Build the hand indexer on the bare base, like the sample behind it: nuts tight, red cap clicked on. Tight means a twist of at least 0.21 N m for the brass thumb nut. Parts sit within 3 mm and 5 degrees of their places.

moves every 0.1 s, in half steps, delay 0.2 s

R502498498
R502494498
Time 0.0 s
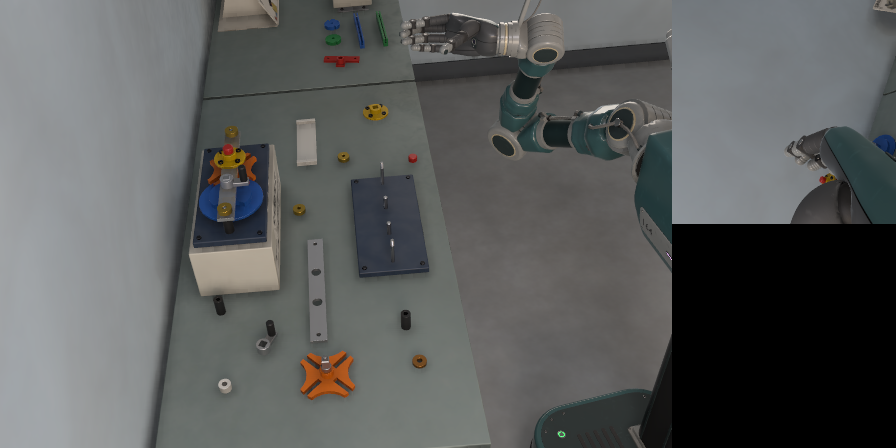C543 R526691568416490446446508584096t515488623i521606624m504606625r487607622l472604602e579771600

R504484497e502490498
R504470497e502476496
R504456497e500464498
R502448498e498452504
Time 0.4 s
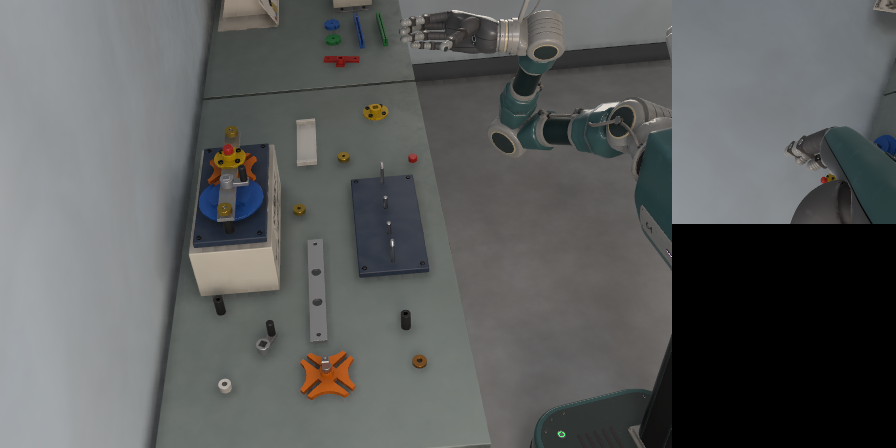C543 R526687568416490446446508584096t515488623i521606624m504606625r487607622l472604602e579768600

R502450498e500456502
R502454498e500460498
R502454496e500460498
R502456496e500462498
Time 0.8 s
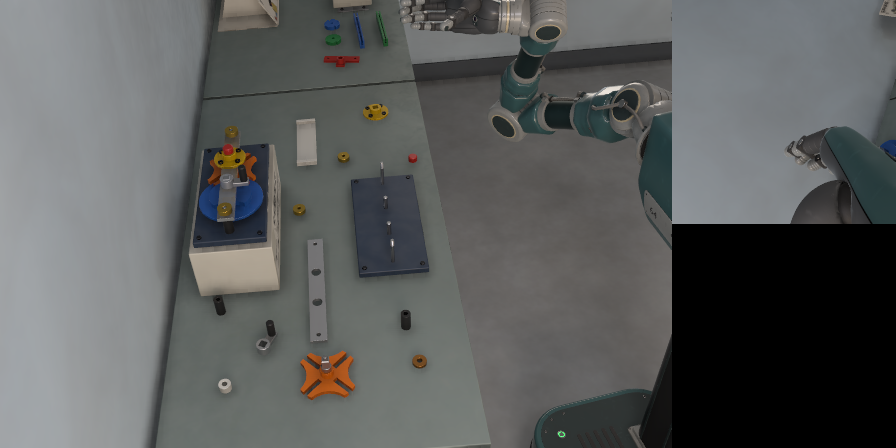C543 R526677568416490447446508584096t515488623i521606624m504606625r487607622l472604602e579757601

R504458497e502466496
R504456499e502464496
R504456499e502462496
R502456496e500464498
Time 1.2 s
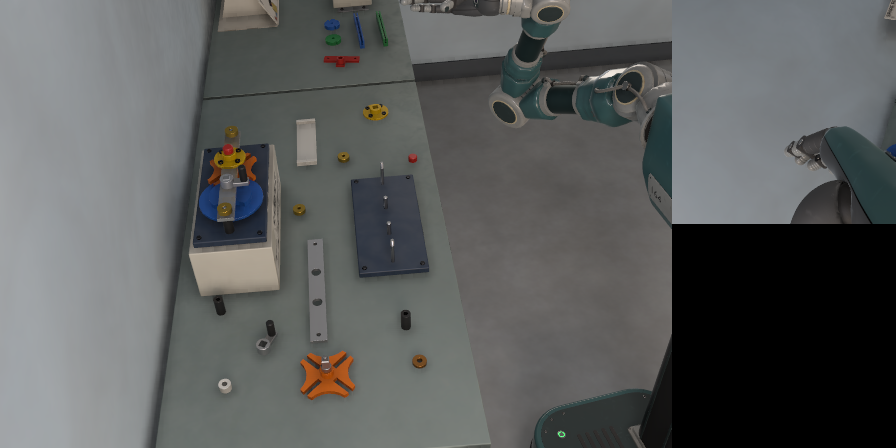C543 R526666568416490447446508584096t515488623i521606624m504606625r487607622l472604602e579747601

R502462496e503470494
R502472498e505482489
hold
hold
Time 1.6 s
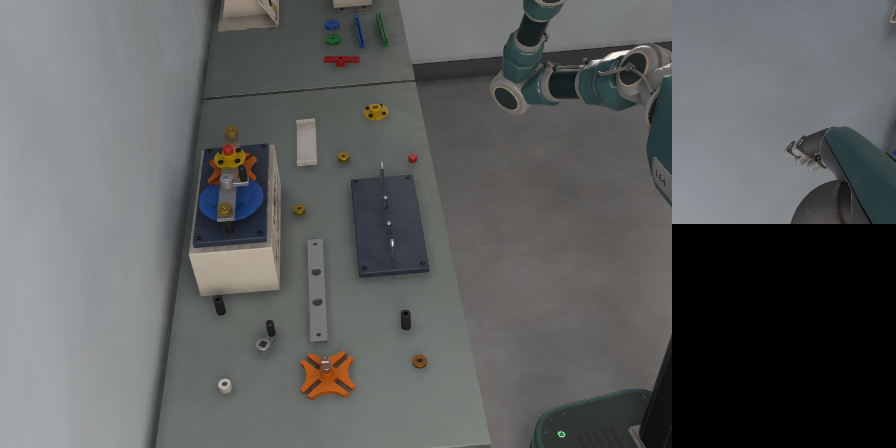C543 R526660568416490446446508584096t515488623i521606624m504606625r487607622l472604602e579740600

hold
hold
R504496497
hold
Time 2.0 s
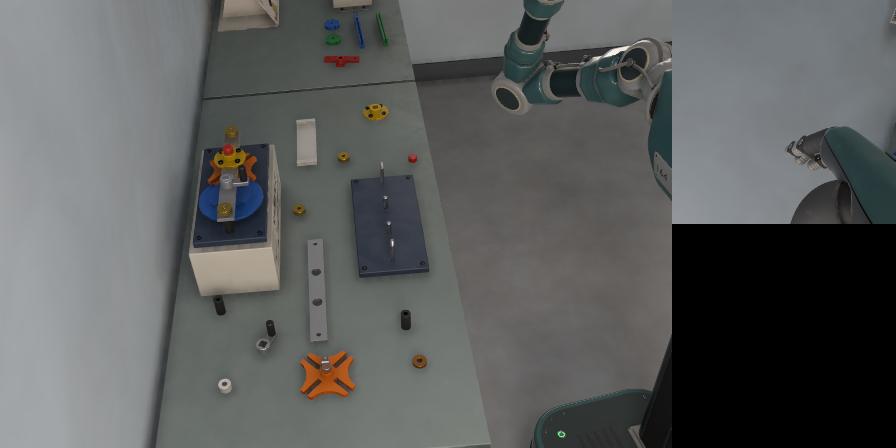C543 R526660568416490446446508584096t515488623i521606624m504606625r487607622l472604602e579740600

B506503496
B516507490
B528512484
B538515479
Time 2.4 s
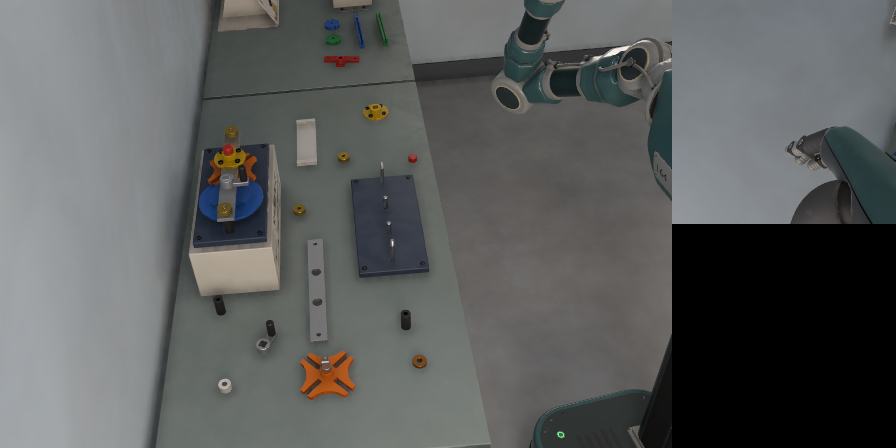C543 R526659569415489448447508584096t515488623i521606624m504606625r487607622l472604602e578740599

B545518474
B549520472
B550520471
B548519472
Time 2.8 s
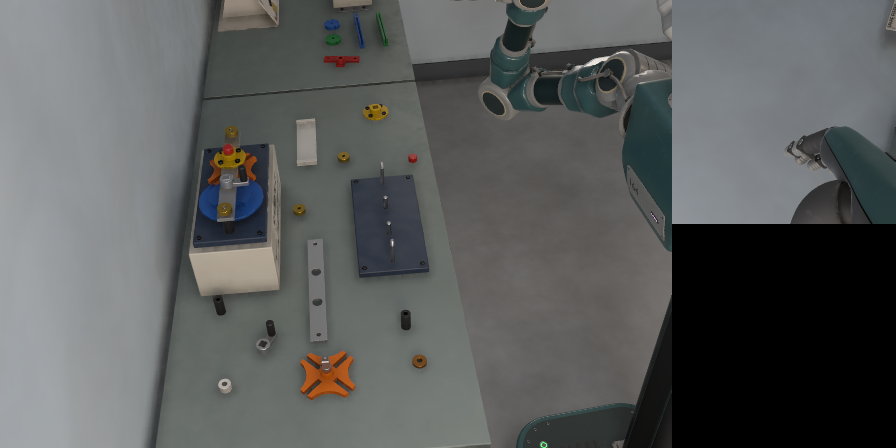C543 R513659565412490454453508588096t515488623i521606624m504606625r487607622l472604602e569740593

B543517475
B535514480
B525510485
B513506491
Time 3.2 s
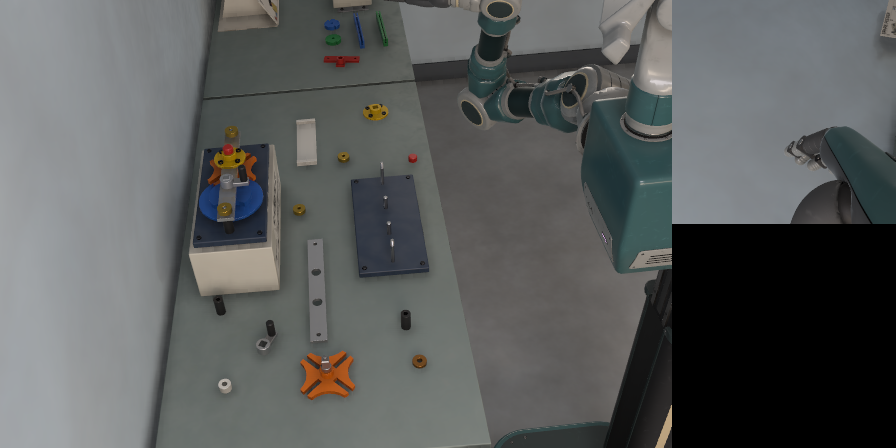C543 R500660564408490461460508591096t515488623i521606624m504606625r487607622l472604602e559740587

hold
hold
hold
hold
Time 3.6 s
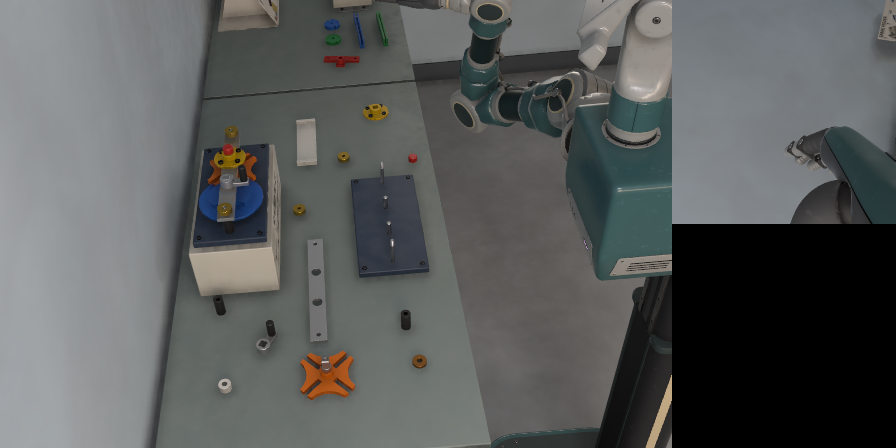C543 R500659564408490462461508592096t515488623i521606624m504606625r487607622l472604602e557740586

hold
hold
hold
hold
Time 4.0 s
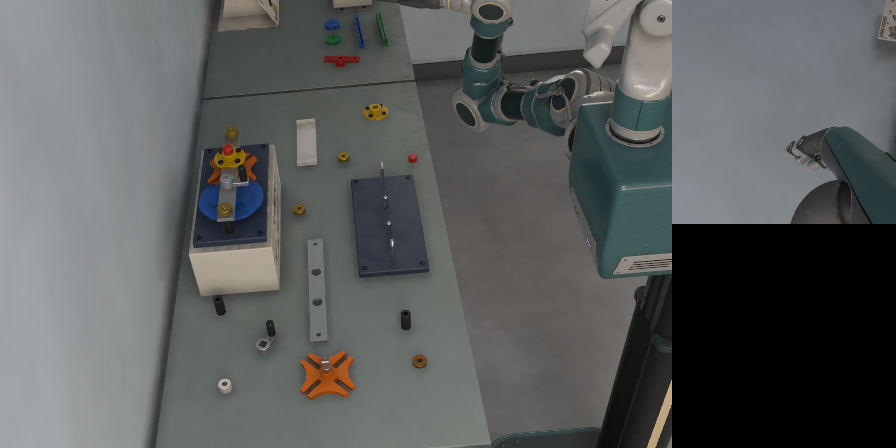C543 R499659564408490462461508592096t515488623i521606624m504606625r487607622l472604602e558740586

hold
hold
hold
R497502494504500499500
R485508490510500497500
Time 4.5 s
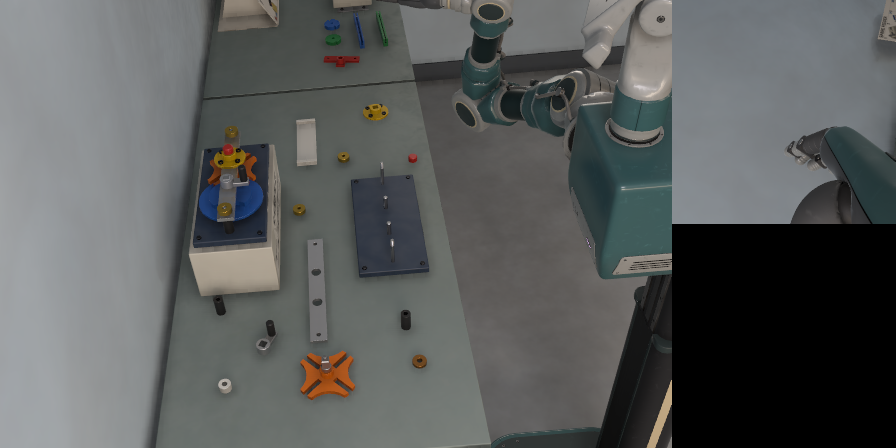C543 R499659564408490462461508592096t515488623i521606624m504606625r487607622l472604602e557740586

R470516484517502496500e503516492
R458526479523502495500e504520488
R447538471531502492500e508524487
R440550464540500489500e510526485
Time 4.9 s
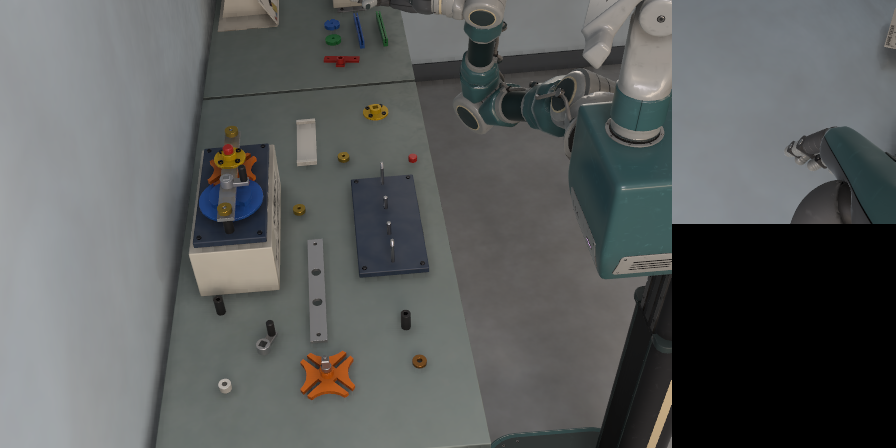C543 R493663561407497462462498593096t515488623i521606624m504606625r487607622l472604602e558742585

R435562453546500488500e514530486
R433580443552498489500e518530482
R432600431556494487500e527540481
R438622417558490487500e533544478
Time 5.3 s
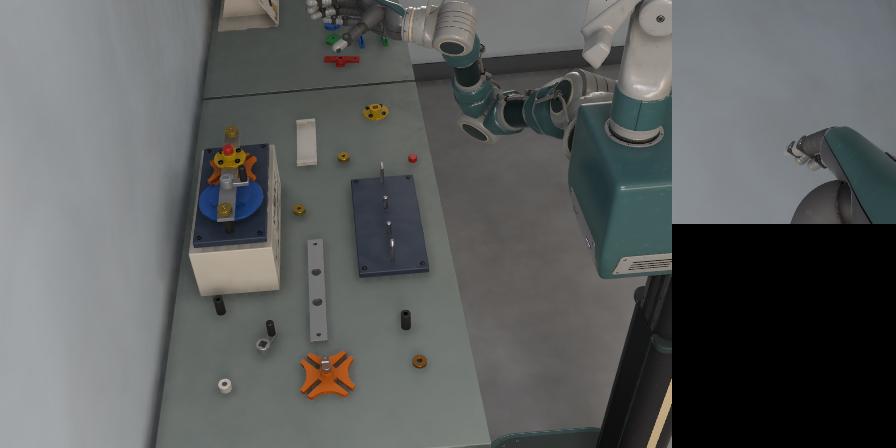C543 R479678552408518465461471587096t515488623i521606624m504606625r487607622l472604602e560747582

R452640403560486488500e541546477
R470654391560482488500e547544476
R491658380560476490500e554542475
R513658371560470492500
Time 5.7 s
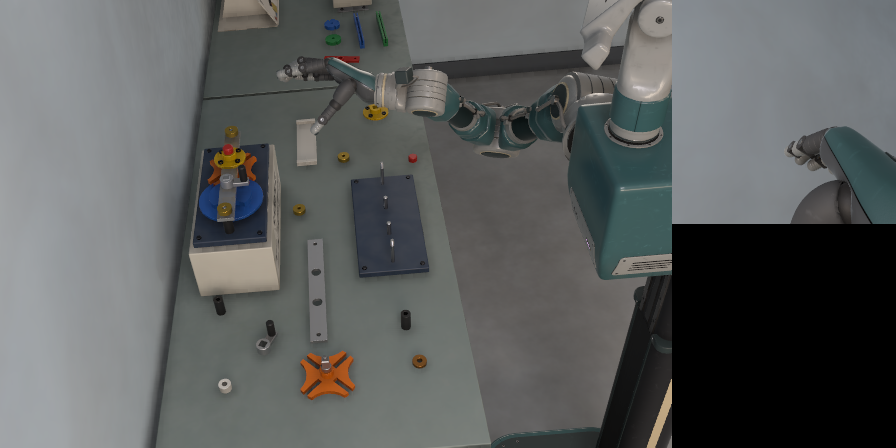C543 R468709532414541469449441562096t515488623i521606624m504606625r487607622l472604602e568757577

R535654365557464495500
R555644366553462499500
R573630372546462500500
R582612379540462501500
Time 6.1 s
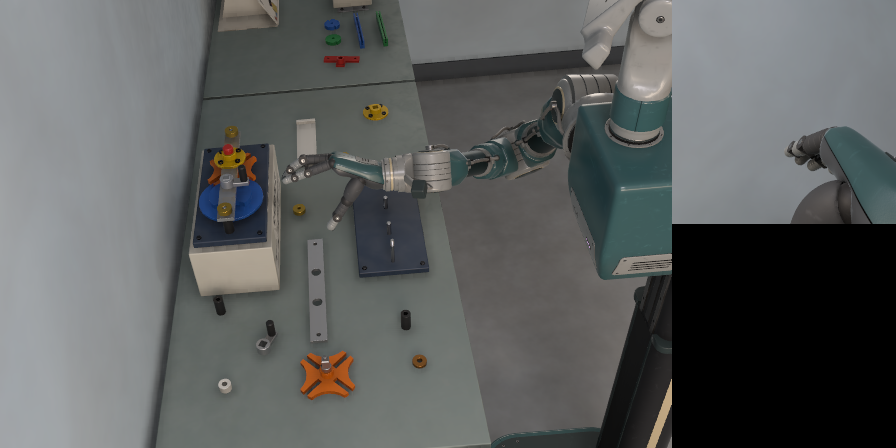C543 R475743504423557470437424518096t515488623i521606624m504606625r487607622l472604602e580765571

R584592392534464502500
R580572409526466503500
R572556429518472502500
R557540447512480502500
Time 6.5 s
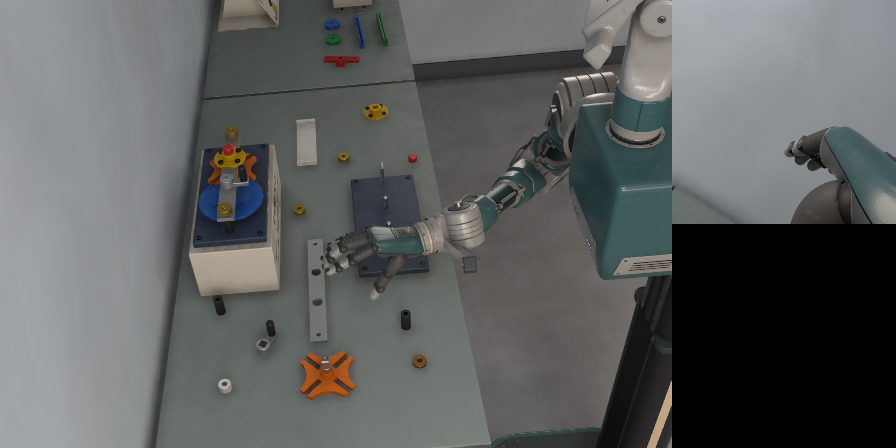C543 R496765478431563466440423478096t515488623i521606624m504606625r487607622l472604602e590769567

R537522466506488501500
R516510486502494500500
R504502497
hold
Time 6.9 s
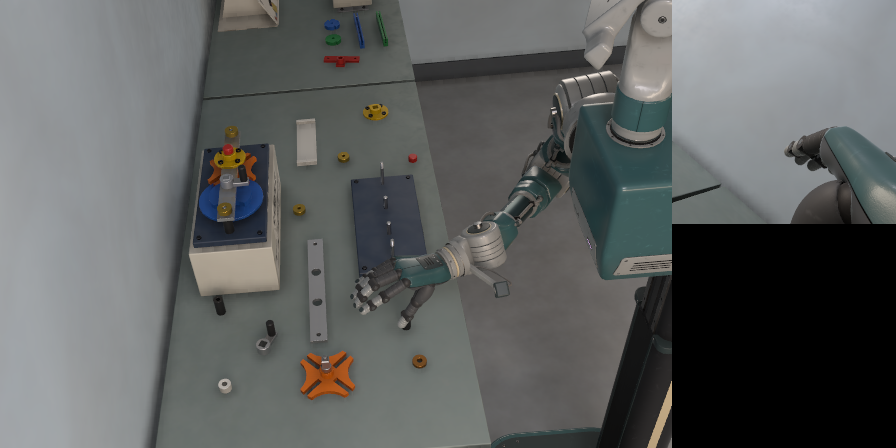C543 R503770472433564463443423471096t515488623i521606624m504606625r487607622l472604602e594769566

hold
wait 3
R501498496
hold
hold
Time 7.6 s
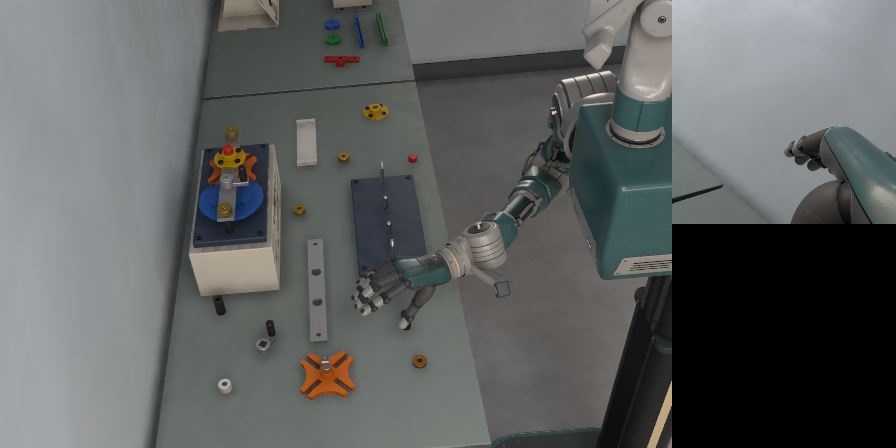C543 R502770473433564463443423471096t515488623i521606624m504606625r487607622l472604602e594769566

R502500498
Rm500497500
Ri498500500m500480498r500487501l500497502
Ri496500500m500453483r500460494l502476507
Ri495500500m502444459r502439468l506444494
Rm502459454r503448451l507438465
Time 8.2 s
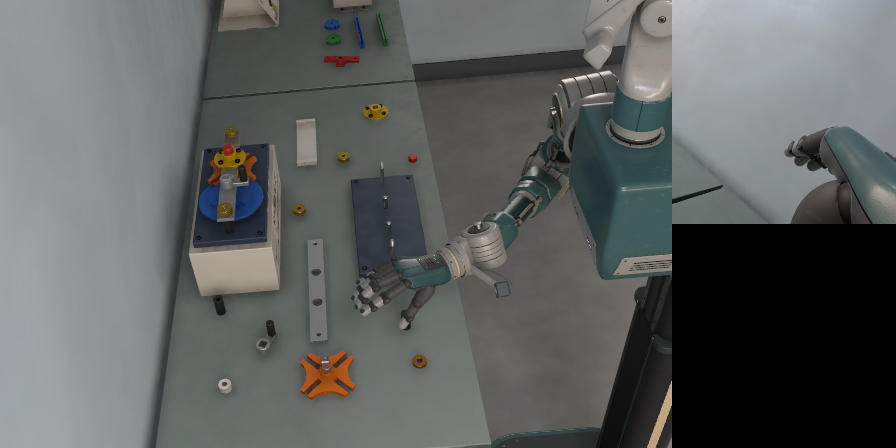C543 R502770472433564463443423471096t515488623i520606624m504594625r488599622l472603603e594769566

Ri498500500m502483466r502474452l504460454
Rr501495473l502489463
Rr500500490l501501487
R502500498t500501500i500499500m500500499r500500497l501502495
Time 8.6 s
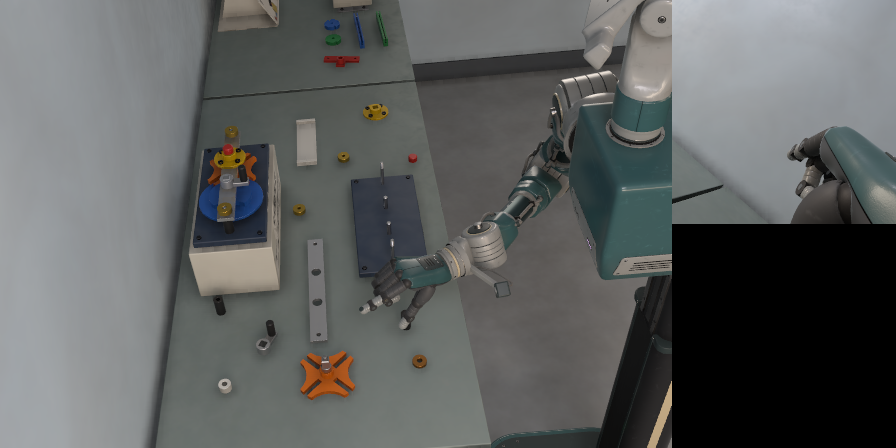C543 R502770472433564463443423471071t515488623i516604624m506543577r490540572l478537569e594769566

R508514501502500496500t500506501i500493501l500501498
R515532506505500491500t500512501i500489501
R519542508510500483500t500514501i499486499
R519542508513500475500t500513496i500486492e465478534
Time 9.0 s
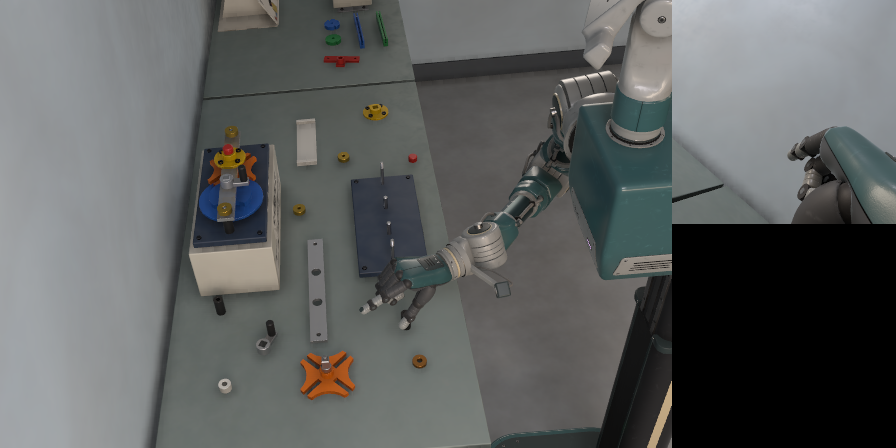C543 R503772473434566464441425470065t515491624i516600625m506543575r490540566l479539560e595769567

R515538506516500470500t500512489i500486484e450478532
R513534506518500468500t500512483i501489485
R514532504518500466500t501509486i501492490
R514530504518500468500t500505492i500497497
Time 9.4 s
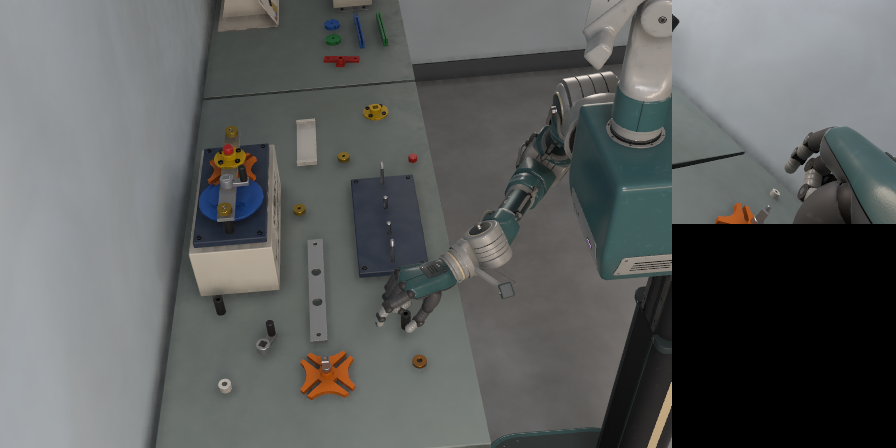C543 R508782475451582473427443462035t516511615i516579611m506543575r490540566l478539560e587765572

R513530506518500468500t500504497i500498499
R513532506518500468500t499501500i500498499
R514532504516500468500t500501500i500499500
R514534504516500468500
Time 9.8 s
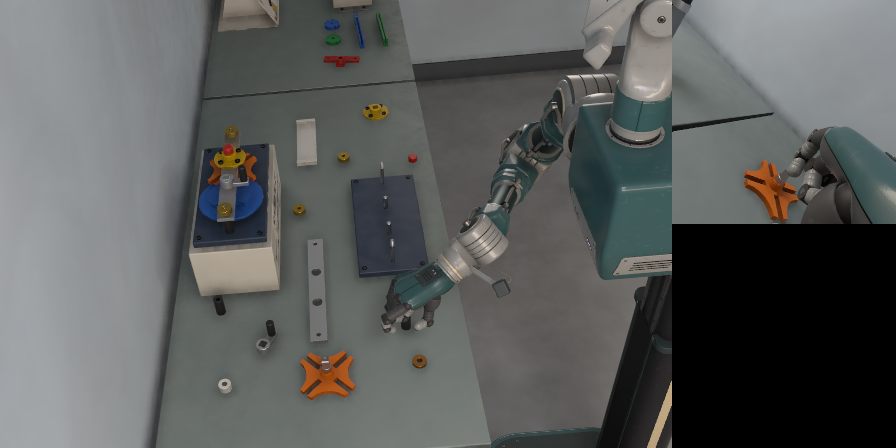C543 R511789477469594483417465457027t516517607i516575608m506543575r490540566l478539560e578764571

R515538506518500468500t501502499e461500489
R515544506518500470500e465500487
R515544506513500477500
R515540506505500489500
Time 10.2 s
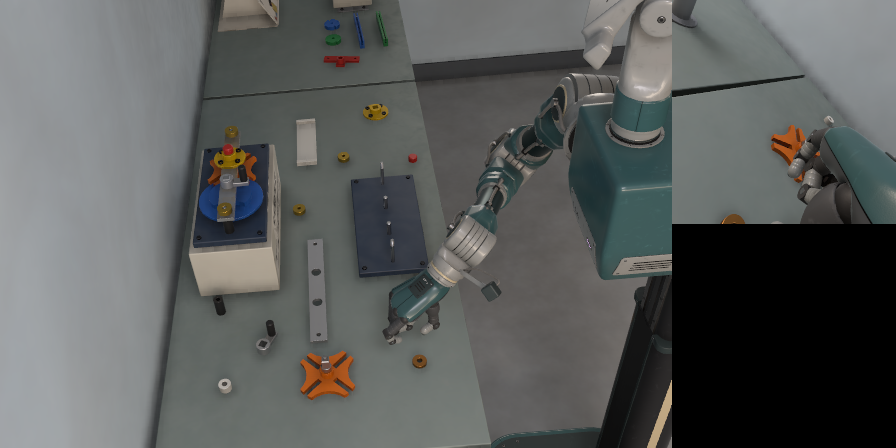C543 R515798479492600496412491454026t516518607i516575608m506543575r490540566l478539560e570765568

R512526504
R506510501
hold
hold
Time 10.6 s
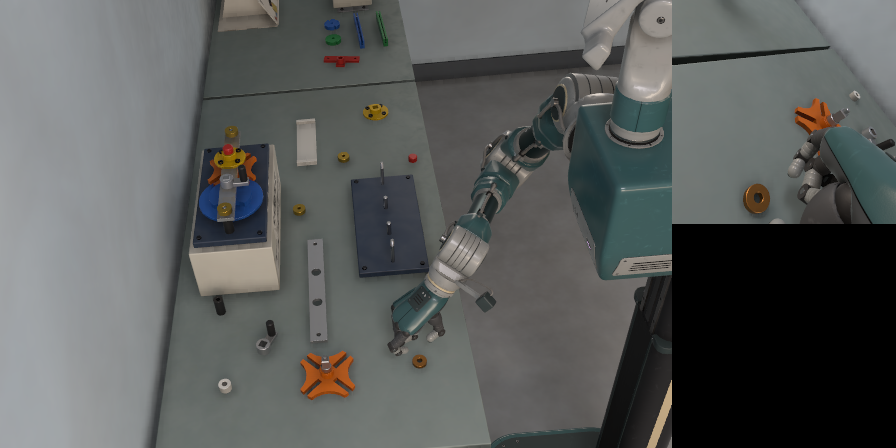C543 R517805481500600500412500453025t517519606i516575608m506543575r490540566l478539560e571765568

R501500496
R501502494
R503504492
R503504492
R503504490
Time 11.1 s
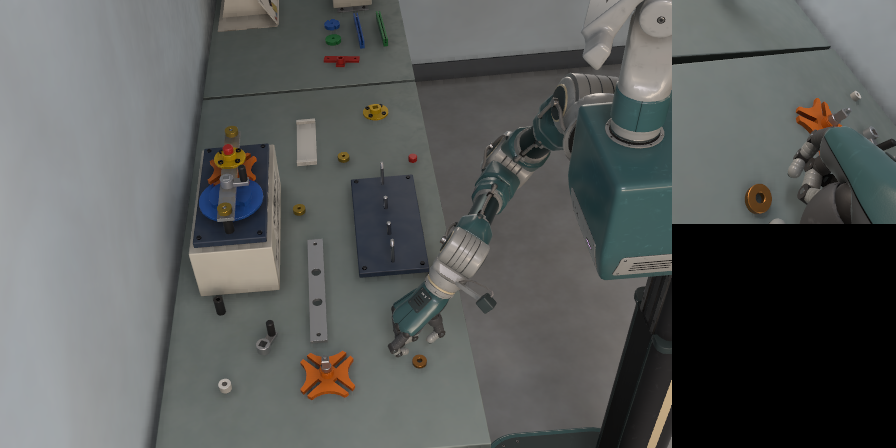C543 R517805480500600500412500453025t517519606i516575608m506543575r490540566l478539560e571765568

R501504490
R503504492
R502506496
R502508498
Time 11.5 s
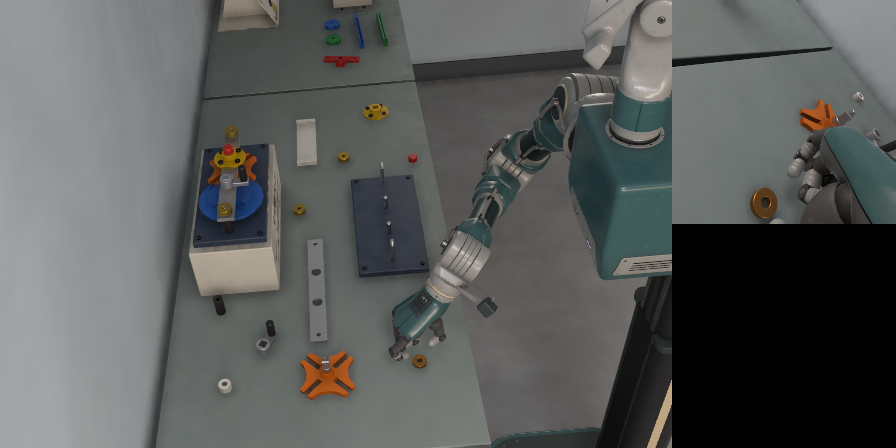C543 R517806478500600500412500453025t517519606i516575608m506543575r490540566l478539560e571766566

R502508498
R502508498
R502508498
R500508498
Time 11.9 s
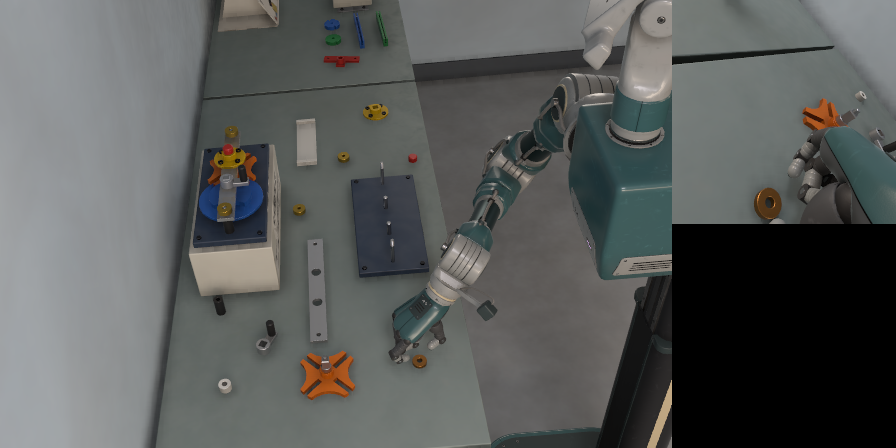C543 R517808478500600500412500453025t517519606i516575608m506543575r490540566l478539560e572767566

R500508498
R502508498
R502508498
R502508498
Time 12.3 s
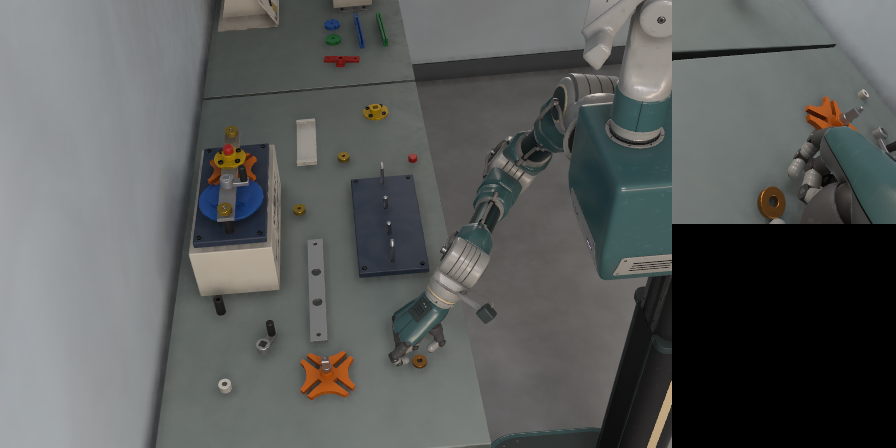C543 R517810478500600500412500453025t517519606i516575608m506543575r490540566l478539560e572767566

R502508498
R502508498
R500508498
R500508498
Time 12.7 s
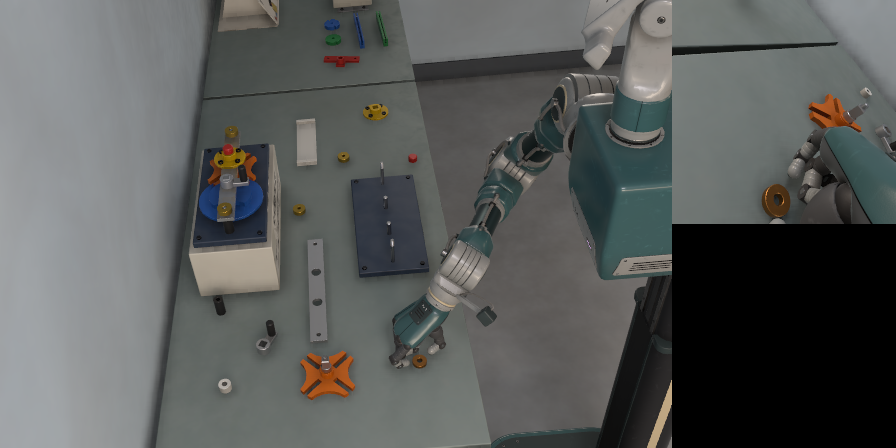C543 R517812478500600500412500453025t517519606i516575608m506543575r490540566l478539560e573767566

R502508498
R502508498
R502508498
R502508498
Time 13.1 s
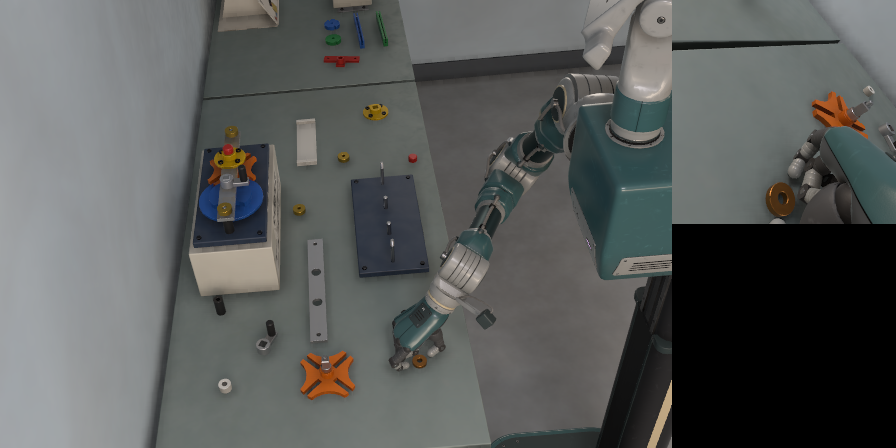C543 R517814478500600500412500453025t517519606i516575608m506543575r490540566l478539560e573767566

R502500498
hold
hold
hold
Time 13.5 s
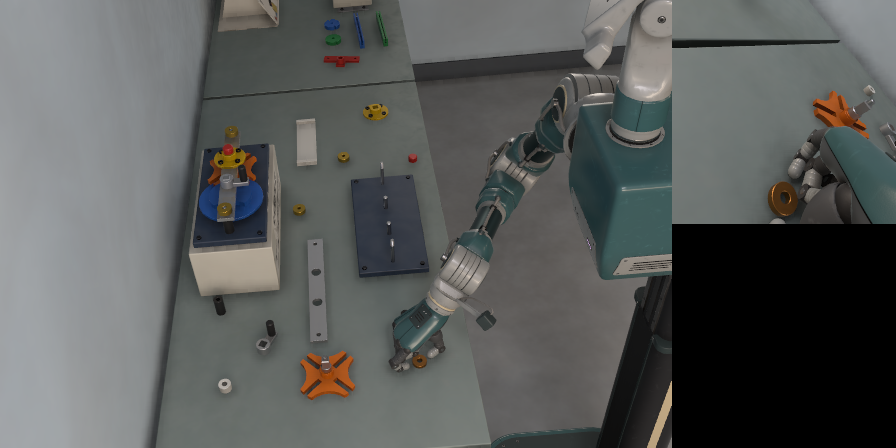C543 R517814478500600500412500453025t517519606i516575607m506543575r490540566l478539560e573768566

Ri500501501
hold
R502500498t500501500i500498500
Rt500504500i500495500
hold
Ri500495500
Rt500502500i500495500
Rt501503500i501495500
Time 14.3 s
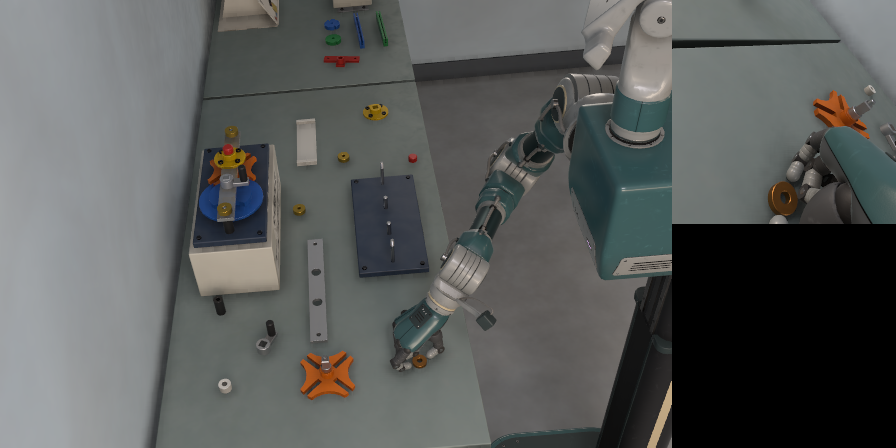C543 R517814478500600500412500453019t517523606i517570607m506543575r490540566l478539560e573768566

Ri501495500
Rt501503500i501495500
Rt500499500i499500500
Rt500501499i500498499m500500498r500500499l501500498
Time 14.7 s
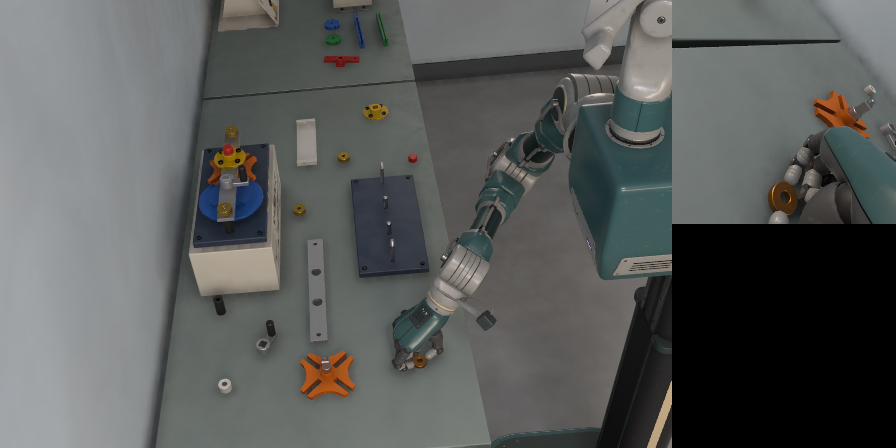C543 R517814478500600500412500453014t517525606i518565608m506543574r490540566l478539560e573768566

R502502498t499503499i500497499m500500497r500500497l501500497
Rt500504499m500500497
R502502498t500504499i501496499m500500497r500500497l501500497
R502504498i501495499m500500497r500500497
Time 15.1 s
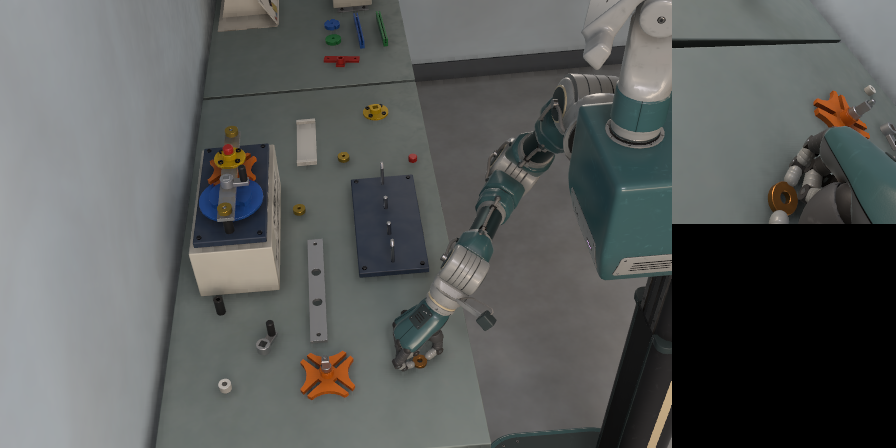C543 R517814478500600500412500453013t517526606i518564607m506543572r490540563l479539558e573768566

Rm500500497l501500498
Rm500500497r500500497l500500498
hold
Rm500500497r500501497l500500498
hold
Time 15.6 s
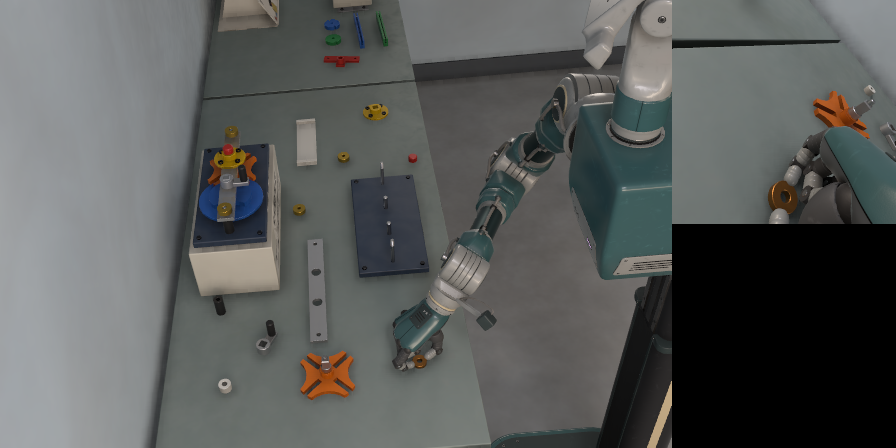C543 R517814478500600500412499453012t517527606i518565608m506543567r490539559l479539554e573768566

R500500498
R502496498m500501498r500501499l500501499
R502492498
R502486498
R500482498r500502499l500501499
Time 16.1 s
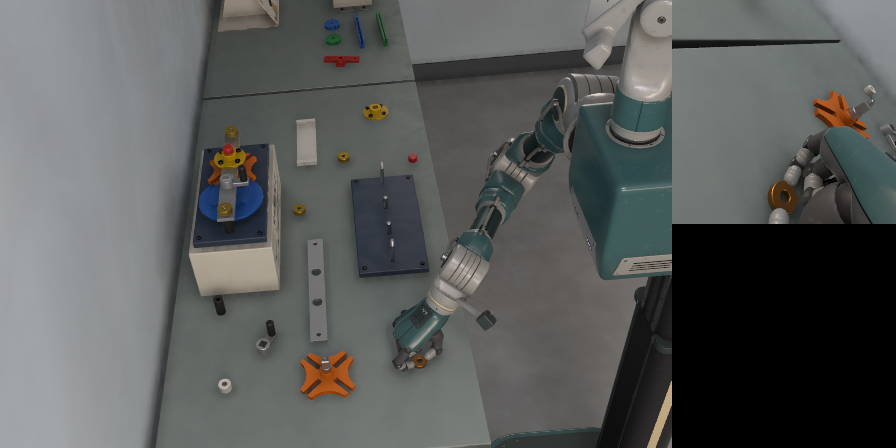C543 R517814478500600500412500453012t518527607i518565608m506544565r490541558l478540553e573768566

R500478498
R502476498
R502474498
R502474498
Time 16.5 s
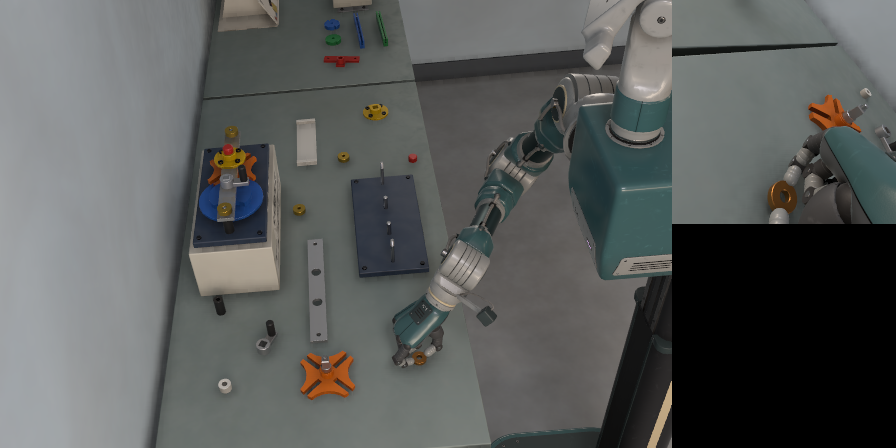C543 R517810478500600500412500453012t518527606i518565608m506544564r490543557l478541552e572767566

R502470498
R502464500
R500456514
R496448532
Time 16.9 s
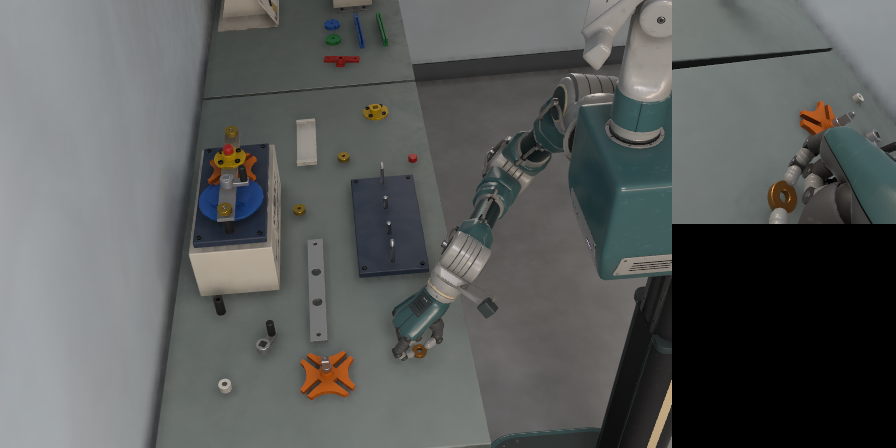C543 R517802478500600500412500453012t518527606i518565608m506544564r490543557l478541552e571767566

R494454560
R492464582
R490476593e519414591
R490484597
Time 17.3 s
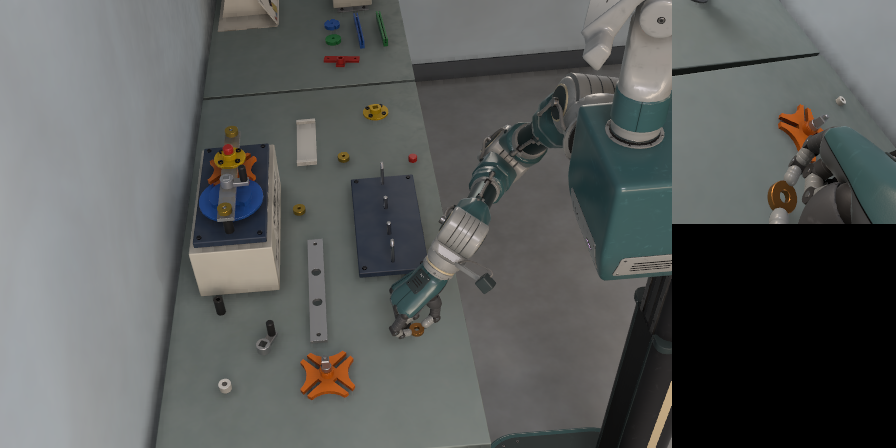C543 R516794488500600500412500453012t518527606i518565608m506544564r490543557l478541552e571758577

R487490599
R487492599
R489492599
R490490597
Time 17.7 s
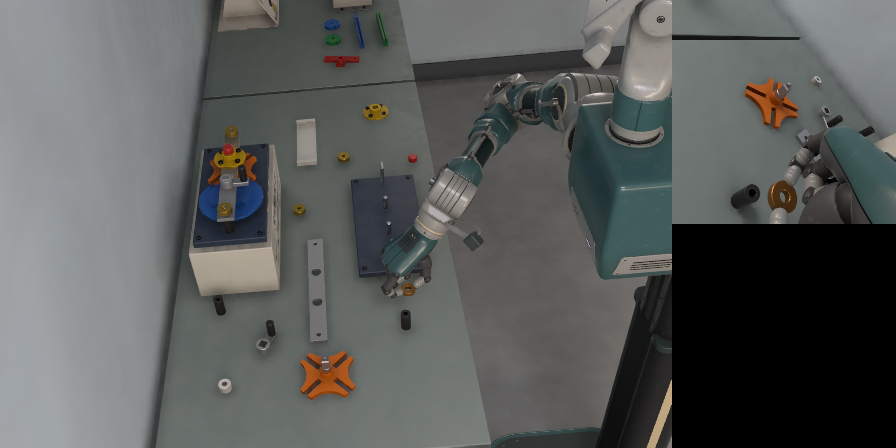C543 R513791510500600500412500453012t518527606i518565608m506544564r490543557l478541552e577736595

R490490597
R487492599
R487492599502498500500
R490494597
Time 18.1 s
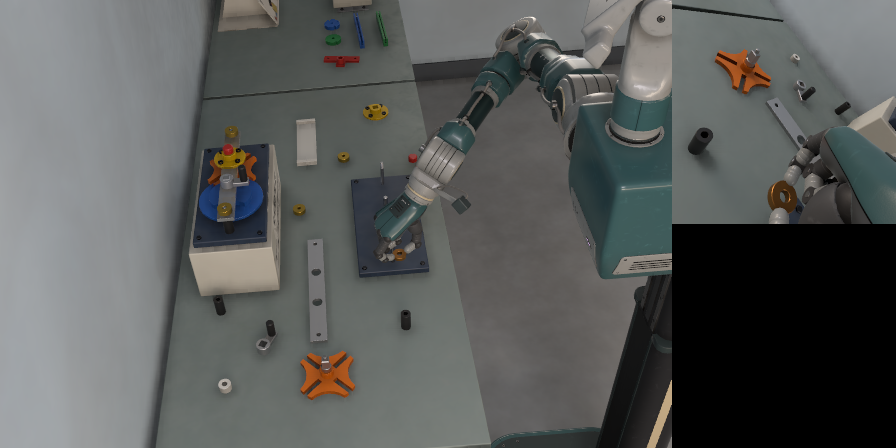C543 R510789535500600500411500454012t518527606i518565608m506544564r490543557l478541552e582709604

R490500593500500500500
R491510586
R493522570
R495534552
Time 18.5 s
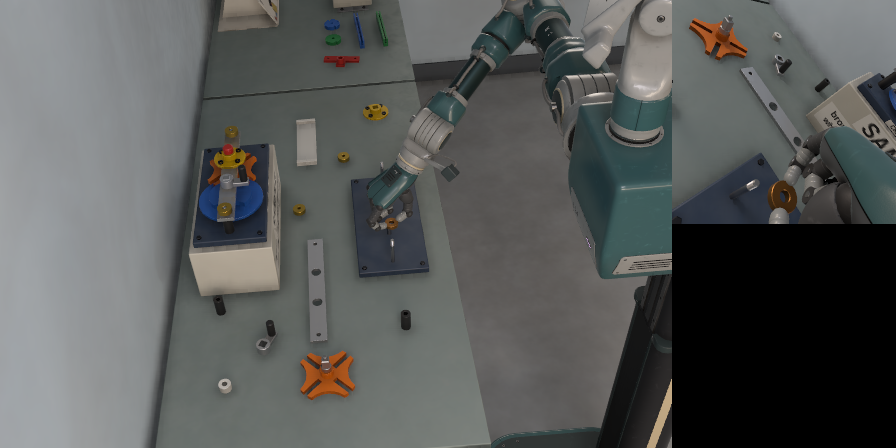C543 R507789553500600500412500453012t518527607i518565608m506544564r490543557l478541552e582692604

R498540528
R501538508
R504524499
R504508497
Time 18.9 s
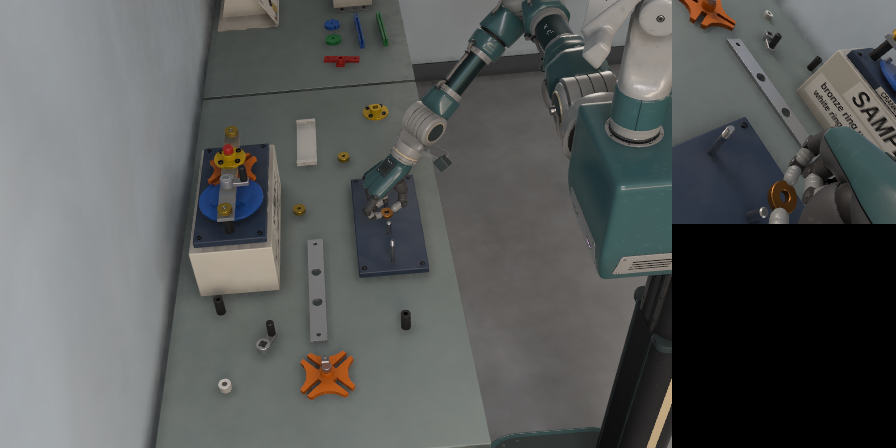C543 R506797563500600500411500453012t518527607i518565608m506544564r490543557l478541552e582696605

hold
hold
hold
hold
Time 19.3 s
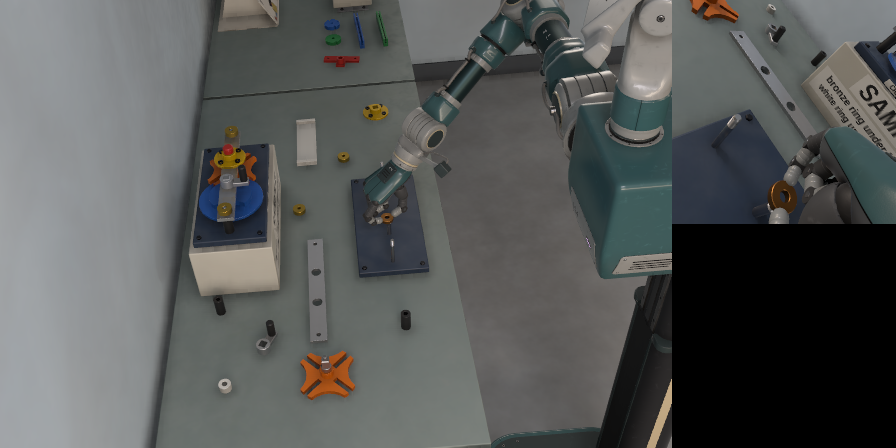C543 R506799563500600500411500453012t518527607i518565608m506544564r490543557l478541552e582697605

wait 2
R504498497
R506500501
R508504503
R506508501
R504510497
R502510496
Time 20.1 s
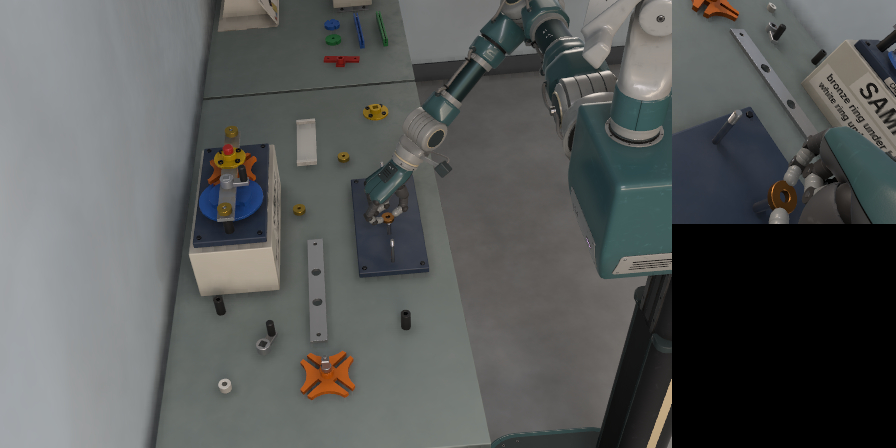C543 R506800564500600500412500453012t518527607i518565608m506544564r490543557l478541552e582697605

R502510496
R502510496
R504510497
R502498496
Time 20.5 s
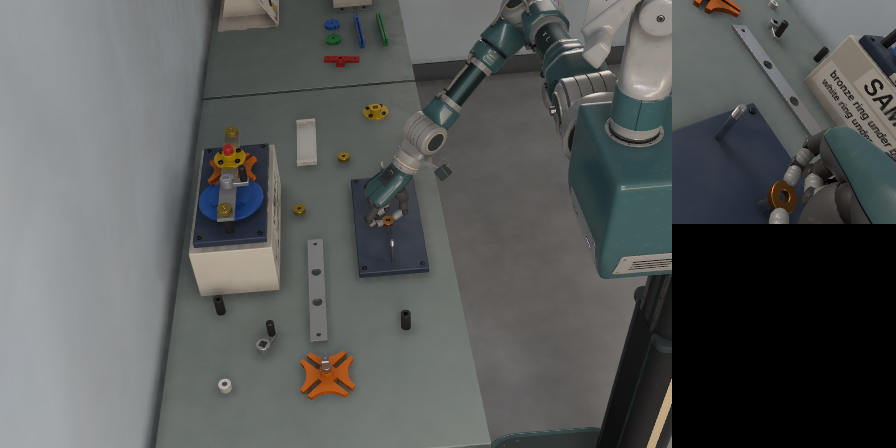C543 R506802564500600500412500453012t517527606i518565608m506544564r490543557l478541552e583700605

hold
hold
hold
Rt499502499i501494497
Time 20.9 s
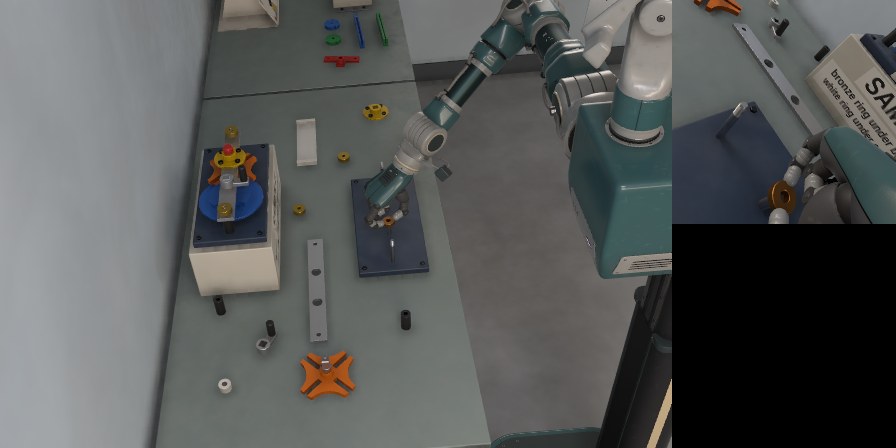C543 R506802564500600500412500453012t518527607i518565608m506544564r490543557l478541552e583700605

hold
R502496496
R502492496
R502490496
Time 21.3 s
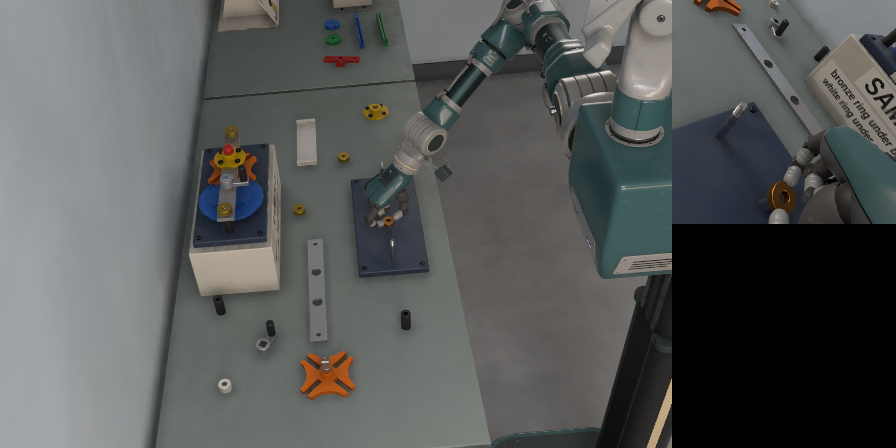C543 R506802564500600500412500453012t517527607i518564608m506544564r490543557l478541552e583700605

hold
hold
hold
R504498497
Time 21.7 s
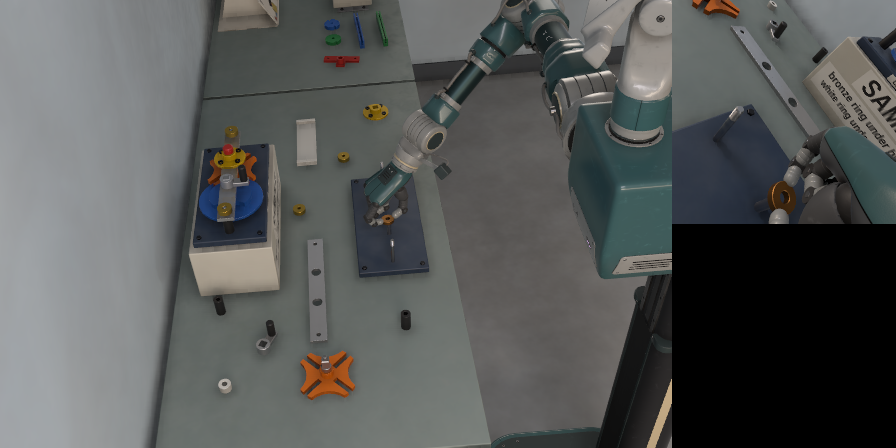C543 R506801564500600500412500453012t517527607i518564608m506544564r490543557l478541552e582699605

hold
R504500497504500502500
R504502497509500505500
R505500495511500507500
R504500497509500507500
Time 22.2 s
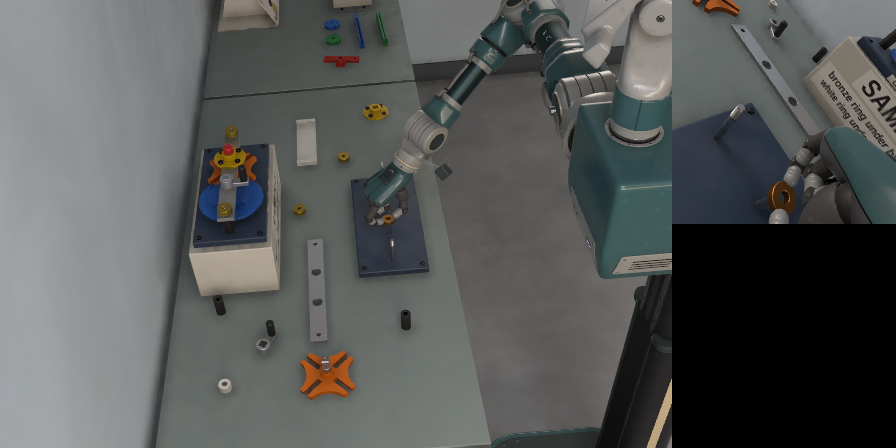C543 R506801564497600504412500453012t517527607i518564608m506544564r490543557l478541552e582699605

R504504499
R502508496
R502510498
R502510498
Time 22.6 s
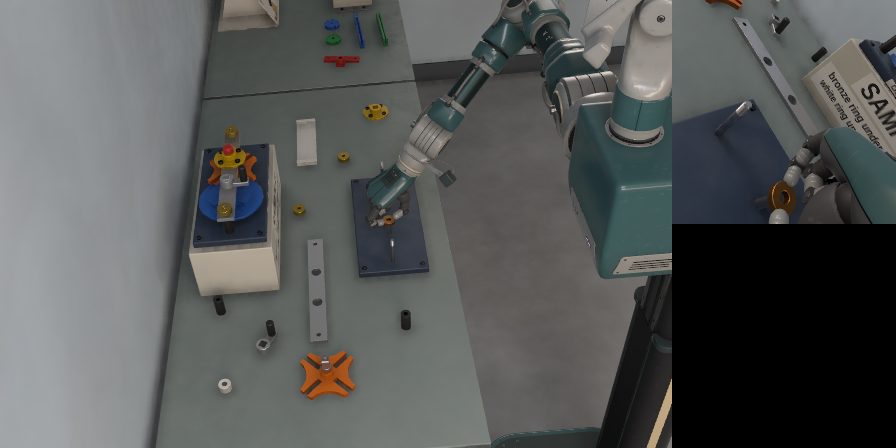C543 R507802564495600507412499453012t517527607i518564608m506544564r490543557l478541552e583700605

R502508498
R502510498
R502510498
R502510498
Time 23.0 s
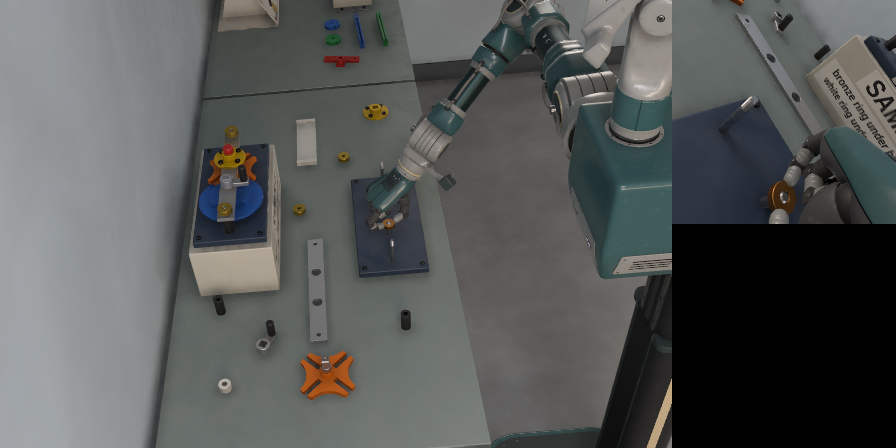C543 R507805564495600507412499453012t517527607i518564608m506544564r490543557l478541552e583702605

R502508498
R502510498
R502510498
R502510498
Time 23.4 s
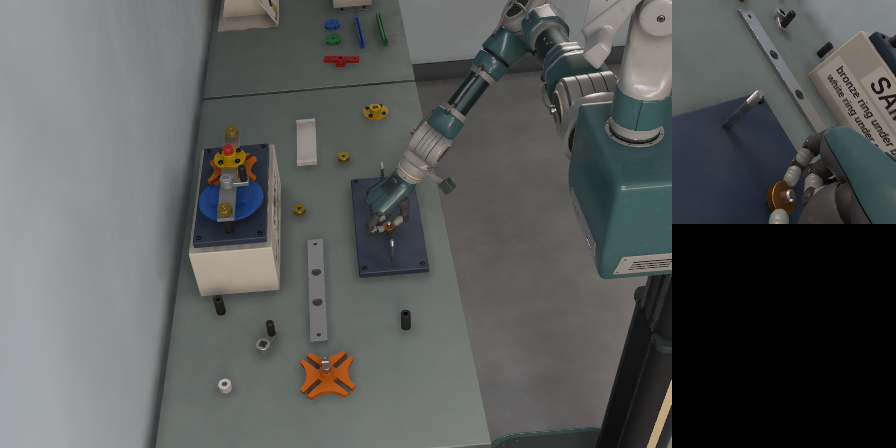C543 R507807564495600507412499453012t517527607i518564608m506544564r490543557l478541552e583705604

R502508498
R502510498
R502510498
R502508498
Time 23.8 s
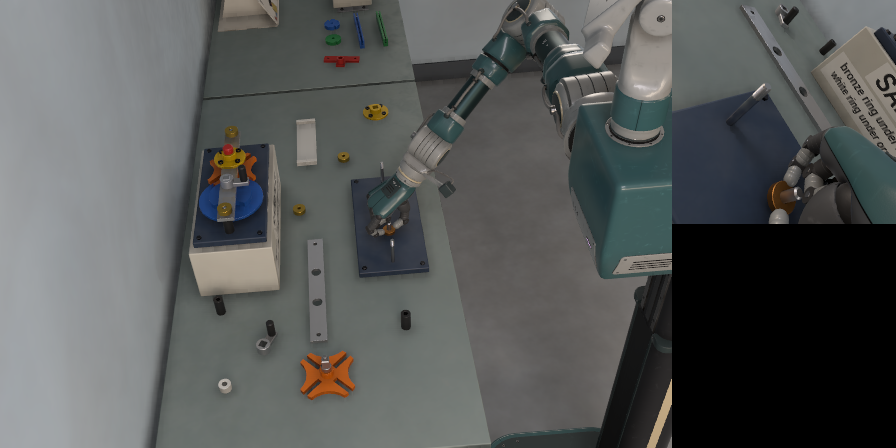C543 R506810564495600507412499453013t517527607i518564608m506545563r490543557l478541552e583707604

R502498498
hold
hold
hold
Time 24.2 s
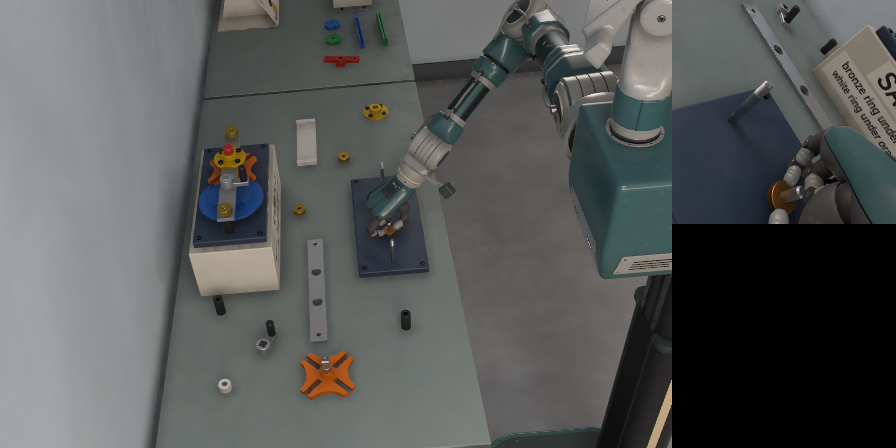C543 R506810564495600507412499453013t517527607i518564608m506544563r490543557l478541552e583707604

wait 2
Rt500502499i500497499
Rt500501500i500499500
R502498498t500499500i500501500
Rt499498500i500502500
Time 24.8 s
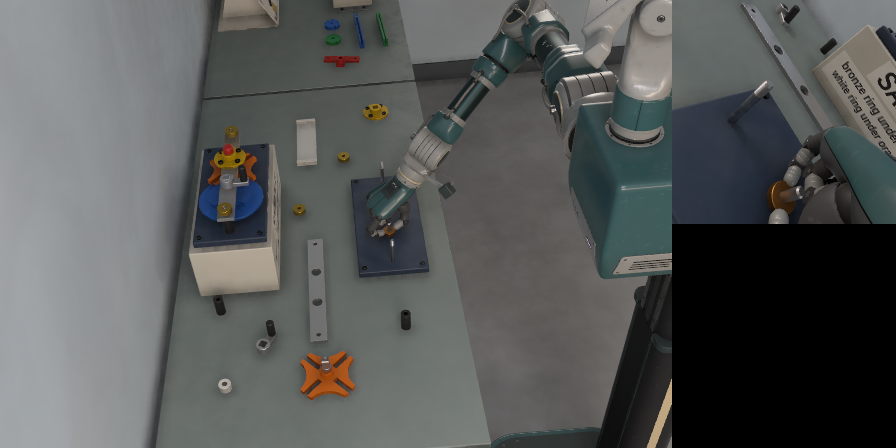C543 R507809564495600507412499453013t518527607i518564608m506544563r490543557l478541552e583707604

Rt499497500i500502500
Rt499497500i500502500
Rt499493501i499507500m500499503r500499502l500500502
Rt500496499m500500506
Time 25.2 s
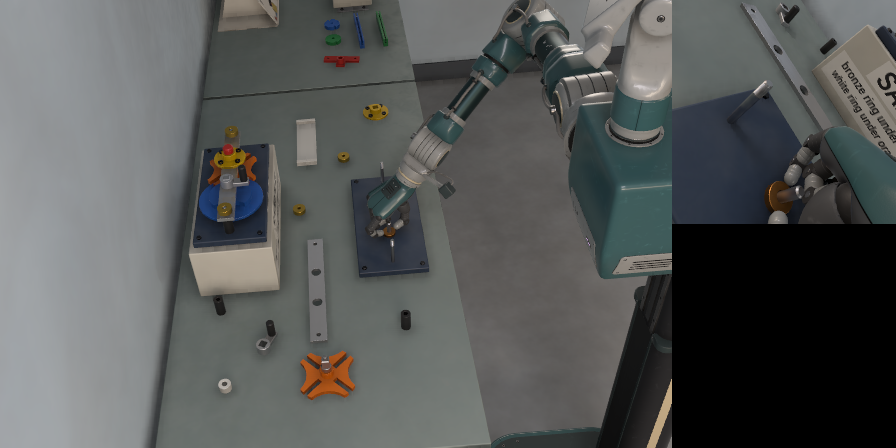C543 R506809564495600507412499453016t517524607i518567608m506544564r490543557l478541552e583707604

Rm500500506r500498506l501498505
Rm500500505r500500504l500499503
R504496497m500501505r500499503l500500503
R504484497m500500504r500500502l500500503
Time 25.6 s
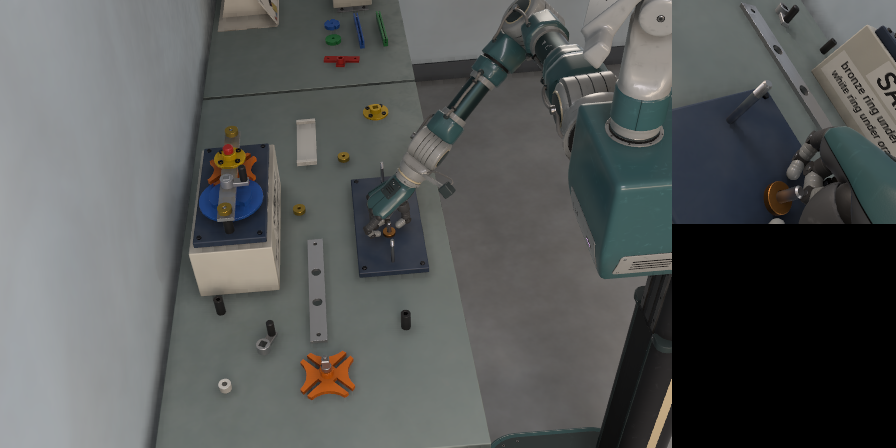C543 R506809564495600507412499453024t517520607i517573608m506544569r490541561l478540555e583707604

R504476499498500498500m500500505l501500502
R502474498491500493500r500500502
R502474498487500490500m500500501r500500502l500500501
R502482498491500495500m500500499
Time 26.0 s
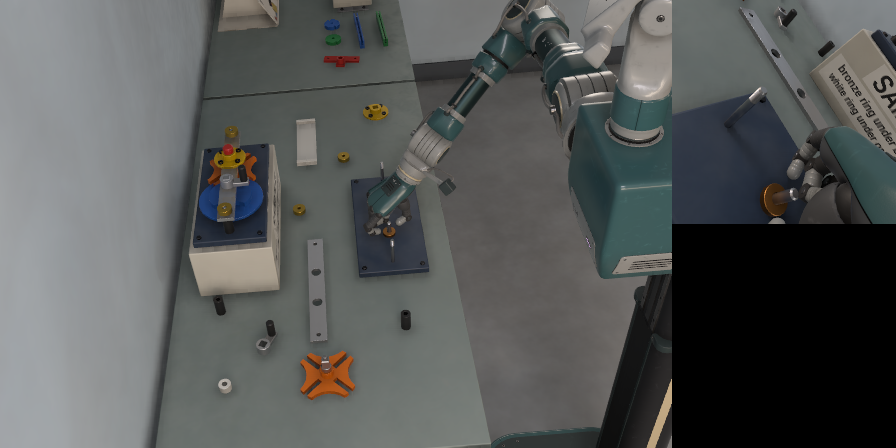C543 R507806564497600506412500453024t517520607i517573608m506544575r490541563l478540558e583703605

Rr500500502
Rl501499501
hold
hold
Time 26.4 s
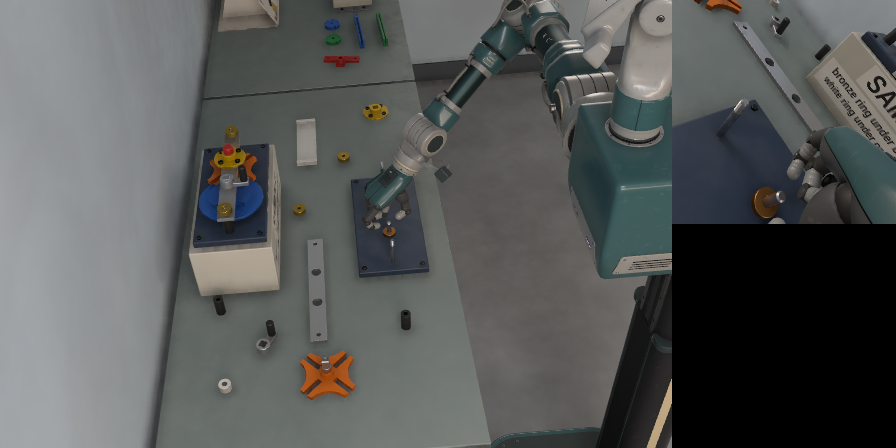C543 R506803564500600500412500453024t517520607i517573608m506544575r490541566l478540559e583701605

hold
Rt500500501i500501501
Rt500496507i500507509m500500509
Rt501486515i501519516m499510531
Rt500476516i505527514m499538547
Rt500474509i504521507m500554540
R502498496t499481502i506510501m501547519
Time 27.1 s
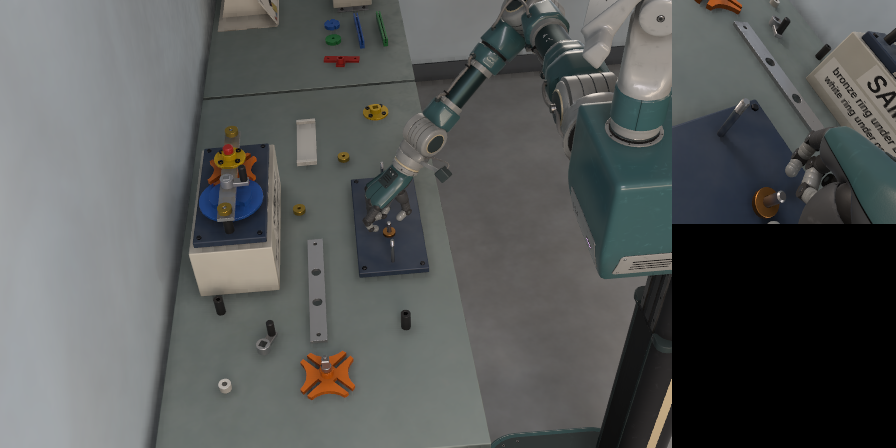C543 R507803564500600500412500453040t517511618i517587622m505546595r491541566l479539560e583701605

Rt498491499i503503500m501528503
Rt498496499i503503499m501514499
hold
Rm500504500
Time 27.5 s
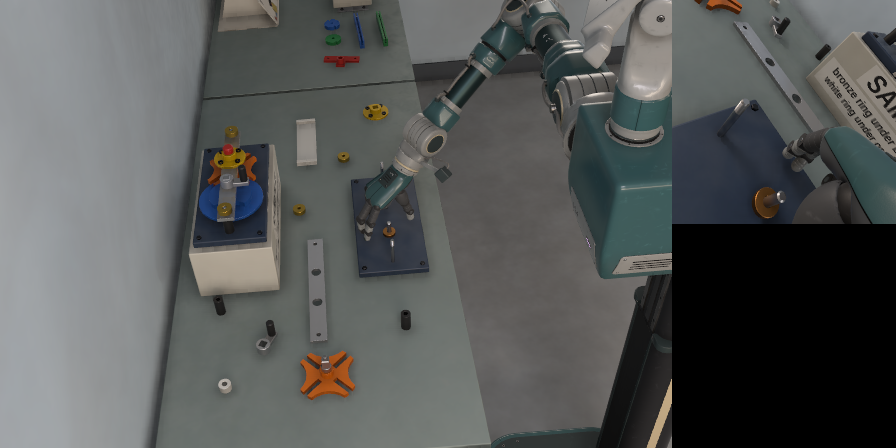C543 R506803564500600500412500453096t516489623i523604625m506600625r491541566l479539560e583701605

Ri500501500
hold
Rt500504501i500497501m500498500
R503480494t500513502i500488502m500492501
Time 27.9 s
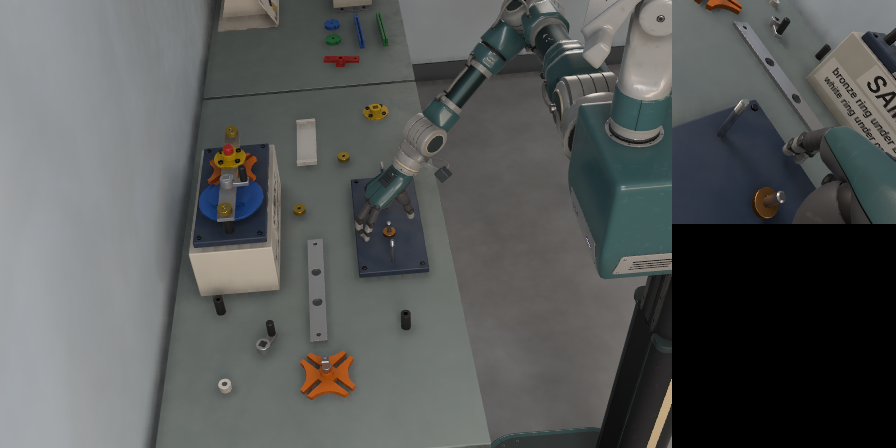C543 R506803564500600500412500453096t515488623i524607624m506606625r491541566l479539560e583701605

R501454492t500518501i500485501m500487500
R483440474t500515501i500487500m500488500
R462444447t500512500i500490500m500488500
R445460426t500512500i500489500m500488500
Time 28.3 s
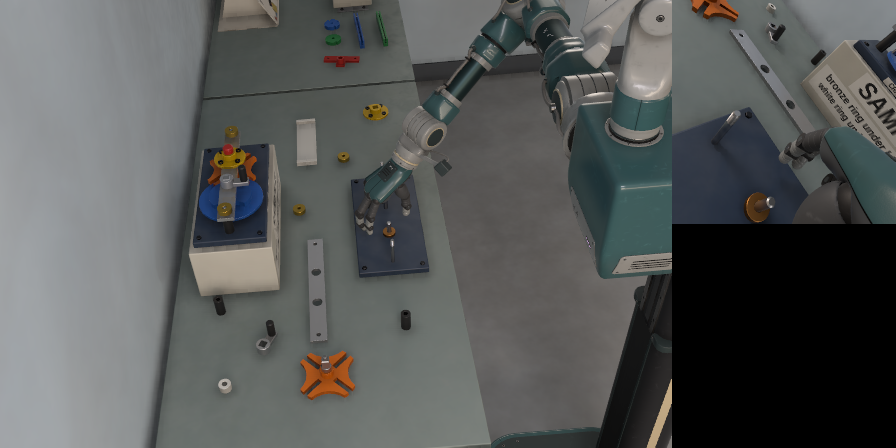C543 R504794561500600500412500453071t515505624i524590625m506593625r491541566l479539560e583696605

R436478419t500513500i500488500m500488500
R430492414t500505500i500489500m500488500
R429498412t500503500i500495500m500494500
R431500412t500502500i500496500m500495500
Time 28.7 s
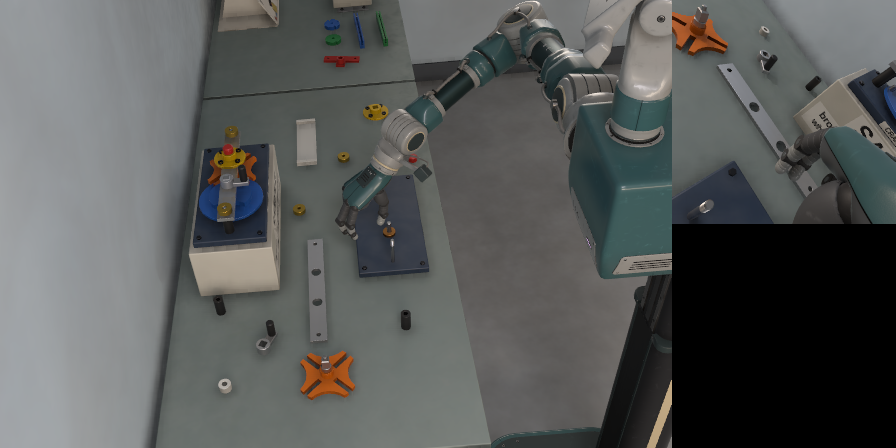C543 R491790546500600500412500453047t515517624i524578626m506580625r491541566l479539560e578720601

R431500412m500496500
R431500412t500499500m500499500
R431500412t500505499i500496499m500497499r500500499l500500499
R430500414t500500499i500499500m501500500r499500500l500501500
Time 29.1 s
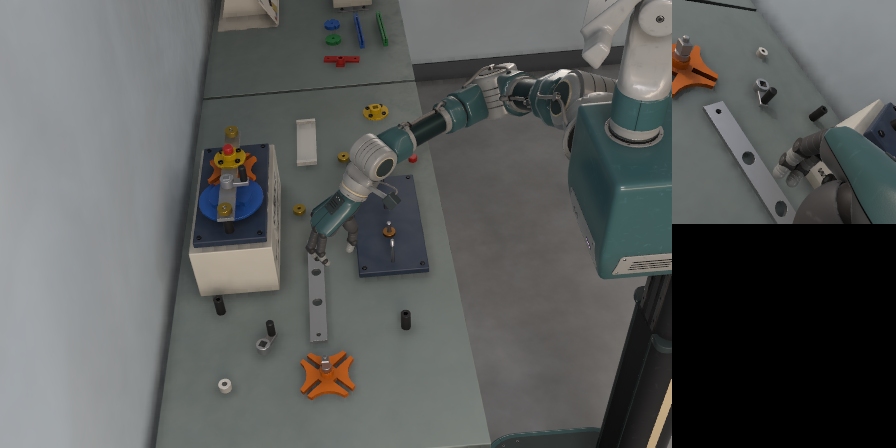C543 R475790527501600500412501453041t515518624i524574626m506575625r491541566l479539560e562741587

R430500414t500505500i500498500m500498500r500500499l500500499
R433500413t500500501i500502500m500500501r500500501l500500501
R433500413500502500500e426512420
R431500412t500499500
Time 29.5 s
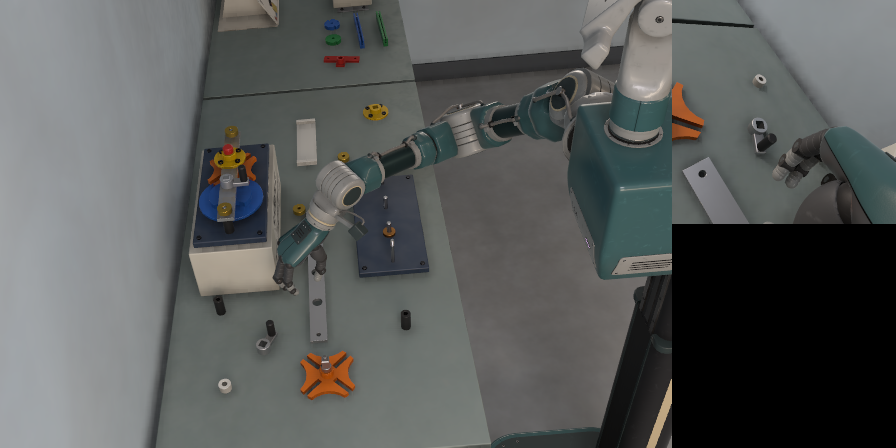C543 R460791508501600500412501453037t515521624i524572625m506573625r490541566l479539559e545750570

R430498414
R431500412l500500499
R431500412
R434506415
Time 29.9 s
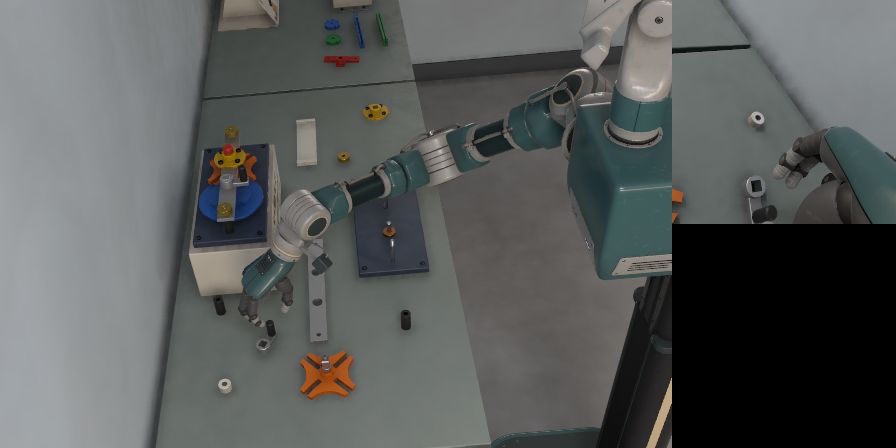C543 R444791489501600500412501453039t515520624i524574625m506574626r490541567l479539560e530750551

R438512419
R444520432
R455532446
R474540464
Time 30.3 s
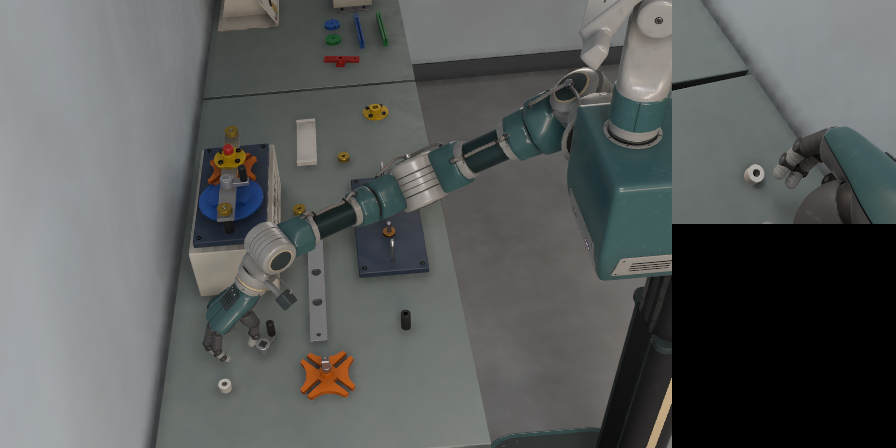C543 R429794471501600501412501453039t515520624i524574625m506574626r490541567l479539559e520744529

R490544485
R500532498
R502514500
hold
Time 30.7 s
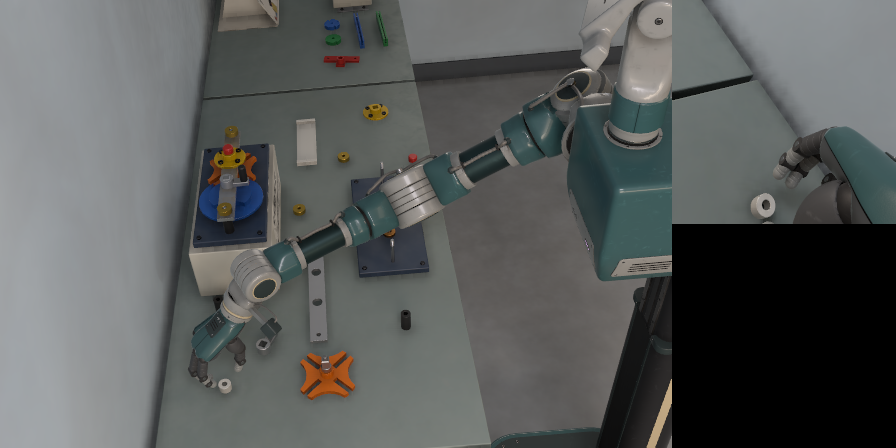C543 R426802468501600501412501453039t515520624i524574625m506574626r490541567l479539559e518743520

hold
R500514498
R498530498
R498530498
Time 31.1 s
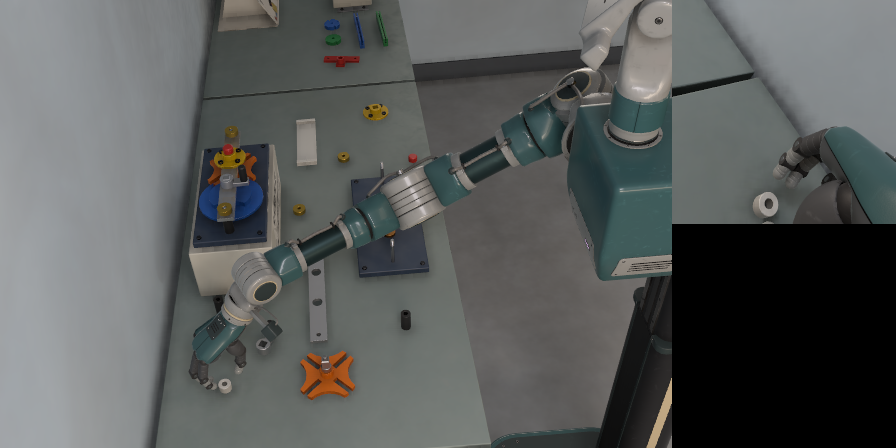C543 R425803468500600501411501454039t515520624i524574625m506574626r490541567l479539559e518743519

R502522498
R504512501
hold
hold
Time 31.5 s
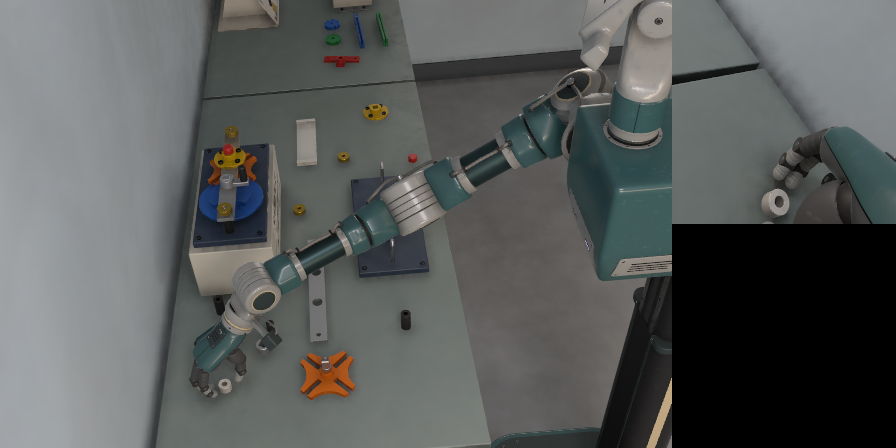C543 R425809468500600501411500454039t515520624i524574625m506574626r490541567l479539559e518743516

hold
Rt500505500i500496500m500494499
hold
Ri500496500m500494500
Rt500504500i500496500m500496500
Rt500504500i500496500m500496500
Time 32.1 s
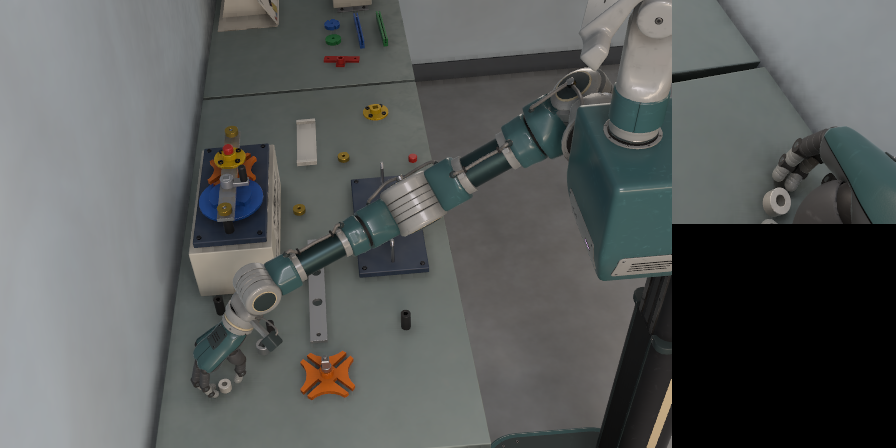C543 R425809468500600501411500454031t515524624i524570625m506569625r490541567l479539559e518743515

Ri500496500m500495500
Rt500504500i500496500m500495500
Rt500504500i500496500m500495500
Rt500499500i500496500m500499500
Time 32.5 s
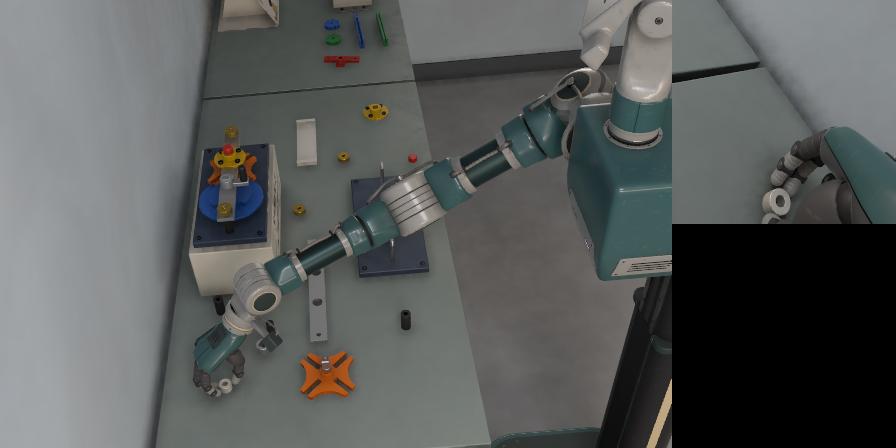C543 R425809468500600501411500454022t515528624i524566625m506564625r490541567l479539559e518743515

Rt500499500i500496500
Ri500496500m500500499
Ri500496500
Rt500502500i500499500
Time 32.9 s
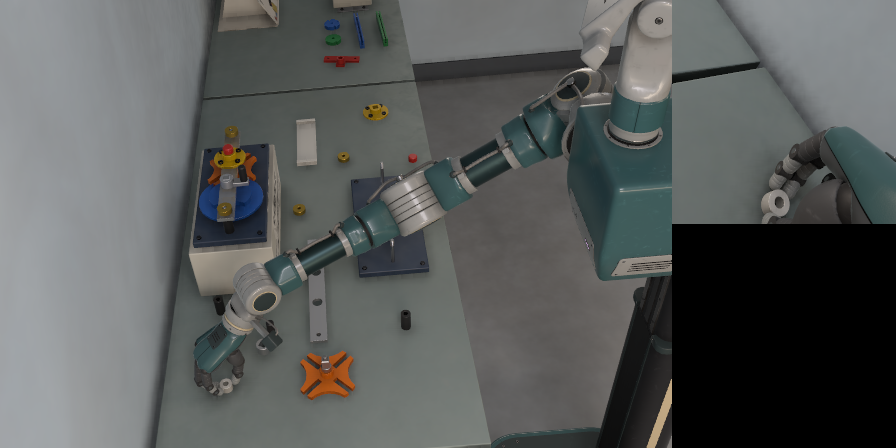C543 R425809468500600501411500454020t515527625i524561625m506562625r490541567l479539559e518743515

Rt500508498i499499499m500497499r500500499
Rt501511498i499498499m500496499r500500497l501500497
R504488499t501508498
R508470501t501507498i499496499m500496499r500500497
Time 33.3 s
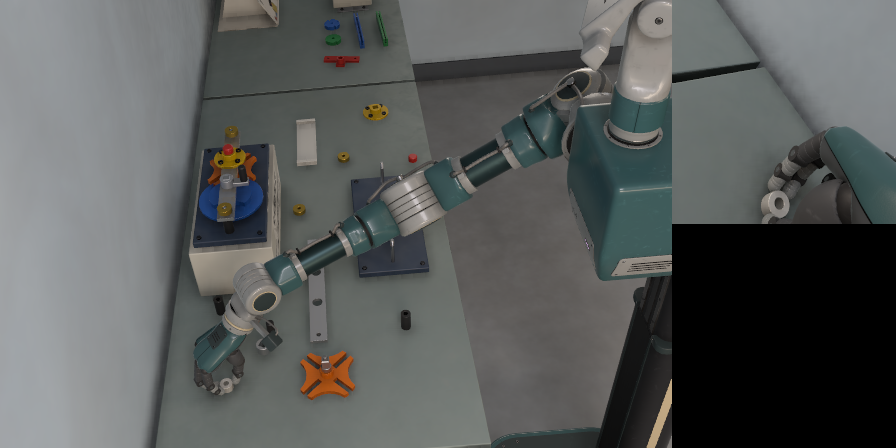C543 R425809468500600501411500454018t515528624i524561625m506562625r490541566l479539559e518743515

R523460513t501508498i499495498m500495498r500500497l500500497
R546460532t500509498i499494498
R568468549t501510497m500495498r500500497e537536602
R581478557t501512497m500494498r500500497l501501498
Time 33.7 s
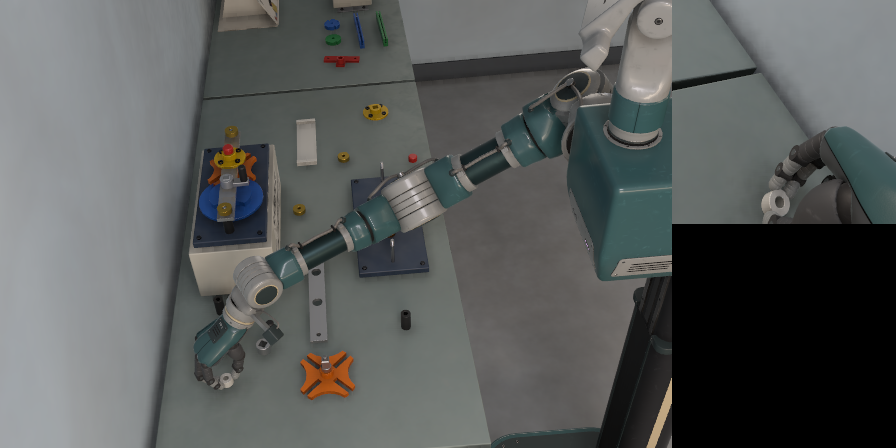C543 R428803469500600501411500454017t515529624i523560625m506562625r491540562l479539555e521747526

R587488560t501513496i499494498l501501498
R589492558t501514496m499493497r499501497l500501498
R589494560
R589494560i499493498
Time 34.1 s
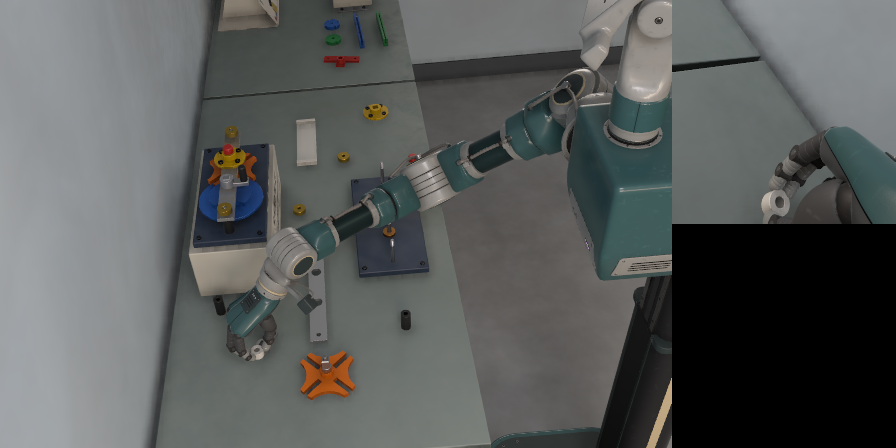C543 R445799482500600500411500454016t515530624i523560625m507561625r491540559l479540553e533754548

R589494562500500500500r500501498l500501499
R587494564
R582494569
R577494574
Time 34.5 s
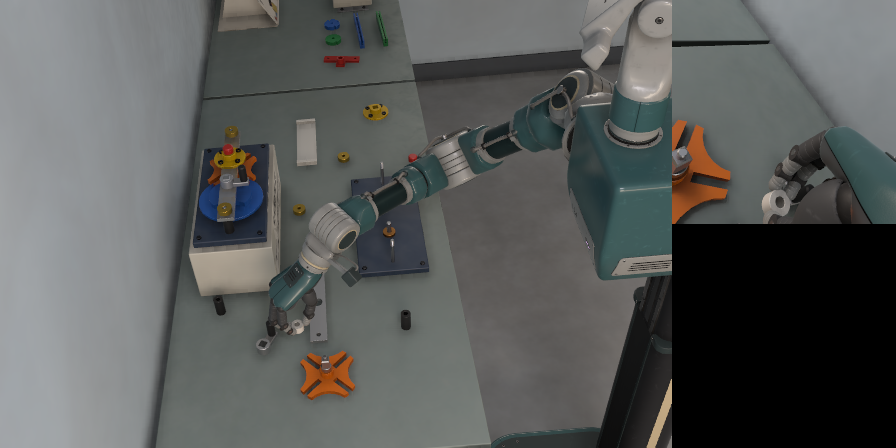C543 R467797497499600500411499454016t515530624i524560625m506561625r490542556l478541551e548755566

R570494580e568454583
R562494585
R553494591
R546494595
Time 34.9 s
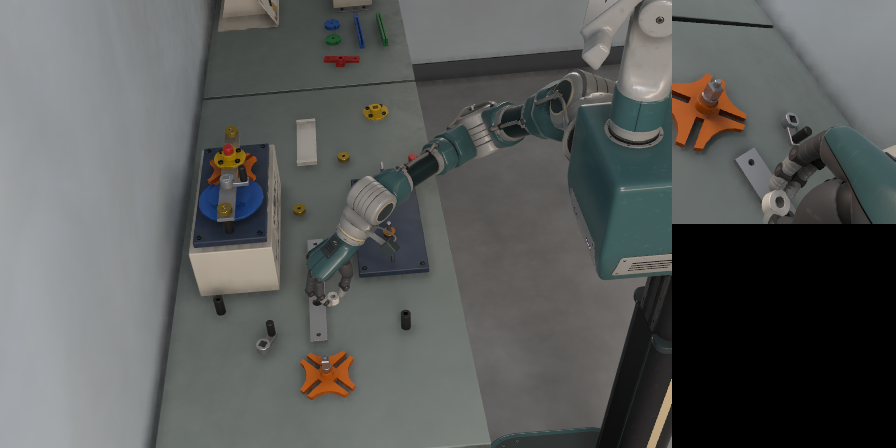C543 R482796515499600500411500454016t515530624i524560625m506561625r490542556l478541551e563746584

R540492596t500509498i499495499m501496499r500501499l500501500
R536494597
R534494599500498500500
R534494599m500495498
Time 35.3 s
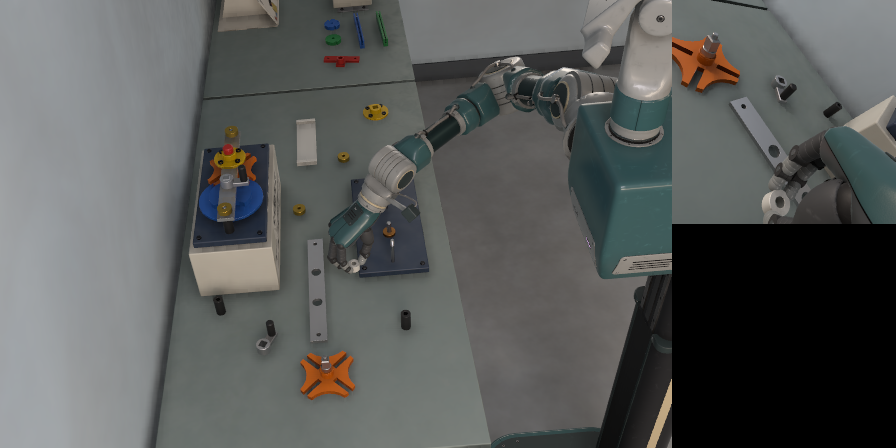C543 R490795534500600500411500454016t515529624i524560625m506561625r490542556l478542551e575729598

R534494599
R536494599500500498500
R534494593
R531496585
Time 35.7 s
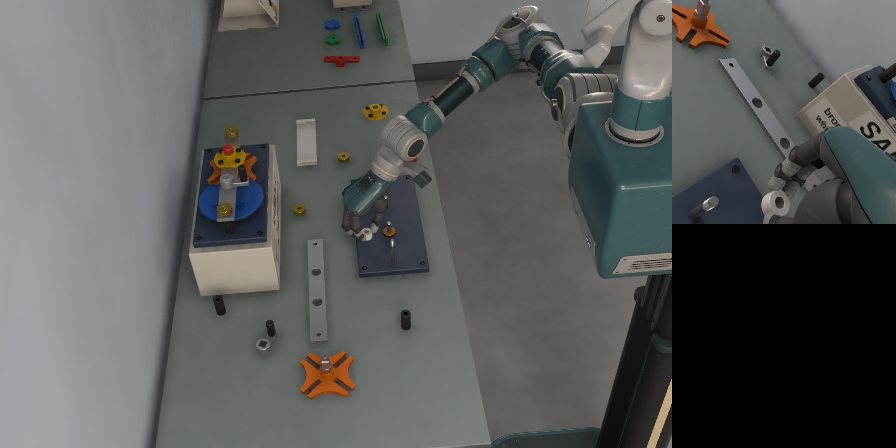C543 R497794556500600500412500453017t515529624i524560626m507562625r490543556l478542551e582705604

R528496578500500500500e508446499
R525498570
R521502557
R517510542
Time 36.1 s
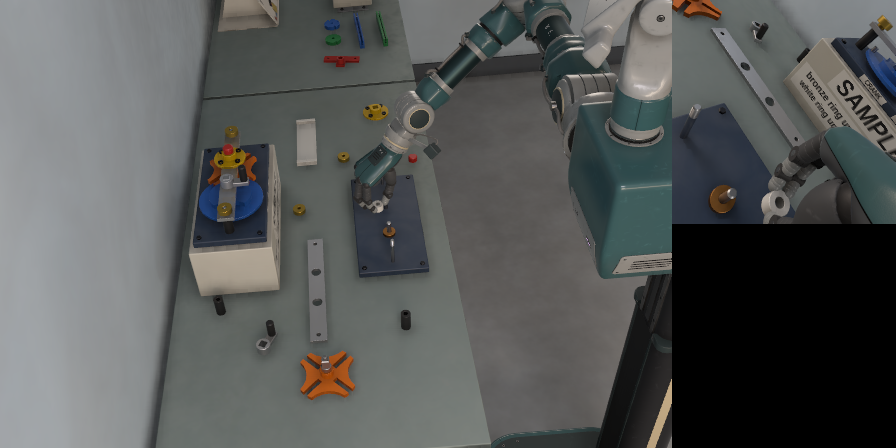C543 R502793575500600500411500454017t515529624i524560626m507562625r490543556l478542551e584691604

R511512526
R507506509
Rt502509498
hold
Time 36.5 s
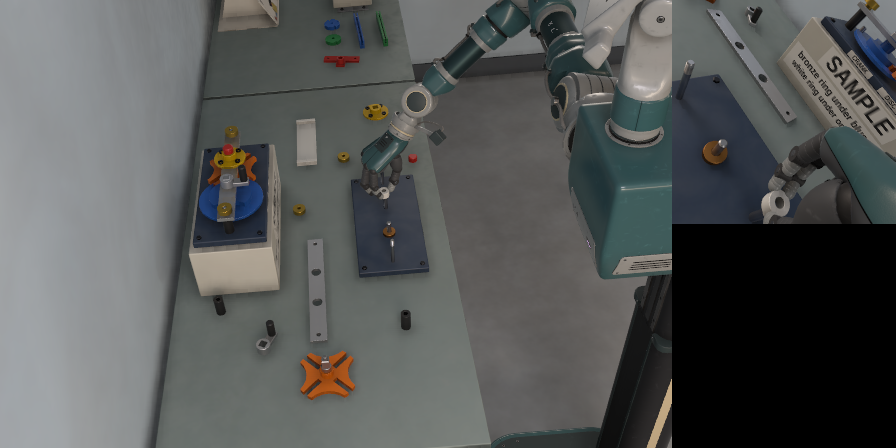C543 R505795585500600500411500454017t515529624i524560626m507562625r490543556l478542551e585691605

hold
hold
hold
R499500496
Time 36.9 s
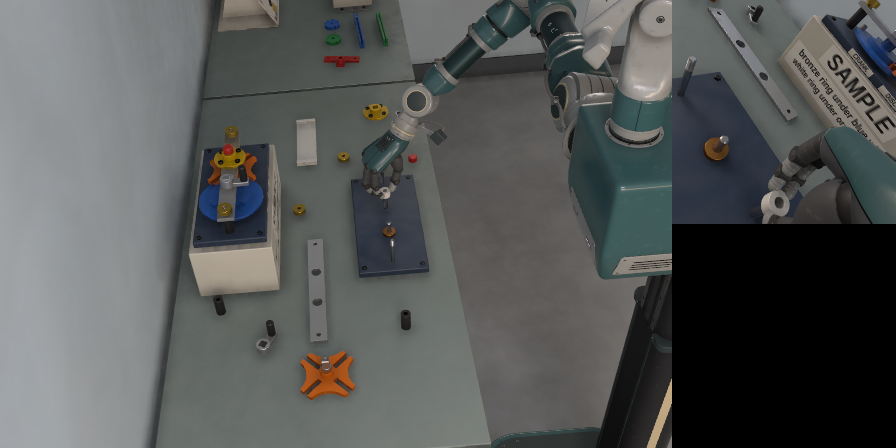C543 R506795585500600500411500454017t515529624i524560626m507561625r490543556l478542551e585691605

hold
hold
hold
R502498498
R504500499
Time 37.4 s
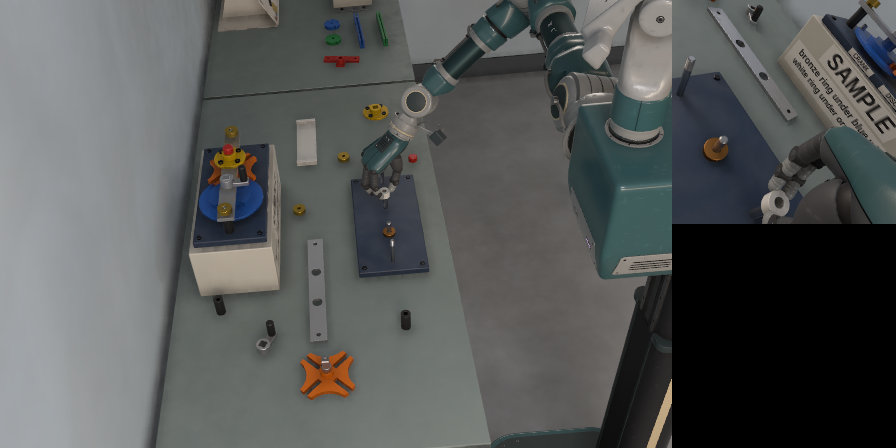C543 R505795584500600500411500454017t515529624i524560626m507561625r490543556l478542551e585691605

R506504499
R504506497
R502508496
R501510496
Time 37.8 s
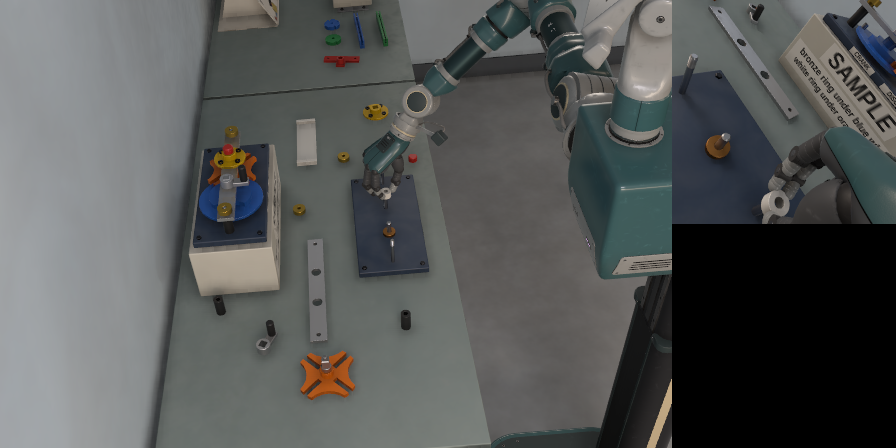C543 R506796585500600500411500454017t515529624i524560626m507561625r490543556l478542551e585691605

R501510496
R502510498
R502510498
R502510496t501510498i499495498m499494498
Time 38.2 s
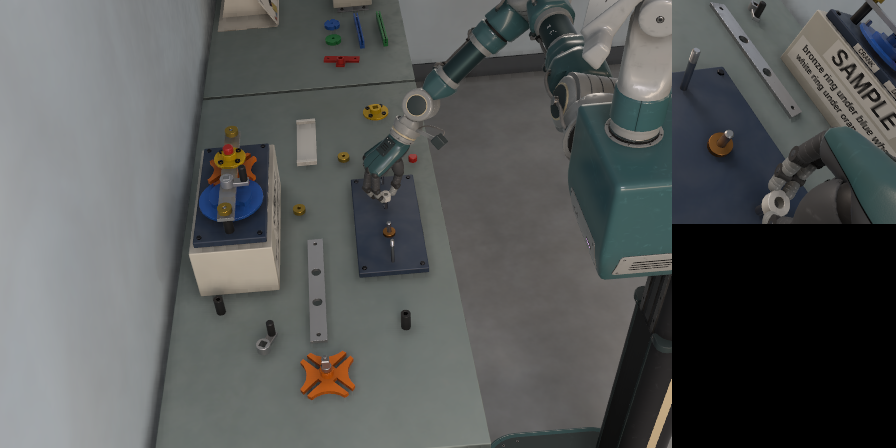C543 R506799585500600500411500454017t515529624i524560626m507561625r490543556l478542551e585693605

R502508496t501512497i499494498m499493497
R502508496t501513497
R501510496
R501510496t501513496i499493497
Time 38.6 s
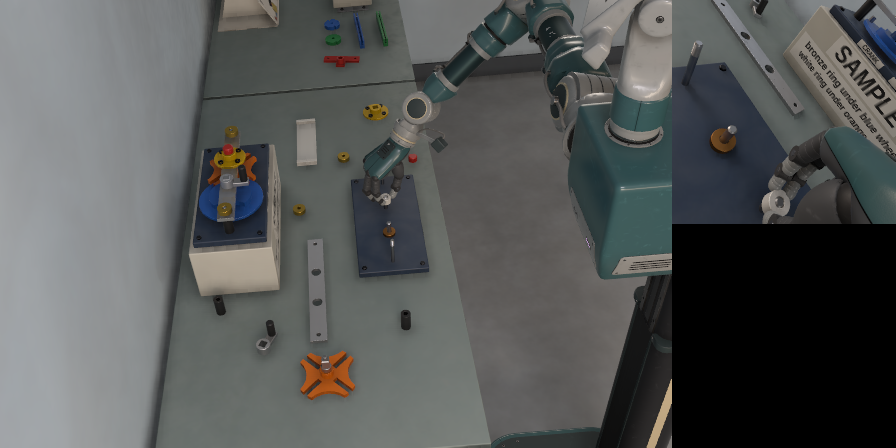C543 R506801585500600500411500454016t515530624i524560625m506561625r490543556l478542551e585695605

R501508496t501509498i499495498m500495498
R501508496t501508498
R502510496
R502510496
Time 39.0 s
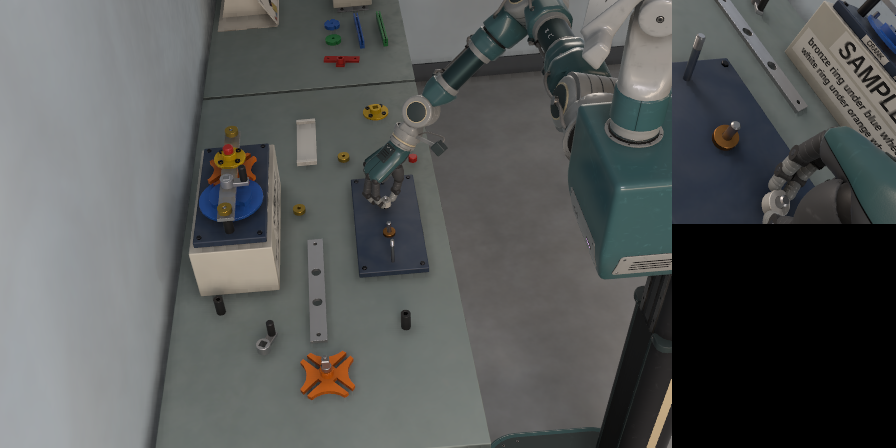C543 R506803585500600500411500454016t515529625i524560625m506561625r490543556l478542551e584697605

R501508496
Rt501511497m500494497
Rt500509498m500495498
hold
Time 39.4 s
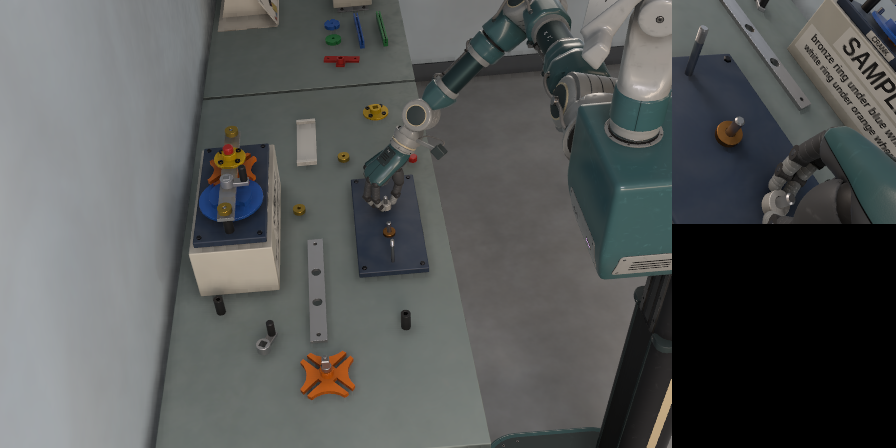C543 R506805585500600500411500454016t515529625i523560625m506561625r490543556l478542551e584698605

hold
Rt501505499i500497499m500497499
Rt500501500i500499500m500499500
Rt500499500i500501500m500501500
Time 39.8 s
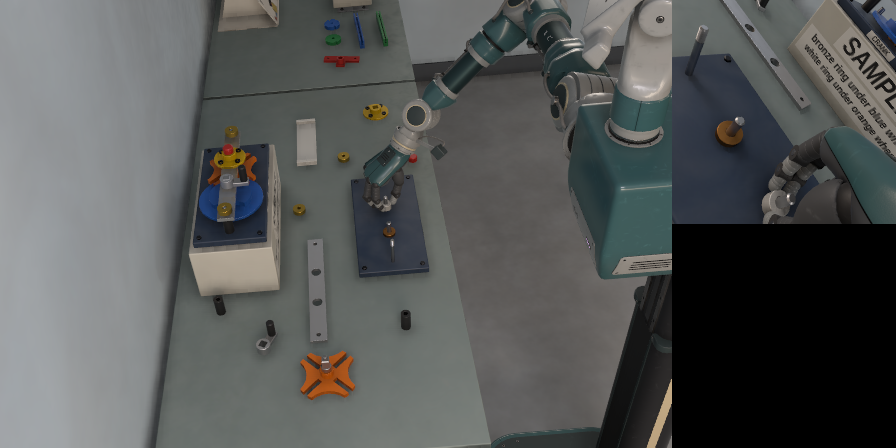C543 R506805585500600501411500454017t515529625i524560625m506562625r490543556l478542551e584698605

Rt500499500i500502500m500502500
Rt500498500i500502500m500502500
Rt500498500i500503500m500503500
Rt500493500i500508500m500507500r500498502l500499502
Rt500495500i500508500m500507500r500499503
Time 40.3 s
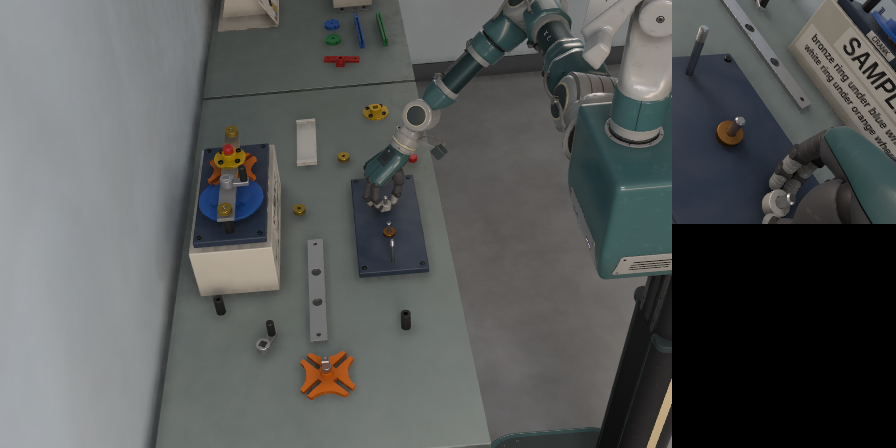C543 R506805585500600501411501454022t515527625i524563625m506564625r490543556l478542551e584698605

Rr500498507l501498506
Ri500503500l500499503
Rl501498504
Rr500500502l501499503
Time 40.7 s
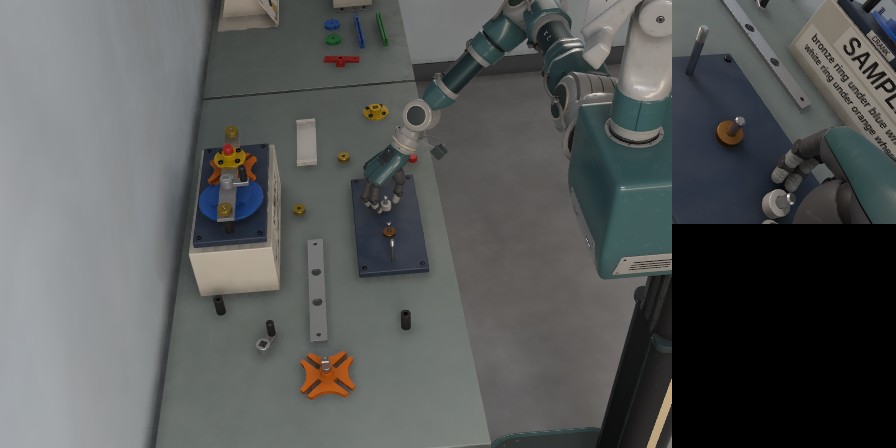C543 R506805585500600501411501454034t514522625i524571625m506571625r490540562l478540556e584698605

R500488498r500500502l501499503
R502462496r500500502
R502438488r500500502l500500501
R504422468l500500501
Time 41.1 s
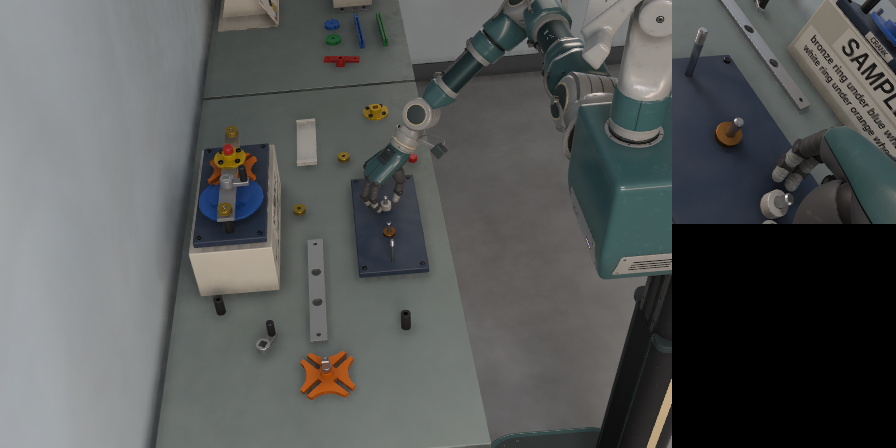C543 R506802585500600500411500454035t514522625i524571625m506571625r490540564l479539559e584695605

R504426450r500500501
R505450442
R504474438
R504484436e473472492
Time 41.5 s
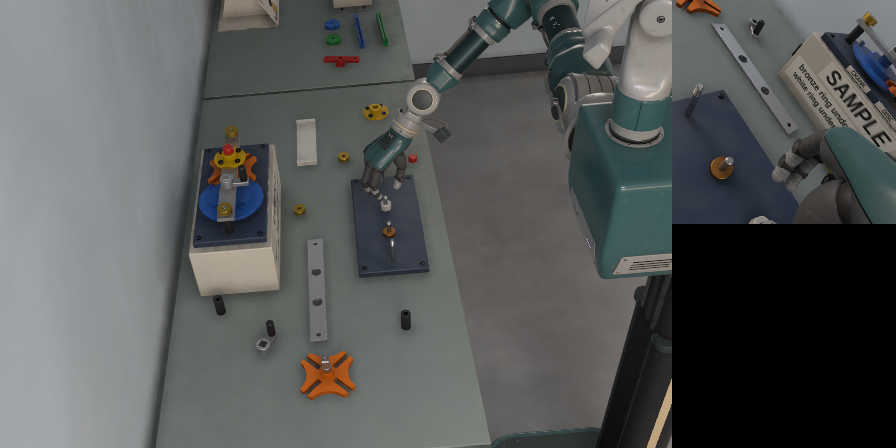C543 R507788576500600501411500454035t514522625i524571625m506571625r490540566l479539560e585683603

R504490436500500500500e478490495
R504494440500498500500e505522507
R504498440e513546510
R505498442500498502500
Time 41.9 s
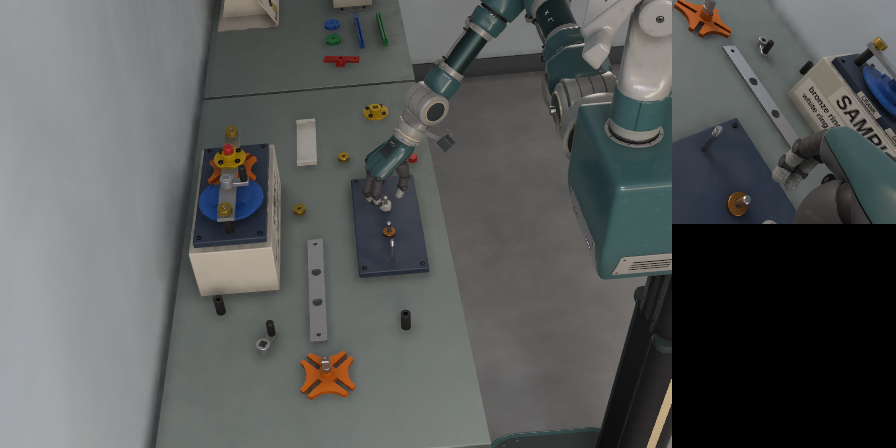C543 R508785562500600500412500452035t514522625i524571625m506571625r490540566l479539560e582680603

R509500429502492500500
R508498404502486500500
R510500388500482500500
R511500386500480500500
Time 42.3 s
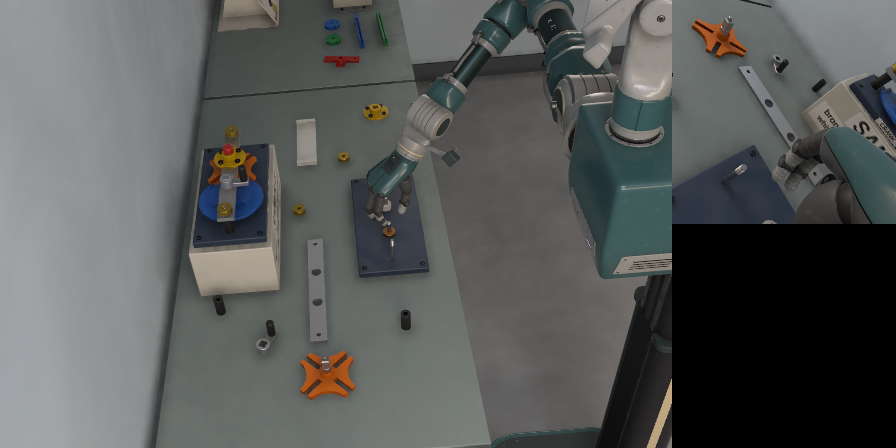C543 R509785548500600501415501447035t514522625i524571625m506571625r490540566l479539560e583692605

R511500386500478500500
R509500386498478500500
R510502388498478500500
R510508392500480500500
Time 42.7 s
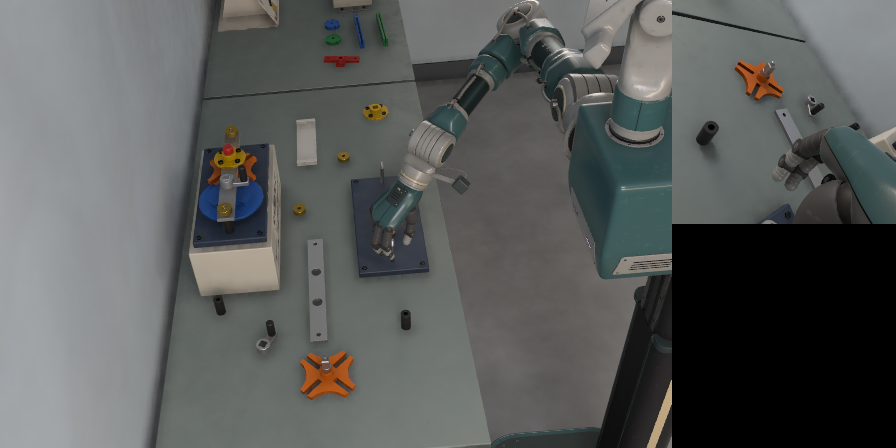C543 R511785520500600500426500433035t514522625i524571625m506571625r490540566l479539560e579718602

R508518406500486500500
R508530424500492500500
R506540450500496500500
R503544474
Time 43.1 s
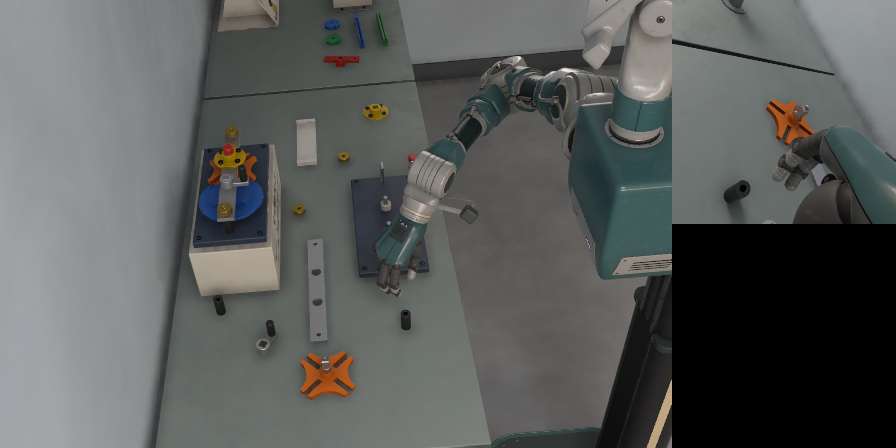C543 R512790502500600500433500426035t514522625i524571625m506571625r490540566l479539560e572740591

R503532490
R502514496
R502502498
hold
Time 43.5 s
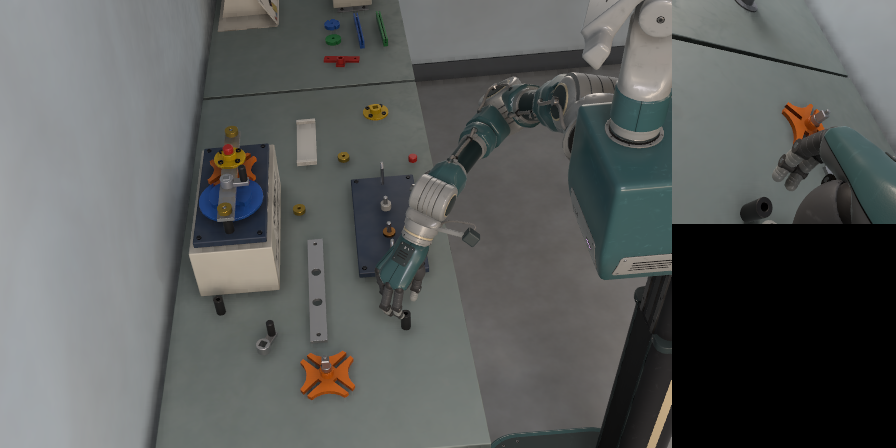C543 R513795500500600500433500426035t514522625i524571625m506571625r490540566l479539560e572745588

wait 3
R502498500
hold
hold
R502502498
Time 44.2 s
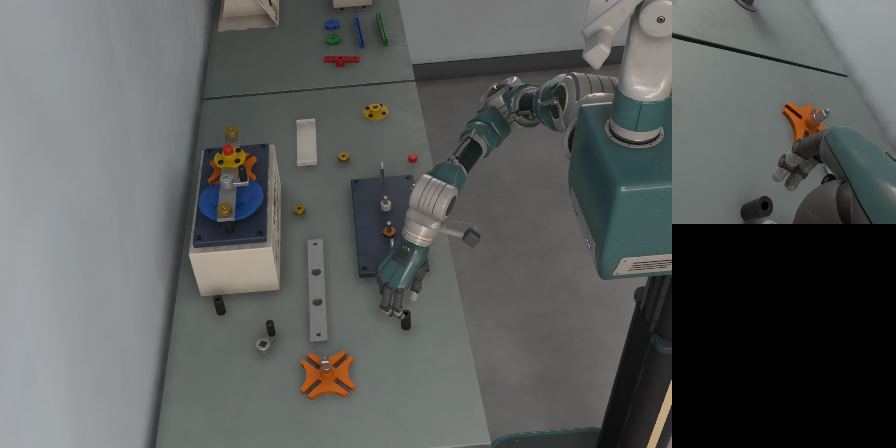C543 R513795500500600500433500426035t514522625i524571625m506571625r490540566l479539560e572745588

R502514498
R502528496
R502534496
R502534498
R502530498
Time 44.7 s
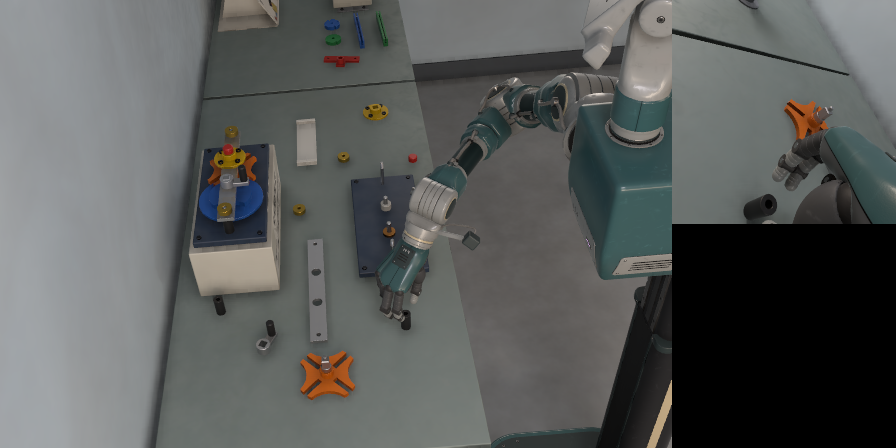C543 R513799500500600500433500426035t514522625i524571625m506571625r490540566l479539560e573747587

R502520498
R502510498
hold
hold
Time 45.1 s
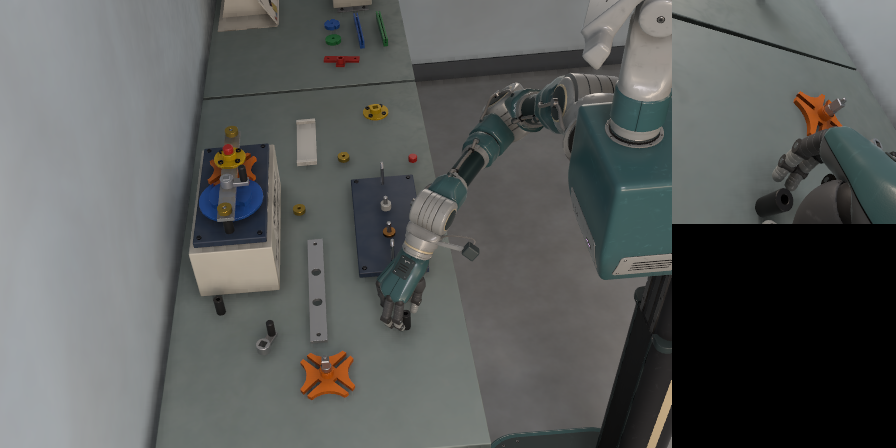C543 R513805500500600500433500426035t514522625i524571625m506571625r490540566l479539560e574748586

hold
Rt501507500i500496500m500495500
hold
Ri500496500m500495500
Rt500506500i500496500m500495500
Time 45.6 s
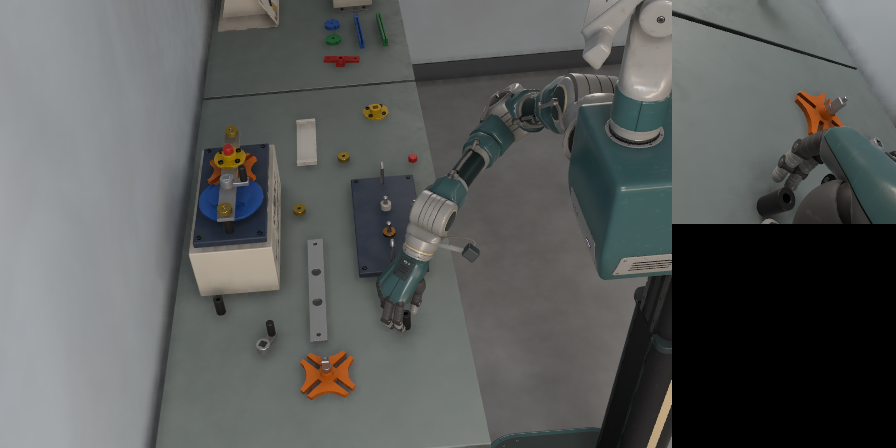C543 R513805500500600500433500426027t515526625i524569625m506568625r490540566l479539560e574748586

Rt500505500i500496500m500495500
Rt500505500i500496500m500495500
Rt500506500i500495500m500495500
Rt500501499i500495500m500499500
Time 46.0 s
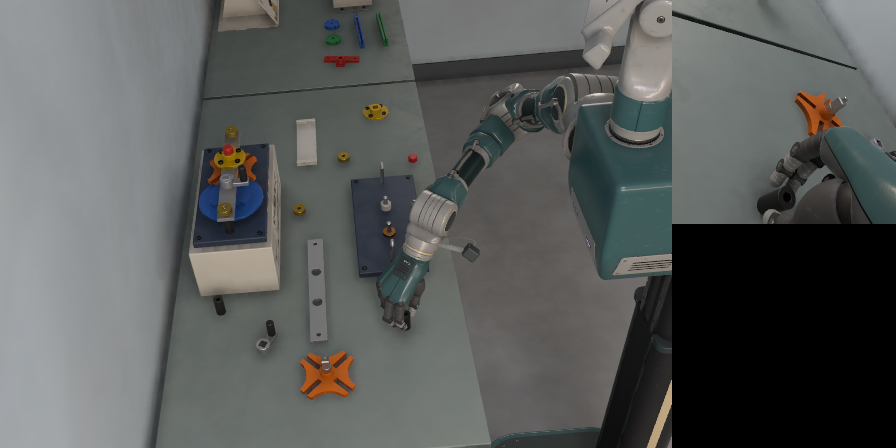C543 R513805500500600500433500426016t515532625i524563625m506562626r490540566l479539560e574748586

Ri500495500
Rt500506498i499499499m500497498
Rt501514497i499497499m500494498r500500498l500501498
Rt501517496m500493498r500500497l501500497
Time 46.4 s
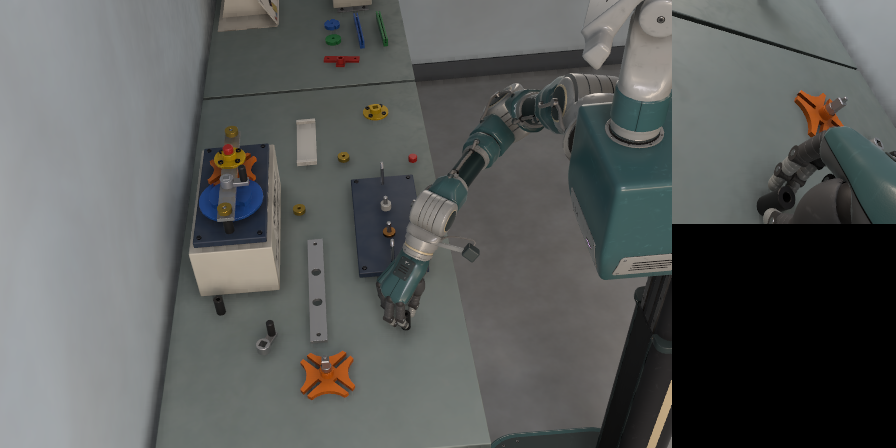C543 R513805500500600500433500426014t515532624i524560626m506561625r490540566l479539560e574748586

Rt501514496i499495498
R502490498i499493498m500492497r500500497l501501497
R502474498r500500497l501500497
R501456508500502502500
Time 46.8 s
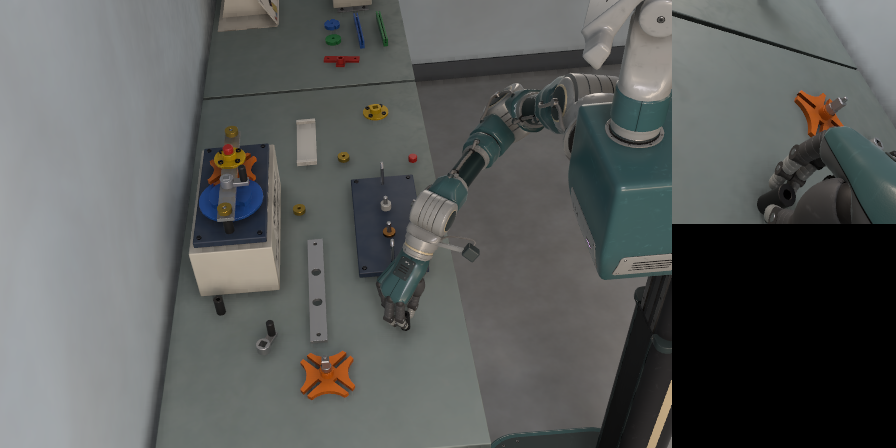C543 R513804500500600500433500426012t516535625i524562625m506562626r490540563l479539556e574748587

R499444524500506502500r500500497l500500498
R498442546500512500500
R496448566500516500500
R494456580500518500500r499501498l500501498
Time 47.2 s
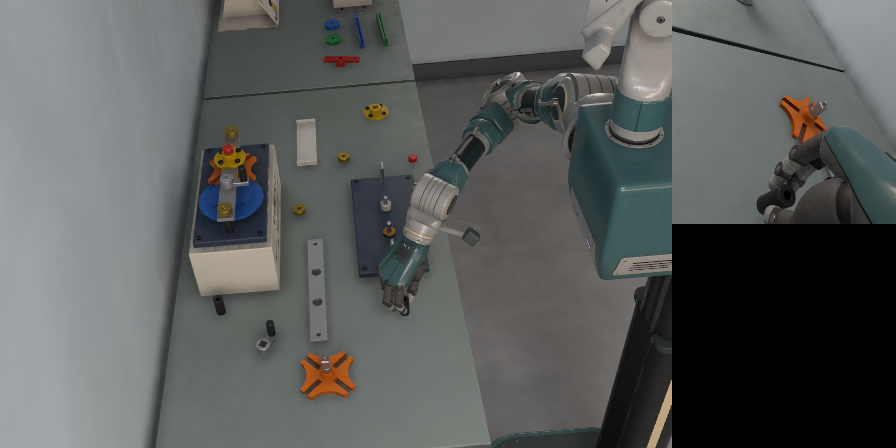C543 R512794506500600500429499429012t516535625i524561626m507561626r491540559l479540554e575740592

R493462588500518500500
R493470586500518500500
R494474582500516500500r500501499l500501499
R495480574502512500500
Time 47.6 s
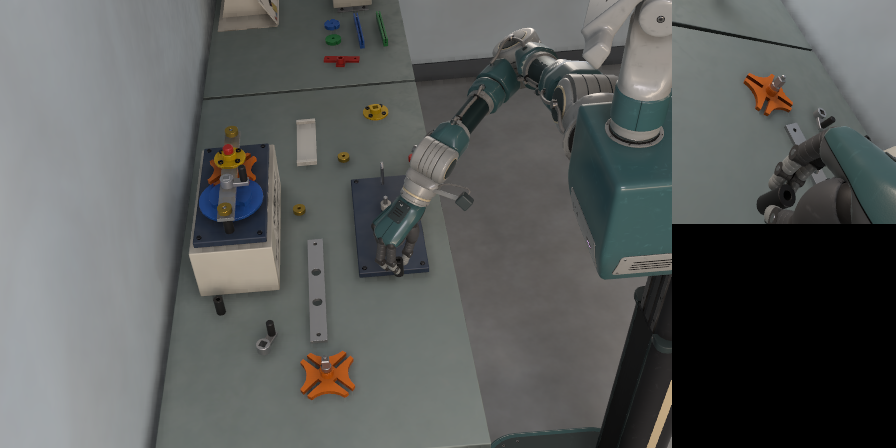C543 R510786525500600499420499440012t516535625i524561626m507561626r490541557l479541552e580718602

R496484564502510500500
R498492550r500501499
R497502538
R499506524
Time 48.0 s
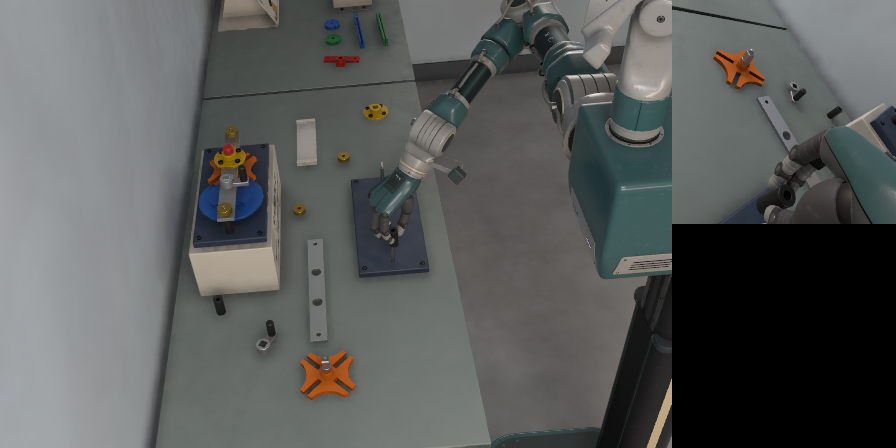C543 R509782539500600500416500446012t516535625i524561626m507561626r490542557l478541551e582698605

hold
R502500500
hold
hold
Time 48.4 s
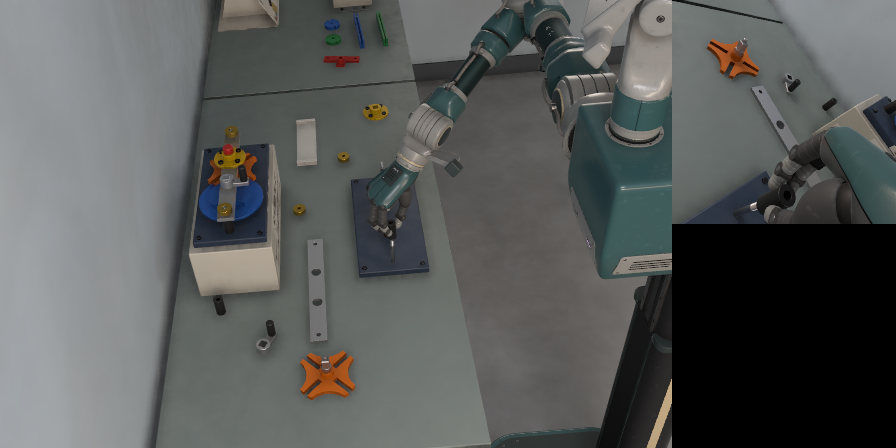C543 R508783543500600500416500446012t516535625i524561626m507561626r490542556l478542551e582695605

hold
hold
R502500496
hold
hold
R502498496
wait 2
R504502497499500504500
R507504495497500508500
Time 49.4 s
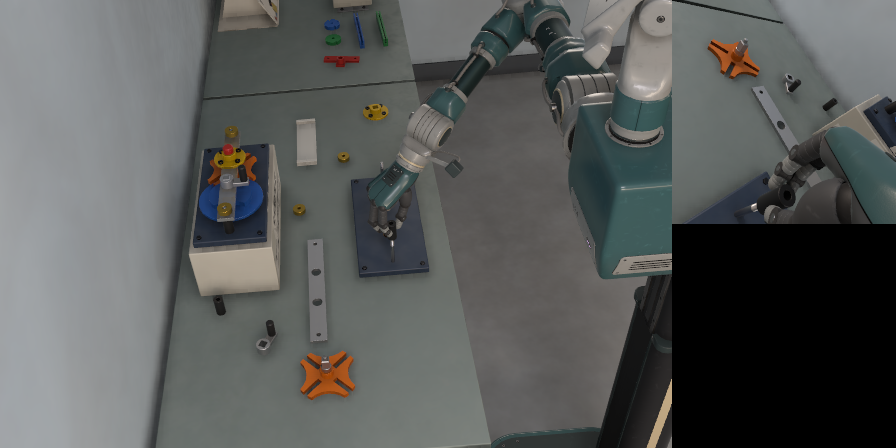C543 R509783542500600500416500446012t516535625i524561626m507561626r490542556l478542551e582696605

R507506495
R504508497m499491496r500501500
R502510498
R502510498
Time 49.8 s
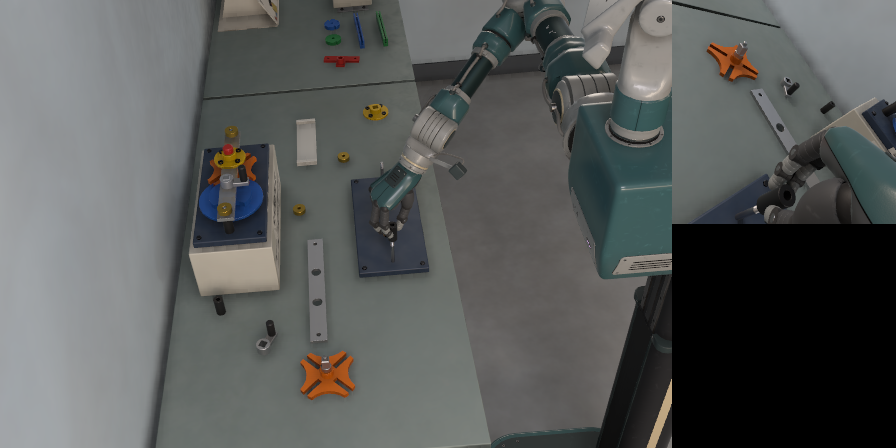C543 R509784542497600499416496446012t516535625i524561626m507561626r490542556l478542551e582695605

R502510498
R502510498
R502510498
R502510498t501514496
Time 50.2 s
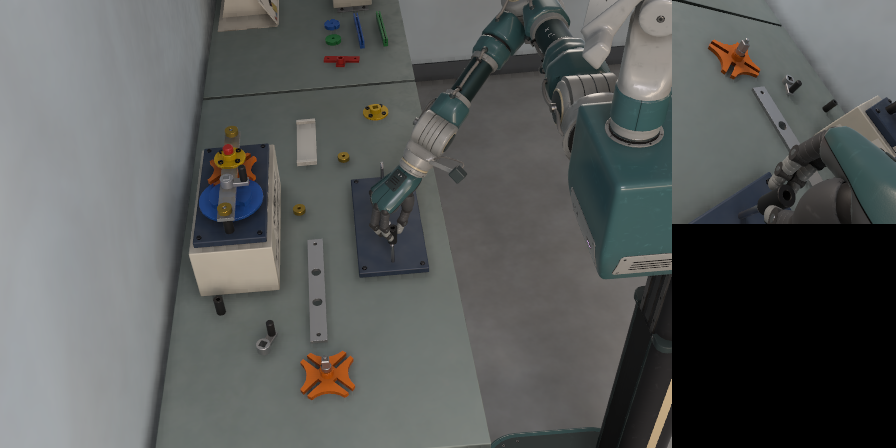C543 R509787542497600499416496446012t516534625i524561625m506561625r490543556l478542551e582698605

R502510498
R502510496i499493497
R502510496t501515495
R502510498
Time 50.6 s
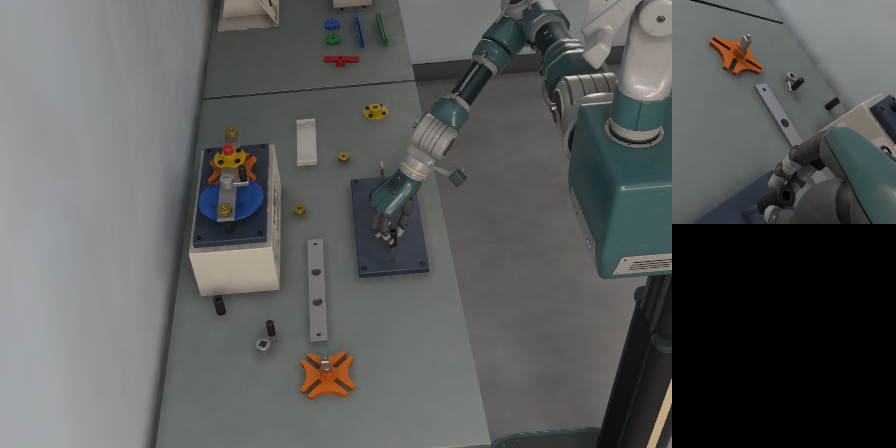C543 R509790542497600499416496446012t516534625i524561625m506561625r490543556l478542551e582700605

R502510496t501516495
R502510496m500491496
R504510499
R504510497t501517494i498493498m500490496
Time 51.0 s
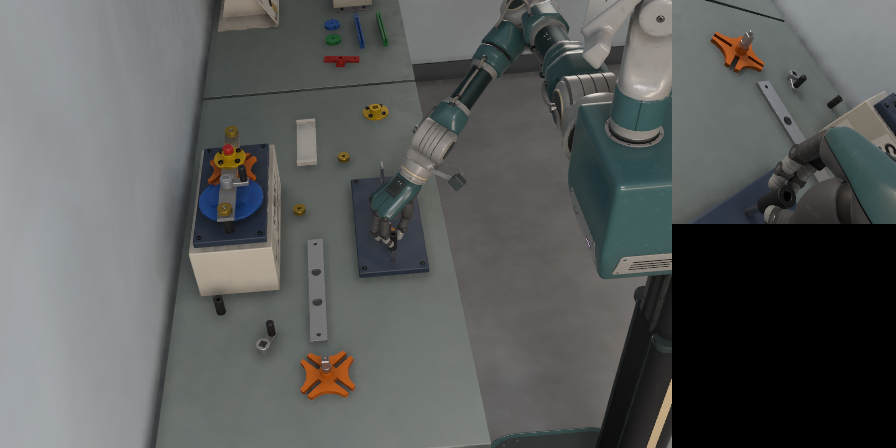C543 R509792542497600499416496446011t516534625i524561625m506561625r490543556l478542551e582702605

R502510496
R502510496
R504510497i499492497m500490495
R504510497
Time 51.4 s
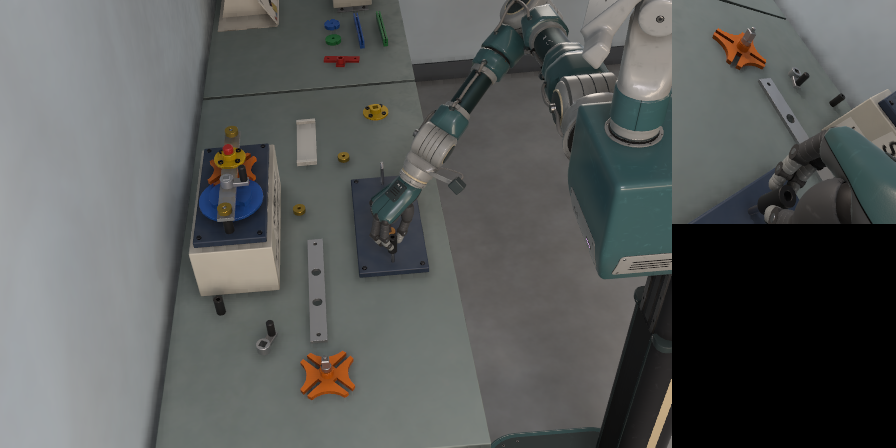C543 R509794542497600499416496446011t515535625i523561625m506561626r490543556l478542551e582705604

R502510496
R502510496
R504510497
R504512497
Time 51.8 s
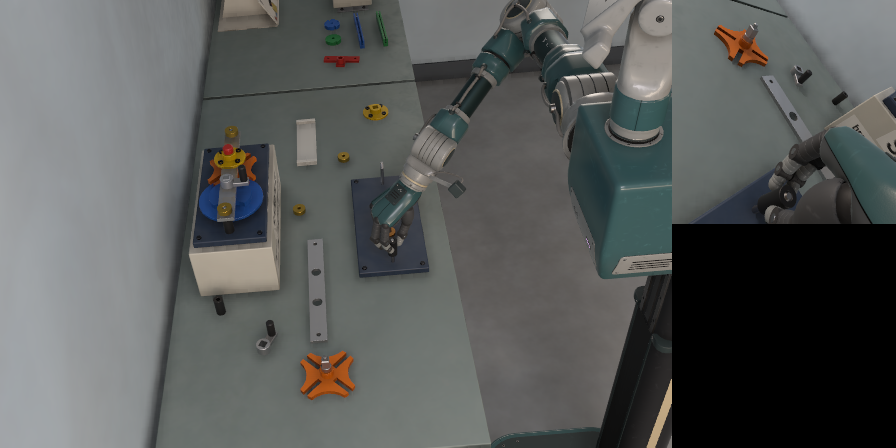C543 R509796542497600499416496446011t515534625i524560625m506561625r490543556l478542551e583707604

R504512497
R504510497
R504510497
R504512497
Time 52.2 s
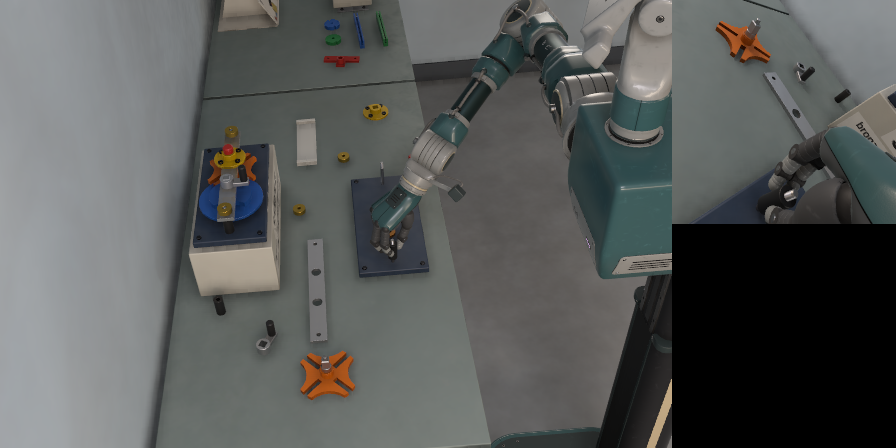C543 R509799542497600499416496446011t515535625i524561625m506561625r490543556l478542551e583709604

R502512496
R502510496
hold
hold
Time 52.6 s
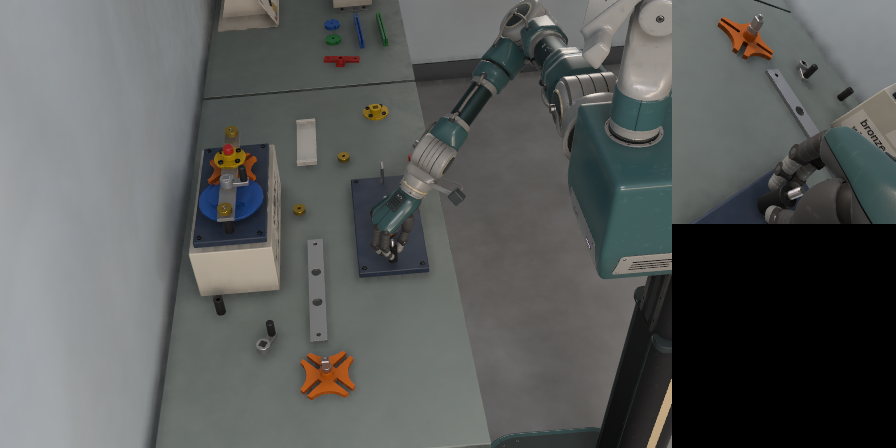C543 R509801542497600499416497446011t515535625i524561625m506561625r490543556l478542551e583711604

R504500497t503517494i498493498
hold
hold
Rt502513496i499494498m499492496
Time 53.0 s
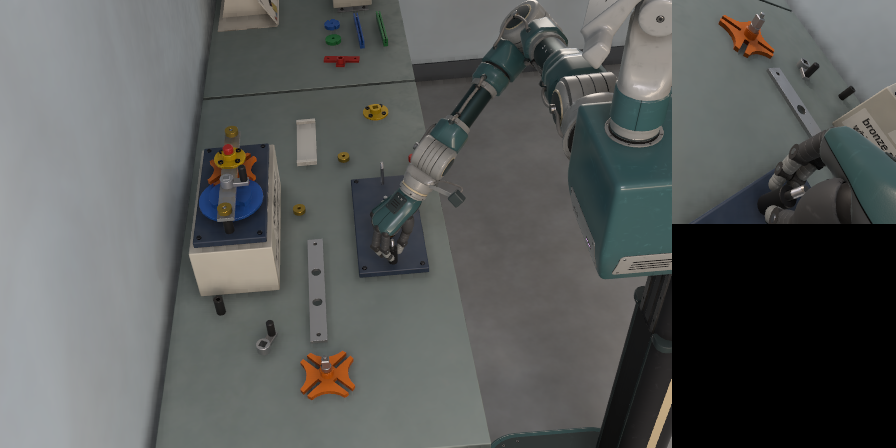C543 R509802542496600499416496446011t516535625i523561625m506561625r490543556l478542551e583711604

Rt500504499i500498499m500497499
R502498496t500499500i501500500m500501500
Rt500499500i500501500m501501500
Rt500498500i500502500m500502500
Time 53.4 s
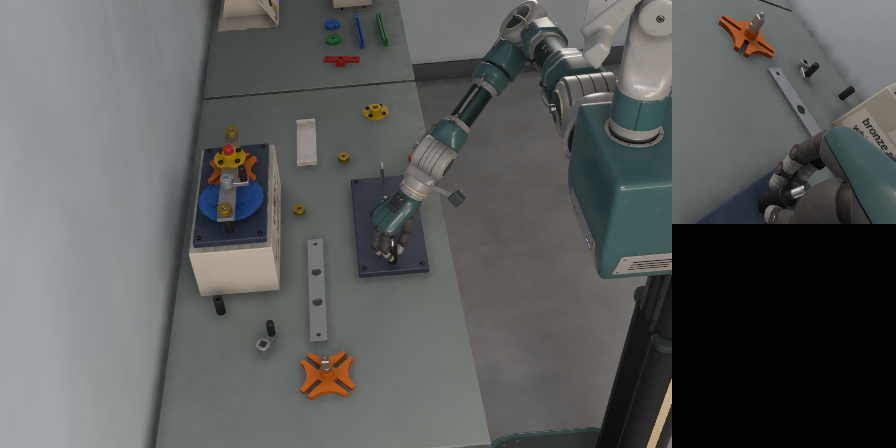C543 R509801542497600499416497446014t515533625i524562625m506562626r490543556l478542551e583711604

Rt500498500i500503500m500502500
Rt500493500i500506500m500505500r500499501l500499501
Rt500490499i500508500m500509499r500500503l501498503
Rt500492500m500506500r500499504l501498505
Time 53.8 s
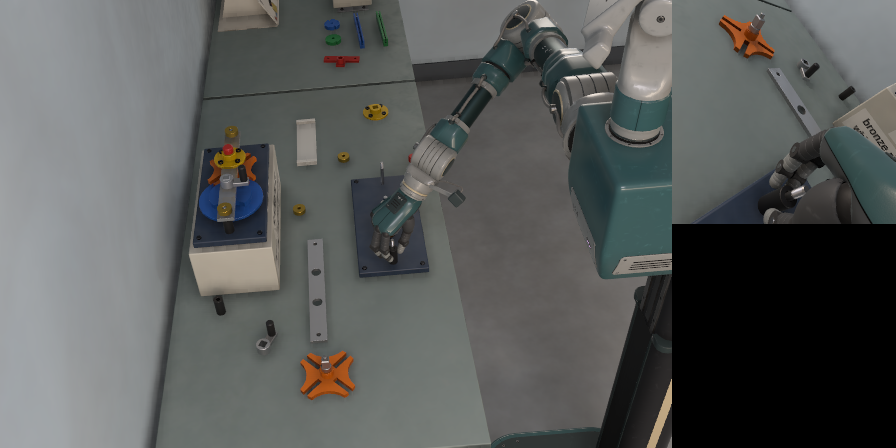C543 R509801542497600499416496446023t515529625i524567625m506566626r490542557l478541552e583711604

Ri500502501r500499503l500500504
R502494498t500499500r500497504l500500503
R502472498i500499500r500498504
R502446498l500500502
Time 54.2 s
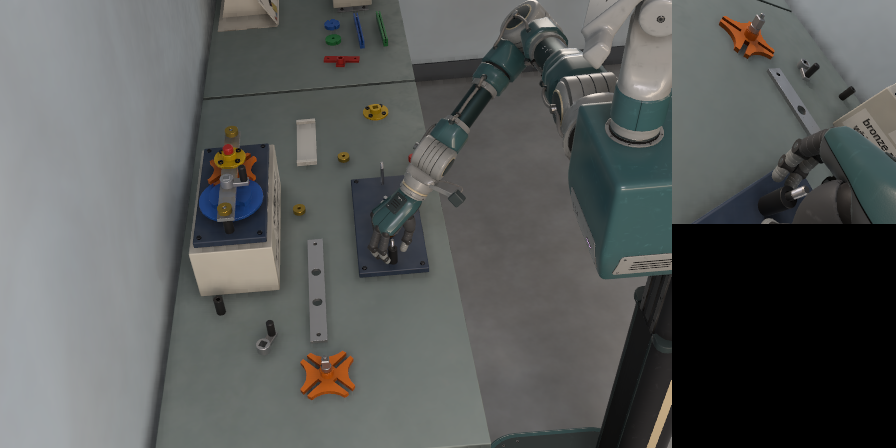C543 R509800542497600499416496446033t515523625i524570626m506571626r490540562l478540556e583711604

R500420498502502502500r500500502l500500502
R499404494502506500500r500500502
R484400486502508500500
R463408477502510500500l501500501
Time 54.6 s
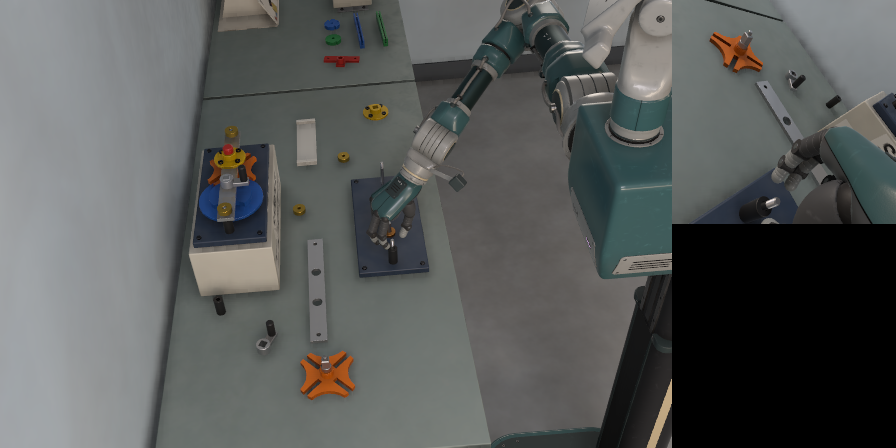C543 R508783541496600500415497448033t515523624i524570625m506571626r490540565l478540558e582697605

R436434466502514500500
R417464457502516500500e459670477
R407494452504516499500l500499501e428680450
R402512447504514499500
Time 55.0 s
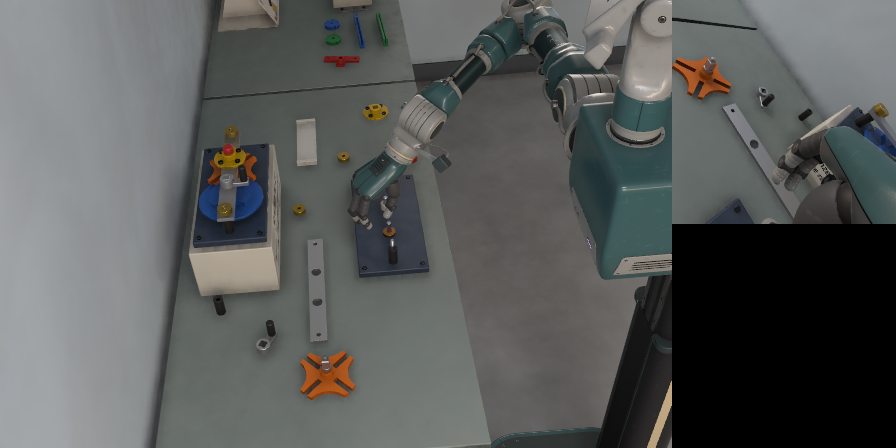C543 R496771536496600501410497456033t515523624i524570625m506571626r490540565l479540559e578714603

R402520449504516501500
R403522453504518501500
R403522457506516501500
R400524463506516501500
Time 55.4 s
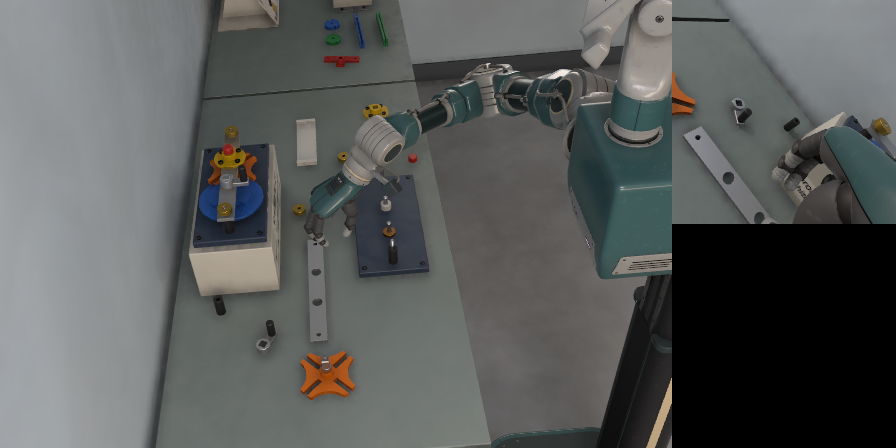C543 R474774525498600504406499466033t515523624i524570625m506571626r490540566l479539560e558740586

R397526471504516502500
R396526477504516502500
R395526483504516501500
R395526487504514501500
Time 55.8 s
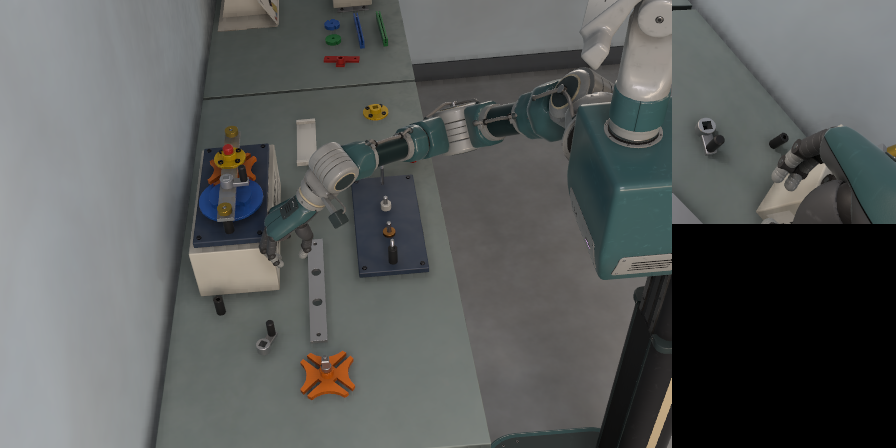C543 R449780517499600508402501478033t515523624i524570625m506571626r490540566l479539560e541747569

R398528491504512502500
R406528494504510502500
R420530496
R434532496
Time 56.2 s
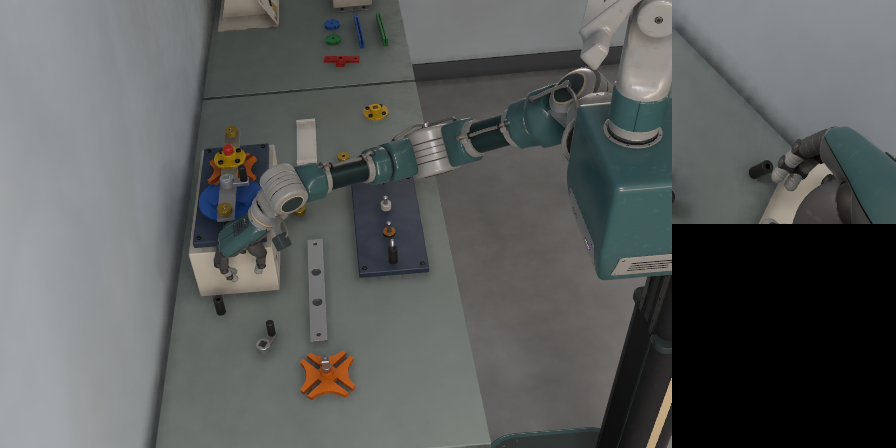C543 R429785515501600510401502486033t515523624i524570625m506571626r490540566l479539560e527744552

R456536498
R474536501
R489524505
hold
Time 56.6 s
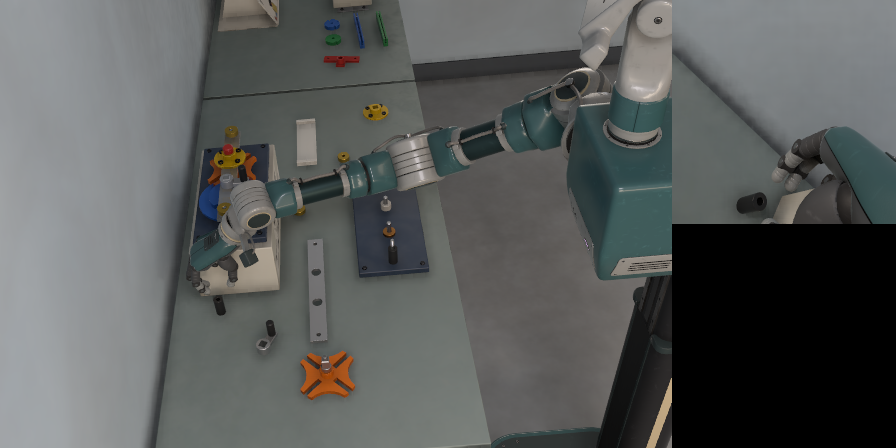C543 R418793514500599510401502486033t515523624i524570625m506571626r490540566l479539560e520741541

hold
R504500501
hold
hold
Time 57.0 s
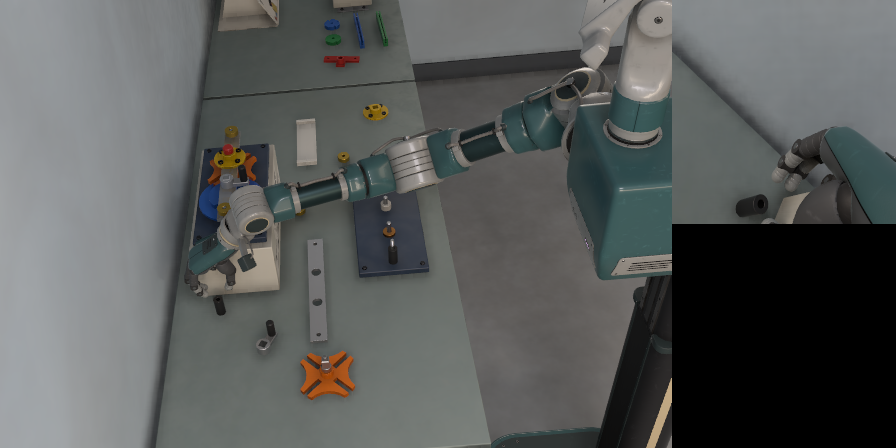C543 R418794515500599510401501486033t515523624i524570625m506571626r490540566l479539560e520741541

hold
R502498500
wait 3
R502514496
R501532494
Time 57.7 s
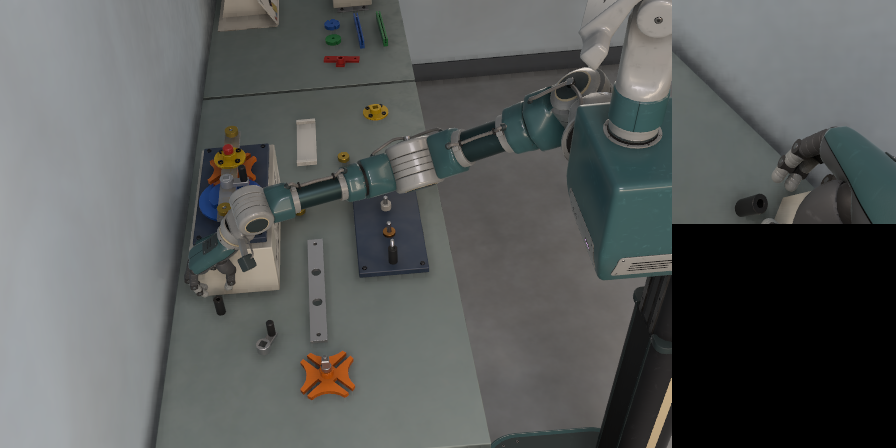C543 R417794515500599510401501486033t515523624i524570625m506571626r490540566l479539560e520741541

R502542496
R502540496
R502532498
R504522499
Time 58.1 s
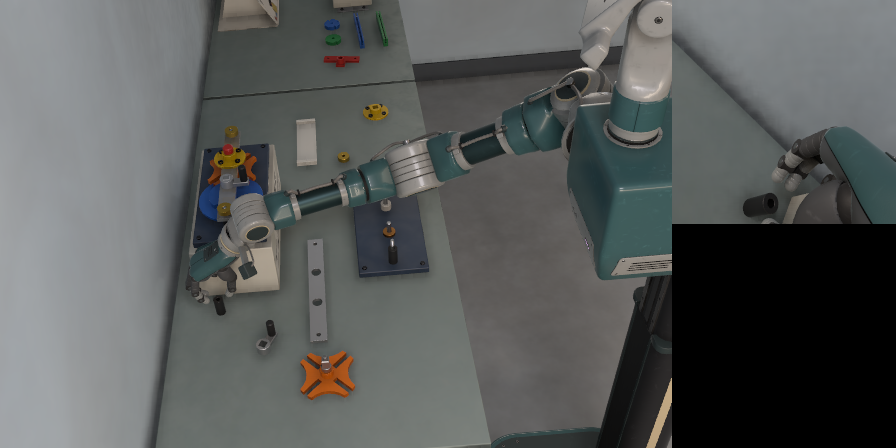C543 R417801515500599510401501487033t515523624i524570625m506571626r490540566l479539560e520743538

R504510497
hold
R502498498
hold
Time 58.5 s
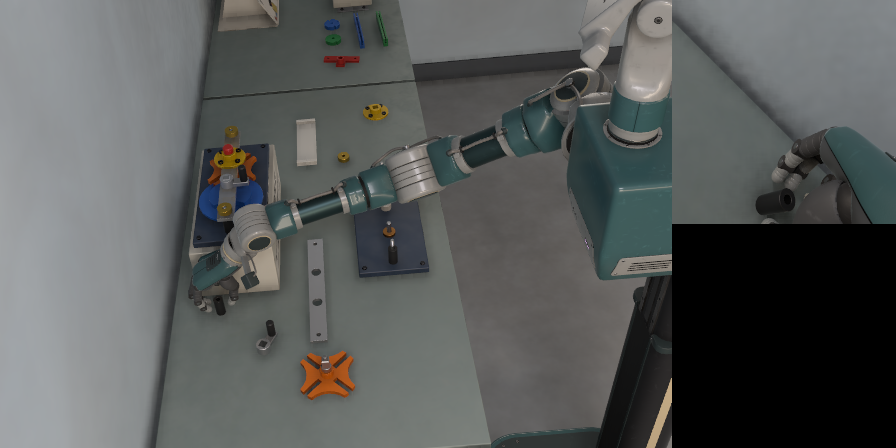C543 R417805515499599510401501487033t515523624i524570625m506571626r490540566l479539560e520743537

Rt500503500i500498500m500497500
Rt500505500i500496500m500495500
Ri500496500m500494500
Rt500504500i500496500m500494500
Rt500504500i500496500m500494500
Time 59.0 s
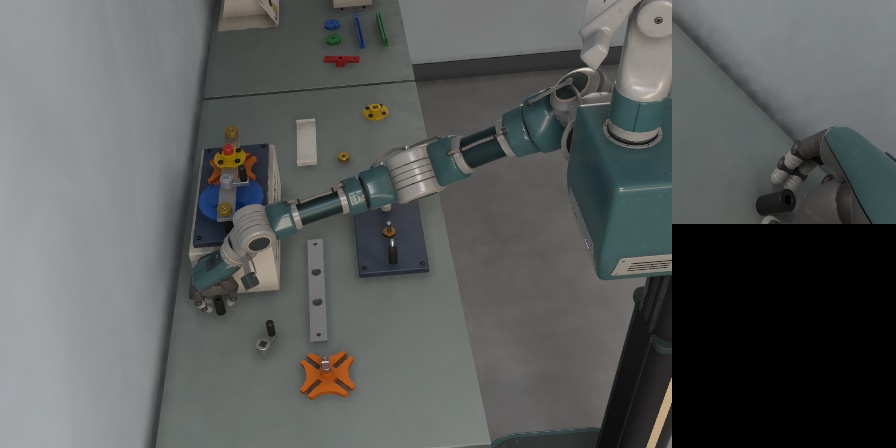C543 R417805515499599510401501487025t515527624i524567625m506567626r490540566l479539560e520743536

Rt500504500i500496500m500494500
Rt500504500i500495500m500494500
Rt500499500i500495500m500499499
Rt500499500i500495500m500500499
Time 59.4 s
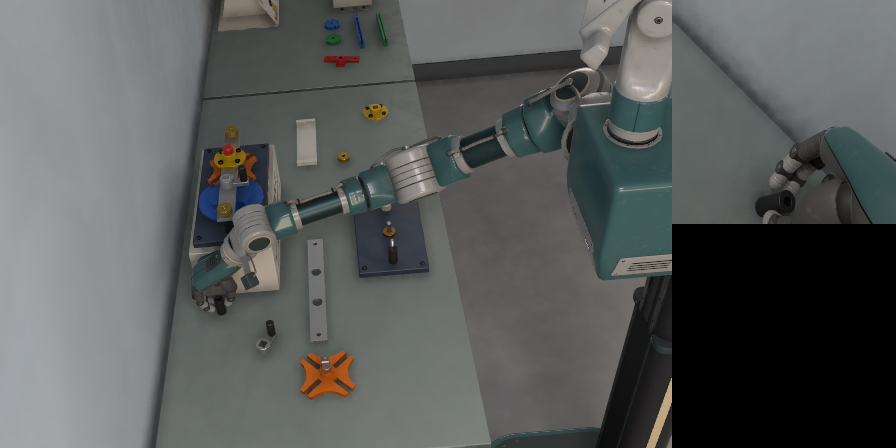C543 R417805515499599510401501487016t515530625i524562625m506561626r490540566l479539560e520743536

Ri500495500
Ri500495500
Ri500495500
Ri500494500
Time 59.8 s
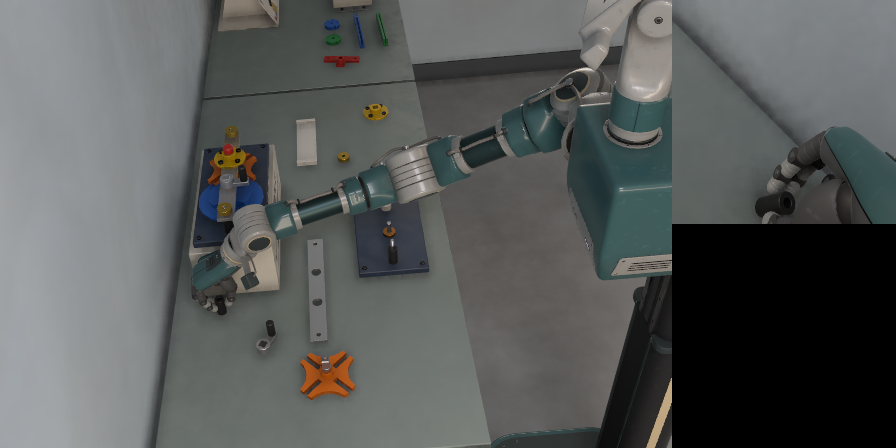C543 R417805515499599510401501487015t515529625i524556626m506561625r490540566l479539560e520743536

Rt500507498i499499499m500498499l500500499
Rt501510497i499498498m500496498r500500498l501500497
Rm500496499r500500497
Rt501509498i499497498m500495498
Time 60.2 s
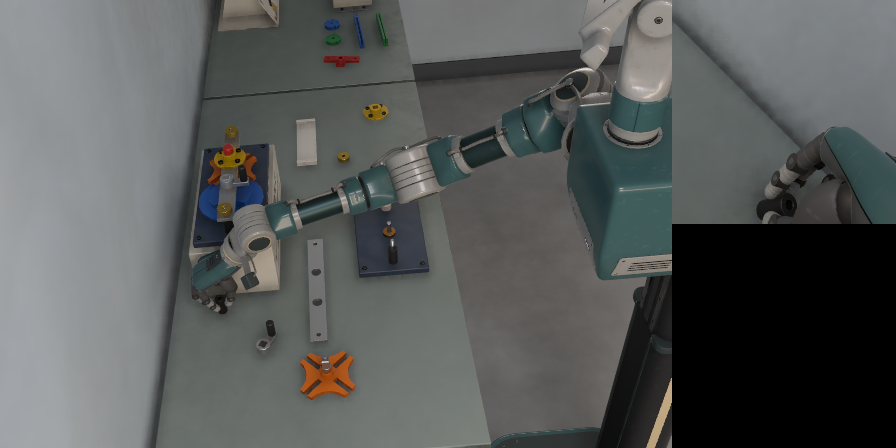C543 R417805515499599510401501487011t515531624i524554625m506561625r490540565l479539559e520743536

Rt500510498i499496499m500494498r500500497l501500497
Rr500500497
Rt500510497i499496499m499493497
R504496499t500511497i499495498m499492497r500500497l500500498
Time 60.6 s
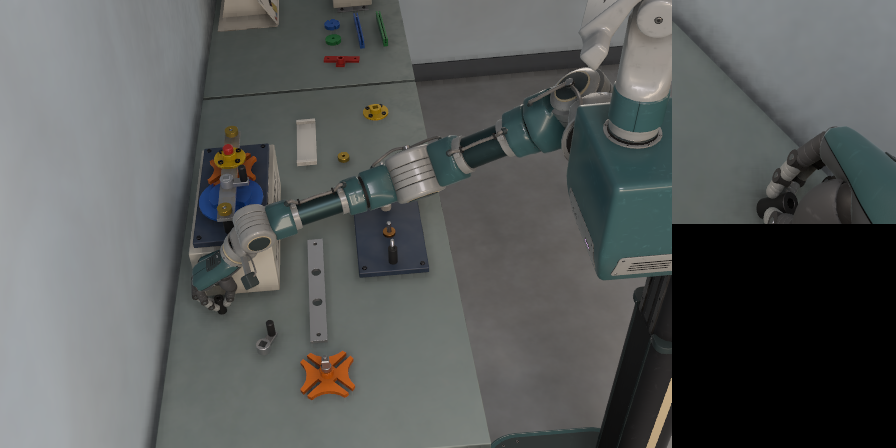C543 R417805515499599510401501487010t516533624i524553625m507561625r491539561l480539555e520743536

R504478499l500500498
R504458499
R510434499i499497499r499501498l500501498
R524422501e507490543
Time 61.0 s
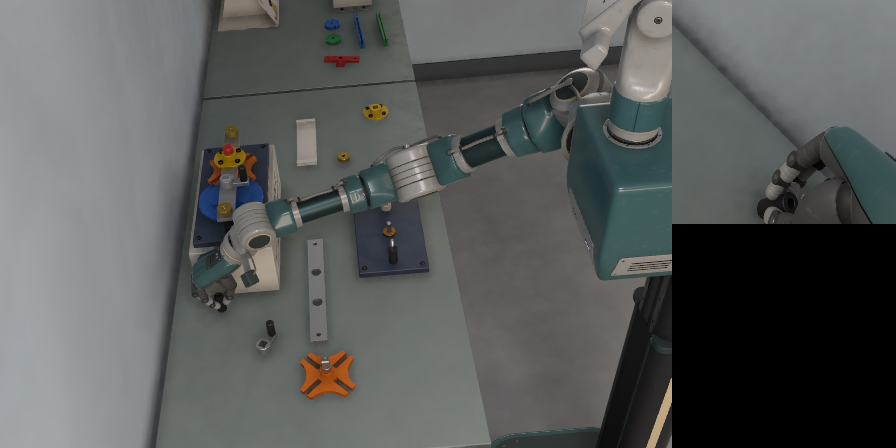C543 R417801515499599510401501486008t516533624i523552624m506561625r491539559l479539553e521743538

R552424503m500491496
R578438506t500513496m500490496r500502499l500501499
R596460508t500515495i499496498m500489495
R604476509i499495498
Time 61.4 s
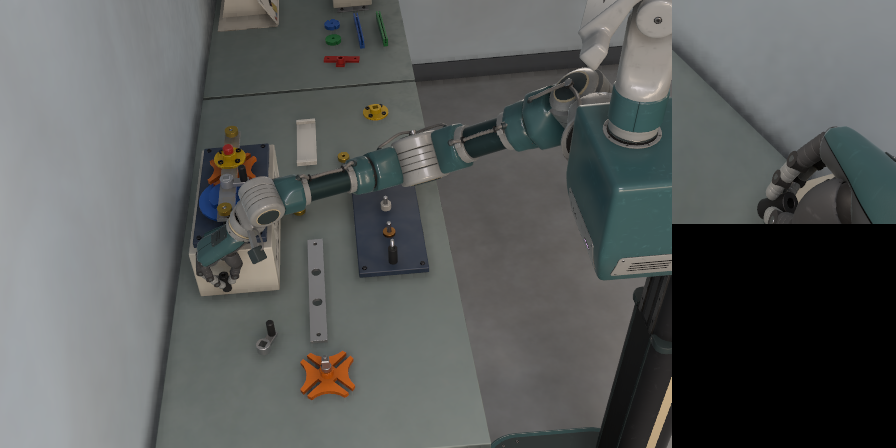C543 R427786516499599510401500486008t516533624i523552624m506561625r490540557l479540552e526744551

R607488514t499516495r500502499l500501500
R606494520500502498500i499496499
R603498533500504498500e568502569
R595498546500506498500e571490574
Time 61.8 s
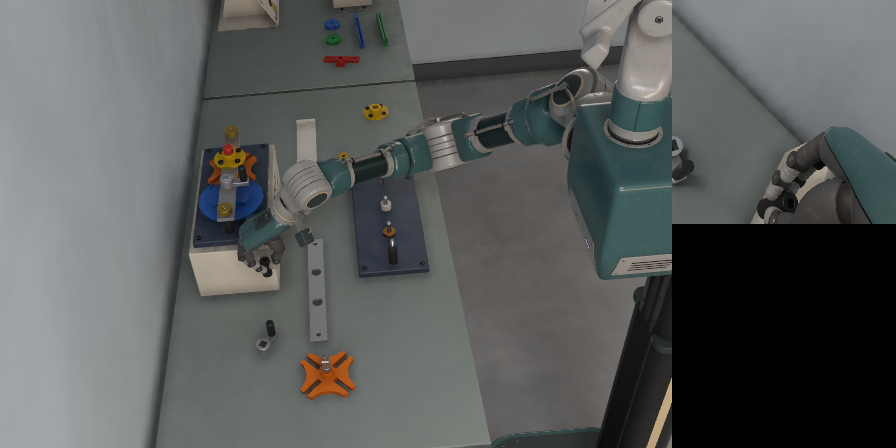C543 R452782520499599510401500487008t515533624i523551624m506561625r490543556l478541551e540749566

R585498561500512500500
R575496572500516500500
R566496583500518498500
R557496590500520498500i499497499m499488495
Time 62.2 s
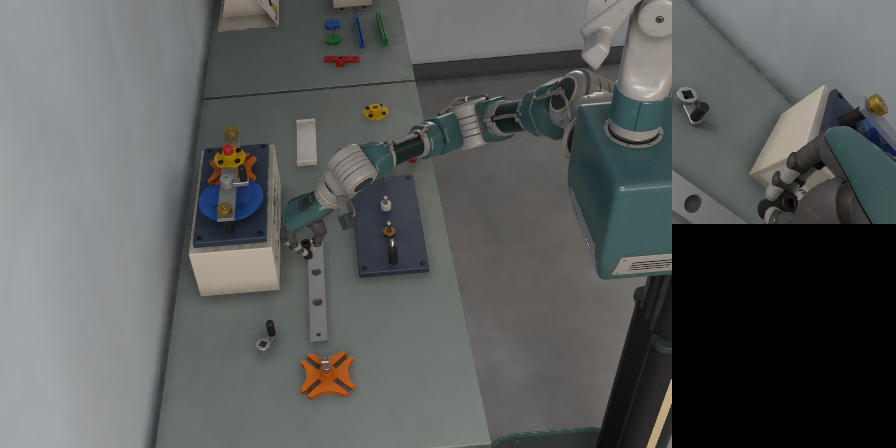C543 R468781532499599510400500495008t515533624i523551624m506561625r490543556l478541551e556745582

R551498593500520498500t500513496i499498499m499489495
R548498595500520500500t499510497i500499500m500490496
R548496595500522500500
R549496593500522500500
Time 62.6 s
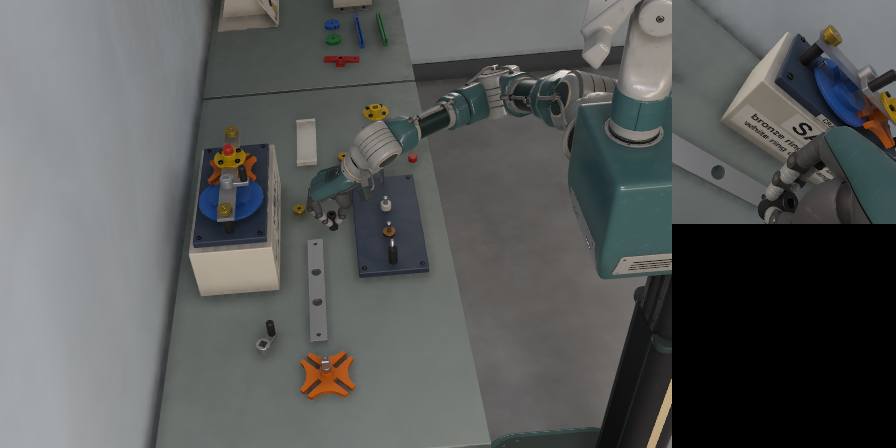C543 R479781553501599510401500510008t515533624i523551625m506561625r490543556l478541551e571734594

R549496593500522500500e549384545
R549496593502520500500
R547494593502518500500
R545494590500516500500
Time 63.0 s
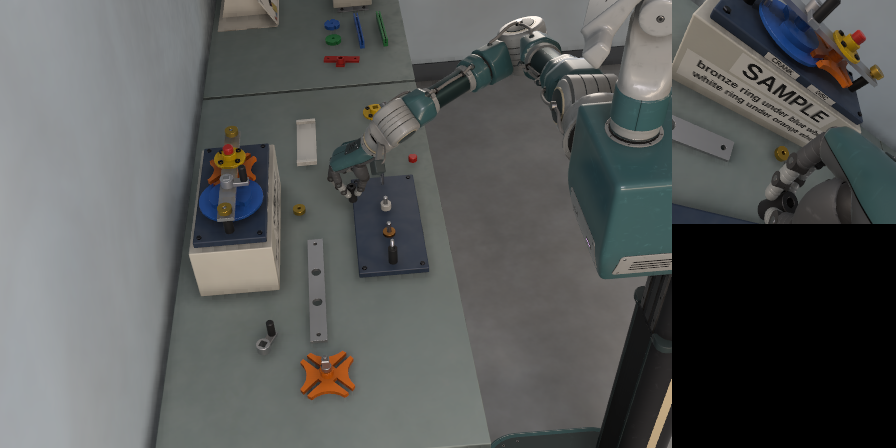C543 R491781576503599510404500528008t515533624i524551625m507561626r490543556l478541551e582710604

R543494586500514500500t500512496i499499499m499489495
R544496584500514498500t500511497i500500499
R540498578
R536502565
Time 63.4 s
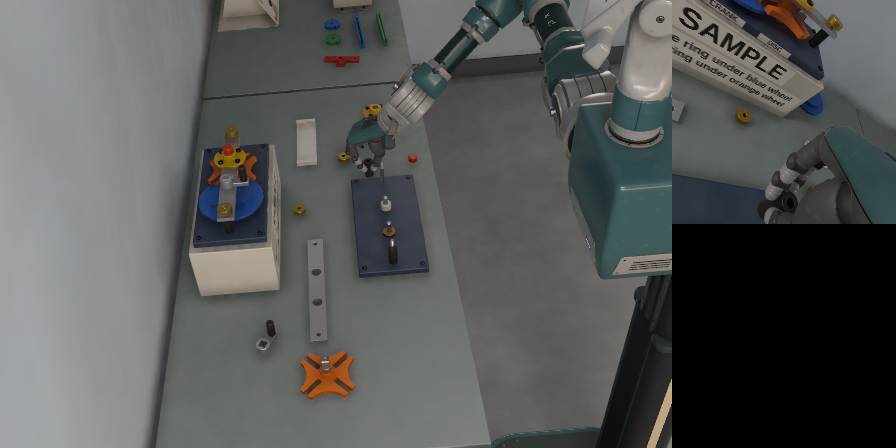C543 R499780593505599509407501537009t515533624i523552625m507561626r490543556l478541551e580678602

R526510548502500500500t499511497
R518514533
R510510515
hold
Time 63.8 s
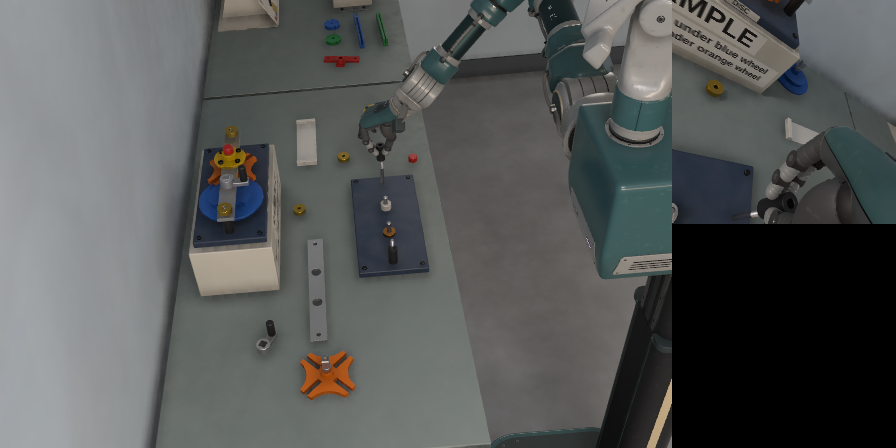C543 R505783605505599509407501538009t515533624i524552624m507561625r490543556l478541551e582674601

hold
hold
hold
hold
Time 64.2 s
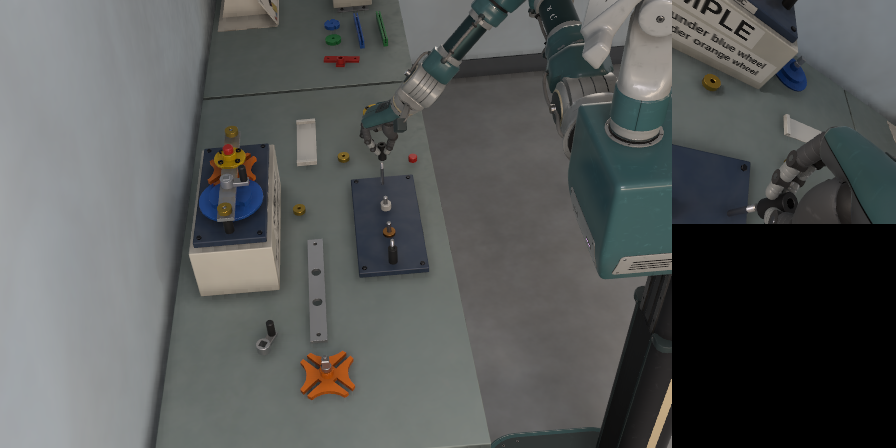C543 R505783606505599509407501538009t515533624i524552624m507561625r490543556l478541551e582674601

R503500494502500500500
R501500490506500501500
R502500488506500501500
R501500490506500501500
R501504494
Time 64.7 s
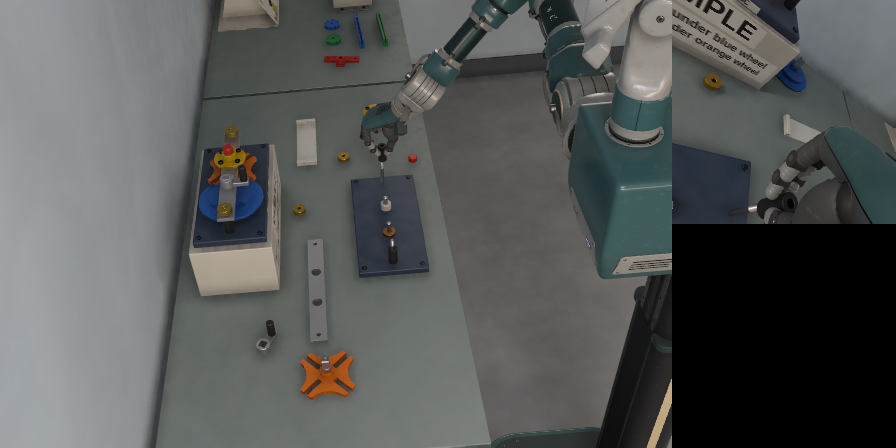C543 R505783604505599512407500538009t515533624i524552624m507561625r490543556l478541551e583675602

R501508496
R502510498
R502510498
R502510498
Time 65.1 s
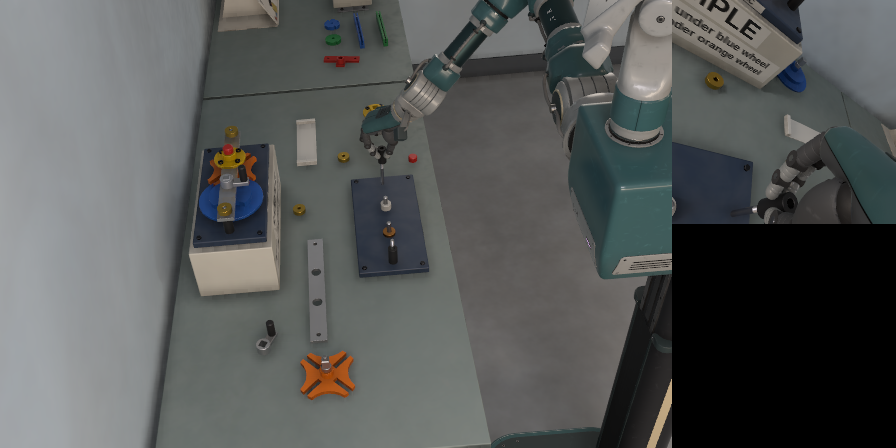C543 R505785604505599514407499538009t515533624i524552624m507561625r490543556l478541551e583678602

R502510498t499512496m499489495
R502498498t500515495
Rt500516495i499499500m499489495
Rm499488495
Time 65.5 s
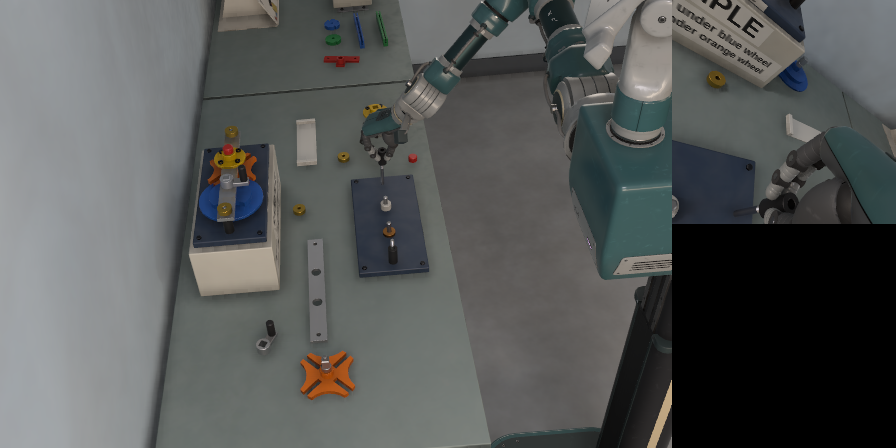C543 R505786604505599514407499538009t515532624i524552624m506560625r490543556l478541551e583679602

Ri499498500
hold
hold
R502496498t499513496m500489495
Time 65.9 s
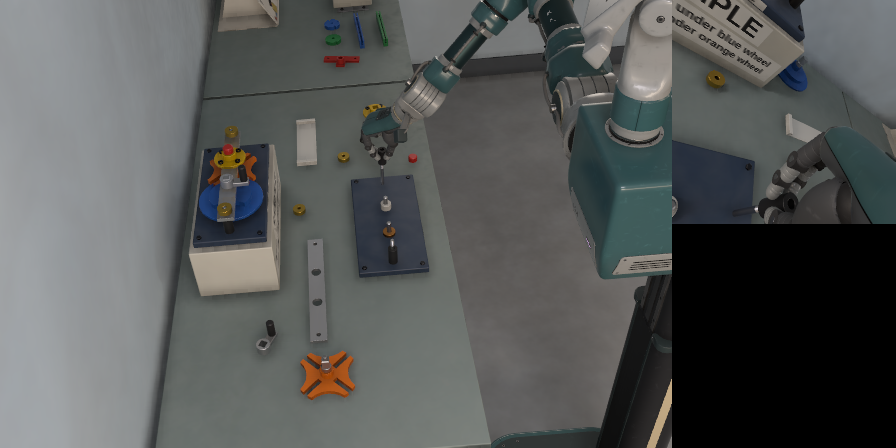C543 R505786604505599514407499538008t515533624i523552625m505560625r490543556l478541551e583678602

R502492498t498510497i500499500m500490496
R502492498
R502494496i500499499
hold
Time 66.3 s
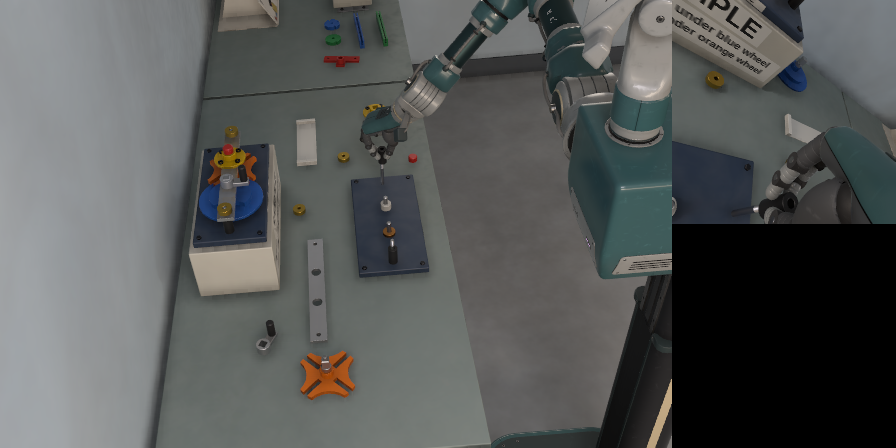C543 R505785604505599514407499538009t515533624i524552625m505560625r490543556l478541551e583677602

hold
hold
R500500498498500502500
R500502498496500501500
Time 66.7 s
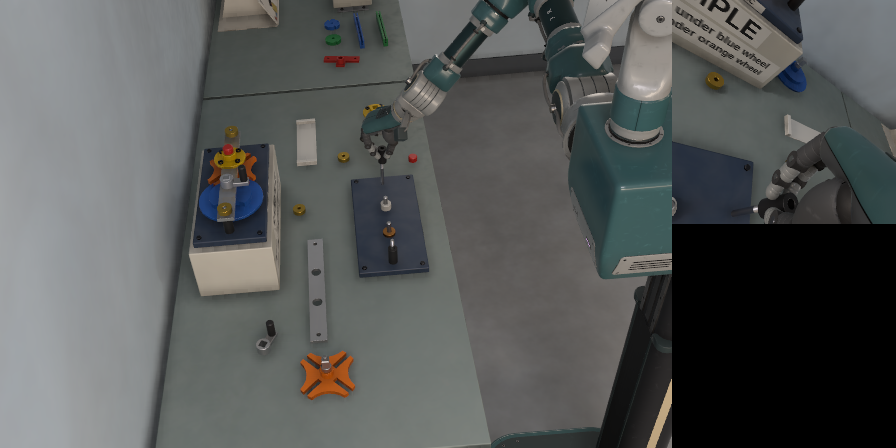C543 R505785604505599514407499538009t515533624i524552625m505560625r490543556l478541551e583677602

R500506498
R502510496
R502510496
R504512499t498512496m500490495
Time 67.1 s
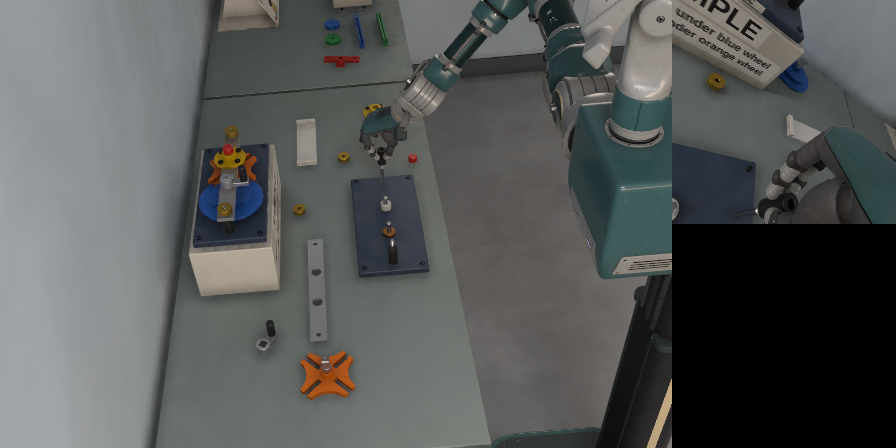C543 R505786603504599512407499538008t515533624i524552624m505560625r490543556l478541551e583678602

R504514501t498514496m500489495
R504516502t499516495i498494498
R502512498t498511496i499497499m501491496
R502508496
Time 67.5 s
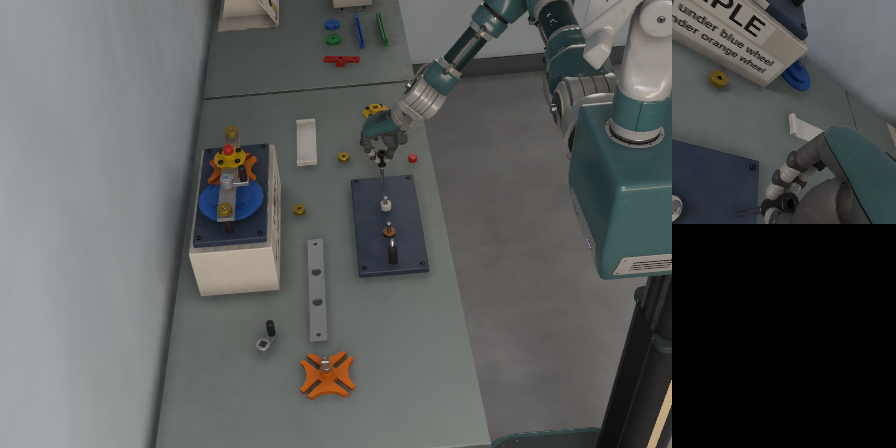C543 R505788604504599512407500538008t515533624i523551624m505560625r490543556l478541551e583681603

R502508496t499511497i500499500m500490496
R502510496
R502512496t501513496i500498499m499489495
R502514496t501515496i499497499m500488495
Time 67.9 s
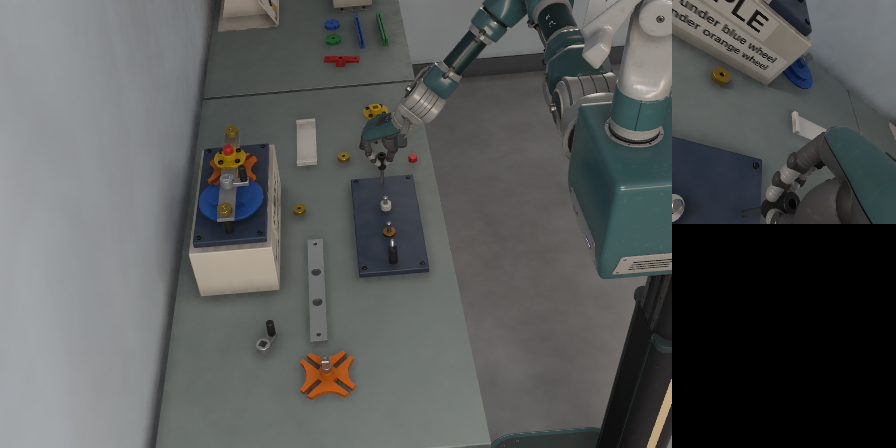C543 R505790604504599512407499538008t513533624i523550624m506561625r490543556l478541551e583683603

R504518499t502516494m500487494
R502498498t501515495i499497499
hold
hold
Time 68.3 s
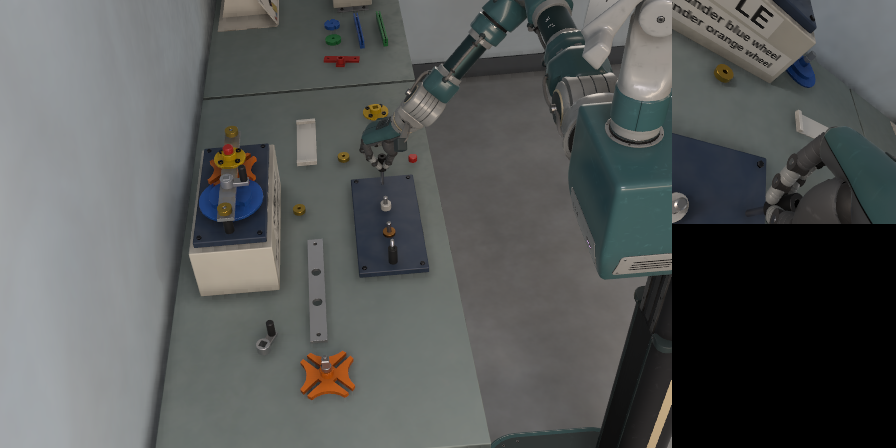C543 R505792604504599512407500538004t515535623i522547623m507561625r490543556l478541551e583685604

hold
R502498498
hold
Rt500511497i500501500m499488495
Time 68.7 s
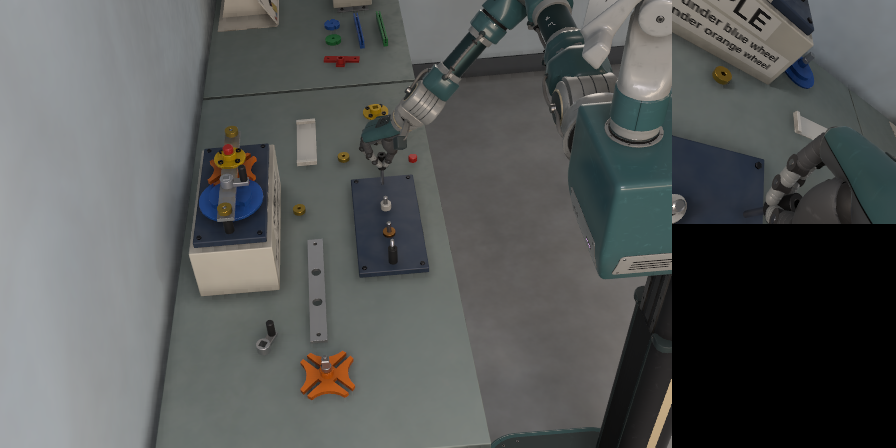C543 R504791603504599512407499538004t515535624i522546623m507561625r490543556l478541551e583684603

R504494499
R504490499
R502490496
hold
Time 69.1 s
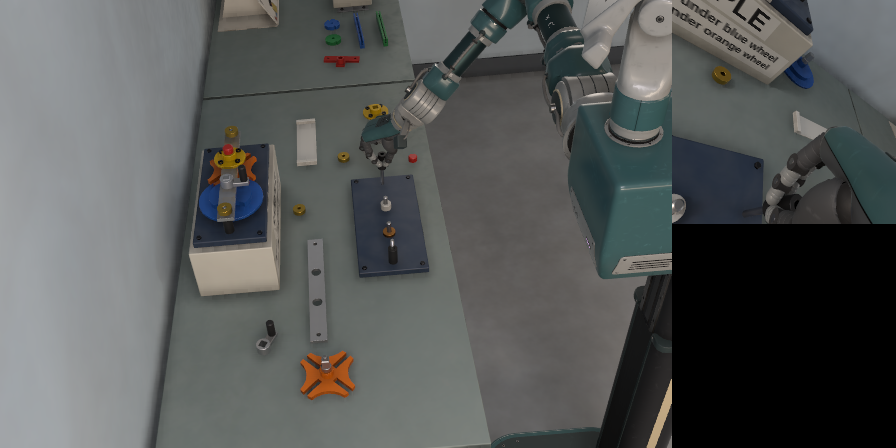C543 R505790604504599512407499538004t515535624i522547623m507561625r490543556l478541551e583683603

hold
hold
R502500496500500498500
R503502490503500494500
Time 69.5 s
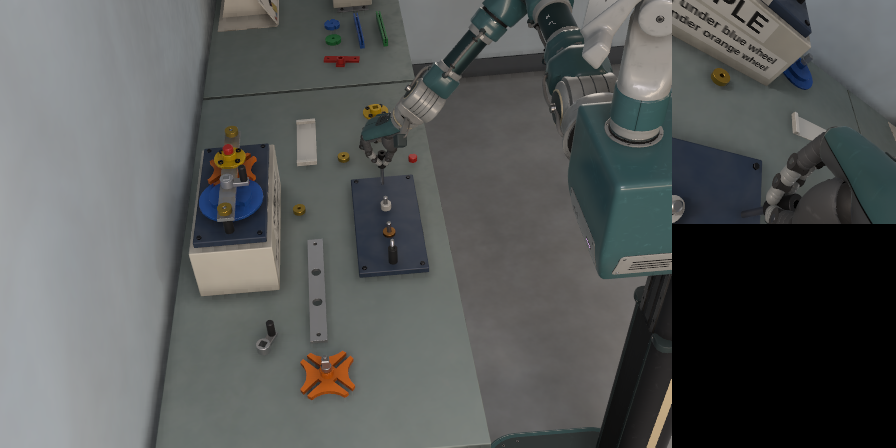C543 R505790603504599512407500538005t515535624i522547623m507561625r490543556l478541551e583682603

R503504490505500495500
R503508492t500512496i500499500m499487494
R505512495t500513496m499486494
R505514495i500498499
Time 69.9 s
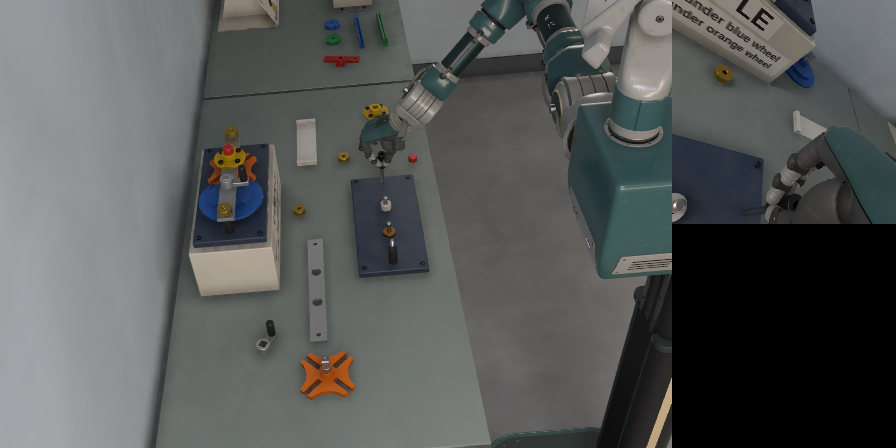C543 R504791603507599514407501537001t515538623i522548623m507559624r490543556l478541551e582684604

R508514497t502511496i499496499m499492498
R510516499t502510496i499495498
R510514501
R510514501t502509497i499494498m499492498
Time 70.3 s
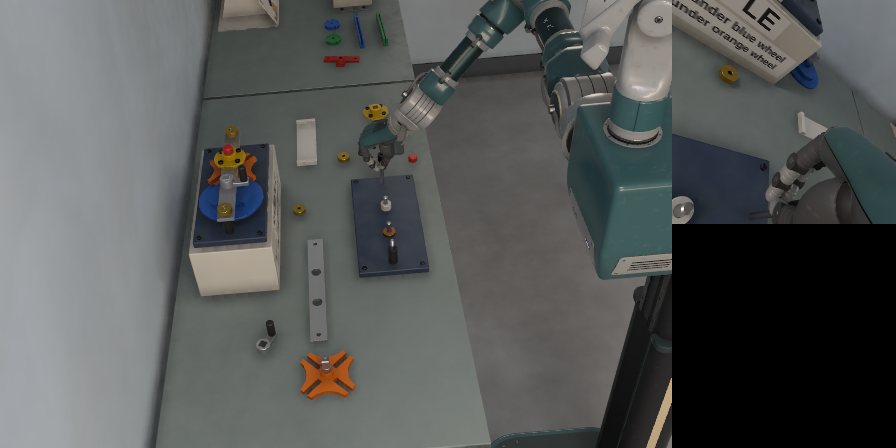C543 R504793602506599514407501537000t515543622i523550624m507557624r490543556l478541551e582687604

R508516503m499492497
Rm499491497
Rt502509497i498493498
R510504501i498493497
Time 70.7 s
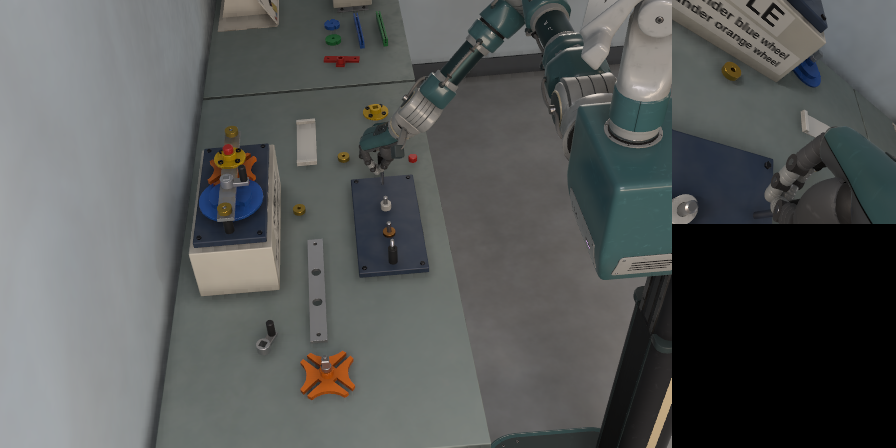C543 R504795602506599514407501537000t514544622i524550625m507557625r490543556l478541551e582689604

R502498498500500500500m498491497
Ri497492497
hold
Rt503508497m500491496
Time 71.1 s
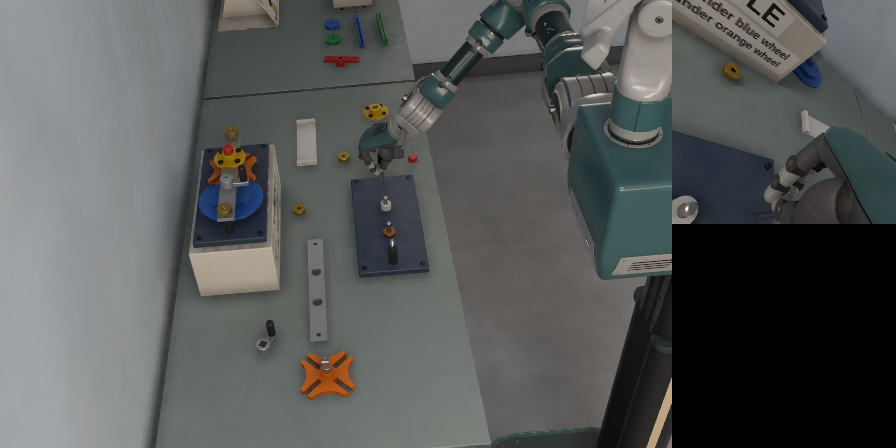C543 R503794602506599513407501537000t514545622i524549625m506555625r490543556l478541551e582690604

R508500501t503509497
R508502501
R508506501
R508510501i498491496
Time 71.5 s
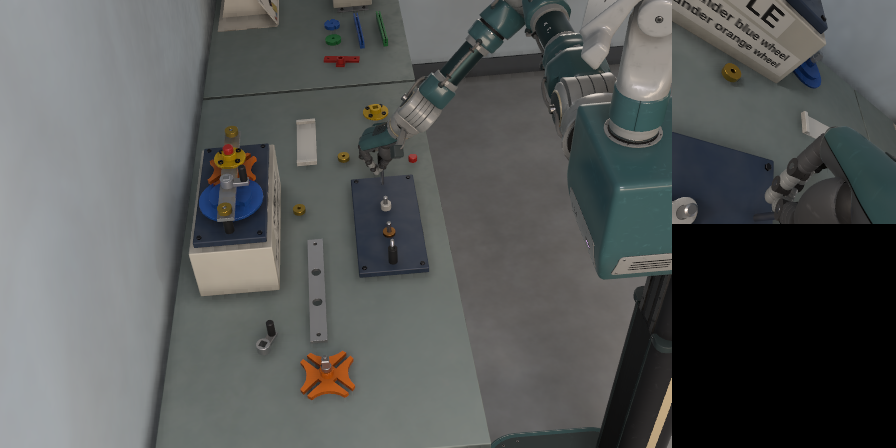C543 R503794602506599514407501537000t513545622i523549625m507555625r490543556l478541551e582690604

R508514501t503510496
R506514501
R506514501i498492497
R508516501
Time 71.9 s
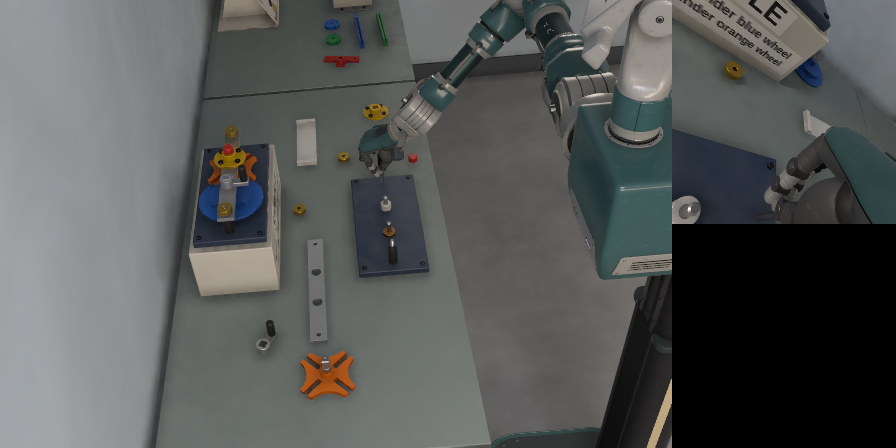C543 R503796602506599514407500537000t513545622i523548625m507554625r490543556l478541551e582692604

R502498498500500500500
R502498498m499492497
hold
hold
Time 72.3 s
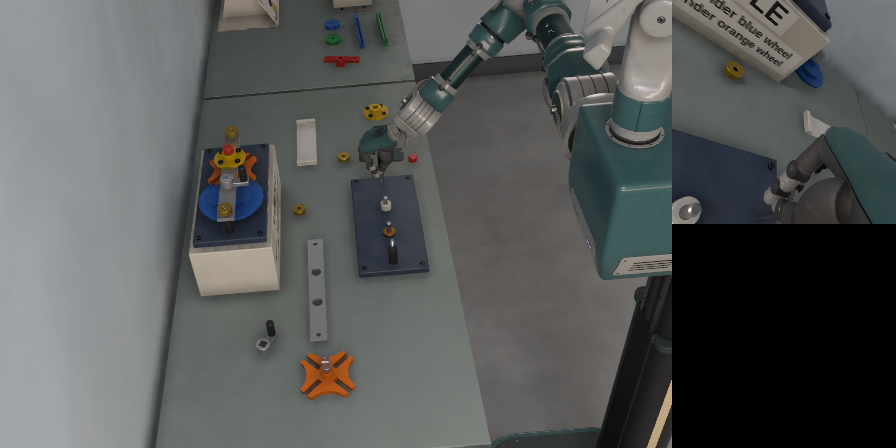C543 R503796602506599514407500536000t513545622i524547625m507553625r490543556l478542551e582692604

Rt503511496
Rm498492496
hold
R504504499
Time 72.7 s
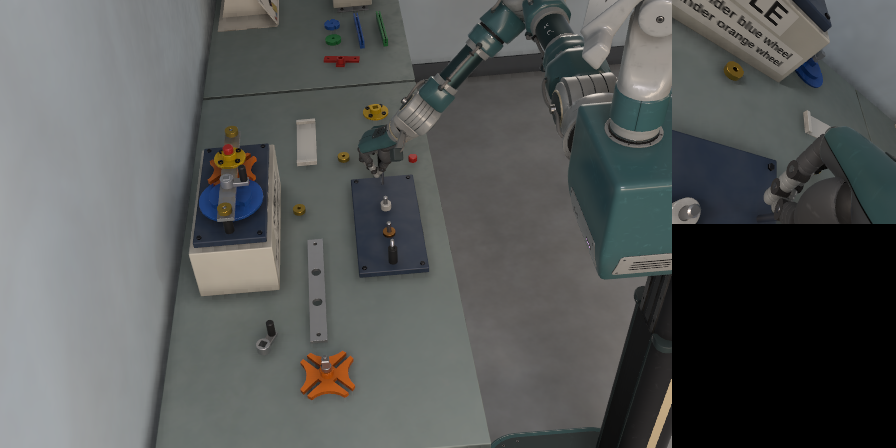C543 R503796602506599514407500536000t513544622i524547625m507553625r490543556l478542551e582692604

R504508501i497492497
R506510501
R502498498500500500500
R504498499
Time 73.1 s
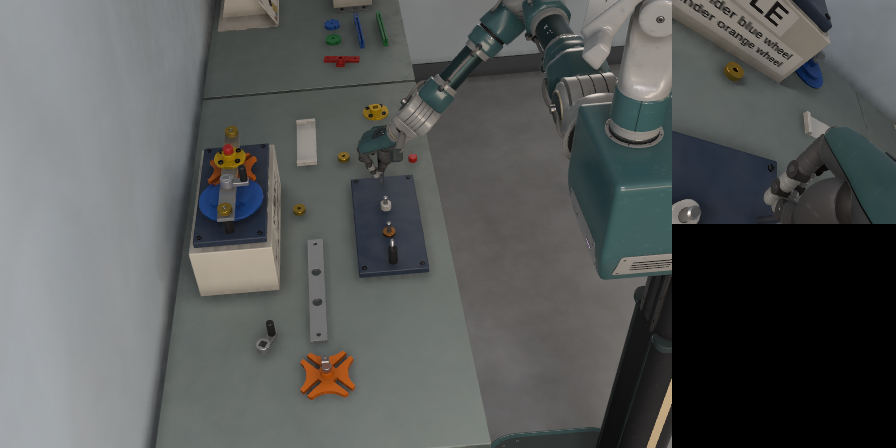C543 R502796602505599514407500536000t513545622i523547625m505553625r490543555l478542551e582693604

hold
hold
hold
hold
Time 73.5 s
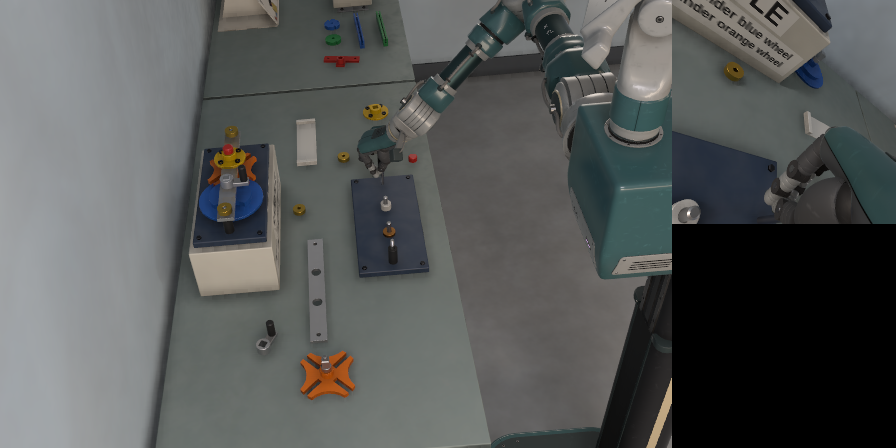C543 R502796602506599514407500536000t513545622i523547625m505553625r490543556l478542551e582692604

hold
R505500495t503507497i499496498m500495497r499499501
R503500490t503494500i501508501m501506500r500498504l501498502
R501500490t502480502i501521502m501511500r500497508l500499504
R501500492t502477503i501523501m500516501r500498506l501498507
Rt500482502m500515501r500499505
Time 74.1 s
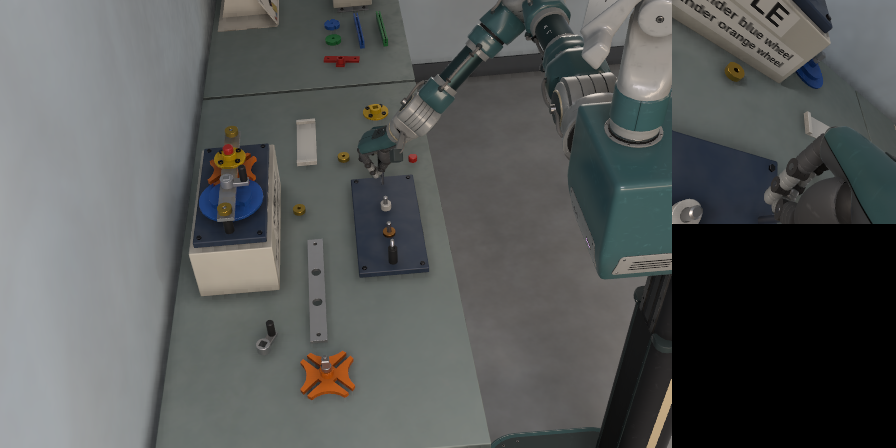C543 R502796601506599514407500536000t514543622i524551625m506555624r490542558l478540552e582693604

Ri499509499r500500504
Rm500505500r500500505l500500502
Rr500500505
R502504496t500499500r500500506
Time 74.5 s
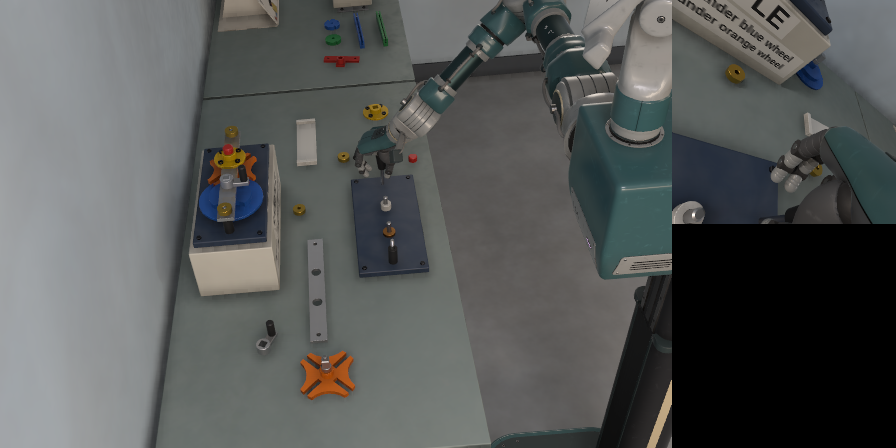C543 R502796601505599515407500536035t515522625i524572626m506572625r490540563l479539558e582693604

hold
hold
hold
R504498497r499501503
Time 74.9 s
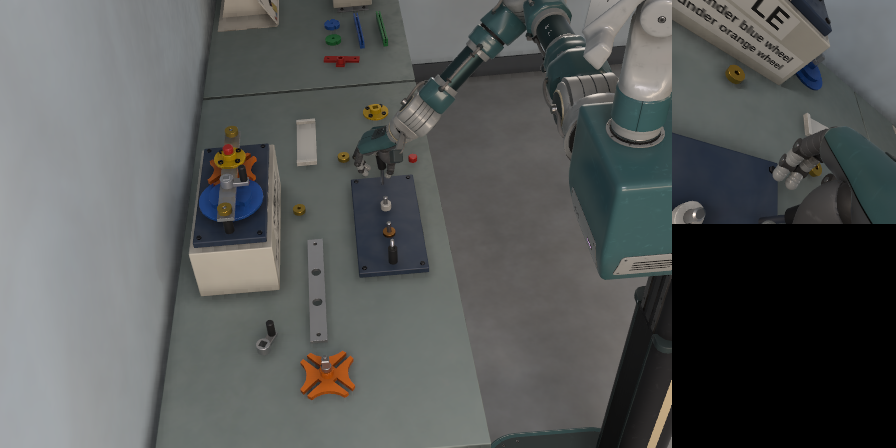C543 R502795600505599515407500536037t515521625i523573625m506573625r490540567l479539560e582693604

R506490497
R508480499494500501500
R512472504489500505500r500500499
R513478510487500506500
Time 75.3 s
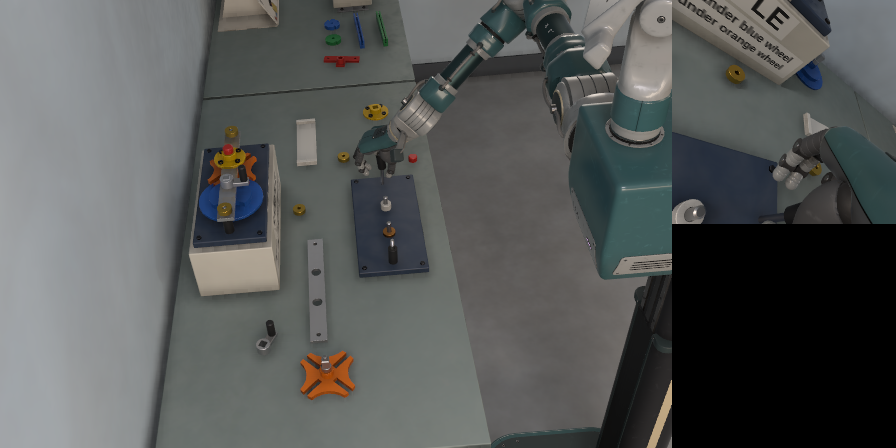C543 R503794600506599514407500536037t515521625i523573625m506573625r490540569l479539560e582689604

R512488516487500504500r500500498
R510494519485500504500r500500498
R508496517487500504500
R507496509492500503500
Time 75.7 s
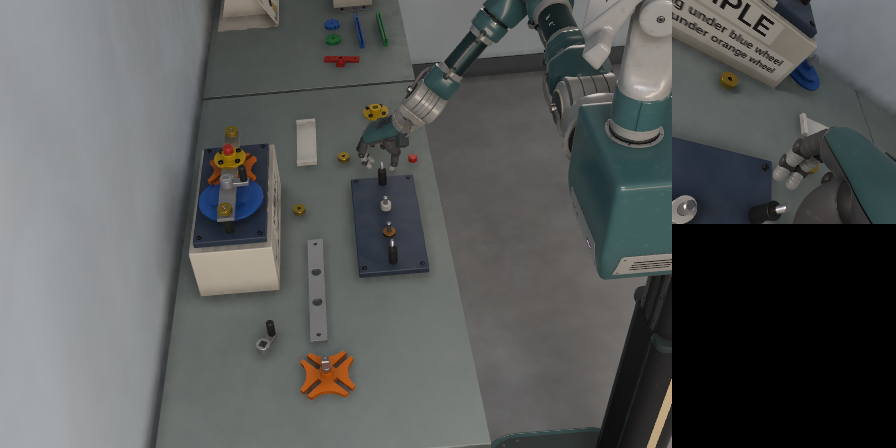C543 R505791603502600503407501537037t515521625i523573625m506573625r490540568l479539560e583681603

hold
hold
hold
hold
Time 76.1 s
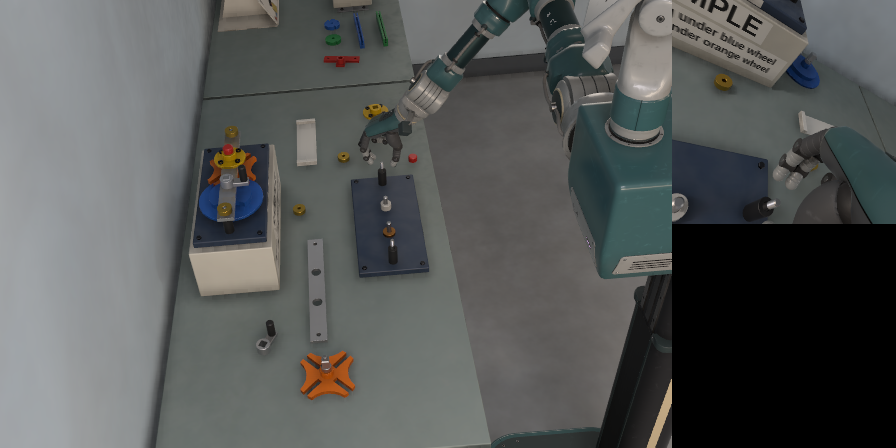C543 R506790605501600499407501537037t515521625i523573625m506573625r490540567l479539560e584680603

R502486498
R502472498
R502462498
R502464496
R501478496
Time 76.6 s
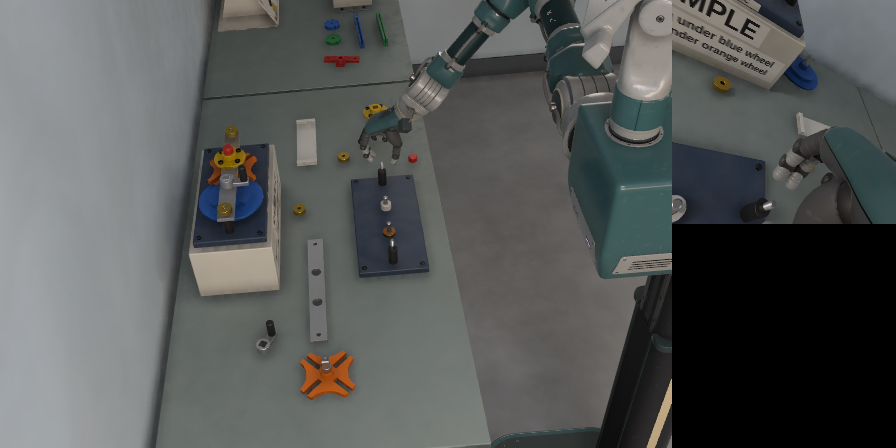C543 R506786605501600499407501537037t515521625i523573625m506573625r490540567l479539560e584675602

R500492498
hold
hold
hold
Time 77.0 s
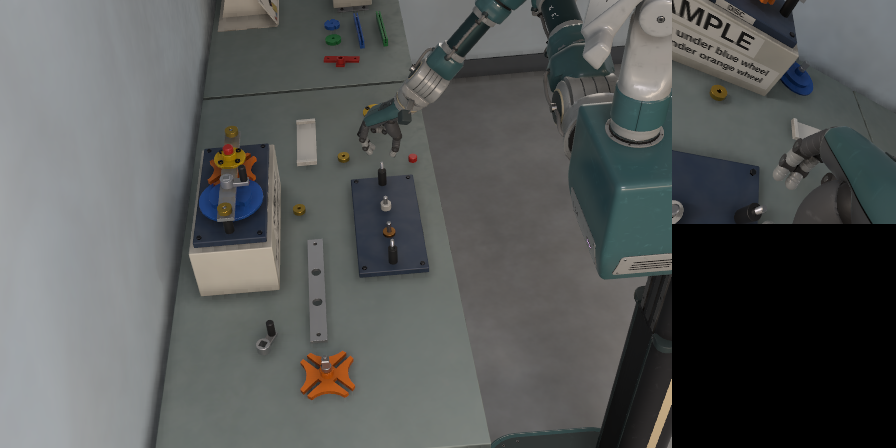C543 R505783605501600499407501537037t515521625i523573625m506573625r490540567l479539560e583673601

B500498500
B500493500
B500488500
B500483500
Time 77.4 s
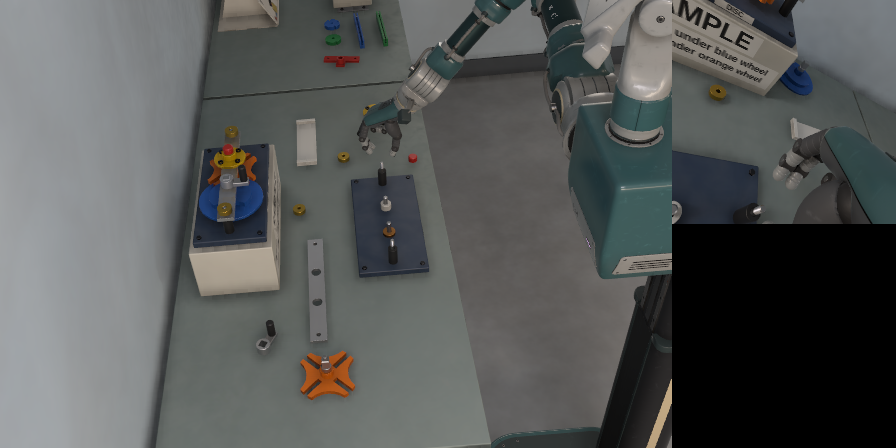C543 R505783605501600499407501537037t515521625i523573625m506573625r490540567l479539560e583673602

B500478500
B500473500
B500470500
B500466500
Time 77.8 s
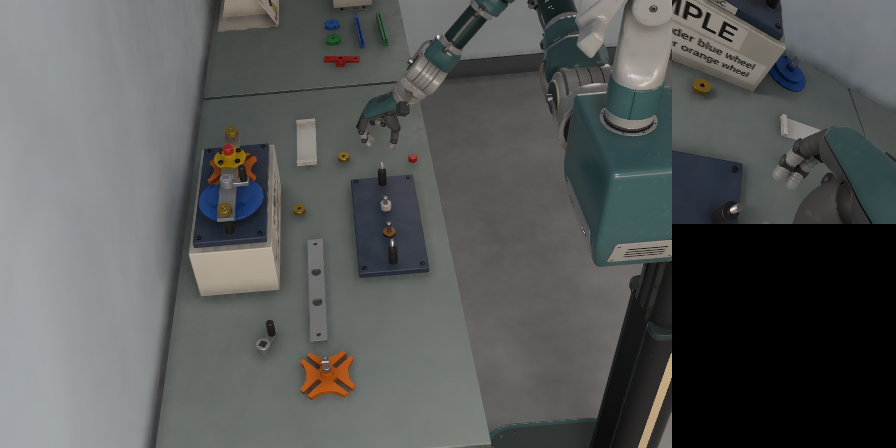C543 R505783617501600499407501537037t515521625i523573625m506573625r490540567l479539560e583673611

B500463500
B500460500
B500458500
B500456500
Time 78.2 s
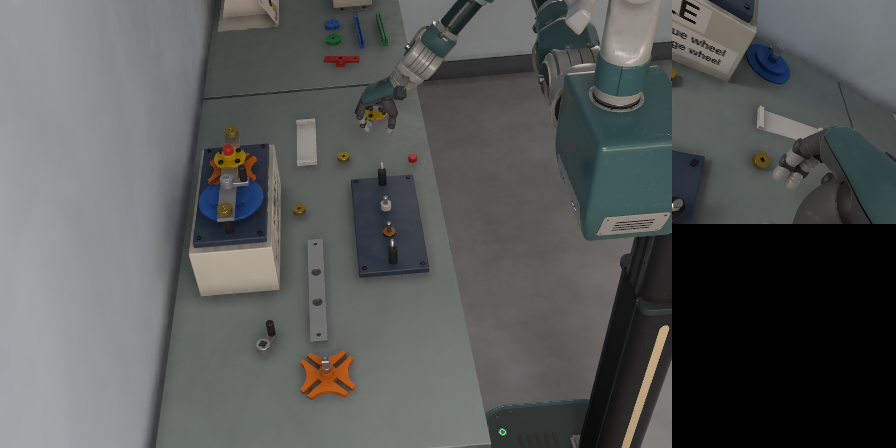C543 R504783631501600499407501537037t515521625i523573625m506573625r490540567l479539560e582673627

B500455500
B500454500
B500453500
B500453500
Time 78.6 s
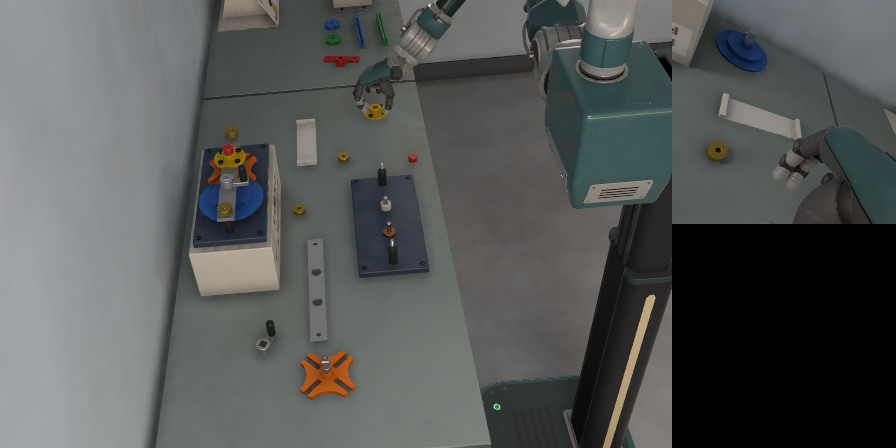C543 R503783650501600499407501537037t515521625i523573625m506573625r490540567l479539560e581673646

B500454500
B500455500
B500457500
B500459500
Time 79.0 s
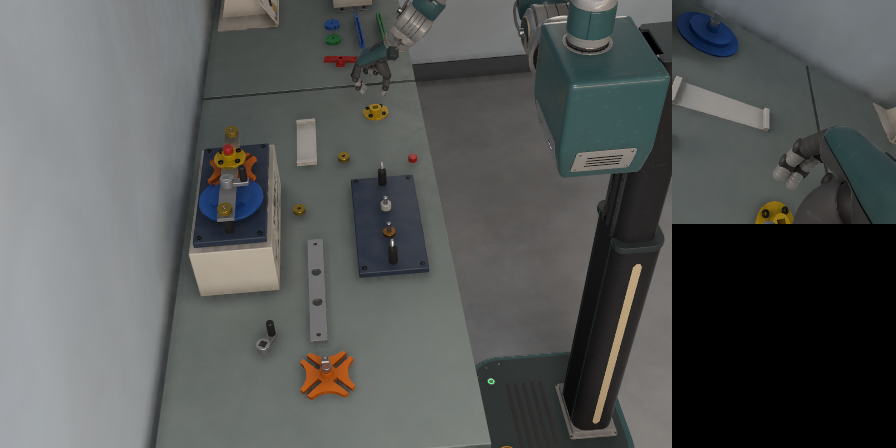C543 R502783670501600499407501537037t515521625i523573625m506573625r490540567l479539560e580673666

B500462500
B500465500
B500469500
B500473500
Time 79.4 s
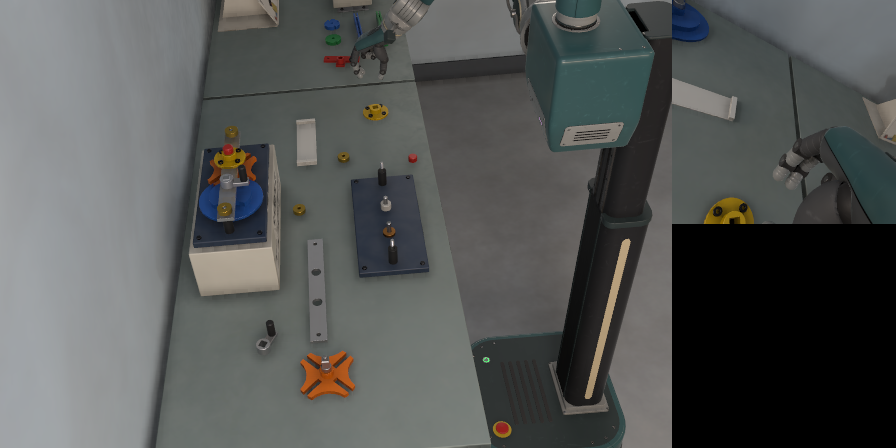C543 R501783689501600499407501537037t515521625i523573625m506573625r490540567l479539560e580672683

B500477500
B500482500
B500486500
B500491500
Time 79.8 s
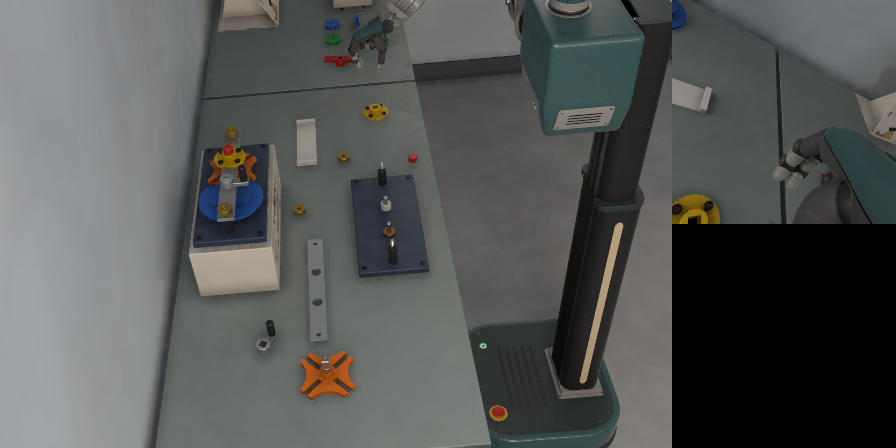C543 R501783698501600499407501537037t515521625i523573625m506573625r490540567l479539560e579672694

hold
hold
hold
hold
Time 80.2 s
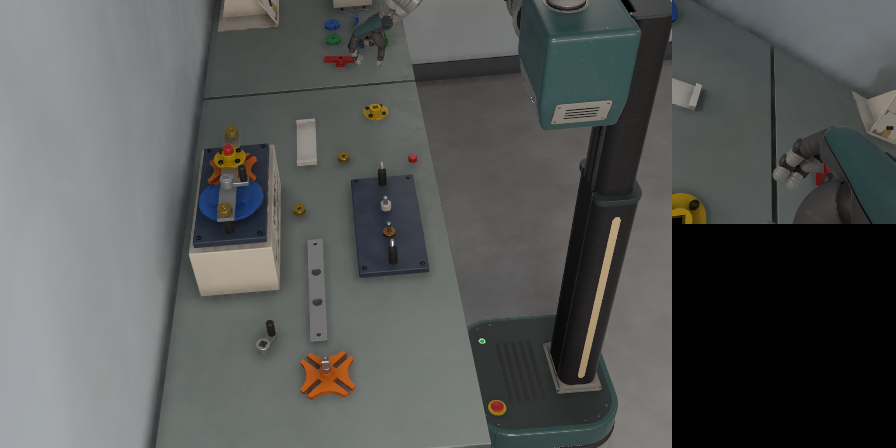C543 R501783700501600499407501537037t515521625i523573625m506573625r490540567l479539560e579672696

Re504508502
Re511514505
R501498496t500499500i500501500m500501500
R484496484e496516503
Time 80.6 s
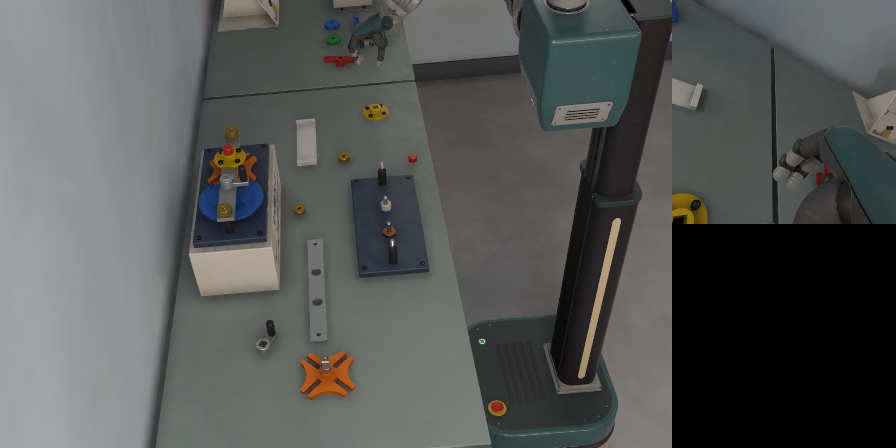C543 R501783700501600499407501537037t515521625i523573625m506573625r490540567l479539560e580674696

R462494467e487528506
R440496452500496500500e482554512
R423498442500494500500e484588516
R417502439500492500500
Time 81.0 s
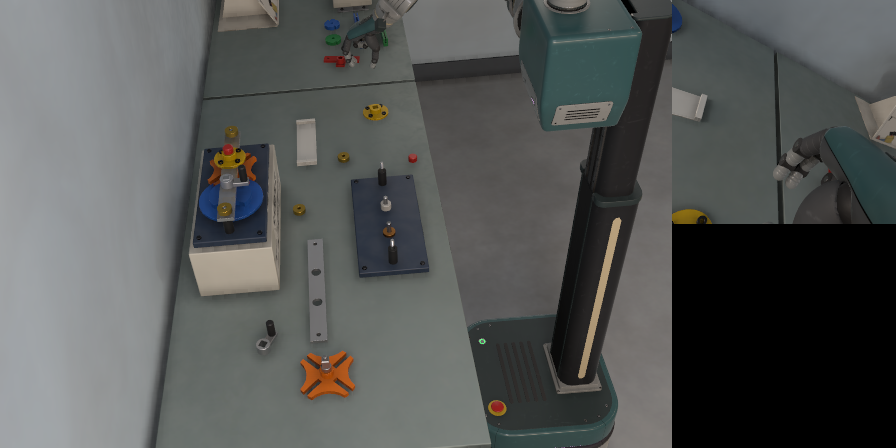C543 R493782694500600499406501535039t515520625i523574625m506574625r490540567l479539560e578680698

R417504439500488500500
R417504439500486500500e478690479
R414504434502484500500e449654461
R410502430502484502500
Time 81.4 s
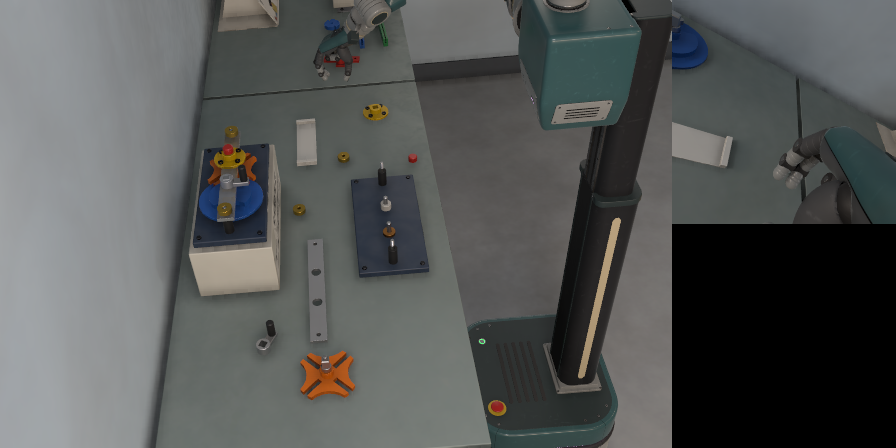C543 R474783681501600498404502528039t515520625i523574625m506574625r490540567l479539560e575715698

R412504430500484502500
R414504434500482502500
R414502434502482502500
R414502434502484500500
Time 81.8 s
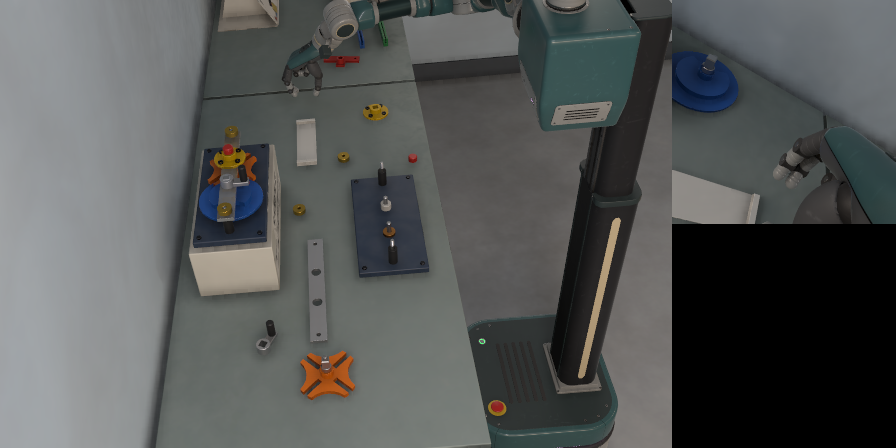C543 R452784665501600499401501513039t515520625i523574625m506574625r490540567l479539560e558736686

R414504434502484500500
R414504434500484502500
R416502435500486502500
R419504437500488502500
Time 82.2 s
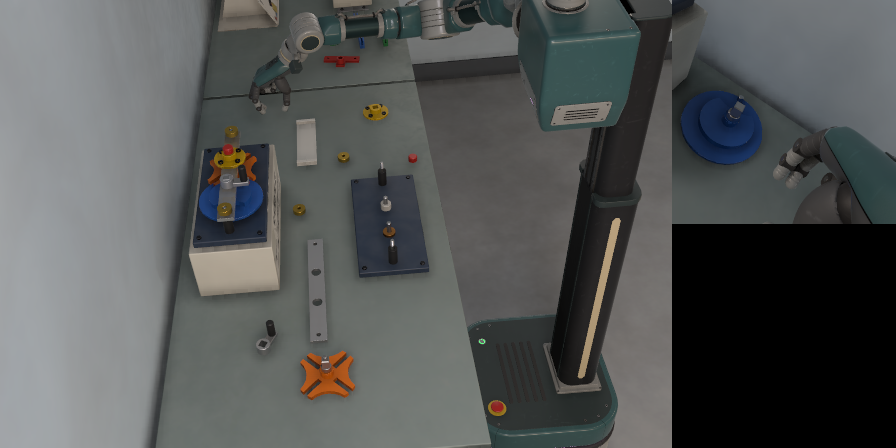C543 R432786651501600499400501501039t515520625i523574625m506574625r490540567l479539560e539741671

R423506442502490502500
R432512449
R445516457
R463524471500500502500
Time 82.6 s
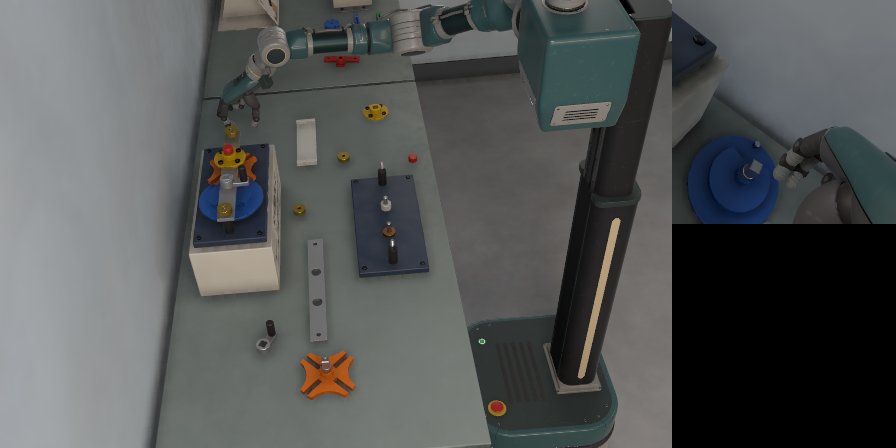C543 R417787640501600500400501495039t515520625i523574625m506574625r490540567l479539560e523739655

R480528483
R495520493
hold
R504500501
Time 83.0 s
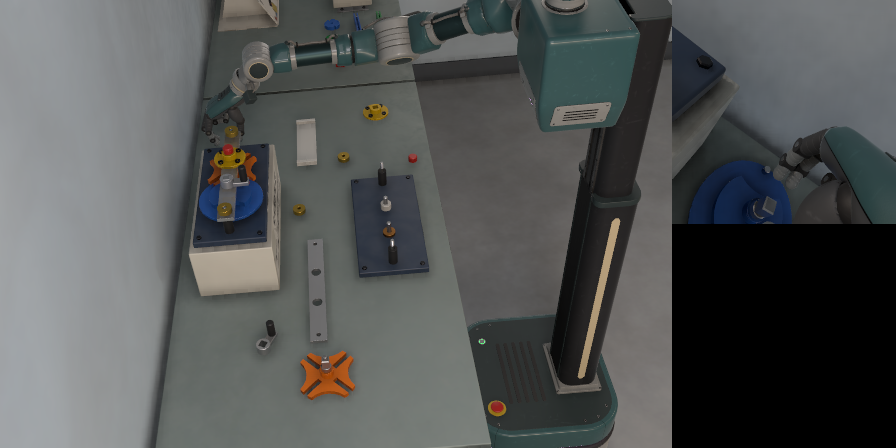C543 R411792635501600500400501495039t515520625i523574625m506574625r490540567l479539560e517738647

hold
hold
R502516500
R502534500
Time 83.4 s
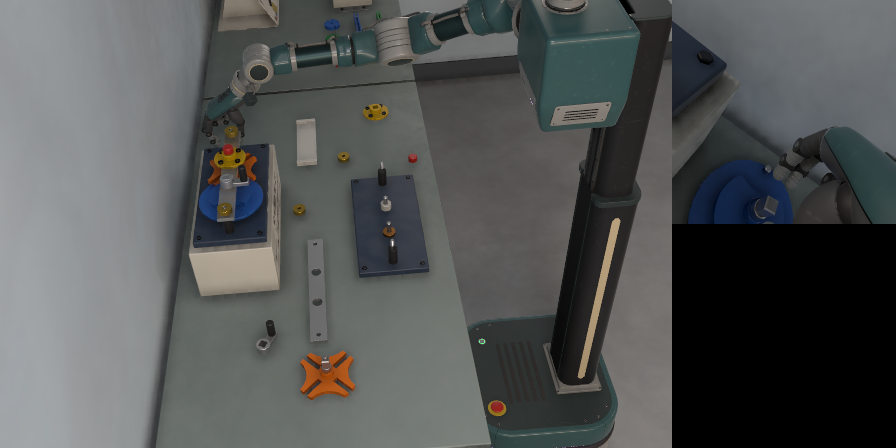C543 R411792636500600500400500495039t515520625i523574625m506574625r490540567l479539560e518738647

R502542498
R502542498
R504536499
R504524499
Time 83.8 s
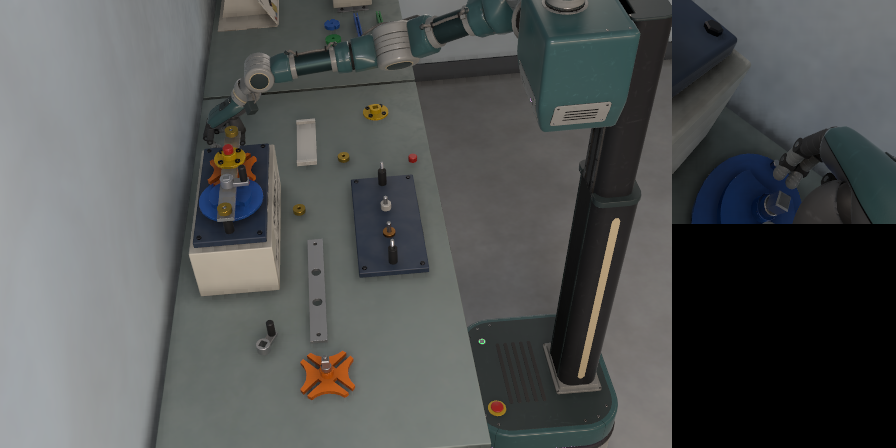C543 R411801636500600500400500495039t515520625i523574625m506574625r490540567l479539560e517739643

R504510497
hold
R504498499
hold
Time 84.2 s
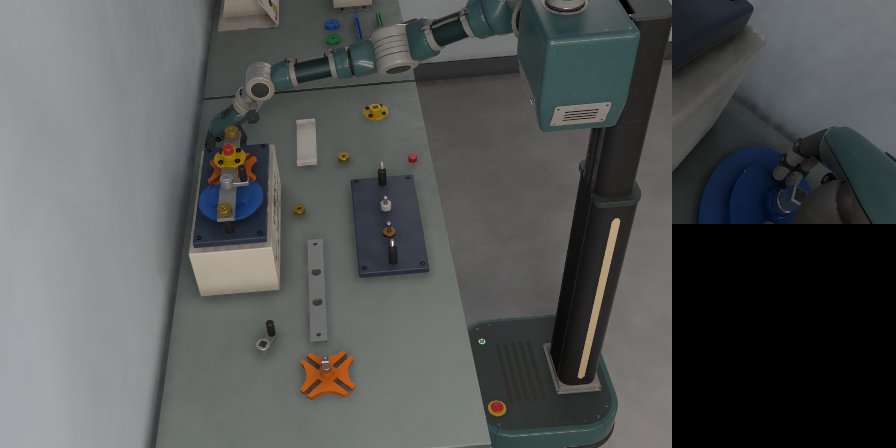C543 R411805636500600500400500495039t515520625i523574625m506574625r490540567l479539560e516739641

hold
R504496501
R504496502
R504498502
hold
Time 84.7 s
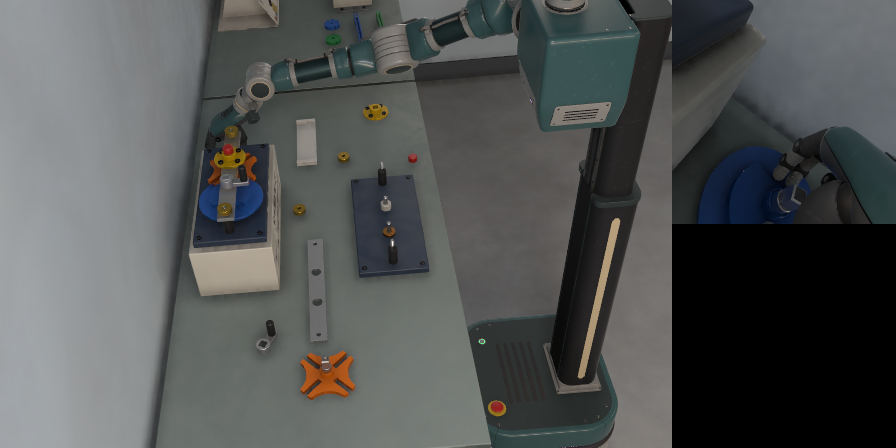C543 R411805636500600500400500495039t515520625i523574625m506574625r490540567l479539560e516739641

hold
hold
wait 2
R506494499
hold
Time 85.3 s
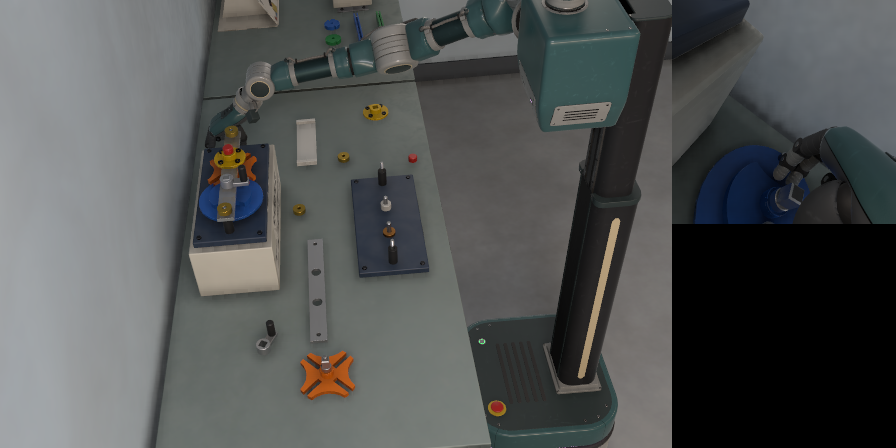C543 R411805637500600500400500495039t515520625i523574625m506574625r490540567l479539560e516739641

hold
hold
Rt500504500i500497500m500497500
Rt500506500i500495500m500495500
Rm500495500
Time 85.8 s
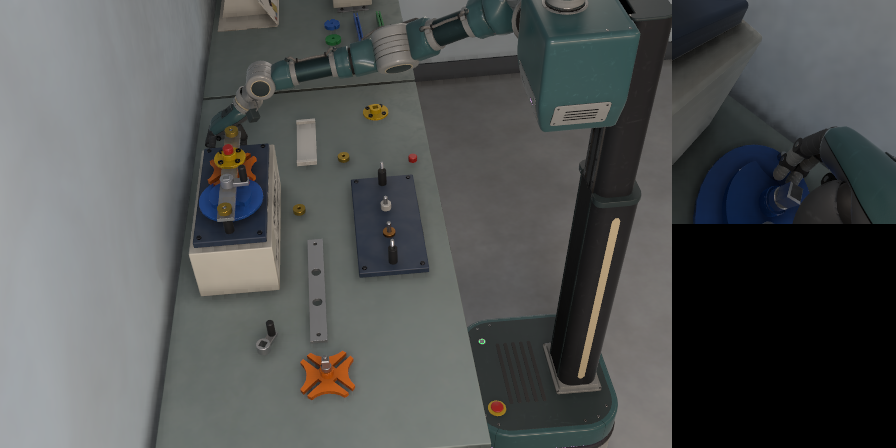C543 R411804637500600500400500495039t515520625i523574625m506574625r490540567l479539560e516739642

Rt500505500i500495500m500495500
Rt500505500i500495500m500495500
Rt500505500i500495500m500495500
R504498497t500505500i500495500m500495500
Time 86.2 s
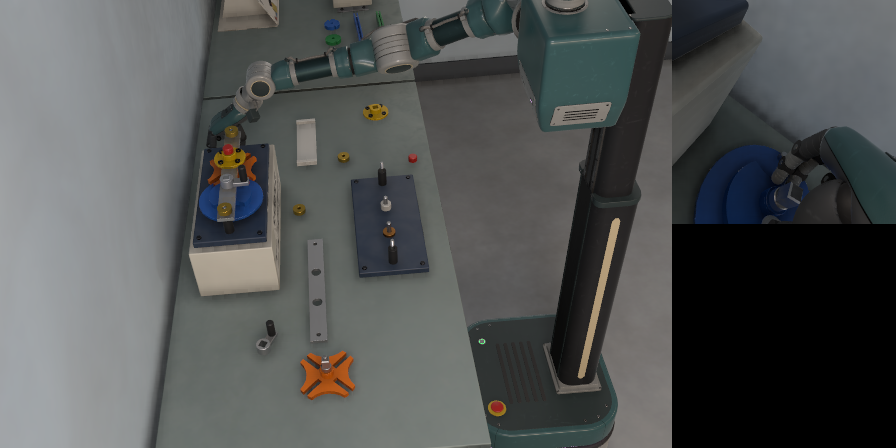C543 R411804637500600500400500495024t515527625i523567625m506567625r490540567l479539560e516739642

Rt500499500i501500500m500495500
Rt501506498i500497499m500498499r500500499
Rt502517495i499492498m500493497r500500497l500500498
Rt502523493i498489497m500491496l501500497
Rt502521493m500491496r500500497
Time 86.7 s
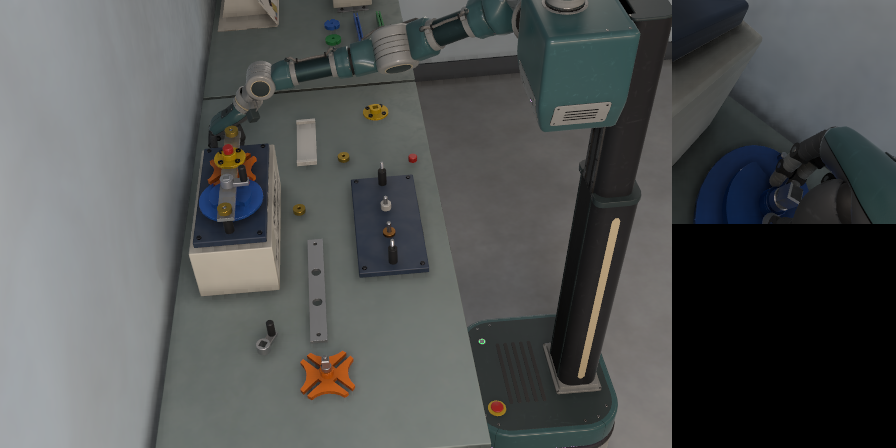C543 R411804637500600500400500495020t515529624i524564625m506563625r490540566l478539559e516739641

Rr500500497l501501497
R502494498m500490496r500500497
R504476499r500500497l500500498
R508456497r500500497l500500498
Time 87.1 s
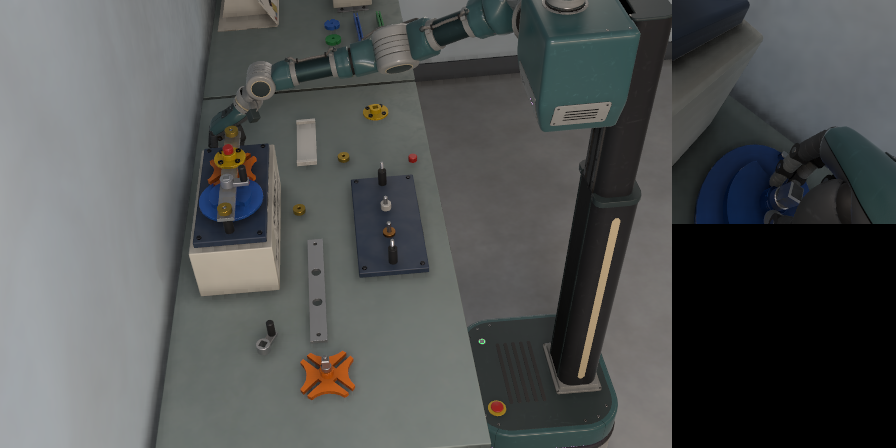C543 R411804637500600500400500495018t514531624i524564626m506563625r490540563l479540556e516739642

R532442500500498502500t504518494i499490497m499491496l500500498
R556434503500496502500t504519493i498487495r500501497l500501498e549514577
R584440505500488500500t504521491i498485494m499494497l500501498e565512589
R600452503500478500500t504522491i497484494r500501498e573508588
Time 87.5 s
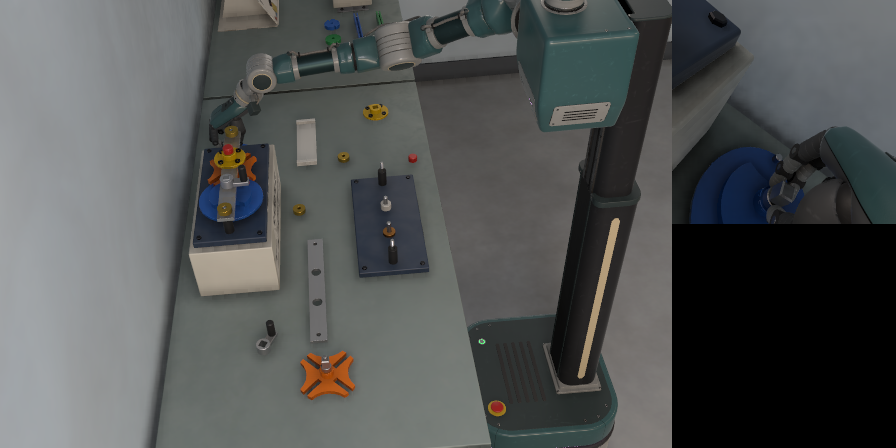C543 R415796637499600500400499494010t515535623i524563625m506557623r490540559l478540553e524742653

R608468504500470500500t504523491i497482494m500494498r500501498l500501499
R609476502500466498500i496481493m500496499l500501499
R609478502498464498500
R609478502498464498500t504523491i496479492m500496499r500502499
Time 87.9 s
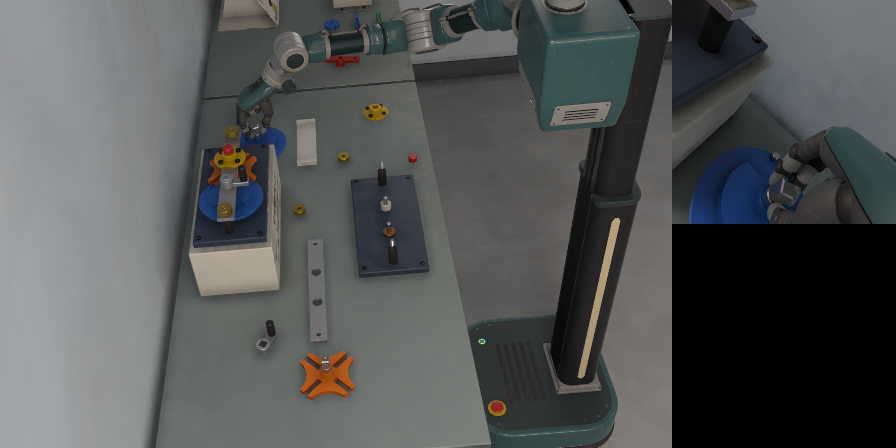C543 R436788638499600501403499477007t515537623i525564626m505555622r490541557l478541551e541743672

R607478498500462498500
R602478489500462500500
R594478474498462500500
R588480459498462498500
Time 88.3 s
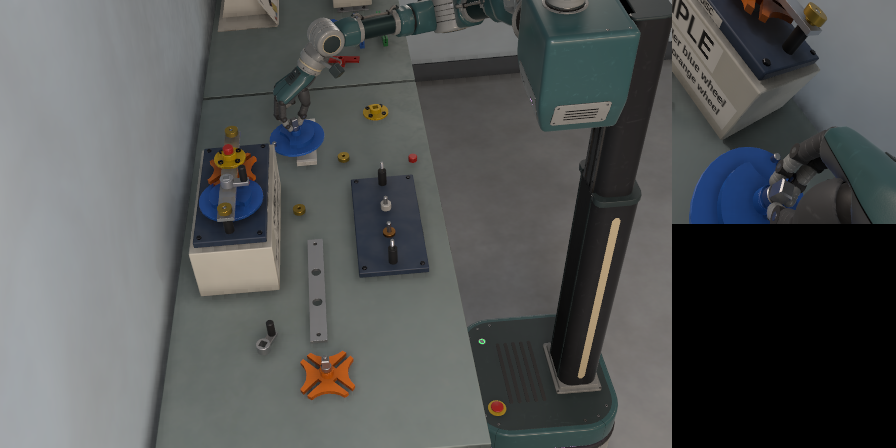C543 R460784638499600501412500452007t515537623i524564626m505554623r490543556l478542551e557737685

R576480443500462498500
R565480432500462500500
R555482420498462500500t504523490i497478492m500498500
R545484413498462498500
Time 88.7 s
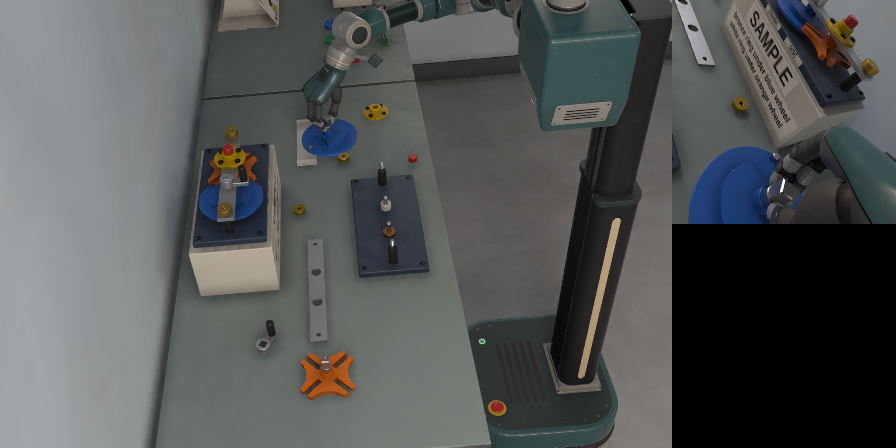C543 R477781629499600501429500430007t515537623i524564626m505554623r490543556l478542551e563732690

R540484408500462498500
R540486408500462500500
R540486404500462500500t506523490m500496498
R543484401500462500500
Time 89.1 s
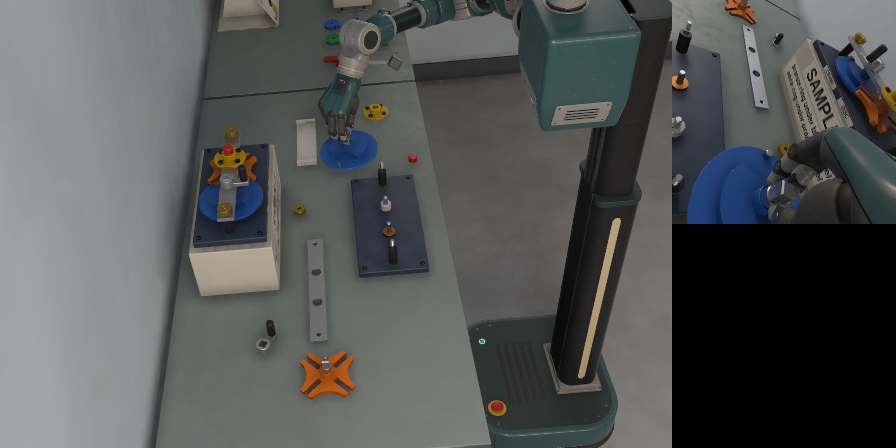C543 R487778611500600500452500412006t513538623i526563626m505555624r490543556l478542551e557737685

R543482399500464500500
R543484399500466498500t507523490i494479491
R543488399498468498500
R543494399498472500500t508523490i494478491m501498499
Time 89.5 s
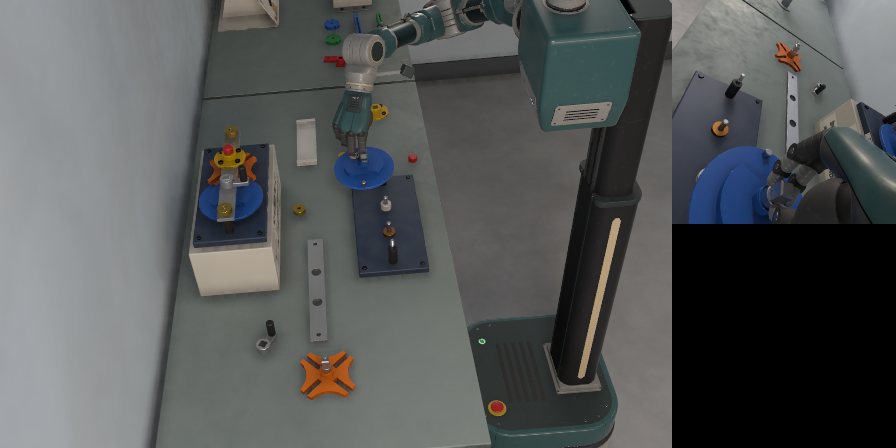C543 R496775590499600501478500403006t513538623i527563626m505554623r490543556l478542551e546745674

R540508404500478500500
R537524414500484500500
R526542439500492500500i495477490m500499500
R517554464
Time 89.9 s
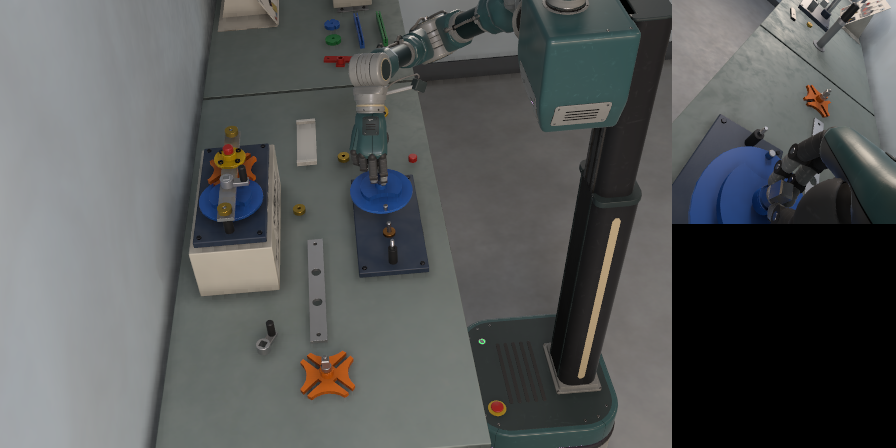C543 R505776569500600500497500400006t515537623i525563626m506554623r490543556l478542551e538752660

R508554485
R505544495
R502524498
hold
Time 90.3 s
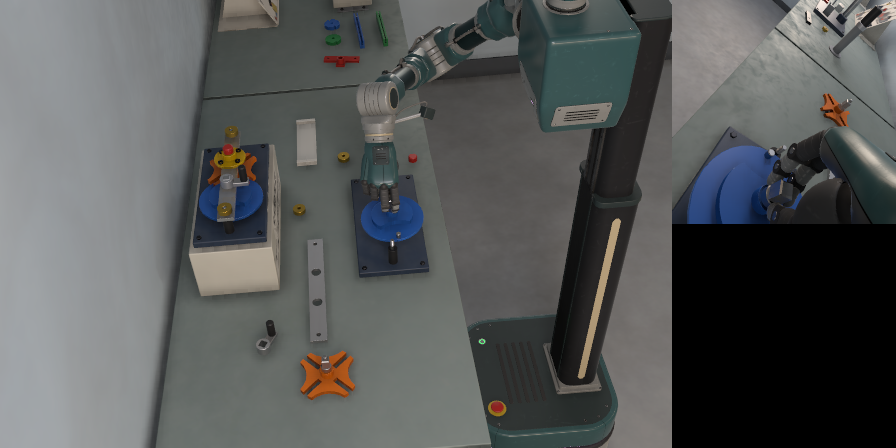C543 R508788562500600500499500400006t515537623i527563626m506554623r490543556l478542551e541756657

hold
R498500502499490496500t508523489i493476489m501500500
R494498503497480494500
R489498505497478494500t508523490i496478491
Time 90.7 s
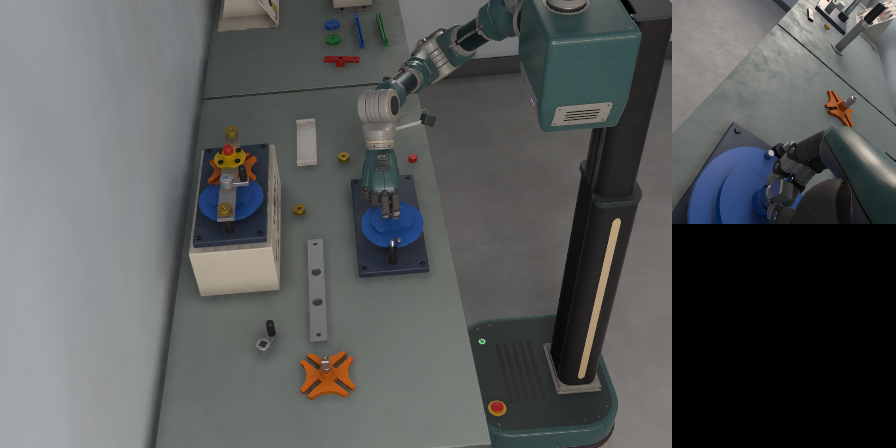C543 R508789562500600500500500400006t515537623i526563626m506554623r490543556l478542551e540756657

R490496503497480494500t503523490i503479492m500502501
R496496501499488496500t500522491m499495497
R502502500500496498500t497516493i500491497m499493496
hold
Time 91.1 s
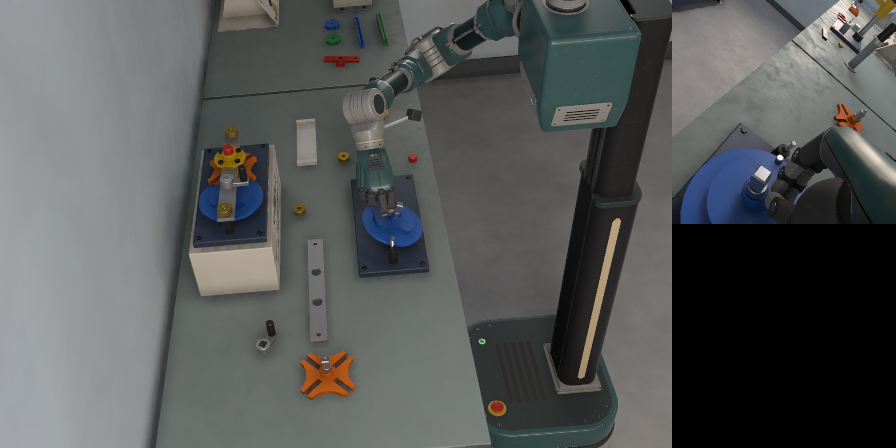C543 R506789563505600498515497401000t521546620i522555623m506554623r490543556l478542551e537755656

Rt495493504i501501502m501503505r500497510l501497509
Rt495494504i501499501
Ri500497501m501503505
Rt497499501i500495500m500500501
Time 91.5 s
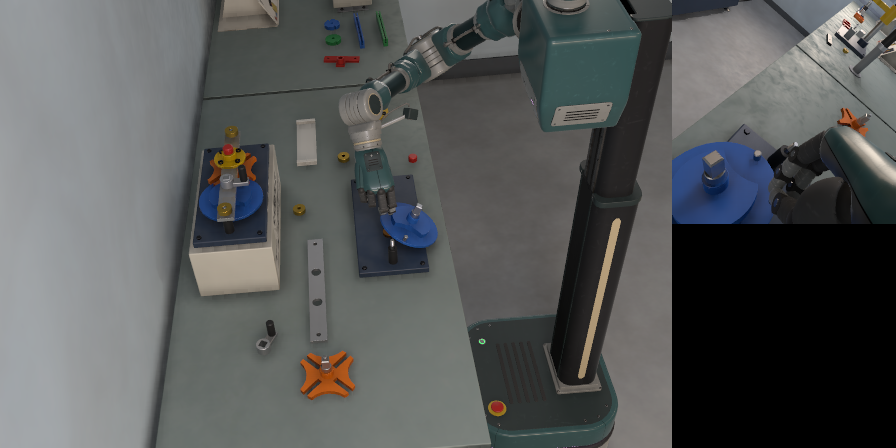C543 R506789563506600498516497401000t518546622i524557625m506549623r490541560l479540555e537755656

Rt499501501i500495500r500500501
Rt500504499i499497499m500497499
Rt501515494i498493497m499492496r500500498l500500498
Rt502525488i497488495m499488493r500500497l501500497
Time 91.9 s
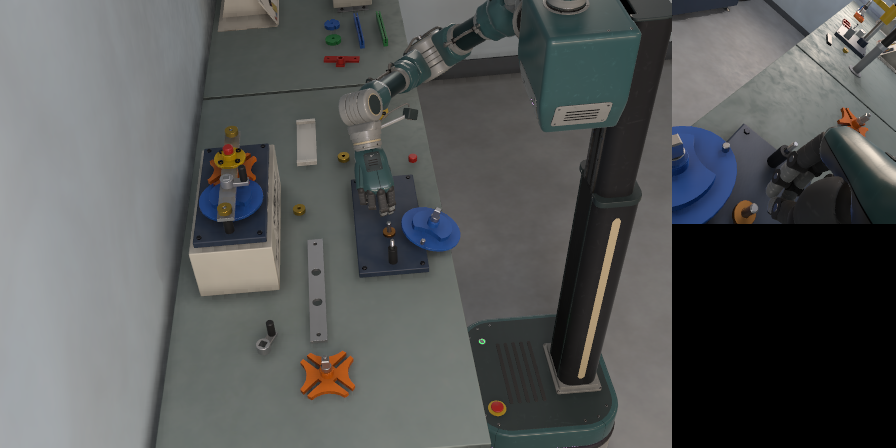C543 R506789563506600498516497401000t516543625i524553626m506551625r490540566l479539560e537755656

Rt502527486i497487494m499487492
Rt502525487r500500497l501501497
Rm500491495r500500497
Rt503521489l500500498
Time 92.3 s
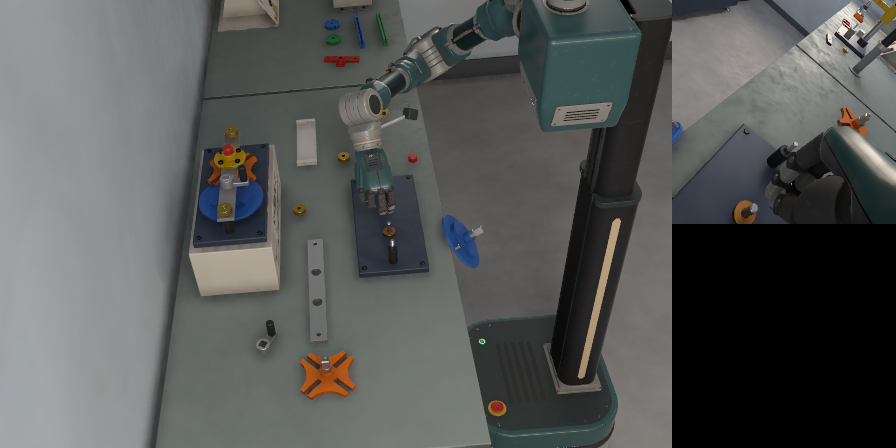C543 R506789563506600498516497401000t516549622i524553625m504545623r490540563l479539557e537755656

Rr500500497l500500498
Rl500500498
Rr500501497l500501498
Rl500501498
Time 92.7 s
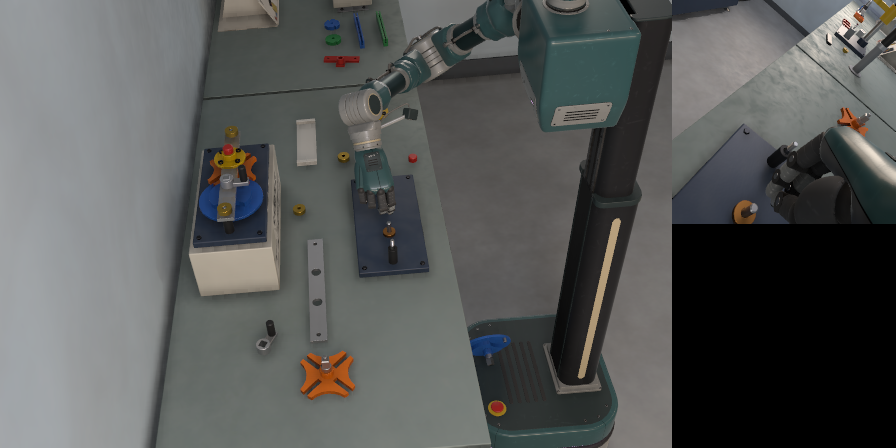C543 R506789563506600498516497401000t516549622i524554625m506545623r490540560l479540554e537755656

Rl500501498
Rr499501499
Rr499501499l500501499
hold
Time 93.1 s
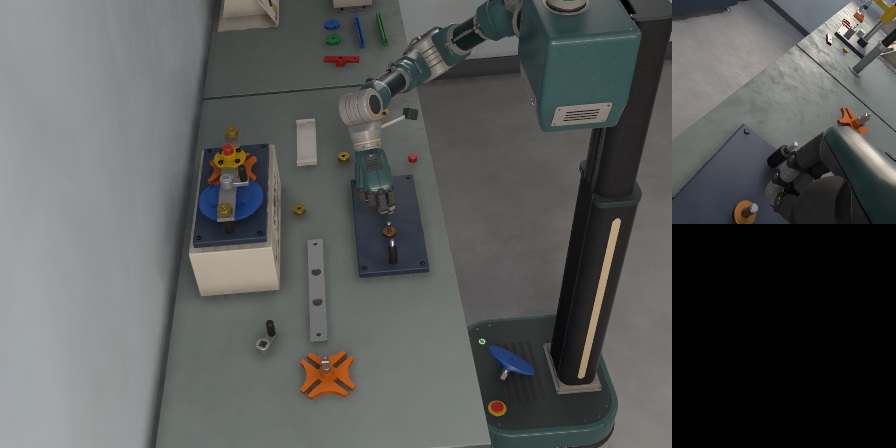C543 R506789563506600498516497401000t516549622i524554625m506545623r490541557l479541552e537755656

Rr500501499
Rr500501499
Rr500501499
hold
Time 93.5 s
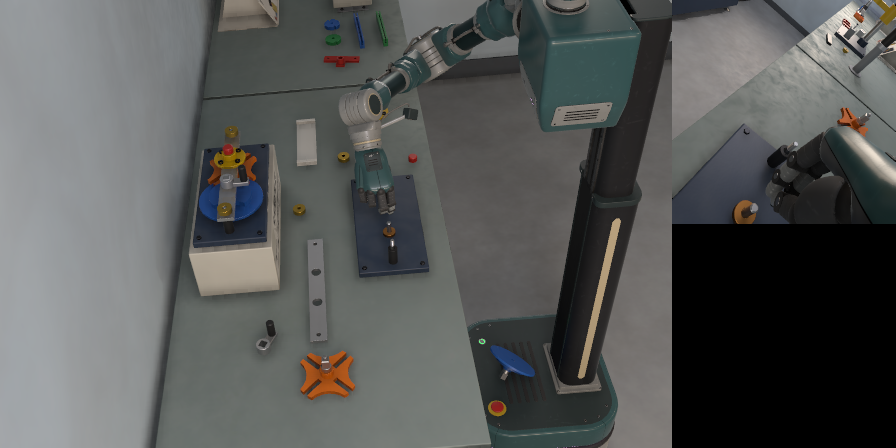C543 R506789563506600498516497401000t516549622i524554625m506545623r490542556l478542551e537755656

hold
hold
B498499500
B493495500
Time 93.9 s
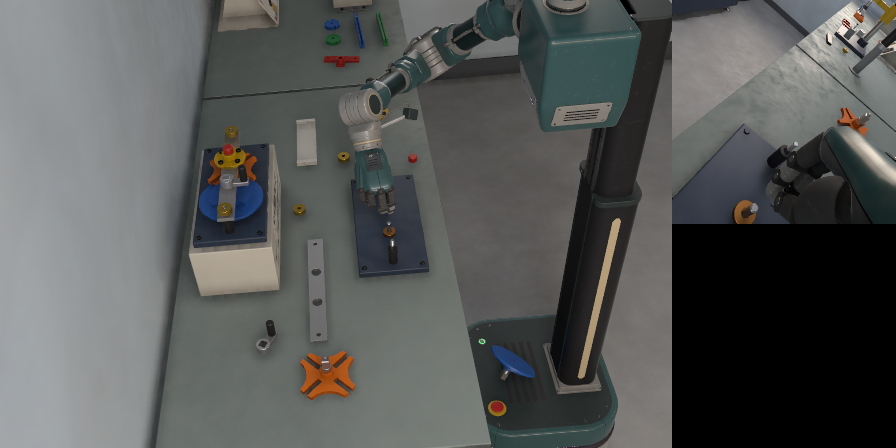C543 R506789563506600498516497401000t516549622i524554625m506545623r490543556l478542551e537755656

B484488500
B475481500
B466475500
B460470500
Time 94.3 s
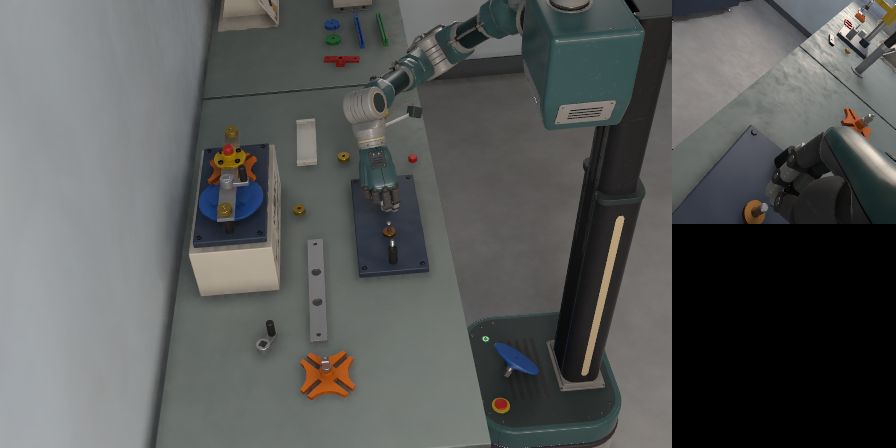C543 R511789567506600498516497401000t516549622i524554625m506545623r490543556l478542551e543755661

B454465500
B451463500
B448461500
B447460500
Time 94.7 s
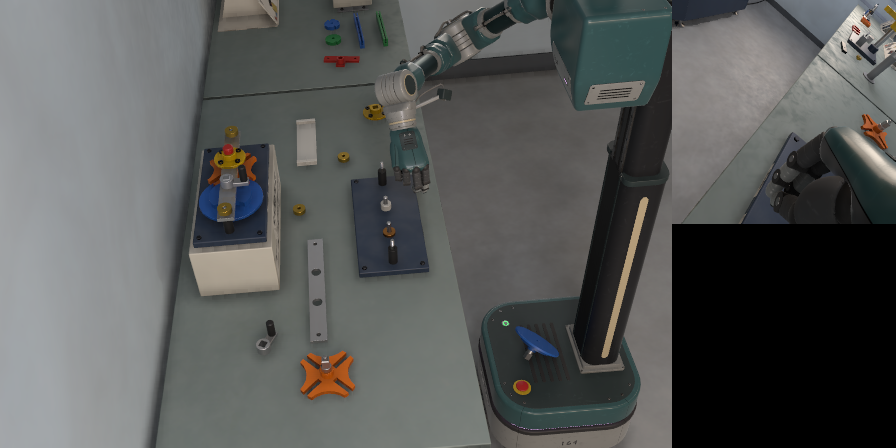C543 R530789583506600498516497401000t516549622i524554625m506545623r490543556l478542551e562755676

B447460500
B450462500
B453465500
B458469500
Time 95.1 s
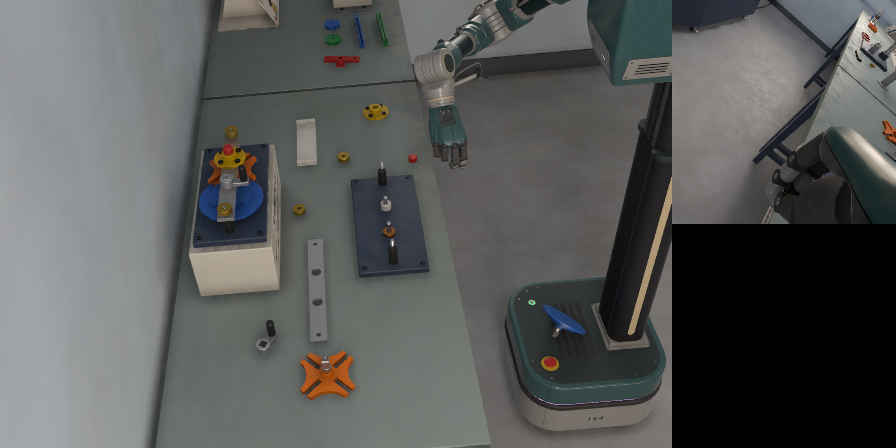C543 R552789602506600498516497401000t516549622i524554625m506545623r490543556l478542551e584755694

B464474500
B472479500
B480485500
B489491500
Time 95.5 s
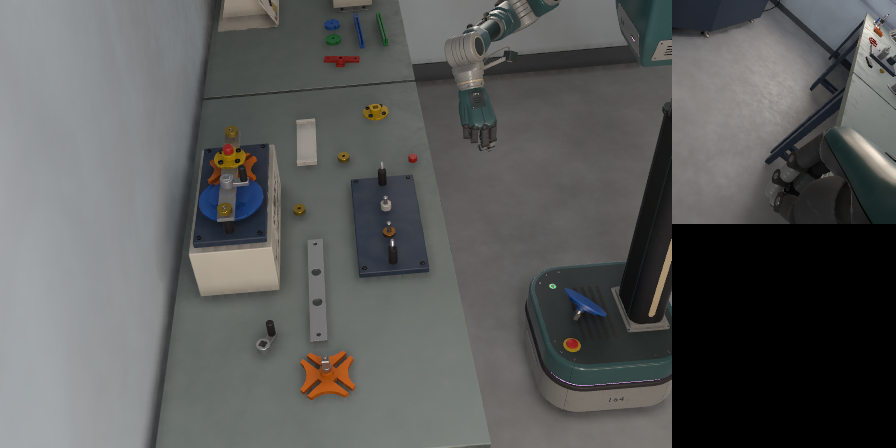C543 R568789614505600498516497401000t516549622i524554625m506545623r490543556l478542551e599755707

hold
hold
hold
hold
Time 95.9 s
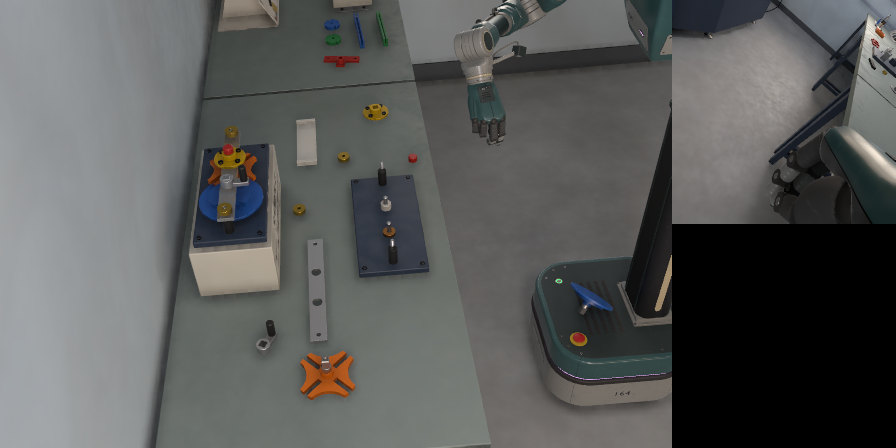C543 R570789616506600498516497401000t516549622i524554625m506545623r490543556l478542551e602755709

hold
hold
hold
hold
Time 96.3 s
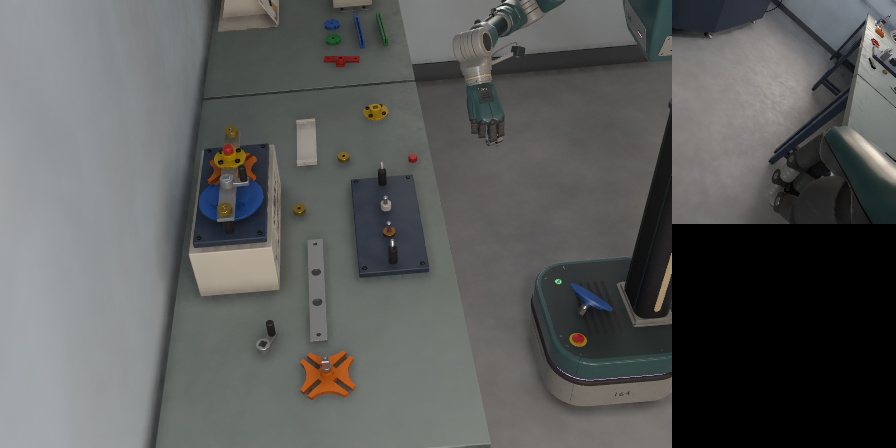C543 R570789617506600498515497401000t516549622i524554625m506545623r490543556l478542551e602755709

R520518499504508497500
R538538499511516493500t501513493i498492496m500500498r500500501l500500501
R550552500515522490500t499490501i500507500m501511502r500497503l500500503
R555556499520526488500t499477502i500518500m501530504r500498506l500499505
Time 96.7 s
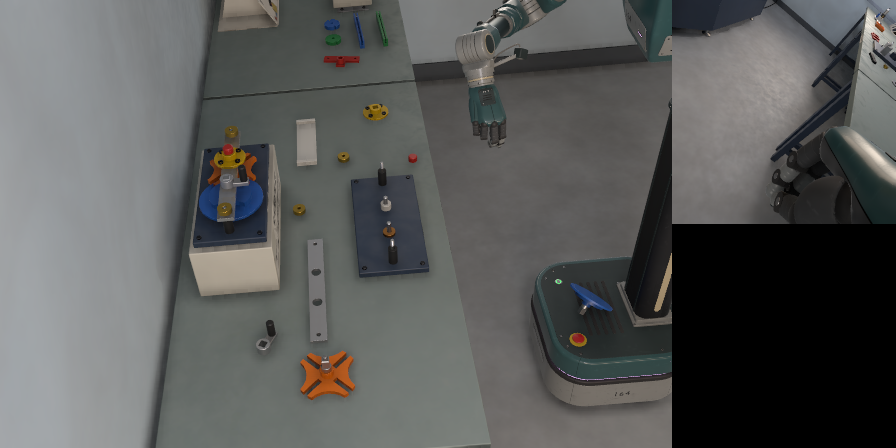C543 R575795617509600503508502400000t517549622i524555625m506546622r490542556l478542551e604756710

R553554499520528486500t498471503m501526504r500498508l501498507
R549552498520528486500t498474502i500516500m500517501r500500507l501498505
R546550500520528486500m499509499
R544546500522528487500l500500501
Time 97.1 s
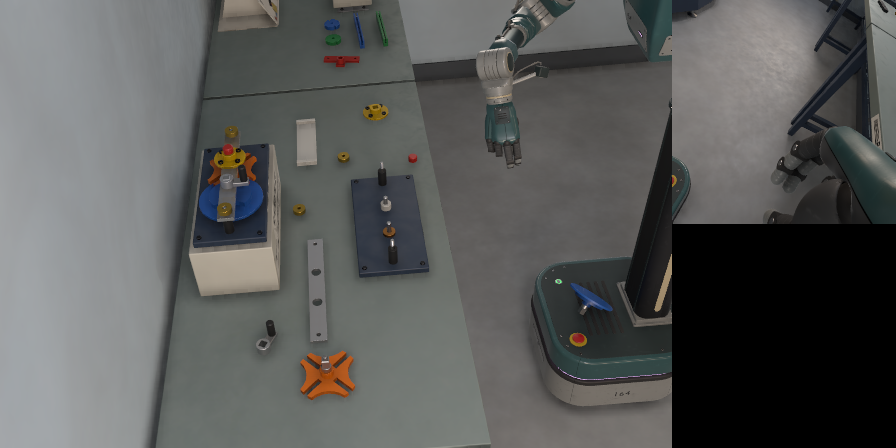C543 R586805618520597513490515402034t515523625i524572625m507572626r490540564l479540558e610761709

R542544499522530487500m500504500l500500501
R543546497520530486500
R542546499520528488500
R542546499520528488500
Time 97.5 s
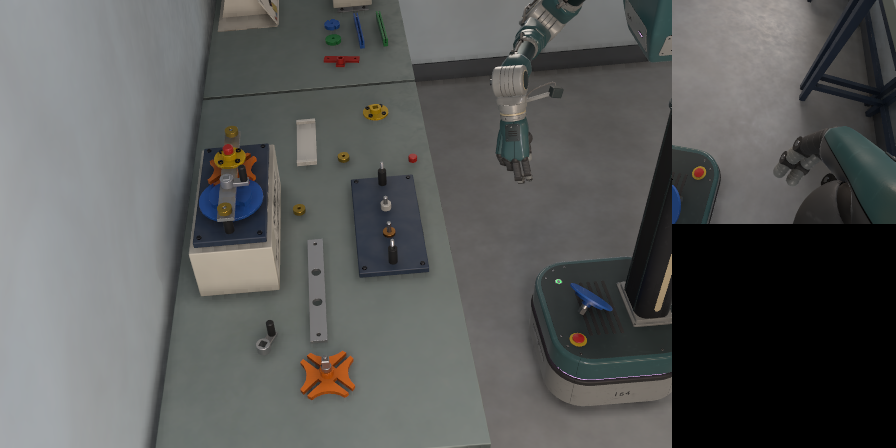C543 R595815618534591522472532409044t515517624i524576625m506577625r490540566l478539559e615766706

R542546501520528486500
R542546501520528486500
R542546501522528487500
R544548500522528487500
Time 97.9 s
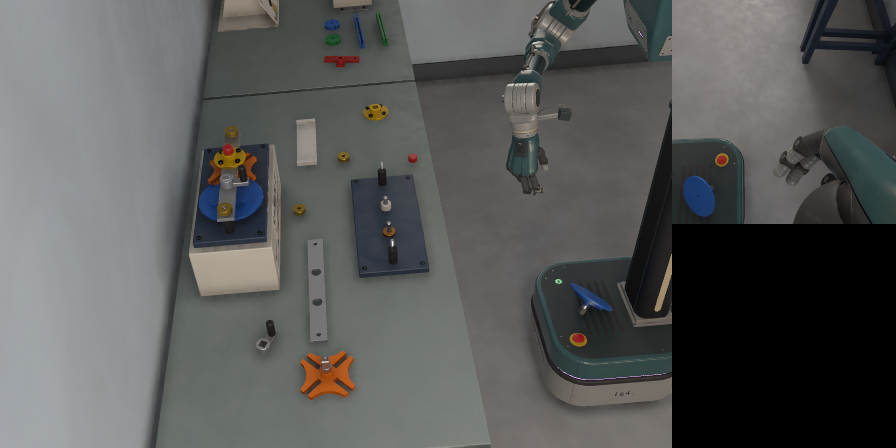C543 R605825619548584526458548423044t515517624i524576625m507577625r490540566l478539560e621770702

R546550500520528486500
R550552502520528488500
R550554502520526488500
R548552502518524488500
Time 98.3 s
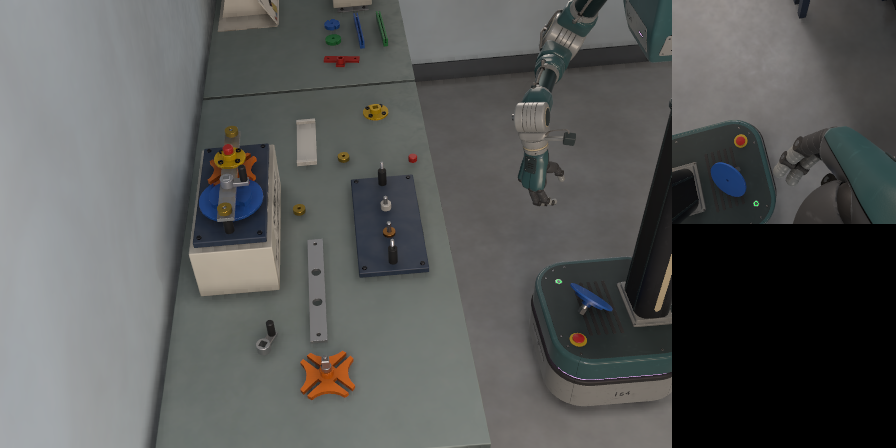C543 R615835619562574527450564442044t515517624i524576625m507577625r490540566l478539560e627775698

R542544501513518492500
R534534502509514495500
R520520501
hold
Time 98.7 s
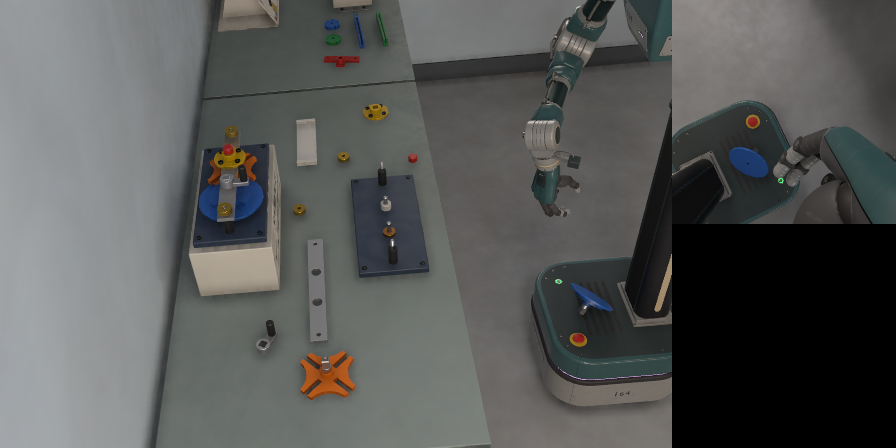C543 R624845620571566524447573457044t515517624i524576625m507577625r490540566l478539560e633777695

hold
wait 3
R498502498
hold
hold
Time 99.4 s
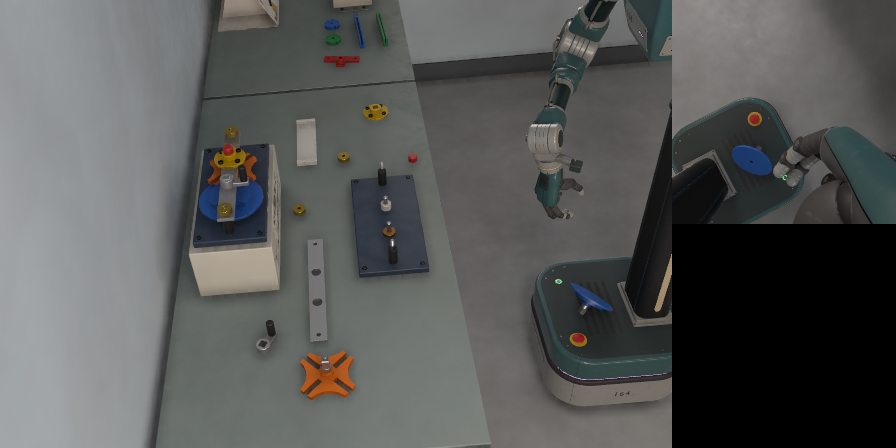C543 R625845620571566524447573457044t515517624i524576625m507577625r490540566l478539560e634777694

R500500500
hold
hold
R500504498
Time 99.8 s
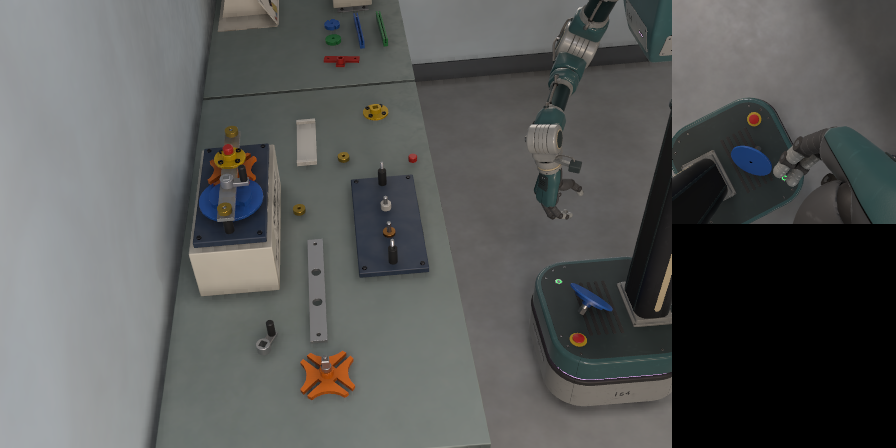C543 R625846620571566524447573457044t515517624i524576625m507577625r490540566l478539560e633777694

R502510498e500512500
R502518498e500522500
R502526498e500530500
R500534498e498534500
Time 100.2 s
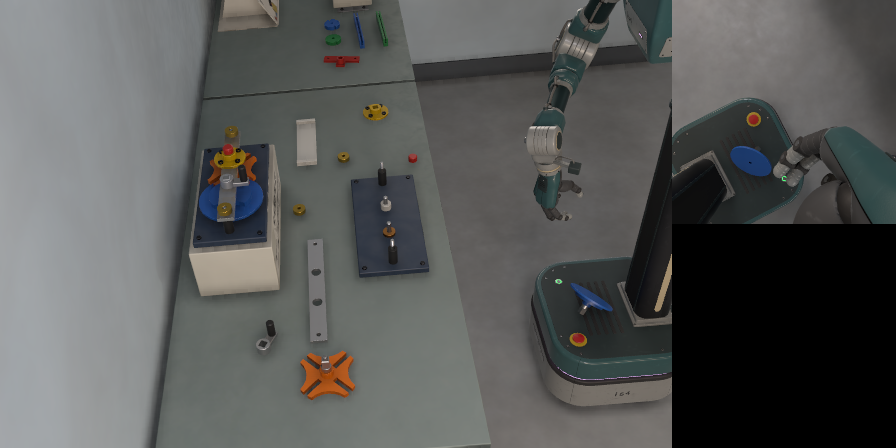C543 R625848620571566524447573457044t515517624i524576625m507577625r490540566l478539560e633780694

R502542498e500540500
R502548498e500542498
R502552498e501542496
R500546498e500540498
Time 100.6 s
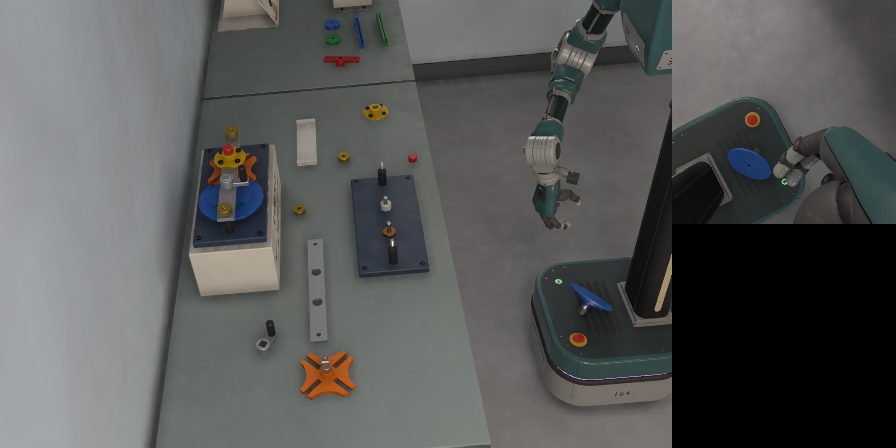C543 R625857620571566524447573457044t515517624i524576625m507577625r490540566l478539560e633788694

R500540500e500540500
R502538500e500540502
R502540500e500540500
R502540500e500540500
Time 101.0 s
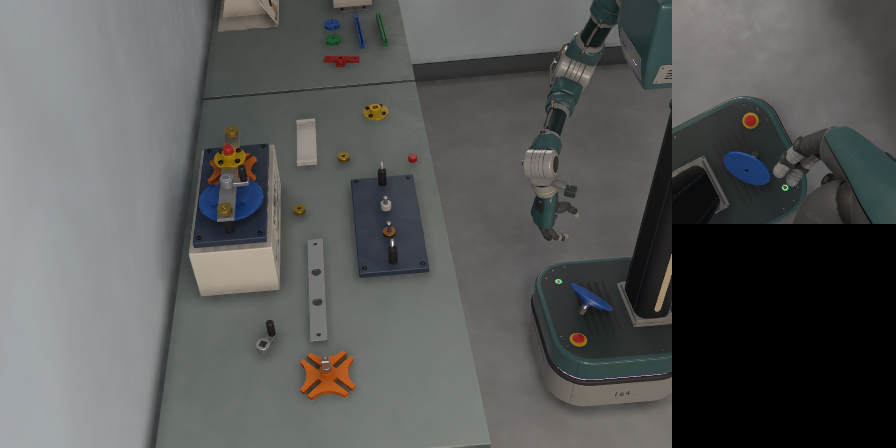C543 R625867620571566524447573457044t515517624i524576625m507577625r490540566l478539560e633797694

R500540498e500540500
R502540498e500540500
R500538498e500540500
R500538500e500540500
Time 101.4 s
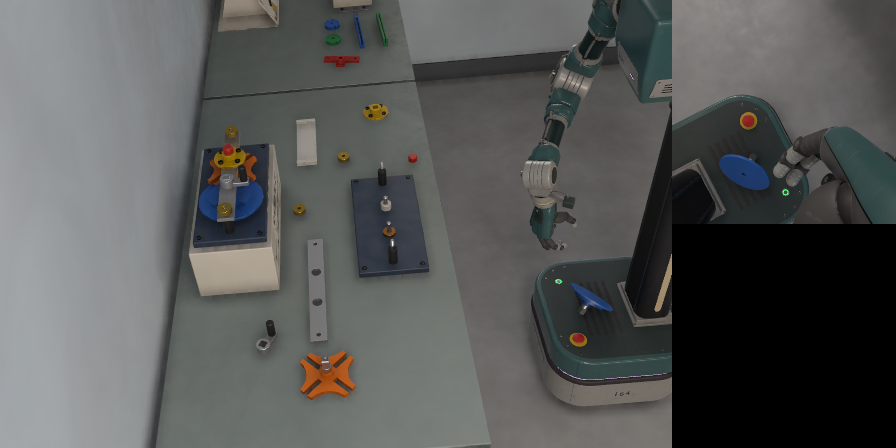C543 R625877620571566524447573457044t515517624i524576625m507577625r490540566l478539560e634805694

R502540500e500540500
R502542500e500540500
R502540498e500540500
R500538498e500540500
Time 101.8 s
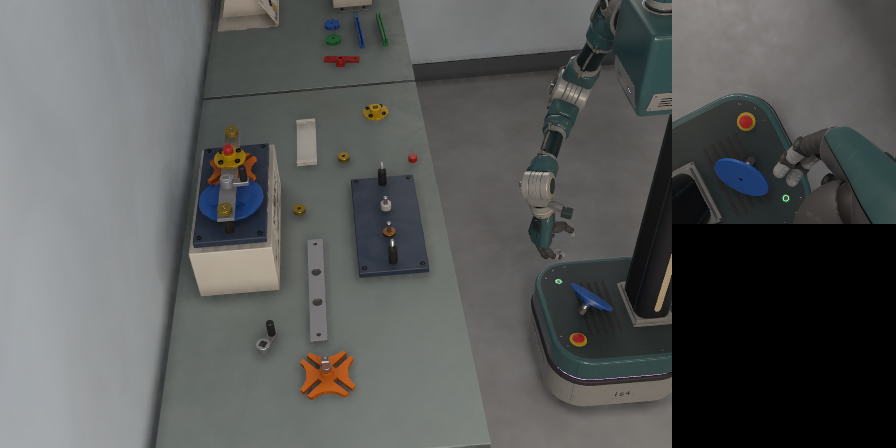C543 R625884620571566524447573457044t515517624i524576625m507577625r490540566l478539560e634814694

R500536498e500540500
R500540500e500540500
R502540500e500540500
R502540498e500540500
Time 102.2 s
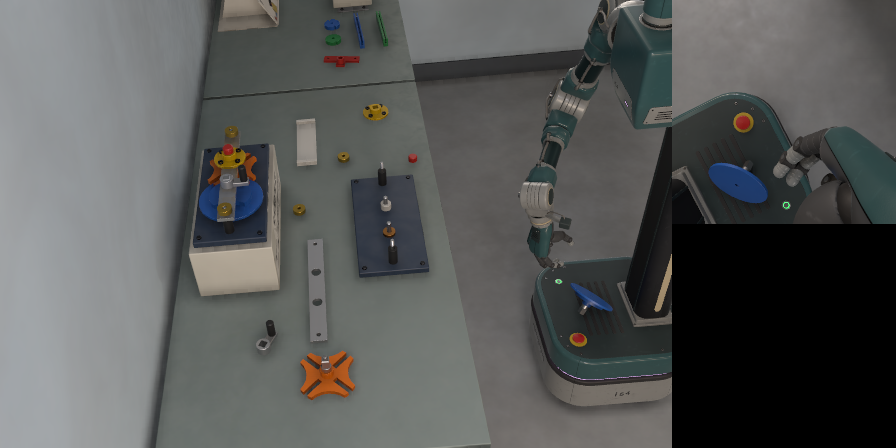C543 R625894620571566524447573457044t515517624i524576625m507577625r490540566l478539560e634823694

R502538498e498540500
R500538498e498540500
R500538500e500540500
R500542500e500540500
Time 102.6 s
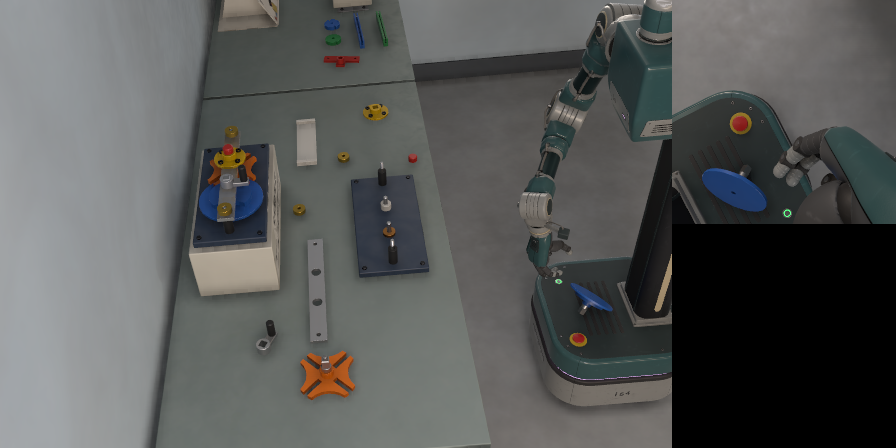C543 R625901620571566524447573457044t515517624i524576625m507577625r490540566l478539560e633832694

R502542500e500540500
R502540498e500540500
R502538498e500540500
R500538500e500540500
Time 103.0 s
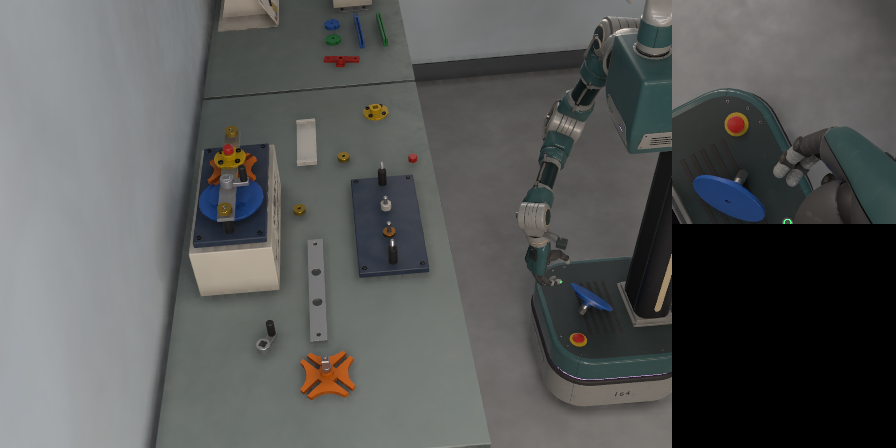C543 R625910620571566524447573457044t515517624i524576625m507577625r490540566l478539560e634840694

R500538500e500540500
R500534500e500540502
R502526498e498538504
R500518498e498524502
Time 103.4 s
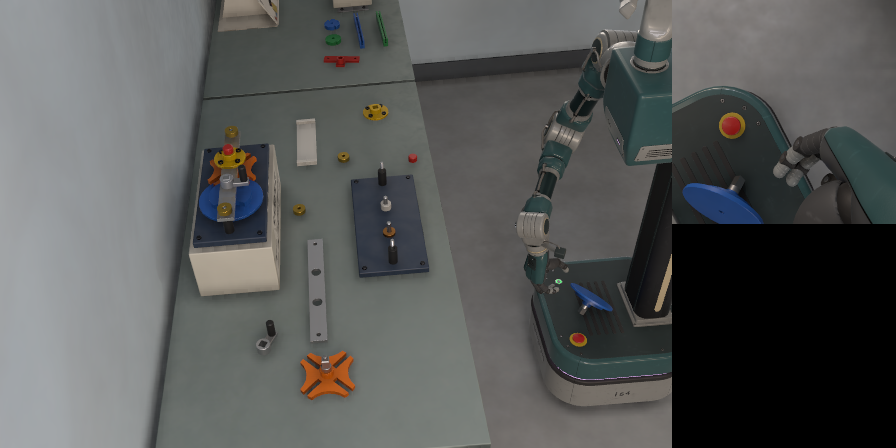C543 R625918620571566524447573457044t515517624i524576625m507577625r490540566l478539560e634849694

R500508498e500510500
hold
hold
R504504501t500501500i500499500
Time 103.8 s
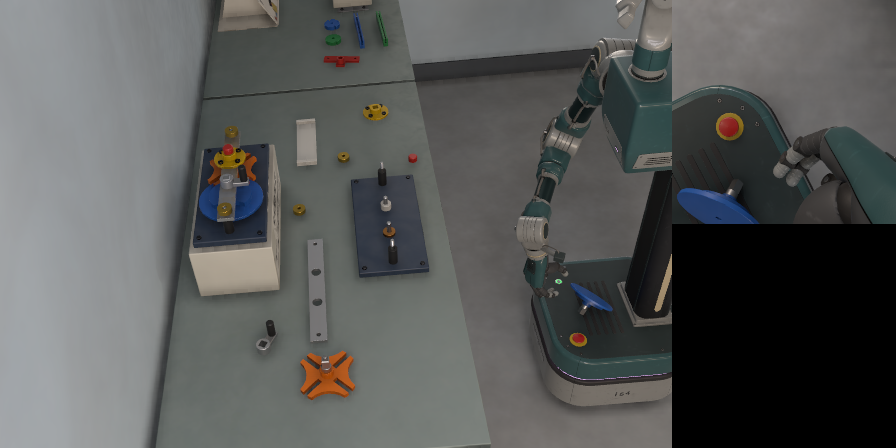C543 R625921620571566524447573457044t515517624i524576625m507577625r490540566l478539560e633852694

R518516500i500498500m500498500
R534530502t501508499i499496499m500497499r500500499l500500499
R548540502t500502500i500498500m500498500r500500501l501500500
R552546505t500504500i500498500m500498500r500500501
R550544506t500512498i500494499m500494499r500500498l500500499
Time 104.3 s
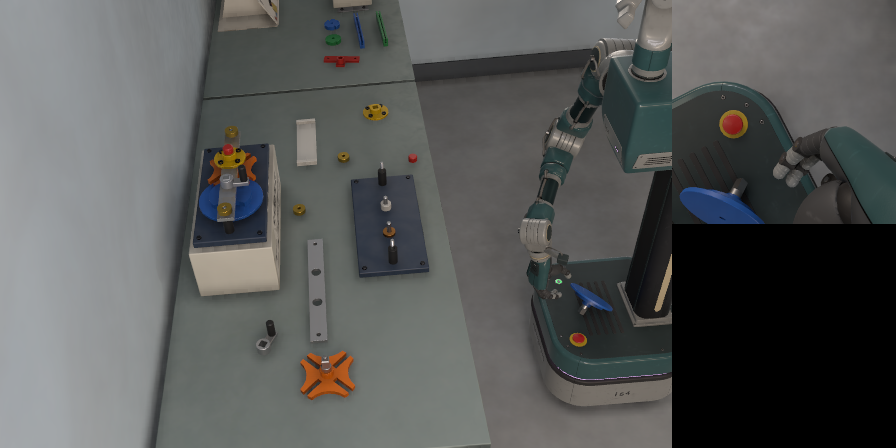C543 R631926620571566524447573457037t516522624i523573625m507574625r490540566l478539559e637853694

R541536507t500499500i500501500m499500500r500500499l500499500
R531528508t500509498i499495499m500495499r500500498l500500499
R523522507t500494501i500502501m500501501r500500501l500500501
R514512504
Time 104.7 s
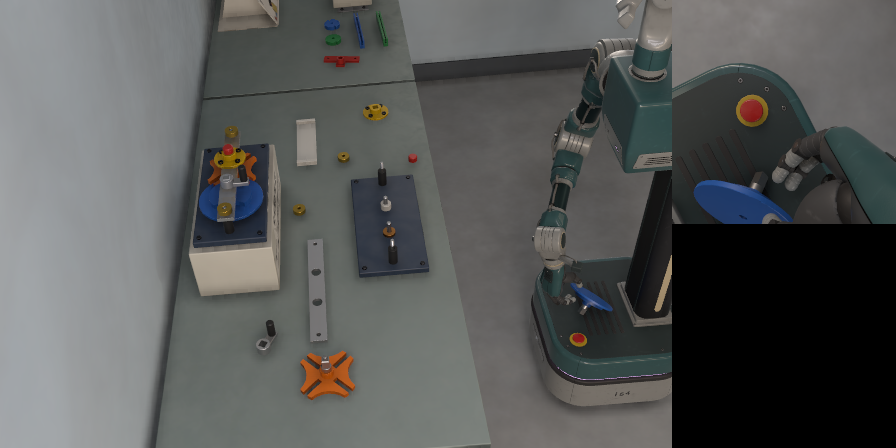C543 R640934622571566524447573457031t515526623i524571625m506572625r490540565l479539559e643854695

hold
hold
hold
Rt500505500i500495500m500495500
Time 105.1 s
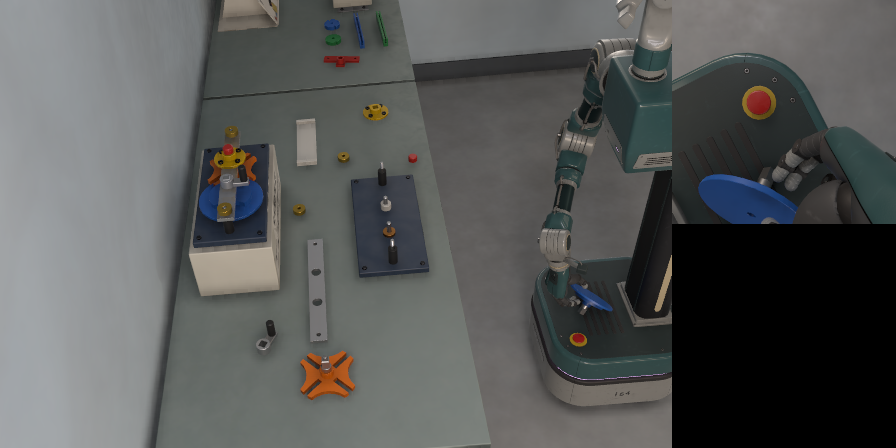C543 R642936622571566524447573457034t515522624i524572625m506572625r490540566l478539560e644854695

hold
Ri500495500m500495500
Rt500504500i500495500m500495500
Ri500495500m500495500
Rt500503500i500495500m500495500
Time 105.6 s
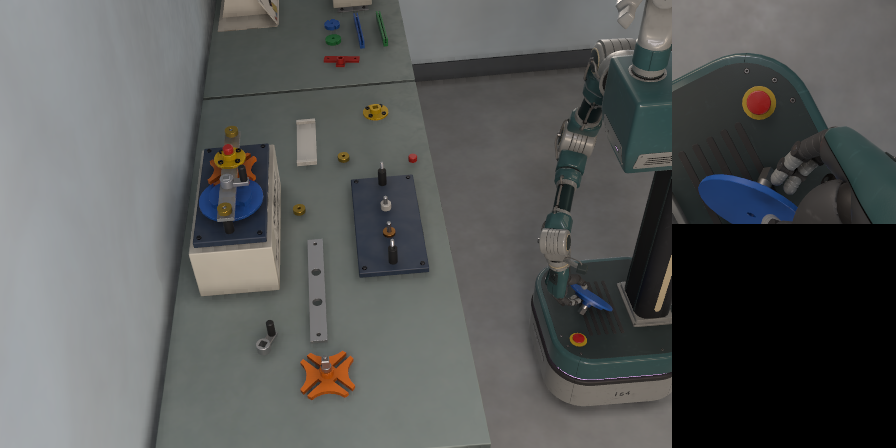C543 R642936622571566524447573457025t515527624i524567625m506566625r490540566l478539560e644854695

Rt499504500i500494500m500495500
Ri500494500m500495500
Rt500504500i500494500m500495500
Rt500504500i500494500m500495500
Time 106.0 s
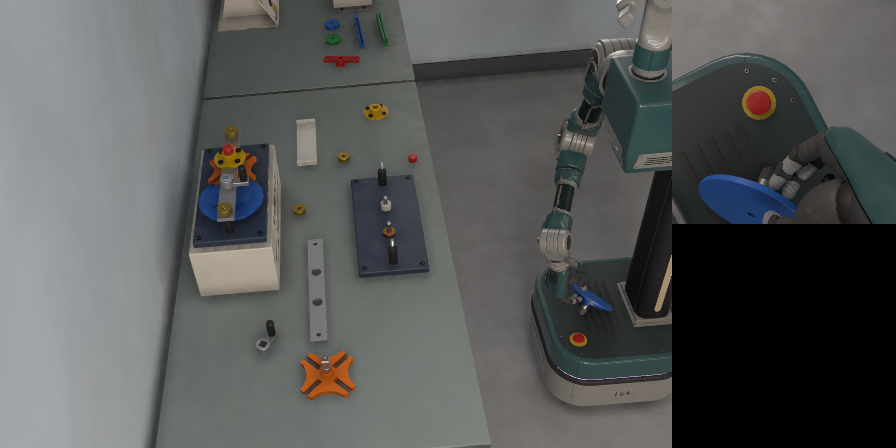C543 R642936622571566524447573457014t515531624i524560626m506560625r490540566l478539560e644854695

Rt500504500i500494500m500495500
Rt500504500i500495500m500495500
Rt500504500i500499499m500495500
Rt501506498i499495498m500497498
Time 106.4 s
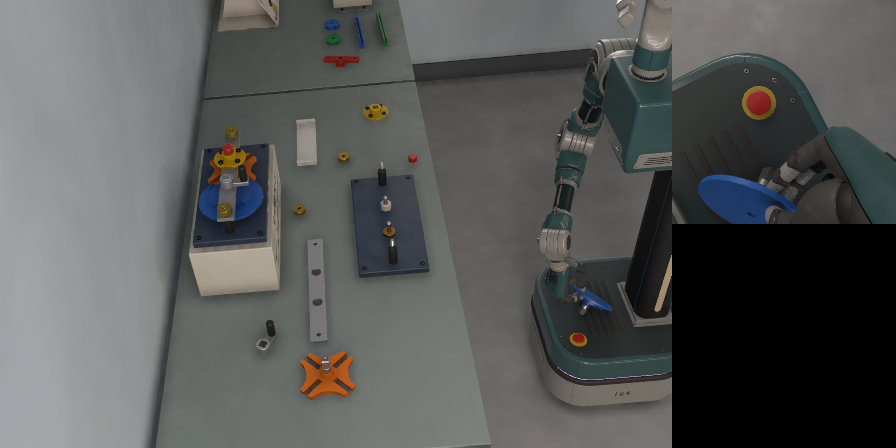C543 R642936622571566524447573457004t515535624i524554627m506554626r490540566l478539560e644854695

Rt502516494i497490496m499493495r500500498l501500498
Rt503526488i496485494m499488492r500500497
Rt503527488i496485493m498487492l501500497
Ri496484493m498487493r500500497
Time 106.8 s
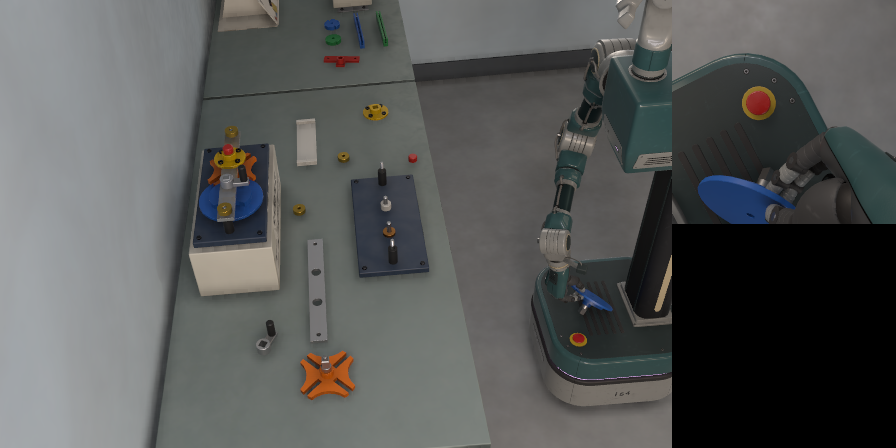C543 R642936622571566524447573457001t515537624i524553626m506553625r490540565l479539559e644854695

Rr500500497l501500497
hold
Rt503527488r500500497l500500498
R500494500l500500498
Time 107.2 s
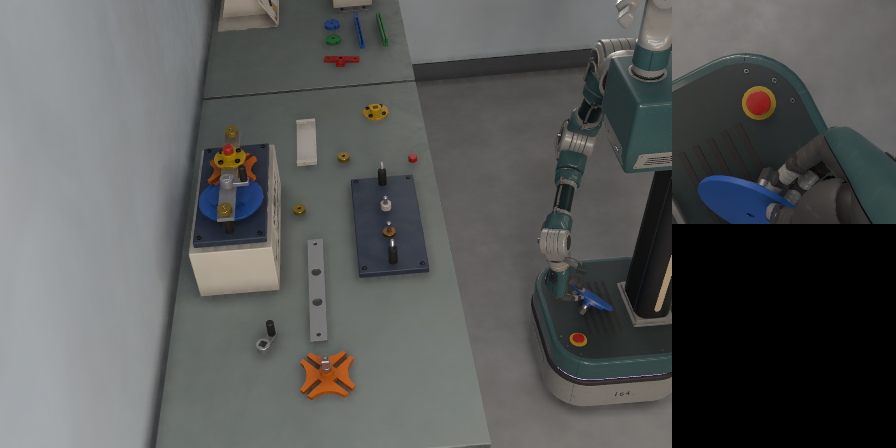C543 R642936622571566524447573457000t515537624i525552626m504552625r490540561l479539555e644854695

R500482498
R498466498499500504500r500501498l500501498
R496452498499500508500
R494444499496500512500
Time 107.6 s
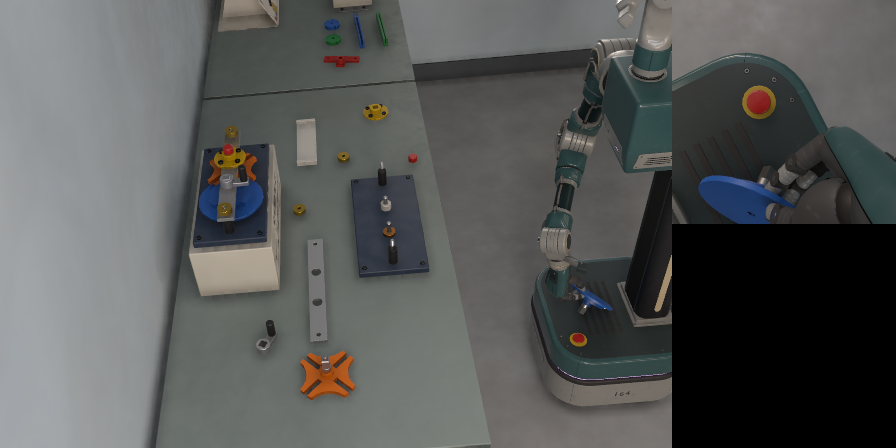C543 R642933622571566524446573457000t515537624i525552626m505552625r490540559l479539553e644853696

R494442499493500519500r500501498l500501499
R490442501493500525500
R490446499492498527500
R490452497493498523500r499502499l500501499
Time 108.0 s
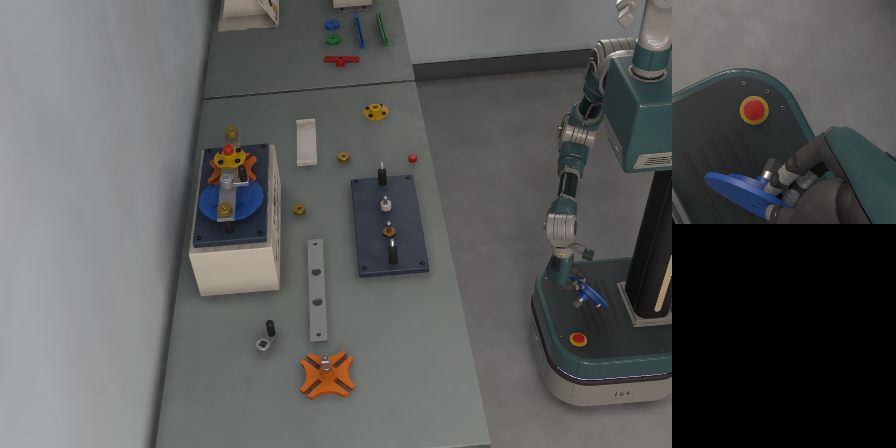C543 R640922622562576521438563454001t515536624i525551626m505552625r490541557l478541552e647851703

R490458499494500517500
R490470499496500512500e498492516
R496486499
R500496498500500500500
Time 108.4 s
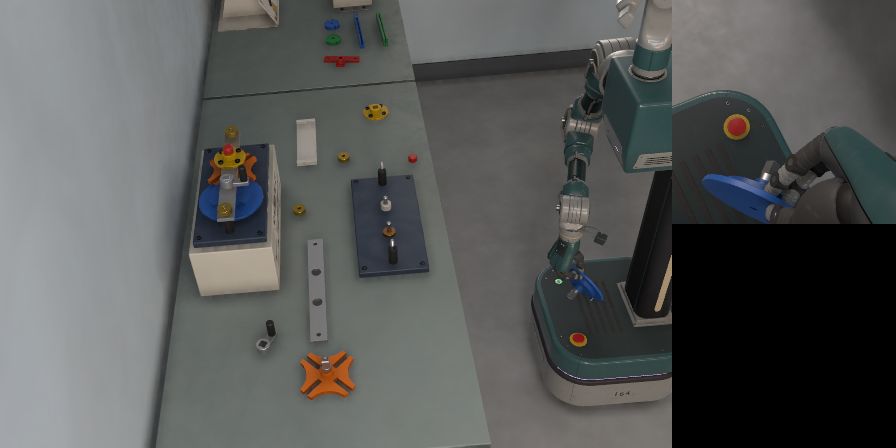C543 R637912622549586517428550451001t515536624i525551626m505552625r490543556l478542551e648848708

hold
hold
hold
Rt502528487i494484493m501488494
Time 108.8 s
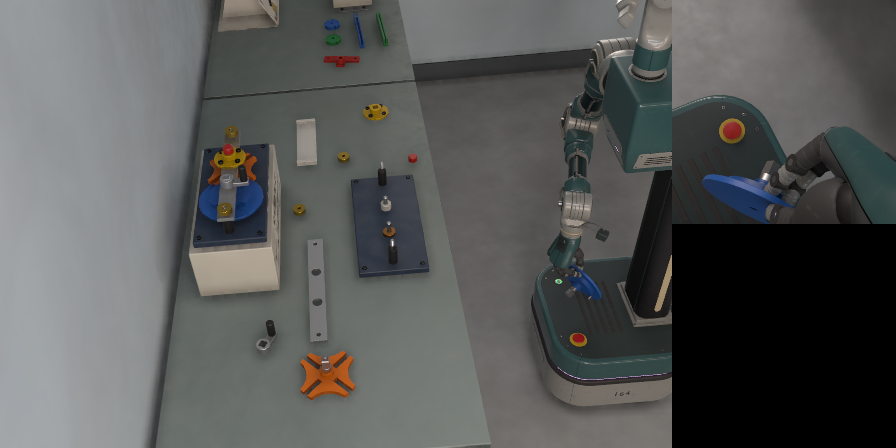C543 R637912622548586516428549451001t515536624i525551626m505552625r490543556l478542551e648848708

R498500500
Rm500489495
Rt503529487m496491496
hold
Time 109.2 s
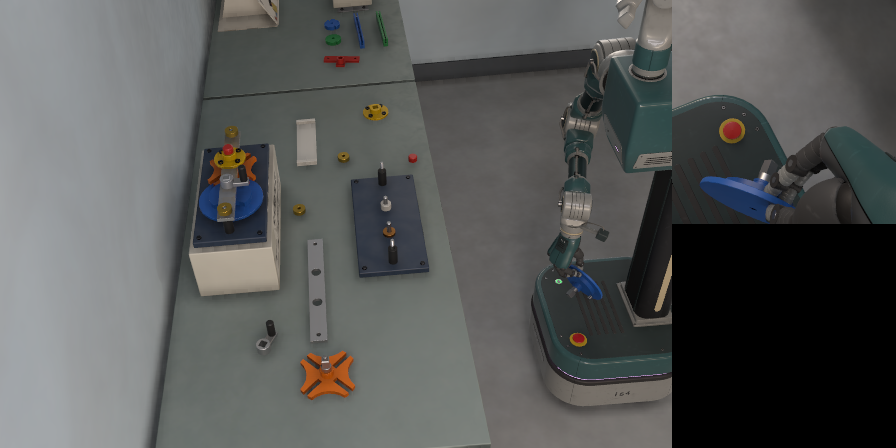C543 R637912622548586516428549451000t515536624i525550626m509552625r490543556l478542551e648848708

Ri495486493m497489495
Rm499488493
R500494498
R500486498e498488500
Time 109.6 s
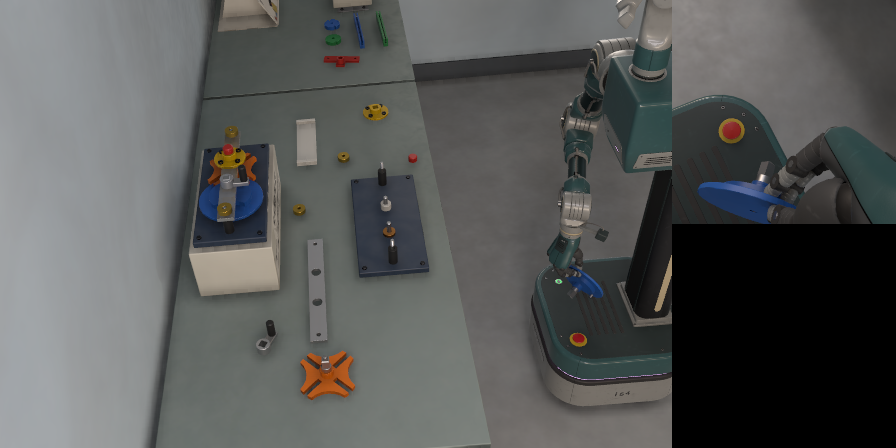C543 R637912622548586516428549451000t513536624i526549625m507553626r490543556l478542551e648848708

R500478498t506529487i493487494e498478500
R500470498e500470500
R500464500e500464500
R500456500t509528487i500487494m497488494e498458502
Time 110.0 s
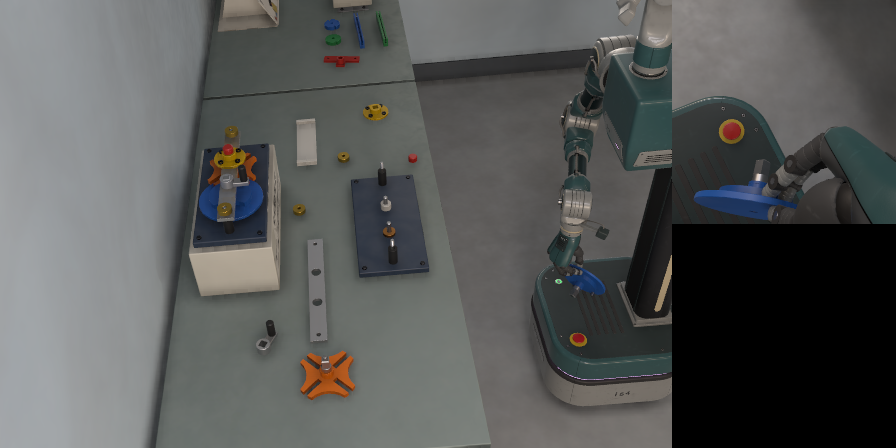C543 R637908622548586516428549451000t512537624i520551625m508553625r490543556l478542551e648844708

R502450498e498458502
R500448498e500458500
R500450500e500458500
R500456500e498458500
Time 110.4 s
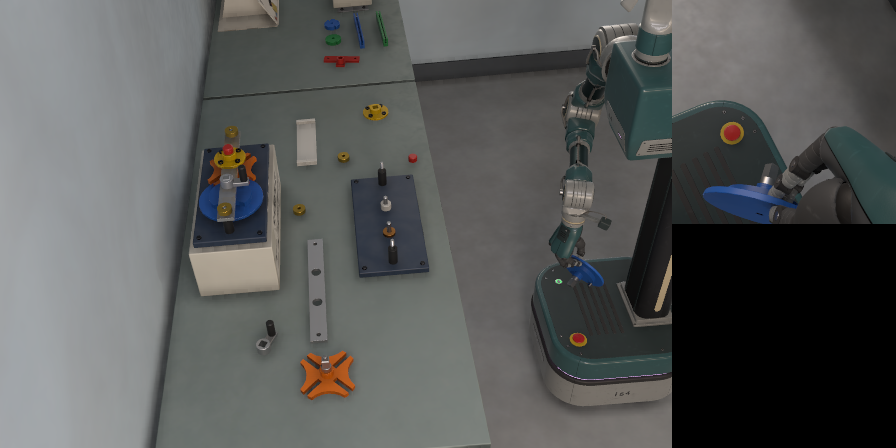C543 R637899622548586516428549451000t513537624i522551626m506553625r490543556l478542551e648835708

R500458500e498458500
R500458498e500458500
R500456498e500458500
R500454498e500458500
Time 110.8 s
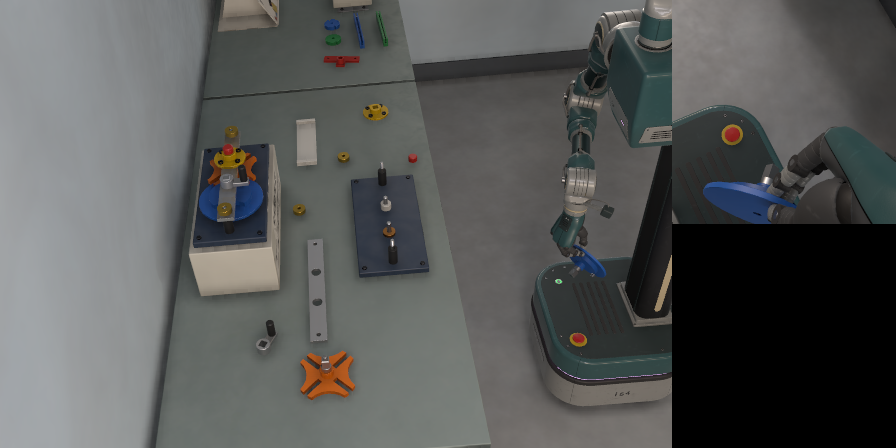C543 R637889622548586516428549451000t514537624i522552626m506553625r490543556l478542551e648826708

R500456498e498458500
R500456498e498458500
R500458500e500458500
R500460500e500458500
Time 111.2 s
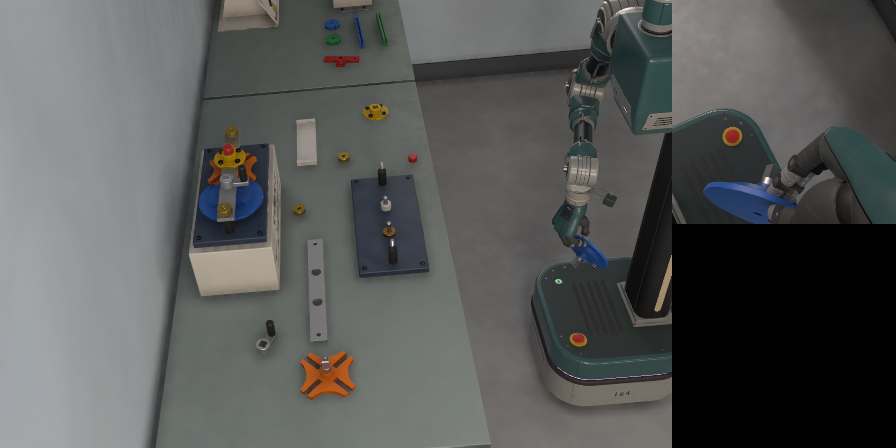C543 R637880622548586516428549451000t514537624i522552626m506553625r490543556l478542551e648817708

R500458498e498458500
R500456498e498458500
R500454498e500458500
R500458500e500458500
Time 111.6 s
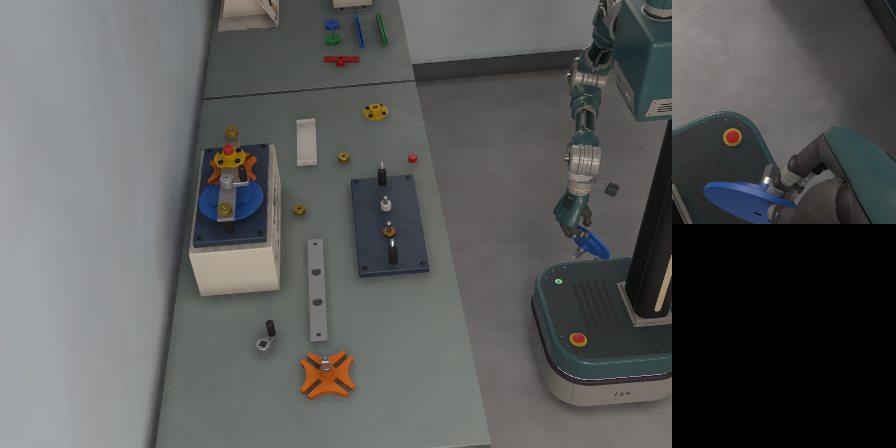C543 R637871622548586516428549451000t514537624i522552626m506553625r490543556l478542551e648808708

R500458498e498458500
R500456498e498458500
R500454498e500458500
R500456500e500458500
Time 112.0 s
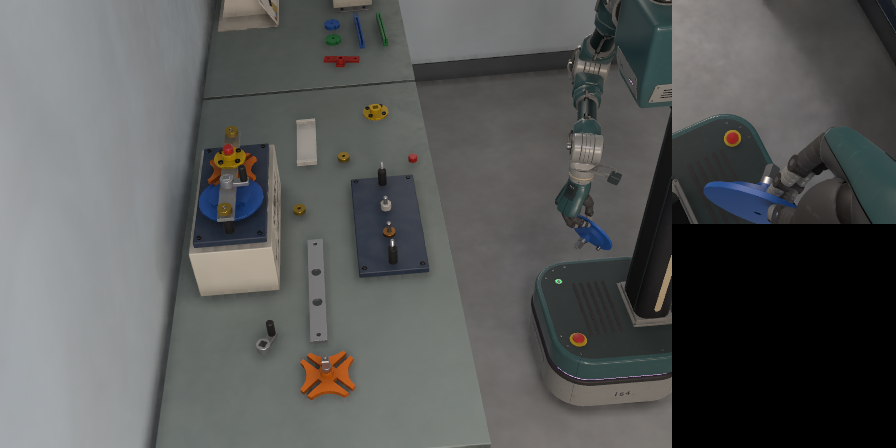C543 R637862622548586516428549451000t514537624i522552626m506553625r490543556l478542551e648799708

R500458500e500458500
R500458498e498458500
R500456498e498458500
R500456498e498458500
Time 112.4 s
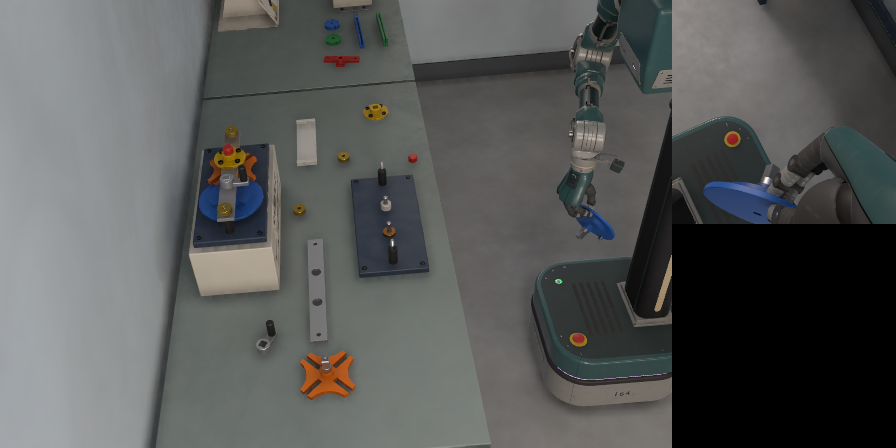C543 R637853622548586516428549451000t514537624i522552626m506553625r490543556l478542551e648790708

R500458498e500458500
R500458498e500458500
R500458498e500458500
R500464498e498458500
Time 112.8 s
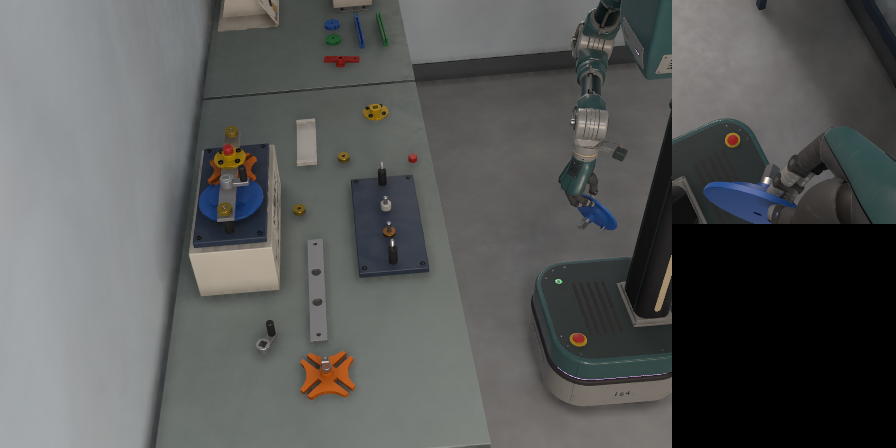C543 R637843622548586516428549451000t514537624i522552626m506553625r490543556l478542551e648781708

R500474498e498464500
R500482498e500478500
hold
hold
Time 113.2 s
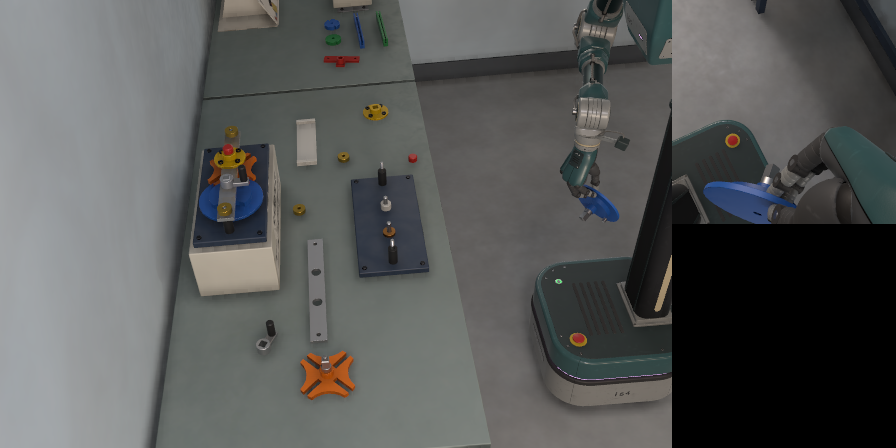C543 R637838622548586516428549451000t514537624i522552626m506553625r490543556l478542551e648773708

R483486506
R462474511
R441464519
R428458523
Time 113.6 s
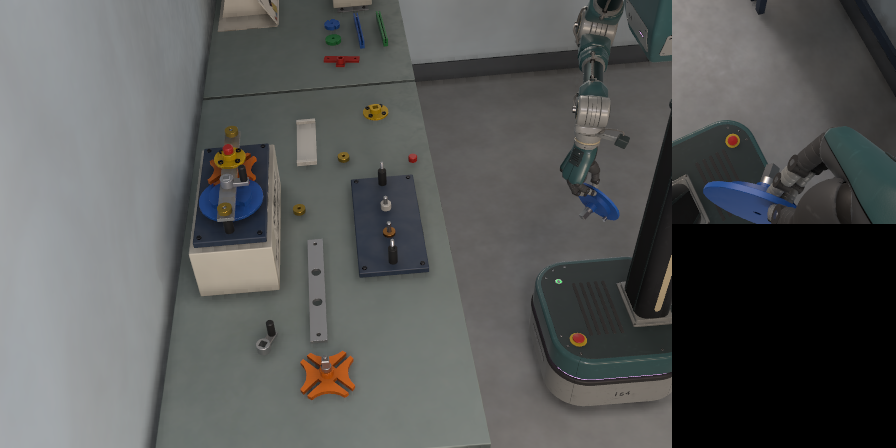C543 R633835624548586516428549451000t514537624i522552626m506553625r490543556l478542551e646773709

R422452526502504502500
R418448528501510504500
R418448528501512506500
R420448528501512508500e463478521
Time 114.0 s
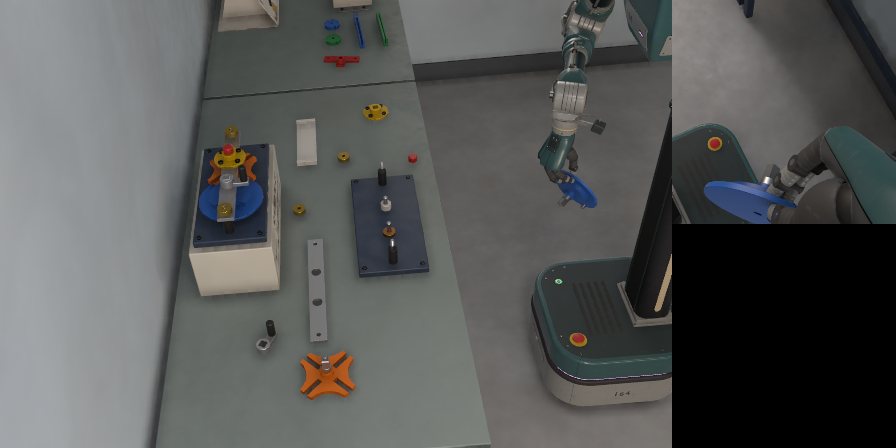C543 R618827629547587515426548453000t514537624i522552626m506553625r490543556l478542551e638770713

R420448530501514508500e463478519
R418448530503516510500e466480516
R420448528503518510500e468482514
R420448528502518512500
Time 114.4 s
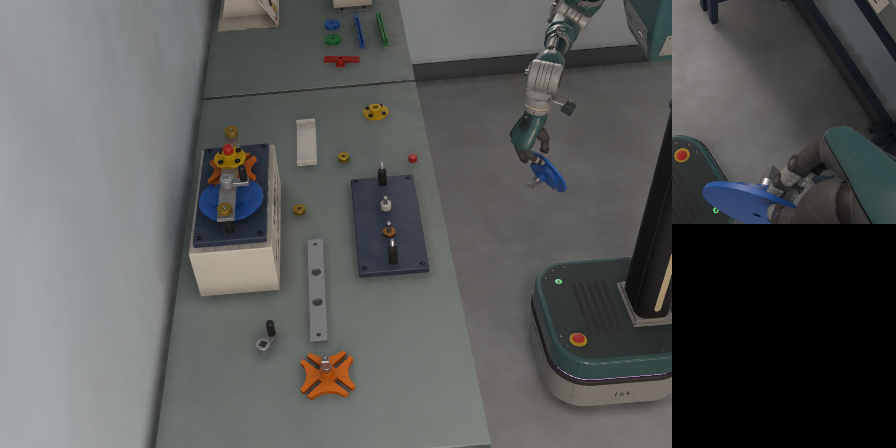C543 R600816635543590511419544461000t514537624i522552626m506553625r490543556l478542551e631765716

R422448528502518512500
R422446528502518512500t508528487m499487493
R426440527500518512500
R428434525500518512500
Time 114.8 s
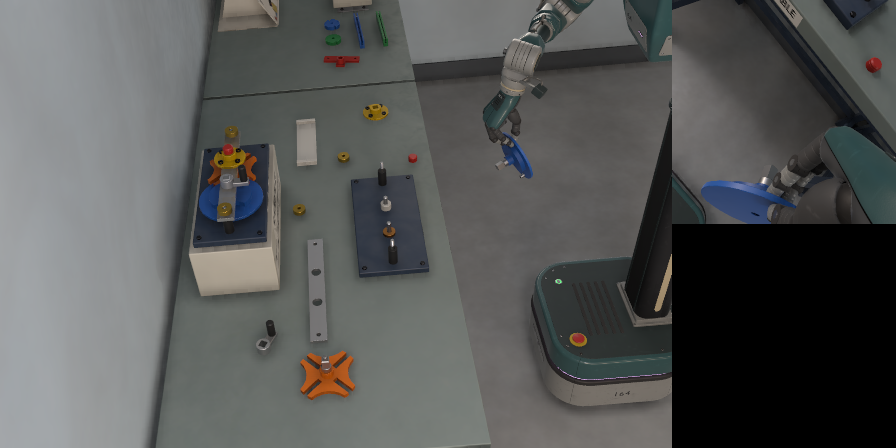C543 R582806641536593507411536473000t514537624i522552626m506553625r490543556l478542551e624762718

R437426522502518512500
R443420519502518512500
R447416517503518510500
R450414516501518510500
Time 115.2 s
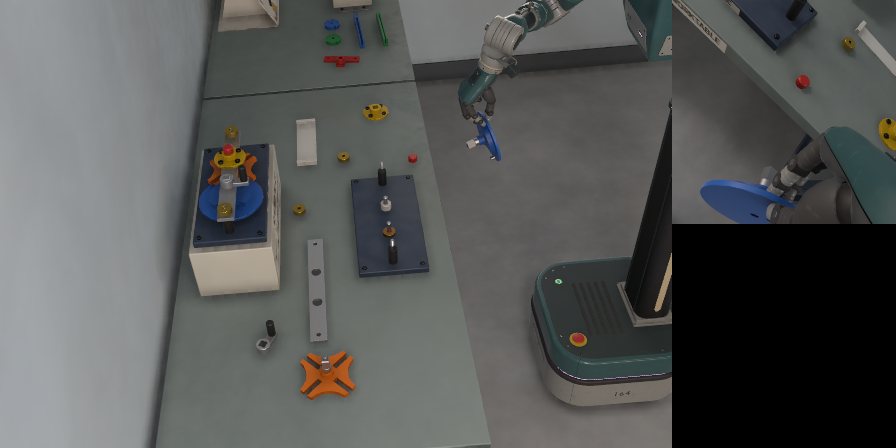C543 R566792647528596503405528486000t515537624i522552626m508553625r490543556l478542551e617758718

R443420517501518510500
R433430516503516510500
R421448516503514510500e453474488
R411466515501514510500e459476487
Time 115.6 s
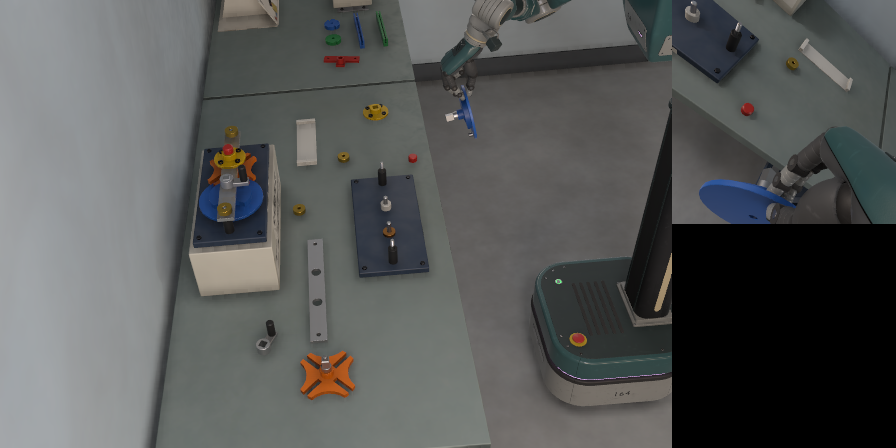C543 R551774651520598500402520501000t515537624i522552626m508553625r490543556l478542551e607754715

R407484514501512508500e464482483
R406496512501510506500e465486477
R406504510501506504500e465486475
R410508509i498486494m497486493
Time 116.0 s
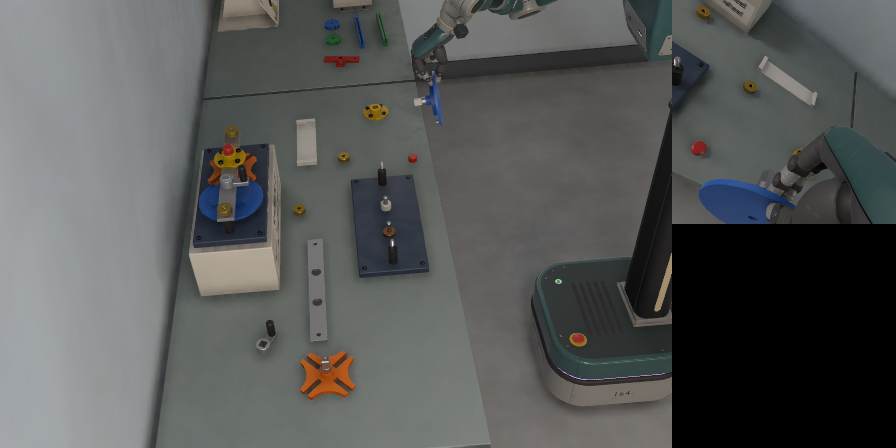C543 R533770654515599500401515509000t515537624i522552626m508553625r490543556l478542551e598750711

R420512508
R433516504
R449518502i496488495m496485491
R464518499
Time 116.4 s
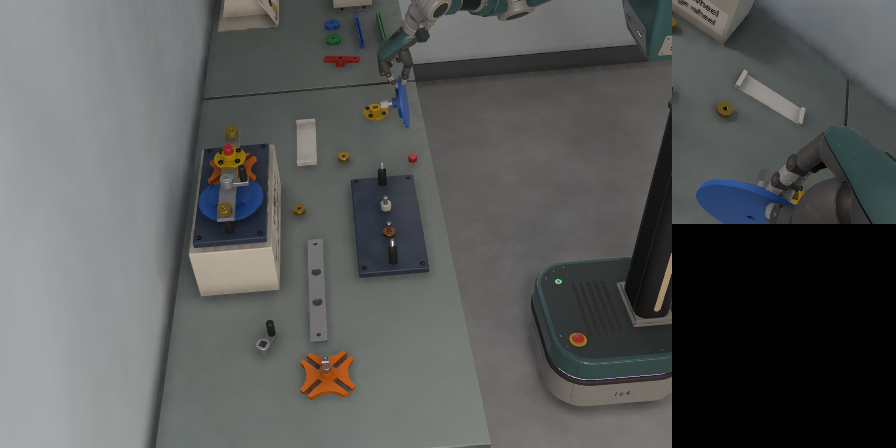C543 R512773657514599500402514511000t516537624i526551626m509553626r490543556l478542551e591747705

R484512498
Rt504529486m500489494
R502496498m501492495
hold
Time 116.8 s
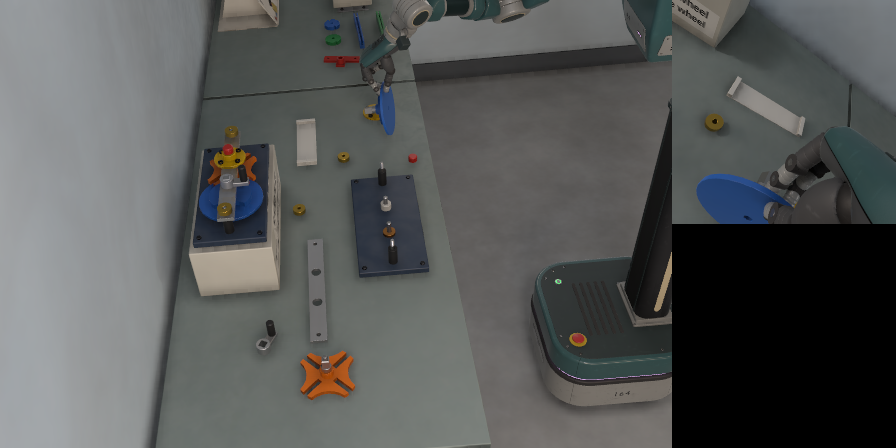C543 R507776657513599500401513511000t518537624i526552626m504551625r490543556l478542551e590747703

R502496498500500502500
R504498497501496510500t502528487i494486494m501489494
R506500497501492520500
R508502497501490524500
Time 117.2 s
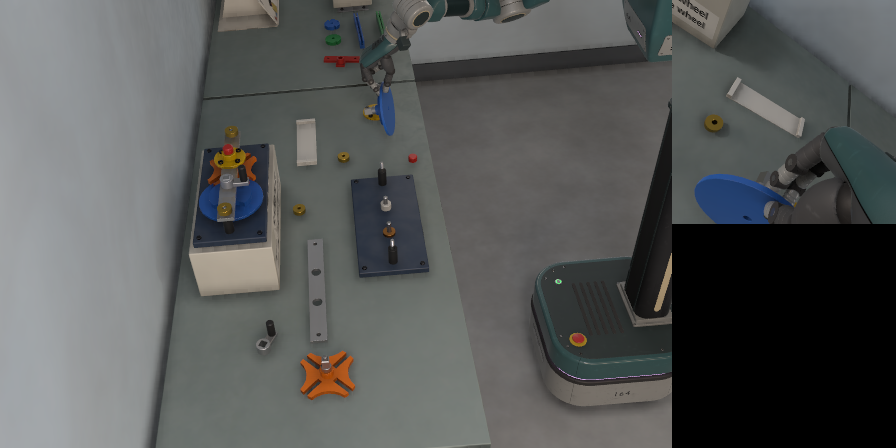C543 R507776657512599500401512510000t518538624i526553626m505553625r490543556l478542551e591747704

R508500499499490524500i496485493m497488493
R506500499499490522500
R506500499501490522500
R508502497501490524500
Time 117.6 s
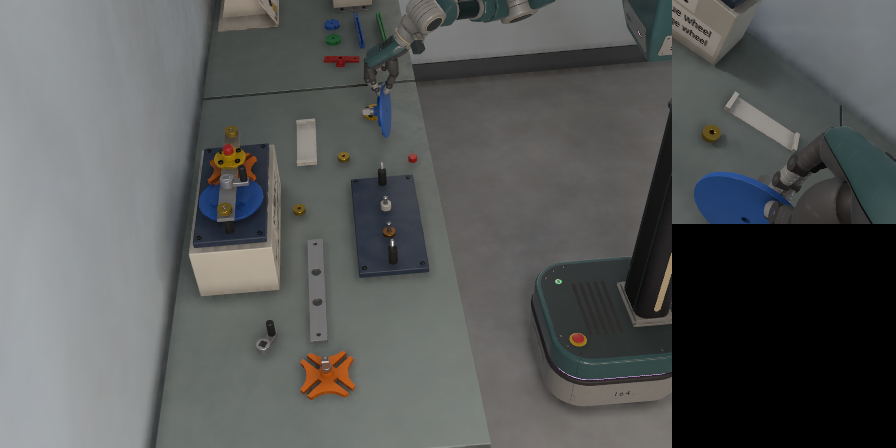C543 R508777657495600500400495503000t518538624i523553626m508552625r490543556l478542551e597751709

R508502497501490522500t501527487i498484493m498489494
R506498497500494514500
hold
Rt500527487i496486494
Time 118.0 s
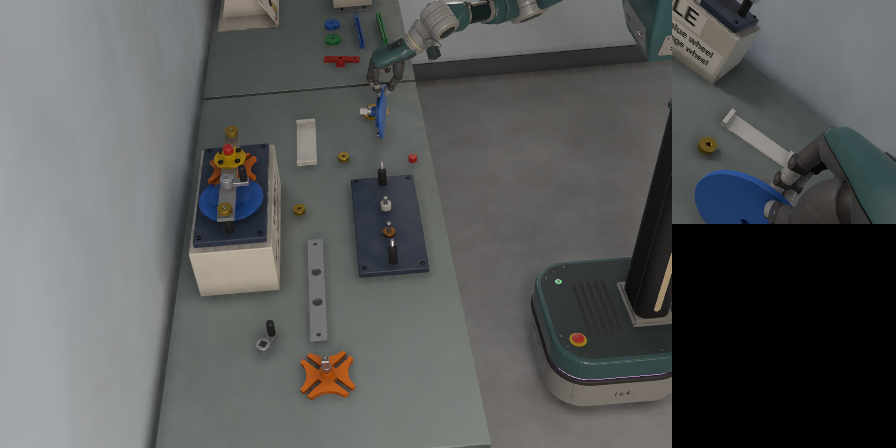C543 R508778656479598499402479496000t518538624i524553626m507552625r490543556l478542551e603753713

hold
R502496498i495488495m497487493
hold
R504494499
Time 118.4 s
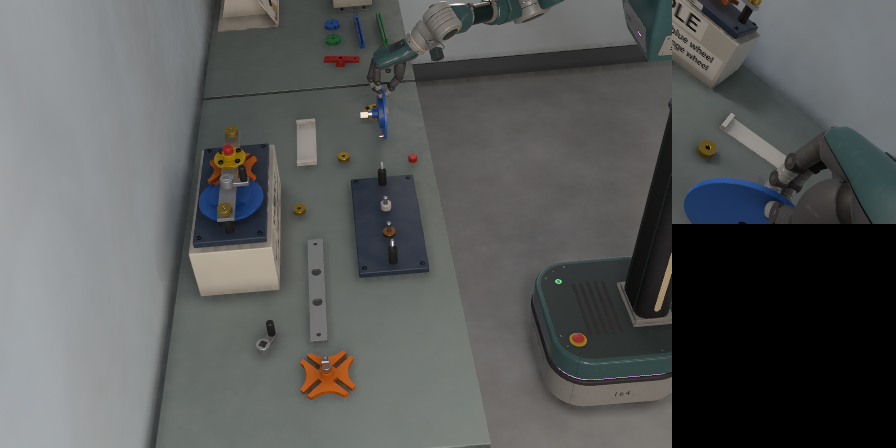C543 R508778656478598499403478496000t517538624i527552626m508553626r490543556l478542551e603753713

hold
Ri495486494m501487493
hold
hold
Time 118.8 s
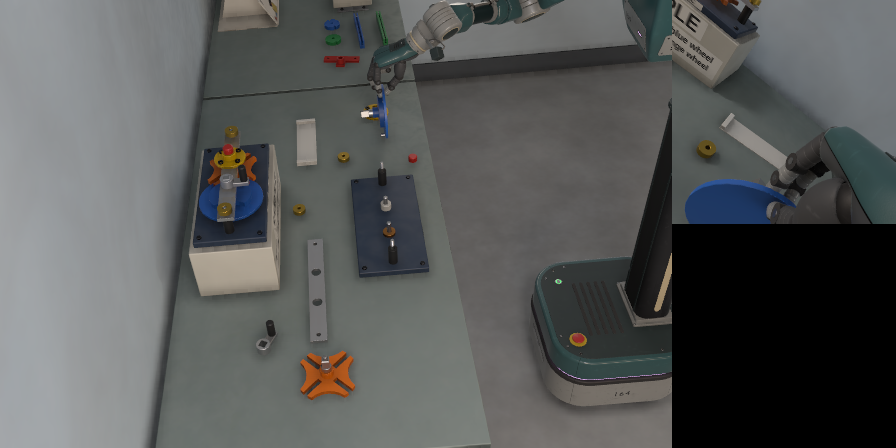C543 R508778656478598499403478496000t515538624i525553626m504553626r490543556l478542551e604753713

Rm497486492
R502500498500500502500
R502502496
R502504498
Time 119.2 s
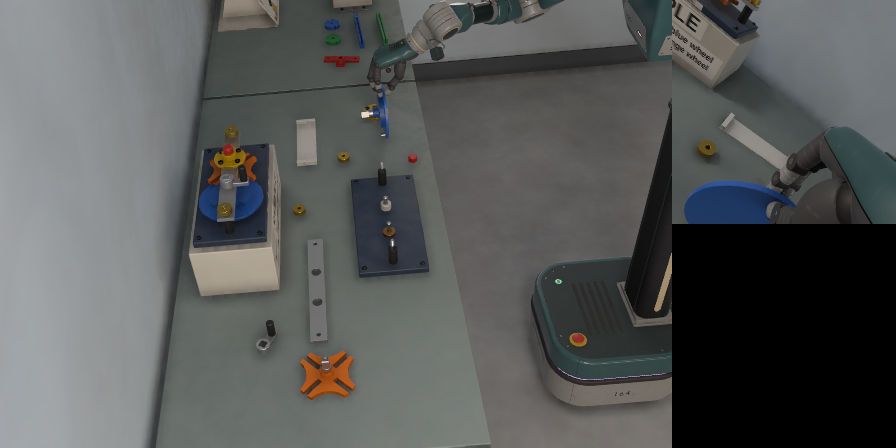C543 R508778656478597499403478496000t515538624i524553626m509553626r490543556l478542551e604754713

R502502498m496485492
R502502498
R504502499
R504502497t504527488m502488493
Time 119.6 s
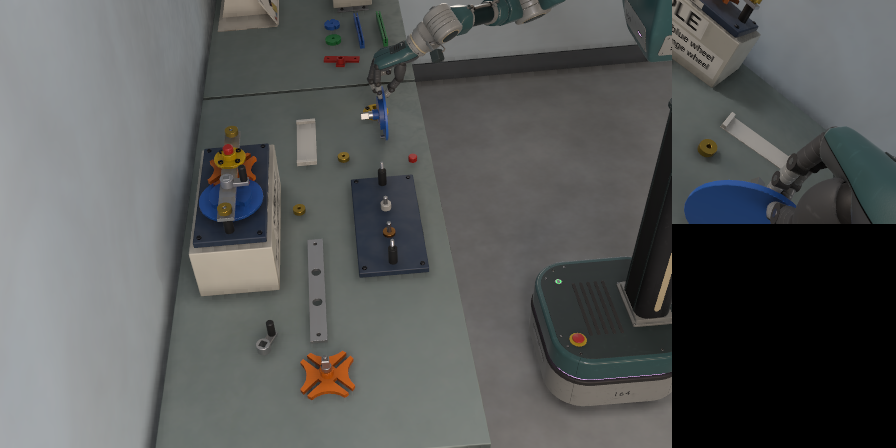C543 R508780656478597499403477496000t515538624i524553626m503553626r490543556l478542551e604754713

R502502498m503490494
R502504498
Rt502526488m500487493
R502496498
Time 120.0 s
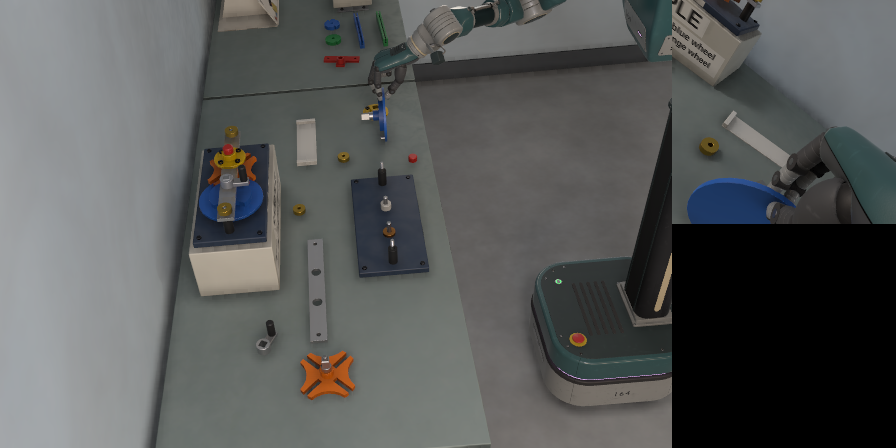C543 R508781656477597499403477496000t516538624i524553626m505553626r490543556l478542551e605755713

hold
Rm497486492
hold
Rm496485491
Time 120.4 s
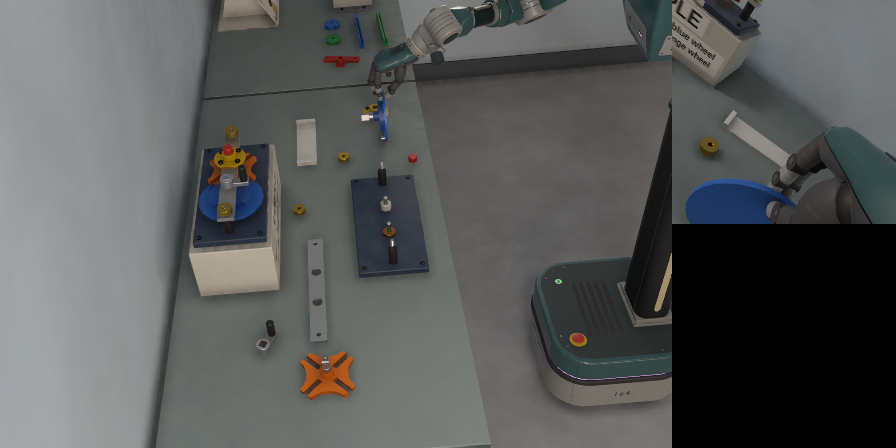C543 R508781656478597499403478496000t516538624i524553626m509553626r490543556l478542551e604754712

hold
R504496499
R512498500501500506500m500487492
R518498498500500512500
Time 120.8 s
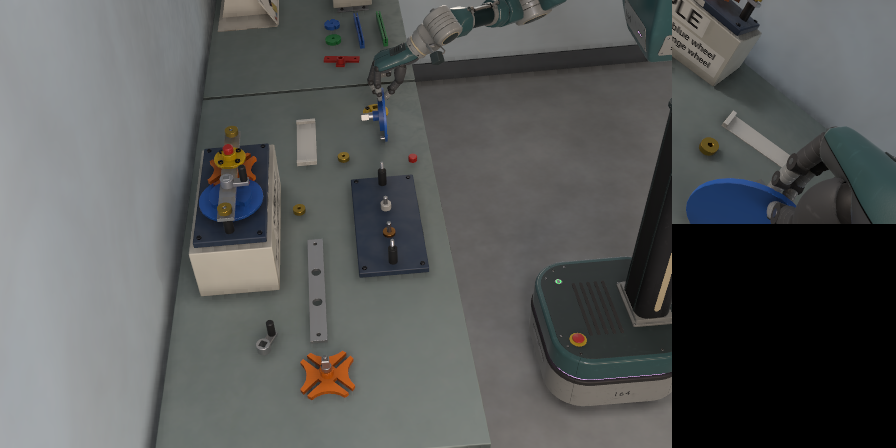C543 R508781656477597499403477496000t515538623i524553626m504553626r490543556l478542551e605755713

R522498499500500514500
R524498499500500516500m503488494
R530500500500500518500
R536504499499500522500
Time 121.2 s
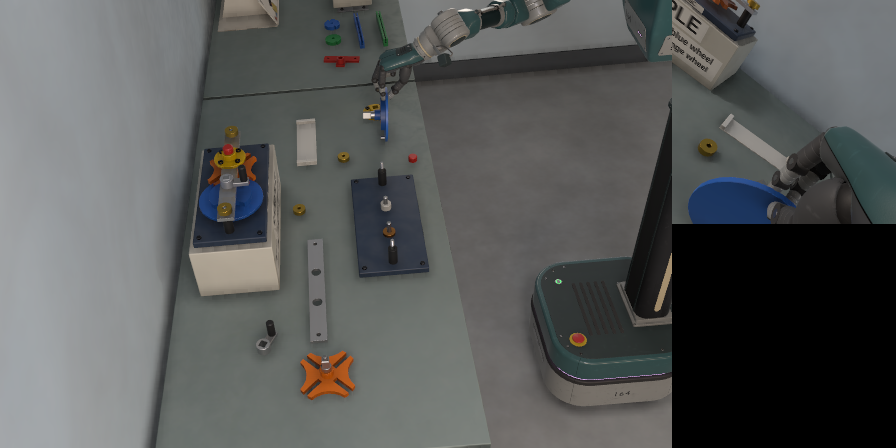C543 R512781657468595499405468496000t515538624i524553626m503553625r490543556l478542551e611757715

R538506499499500524500t501525489i496485494m499486492
R538510499499500524500
R536512499501500524500
R536514499501500524500t502526488m496485491
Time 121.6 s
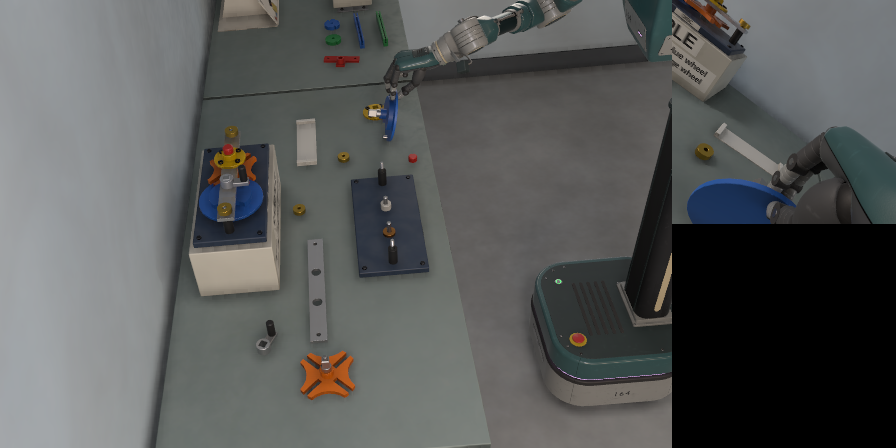C543 R518782657454589498411454496000t515538624i523553626m509553626r490543556l478542551e622761718

R534516500499500524500
R534518500499500524500
R532520500501500524500t504526488m500487492
R532522500501500524500e566524476
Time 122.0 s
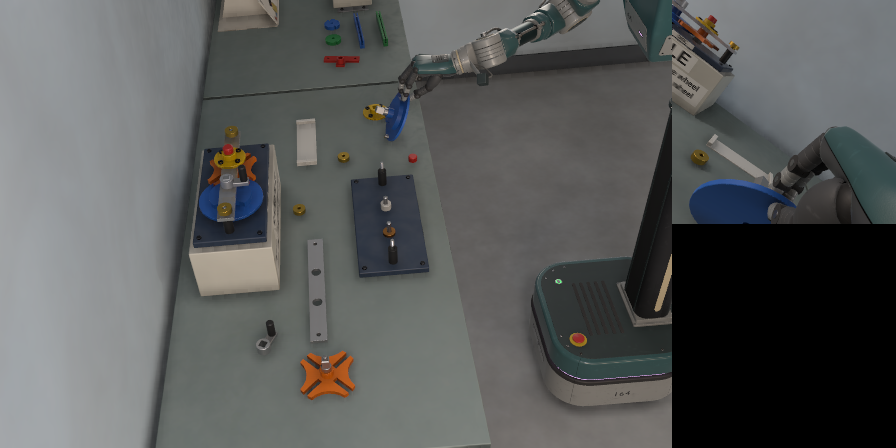C543 R526784657437578497422437497000t513538624i522553626m504553625r490543556l478542551e636767716

R530524500499500526500e566524470
R528524500499502526500m496486492
R528524500501502524500
R526526499501500524500
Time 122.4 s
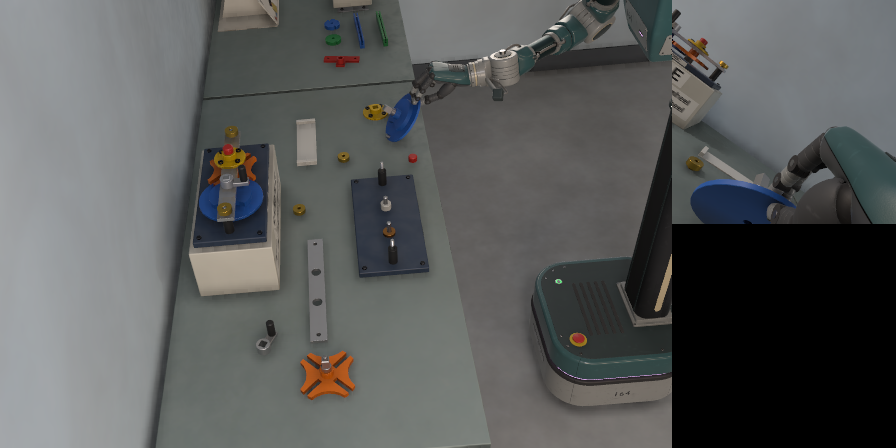C543 R532789657424565496435424498000t514537624i522552626m509552625r490543556l478542551e651772710

R524528499501500524500
R522528499501500524500
R518526498499500526500
R514528498499498526500
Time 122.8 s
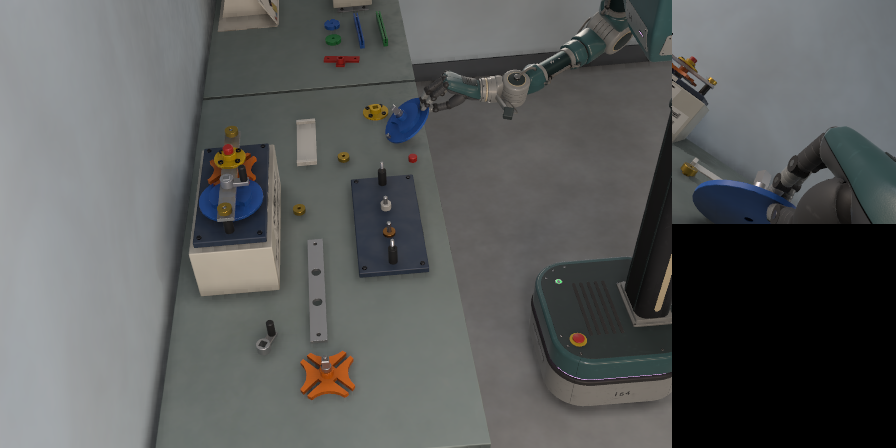C543 R536794658415553497447415498000t514537624i522551626m509552625r490543556l478542551e657774706

R514530498499498526500i499488495m496486492
R512530498499500526500
R510532497498500528500
R508532497500500528500i497491496m498488493
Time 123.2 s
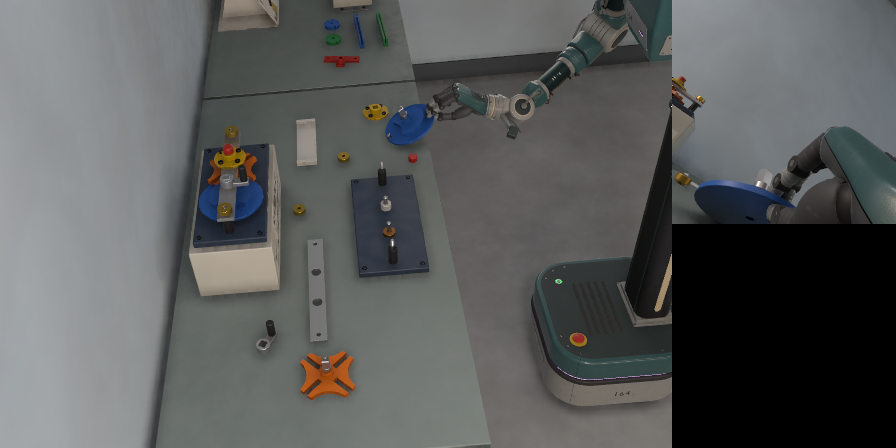C543 R539801658407536496464407499000t514537624i524551626m507552625r490543556l478542551e652774706

R506528499501500524500
R504522499499500520500t504528488i496492497m500490495
R504518499500500516500i496490496m504493497
R504516499500500514500
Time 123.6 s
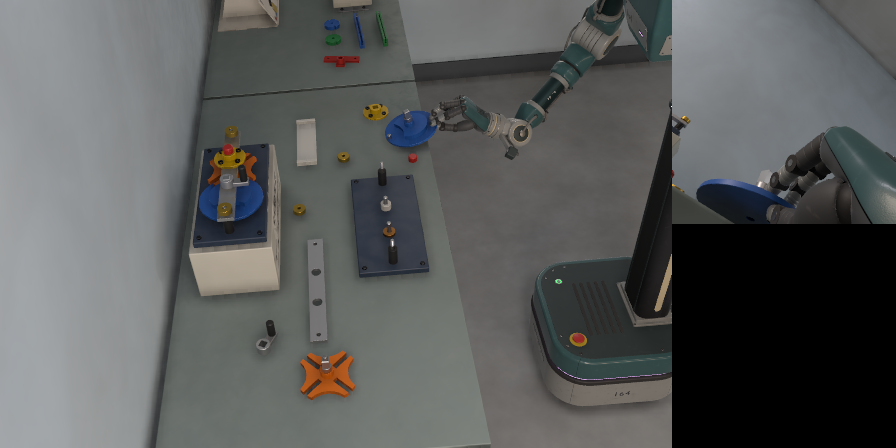C543 R541807658402517496483401499000t514536624i525552626m501551624r490543556l478542551e645777700

Ri496487495m502490495
R500502498500500502500m500488493
hold
hold
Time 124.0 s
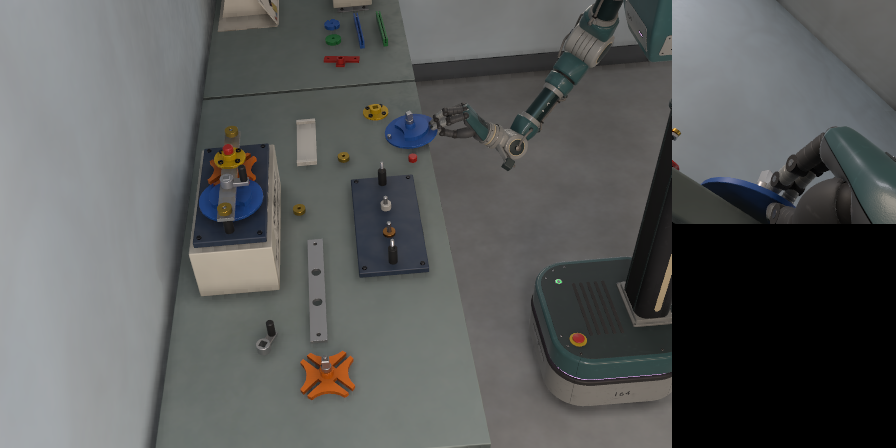C543 R541809658401509495491400499000t515537624i525552626m506553626r490543556l478542551e642778697

hold
R502502498500502502500
R502504498499500506500
R502506496499500506500
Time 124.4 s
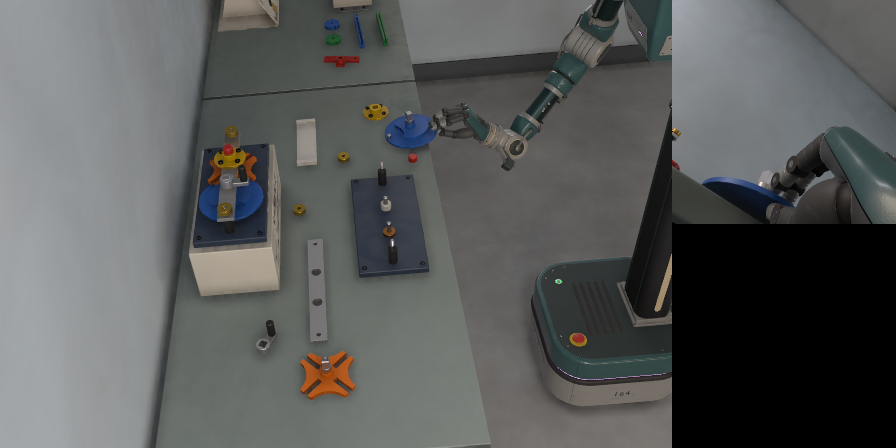C543 R541810658400508496492400500000t515537624i524552626m505552625r490543556l478542551e641778696

R502506498501500506500
R504506499501500506500
R504506499499500506500
R502506498499500506500
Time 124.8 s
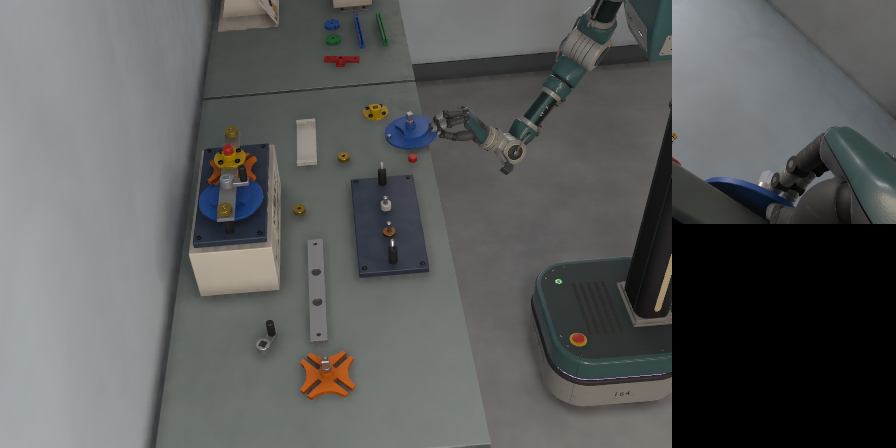C543 R541811658400504495496400500000t515537624i524552626m505552625r490543556l478542551e639778693

R502504498
R502504498
R502504498
R500504498
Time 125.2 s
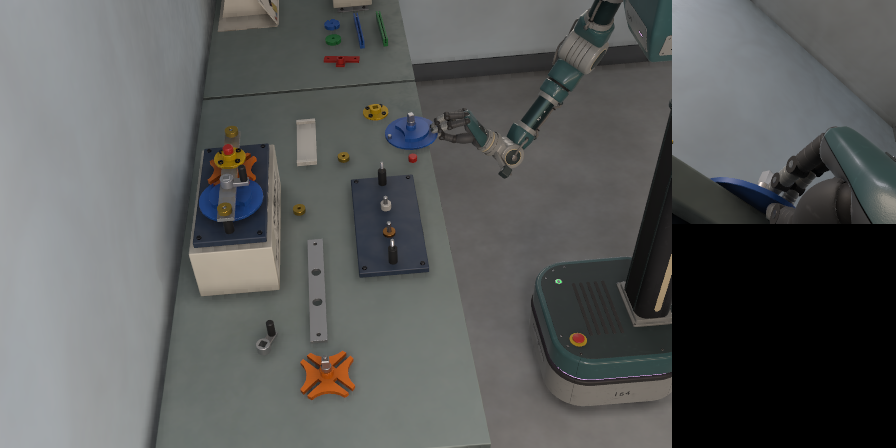C543 R541812658400501495499400500000t515537624i524552626m505552625r490543556l478542551e637779691

R500504498
R502498498t502527488i496486494
R502498498500500500500
hold
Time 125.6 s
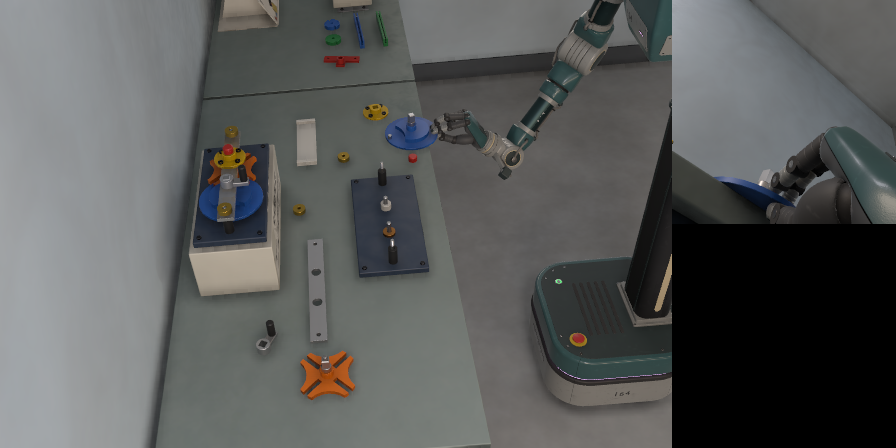C543 R541813658400500495500400500000t515538624i525553626m505553625r490543556l478542551e636779690

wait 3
Rt502523490i496488495m500490495
Rt501510497i498495498m500496498
Rt500499500i500501500m500501500
Rt500499500i500501500
Rt500499500i500502500m500502500
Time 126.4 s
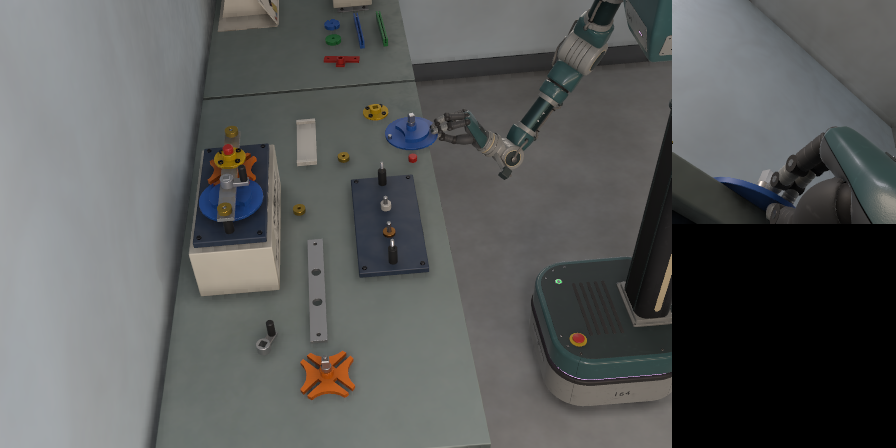C543 R541812658400500495500400500003t515536624i525554626m505554626r490543556l478542551e636779690

Rt500498500i500502500m500502500
Rt500496500i500505500m500505500
Rt500490500i499510499m500510500r500499502l500499501
Rt500488500i500514500m500513500r500498506l501498505
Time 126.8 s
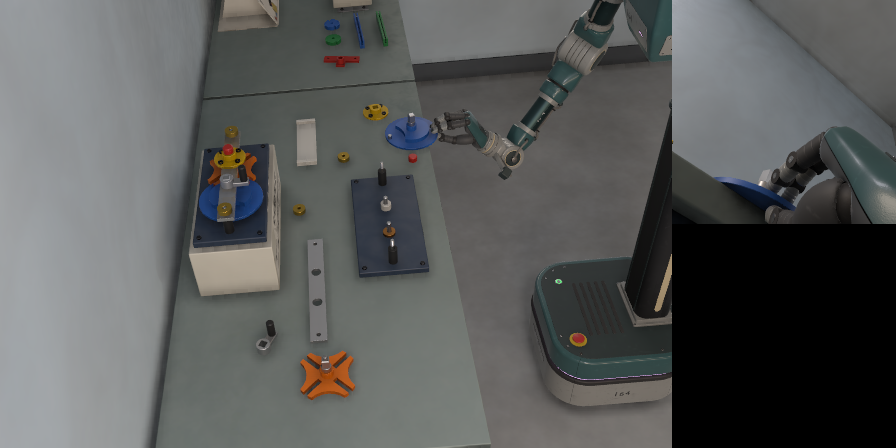C543 R541813658400500495500400500008t515533624i525556626m505556625r490543556l478542551e636779690

Rt500492500i499511499m501510500r500498505l500498504
Rt500497500m501506500r500500505l501498506
Rr500499505
Rt500501500r500499505l501499504
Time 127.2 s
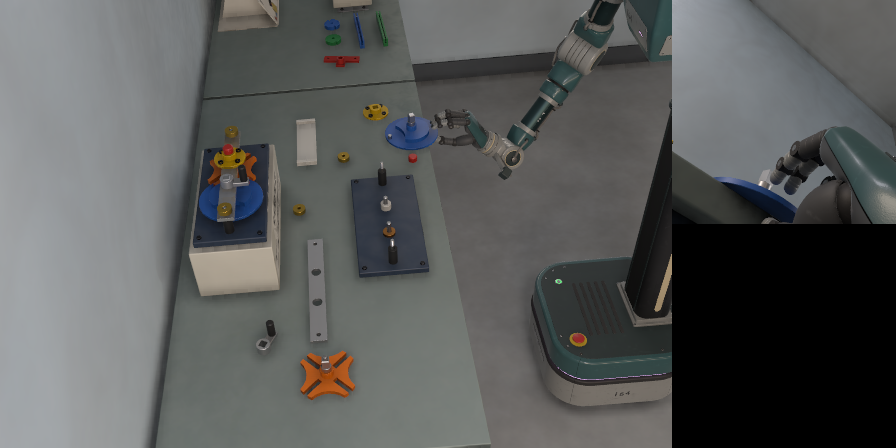C543 R541813658400500495500400500031t515523624i524569625m506569625r490541561l478540555e636779690

hold
hold
R522498501t500496500i500504500m500504500
R544496504
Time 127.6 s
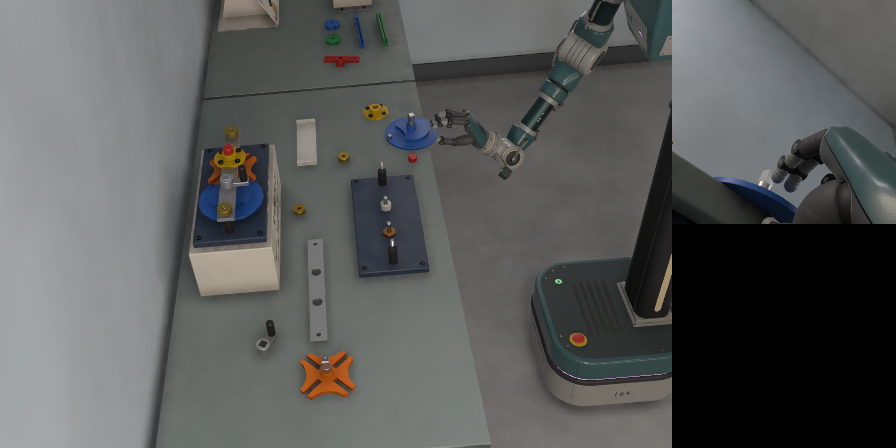C543 R541813658400500495500400500031t515524624i524570625m506570625r490540566l479539559e636779690

R565486512499502496500
R571470525497504490500
R562452538494508481500
R543442546491512473500
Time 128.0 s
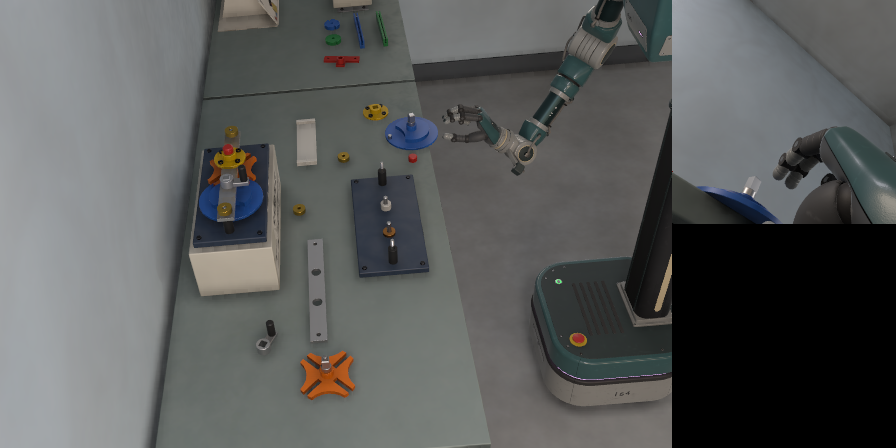C543 R553810661400505497495400501038t515520624i524573625m506574625r490540566l479539559e649777700

R528440548488512468500
R520444547488512466500e569454557
R514452548488512466500
R512458548490512466500
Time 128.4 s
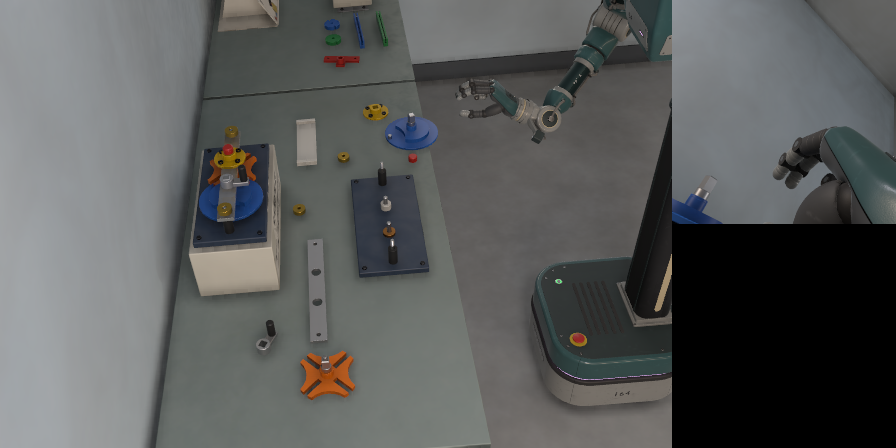C543 R560799672404528504472404510039t515520624i524574625m506574625r490540566l479539559e666767715

R510462550490514466500
R508468551488514466500
R508472551488514466500
R506474551490514466500
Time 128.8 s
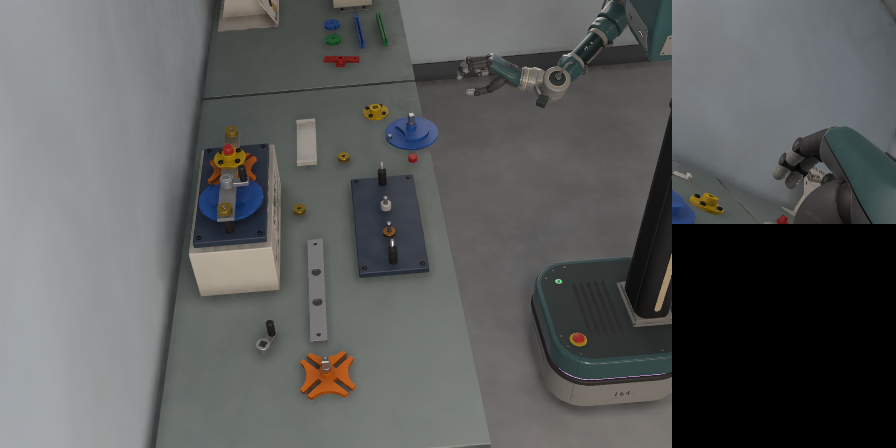C543 R563791683416553509450416521039t515520624i524574625m506574625r490540566l479539559e675758724

R504476551490512466500e501452542
R504476551488512466500e487446551
R504476551488514466500e479440554
R504478551488514464500e471434555
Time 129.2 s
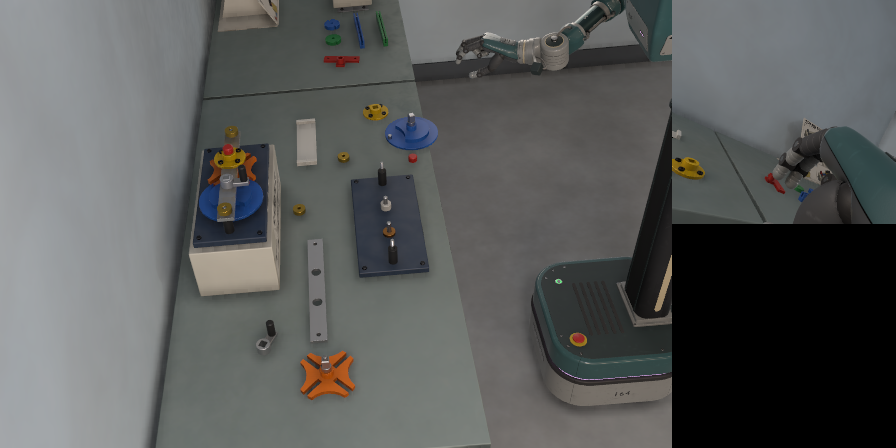C543 R565787695432573511433433533039t515520624i524574625m506574625r490540566l479539559e676748733

R503476553490514464500e462422558
R503476553490514464500e456412557
R503476555488514464500
R503476557488514464500
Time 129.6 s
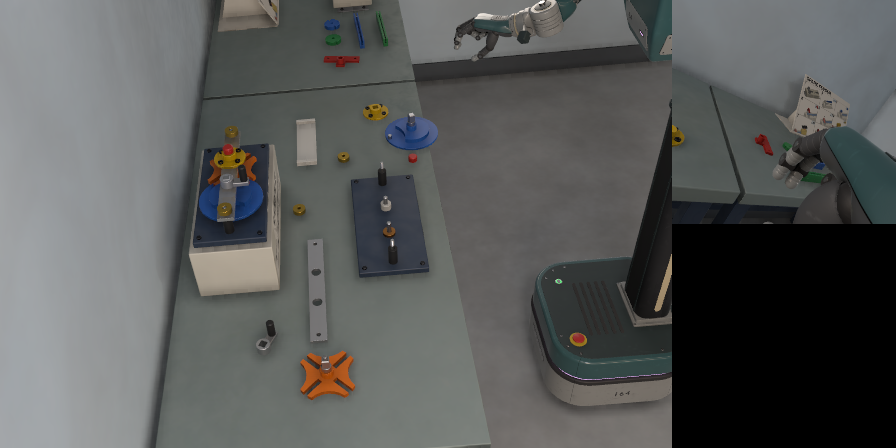C543 R566782707455589510422455544039t515520624i524574625m506574625r490540566l479539559e668731745

R505476559490512464500e498450516
R506474561490512464500e518490500
R508472566490514466500e523512495
R508474564490512470500e513518492
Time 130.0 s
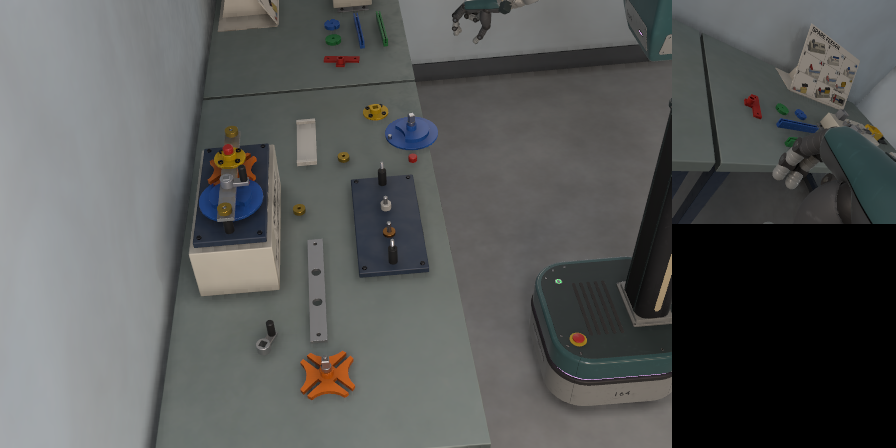C543 R568777722483598505418483555039t515520624i524574625m506574625r490540566l479539559e666720749

R505478555491508477500e504508497
R505482543494506483500
R503490523497504490500
hold
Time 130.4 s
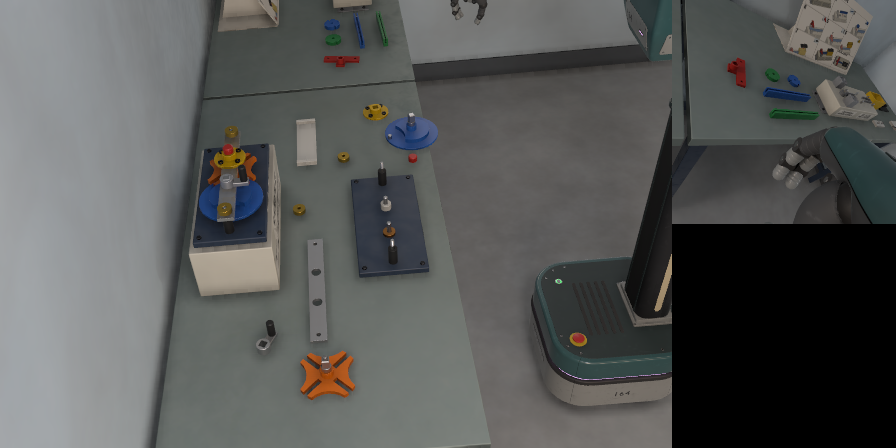C543 R569773733498600500420498560039t515520624i524574625m506574625r490540566l479539559e668722748

hold
hold
hold
hold
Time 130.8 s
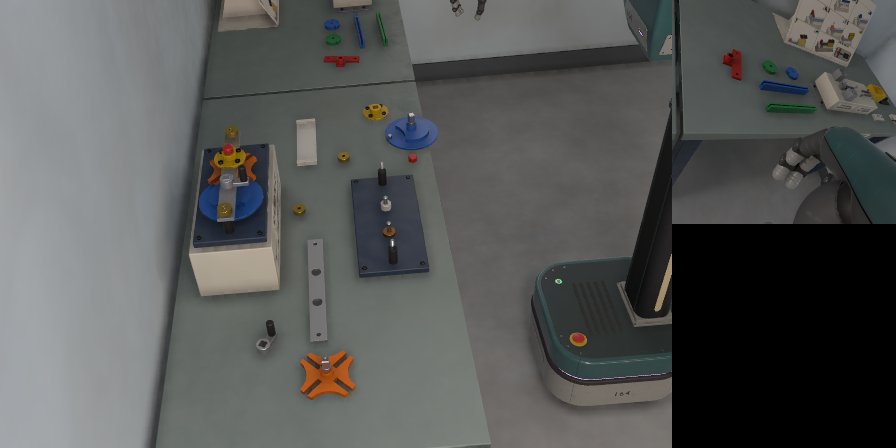C543 R569772734500600500420500561039t515520624i524574625m506574625r490540566l479539559e667721748

B502504500
B505511500
B508519500
B512526500
B515533500
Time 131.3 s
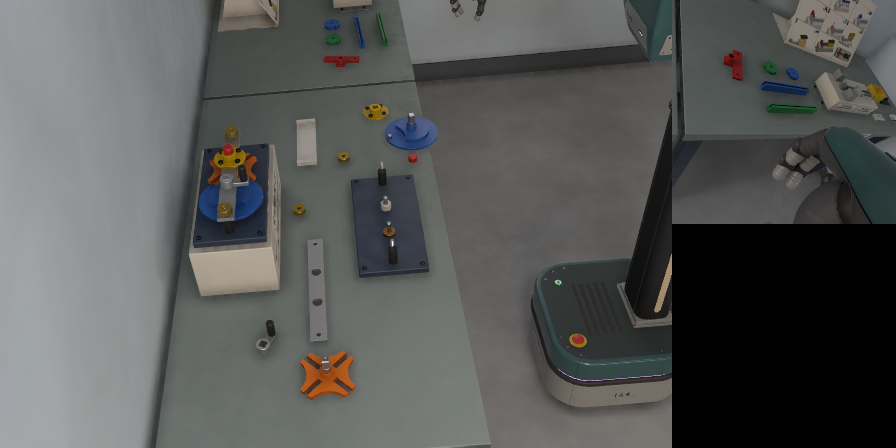C543 R568773732500600500421500561039t515520624i524574625m506574625r490540566l479539559e665721744

B518540500
R500500498 B521546500
B523551500
B525555500
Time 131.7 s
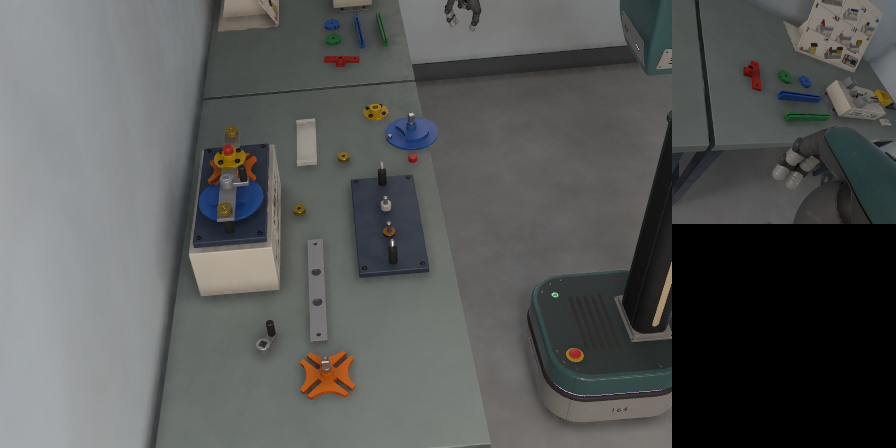C543 R562772716500600500420500561039t515520624i524574625m506574625r490540566l479539559e659721727

B526559500
B528561500
B529563500
B529564500
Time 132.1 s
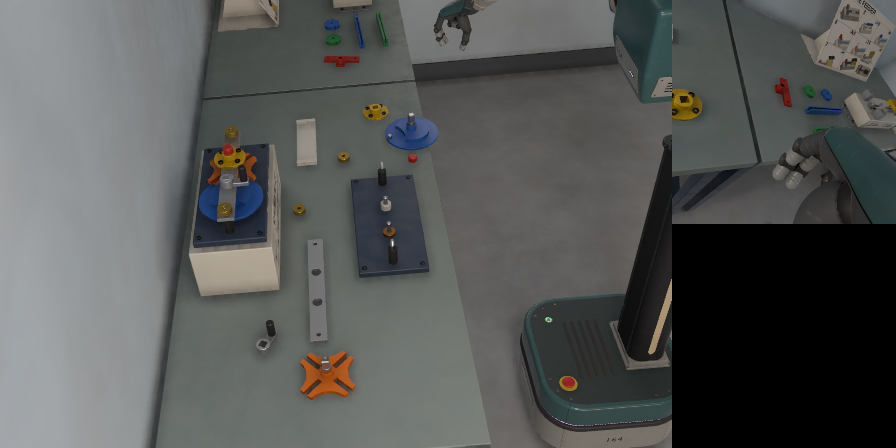C543 R552772690500600500420500561039t515520624i524574625m506574625r490540566l479539559e649721701

B529564500
B529563500
B528562500
B526559500
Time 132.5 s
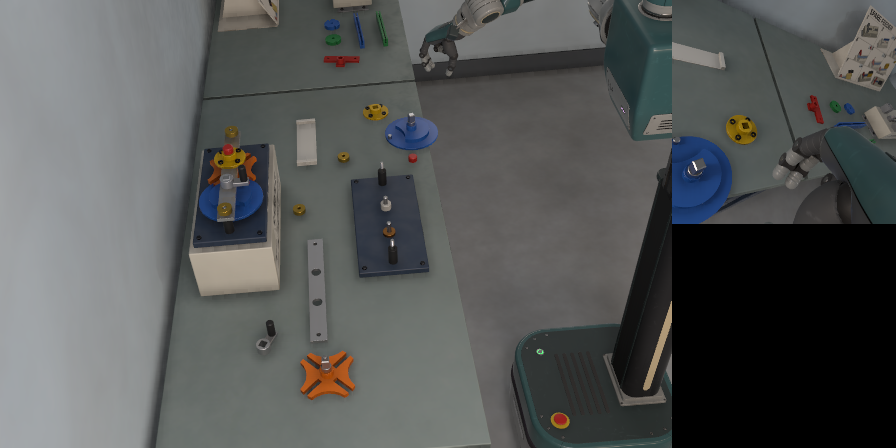C543 R541772662500600500420500561039t515520624i524574625m506574625r490540566l479539559e637721673

B525555500
B523551500
B520546500
B518540500
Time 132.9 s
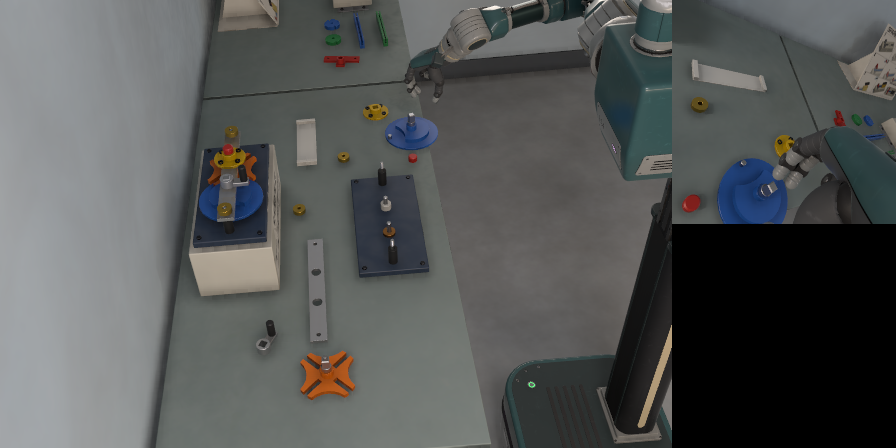C543 R531772636500600500420500561039t515520624i524574625m506574625r490540566l479539559e628722648

B515533500
B512526500
B508519500
B505512500
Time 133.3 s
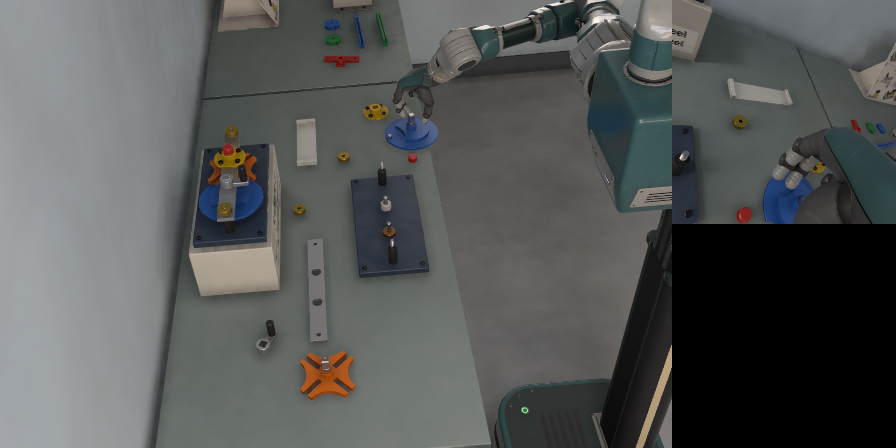C543 R523772618500600500420500561039t515520624i524574625m506574625r490540566l479539559e622722633

hold
hold
hold
hold
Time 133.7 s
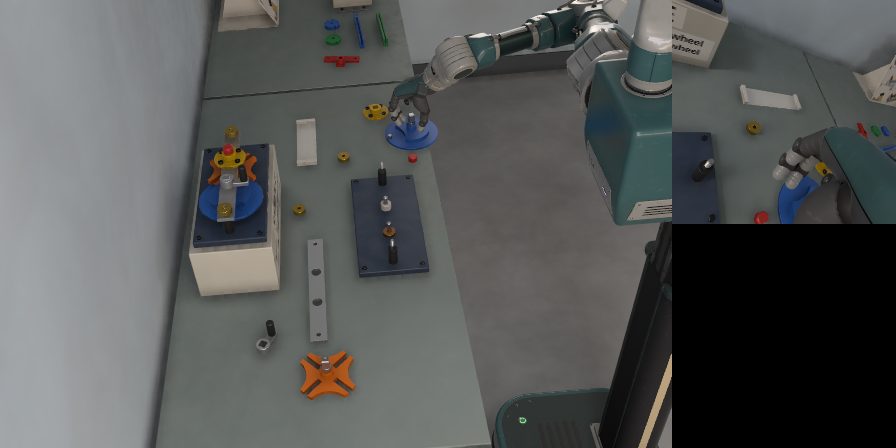C543 R522773615500600500420500561039t515520624i524574625m506574625r490540566l479539559e621722630

hold
hold
hold
hold
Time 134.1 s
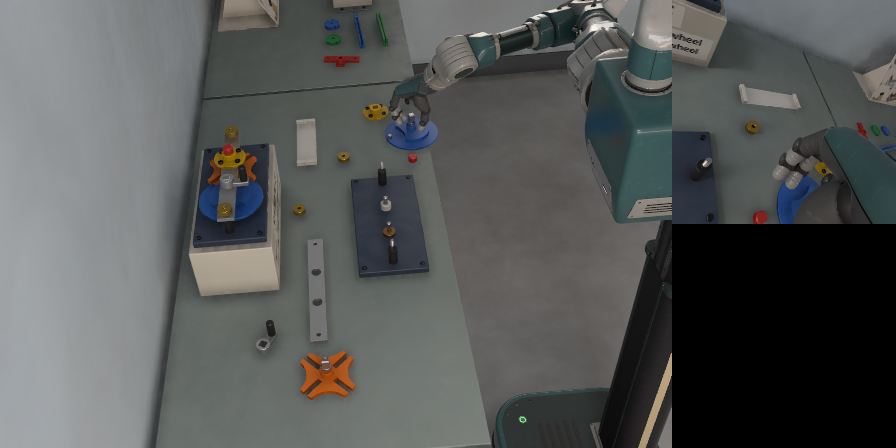C543 R522772615500600500420500561039t515520624i524574625m506574625r490540566l479539559e620721630

R502500502
R504504519e513522490
R505512541e522534483
R506522561500504500500e524530483
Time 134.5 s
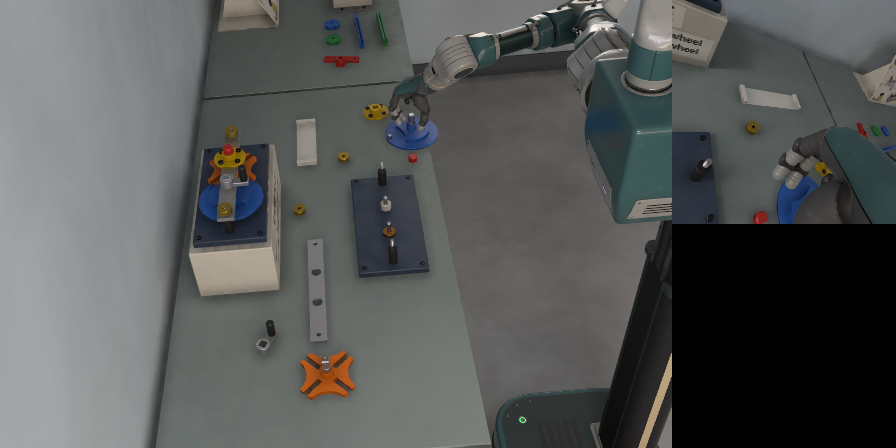C543 R523773617500600500420500561039t515520624i524574625m506574625r490540566l479539559e621723629

R506532575500506500500e520516488
R507538586500506500500e515510492
R507540590502506500500e511506495
R507538586502506500500e502504498
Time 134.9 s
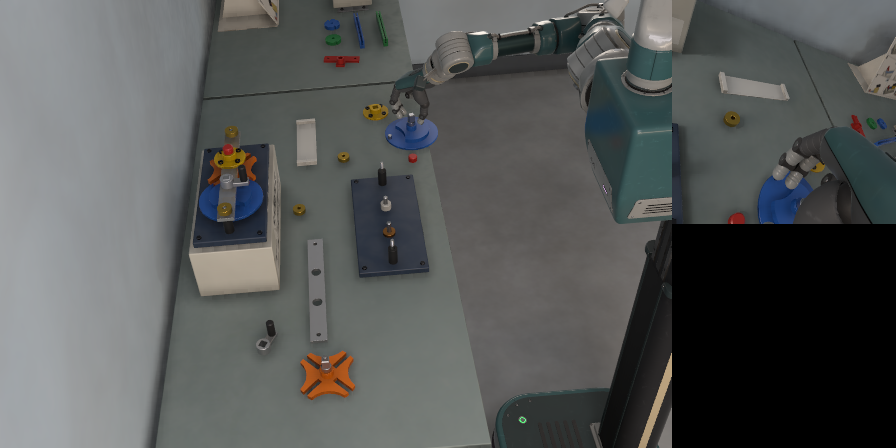C543 R524780633500600499422501563039t515520624i524574625m506574625r490540566l479539559e626727626

R506536577502506500500e498500502
R505534567500506502500e494500501
R505530557
R505526543502502500500
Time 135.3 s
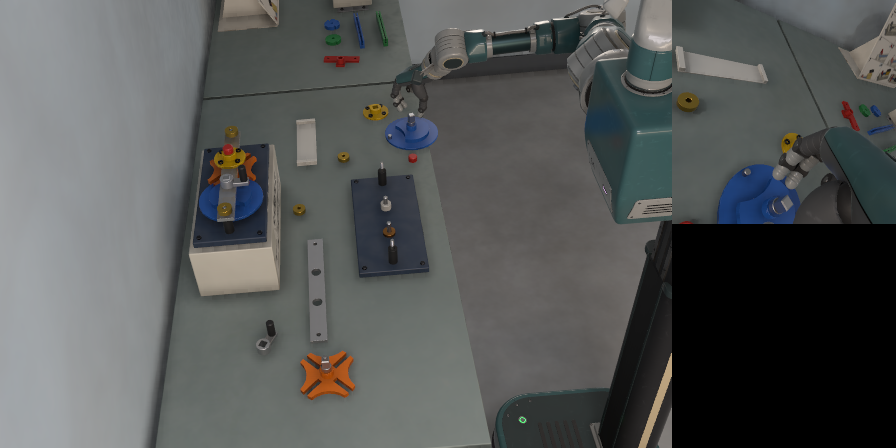C543 R525788651500600499425500567039t515520624i524574625m506574625r490540566l479539559e625728626

R502522531
R502514514
hold
hold
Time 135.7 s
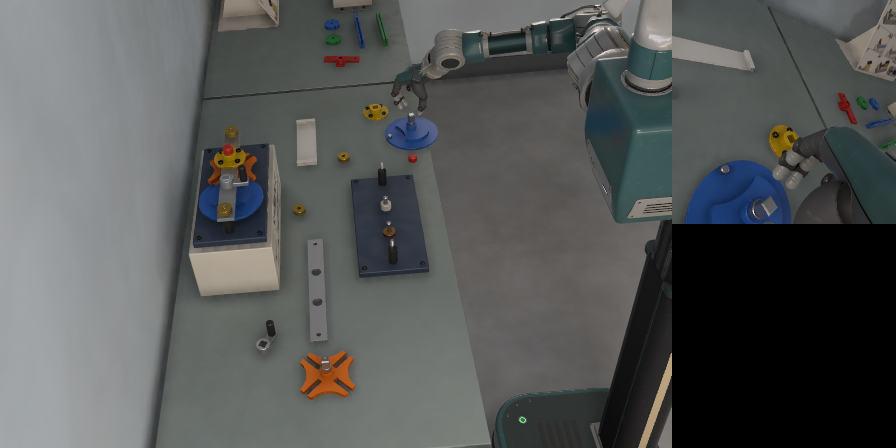C543 R525793658500600500426500567039t515520624i524574625m506574625r490540566l479539559e624728627

R502498498
R502502498
R501516496
R501530494
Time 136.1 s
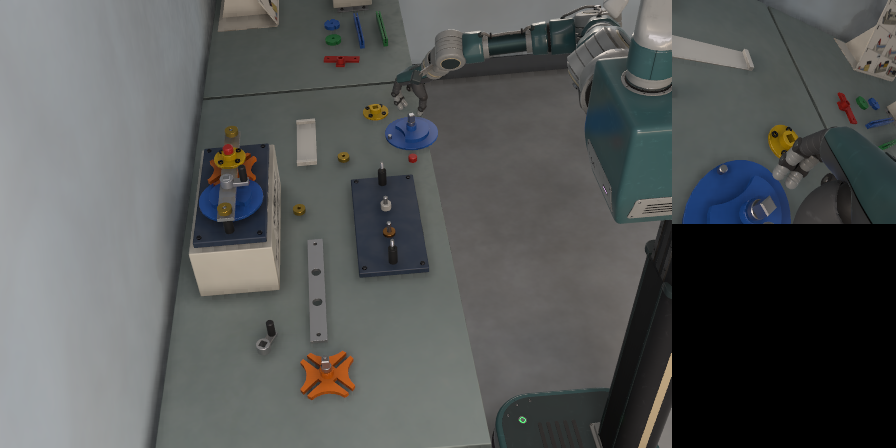C543 R525793658500600500426500567039t515520624i524574625m506574625r490540566l479539559e624728627

R501538496
R502540498
R500534498e490506501
R501524496
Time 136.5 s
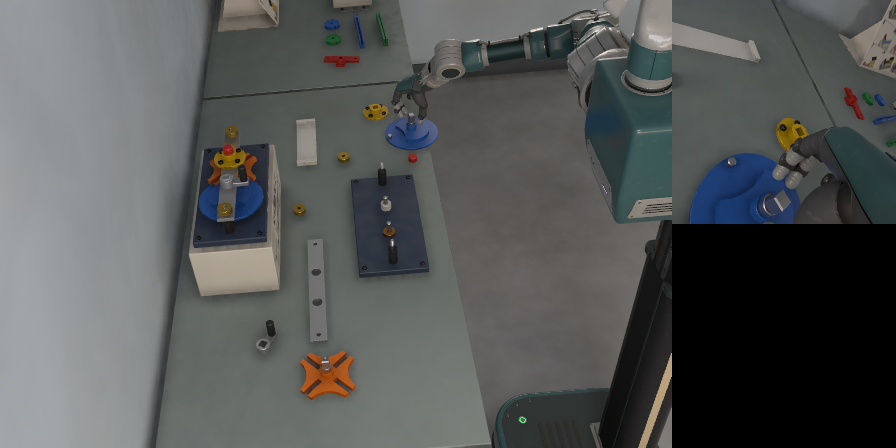C543 R525801658500600500426500567039t515520624i524574625m506574625r490540566l479539559e623731626

R501510496
hold
hold
hold
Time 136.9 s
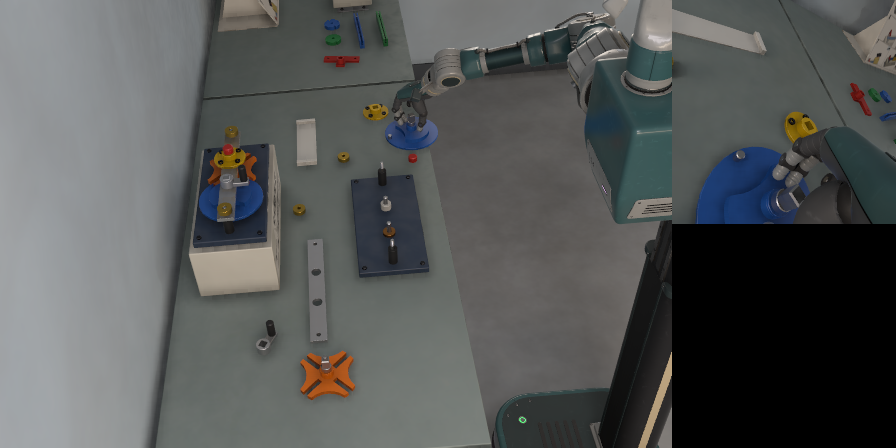C543 R525805658500600500426500567039t515520624i524574625m506574625r490540566l479539559e622731626

R500500498
R500502498
R502502498
R502504498
R502504498
R500504498
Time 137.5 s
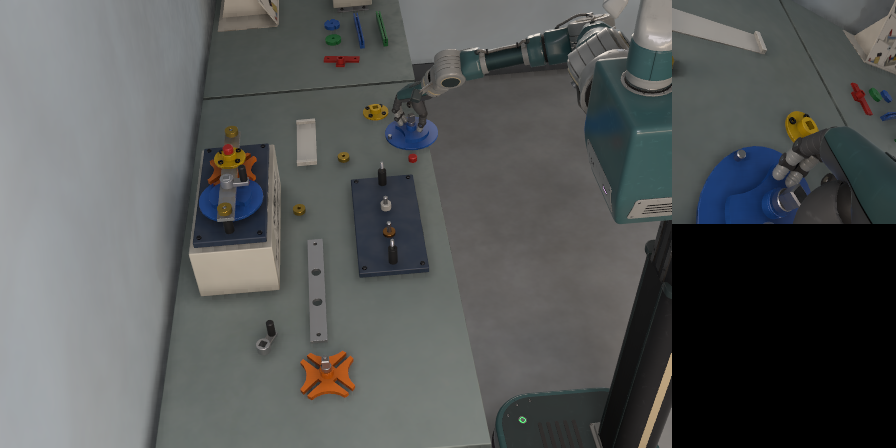C543 R525805658500600500426500567039t515520624i524574625m506574625r490540566l479539559e622732626

R500506498
R502498498
R502498498
hold
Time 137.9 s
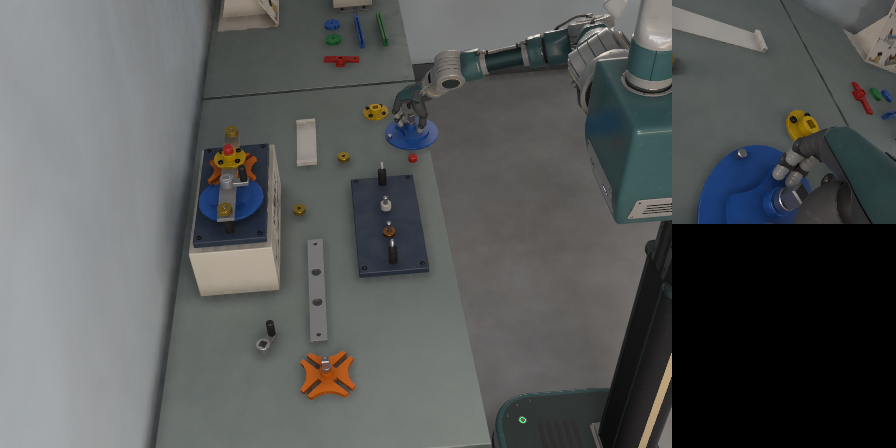C543 R525806658500600500426500567039t514520624i524574625m506574625r490540566l479539559e621732626

hold
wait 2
Rt500504500i500498500m500497500
Rt500506500i500496500m500495500
Ri500496500m500495500
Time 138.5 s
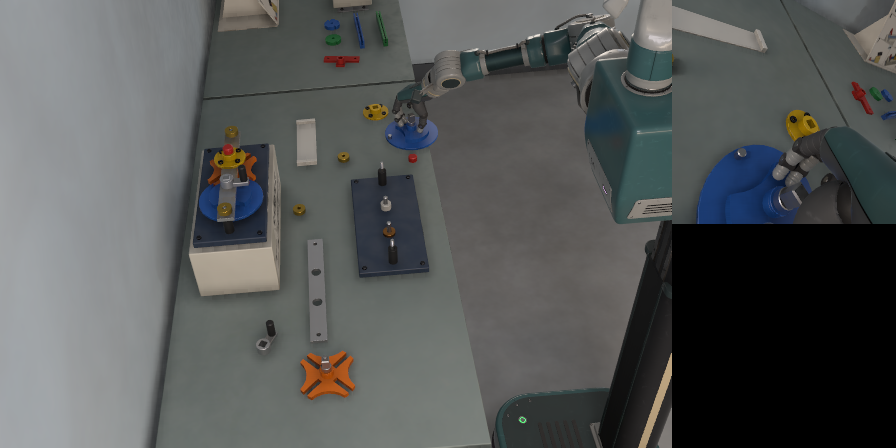C543 R525806658500600500426500567038t515520624i524573625m506573625r490540566l479539559e622732626

Rt500505500i500496500m500495500
Rt500504500i500496500m500495500
Rt500504500i500496500m500495500
Rt500504500i500496500m500495500
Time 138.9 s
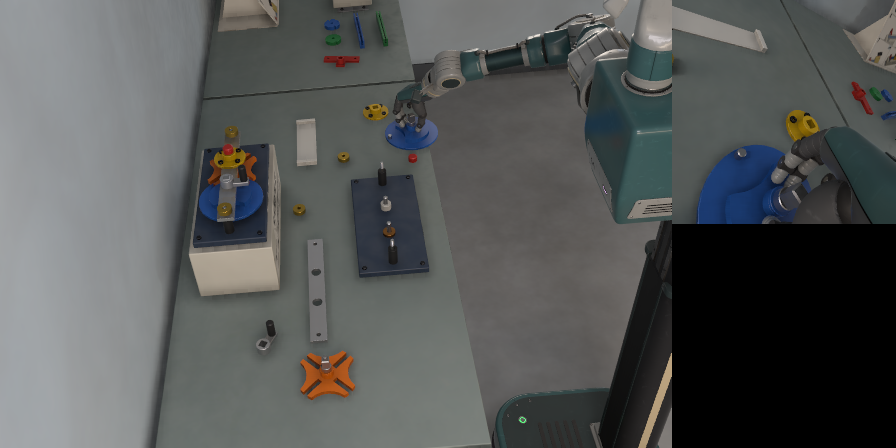C543 R525806658500600500426500567025t515527624i524567625m506566626r490540566l479539559e622732626

Rt500505500i500496500m500499500
Rt500500499i500496500
Rt500499499i500496500
Rt501507498i499498499m500495498
Rt502519495i499494498m500491496r500501498l500501498
Rt502523493i498492497m499489496r500500497l501500497
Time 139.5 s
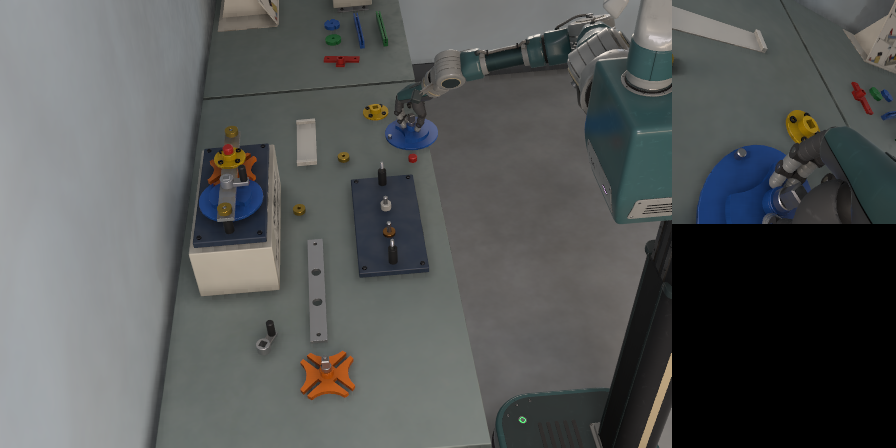C543 R525806658500600500426500567020t515528624i524563625m506564625r490540566l479539559e621732626

hold
Ri498491497m499489496r500500497l501501497
Rt502521493r500500497l501501497
Rt502522493
Ri499490497m500489495r500500497l500500498
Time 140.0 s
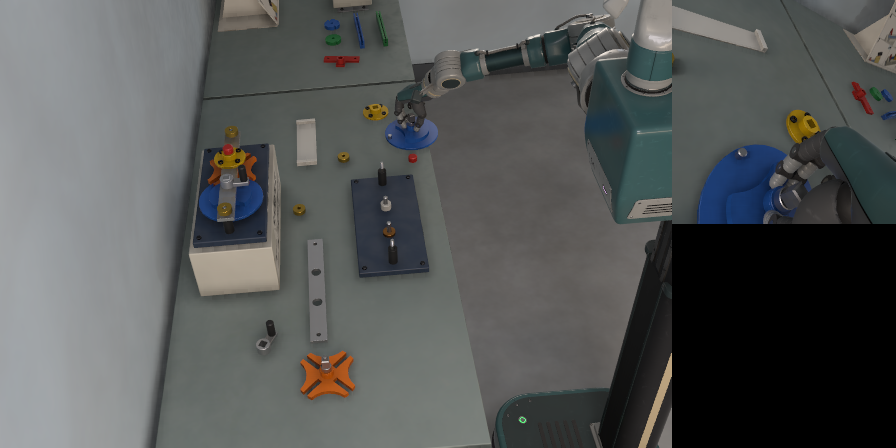C543 R525806658500600500426500567018t515530624i523563625m505564625r490540562l479539556e622732626

Rt502523492m500488495l500500498
Rr500501497
Rt501524492l500501498
Rt501525491i498490496r500501498
Rm500487494r500501498
Ri498489496l500501499
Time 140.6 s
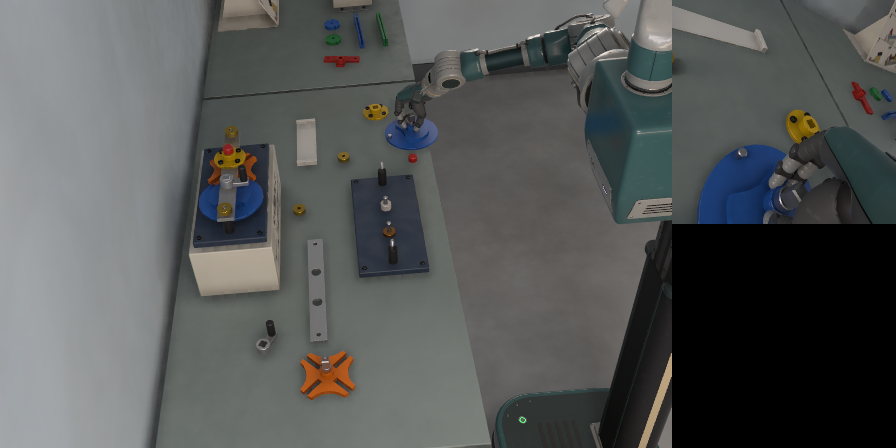C543 R525806658500600500426500567017t515531624i524562625m506564625r490541557l479541551e622732626

Rt502526490m500486494r500501499
Rr499502499
Rt502527490
Ri497489496
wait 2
R502478498
R502454498
R499426494500496500500
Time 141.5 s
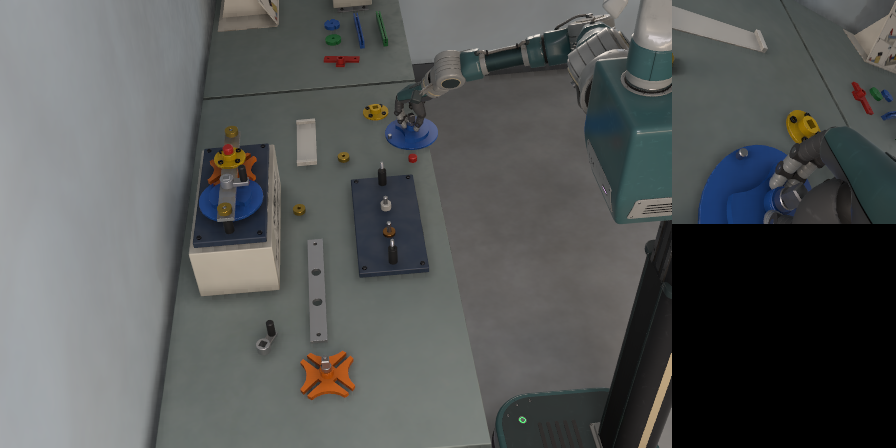C543 R525805658500600500426500567017t515531624i523562624m506564626r489543556l478542551e622731626

R498408484500488500500
R495404463500478500500e518486500
R492414440500470500500e515500496
R486438422500466500500e508498499
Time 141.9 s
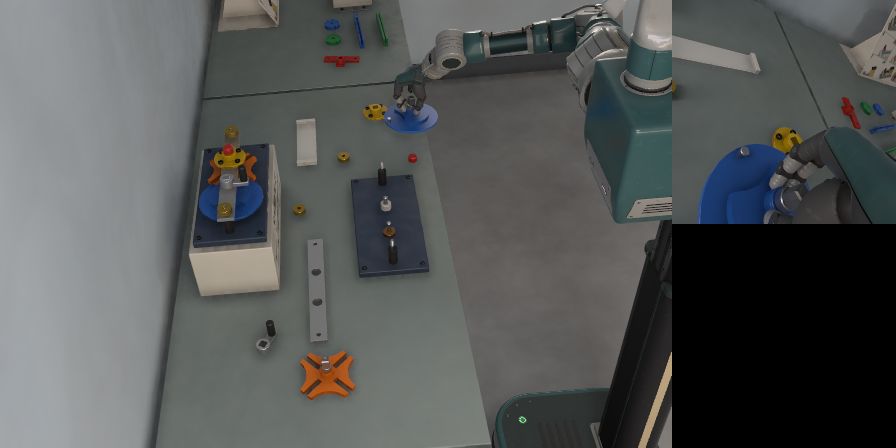C543 R525787655500600500420500561017t515531624i523562624m506564626r489543556l478542551e626727626

R483462409500464500500e500494502
R482480405500462500500e497514496
R484492407500462500500e488514496
R483498409498462500500
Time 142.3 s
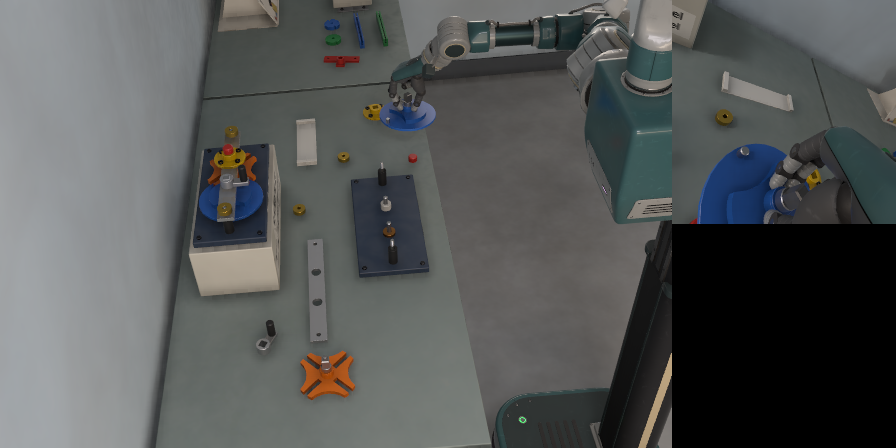C543 R521778636500600501407500537017t515531624i523562624m506564626r489543556l478542551e627728626

R483496411498462500500
R485496413500462500500
R485498413500462500500
R485498411500462500500
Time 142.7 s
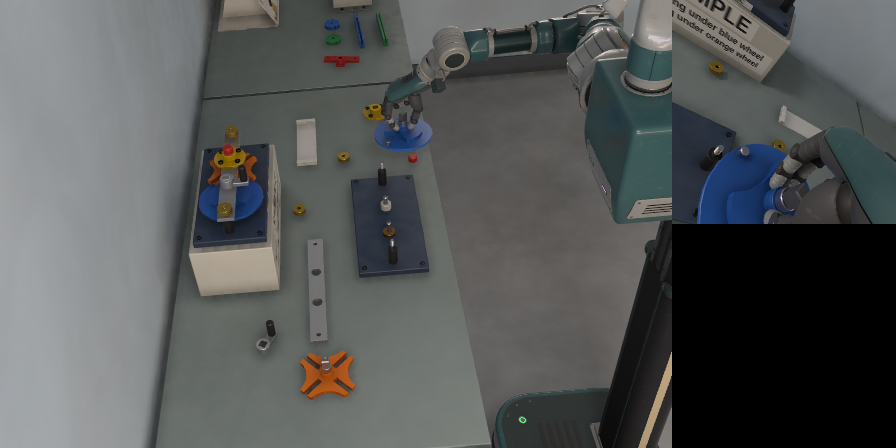C543 R518778617500600500400500510017t515531624i523562624m506564626r489543556l478542551e623727627

R483496411500462500500m499485493
R483496409500464500500e451460520
R482498405500464502500
R482498405500466502500e427432521
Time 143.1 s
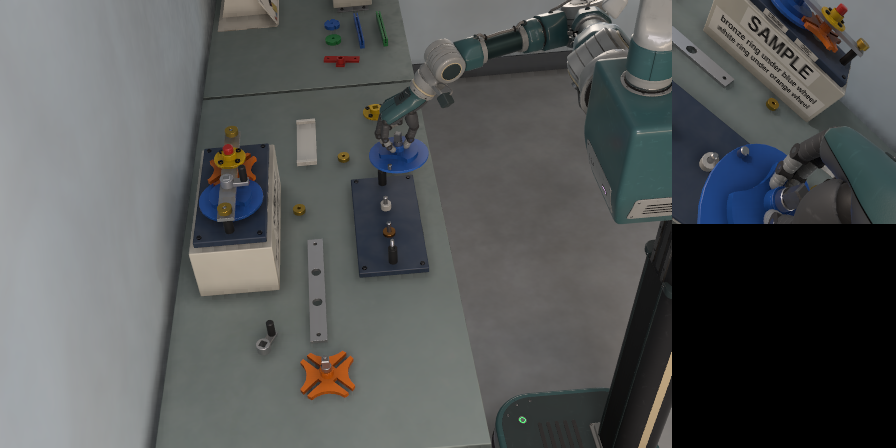C543 R514779596500600501402500478017t515531624i523562624m505564626r489543556l478542551e614721631

R482496407500468500500e403398518
R483500415500472500500e382362507
R484506423500478502500e375368484
R488514422498482500500e389420472
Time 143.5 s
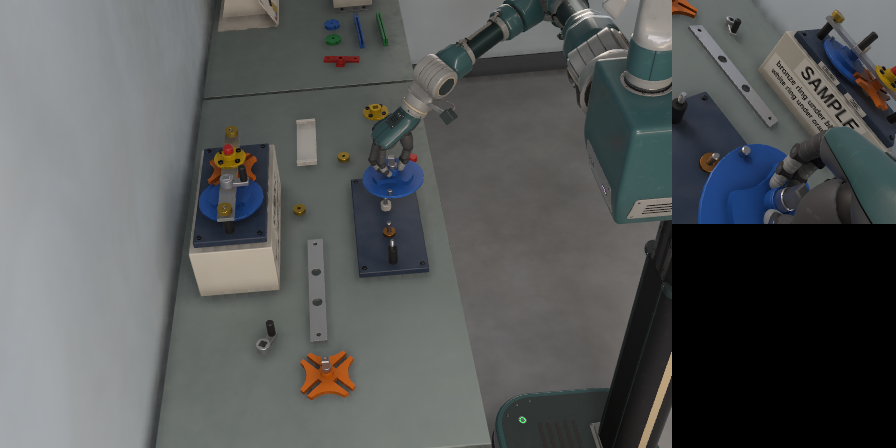C543 R510779578500600501410501457017t515531624i523562624m505564626r489543556l478542551e593698634

R489526428498488500500e407472470
R491536442t501526490m500484493e427502474
R495540463498500502500e444508479
R498536484e454502478
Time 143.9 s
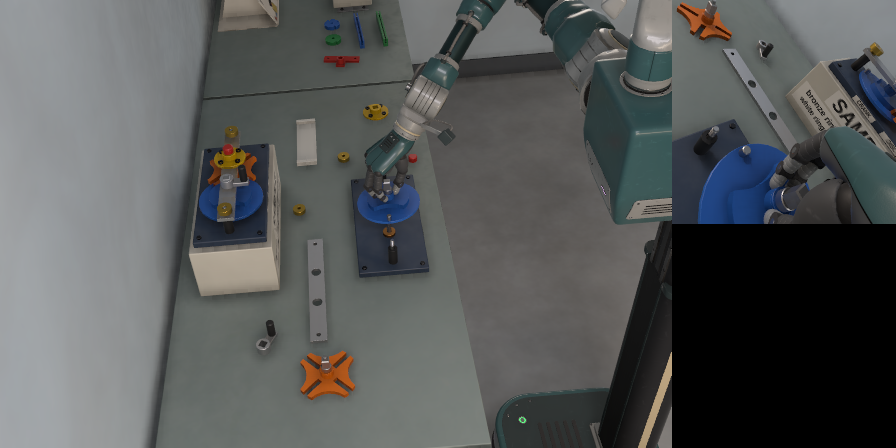C543 R508786564501600501413501450017t515531624i523562624m505564626r489543556l478542551e572688628

R501520494e473494487
R502504498500500502500
R502498500
hold
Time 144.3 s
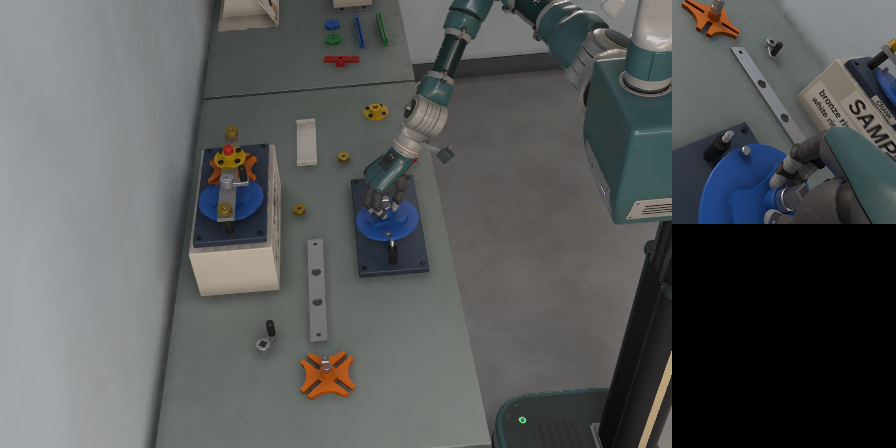C543 R507791563500600500413500450017t515531624i523562624m505564626r489543556l478542551e566688625

hold
R504498497504498502500
R506498497505496507500e498498498
R508498497507494507500
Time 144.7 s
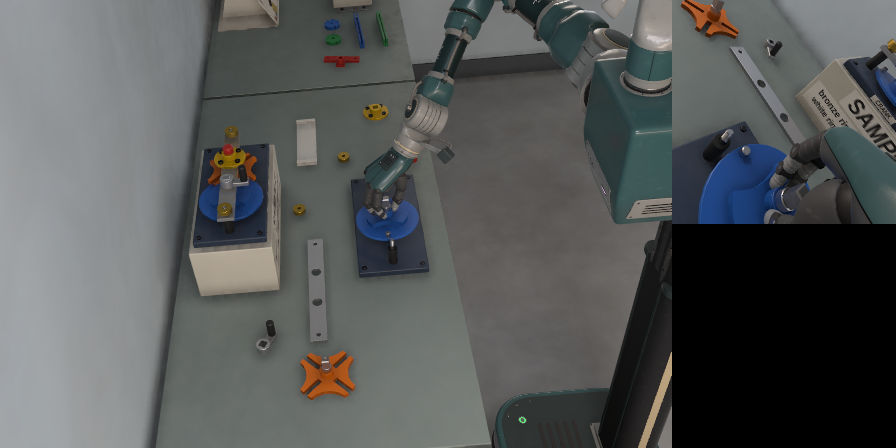C543 R507791563499600501413500450017t515531624i523562624m505564626r489543556l478542551e566688626

R508498497507494507500e498498498
R506502497t500526490e496500498
R504506499e489496493
R502508498e485496490
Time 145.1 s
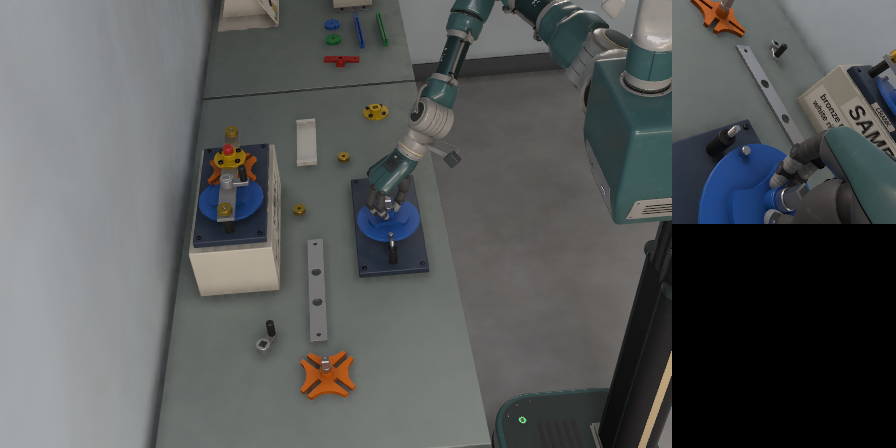C543 R509791563495600505415498447017t515531624i523562624m505564626r489543556l478542551e565688625

R500506498e485494490
R502506498e485492490
R502506496e485494490
R502508496e481492488
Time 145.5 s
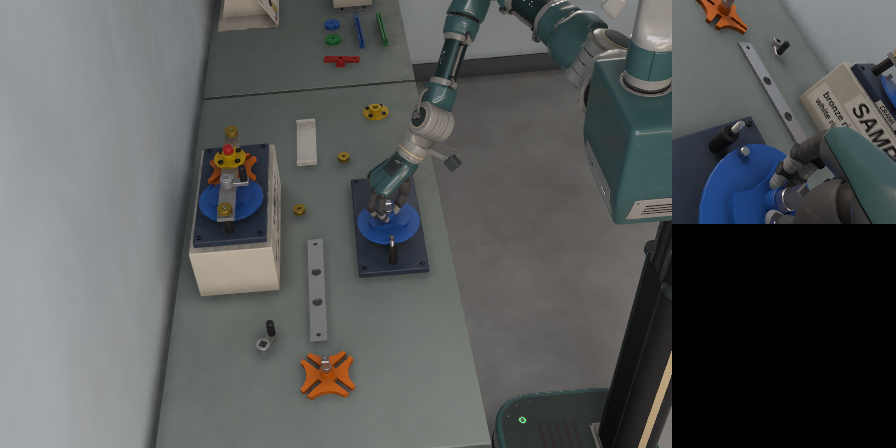C543 R509794564495600505415498447017t513531624i523562624m505564626r489543556l478542551e562686623

R502506498500500502500e480488485
R500506498e478490483
R500506498e482492486
R500506498e480494483
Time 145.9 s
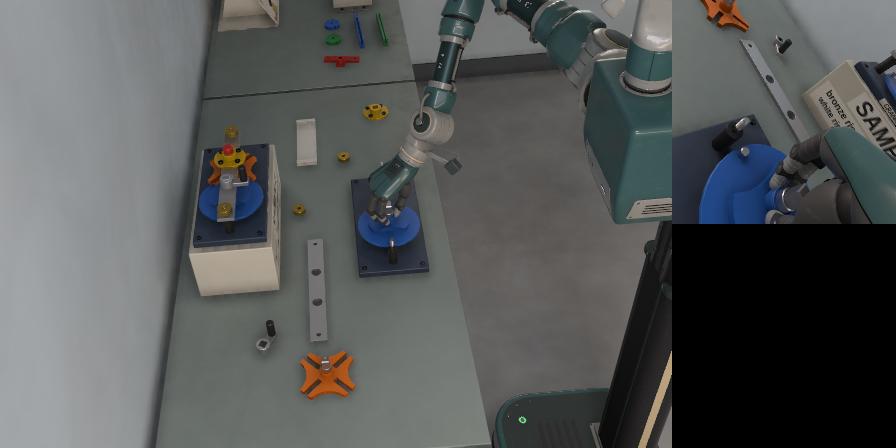C543 R509796564495600505415498447017t513531624i523561624m505564626r489543556l478542551e557684620

R501506496e478490483
R501506496e475490479
R501506496e473490474
R501508496e470490470
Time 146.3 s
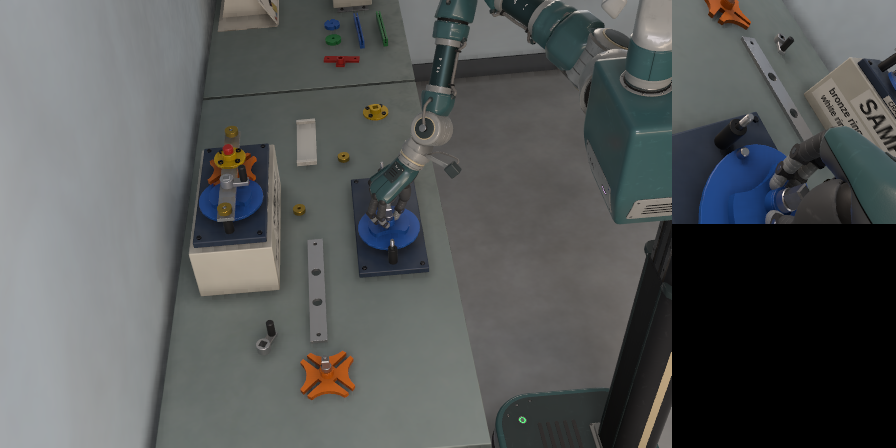C543 R509798564495600505415498447017t513531624i523561624m505564626r489543556l478542551e552682616

R501506496e468486468
Re480490479
R502496498t503527490i499491497m500483492e507504507
R500496498
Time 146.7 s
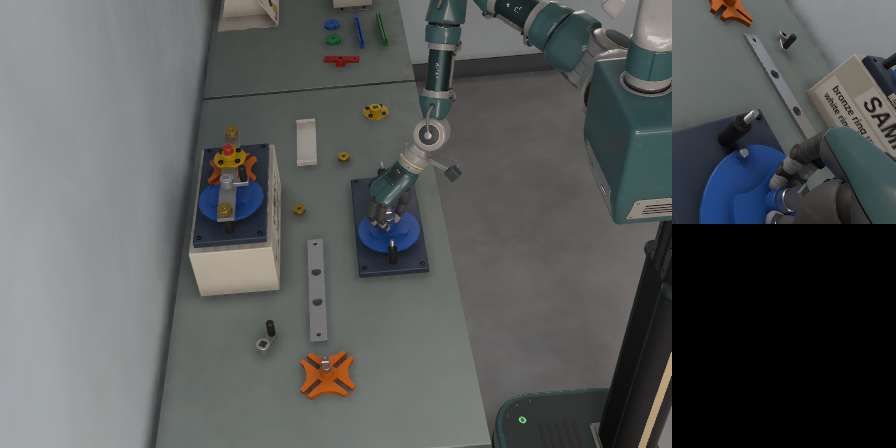C543 R509800564495600505415499447017t512531624i523560624m505564626r489543556l478542551e546679609

hold
hold
hold
hold
R501496496500502502500
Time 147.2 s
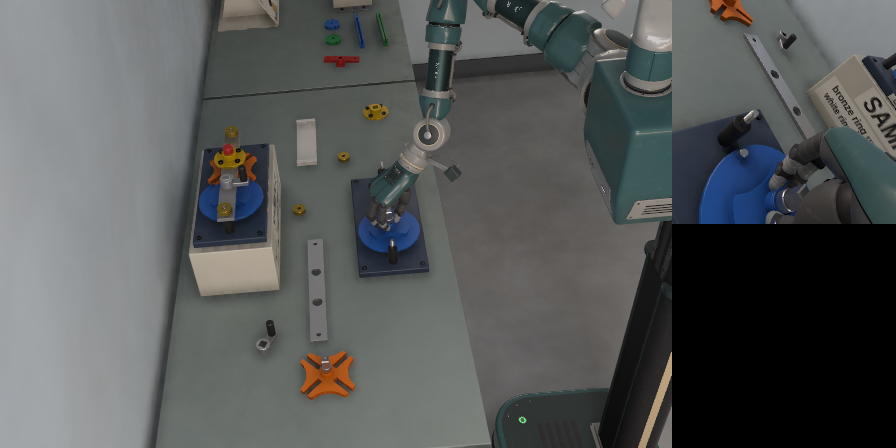C543 R509800564495600505415499447016t513531624i524560624m505564626r489543556l478542551e547679611

R501496496500506502500
R501496496500508500500
R501496496500508500500e491500489
Rt504527489e495500493
hold
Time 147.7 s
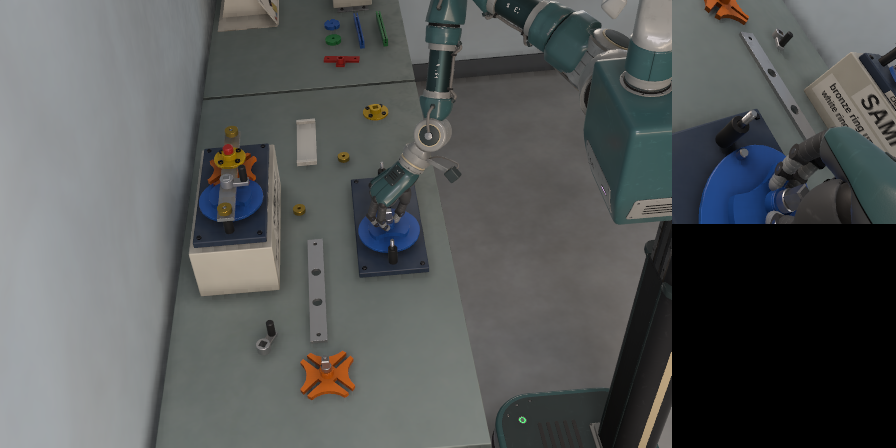C543 R509800564495600505413499451016t513531624i524560624m505564626r489543556l478542551e546679609

hold
hold
R501498496t502514496i499496499m501491496
Rt499500500i500499500m500499500
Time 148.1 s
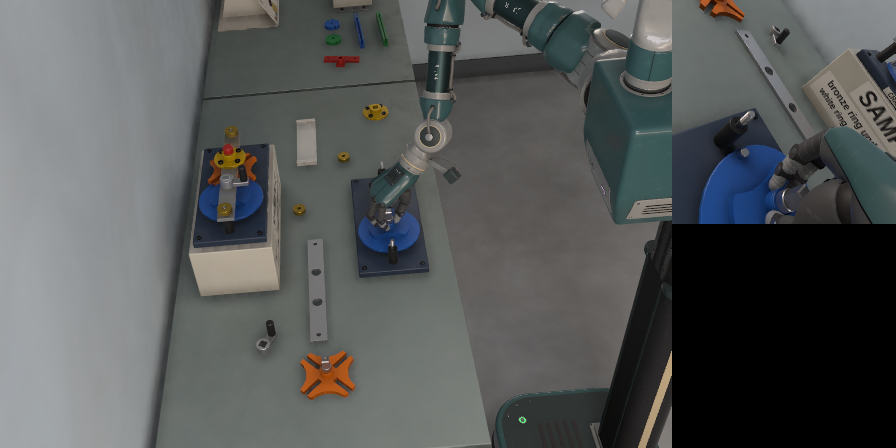C543 R509800564495600505412498452017t513531624i524560624m505564626r489543556l478542551e546679609

Rt500499500i500501500m500501500
Rt500499500i500502500m499502500
Rt500500499i500503500m500503500
Rt500499500i500503500m500503500
Rt501493500i500509501m500508500r500498504l500499503
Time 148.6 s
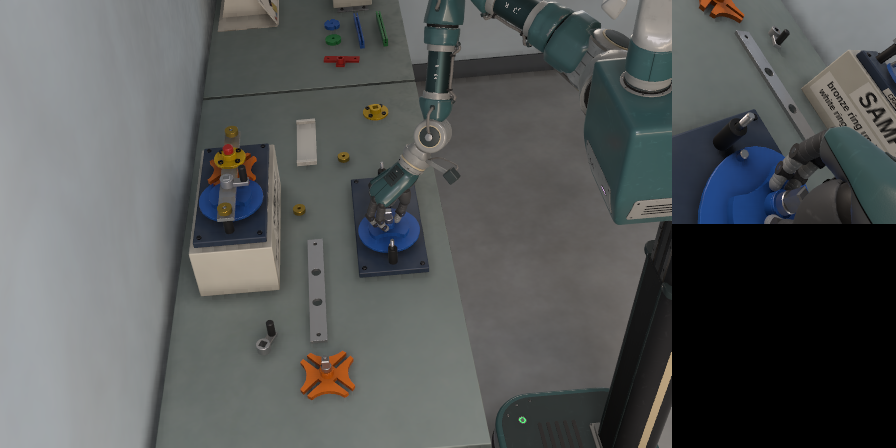C543 R508800563495600505412498452022t513527624i524562624m505566626r489543556l478542551e545679609

Rt502491500i500509501m501507500r500499503
Rt503491500i500508501r500498507l501498506
Rt502493499m501502499r500500504l501499503
Rt502496500i500502500r500500504
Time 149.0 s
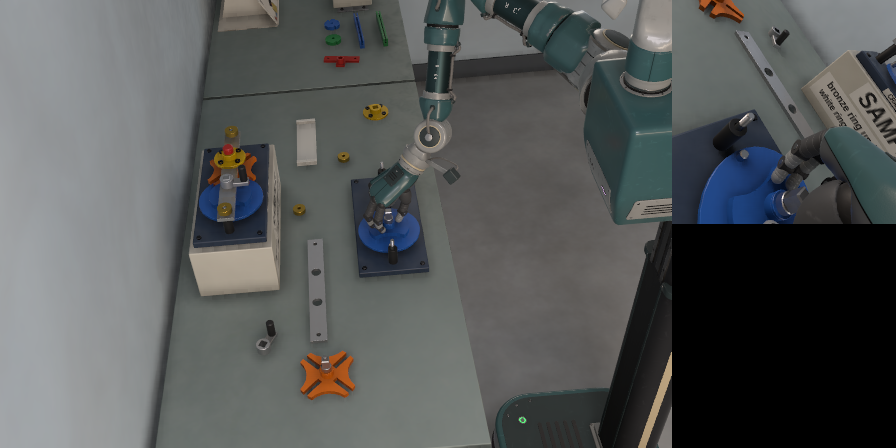C543 R508800563495600505412498452038t514519624i524571625m506573626r490542560l478540554e546679609

Rt501499500r500500502l500500502
R502486498t500503500r500500502l500500503
R502462498t499504500r500500502l500500502
R500440488l500500502e513444492
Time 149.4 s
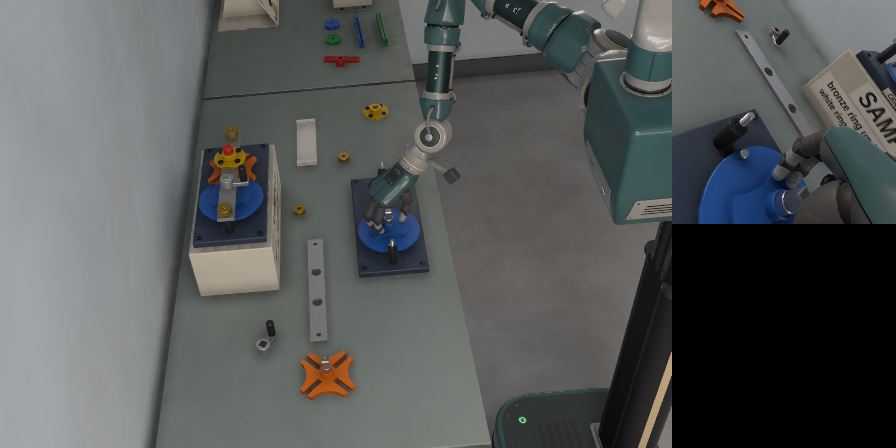C543 R508798564495600505412498452041t516517624i524573625m506574625r490541564l478539558e546678609

R497424473500502500500r500499501l501500501e509430477
R490428450e500440468
R481446425500500498500r500499501e483466461
R476468406498500498500e467492459
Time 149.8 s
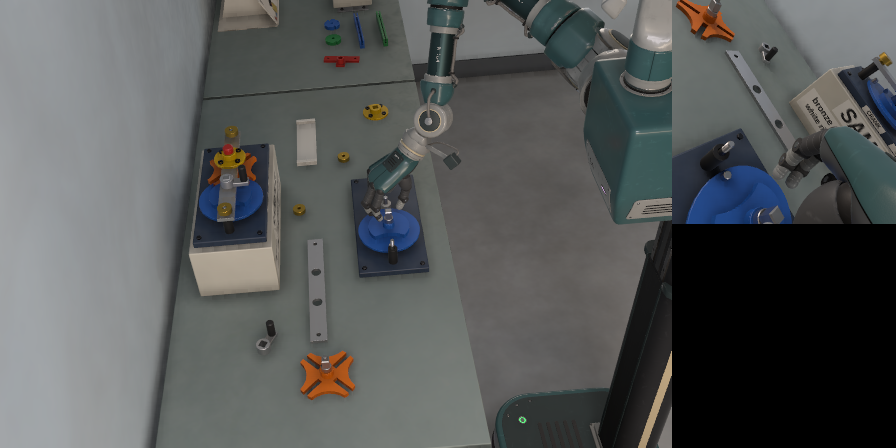C543 R507784558495600505412498453039t515520624i524573625m506574625r490541565l479539559e548665605

R475486398e457512458
R475496398498500498500e453526456
R477498398498500498500e455532458
R478498402e461546473
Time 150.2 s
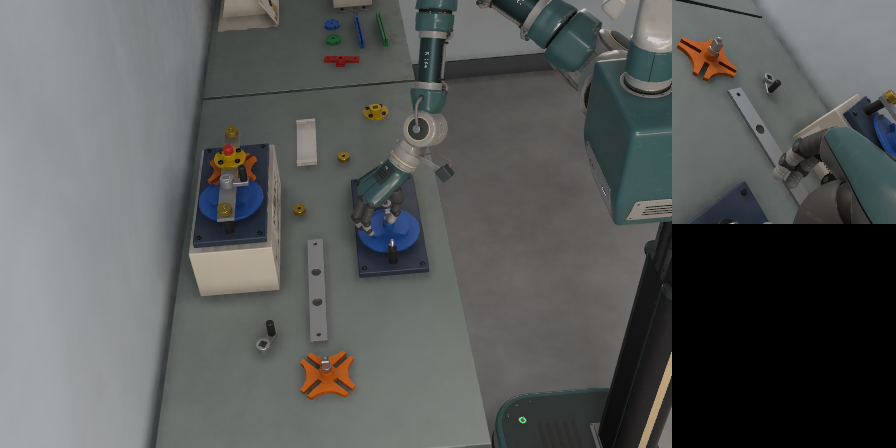C543 R500780534497600504412499453039t515520624i524573625m506574625r490540566l479539559e539666594

R486498436498500500500e479540493
Re496518503
hold
hold
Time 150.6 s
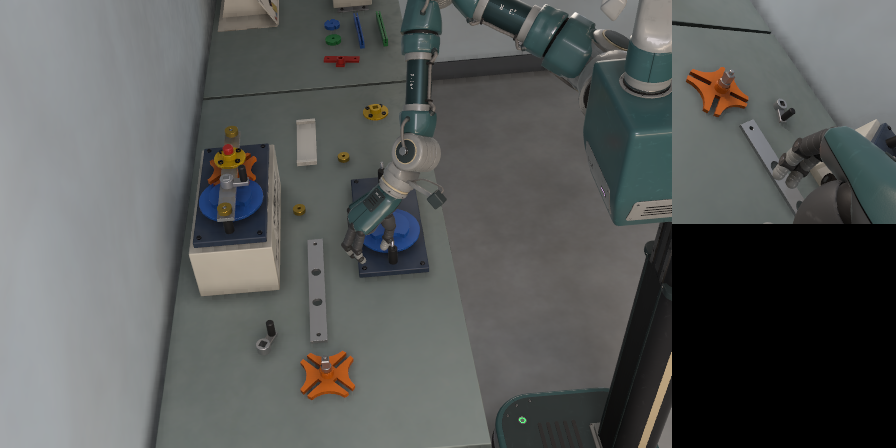C543 R498780523498600503412500452039t515520624i524573625m506574625r490540566l479539559e533672590

hold
R501500496
hold
hold
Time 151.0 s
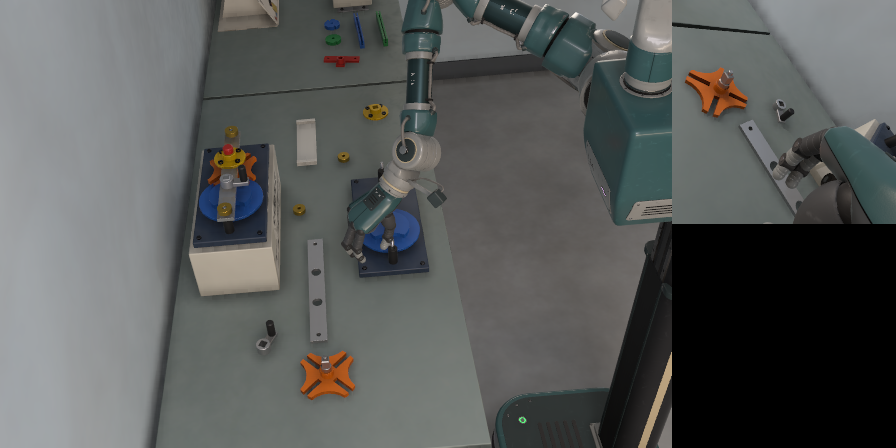C543 R498780524497600503412499453039t515520624i524573625m506574625r490540566l479539559e533672590

R501498504
R498494518504502502500
R491488539507506505500e517492524
R486480559511508505500e528488536
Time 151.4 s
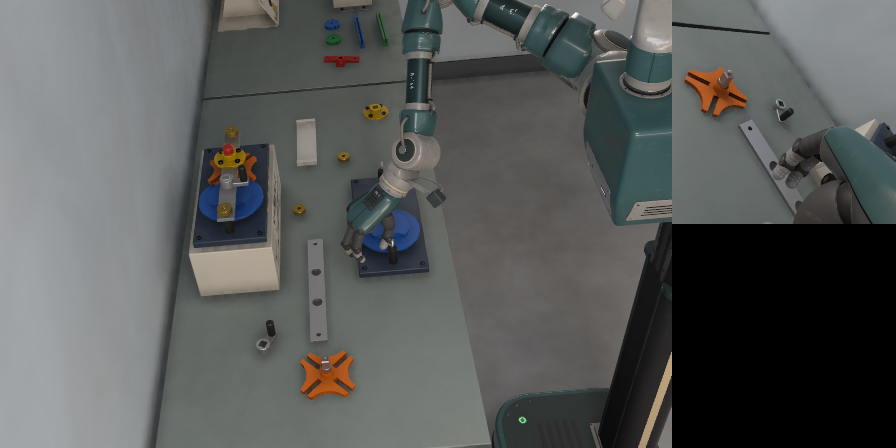C543 R497780526497600504412499453039t515520624i524573625m506574625r490540566l479539559e534672591

R488476579515508506500e539484545
R490472595517510506500e548484552
R496470608520512505500e559486560
R506470614520512503500e568490565
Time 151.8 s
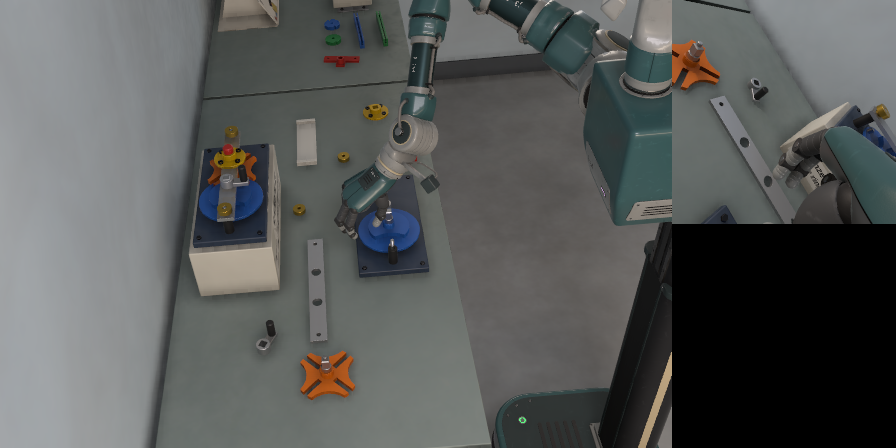C543 R494774546492598516408500460039t515520624i524573625m506574625r490540566l479539559e542669601

R515472617518512498500e578498568
R528476612517512494500e586506569
R543484604515510492500e590518566
R553492591511508489500e593532562
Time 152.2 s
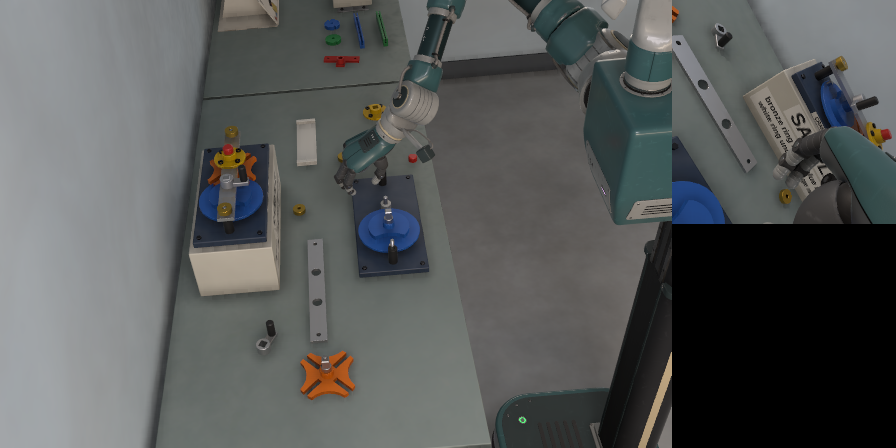C543 R497769568495596527406505467039t515520624i524573625m506574625r490540566l479539559e559668616

R551496577505508491500e597544559
R542500562499508494500e591558548
R537506543493508495500e585570541
R532514520489504495500e573580531
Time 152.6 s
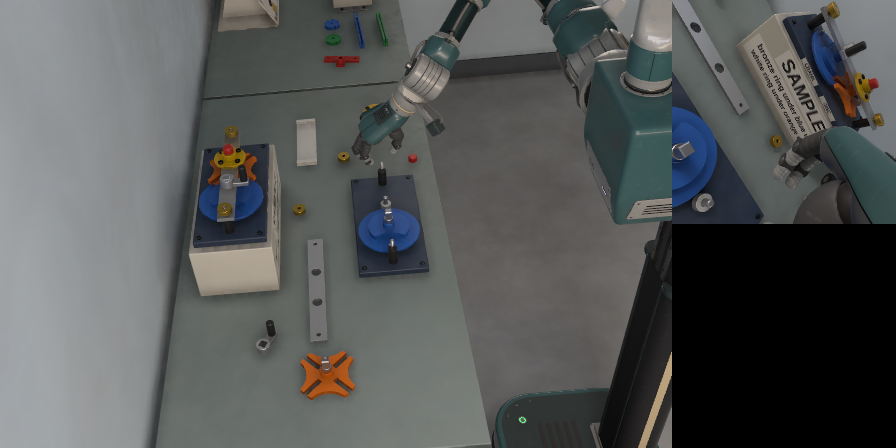C543 R507768586502595530404511473039t515520624i524573625m506574625r490540566l479539559e580678629

R524520499486498496500e562592522
R516522482484496498500e547598512
R507522465482492500500
R500520452482490500500e518588498
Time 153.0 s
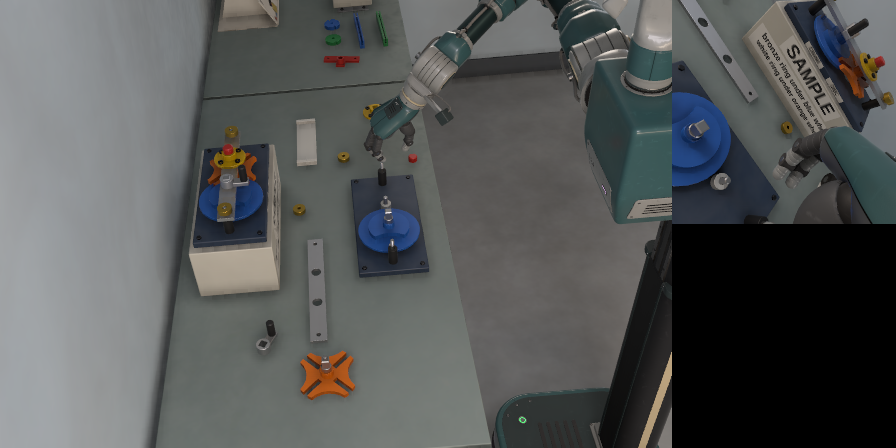C543 R512772587505598520405510472039t515520624i524573625m506574625r490540566l479539559e594697634

R495514443484488502500
R490508436483486504500
R493508443486486502500
R492502449490486503500
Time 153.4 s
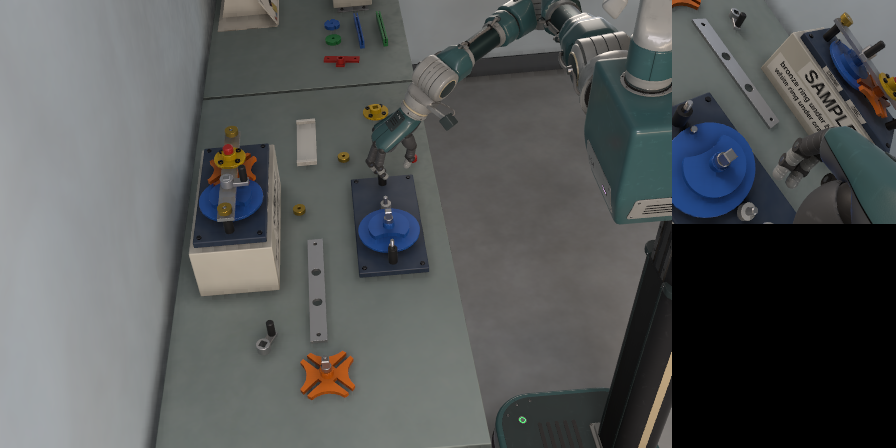C543 R511776575503600507408505462039t515520624i524573625m506574625r490540566l479539559e596716633

R493500457492490503500
R496500467494492503500
R499500480
R501498490498498502500
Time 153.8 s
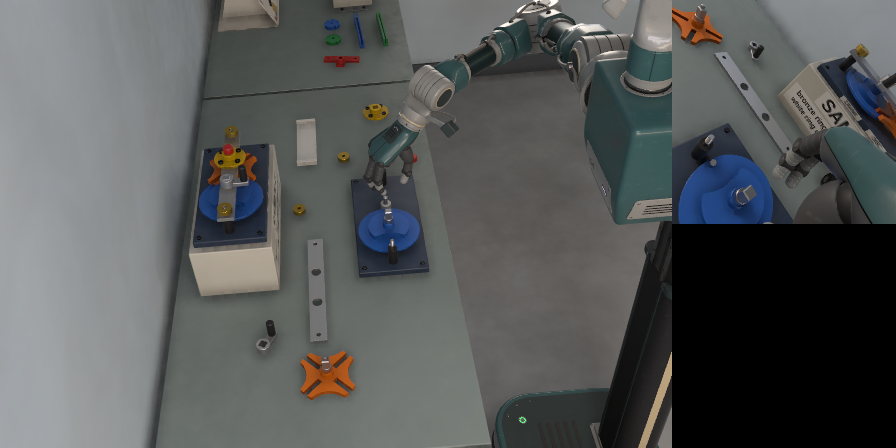C543 R509776566501600501411501454039t515520624i524573625m506574625r490540566l479539559e594725630

hold
hold
hold
R491500475
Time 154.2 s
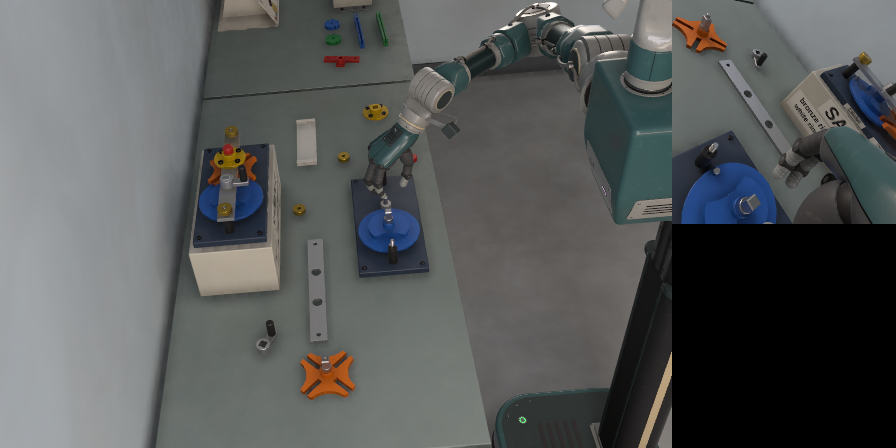C543 R509776565500600500412500453039t515520624i524573625m506574625r490540566l479539559e594726630

R483502447
R472506422
R465510409
R462510400
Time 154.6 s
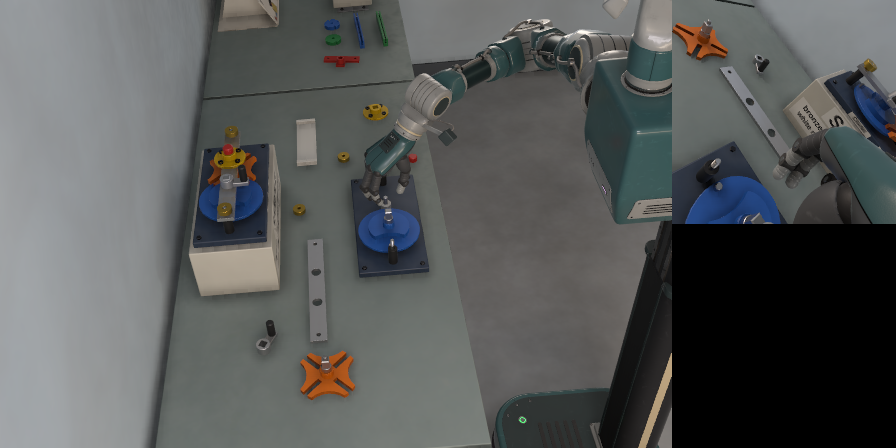C543 R506777555500600500412500453039t515520624i524573625m506574625r490540566l479539559e586738623

R463510396
R463512394
R463512394500502500500
R461512396
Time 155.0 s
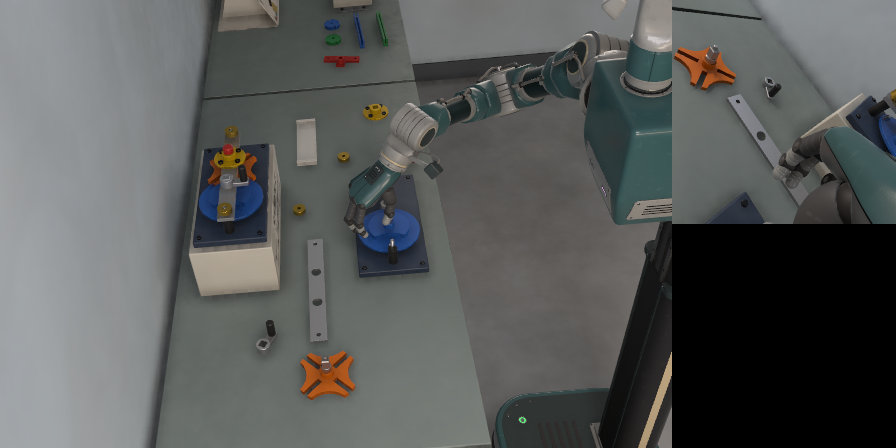C543 R496780530500600500412500453039t515520624i524573625m506574625r490540566l479539559e570754605

R461512396
R463512396
R463512396
R461512396
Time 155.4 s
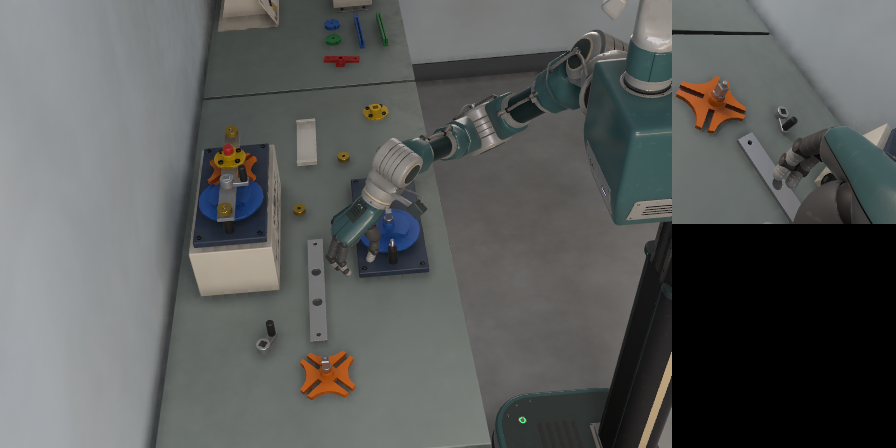C543 R488782511501600500411501454039t515520624i524573625m506574625r490540566l479539559e557760585

R461512396
R465514399
R466516405
R470518418
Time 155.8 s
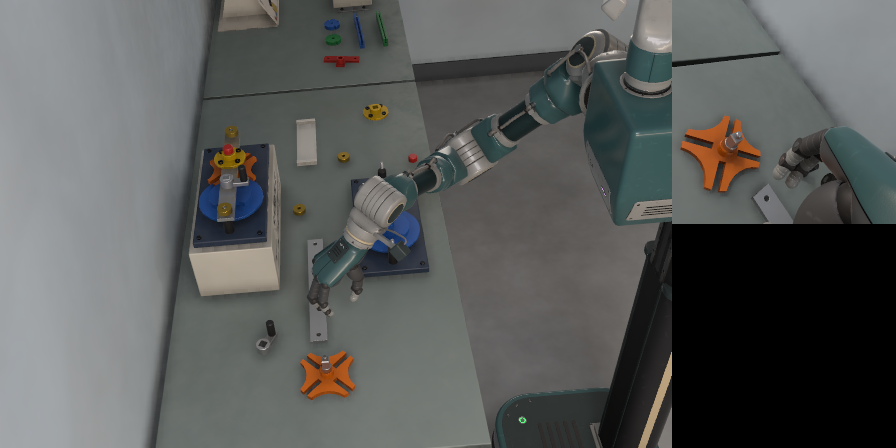C543 R479786486501600500411501454039t515520624i524573625m506574625r490540566l479539559e547760564

R476522432
R484528454
R491530473
R497520490
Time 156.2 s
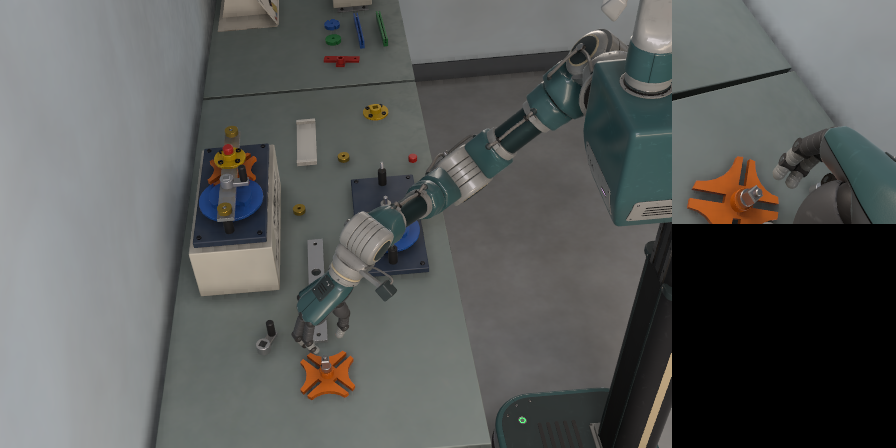C543 R474790473500600500411501454039t515520624i524573625m506574625r490540566l479539559e544759550

R500508498
R502500500500500500500
hold
R502502498
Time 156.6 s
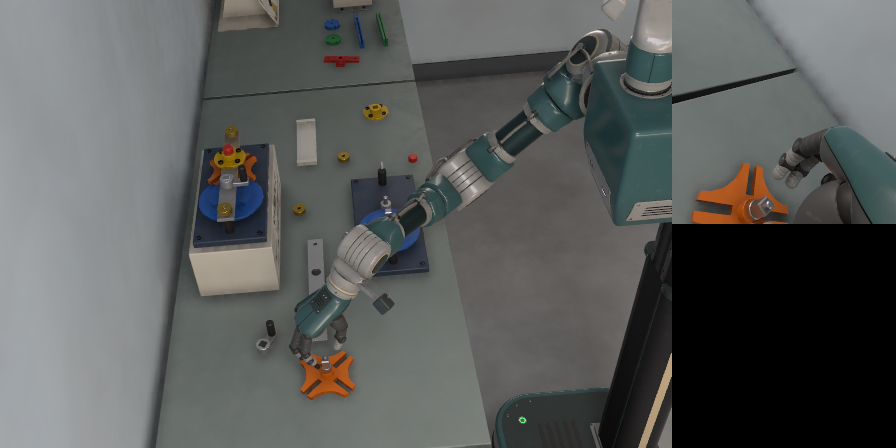C543 R473793472500600500411500454039t515520624i524573625m506574625r490540566l479539559e544759549

R502520498
R504540497
R504550497
R502552498e506506499
R502542500
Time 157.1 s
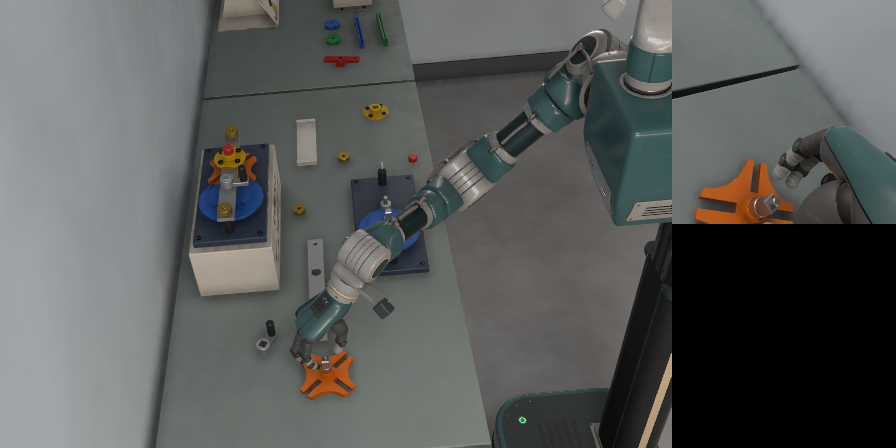C543 R474799472500600500411501454039t515520624i524573625m506574625r490540566l479539559e546761548

R502530500
R502516498
R502504498
hold
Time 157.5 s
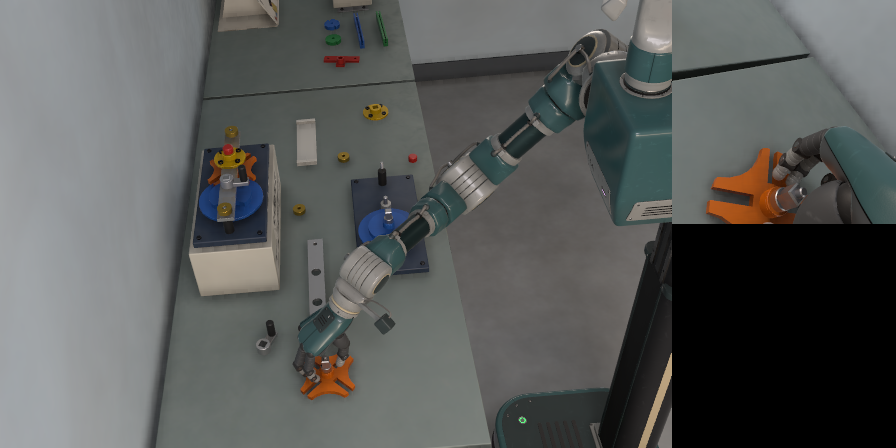C543 R473807472500600500411500454039t515520624i524573625m506574625r490540566l479539559e547762548

hold
Rt500502500i500497500m500498500
Rt500504500i500495500m500496500
Rt500504500i500495500m500496500
Rt500504500i500495500m500496500
Rt500504500i500495500m500496500
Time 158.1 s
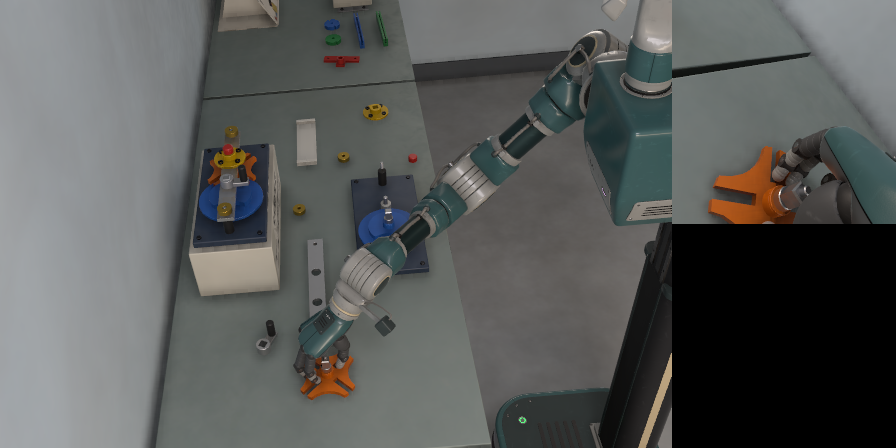C543 R474807472500600500411500454032t515523624i524569625m506571625r490540566l479539559e547762549

Ri500495500m500496500
Rt500503500i500495500m500496500
Rt500504500i500494500m500496500
Ri500499500m500496500
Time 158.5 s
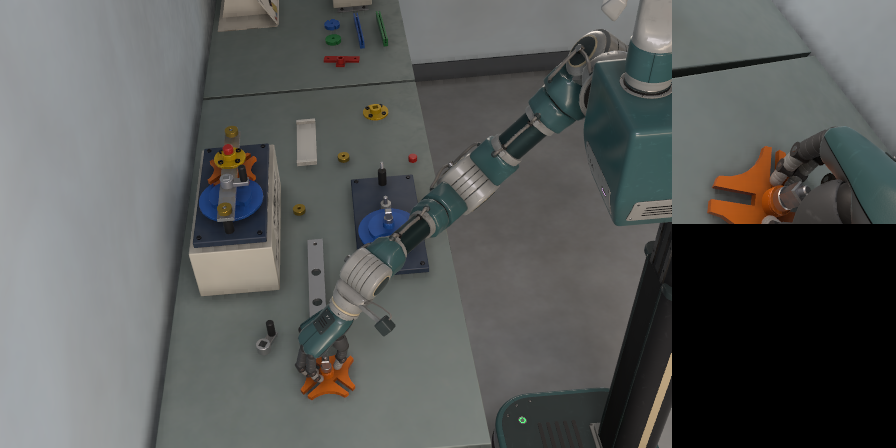C543 R473807472500600500411500454025t515526624i524565626m506567625r490540566l479539559e547762549

Rt500499500m500496500
Rm500496500
Rt500502500i500497499m501500500
Rt500509498i499494498m500498498r500500499l500500499
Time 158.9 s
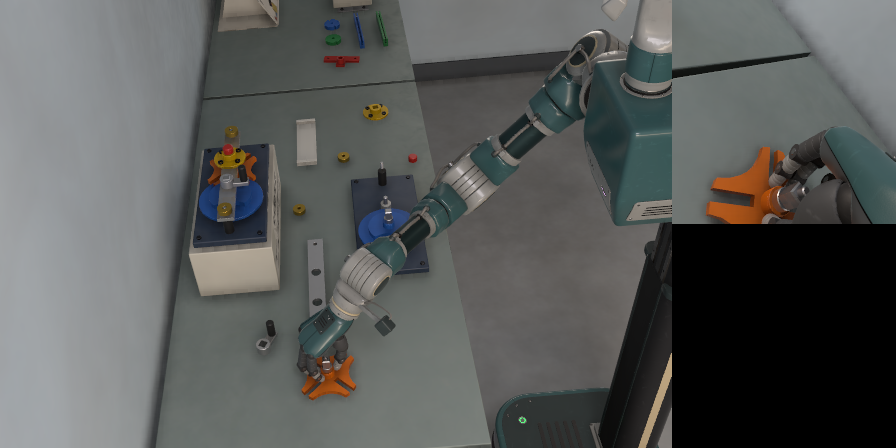C543 R473807472500600500411500454022t515526624i524563626m506562625r490540566l479539559e547762549

R502496498t501511498m500497498r500500497l500500497
R502480500t501512497i499493498m500496498
R503458508t501512497i499493498m500495498r500500497
R510444536t501514496i499492498m500494498r500500497l501501498
R516444565l501501498
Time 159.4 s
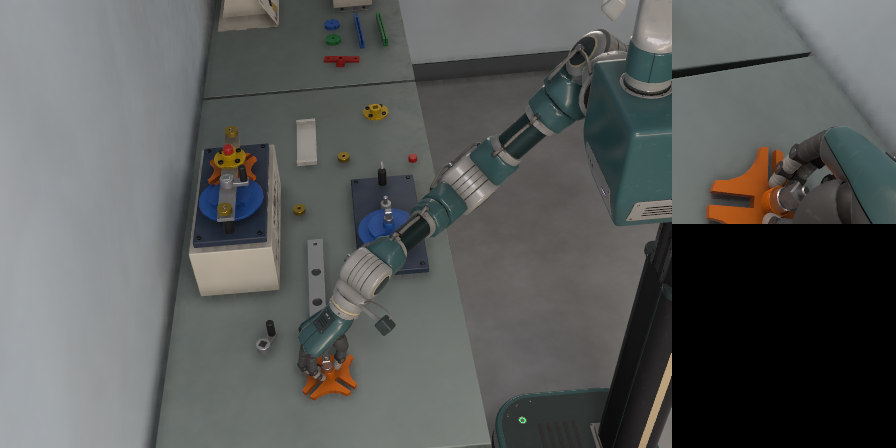C543 R474805472500600500411500454019t515528624i524562625m506562625r490540563l479539557e546761550

R519450585t502515496i498491498m499493498r500500497l501501498
R522456598t502517495i498490497m499492497r500501497l500500498
R525464602l500500498
R527468604t503518495r500501497l500500498
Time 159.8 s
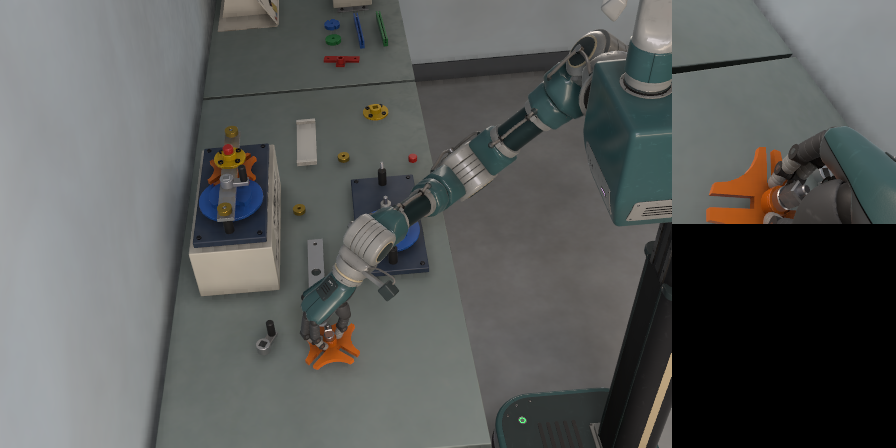C543 R477794487500600500411500454018t515529624i524562626m506562625r490540560l479541554e549762565

R529470605l500501498e530486593
R531474603e536480593
R533476603500502500500e543478590
R535480603r500501499e549474589
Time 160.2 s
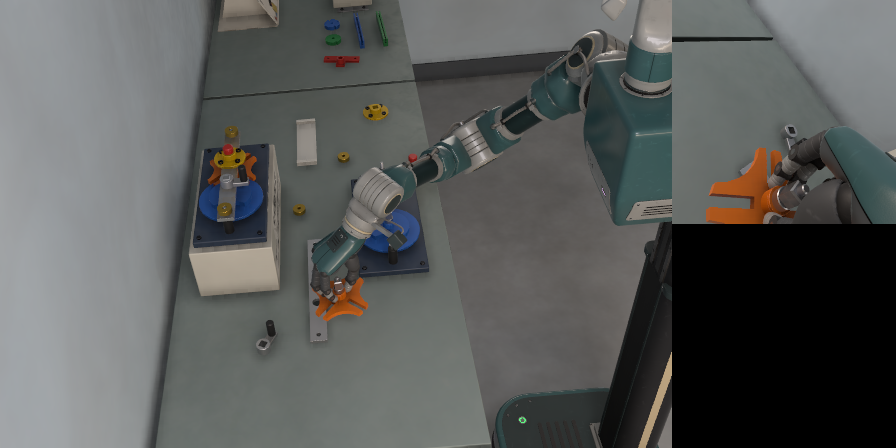C543 R483787513500600500411500454017t515529624i524562626m506561625r490541557l478541552e556759585

R537482604
R537482604
R537482602
R537482602
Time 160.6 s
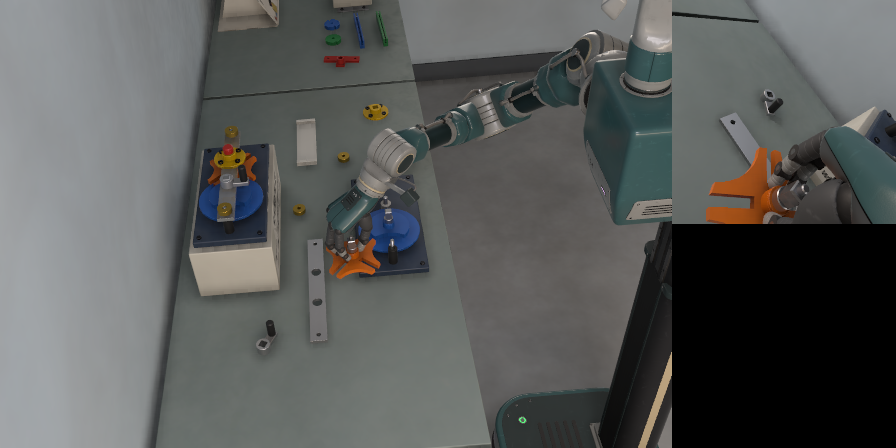C543 R489783533500600500411500455017t515529624i524562626m506561625r490542556l478541551e569753605

R537482602
R537482602502502498500
R537484602
R535490601500500500500
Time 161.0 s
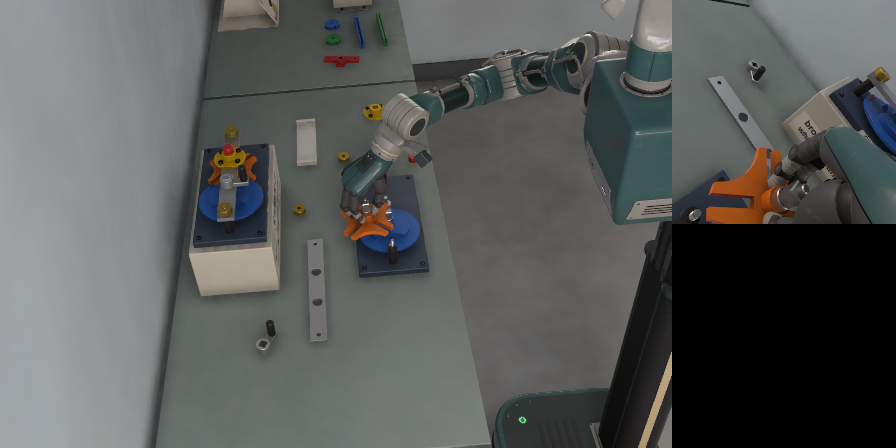C543 R497780556500600500411500455017t515529624i524562626m506561625r490542556l478541551e583739622

R534504595
R531522585
R522542561
R514554536i497489496m500493497r500501499
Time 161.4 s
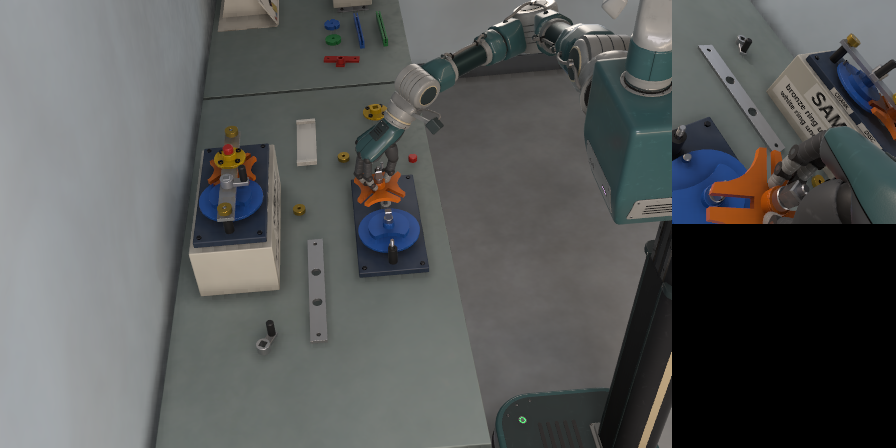C543 R504780578500600500411500455017t515529624i524562626m506561625r490542556l478541551e595715633

R508556515
R505546505
R502526498
hold
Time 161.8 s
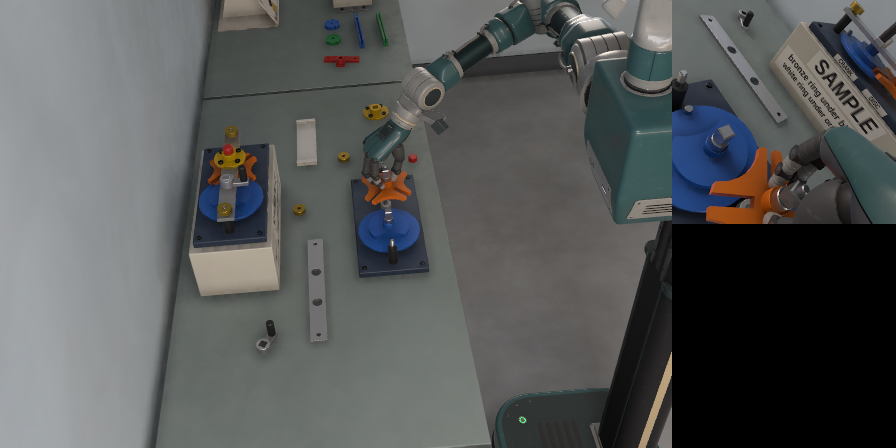C543 R507791585500600500410500456018t515529624i523562626m506561625r490543556l478541551e597716632

hold
hold
R501498496500504500500
R499500496498508502500
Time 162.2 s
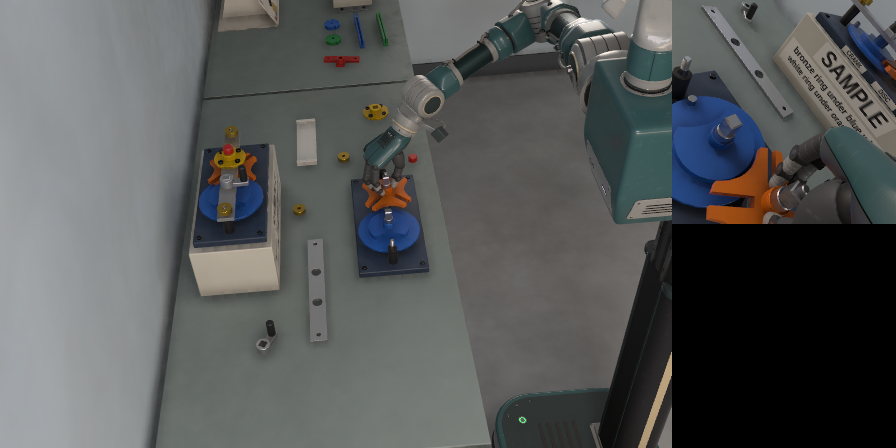C543 R507794585500600500410500456018t515529624i523562626m506561625r490543556l478541551e597718632

R497502494498508504500
R499506496498504502500
R502506496
R502506498
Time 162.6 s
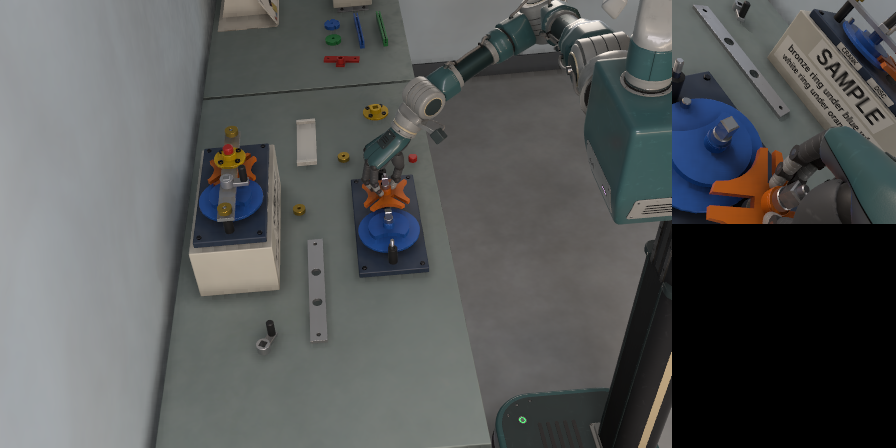C543 R506794585499600499408498460018t515529624i523562626m506561625r490543556l478541551e597720632

R502508498
R502508498
R502508498
R502508498
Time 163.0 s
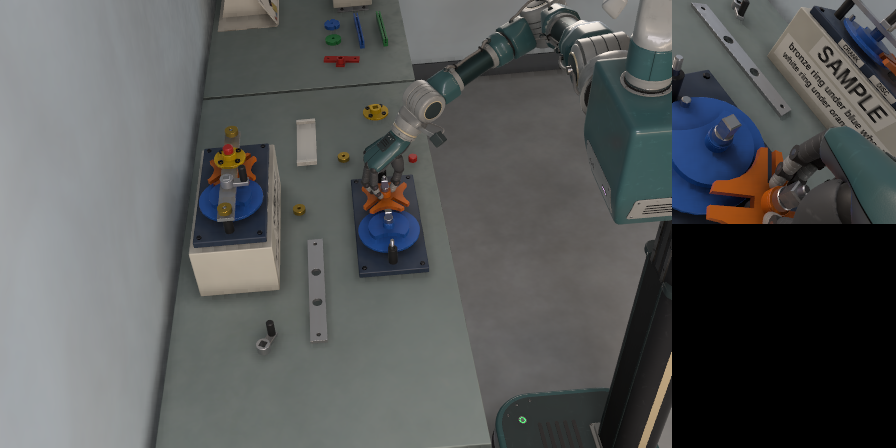C543 R506796585499600498408499460018t515529624i523562626m506561625r490543556l478541551e597722631

R502508498
R502506498
R502506498
R502506498
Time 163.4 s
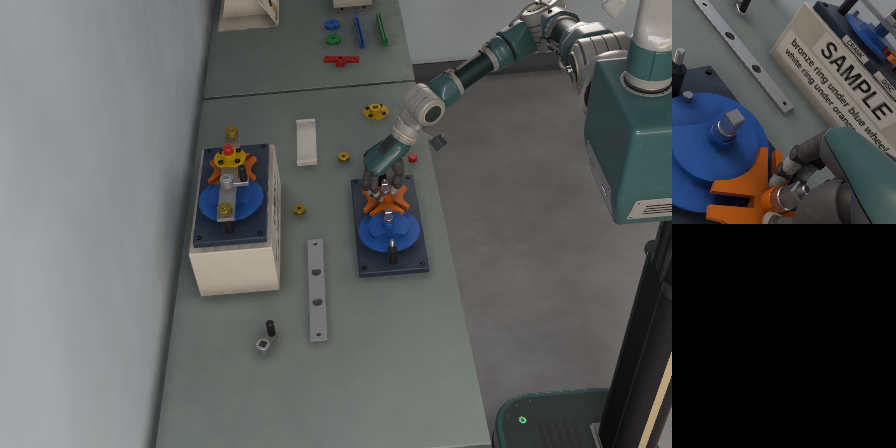C543 R506799585499600498408499460018t515529624i523562626m506561625r490543556l478541551e598723631

R502506498
hold
Rt501518494i499489496m500494498
hold
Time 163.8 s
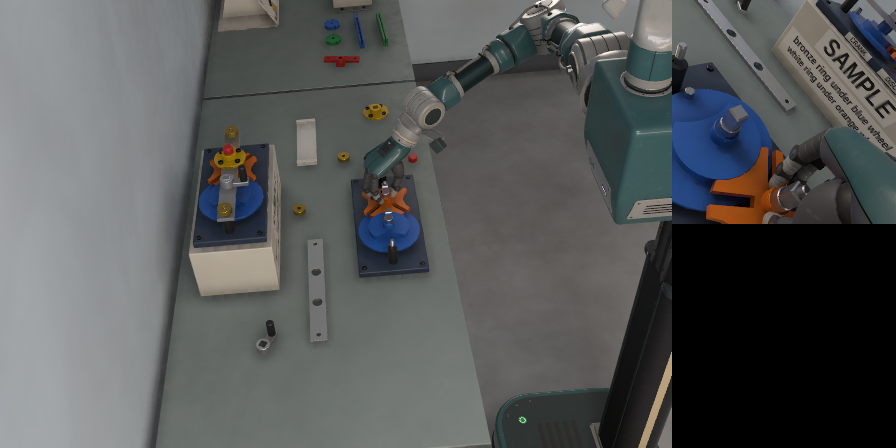C543 R506800585499600498408498460018t515529624i523562626m506561625r490543556l478541551e598724630

hold
R502498498
hold
hold
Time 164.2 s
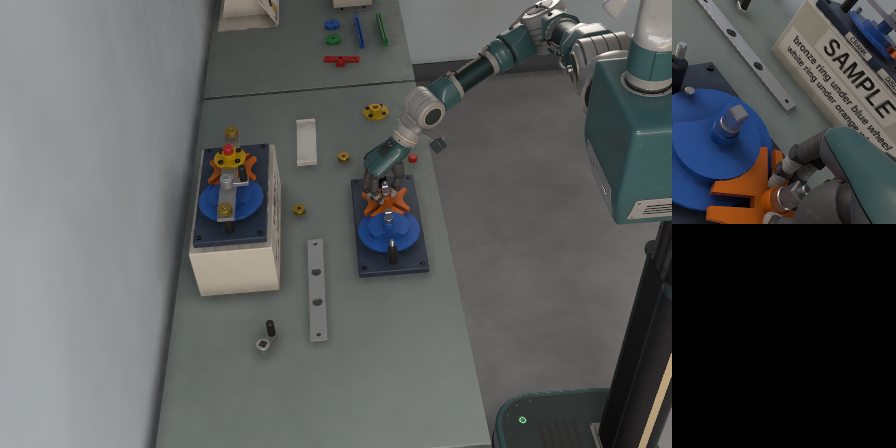C543 R506800585499600498408499460017t515529624i524562625m506561625r490543556l478541551e598724630

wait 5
Rt501512497i498492498m500496499
R502500498t500504499i499498499m500499499
Rt500499500i500501500m500501500
R502502498t500499500i500501500m500501500
Rt500498500i500502500m500502500
Rt500498500i500502500m500503500
Rt500493500i500508500m500508500r500499502l500499502
Rt500490500i500508500m500509500r500498504
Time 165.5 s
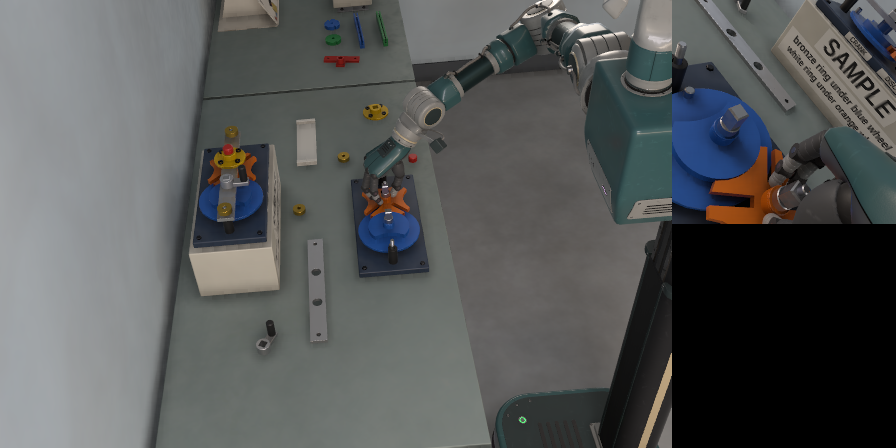C543 R506800585499600498408499460022t515527624i524565626m506564625r490543556l478541551e598725630

Rt500490500r500497504l500498505
R502500498t500492500i499504500r500499505l500499503
R502496498t500494500i499504500
R500478498t500496501m501500500r500500503l501500502
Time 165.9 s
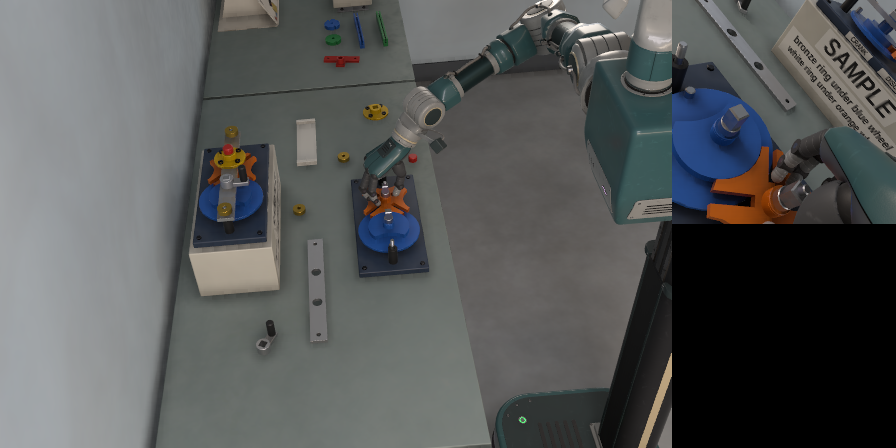C543 R506800585499600498408499460038t515518624i524571625m506573625r490540560l478539555e598725630

R501458496502500500500t500502501i500501500r500500504l501500504
R502446496t501508500i500496500m500498500l501500503
R502450496502500498500t500504500i500499500m500500501l500500502
R502470496502500498500t500505500i500498500m500498500
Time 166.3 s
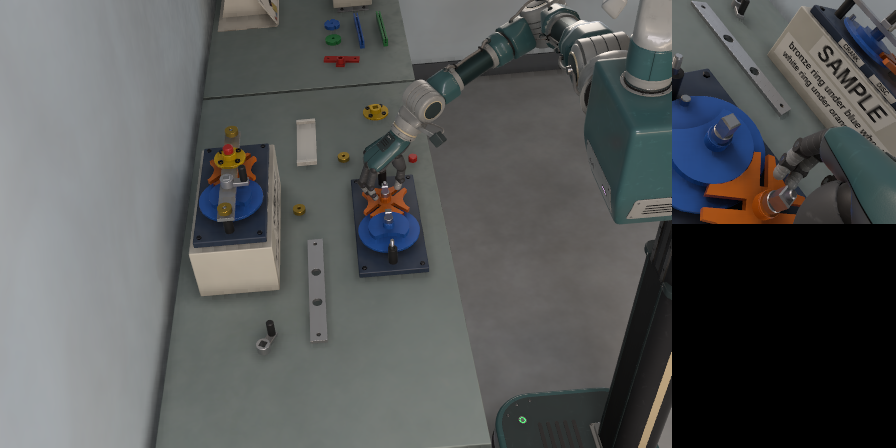C543 R506793585499600499408499460040t515518625i524573625m506572625r490540565l479539559e597718632

R502490496t500501500i500501500m500501500
hold
hold
Rt500499500i500501500
Rt499495501i499506501m500495497
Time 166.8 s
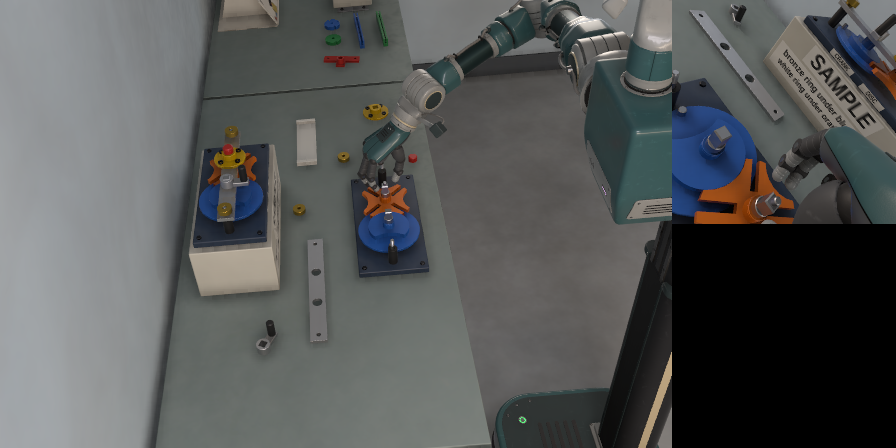C543 R506789585500600500408500460036t515521624i524572625m506573625r490540566l478539559e597716633

R502498498t500485502i497514502m499480485
Rt500475500i495525500m499473468
Rt501473498i494524498m500477460
Rt500480497i494515498m501491469
Ri496509498m501499482
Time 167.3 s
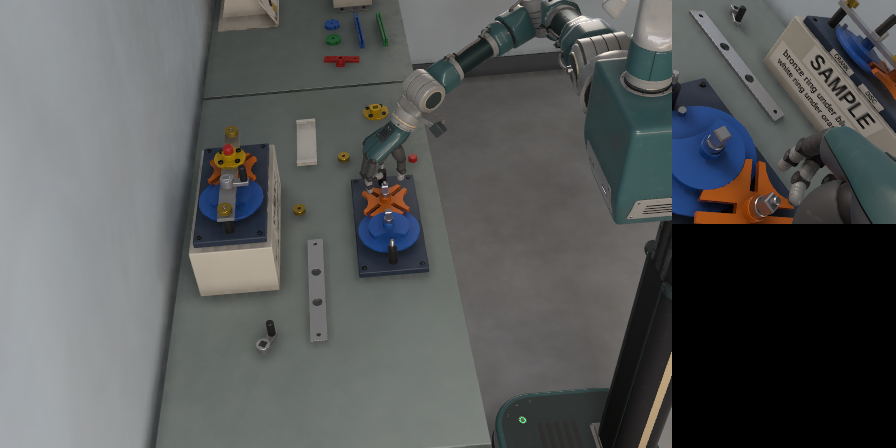C543 R506789585500600500408500460057t515499625i519596626m505545594r490540566l478539559e597715633

Rm500500491
Ri500503499
R501494496t500502501i500497501
R501472496t500508501i500492501
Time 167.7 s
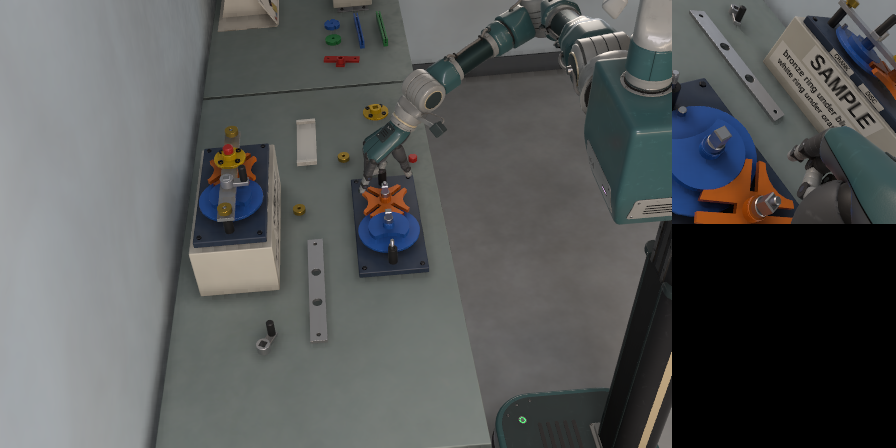C543 R506789585500600500408500460070t515488623i515604624m506544575r490540566l478539559e597715633

R495452489t500511501i500488501
R480456465502506500500t500513501i500488498
R463474439502510500500i500490492
R451498423502514502500i500488484
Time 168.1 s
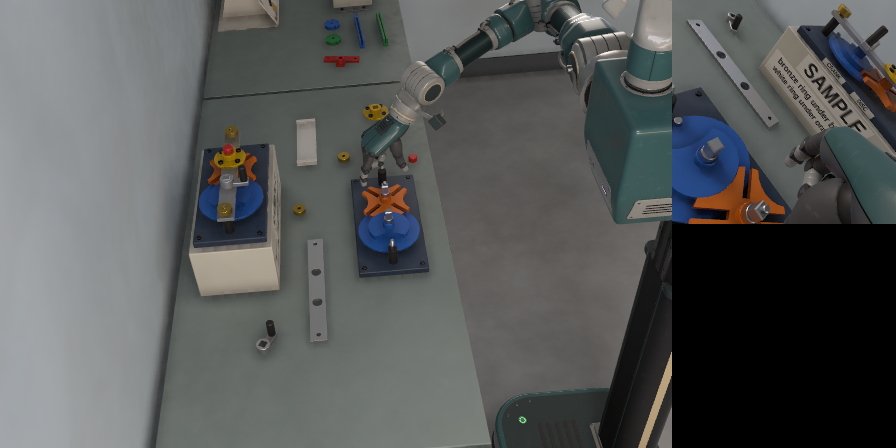C543 R504782582500600501408500461054t515498625i515592625m506543575r490540566l478539559e595716632

R446518416504516502500t500501497i501490484
R446530414506518501500t500505493i500497492
R446534416506518501500t500509486i500498496
R446536416504518502500t501511484i500499499
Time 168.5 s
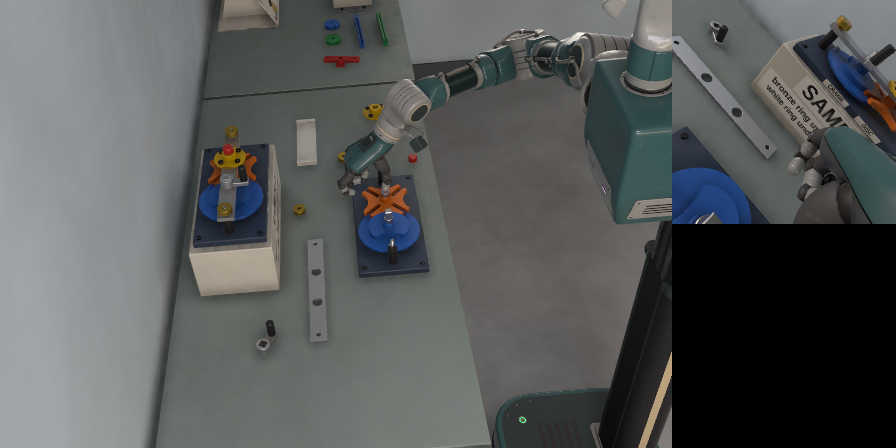C543 R491785562500600503404501473039t515507622i516579609m506543575r490540566l478539559e582743619

R448536417504518502500t501508494i501497498
R450536417506518503500t500503504i501494499m501500498r500500499l500500499
R450536419506518503500t500500498i500500501m501500500r500500501l501500500
R451538423504516502500t499500498i500499500m500500499r499500500
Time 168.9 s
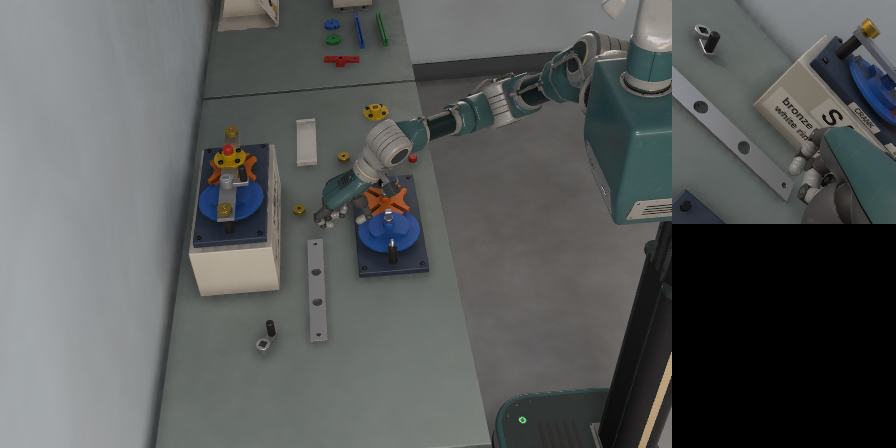C543 R479793545500600507401501486028t516516614i517574607m506543574r490540565l478539559e568757600

R455536430504512502500t499506494i500497499m500500497r500500498l500500498
R463536441502508500500t500500496i500502500m499500500r500500501l500500501
R472536452m500500501r500500501
R482536469
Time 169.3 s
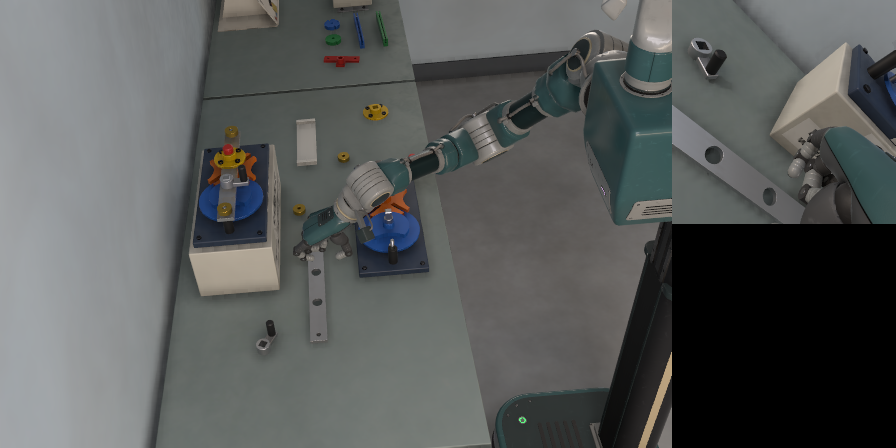C543 R470800532500600509400501494024t515519608i517573607m506543572r490540565l479539558e559763582

R490532483
R497518492
R502506496
hold
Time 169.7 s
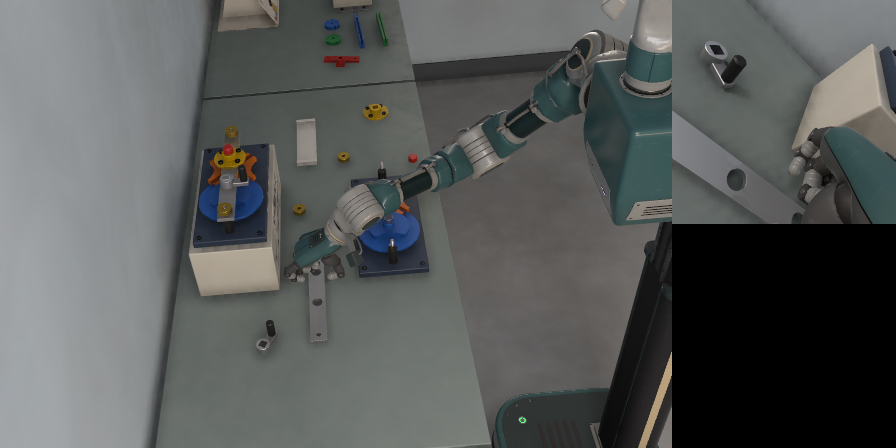C543 R467807527500600509400501495029t516516607i516577608m506543574r490540566l479539560e557764576

hold
hold
R500502500
R500504500
R500506498
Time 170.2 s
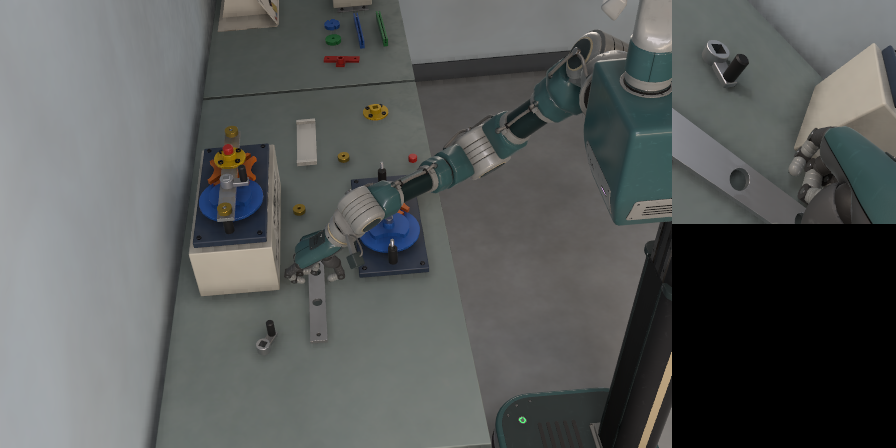C543 R467807527500600508400500494029t516516607i516577608m506543574r490540566l479539560e557764577

R501506496502500502500
R502506498
R502508498
R502508498
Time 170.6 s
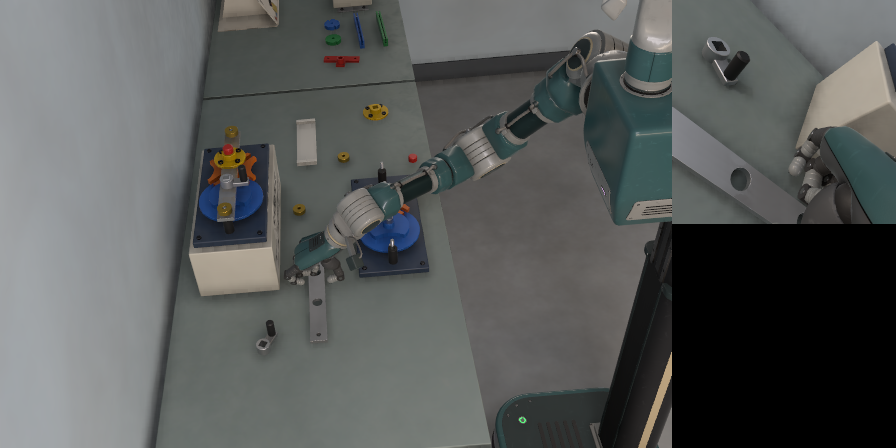C543 R467809527499600509400500495029t516516607i516577608m506543574r490540566l479539560e557765576

R502508498
R502508498
R502508498
R502506498
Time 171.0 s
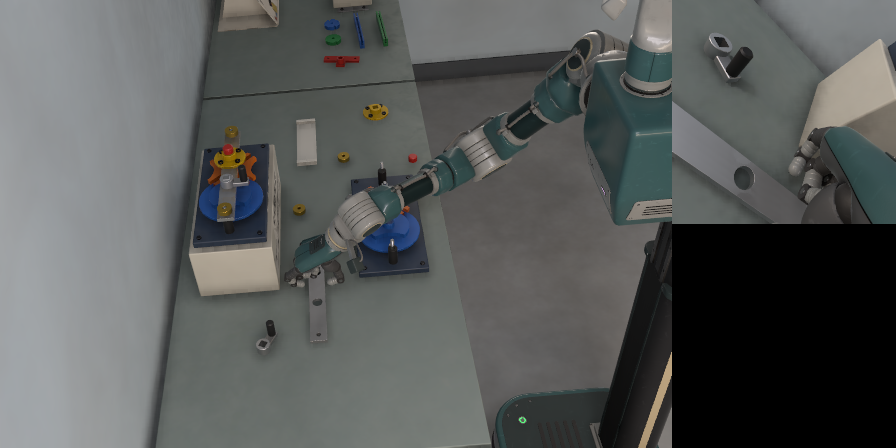C543 R467811527499600509400500495029t516516607i516577608m506543574r490540566l479539560e558765576

R502506498
R502508498
R502508498
R502508498
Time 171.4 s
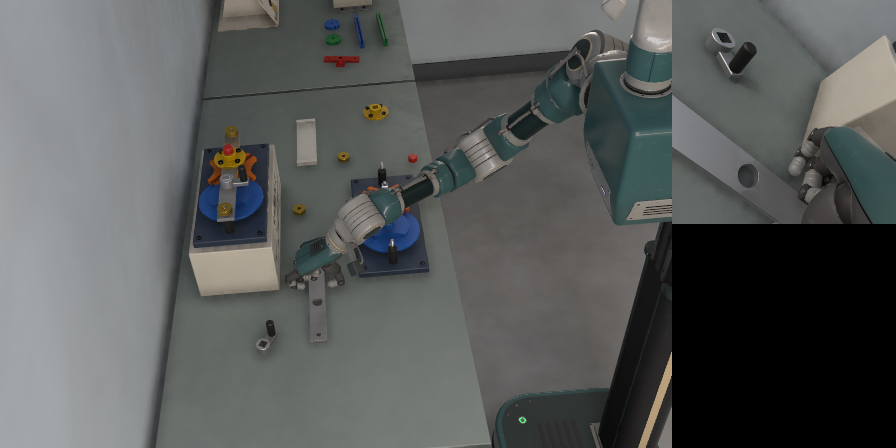C543 R467812527499600509400500495029t516516607i516577608m506543574r490540566l479539560e558765575

R502506498
R502506498
R500506498
R502510498
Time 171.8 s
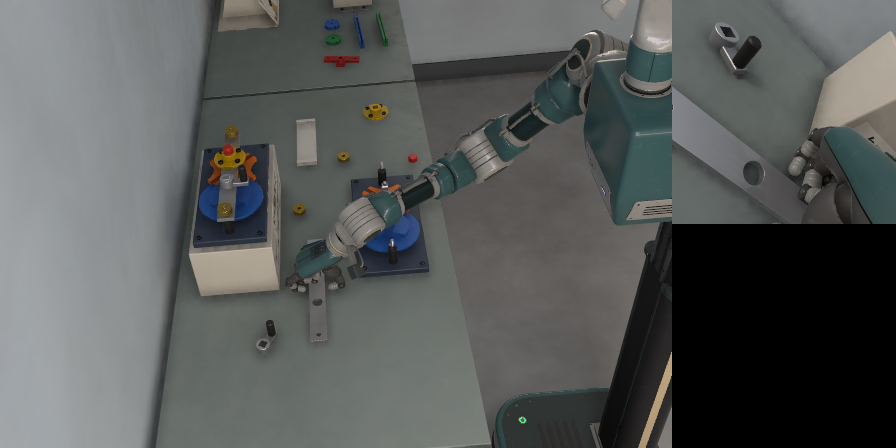C543 R467814527499600509400500495029t516516607i516577608m506543574r490540566l479539560e558766575

R502498498
hold
hold
Ri499500500
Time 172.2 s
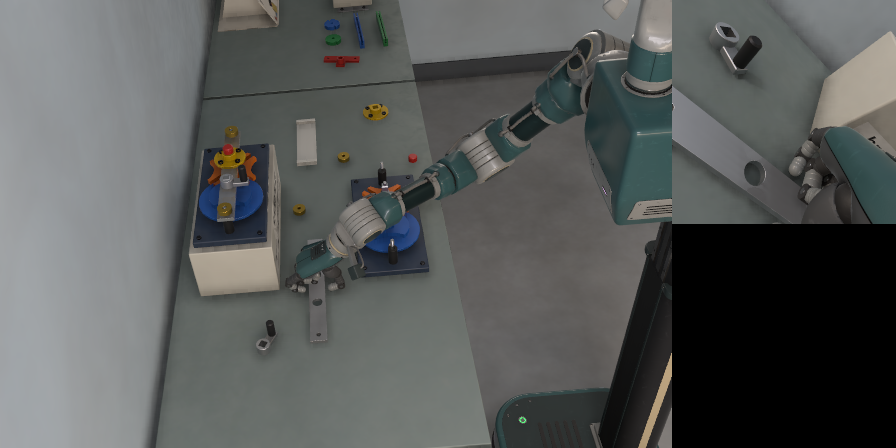C543 R467814527499600509400500495029t516516607i516577608m506543574r490540566l479539560e558766575

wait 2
Rt500504500i500496501
Rt501505499i501495500
Rt501505500
Rt501504500i501495500
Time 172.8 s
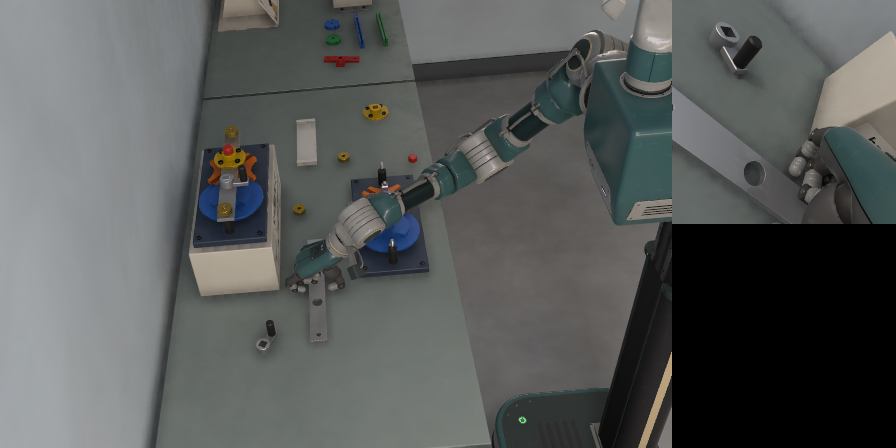C543 R467814527499600509400500495027t516518607i516576608m506543574r490540566l479539560e558766575

Rt500502500i500495500
Ri500495500
Rt500501500i499500500
R502500498i500498499l500500499
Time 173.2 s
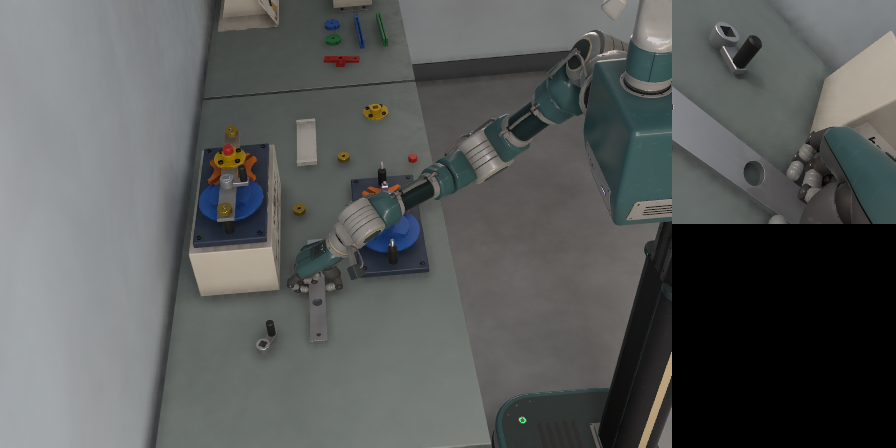C543 R467814527499600509400500495019t517522606i517570608m506543574r490540566l479539560e558766575

Rt500506498i501494497m500500498r500500498l500500498
Rt501511496i502488495m500500497r500500497l500500497
R502500498t501513496i502487495m500500497l501500497
R502502498t501514496i502486495m500500497r500500497
Rm500500497r500500497l501501498
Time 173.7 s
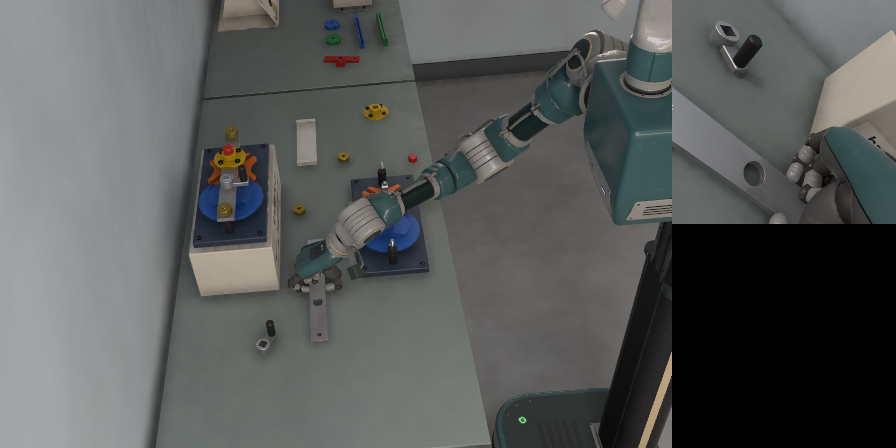C543 R467814527499600509400500495017t517524606i517568607m506544571r490540564l479539557e558766575

Rt501514495m500500497l501500498
Rm500500497r500500497l500500498
hold
Rm500500497r500501497l500500498
hold
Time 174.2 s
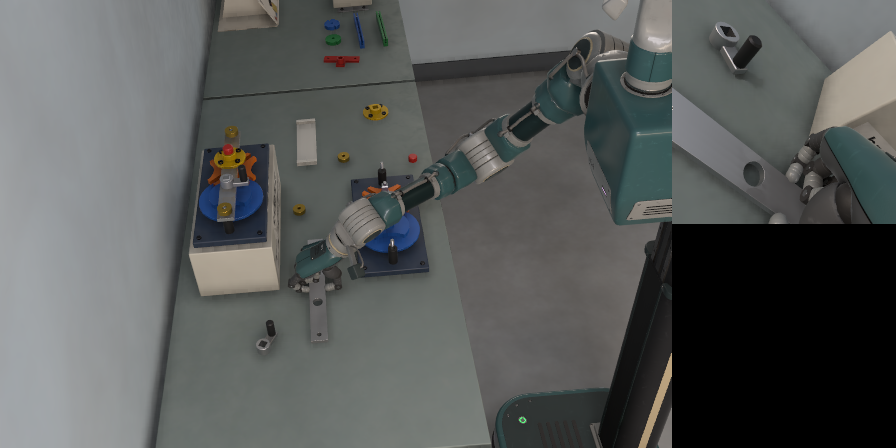C543 R467814527499600509400499495017t517524607i517568607m506544567r490540560l479540554e558766575

Rm500500497r500501498l500501498
R502498498
R502494498m500501498r500501498
R502490498
R502482498m500501499l500501499
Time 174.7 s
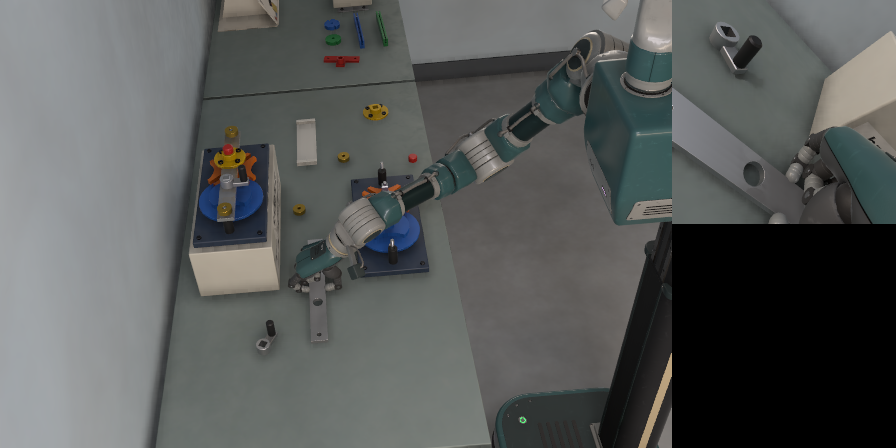C543 R467814527499600509400500494017t517524607i517568608m506544563r490541557l478541552e558766575

R504474501r499501499
R507466505
R514460514
R530454534
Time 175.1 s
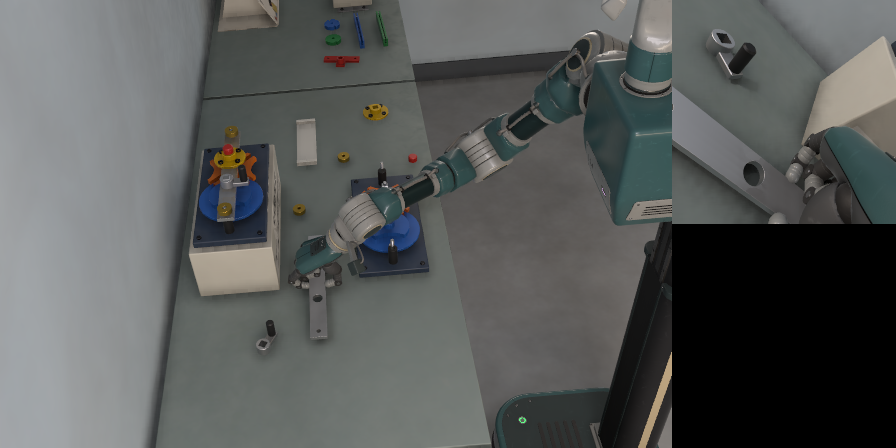C543 R468809528499600509400500494018t517524607i517568608m506545562r490542556l478542551e558765576

R548452552
R560450564
R566450571
R567450575
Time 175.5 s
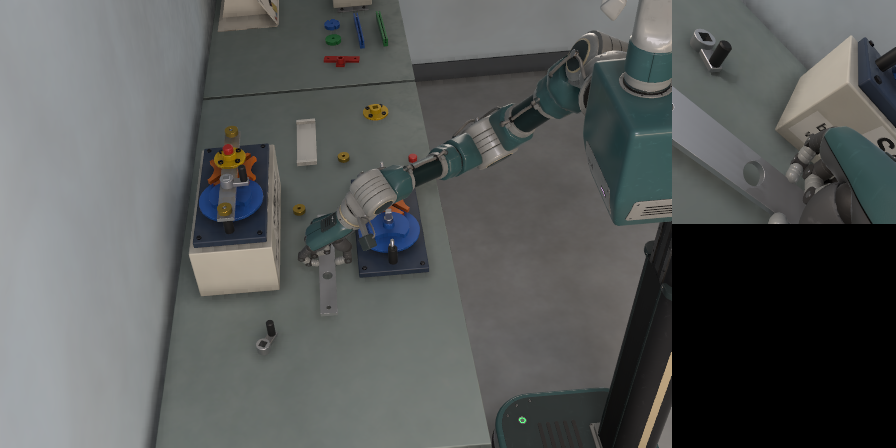C543 R476800538499600509400499495018t517524607i517568608m506545562r490542556l478542551e565763588

R567450575500502498500e552462583
R567450575
R567454575
R565460573
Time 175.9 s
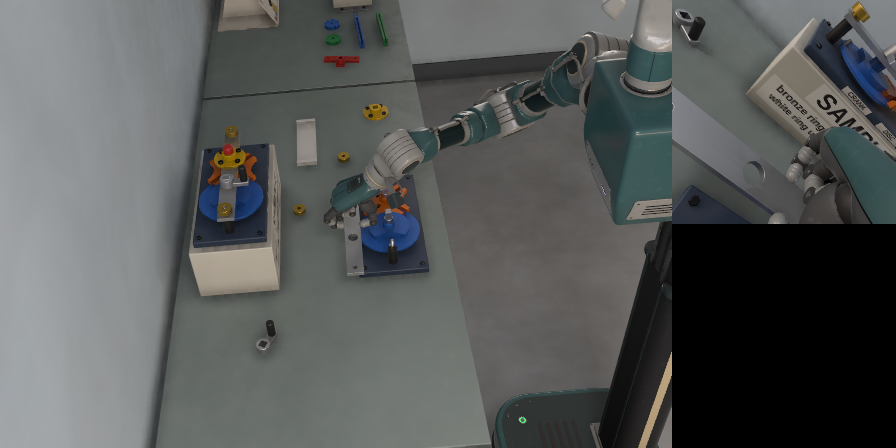C543 R491789555499600509400499495018t517524607i517568608m506545562r490542556l478542551e577756606

R562472568
R553492559
R541512544
R521530523
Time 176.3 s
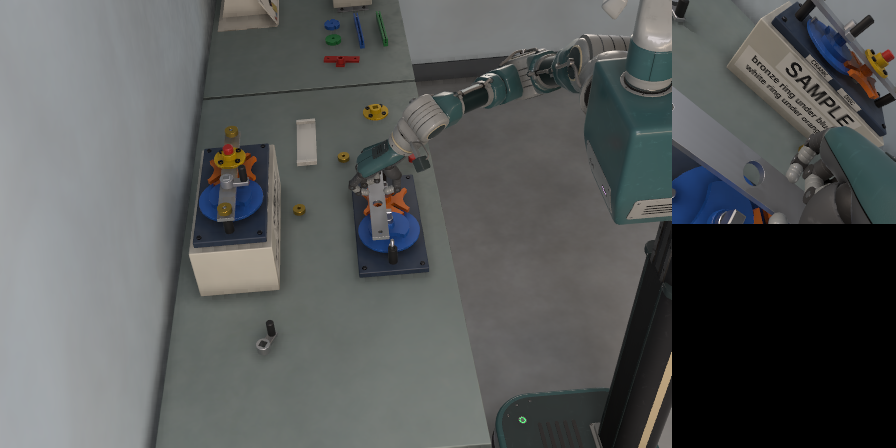C543 R503784570499600509400500496018t517524607i517568608m506545562r490542556l478542551e591743621

R507534507
R504520499
hold
R502496498
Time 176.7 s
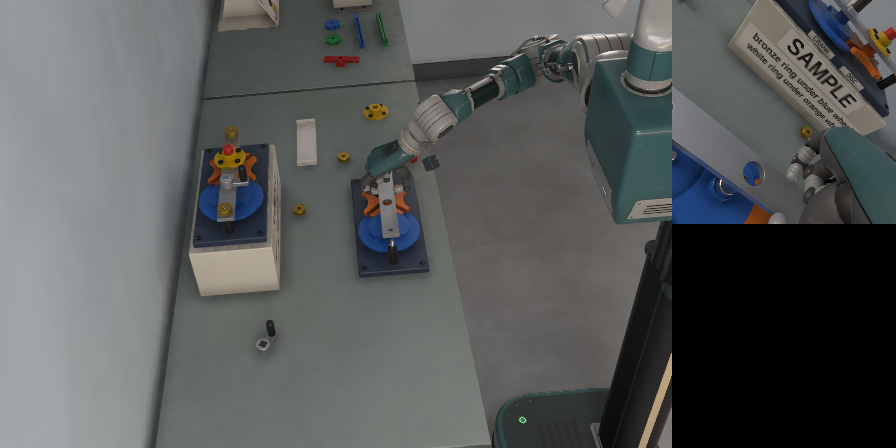C543 R506790574500600509400500496018t517524607i517568608m506545562r490542556l478542551e596741622

hold
hold
R502500496502498502500
R502504496
R502506496
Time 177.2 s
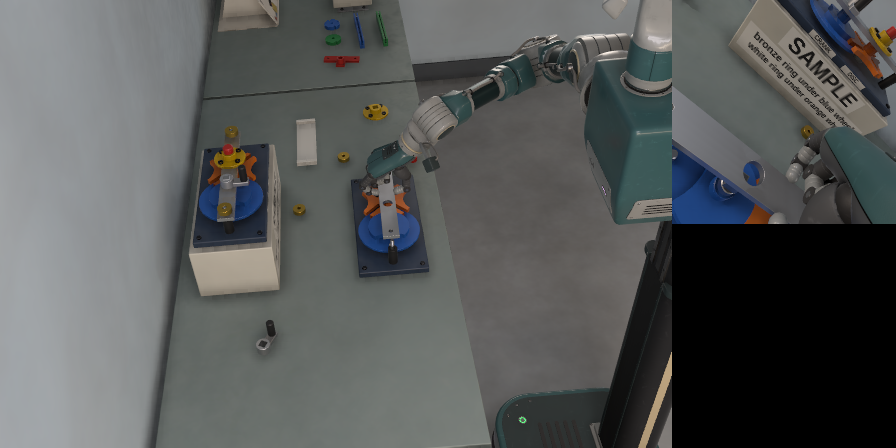C543 R506790574499600509400500495018t517524607i517568608m506545562r490542556l478542551e596741622

R500508498
R500508498
R502508498
R502508496
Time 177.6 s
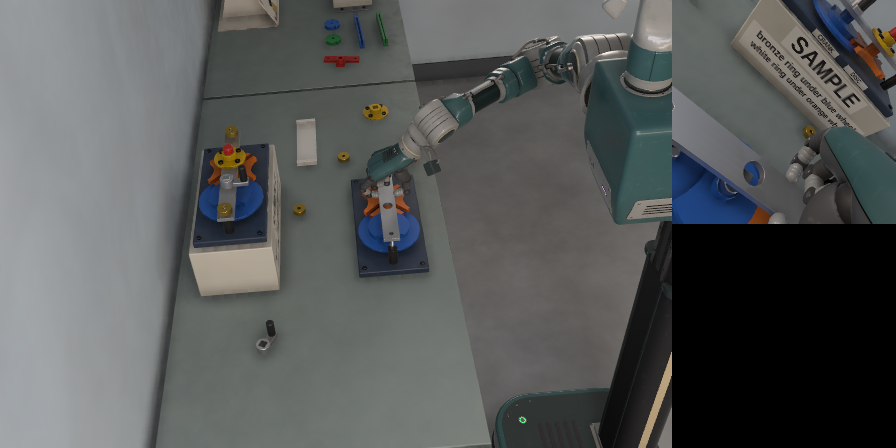C543 R506792573499600509400499495018t517524607i517568608m506545562r490542556l478542551e596742622

R502510496
R502510498
R502508498
R502508498
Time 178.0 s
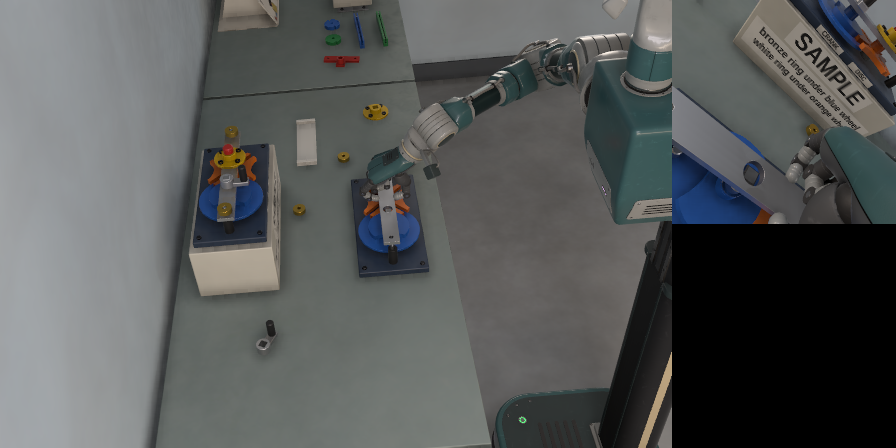C543 R506795573499600509400500495018t517524607i517568608m506545562r490542556l478542551e597744621

R502508498
R502508498
R500508498
R500508498
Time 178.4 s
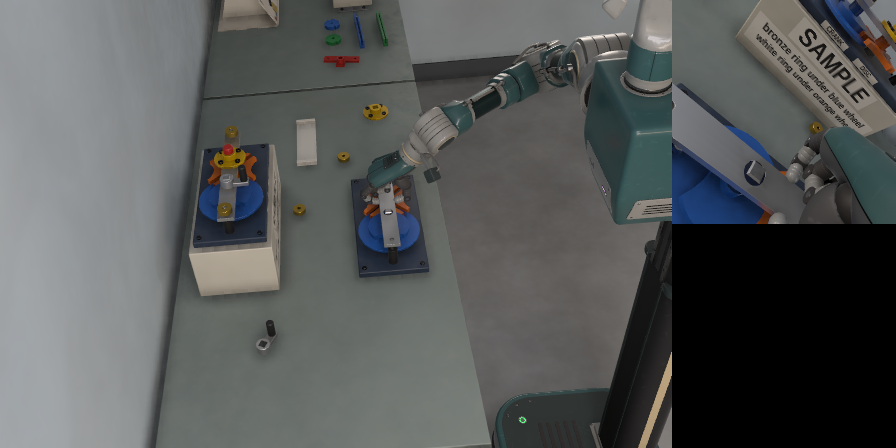C543 R506797573499600509400499495018t517524607i517568608m506545562r490542556l478542551e597744621

R502506498
R502508498
R500508498
R500508498
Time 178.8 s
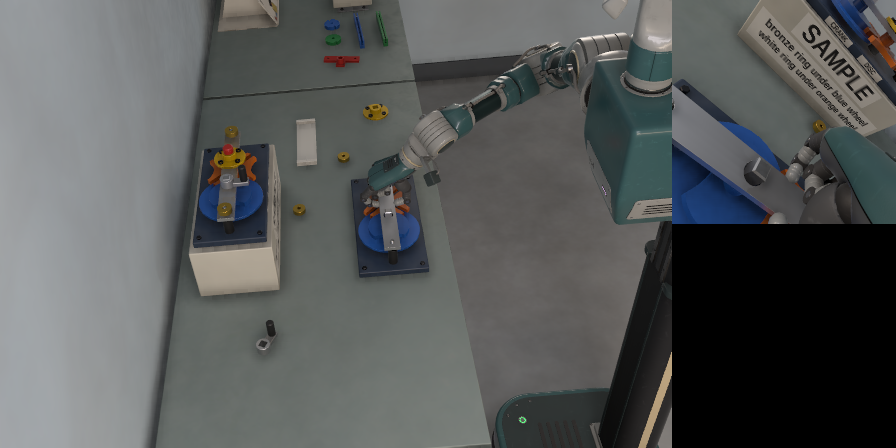C543 R506799573499600509400499495018t517524607i517568608m506545562r490542556l478542551e598745620

R502510498
R500498498
hold
R500498498
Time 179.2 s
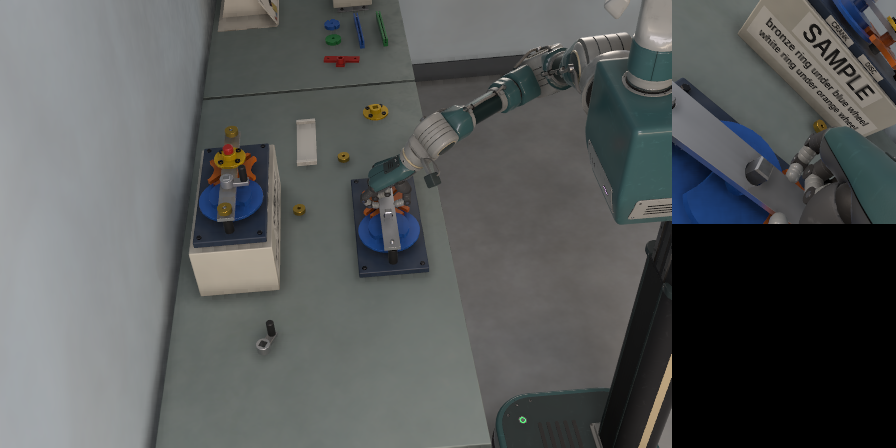C543 R506799573499600509400499495018t517524607i517568608m506545562r490542556l478542551e598746620

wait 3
R502498498502500500500
R502500498506500501500
R502502496508500499500
R502506496
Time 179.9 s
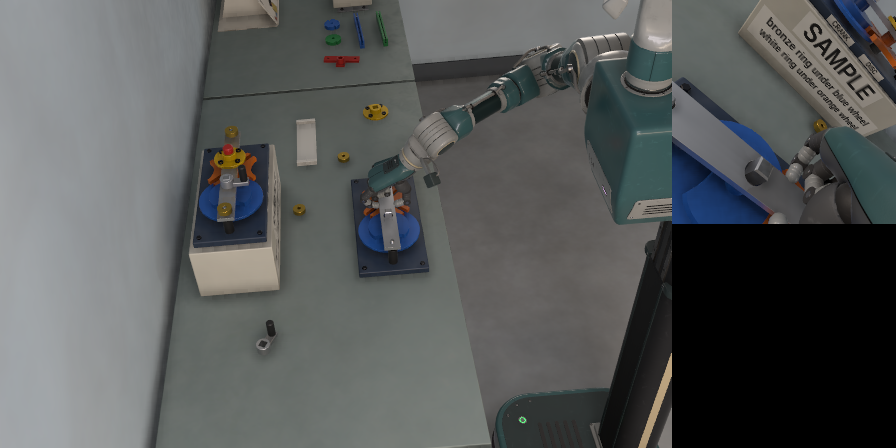C543 R506799573499599512400499495018t517524607i517568608m506545562r490542556l478542551e597746620

R502510498
hold
R502498498
hold
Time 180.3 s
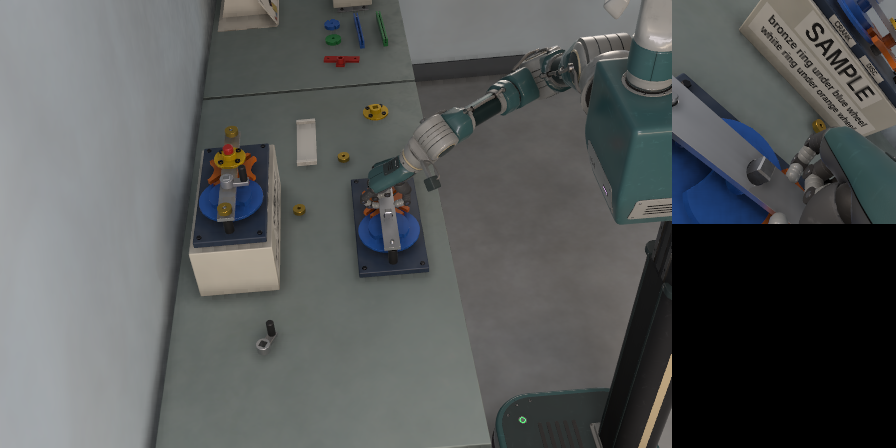C543 R506799573499599513400499495018t517524606i517568608m506545562r490542556l478542551e597747619

hold
hold
hold
hold
R502492498
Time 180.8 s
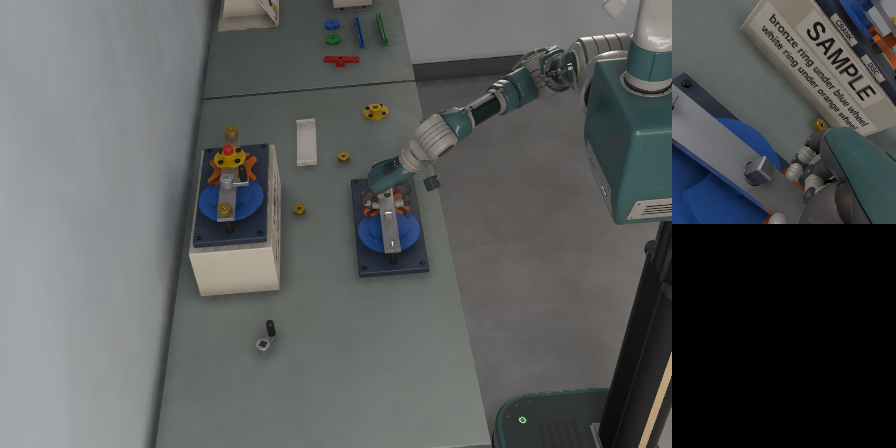C543 R506799573499599513400500495018t517524607i517568608m506545562r490542556l478542551e597747619

R502488496
hold
R502496498
hold
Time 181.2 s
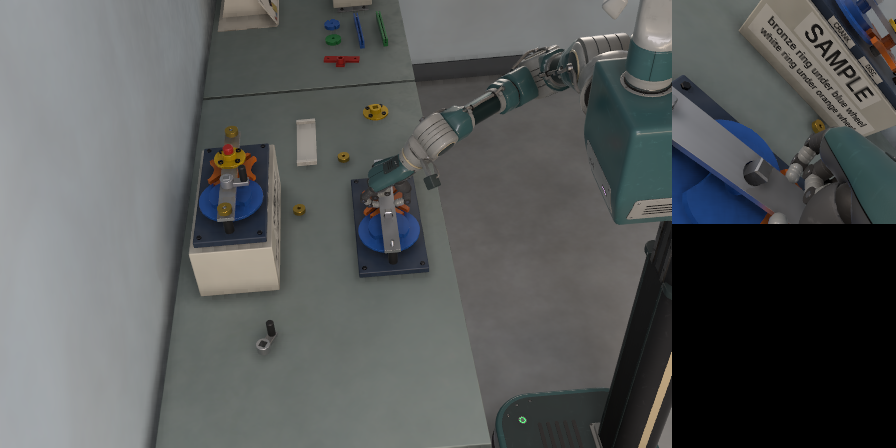C543 R506798573499599513400500495018t517524607i517568608m506545562r490542556l478542551e597746619

hold
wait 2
R502502498
R502504498
R502506498
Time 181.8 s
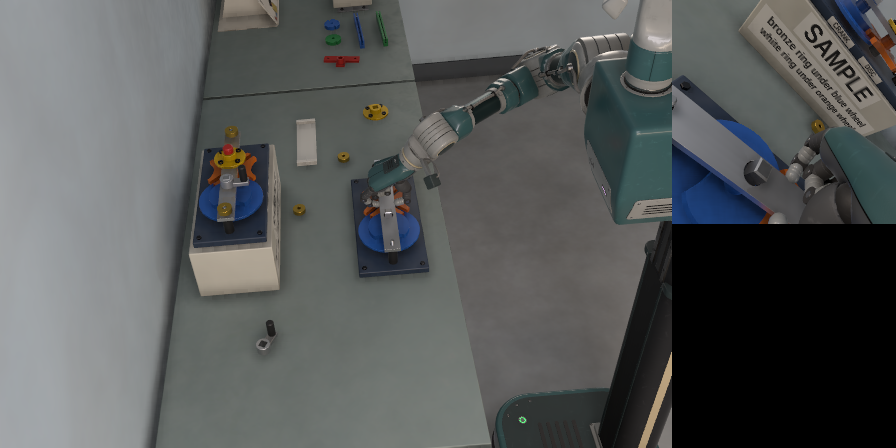C543 R506798573499599513400500495018t517524607i517568608m506545562r490542556l478542551e597746619

R502506498
R502506498
hold
R502500498
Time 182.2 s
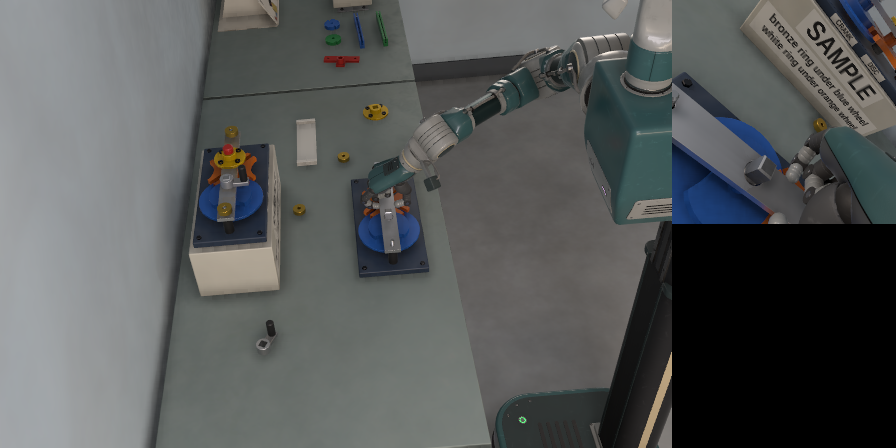C543 R506800573499599513400500495018t517524607i517568608m506545562r490542556l478542551e597747619

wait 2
Rt500507498i501492497
Rt500499500i500499500
Ri500501500
Rt500498500i500502500
Rt500498500i500502500
Rt500497500i500503500
Rt499494500i499507499m500499504r500500503l501498502
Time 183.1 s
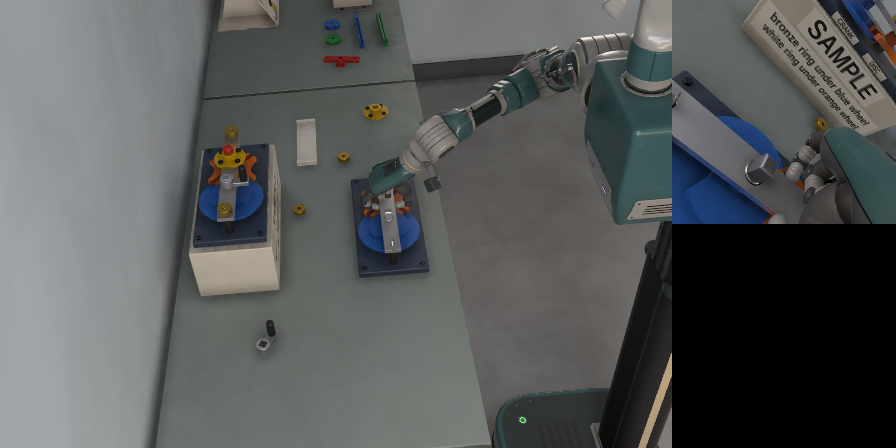C543 R506800574499599513400500495021t517522607i517570608m506545562r490542556l478542551e597747619

Rt499496500m500499506r500499504l501497503
Ri499504500m500501507r500498507l500499504
Rm500500506l500499503
R500490498m500500505r500500504
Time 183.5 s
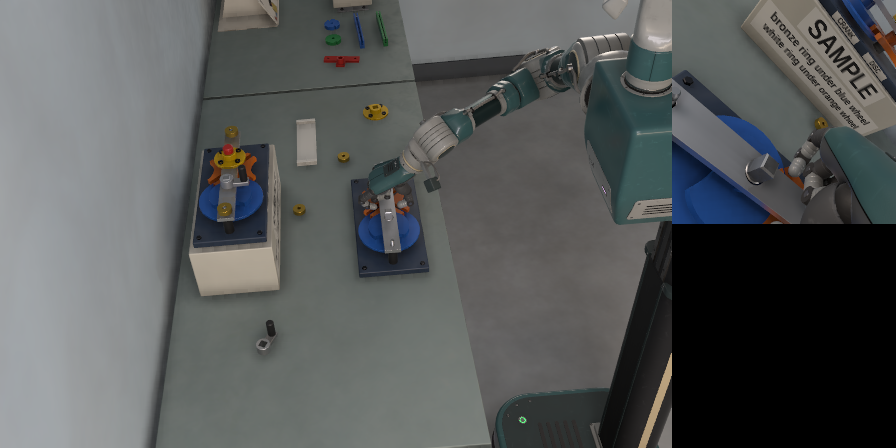C543 R507800574499599513400500495028t516517607i516577607m506544568r490541560l478539554e597747619

R501474496498500500500i500499500m500499504r500500502l501500502
R502462498492500499500r500500502l501500502
R504460501482500500500r500500502
R502468500480500499500m500500501r500500502l500500502
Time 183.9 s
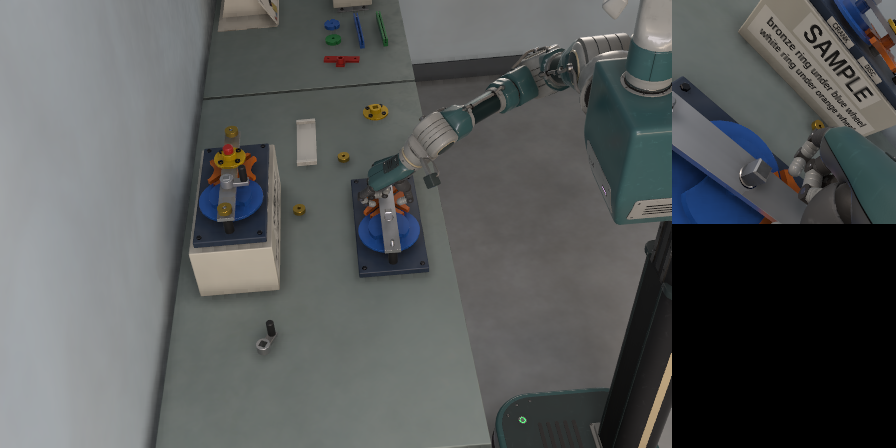C543 R506796573500599511400500495028t516517607i516576608m506544573r490541564l479539557e597745621

R500482500
Rl500500502
hold
hold
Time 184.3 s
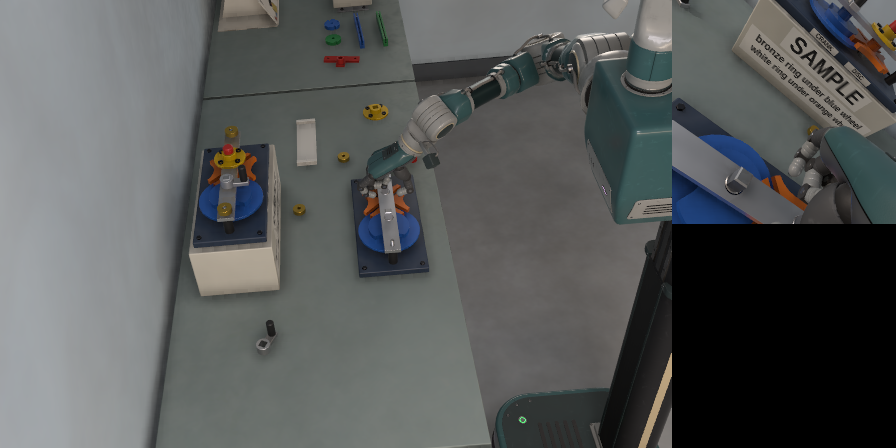C543 R506791573500600502400500495028t516517607i516576608m506544574r490541566l478539559e598740623

Ri500501502
Rt502496508i499507510
Rt502486515i498518516
Rt499477515i499523513
Rt497477509i501517506
Rt500485502
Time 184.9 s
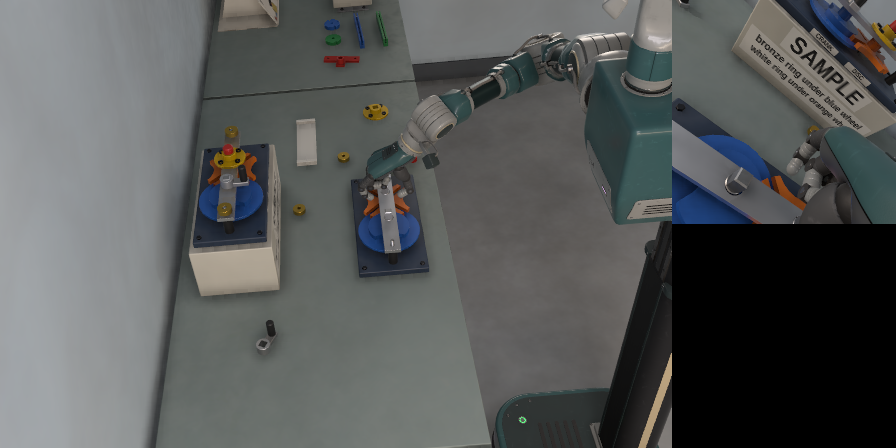C543 R506792573500600502400500495050t518504621i514595624m506544574r490541566l478539560e598741623

Rt500494500i501505499
Rt500497499
hold
hold
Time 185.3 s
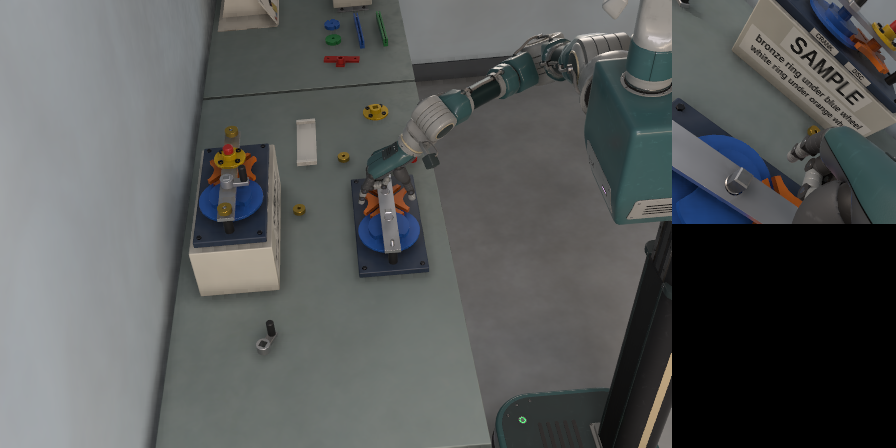C543 R506792573500600502400500495069t516490624i516604624m506544574r490541566l478539560e598741623

R494478499500504500500t499507501i499493502
R481460504500508500500t499513501i499485502
R456472511500520500500t500516501i500482501
R439496516500530500500t500514500i500487500
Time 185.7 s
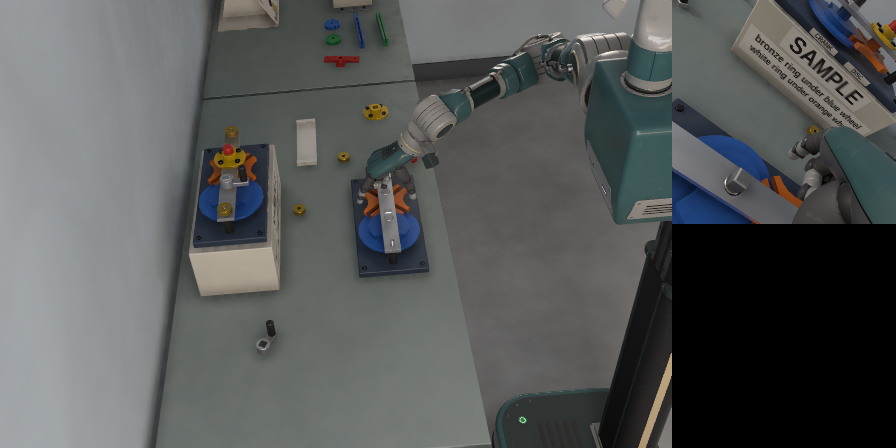C543 R505789574500600502400500497066t515492624i515602624m506544574r490541566l478539560e596740623

R437508518500536502500t500513500i500489500
R443512517500538502500t500514500i500489500
R448514515500538502500t500508500i500492500m500500499r500500499l501500499
R450514514502538502500t500501500i500499500m500499500r500499500l501500500
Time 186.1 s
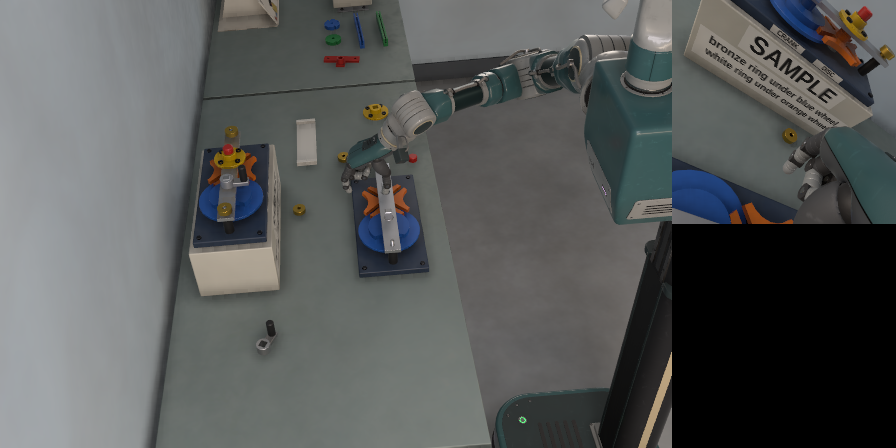C543 R492788577500600501402500519039t515510624i515583625m506544574r490541566l478539560e586750615

R452514514502538500500t500502500i500498500m500499500
R454516514500538500500t500504500i501493500m500500499
R452516514500536502500t501515498i502483497m500500497r500500497l500500498
R450516514502536502500t500501500i500499500m500501500r500501500l500501500
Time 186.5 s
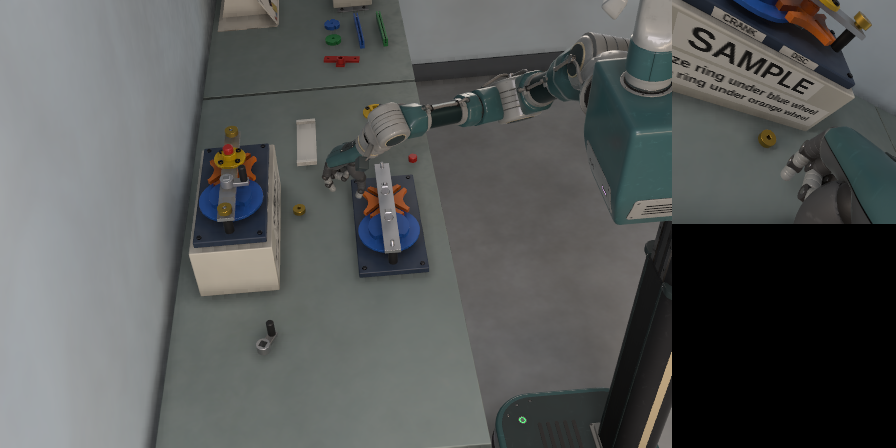C543 R480792581501600501413500549028t515516624i515576625m506543574r490540566l479539559e575757604

R448518515502538502500l500500501
R444520515502536502500l500500501
R441522517500532500500m500500501
R443522517500526500500i500501500
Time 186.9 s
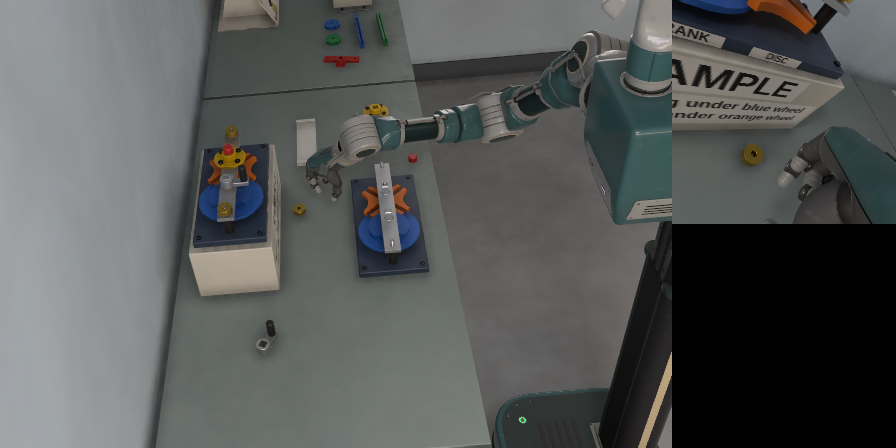C543 R467796585500600501430500571026t515519624i515574625m506544574r490541566l479539560e564759593

R454522514502516502500
R466520510
R483512504
hold
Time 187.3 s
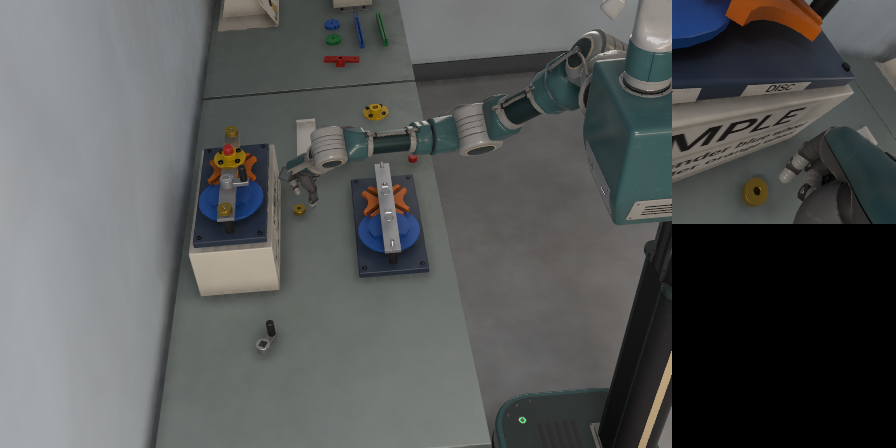C543 R457802588501600501439500580027t515518624i515575625m506544574r490541566l478539559e554757585

hold
hold
R498514498
R497530496
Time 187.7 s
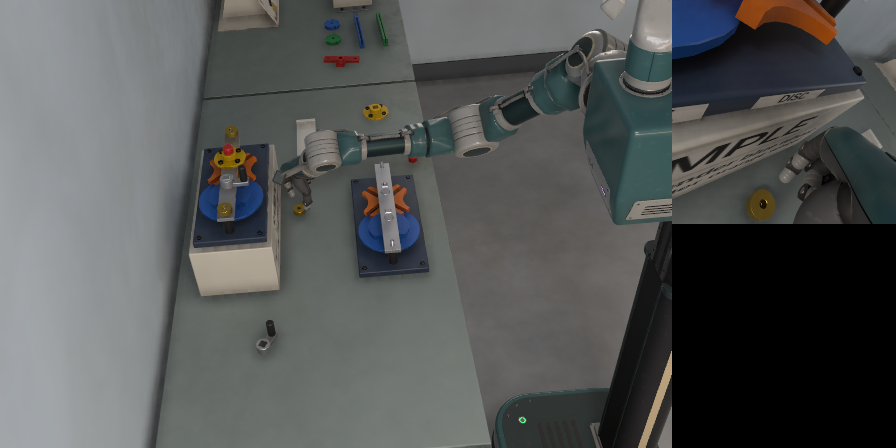C543 R456802588500600501439499579027t515518624i515575625m506544574r490541566l478539559e554757585

R499532494
R501524496
R502512498
hold
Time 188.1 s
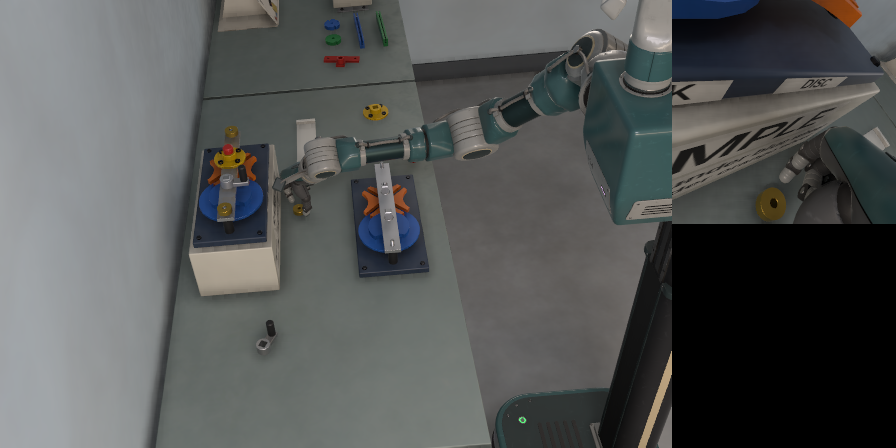C543 R455808588500600501439499579027t515518624i515575625m506544574r490541566l478539559e553758583

R502498498
hold
Rt500503500i500498500
Rt500505500i500496500
Rt500505500i500496500
Rt500504500i500496500
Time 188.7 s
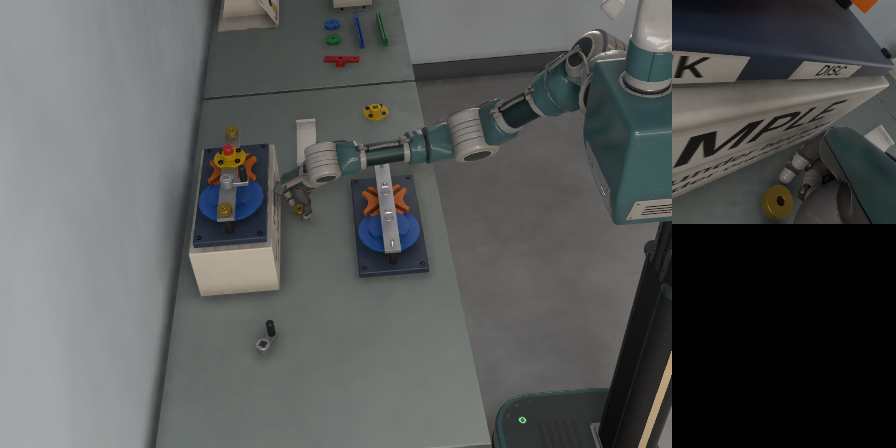C543 R455809588500600501439499579024t515520624i515574625m506544574r490541566l478539559e553758583

Rt500504500i500496500
Rt500504500i500496500
Rt500504500i500496500
Rt500504500i500495500
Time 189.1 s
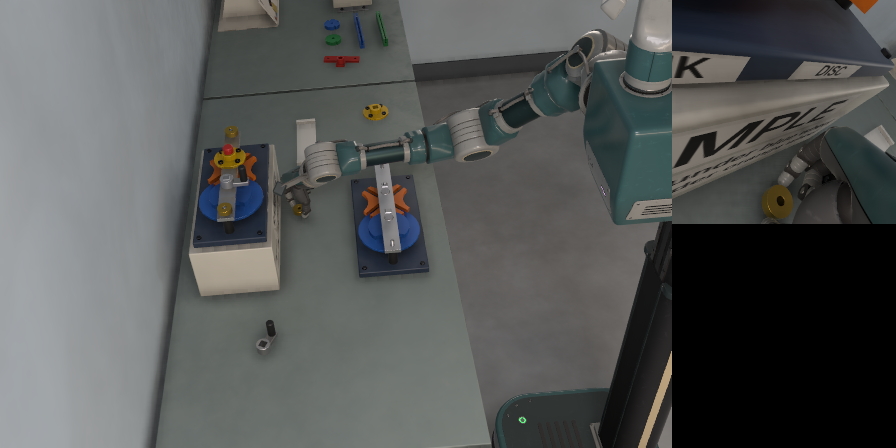C543 R455809588500600501439499579016t515525624i516569625m506544574r490541566l478539559e553758583

Rt500501500i500499500
Rt500505499i500494499m500500499r500500499
Rt501511497i501489497m500500497r500500497l501500497
Rt501514496i502486496
Rm500500497r500500497
R502494498t501514496i502485496m500500497r500500497l501500497
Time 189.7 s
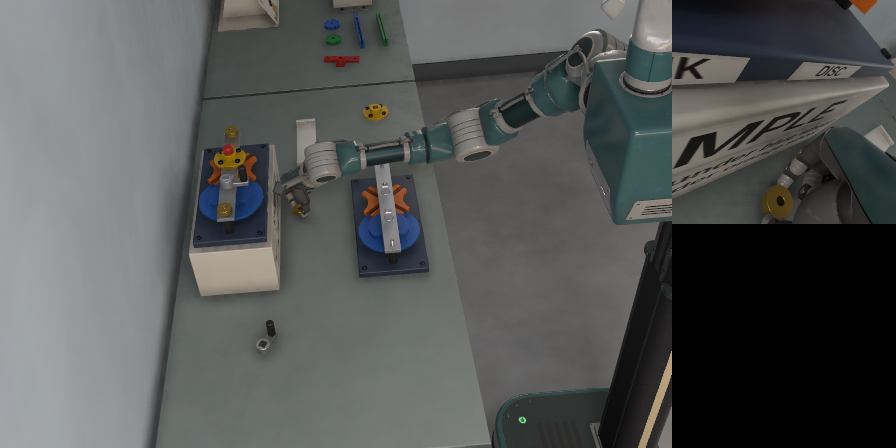C543 R455809588500600501439499579013t515527624i515567625m506544572r490541564l479539558e553758583

R502478498m500500497e497490510
R507458495500498500500m500500497r500500497
R523444481500490500500m500500497r500500497l500500498
R539442465500480500500
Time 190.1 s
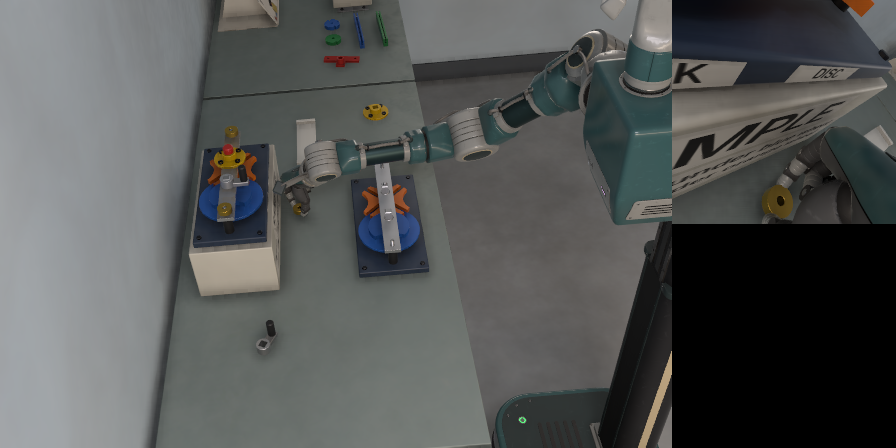C543 R455805588500600501439499579013t515527624i515567625m506544568r490540561l479539555e553757585

R552450452500470500500m500500497r500501497l500501498
R561464445500464498500
R564476444500462498500
R559482447498464498500m500501498r500501499l500501499
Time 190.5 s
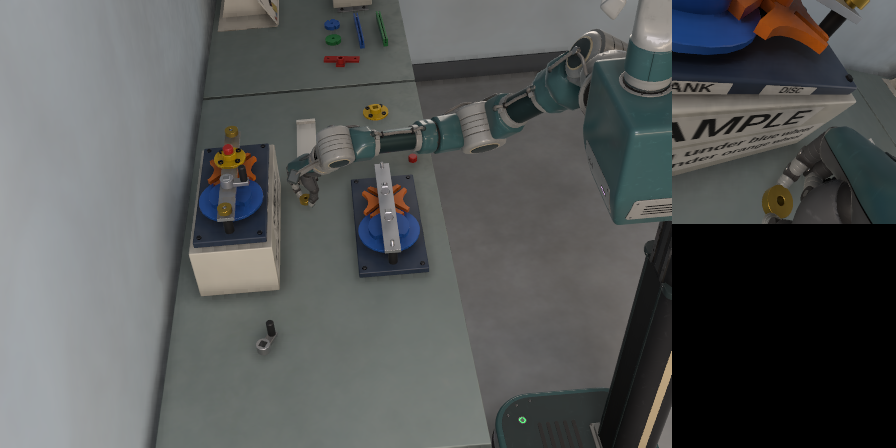C543 R466794579500600502424499565013t515527624i515567625m507544565r490541558l479540552e562759592

R557486449498464498500e540498535
R557486449500462498500
R557488449500462500500r499501499l500501499
R557488449498462500500
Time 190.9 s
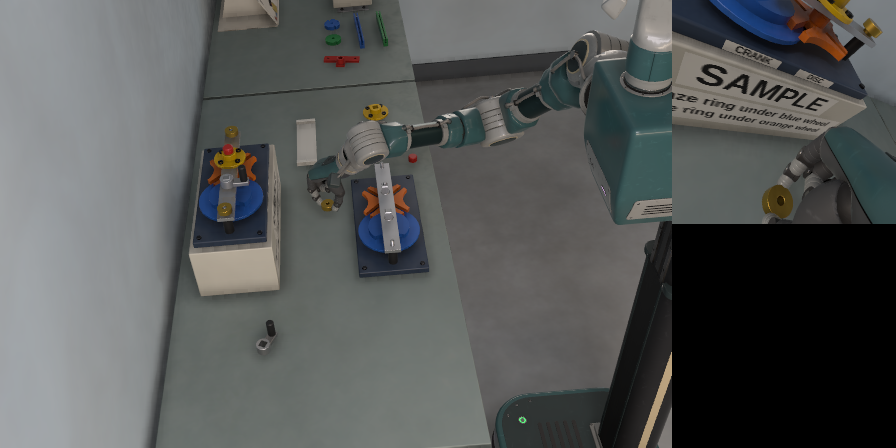C543 R477791569500600501411499545013t515527624i515567625m507545563r490542557l479541551e571759599

R557486447500462498500
R559486445500464498500
R564486442498464500500
R566486440498466500500
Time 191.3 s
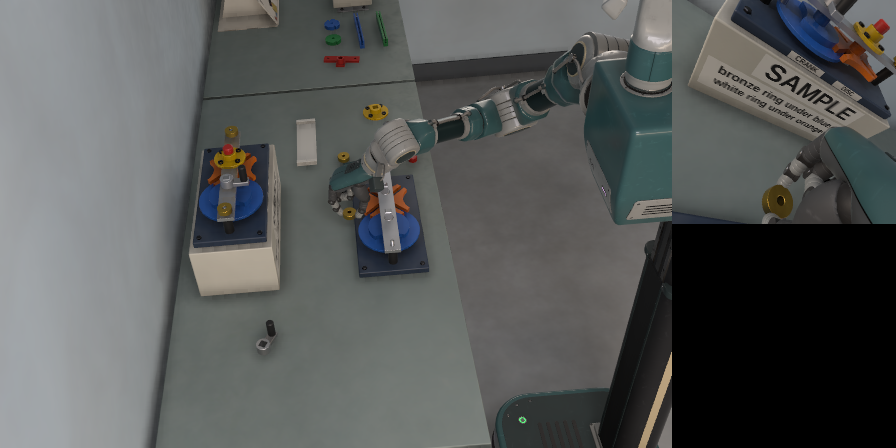C543 R489789558500600502402499519013t515527624i515567625m507545563r490542556l478542551e578758604

R564488444500476498500
R555494451500486498500
R541502461500492500500
R530508472
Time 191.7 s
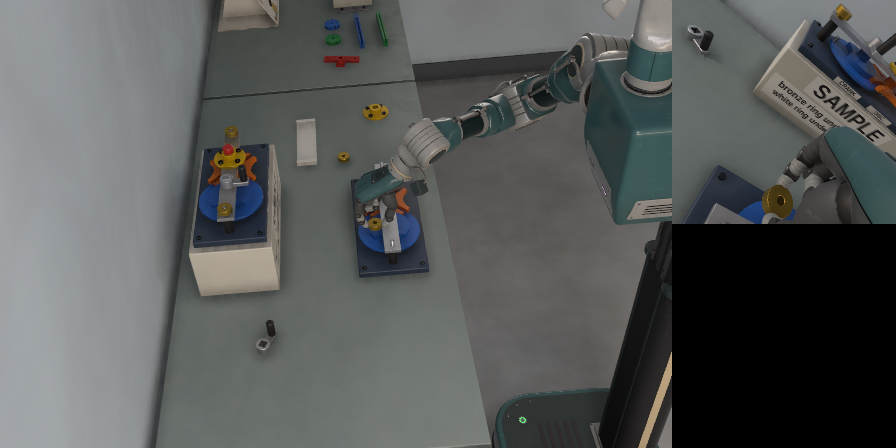C543 R503786546500600501400500498013t515527624i515567625m507545563r490542556l478542551e582758606

R518506486
R507502495
R502500498
hold
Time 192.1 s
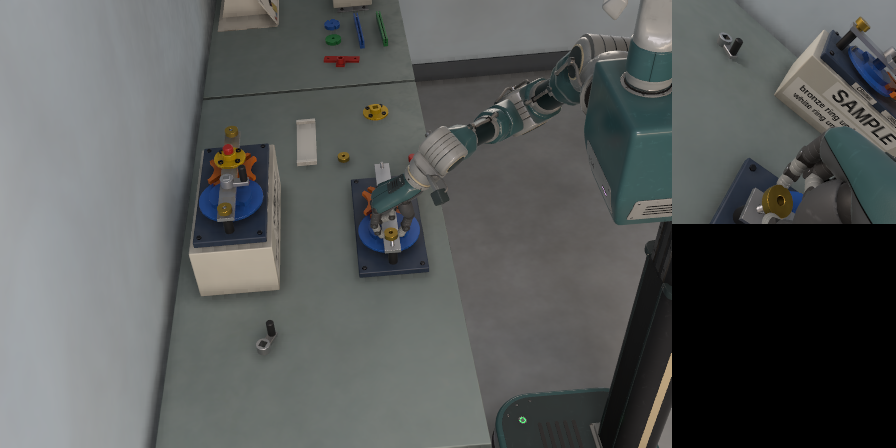C543 R508787542499600501400500495013t515527624i515567625m507545563r490542556l478542551e584760605

hold
R502500496
R504502497502500500500
R504506497t500514497r500501500
R502508498
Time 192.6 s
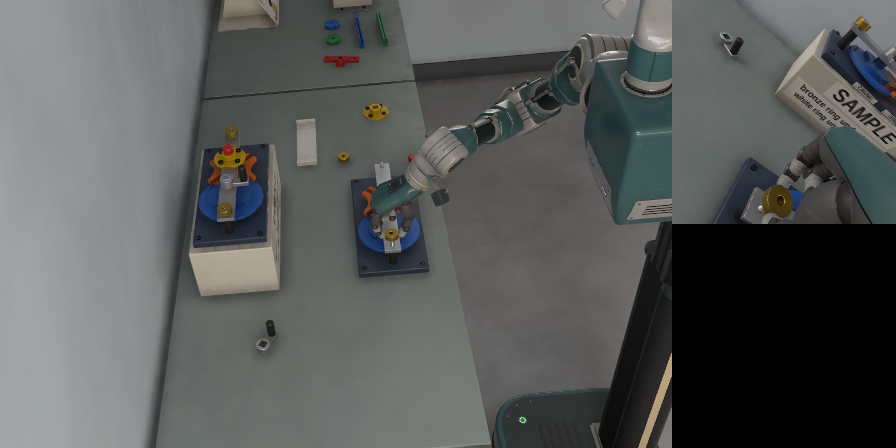C543 R508788541500600501400500495013t515527624i515567625m507545563r490542556l478542551e584760605

R502508498
R502508498
R502508498
R502508498
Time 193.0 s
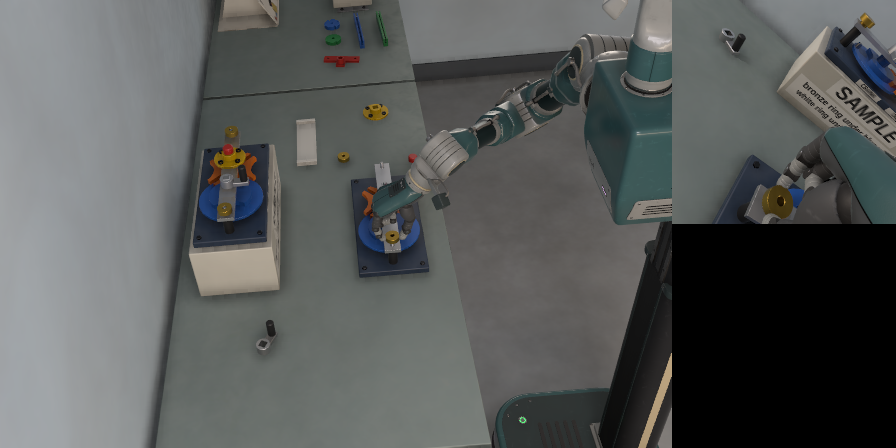C543 R508790541500600502400500495013t515527624i515566625m507545563r490543556l478542551e585760604

R502508498
R502508498
R502504498e499494506
R502498498e502498502
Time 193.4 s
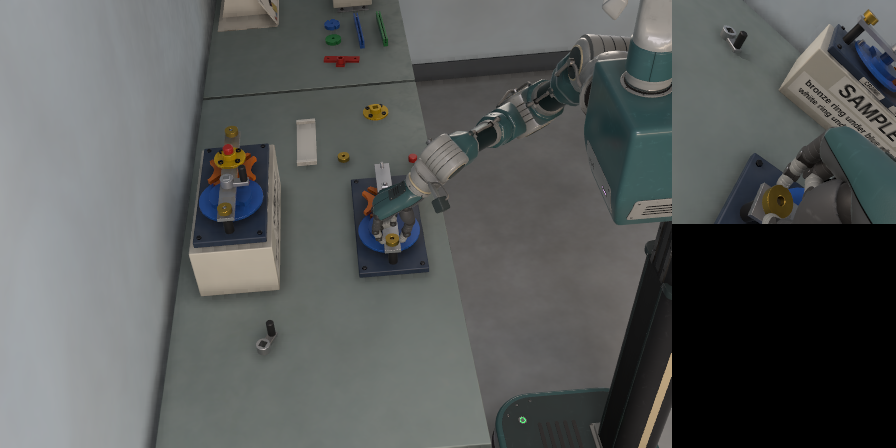C543 R508791541499600502400500495013t515527624i515567625m507545563r490543556l478542551e585761604

hold
hold
hold
hold
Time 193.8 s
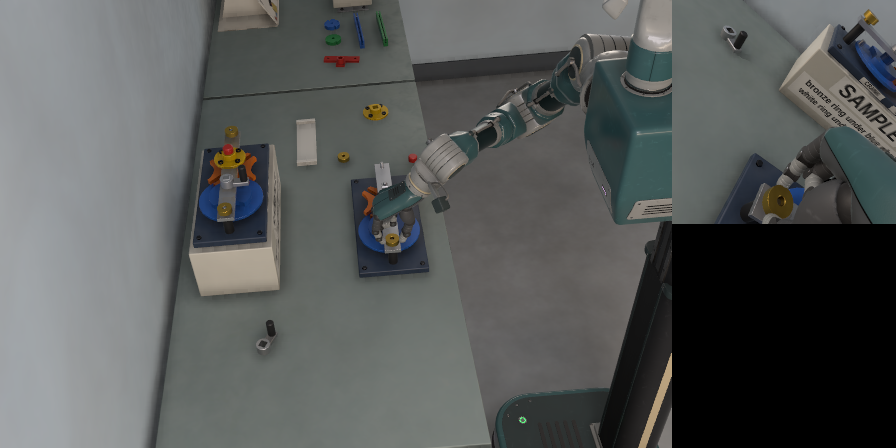C543 R508791541500600502400500495014t515527624i515567625m507545563r490543556l478542551e585761604

hold
Rt501515496
Rt501503499i501497499m500500502r500500501l500500501
Rt500495500i500505500r500499502l500499502
Rt496496500i503504500m500500503r500499503
Rt490498500i509501500m500500503l501499502
Rt485504500i514496500r500500502
Rt485508500i515492500m500500502l501500502
Rt492509500i508492500r500500502
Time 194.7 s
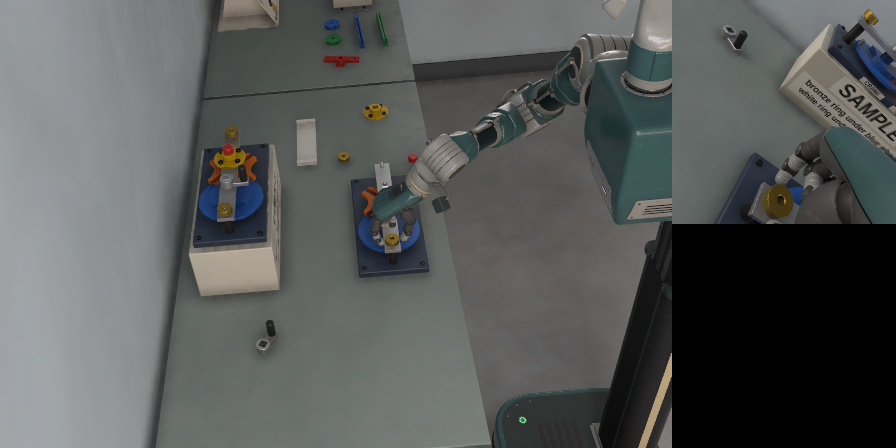C543 R508791541500600502400500495018t506524624i524569626m507545567r490542559l478541553e585761604

Rt502512500i500489499m500500501
Rt510515499i492486497m500500501
Rt512515498i492485495
Rt513509499i493490496
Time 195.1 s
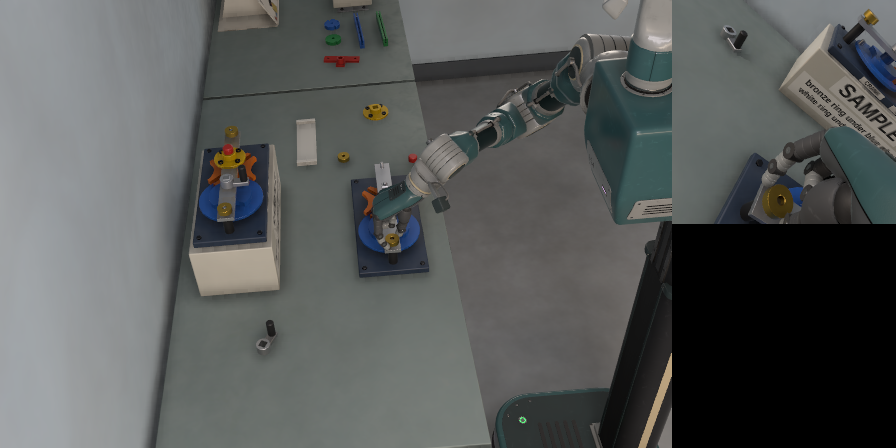C543 R508791541500600502400500495003t499534625i531559625m506545568r490542561l479541555e585761604

Rt513509499m500500501l500500501
Rt514509498i493490495r500500501
Rt514511497i492489495
Rt514512496i492489495
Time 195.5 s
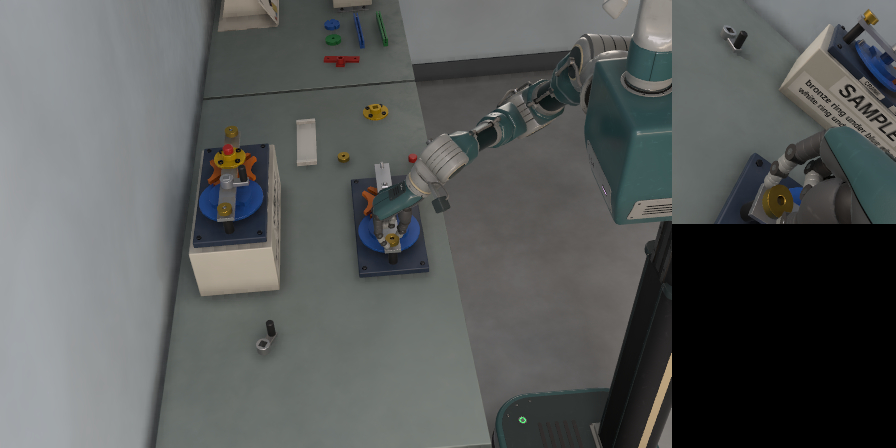C543 R508791541500600501400500495006t502532625i528561626m506545569r490542561l478541555e585761604

Rt514513495i493488495
Rt512515495i494486495
Rt511516495
hold
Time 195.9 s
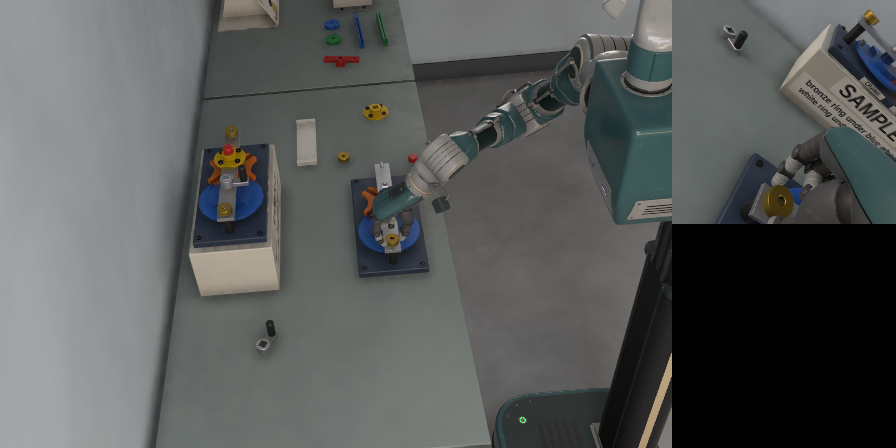C543 R508791541500600502400500495013t513528625i518566626m506545569r490542562l478541556e585761604

Rt502498500i498502500
Rt500495500i499505500
Rt497495500
Rt492498500i506502500
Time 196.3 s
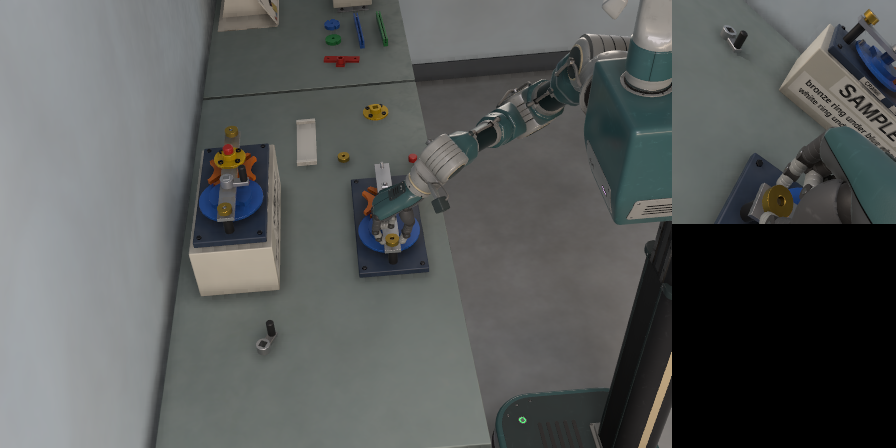C543 R508791541500600502400500495017t517525625i515570626m507545570r490542562l478541556e585761604

Rt485502500i513498500
Rt482507500i516493500
Rt487509500i512491500
Rt497511499i503490499
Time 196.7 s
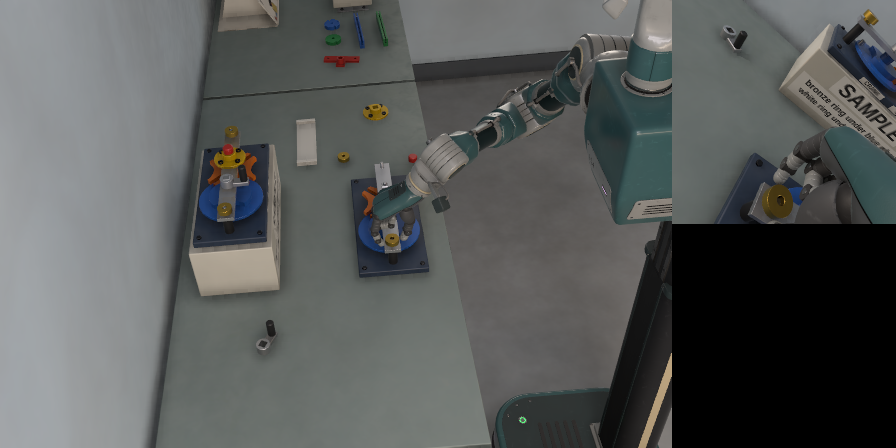C543 R508791541500600502400500495014t500526625i530567626m507545569r490542562l478541556e585761604

Rt507514499i495487497
Rt512515498i492485495
Rt513509500i493489497
Rt513509499
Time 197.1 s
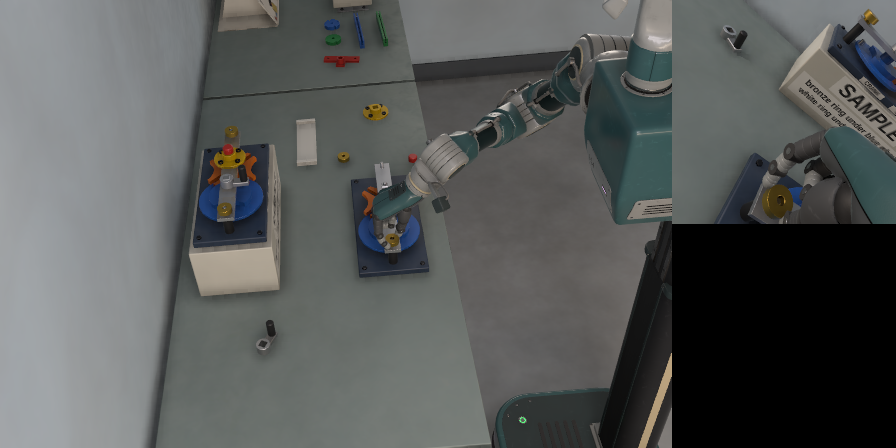C543 R508791541500600502400500495003t499534625i530560625m507545569r490542562l478541556e585761604

Rt514509498i493490496
Rt514510497i493489495
Rt514511497i492489495
Rt514513496
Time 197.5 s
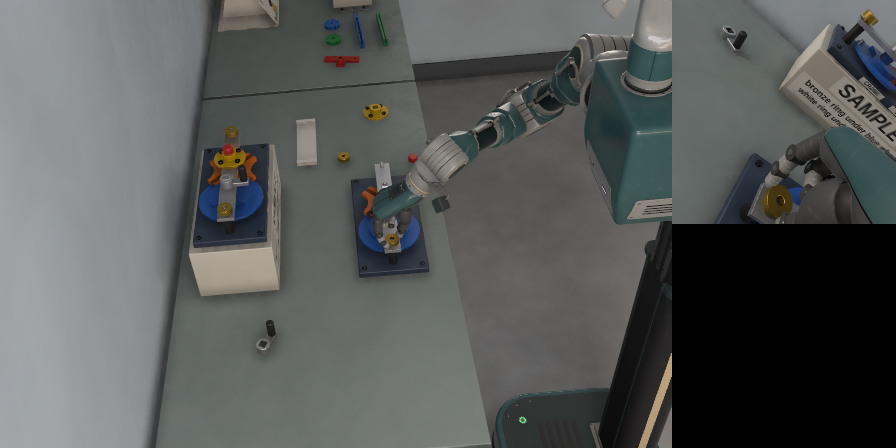C543 R508791542500600501400500495007t503531625i527562626m507545570r490542562l478541556e585761604

Rt514514495i494487495
Rt513516495i495486495
hold
Rt503499500i496501500
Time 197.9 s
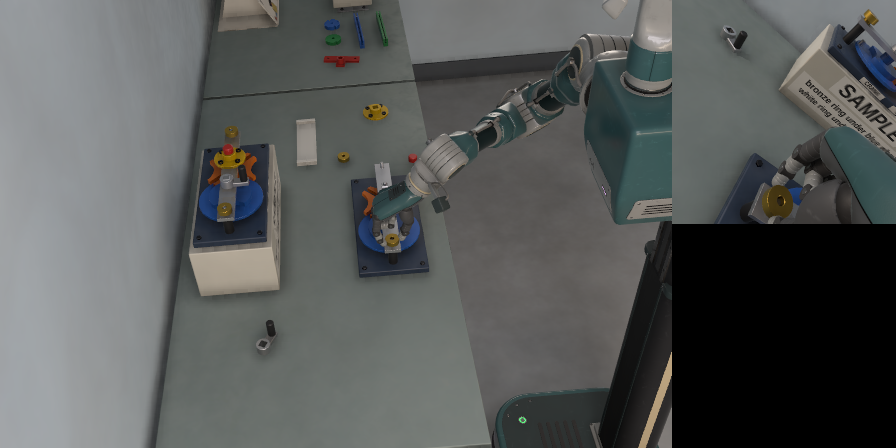C543 R508791541500600501400500495013t513528625i518566626m507545569r490542562l478541556e585761604

Rt501496500i499504500
Rt500495500i499504500
Rt495497499i503503499
Rt488500500i510499500
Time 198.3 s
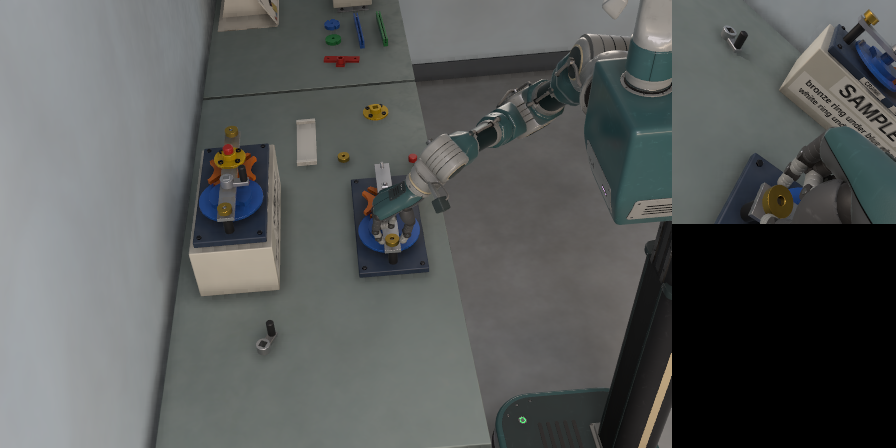C543 R508791541500600502400500495018t516525625i515570626m507545570r490542562l478541556e585761604

Rt483505500i516495500
Rt484508500i515492500
Rt492510499i507491499
R502500498t503513499i498488498
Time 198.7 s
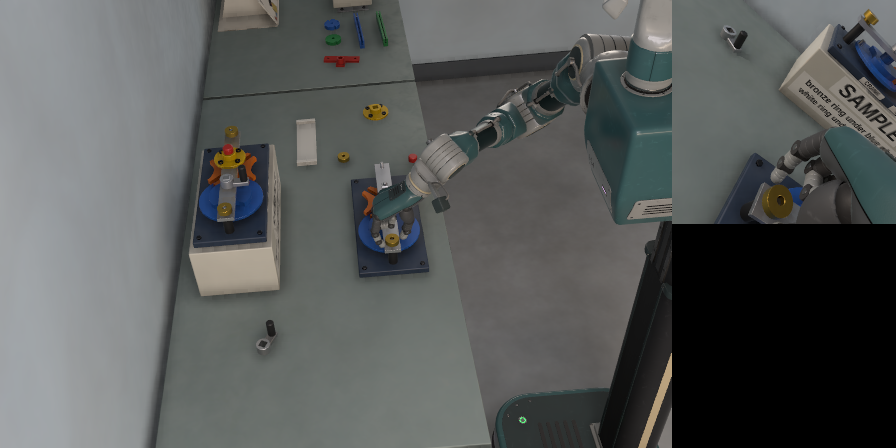C543 R508791541500600502400500495014t500527625i530567626m507545570r490542562l478541556e585761604

Rt511515498i492485496
Rt514510500
hold
Rt514509499i494490496
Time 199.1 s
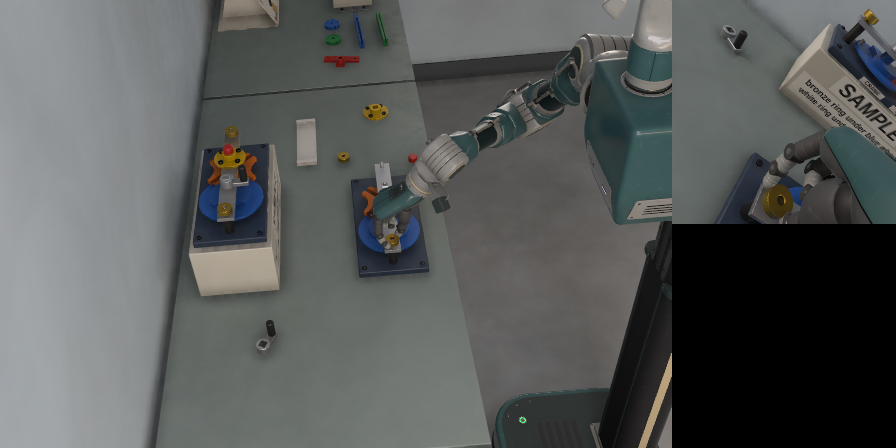C543 R508791541500600502400500495003t500534625i529560625m507545570r490542562l478541556e585761604

Rt514510498i493490496
Rt514510497i492489496
Rt514512496i492488495
Rt514513496i492487495
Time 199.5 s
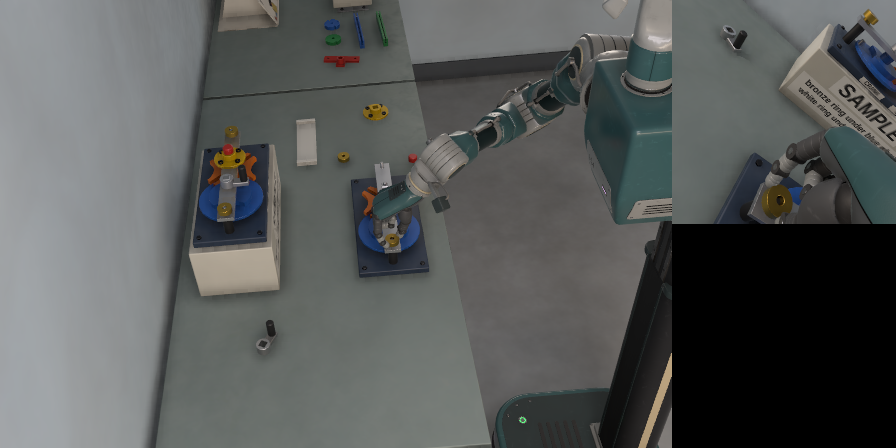C543 R508791542500600502400500495008t504531625i526563626m507545570r490542562l478541556e585761604

R502500498t514515495
Ri497485495
Rt505500500i497500500
Rt503498500i498503500
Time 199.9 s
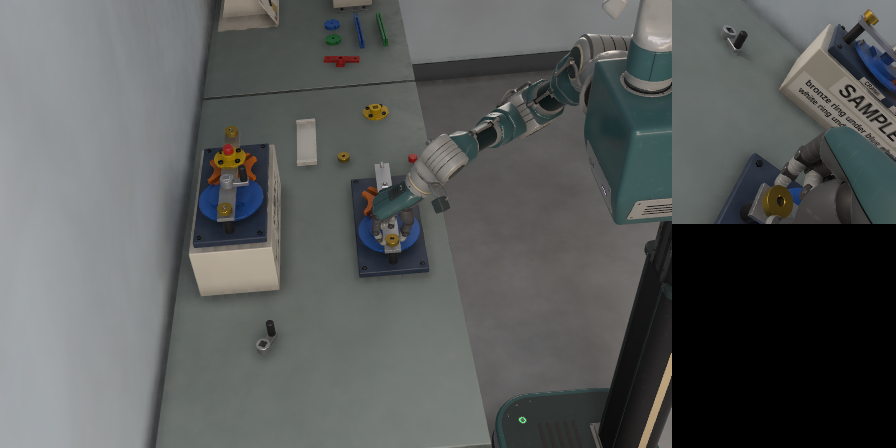C543 R508791541500600502400500495013t514528625i516566626m507545570r490542562l478541556e585761604

Rt501496500i498504500
Rt499496499i501503499
Rt491498499i507501499
Rt484503500i514497500
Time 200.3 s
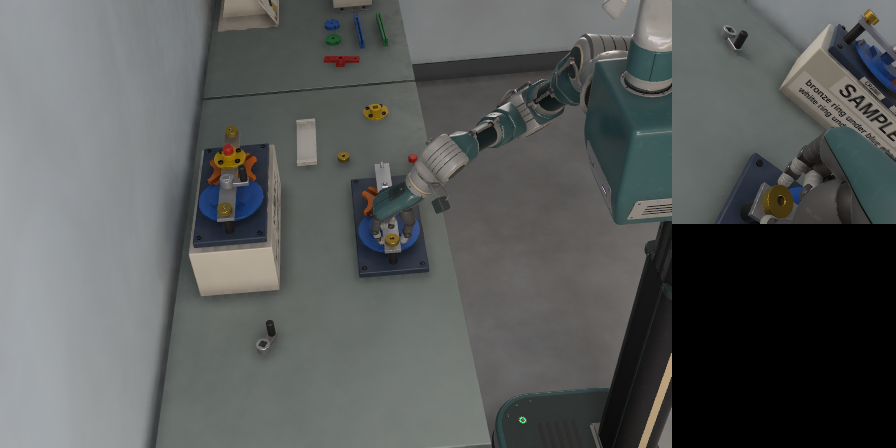C543 R508792541500600502400500495018t516524625i515570626m507545570r490542562l478541556e585761604

Rt482508500i516493500
Rt489510500i511491500
Rt500512500i502489499
Rt509514499i494486497
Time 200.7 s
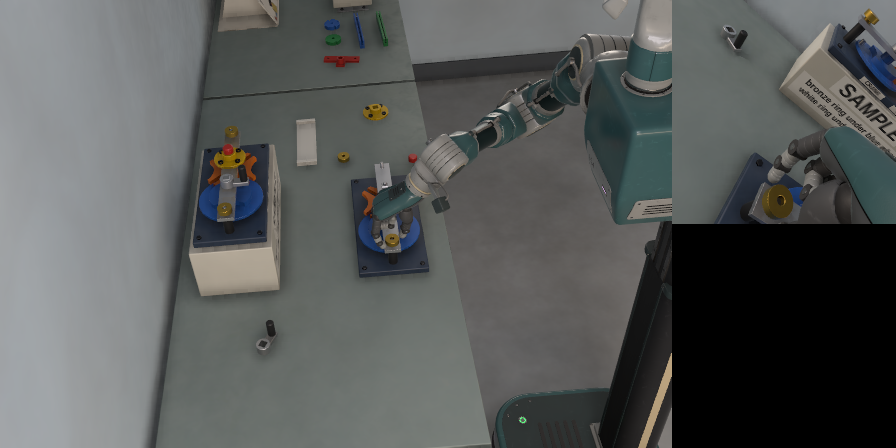C543 R508792541500600502400500495011t497529625i532565625m507545570r490542562l478541556e585761604

Rt512515498i491485496
Rt513509499i493490496
Rt514509499i494490496
Ri494490496
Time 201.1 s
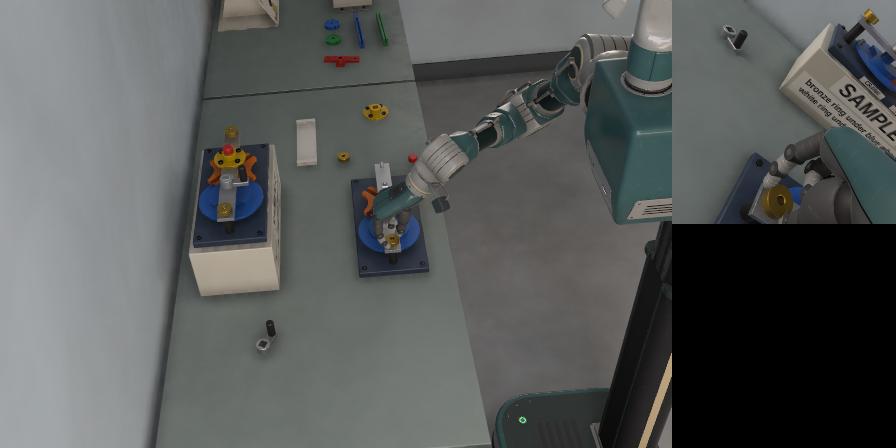C543 R508792541500600501400500495003t500534625i529560626m507545570r490542562l478541556e585761604

Rt514511497i493490495
Rt514512496i493489495
Rt514513495i493488495
Rt513514495i494487495
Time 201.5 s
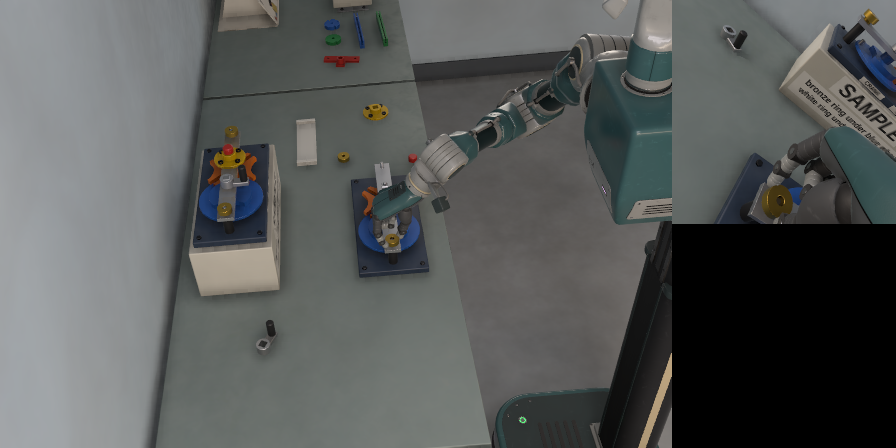C543 R508792542500600502400500495009t506530625i524564626m507545570r490542562l478541556e585761604

Rt512516495
Ri498485496
Rt504499499i498502500
Rt502496499i498504500
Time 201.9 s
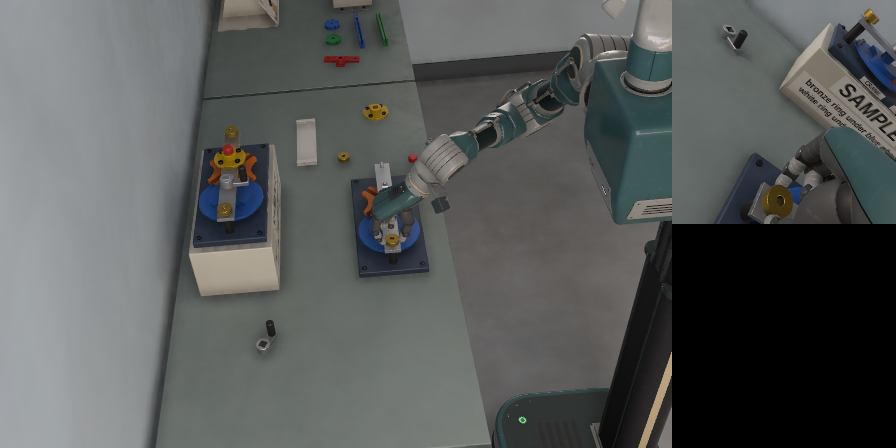C543 R508792542500600502400500495013t515528625i516567626m507545570r490542562l478541556e586761604

Rt500495500i499504500
Rt494497500i504502500
Rt487501500i512499500
Rt482506500i516494500
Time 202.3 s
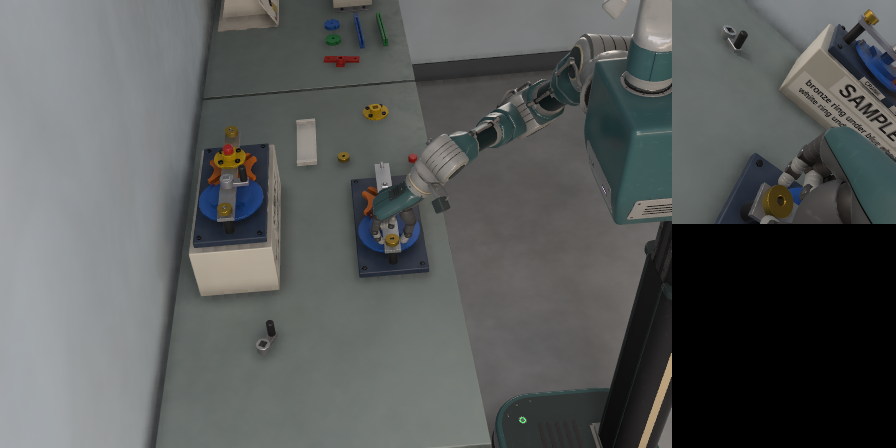C543 R508791541500600502400500495019t513523624i517571626m507545570r490542562l478541556e585761604

Rt485509500i514492500
Rt495510500i506490499
Rt506513499i497488497
Rt512515499i492485496
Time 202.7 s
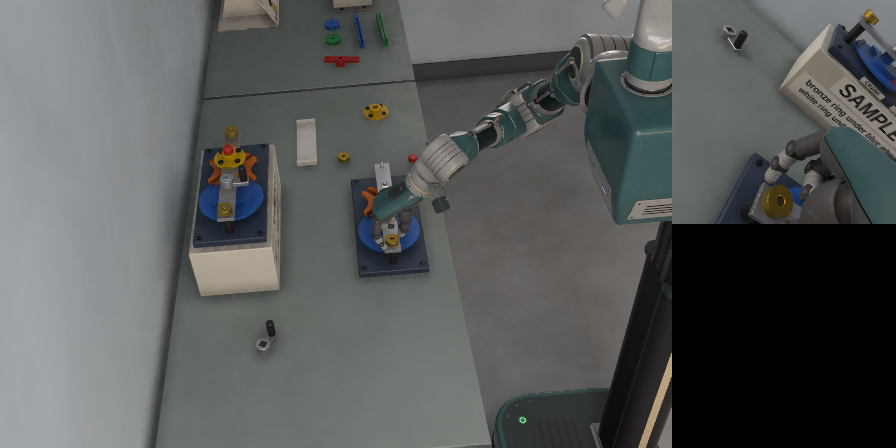C543 R508791541500600502400500495006t498532625i532561625m507545570r490542562l478541556e585761604

Rt514510500i493489497
Ri493490497
Rt513509498
Rt514510497i493490495
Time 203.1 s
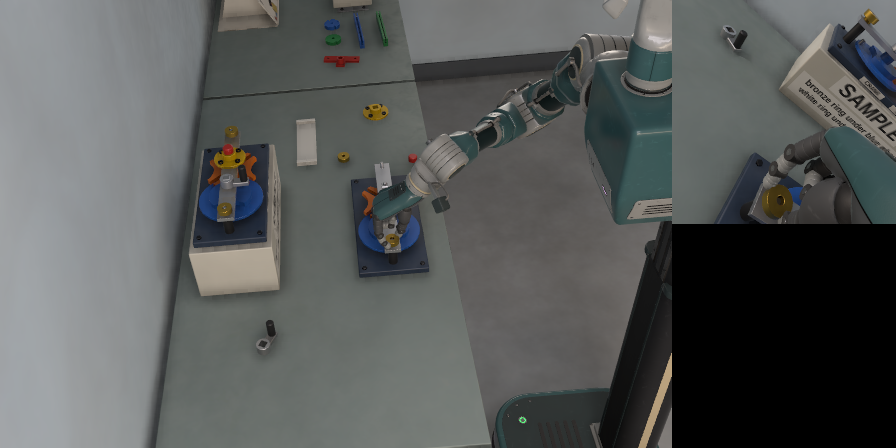C543 R508791542500600502400500495004t501533625i529560626m507545570r490542562l478541556e585761604

Rt514512496i493489495
Rt514513496i492489495
Rt513514495i493488495
Rt512515495i494486495
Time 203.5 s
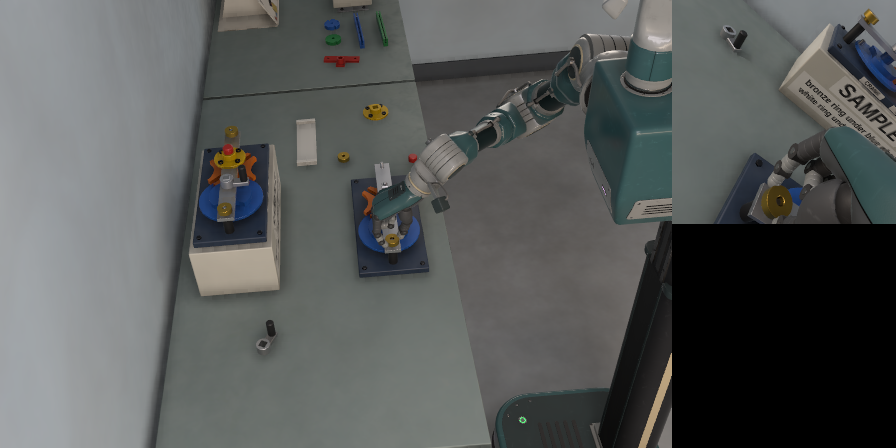C543 R508791542500600502400500495011t508529625i521565626m507545570r490542562l478541556e585761604

Rt510516495
Rt504500500i497501500
Rt502497500i499504500
Rt501495500i499505500
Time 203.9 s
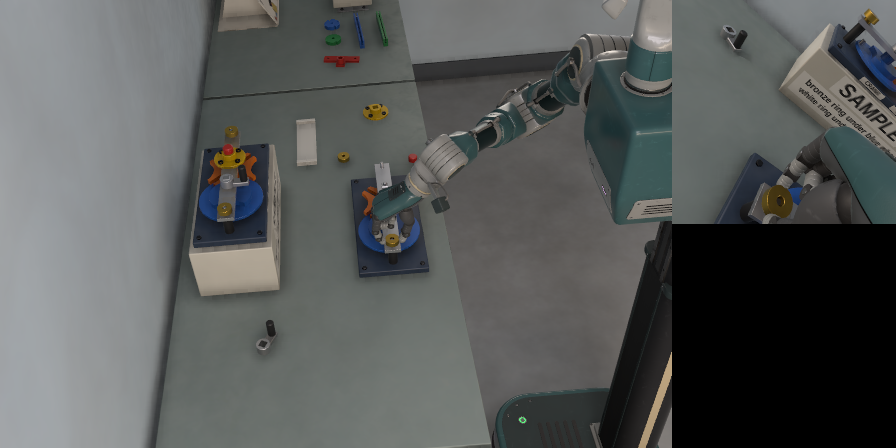C543 R508792542500600502400500495014t515527625i515567626m507545570r490542562l478541556e585761604

Rt497496500i502503500
Rt490499500i509500500
Rt483505500i515495500
Rt483509500i516492500
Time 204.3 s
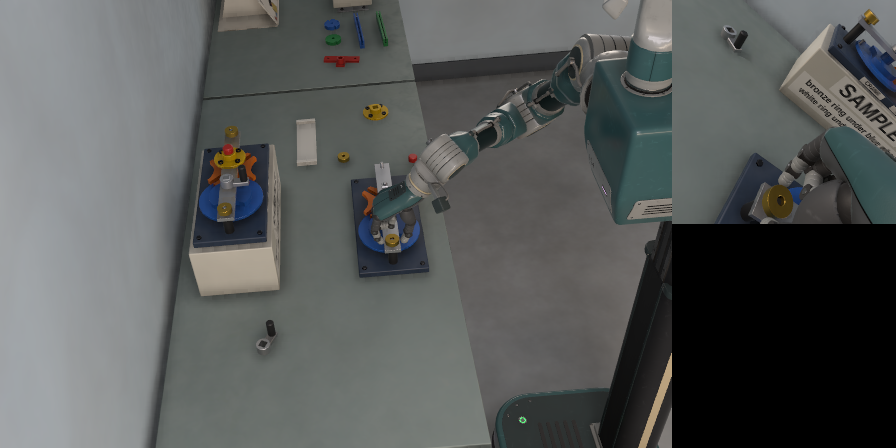C543 R508791541500600502400500495020t513523625i517571626m507545570r490542562l478541556e585761604

Rt491510499i509491499
Rt502512499i500489498
Rt510515499i493486497
Rt512514498i492486496
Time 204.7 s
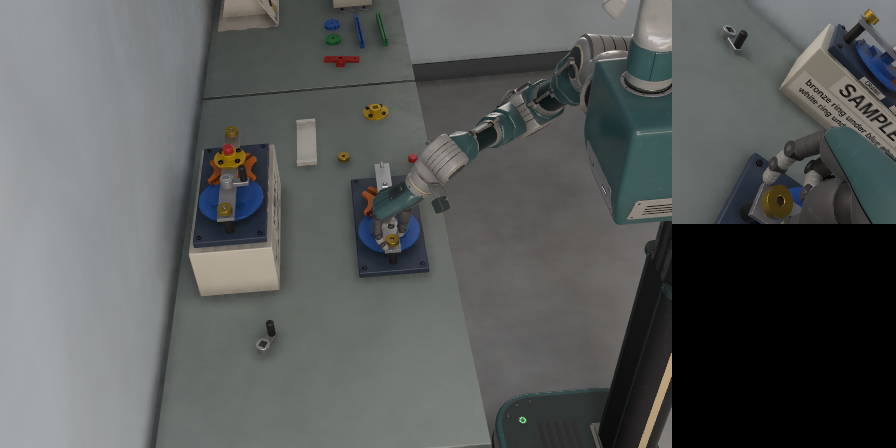C543 R508792541500600502400500495003t499534624i531559625m507545570r490542562l478541556e585761604

Rt513509500i493490497
Rt514509499
Rt514509498i493490496
Rt514511497i493490495
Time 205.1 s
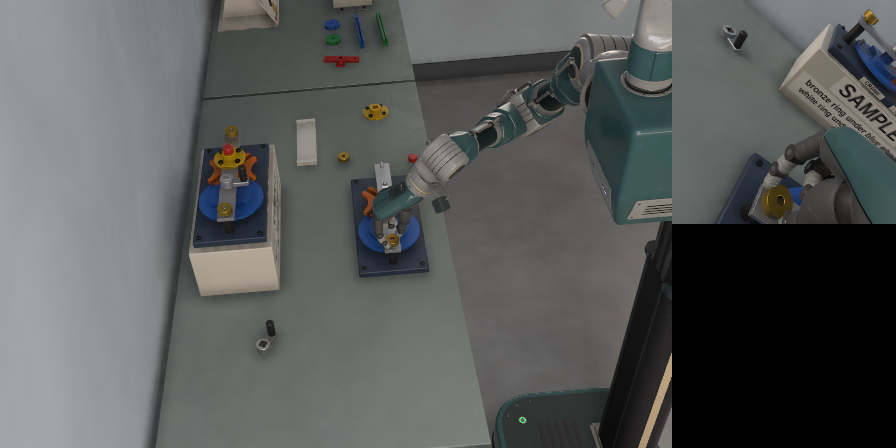C543 R508791541500600501400500495005t501533625i528560626m507545570r490542562l478541556e585761604

Rt514512496i493489495
Rt514514496i493488495
Rt513515495
Rt511516495i496486496
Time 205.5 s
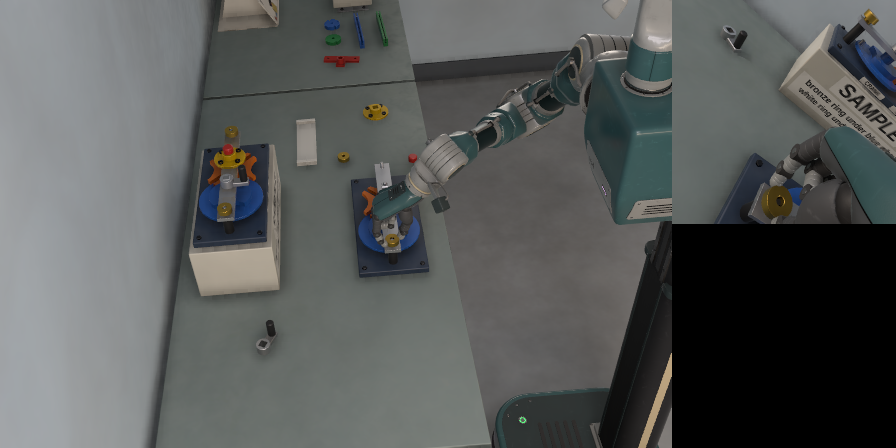C543 R508792542500600502400500495012t510528625i519565626m507545570r490542562l478541556e585761604

Rt509517495
Rt503498500i497502500
Rt502495500i499505500
Rt499495500
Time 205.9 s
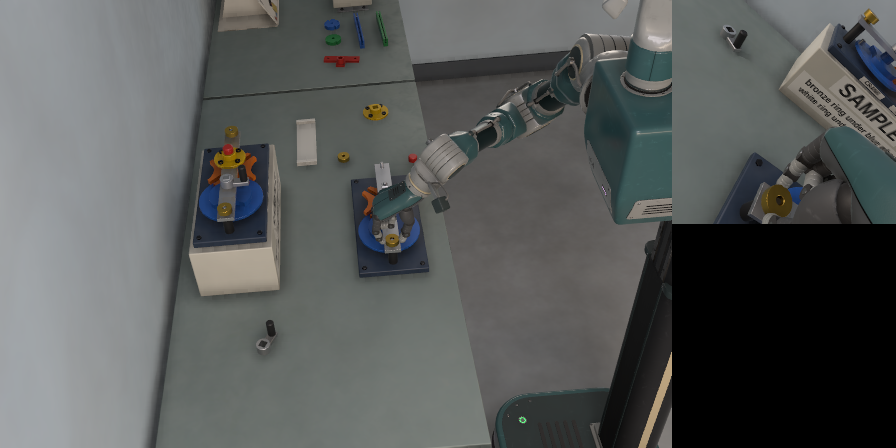C543 R508792542500600502400500495013t516528625i515567626m507545570r490542562l478541556e586761604

Rt493497500i506502500
Rt486502500i513497500
Rt483507500i517493500
Rt487510499i512491499
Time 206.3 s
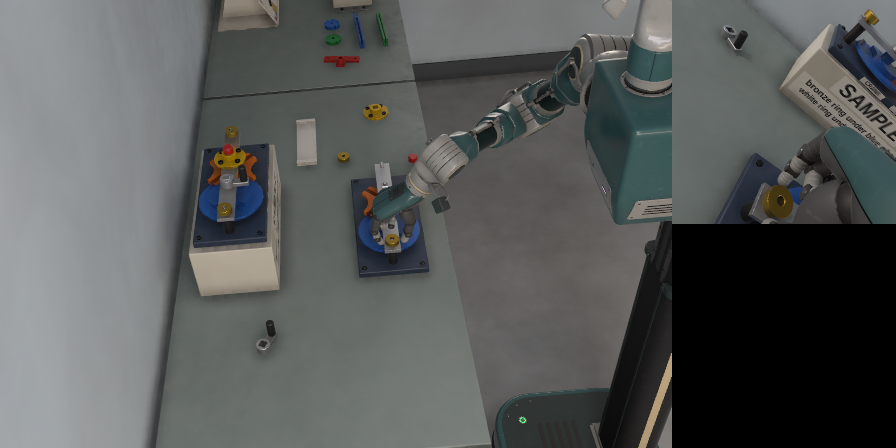C543 R508791541500600502400500495019t509523625i520570626m507545570r490542562l478541556e585761604

R502500498t497511499i504490498
Rt507514499i495487497
Rt512515498i492485496
Rt513509500i493490497
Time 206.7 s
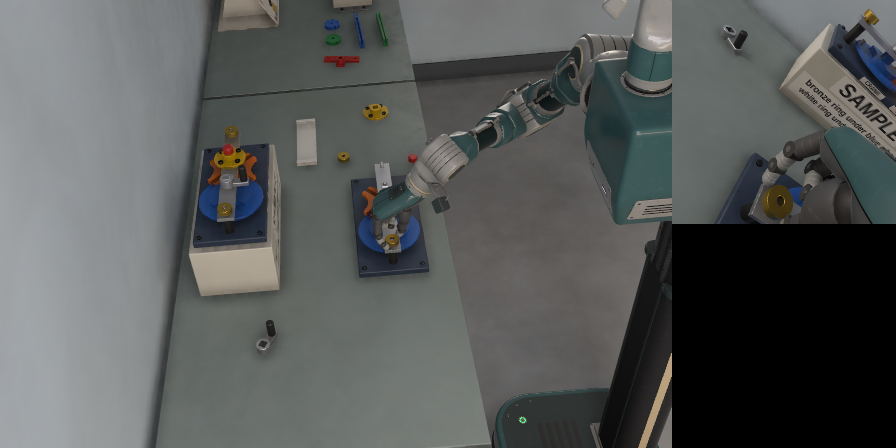C543 R508792541500600502400500495003t499534624i531559625m507545570r490542562l478541556e586761604

Rt513509499
Rt514509499i493490496
Rt514510497i493490495
Rt514511496i492489495
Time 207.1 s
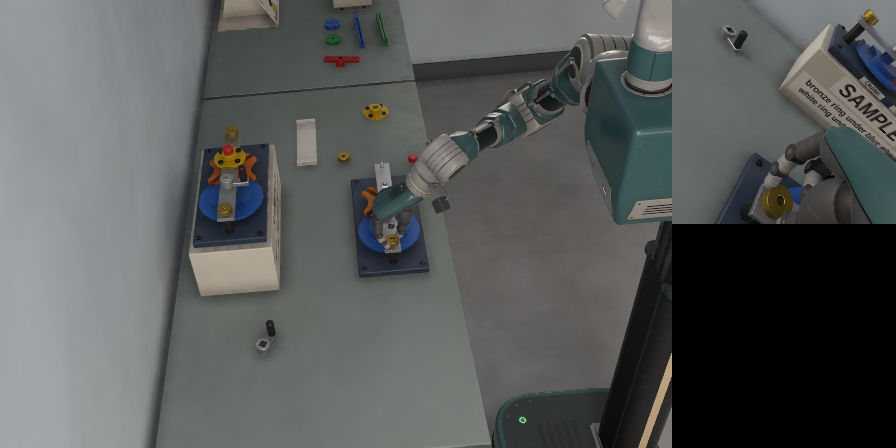C543 R508792541500600502400500495006t502532625i528561626m506545570r490542562l478541556e586761604

Rt514513496i493488495
Rt513514495i494487495
Rt512516495i496486495
Ri498485496
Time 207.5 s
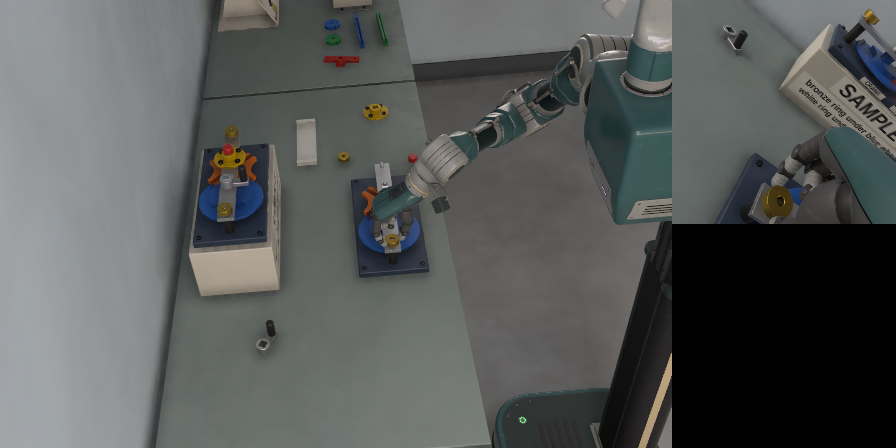C543 R508792541500600502400500495012t511528625i518566625m507545570r490542562l478541556e585761604

Rt503499500i497501500
Rt501496500i498504500
Rt501495500i499504500
Rt496496500i503503500
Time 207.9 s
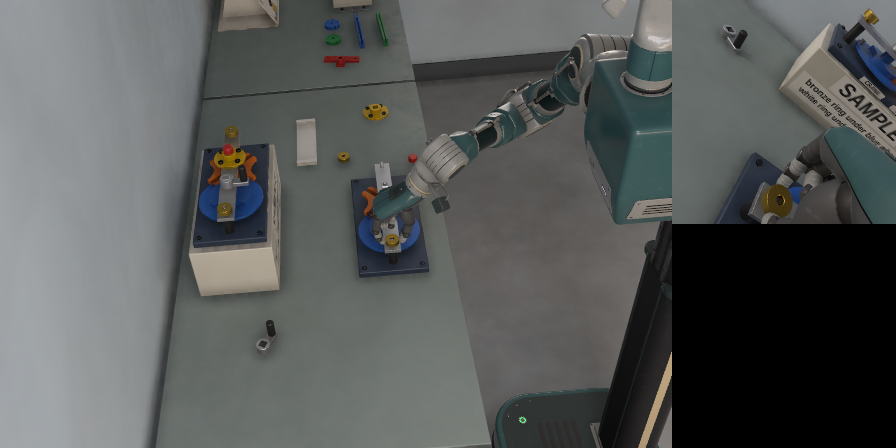C543 R508792541500600502400500495015t515526625i515569626m507545570r490542562l478541556e586761604

Rt489500500i511499500
Rt483505500i516495500
Rt484509500i515492500
Rt492510499i507491499
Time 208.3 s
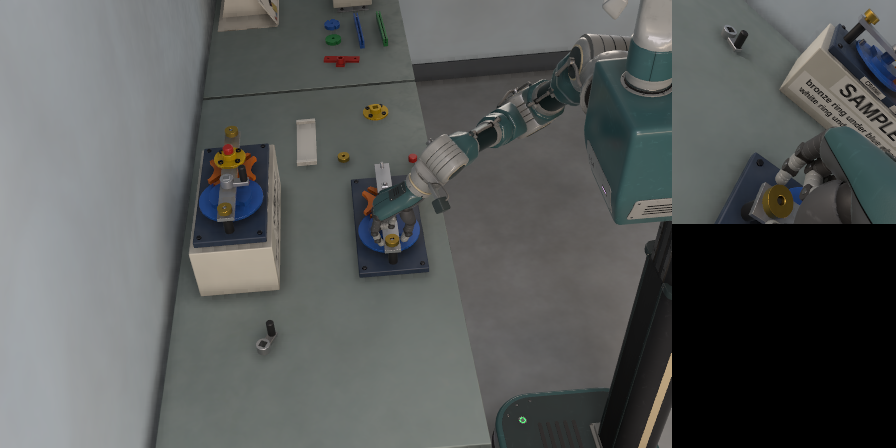C543 R508792541500600502400500495018t506524625i525569626m507545570r490542562l478541556e586761604

Rt504513499i498488498
Rt511515499i492485496
Rt514510500
hold
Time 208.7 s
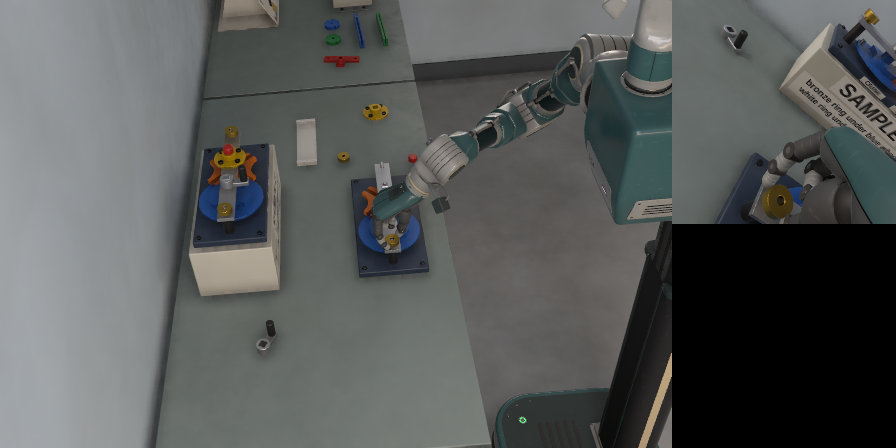C543 R508792542500600502400500495003t499534624i530559625m506545570r490542562l478541556e586761604

Rt514509499i494490496
Rt513510498i492490496
Rt514511496i492490495
Rt514512496i492489495
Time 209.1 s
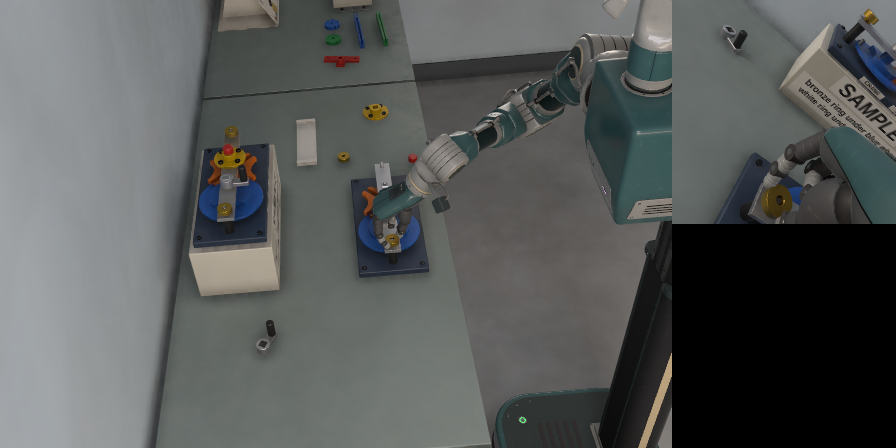C543 R508792542500600502400500495007t504531625i526562626m507545570r490542562l478541556e586761604

Rt513514495i493487495
Rt512515495i494486495
Rt511516495
Rt504500500i497501500
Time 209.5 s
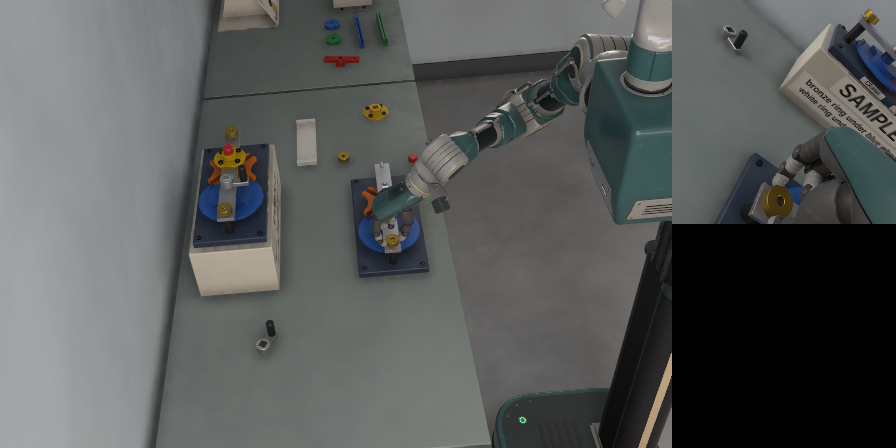C543 R508792541500600502400500495013t513528625i516566626m507545570r490542562l478541556e586761604

Rt503497500i499503500
Rt501495500i499505500
Rt498496500i501503500
Rt491499500i507501500
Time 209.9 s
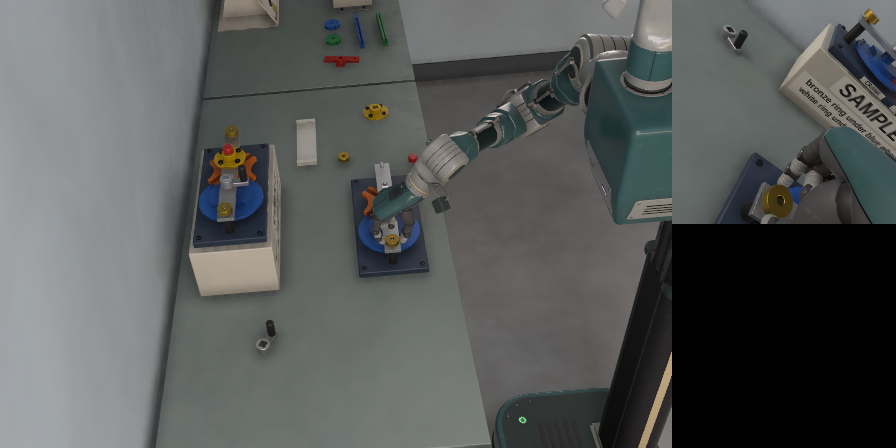C543 R508792541500600502400500495018t516524625i515570626m507545570r490542562l478541556e586761604

Rt484504500i514496500
Rt483508500i516492500
Rt489509499i511491499
Rt500511499i502490498
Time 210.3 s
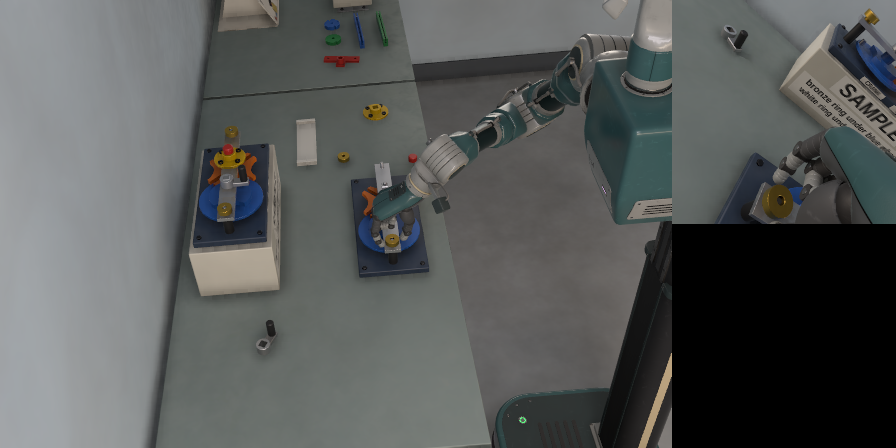C543 R508792541500600502400500495015t501526625i528568626m507545570r490542562l478541556e586761604

Rt509514499i494487497
Rt512515499i492485496
Rt513509500i493490497
Rt513509499
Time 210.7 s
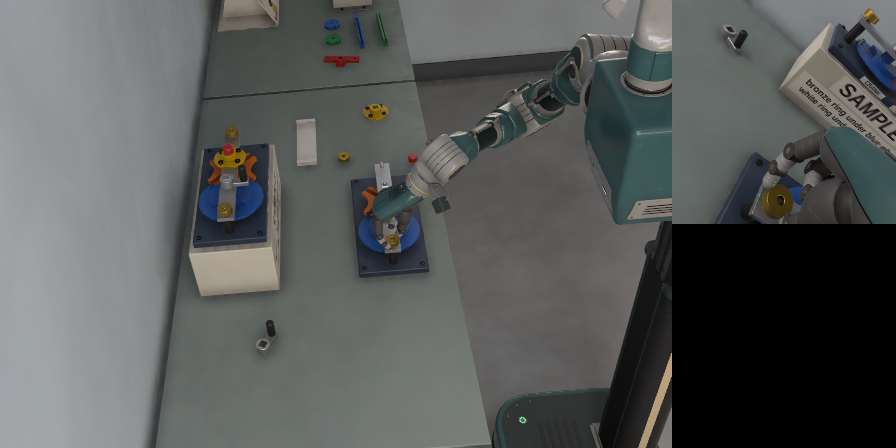C543 R508792541500600502400500495003t500534625i530559625m507545570r490542562l478541556e586761604

Rt514509498i493490496
Rt514511497i493490495
Rt514512496i493489495
Rt513514495i493488495
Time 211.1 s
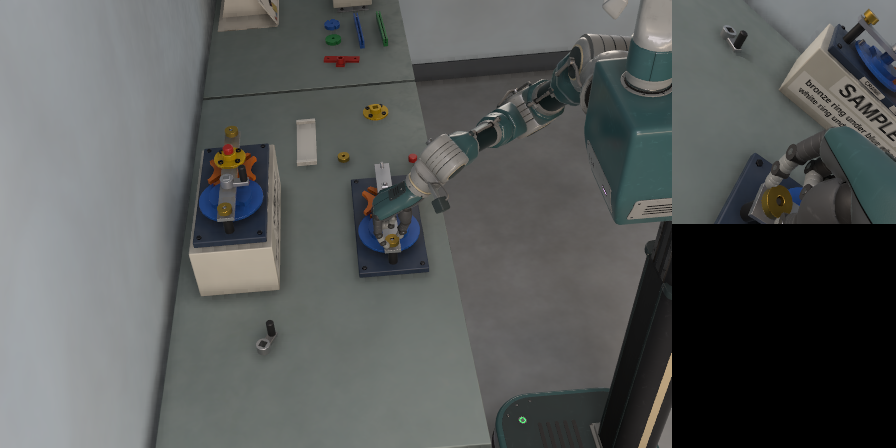C543 R508792541500600502400500495009t505530625i525563626m506545570r490542562l478541556e585761604

R502500498t513515495i494487495
Ri495486495
Rt509517495i498485496
Rt503499499i498502500
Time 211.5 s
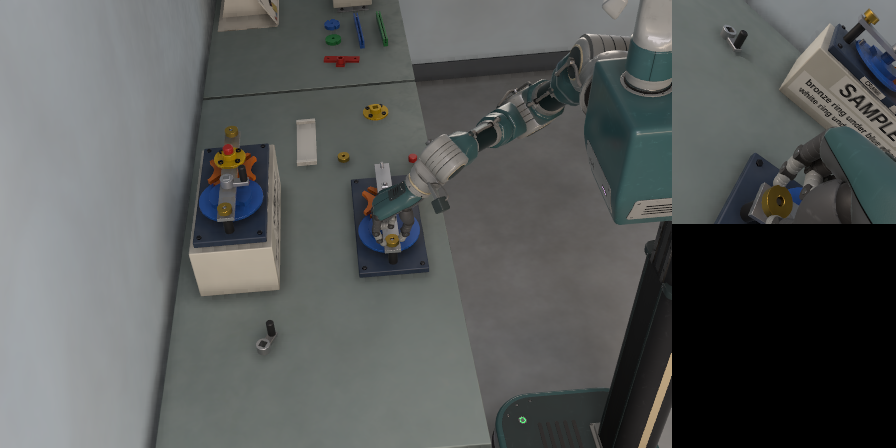C543 R508792542500600502400500495013t514528625i517566625m507545570r490542562l478541556e586761604

Rt501496499i499505500
Rt499495500
Rt494497500i504502500
Rt487501500i512498500
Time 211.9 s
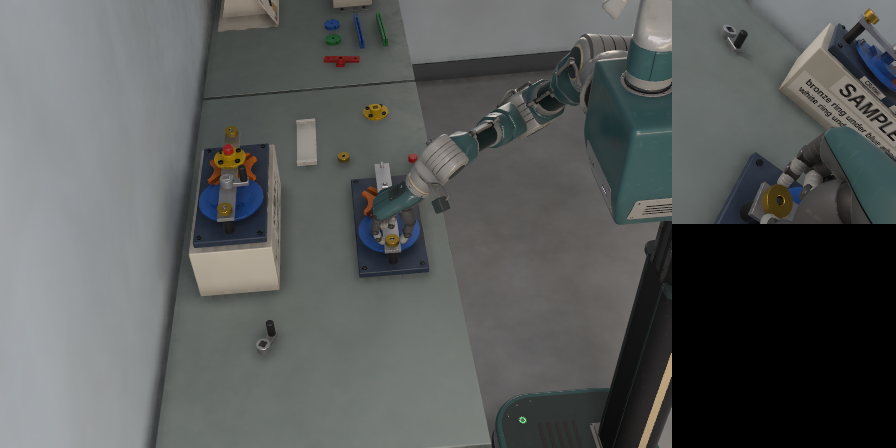C543 R508792541500600502400500495018t516525624i515570625m507545570r490542562l478541556e586761604

Rt482506500i516494500
Rt485508500i514492500
Rt494510500i505491499
Rt506513500i497488498
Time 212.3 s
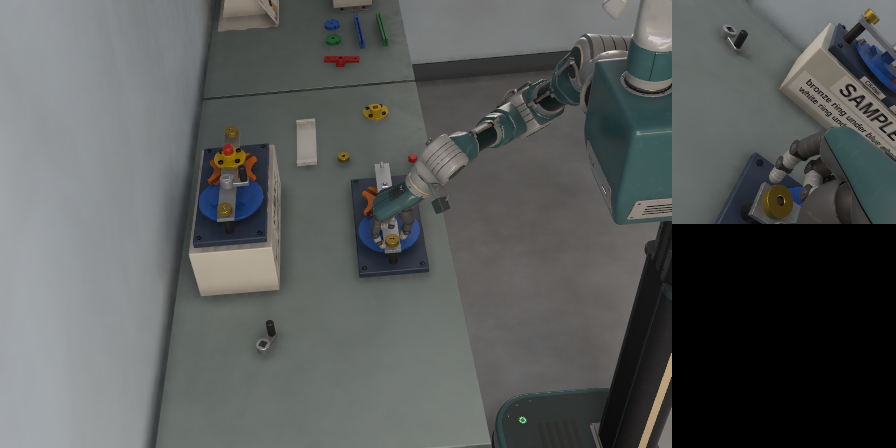C543 R508792541500600502400500495011t497529625i532564626m507545570r490542562l478541556e586761604

Rt512516499i492485496
Rt514510500i493489497
Rt514509499
Ri493490496
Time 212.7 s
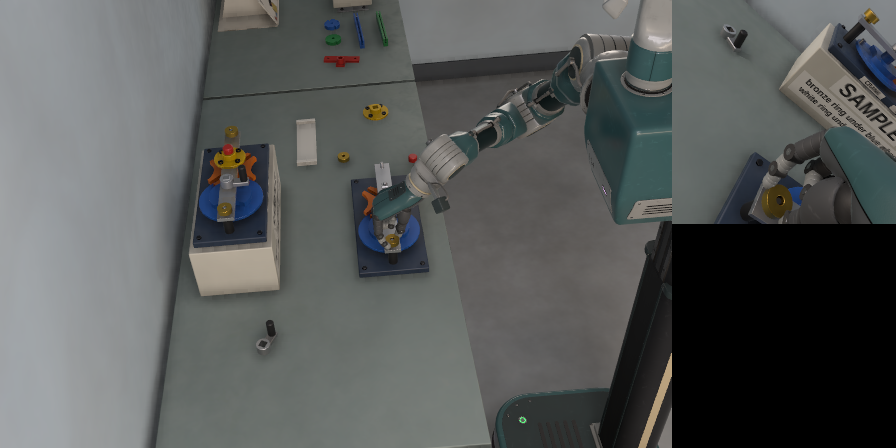C543 R508792542500600502400500495003t500534625i530559625m507545570r490542562l478541556e586761604

Rt513510497i493489495
Rt513512496i492489495
Rt514513496i493488495
Rt514514495i494487495
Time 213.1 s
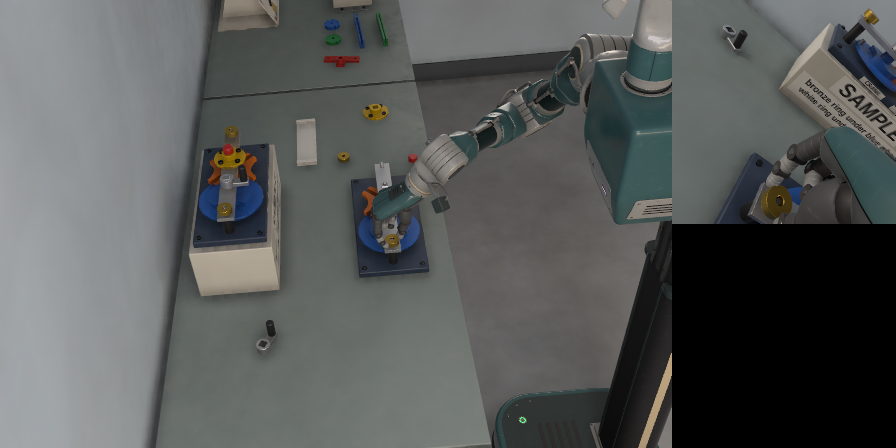C543 R508792542500600502400500495010t506529625i523564626m507545570r490542562l478541556e586761604

Ri495486495
Rt511516495
Rt504500500i497501500
Rt502497500i499504500
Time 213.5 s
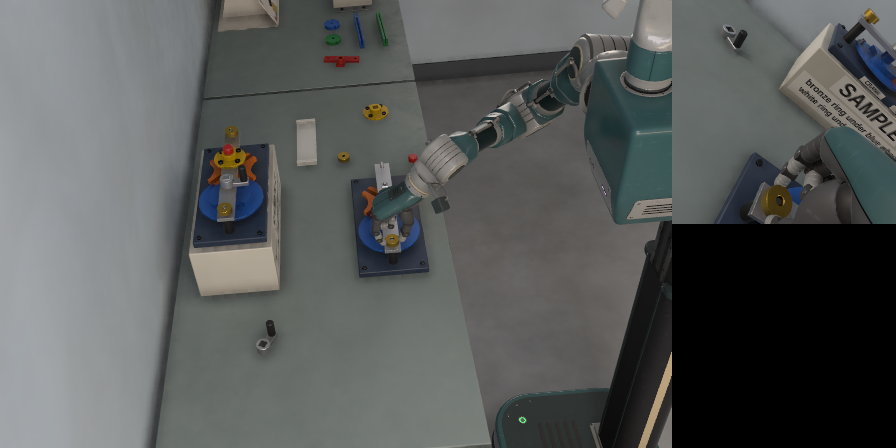C543 R508792542500600502400500495013t514528625i516566626m507545570r490542562l478541556e586761604

Rt501495500i499505500
Rt497496499i502503499
Rt490499500i509500500
Rt484505500i515496500
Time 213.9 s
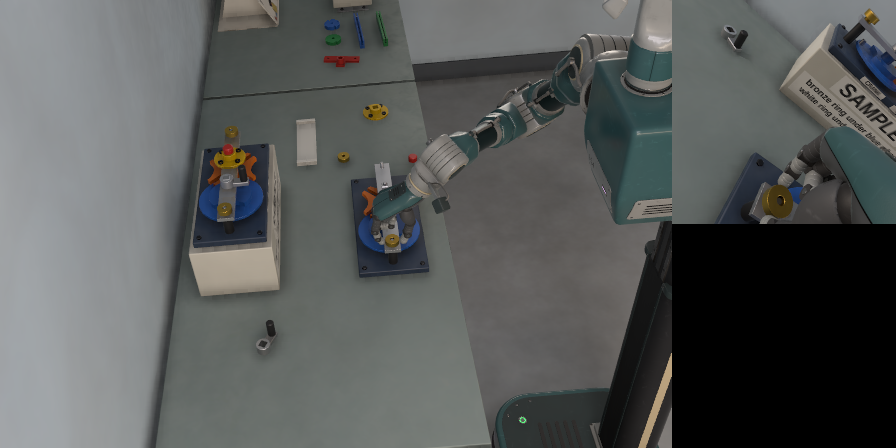C543 R508792541500600502400500495019t516523625i515571625m507545570r490542562l478541556e586761604

Rt483509500i515492500
Rt490510500i509491500
Rt501512499i500489498
Rt510515499i493486497
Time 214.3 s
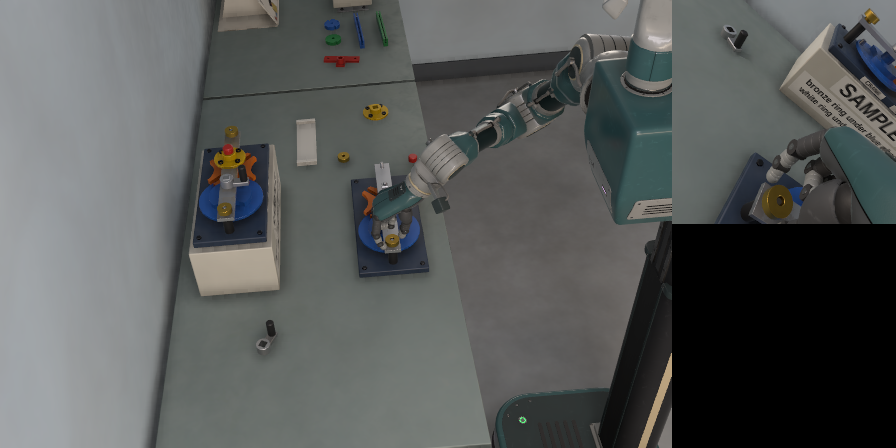C543 R508792541500600502400500495010t497530625i532564626m507545570r490542562l478541556e586761604

Rt513514498i492485495
Rt514509500i494490497
Rt514508499i494490496
Rt514509498i492490496
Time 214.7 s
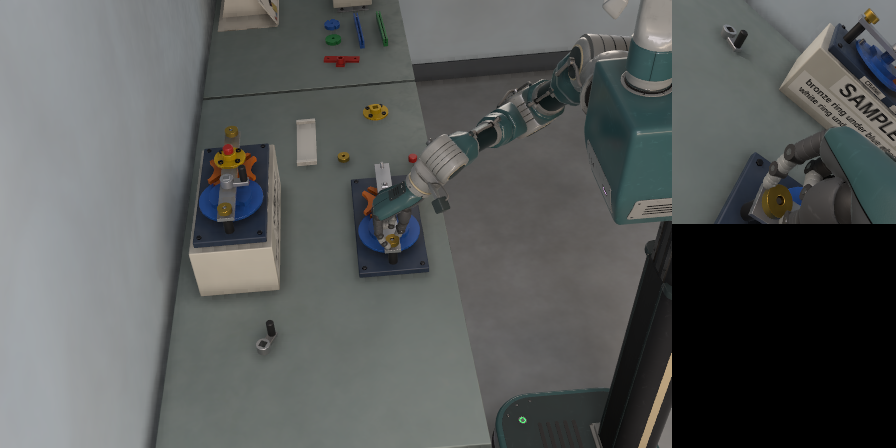C543 R508792542500600502400500495003t500534625i530559625m506545570r490542562l478541556e586761604

Rt514511497i492490495
Rt514512496i492489495
Rt514513496i494488495
Rt513515495i494487495
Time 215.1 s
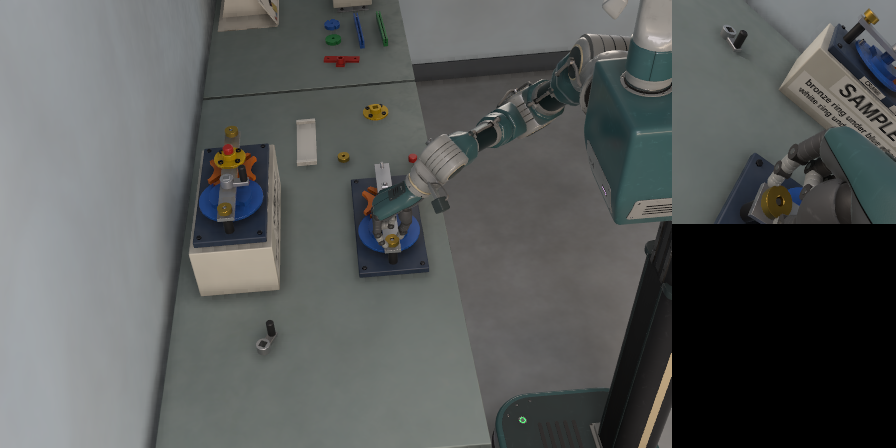C543 R508792542500600502400500495010t506529625i523564626m506545570r490542562l478541556e586761604

Rt511516495
Rt509517495i498485496
Rt503498499i499502500
Rt501495499i499505500
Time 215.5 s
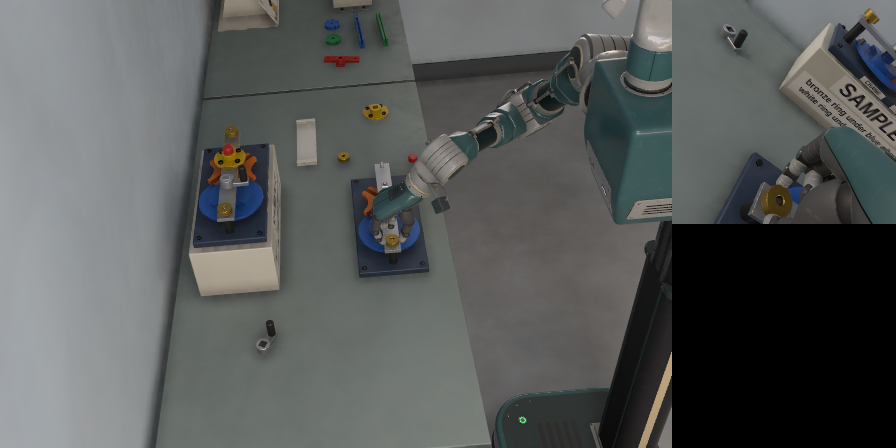C543 R508792542500600502400500495013t516528625i515567626m507545570r490542562l478541556e586761604

Rt499495500i500504500
Rt493497500i506502500
Rt486502500i513498500
Rt482507500i516493500
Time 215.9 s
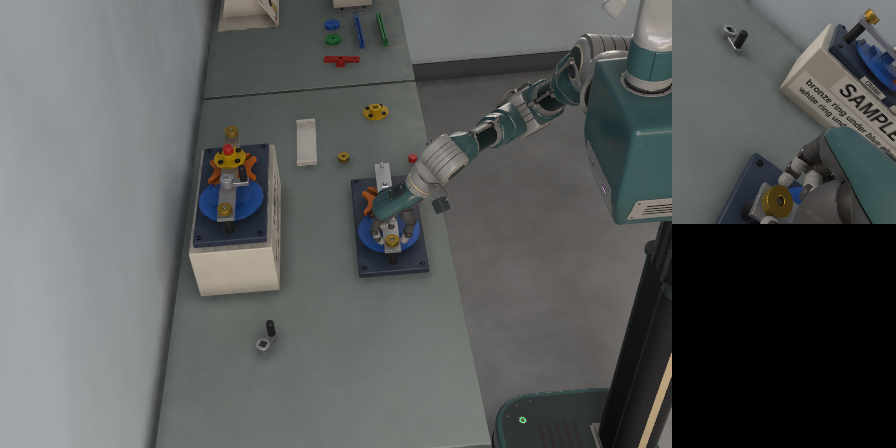C543 R508792541500600502400500495020t514523624i516571626m507545570r490542562l478541556e586761604

Rt487510500i512491500
Rt497511500i504490499
R502500498t507514499i495487497
Rt512515498i492485495
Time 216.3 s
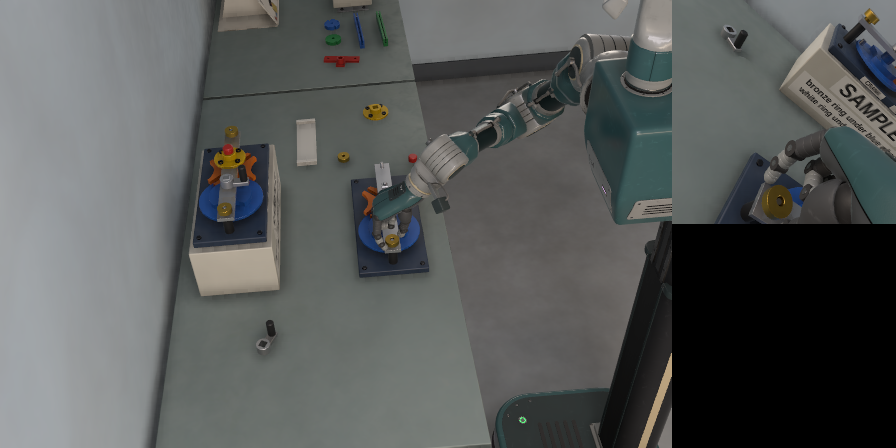C543 R508792541500600502400500495005t498533625i532560625m507545570r490542562l478541556e586761604

Rt513509500i493490497
Rt514508499
Ri493490496
Rt514510497i493489495
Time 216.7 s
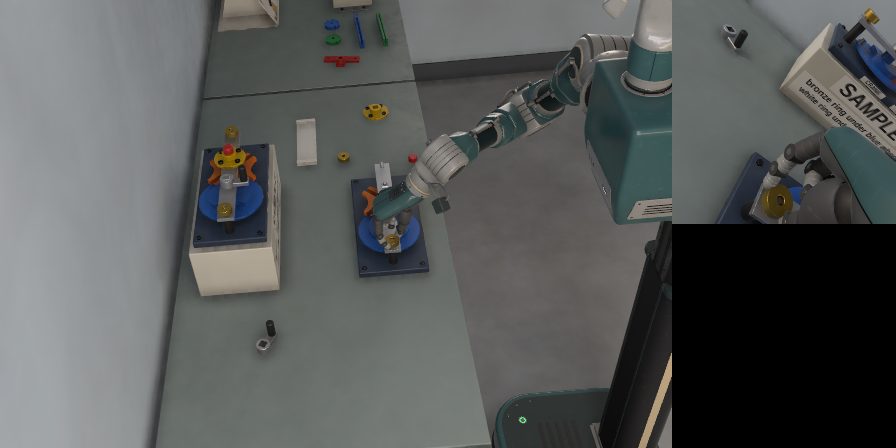C543 R508792542500600502400500495005t501533625i529560626m507545570r490542562l478541556e586761604

Rt514512496i493489495
Rt514513496i493488495
Rt513514495i493487495
Rt512515495
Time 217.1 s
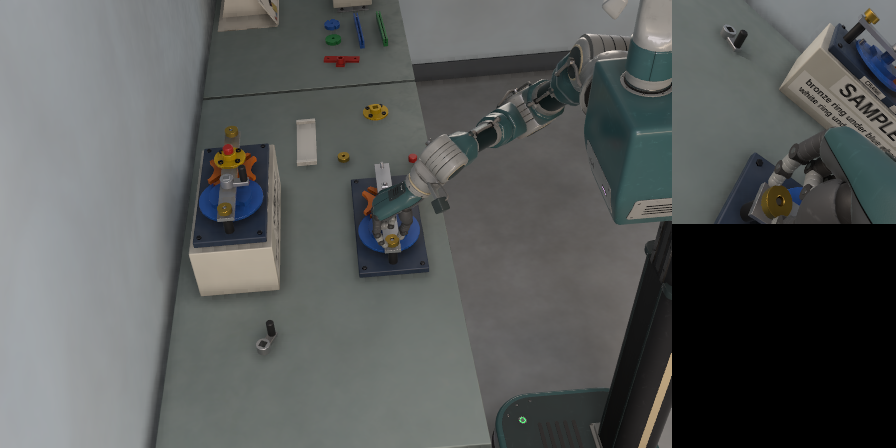C543 R508792542500600502400500495011t509529625i521565626m507545570r490542562l478541556e586761604

Rt510516495
Rt503499500i498501500
Rt502496500i499504500
Rt501495500i499505500
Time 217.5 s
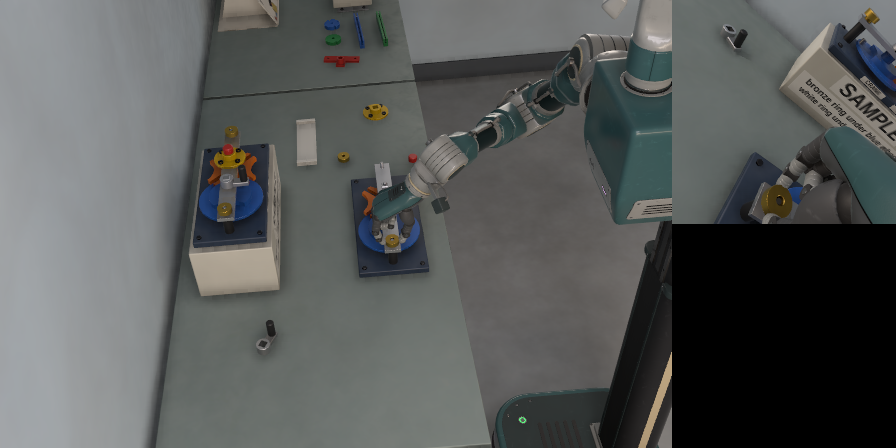C543 R508792542500600502400500495013t515527625i515567625m507545570r490542562l478541556e586761604

Rt496497500i503503500
Rt488500500i510499500
Rt483506500i516494500
Rt484509500i515492500
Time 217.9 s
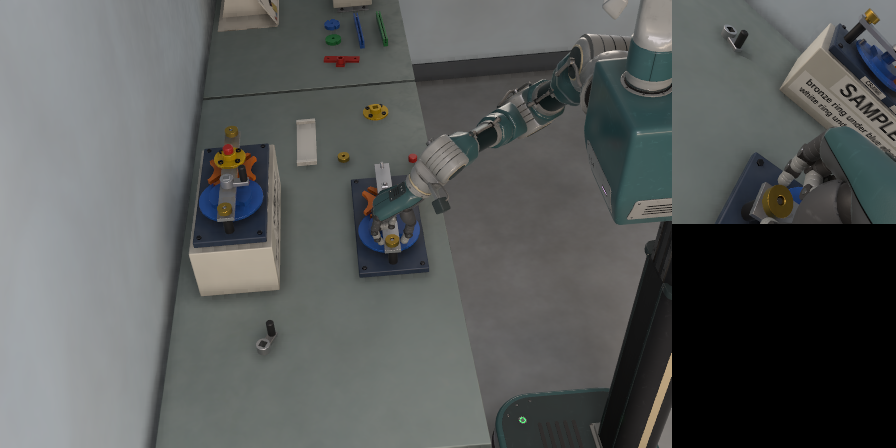C543 R508792541500600502400500495019t509524625i521570626m507545570r490542562l478541556e586761604

Rt492510499i507491499
Rt503512499i498488498
Rt511515499i492485496
Rt514510500
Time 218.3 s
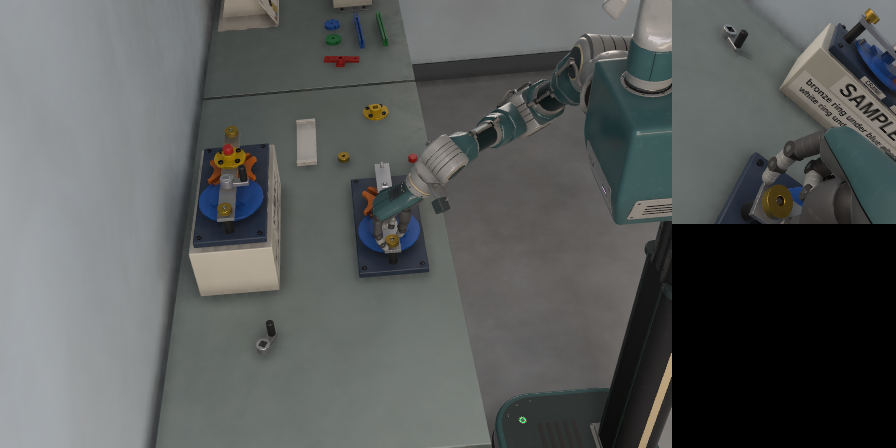C543 R508792542500600502400500495003t499534624i531559625m507545570r490542562l478541556e586761604

Ri493490497
Rt514509499
Rt514510498i493490496
Rt514511497i493489495
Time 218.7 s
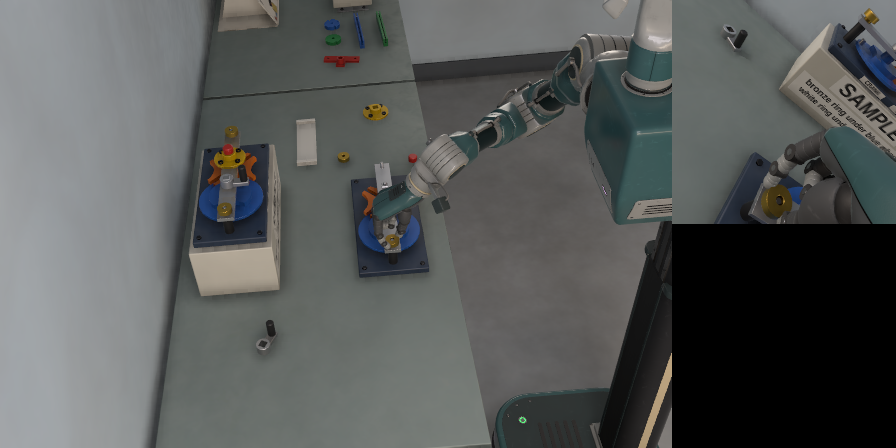C543 R508792542500600502400500495006t502532625i528561626m507545570r490542562l478541556e586761604

Rt514512496i492489495
Rt514513495i493488495
Rt513515495i494486495
hold
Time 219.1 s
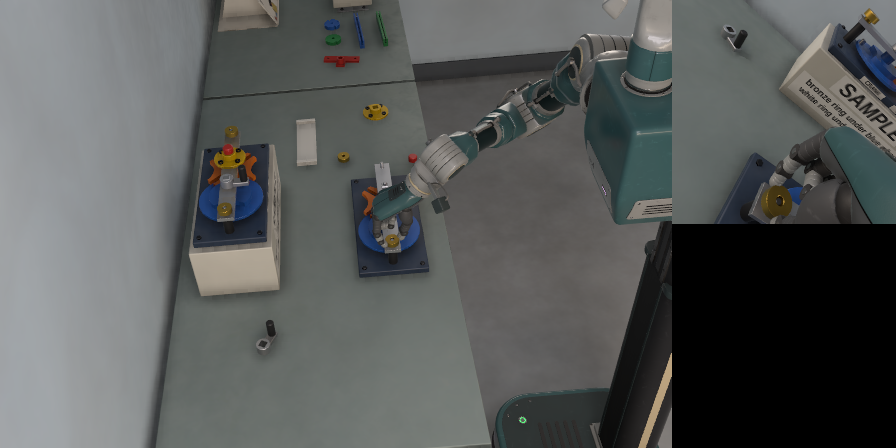C543 R508792542500600502400500495012t511528625i519566626m507545570r490542562l478541556e586761604

Rt504500500i496501500
Rt502497500i498503500
Rt501495500i499505500
Rt498496499i501503499
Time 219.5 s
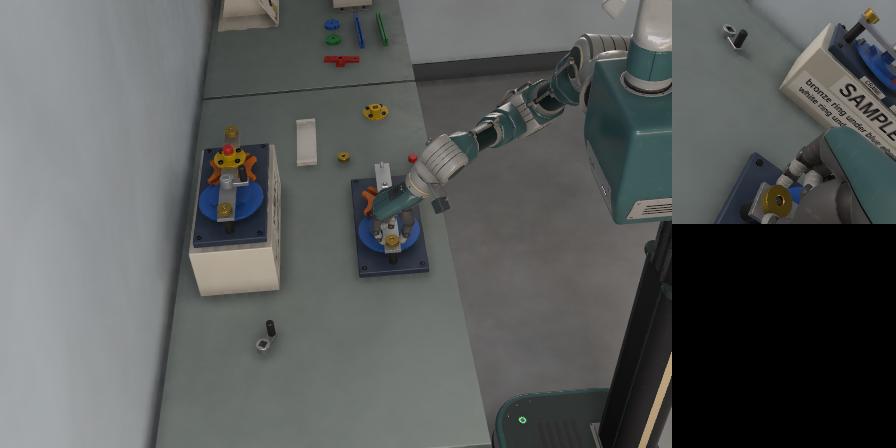C543 R508792541500600502400500495016t516526625i514569626m507545570r490542562l478541556e586761604

Rt492499500i508501500
Rt485504500i514496500
Rt483508500i516492500
Rt489509499i511491499
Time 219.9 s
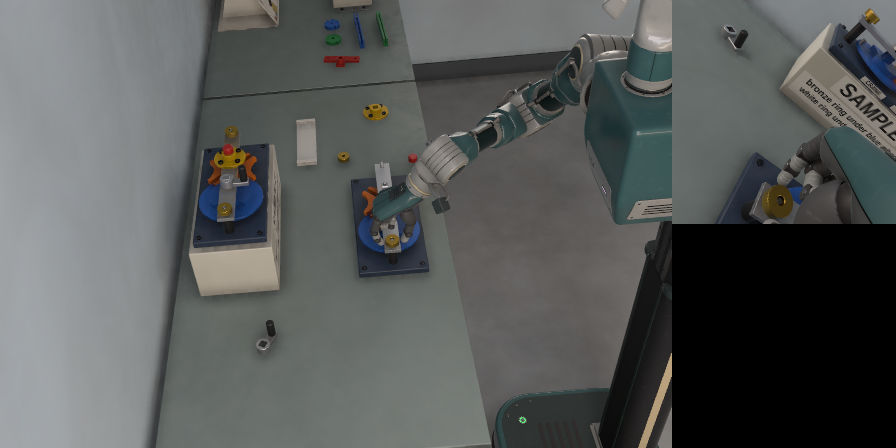C543 R508792541500600502400500495017t505525625i525569626m507545570r490542562l478541556e586761604

Rt499511500i502490499
Rt508514499i494487497
Rt512515498i491485496
Rt513510499i493490497
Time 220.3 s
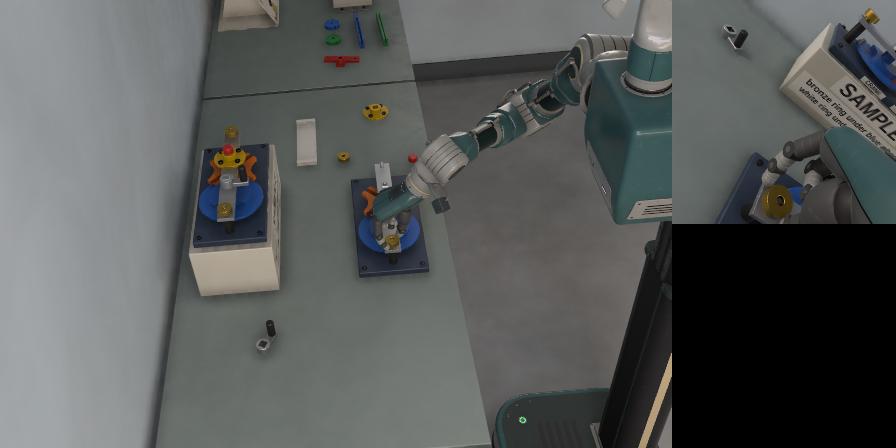C543 R508792542500600502400500495003t499534625i531559625m506545570r490542562l478541556e586761604

Rt514509499
Ri494490496
Rt514511497i493490495
Rt514512496i492489495
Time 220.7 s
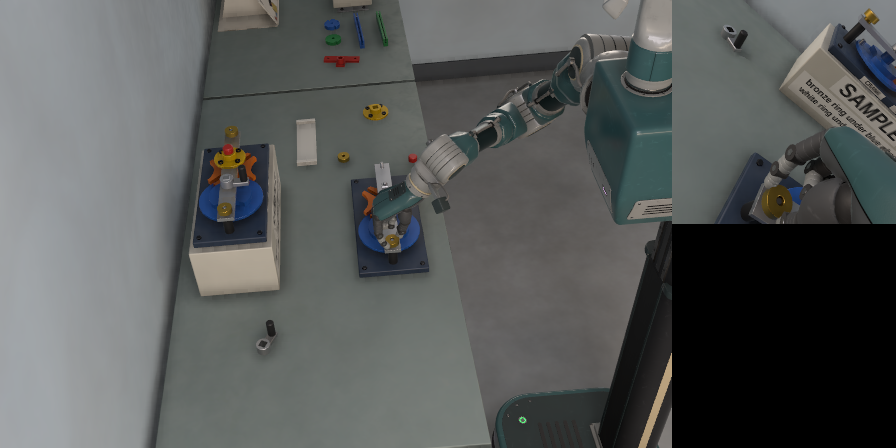C543 R508792542500600501400500495006t503532625i528561626m507545570r490542562l478541556e586761604

Rt514513495i492488495
Rt513515495i494487495
Rt511516495i496486495
hold
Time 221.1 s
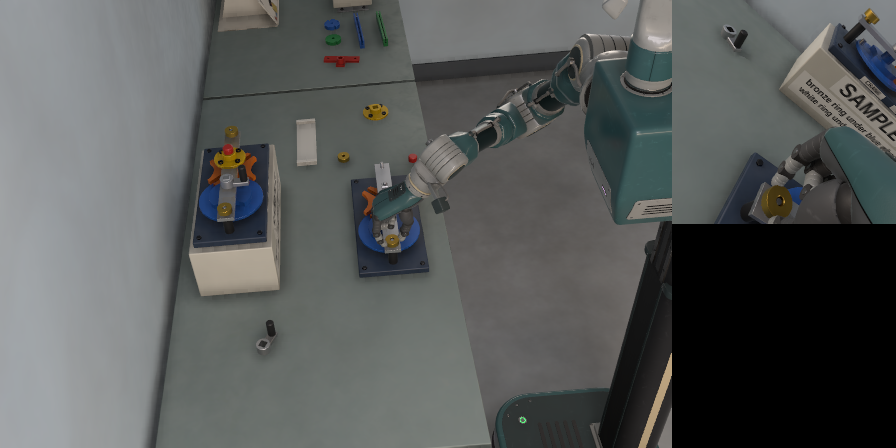C543 R508792542500600502400500495012t511528625i519565626m506545570r490542562l478541556e586761604

Rt503499500i498502500
Rt501495499i499504500
Rt500495500i499504500
Rt494497500i504502500
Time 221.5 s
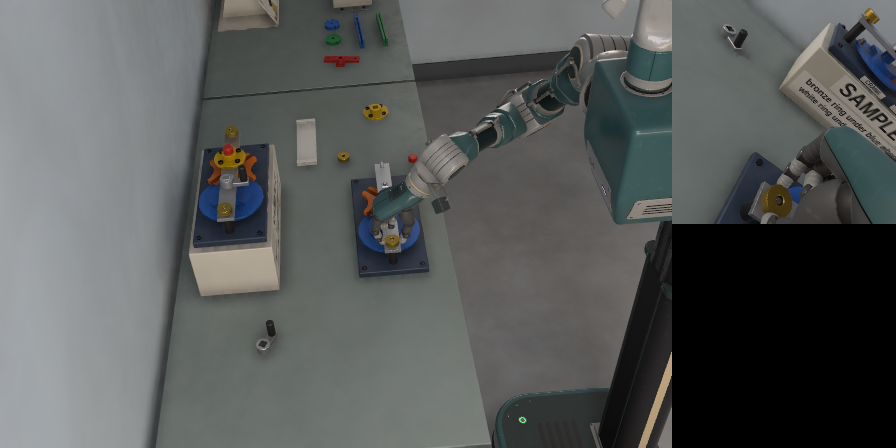C543 R508792541500600502400500495017t516525624i515569626m507545570r490542562l478541556e586761604

Rt487501500i512499500
Rt482507500i516494500
Rt485509500i514492500
Rt495510500i505490499
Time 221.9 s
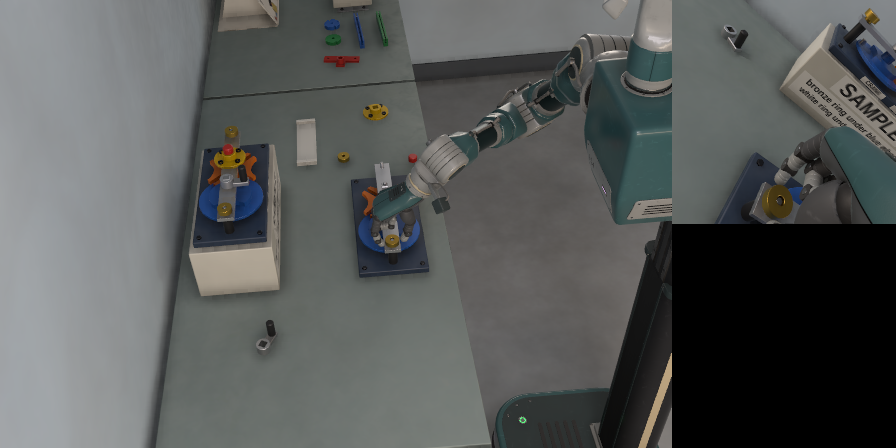C543 R508792541500600502400500495017t504525625i526569626m507545570r490542562l478541556e586761604

Rt506513499i497488498
Rt512516499i492485496
Rt514510500i493489497
Rt513509499
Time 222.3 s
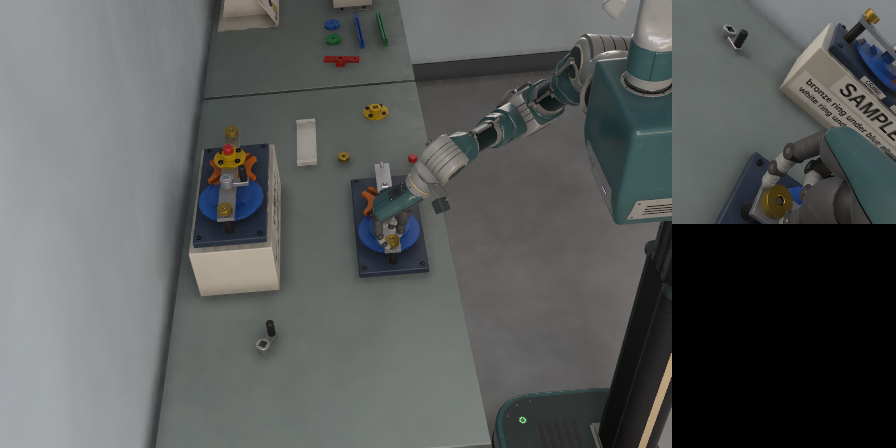C543 R508792542500600502400500495002t499535625i530559625m507545570r490542562l478541556e586761604

Rt514509499i493490496
Rt513510497i492490495
Rt514511496i492489495
Rt514513496i493488495
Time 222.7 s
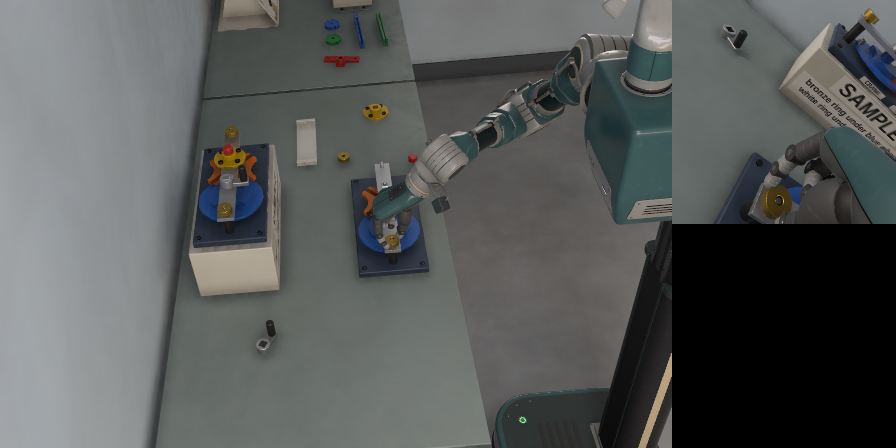C543 R508792542500600501400500495008t505531625i525563626m506545570r490542562l478541556e586761604

Rt513514495i494487495
Rt512516495i495486495
hold
Rt503500500i497501500
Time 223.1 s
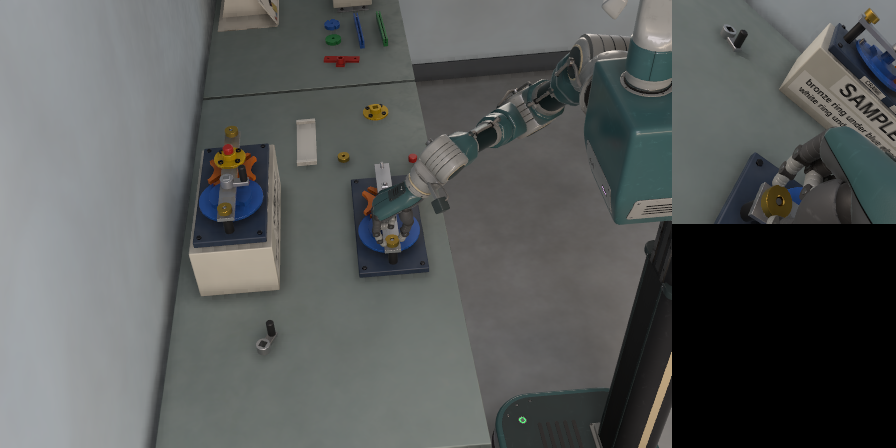C543 R508792542500600502400500495013t514528625i516566626m507545570r490542562l478541556e586761604

Rt502497499i499503500
Rt501495500i499505500
Rt497496499i502503499
Rt490499500i509500500
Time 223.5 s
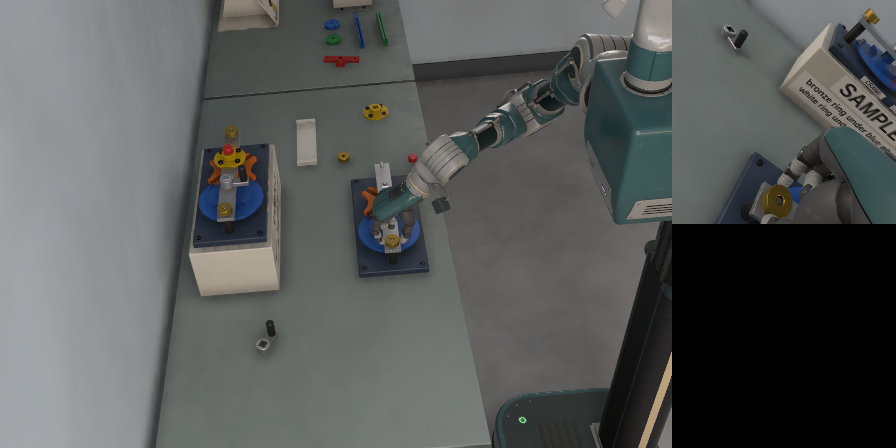C543 R508792541500600502400500495017t516525624i515569626m507545570r490542562l478541556e586761604

Rt484504500i515495500
Rt483508500i516492500
Rt490510500i509491500
R502500498t501512499i500489498
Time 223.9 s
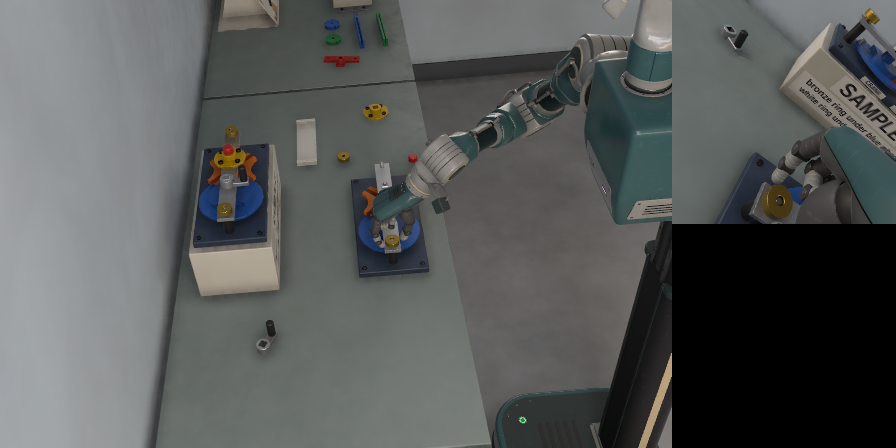C543 R508792541500600502400500495015t501526625i529567626m506545570r490542562l478541556e586761604

Rt510515499i493486497
Rt513515498i492486495
Rt513509500i493490497
Rt514508499i493490496
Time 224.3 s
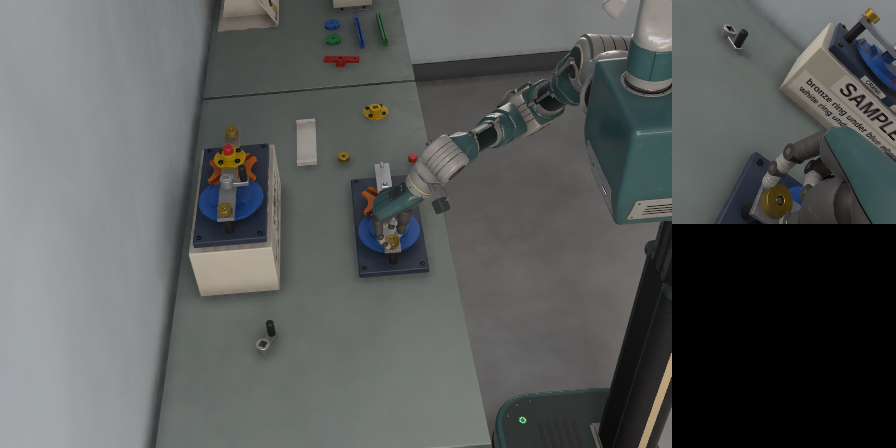C543 R508792542500600502400500495002t499535624i530559625m506545570r490542562l478541556e586761604

Rt515509498i493490496
Ri493490495
Rt514512496i493489495
Rt514513496i493488495
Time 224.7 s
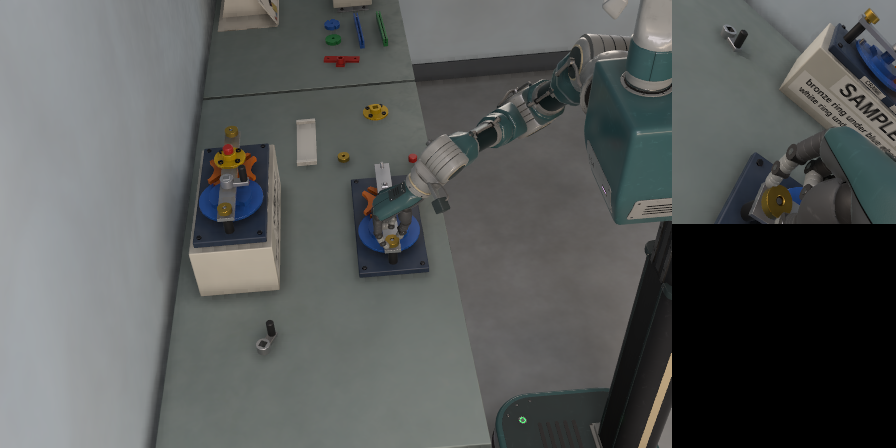C543 R508792542500600502400500495008t505530625i525563626m506545570r490542562l478541556e586761604

Rt513514495i493487495
Rt511516495
Rt509516495i498485496
Rt503498499i499502500
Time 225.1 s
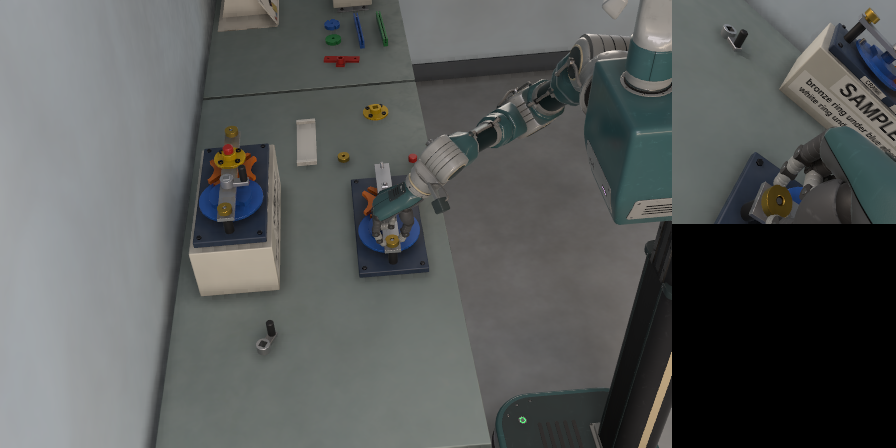C543 R508792542500600502400500495013t514528625i516566625m507545570r490542562l478541556e586761604

Rt501495499i499505500
Rt499495500i500504500
Rt493497500i506502500
Rt486502500i513497500
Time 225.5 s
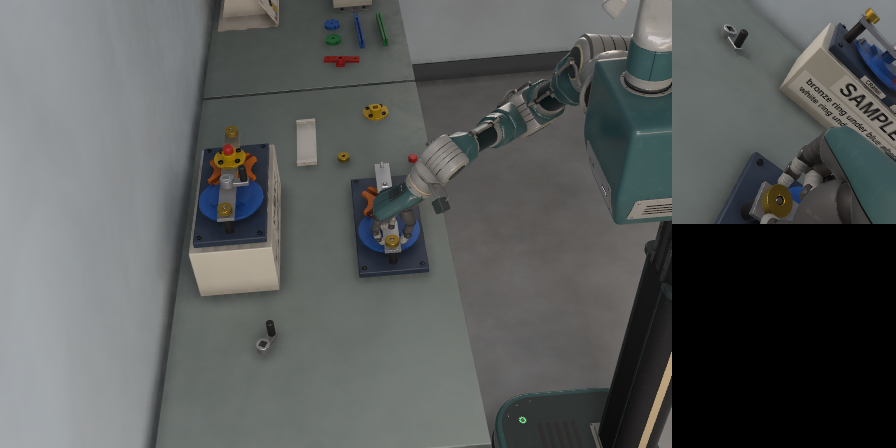C543 R508792541500600502400500495018t516524624i514571626m507545570r490542562l478541556e586761604

Rt482507500i516493500
Rt486509500i512491500
Rt497511500i504490499
Rt508514499i496487497
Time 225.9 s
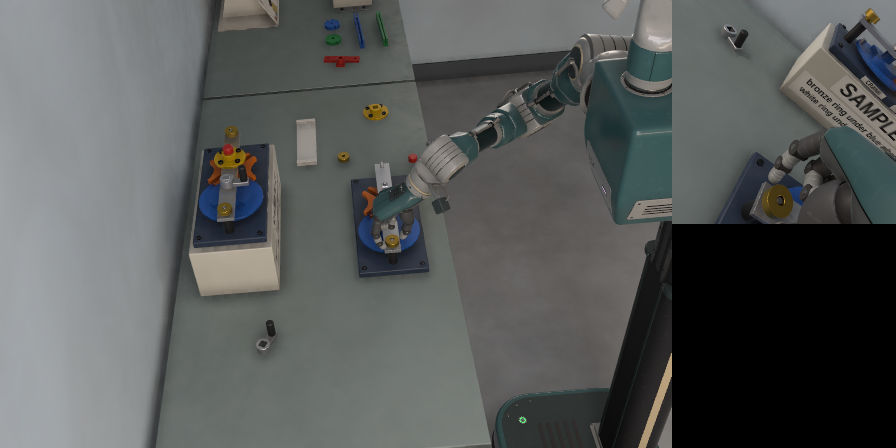C543 R508792541500600502400500495012t498528625i531565626m507545570r490542562l478541556e586761604

Rt513515498i492485495
Rt513509500i493489497
Rt513508499
Rt514509499i493490496
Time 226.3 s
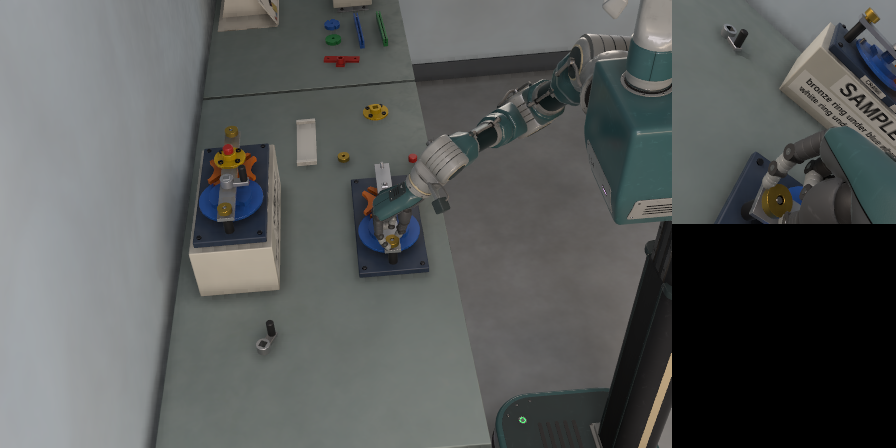C543 R508792542500600502400500495003t500534624i530559625m507545570r490542562l478541556e586761604

Rt513510497i492490495
Rt514511497i492489495
Rt514513496i493488495
Rt513514495i494487495
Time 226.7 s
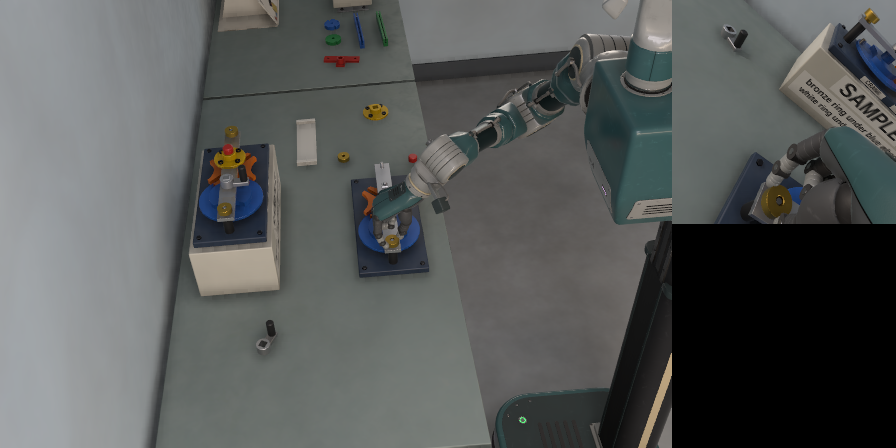C543 R508792541500600502400500495009t505530625i524563626m507545570r490542562l478541556e586761604

Rt512516495i495486495
Rt510516495
Rt504499500i497501500
Rt502496500i498504500
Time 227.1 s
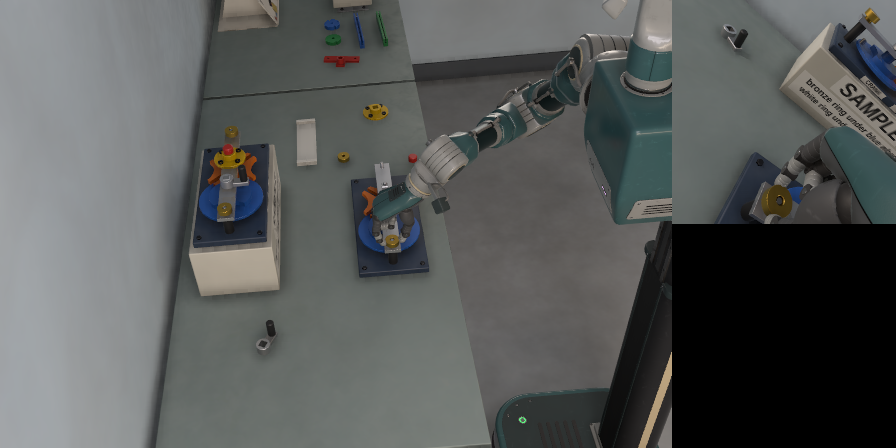C543 R508792542500600502400500495013t515528625i516567626m507545570r490542562l478541556e586761604

Rt501495500i499504500
Rt496496500i503503500
Rt488500500i510499500
Rt483505500i516495500
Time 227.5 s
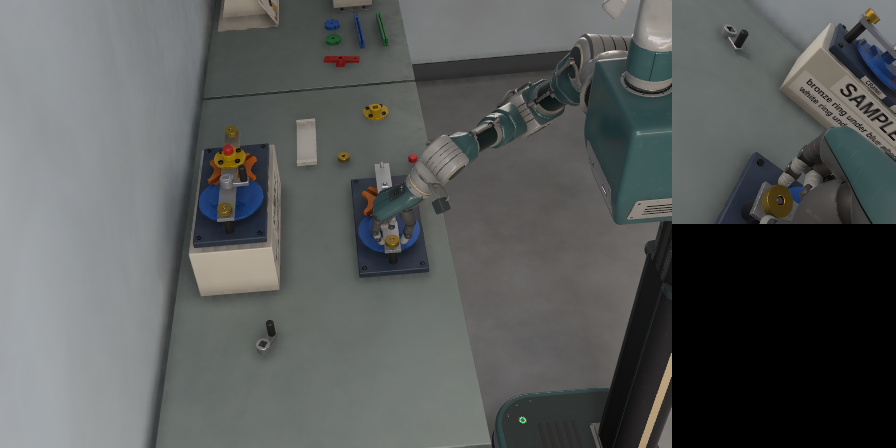C543 R508792541500600502400500495019t516523625i515571626m507545570r490542562l478541556e586761604

Rt484509499i515492499
Rt493510499i508491499
Rt503513499i498488498
Rt511515499i492485497
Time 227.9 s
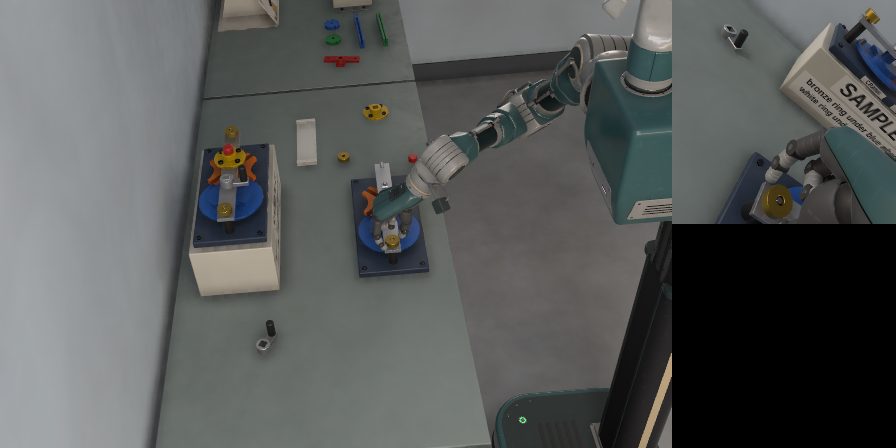C543 R508792541500600502400500495006t498532624i532562625m507545570r490542562l478541556e586761604

Rt514510500
hold
Rt513509499i493490496
Rt513510497
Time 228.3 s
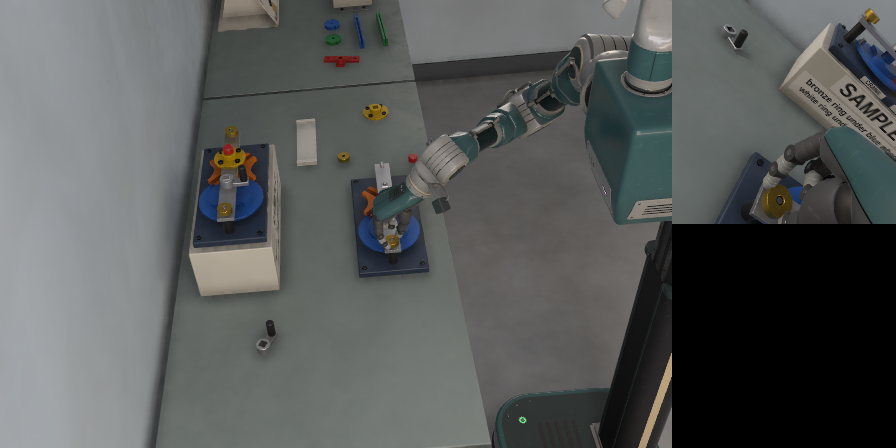C543 R508792542500600502400500495004t501533625i530560626m507545570r490542562l478541556e586761604

Rt514511497i492489495
Rt514512496i493488495
R502500498t514514496i493488495
Rt513515495i494486495
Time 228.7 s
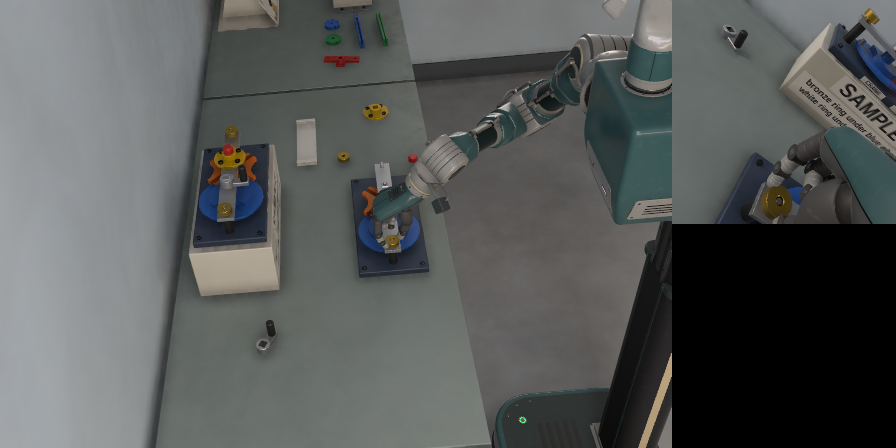C543 R508792541500600502400500495010t507529625i524564626m507545570r490542562l478541556e586761604

hold
Rt505500499i496501499
Rt502497500i498503500
Rt501495500i498505500
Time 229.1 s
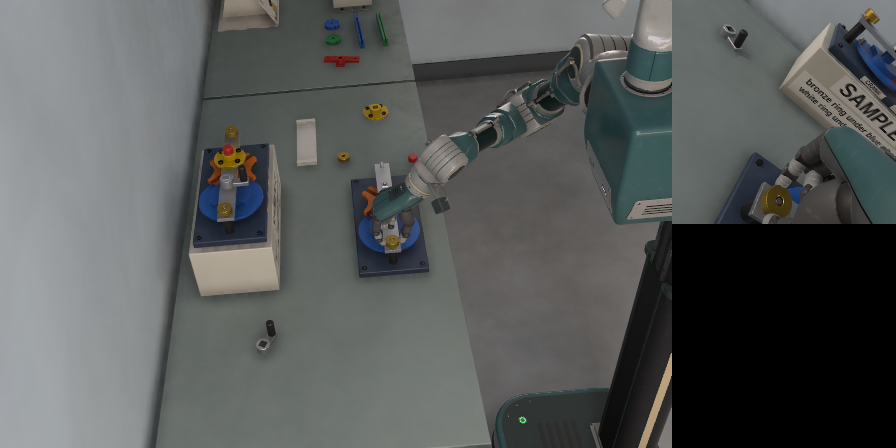C543 R508792542500600502400500495013t515527625i516567626m507545570r490542562l478541556e586761604

Rt498496500i500503500
Rt491499500i507501500
Rt484504500i514496500
Rt483508500i517492500
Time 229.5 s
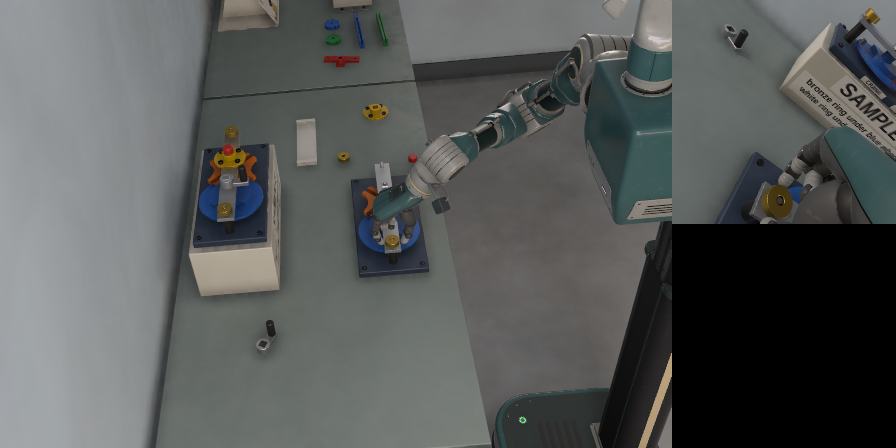C543 R508792541500600502400500495020t513523625i516571626m507545570r490542562l478541556e586761604

Rt489509499i511491499
Rt500511499i502490498
Rt509514499i494487497
Rt512515499i491485496
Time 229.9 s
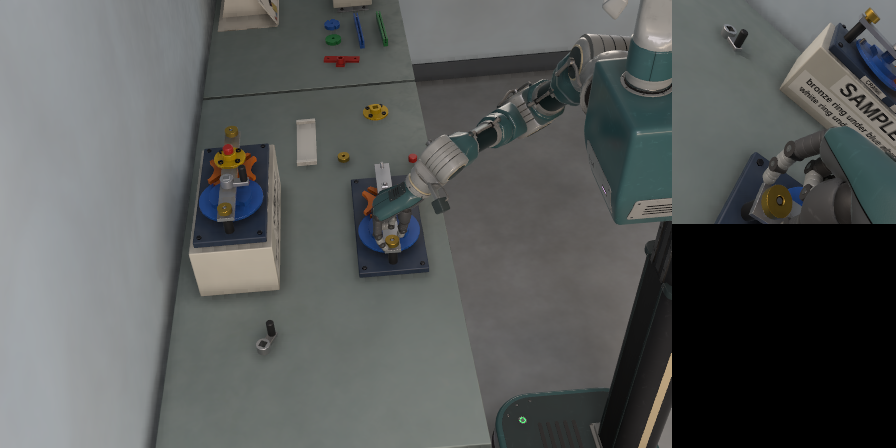C543 R508792542500600502400500495006t498532624i532561625m507545570r490542562l478541556e586761604

Rt513509500i493490497
Rt514509499
Rt514509498i494490495
Rt514511497i493489495
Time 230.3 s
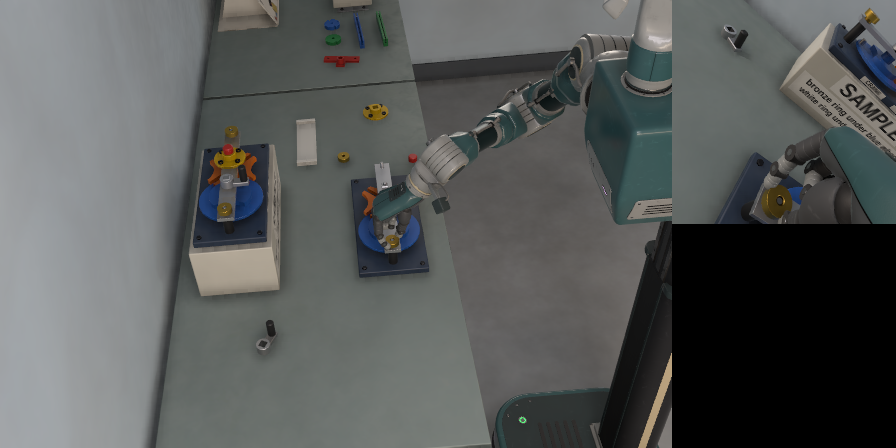C543 R508792542500600502400500495005t501532625i528560626m507545570r490542562l478541556e586761604

Rt514512496i493489495
Rt514513495i493488495
Rt513515495i494487495
Rt511516495i495486495
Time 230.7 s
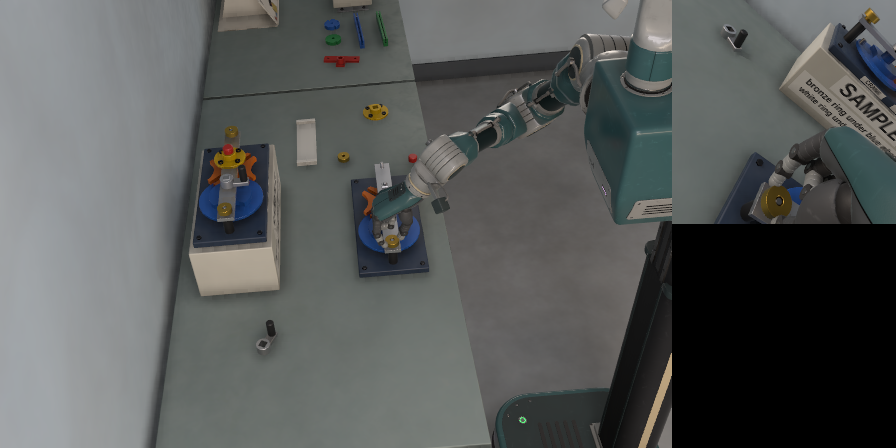C543 R508792542500600502400500495011t510528625i521565626m506545570r490542562l478541556e586761604

Rt509516495i497485496
Rt503499500i497502500
Rt502495500i499504500
Rt500495500i500504500
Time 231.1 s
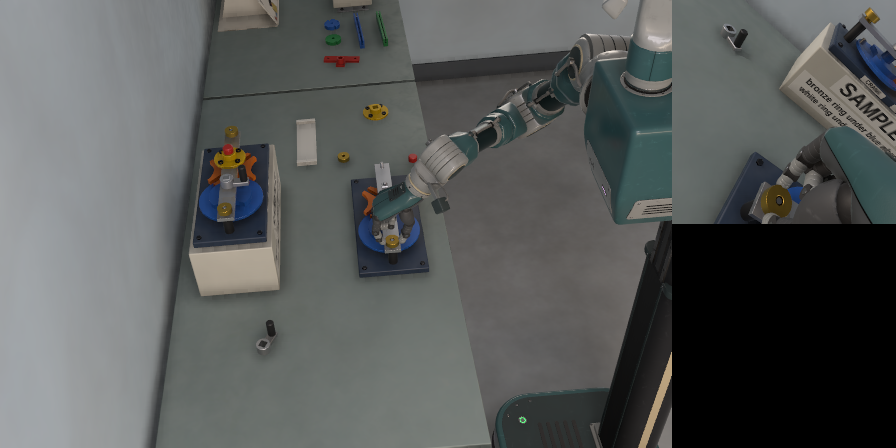C543 R508792542500600502400500495013t516528625i515567626m507545569r490542562l478541556e586761604

Rt494497500i505502500
Rt487501500i512499500
Rt482506500i516494500
Rt485509500i514492500
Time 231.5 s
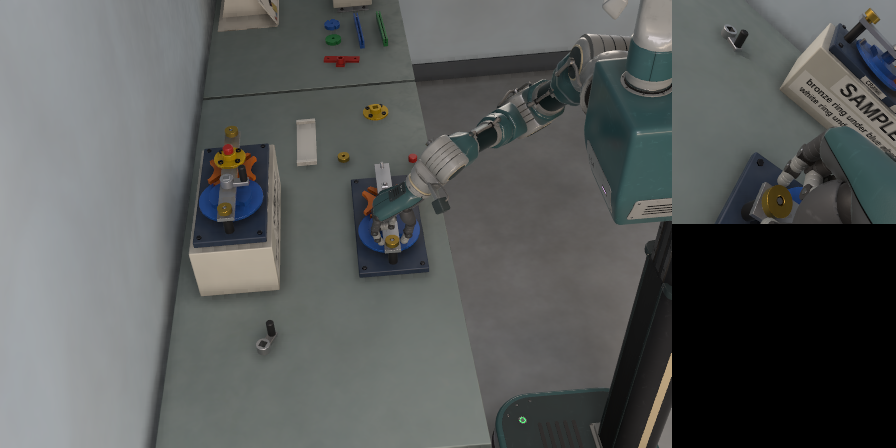C543 R508792541500600502400500495019t511523625i520570626m507545570r490542562l478541556e586761604

Rt494511499i505490499
R502500498t506514499i497488497
Rt512515499i491485496
Rt514509500i493489497
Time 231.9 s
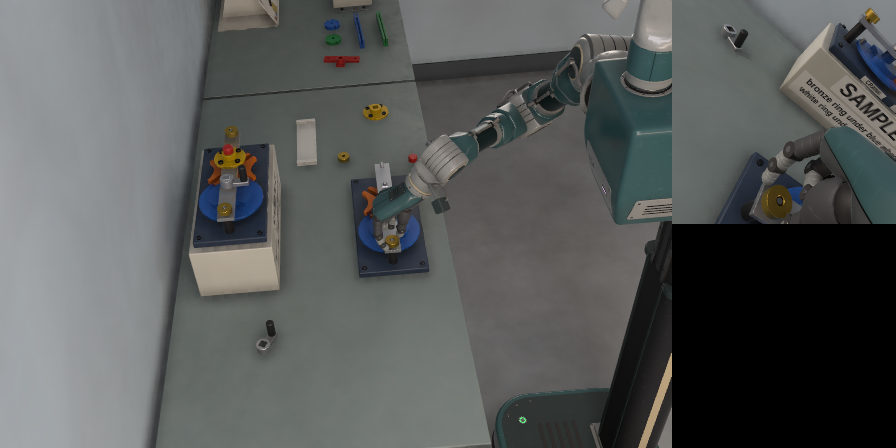C543 R508792542500600502400500495002t499535624i531559625m507545570r490542562l478541556e586761604

hold
Rt514509499i494490496
Rt514510497i493490495
Rt514511496i492489495
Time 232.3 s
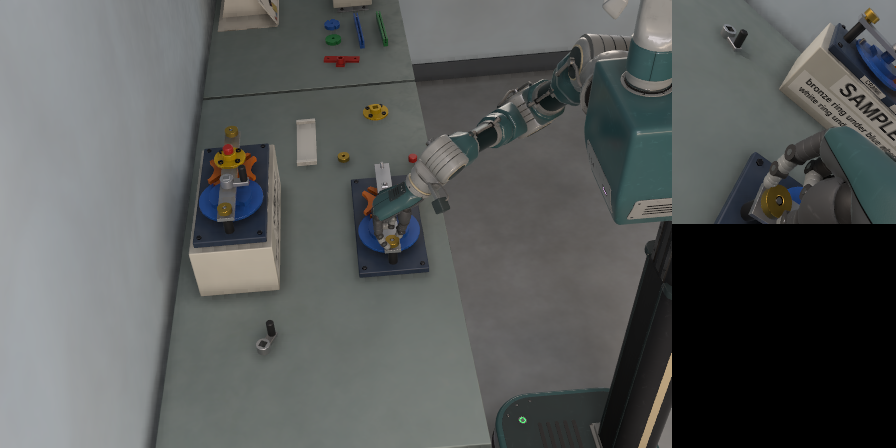C543 R508792542500600502400500495005t502533625i529560626m507545570r490542562l478541556e586761604

Rt514512496i492488495
Rt514514495i493487495
Rt513515495i495486495
Ri497485496
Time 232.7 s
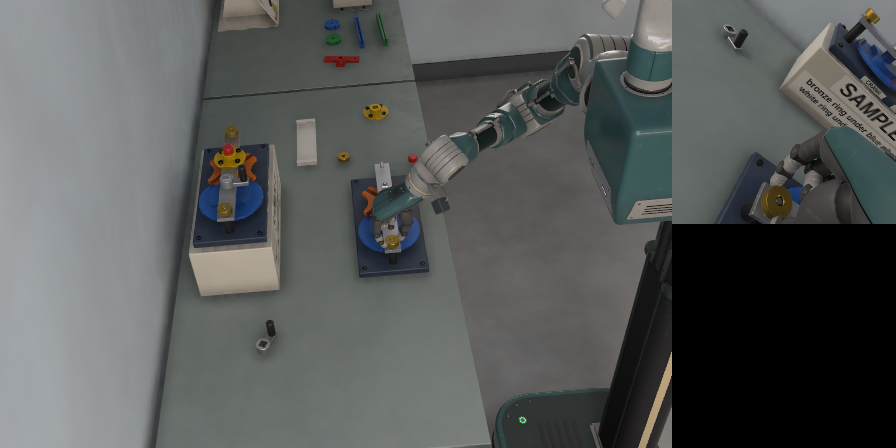C543 R508792542500600502400500495012t509528625i520565626m507545570r490542562l478541556e586761604

Rt504499500i497501500
Rt502497500i498503500
Rt501495500i499504500
Rt497496500i502503500
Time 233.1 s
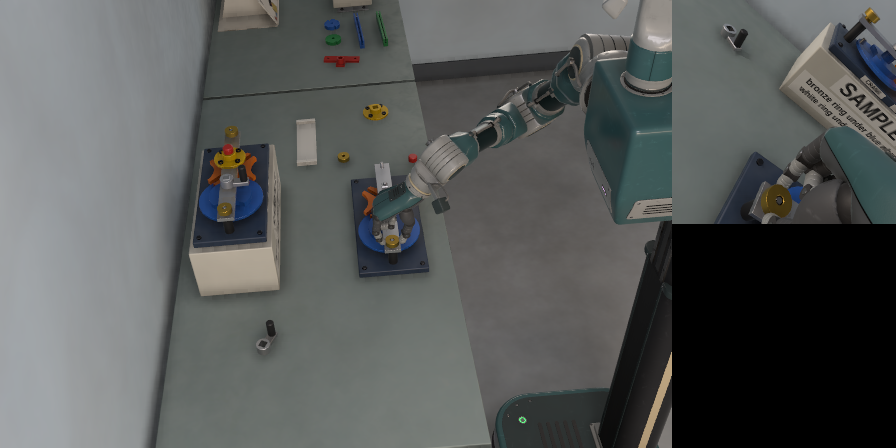C543 R508792541500600502400500495016t516526625i515569626m507545570r490542562l478541556e586761604

Rt490499500i509500500
Rt484504500i515496500
Rt484509499i516492499
Rt491510499i509491499
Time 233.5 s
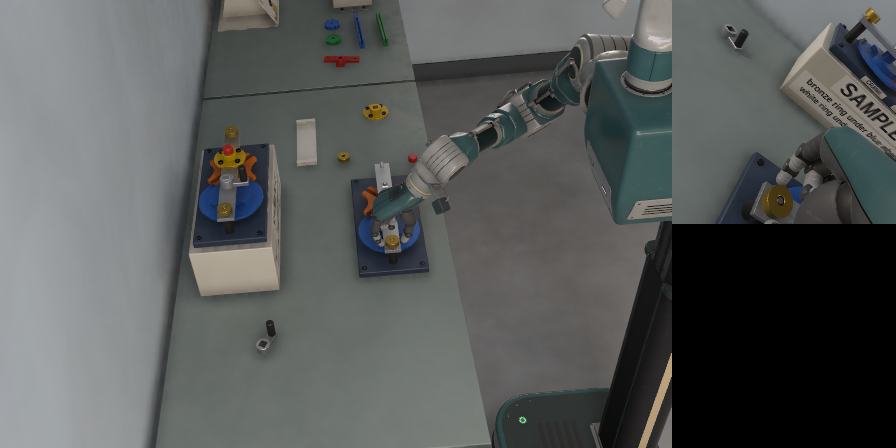C543 R508792541500600502400500495017t504525625i526569626m507545570r490542562l478541556e586761604

Rt501512499i500489498
Rt510514500i493486497
Rt512514499i492486496
Rt513509500i493490497
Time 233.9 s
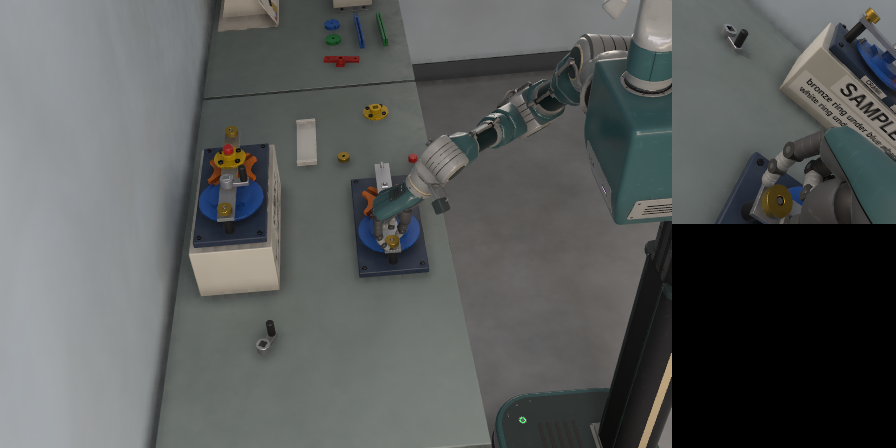C543 R508792542500600502400500495003t499534624i531559625m507545570r490542562l478541556e586761604

Rt513509499
Rt514509498i493490496
Rt514511497i493489495
Rt514512496i492489495
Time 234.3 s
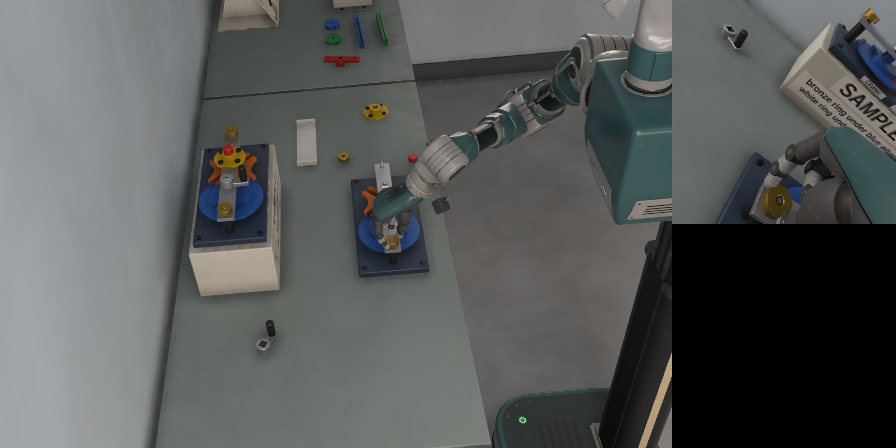C543 R508792542500600502400500495007t503531625i527562626m507545570r490542562l478541556e586761604

Rt514513496i493488495
Rt513515495i494487495
Rt511516495i496485495
Rt509516495
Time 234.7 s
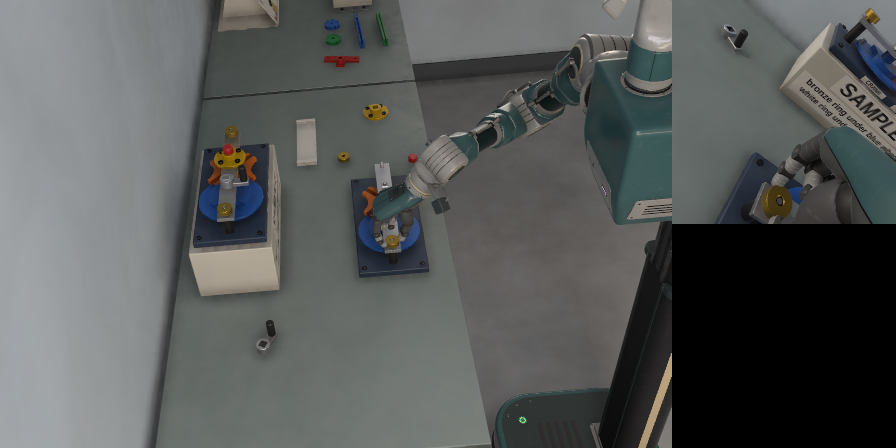C543 R508792542500600502400500495012t511528625i519566626m507545570r490542562l478541556e586761604

Rt503498500i498502500
Rt501495500i499505500
Rt499495500i500505500
Rt493497500i506502500
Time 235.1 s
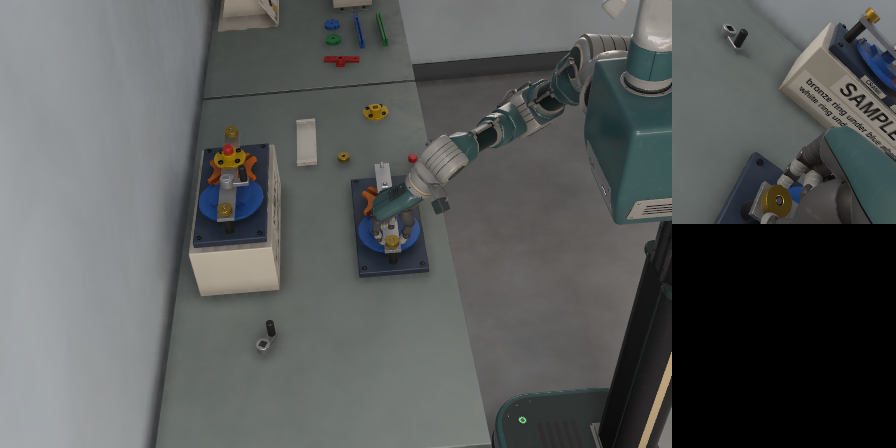C543 R508792542500600502400500495016t516526625i515569626m507545570r490542562l478541556e586761604

Rt486502500i513497500
Rt482507500i516493500
Rt487510499i512491499
Rt497511499i504490499
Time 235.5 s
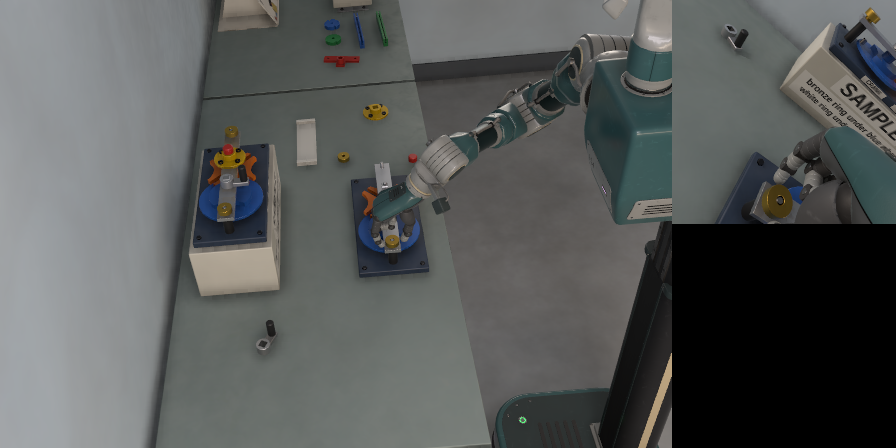C543 R508792541500600502400500495016t503525625i527568626m507545570r490542562l478541556e586761604

Rt507514499i495487497
Rt512515499i492485496
Rt513509500i493490497
Rt514509499
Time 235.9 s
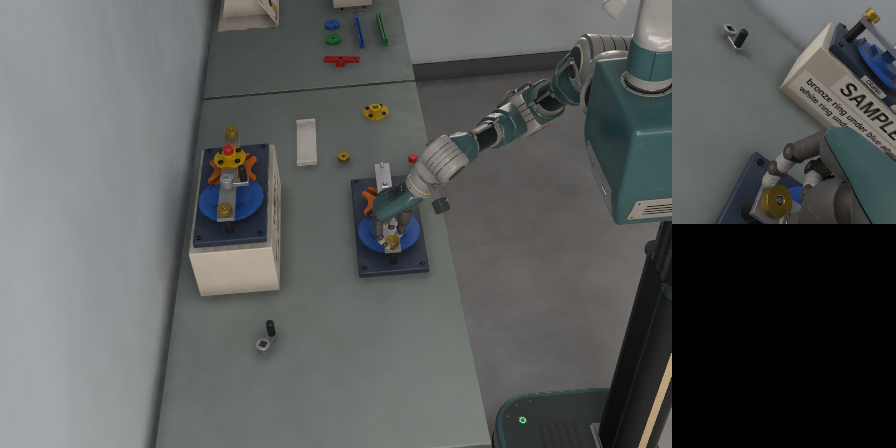C543 R508792541500600502400500495002t499535625i530559625m507545570r490542562l478541556e586761604

Ri493490496
Rt514510497i493490495
Rt514511496i493489495
Rt514513496i493488495
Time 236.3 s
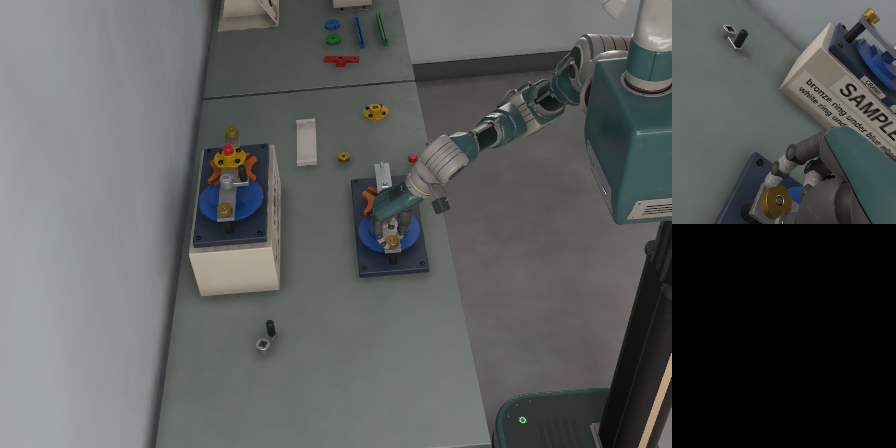C543 R508792542500600502400500495007t504531625i526562626m507545570r490542562l478541556e586761604

Rt513514495i493487495
Rt512515495
Rt510516495
Rt503499500i497501500
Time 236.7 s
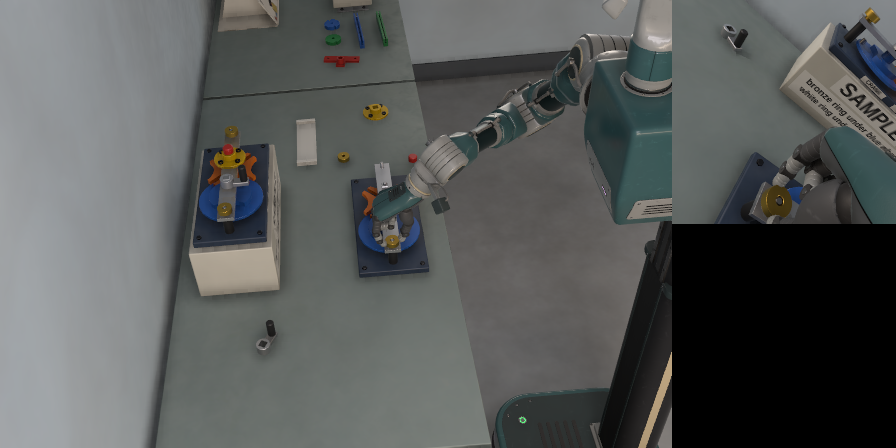C543 R508792542500600502400500495013t513528625i517566626m507545570r490542562l478541556e586761604

Rt501496500i498504500
Rt501495500i499505500
Rt496496500i503503500
Rt489500500i511499500
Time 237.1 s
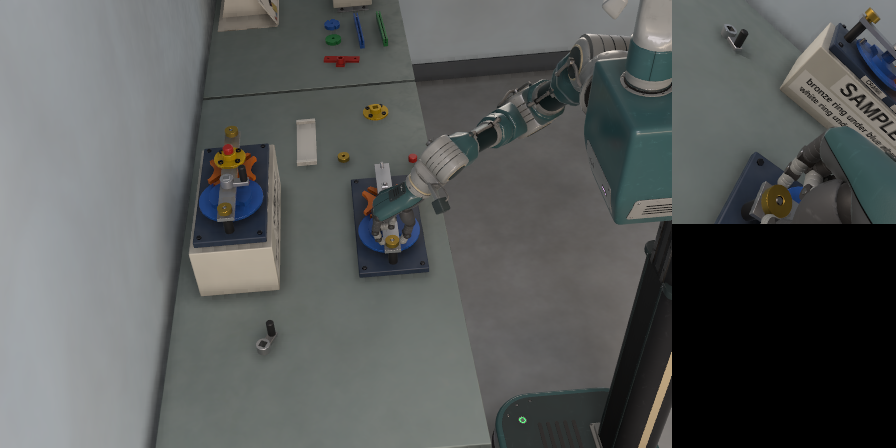C543 R508792541500600502400500495018t516525625i514570626m507545570r490542562l478541556e586761604

Rt483506500i516494500
Rt484509500i515491500
Rt492510499i507491499
Rt504512499i498488498
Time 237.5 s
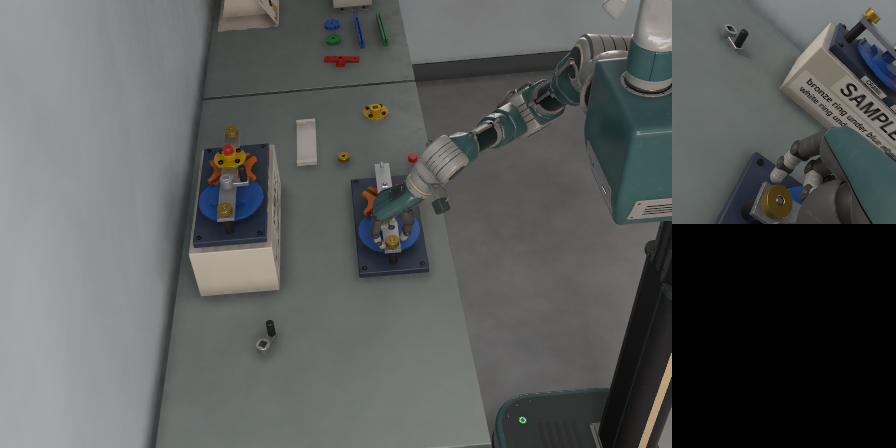C543 R508792541500600502400500495013t500527625i530566626m507545570r490542562l478541556e586761604

Rt511515499i492486496
Rt514510500
Ri493490497
Rt513509499
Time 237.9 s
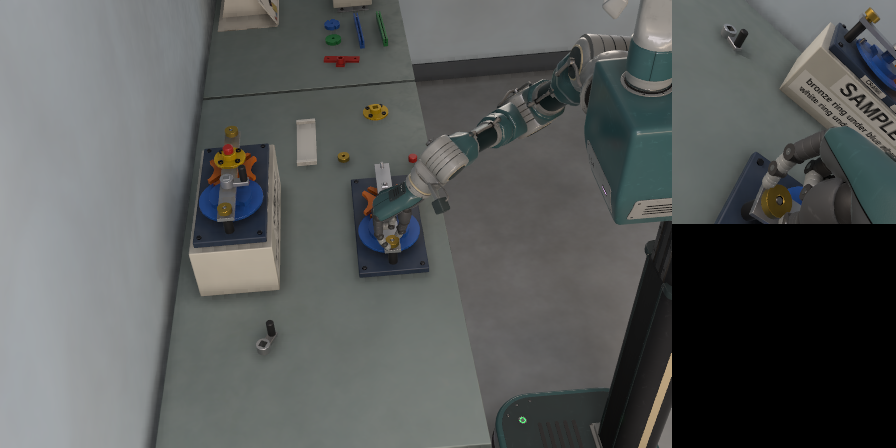C543 R508792542500600502400500495003t500534625i530559625m506545570r490542562l478541556e586761604

Rt513510498i493490496
Rt514511497i493489495
Rt514512496i492488495
Rt514513495i493487495
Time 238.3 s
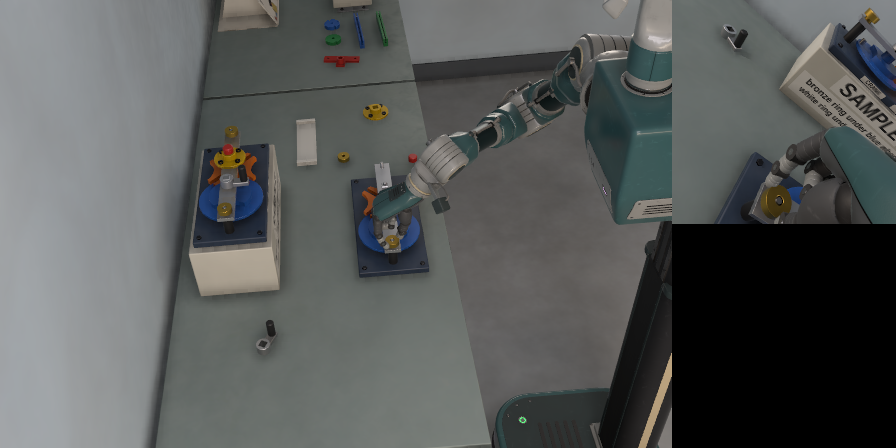C543 R508792542500600502400500495008t505531625i526563626m507545570r490542562l478541556e586761604

Rt513515495i494486495
hold
Rt504500500i496501500
Rt502497500i498503500
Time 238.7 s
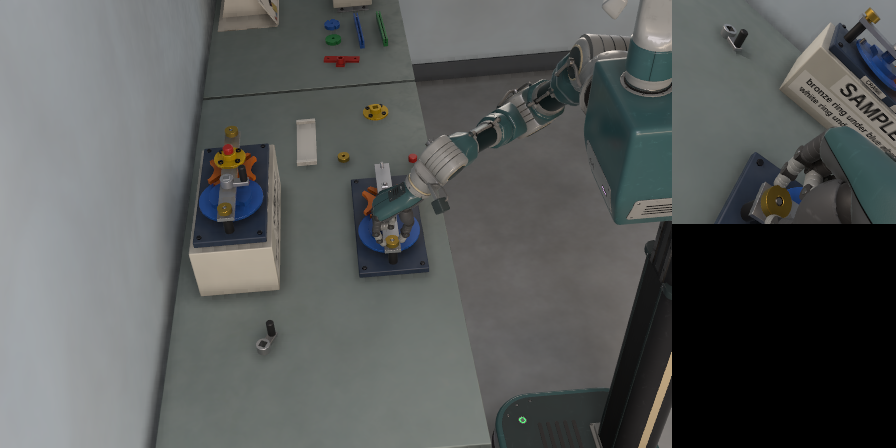C543 R508792542500600502400500495013t515528625i516566626m507545570r490542562l478541556e586761604

Rt501495500i498505500
Rt498496499i501503499
R500500498t492499499i508501499
Rt485504500i515496500
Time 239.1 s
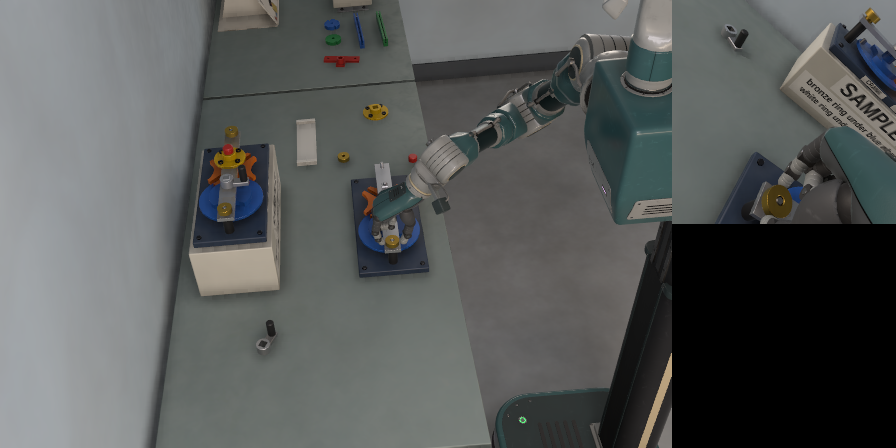C543 R508792541500600502400500495019t516524625i514571626m507545570r490542562l478541556e586761604

Rt483508500i516493500
Rt488509500i510491500
Rt499511500i501490499
Rt509514499i494486497
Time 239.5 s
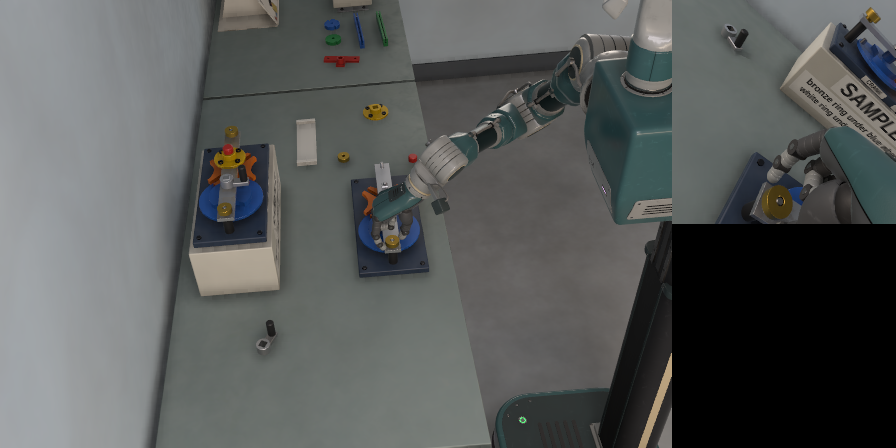C543 R508792541500600502400500495011t498529625i532565625m507545570r490542562l478541556e586761604

Rt513515498i492485496
Rt514510499i494490497
Ri494490496
Rt514509499i493490496
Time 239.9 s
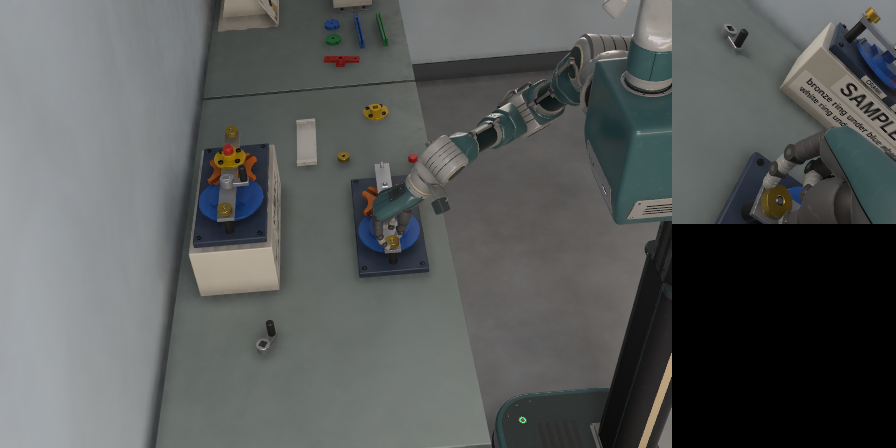C543 R508792542500600502400500495003t500534625i529559625m507545570r490542562l478541556e586761604

Rt514511497i493490495
Rt514512496i492489495
Rt514513495i493488495
Rt513515495i494487495
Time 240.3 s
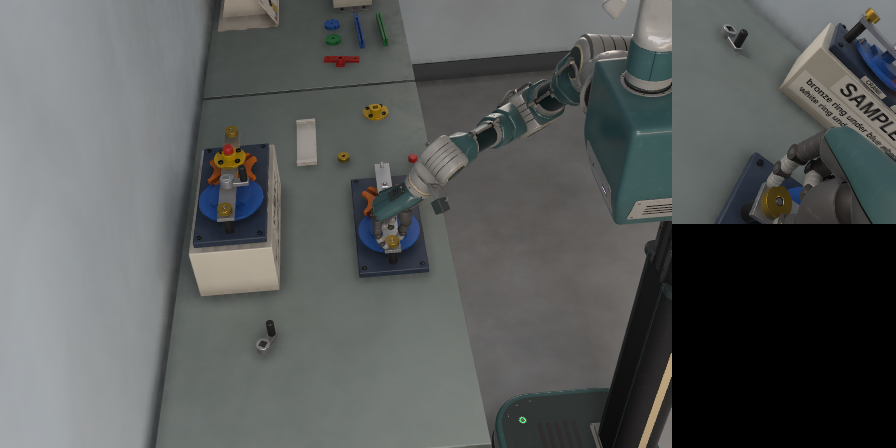C543 R508792542500600502400500495009t506530625i524563626m507545570r490542562l478541556e586761604

Rt512516495i496486495
Ri498485496
Rt504499499i498502500
Rt502496499i499505500
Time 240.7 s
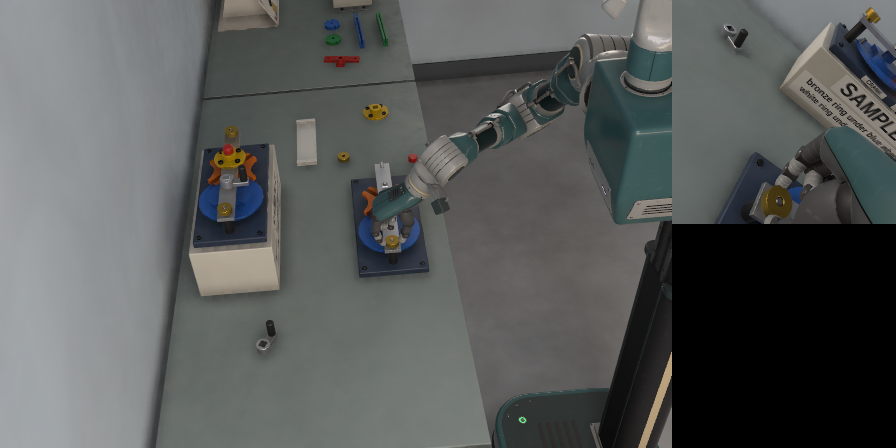C543 R508792542500600502400500495013t515528625i515566626m507545570r490542562l478541556e586761604

Rt500495500
Rt494497500i505503500
Rt487501500i512499500
R502500500t482507500i516494500
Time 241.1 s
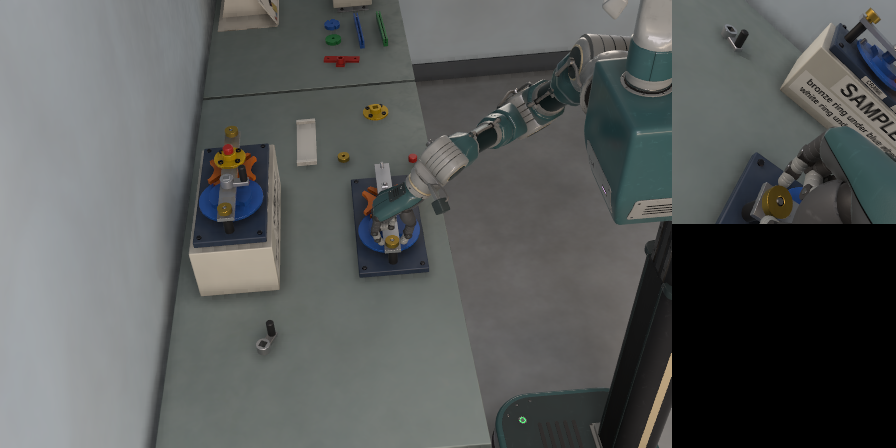C543 R508792541500600502400500495020t515523624i515571626m507545570r490542562l478541556e586761604

Rt485509500i514492500
Rt494510500i505490499
Rt506513499i497487497
Rt512515499i491485496
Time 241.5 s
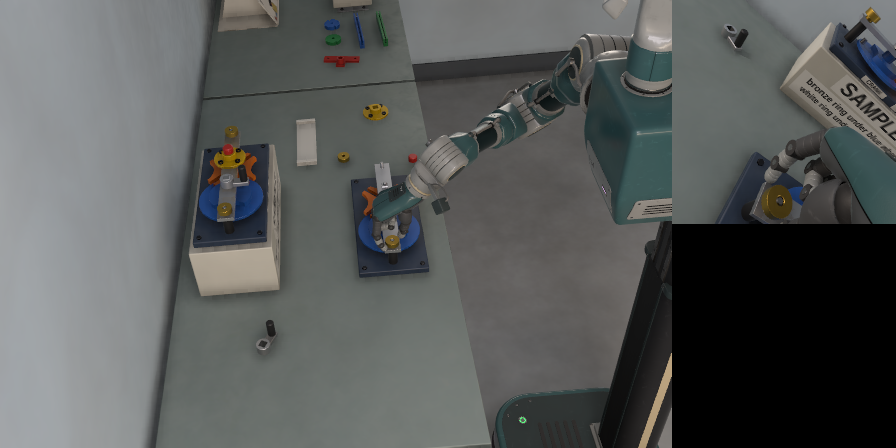C543 R508792541500600502400500495008t497531625i533563626m507545570r490542562l478541556e586761604

Rt514509500i493489497
hold
Rt514509498i494490496
Rt513510497i493490495
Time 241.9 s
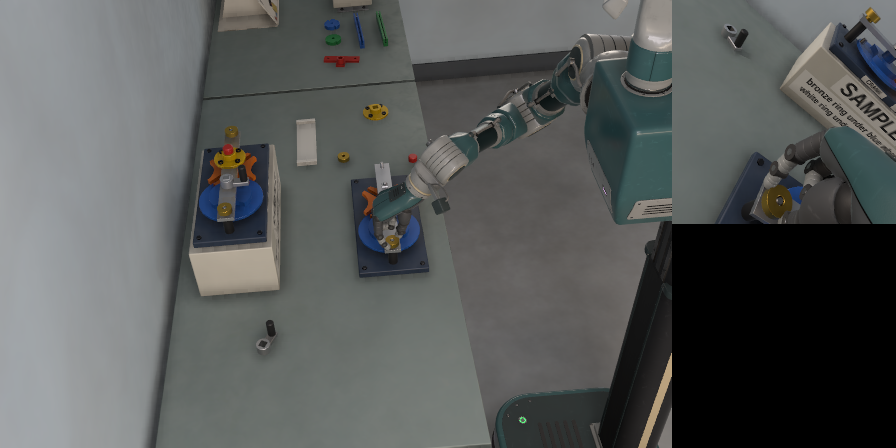C543 R508792542500600502400500495004t501533625i529560626m507545570r490542562l478541556e586761604

Rt514511496i492489495
Rt514512496i493488495
Rt513514495i493487495
Rt512515495i494486495
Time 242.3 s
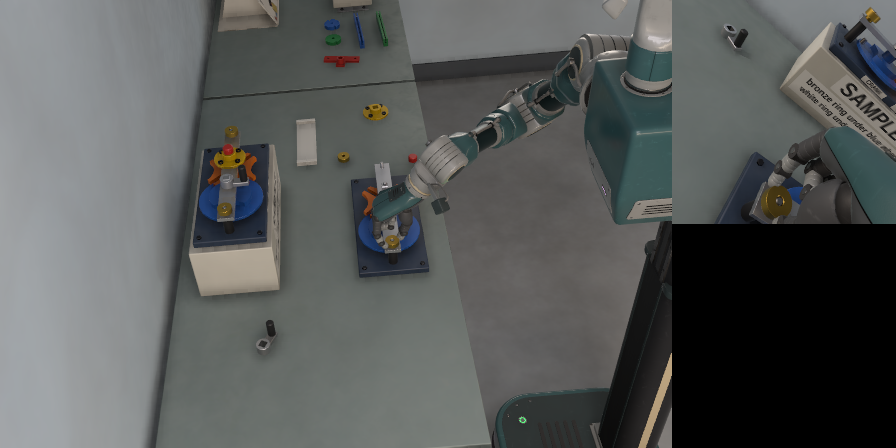C543 R508792542500600502400500495010t507529625i523564626m506545570r490542562l478541556e586761604

Rt511516495
Rt505500500i497501500
Rt504497500i499504500
Rt503495500i499505500
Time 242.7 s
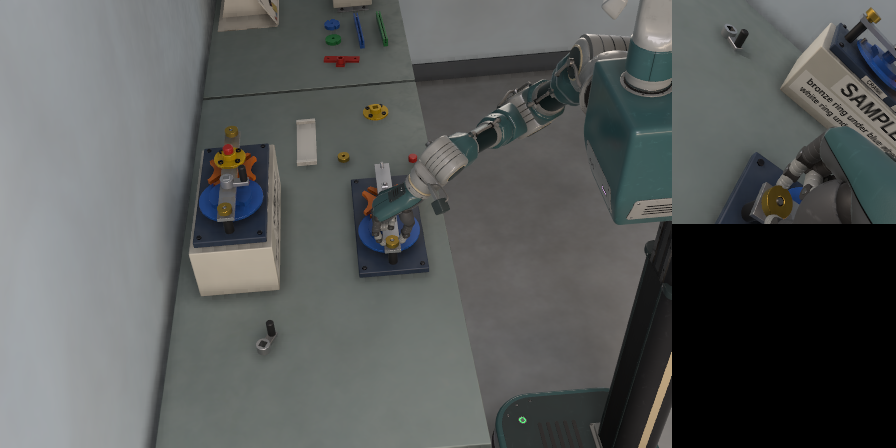C543 R508792541500600502400500495013t513527625i515566625m507545570r490542562l478541556e586761604

Rt498496500i502503500
Rt490499500i509500500
Rt484505500i515496500
Rt483509500i516492500
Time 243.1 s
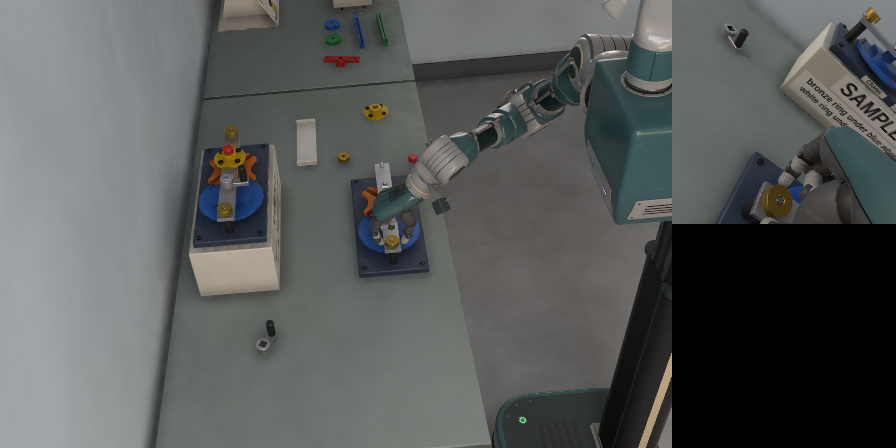C543 R508792542500600502400500495019t510523625i520570626m507545570r490542562l478541556e586761604

Rt490510500i509491500
Rt501512499i500489498
Rt511515499i493486496
Rt513515498i492486495
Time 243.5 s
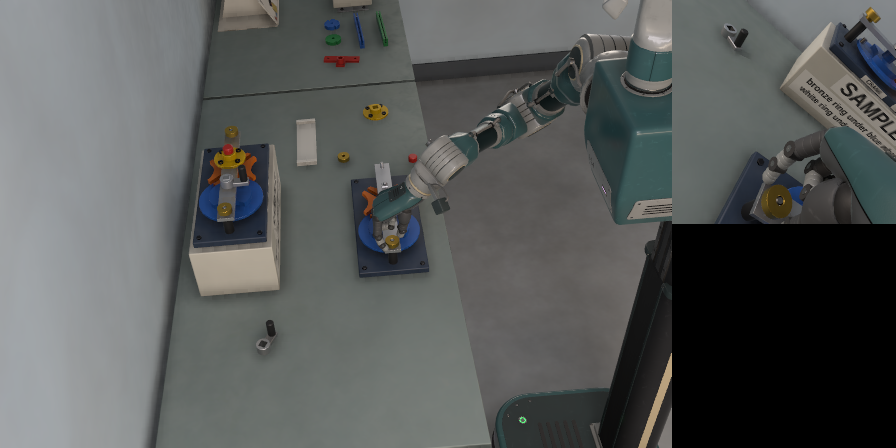C543 R508792542500600502400500495003t498534625i531560625m506545570r490542562l478541556e586761604

Rt513509500i493490497
Rt513509499
Rt514509498i493490496
Rt515510497i493489495
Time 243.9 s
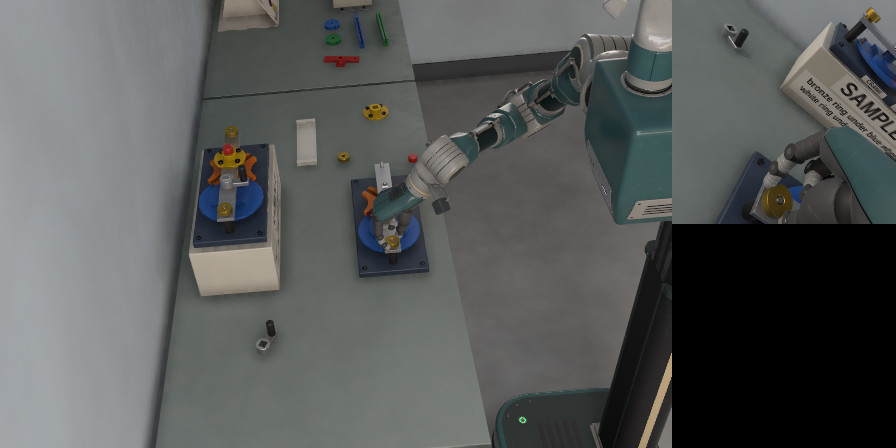C543 R508792541500600501400500495004t501533625i529560625m507545570r490542562l478541556e586761604

Rt515511496i492489495
Rt515513495i492489495
Rt514515495i493488495
Rt512516495
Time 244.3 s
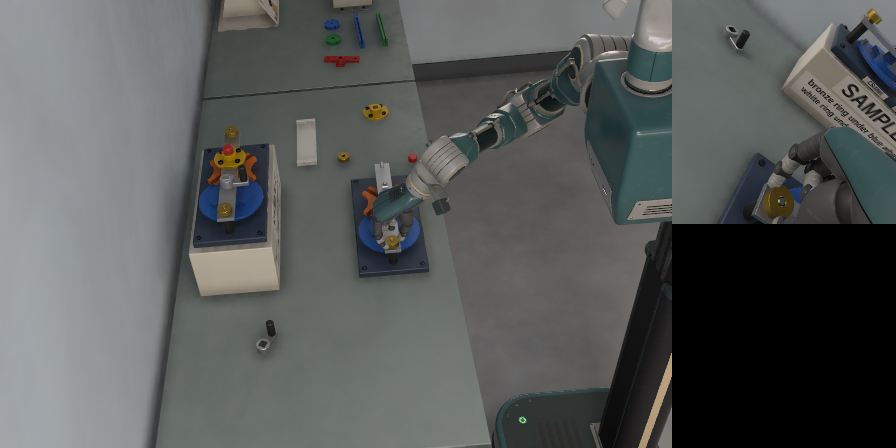C543 R508792541500600501400500495010t507529625i522564625m506545570r490542562l478541556e586761604

Rt511517496i498486496
Rt505512497i499490497
Rt504502499i498499499
Rt504495500i498505500
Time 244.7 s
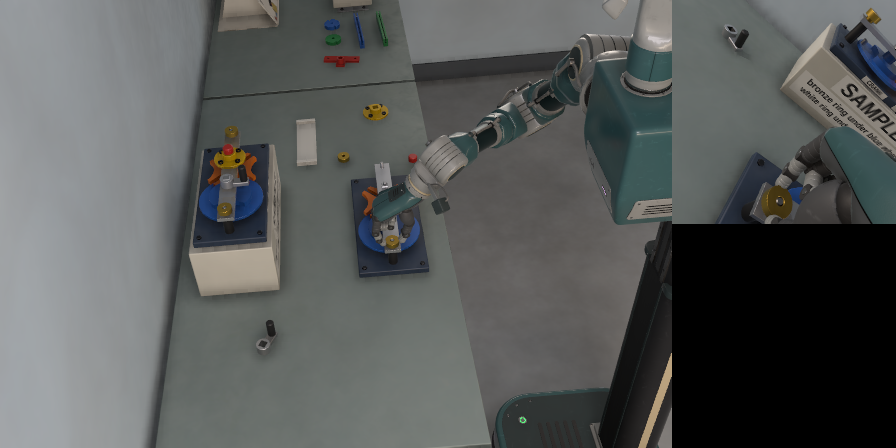C543 R508792541500600502400500495014t512527624i516567625m507545570r490542562l478541556e586761604

hold
Rt502497500
hold
Rt499499500i501501500
Rt500501500i501500500
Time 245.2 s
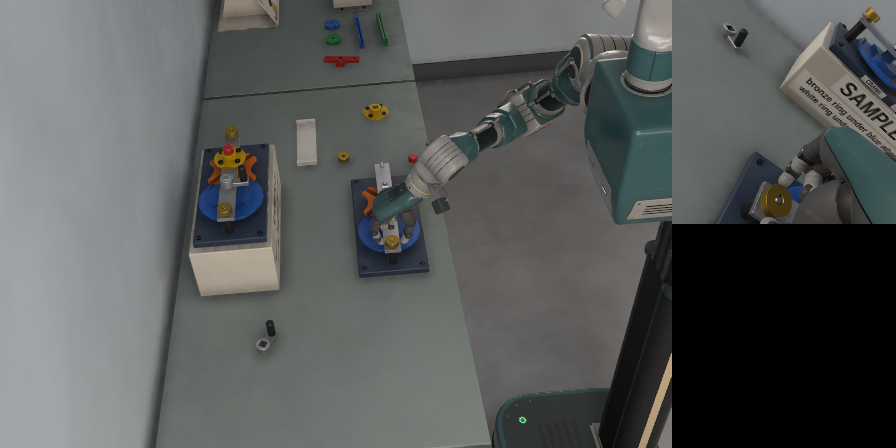C543 R508792542500600502400500495020t516523624i515571626m507545570r490542562l478541556e586761604

Rt499500500m500500502r500499501l500500501
Rm500499504r500498504l500500502
hold
R502488498t500495500i500504500m500499503
R502466498l500499501
R498448512
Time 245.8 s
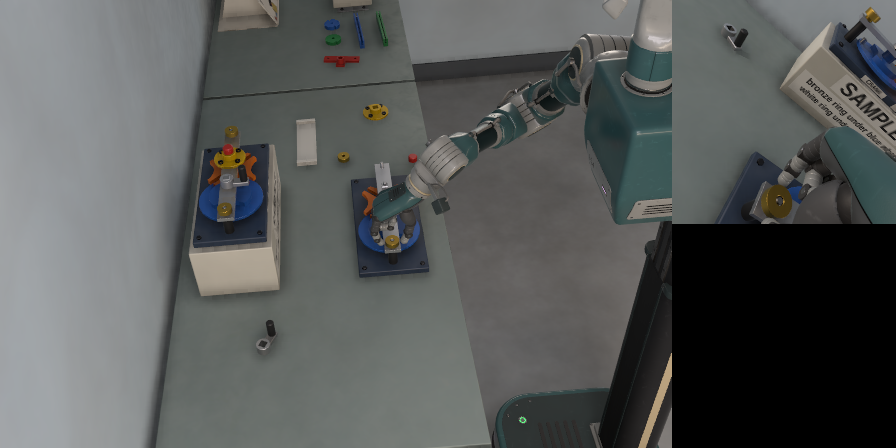C543 R508792542500600502400500495019t515523624i516571626m507544573r490540565l478541557e586761604

R491440537t500498500
R484450562l501500501
R477470584l501500501
R476488594
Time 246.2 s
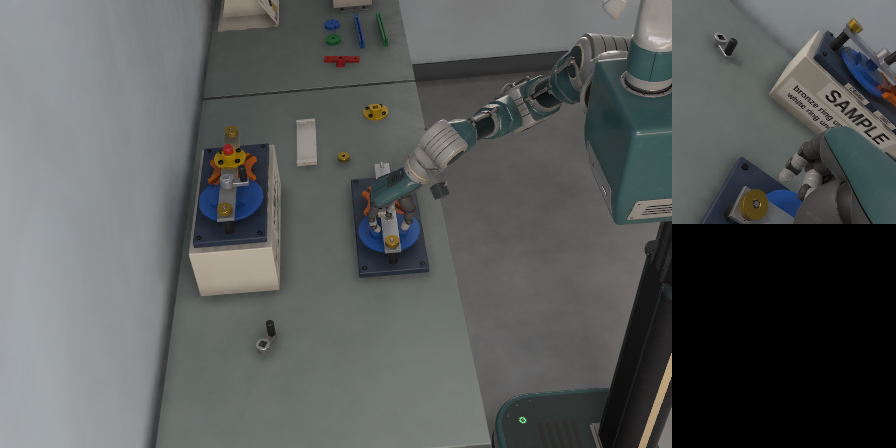C543 R506781549500600502400500495026t515518624i515575626m507543574r490540566l478540558e584755610

R475500598l500499501
R474504595
R474506595498500500500
R474506595
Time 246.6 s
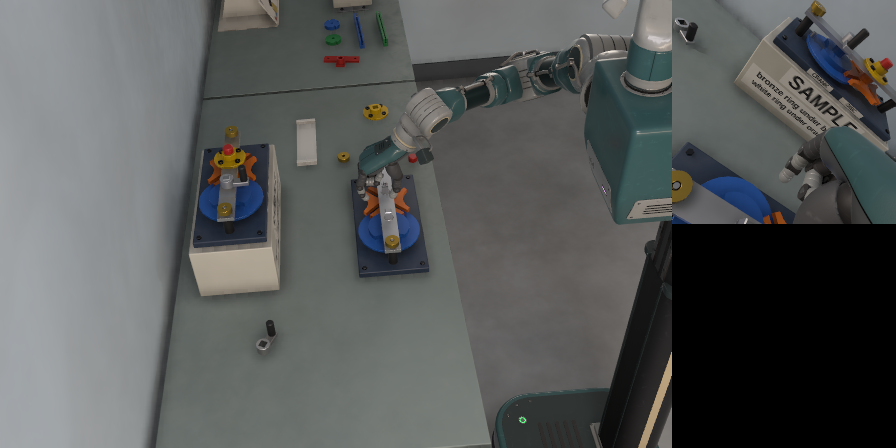C543 R501780568500600502400500495026t515518624i515575626m507543574r490540566l479539559e590743621

R473506597
R473508597
R475506598
R476508596
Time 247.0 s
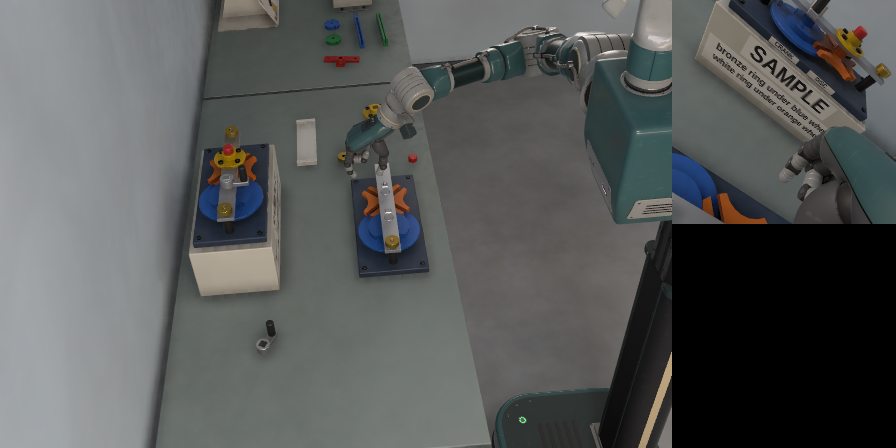C543 R493782592500600500400500495026t515518624i515575626m507543574r490540566l478539560e594734626

R474506595
R474508595500500500500
R476514594
R479524588
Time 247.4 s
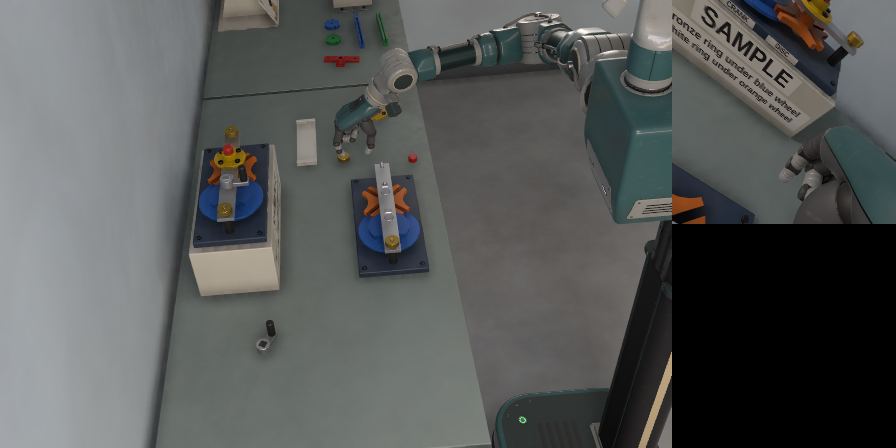C543 R488784611500600501400500495026t515518624i515575626m507543574r490540566l478539560e593730628

R480536578500500502500
R484546560
R491554539500500500500
R497554520
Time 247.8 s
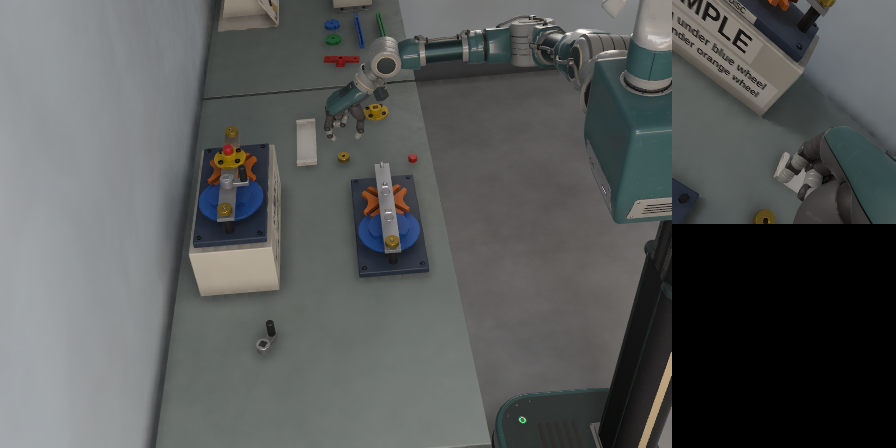C543 R483790630500600500400500495026t515518624i515575626m507543574r490540566l478539560e588734625

R499548506
R502534498
R502514496
hold
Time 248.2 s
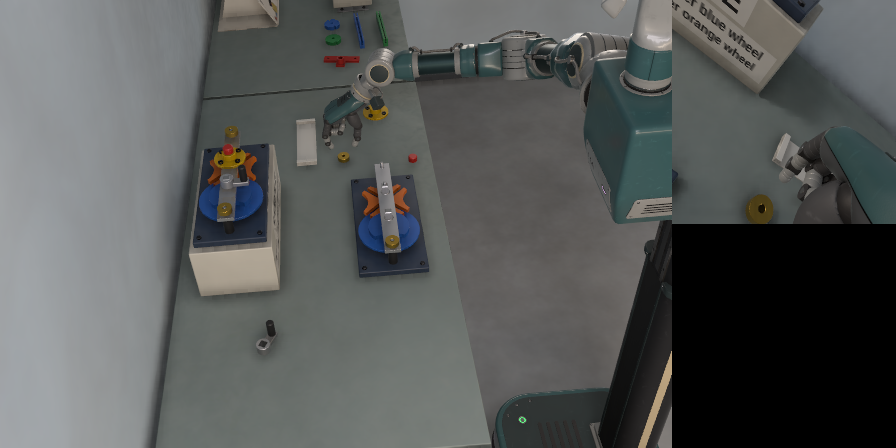C543 R481802634500600500400500495026t515518624i515575626m507543574r490540566l478539560e585739622

R502498498
hold
R502504498
R502518498
R502528498
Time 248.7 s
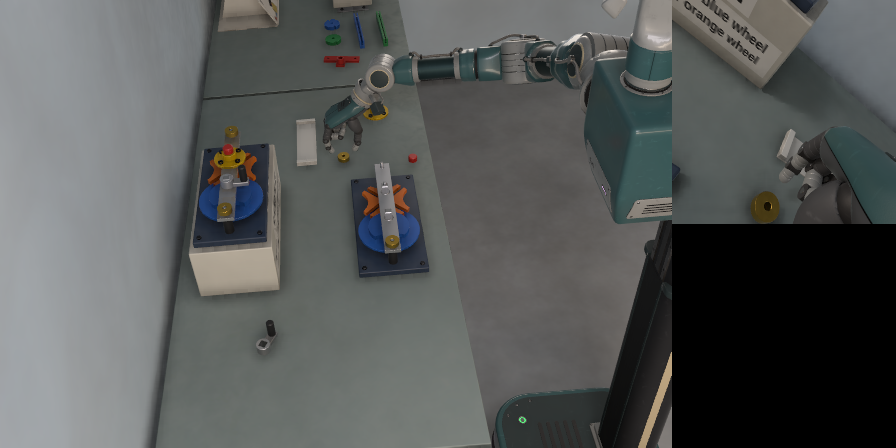C543 R481803634500600500400500495026t515518624i515575626m507543574r490540566l478539560e585740621

R502528498
R502518498
R502508498
hold
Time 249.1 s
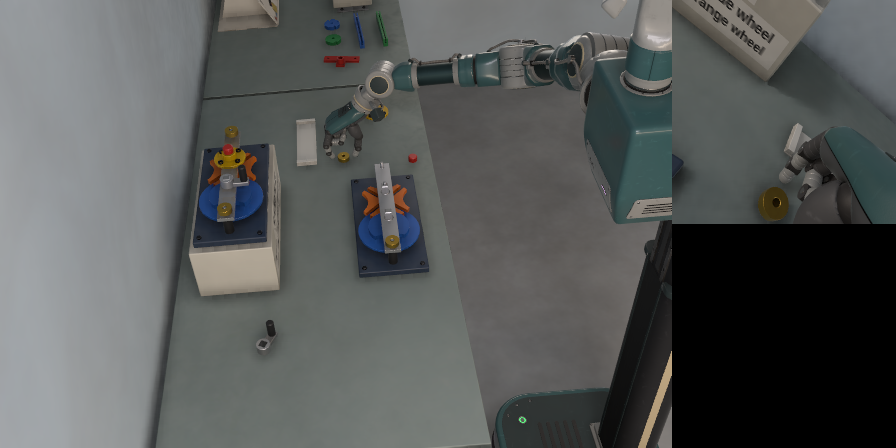C543 R481809634500600500400500496026t515518624i515575626m507543574r490540566l478539560e584743619

hold
Rt500502500i499497500
Rt500505500i499495500
Rt500505500i500494500
Rt500505500i500494500
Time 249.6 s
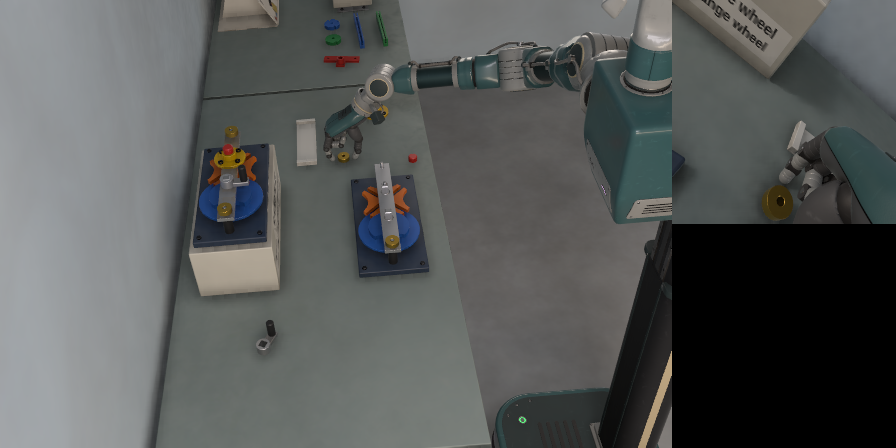C543 R481809634500600500400500496023t515520624i515573626m507543574r490540566l478539560e583743619

Rt500504500i500494500
Rt500504500i500494500
Rt500504500i501494500
Rt500502499i500496499
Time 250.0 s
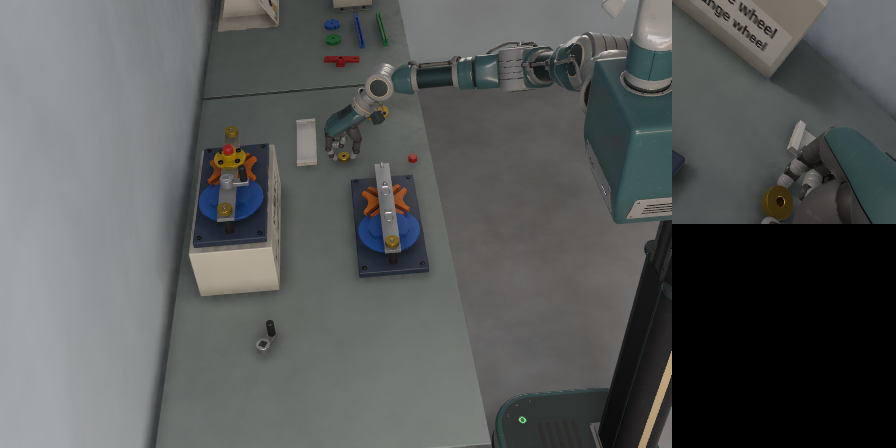C543 R481809635500600500400500496015t515525625i515567626m507543574r490540566l478539560e584743619

Rt500507498i501491497m500500499r500500499l501500499
Rt501513497i502487496m500500497r500500497l501500497
Rt501516496i502486496
Rm500500497r500500497l501500497
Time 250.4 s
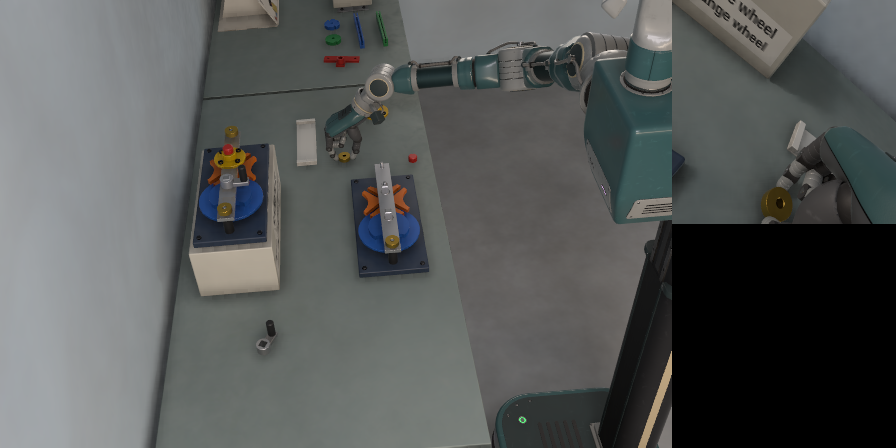C543 R481809635500600500400500496014t515525624i515564625m507543572r490540564l479539558e584743619

Ri502486496m500500497r500500497l501501497
Rm500500497
Rm500500497r500500497l500500498
R502494498t502514497m500500497r500500497l500500498
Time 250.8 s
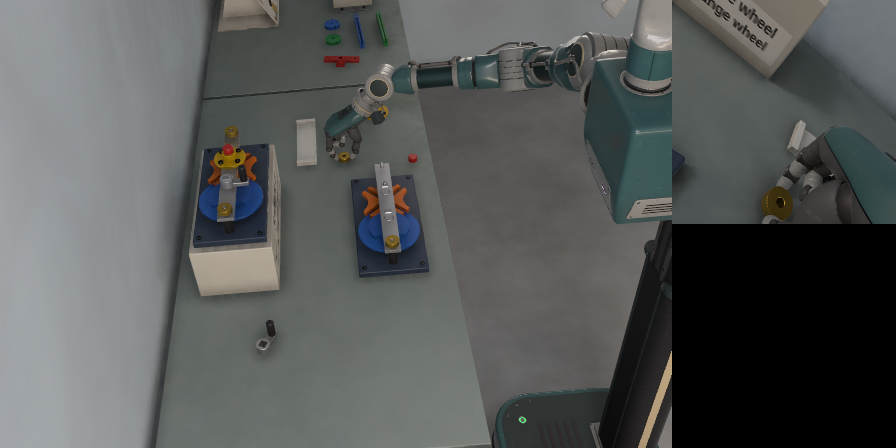C543 R481809635500600500400500496013t515526624i515565625m507544569r490540561l479540555e584743619

R504478497
R507460493m500500497r500501498l500501498
R519444476
R534436458m500500497r500501498
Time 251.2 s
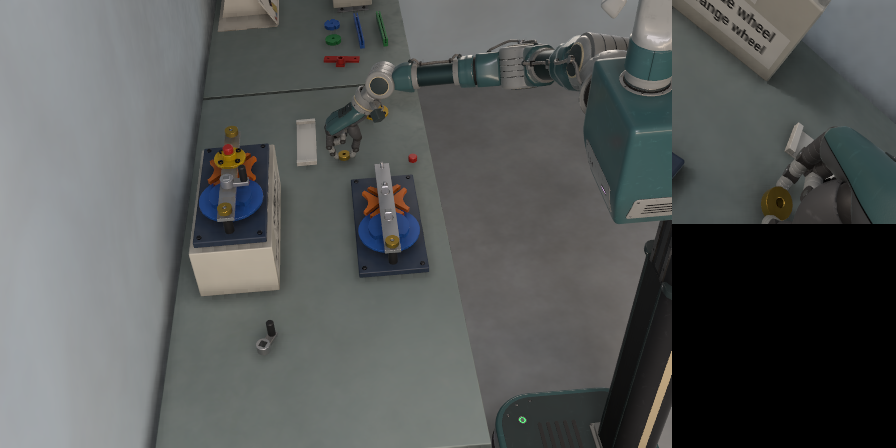C543 R482805634500600500400500495013t515526624i515565625m507544566r490540558l479540553e585741621

R548436442
R555440430500500500500m500501498r500501499l500501499
R558448427
R554454426
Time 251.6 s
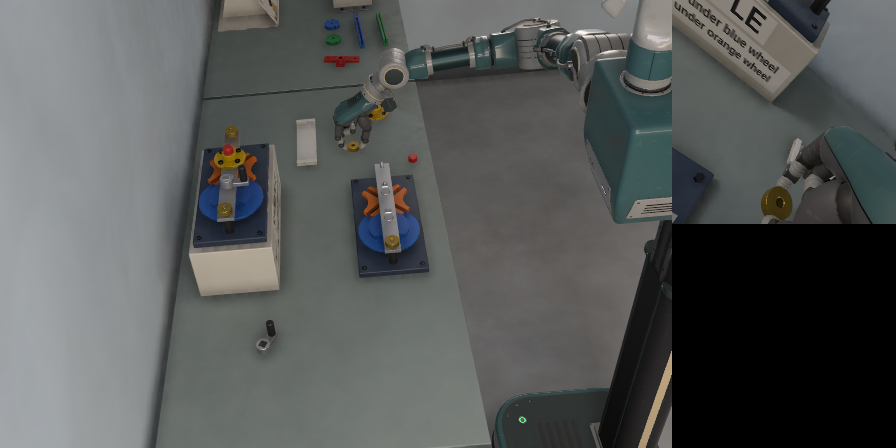C543 R491792623500600500400500496013t515526624i515565625m507544563r490541557l479541552e596729628

R549464432r499501499
R544476441
R534498458e522498501
R522516473
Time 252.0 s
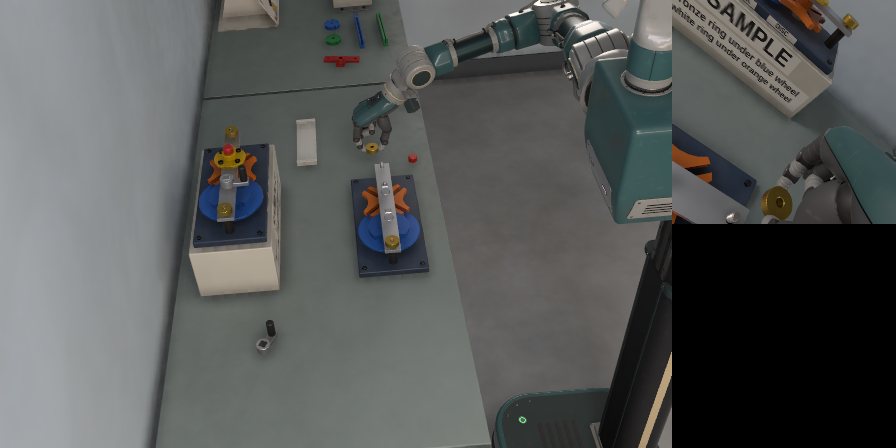C543 R502785609500600500400500496014t515526624i515565625m507545563r490542556l478542551e604721632

R510516487
R503506494
hold
hold
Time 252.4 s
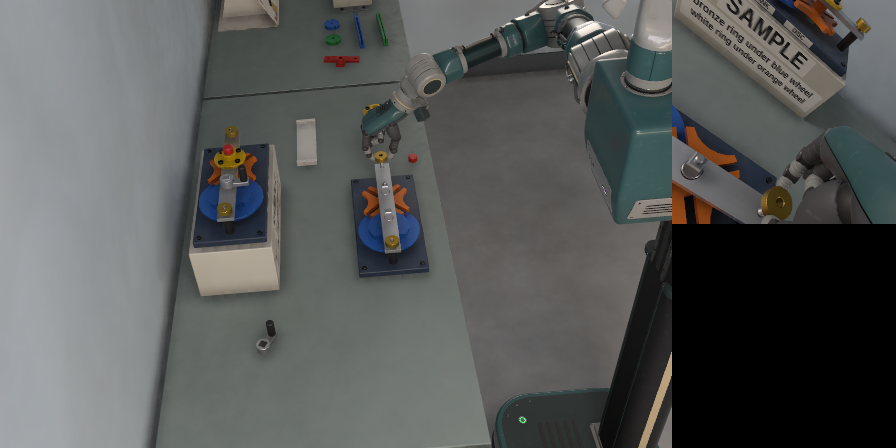C543 R504787605500600500400500496014t515526624i515565625m507545563r490542556l478542551e606722631

hold
R504500501
R506502501
R506506501
R502508498
R502508498
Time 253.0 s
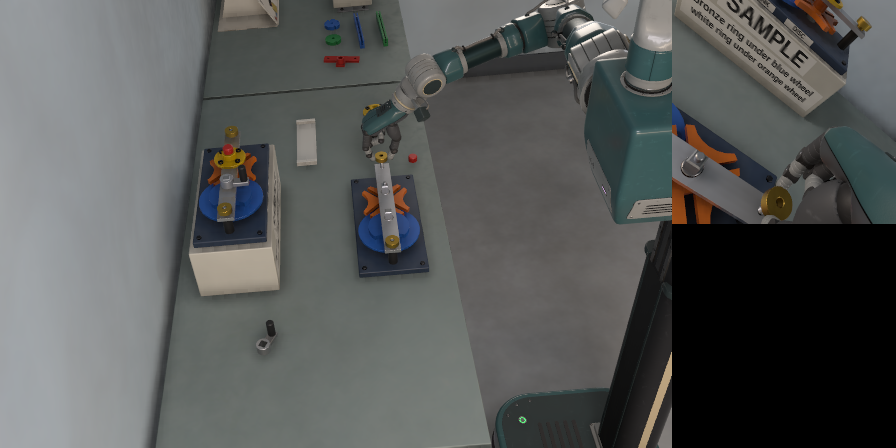C543 R505788606500600500400500495014t515526624i515565625m507545563r490542556l478542551e606723631

R500508498
R502508498
R502508498
R502510496
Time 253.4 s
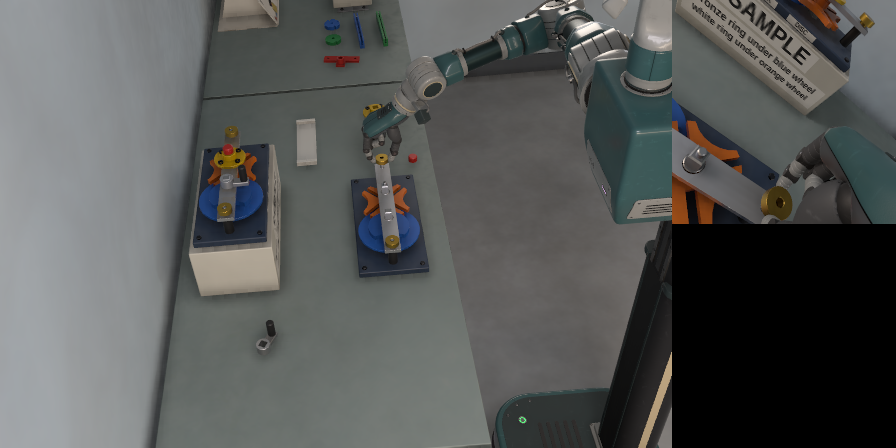C543 R505790606500600500400500495014t515526624i515565625m507545563r490542556l478542551e606724631

R502508496
R502504498
hold
hold
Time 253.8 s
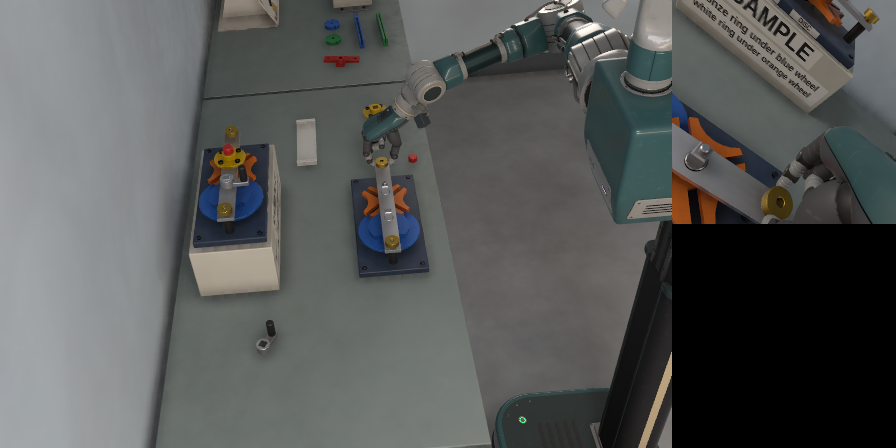C543 R505792606500600500400500495014t515526624i515565626m507545563r490542556l478542551e606725630

Rt501509498i502491498m500500501r500500501l500500501
Rt500497500i500503500m500500502r500499502
Rt498495500i501505500m500500503l500499502
Rt493497500i506503500r500499502l501499502
Rt487501500i512498500m500500503r500500502l501499502
Rt484506500i515493500r500500502
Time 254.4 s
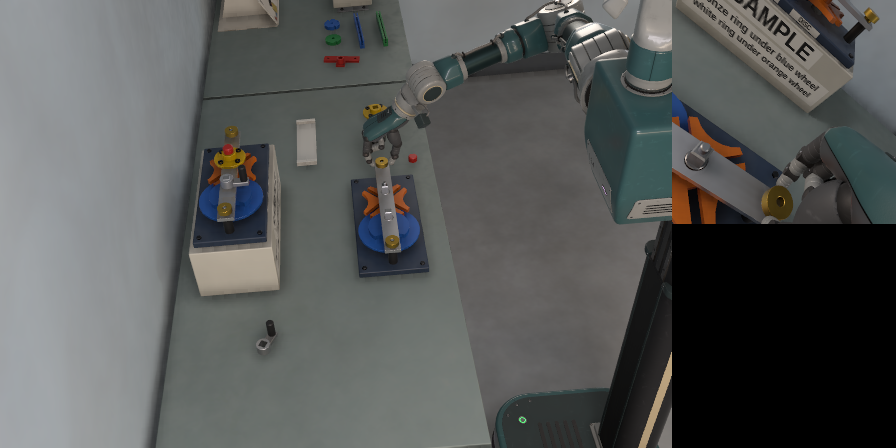C543 R505792606500600500400500495018t514523624i516568626m507545565r490541558l478541553e606725630

Rt488509500i511492500r500500502l500500502
Rt497510500i503491499m500500501
Rt507514499i495487497
Rt512515498i491485495m500500501r500500501
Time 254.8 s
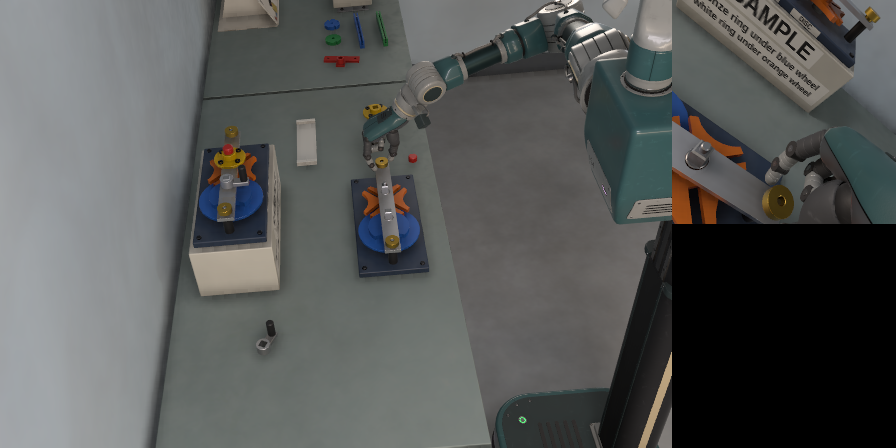C543 R505792606500600500400500495010t497529625i532562626m507545567r490541560l478540555e606725630

Rt514509499i493489496
hold
Rt514509499i494489496m500500501
Rt514511497i493489495
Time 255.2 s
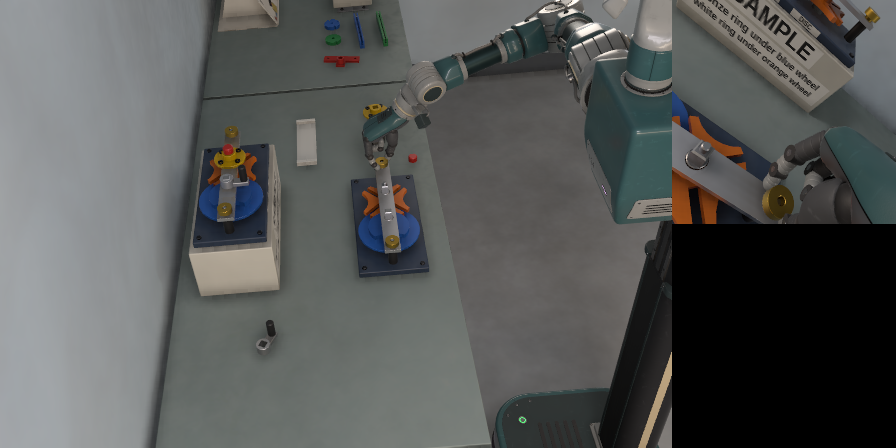C543 R505792606500600500400500495005t501532624i529559625m507545568r490541561l478540556e606725630

Rt514512497i492489495l501500501
Rt514513496i492488495
Rt513514496i493487495
Rt512516495
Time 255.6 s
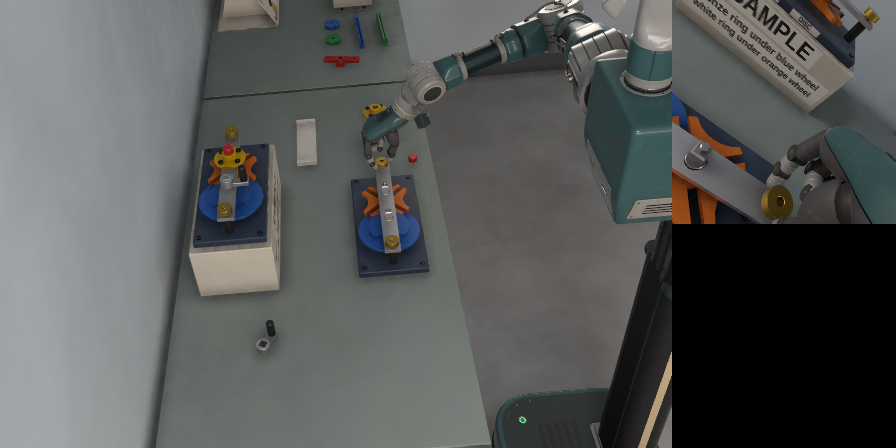C543 R505792606500600500400500495011t508528625i522563626m507545569r490541562l479540556e606725630

hold
Rt503499499i498501500
Rt502496499i498504500
Rt501495500i499504500
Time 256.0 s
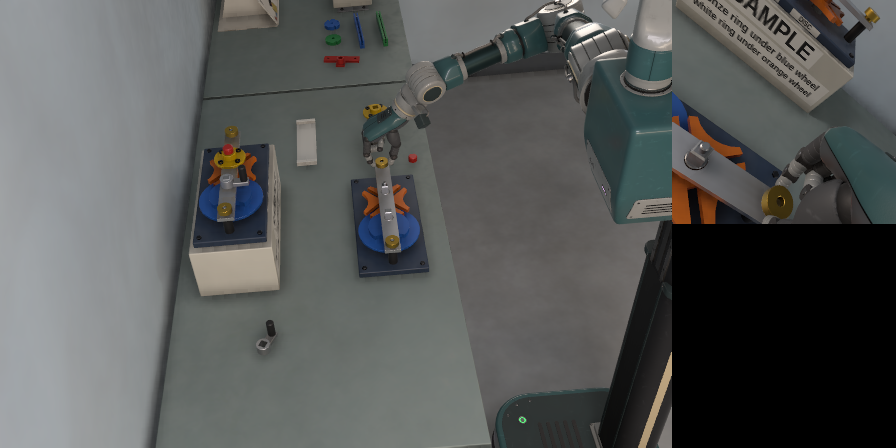C543 R505792606500600500400500495014t516526625i516565626m507545569r490541562l479540556e606725630

Rt496497500i503503500
Rt488500500i510500500r500500501
Rt483505500i515495500
Rt484508500i515492500
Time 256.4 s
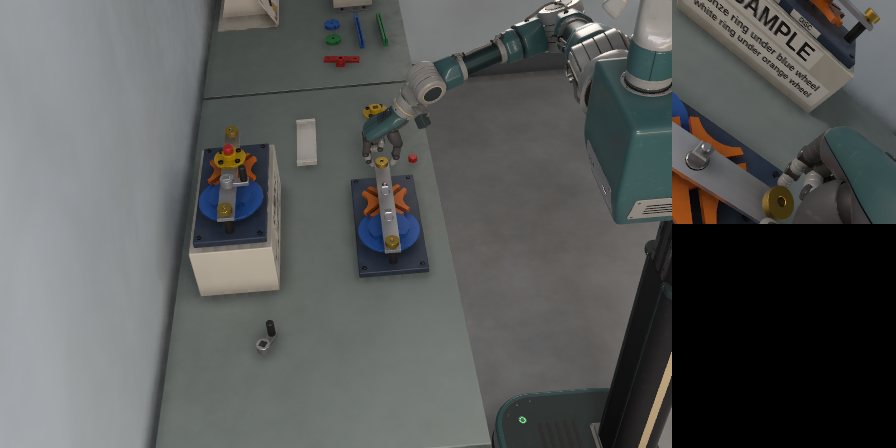C543 R505792606500600500400500495020t514522624i516569626m507545569r490541562l479540556e606725630

Rt493510500i508491499
Rt503513500i498488498
Rt511515499i492485496
Rt514510499i492488496
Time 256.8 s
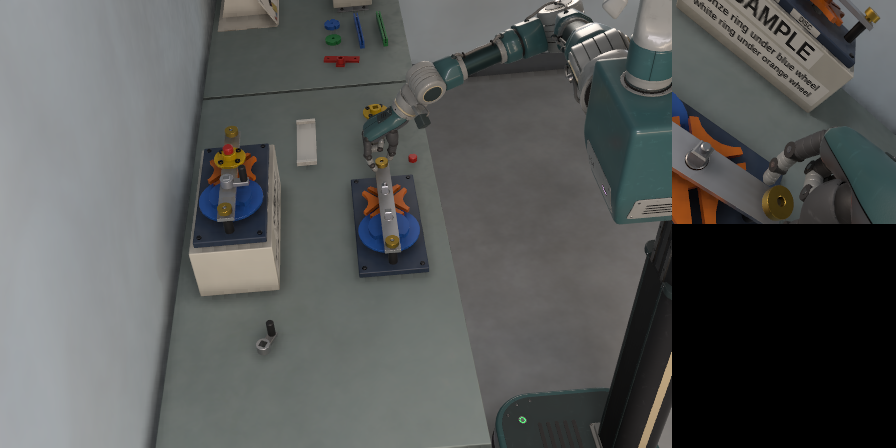C543 R505792606500600500400500495007t498530625i532561626m507545569r490541563l479540557e606725630

hold
Rt513509499
Rt513511497i493489495
Rt513512497i492489495
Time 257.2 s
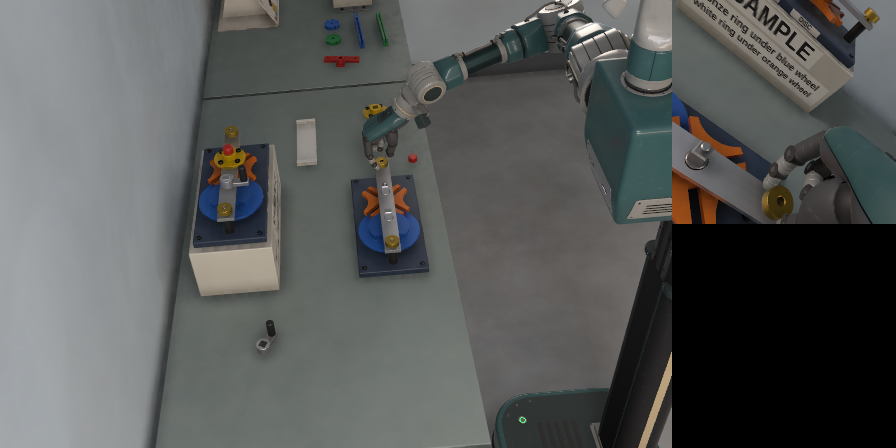C543 R505792606500600500400500495006t502531625i529559626m507545569r490541563l479540557e606725630

Rt514512496i492489495
Rt514514496i493487495
Rt513515495i495486495
Ri497485495
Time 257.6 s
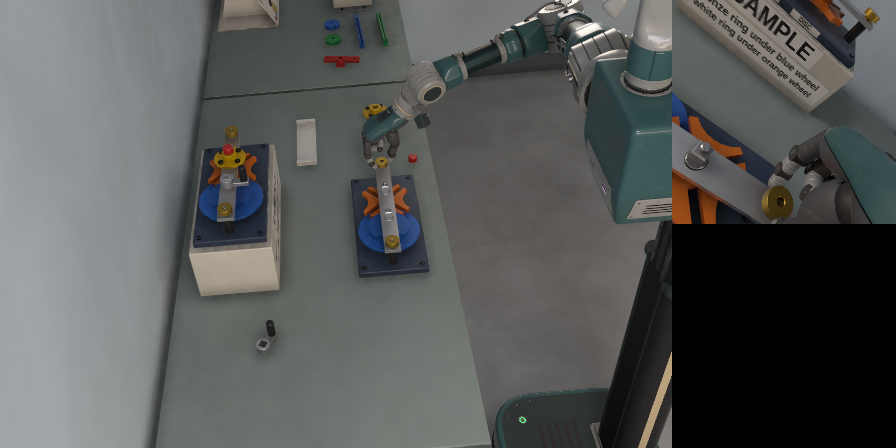C543 R505792606500600500400500495012t508527625i522563626m507545569r490541563l479540557e606725630

Rt504500499i497501500
Rt502498500i498503500
Rt502496500i499505500
Rt499496500i501503500
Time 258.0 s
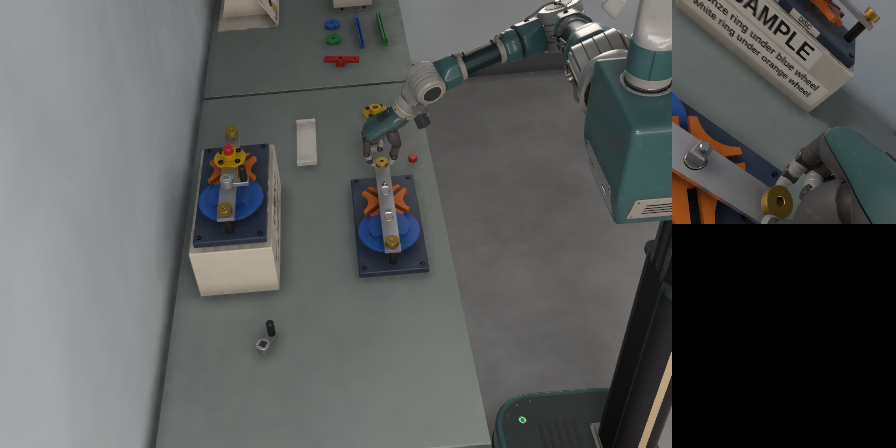C543 R505792606500600500400500495015t516525625i515566626m507545569r490541563l479540557e606725630

R502500498t491498500i507501500
Rt485503500i514497500
Rt483508500i516493500
Rt489509499i511491499
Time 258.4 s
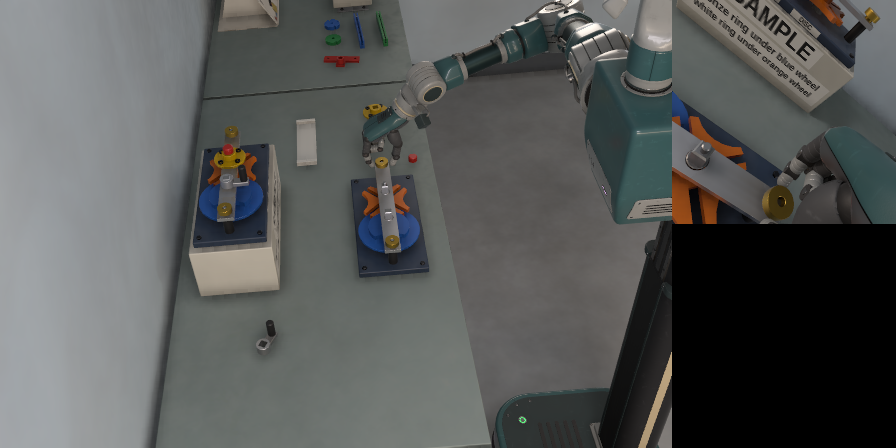C543 R505792606500600500400500495020t512522625i519569626m507545569r490541563l479540557e606725630

Rt499511499i502489498
Rt508514499i494486497
Rt512515498i491485495
Rt513510500i493489497
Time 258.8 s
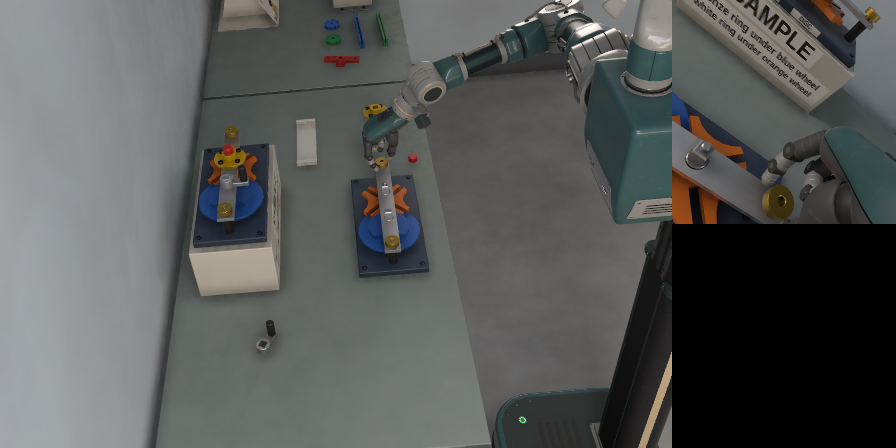C543 R505792606500600500400500495005t499532624i531558625m507545569r490541563l479540557e606725630

Rt513509499i493490496
Rt514509498i493490495
Rt514511497i492489495
Rt514512496i492488494
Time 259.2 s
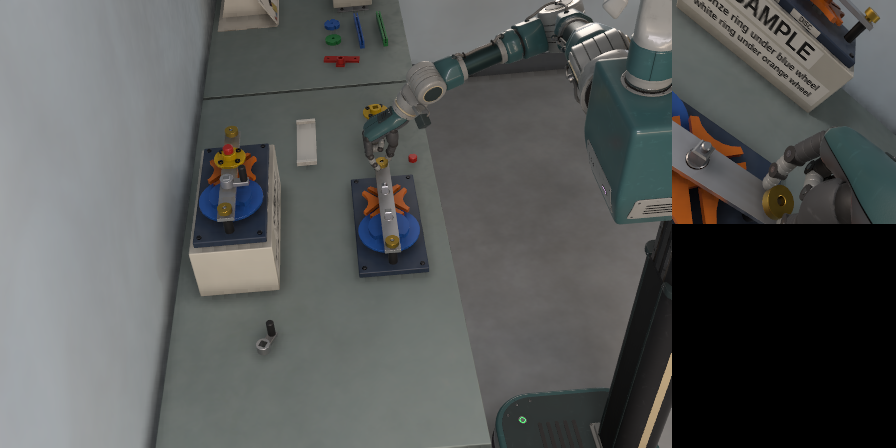C543 R505792606500600500400500495006t502531625i529559626m507545569r490541563l479540557e606725630

Rt514513496i493488495
Ri494486495
Rt511516495i496485495
hold
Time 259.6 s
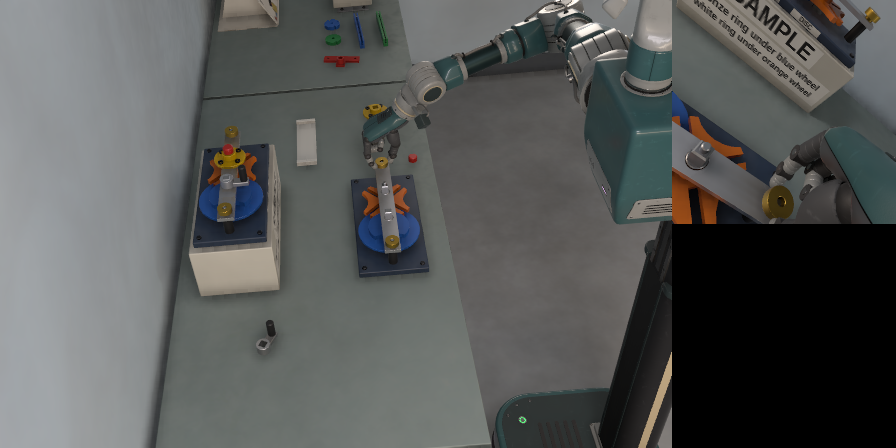C543 R505792606500600500400500495012t510527625i521564626m507545569r490541563l479540557e606725630

Rt503499500i498501500
Rt501496500i498504500
Rt500495500i499504500
Rt494497499i504502499
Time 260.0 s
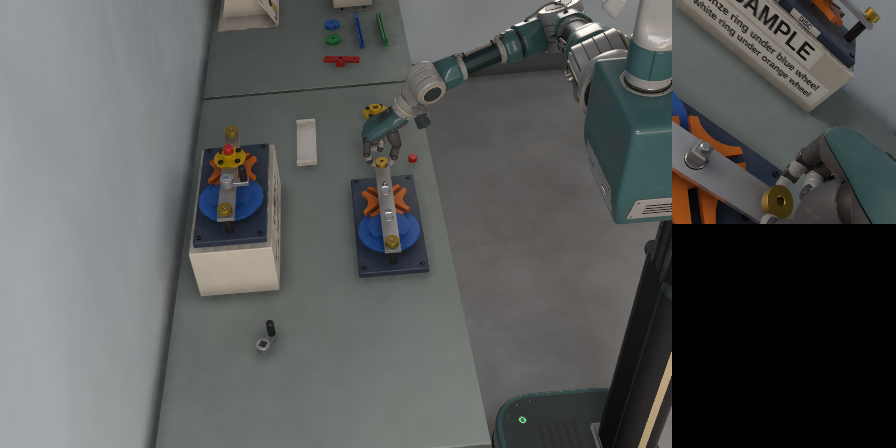C543 R505792606500600500400500495015t516526625i515566626m507545569r490541563l479540557e606725630

Rt487501500i512499500
Rt483506500i516494500
Rt485508500i514492500
Rt495510500i505491499
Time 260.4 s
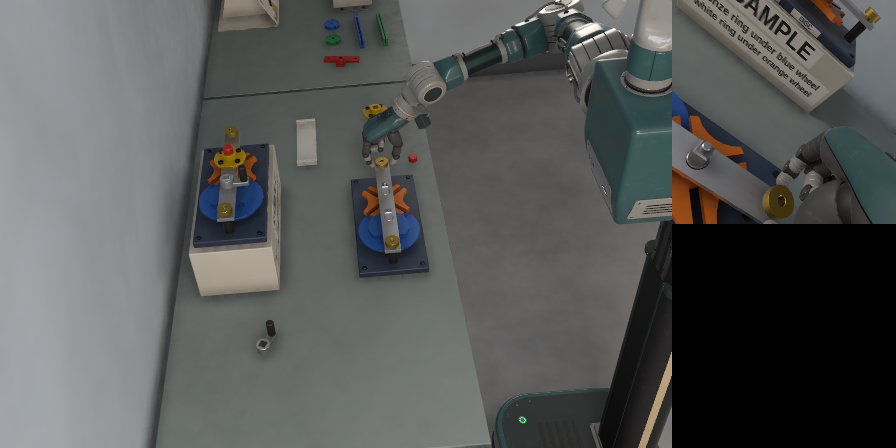C543 R505792606500600500400500495019t508523625i522568626m507545569r490541563l479540557e606725630

Rt505513499i496488497
Rt512515499i492485496
Rt514510499i493488496
Ri493489496
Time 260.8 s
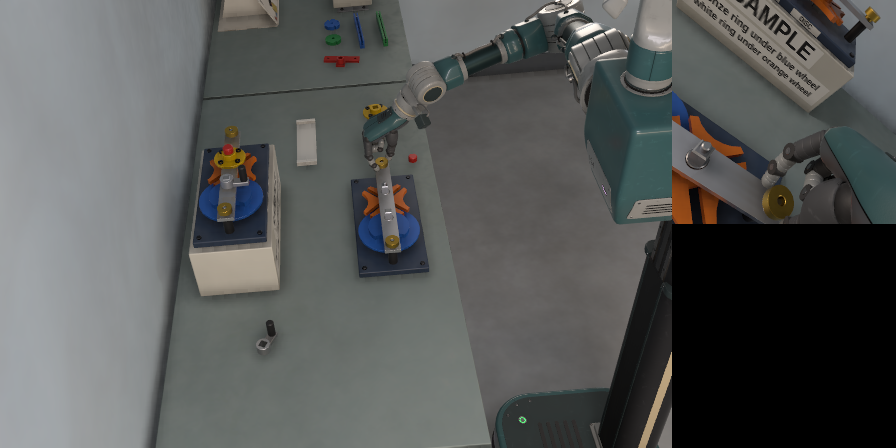C543 R505792606500600500400500495004t499533625i530558625m507545569r490541563l479540557e606725630

Rt514509499
Rt513510497i492489495
Rt514512497
Rt514513496i493488495
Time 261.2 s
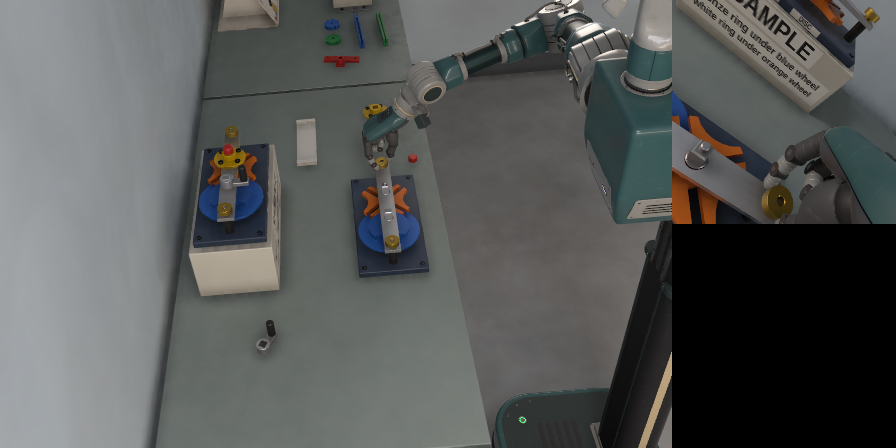C543 R505792606500600500400500495008t504530625i527560626m507545569r490541563l479540557e606725630

Rt513514496i493487495
Rt512516495
Rt510516495
Rt504500499i498500500
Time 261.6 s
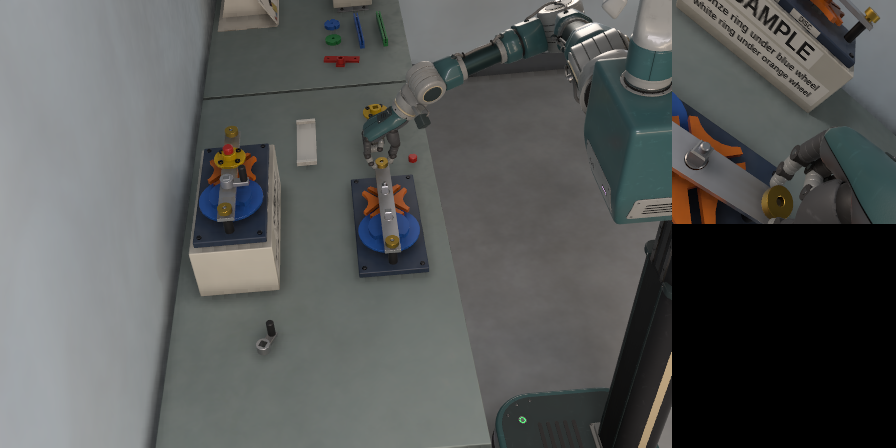C543 R505792606500600500400500495013t512527625i519564626m507545569r490541563l479540557e606725630

Rt502497499i498503500
Rt501495500i498504500
Rt497496500i501503500
Rt490499500i509500499
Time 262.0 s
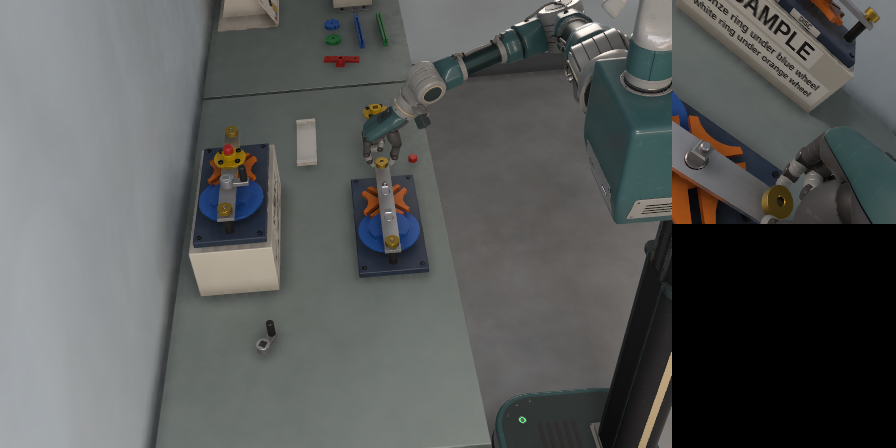C543 R505792606500600500400500495016t516525624i515567626m507545569r490541563l479540557e606725630

Rt484504500i515496500
Rt484508500i516493500
Rt491509500i509492500
Rt501512499i500489498
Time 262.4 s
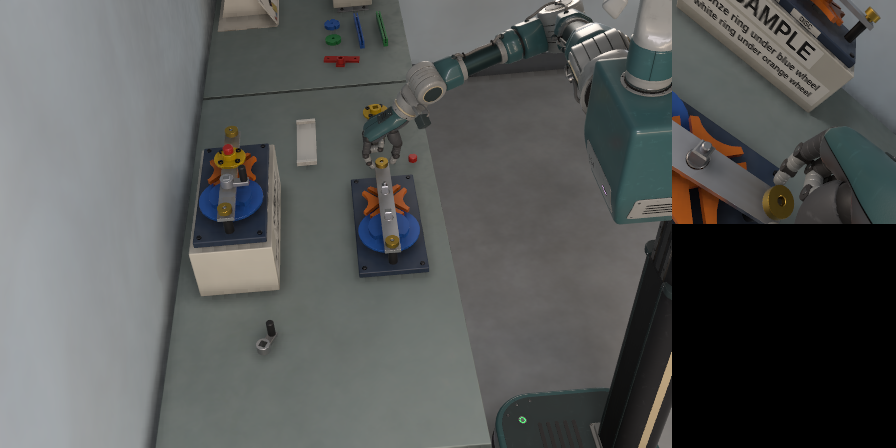C543 R505792606500600500400500495017t504524625i526567626m507545569r490541563l479540557e606725630

Rt510515499i493485496
Rt512515498i492485495
Rt513509499i493489496
Rt513509499i493490496
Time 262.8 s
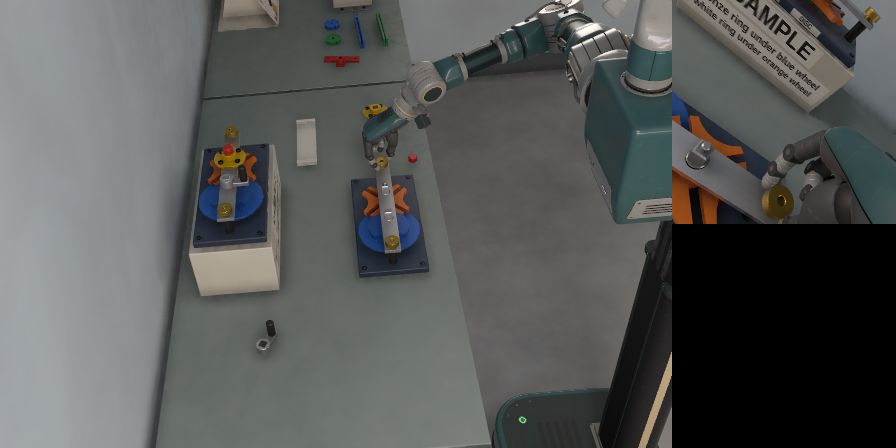C543 R505792606500600500400500495004t501532625i530558625m507545569r490541563l479540557e606725630

Rt513510498i492490495
Rt513511497i492489495
Rt514513496i492489495
Rt514514495i493487495
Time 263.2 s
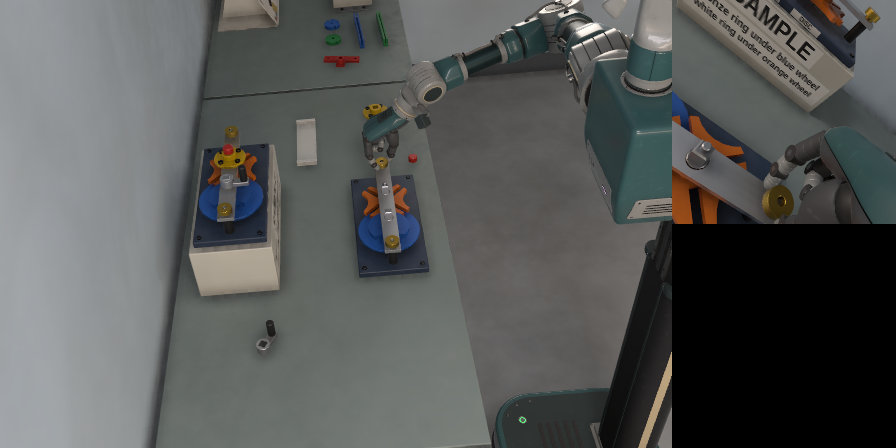C543 R505792606500600500400500495008t504529625i527560626m507545569r490541563l479540557e606725630

Ri494486495
Rt510516495i496485495
Rt508517495
Rt502498500i498502500
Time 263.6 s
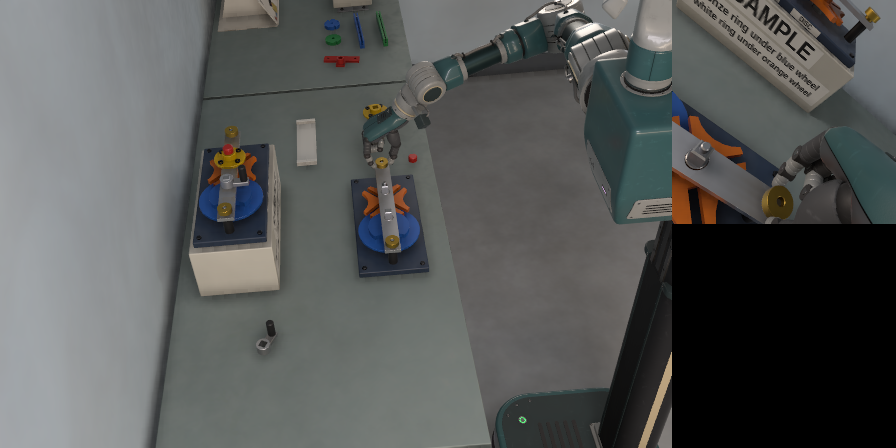C543 R505792606500600500400500495013t514526625i518564626m507545569r490541563l479540557e606725630

Rt500495500i499505500
R502498496t498495500i500504500
Rt492497500i506502500
Rt486502500i513498500
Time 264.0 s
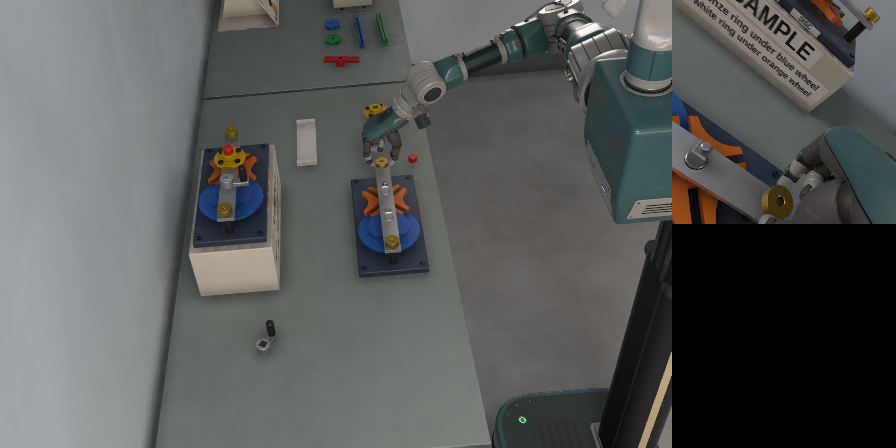C543 R505792606500600500400500495018t517524625i514568626m507545569r490541563l479540557e606725630

Rt482507500i516493500
Rt487509499i512492499
Rt497511500i504490499
Rt507514499i495487497
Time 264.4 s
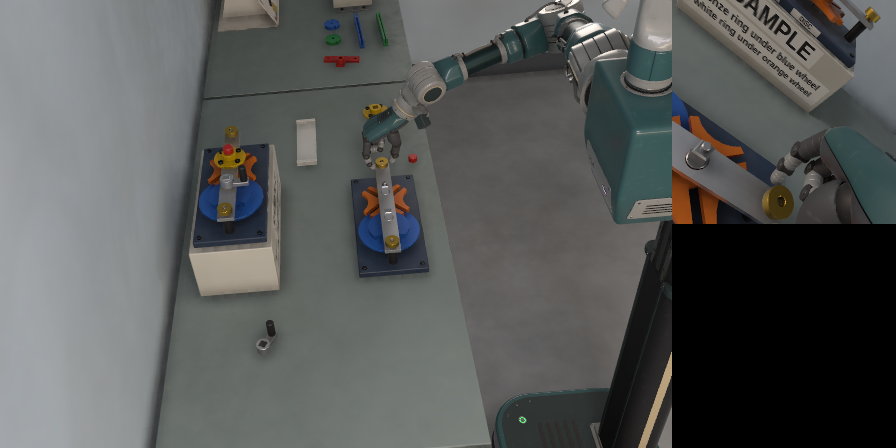C543 R505792606500600500400500495015t501525625i529565626m507545569r490541563l479540557e606725630

Rt512515499i492485496
Rt514510499i493489496
Ri493489496
Rt514509498
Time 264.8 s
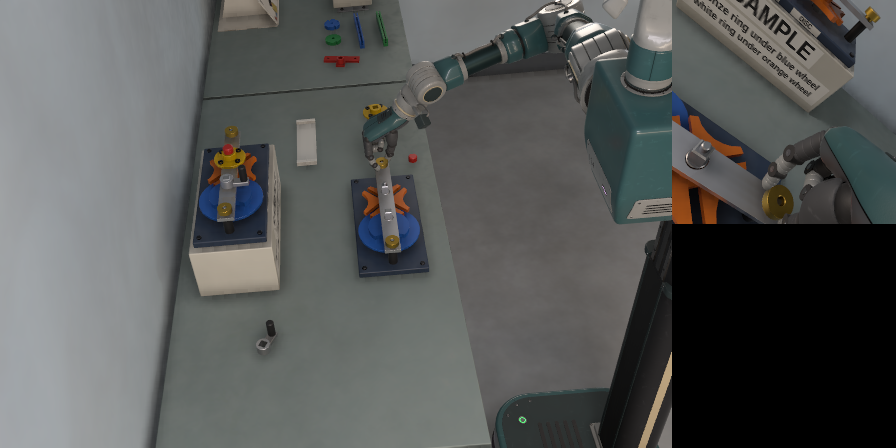C543 R505792606500600500400500495003t500533625i530558625m507545569r490541563l479540557e606725630

Rt513511497i492489495
Rt514512496i492489494
Rt514513496i492488495
Rt513515496i494487495
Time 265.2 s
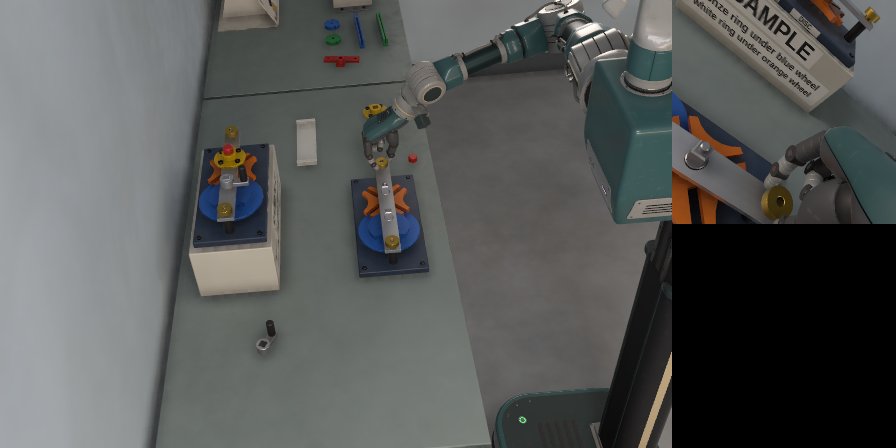C543 R505792606500600500400500495010t506528625i525562626m507545569r490541563l479540557e606725630

Rt511516495i495485495
Rt510517495
Rt504499499i498501500
Rt501496499i499504500
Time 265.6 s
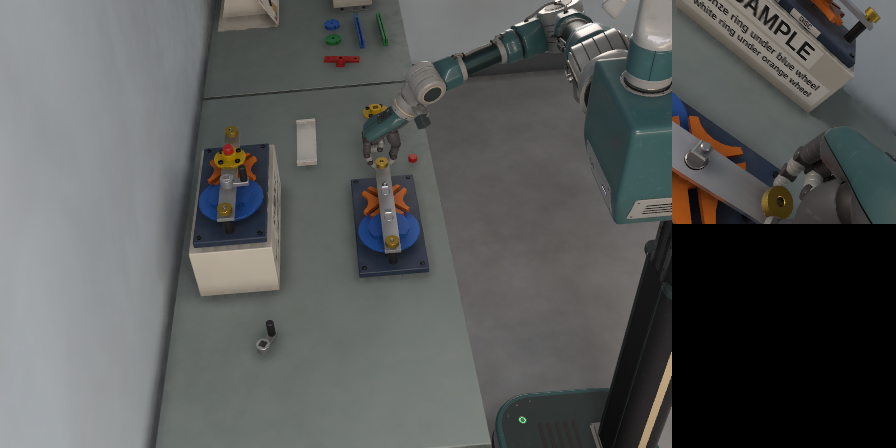C543 R505792606500600500400500495013t516526625i515565626m507545569r490541563l479540557e606725630

Rt500495500i499505500
Rt495497500i503503500
Rt488500500i510499500
Rt483505500i516495500
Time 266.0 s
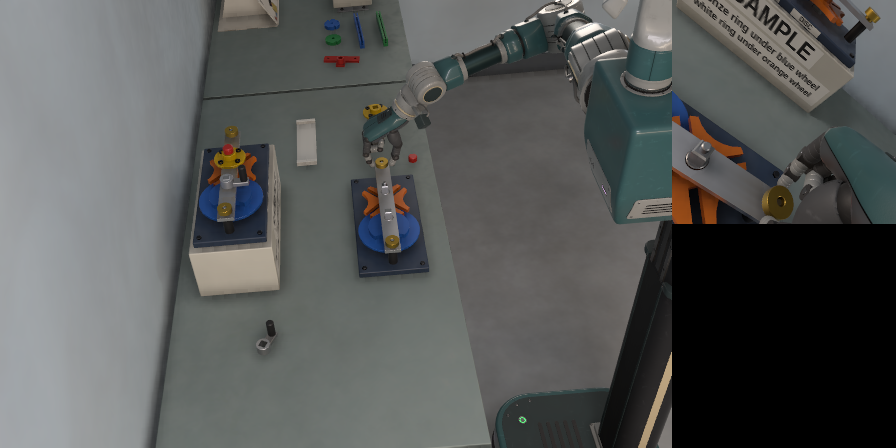C543 R505792606500600500400500495020t516522624i515569626m507545569r490541563l479540557e606725630

Rt484508500i515492500
Rt493510500i508491499
Rt503513500i498488498
Rt511515499i492485496
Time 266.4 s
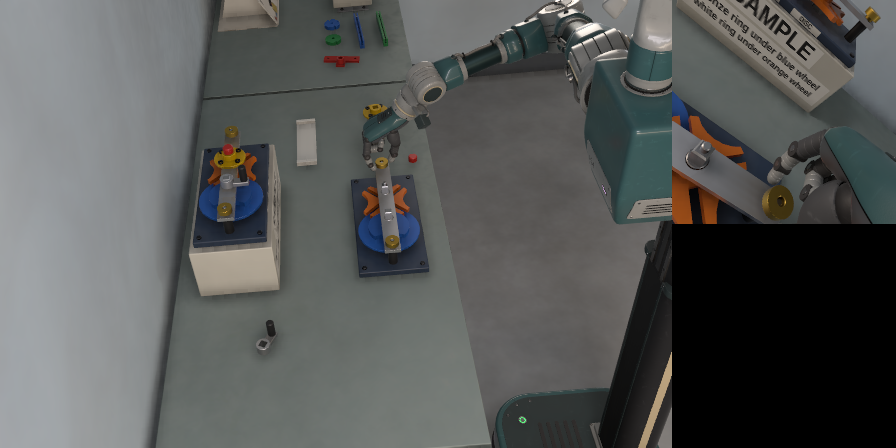C543 R505792606500600500400500495010t497528625i532562626m507545569r490541563l479540557e606725630

Rt514510499i492488496
hold
Rt513509499i493489496
Rt513510498i493489495
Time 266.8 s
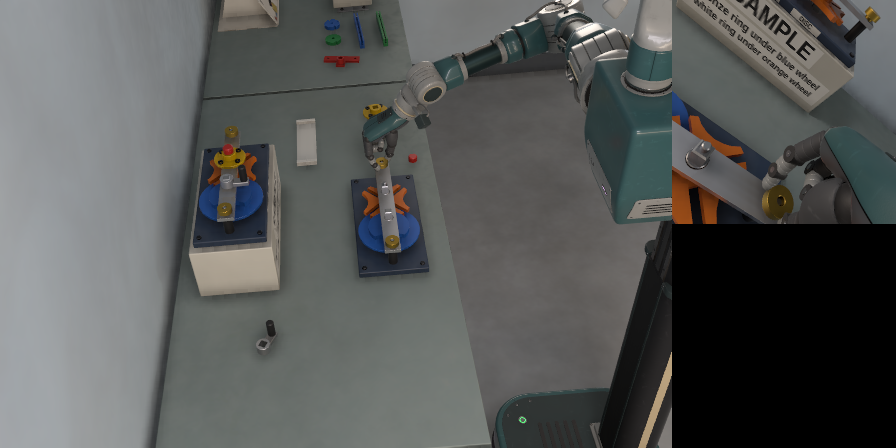C543 R505792606500600500400500495004t501532625i529558626m507545569r490541563l479540557e606725630

Rt513512497i492489495
Rt514513496
Rt513514495i493487494
Rt513515495i495486495
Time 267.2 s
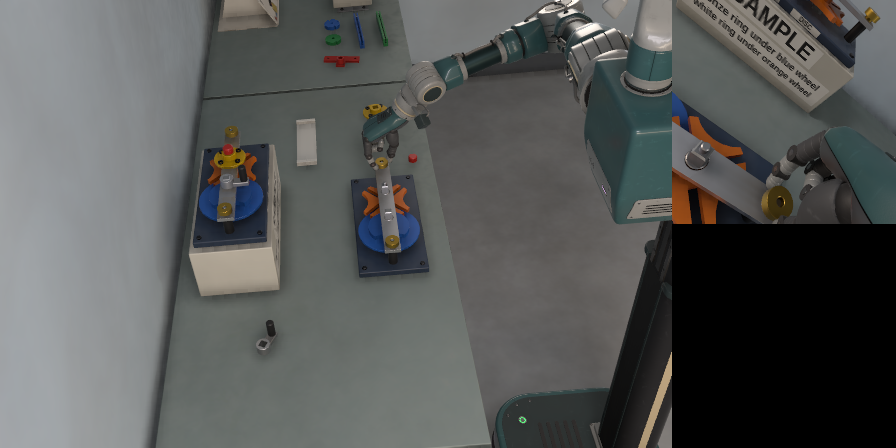C543 R505792606500600500400500495011t507528625i523563626m507545569r490541563l479540557e606725630

Rt511516495
Rt505500500i497500500
Rt502498500i498503500
Rt501495500i498504500
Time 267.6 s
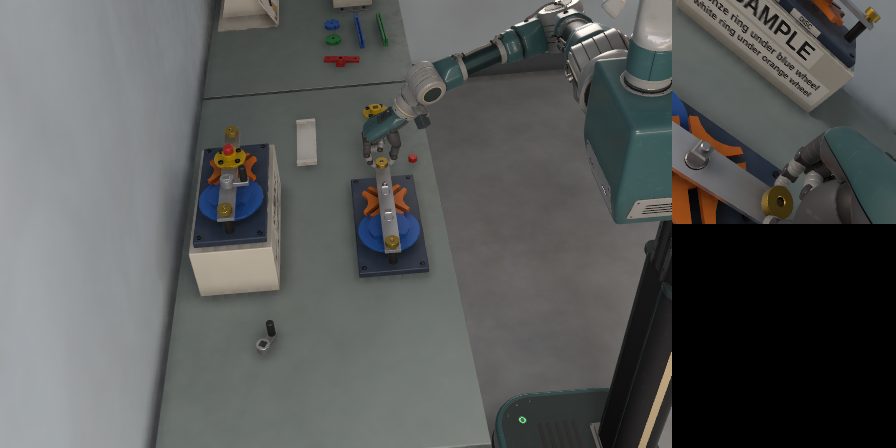C543 R505792606500600500400500495013t516526625i516565626m507545569r490541563l479540557e606725630

Rt499496499i501503499
Rt491498499i507501499
Rt485503500i514497500
Rt483508500i516493500
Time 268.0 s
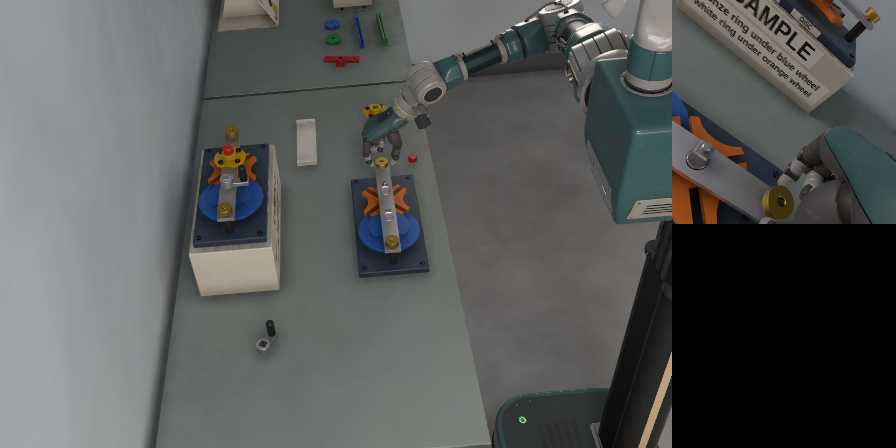C543 R505792606500600500400500495020t516522624i515569626m507545569r490541563l479540557e606725630

Rt489509500i511491500
Rt499511500i502489499
Rt508514499i494486497
Rt512515498i491485495
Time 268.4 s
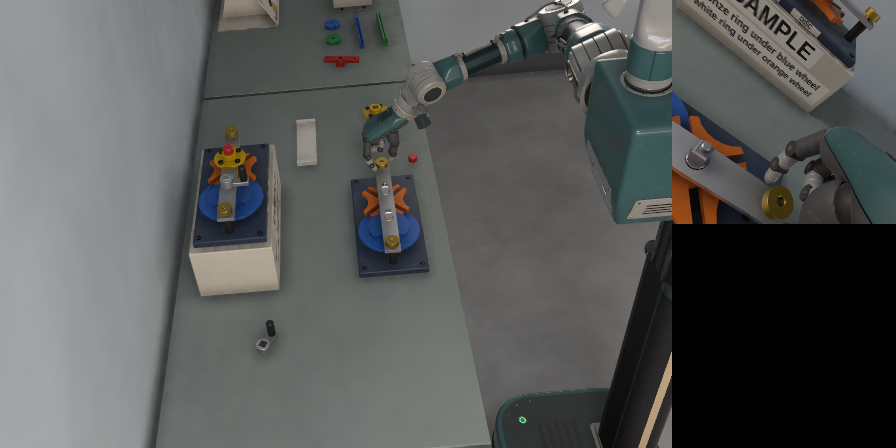C543 R505792606500600500400500495009t498529624i532562626m507545569r490541563l479540557e606725630

Rt513510499i492489496
Rt513509499i493490496
Rt514509498i493490495
R502500498t514511497i493489495
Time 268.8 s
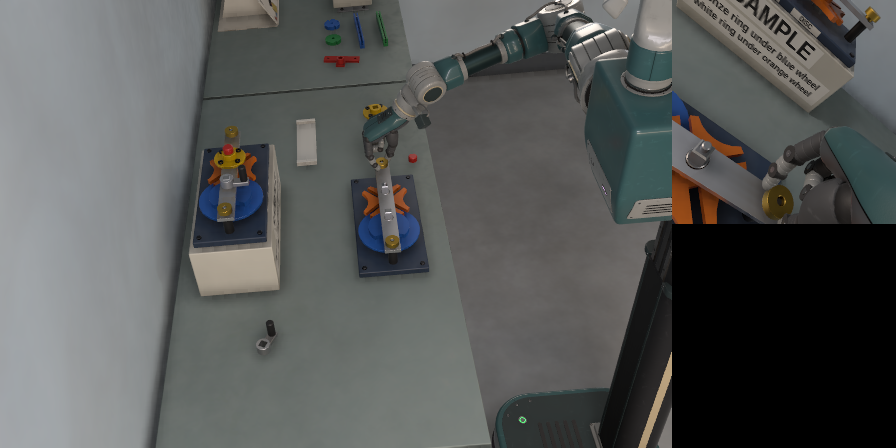C543 R505792606500600500400500495005t501532625i529559626m507545569r490541563l479540557e606725630

Rt514512497i493489495
Rt513514496i493488495
Rt513515495i494486495
Ri495485495
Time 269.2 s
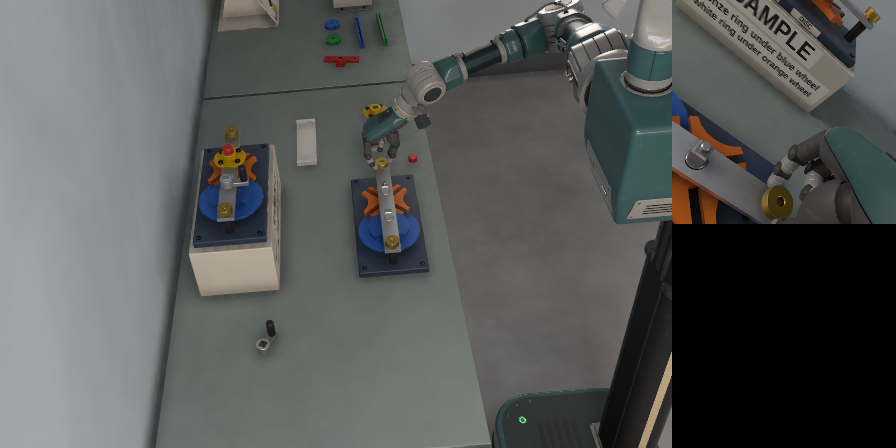C543 R505792606500600500400500495011t508528625i523563626m507545569r490541563l479540557e606725630

Rt509517495
Rt503499500i498501500
Rt501496500i500504500
Rt499495500i499504500
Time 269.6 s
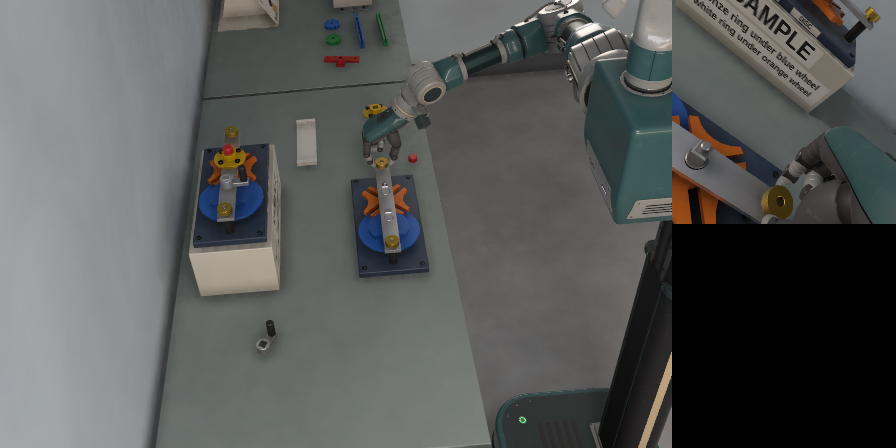C543 R505793606500600500400500495013t517526625i515565626m507545569r490541563l479540557e606725630

Rt494497500i504502500
Rt487501500i511499500
Rt483506500i517494500
Rt485508499i514492499
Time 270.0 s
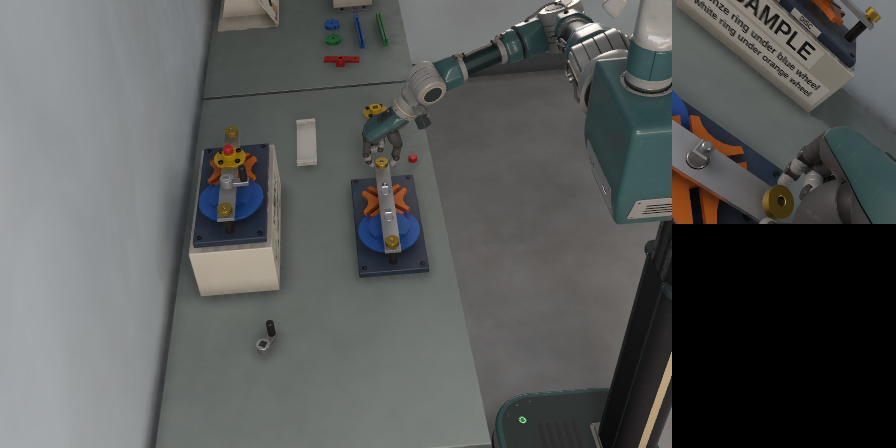C543 R505793606500600500400500495019t511522625i519569626m507545569r490541563l479540557e606725630

Rt495510500i506491499
Rt505513499i496488497
Rt511515499i491485496
Rt514510499i493488496
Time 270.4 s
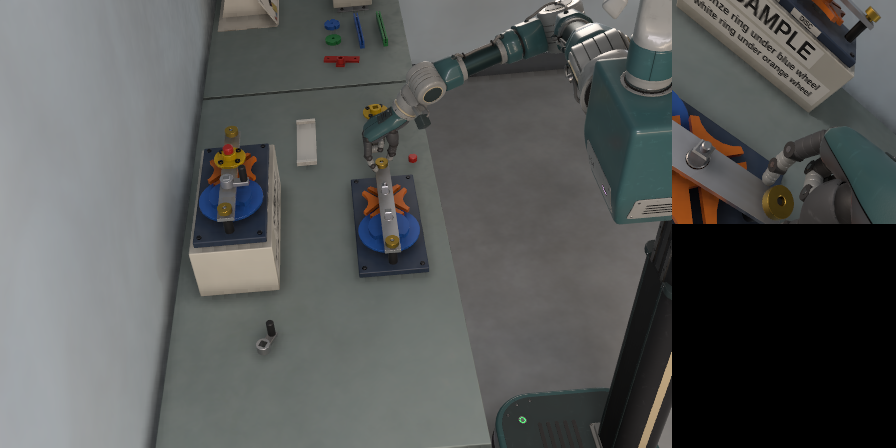C543 R505793606500600500400500495007t498531625i532560625m507545569r490541563l479540557e606725630

Ri493489496
hold
Rt513510497i492489495
Rt513512497i492489495
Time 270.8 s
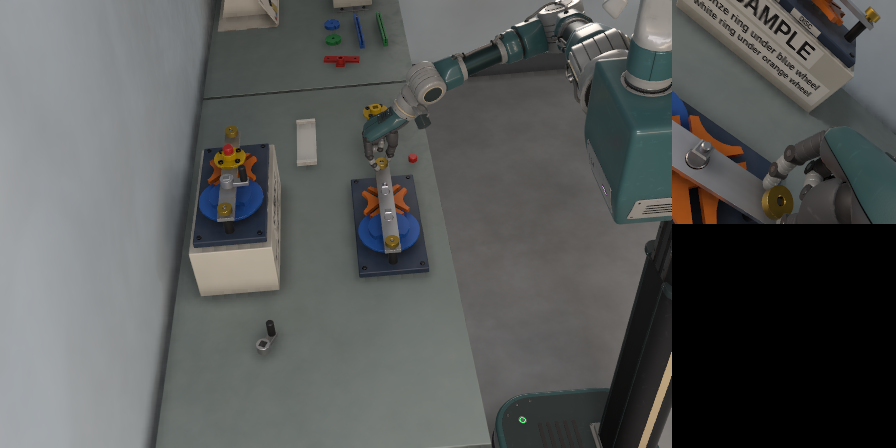C543 R505792606500600500400500495006t502531625i529559626m507545569r490541563l479540557e606725630

Rt514513496i492488495
Rt513514496i494487495
Rt512516495i496485495
hold
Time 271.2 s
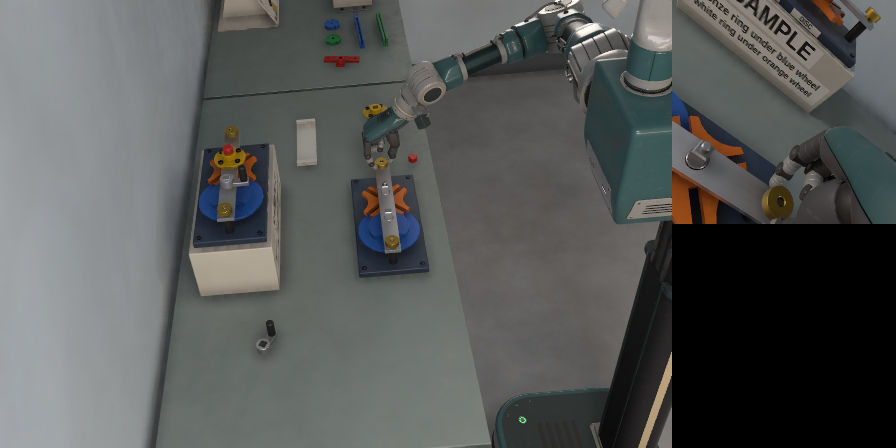C543 R505792606500600500400500495012t509527625i521564626m507545569r490541563l479540557e606725630

Rt504500499i497501500
Rt502497499i498503500
Rt502495499i499504499
Rt498496500i502503500
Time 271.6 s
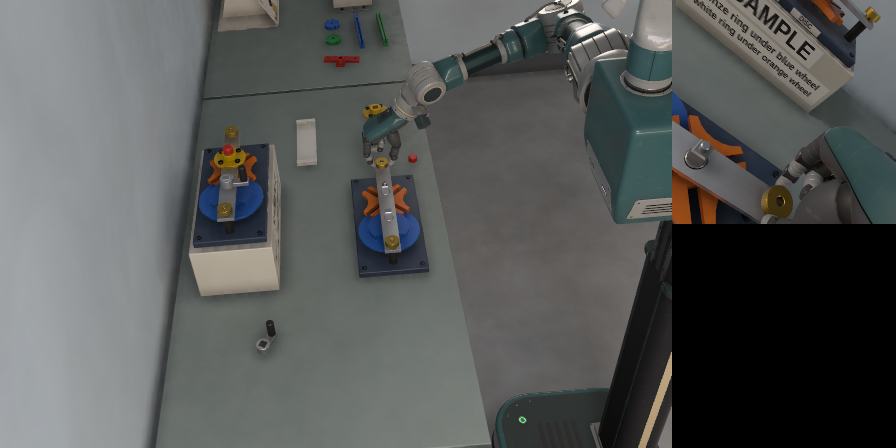C543 R505793606500600500400500495016t516525625i515567626m507545569r490541563l479540557e606725630

Rt490499500i509500500
Rt483504500i514496500
Rt483508500i516492500
Rt490509500i509491499
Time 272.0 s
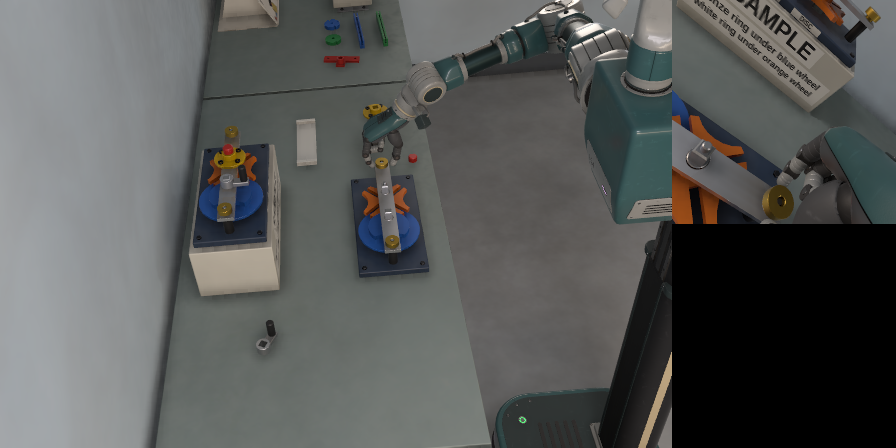C543 R505793606500600500400500495020t511522624i520569626m507545569r490541563l479540557e606725630

Rt501512500i500489498
Rt510515499i493486496
Rt512515498i491486495
Rt513509499i493489496
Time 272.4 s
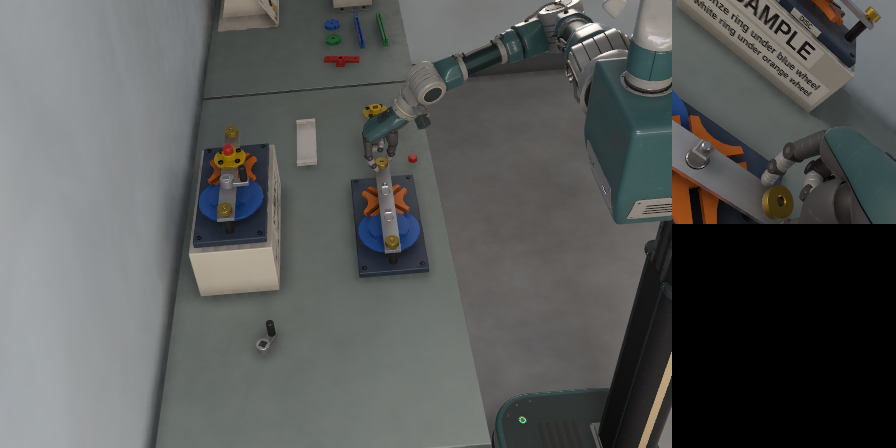C543 R505793606500600500400500495004t500533625i531558625m507545569r490541563l479540557e606725630

Rt513509499
Rt514509498i493489496
Rt514511497i492489495
Rt515512496i492489495
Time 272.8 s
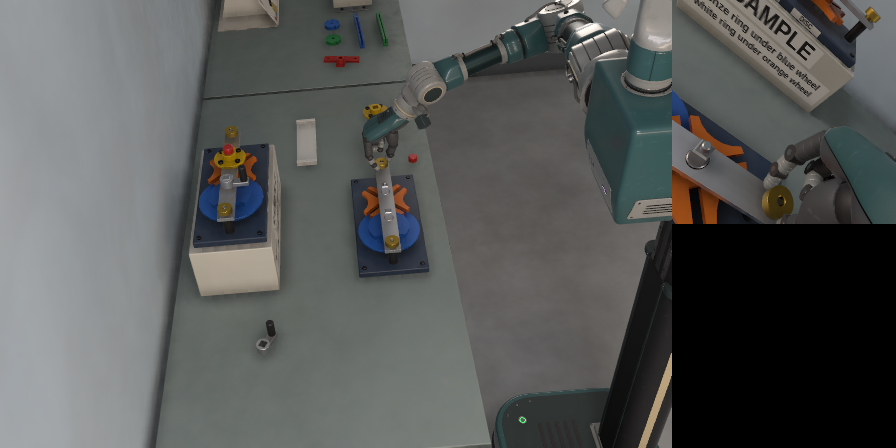C543 R505792606500600500400500495006t502531625i529559625m507545569r490541563l479540557e606725630

Rt514514496i493488495
Rt512515495i494486495
Rt511516495
hold
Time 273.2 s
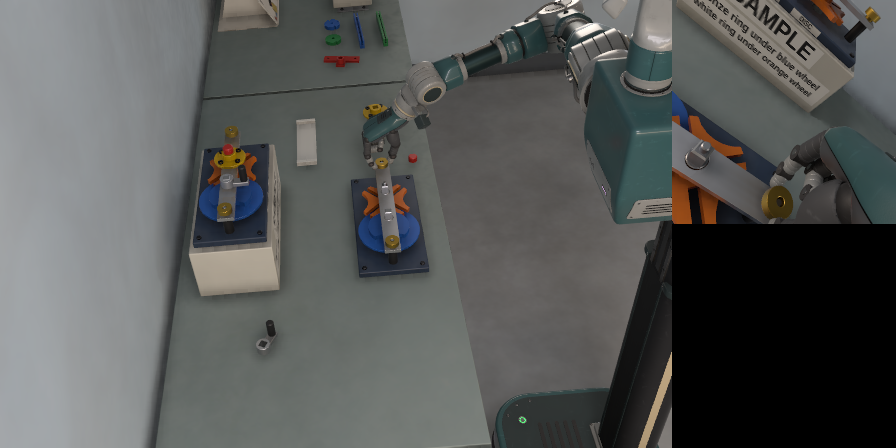C543 R505793606500600500400500495012t511527625i520564626m507545569r490541563l479540557e606725630

Rt502498500i498502500
Rt501495500i499505500
Rt499495500
Rt493497500i506502500
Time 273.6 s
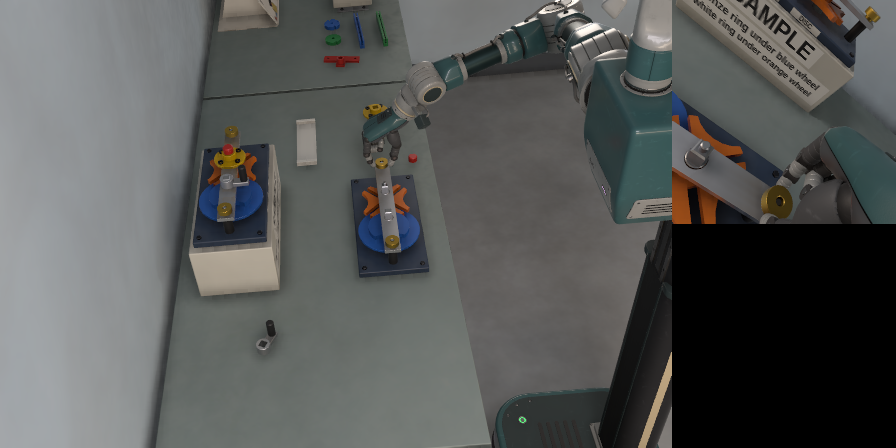C543 R505793606500600500400500495015t517525625i515566626m507545569r490541563l479540557e606725630

Rt486502500i513498500
Rt482507500i517493500
Rt487509499i513491499
Rt496511500i503490499
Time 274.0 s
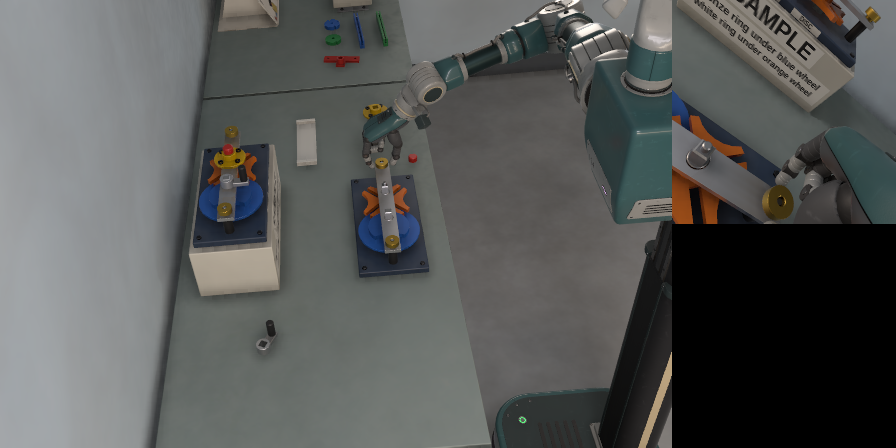C543 R505793606500600500400500495019t507523625i524568626m507545569r490541563l479540557e606725630

Rt507514499i495487497
Rt512515499i491485496
Rt514509499i493489496
hold
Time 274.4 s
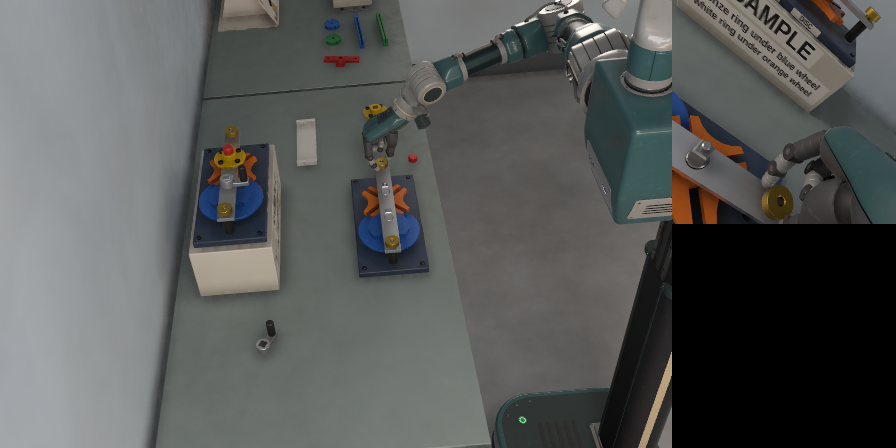C543 R505793606500600500400500495003t500533625i530558625m507545569r490541563l479540557e606725630

Rt513509498i493489495
Rt513511497i492489495
Rt514512497i492489495
Rt514513496i493488495
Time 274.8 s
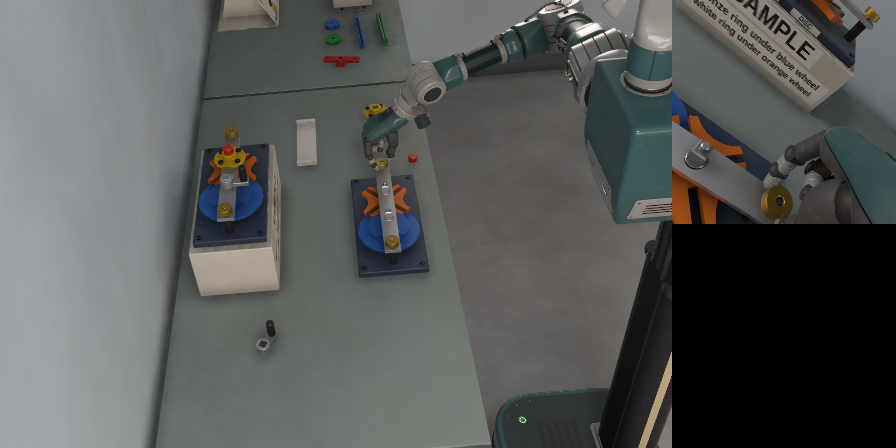C543 R505792606500600500400500495007t504530625i528560626m507545569r490541563l479540557e606725630

Rt513515495i494486495
Rt511516495i495485495
Rt509517495
Rt504499500i498501500
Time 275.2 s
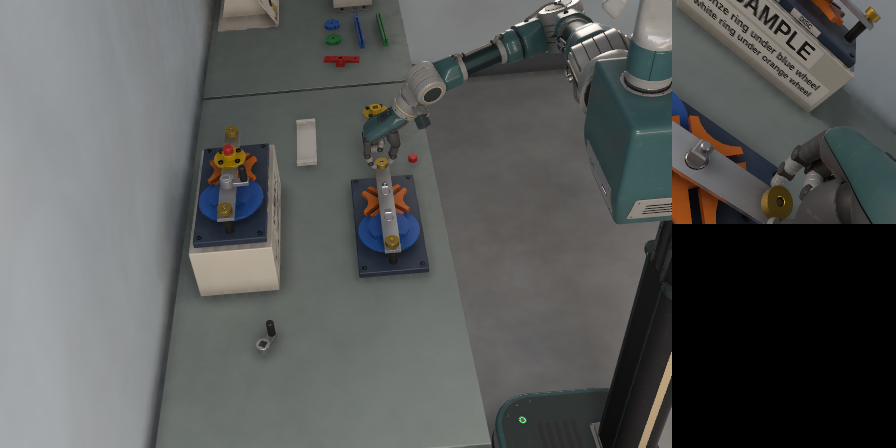C543 R505793606500600500400500495013t513526625i517565626m507545569r490541563l479540557e606725630

Rt502496500i499504500
Rt501495500i500504500
Rt496497499i503503499
Rt488500499i510499499
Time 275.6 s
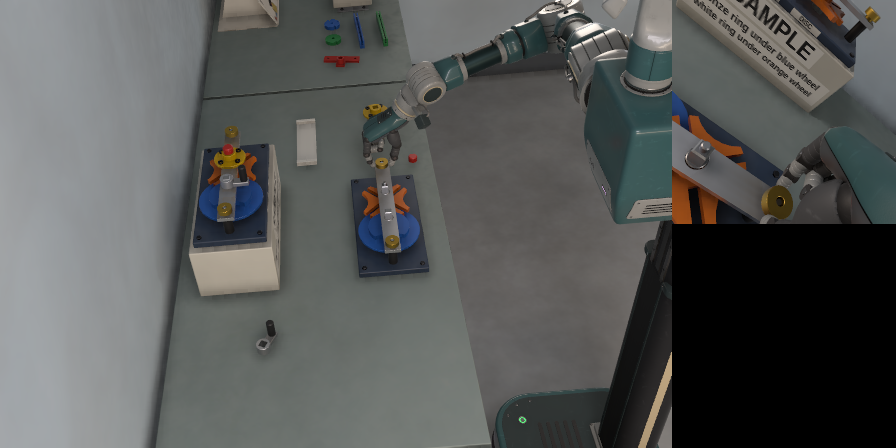C543 R505792606500600500400500495017t517524625i515568626m507545569r490541563l479540557e606725630

Rt483505500i515495500
Rt484508500i515492500
Rt492510500i507491500
Rt503513499i498488498
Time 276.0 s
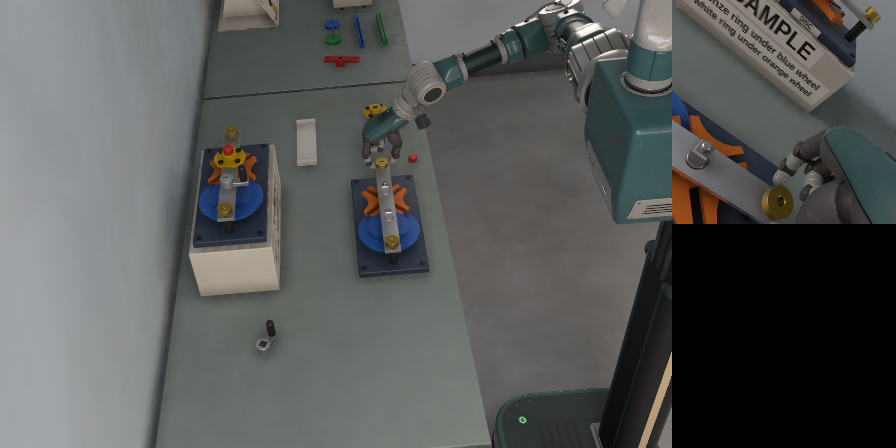C543 R505793606500600500400500495016t503524625i527566626m507545569r490541563l479540557e606725630

Rt511515499i492485496
Rt514510499
Ri493489496
Rt513509499
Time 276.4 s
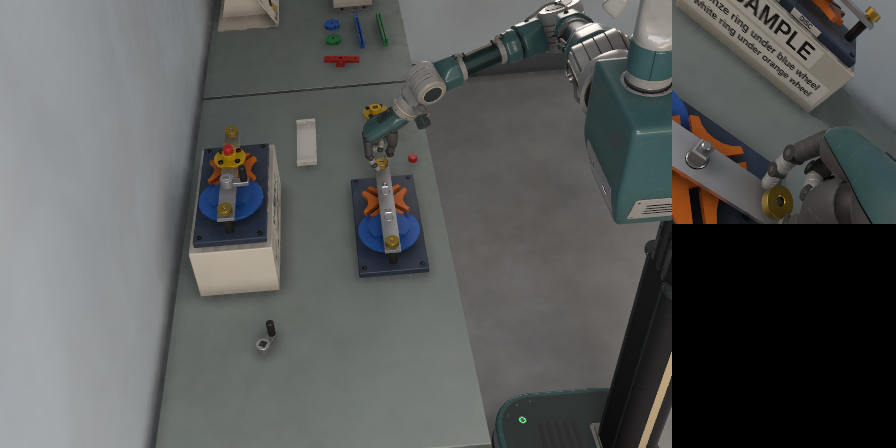C543 R505793606500600500400500495003t500533624i530558625m507545569r490541563l479540557e606725630

Rt513510498i492489495
R502500496t514511497i492489495
Rt514512496i492488494
Rt514514496i493487495
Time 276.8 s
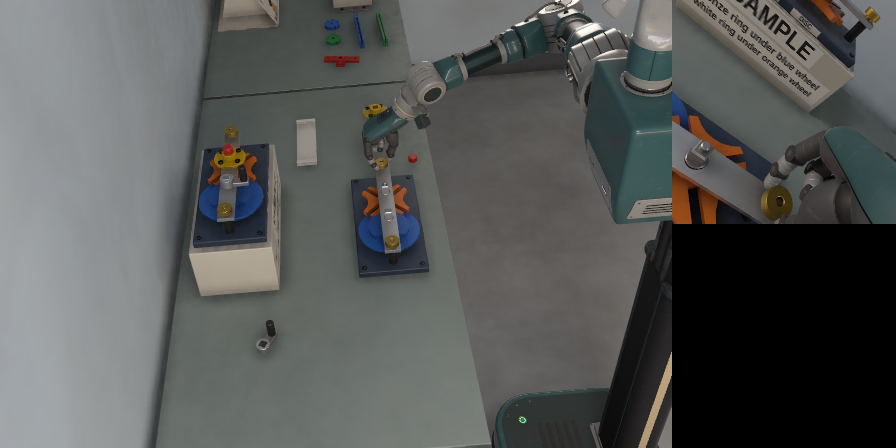C543 R505792606500600500400500495008t504530625i527561626m507545569r490541563l479540557e606725630

Rt513515495i495486495
Ri497485495
Rt505500499i497501500
Rt502498500i498503500
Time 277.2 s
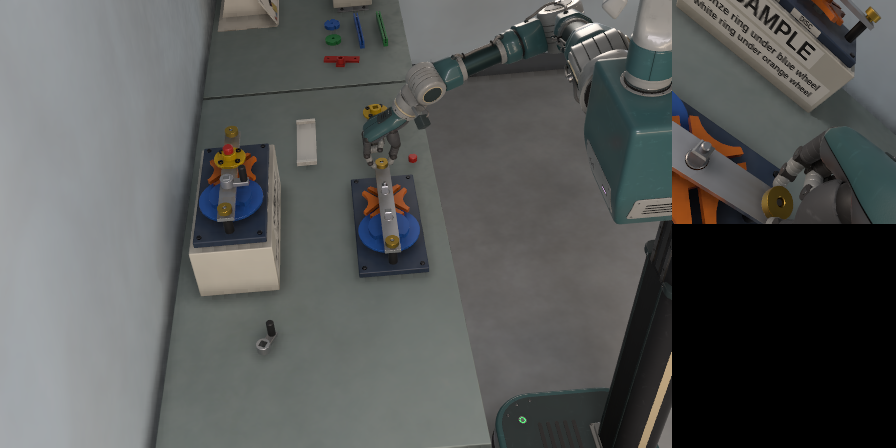C543 R505793606500600500400500495013t513526625i517565626m507545569r490541563l479540557e606725630

Rt502496500i499505500
Rt499496500i501503500
Rt492498500i508501500
Rt485503500i514496500
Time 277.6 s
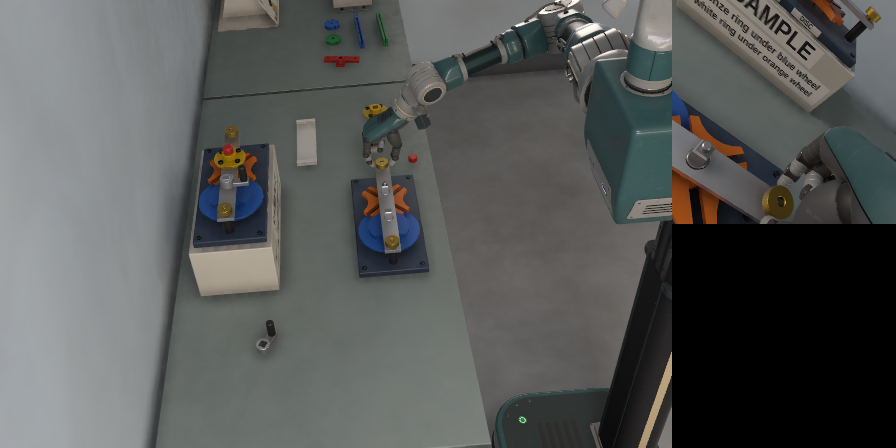C543 R505793606500600500400500495018t517524625i515569626m507545569r490541563l479540557e606725630

Rt482508500i516492500
Rt488509499i510491499
Rt499511499i502490498
Rt509514499i494487497
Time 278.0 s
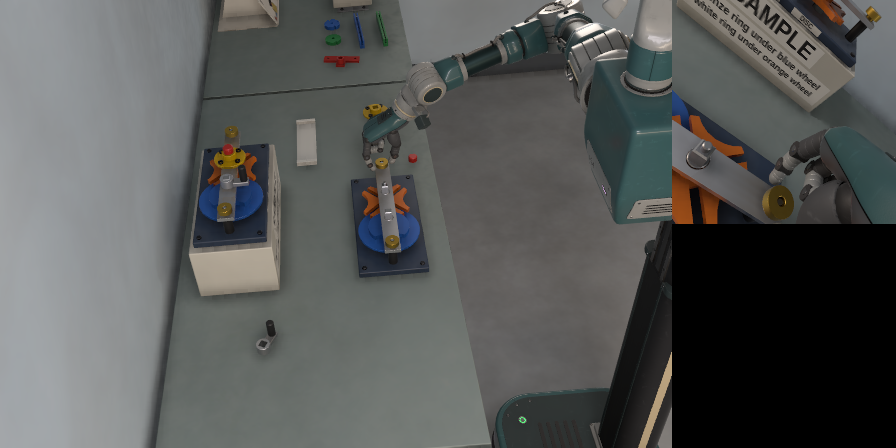C543 R505793606500600500400500495011t498528625i532563626m507545569r490541563l479540557e606725630

Rt512515499i491485496
Rt513509500i493489497
Rt513509499i493490496
Rt514510498i493490495
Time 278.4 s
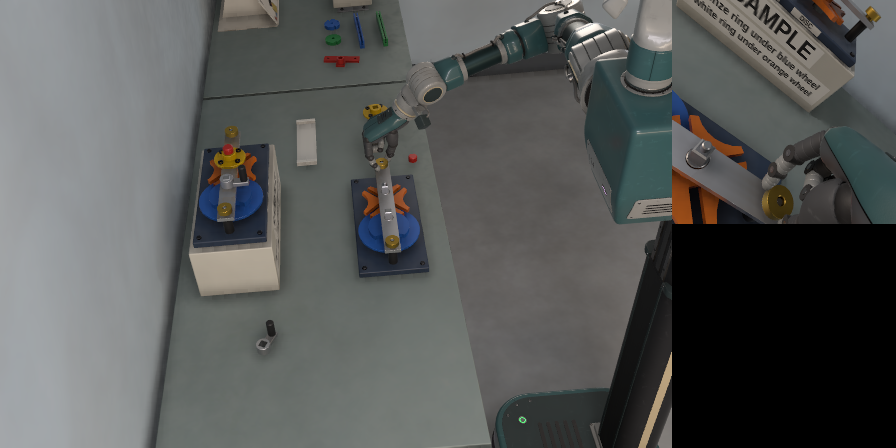C543 R505793606500600500400500495004t500533624i529558626m507545569r490541563l479540557e606725630

Rt514511497i493489495
Rt514512496i493488494
Rt513514496i493487495
Rt513515495i494487494
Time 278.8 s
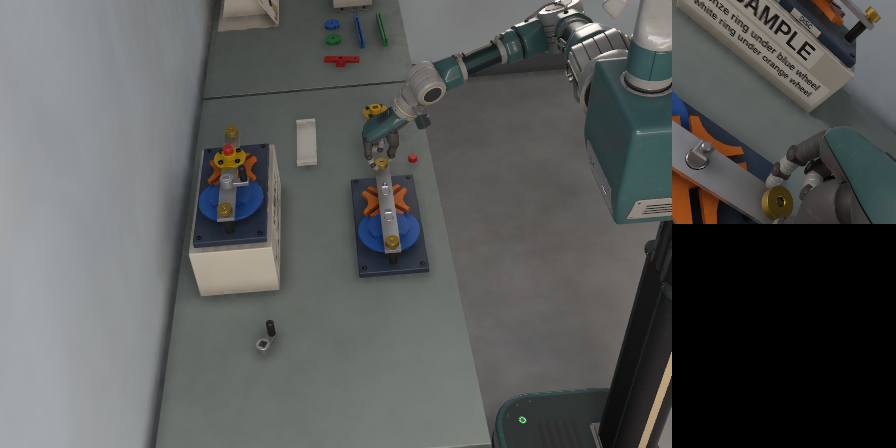C543 R505793606500600500400500495009t505529625i525561626m507545569r490541563l479540557e606725630

Rt511516495i495485495
Rt509517495i498485495
Rt503499500i498501500
Rt501495500i500504500
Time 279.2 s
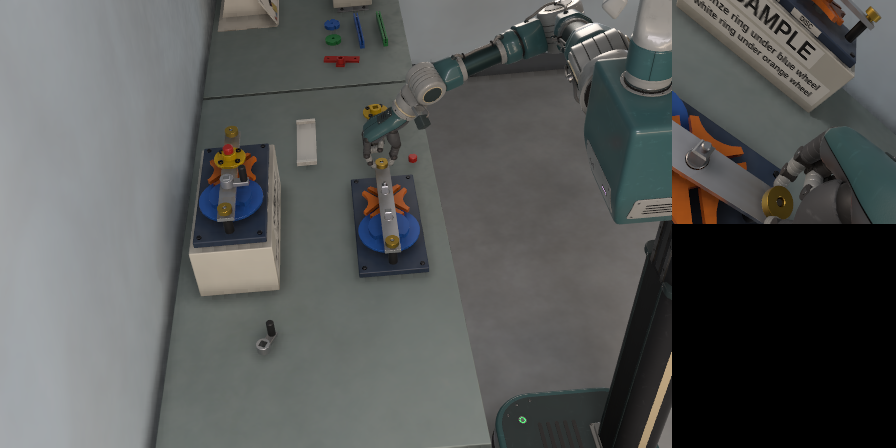C543 R505793606500600500400500495013t516527625i515565626m507545569r490541563l479540557e606725630

Rt500495500i500504500
Rt494497500i504502500
Rt487501500i511499500
Rt483506500i516494500
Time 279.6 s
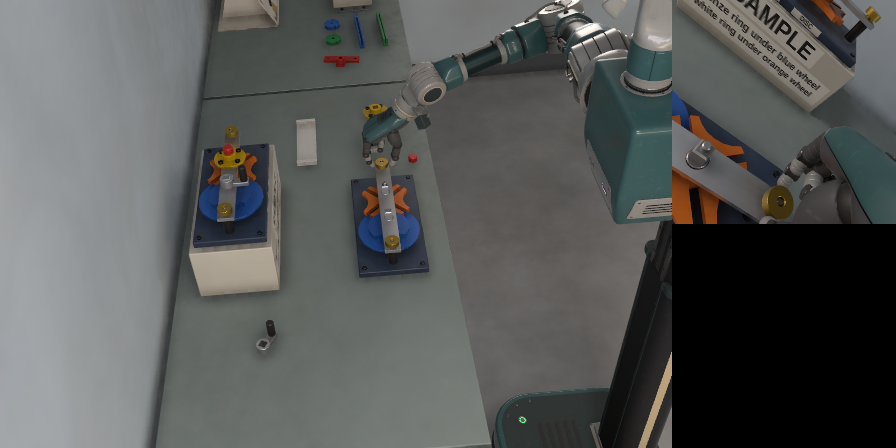C543 R505793606500600500400500495019t517522625i515569626m507545569r490541563l479540557e606725630

Rt485508500i514492500
Rt495510499i506491499
Rt505513499i496488497
Rt512516498i492485495
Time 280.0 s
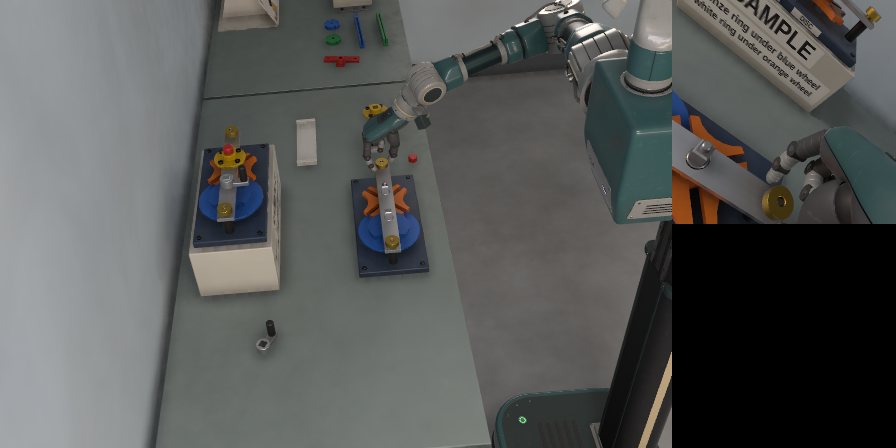C543 R505793606500600500400500495012t498527625i532563626m507545569r490541563l479540557e606725630

Rt514510500i493489497
Rt513509499
Rt514509499i493489496
Rt513510497i492489495
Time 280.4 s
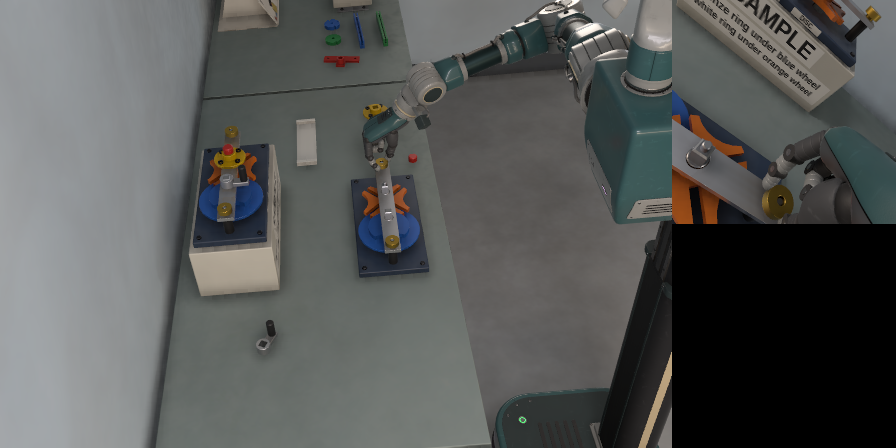C543 R505793606500600500400500495004t501532625i530558625m507545569r490541563l479540557e606725630

Rt514511496i492489494
Rt514513496i492488495
Rt513515496i493487495
Rt512516495
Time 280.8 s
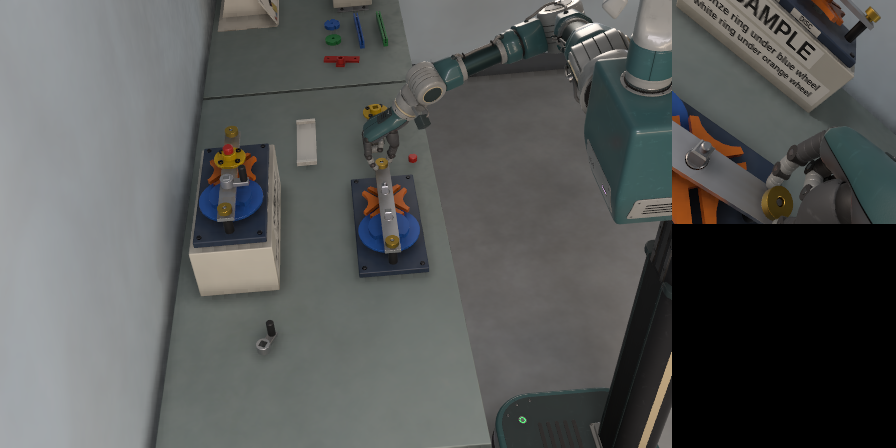C543 R505793606500600500400500495011t507528625i524562626m507545569r490541563l479540557e606725630

Rt510517495
Rt504500499i498501500
Rt502497500i498503500
Rt501495500i498505500
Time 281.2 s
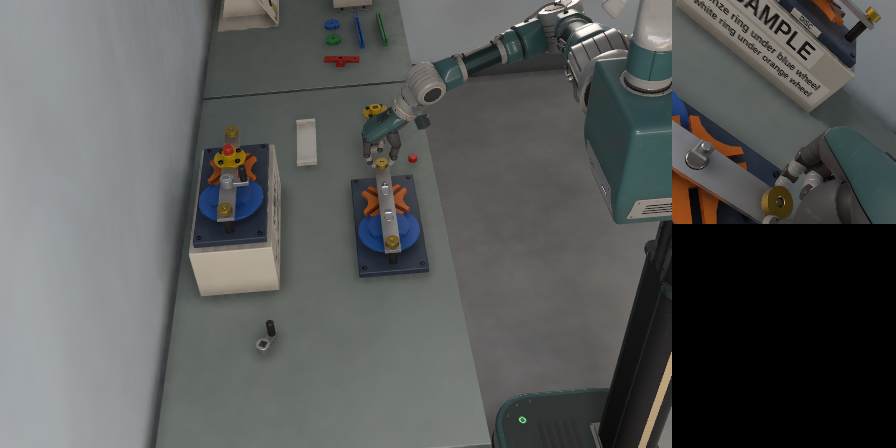C543 R505793606500600500400500495013t516526625i516565626m507545569r490541563l479540557e606725630

Rt498496500i502503500
Rt490499500i509500500
Rt484504500i515496500
Rt483508500i516492500
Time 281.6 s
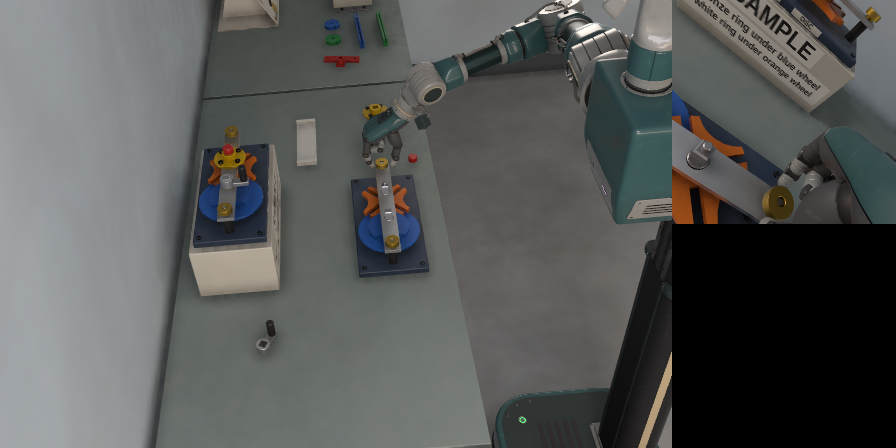C543 R505793606500600500400500495020t516522625i516569626m507545569r490541563l479540557e606725630

Rt490510499i509491499
Rt501512499i500489498
Rt510515499i493486496
Rt512514498i491485495
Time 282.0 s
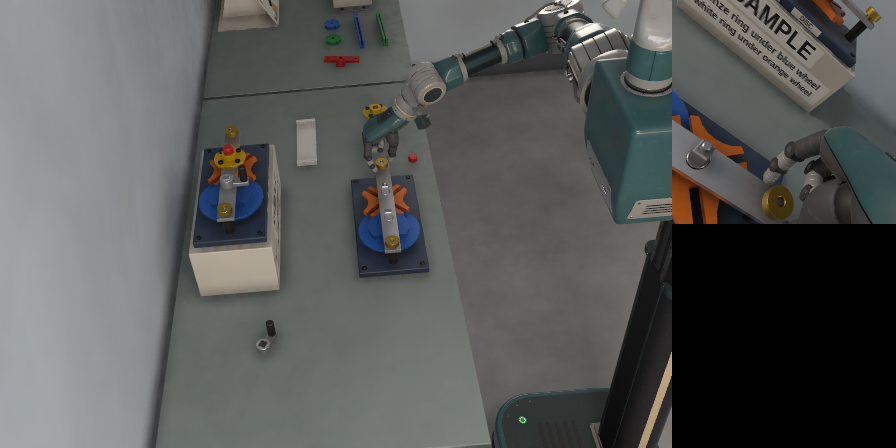C543 R505793606500600500400500495006t498531624i532559625m507545569r490541563l479540557e606725630

Rt513509499i493489496
Rt514509499i493490496
Rt515509498i493490495
Rt514511497i492489495
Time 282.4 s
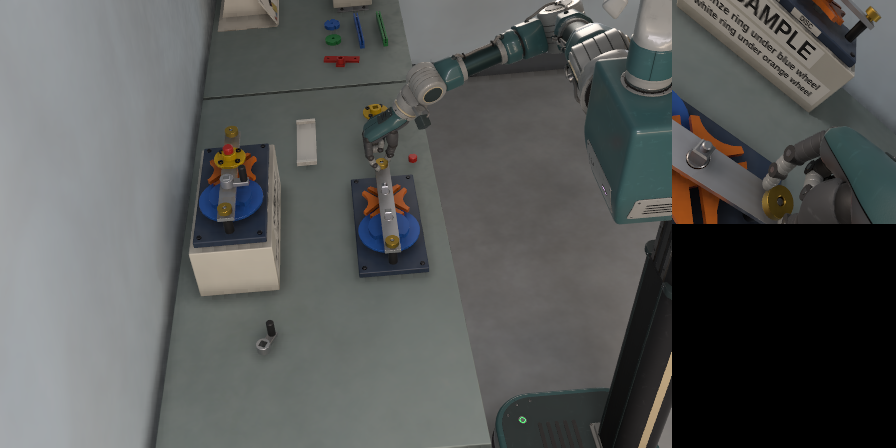C543 R505793606500600500400500495005t501532624i529558625m507545569r490541563l479540557e606725630

Rt514512496i492489495
Rt513514496i493487495
Rt512515495i494486495
Rt511516495
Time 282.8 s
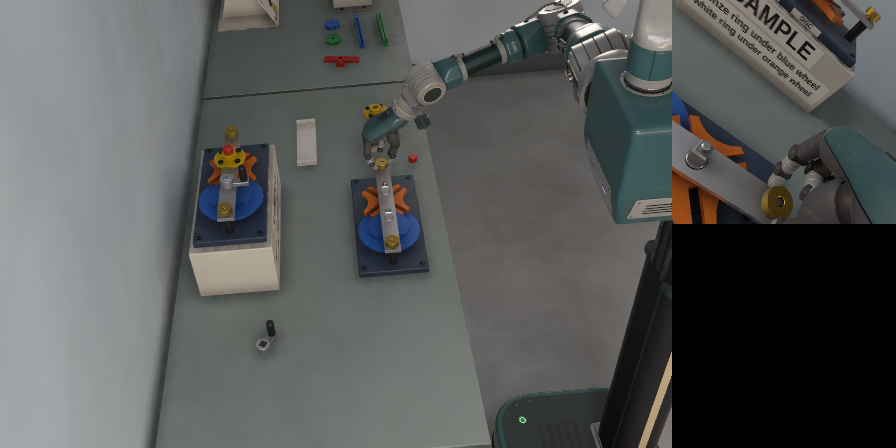C543 R505793606500600500400500495012t508527625i522563626m507545569r490541563l479540557e606725630

Rt509517495
Rt502498500i499502500
Rt501495500i500505500
R502498496t499495500
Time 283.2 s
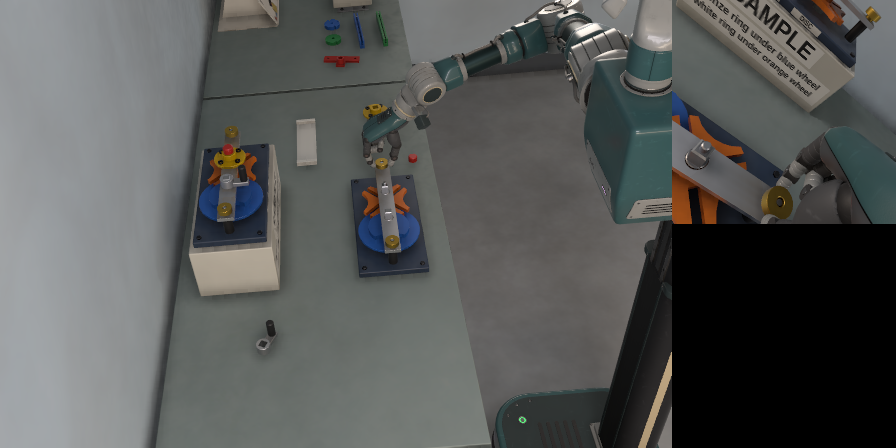C543 R505793606500600500400500495013t517526625i515565626m507545569r490541563l479540557e606725630

Rt493497500i506502500
Rt485502500i512498500
Rt482507500i516493500
Rt487509500i512491500
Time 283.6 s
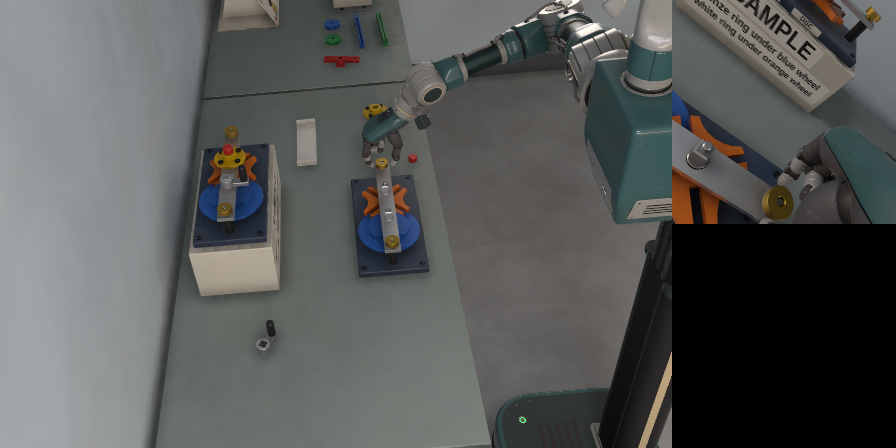C543 R505793606500600500400500495020t513522625i518569626m507545569r490541563l479540557e606725630

Rt497511500i504490499
Rt507514499i495487497
Rt512515498i492485495
Rt514510499i493489496
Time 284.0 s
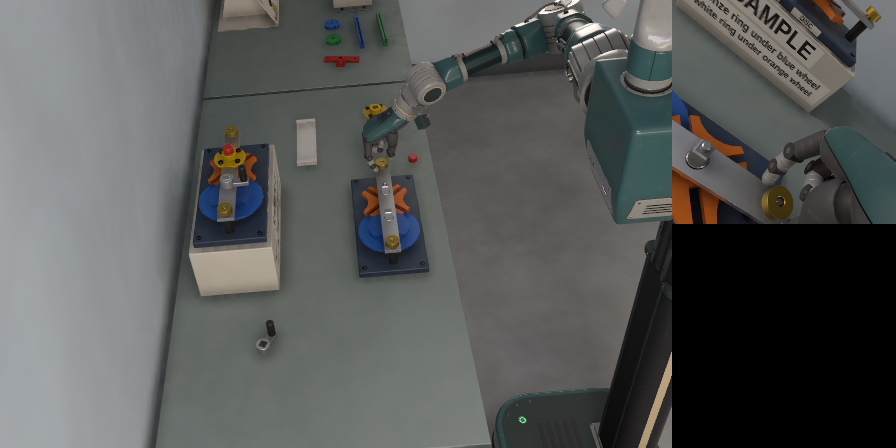C543 R505793606500600500400500495006t499531625i531559625m507545569r490541563l479540557e606725630

hold
Rt513509499i492490496
Rt513511497i492489495
Rt514512496i492489495
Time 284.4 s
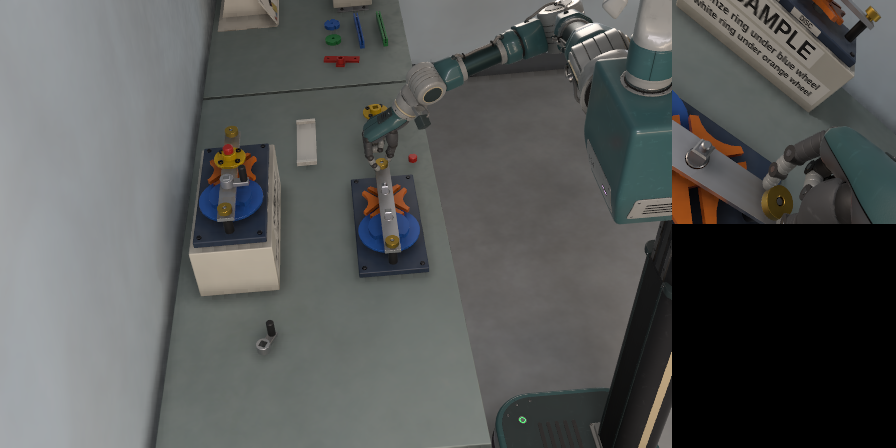C543 R505793606500600500400500495006t502531625i529559626m507545569r490541563l479540557e606725630

Rt514513495i493488494
Rt513515495i494487495
Rt512516495i496486495
hold
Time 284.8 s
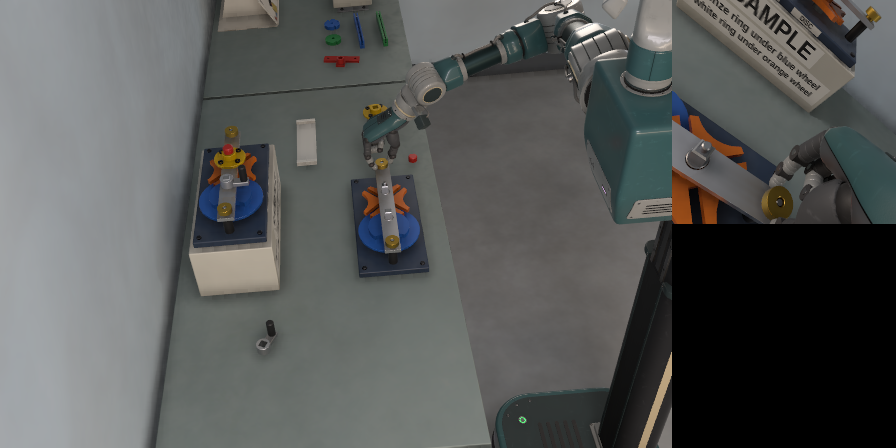C543 R505793606500600500400500495013t511527625i519564626m507545569r490541563l479540557e606725630

Rt504499500i498501500
R502498496t502496500i498504500
Rt501495500i498505500
Rt496497500i503503500
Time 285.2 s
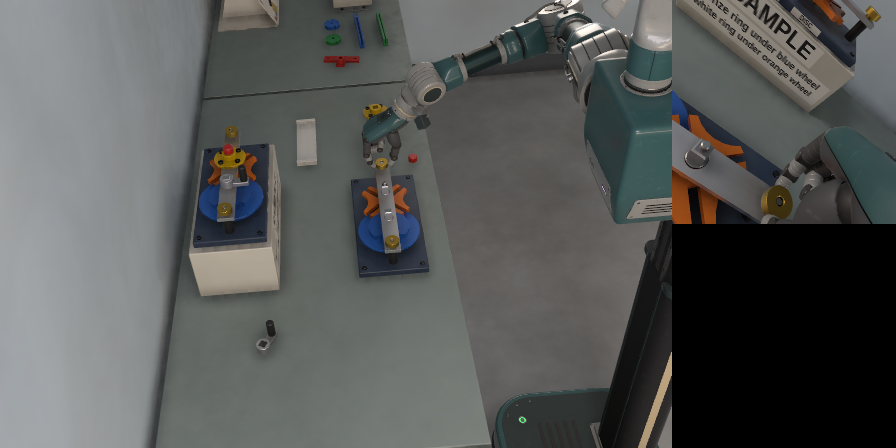C543 R505793606500600500400500495015t516525625i516566626m507545569r490541563l479540557e606725630

Rt488500500i510499500
Rt483505500i516494500
Rt484508500i515492500
Rt493510499i507491499
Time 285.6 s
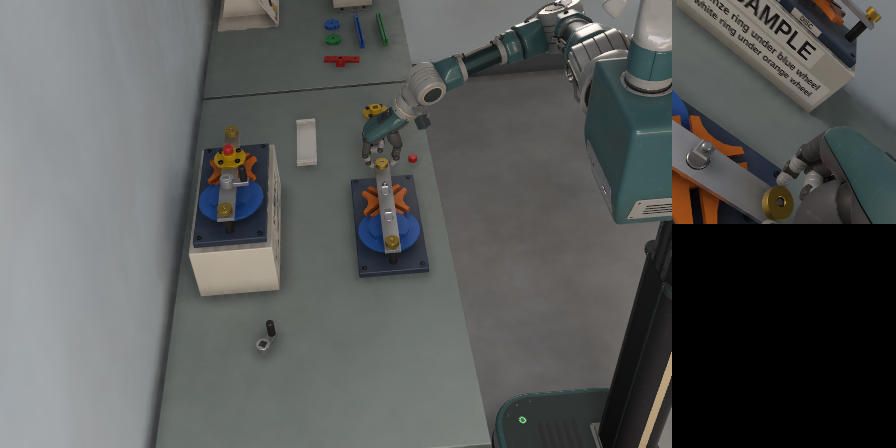C543 R505793606500600500400500495019t509522625i521569626m507545569r490541563l479540557e606725630

Rt504513499i498488498
Rt511515498i492485496
Rt514510499i492488496
hold
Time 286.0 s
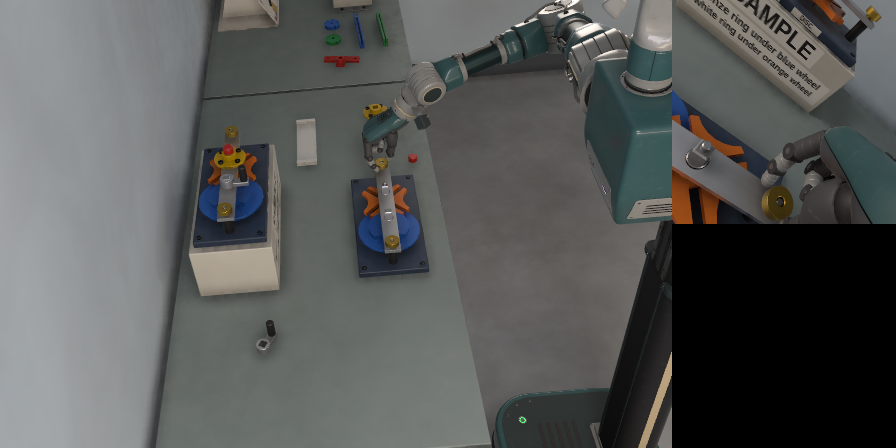C543 R505793606500600500400500495004t499532624i531558625m507545569r490541563l479540557e606725630

Rt513509499i493490496
Rt513511498i493489495
Rt514512497i493489495
Rt514513496i493488495
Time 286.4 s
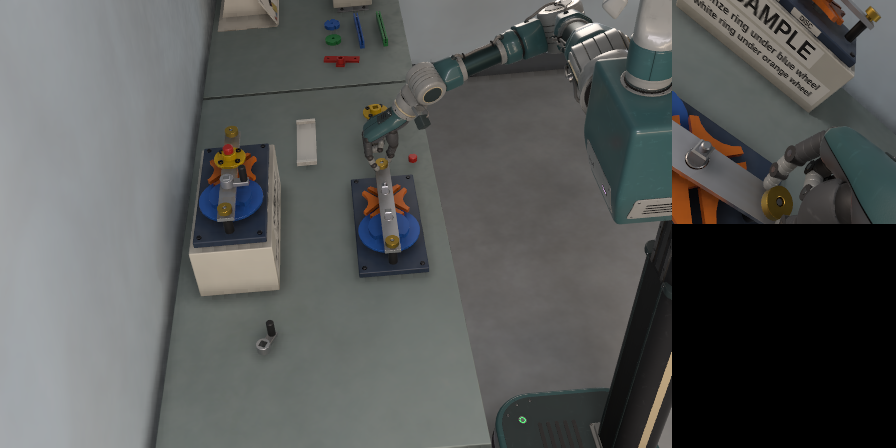C543 R505793606500600500400500495007t503530625i528560626m507545569r490541563l479540557e606725630

Rt514514495i493487494
Rt513515495i494486495
Ri496485495
Rt504500500i496501500
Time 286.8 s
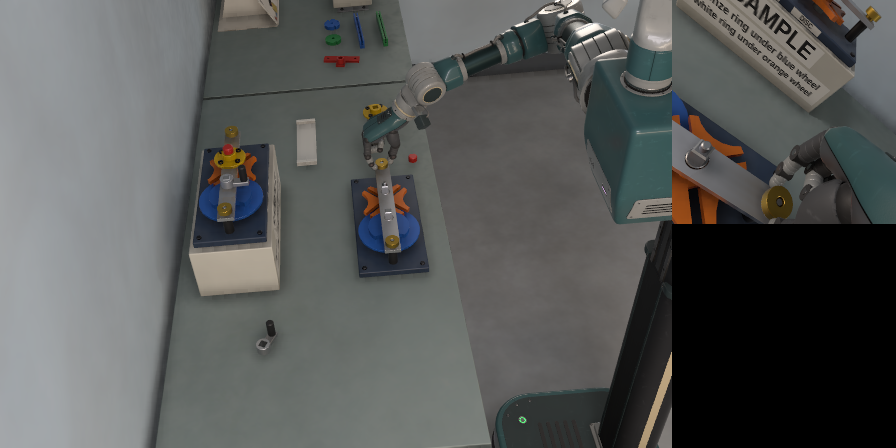C543 R505793606500600500400500495013t511527625i520564626m507545569r490541563l479540557e606725630

Rt502498500i498503500
Rt501495500i499505500
Rt499496499i501503499
Rt492498500i507501500
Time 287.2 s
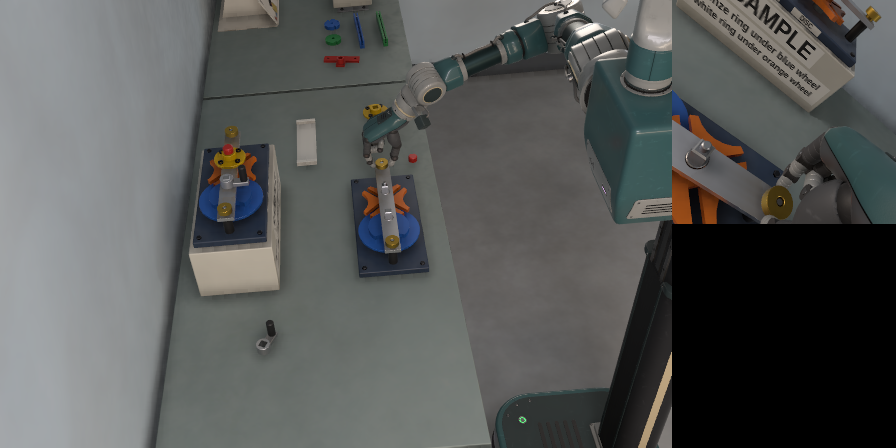C543 R505793606500600500400500495016t516525625i515567626m507545569r490541563l479540557e606725630

Rt485503500i514496500
Rt483508500i516493500
Rt489510500i511491500
Rt499511500i502490499
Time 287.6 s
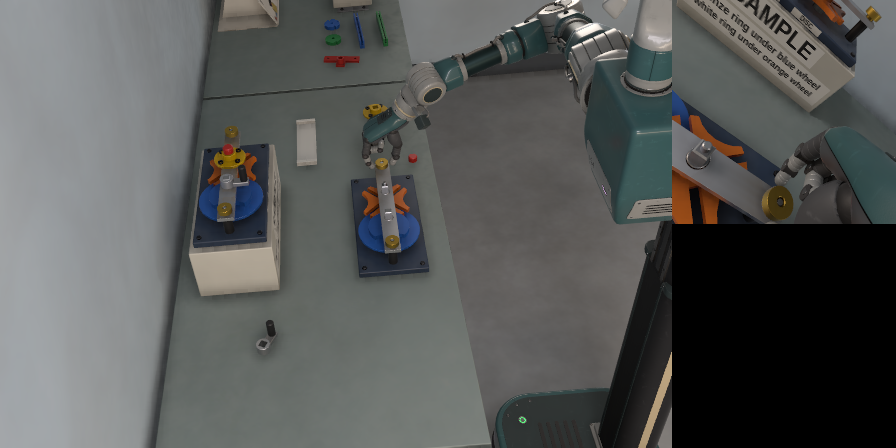C543 R505793606500600500400500495018t506523625i525567626m507545569r490541563l479540557e606725630

Rt508514499i494486497
Rt512515498i491485495
Rt513510499i493489496
Rt513509499i493490496
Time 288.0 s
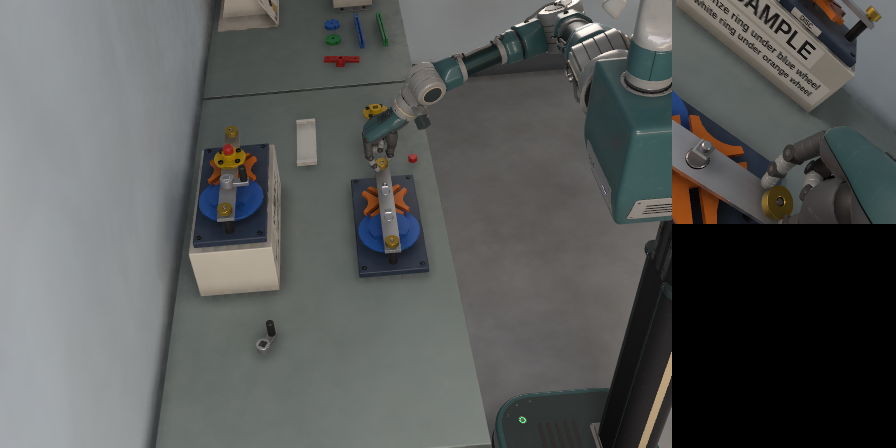C543 R505793606500600500400500495004t500533625i530558625m507545569r490541563l479540557e606725630

Rt514509498i493490495
Rt514511497i492489495
Rt514512496
Rt513514496i493487495
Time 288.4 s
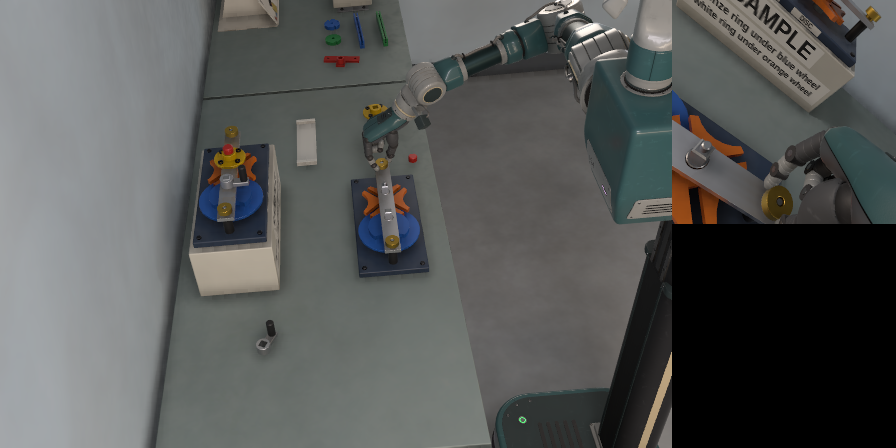C543 R505793606500600500400500495008t504530625i527560626m507545569r490541563l479540557e606725630

Rt513515495i494486495
hold
Rt509517495i498485495
Rt503499500i498502500
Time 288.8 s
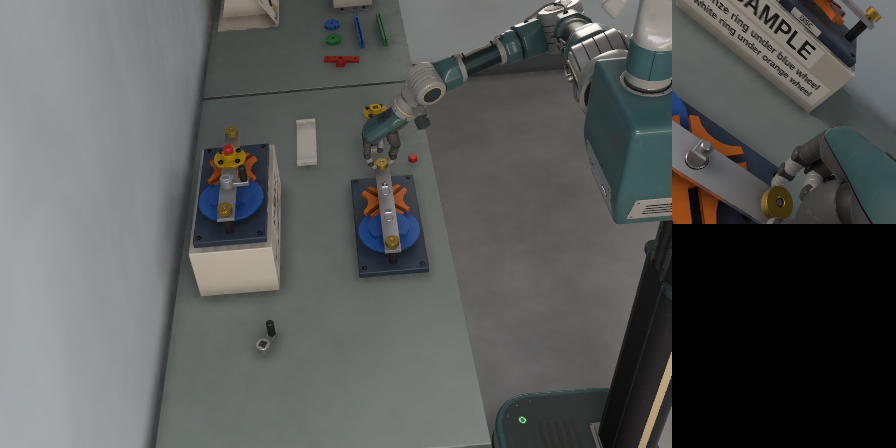C543 R505793606500600500400500495013t513526625i518564626m507545569r490541563l479540557e606725630

Rt501496500i498505500
R502498496t500495500
Rt494497499i504502499
Rt488501500i512499500
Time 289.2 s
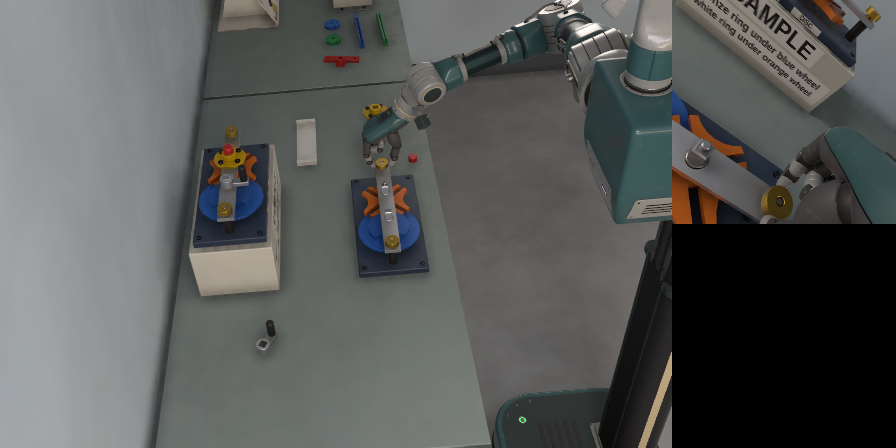C543 R505793606500600500400500495017t516524625i515568626m507545569r490541563l479540557e606725630

Rt483506500i516494500
Rt485508500i514492500
Rt494510500i505490499
Rt505513499i497488497
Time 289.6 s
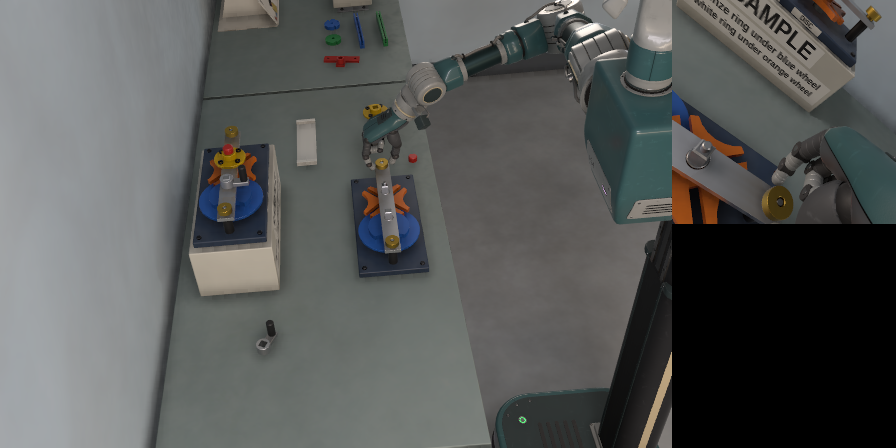C543 R505793606500600500400500495013t500526625i530564626m507545569r490541563l479540557e606725630

Rt512516498i492485495
Rt514510499i493489496
hold
Rt514509499i493490496
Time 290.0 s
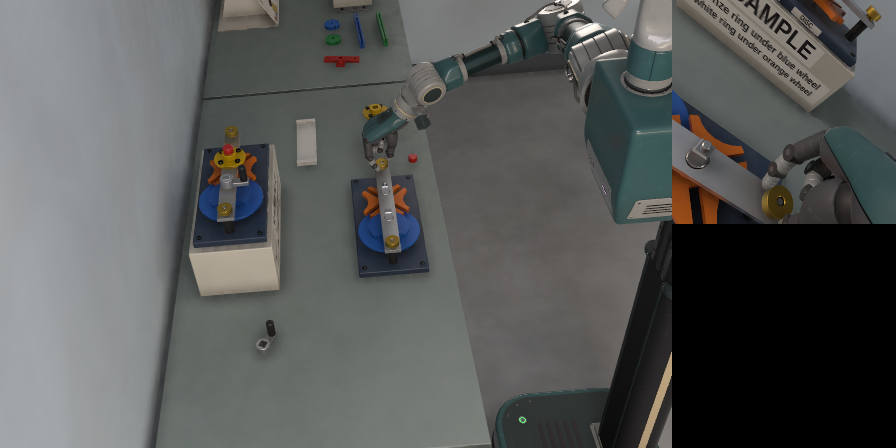C543 R505793606500600500400500495003t500533624i530558625m507545569r490541563l479540557e606725630

Rt513510498i492489496
Rt514512496i492489495
Rt514513496i492488495
Rt514514495
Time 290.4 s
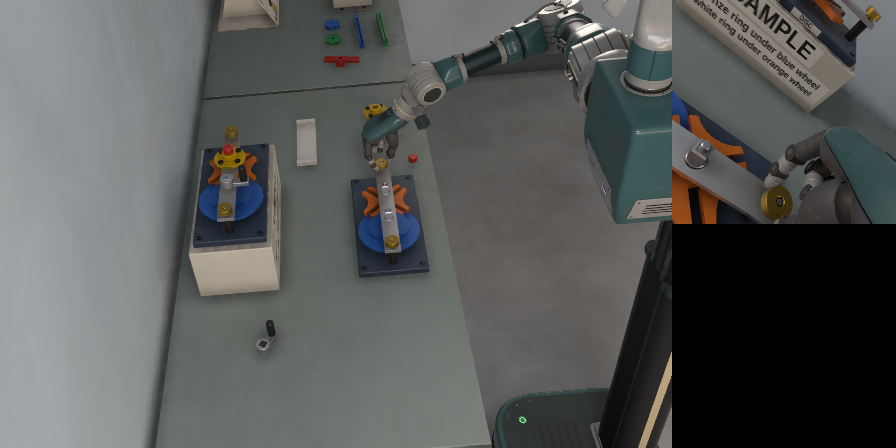C543 R505793606500600500400500495009t504529625i526561626m507545569r490541563l479540557e606725630

Rt512516495i495486495
Rt510517495
Rt504500500i496501500
Rt502497500i498504500
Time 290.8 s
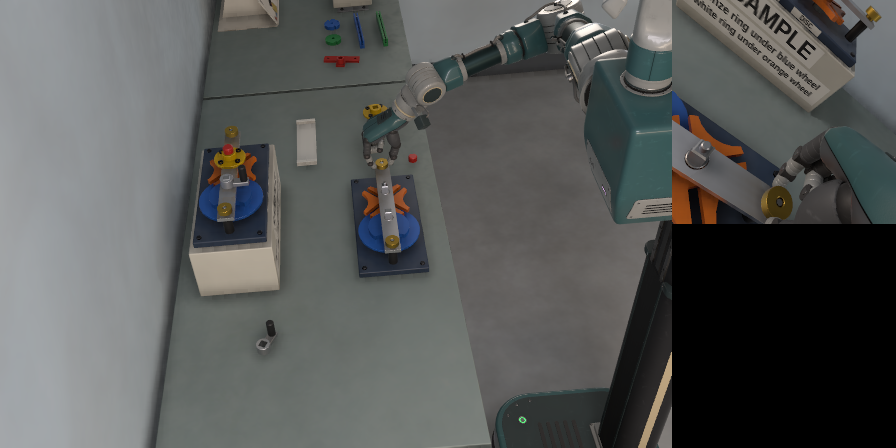C543 R505793606500600500400500495013t514526625i517564626m507545569r490541563l479540557e606725630

Rt502496500i499505500
Rt498497499i502503499
Rt490499500i509500500
Rt484504500i515496500
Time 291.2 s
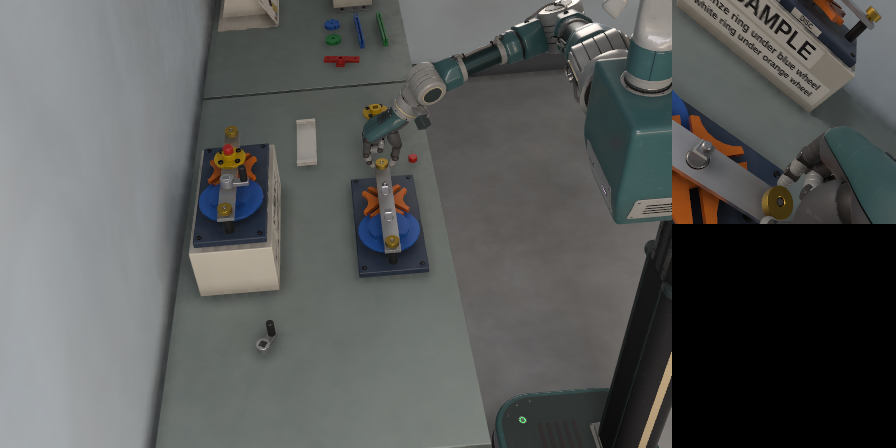C543 R505793606500600500400500495019t517523625i515569626m507545569r490541563l479540557e606725630

Rt483508500i516492500
Rt491509500i509491500
Rt501512499i499489498
Rt509514499i492486496
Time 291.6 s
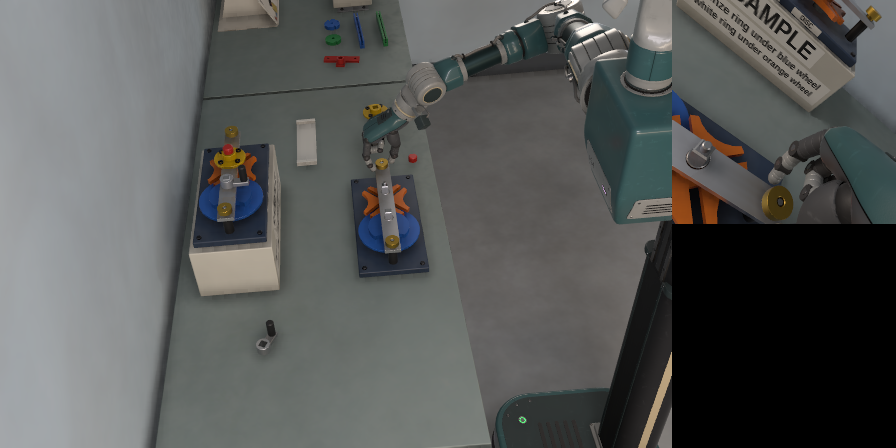C543 R505793606500600500400500495010t498528625i532562626m507545569r490541563l479540557e606725630

Rt512515498i492485495
Rt513509499i493489496
Rt514509499
Rt514509498i492490495
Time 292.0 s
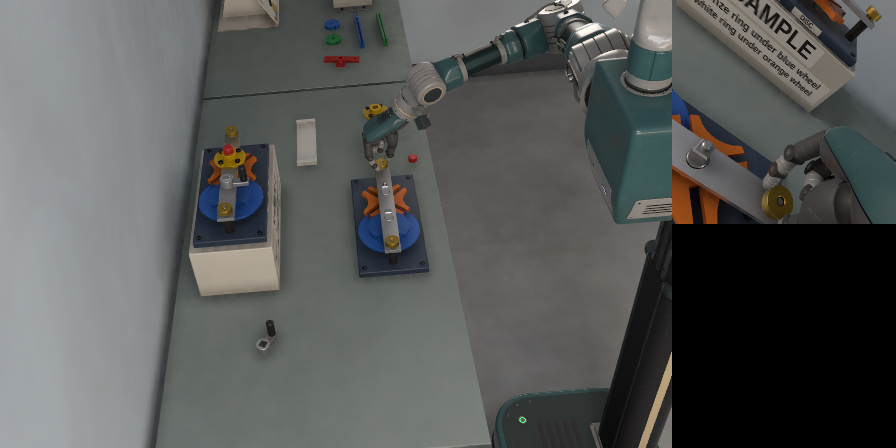C543 R505793606500600500400500495003t500533624i530558625m507545569r490541563l479540557e606725630

Rt514511497i492489495
Rt514513496
Rt513514496i493487495
Rt513515495i495486495
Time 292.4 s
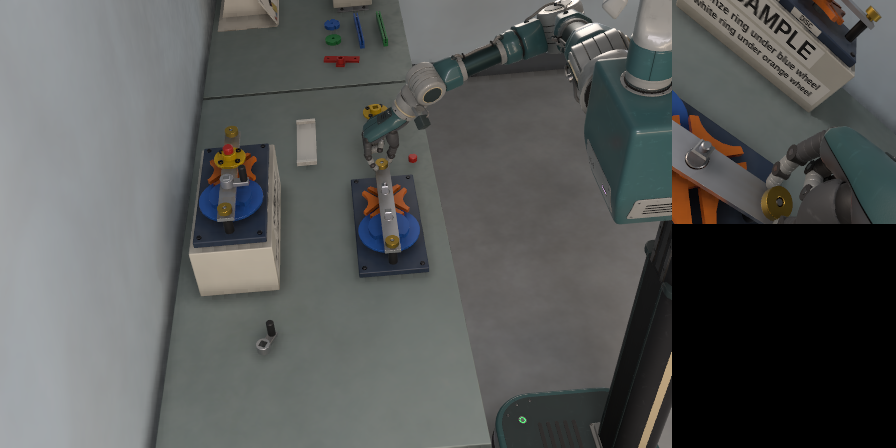C543 R505793606500600500400500495010t506528625i524562626m507545569r490541563l479540557e606725630

Rt511516495i496485495
Rt509517495i499485495
Rt502498500i498502500
Rt501496500i499505500
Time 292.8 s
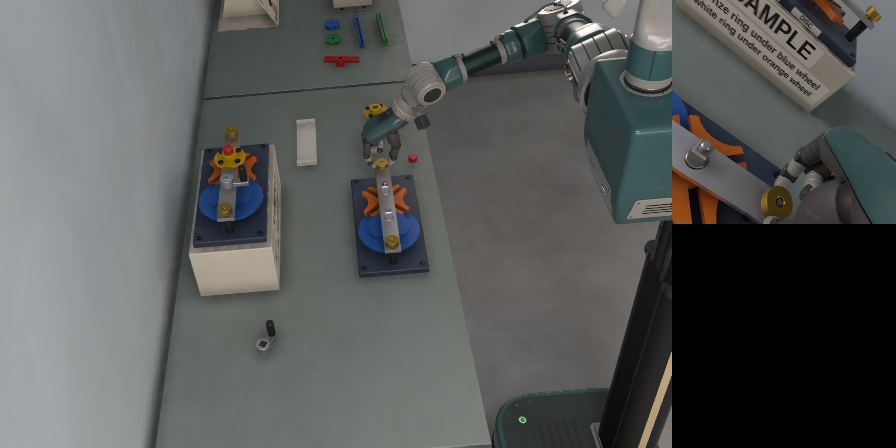C543 R505793606500600500400500495013t515526625i516564626m507545569r490541563l479540557e606725630

Rt499495500
Rt493497500i506502500
Rt486502500i513498500
Rt482507500i516493500
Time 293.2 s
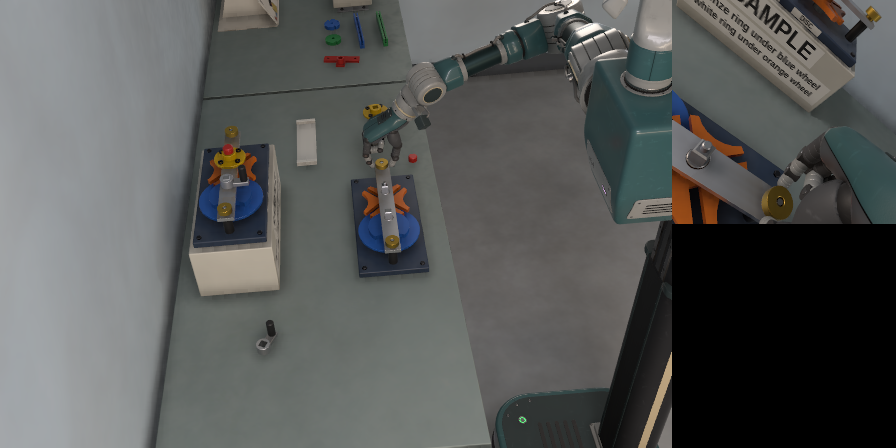C543 R505793606500600500400500495019t516522625i515569626m507545569r490541563l479540557e606725630

Rt487509499i512492499
Rt497511500i504490499
Rt507514499i496487497
Rt512515499i492485496
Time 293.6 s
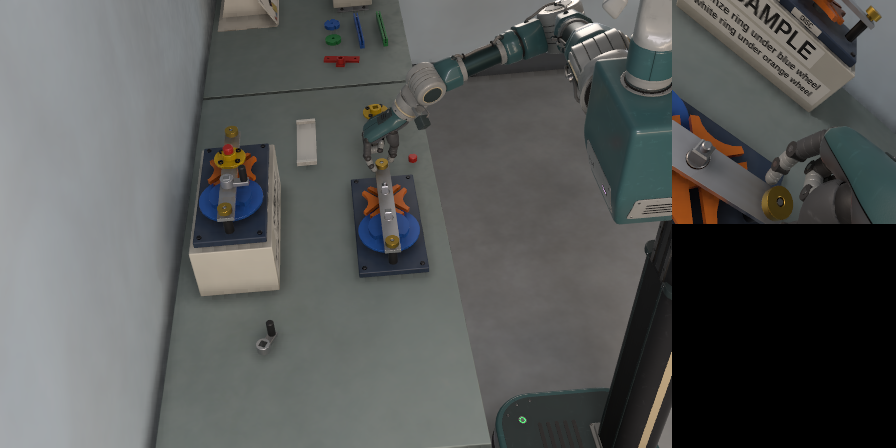C543 R505793606500600500400500495010t498529624i532562626m507545569r490541563l479540557e606725630

Rt514510499i493489496
Ri493490496
Rt513509498i492490495
Rt513511497i492489495
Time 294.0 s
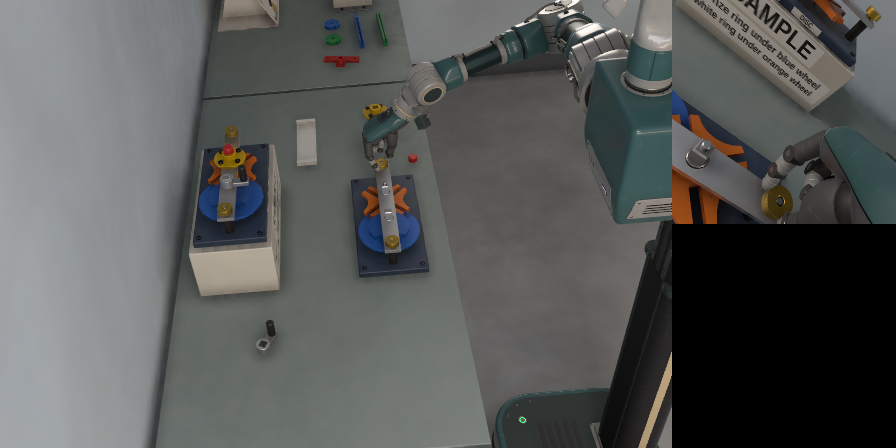C543 R505793606500600500400500495004t501532625i530558625m507545569r490541563l479540557e606725630

Rt514512496i493489495
Rt514513496i494488495
Rt513515495i494487495
Rt512516495i495486495
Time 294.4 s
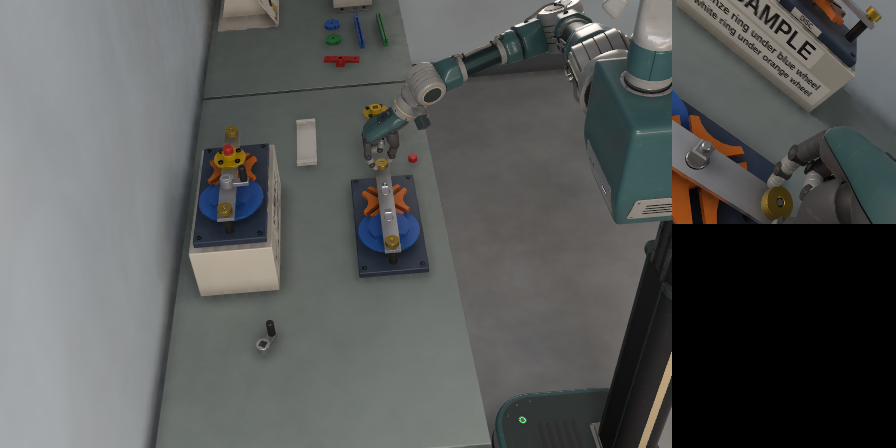C543 R505793606500600500400500495011t508527625i523563626m507545569r490541563l479540557e606725630

Ri497485495
Rt504499500i497501500
Rt502496500i498504500
Rt501496500i499505500
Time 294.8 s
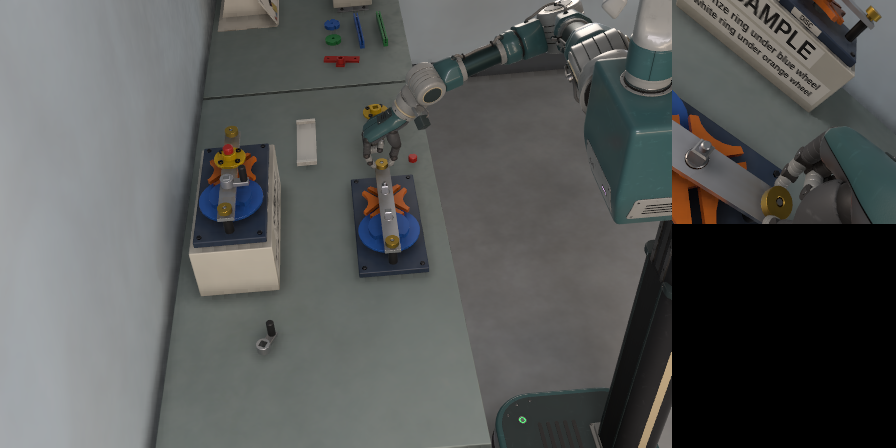C543 R505793606500600500400500495014t516526625i516565626m507545569r490541563l479540557e606725630

R502500498t496497500i503503500
Rt488500500i510500500
Rt483505500i515495500
Rt484508500i515492500
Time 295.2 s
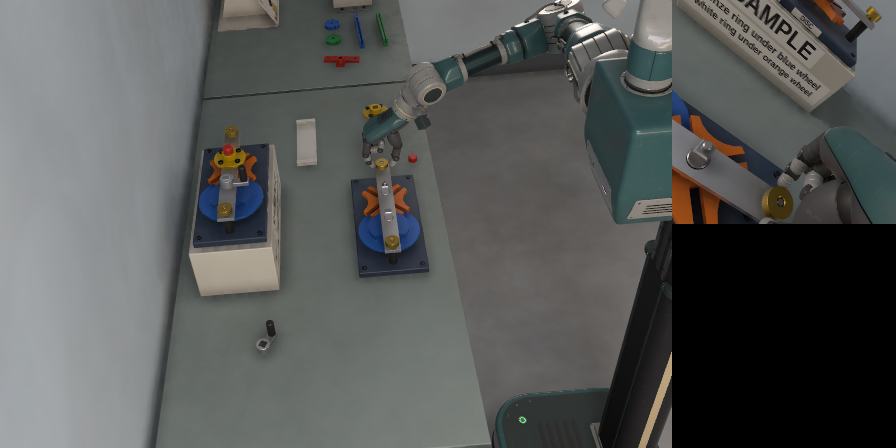C543 R505793606500600500400500495020t512522625i519569626m507545569r490541563l479540557e606725630

Rt493510499i508491499
Rt503513499i498488498
Rt511515498i492485496
Rt514510499i492488496
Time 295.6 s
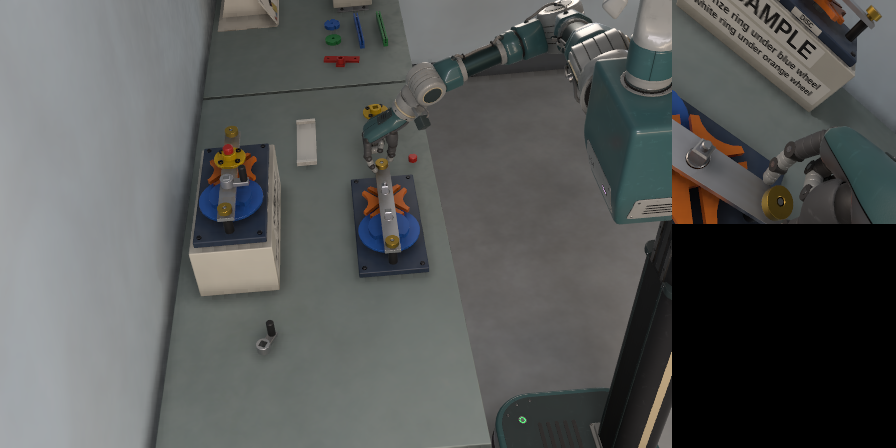C543 R505793606500600500400500495007t498531625i533561625m507545569r490541563l479540557e606725630

hold
Rt513509499i493489496
Rt513510498i493489495
Rt513511497i492489495
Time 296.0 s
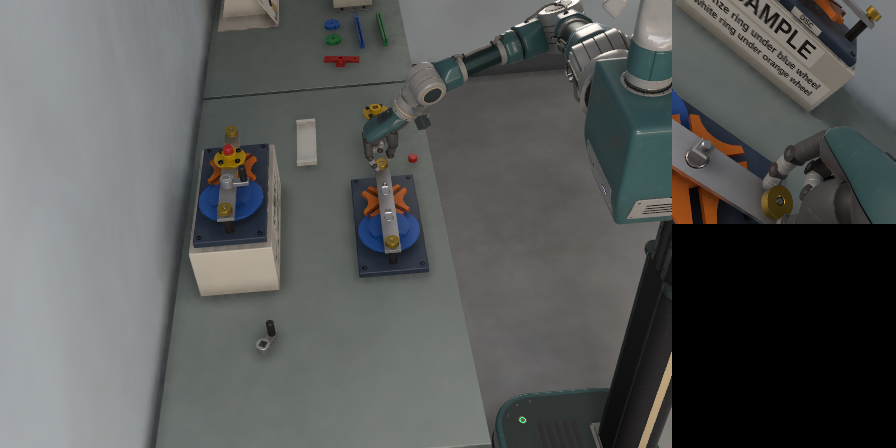C543 R505793606500600500400500495006t502531625i529559626m507545569r490541563l479540557e606725630

Rt514513496i492488495
Rt514514496i493487495
Rt513515495i495486495
Rt511517495i497485495
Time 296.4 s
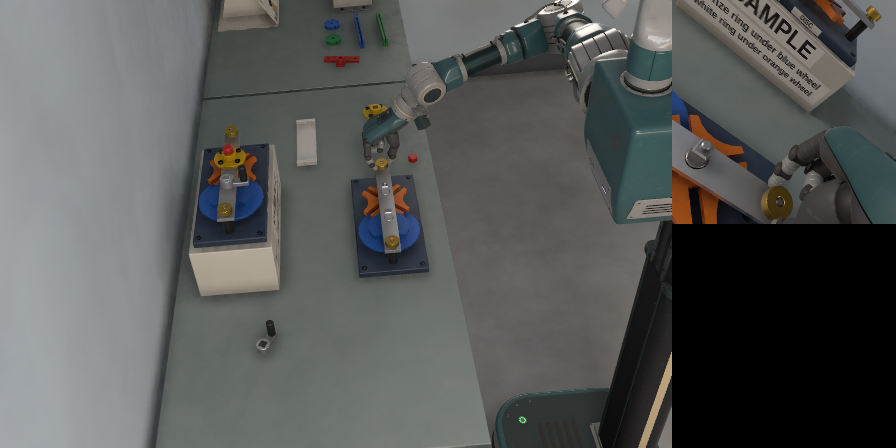C543 R505793606500600500400500495012t510527625i520564626m507545569r490541563l479540557e606725630

Rt505500499i497501499
Rt502498500i498503500
Rt501495500i499505500
Rt498496500i501503500
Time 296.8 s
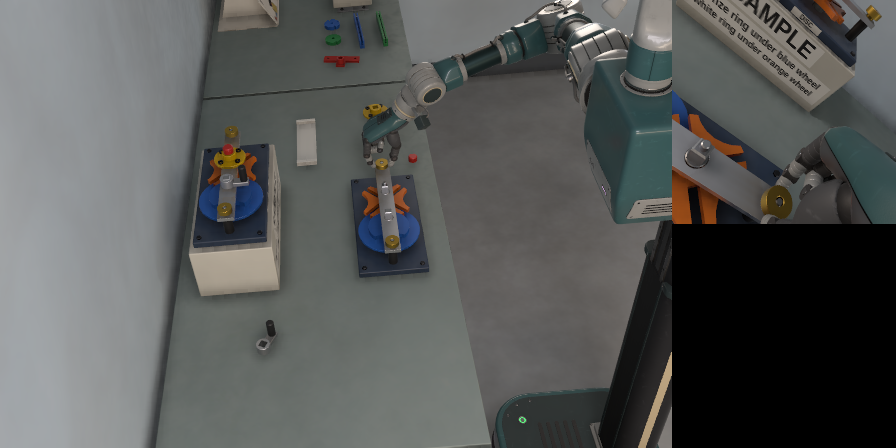C543 R505793606500600500400500495015t516525625i515566626m507545569r490541563l479540557e606725630

Rt491498500i507501500
Rt485503500i514496500
Rt483508500i516493500
Rt489509499i511491499
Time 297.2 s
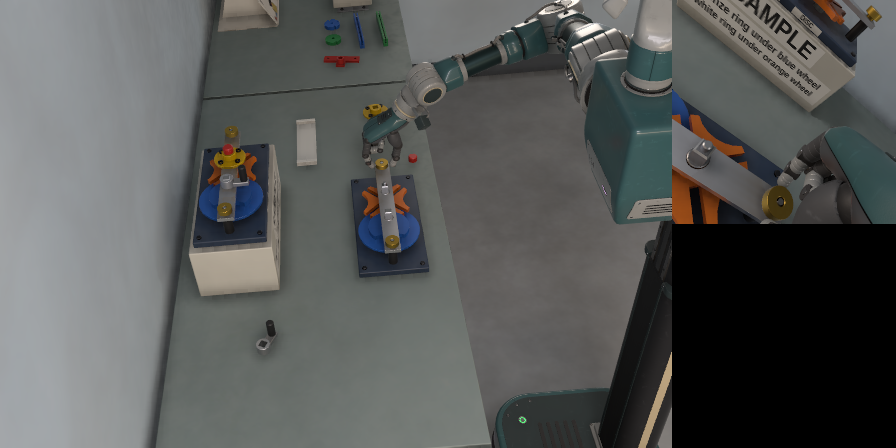C543 R505793606500600500400500495020t511522625i519569626m507545569r490541563l479540557e606725630

Rt499511499i502490498
Rt508514499i494486497
Rt512515499i491485496
Rt513510500i493489497
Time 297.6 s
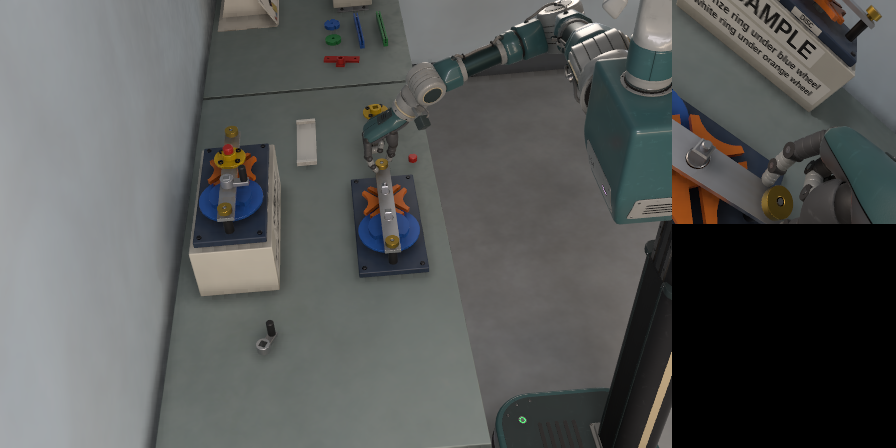C543 R505793606500600500400500495005t499532624i531559625m507545569r490541563l479540557e606725630

Rt513509499i493490496
Rt514510498i493490495
Rt514511497i493489495
Rt514512496i493488495
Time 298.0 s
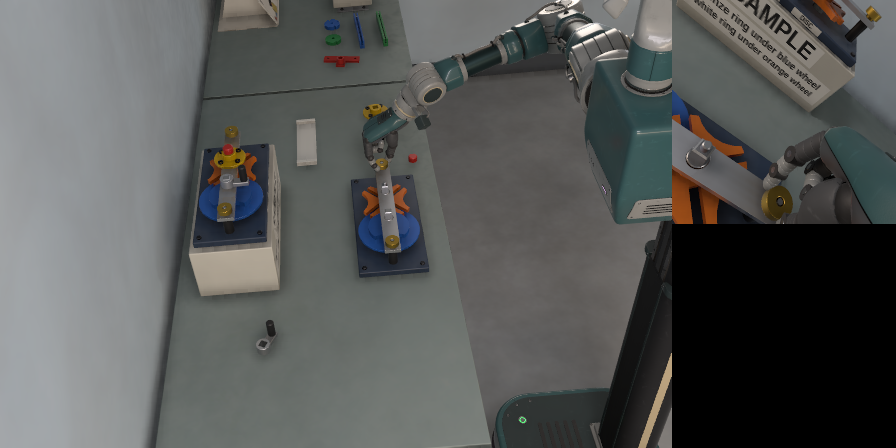C543 R505793606500600500400500495007t503530625i527560626m507545569r490541563l479540557e606725630

Rt514514496i493487495
Rt513515495i493487495
Rt511516495
Rt509517495
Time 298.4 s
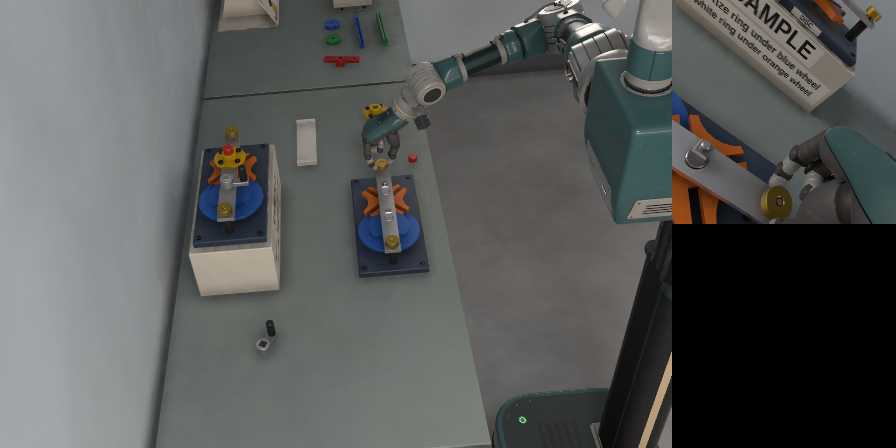C543 R505793606500600500400500495013t512526625i519564626m507545569r490541563l479540557e606725630

Rt503499500i498501500
Rt501496500i498504500
Rt500495500i499505500
Rt494497499i504503499
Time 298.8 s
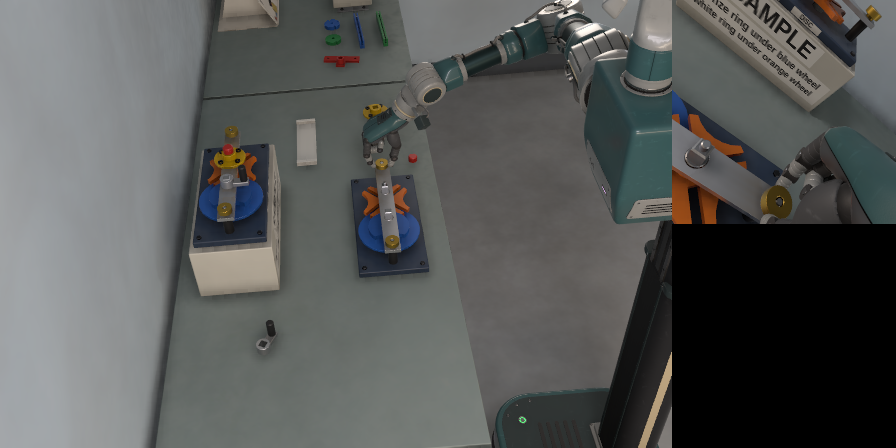C543 R505793606500600500400500495015t516525625i515566626m507545569r490541563l479540557e606725630

Rt487501500i512499500
Rt483506500i516494500
Rt485508500i514492500
Rt494510499i505490499
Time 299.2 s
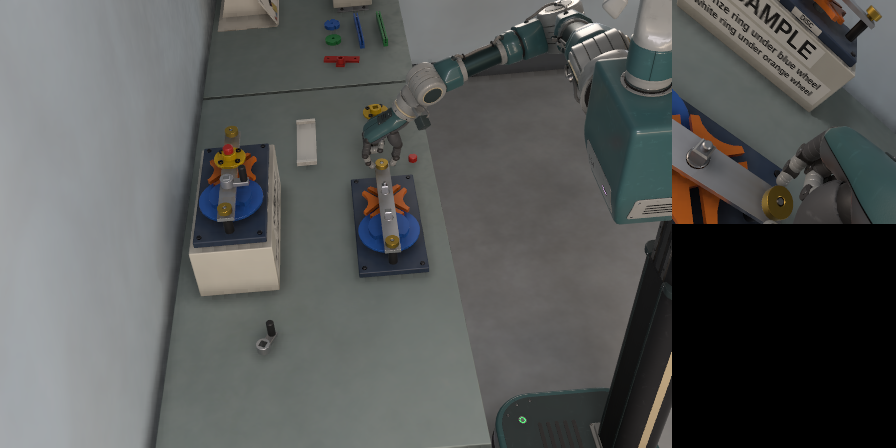C543 R505793606500600500400500495018t505523625i526568626m507545569r490541563l479540557e606725630

Rt505513499i496487497
Rt512515499i492485496
Rt514510500
Rt513509499i493489496
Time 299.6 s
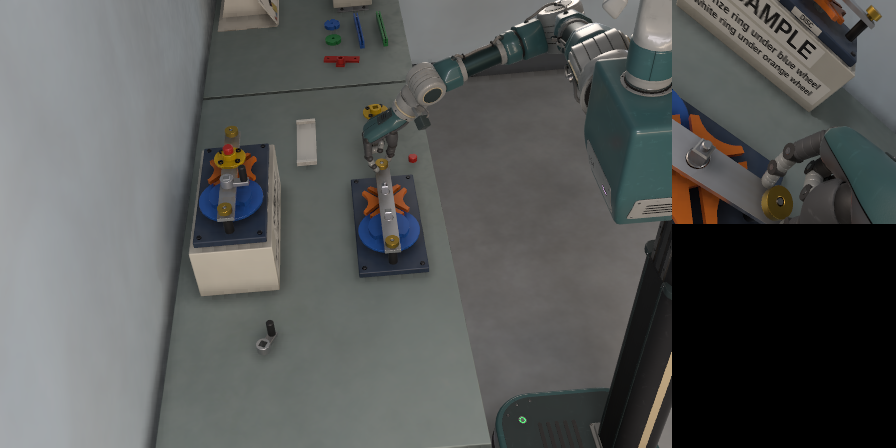C543 R505793606500600500400500495003t500533624i530558625m507545569r490541563l479540557e606725630

Rt514509499
Rt513510497i492489495
Rt514512497i492489495
Rt514513496i492488495
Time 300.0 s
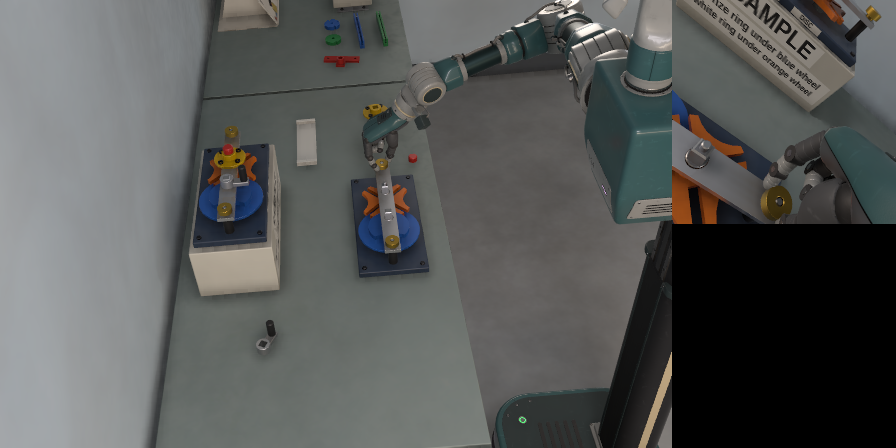C543 R505793606500600500400500495007t503530625i528560626m507545569r490541563l479540557e606725630

Rt513514495i493487494
Rt512516495i495486495
Rt510517495
Rt504500500i498501500
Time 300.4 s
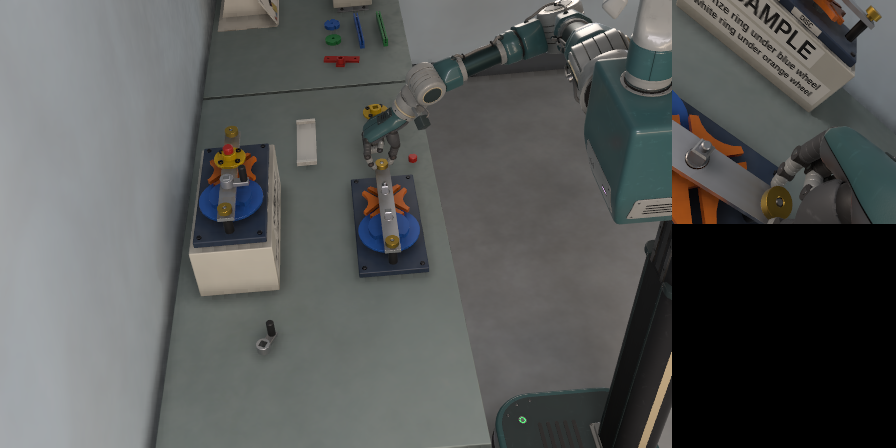C543 R505793606500600500400500495013t513526625i517564626m507545569r490541563l479540557e606725630

Rt502497500i499503500
Rt501495500i499505500
Rt498496499i502503499
Rt490499500i509500500
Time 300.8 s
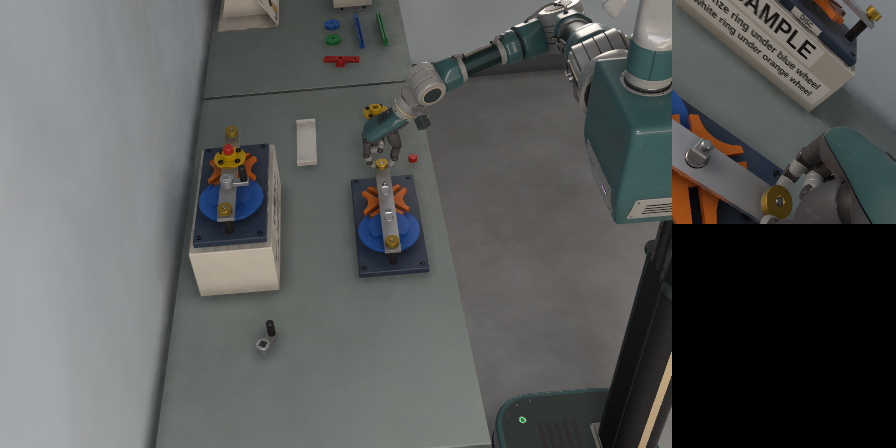C543 R505793606500600500400500495017t517524625i515567626m507545569r490541563l479540557e606725630

Rt484504500i515496500
Rt483508500i516492500
Rt490510500i509491500
Rt501512499i499489498
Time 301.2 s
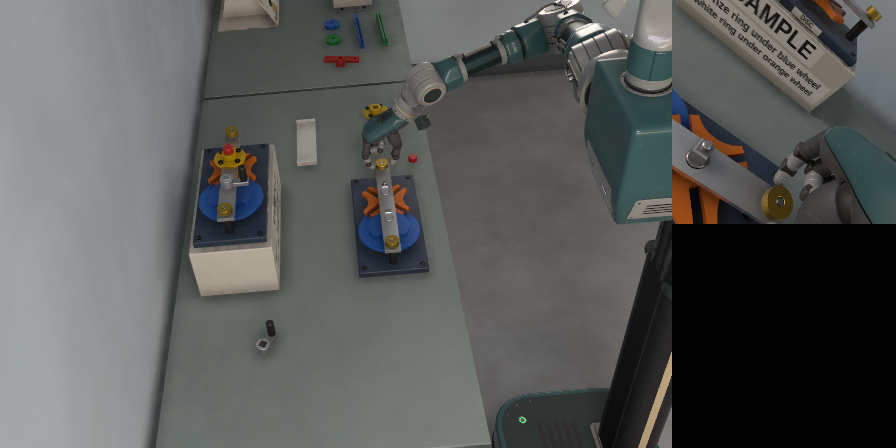C543 R505793606500600500400500495017t505524625i527567626m507545569r490541563l479540557e606725630

Rt510515498i492486496
Rt512515498i491485495
Rt513509499i493489496
Rt514509499
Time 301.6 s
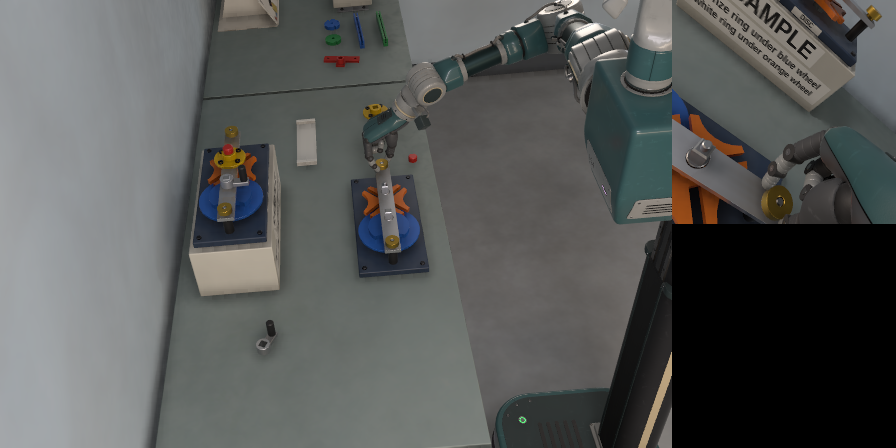C543 R505793606500600500400500495003t500533624i530558625m507545569r490541563l479540557e606725630

Rt514509498i493489495
Rt514511497i493489495
Rt514512496i492488495
Rt514513496i493487495
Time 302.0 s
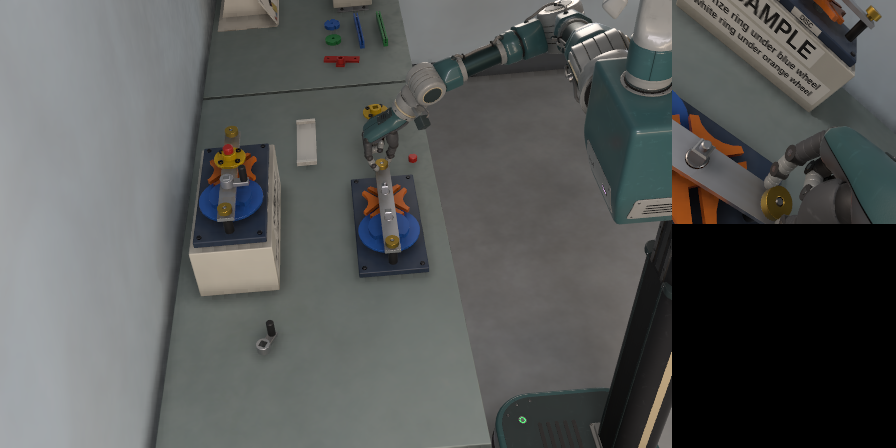C543 R505793606500600500400500495008t504530625i527560626m507545569r490541563l479540557e606725630

Rt514515496i494486495
Rt512516495i496486495
Rt511517495i498485495
Rt505498500i497502500
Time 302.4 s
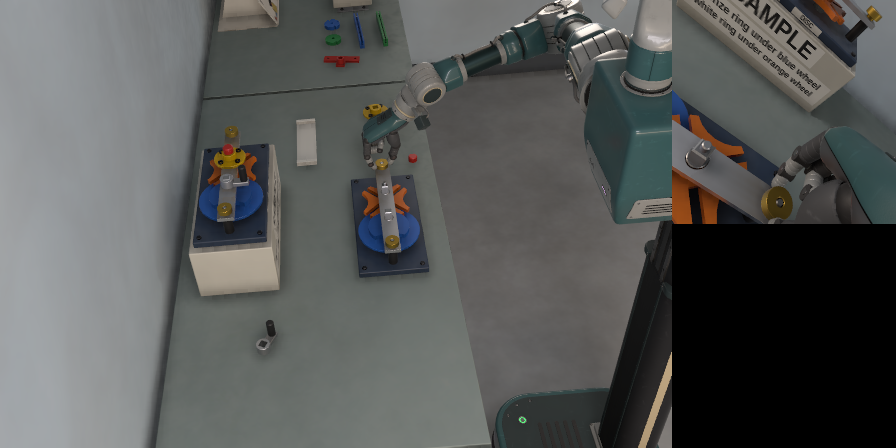C543 R505793606500600500400500495013t511526625i518564626m507545569r490541563l479540557e606725630

Rt505495500i498505500
Rt502496500i499505500
Rt494498500i505502500
Rt486502500i513498500
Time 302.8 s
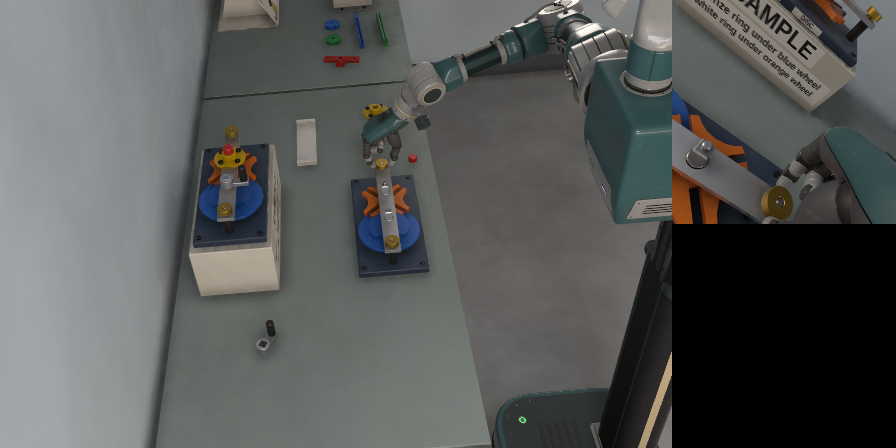C543 R505793606500600500400500495018t516523625i515568626m507545569r490541563l479540557e606725630

Rt483507500i517493500
Rt487509499i512492499
Rt497511500i504490499
Rt507513499i495487497
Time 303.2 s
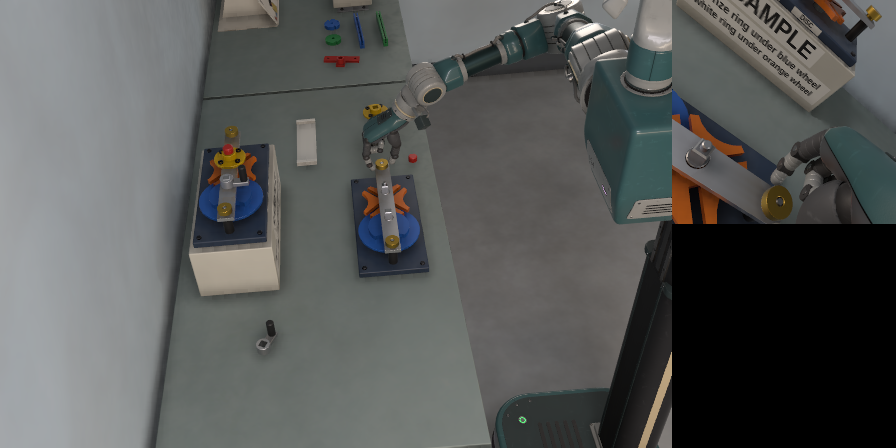C543 R505793606500600500400500495014t501526625i530565626m507545569r490541563l479540557e606725630

Rt512515499i492485496
Rt513509499i492488496
Rt513509499i493489496
Rt513509498i492489495
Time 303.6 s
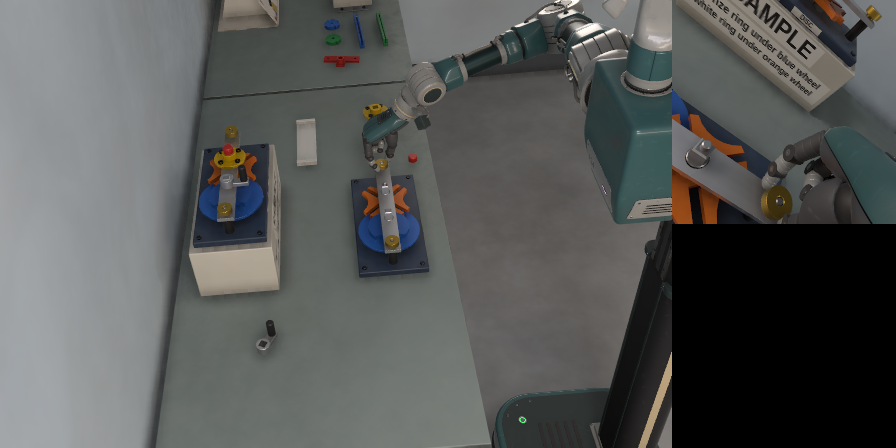C543 R505793606500600500400500495004t501533625i530558626m507545569r490541563l479540557e606725630

Rt514510498
Rt515511497i492489495
Rt516512496i493488495
Rt516513496i493488495
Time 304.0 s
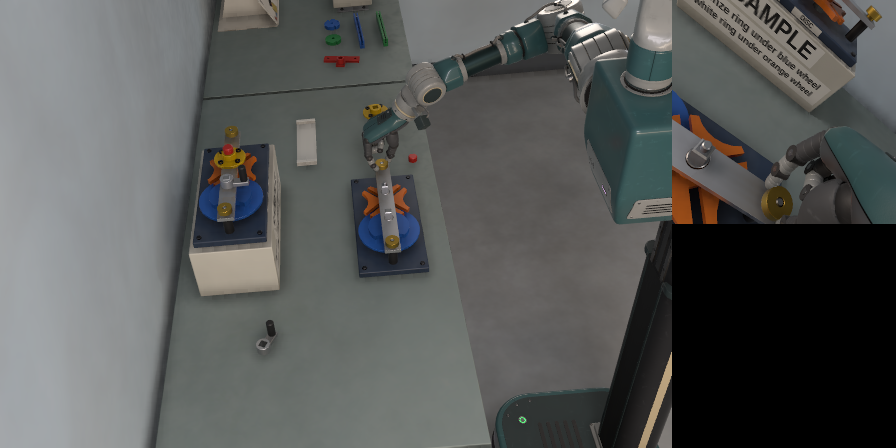C543 R505793606500600499400500495007t502530624i526560626m507545569r490541563l479540557e606725630

Rt516514496i495486495
hold
Rt510514497i499486496
Rt509506499i499495498
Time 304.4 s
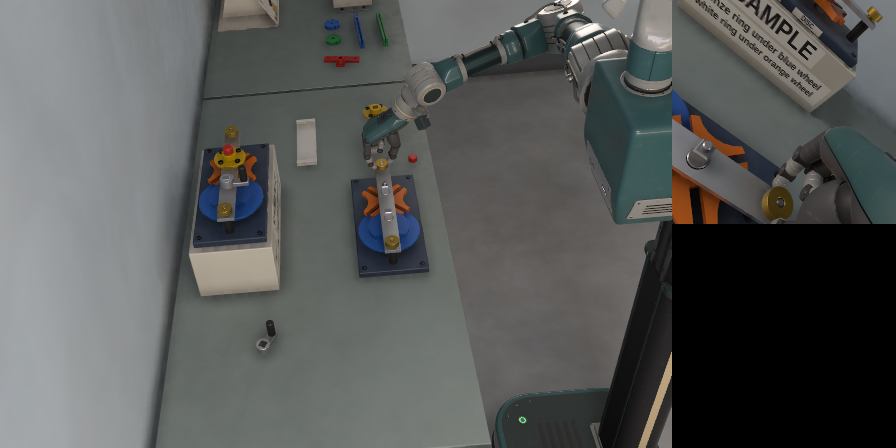C543 R505793606500600499400500495012t508527624i518564626m507545569r490541563l479540557e606725630

Rt509497500i498504500
Rt508495500i497505499
hold
Rt500497500i499502500
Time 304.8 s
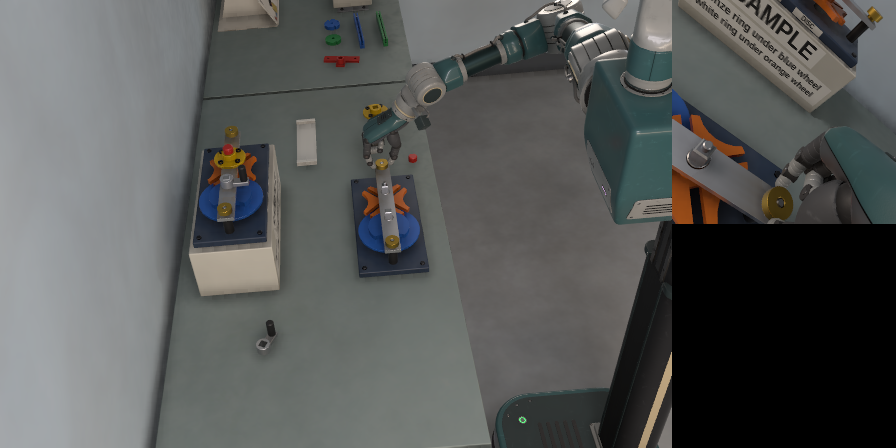C543 R505793606500600500400500495017t516524624i515568626m507545569r490541563l479540557e606725630

Ri501501500
Rt499499500
Rt500501500i500500499m500500501
Rt499501500i500501500m499500502r500500502l500500501
Rm499499505l500500502
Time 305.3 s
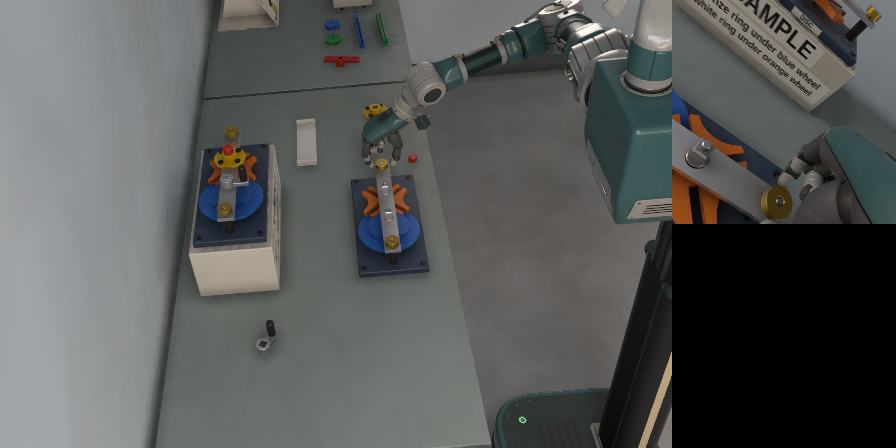C543 R505793606500600500400500495021t516522624i515570625m507545570r490541563l479540557e606725630

Rr500500502
R502488498r500500502l500499501
R502478496l500499501
R502470496
R502470498
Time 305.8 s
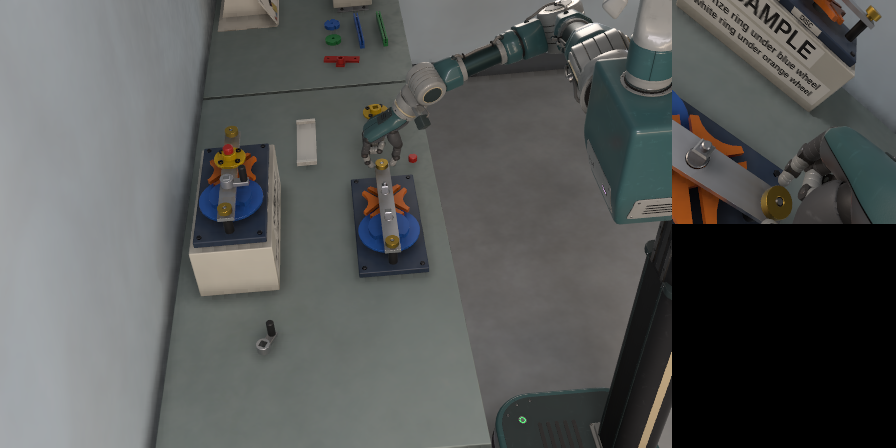C543 R505792606500600500400500495020t515522624i515571625m506543574r490541565l478540559e606724631

R502480498
hold
hold
hold
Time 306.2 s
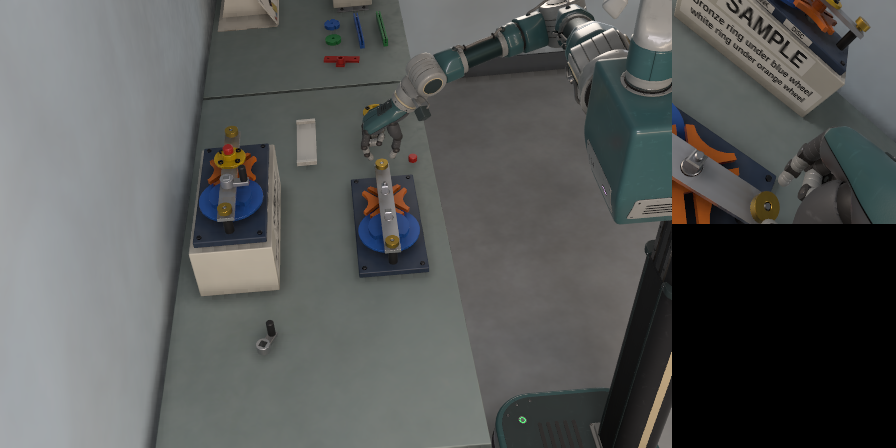C543 R505787606500600500400500495020t515522624i515571625m506543574r490541566l478539559e606722631

Rt500499500i500502500m500500501
Rt500492501i501507501m500498509
Rt500482502i504522502m499511532
Rt500472500i505525501m498540548
Rt501476499i504522499m500561540
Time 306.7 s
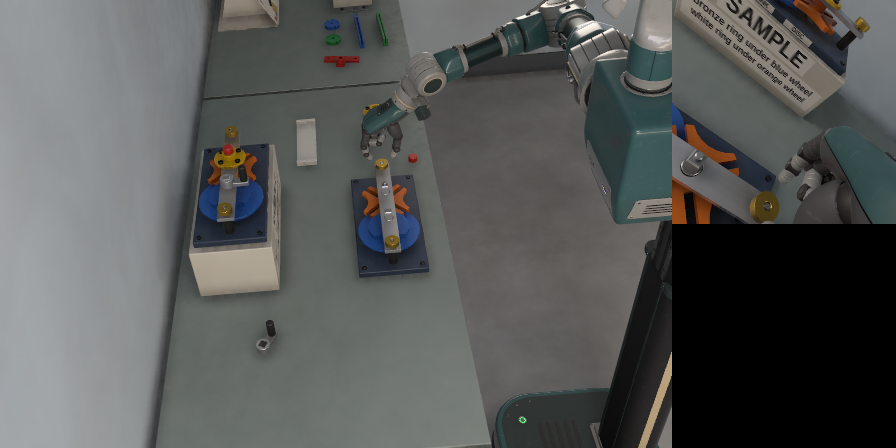C543 R505787606500600500400500495031t515515625i516580627m506542586r490541566l478539559e606722631

Rt500484497i505515496m501553519
Rt500491498
Ri503506498m501510499
hold
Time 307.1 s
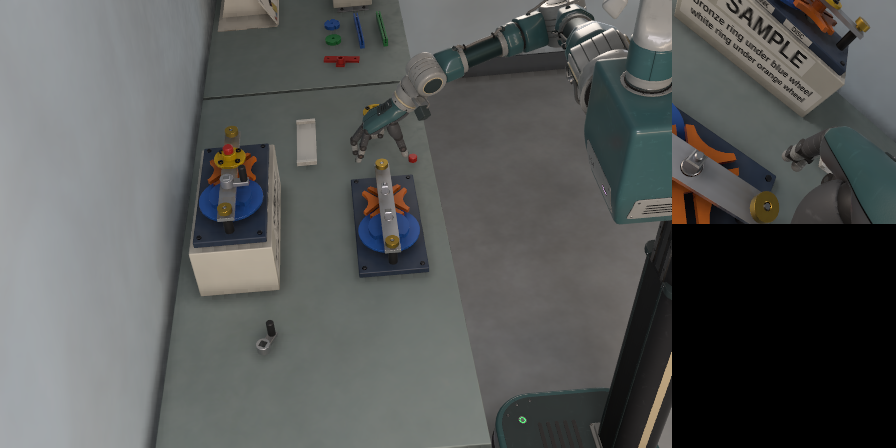C543 R505787606500600500400500495096t515490624i522601626m506603626r490541566l478539559e606722631

hold
R504504497t500507501i500496500m500494500
R504510497t500513501i500490500m500488500
Rt500516501m500488500
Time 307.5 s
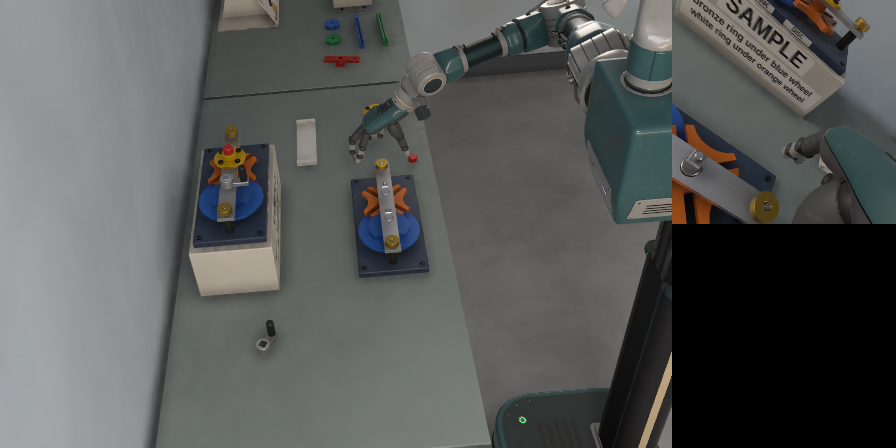C543 R505787606500600500400500495096t515489623i523601626m506605625r490541566l478539559e607722631

Rt500513500m500488500
Rt500513500i500494499m500488500
Rt500514500i500489500m500488500
Rt500506500i500488500m500488500
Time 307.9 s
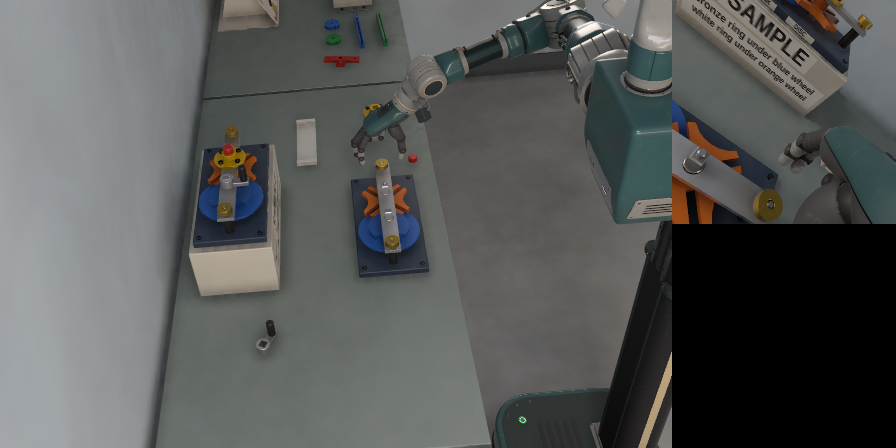C543 R505788606500600500400500495068t515507624i523591625m506589625r490541566l478539559e607723631

Rt500504500i500489500m500495500
Rt500502500i500495500m500495500
Ri500496500m500497500
Rt500499500i500499500m501500500
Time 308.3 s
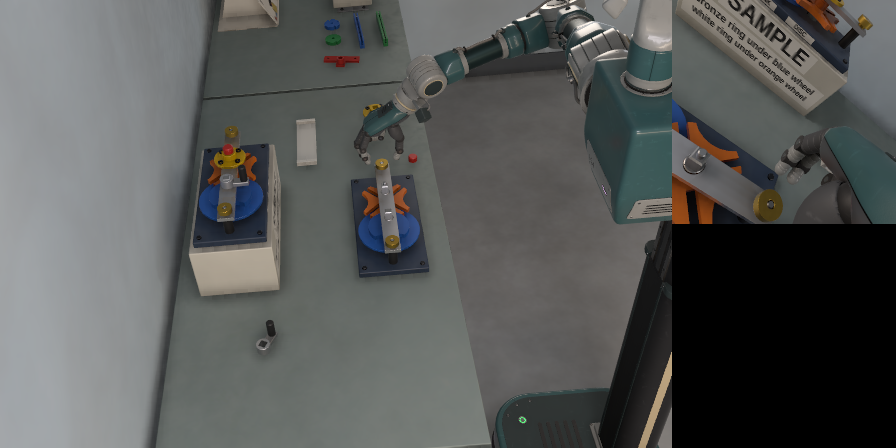C543 R505788606500600500400500495049t515515624i523578626m506579625r490541566l478539559e607723631

Rt500504500i500497500m500498500
Rt500501500i500499500m500499500
Rt500504500i500498500m500497500
Rt500501500i501500500m500499500
hold
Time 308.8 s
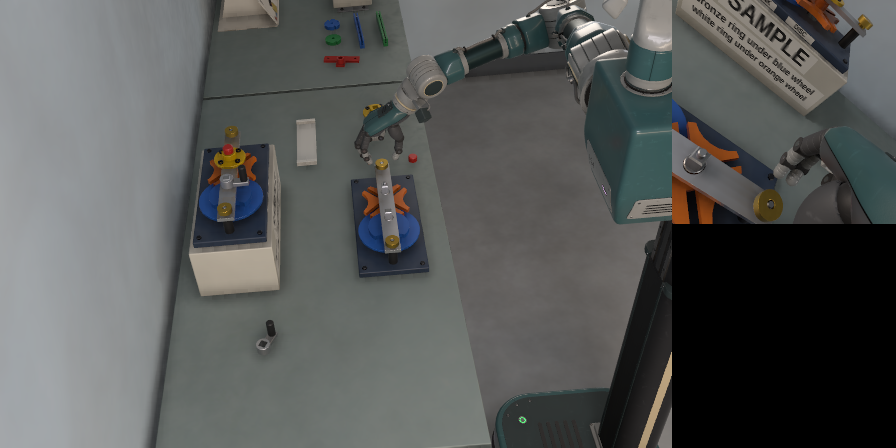C543 R505788606500600500400500495042t515518624i524575626m506575625r490541566l478539559e607723631

Ri500501500m500501500
hold
R502500496
R502510496
R502520496
R502522498
R502518498502500502500
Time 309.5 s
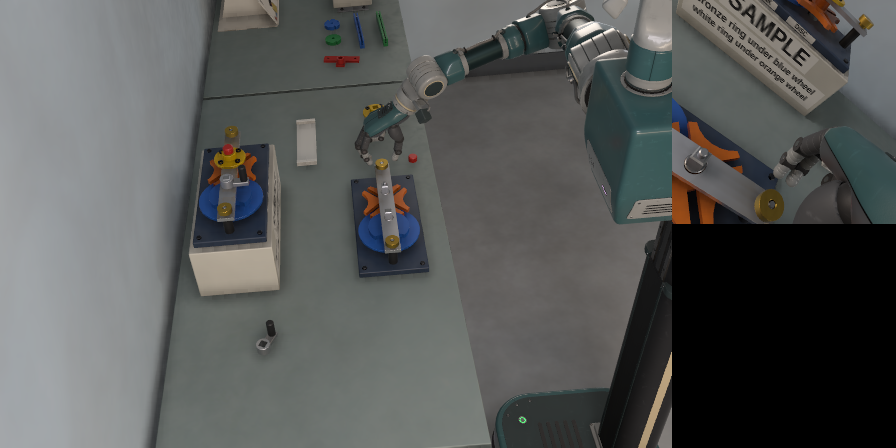C543 R505790605500600500400500495043t515518624i523576626m506576625r490541566l478539559e607724631

R502510498
hold
hold
R502498500t500503500i500497500m500497500
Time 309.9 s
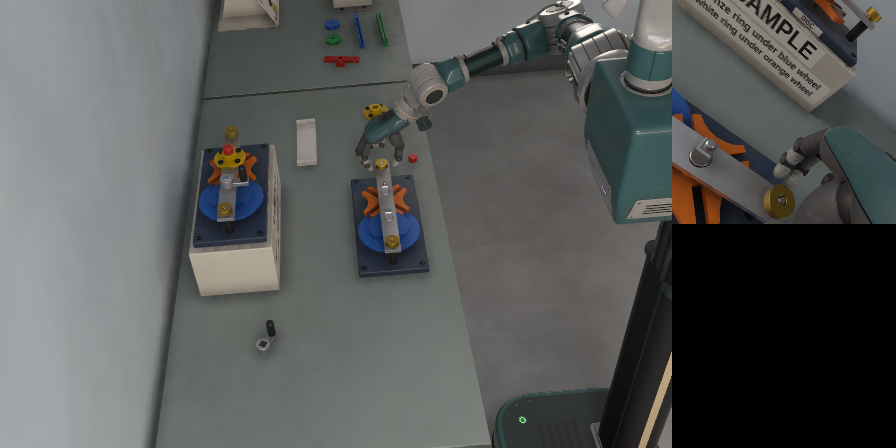C543 R505793606499600500400499495043t515518624i523576626m506576625r490541566l478539559e607726630

Rt500505500i500495500m500495500
Ri500495500m500495500
Rt500504500i500495500m500495500
Rt500504500i500495500m500495500
Ri500494500m500495500
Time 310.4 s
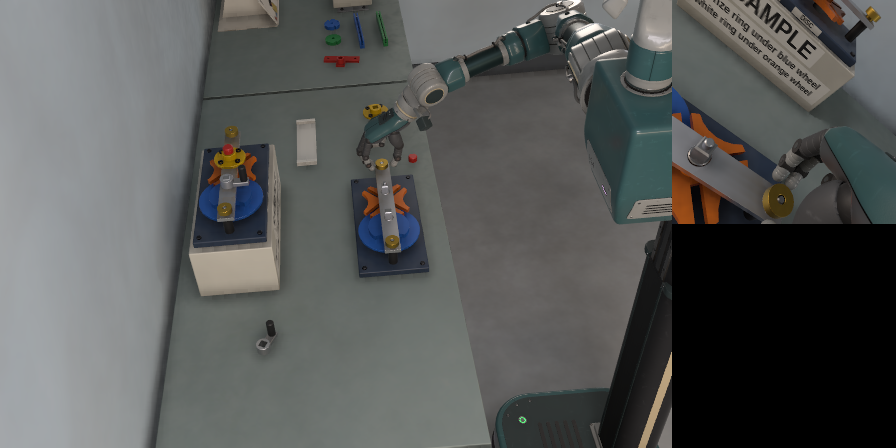C543 R505793606499600500400499495033t516523624i523570626m506571625r490541566l478539559e607726630

Rt499504500i500494500m500495500
Rt499504500i500497500m500500499
R502500498t500504500i500500499m500501500
Rt501510497i499493498m500494498r500500499
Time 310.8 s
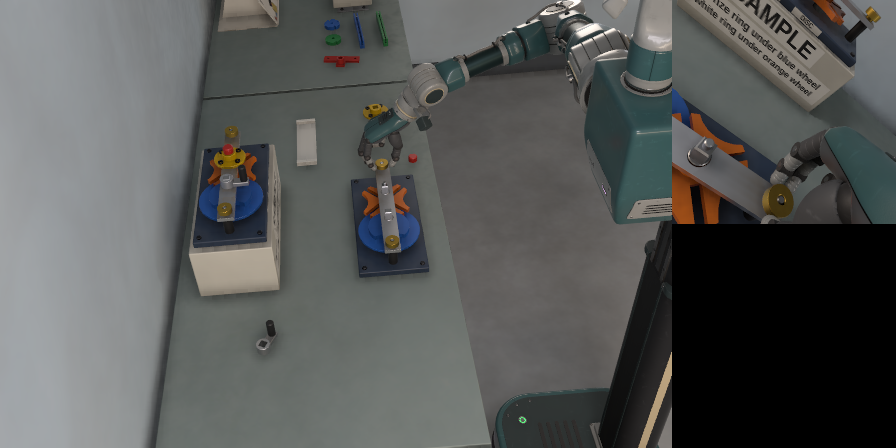C543 R505793606499600500400499495025t515526624i524566626m506567626r490541566l478539559e607726630

R502498498500510500500t502520493i498487496m500488496r500500497l501500497
R502498498500520500500t502520493m500487495
R502498498500524500500t502520494m499488496r500500497
R502498500500524500500i498487497r500500497l501500498
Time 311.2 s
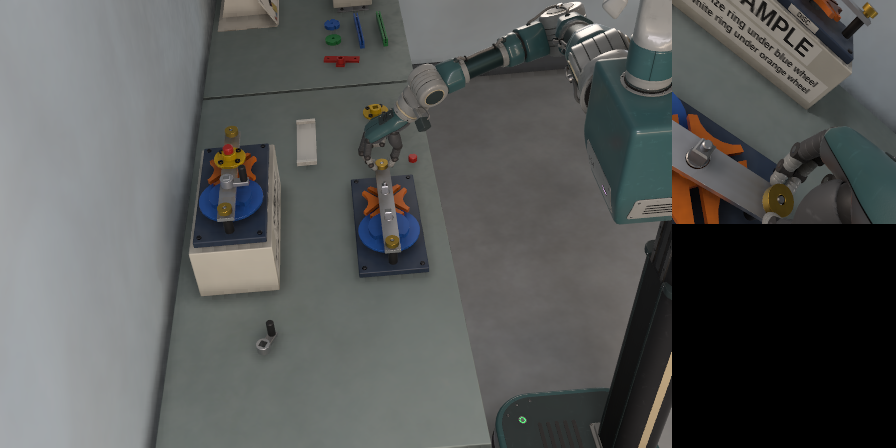C543 R505793606500600500400500503022t515529624i524565625m507566625r490541563l479539557e607728629

R502498500500526500500t504524492i498486496m499487495l501501498
R502498500502526500500t505527490i498485495m500486494r500500497l500500498
R504498501502524500500t507529489i497484494m500485494l500500498
R504498501500524500500r500501497l500500498
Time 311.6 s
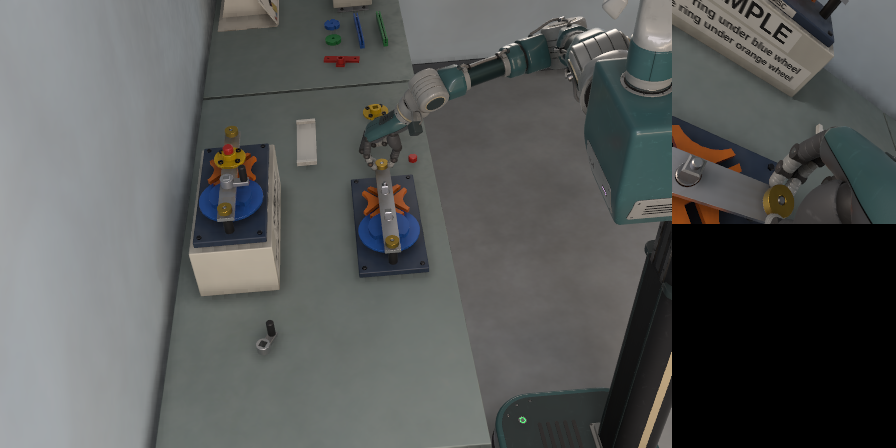C543 R505793606499600500403499523021t512529624i525563625m506565625r490541560l479540554e608735626

R504498501500526500500t509529489l500501498
R504498501502526500500t510529489m499484493r500501498l500501498
R504498502502520498500
R504498502500512498500t512529489r500501498l500501499
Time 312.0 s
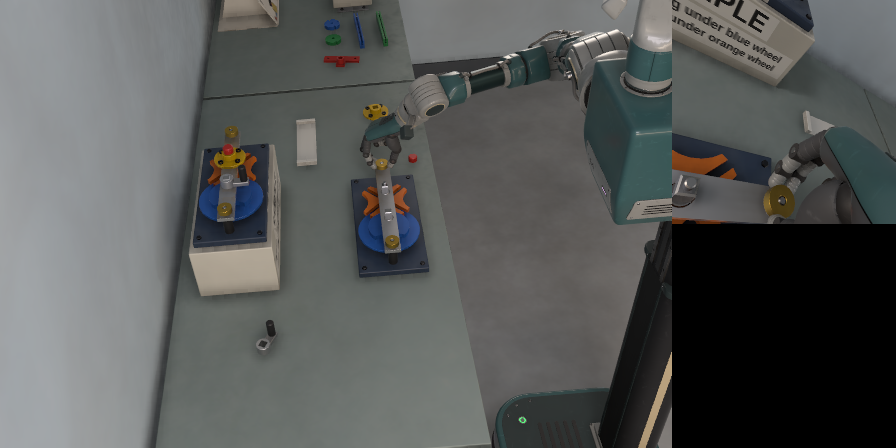C543 R505793605499600500407499537020t510529624i525563625m507566625r490541558l479541552e607741623

R504498502500510500500
R506498503500510500500
R504498501502510500500t513529488r499501499
R504498501502510498500
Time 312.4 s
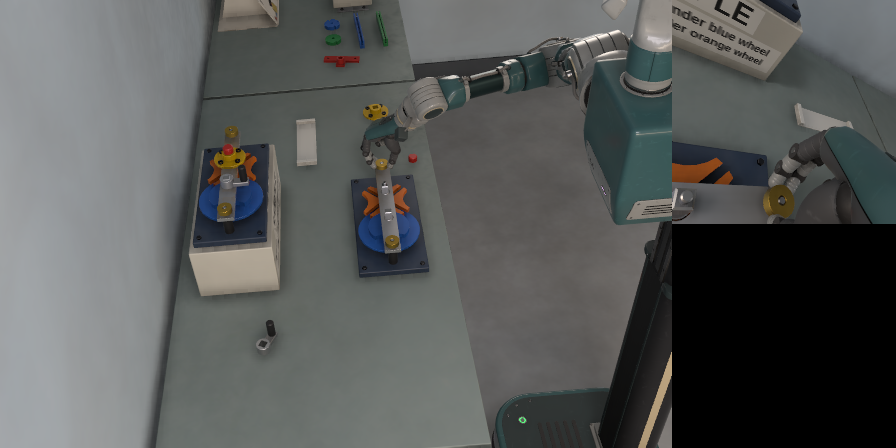C543 R505793605499600500410499544020t511529624i525563625m507566625r490542556l478542551e607743622

R506498501500510498500
R504498502500510500500t514529488
R504498502500510500500
R504498501500510500500
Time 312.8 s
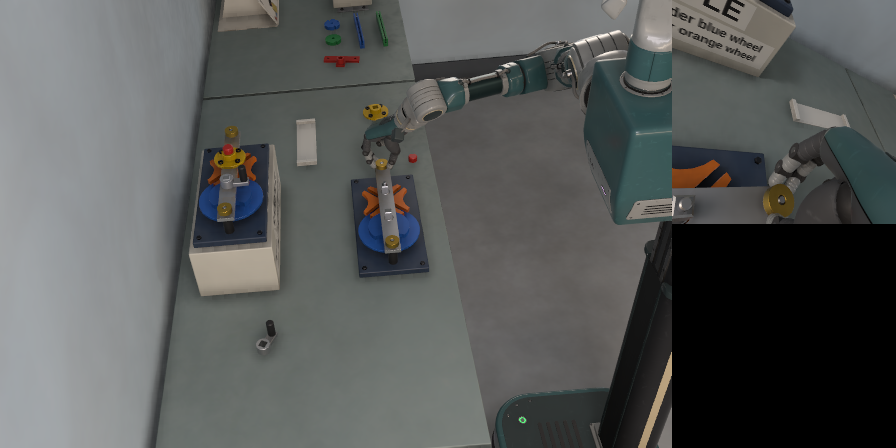C543 R505793605499600500413499550021t512529624i525563625m507566625r490543556l478542551e606745621

R504498501502510498500
R502498498500498500500
hold
Rt513530488i496483494m498484493
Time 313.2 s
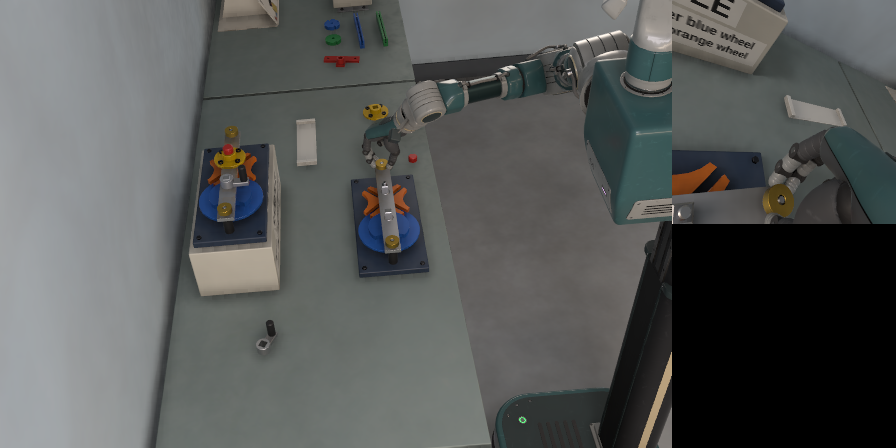C543 R505793605499600500414499552021t513529624i525564625m507566625r490543556l478542551e606746620

hold
hold
Rt510521493i498488496m500489495
Rt502506499i500496499m501497499
Rt492497500i501501500m501501500
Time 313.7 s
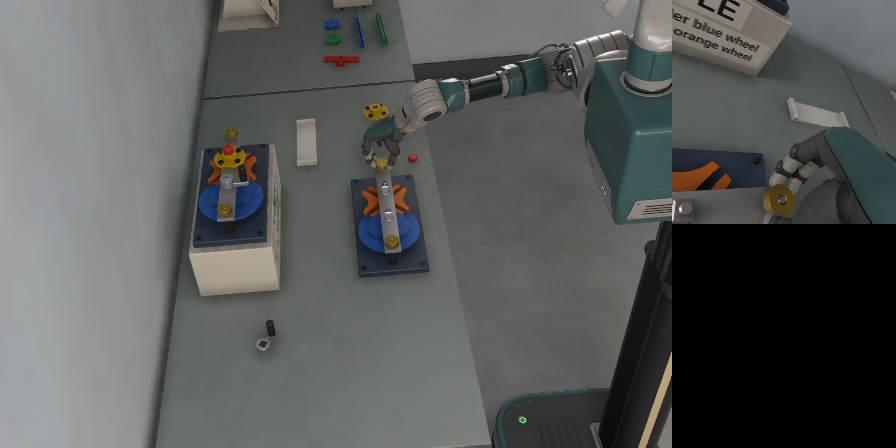C543 R505793605499600500414499550018t522531624i524563625m505566625r490543556l478542551e606746620

Rt492497500i500502500m500501500
Rt494497500i500503500m500502500
Rt497498500i499503500m500502500
Rt499494500i499507500m500506500r500499502l500499501
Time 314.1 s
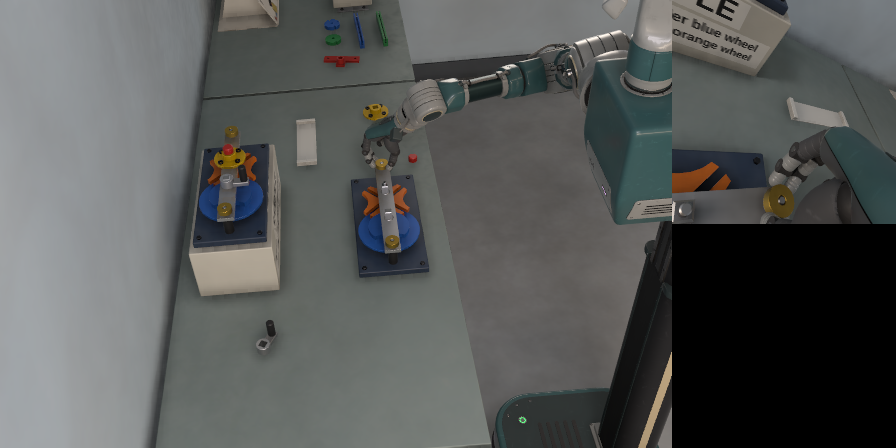C543 R505793605499600500414499551026t515526624i525566626m506568626r490543556l478542551e606746620

Rt500491500i499511500m500508500r500499504l501498503
Ri499508499m500506499l501498505
Rt501496500r500499506
Ri500499500
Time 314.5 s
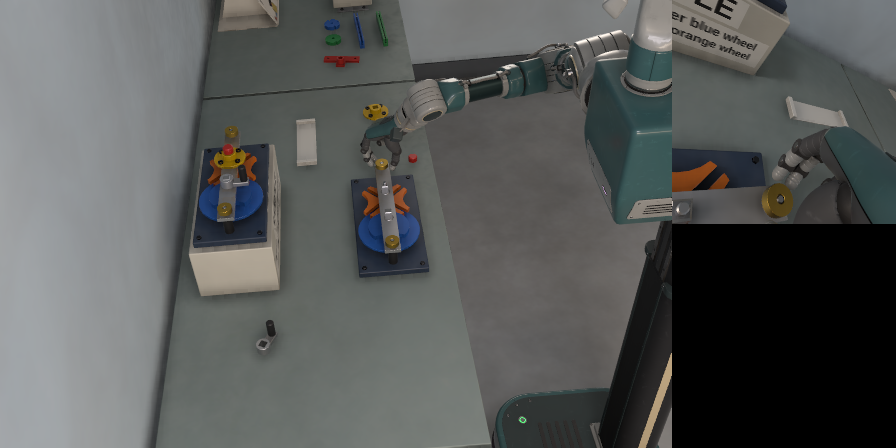C543 R505793606499600500414500551042t514519624i524576626m506575625r490542559l479540554e606746620

Ri500499500r500500503l500500502
R502494496r500500502l500500502
R503474490r500500502
R503456478500496500500l500500502
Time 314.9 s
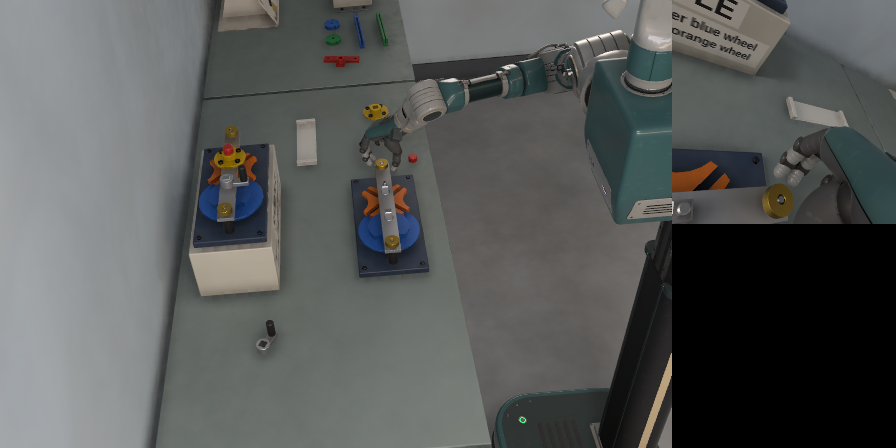C543 R505792605499600500414500551043t515518624i523575625m506576625r490541564l478539558e606746620

R502456450500484500500r500500502
R504468424500474500500r500499501
R505480414502468500500l501500501
R505490414500464500500
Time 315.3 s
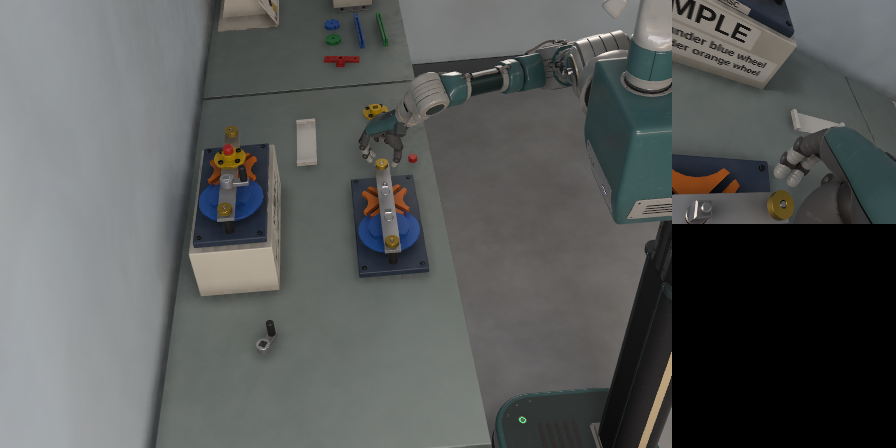C543 R505784593499600500408499539043t515518624i523575625m506576625r490540566l478539559e603744621

R502496420500464498500
R504498424500464498500
R504498424500464500500
R506498424498464500500
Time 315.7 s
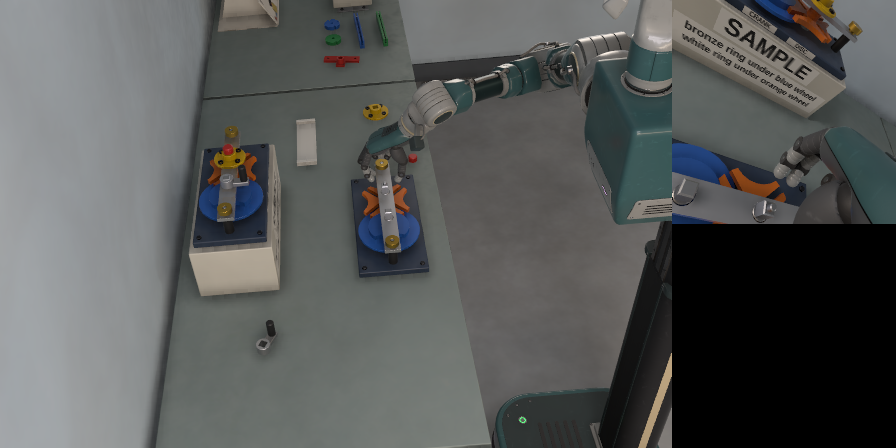C543 R506784578500600501401500516043t515518624i523575625m506576625r490540566l479539560e599745620

R504496422500464500500
R504498420500464500500
R505500416500466500500
R505502416500470500500
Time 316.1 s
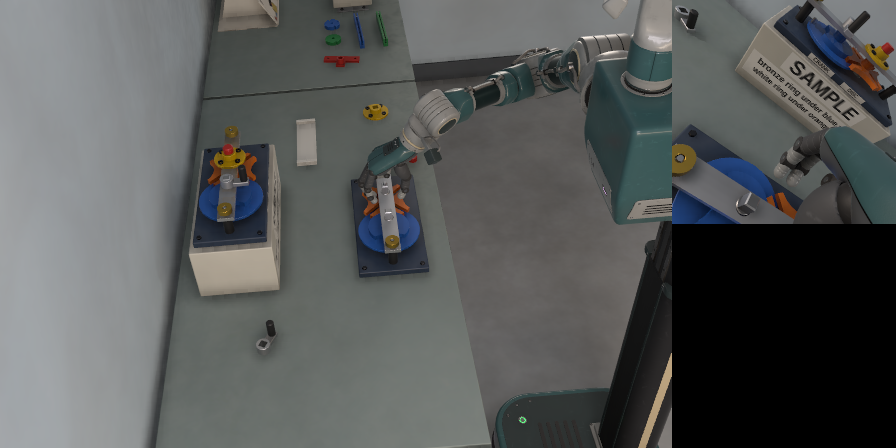C543 R507783562500600501401500489043t515518624i523575625m506576625r490540566l479539560e593748618

R504508422498476500500
R505514432498484500500
R504522454
R504524472500498500500
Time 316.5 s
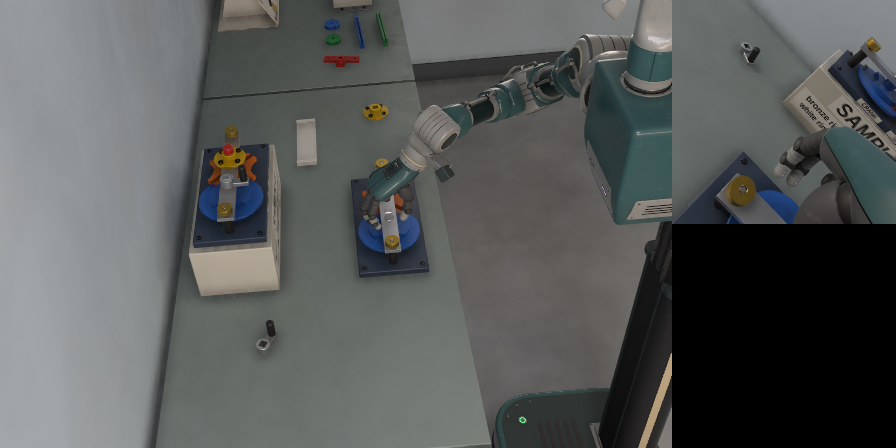C543 R507785545500600500404500471043t515518624i523575625m506576625r490540566l479539560e586754611

R504516488
hold
R502500498
hold
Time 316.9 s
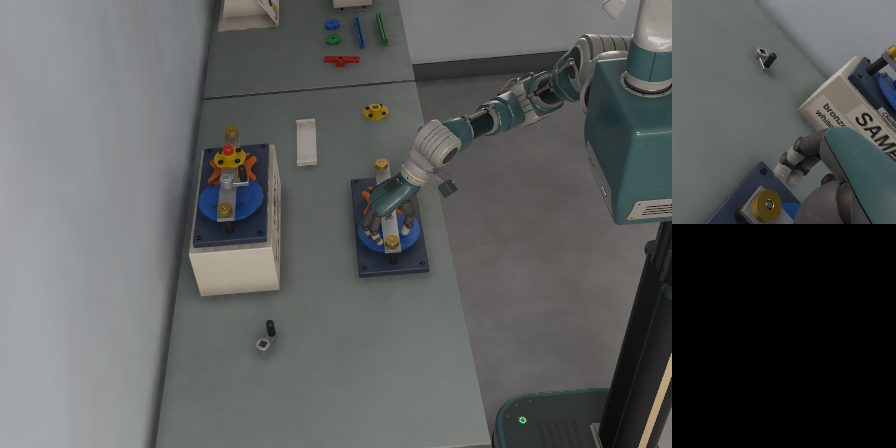C543 R508788542500600500405500470043t515518624i523575625m506576625r490540566l479539560e586757608

R502502496
R502510496
R504520497
R504520497
R502516498
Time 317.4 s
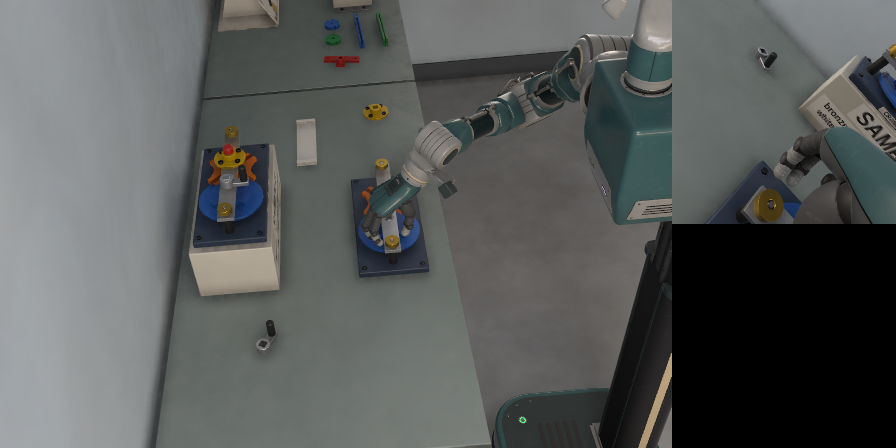C543 R508790542500600500404500470043t515518624i523575625m506576625r490540566l479539560e587758608

hold
hold
hold
Rt500505500i500496500m500496500
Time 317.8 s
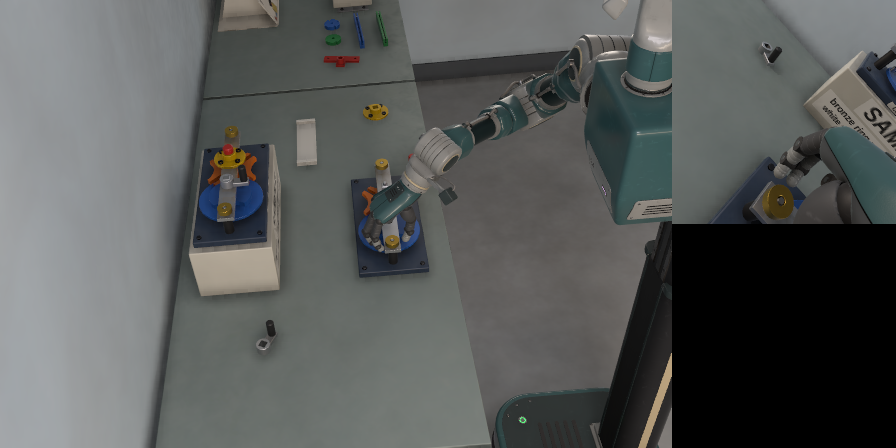C543 R508793542500600500405500470043t515518624i523575625m506576625r490540566l479539560e588758608

R502500498
hold
Rt500503500i500496500m500496500
Rt500503500
Rt500503500i500496500m500496500
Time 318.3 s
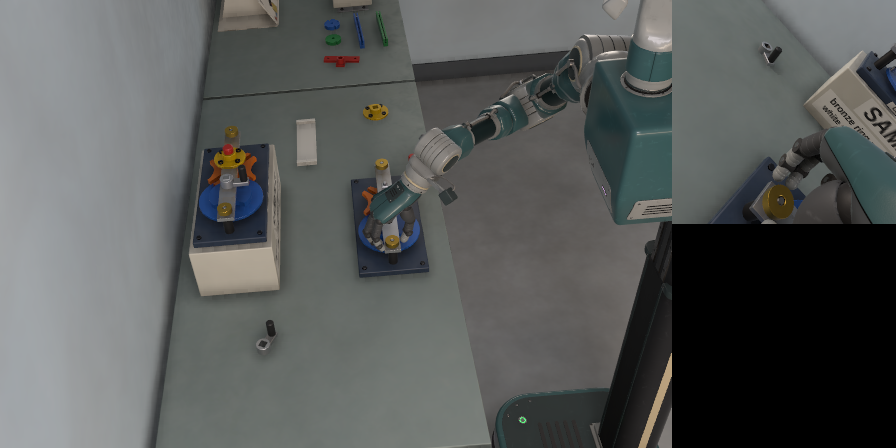C543 R508793542500600500404500470035t515522624i523572625m506572625r490540566l479539560e588758608

Rt500503500i500496500m500496500
Rt500504500m500496500
R502498498i500496500m500496500
Rt500499500i500496500m500496500
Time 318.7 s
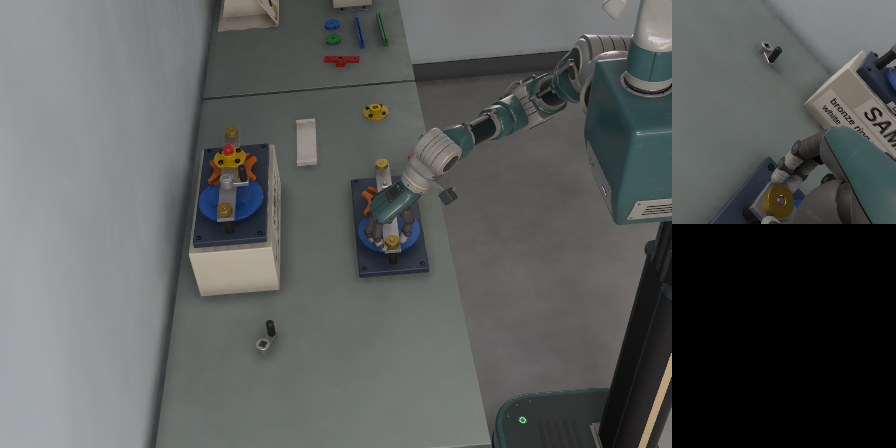C543 R508793542500600500404500470027t515525624i523567625m506567625r490540566l479539560e588758608

Rt500501500i500501500m501500500
Rt501514497i499495499m500495498r500500498l500500498
Rt502526492i499490497m500490496r500500497
Rt503531488i498486495m499487494l501500497
Rm499486494r500500497
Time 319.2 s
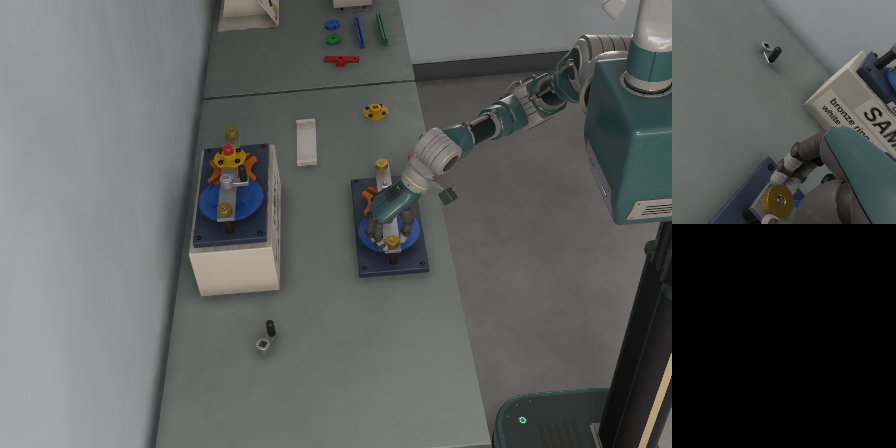C543 R508793542500600500404500470022t515528624i524565625m506565625r490540564l479539558e588758608

Rt503530489i498485495m499485494r500500497l501501498
Rl500500498
Rr500500497l500500498
R502498498500506500500t503530488l500500498
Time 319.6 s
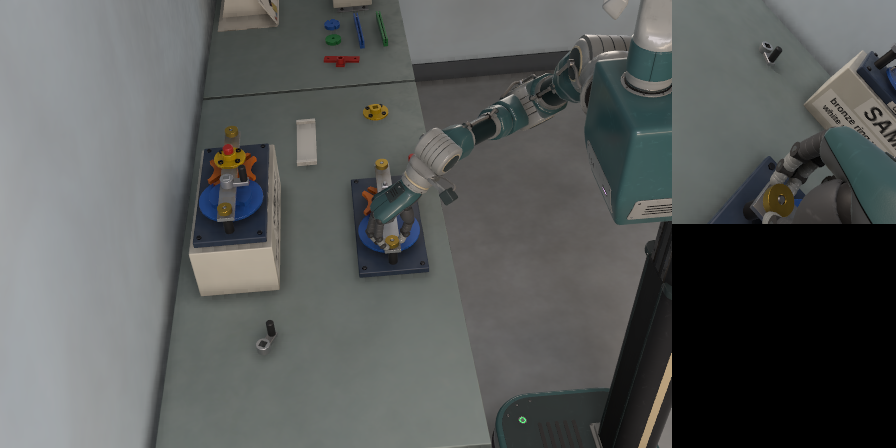C543 R508793542500600500405500470021t515529624i524564625m506564625r490540561l479540555e588758608

R502498498500516500500
R502498498500524500500r500501498l500501498
R502498498500526500500
R502498498500524500500
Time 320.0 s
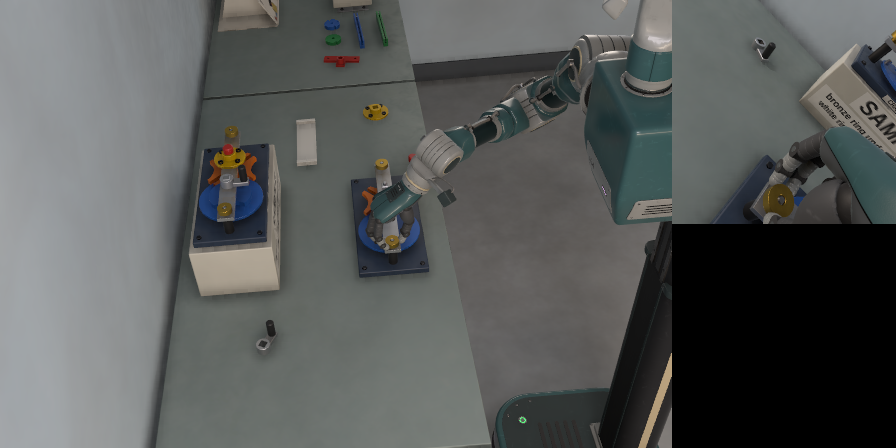C543 R508793542500600500402500480021t514529624i525564625m506565625r490540559l479540553e589761605

R502498500502524502500t507530488r500501498l500501498
R502498500502526502500
R502498500500526500500
R502498500500520500500t510530488m500484493r499502499
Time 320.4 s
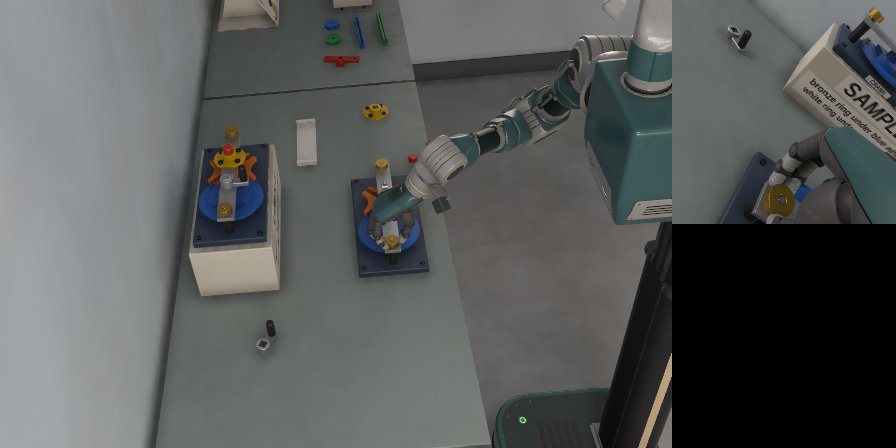C543 R508793541500600500400500501020t511529624i525563625m506566625r490541556l478541551e589765600

R502498500502514500500
R502498498502510500500
R502498498500510500500
R502498498500510500500t511530488i496486495
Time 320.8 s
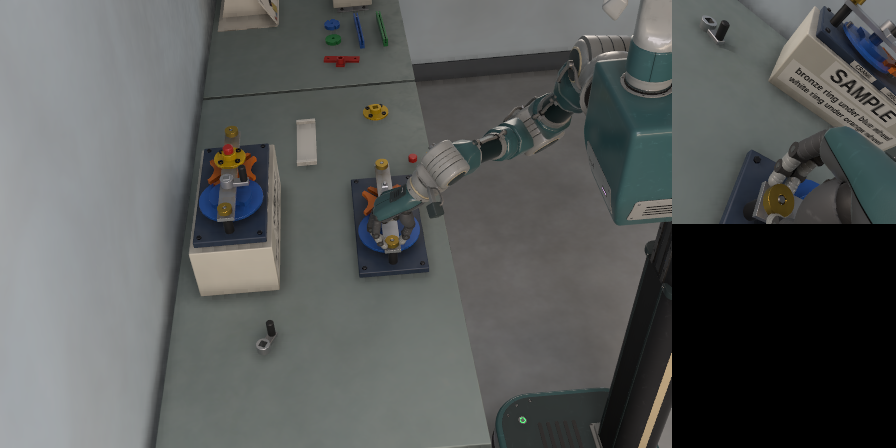C543 R508793542500600500400500509021t512529624i525564625m507566625r490543556l478542551e589767597

R502498500500510500500
R502498500500510500500
R502500498500510500500t512530488i496485495
R502498498500508500500
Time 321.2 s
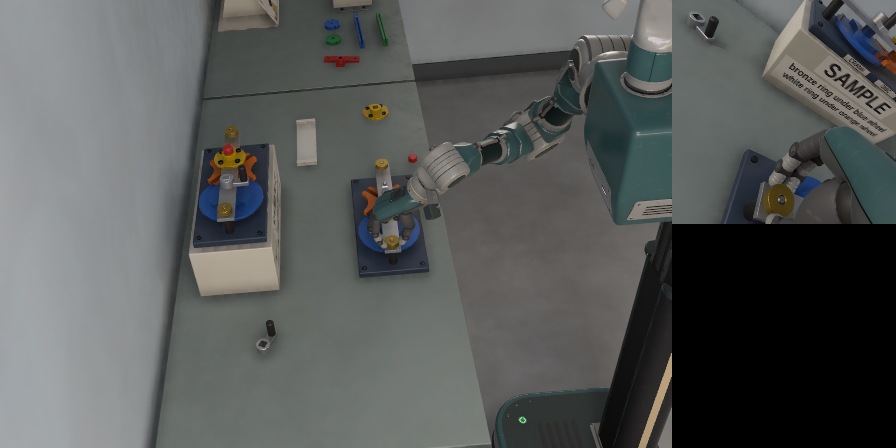C543 R508793542500600500401500516021t512529624i525564625m507566625r490543556l478542551e589769595

R502498500500508500500
R502500500502510500500
R502500498502510500500t513530488
R502498498500510500500
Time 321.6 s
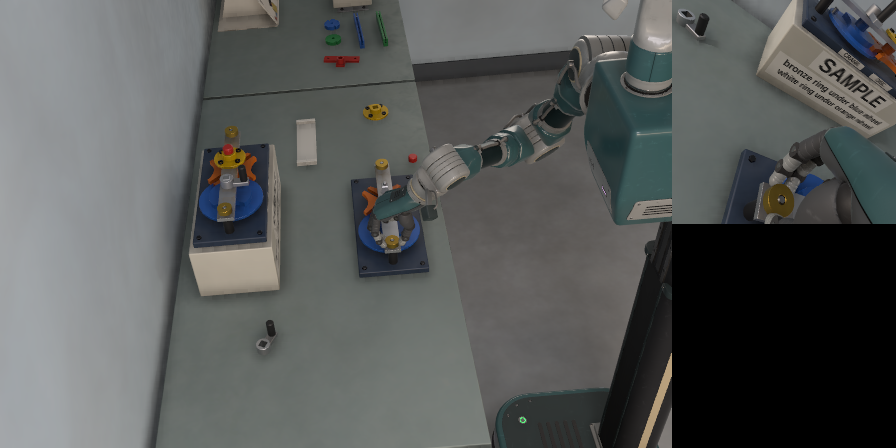C543 R508793542500600500402500522021t513529624i524564625m507566625r490543556l478542551e589770593

R502498500500510500500
R502500498500510500500
R504500499500510500500
R504498499500510500500
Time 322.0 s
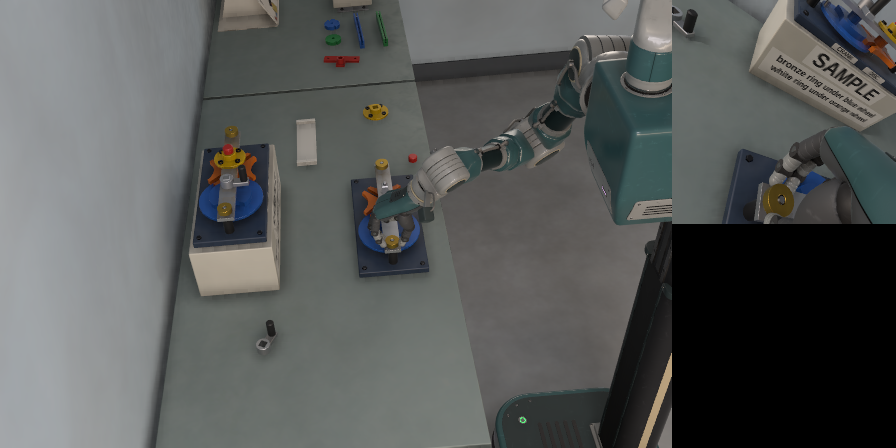C543 R508793542500600500404500527021t514529624i524564625m507566625r490543556l478542551e588771591

R502498498500512500500t513530487m498483492e493502493
R502500498500498500500
hold
hold
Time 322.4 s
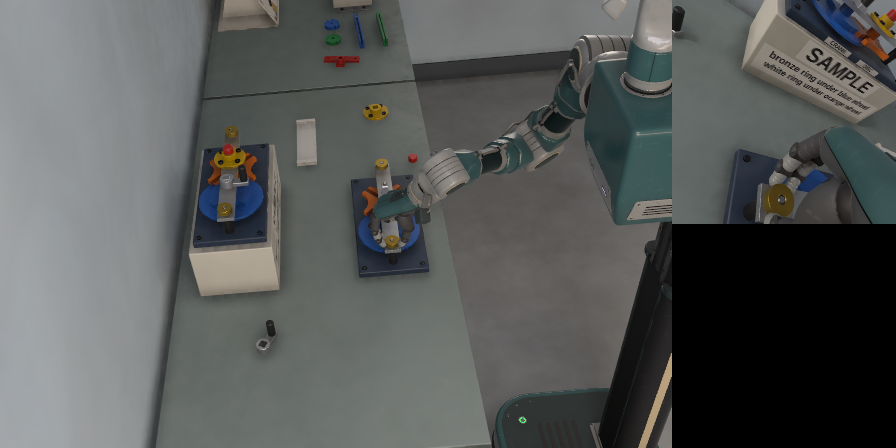C543 R508793541500600500404500529021t514529624i524564625m506565625r490543556l478542551e588771591

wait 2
R502498498t508517495i498491497m500491497
Rt501502500i500499500m500499500
Rt500499500i500501500m500501500
Rt500499500i500502500m500501500
Rt501499500i500502500m500502500
Rt501498500i500502500m500502500
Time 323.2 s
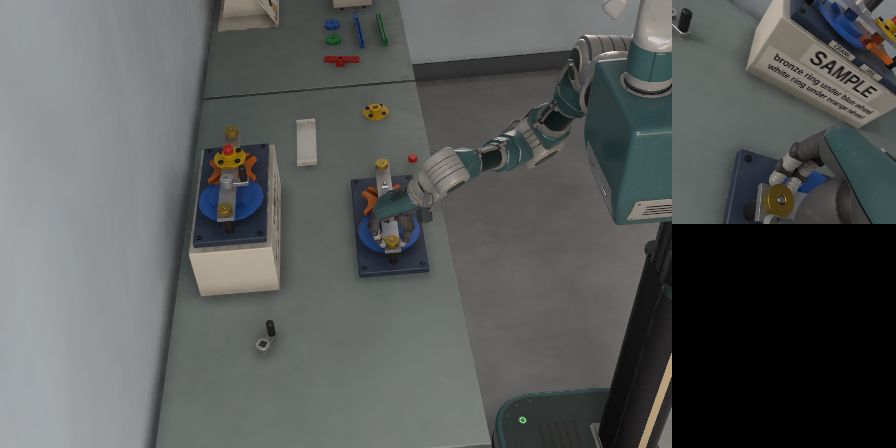C543 R508793542500600500404500528026t514526624i525567626m506567625r490543556l478542551e588771591

Rt501492500i499508500m500508500r500499502l500499501
Rt501491500i499509500m500508500r500498506l501498505
Rt501493500i499507500m500506500r500499505l500499504
Ri500502500r500499503l501498504
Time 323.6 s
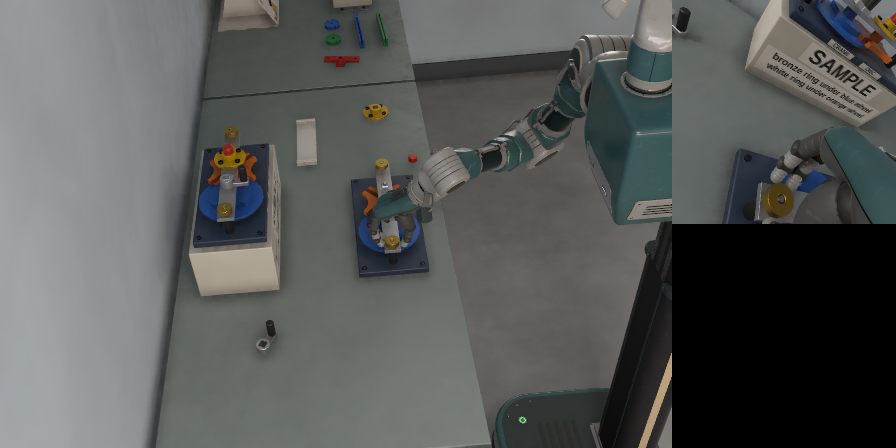C543 R508793542500600500404500529038t515520624i524573626m506574625r490542558l478540552e588771591

Rr501498503l501499504
Rr501498504l501499504
R501488496l500501503
R497468492t500501500r500500502l500500501
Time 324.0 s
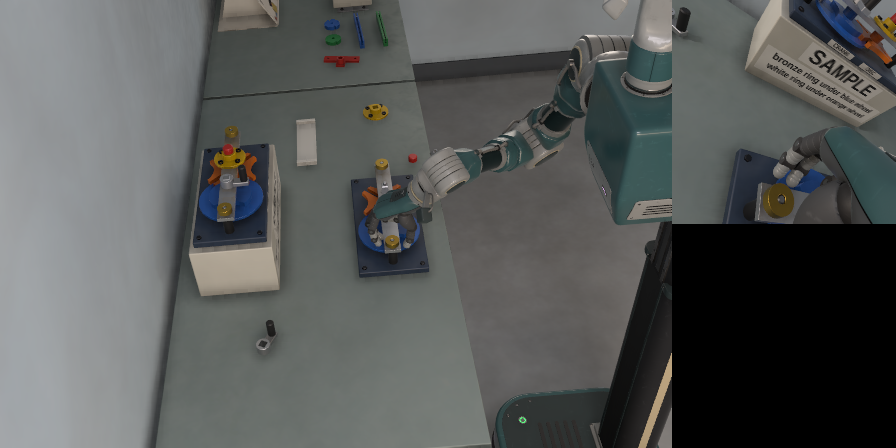C543 R508793542500600500404500529044t515517624i524576626m506576626r490539563l479539558e588771591

R483460476500496500500l500500501
R462468451500490500500r499501501
R446484431500482500500
R439498422500476500500
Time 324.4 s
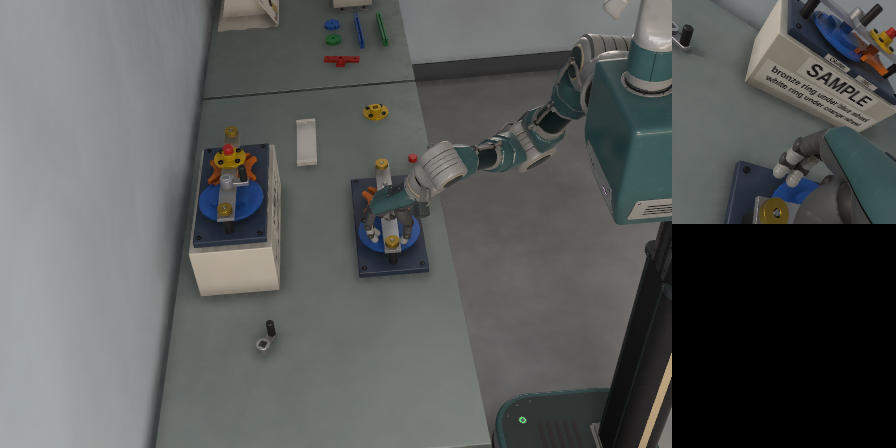C543 R504786536500600500403500525043t515518624i524576626m506576626r490539565l479539559e580771586

R436506421500472500500
R433508423500470500500
R431510425500466500500
R426512430500464502500
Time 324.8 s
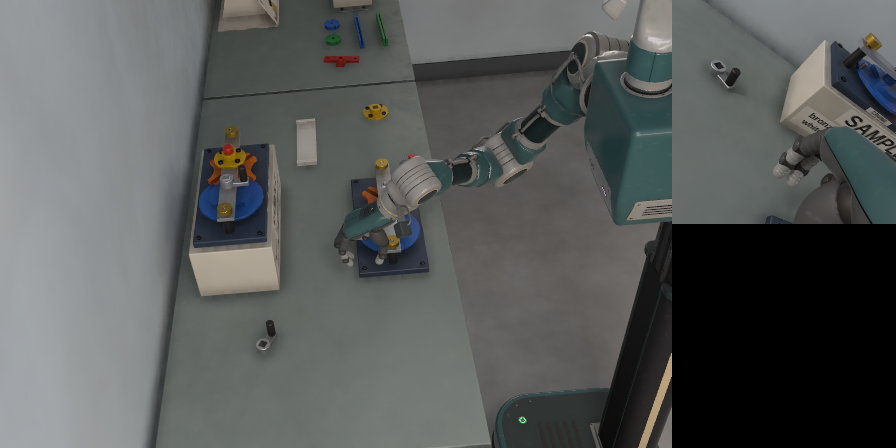C543 R488787517501600500400501502043t515518624i524576626m506576625r490540566l478539560e566770575

R422512436498466502500
R419512439498466502500
R416510445500466502500
R412510450500468502500
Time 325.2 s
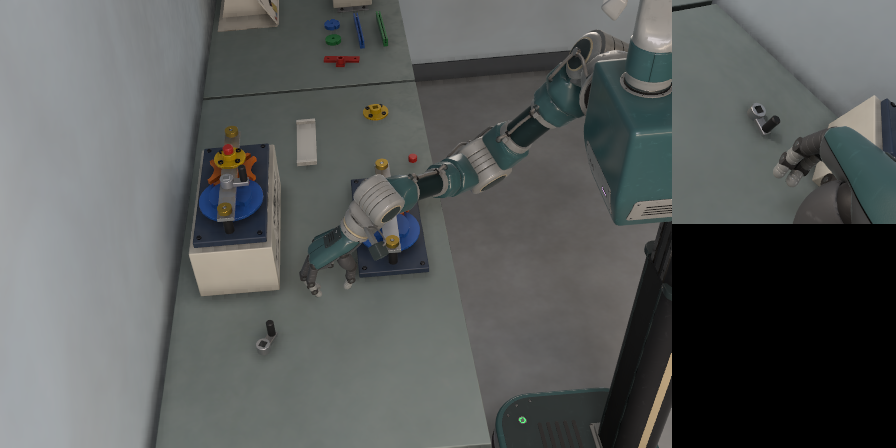C543 R473790505501600500402501479043t515518624i524576626m506576625r490540566l478539560e553765566

R411512454498472502500
R417514459498476500500
R426516464498480502500
R435518470498488502500
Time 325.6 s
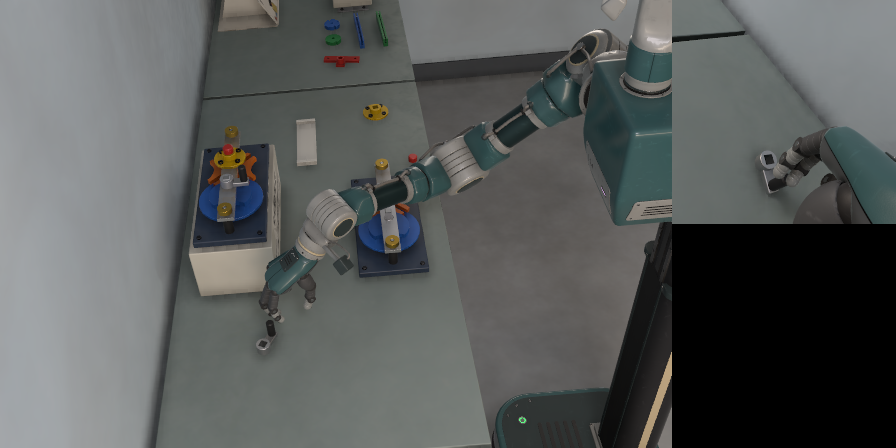C543 R453793495501600501409501459043t515518624i524576626m506576625r490540566l478539560e540755555

R450524478500496502500
R470528484
R487526492
R496514498
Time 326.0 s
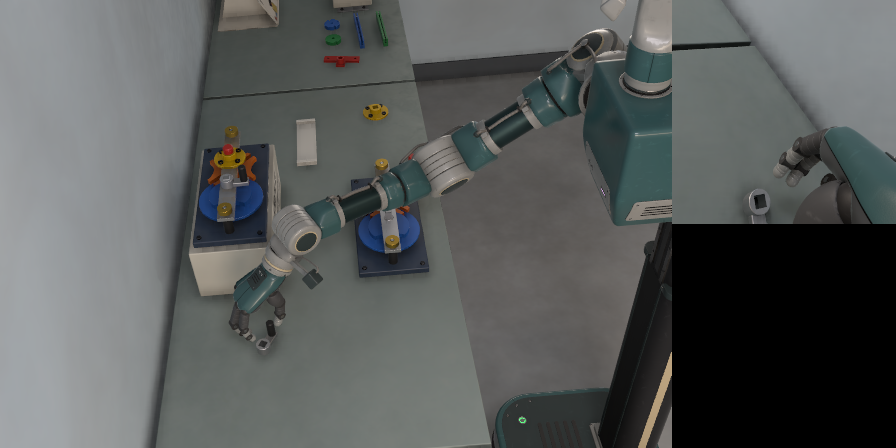C543 R442799490501600501411501454043t515518624i524576626m506576625r490540566l478539560e534746544

hold
hold
hold
R504514501
R504528501
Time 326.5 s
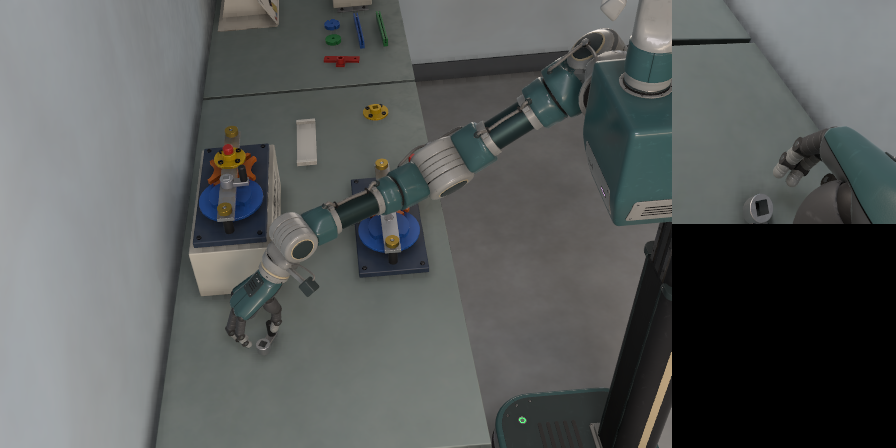C543 R441800490500600500411500454043t515518624i524576626m506576625r490540566l478539560e533746543

R504532501
R504530499
R504526499
R504518499e495492495
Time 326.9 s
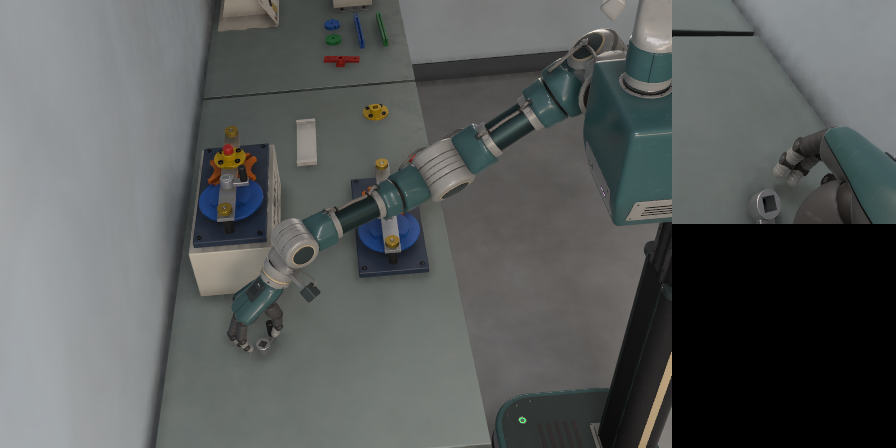C543 R441805490500600500411500454043t515518624i524576626m506576625r490540566l478539560e534746541

R502508498
hold
hold
hold
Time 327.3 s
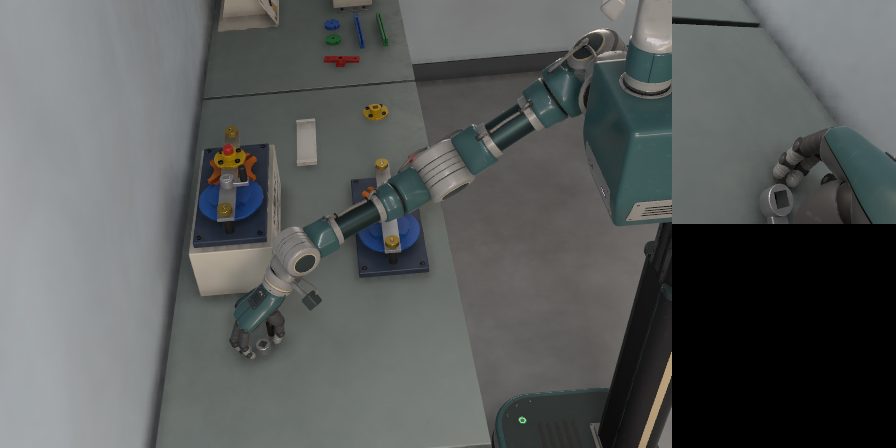C543 R441809490500600500411500454043t515518624i524576626m506576625r490540566l478539560e534746541

Rt500505500i500494500m500495500
hold
Ri500494500m500495500
Rt500504500i500494500m500495500
Rt500504500i500494500m500495500
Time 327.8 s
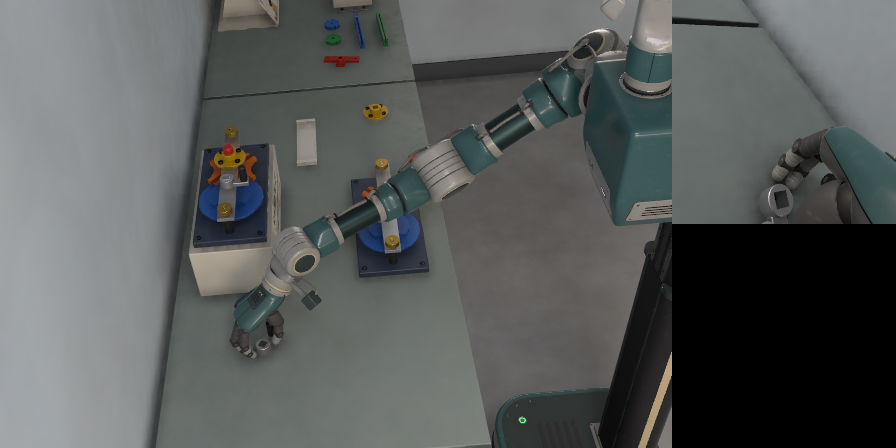C543 R441809490500600500411500454034t515522624i524570626m506572626r490540566l478539560e534746541

Rt499504500i500494500m500495500
Rt499504500i500494500m500495500
Rt499505500i500493500m500495500
Rt500500499i500499500m500494500
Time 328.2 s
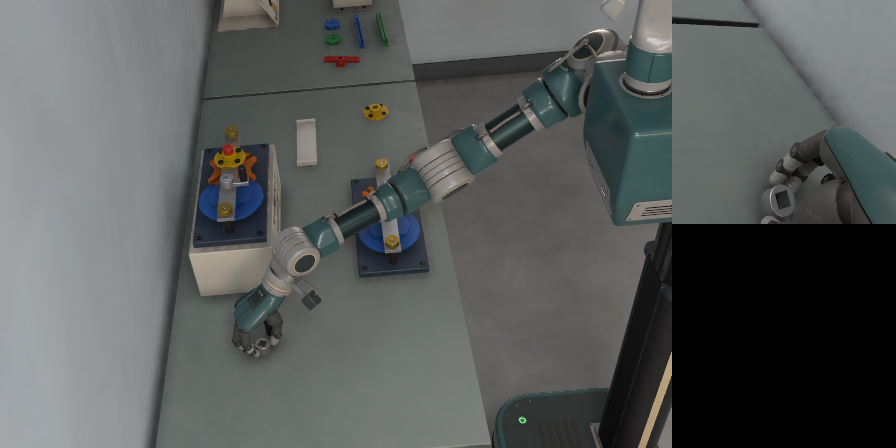C543 R441809490500600500411500454025t515525625i524564626m506566626r490540566l478539560e534746541

Rt501507498i499496498m500497498
Rt502514496i498494497m500495497r500500497l501500498
Rt502515497
Rm500496498l501501497
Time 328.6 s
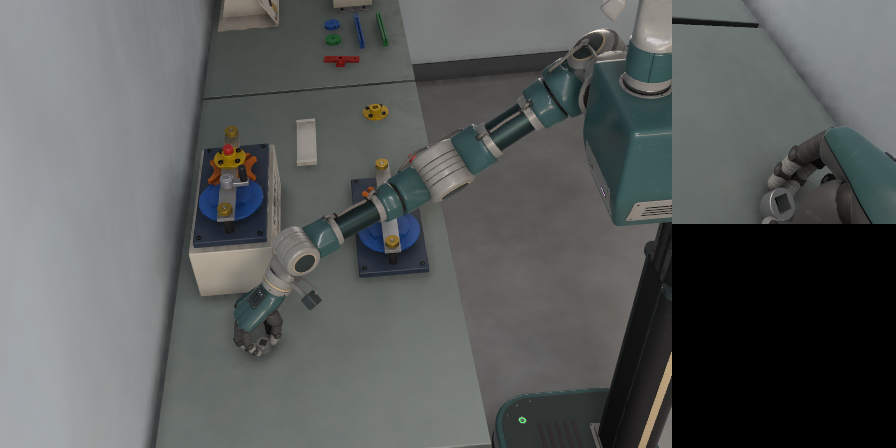C543 R441809490500600500411500454021t515526624i524561625m506563625r490540565l479539559e534746541

R504488501r500500497l501501497
R506470503t501512497m500495498
R516456516500502500500r500500497l500500498
R536452535500508500500r500501497l500500498
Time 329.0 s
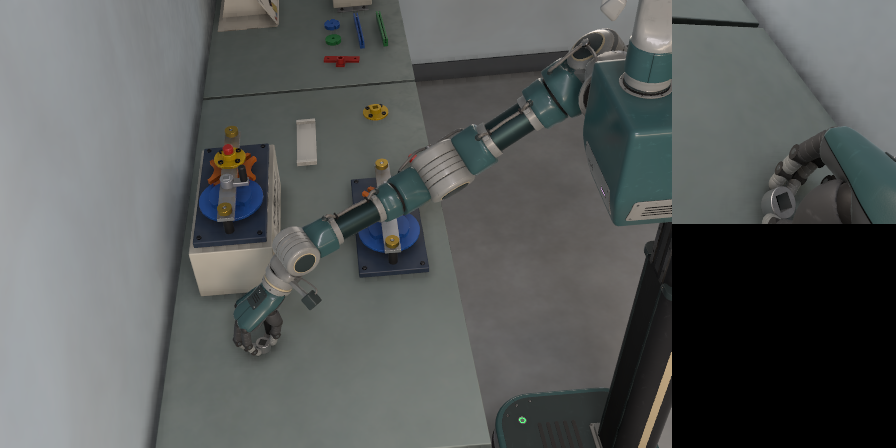C543 R441808490500600500411500454021t515527624i524562625m506564625r490540562l479540556e534746543

R553458555500518500500t501513497i499493498m500494498l500500498
R562464566500528500500t501514496i499492498r500501497l500501498
R564472569500534500500t501516495i499491497m500493497l500501498
R561478562500536500500t502517495m500492497r500501498l500501498
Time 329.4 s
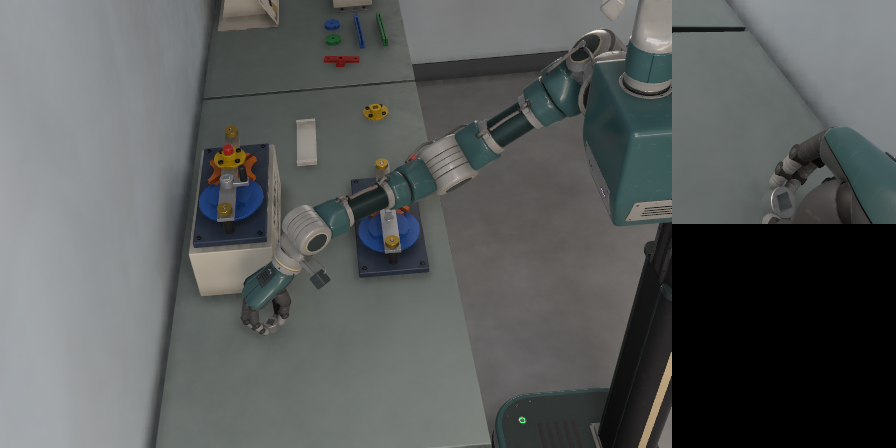C543 R449798499500600500407500463021t515527624i524562625m506564625r490541559l479540554e541755559

R557482558500536498500
R553484557500538498500r500501499l500501499
R551484555502538498500
R552484553502536500500
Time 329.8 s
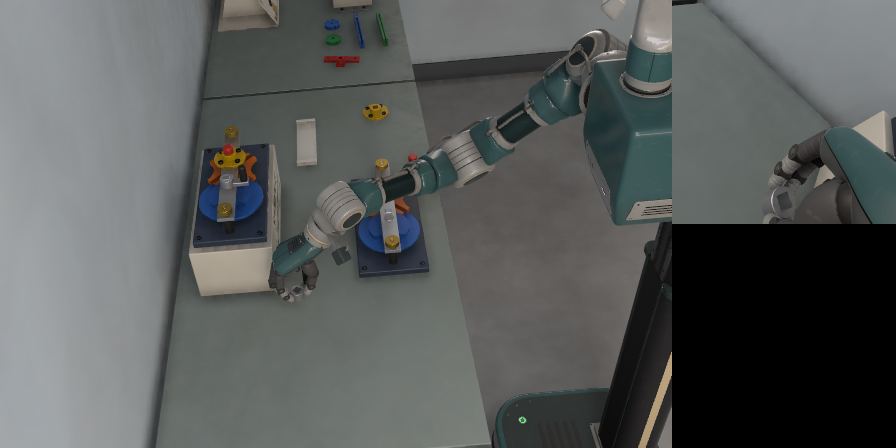C543 R462793513499600499401499488020t515528624i525561625m506564625r490542557l478541552e551762569

R552484553500536500500
R550484553500536498500e529510526
R550484551502536498500
R550484553502538498500
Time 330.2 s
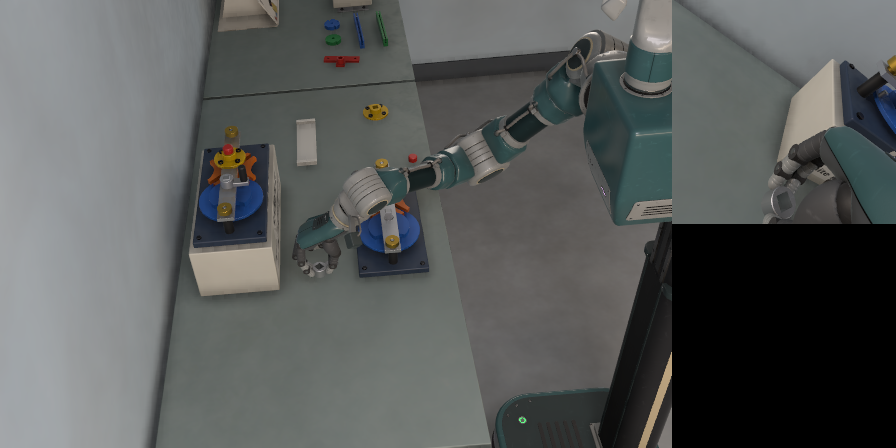C543 R473790525499600499401499516020t515528624i525561625m506564625r490542556l478542551e559766575

R552486553500538498500
R553484555500536500500
R557482560502536500500
R560482564502536498500
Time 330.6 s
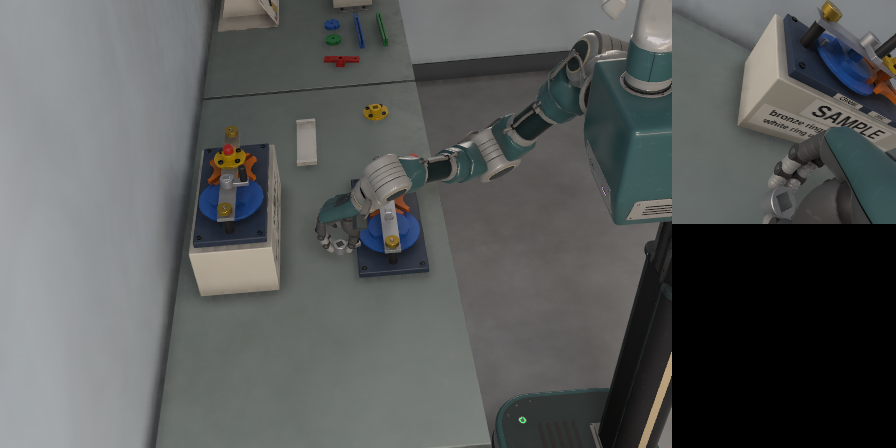C543 R483787537499600499409500542020t515528624i525561625m506564625r490542556l478542551e566768579

R562484564500536498500
R562486566500532498500e540502533
R559490562502524498500e543498540
R553496555502514498500e547496540
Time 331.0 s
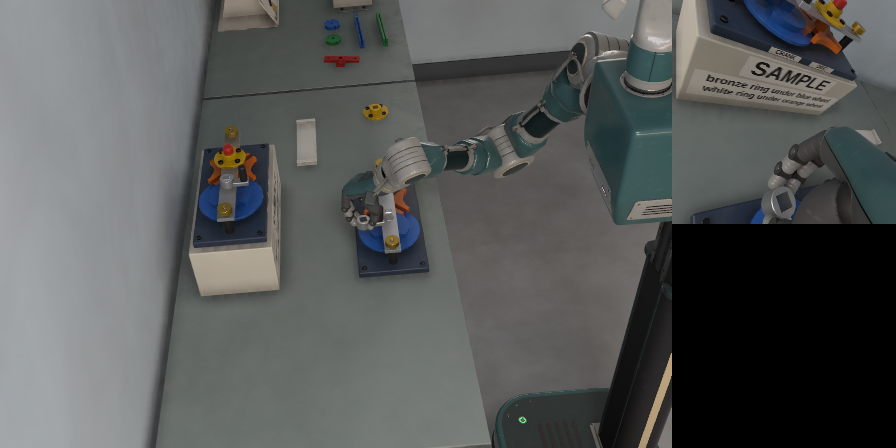C543 R496783551499600499423500564020t515528624i525561625m506564625r490542556l478542551e575770585

R541508542e546496536
R525522525
R513524512
hold
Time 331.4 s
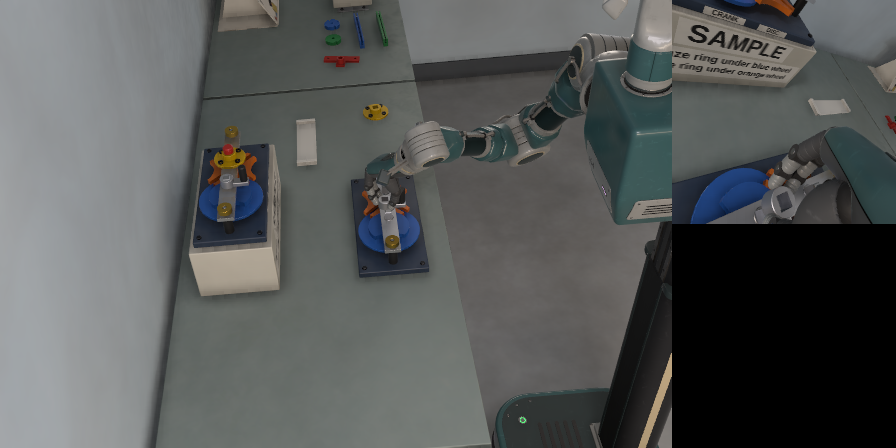C543 R506784562500600500429500570020t515528624i525561625m506564625r490542556l478542551e584769592

Rt504517496r500501500
R502500498
hold
R501500496
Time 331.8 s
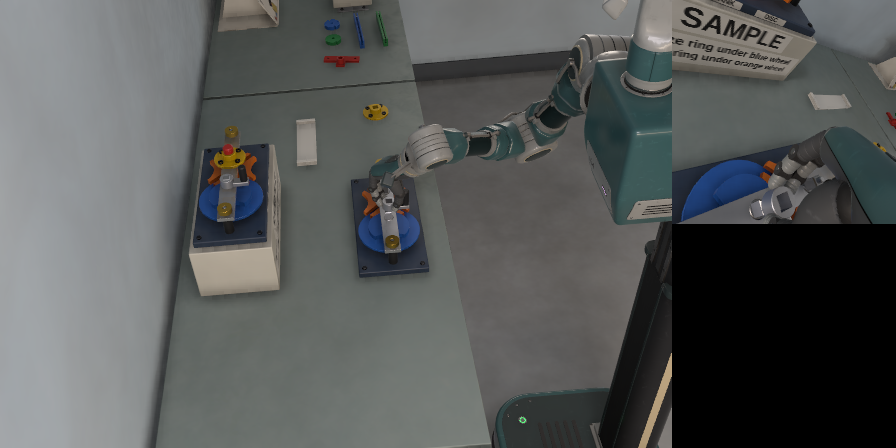C543 R507786564500600500429500570020t516528624i525562625m506564625r490543556l478542551e585769593

R499500492502500498500
R499504492504498497500
R501506496t501517495
R500508498500500500500
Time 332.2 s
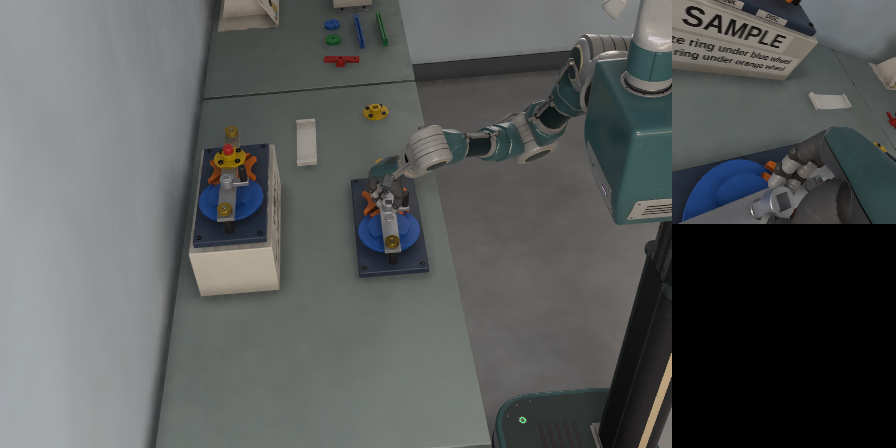C543 R506787563501600501429500570020t516528625i525562625m506564625r490543556l478542551e584769592

R502508498
R502508498
R502510498
R502510496t501511497i498494499m499495498
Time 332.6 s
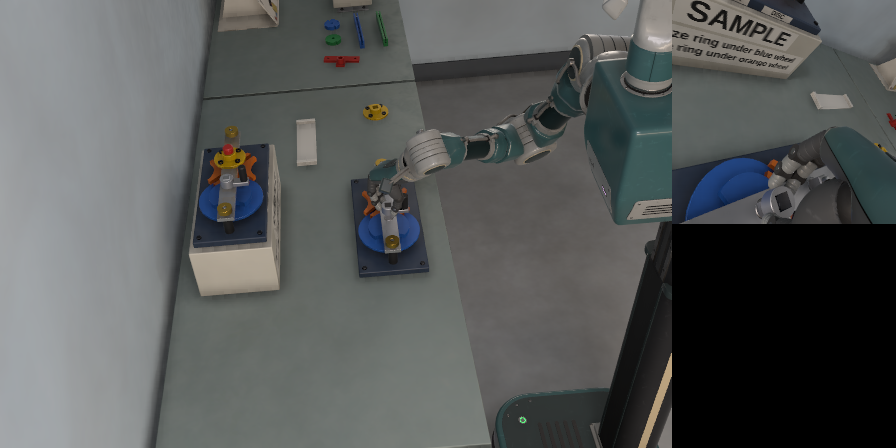C543 R506789563502600502429500570020t516528624i525562625m506564625r490543556l478542551e585769592

R502510496
R502508498
R502508498i499493498
R502508498
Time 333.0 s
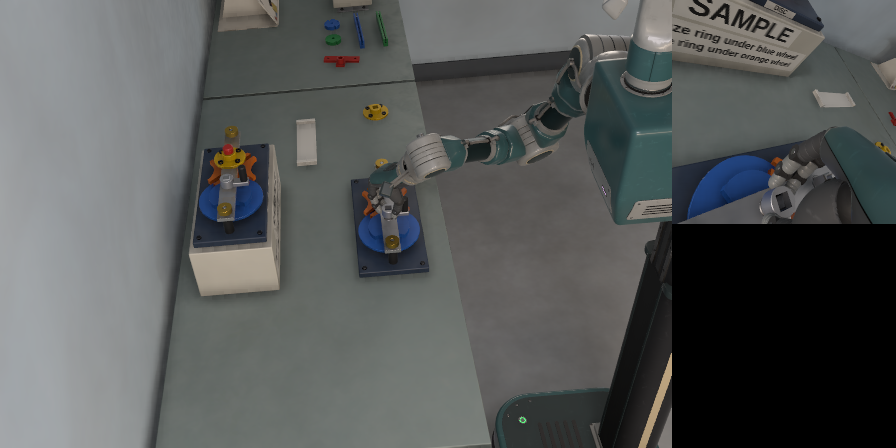C543 R506791563502600502429500570021t515528624i524562626m506564625r490543556l478542551e586770592

R502510498
hold
R502502498
Rt502513497i498493498m500493498
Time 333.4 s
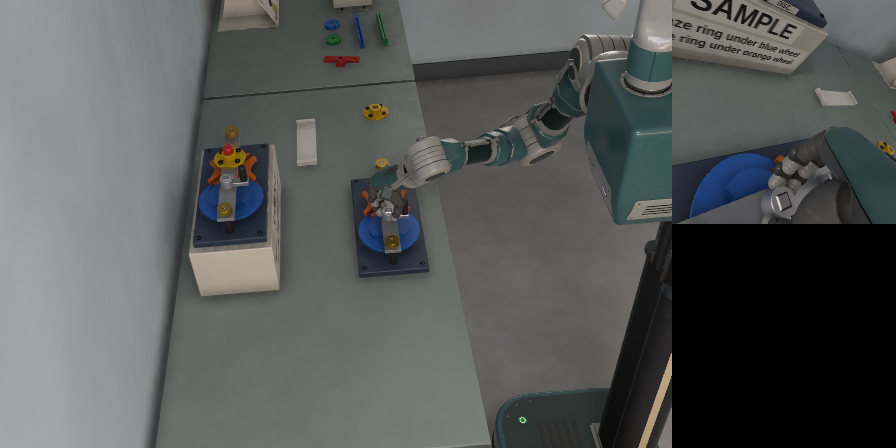C543 R506793563501600502429500570020t515528624i524562626m505564625r490543556l478542551e587770592

Rt502515496i498492497m500493497
R502502498t502517495i498491497m500492497
R502498498
R502498498
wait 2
R502500498t501510497i499495498m500495498
Rt500502500i500499500m500499500
R502502498t500499500i500501500m500501500
Rt500499500i500501500m500502500
Rt500498500i500502500m500502500
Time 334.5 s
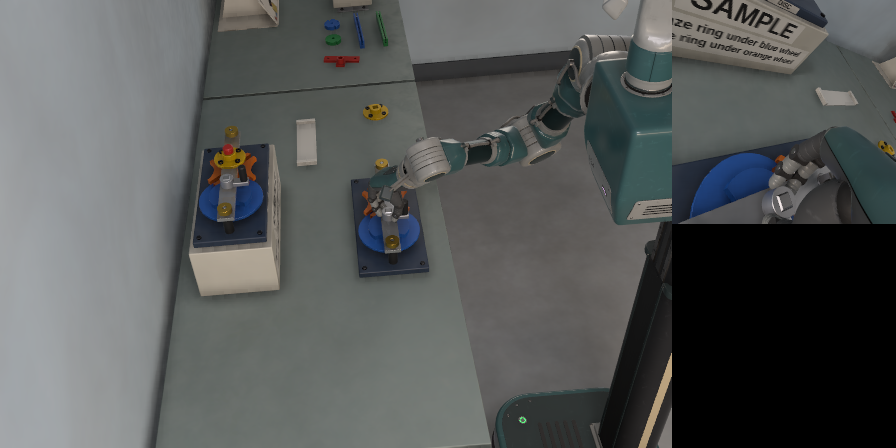C543 R506793563502600502429500570022t515527624i524563626m505565625r490543556l478542551e587770592

Rt500498500i500503500m500503500
Rt500493500i500510500m500507500r500499502l500499502
Rt500492500i500511500m500509500r500497504l501498503
Rt500494500m501507500r500498506l501498506
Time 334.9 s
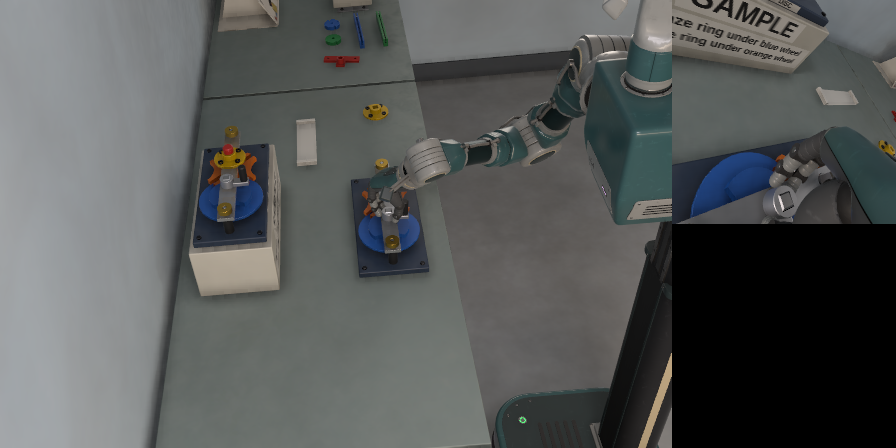C543 R506793563502600502429500570029t515524624i524567626m505569625r490543556l478542551e587770592

Rr500499504l500500504
Rr500500502l500500503
Rr500500502l500500502
R502490498
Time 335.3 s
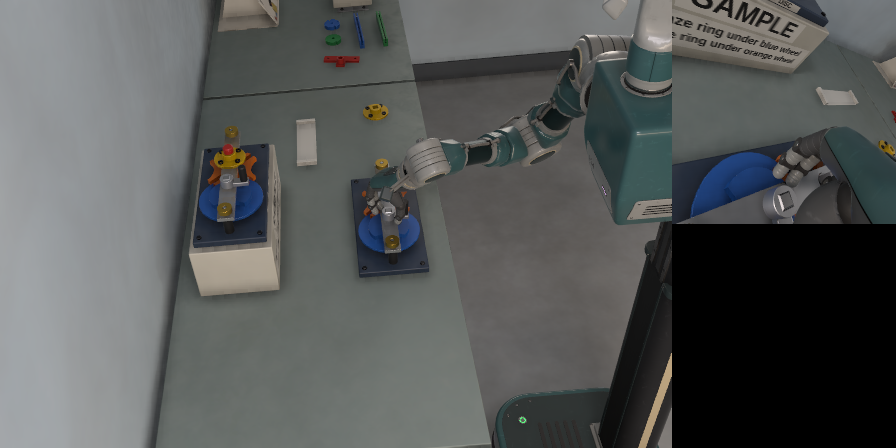C543 R506793563502600502429500570043t515518624i524576626m506576625r490540562l478540557e587770592

R502468498r500500502
R502444500r500500502l500500501
R501428504500502500500r500500502
R500422514500504500500e475514462
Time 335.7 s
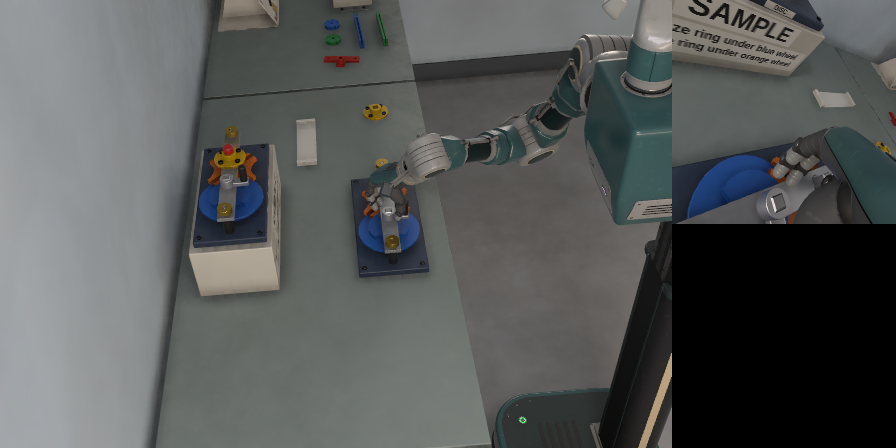C543 R506787563501600502429500570043t515518624i524576626m506576625r490540564l478540558e585769592

R501430542500508500500l501499501e495540417
R503450569498510500500e505540412
R506482592500514500500e515520462
R503506601502516500500
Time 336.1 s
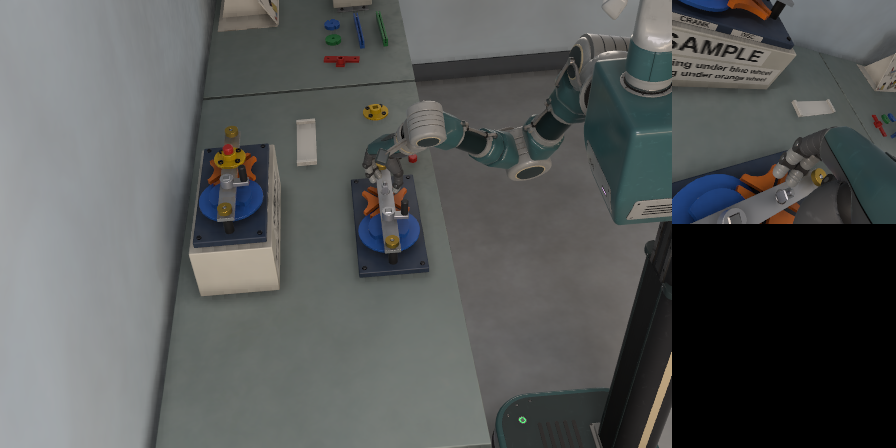C543 R506772572501600501432500574043t515518624i524576626m506576625r490540566l479539560e582775579

R501520605502516500500
R501524601500516500500
R501526599500516500500
R501524599502518502500
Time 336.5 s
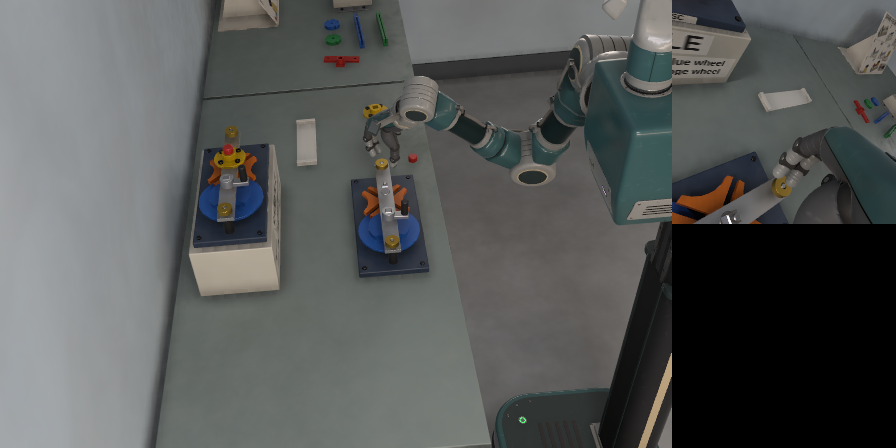C543 R506776595502600500442501581043t515518624i524576626m506576625r490540566l479539560e586775582

R501526599502518502500
R499526599502518502500
R499526599502518502500e502486529
R501526599502518502500e498484528
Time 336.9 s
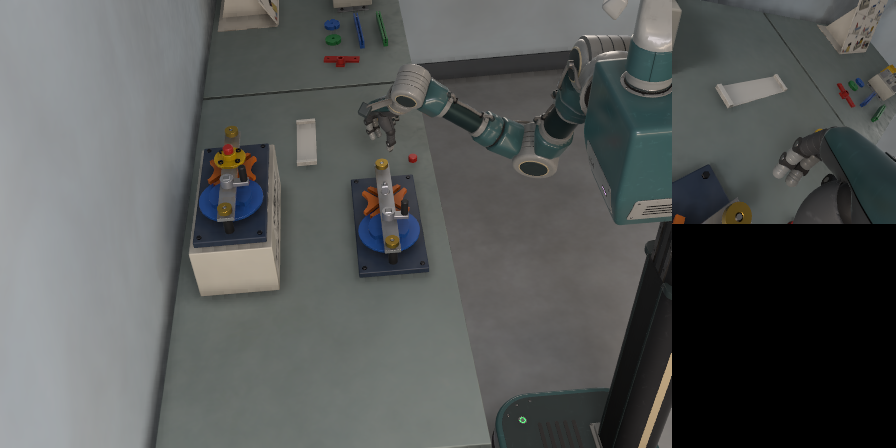C543 R505782617501600500453501588043t515518624i524576626m506576625r490540566l479539560e589773587

R501524599502518502500e493484525
R500524597500518502500e487482525
R500524597500516502500e484480528
R499526599502516500500
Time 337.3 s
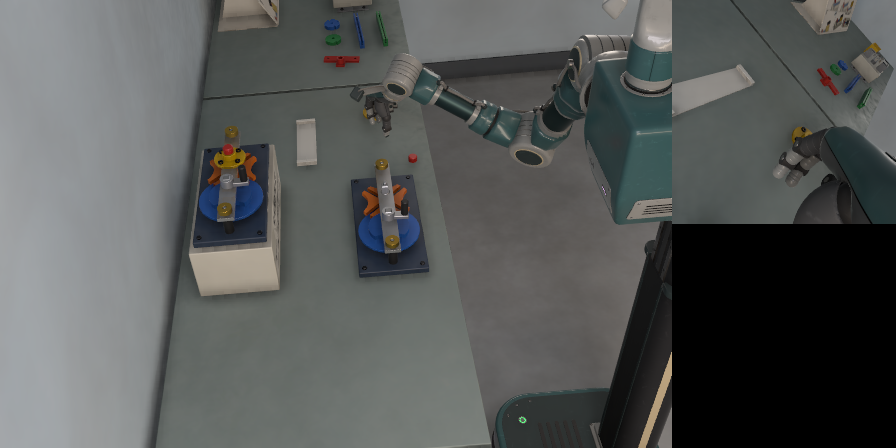C543 R505788639501600499465501594043t515518624i524576626m506576625r490540566l479539560e587770593

R501526599502514500500
R500524597502512502500
R500524593502510502500
R501522587502508502500
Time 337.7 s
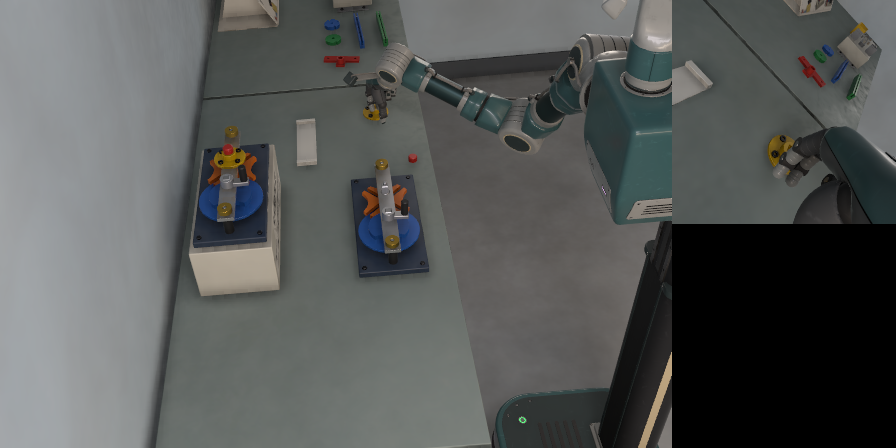C543 R504794661500600499475501597043t515518624i524576626m506576625r490540566l479539560e583764599

R501520575
R500520563502502500500
R500520548
R500518534
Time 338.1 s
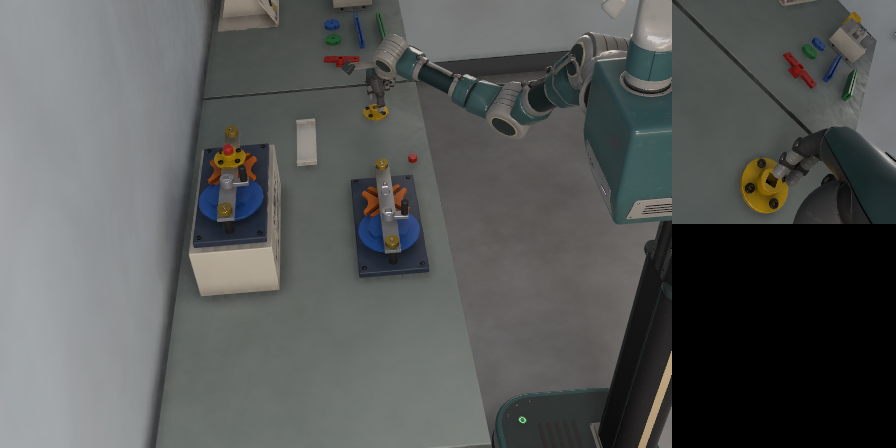C543 R504799678500600499479501598043t515518624i524576626m506576625r490540566l479539560e577757605

R500510516
hold
hold
hold
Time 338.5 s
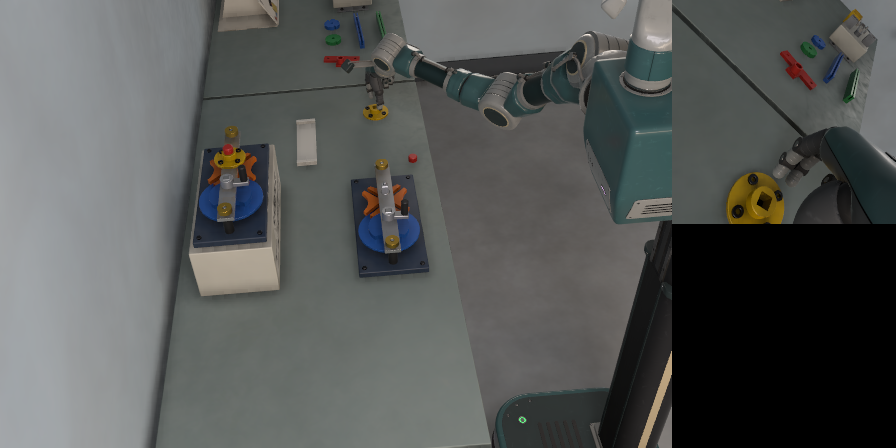C543 R504802683500600500479500598043t515518624i524576626m506576625r490540566l479539560e574755606

R498514498
R496528499
R496530499
R500522498
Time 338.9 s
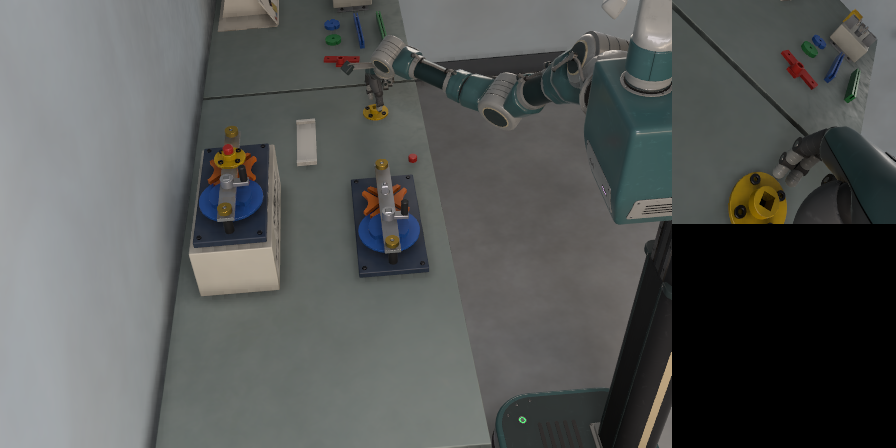C543 R503805683500600500479500598043t515518624i524576626m506576625r490540566l479539560e573755606

R502512496
hold
hold
Rt500505500i500494500m500495500
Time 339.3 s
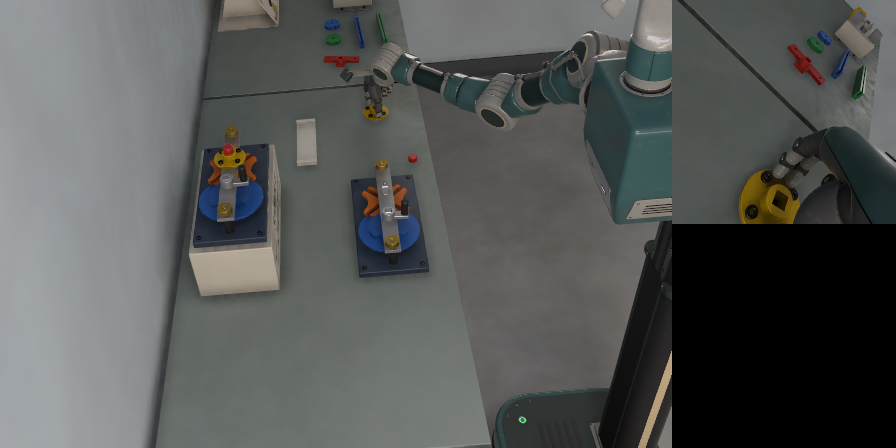C543 R502808683500600500479500598043t515518624i524576626m506576625r490540566l479539560e572755605

hold
Rt500505500i500494500m500495500
Rt500504500i499493500m500495500
Rt500504500i499493500m500495500
Rt500504500i500493499m500495500
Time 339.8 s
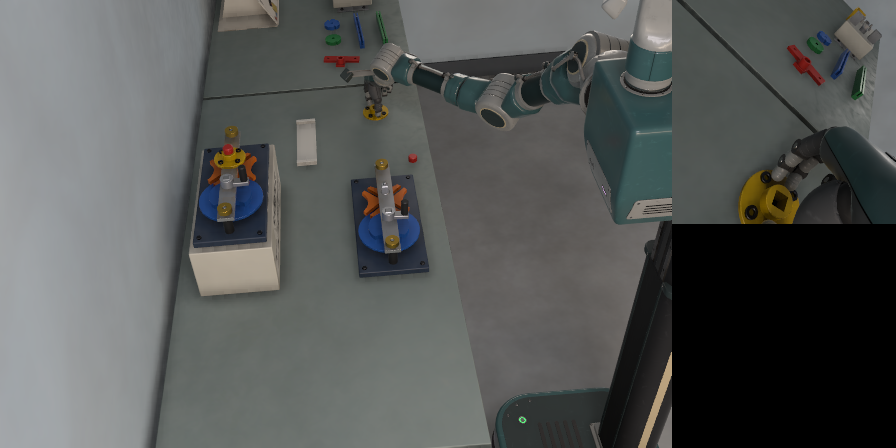C543 R502808684500600500479500598034t515522624i524571626m506571625r490540566l479539560e572755605

Rt500504500i500492499m500495500
Rt500499500m500494500
Ri500499500
Rm500493499
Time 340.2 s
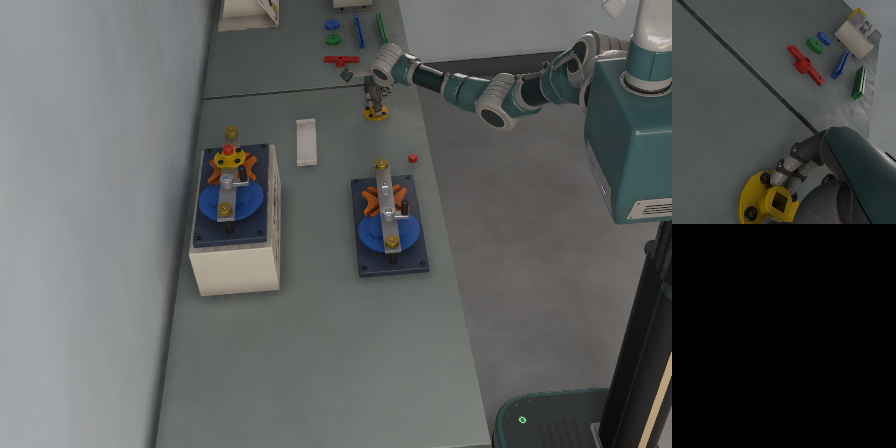C543 R502808684500600500479499598026t515524625i524564626m507566626r490540566l479539560e572755605

Rm500493499
hold
Rt500507499i500497500m499498499
Rt501514497i499494498m499496497r500500498l500501498
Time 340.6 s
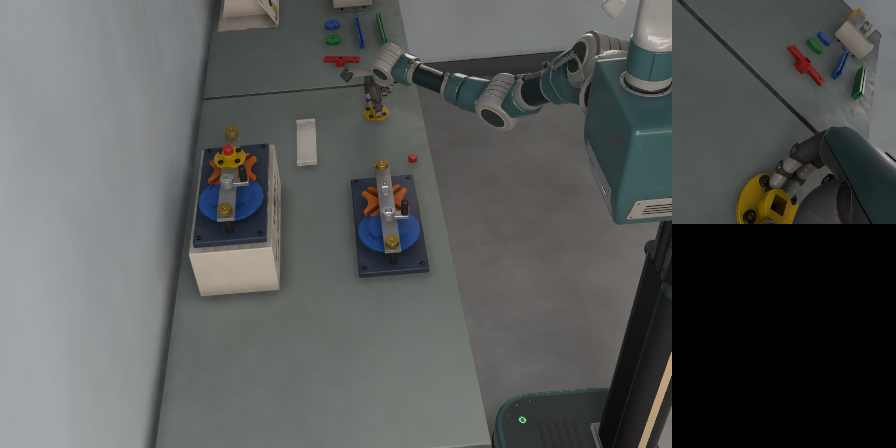C543 R502808684500600500479500598027t515521625i524564625m507561626r490540566l479539560e572755605

Rt501521495i499492497m499493496r500500497l500500497
Ri499492497m499492496l501500497
Rm499492497r500500497l501500497
Rr500500497
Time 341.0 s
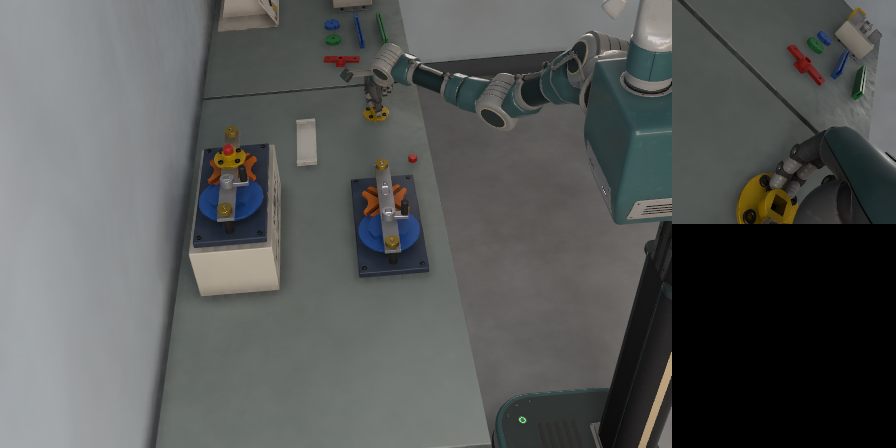C543 R502808683500600500479500598024t515523624i523562625m507561625r490540563l479539557e572755605

Rl500500498
Rr500500497l500500498
R504490497
R504472497r500501497l500501498
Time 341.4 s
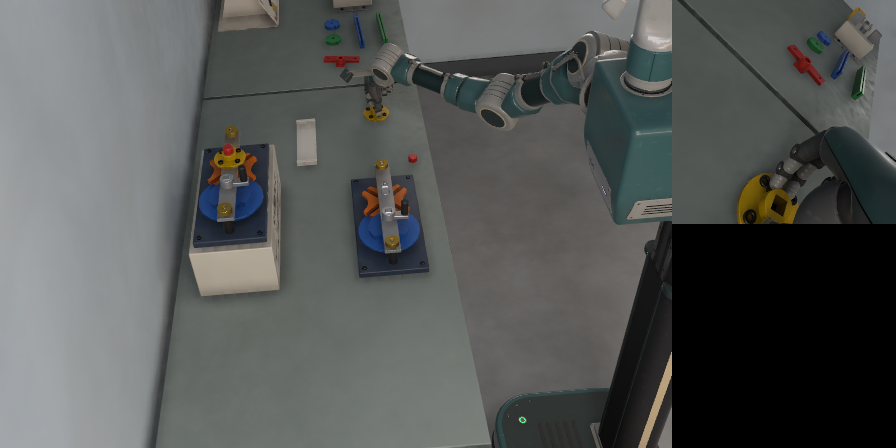C543 R502808683500600500479500598024t515523624i523562625m506561625r491540560l479539554e572755605

R503448490500496500500t501516496i500493498m499493497l500501498
R503428474500490500500t501513497i500495499m500494498r499501498
R504428450500482500500t502514497i500494499r499501499l500501499
R503440428500472500500t502516496i499493498m499492497l500501499
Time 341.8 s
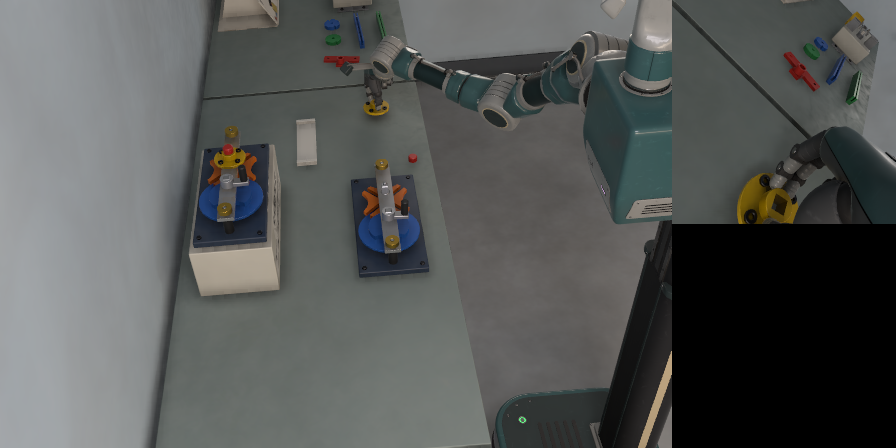C543 R503799681500600500475500597024t514524624i523562625m507562625r491541557l479540552e576756606

R503458416500466500500t502517496m499491497r500502499e547524492
R503472414498464500500t502518495i499492497m499490496l500501499e547520492
R503480416498462500500e541518491
R500484421500462500500e537516493
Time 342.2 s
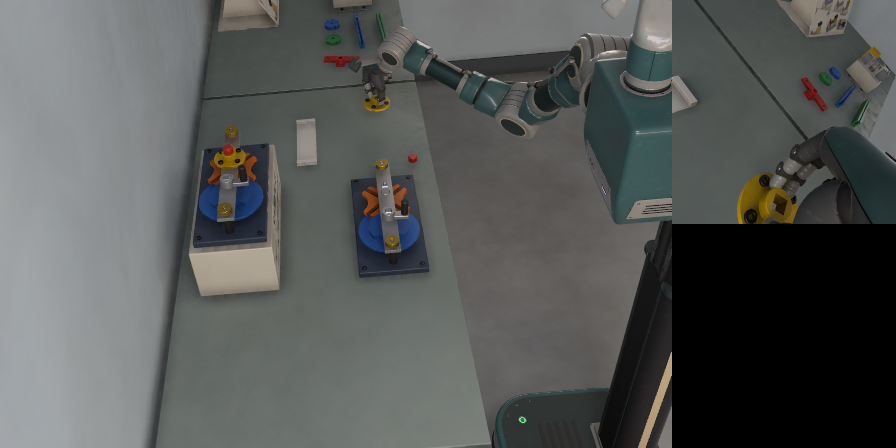C543 R503789664500600501454500589023t514524624i523562625m507562626r490542556l478542551e586761604

R502488424498462500500
R502488424498464500500
R501486426500464500500
R501486428500462500500
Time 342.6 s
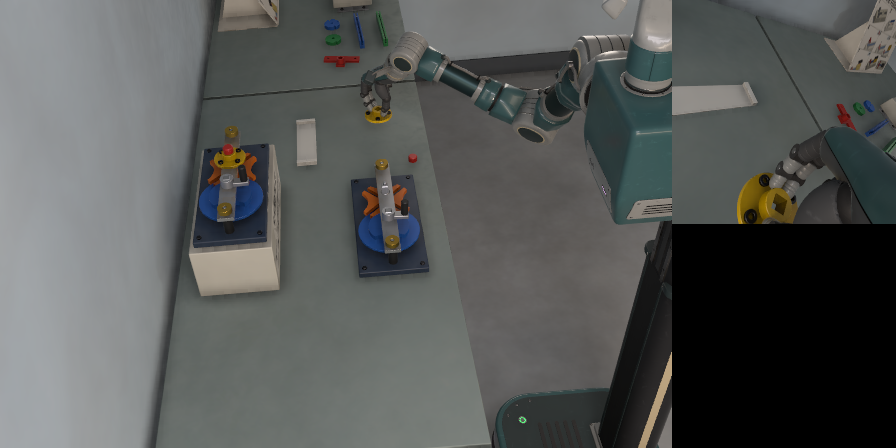C543 R503786646500600501429500571023t514524624i523562625m507562626r490543556l478542551e594765602

R503488430498462500500
R503488430498464500500
R501488428498464500500
R501486426498464500500
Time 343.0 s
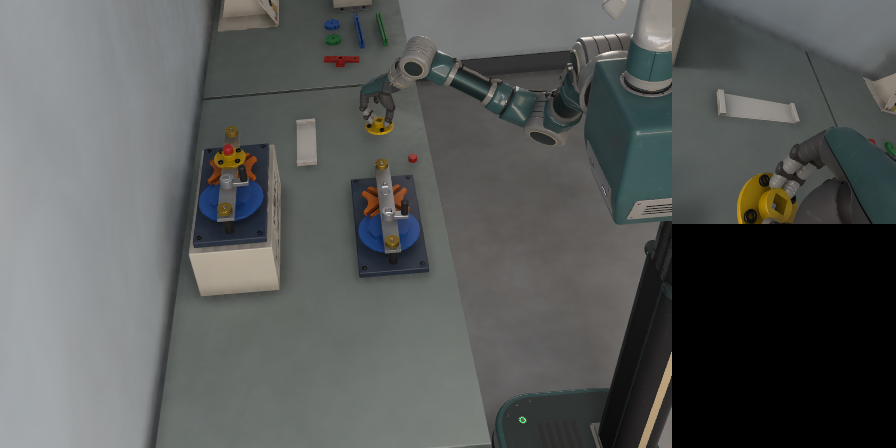C543 R504784633500600501414500551023t514524624i523562625m507562626r490543556l478542551e599766601

R501486426500464502500
R504486424500464502500
R502486418498464500500
R501484413500464500500
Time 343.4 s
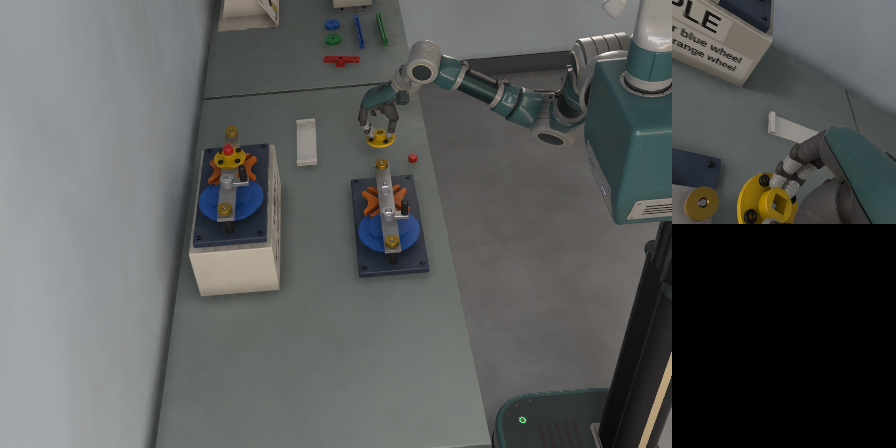C543 R504781615500600500403499523023t514524624i523562625m507562626r490543556l478542551e602766601

R502484409500464500500
R504486406498468500500
R503492412498476500500
R502500422500488500500
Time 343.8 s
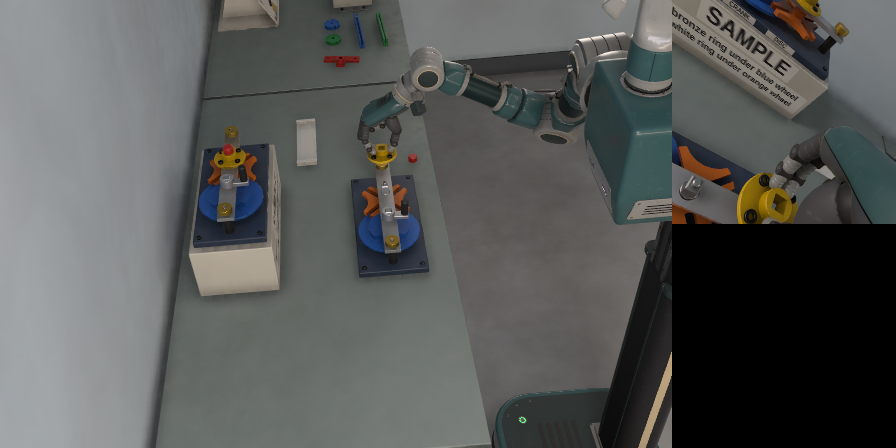C543 R504778597500600500400500500023t514524624i523562625m507562626r490543556l478542551e602766602

R502510440
R501524462
R502524482
R503512492
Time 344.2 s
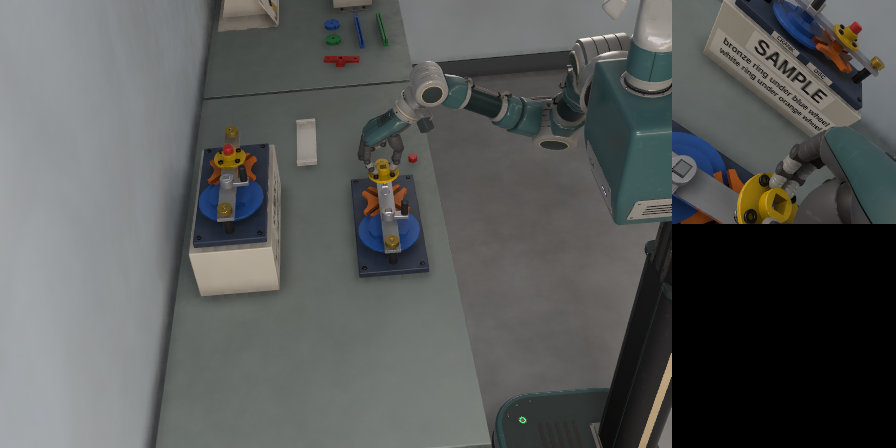C543 R504781584500600500400500495023t514524624i523562625m507562626r490543556l478542551e601768598

hold
hold
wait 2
R504500501504502501500
R504500501506504503500
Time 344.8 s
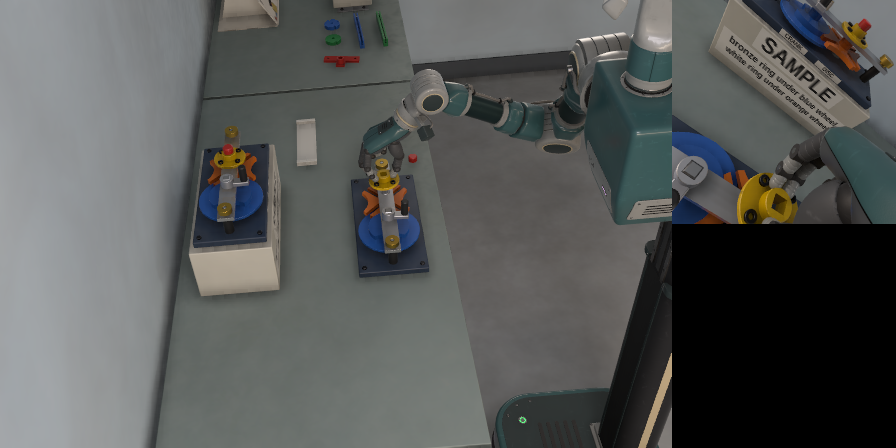C543 R504783584500600500400500495023t514524624i523562625m507562626r490543556l478542551e602769597

R506500501506506503500
R506504499
R504508499502502500500
R502510498
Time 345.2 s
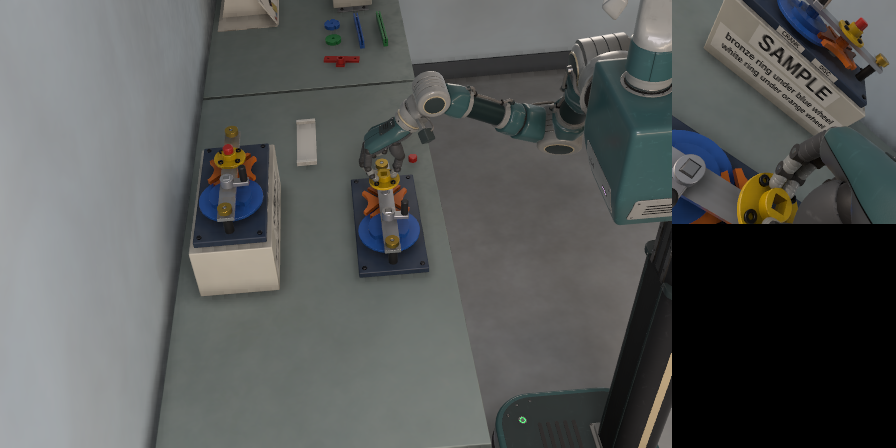C543 R505783584499600503400499498023t514524624i523562625m507562626r490543556l478542551e603769597

R500510498
R500508498
R502508498
R502510498
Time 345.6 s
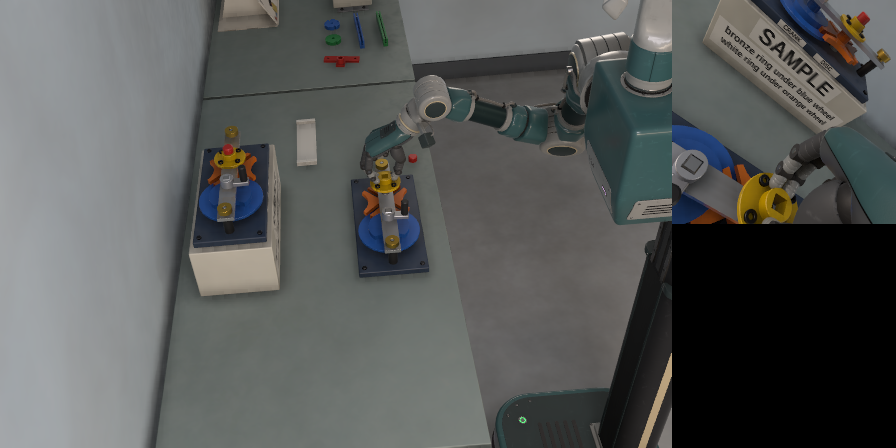C543 R505786584499600504400499499023t514524624i523562625m507562626r490543556l478542551e604770596

R502510498
R502510498
R502510498
R502510498
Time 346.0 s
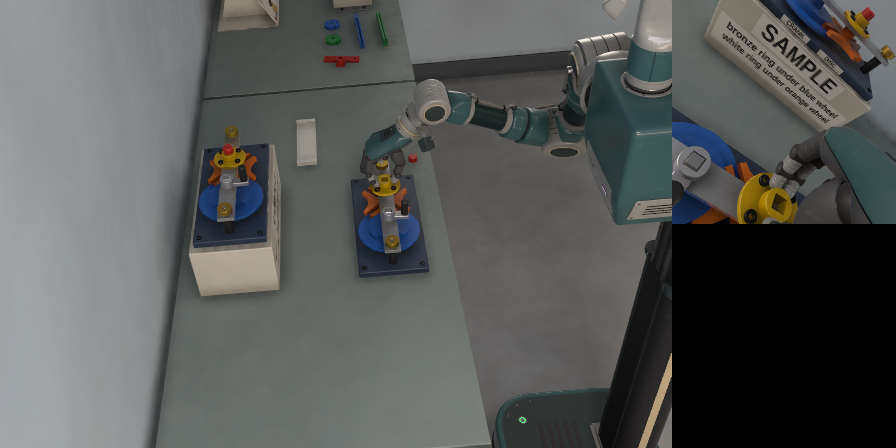C543 R505788584499600504400499499023t514524624i523562625m507562626r490543556l478542551e605770595

R502508498
R502508498
R502510498
R502508498
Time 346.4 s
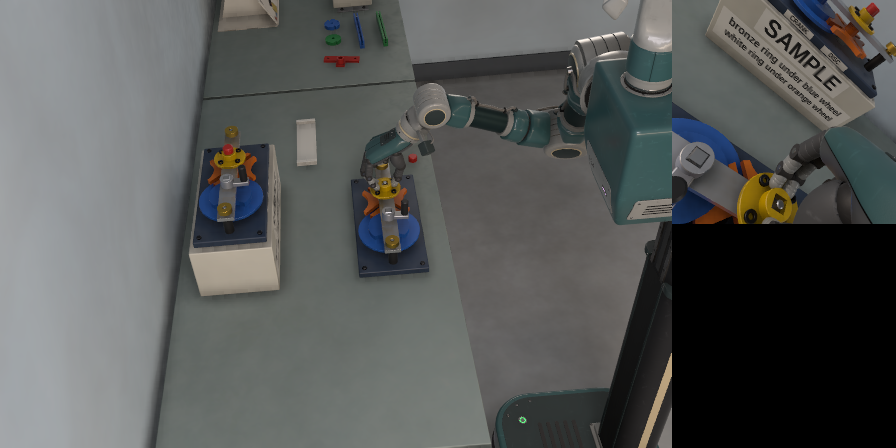C543 R505791584499600504400499499023t514524624i523562625m507562626r490543556l478542551e606770595

hold
hold
Rt501509498i500496499m499495498
Rt500499500i500499500m500499500
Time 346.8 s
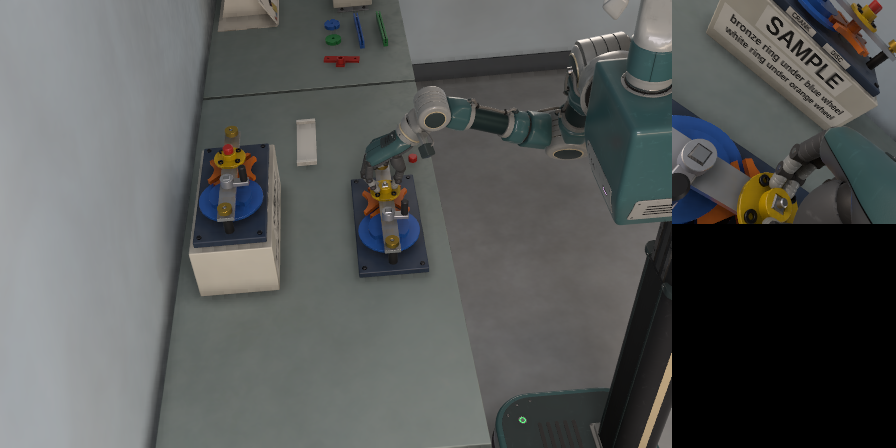C543 R505791584498600504400498499023t514524624i523562625m507562626r490543556l478542551e606770594

Ri500501500m500501500
Rt500499500i500502500m500502500
Rt500499500i500503500m500503500
Rt500498500i500504500m500503500
Rt501494500i500510500m500511500r500500503l500498503
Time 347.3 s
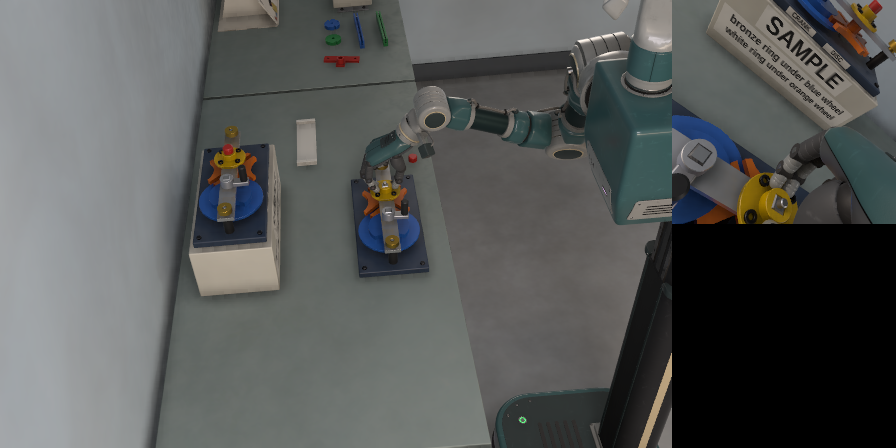C543 R505791584498600504400499499027t514522624i523564625m507564626r490543556l478542551e606770594

Ri500510500m499511499r500499504l500499503
Rt501494500m499506499r500497505l501498506
Ri500505500r500498505l500500504
R502488498t500502500i500501500m500498500r500499506l501499506
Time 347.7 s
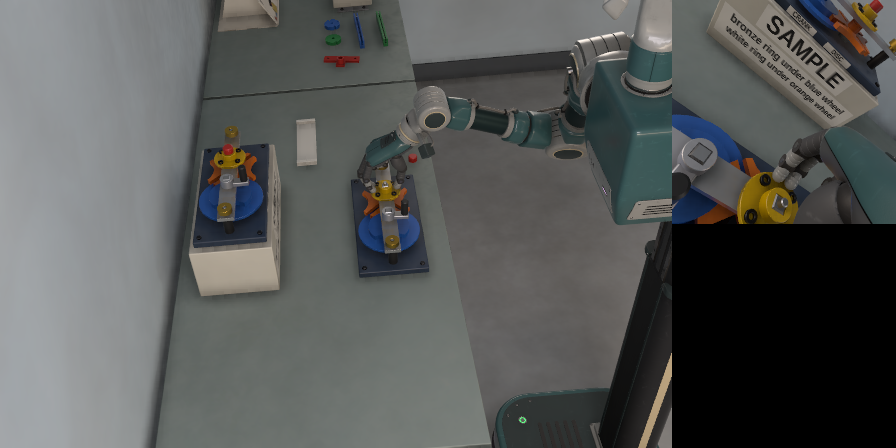C543 R505792584499600504400499499043t515517624i523574625m506574625r490541561l478540555e606770594

R504466501t500508500i500498500l501499503
R510454519t501516498i500494500m500496499r500501500l501499500
R522458547t501519496i500492499m500494498r500500497l500500497
R533472571498502500500t500499500i500501500m500500501r500500501l500500501
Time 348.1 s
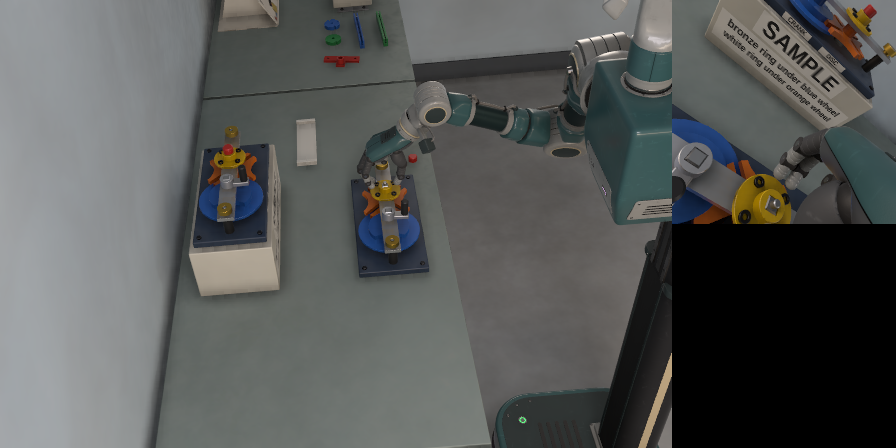C543 R506786586499600504400499499034t515523624i523573625m506572625r490541565l479539559e605769597

R540488584t499491502i500503501r500500502l500500502
R541500588498504500500r500500502l500500502
R541506590498504500500m500502500r500500501
R539512588498502498500e533486506
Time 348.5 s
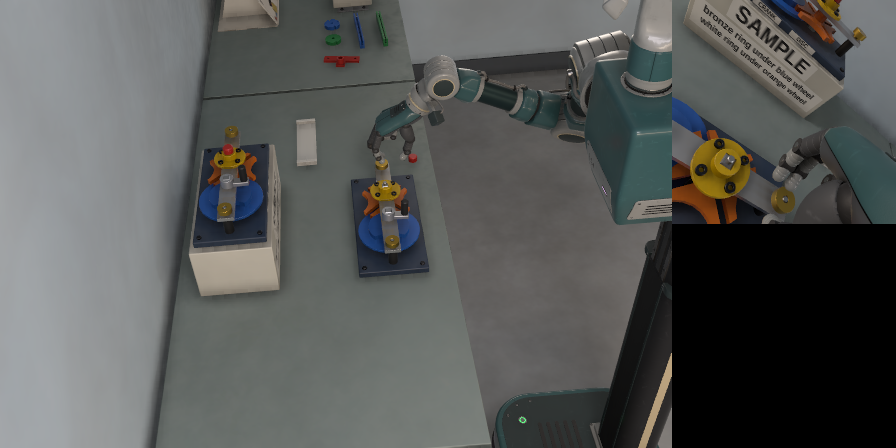C543 R513783604499600502400499501035t515523624i523573626m506572626r490541565l479539559e614764602

R539520588498502498500
R534530579498504500500
R532542569498504500500
R524550549
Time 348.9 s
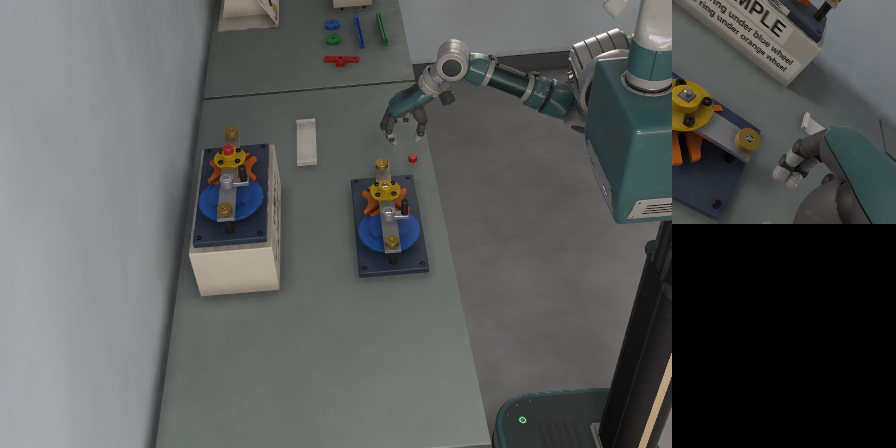C543 R521787623500600500400500503037t515521625i523573626m506573625r490540566l479539559e621762603

R514554530
R506552515
R503546504
R502532498
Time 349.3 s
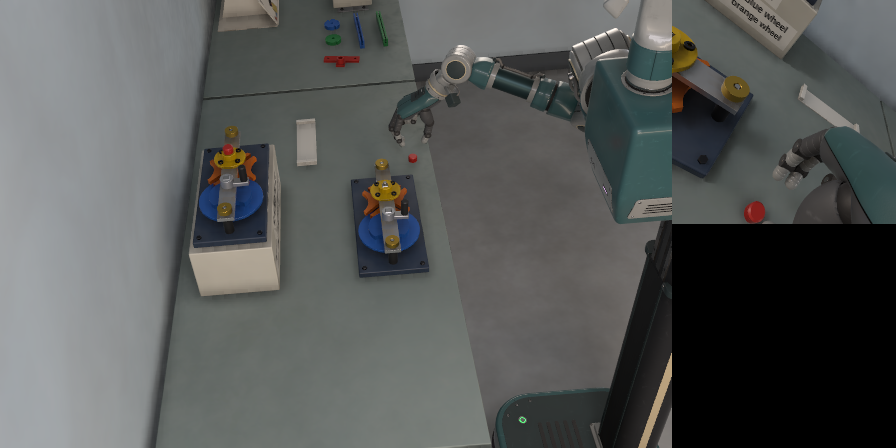C543 R524799631500600500400500504037t515521625i523573626m506573625r490540566l479539559e623762601

hold
hold
R500498498
hold
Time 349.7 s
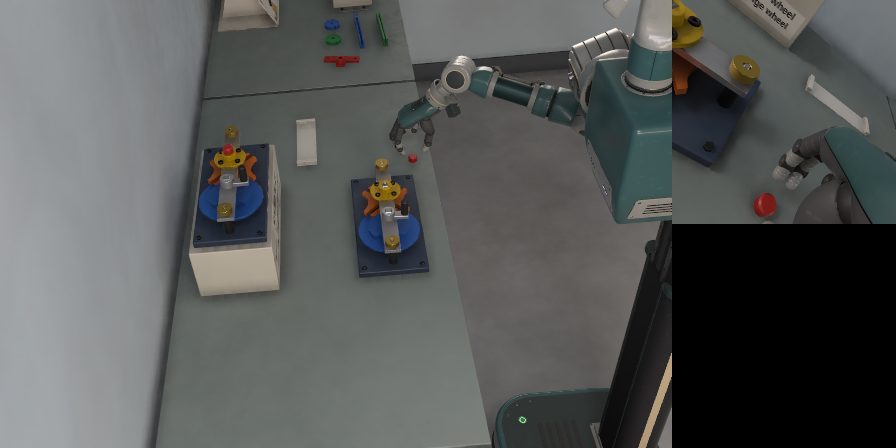C543 R525803631500600500400500504037t515521625i523573626m506573625r490540566l479539559e623763600

R500500500
R498504500
R498508500
R498508500
R498508500
R500508498
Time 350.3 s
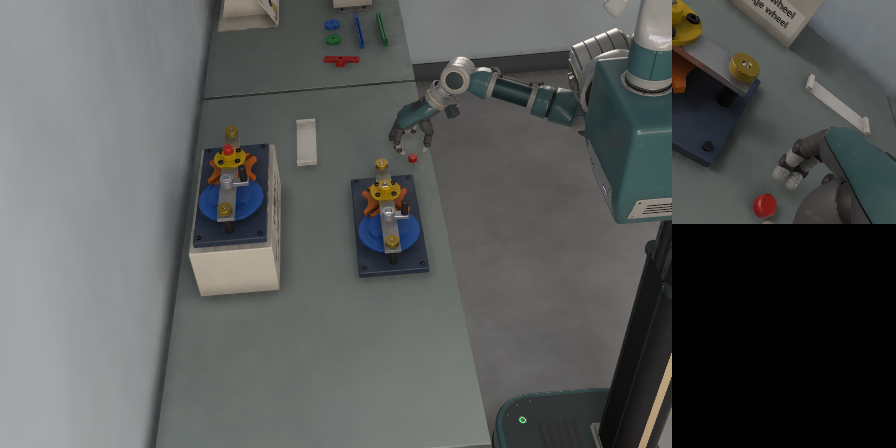C543 R524805632500600500400500504037t515521625i523573626m506573625r490540566l479539559e623764600

R502510498
R502510498
R500510498
R500510498
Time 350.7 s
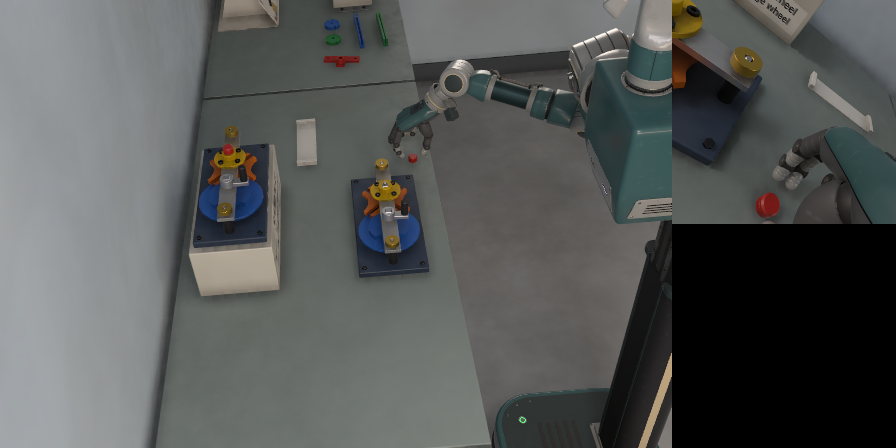C543 R524807632500600500400500504037t515521625i523573626m506573625r490540566l479539559e622764600

R500510498
R500510498
R500510498
R500510498
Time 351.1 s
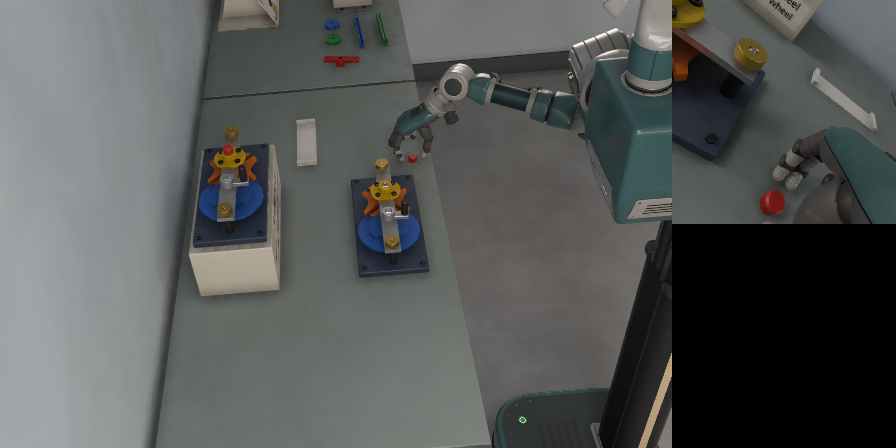C543 R524809632500600500400500504037t515521625i523573626m506573625r490540566l479539559e622765599

R502498498
hold
hold
hold
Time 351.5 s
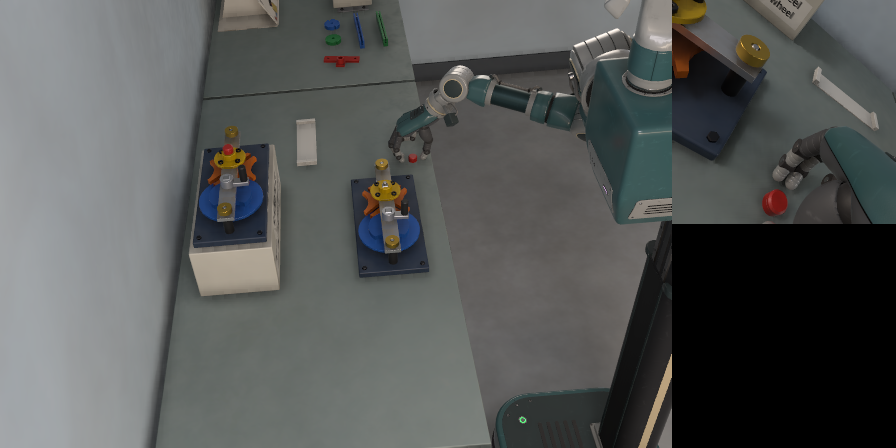C543 R524809632500600500400500504037t515521625i523573626m506573625r490540566l479539559e622765599

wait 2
Rt500505500i500495500m500497500
Rt500506500i500494500m500495500
R501498496t500506500i500494500
Rt500505500i500493500m500495500
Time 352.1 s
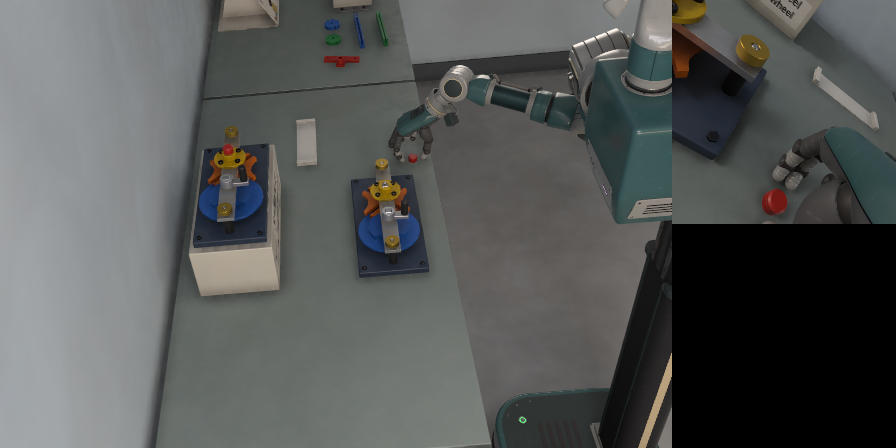C543 R524810632500600500400500504031t515524625i523569626m506571625r490540566l479539559e622765599

Rt500505500i500494500m500495500
Rt500505500i500493500m500495500
Rt500505500i500493500m500495500
Rt500500499i500498499m500495500
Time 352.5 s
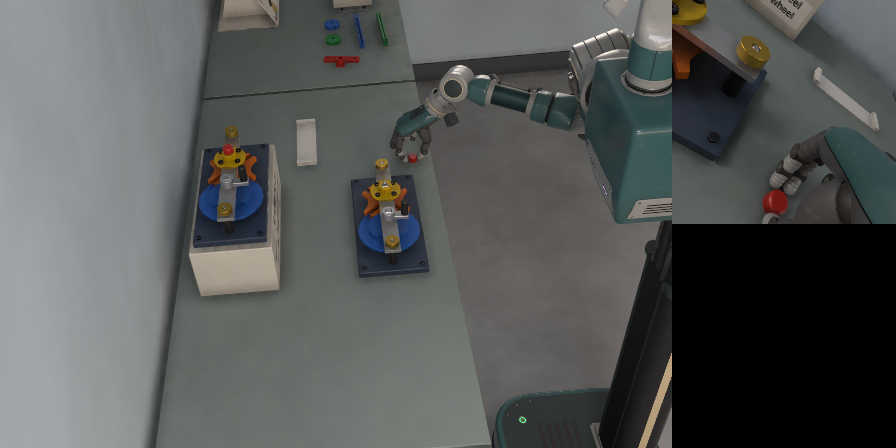C543 R524809632500600500400500504020t515529625i523563626m506565625r490540566l479539559e622765599

Rt500500499m500495500
Rm500497500
Rt501511498i499493499m500498499r500500499
Rt502517496i499490498m500496497r500500497l501500497
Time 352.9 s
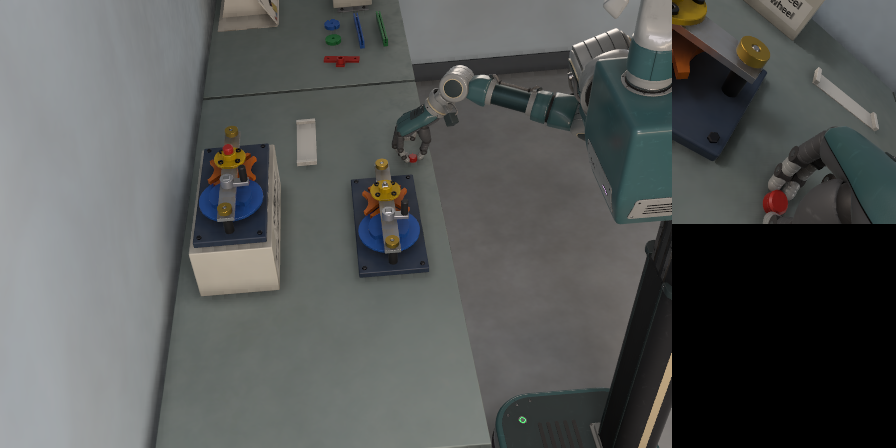C543 R524809632500600500400500504017t514528624i524561625m506560626r490540566l479539559e622765599

Rt502518496m500495497
Rr500500497
Rt502515496i498490497r500500497l501500498
Rl500500498
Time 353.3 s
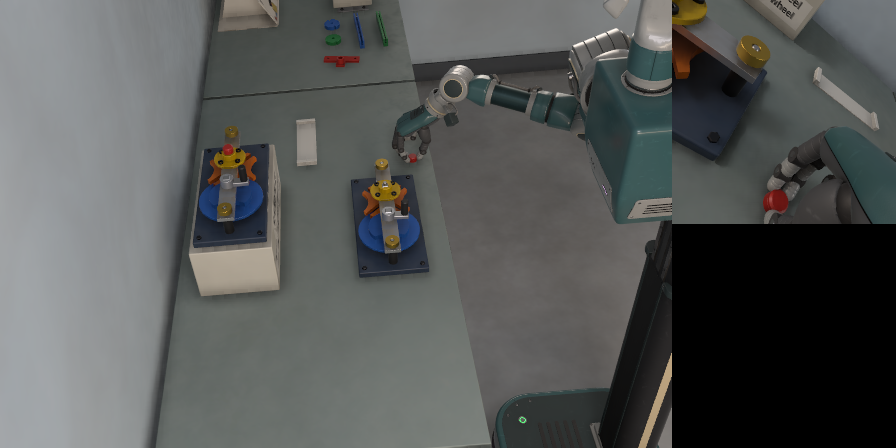C543 R524809632500600500400500504014t514531625i525560626m506561625r490540563l479539557e622765599

Rr500500497l500500498
Rr500500497l500500498
hold
Rr499501497l500501498
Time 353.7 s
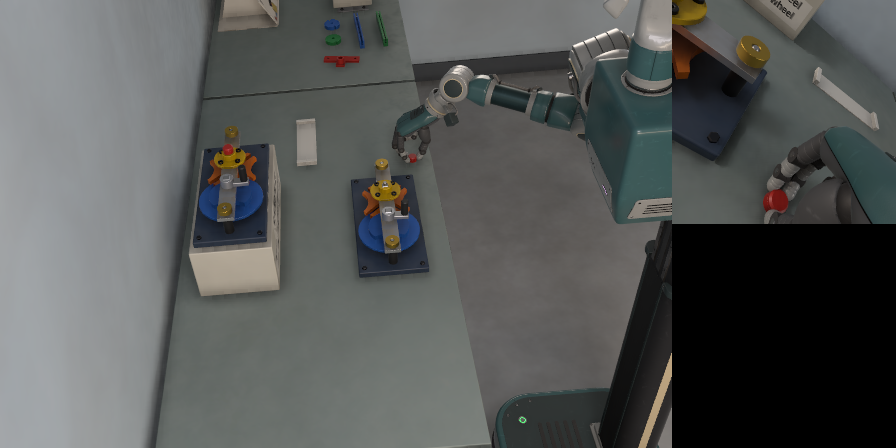C543 R524809632500600500400500504014t514531625i525560626m507561625r491540560l479539554e622765599

hold
R502494498
R502478498t503515495r500501499l500501499
R500458498
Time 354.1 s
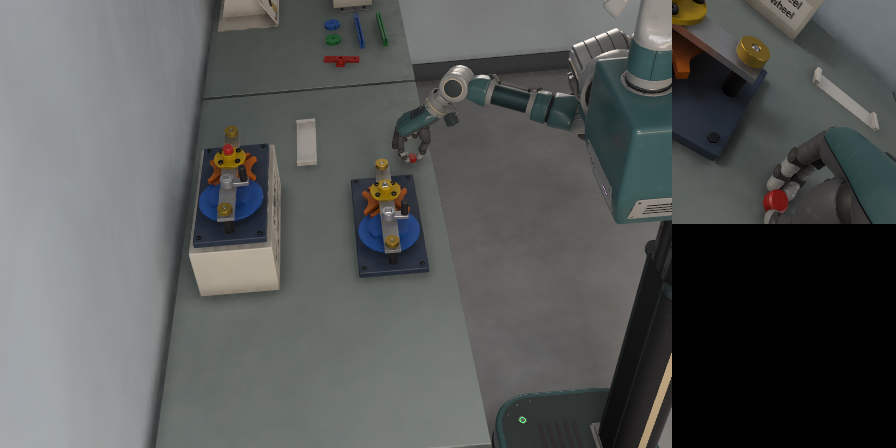C543 R524809632500600500400500504014t514531625i525560626m507561625r490541557l479540552e622765599

R499440492
R494428483r500502499l500501499
R487426460
R478432439
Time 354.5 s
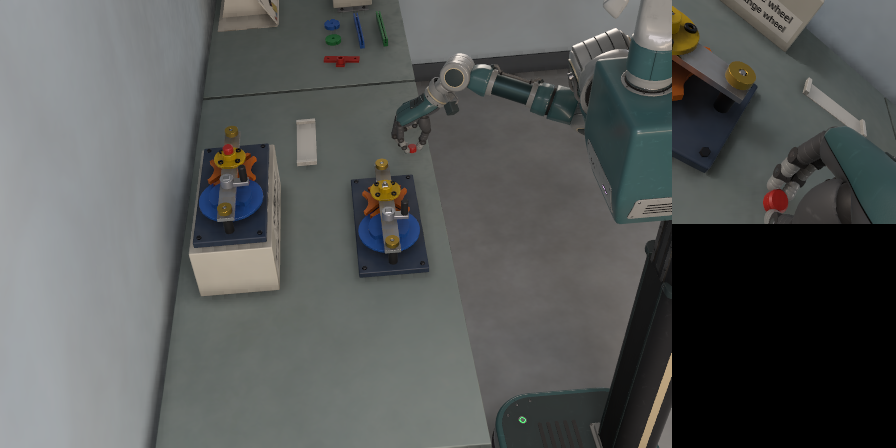C543 R523797630500600500400500504014t515531624i525560626m507561625r490542556l478541551e623762602

R470448422t503516495i498489496m499494497
R465464413t503518495i497488496m499493497
R466476407t503520493i497487495m499492496
R466482407t503521493
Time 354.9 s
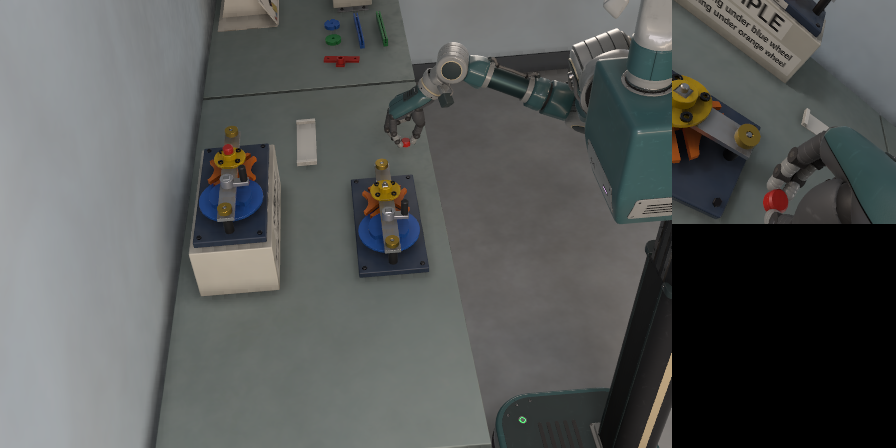C543 R517786614500600500400500504013t515531624i525559626m506560625r490543556l478542551e618763603

R467488411e458520483
R470490420m500493497
R473492428
R478496439
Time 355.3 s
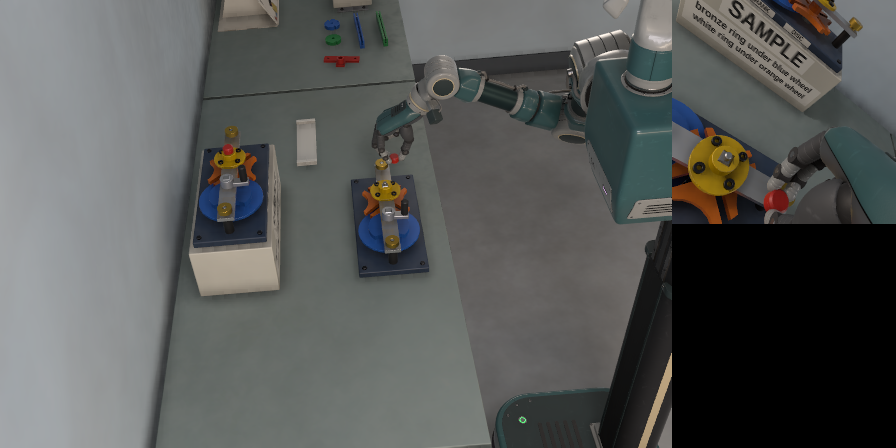C543 R510783596500600500400500504013t514531624i524559626m506560624r490543556l478542551e609766600

R484504454
R490510466
R496508481
hold
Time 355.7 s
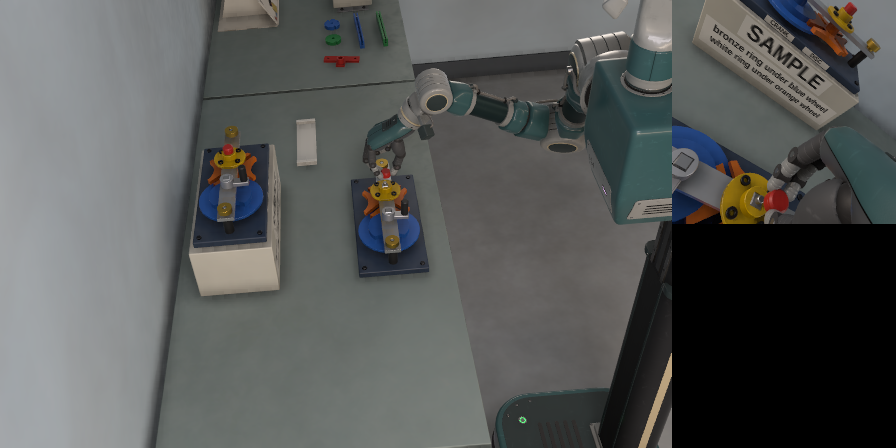C543 R506784585500600500400500504013t514531624i524559626m506560624r490543556l478542551e604769597

hold
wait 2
R502502498
R502504498
R502508498
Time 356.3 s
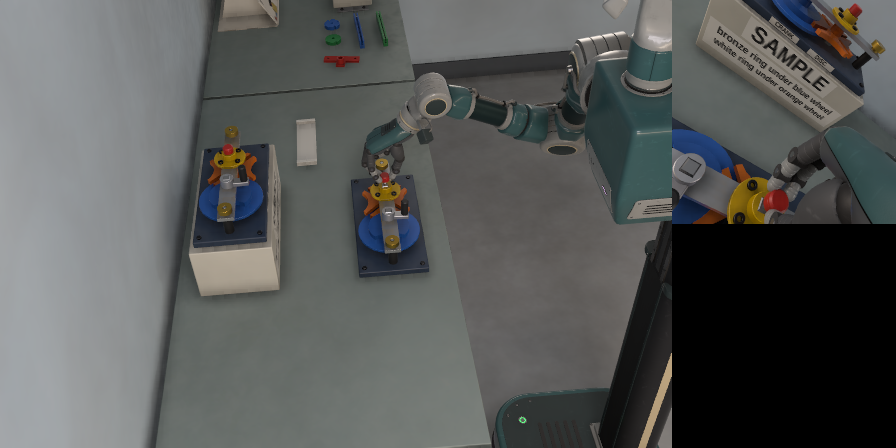C543 R506784585500600500400500504013t514531624i524559626m506560624r490543556l478542551e604769596

R502508498
R502508498
R502510498
R502510498
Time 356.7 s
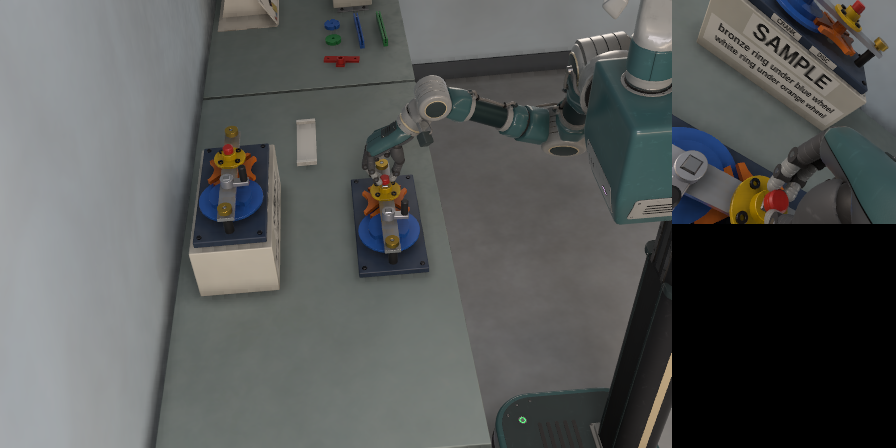C543 R506786585500600500400500504013t514531624i524559626m506560624r490543556l478542551e605769596

R502508498
R502508498
R502510498
R502514498
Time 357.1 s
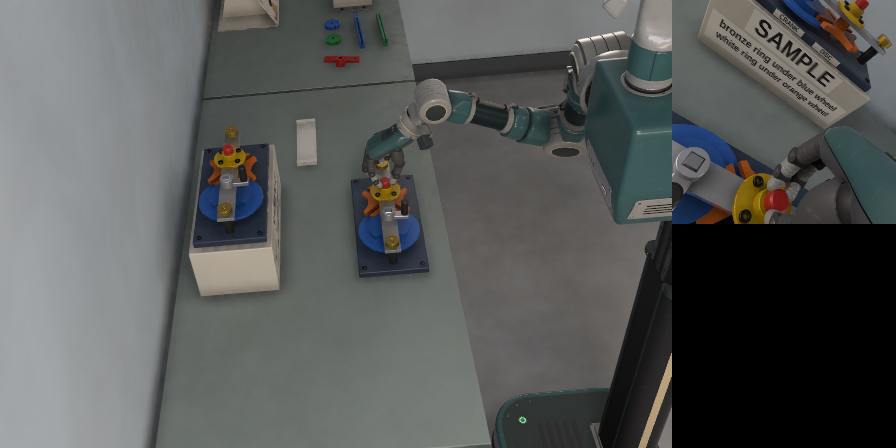C543 R506788585499600500400500504013t514532624i524559626m506560624r490543556l478542551e606770595

R502514498
R502512498
hold
hold
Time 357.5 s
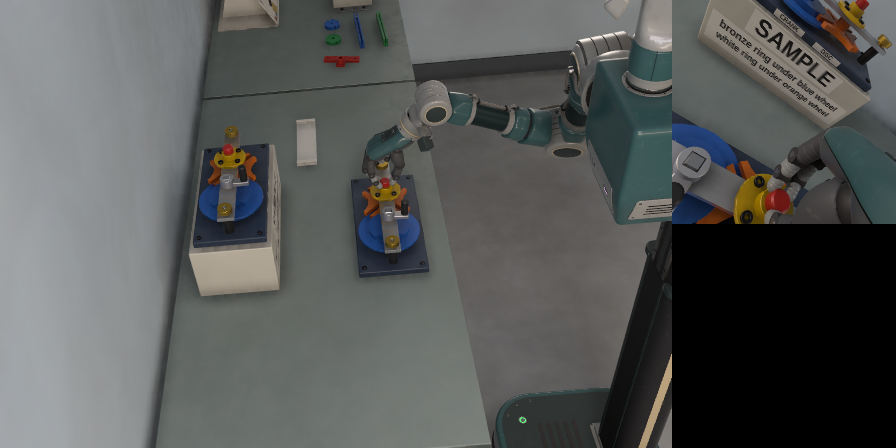C543 R505789584499600500400499504013t514531624i524558626m506560624r490543556l478542551e606770595

R500500498500500500500i497487495m500494498
hold
hold
hold
hold
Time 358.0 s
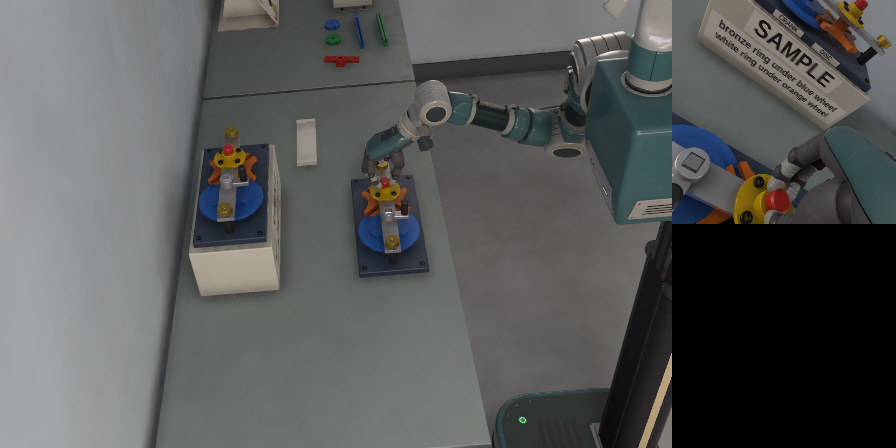C543 R505788585499600500400499504013t514531624i524559626m506560624r490543556l478542551e606770595

R500498498
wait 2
R502500498
Rt503515496i498491497m500496499
R502506498t501504499i499497499m500499500
R504510499500500498500t500499500i500501500m500501500
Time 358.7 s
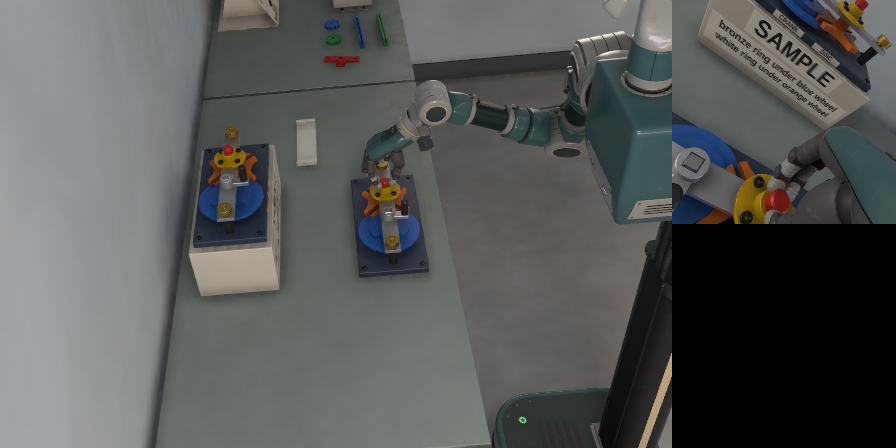C543 R505788585499600500400499504013t514531624i524559626m506560625r490543556l478542551e606770595

R504510499t500499500i500502500m500502500
Rt500498500i500502500m500502500
Rt500498500i500503500m500503501
Rt501494500i500509500m500508501r500499502l500499501
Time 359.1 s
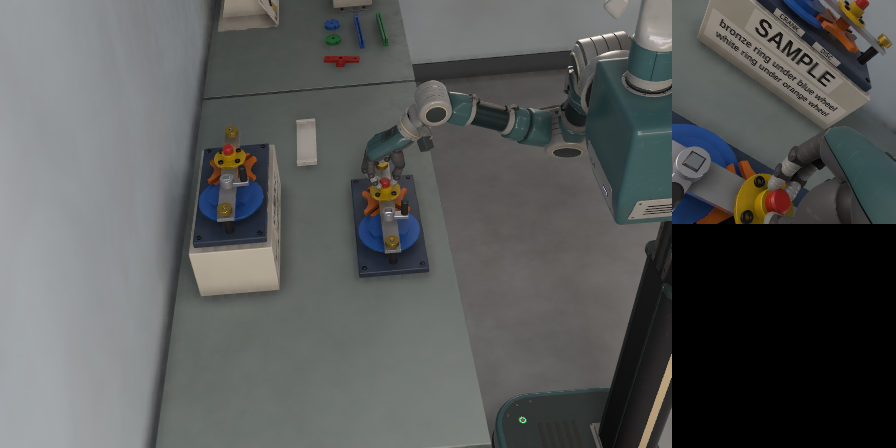C543 R505789585499600500400499504016t514529625i524560626m506561624r490543556l478542551e606770595

Rt501488499i500514499m500516501r500498504l500498504
Rt501483499i500518499m500521501r500496505l501497504
Rt501489500i500515500m501526502r500498506l501499505
Rt500495500i500507500m501511501r500500504
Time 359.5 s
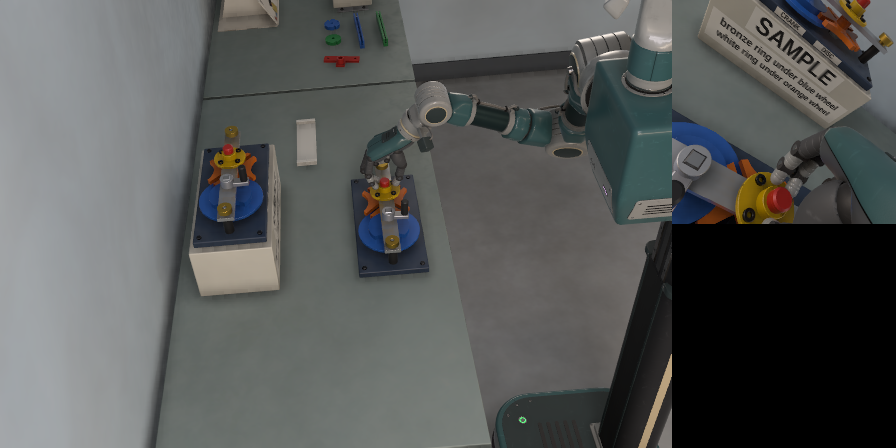C543 R506790585500600500400500504040t515518624i524573625m506573624r490541559l478540554e606770595

Ri500501501m500500501r500501503l500500502
R502494496t500501500m500494500r500500502l500500502
R502476496m500495500r500500502
R502458498502500502500r500500502l500500502
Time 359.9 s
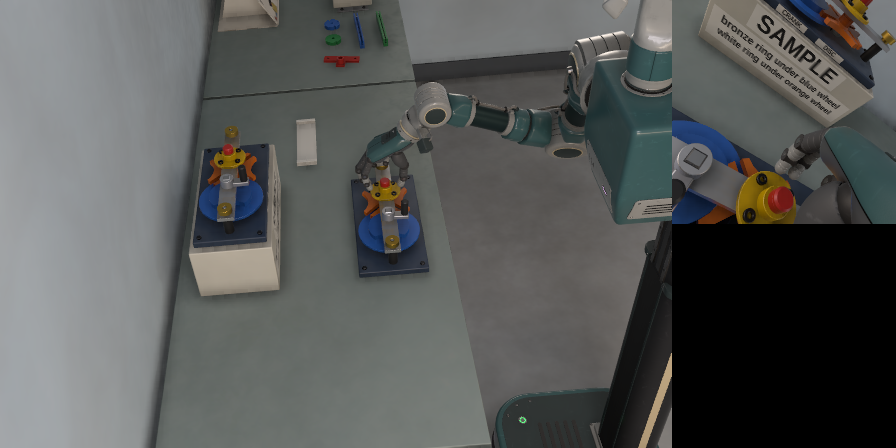C543 R506789584500600500400500504053t515513624i524580626m506581625r490540564l478539558e606770595

R504448499506500513500
R506452497509500523500l501500501
R509460495510500532500
R507466495512500534500
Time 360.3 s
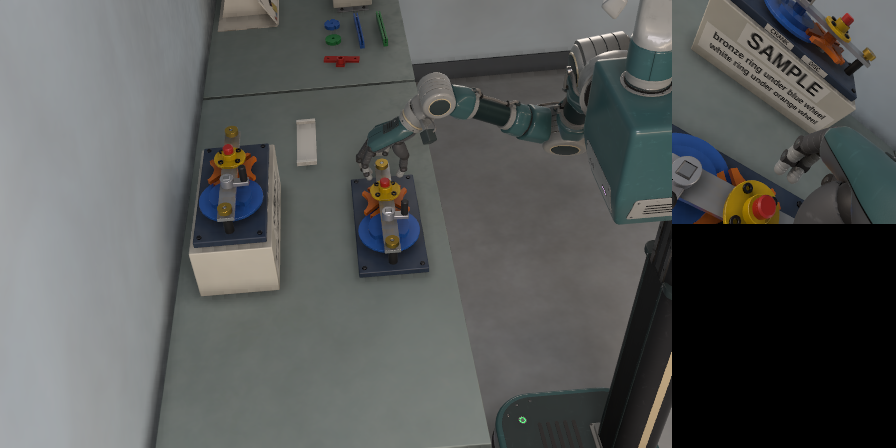C543 R506780585490599503401490503052t515513624i524580626m506580625r490541566l478539559e607769596

R506468497512500534500
R506470497512500534500
R506466497514500534500
R506466497512500530500
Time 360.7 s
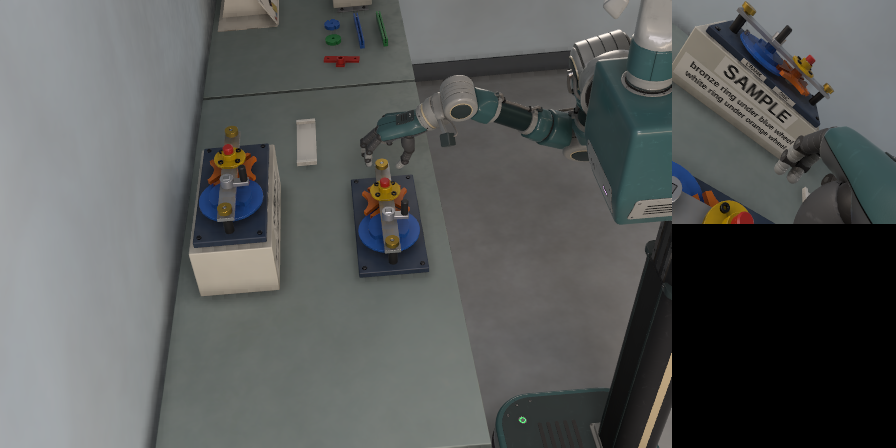C543 R506773584466593511406465502052t515513624i524580626m506580625r490541566l479539559e618771590

R504480497506500519500
hold
hold
hold
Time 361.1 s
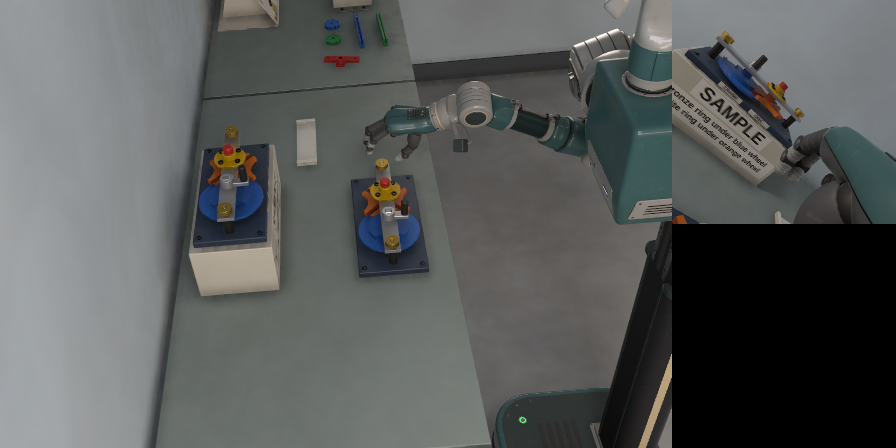C543 R506768584453587516412452500052t515513624i524580626m506580625r490541566l479539559e624772586

hold
hold
hold
R500498498
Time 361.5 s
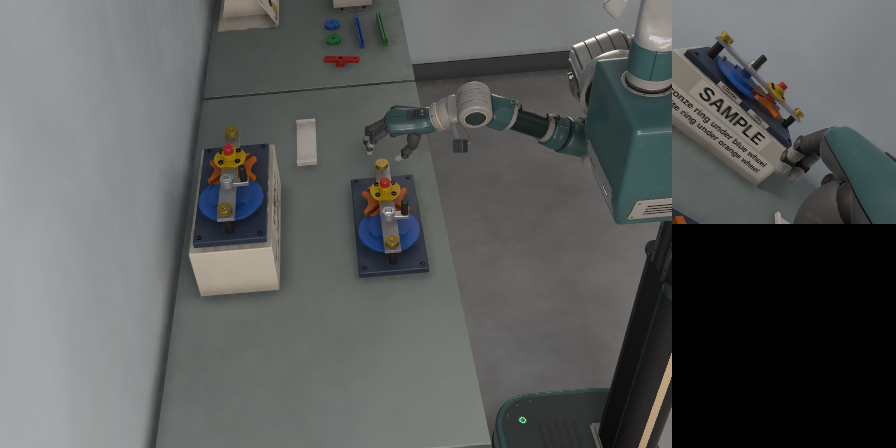C543 R506768584453587516412452500052t515513624i524580626m506580625r490541566l479539559e624772586

hold
hold
hold
hold
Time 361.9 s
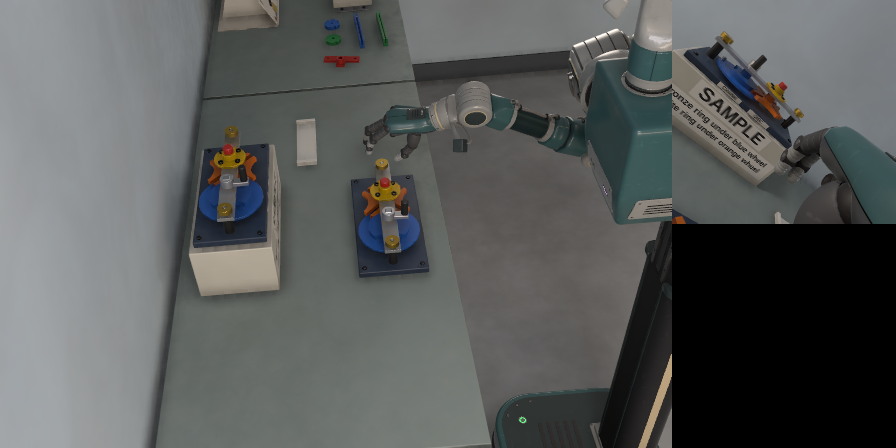C543 R506768584453587516412452500052t515513624i524580626m506580625r490541566l479539559e624772586

done
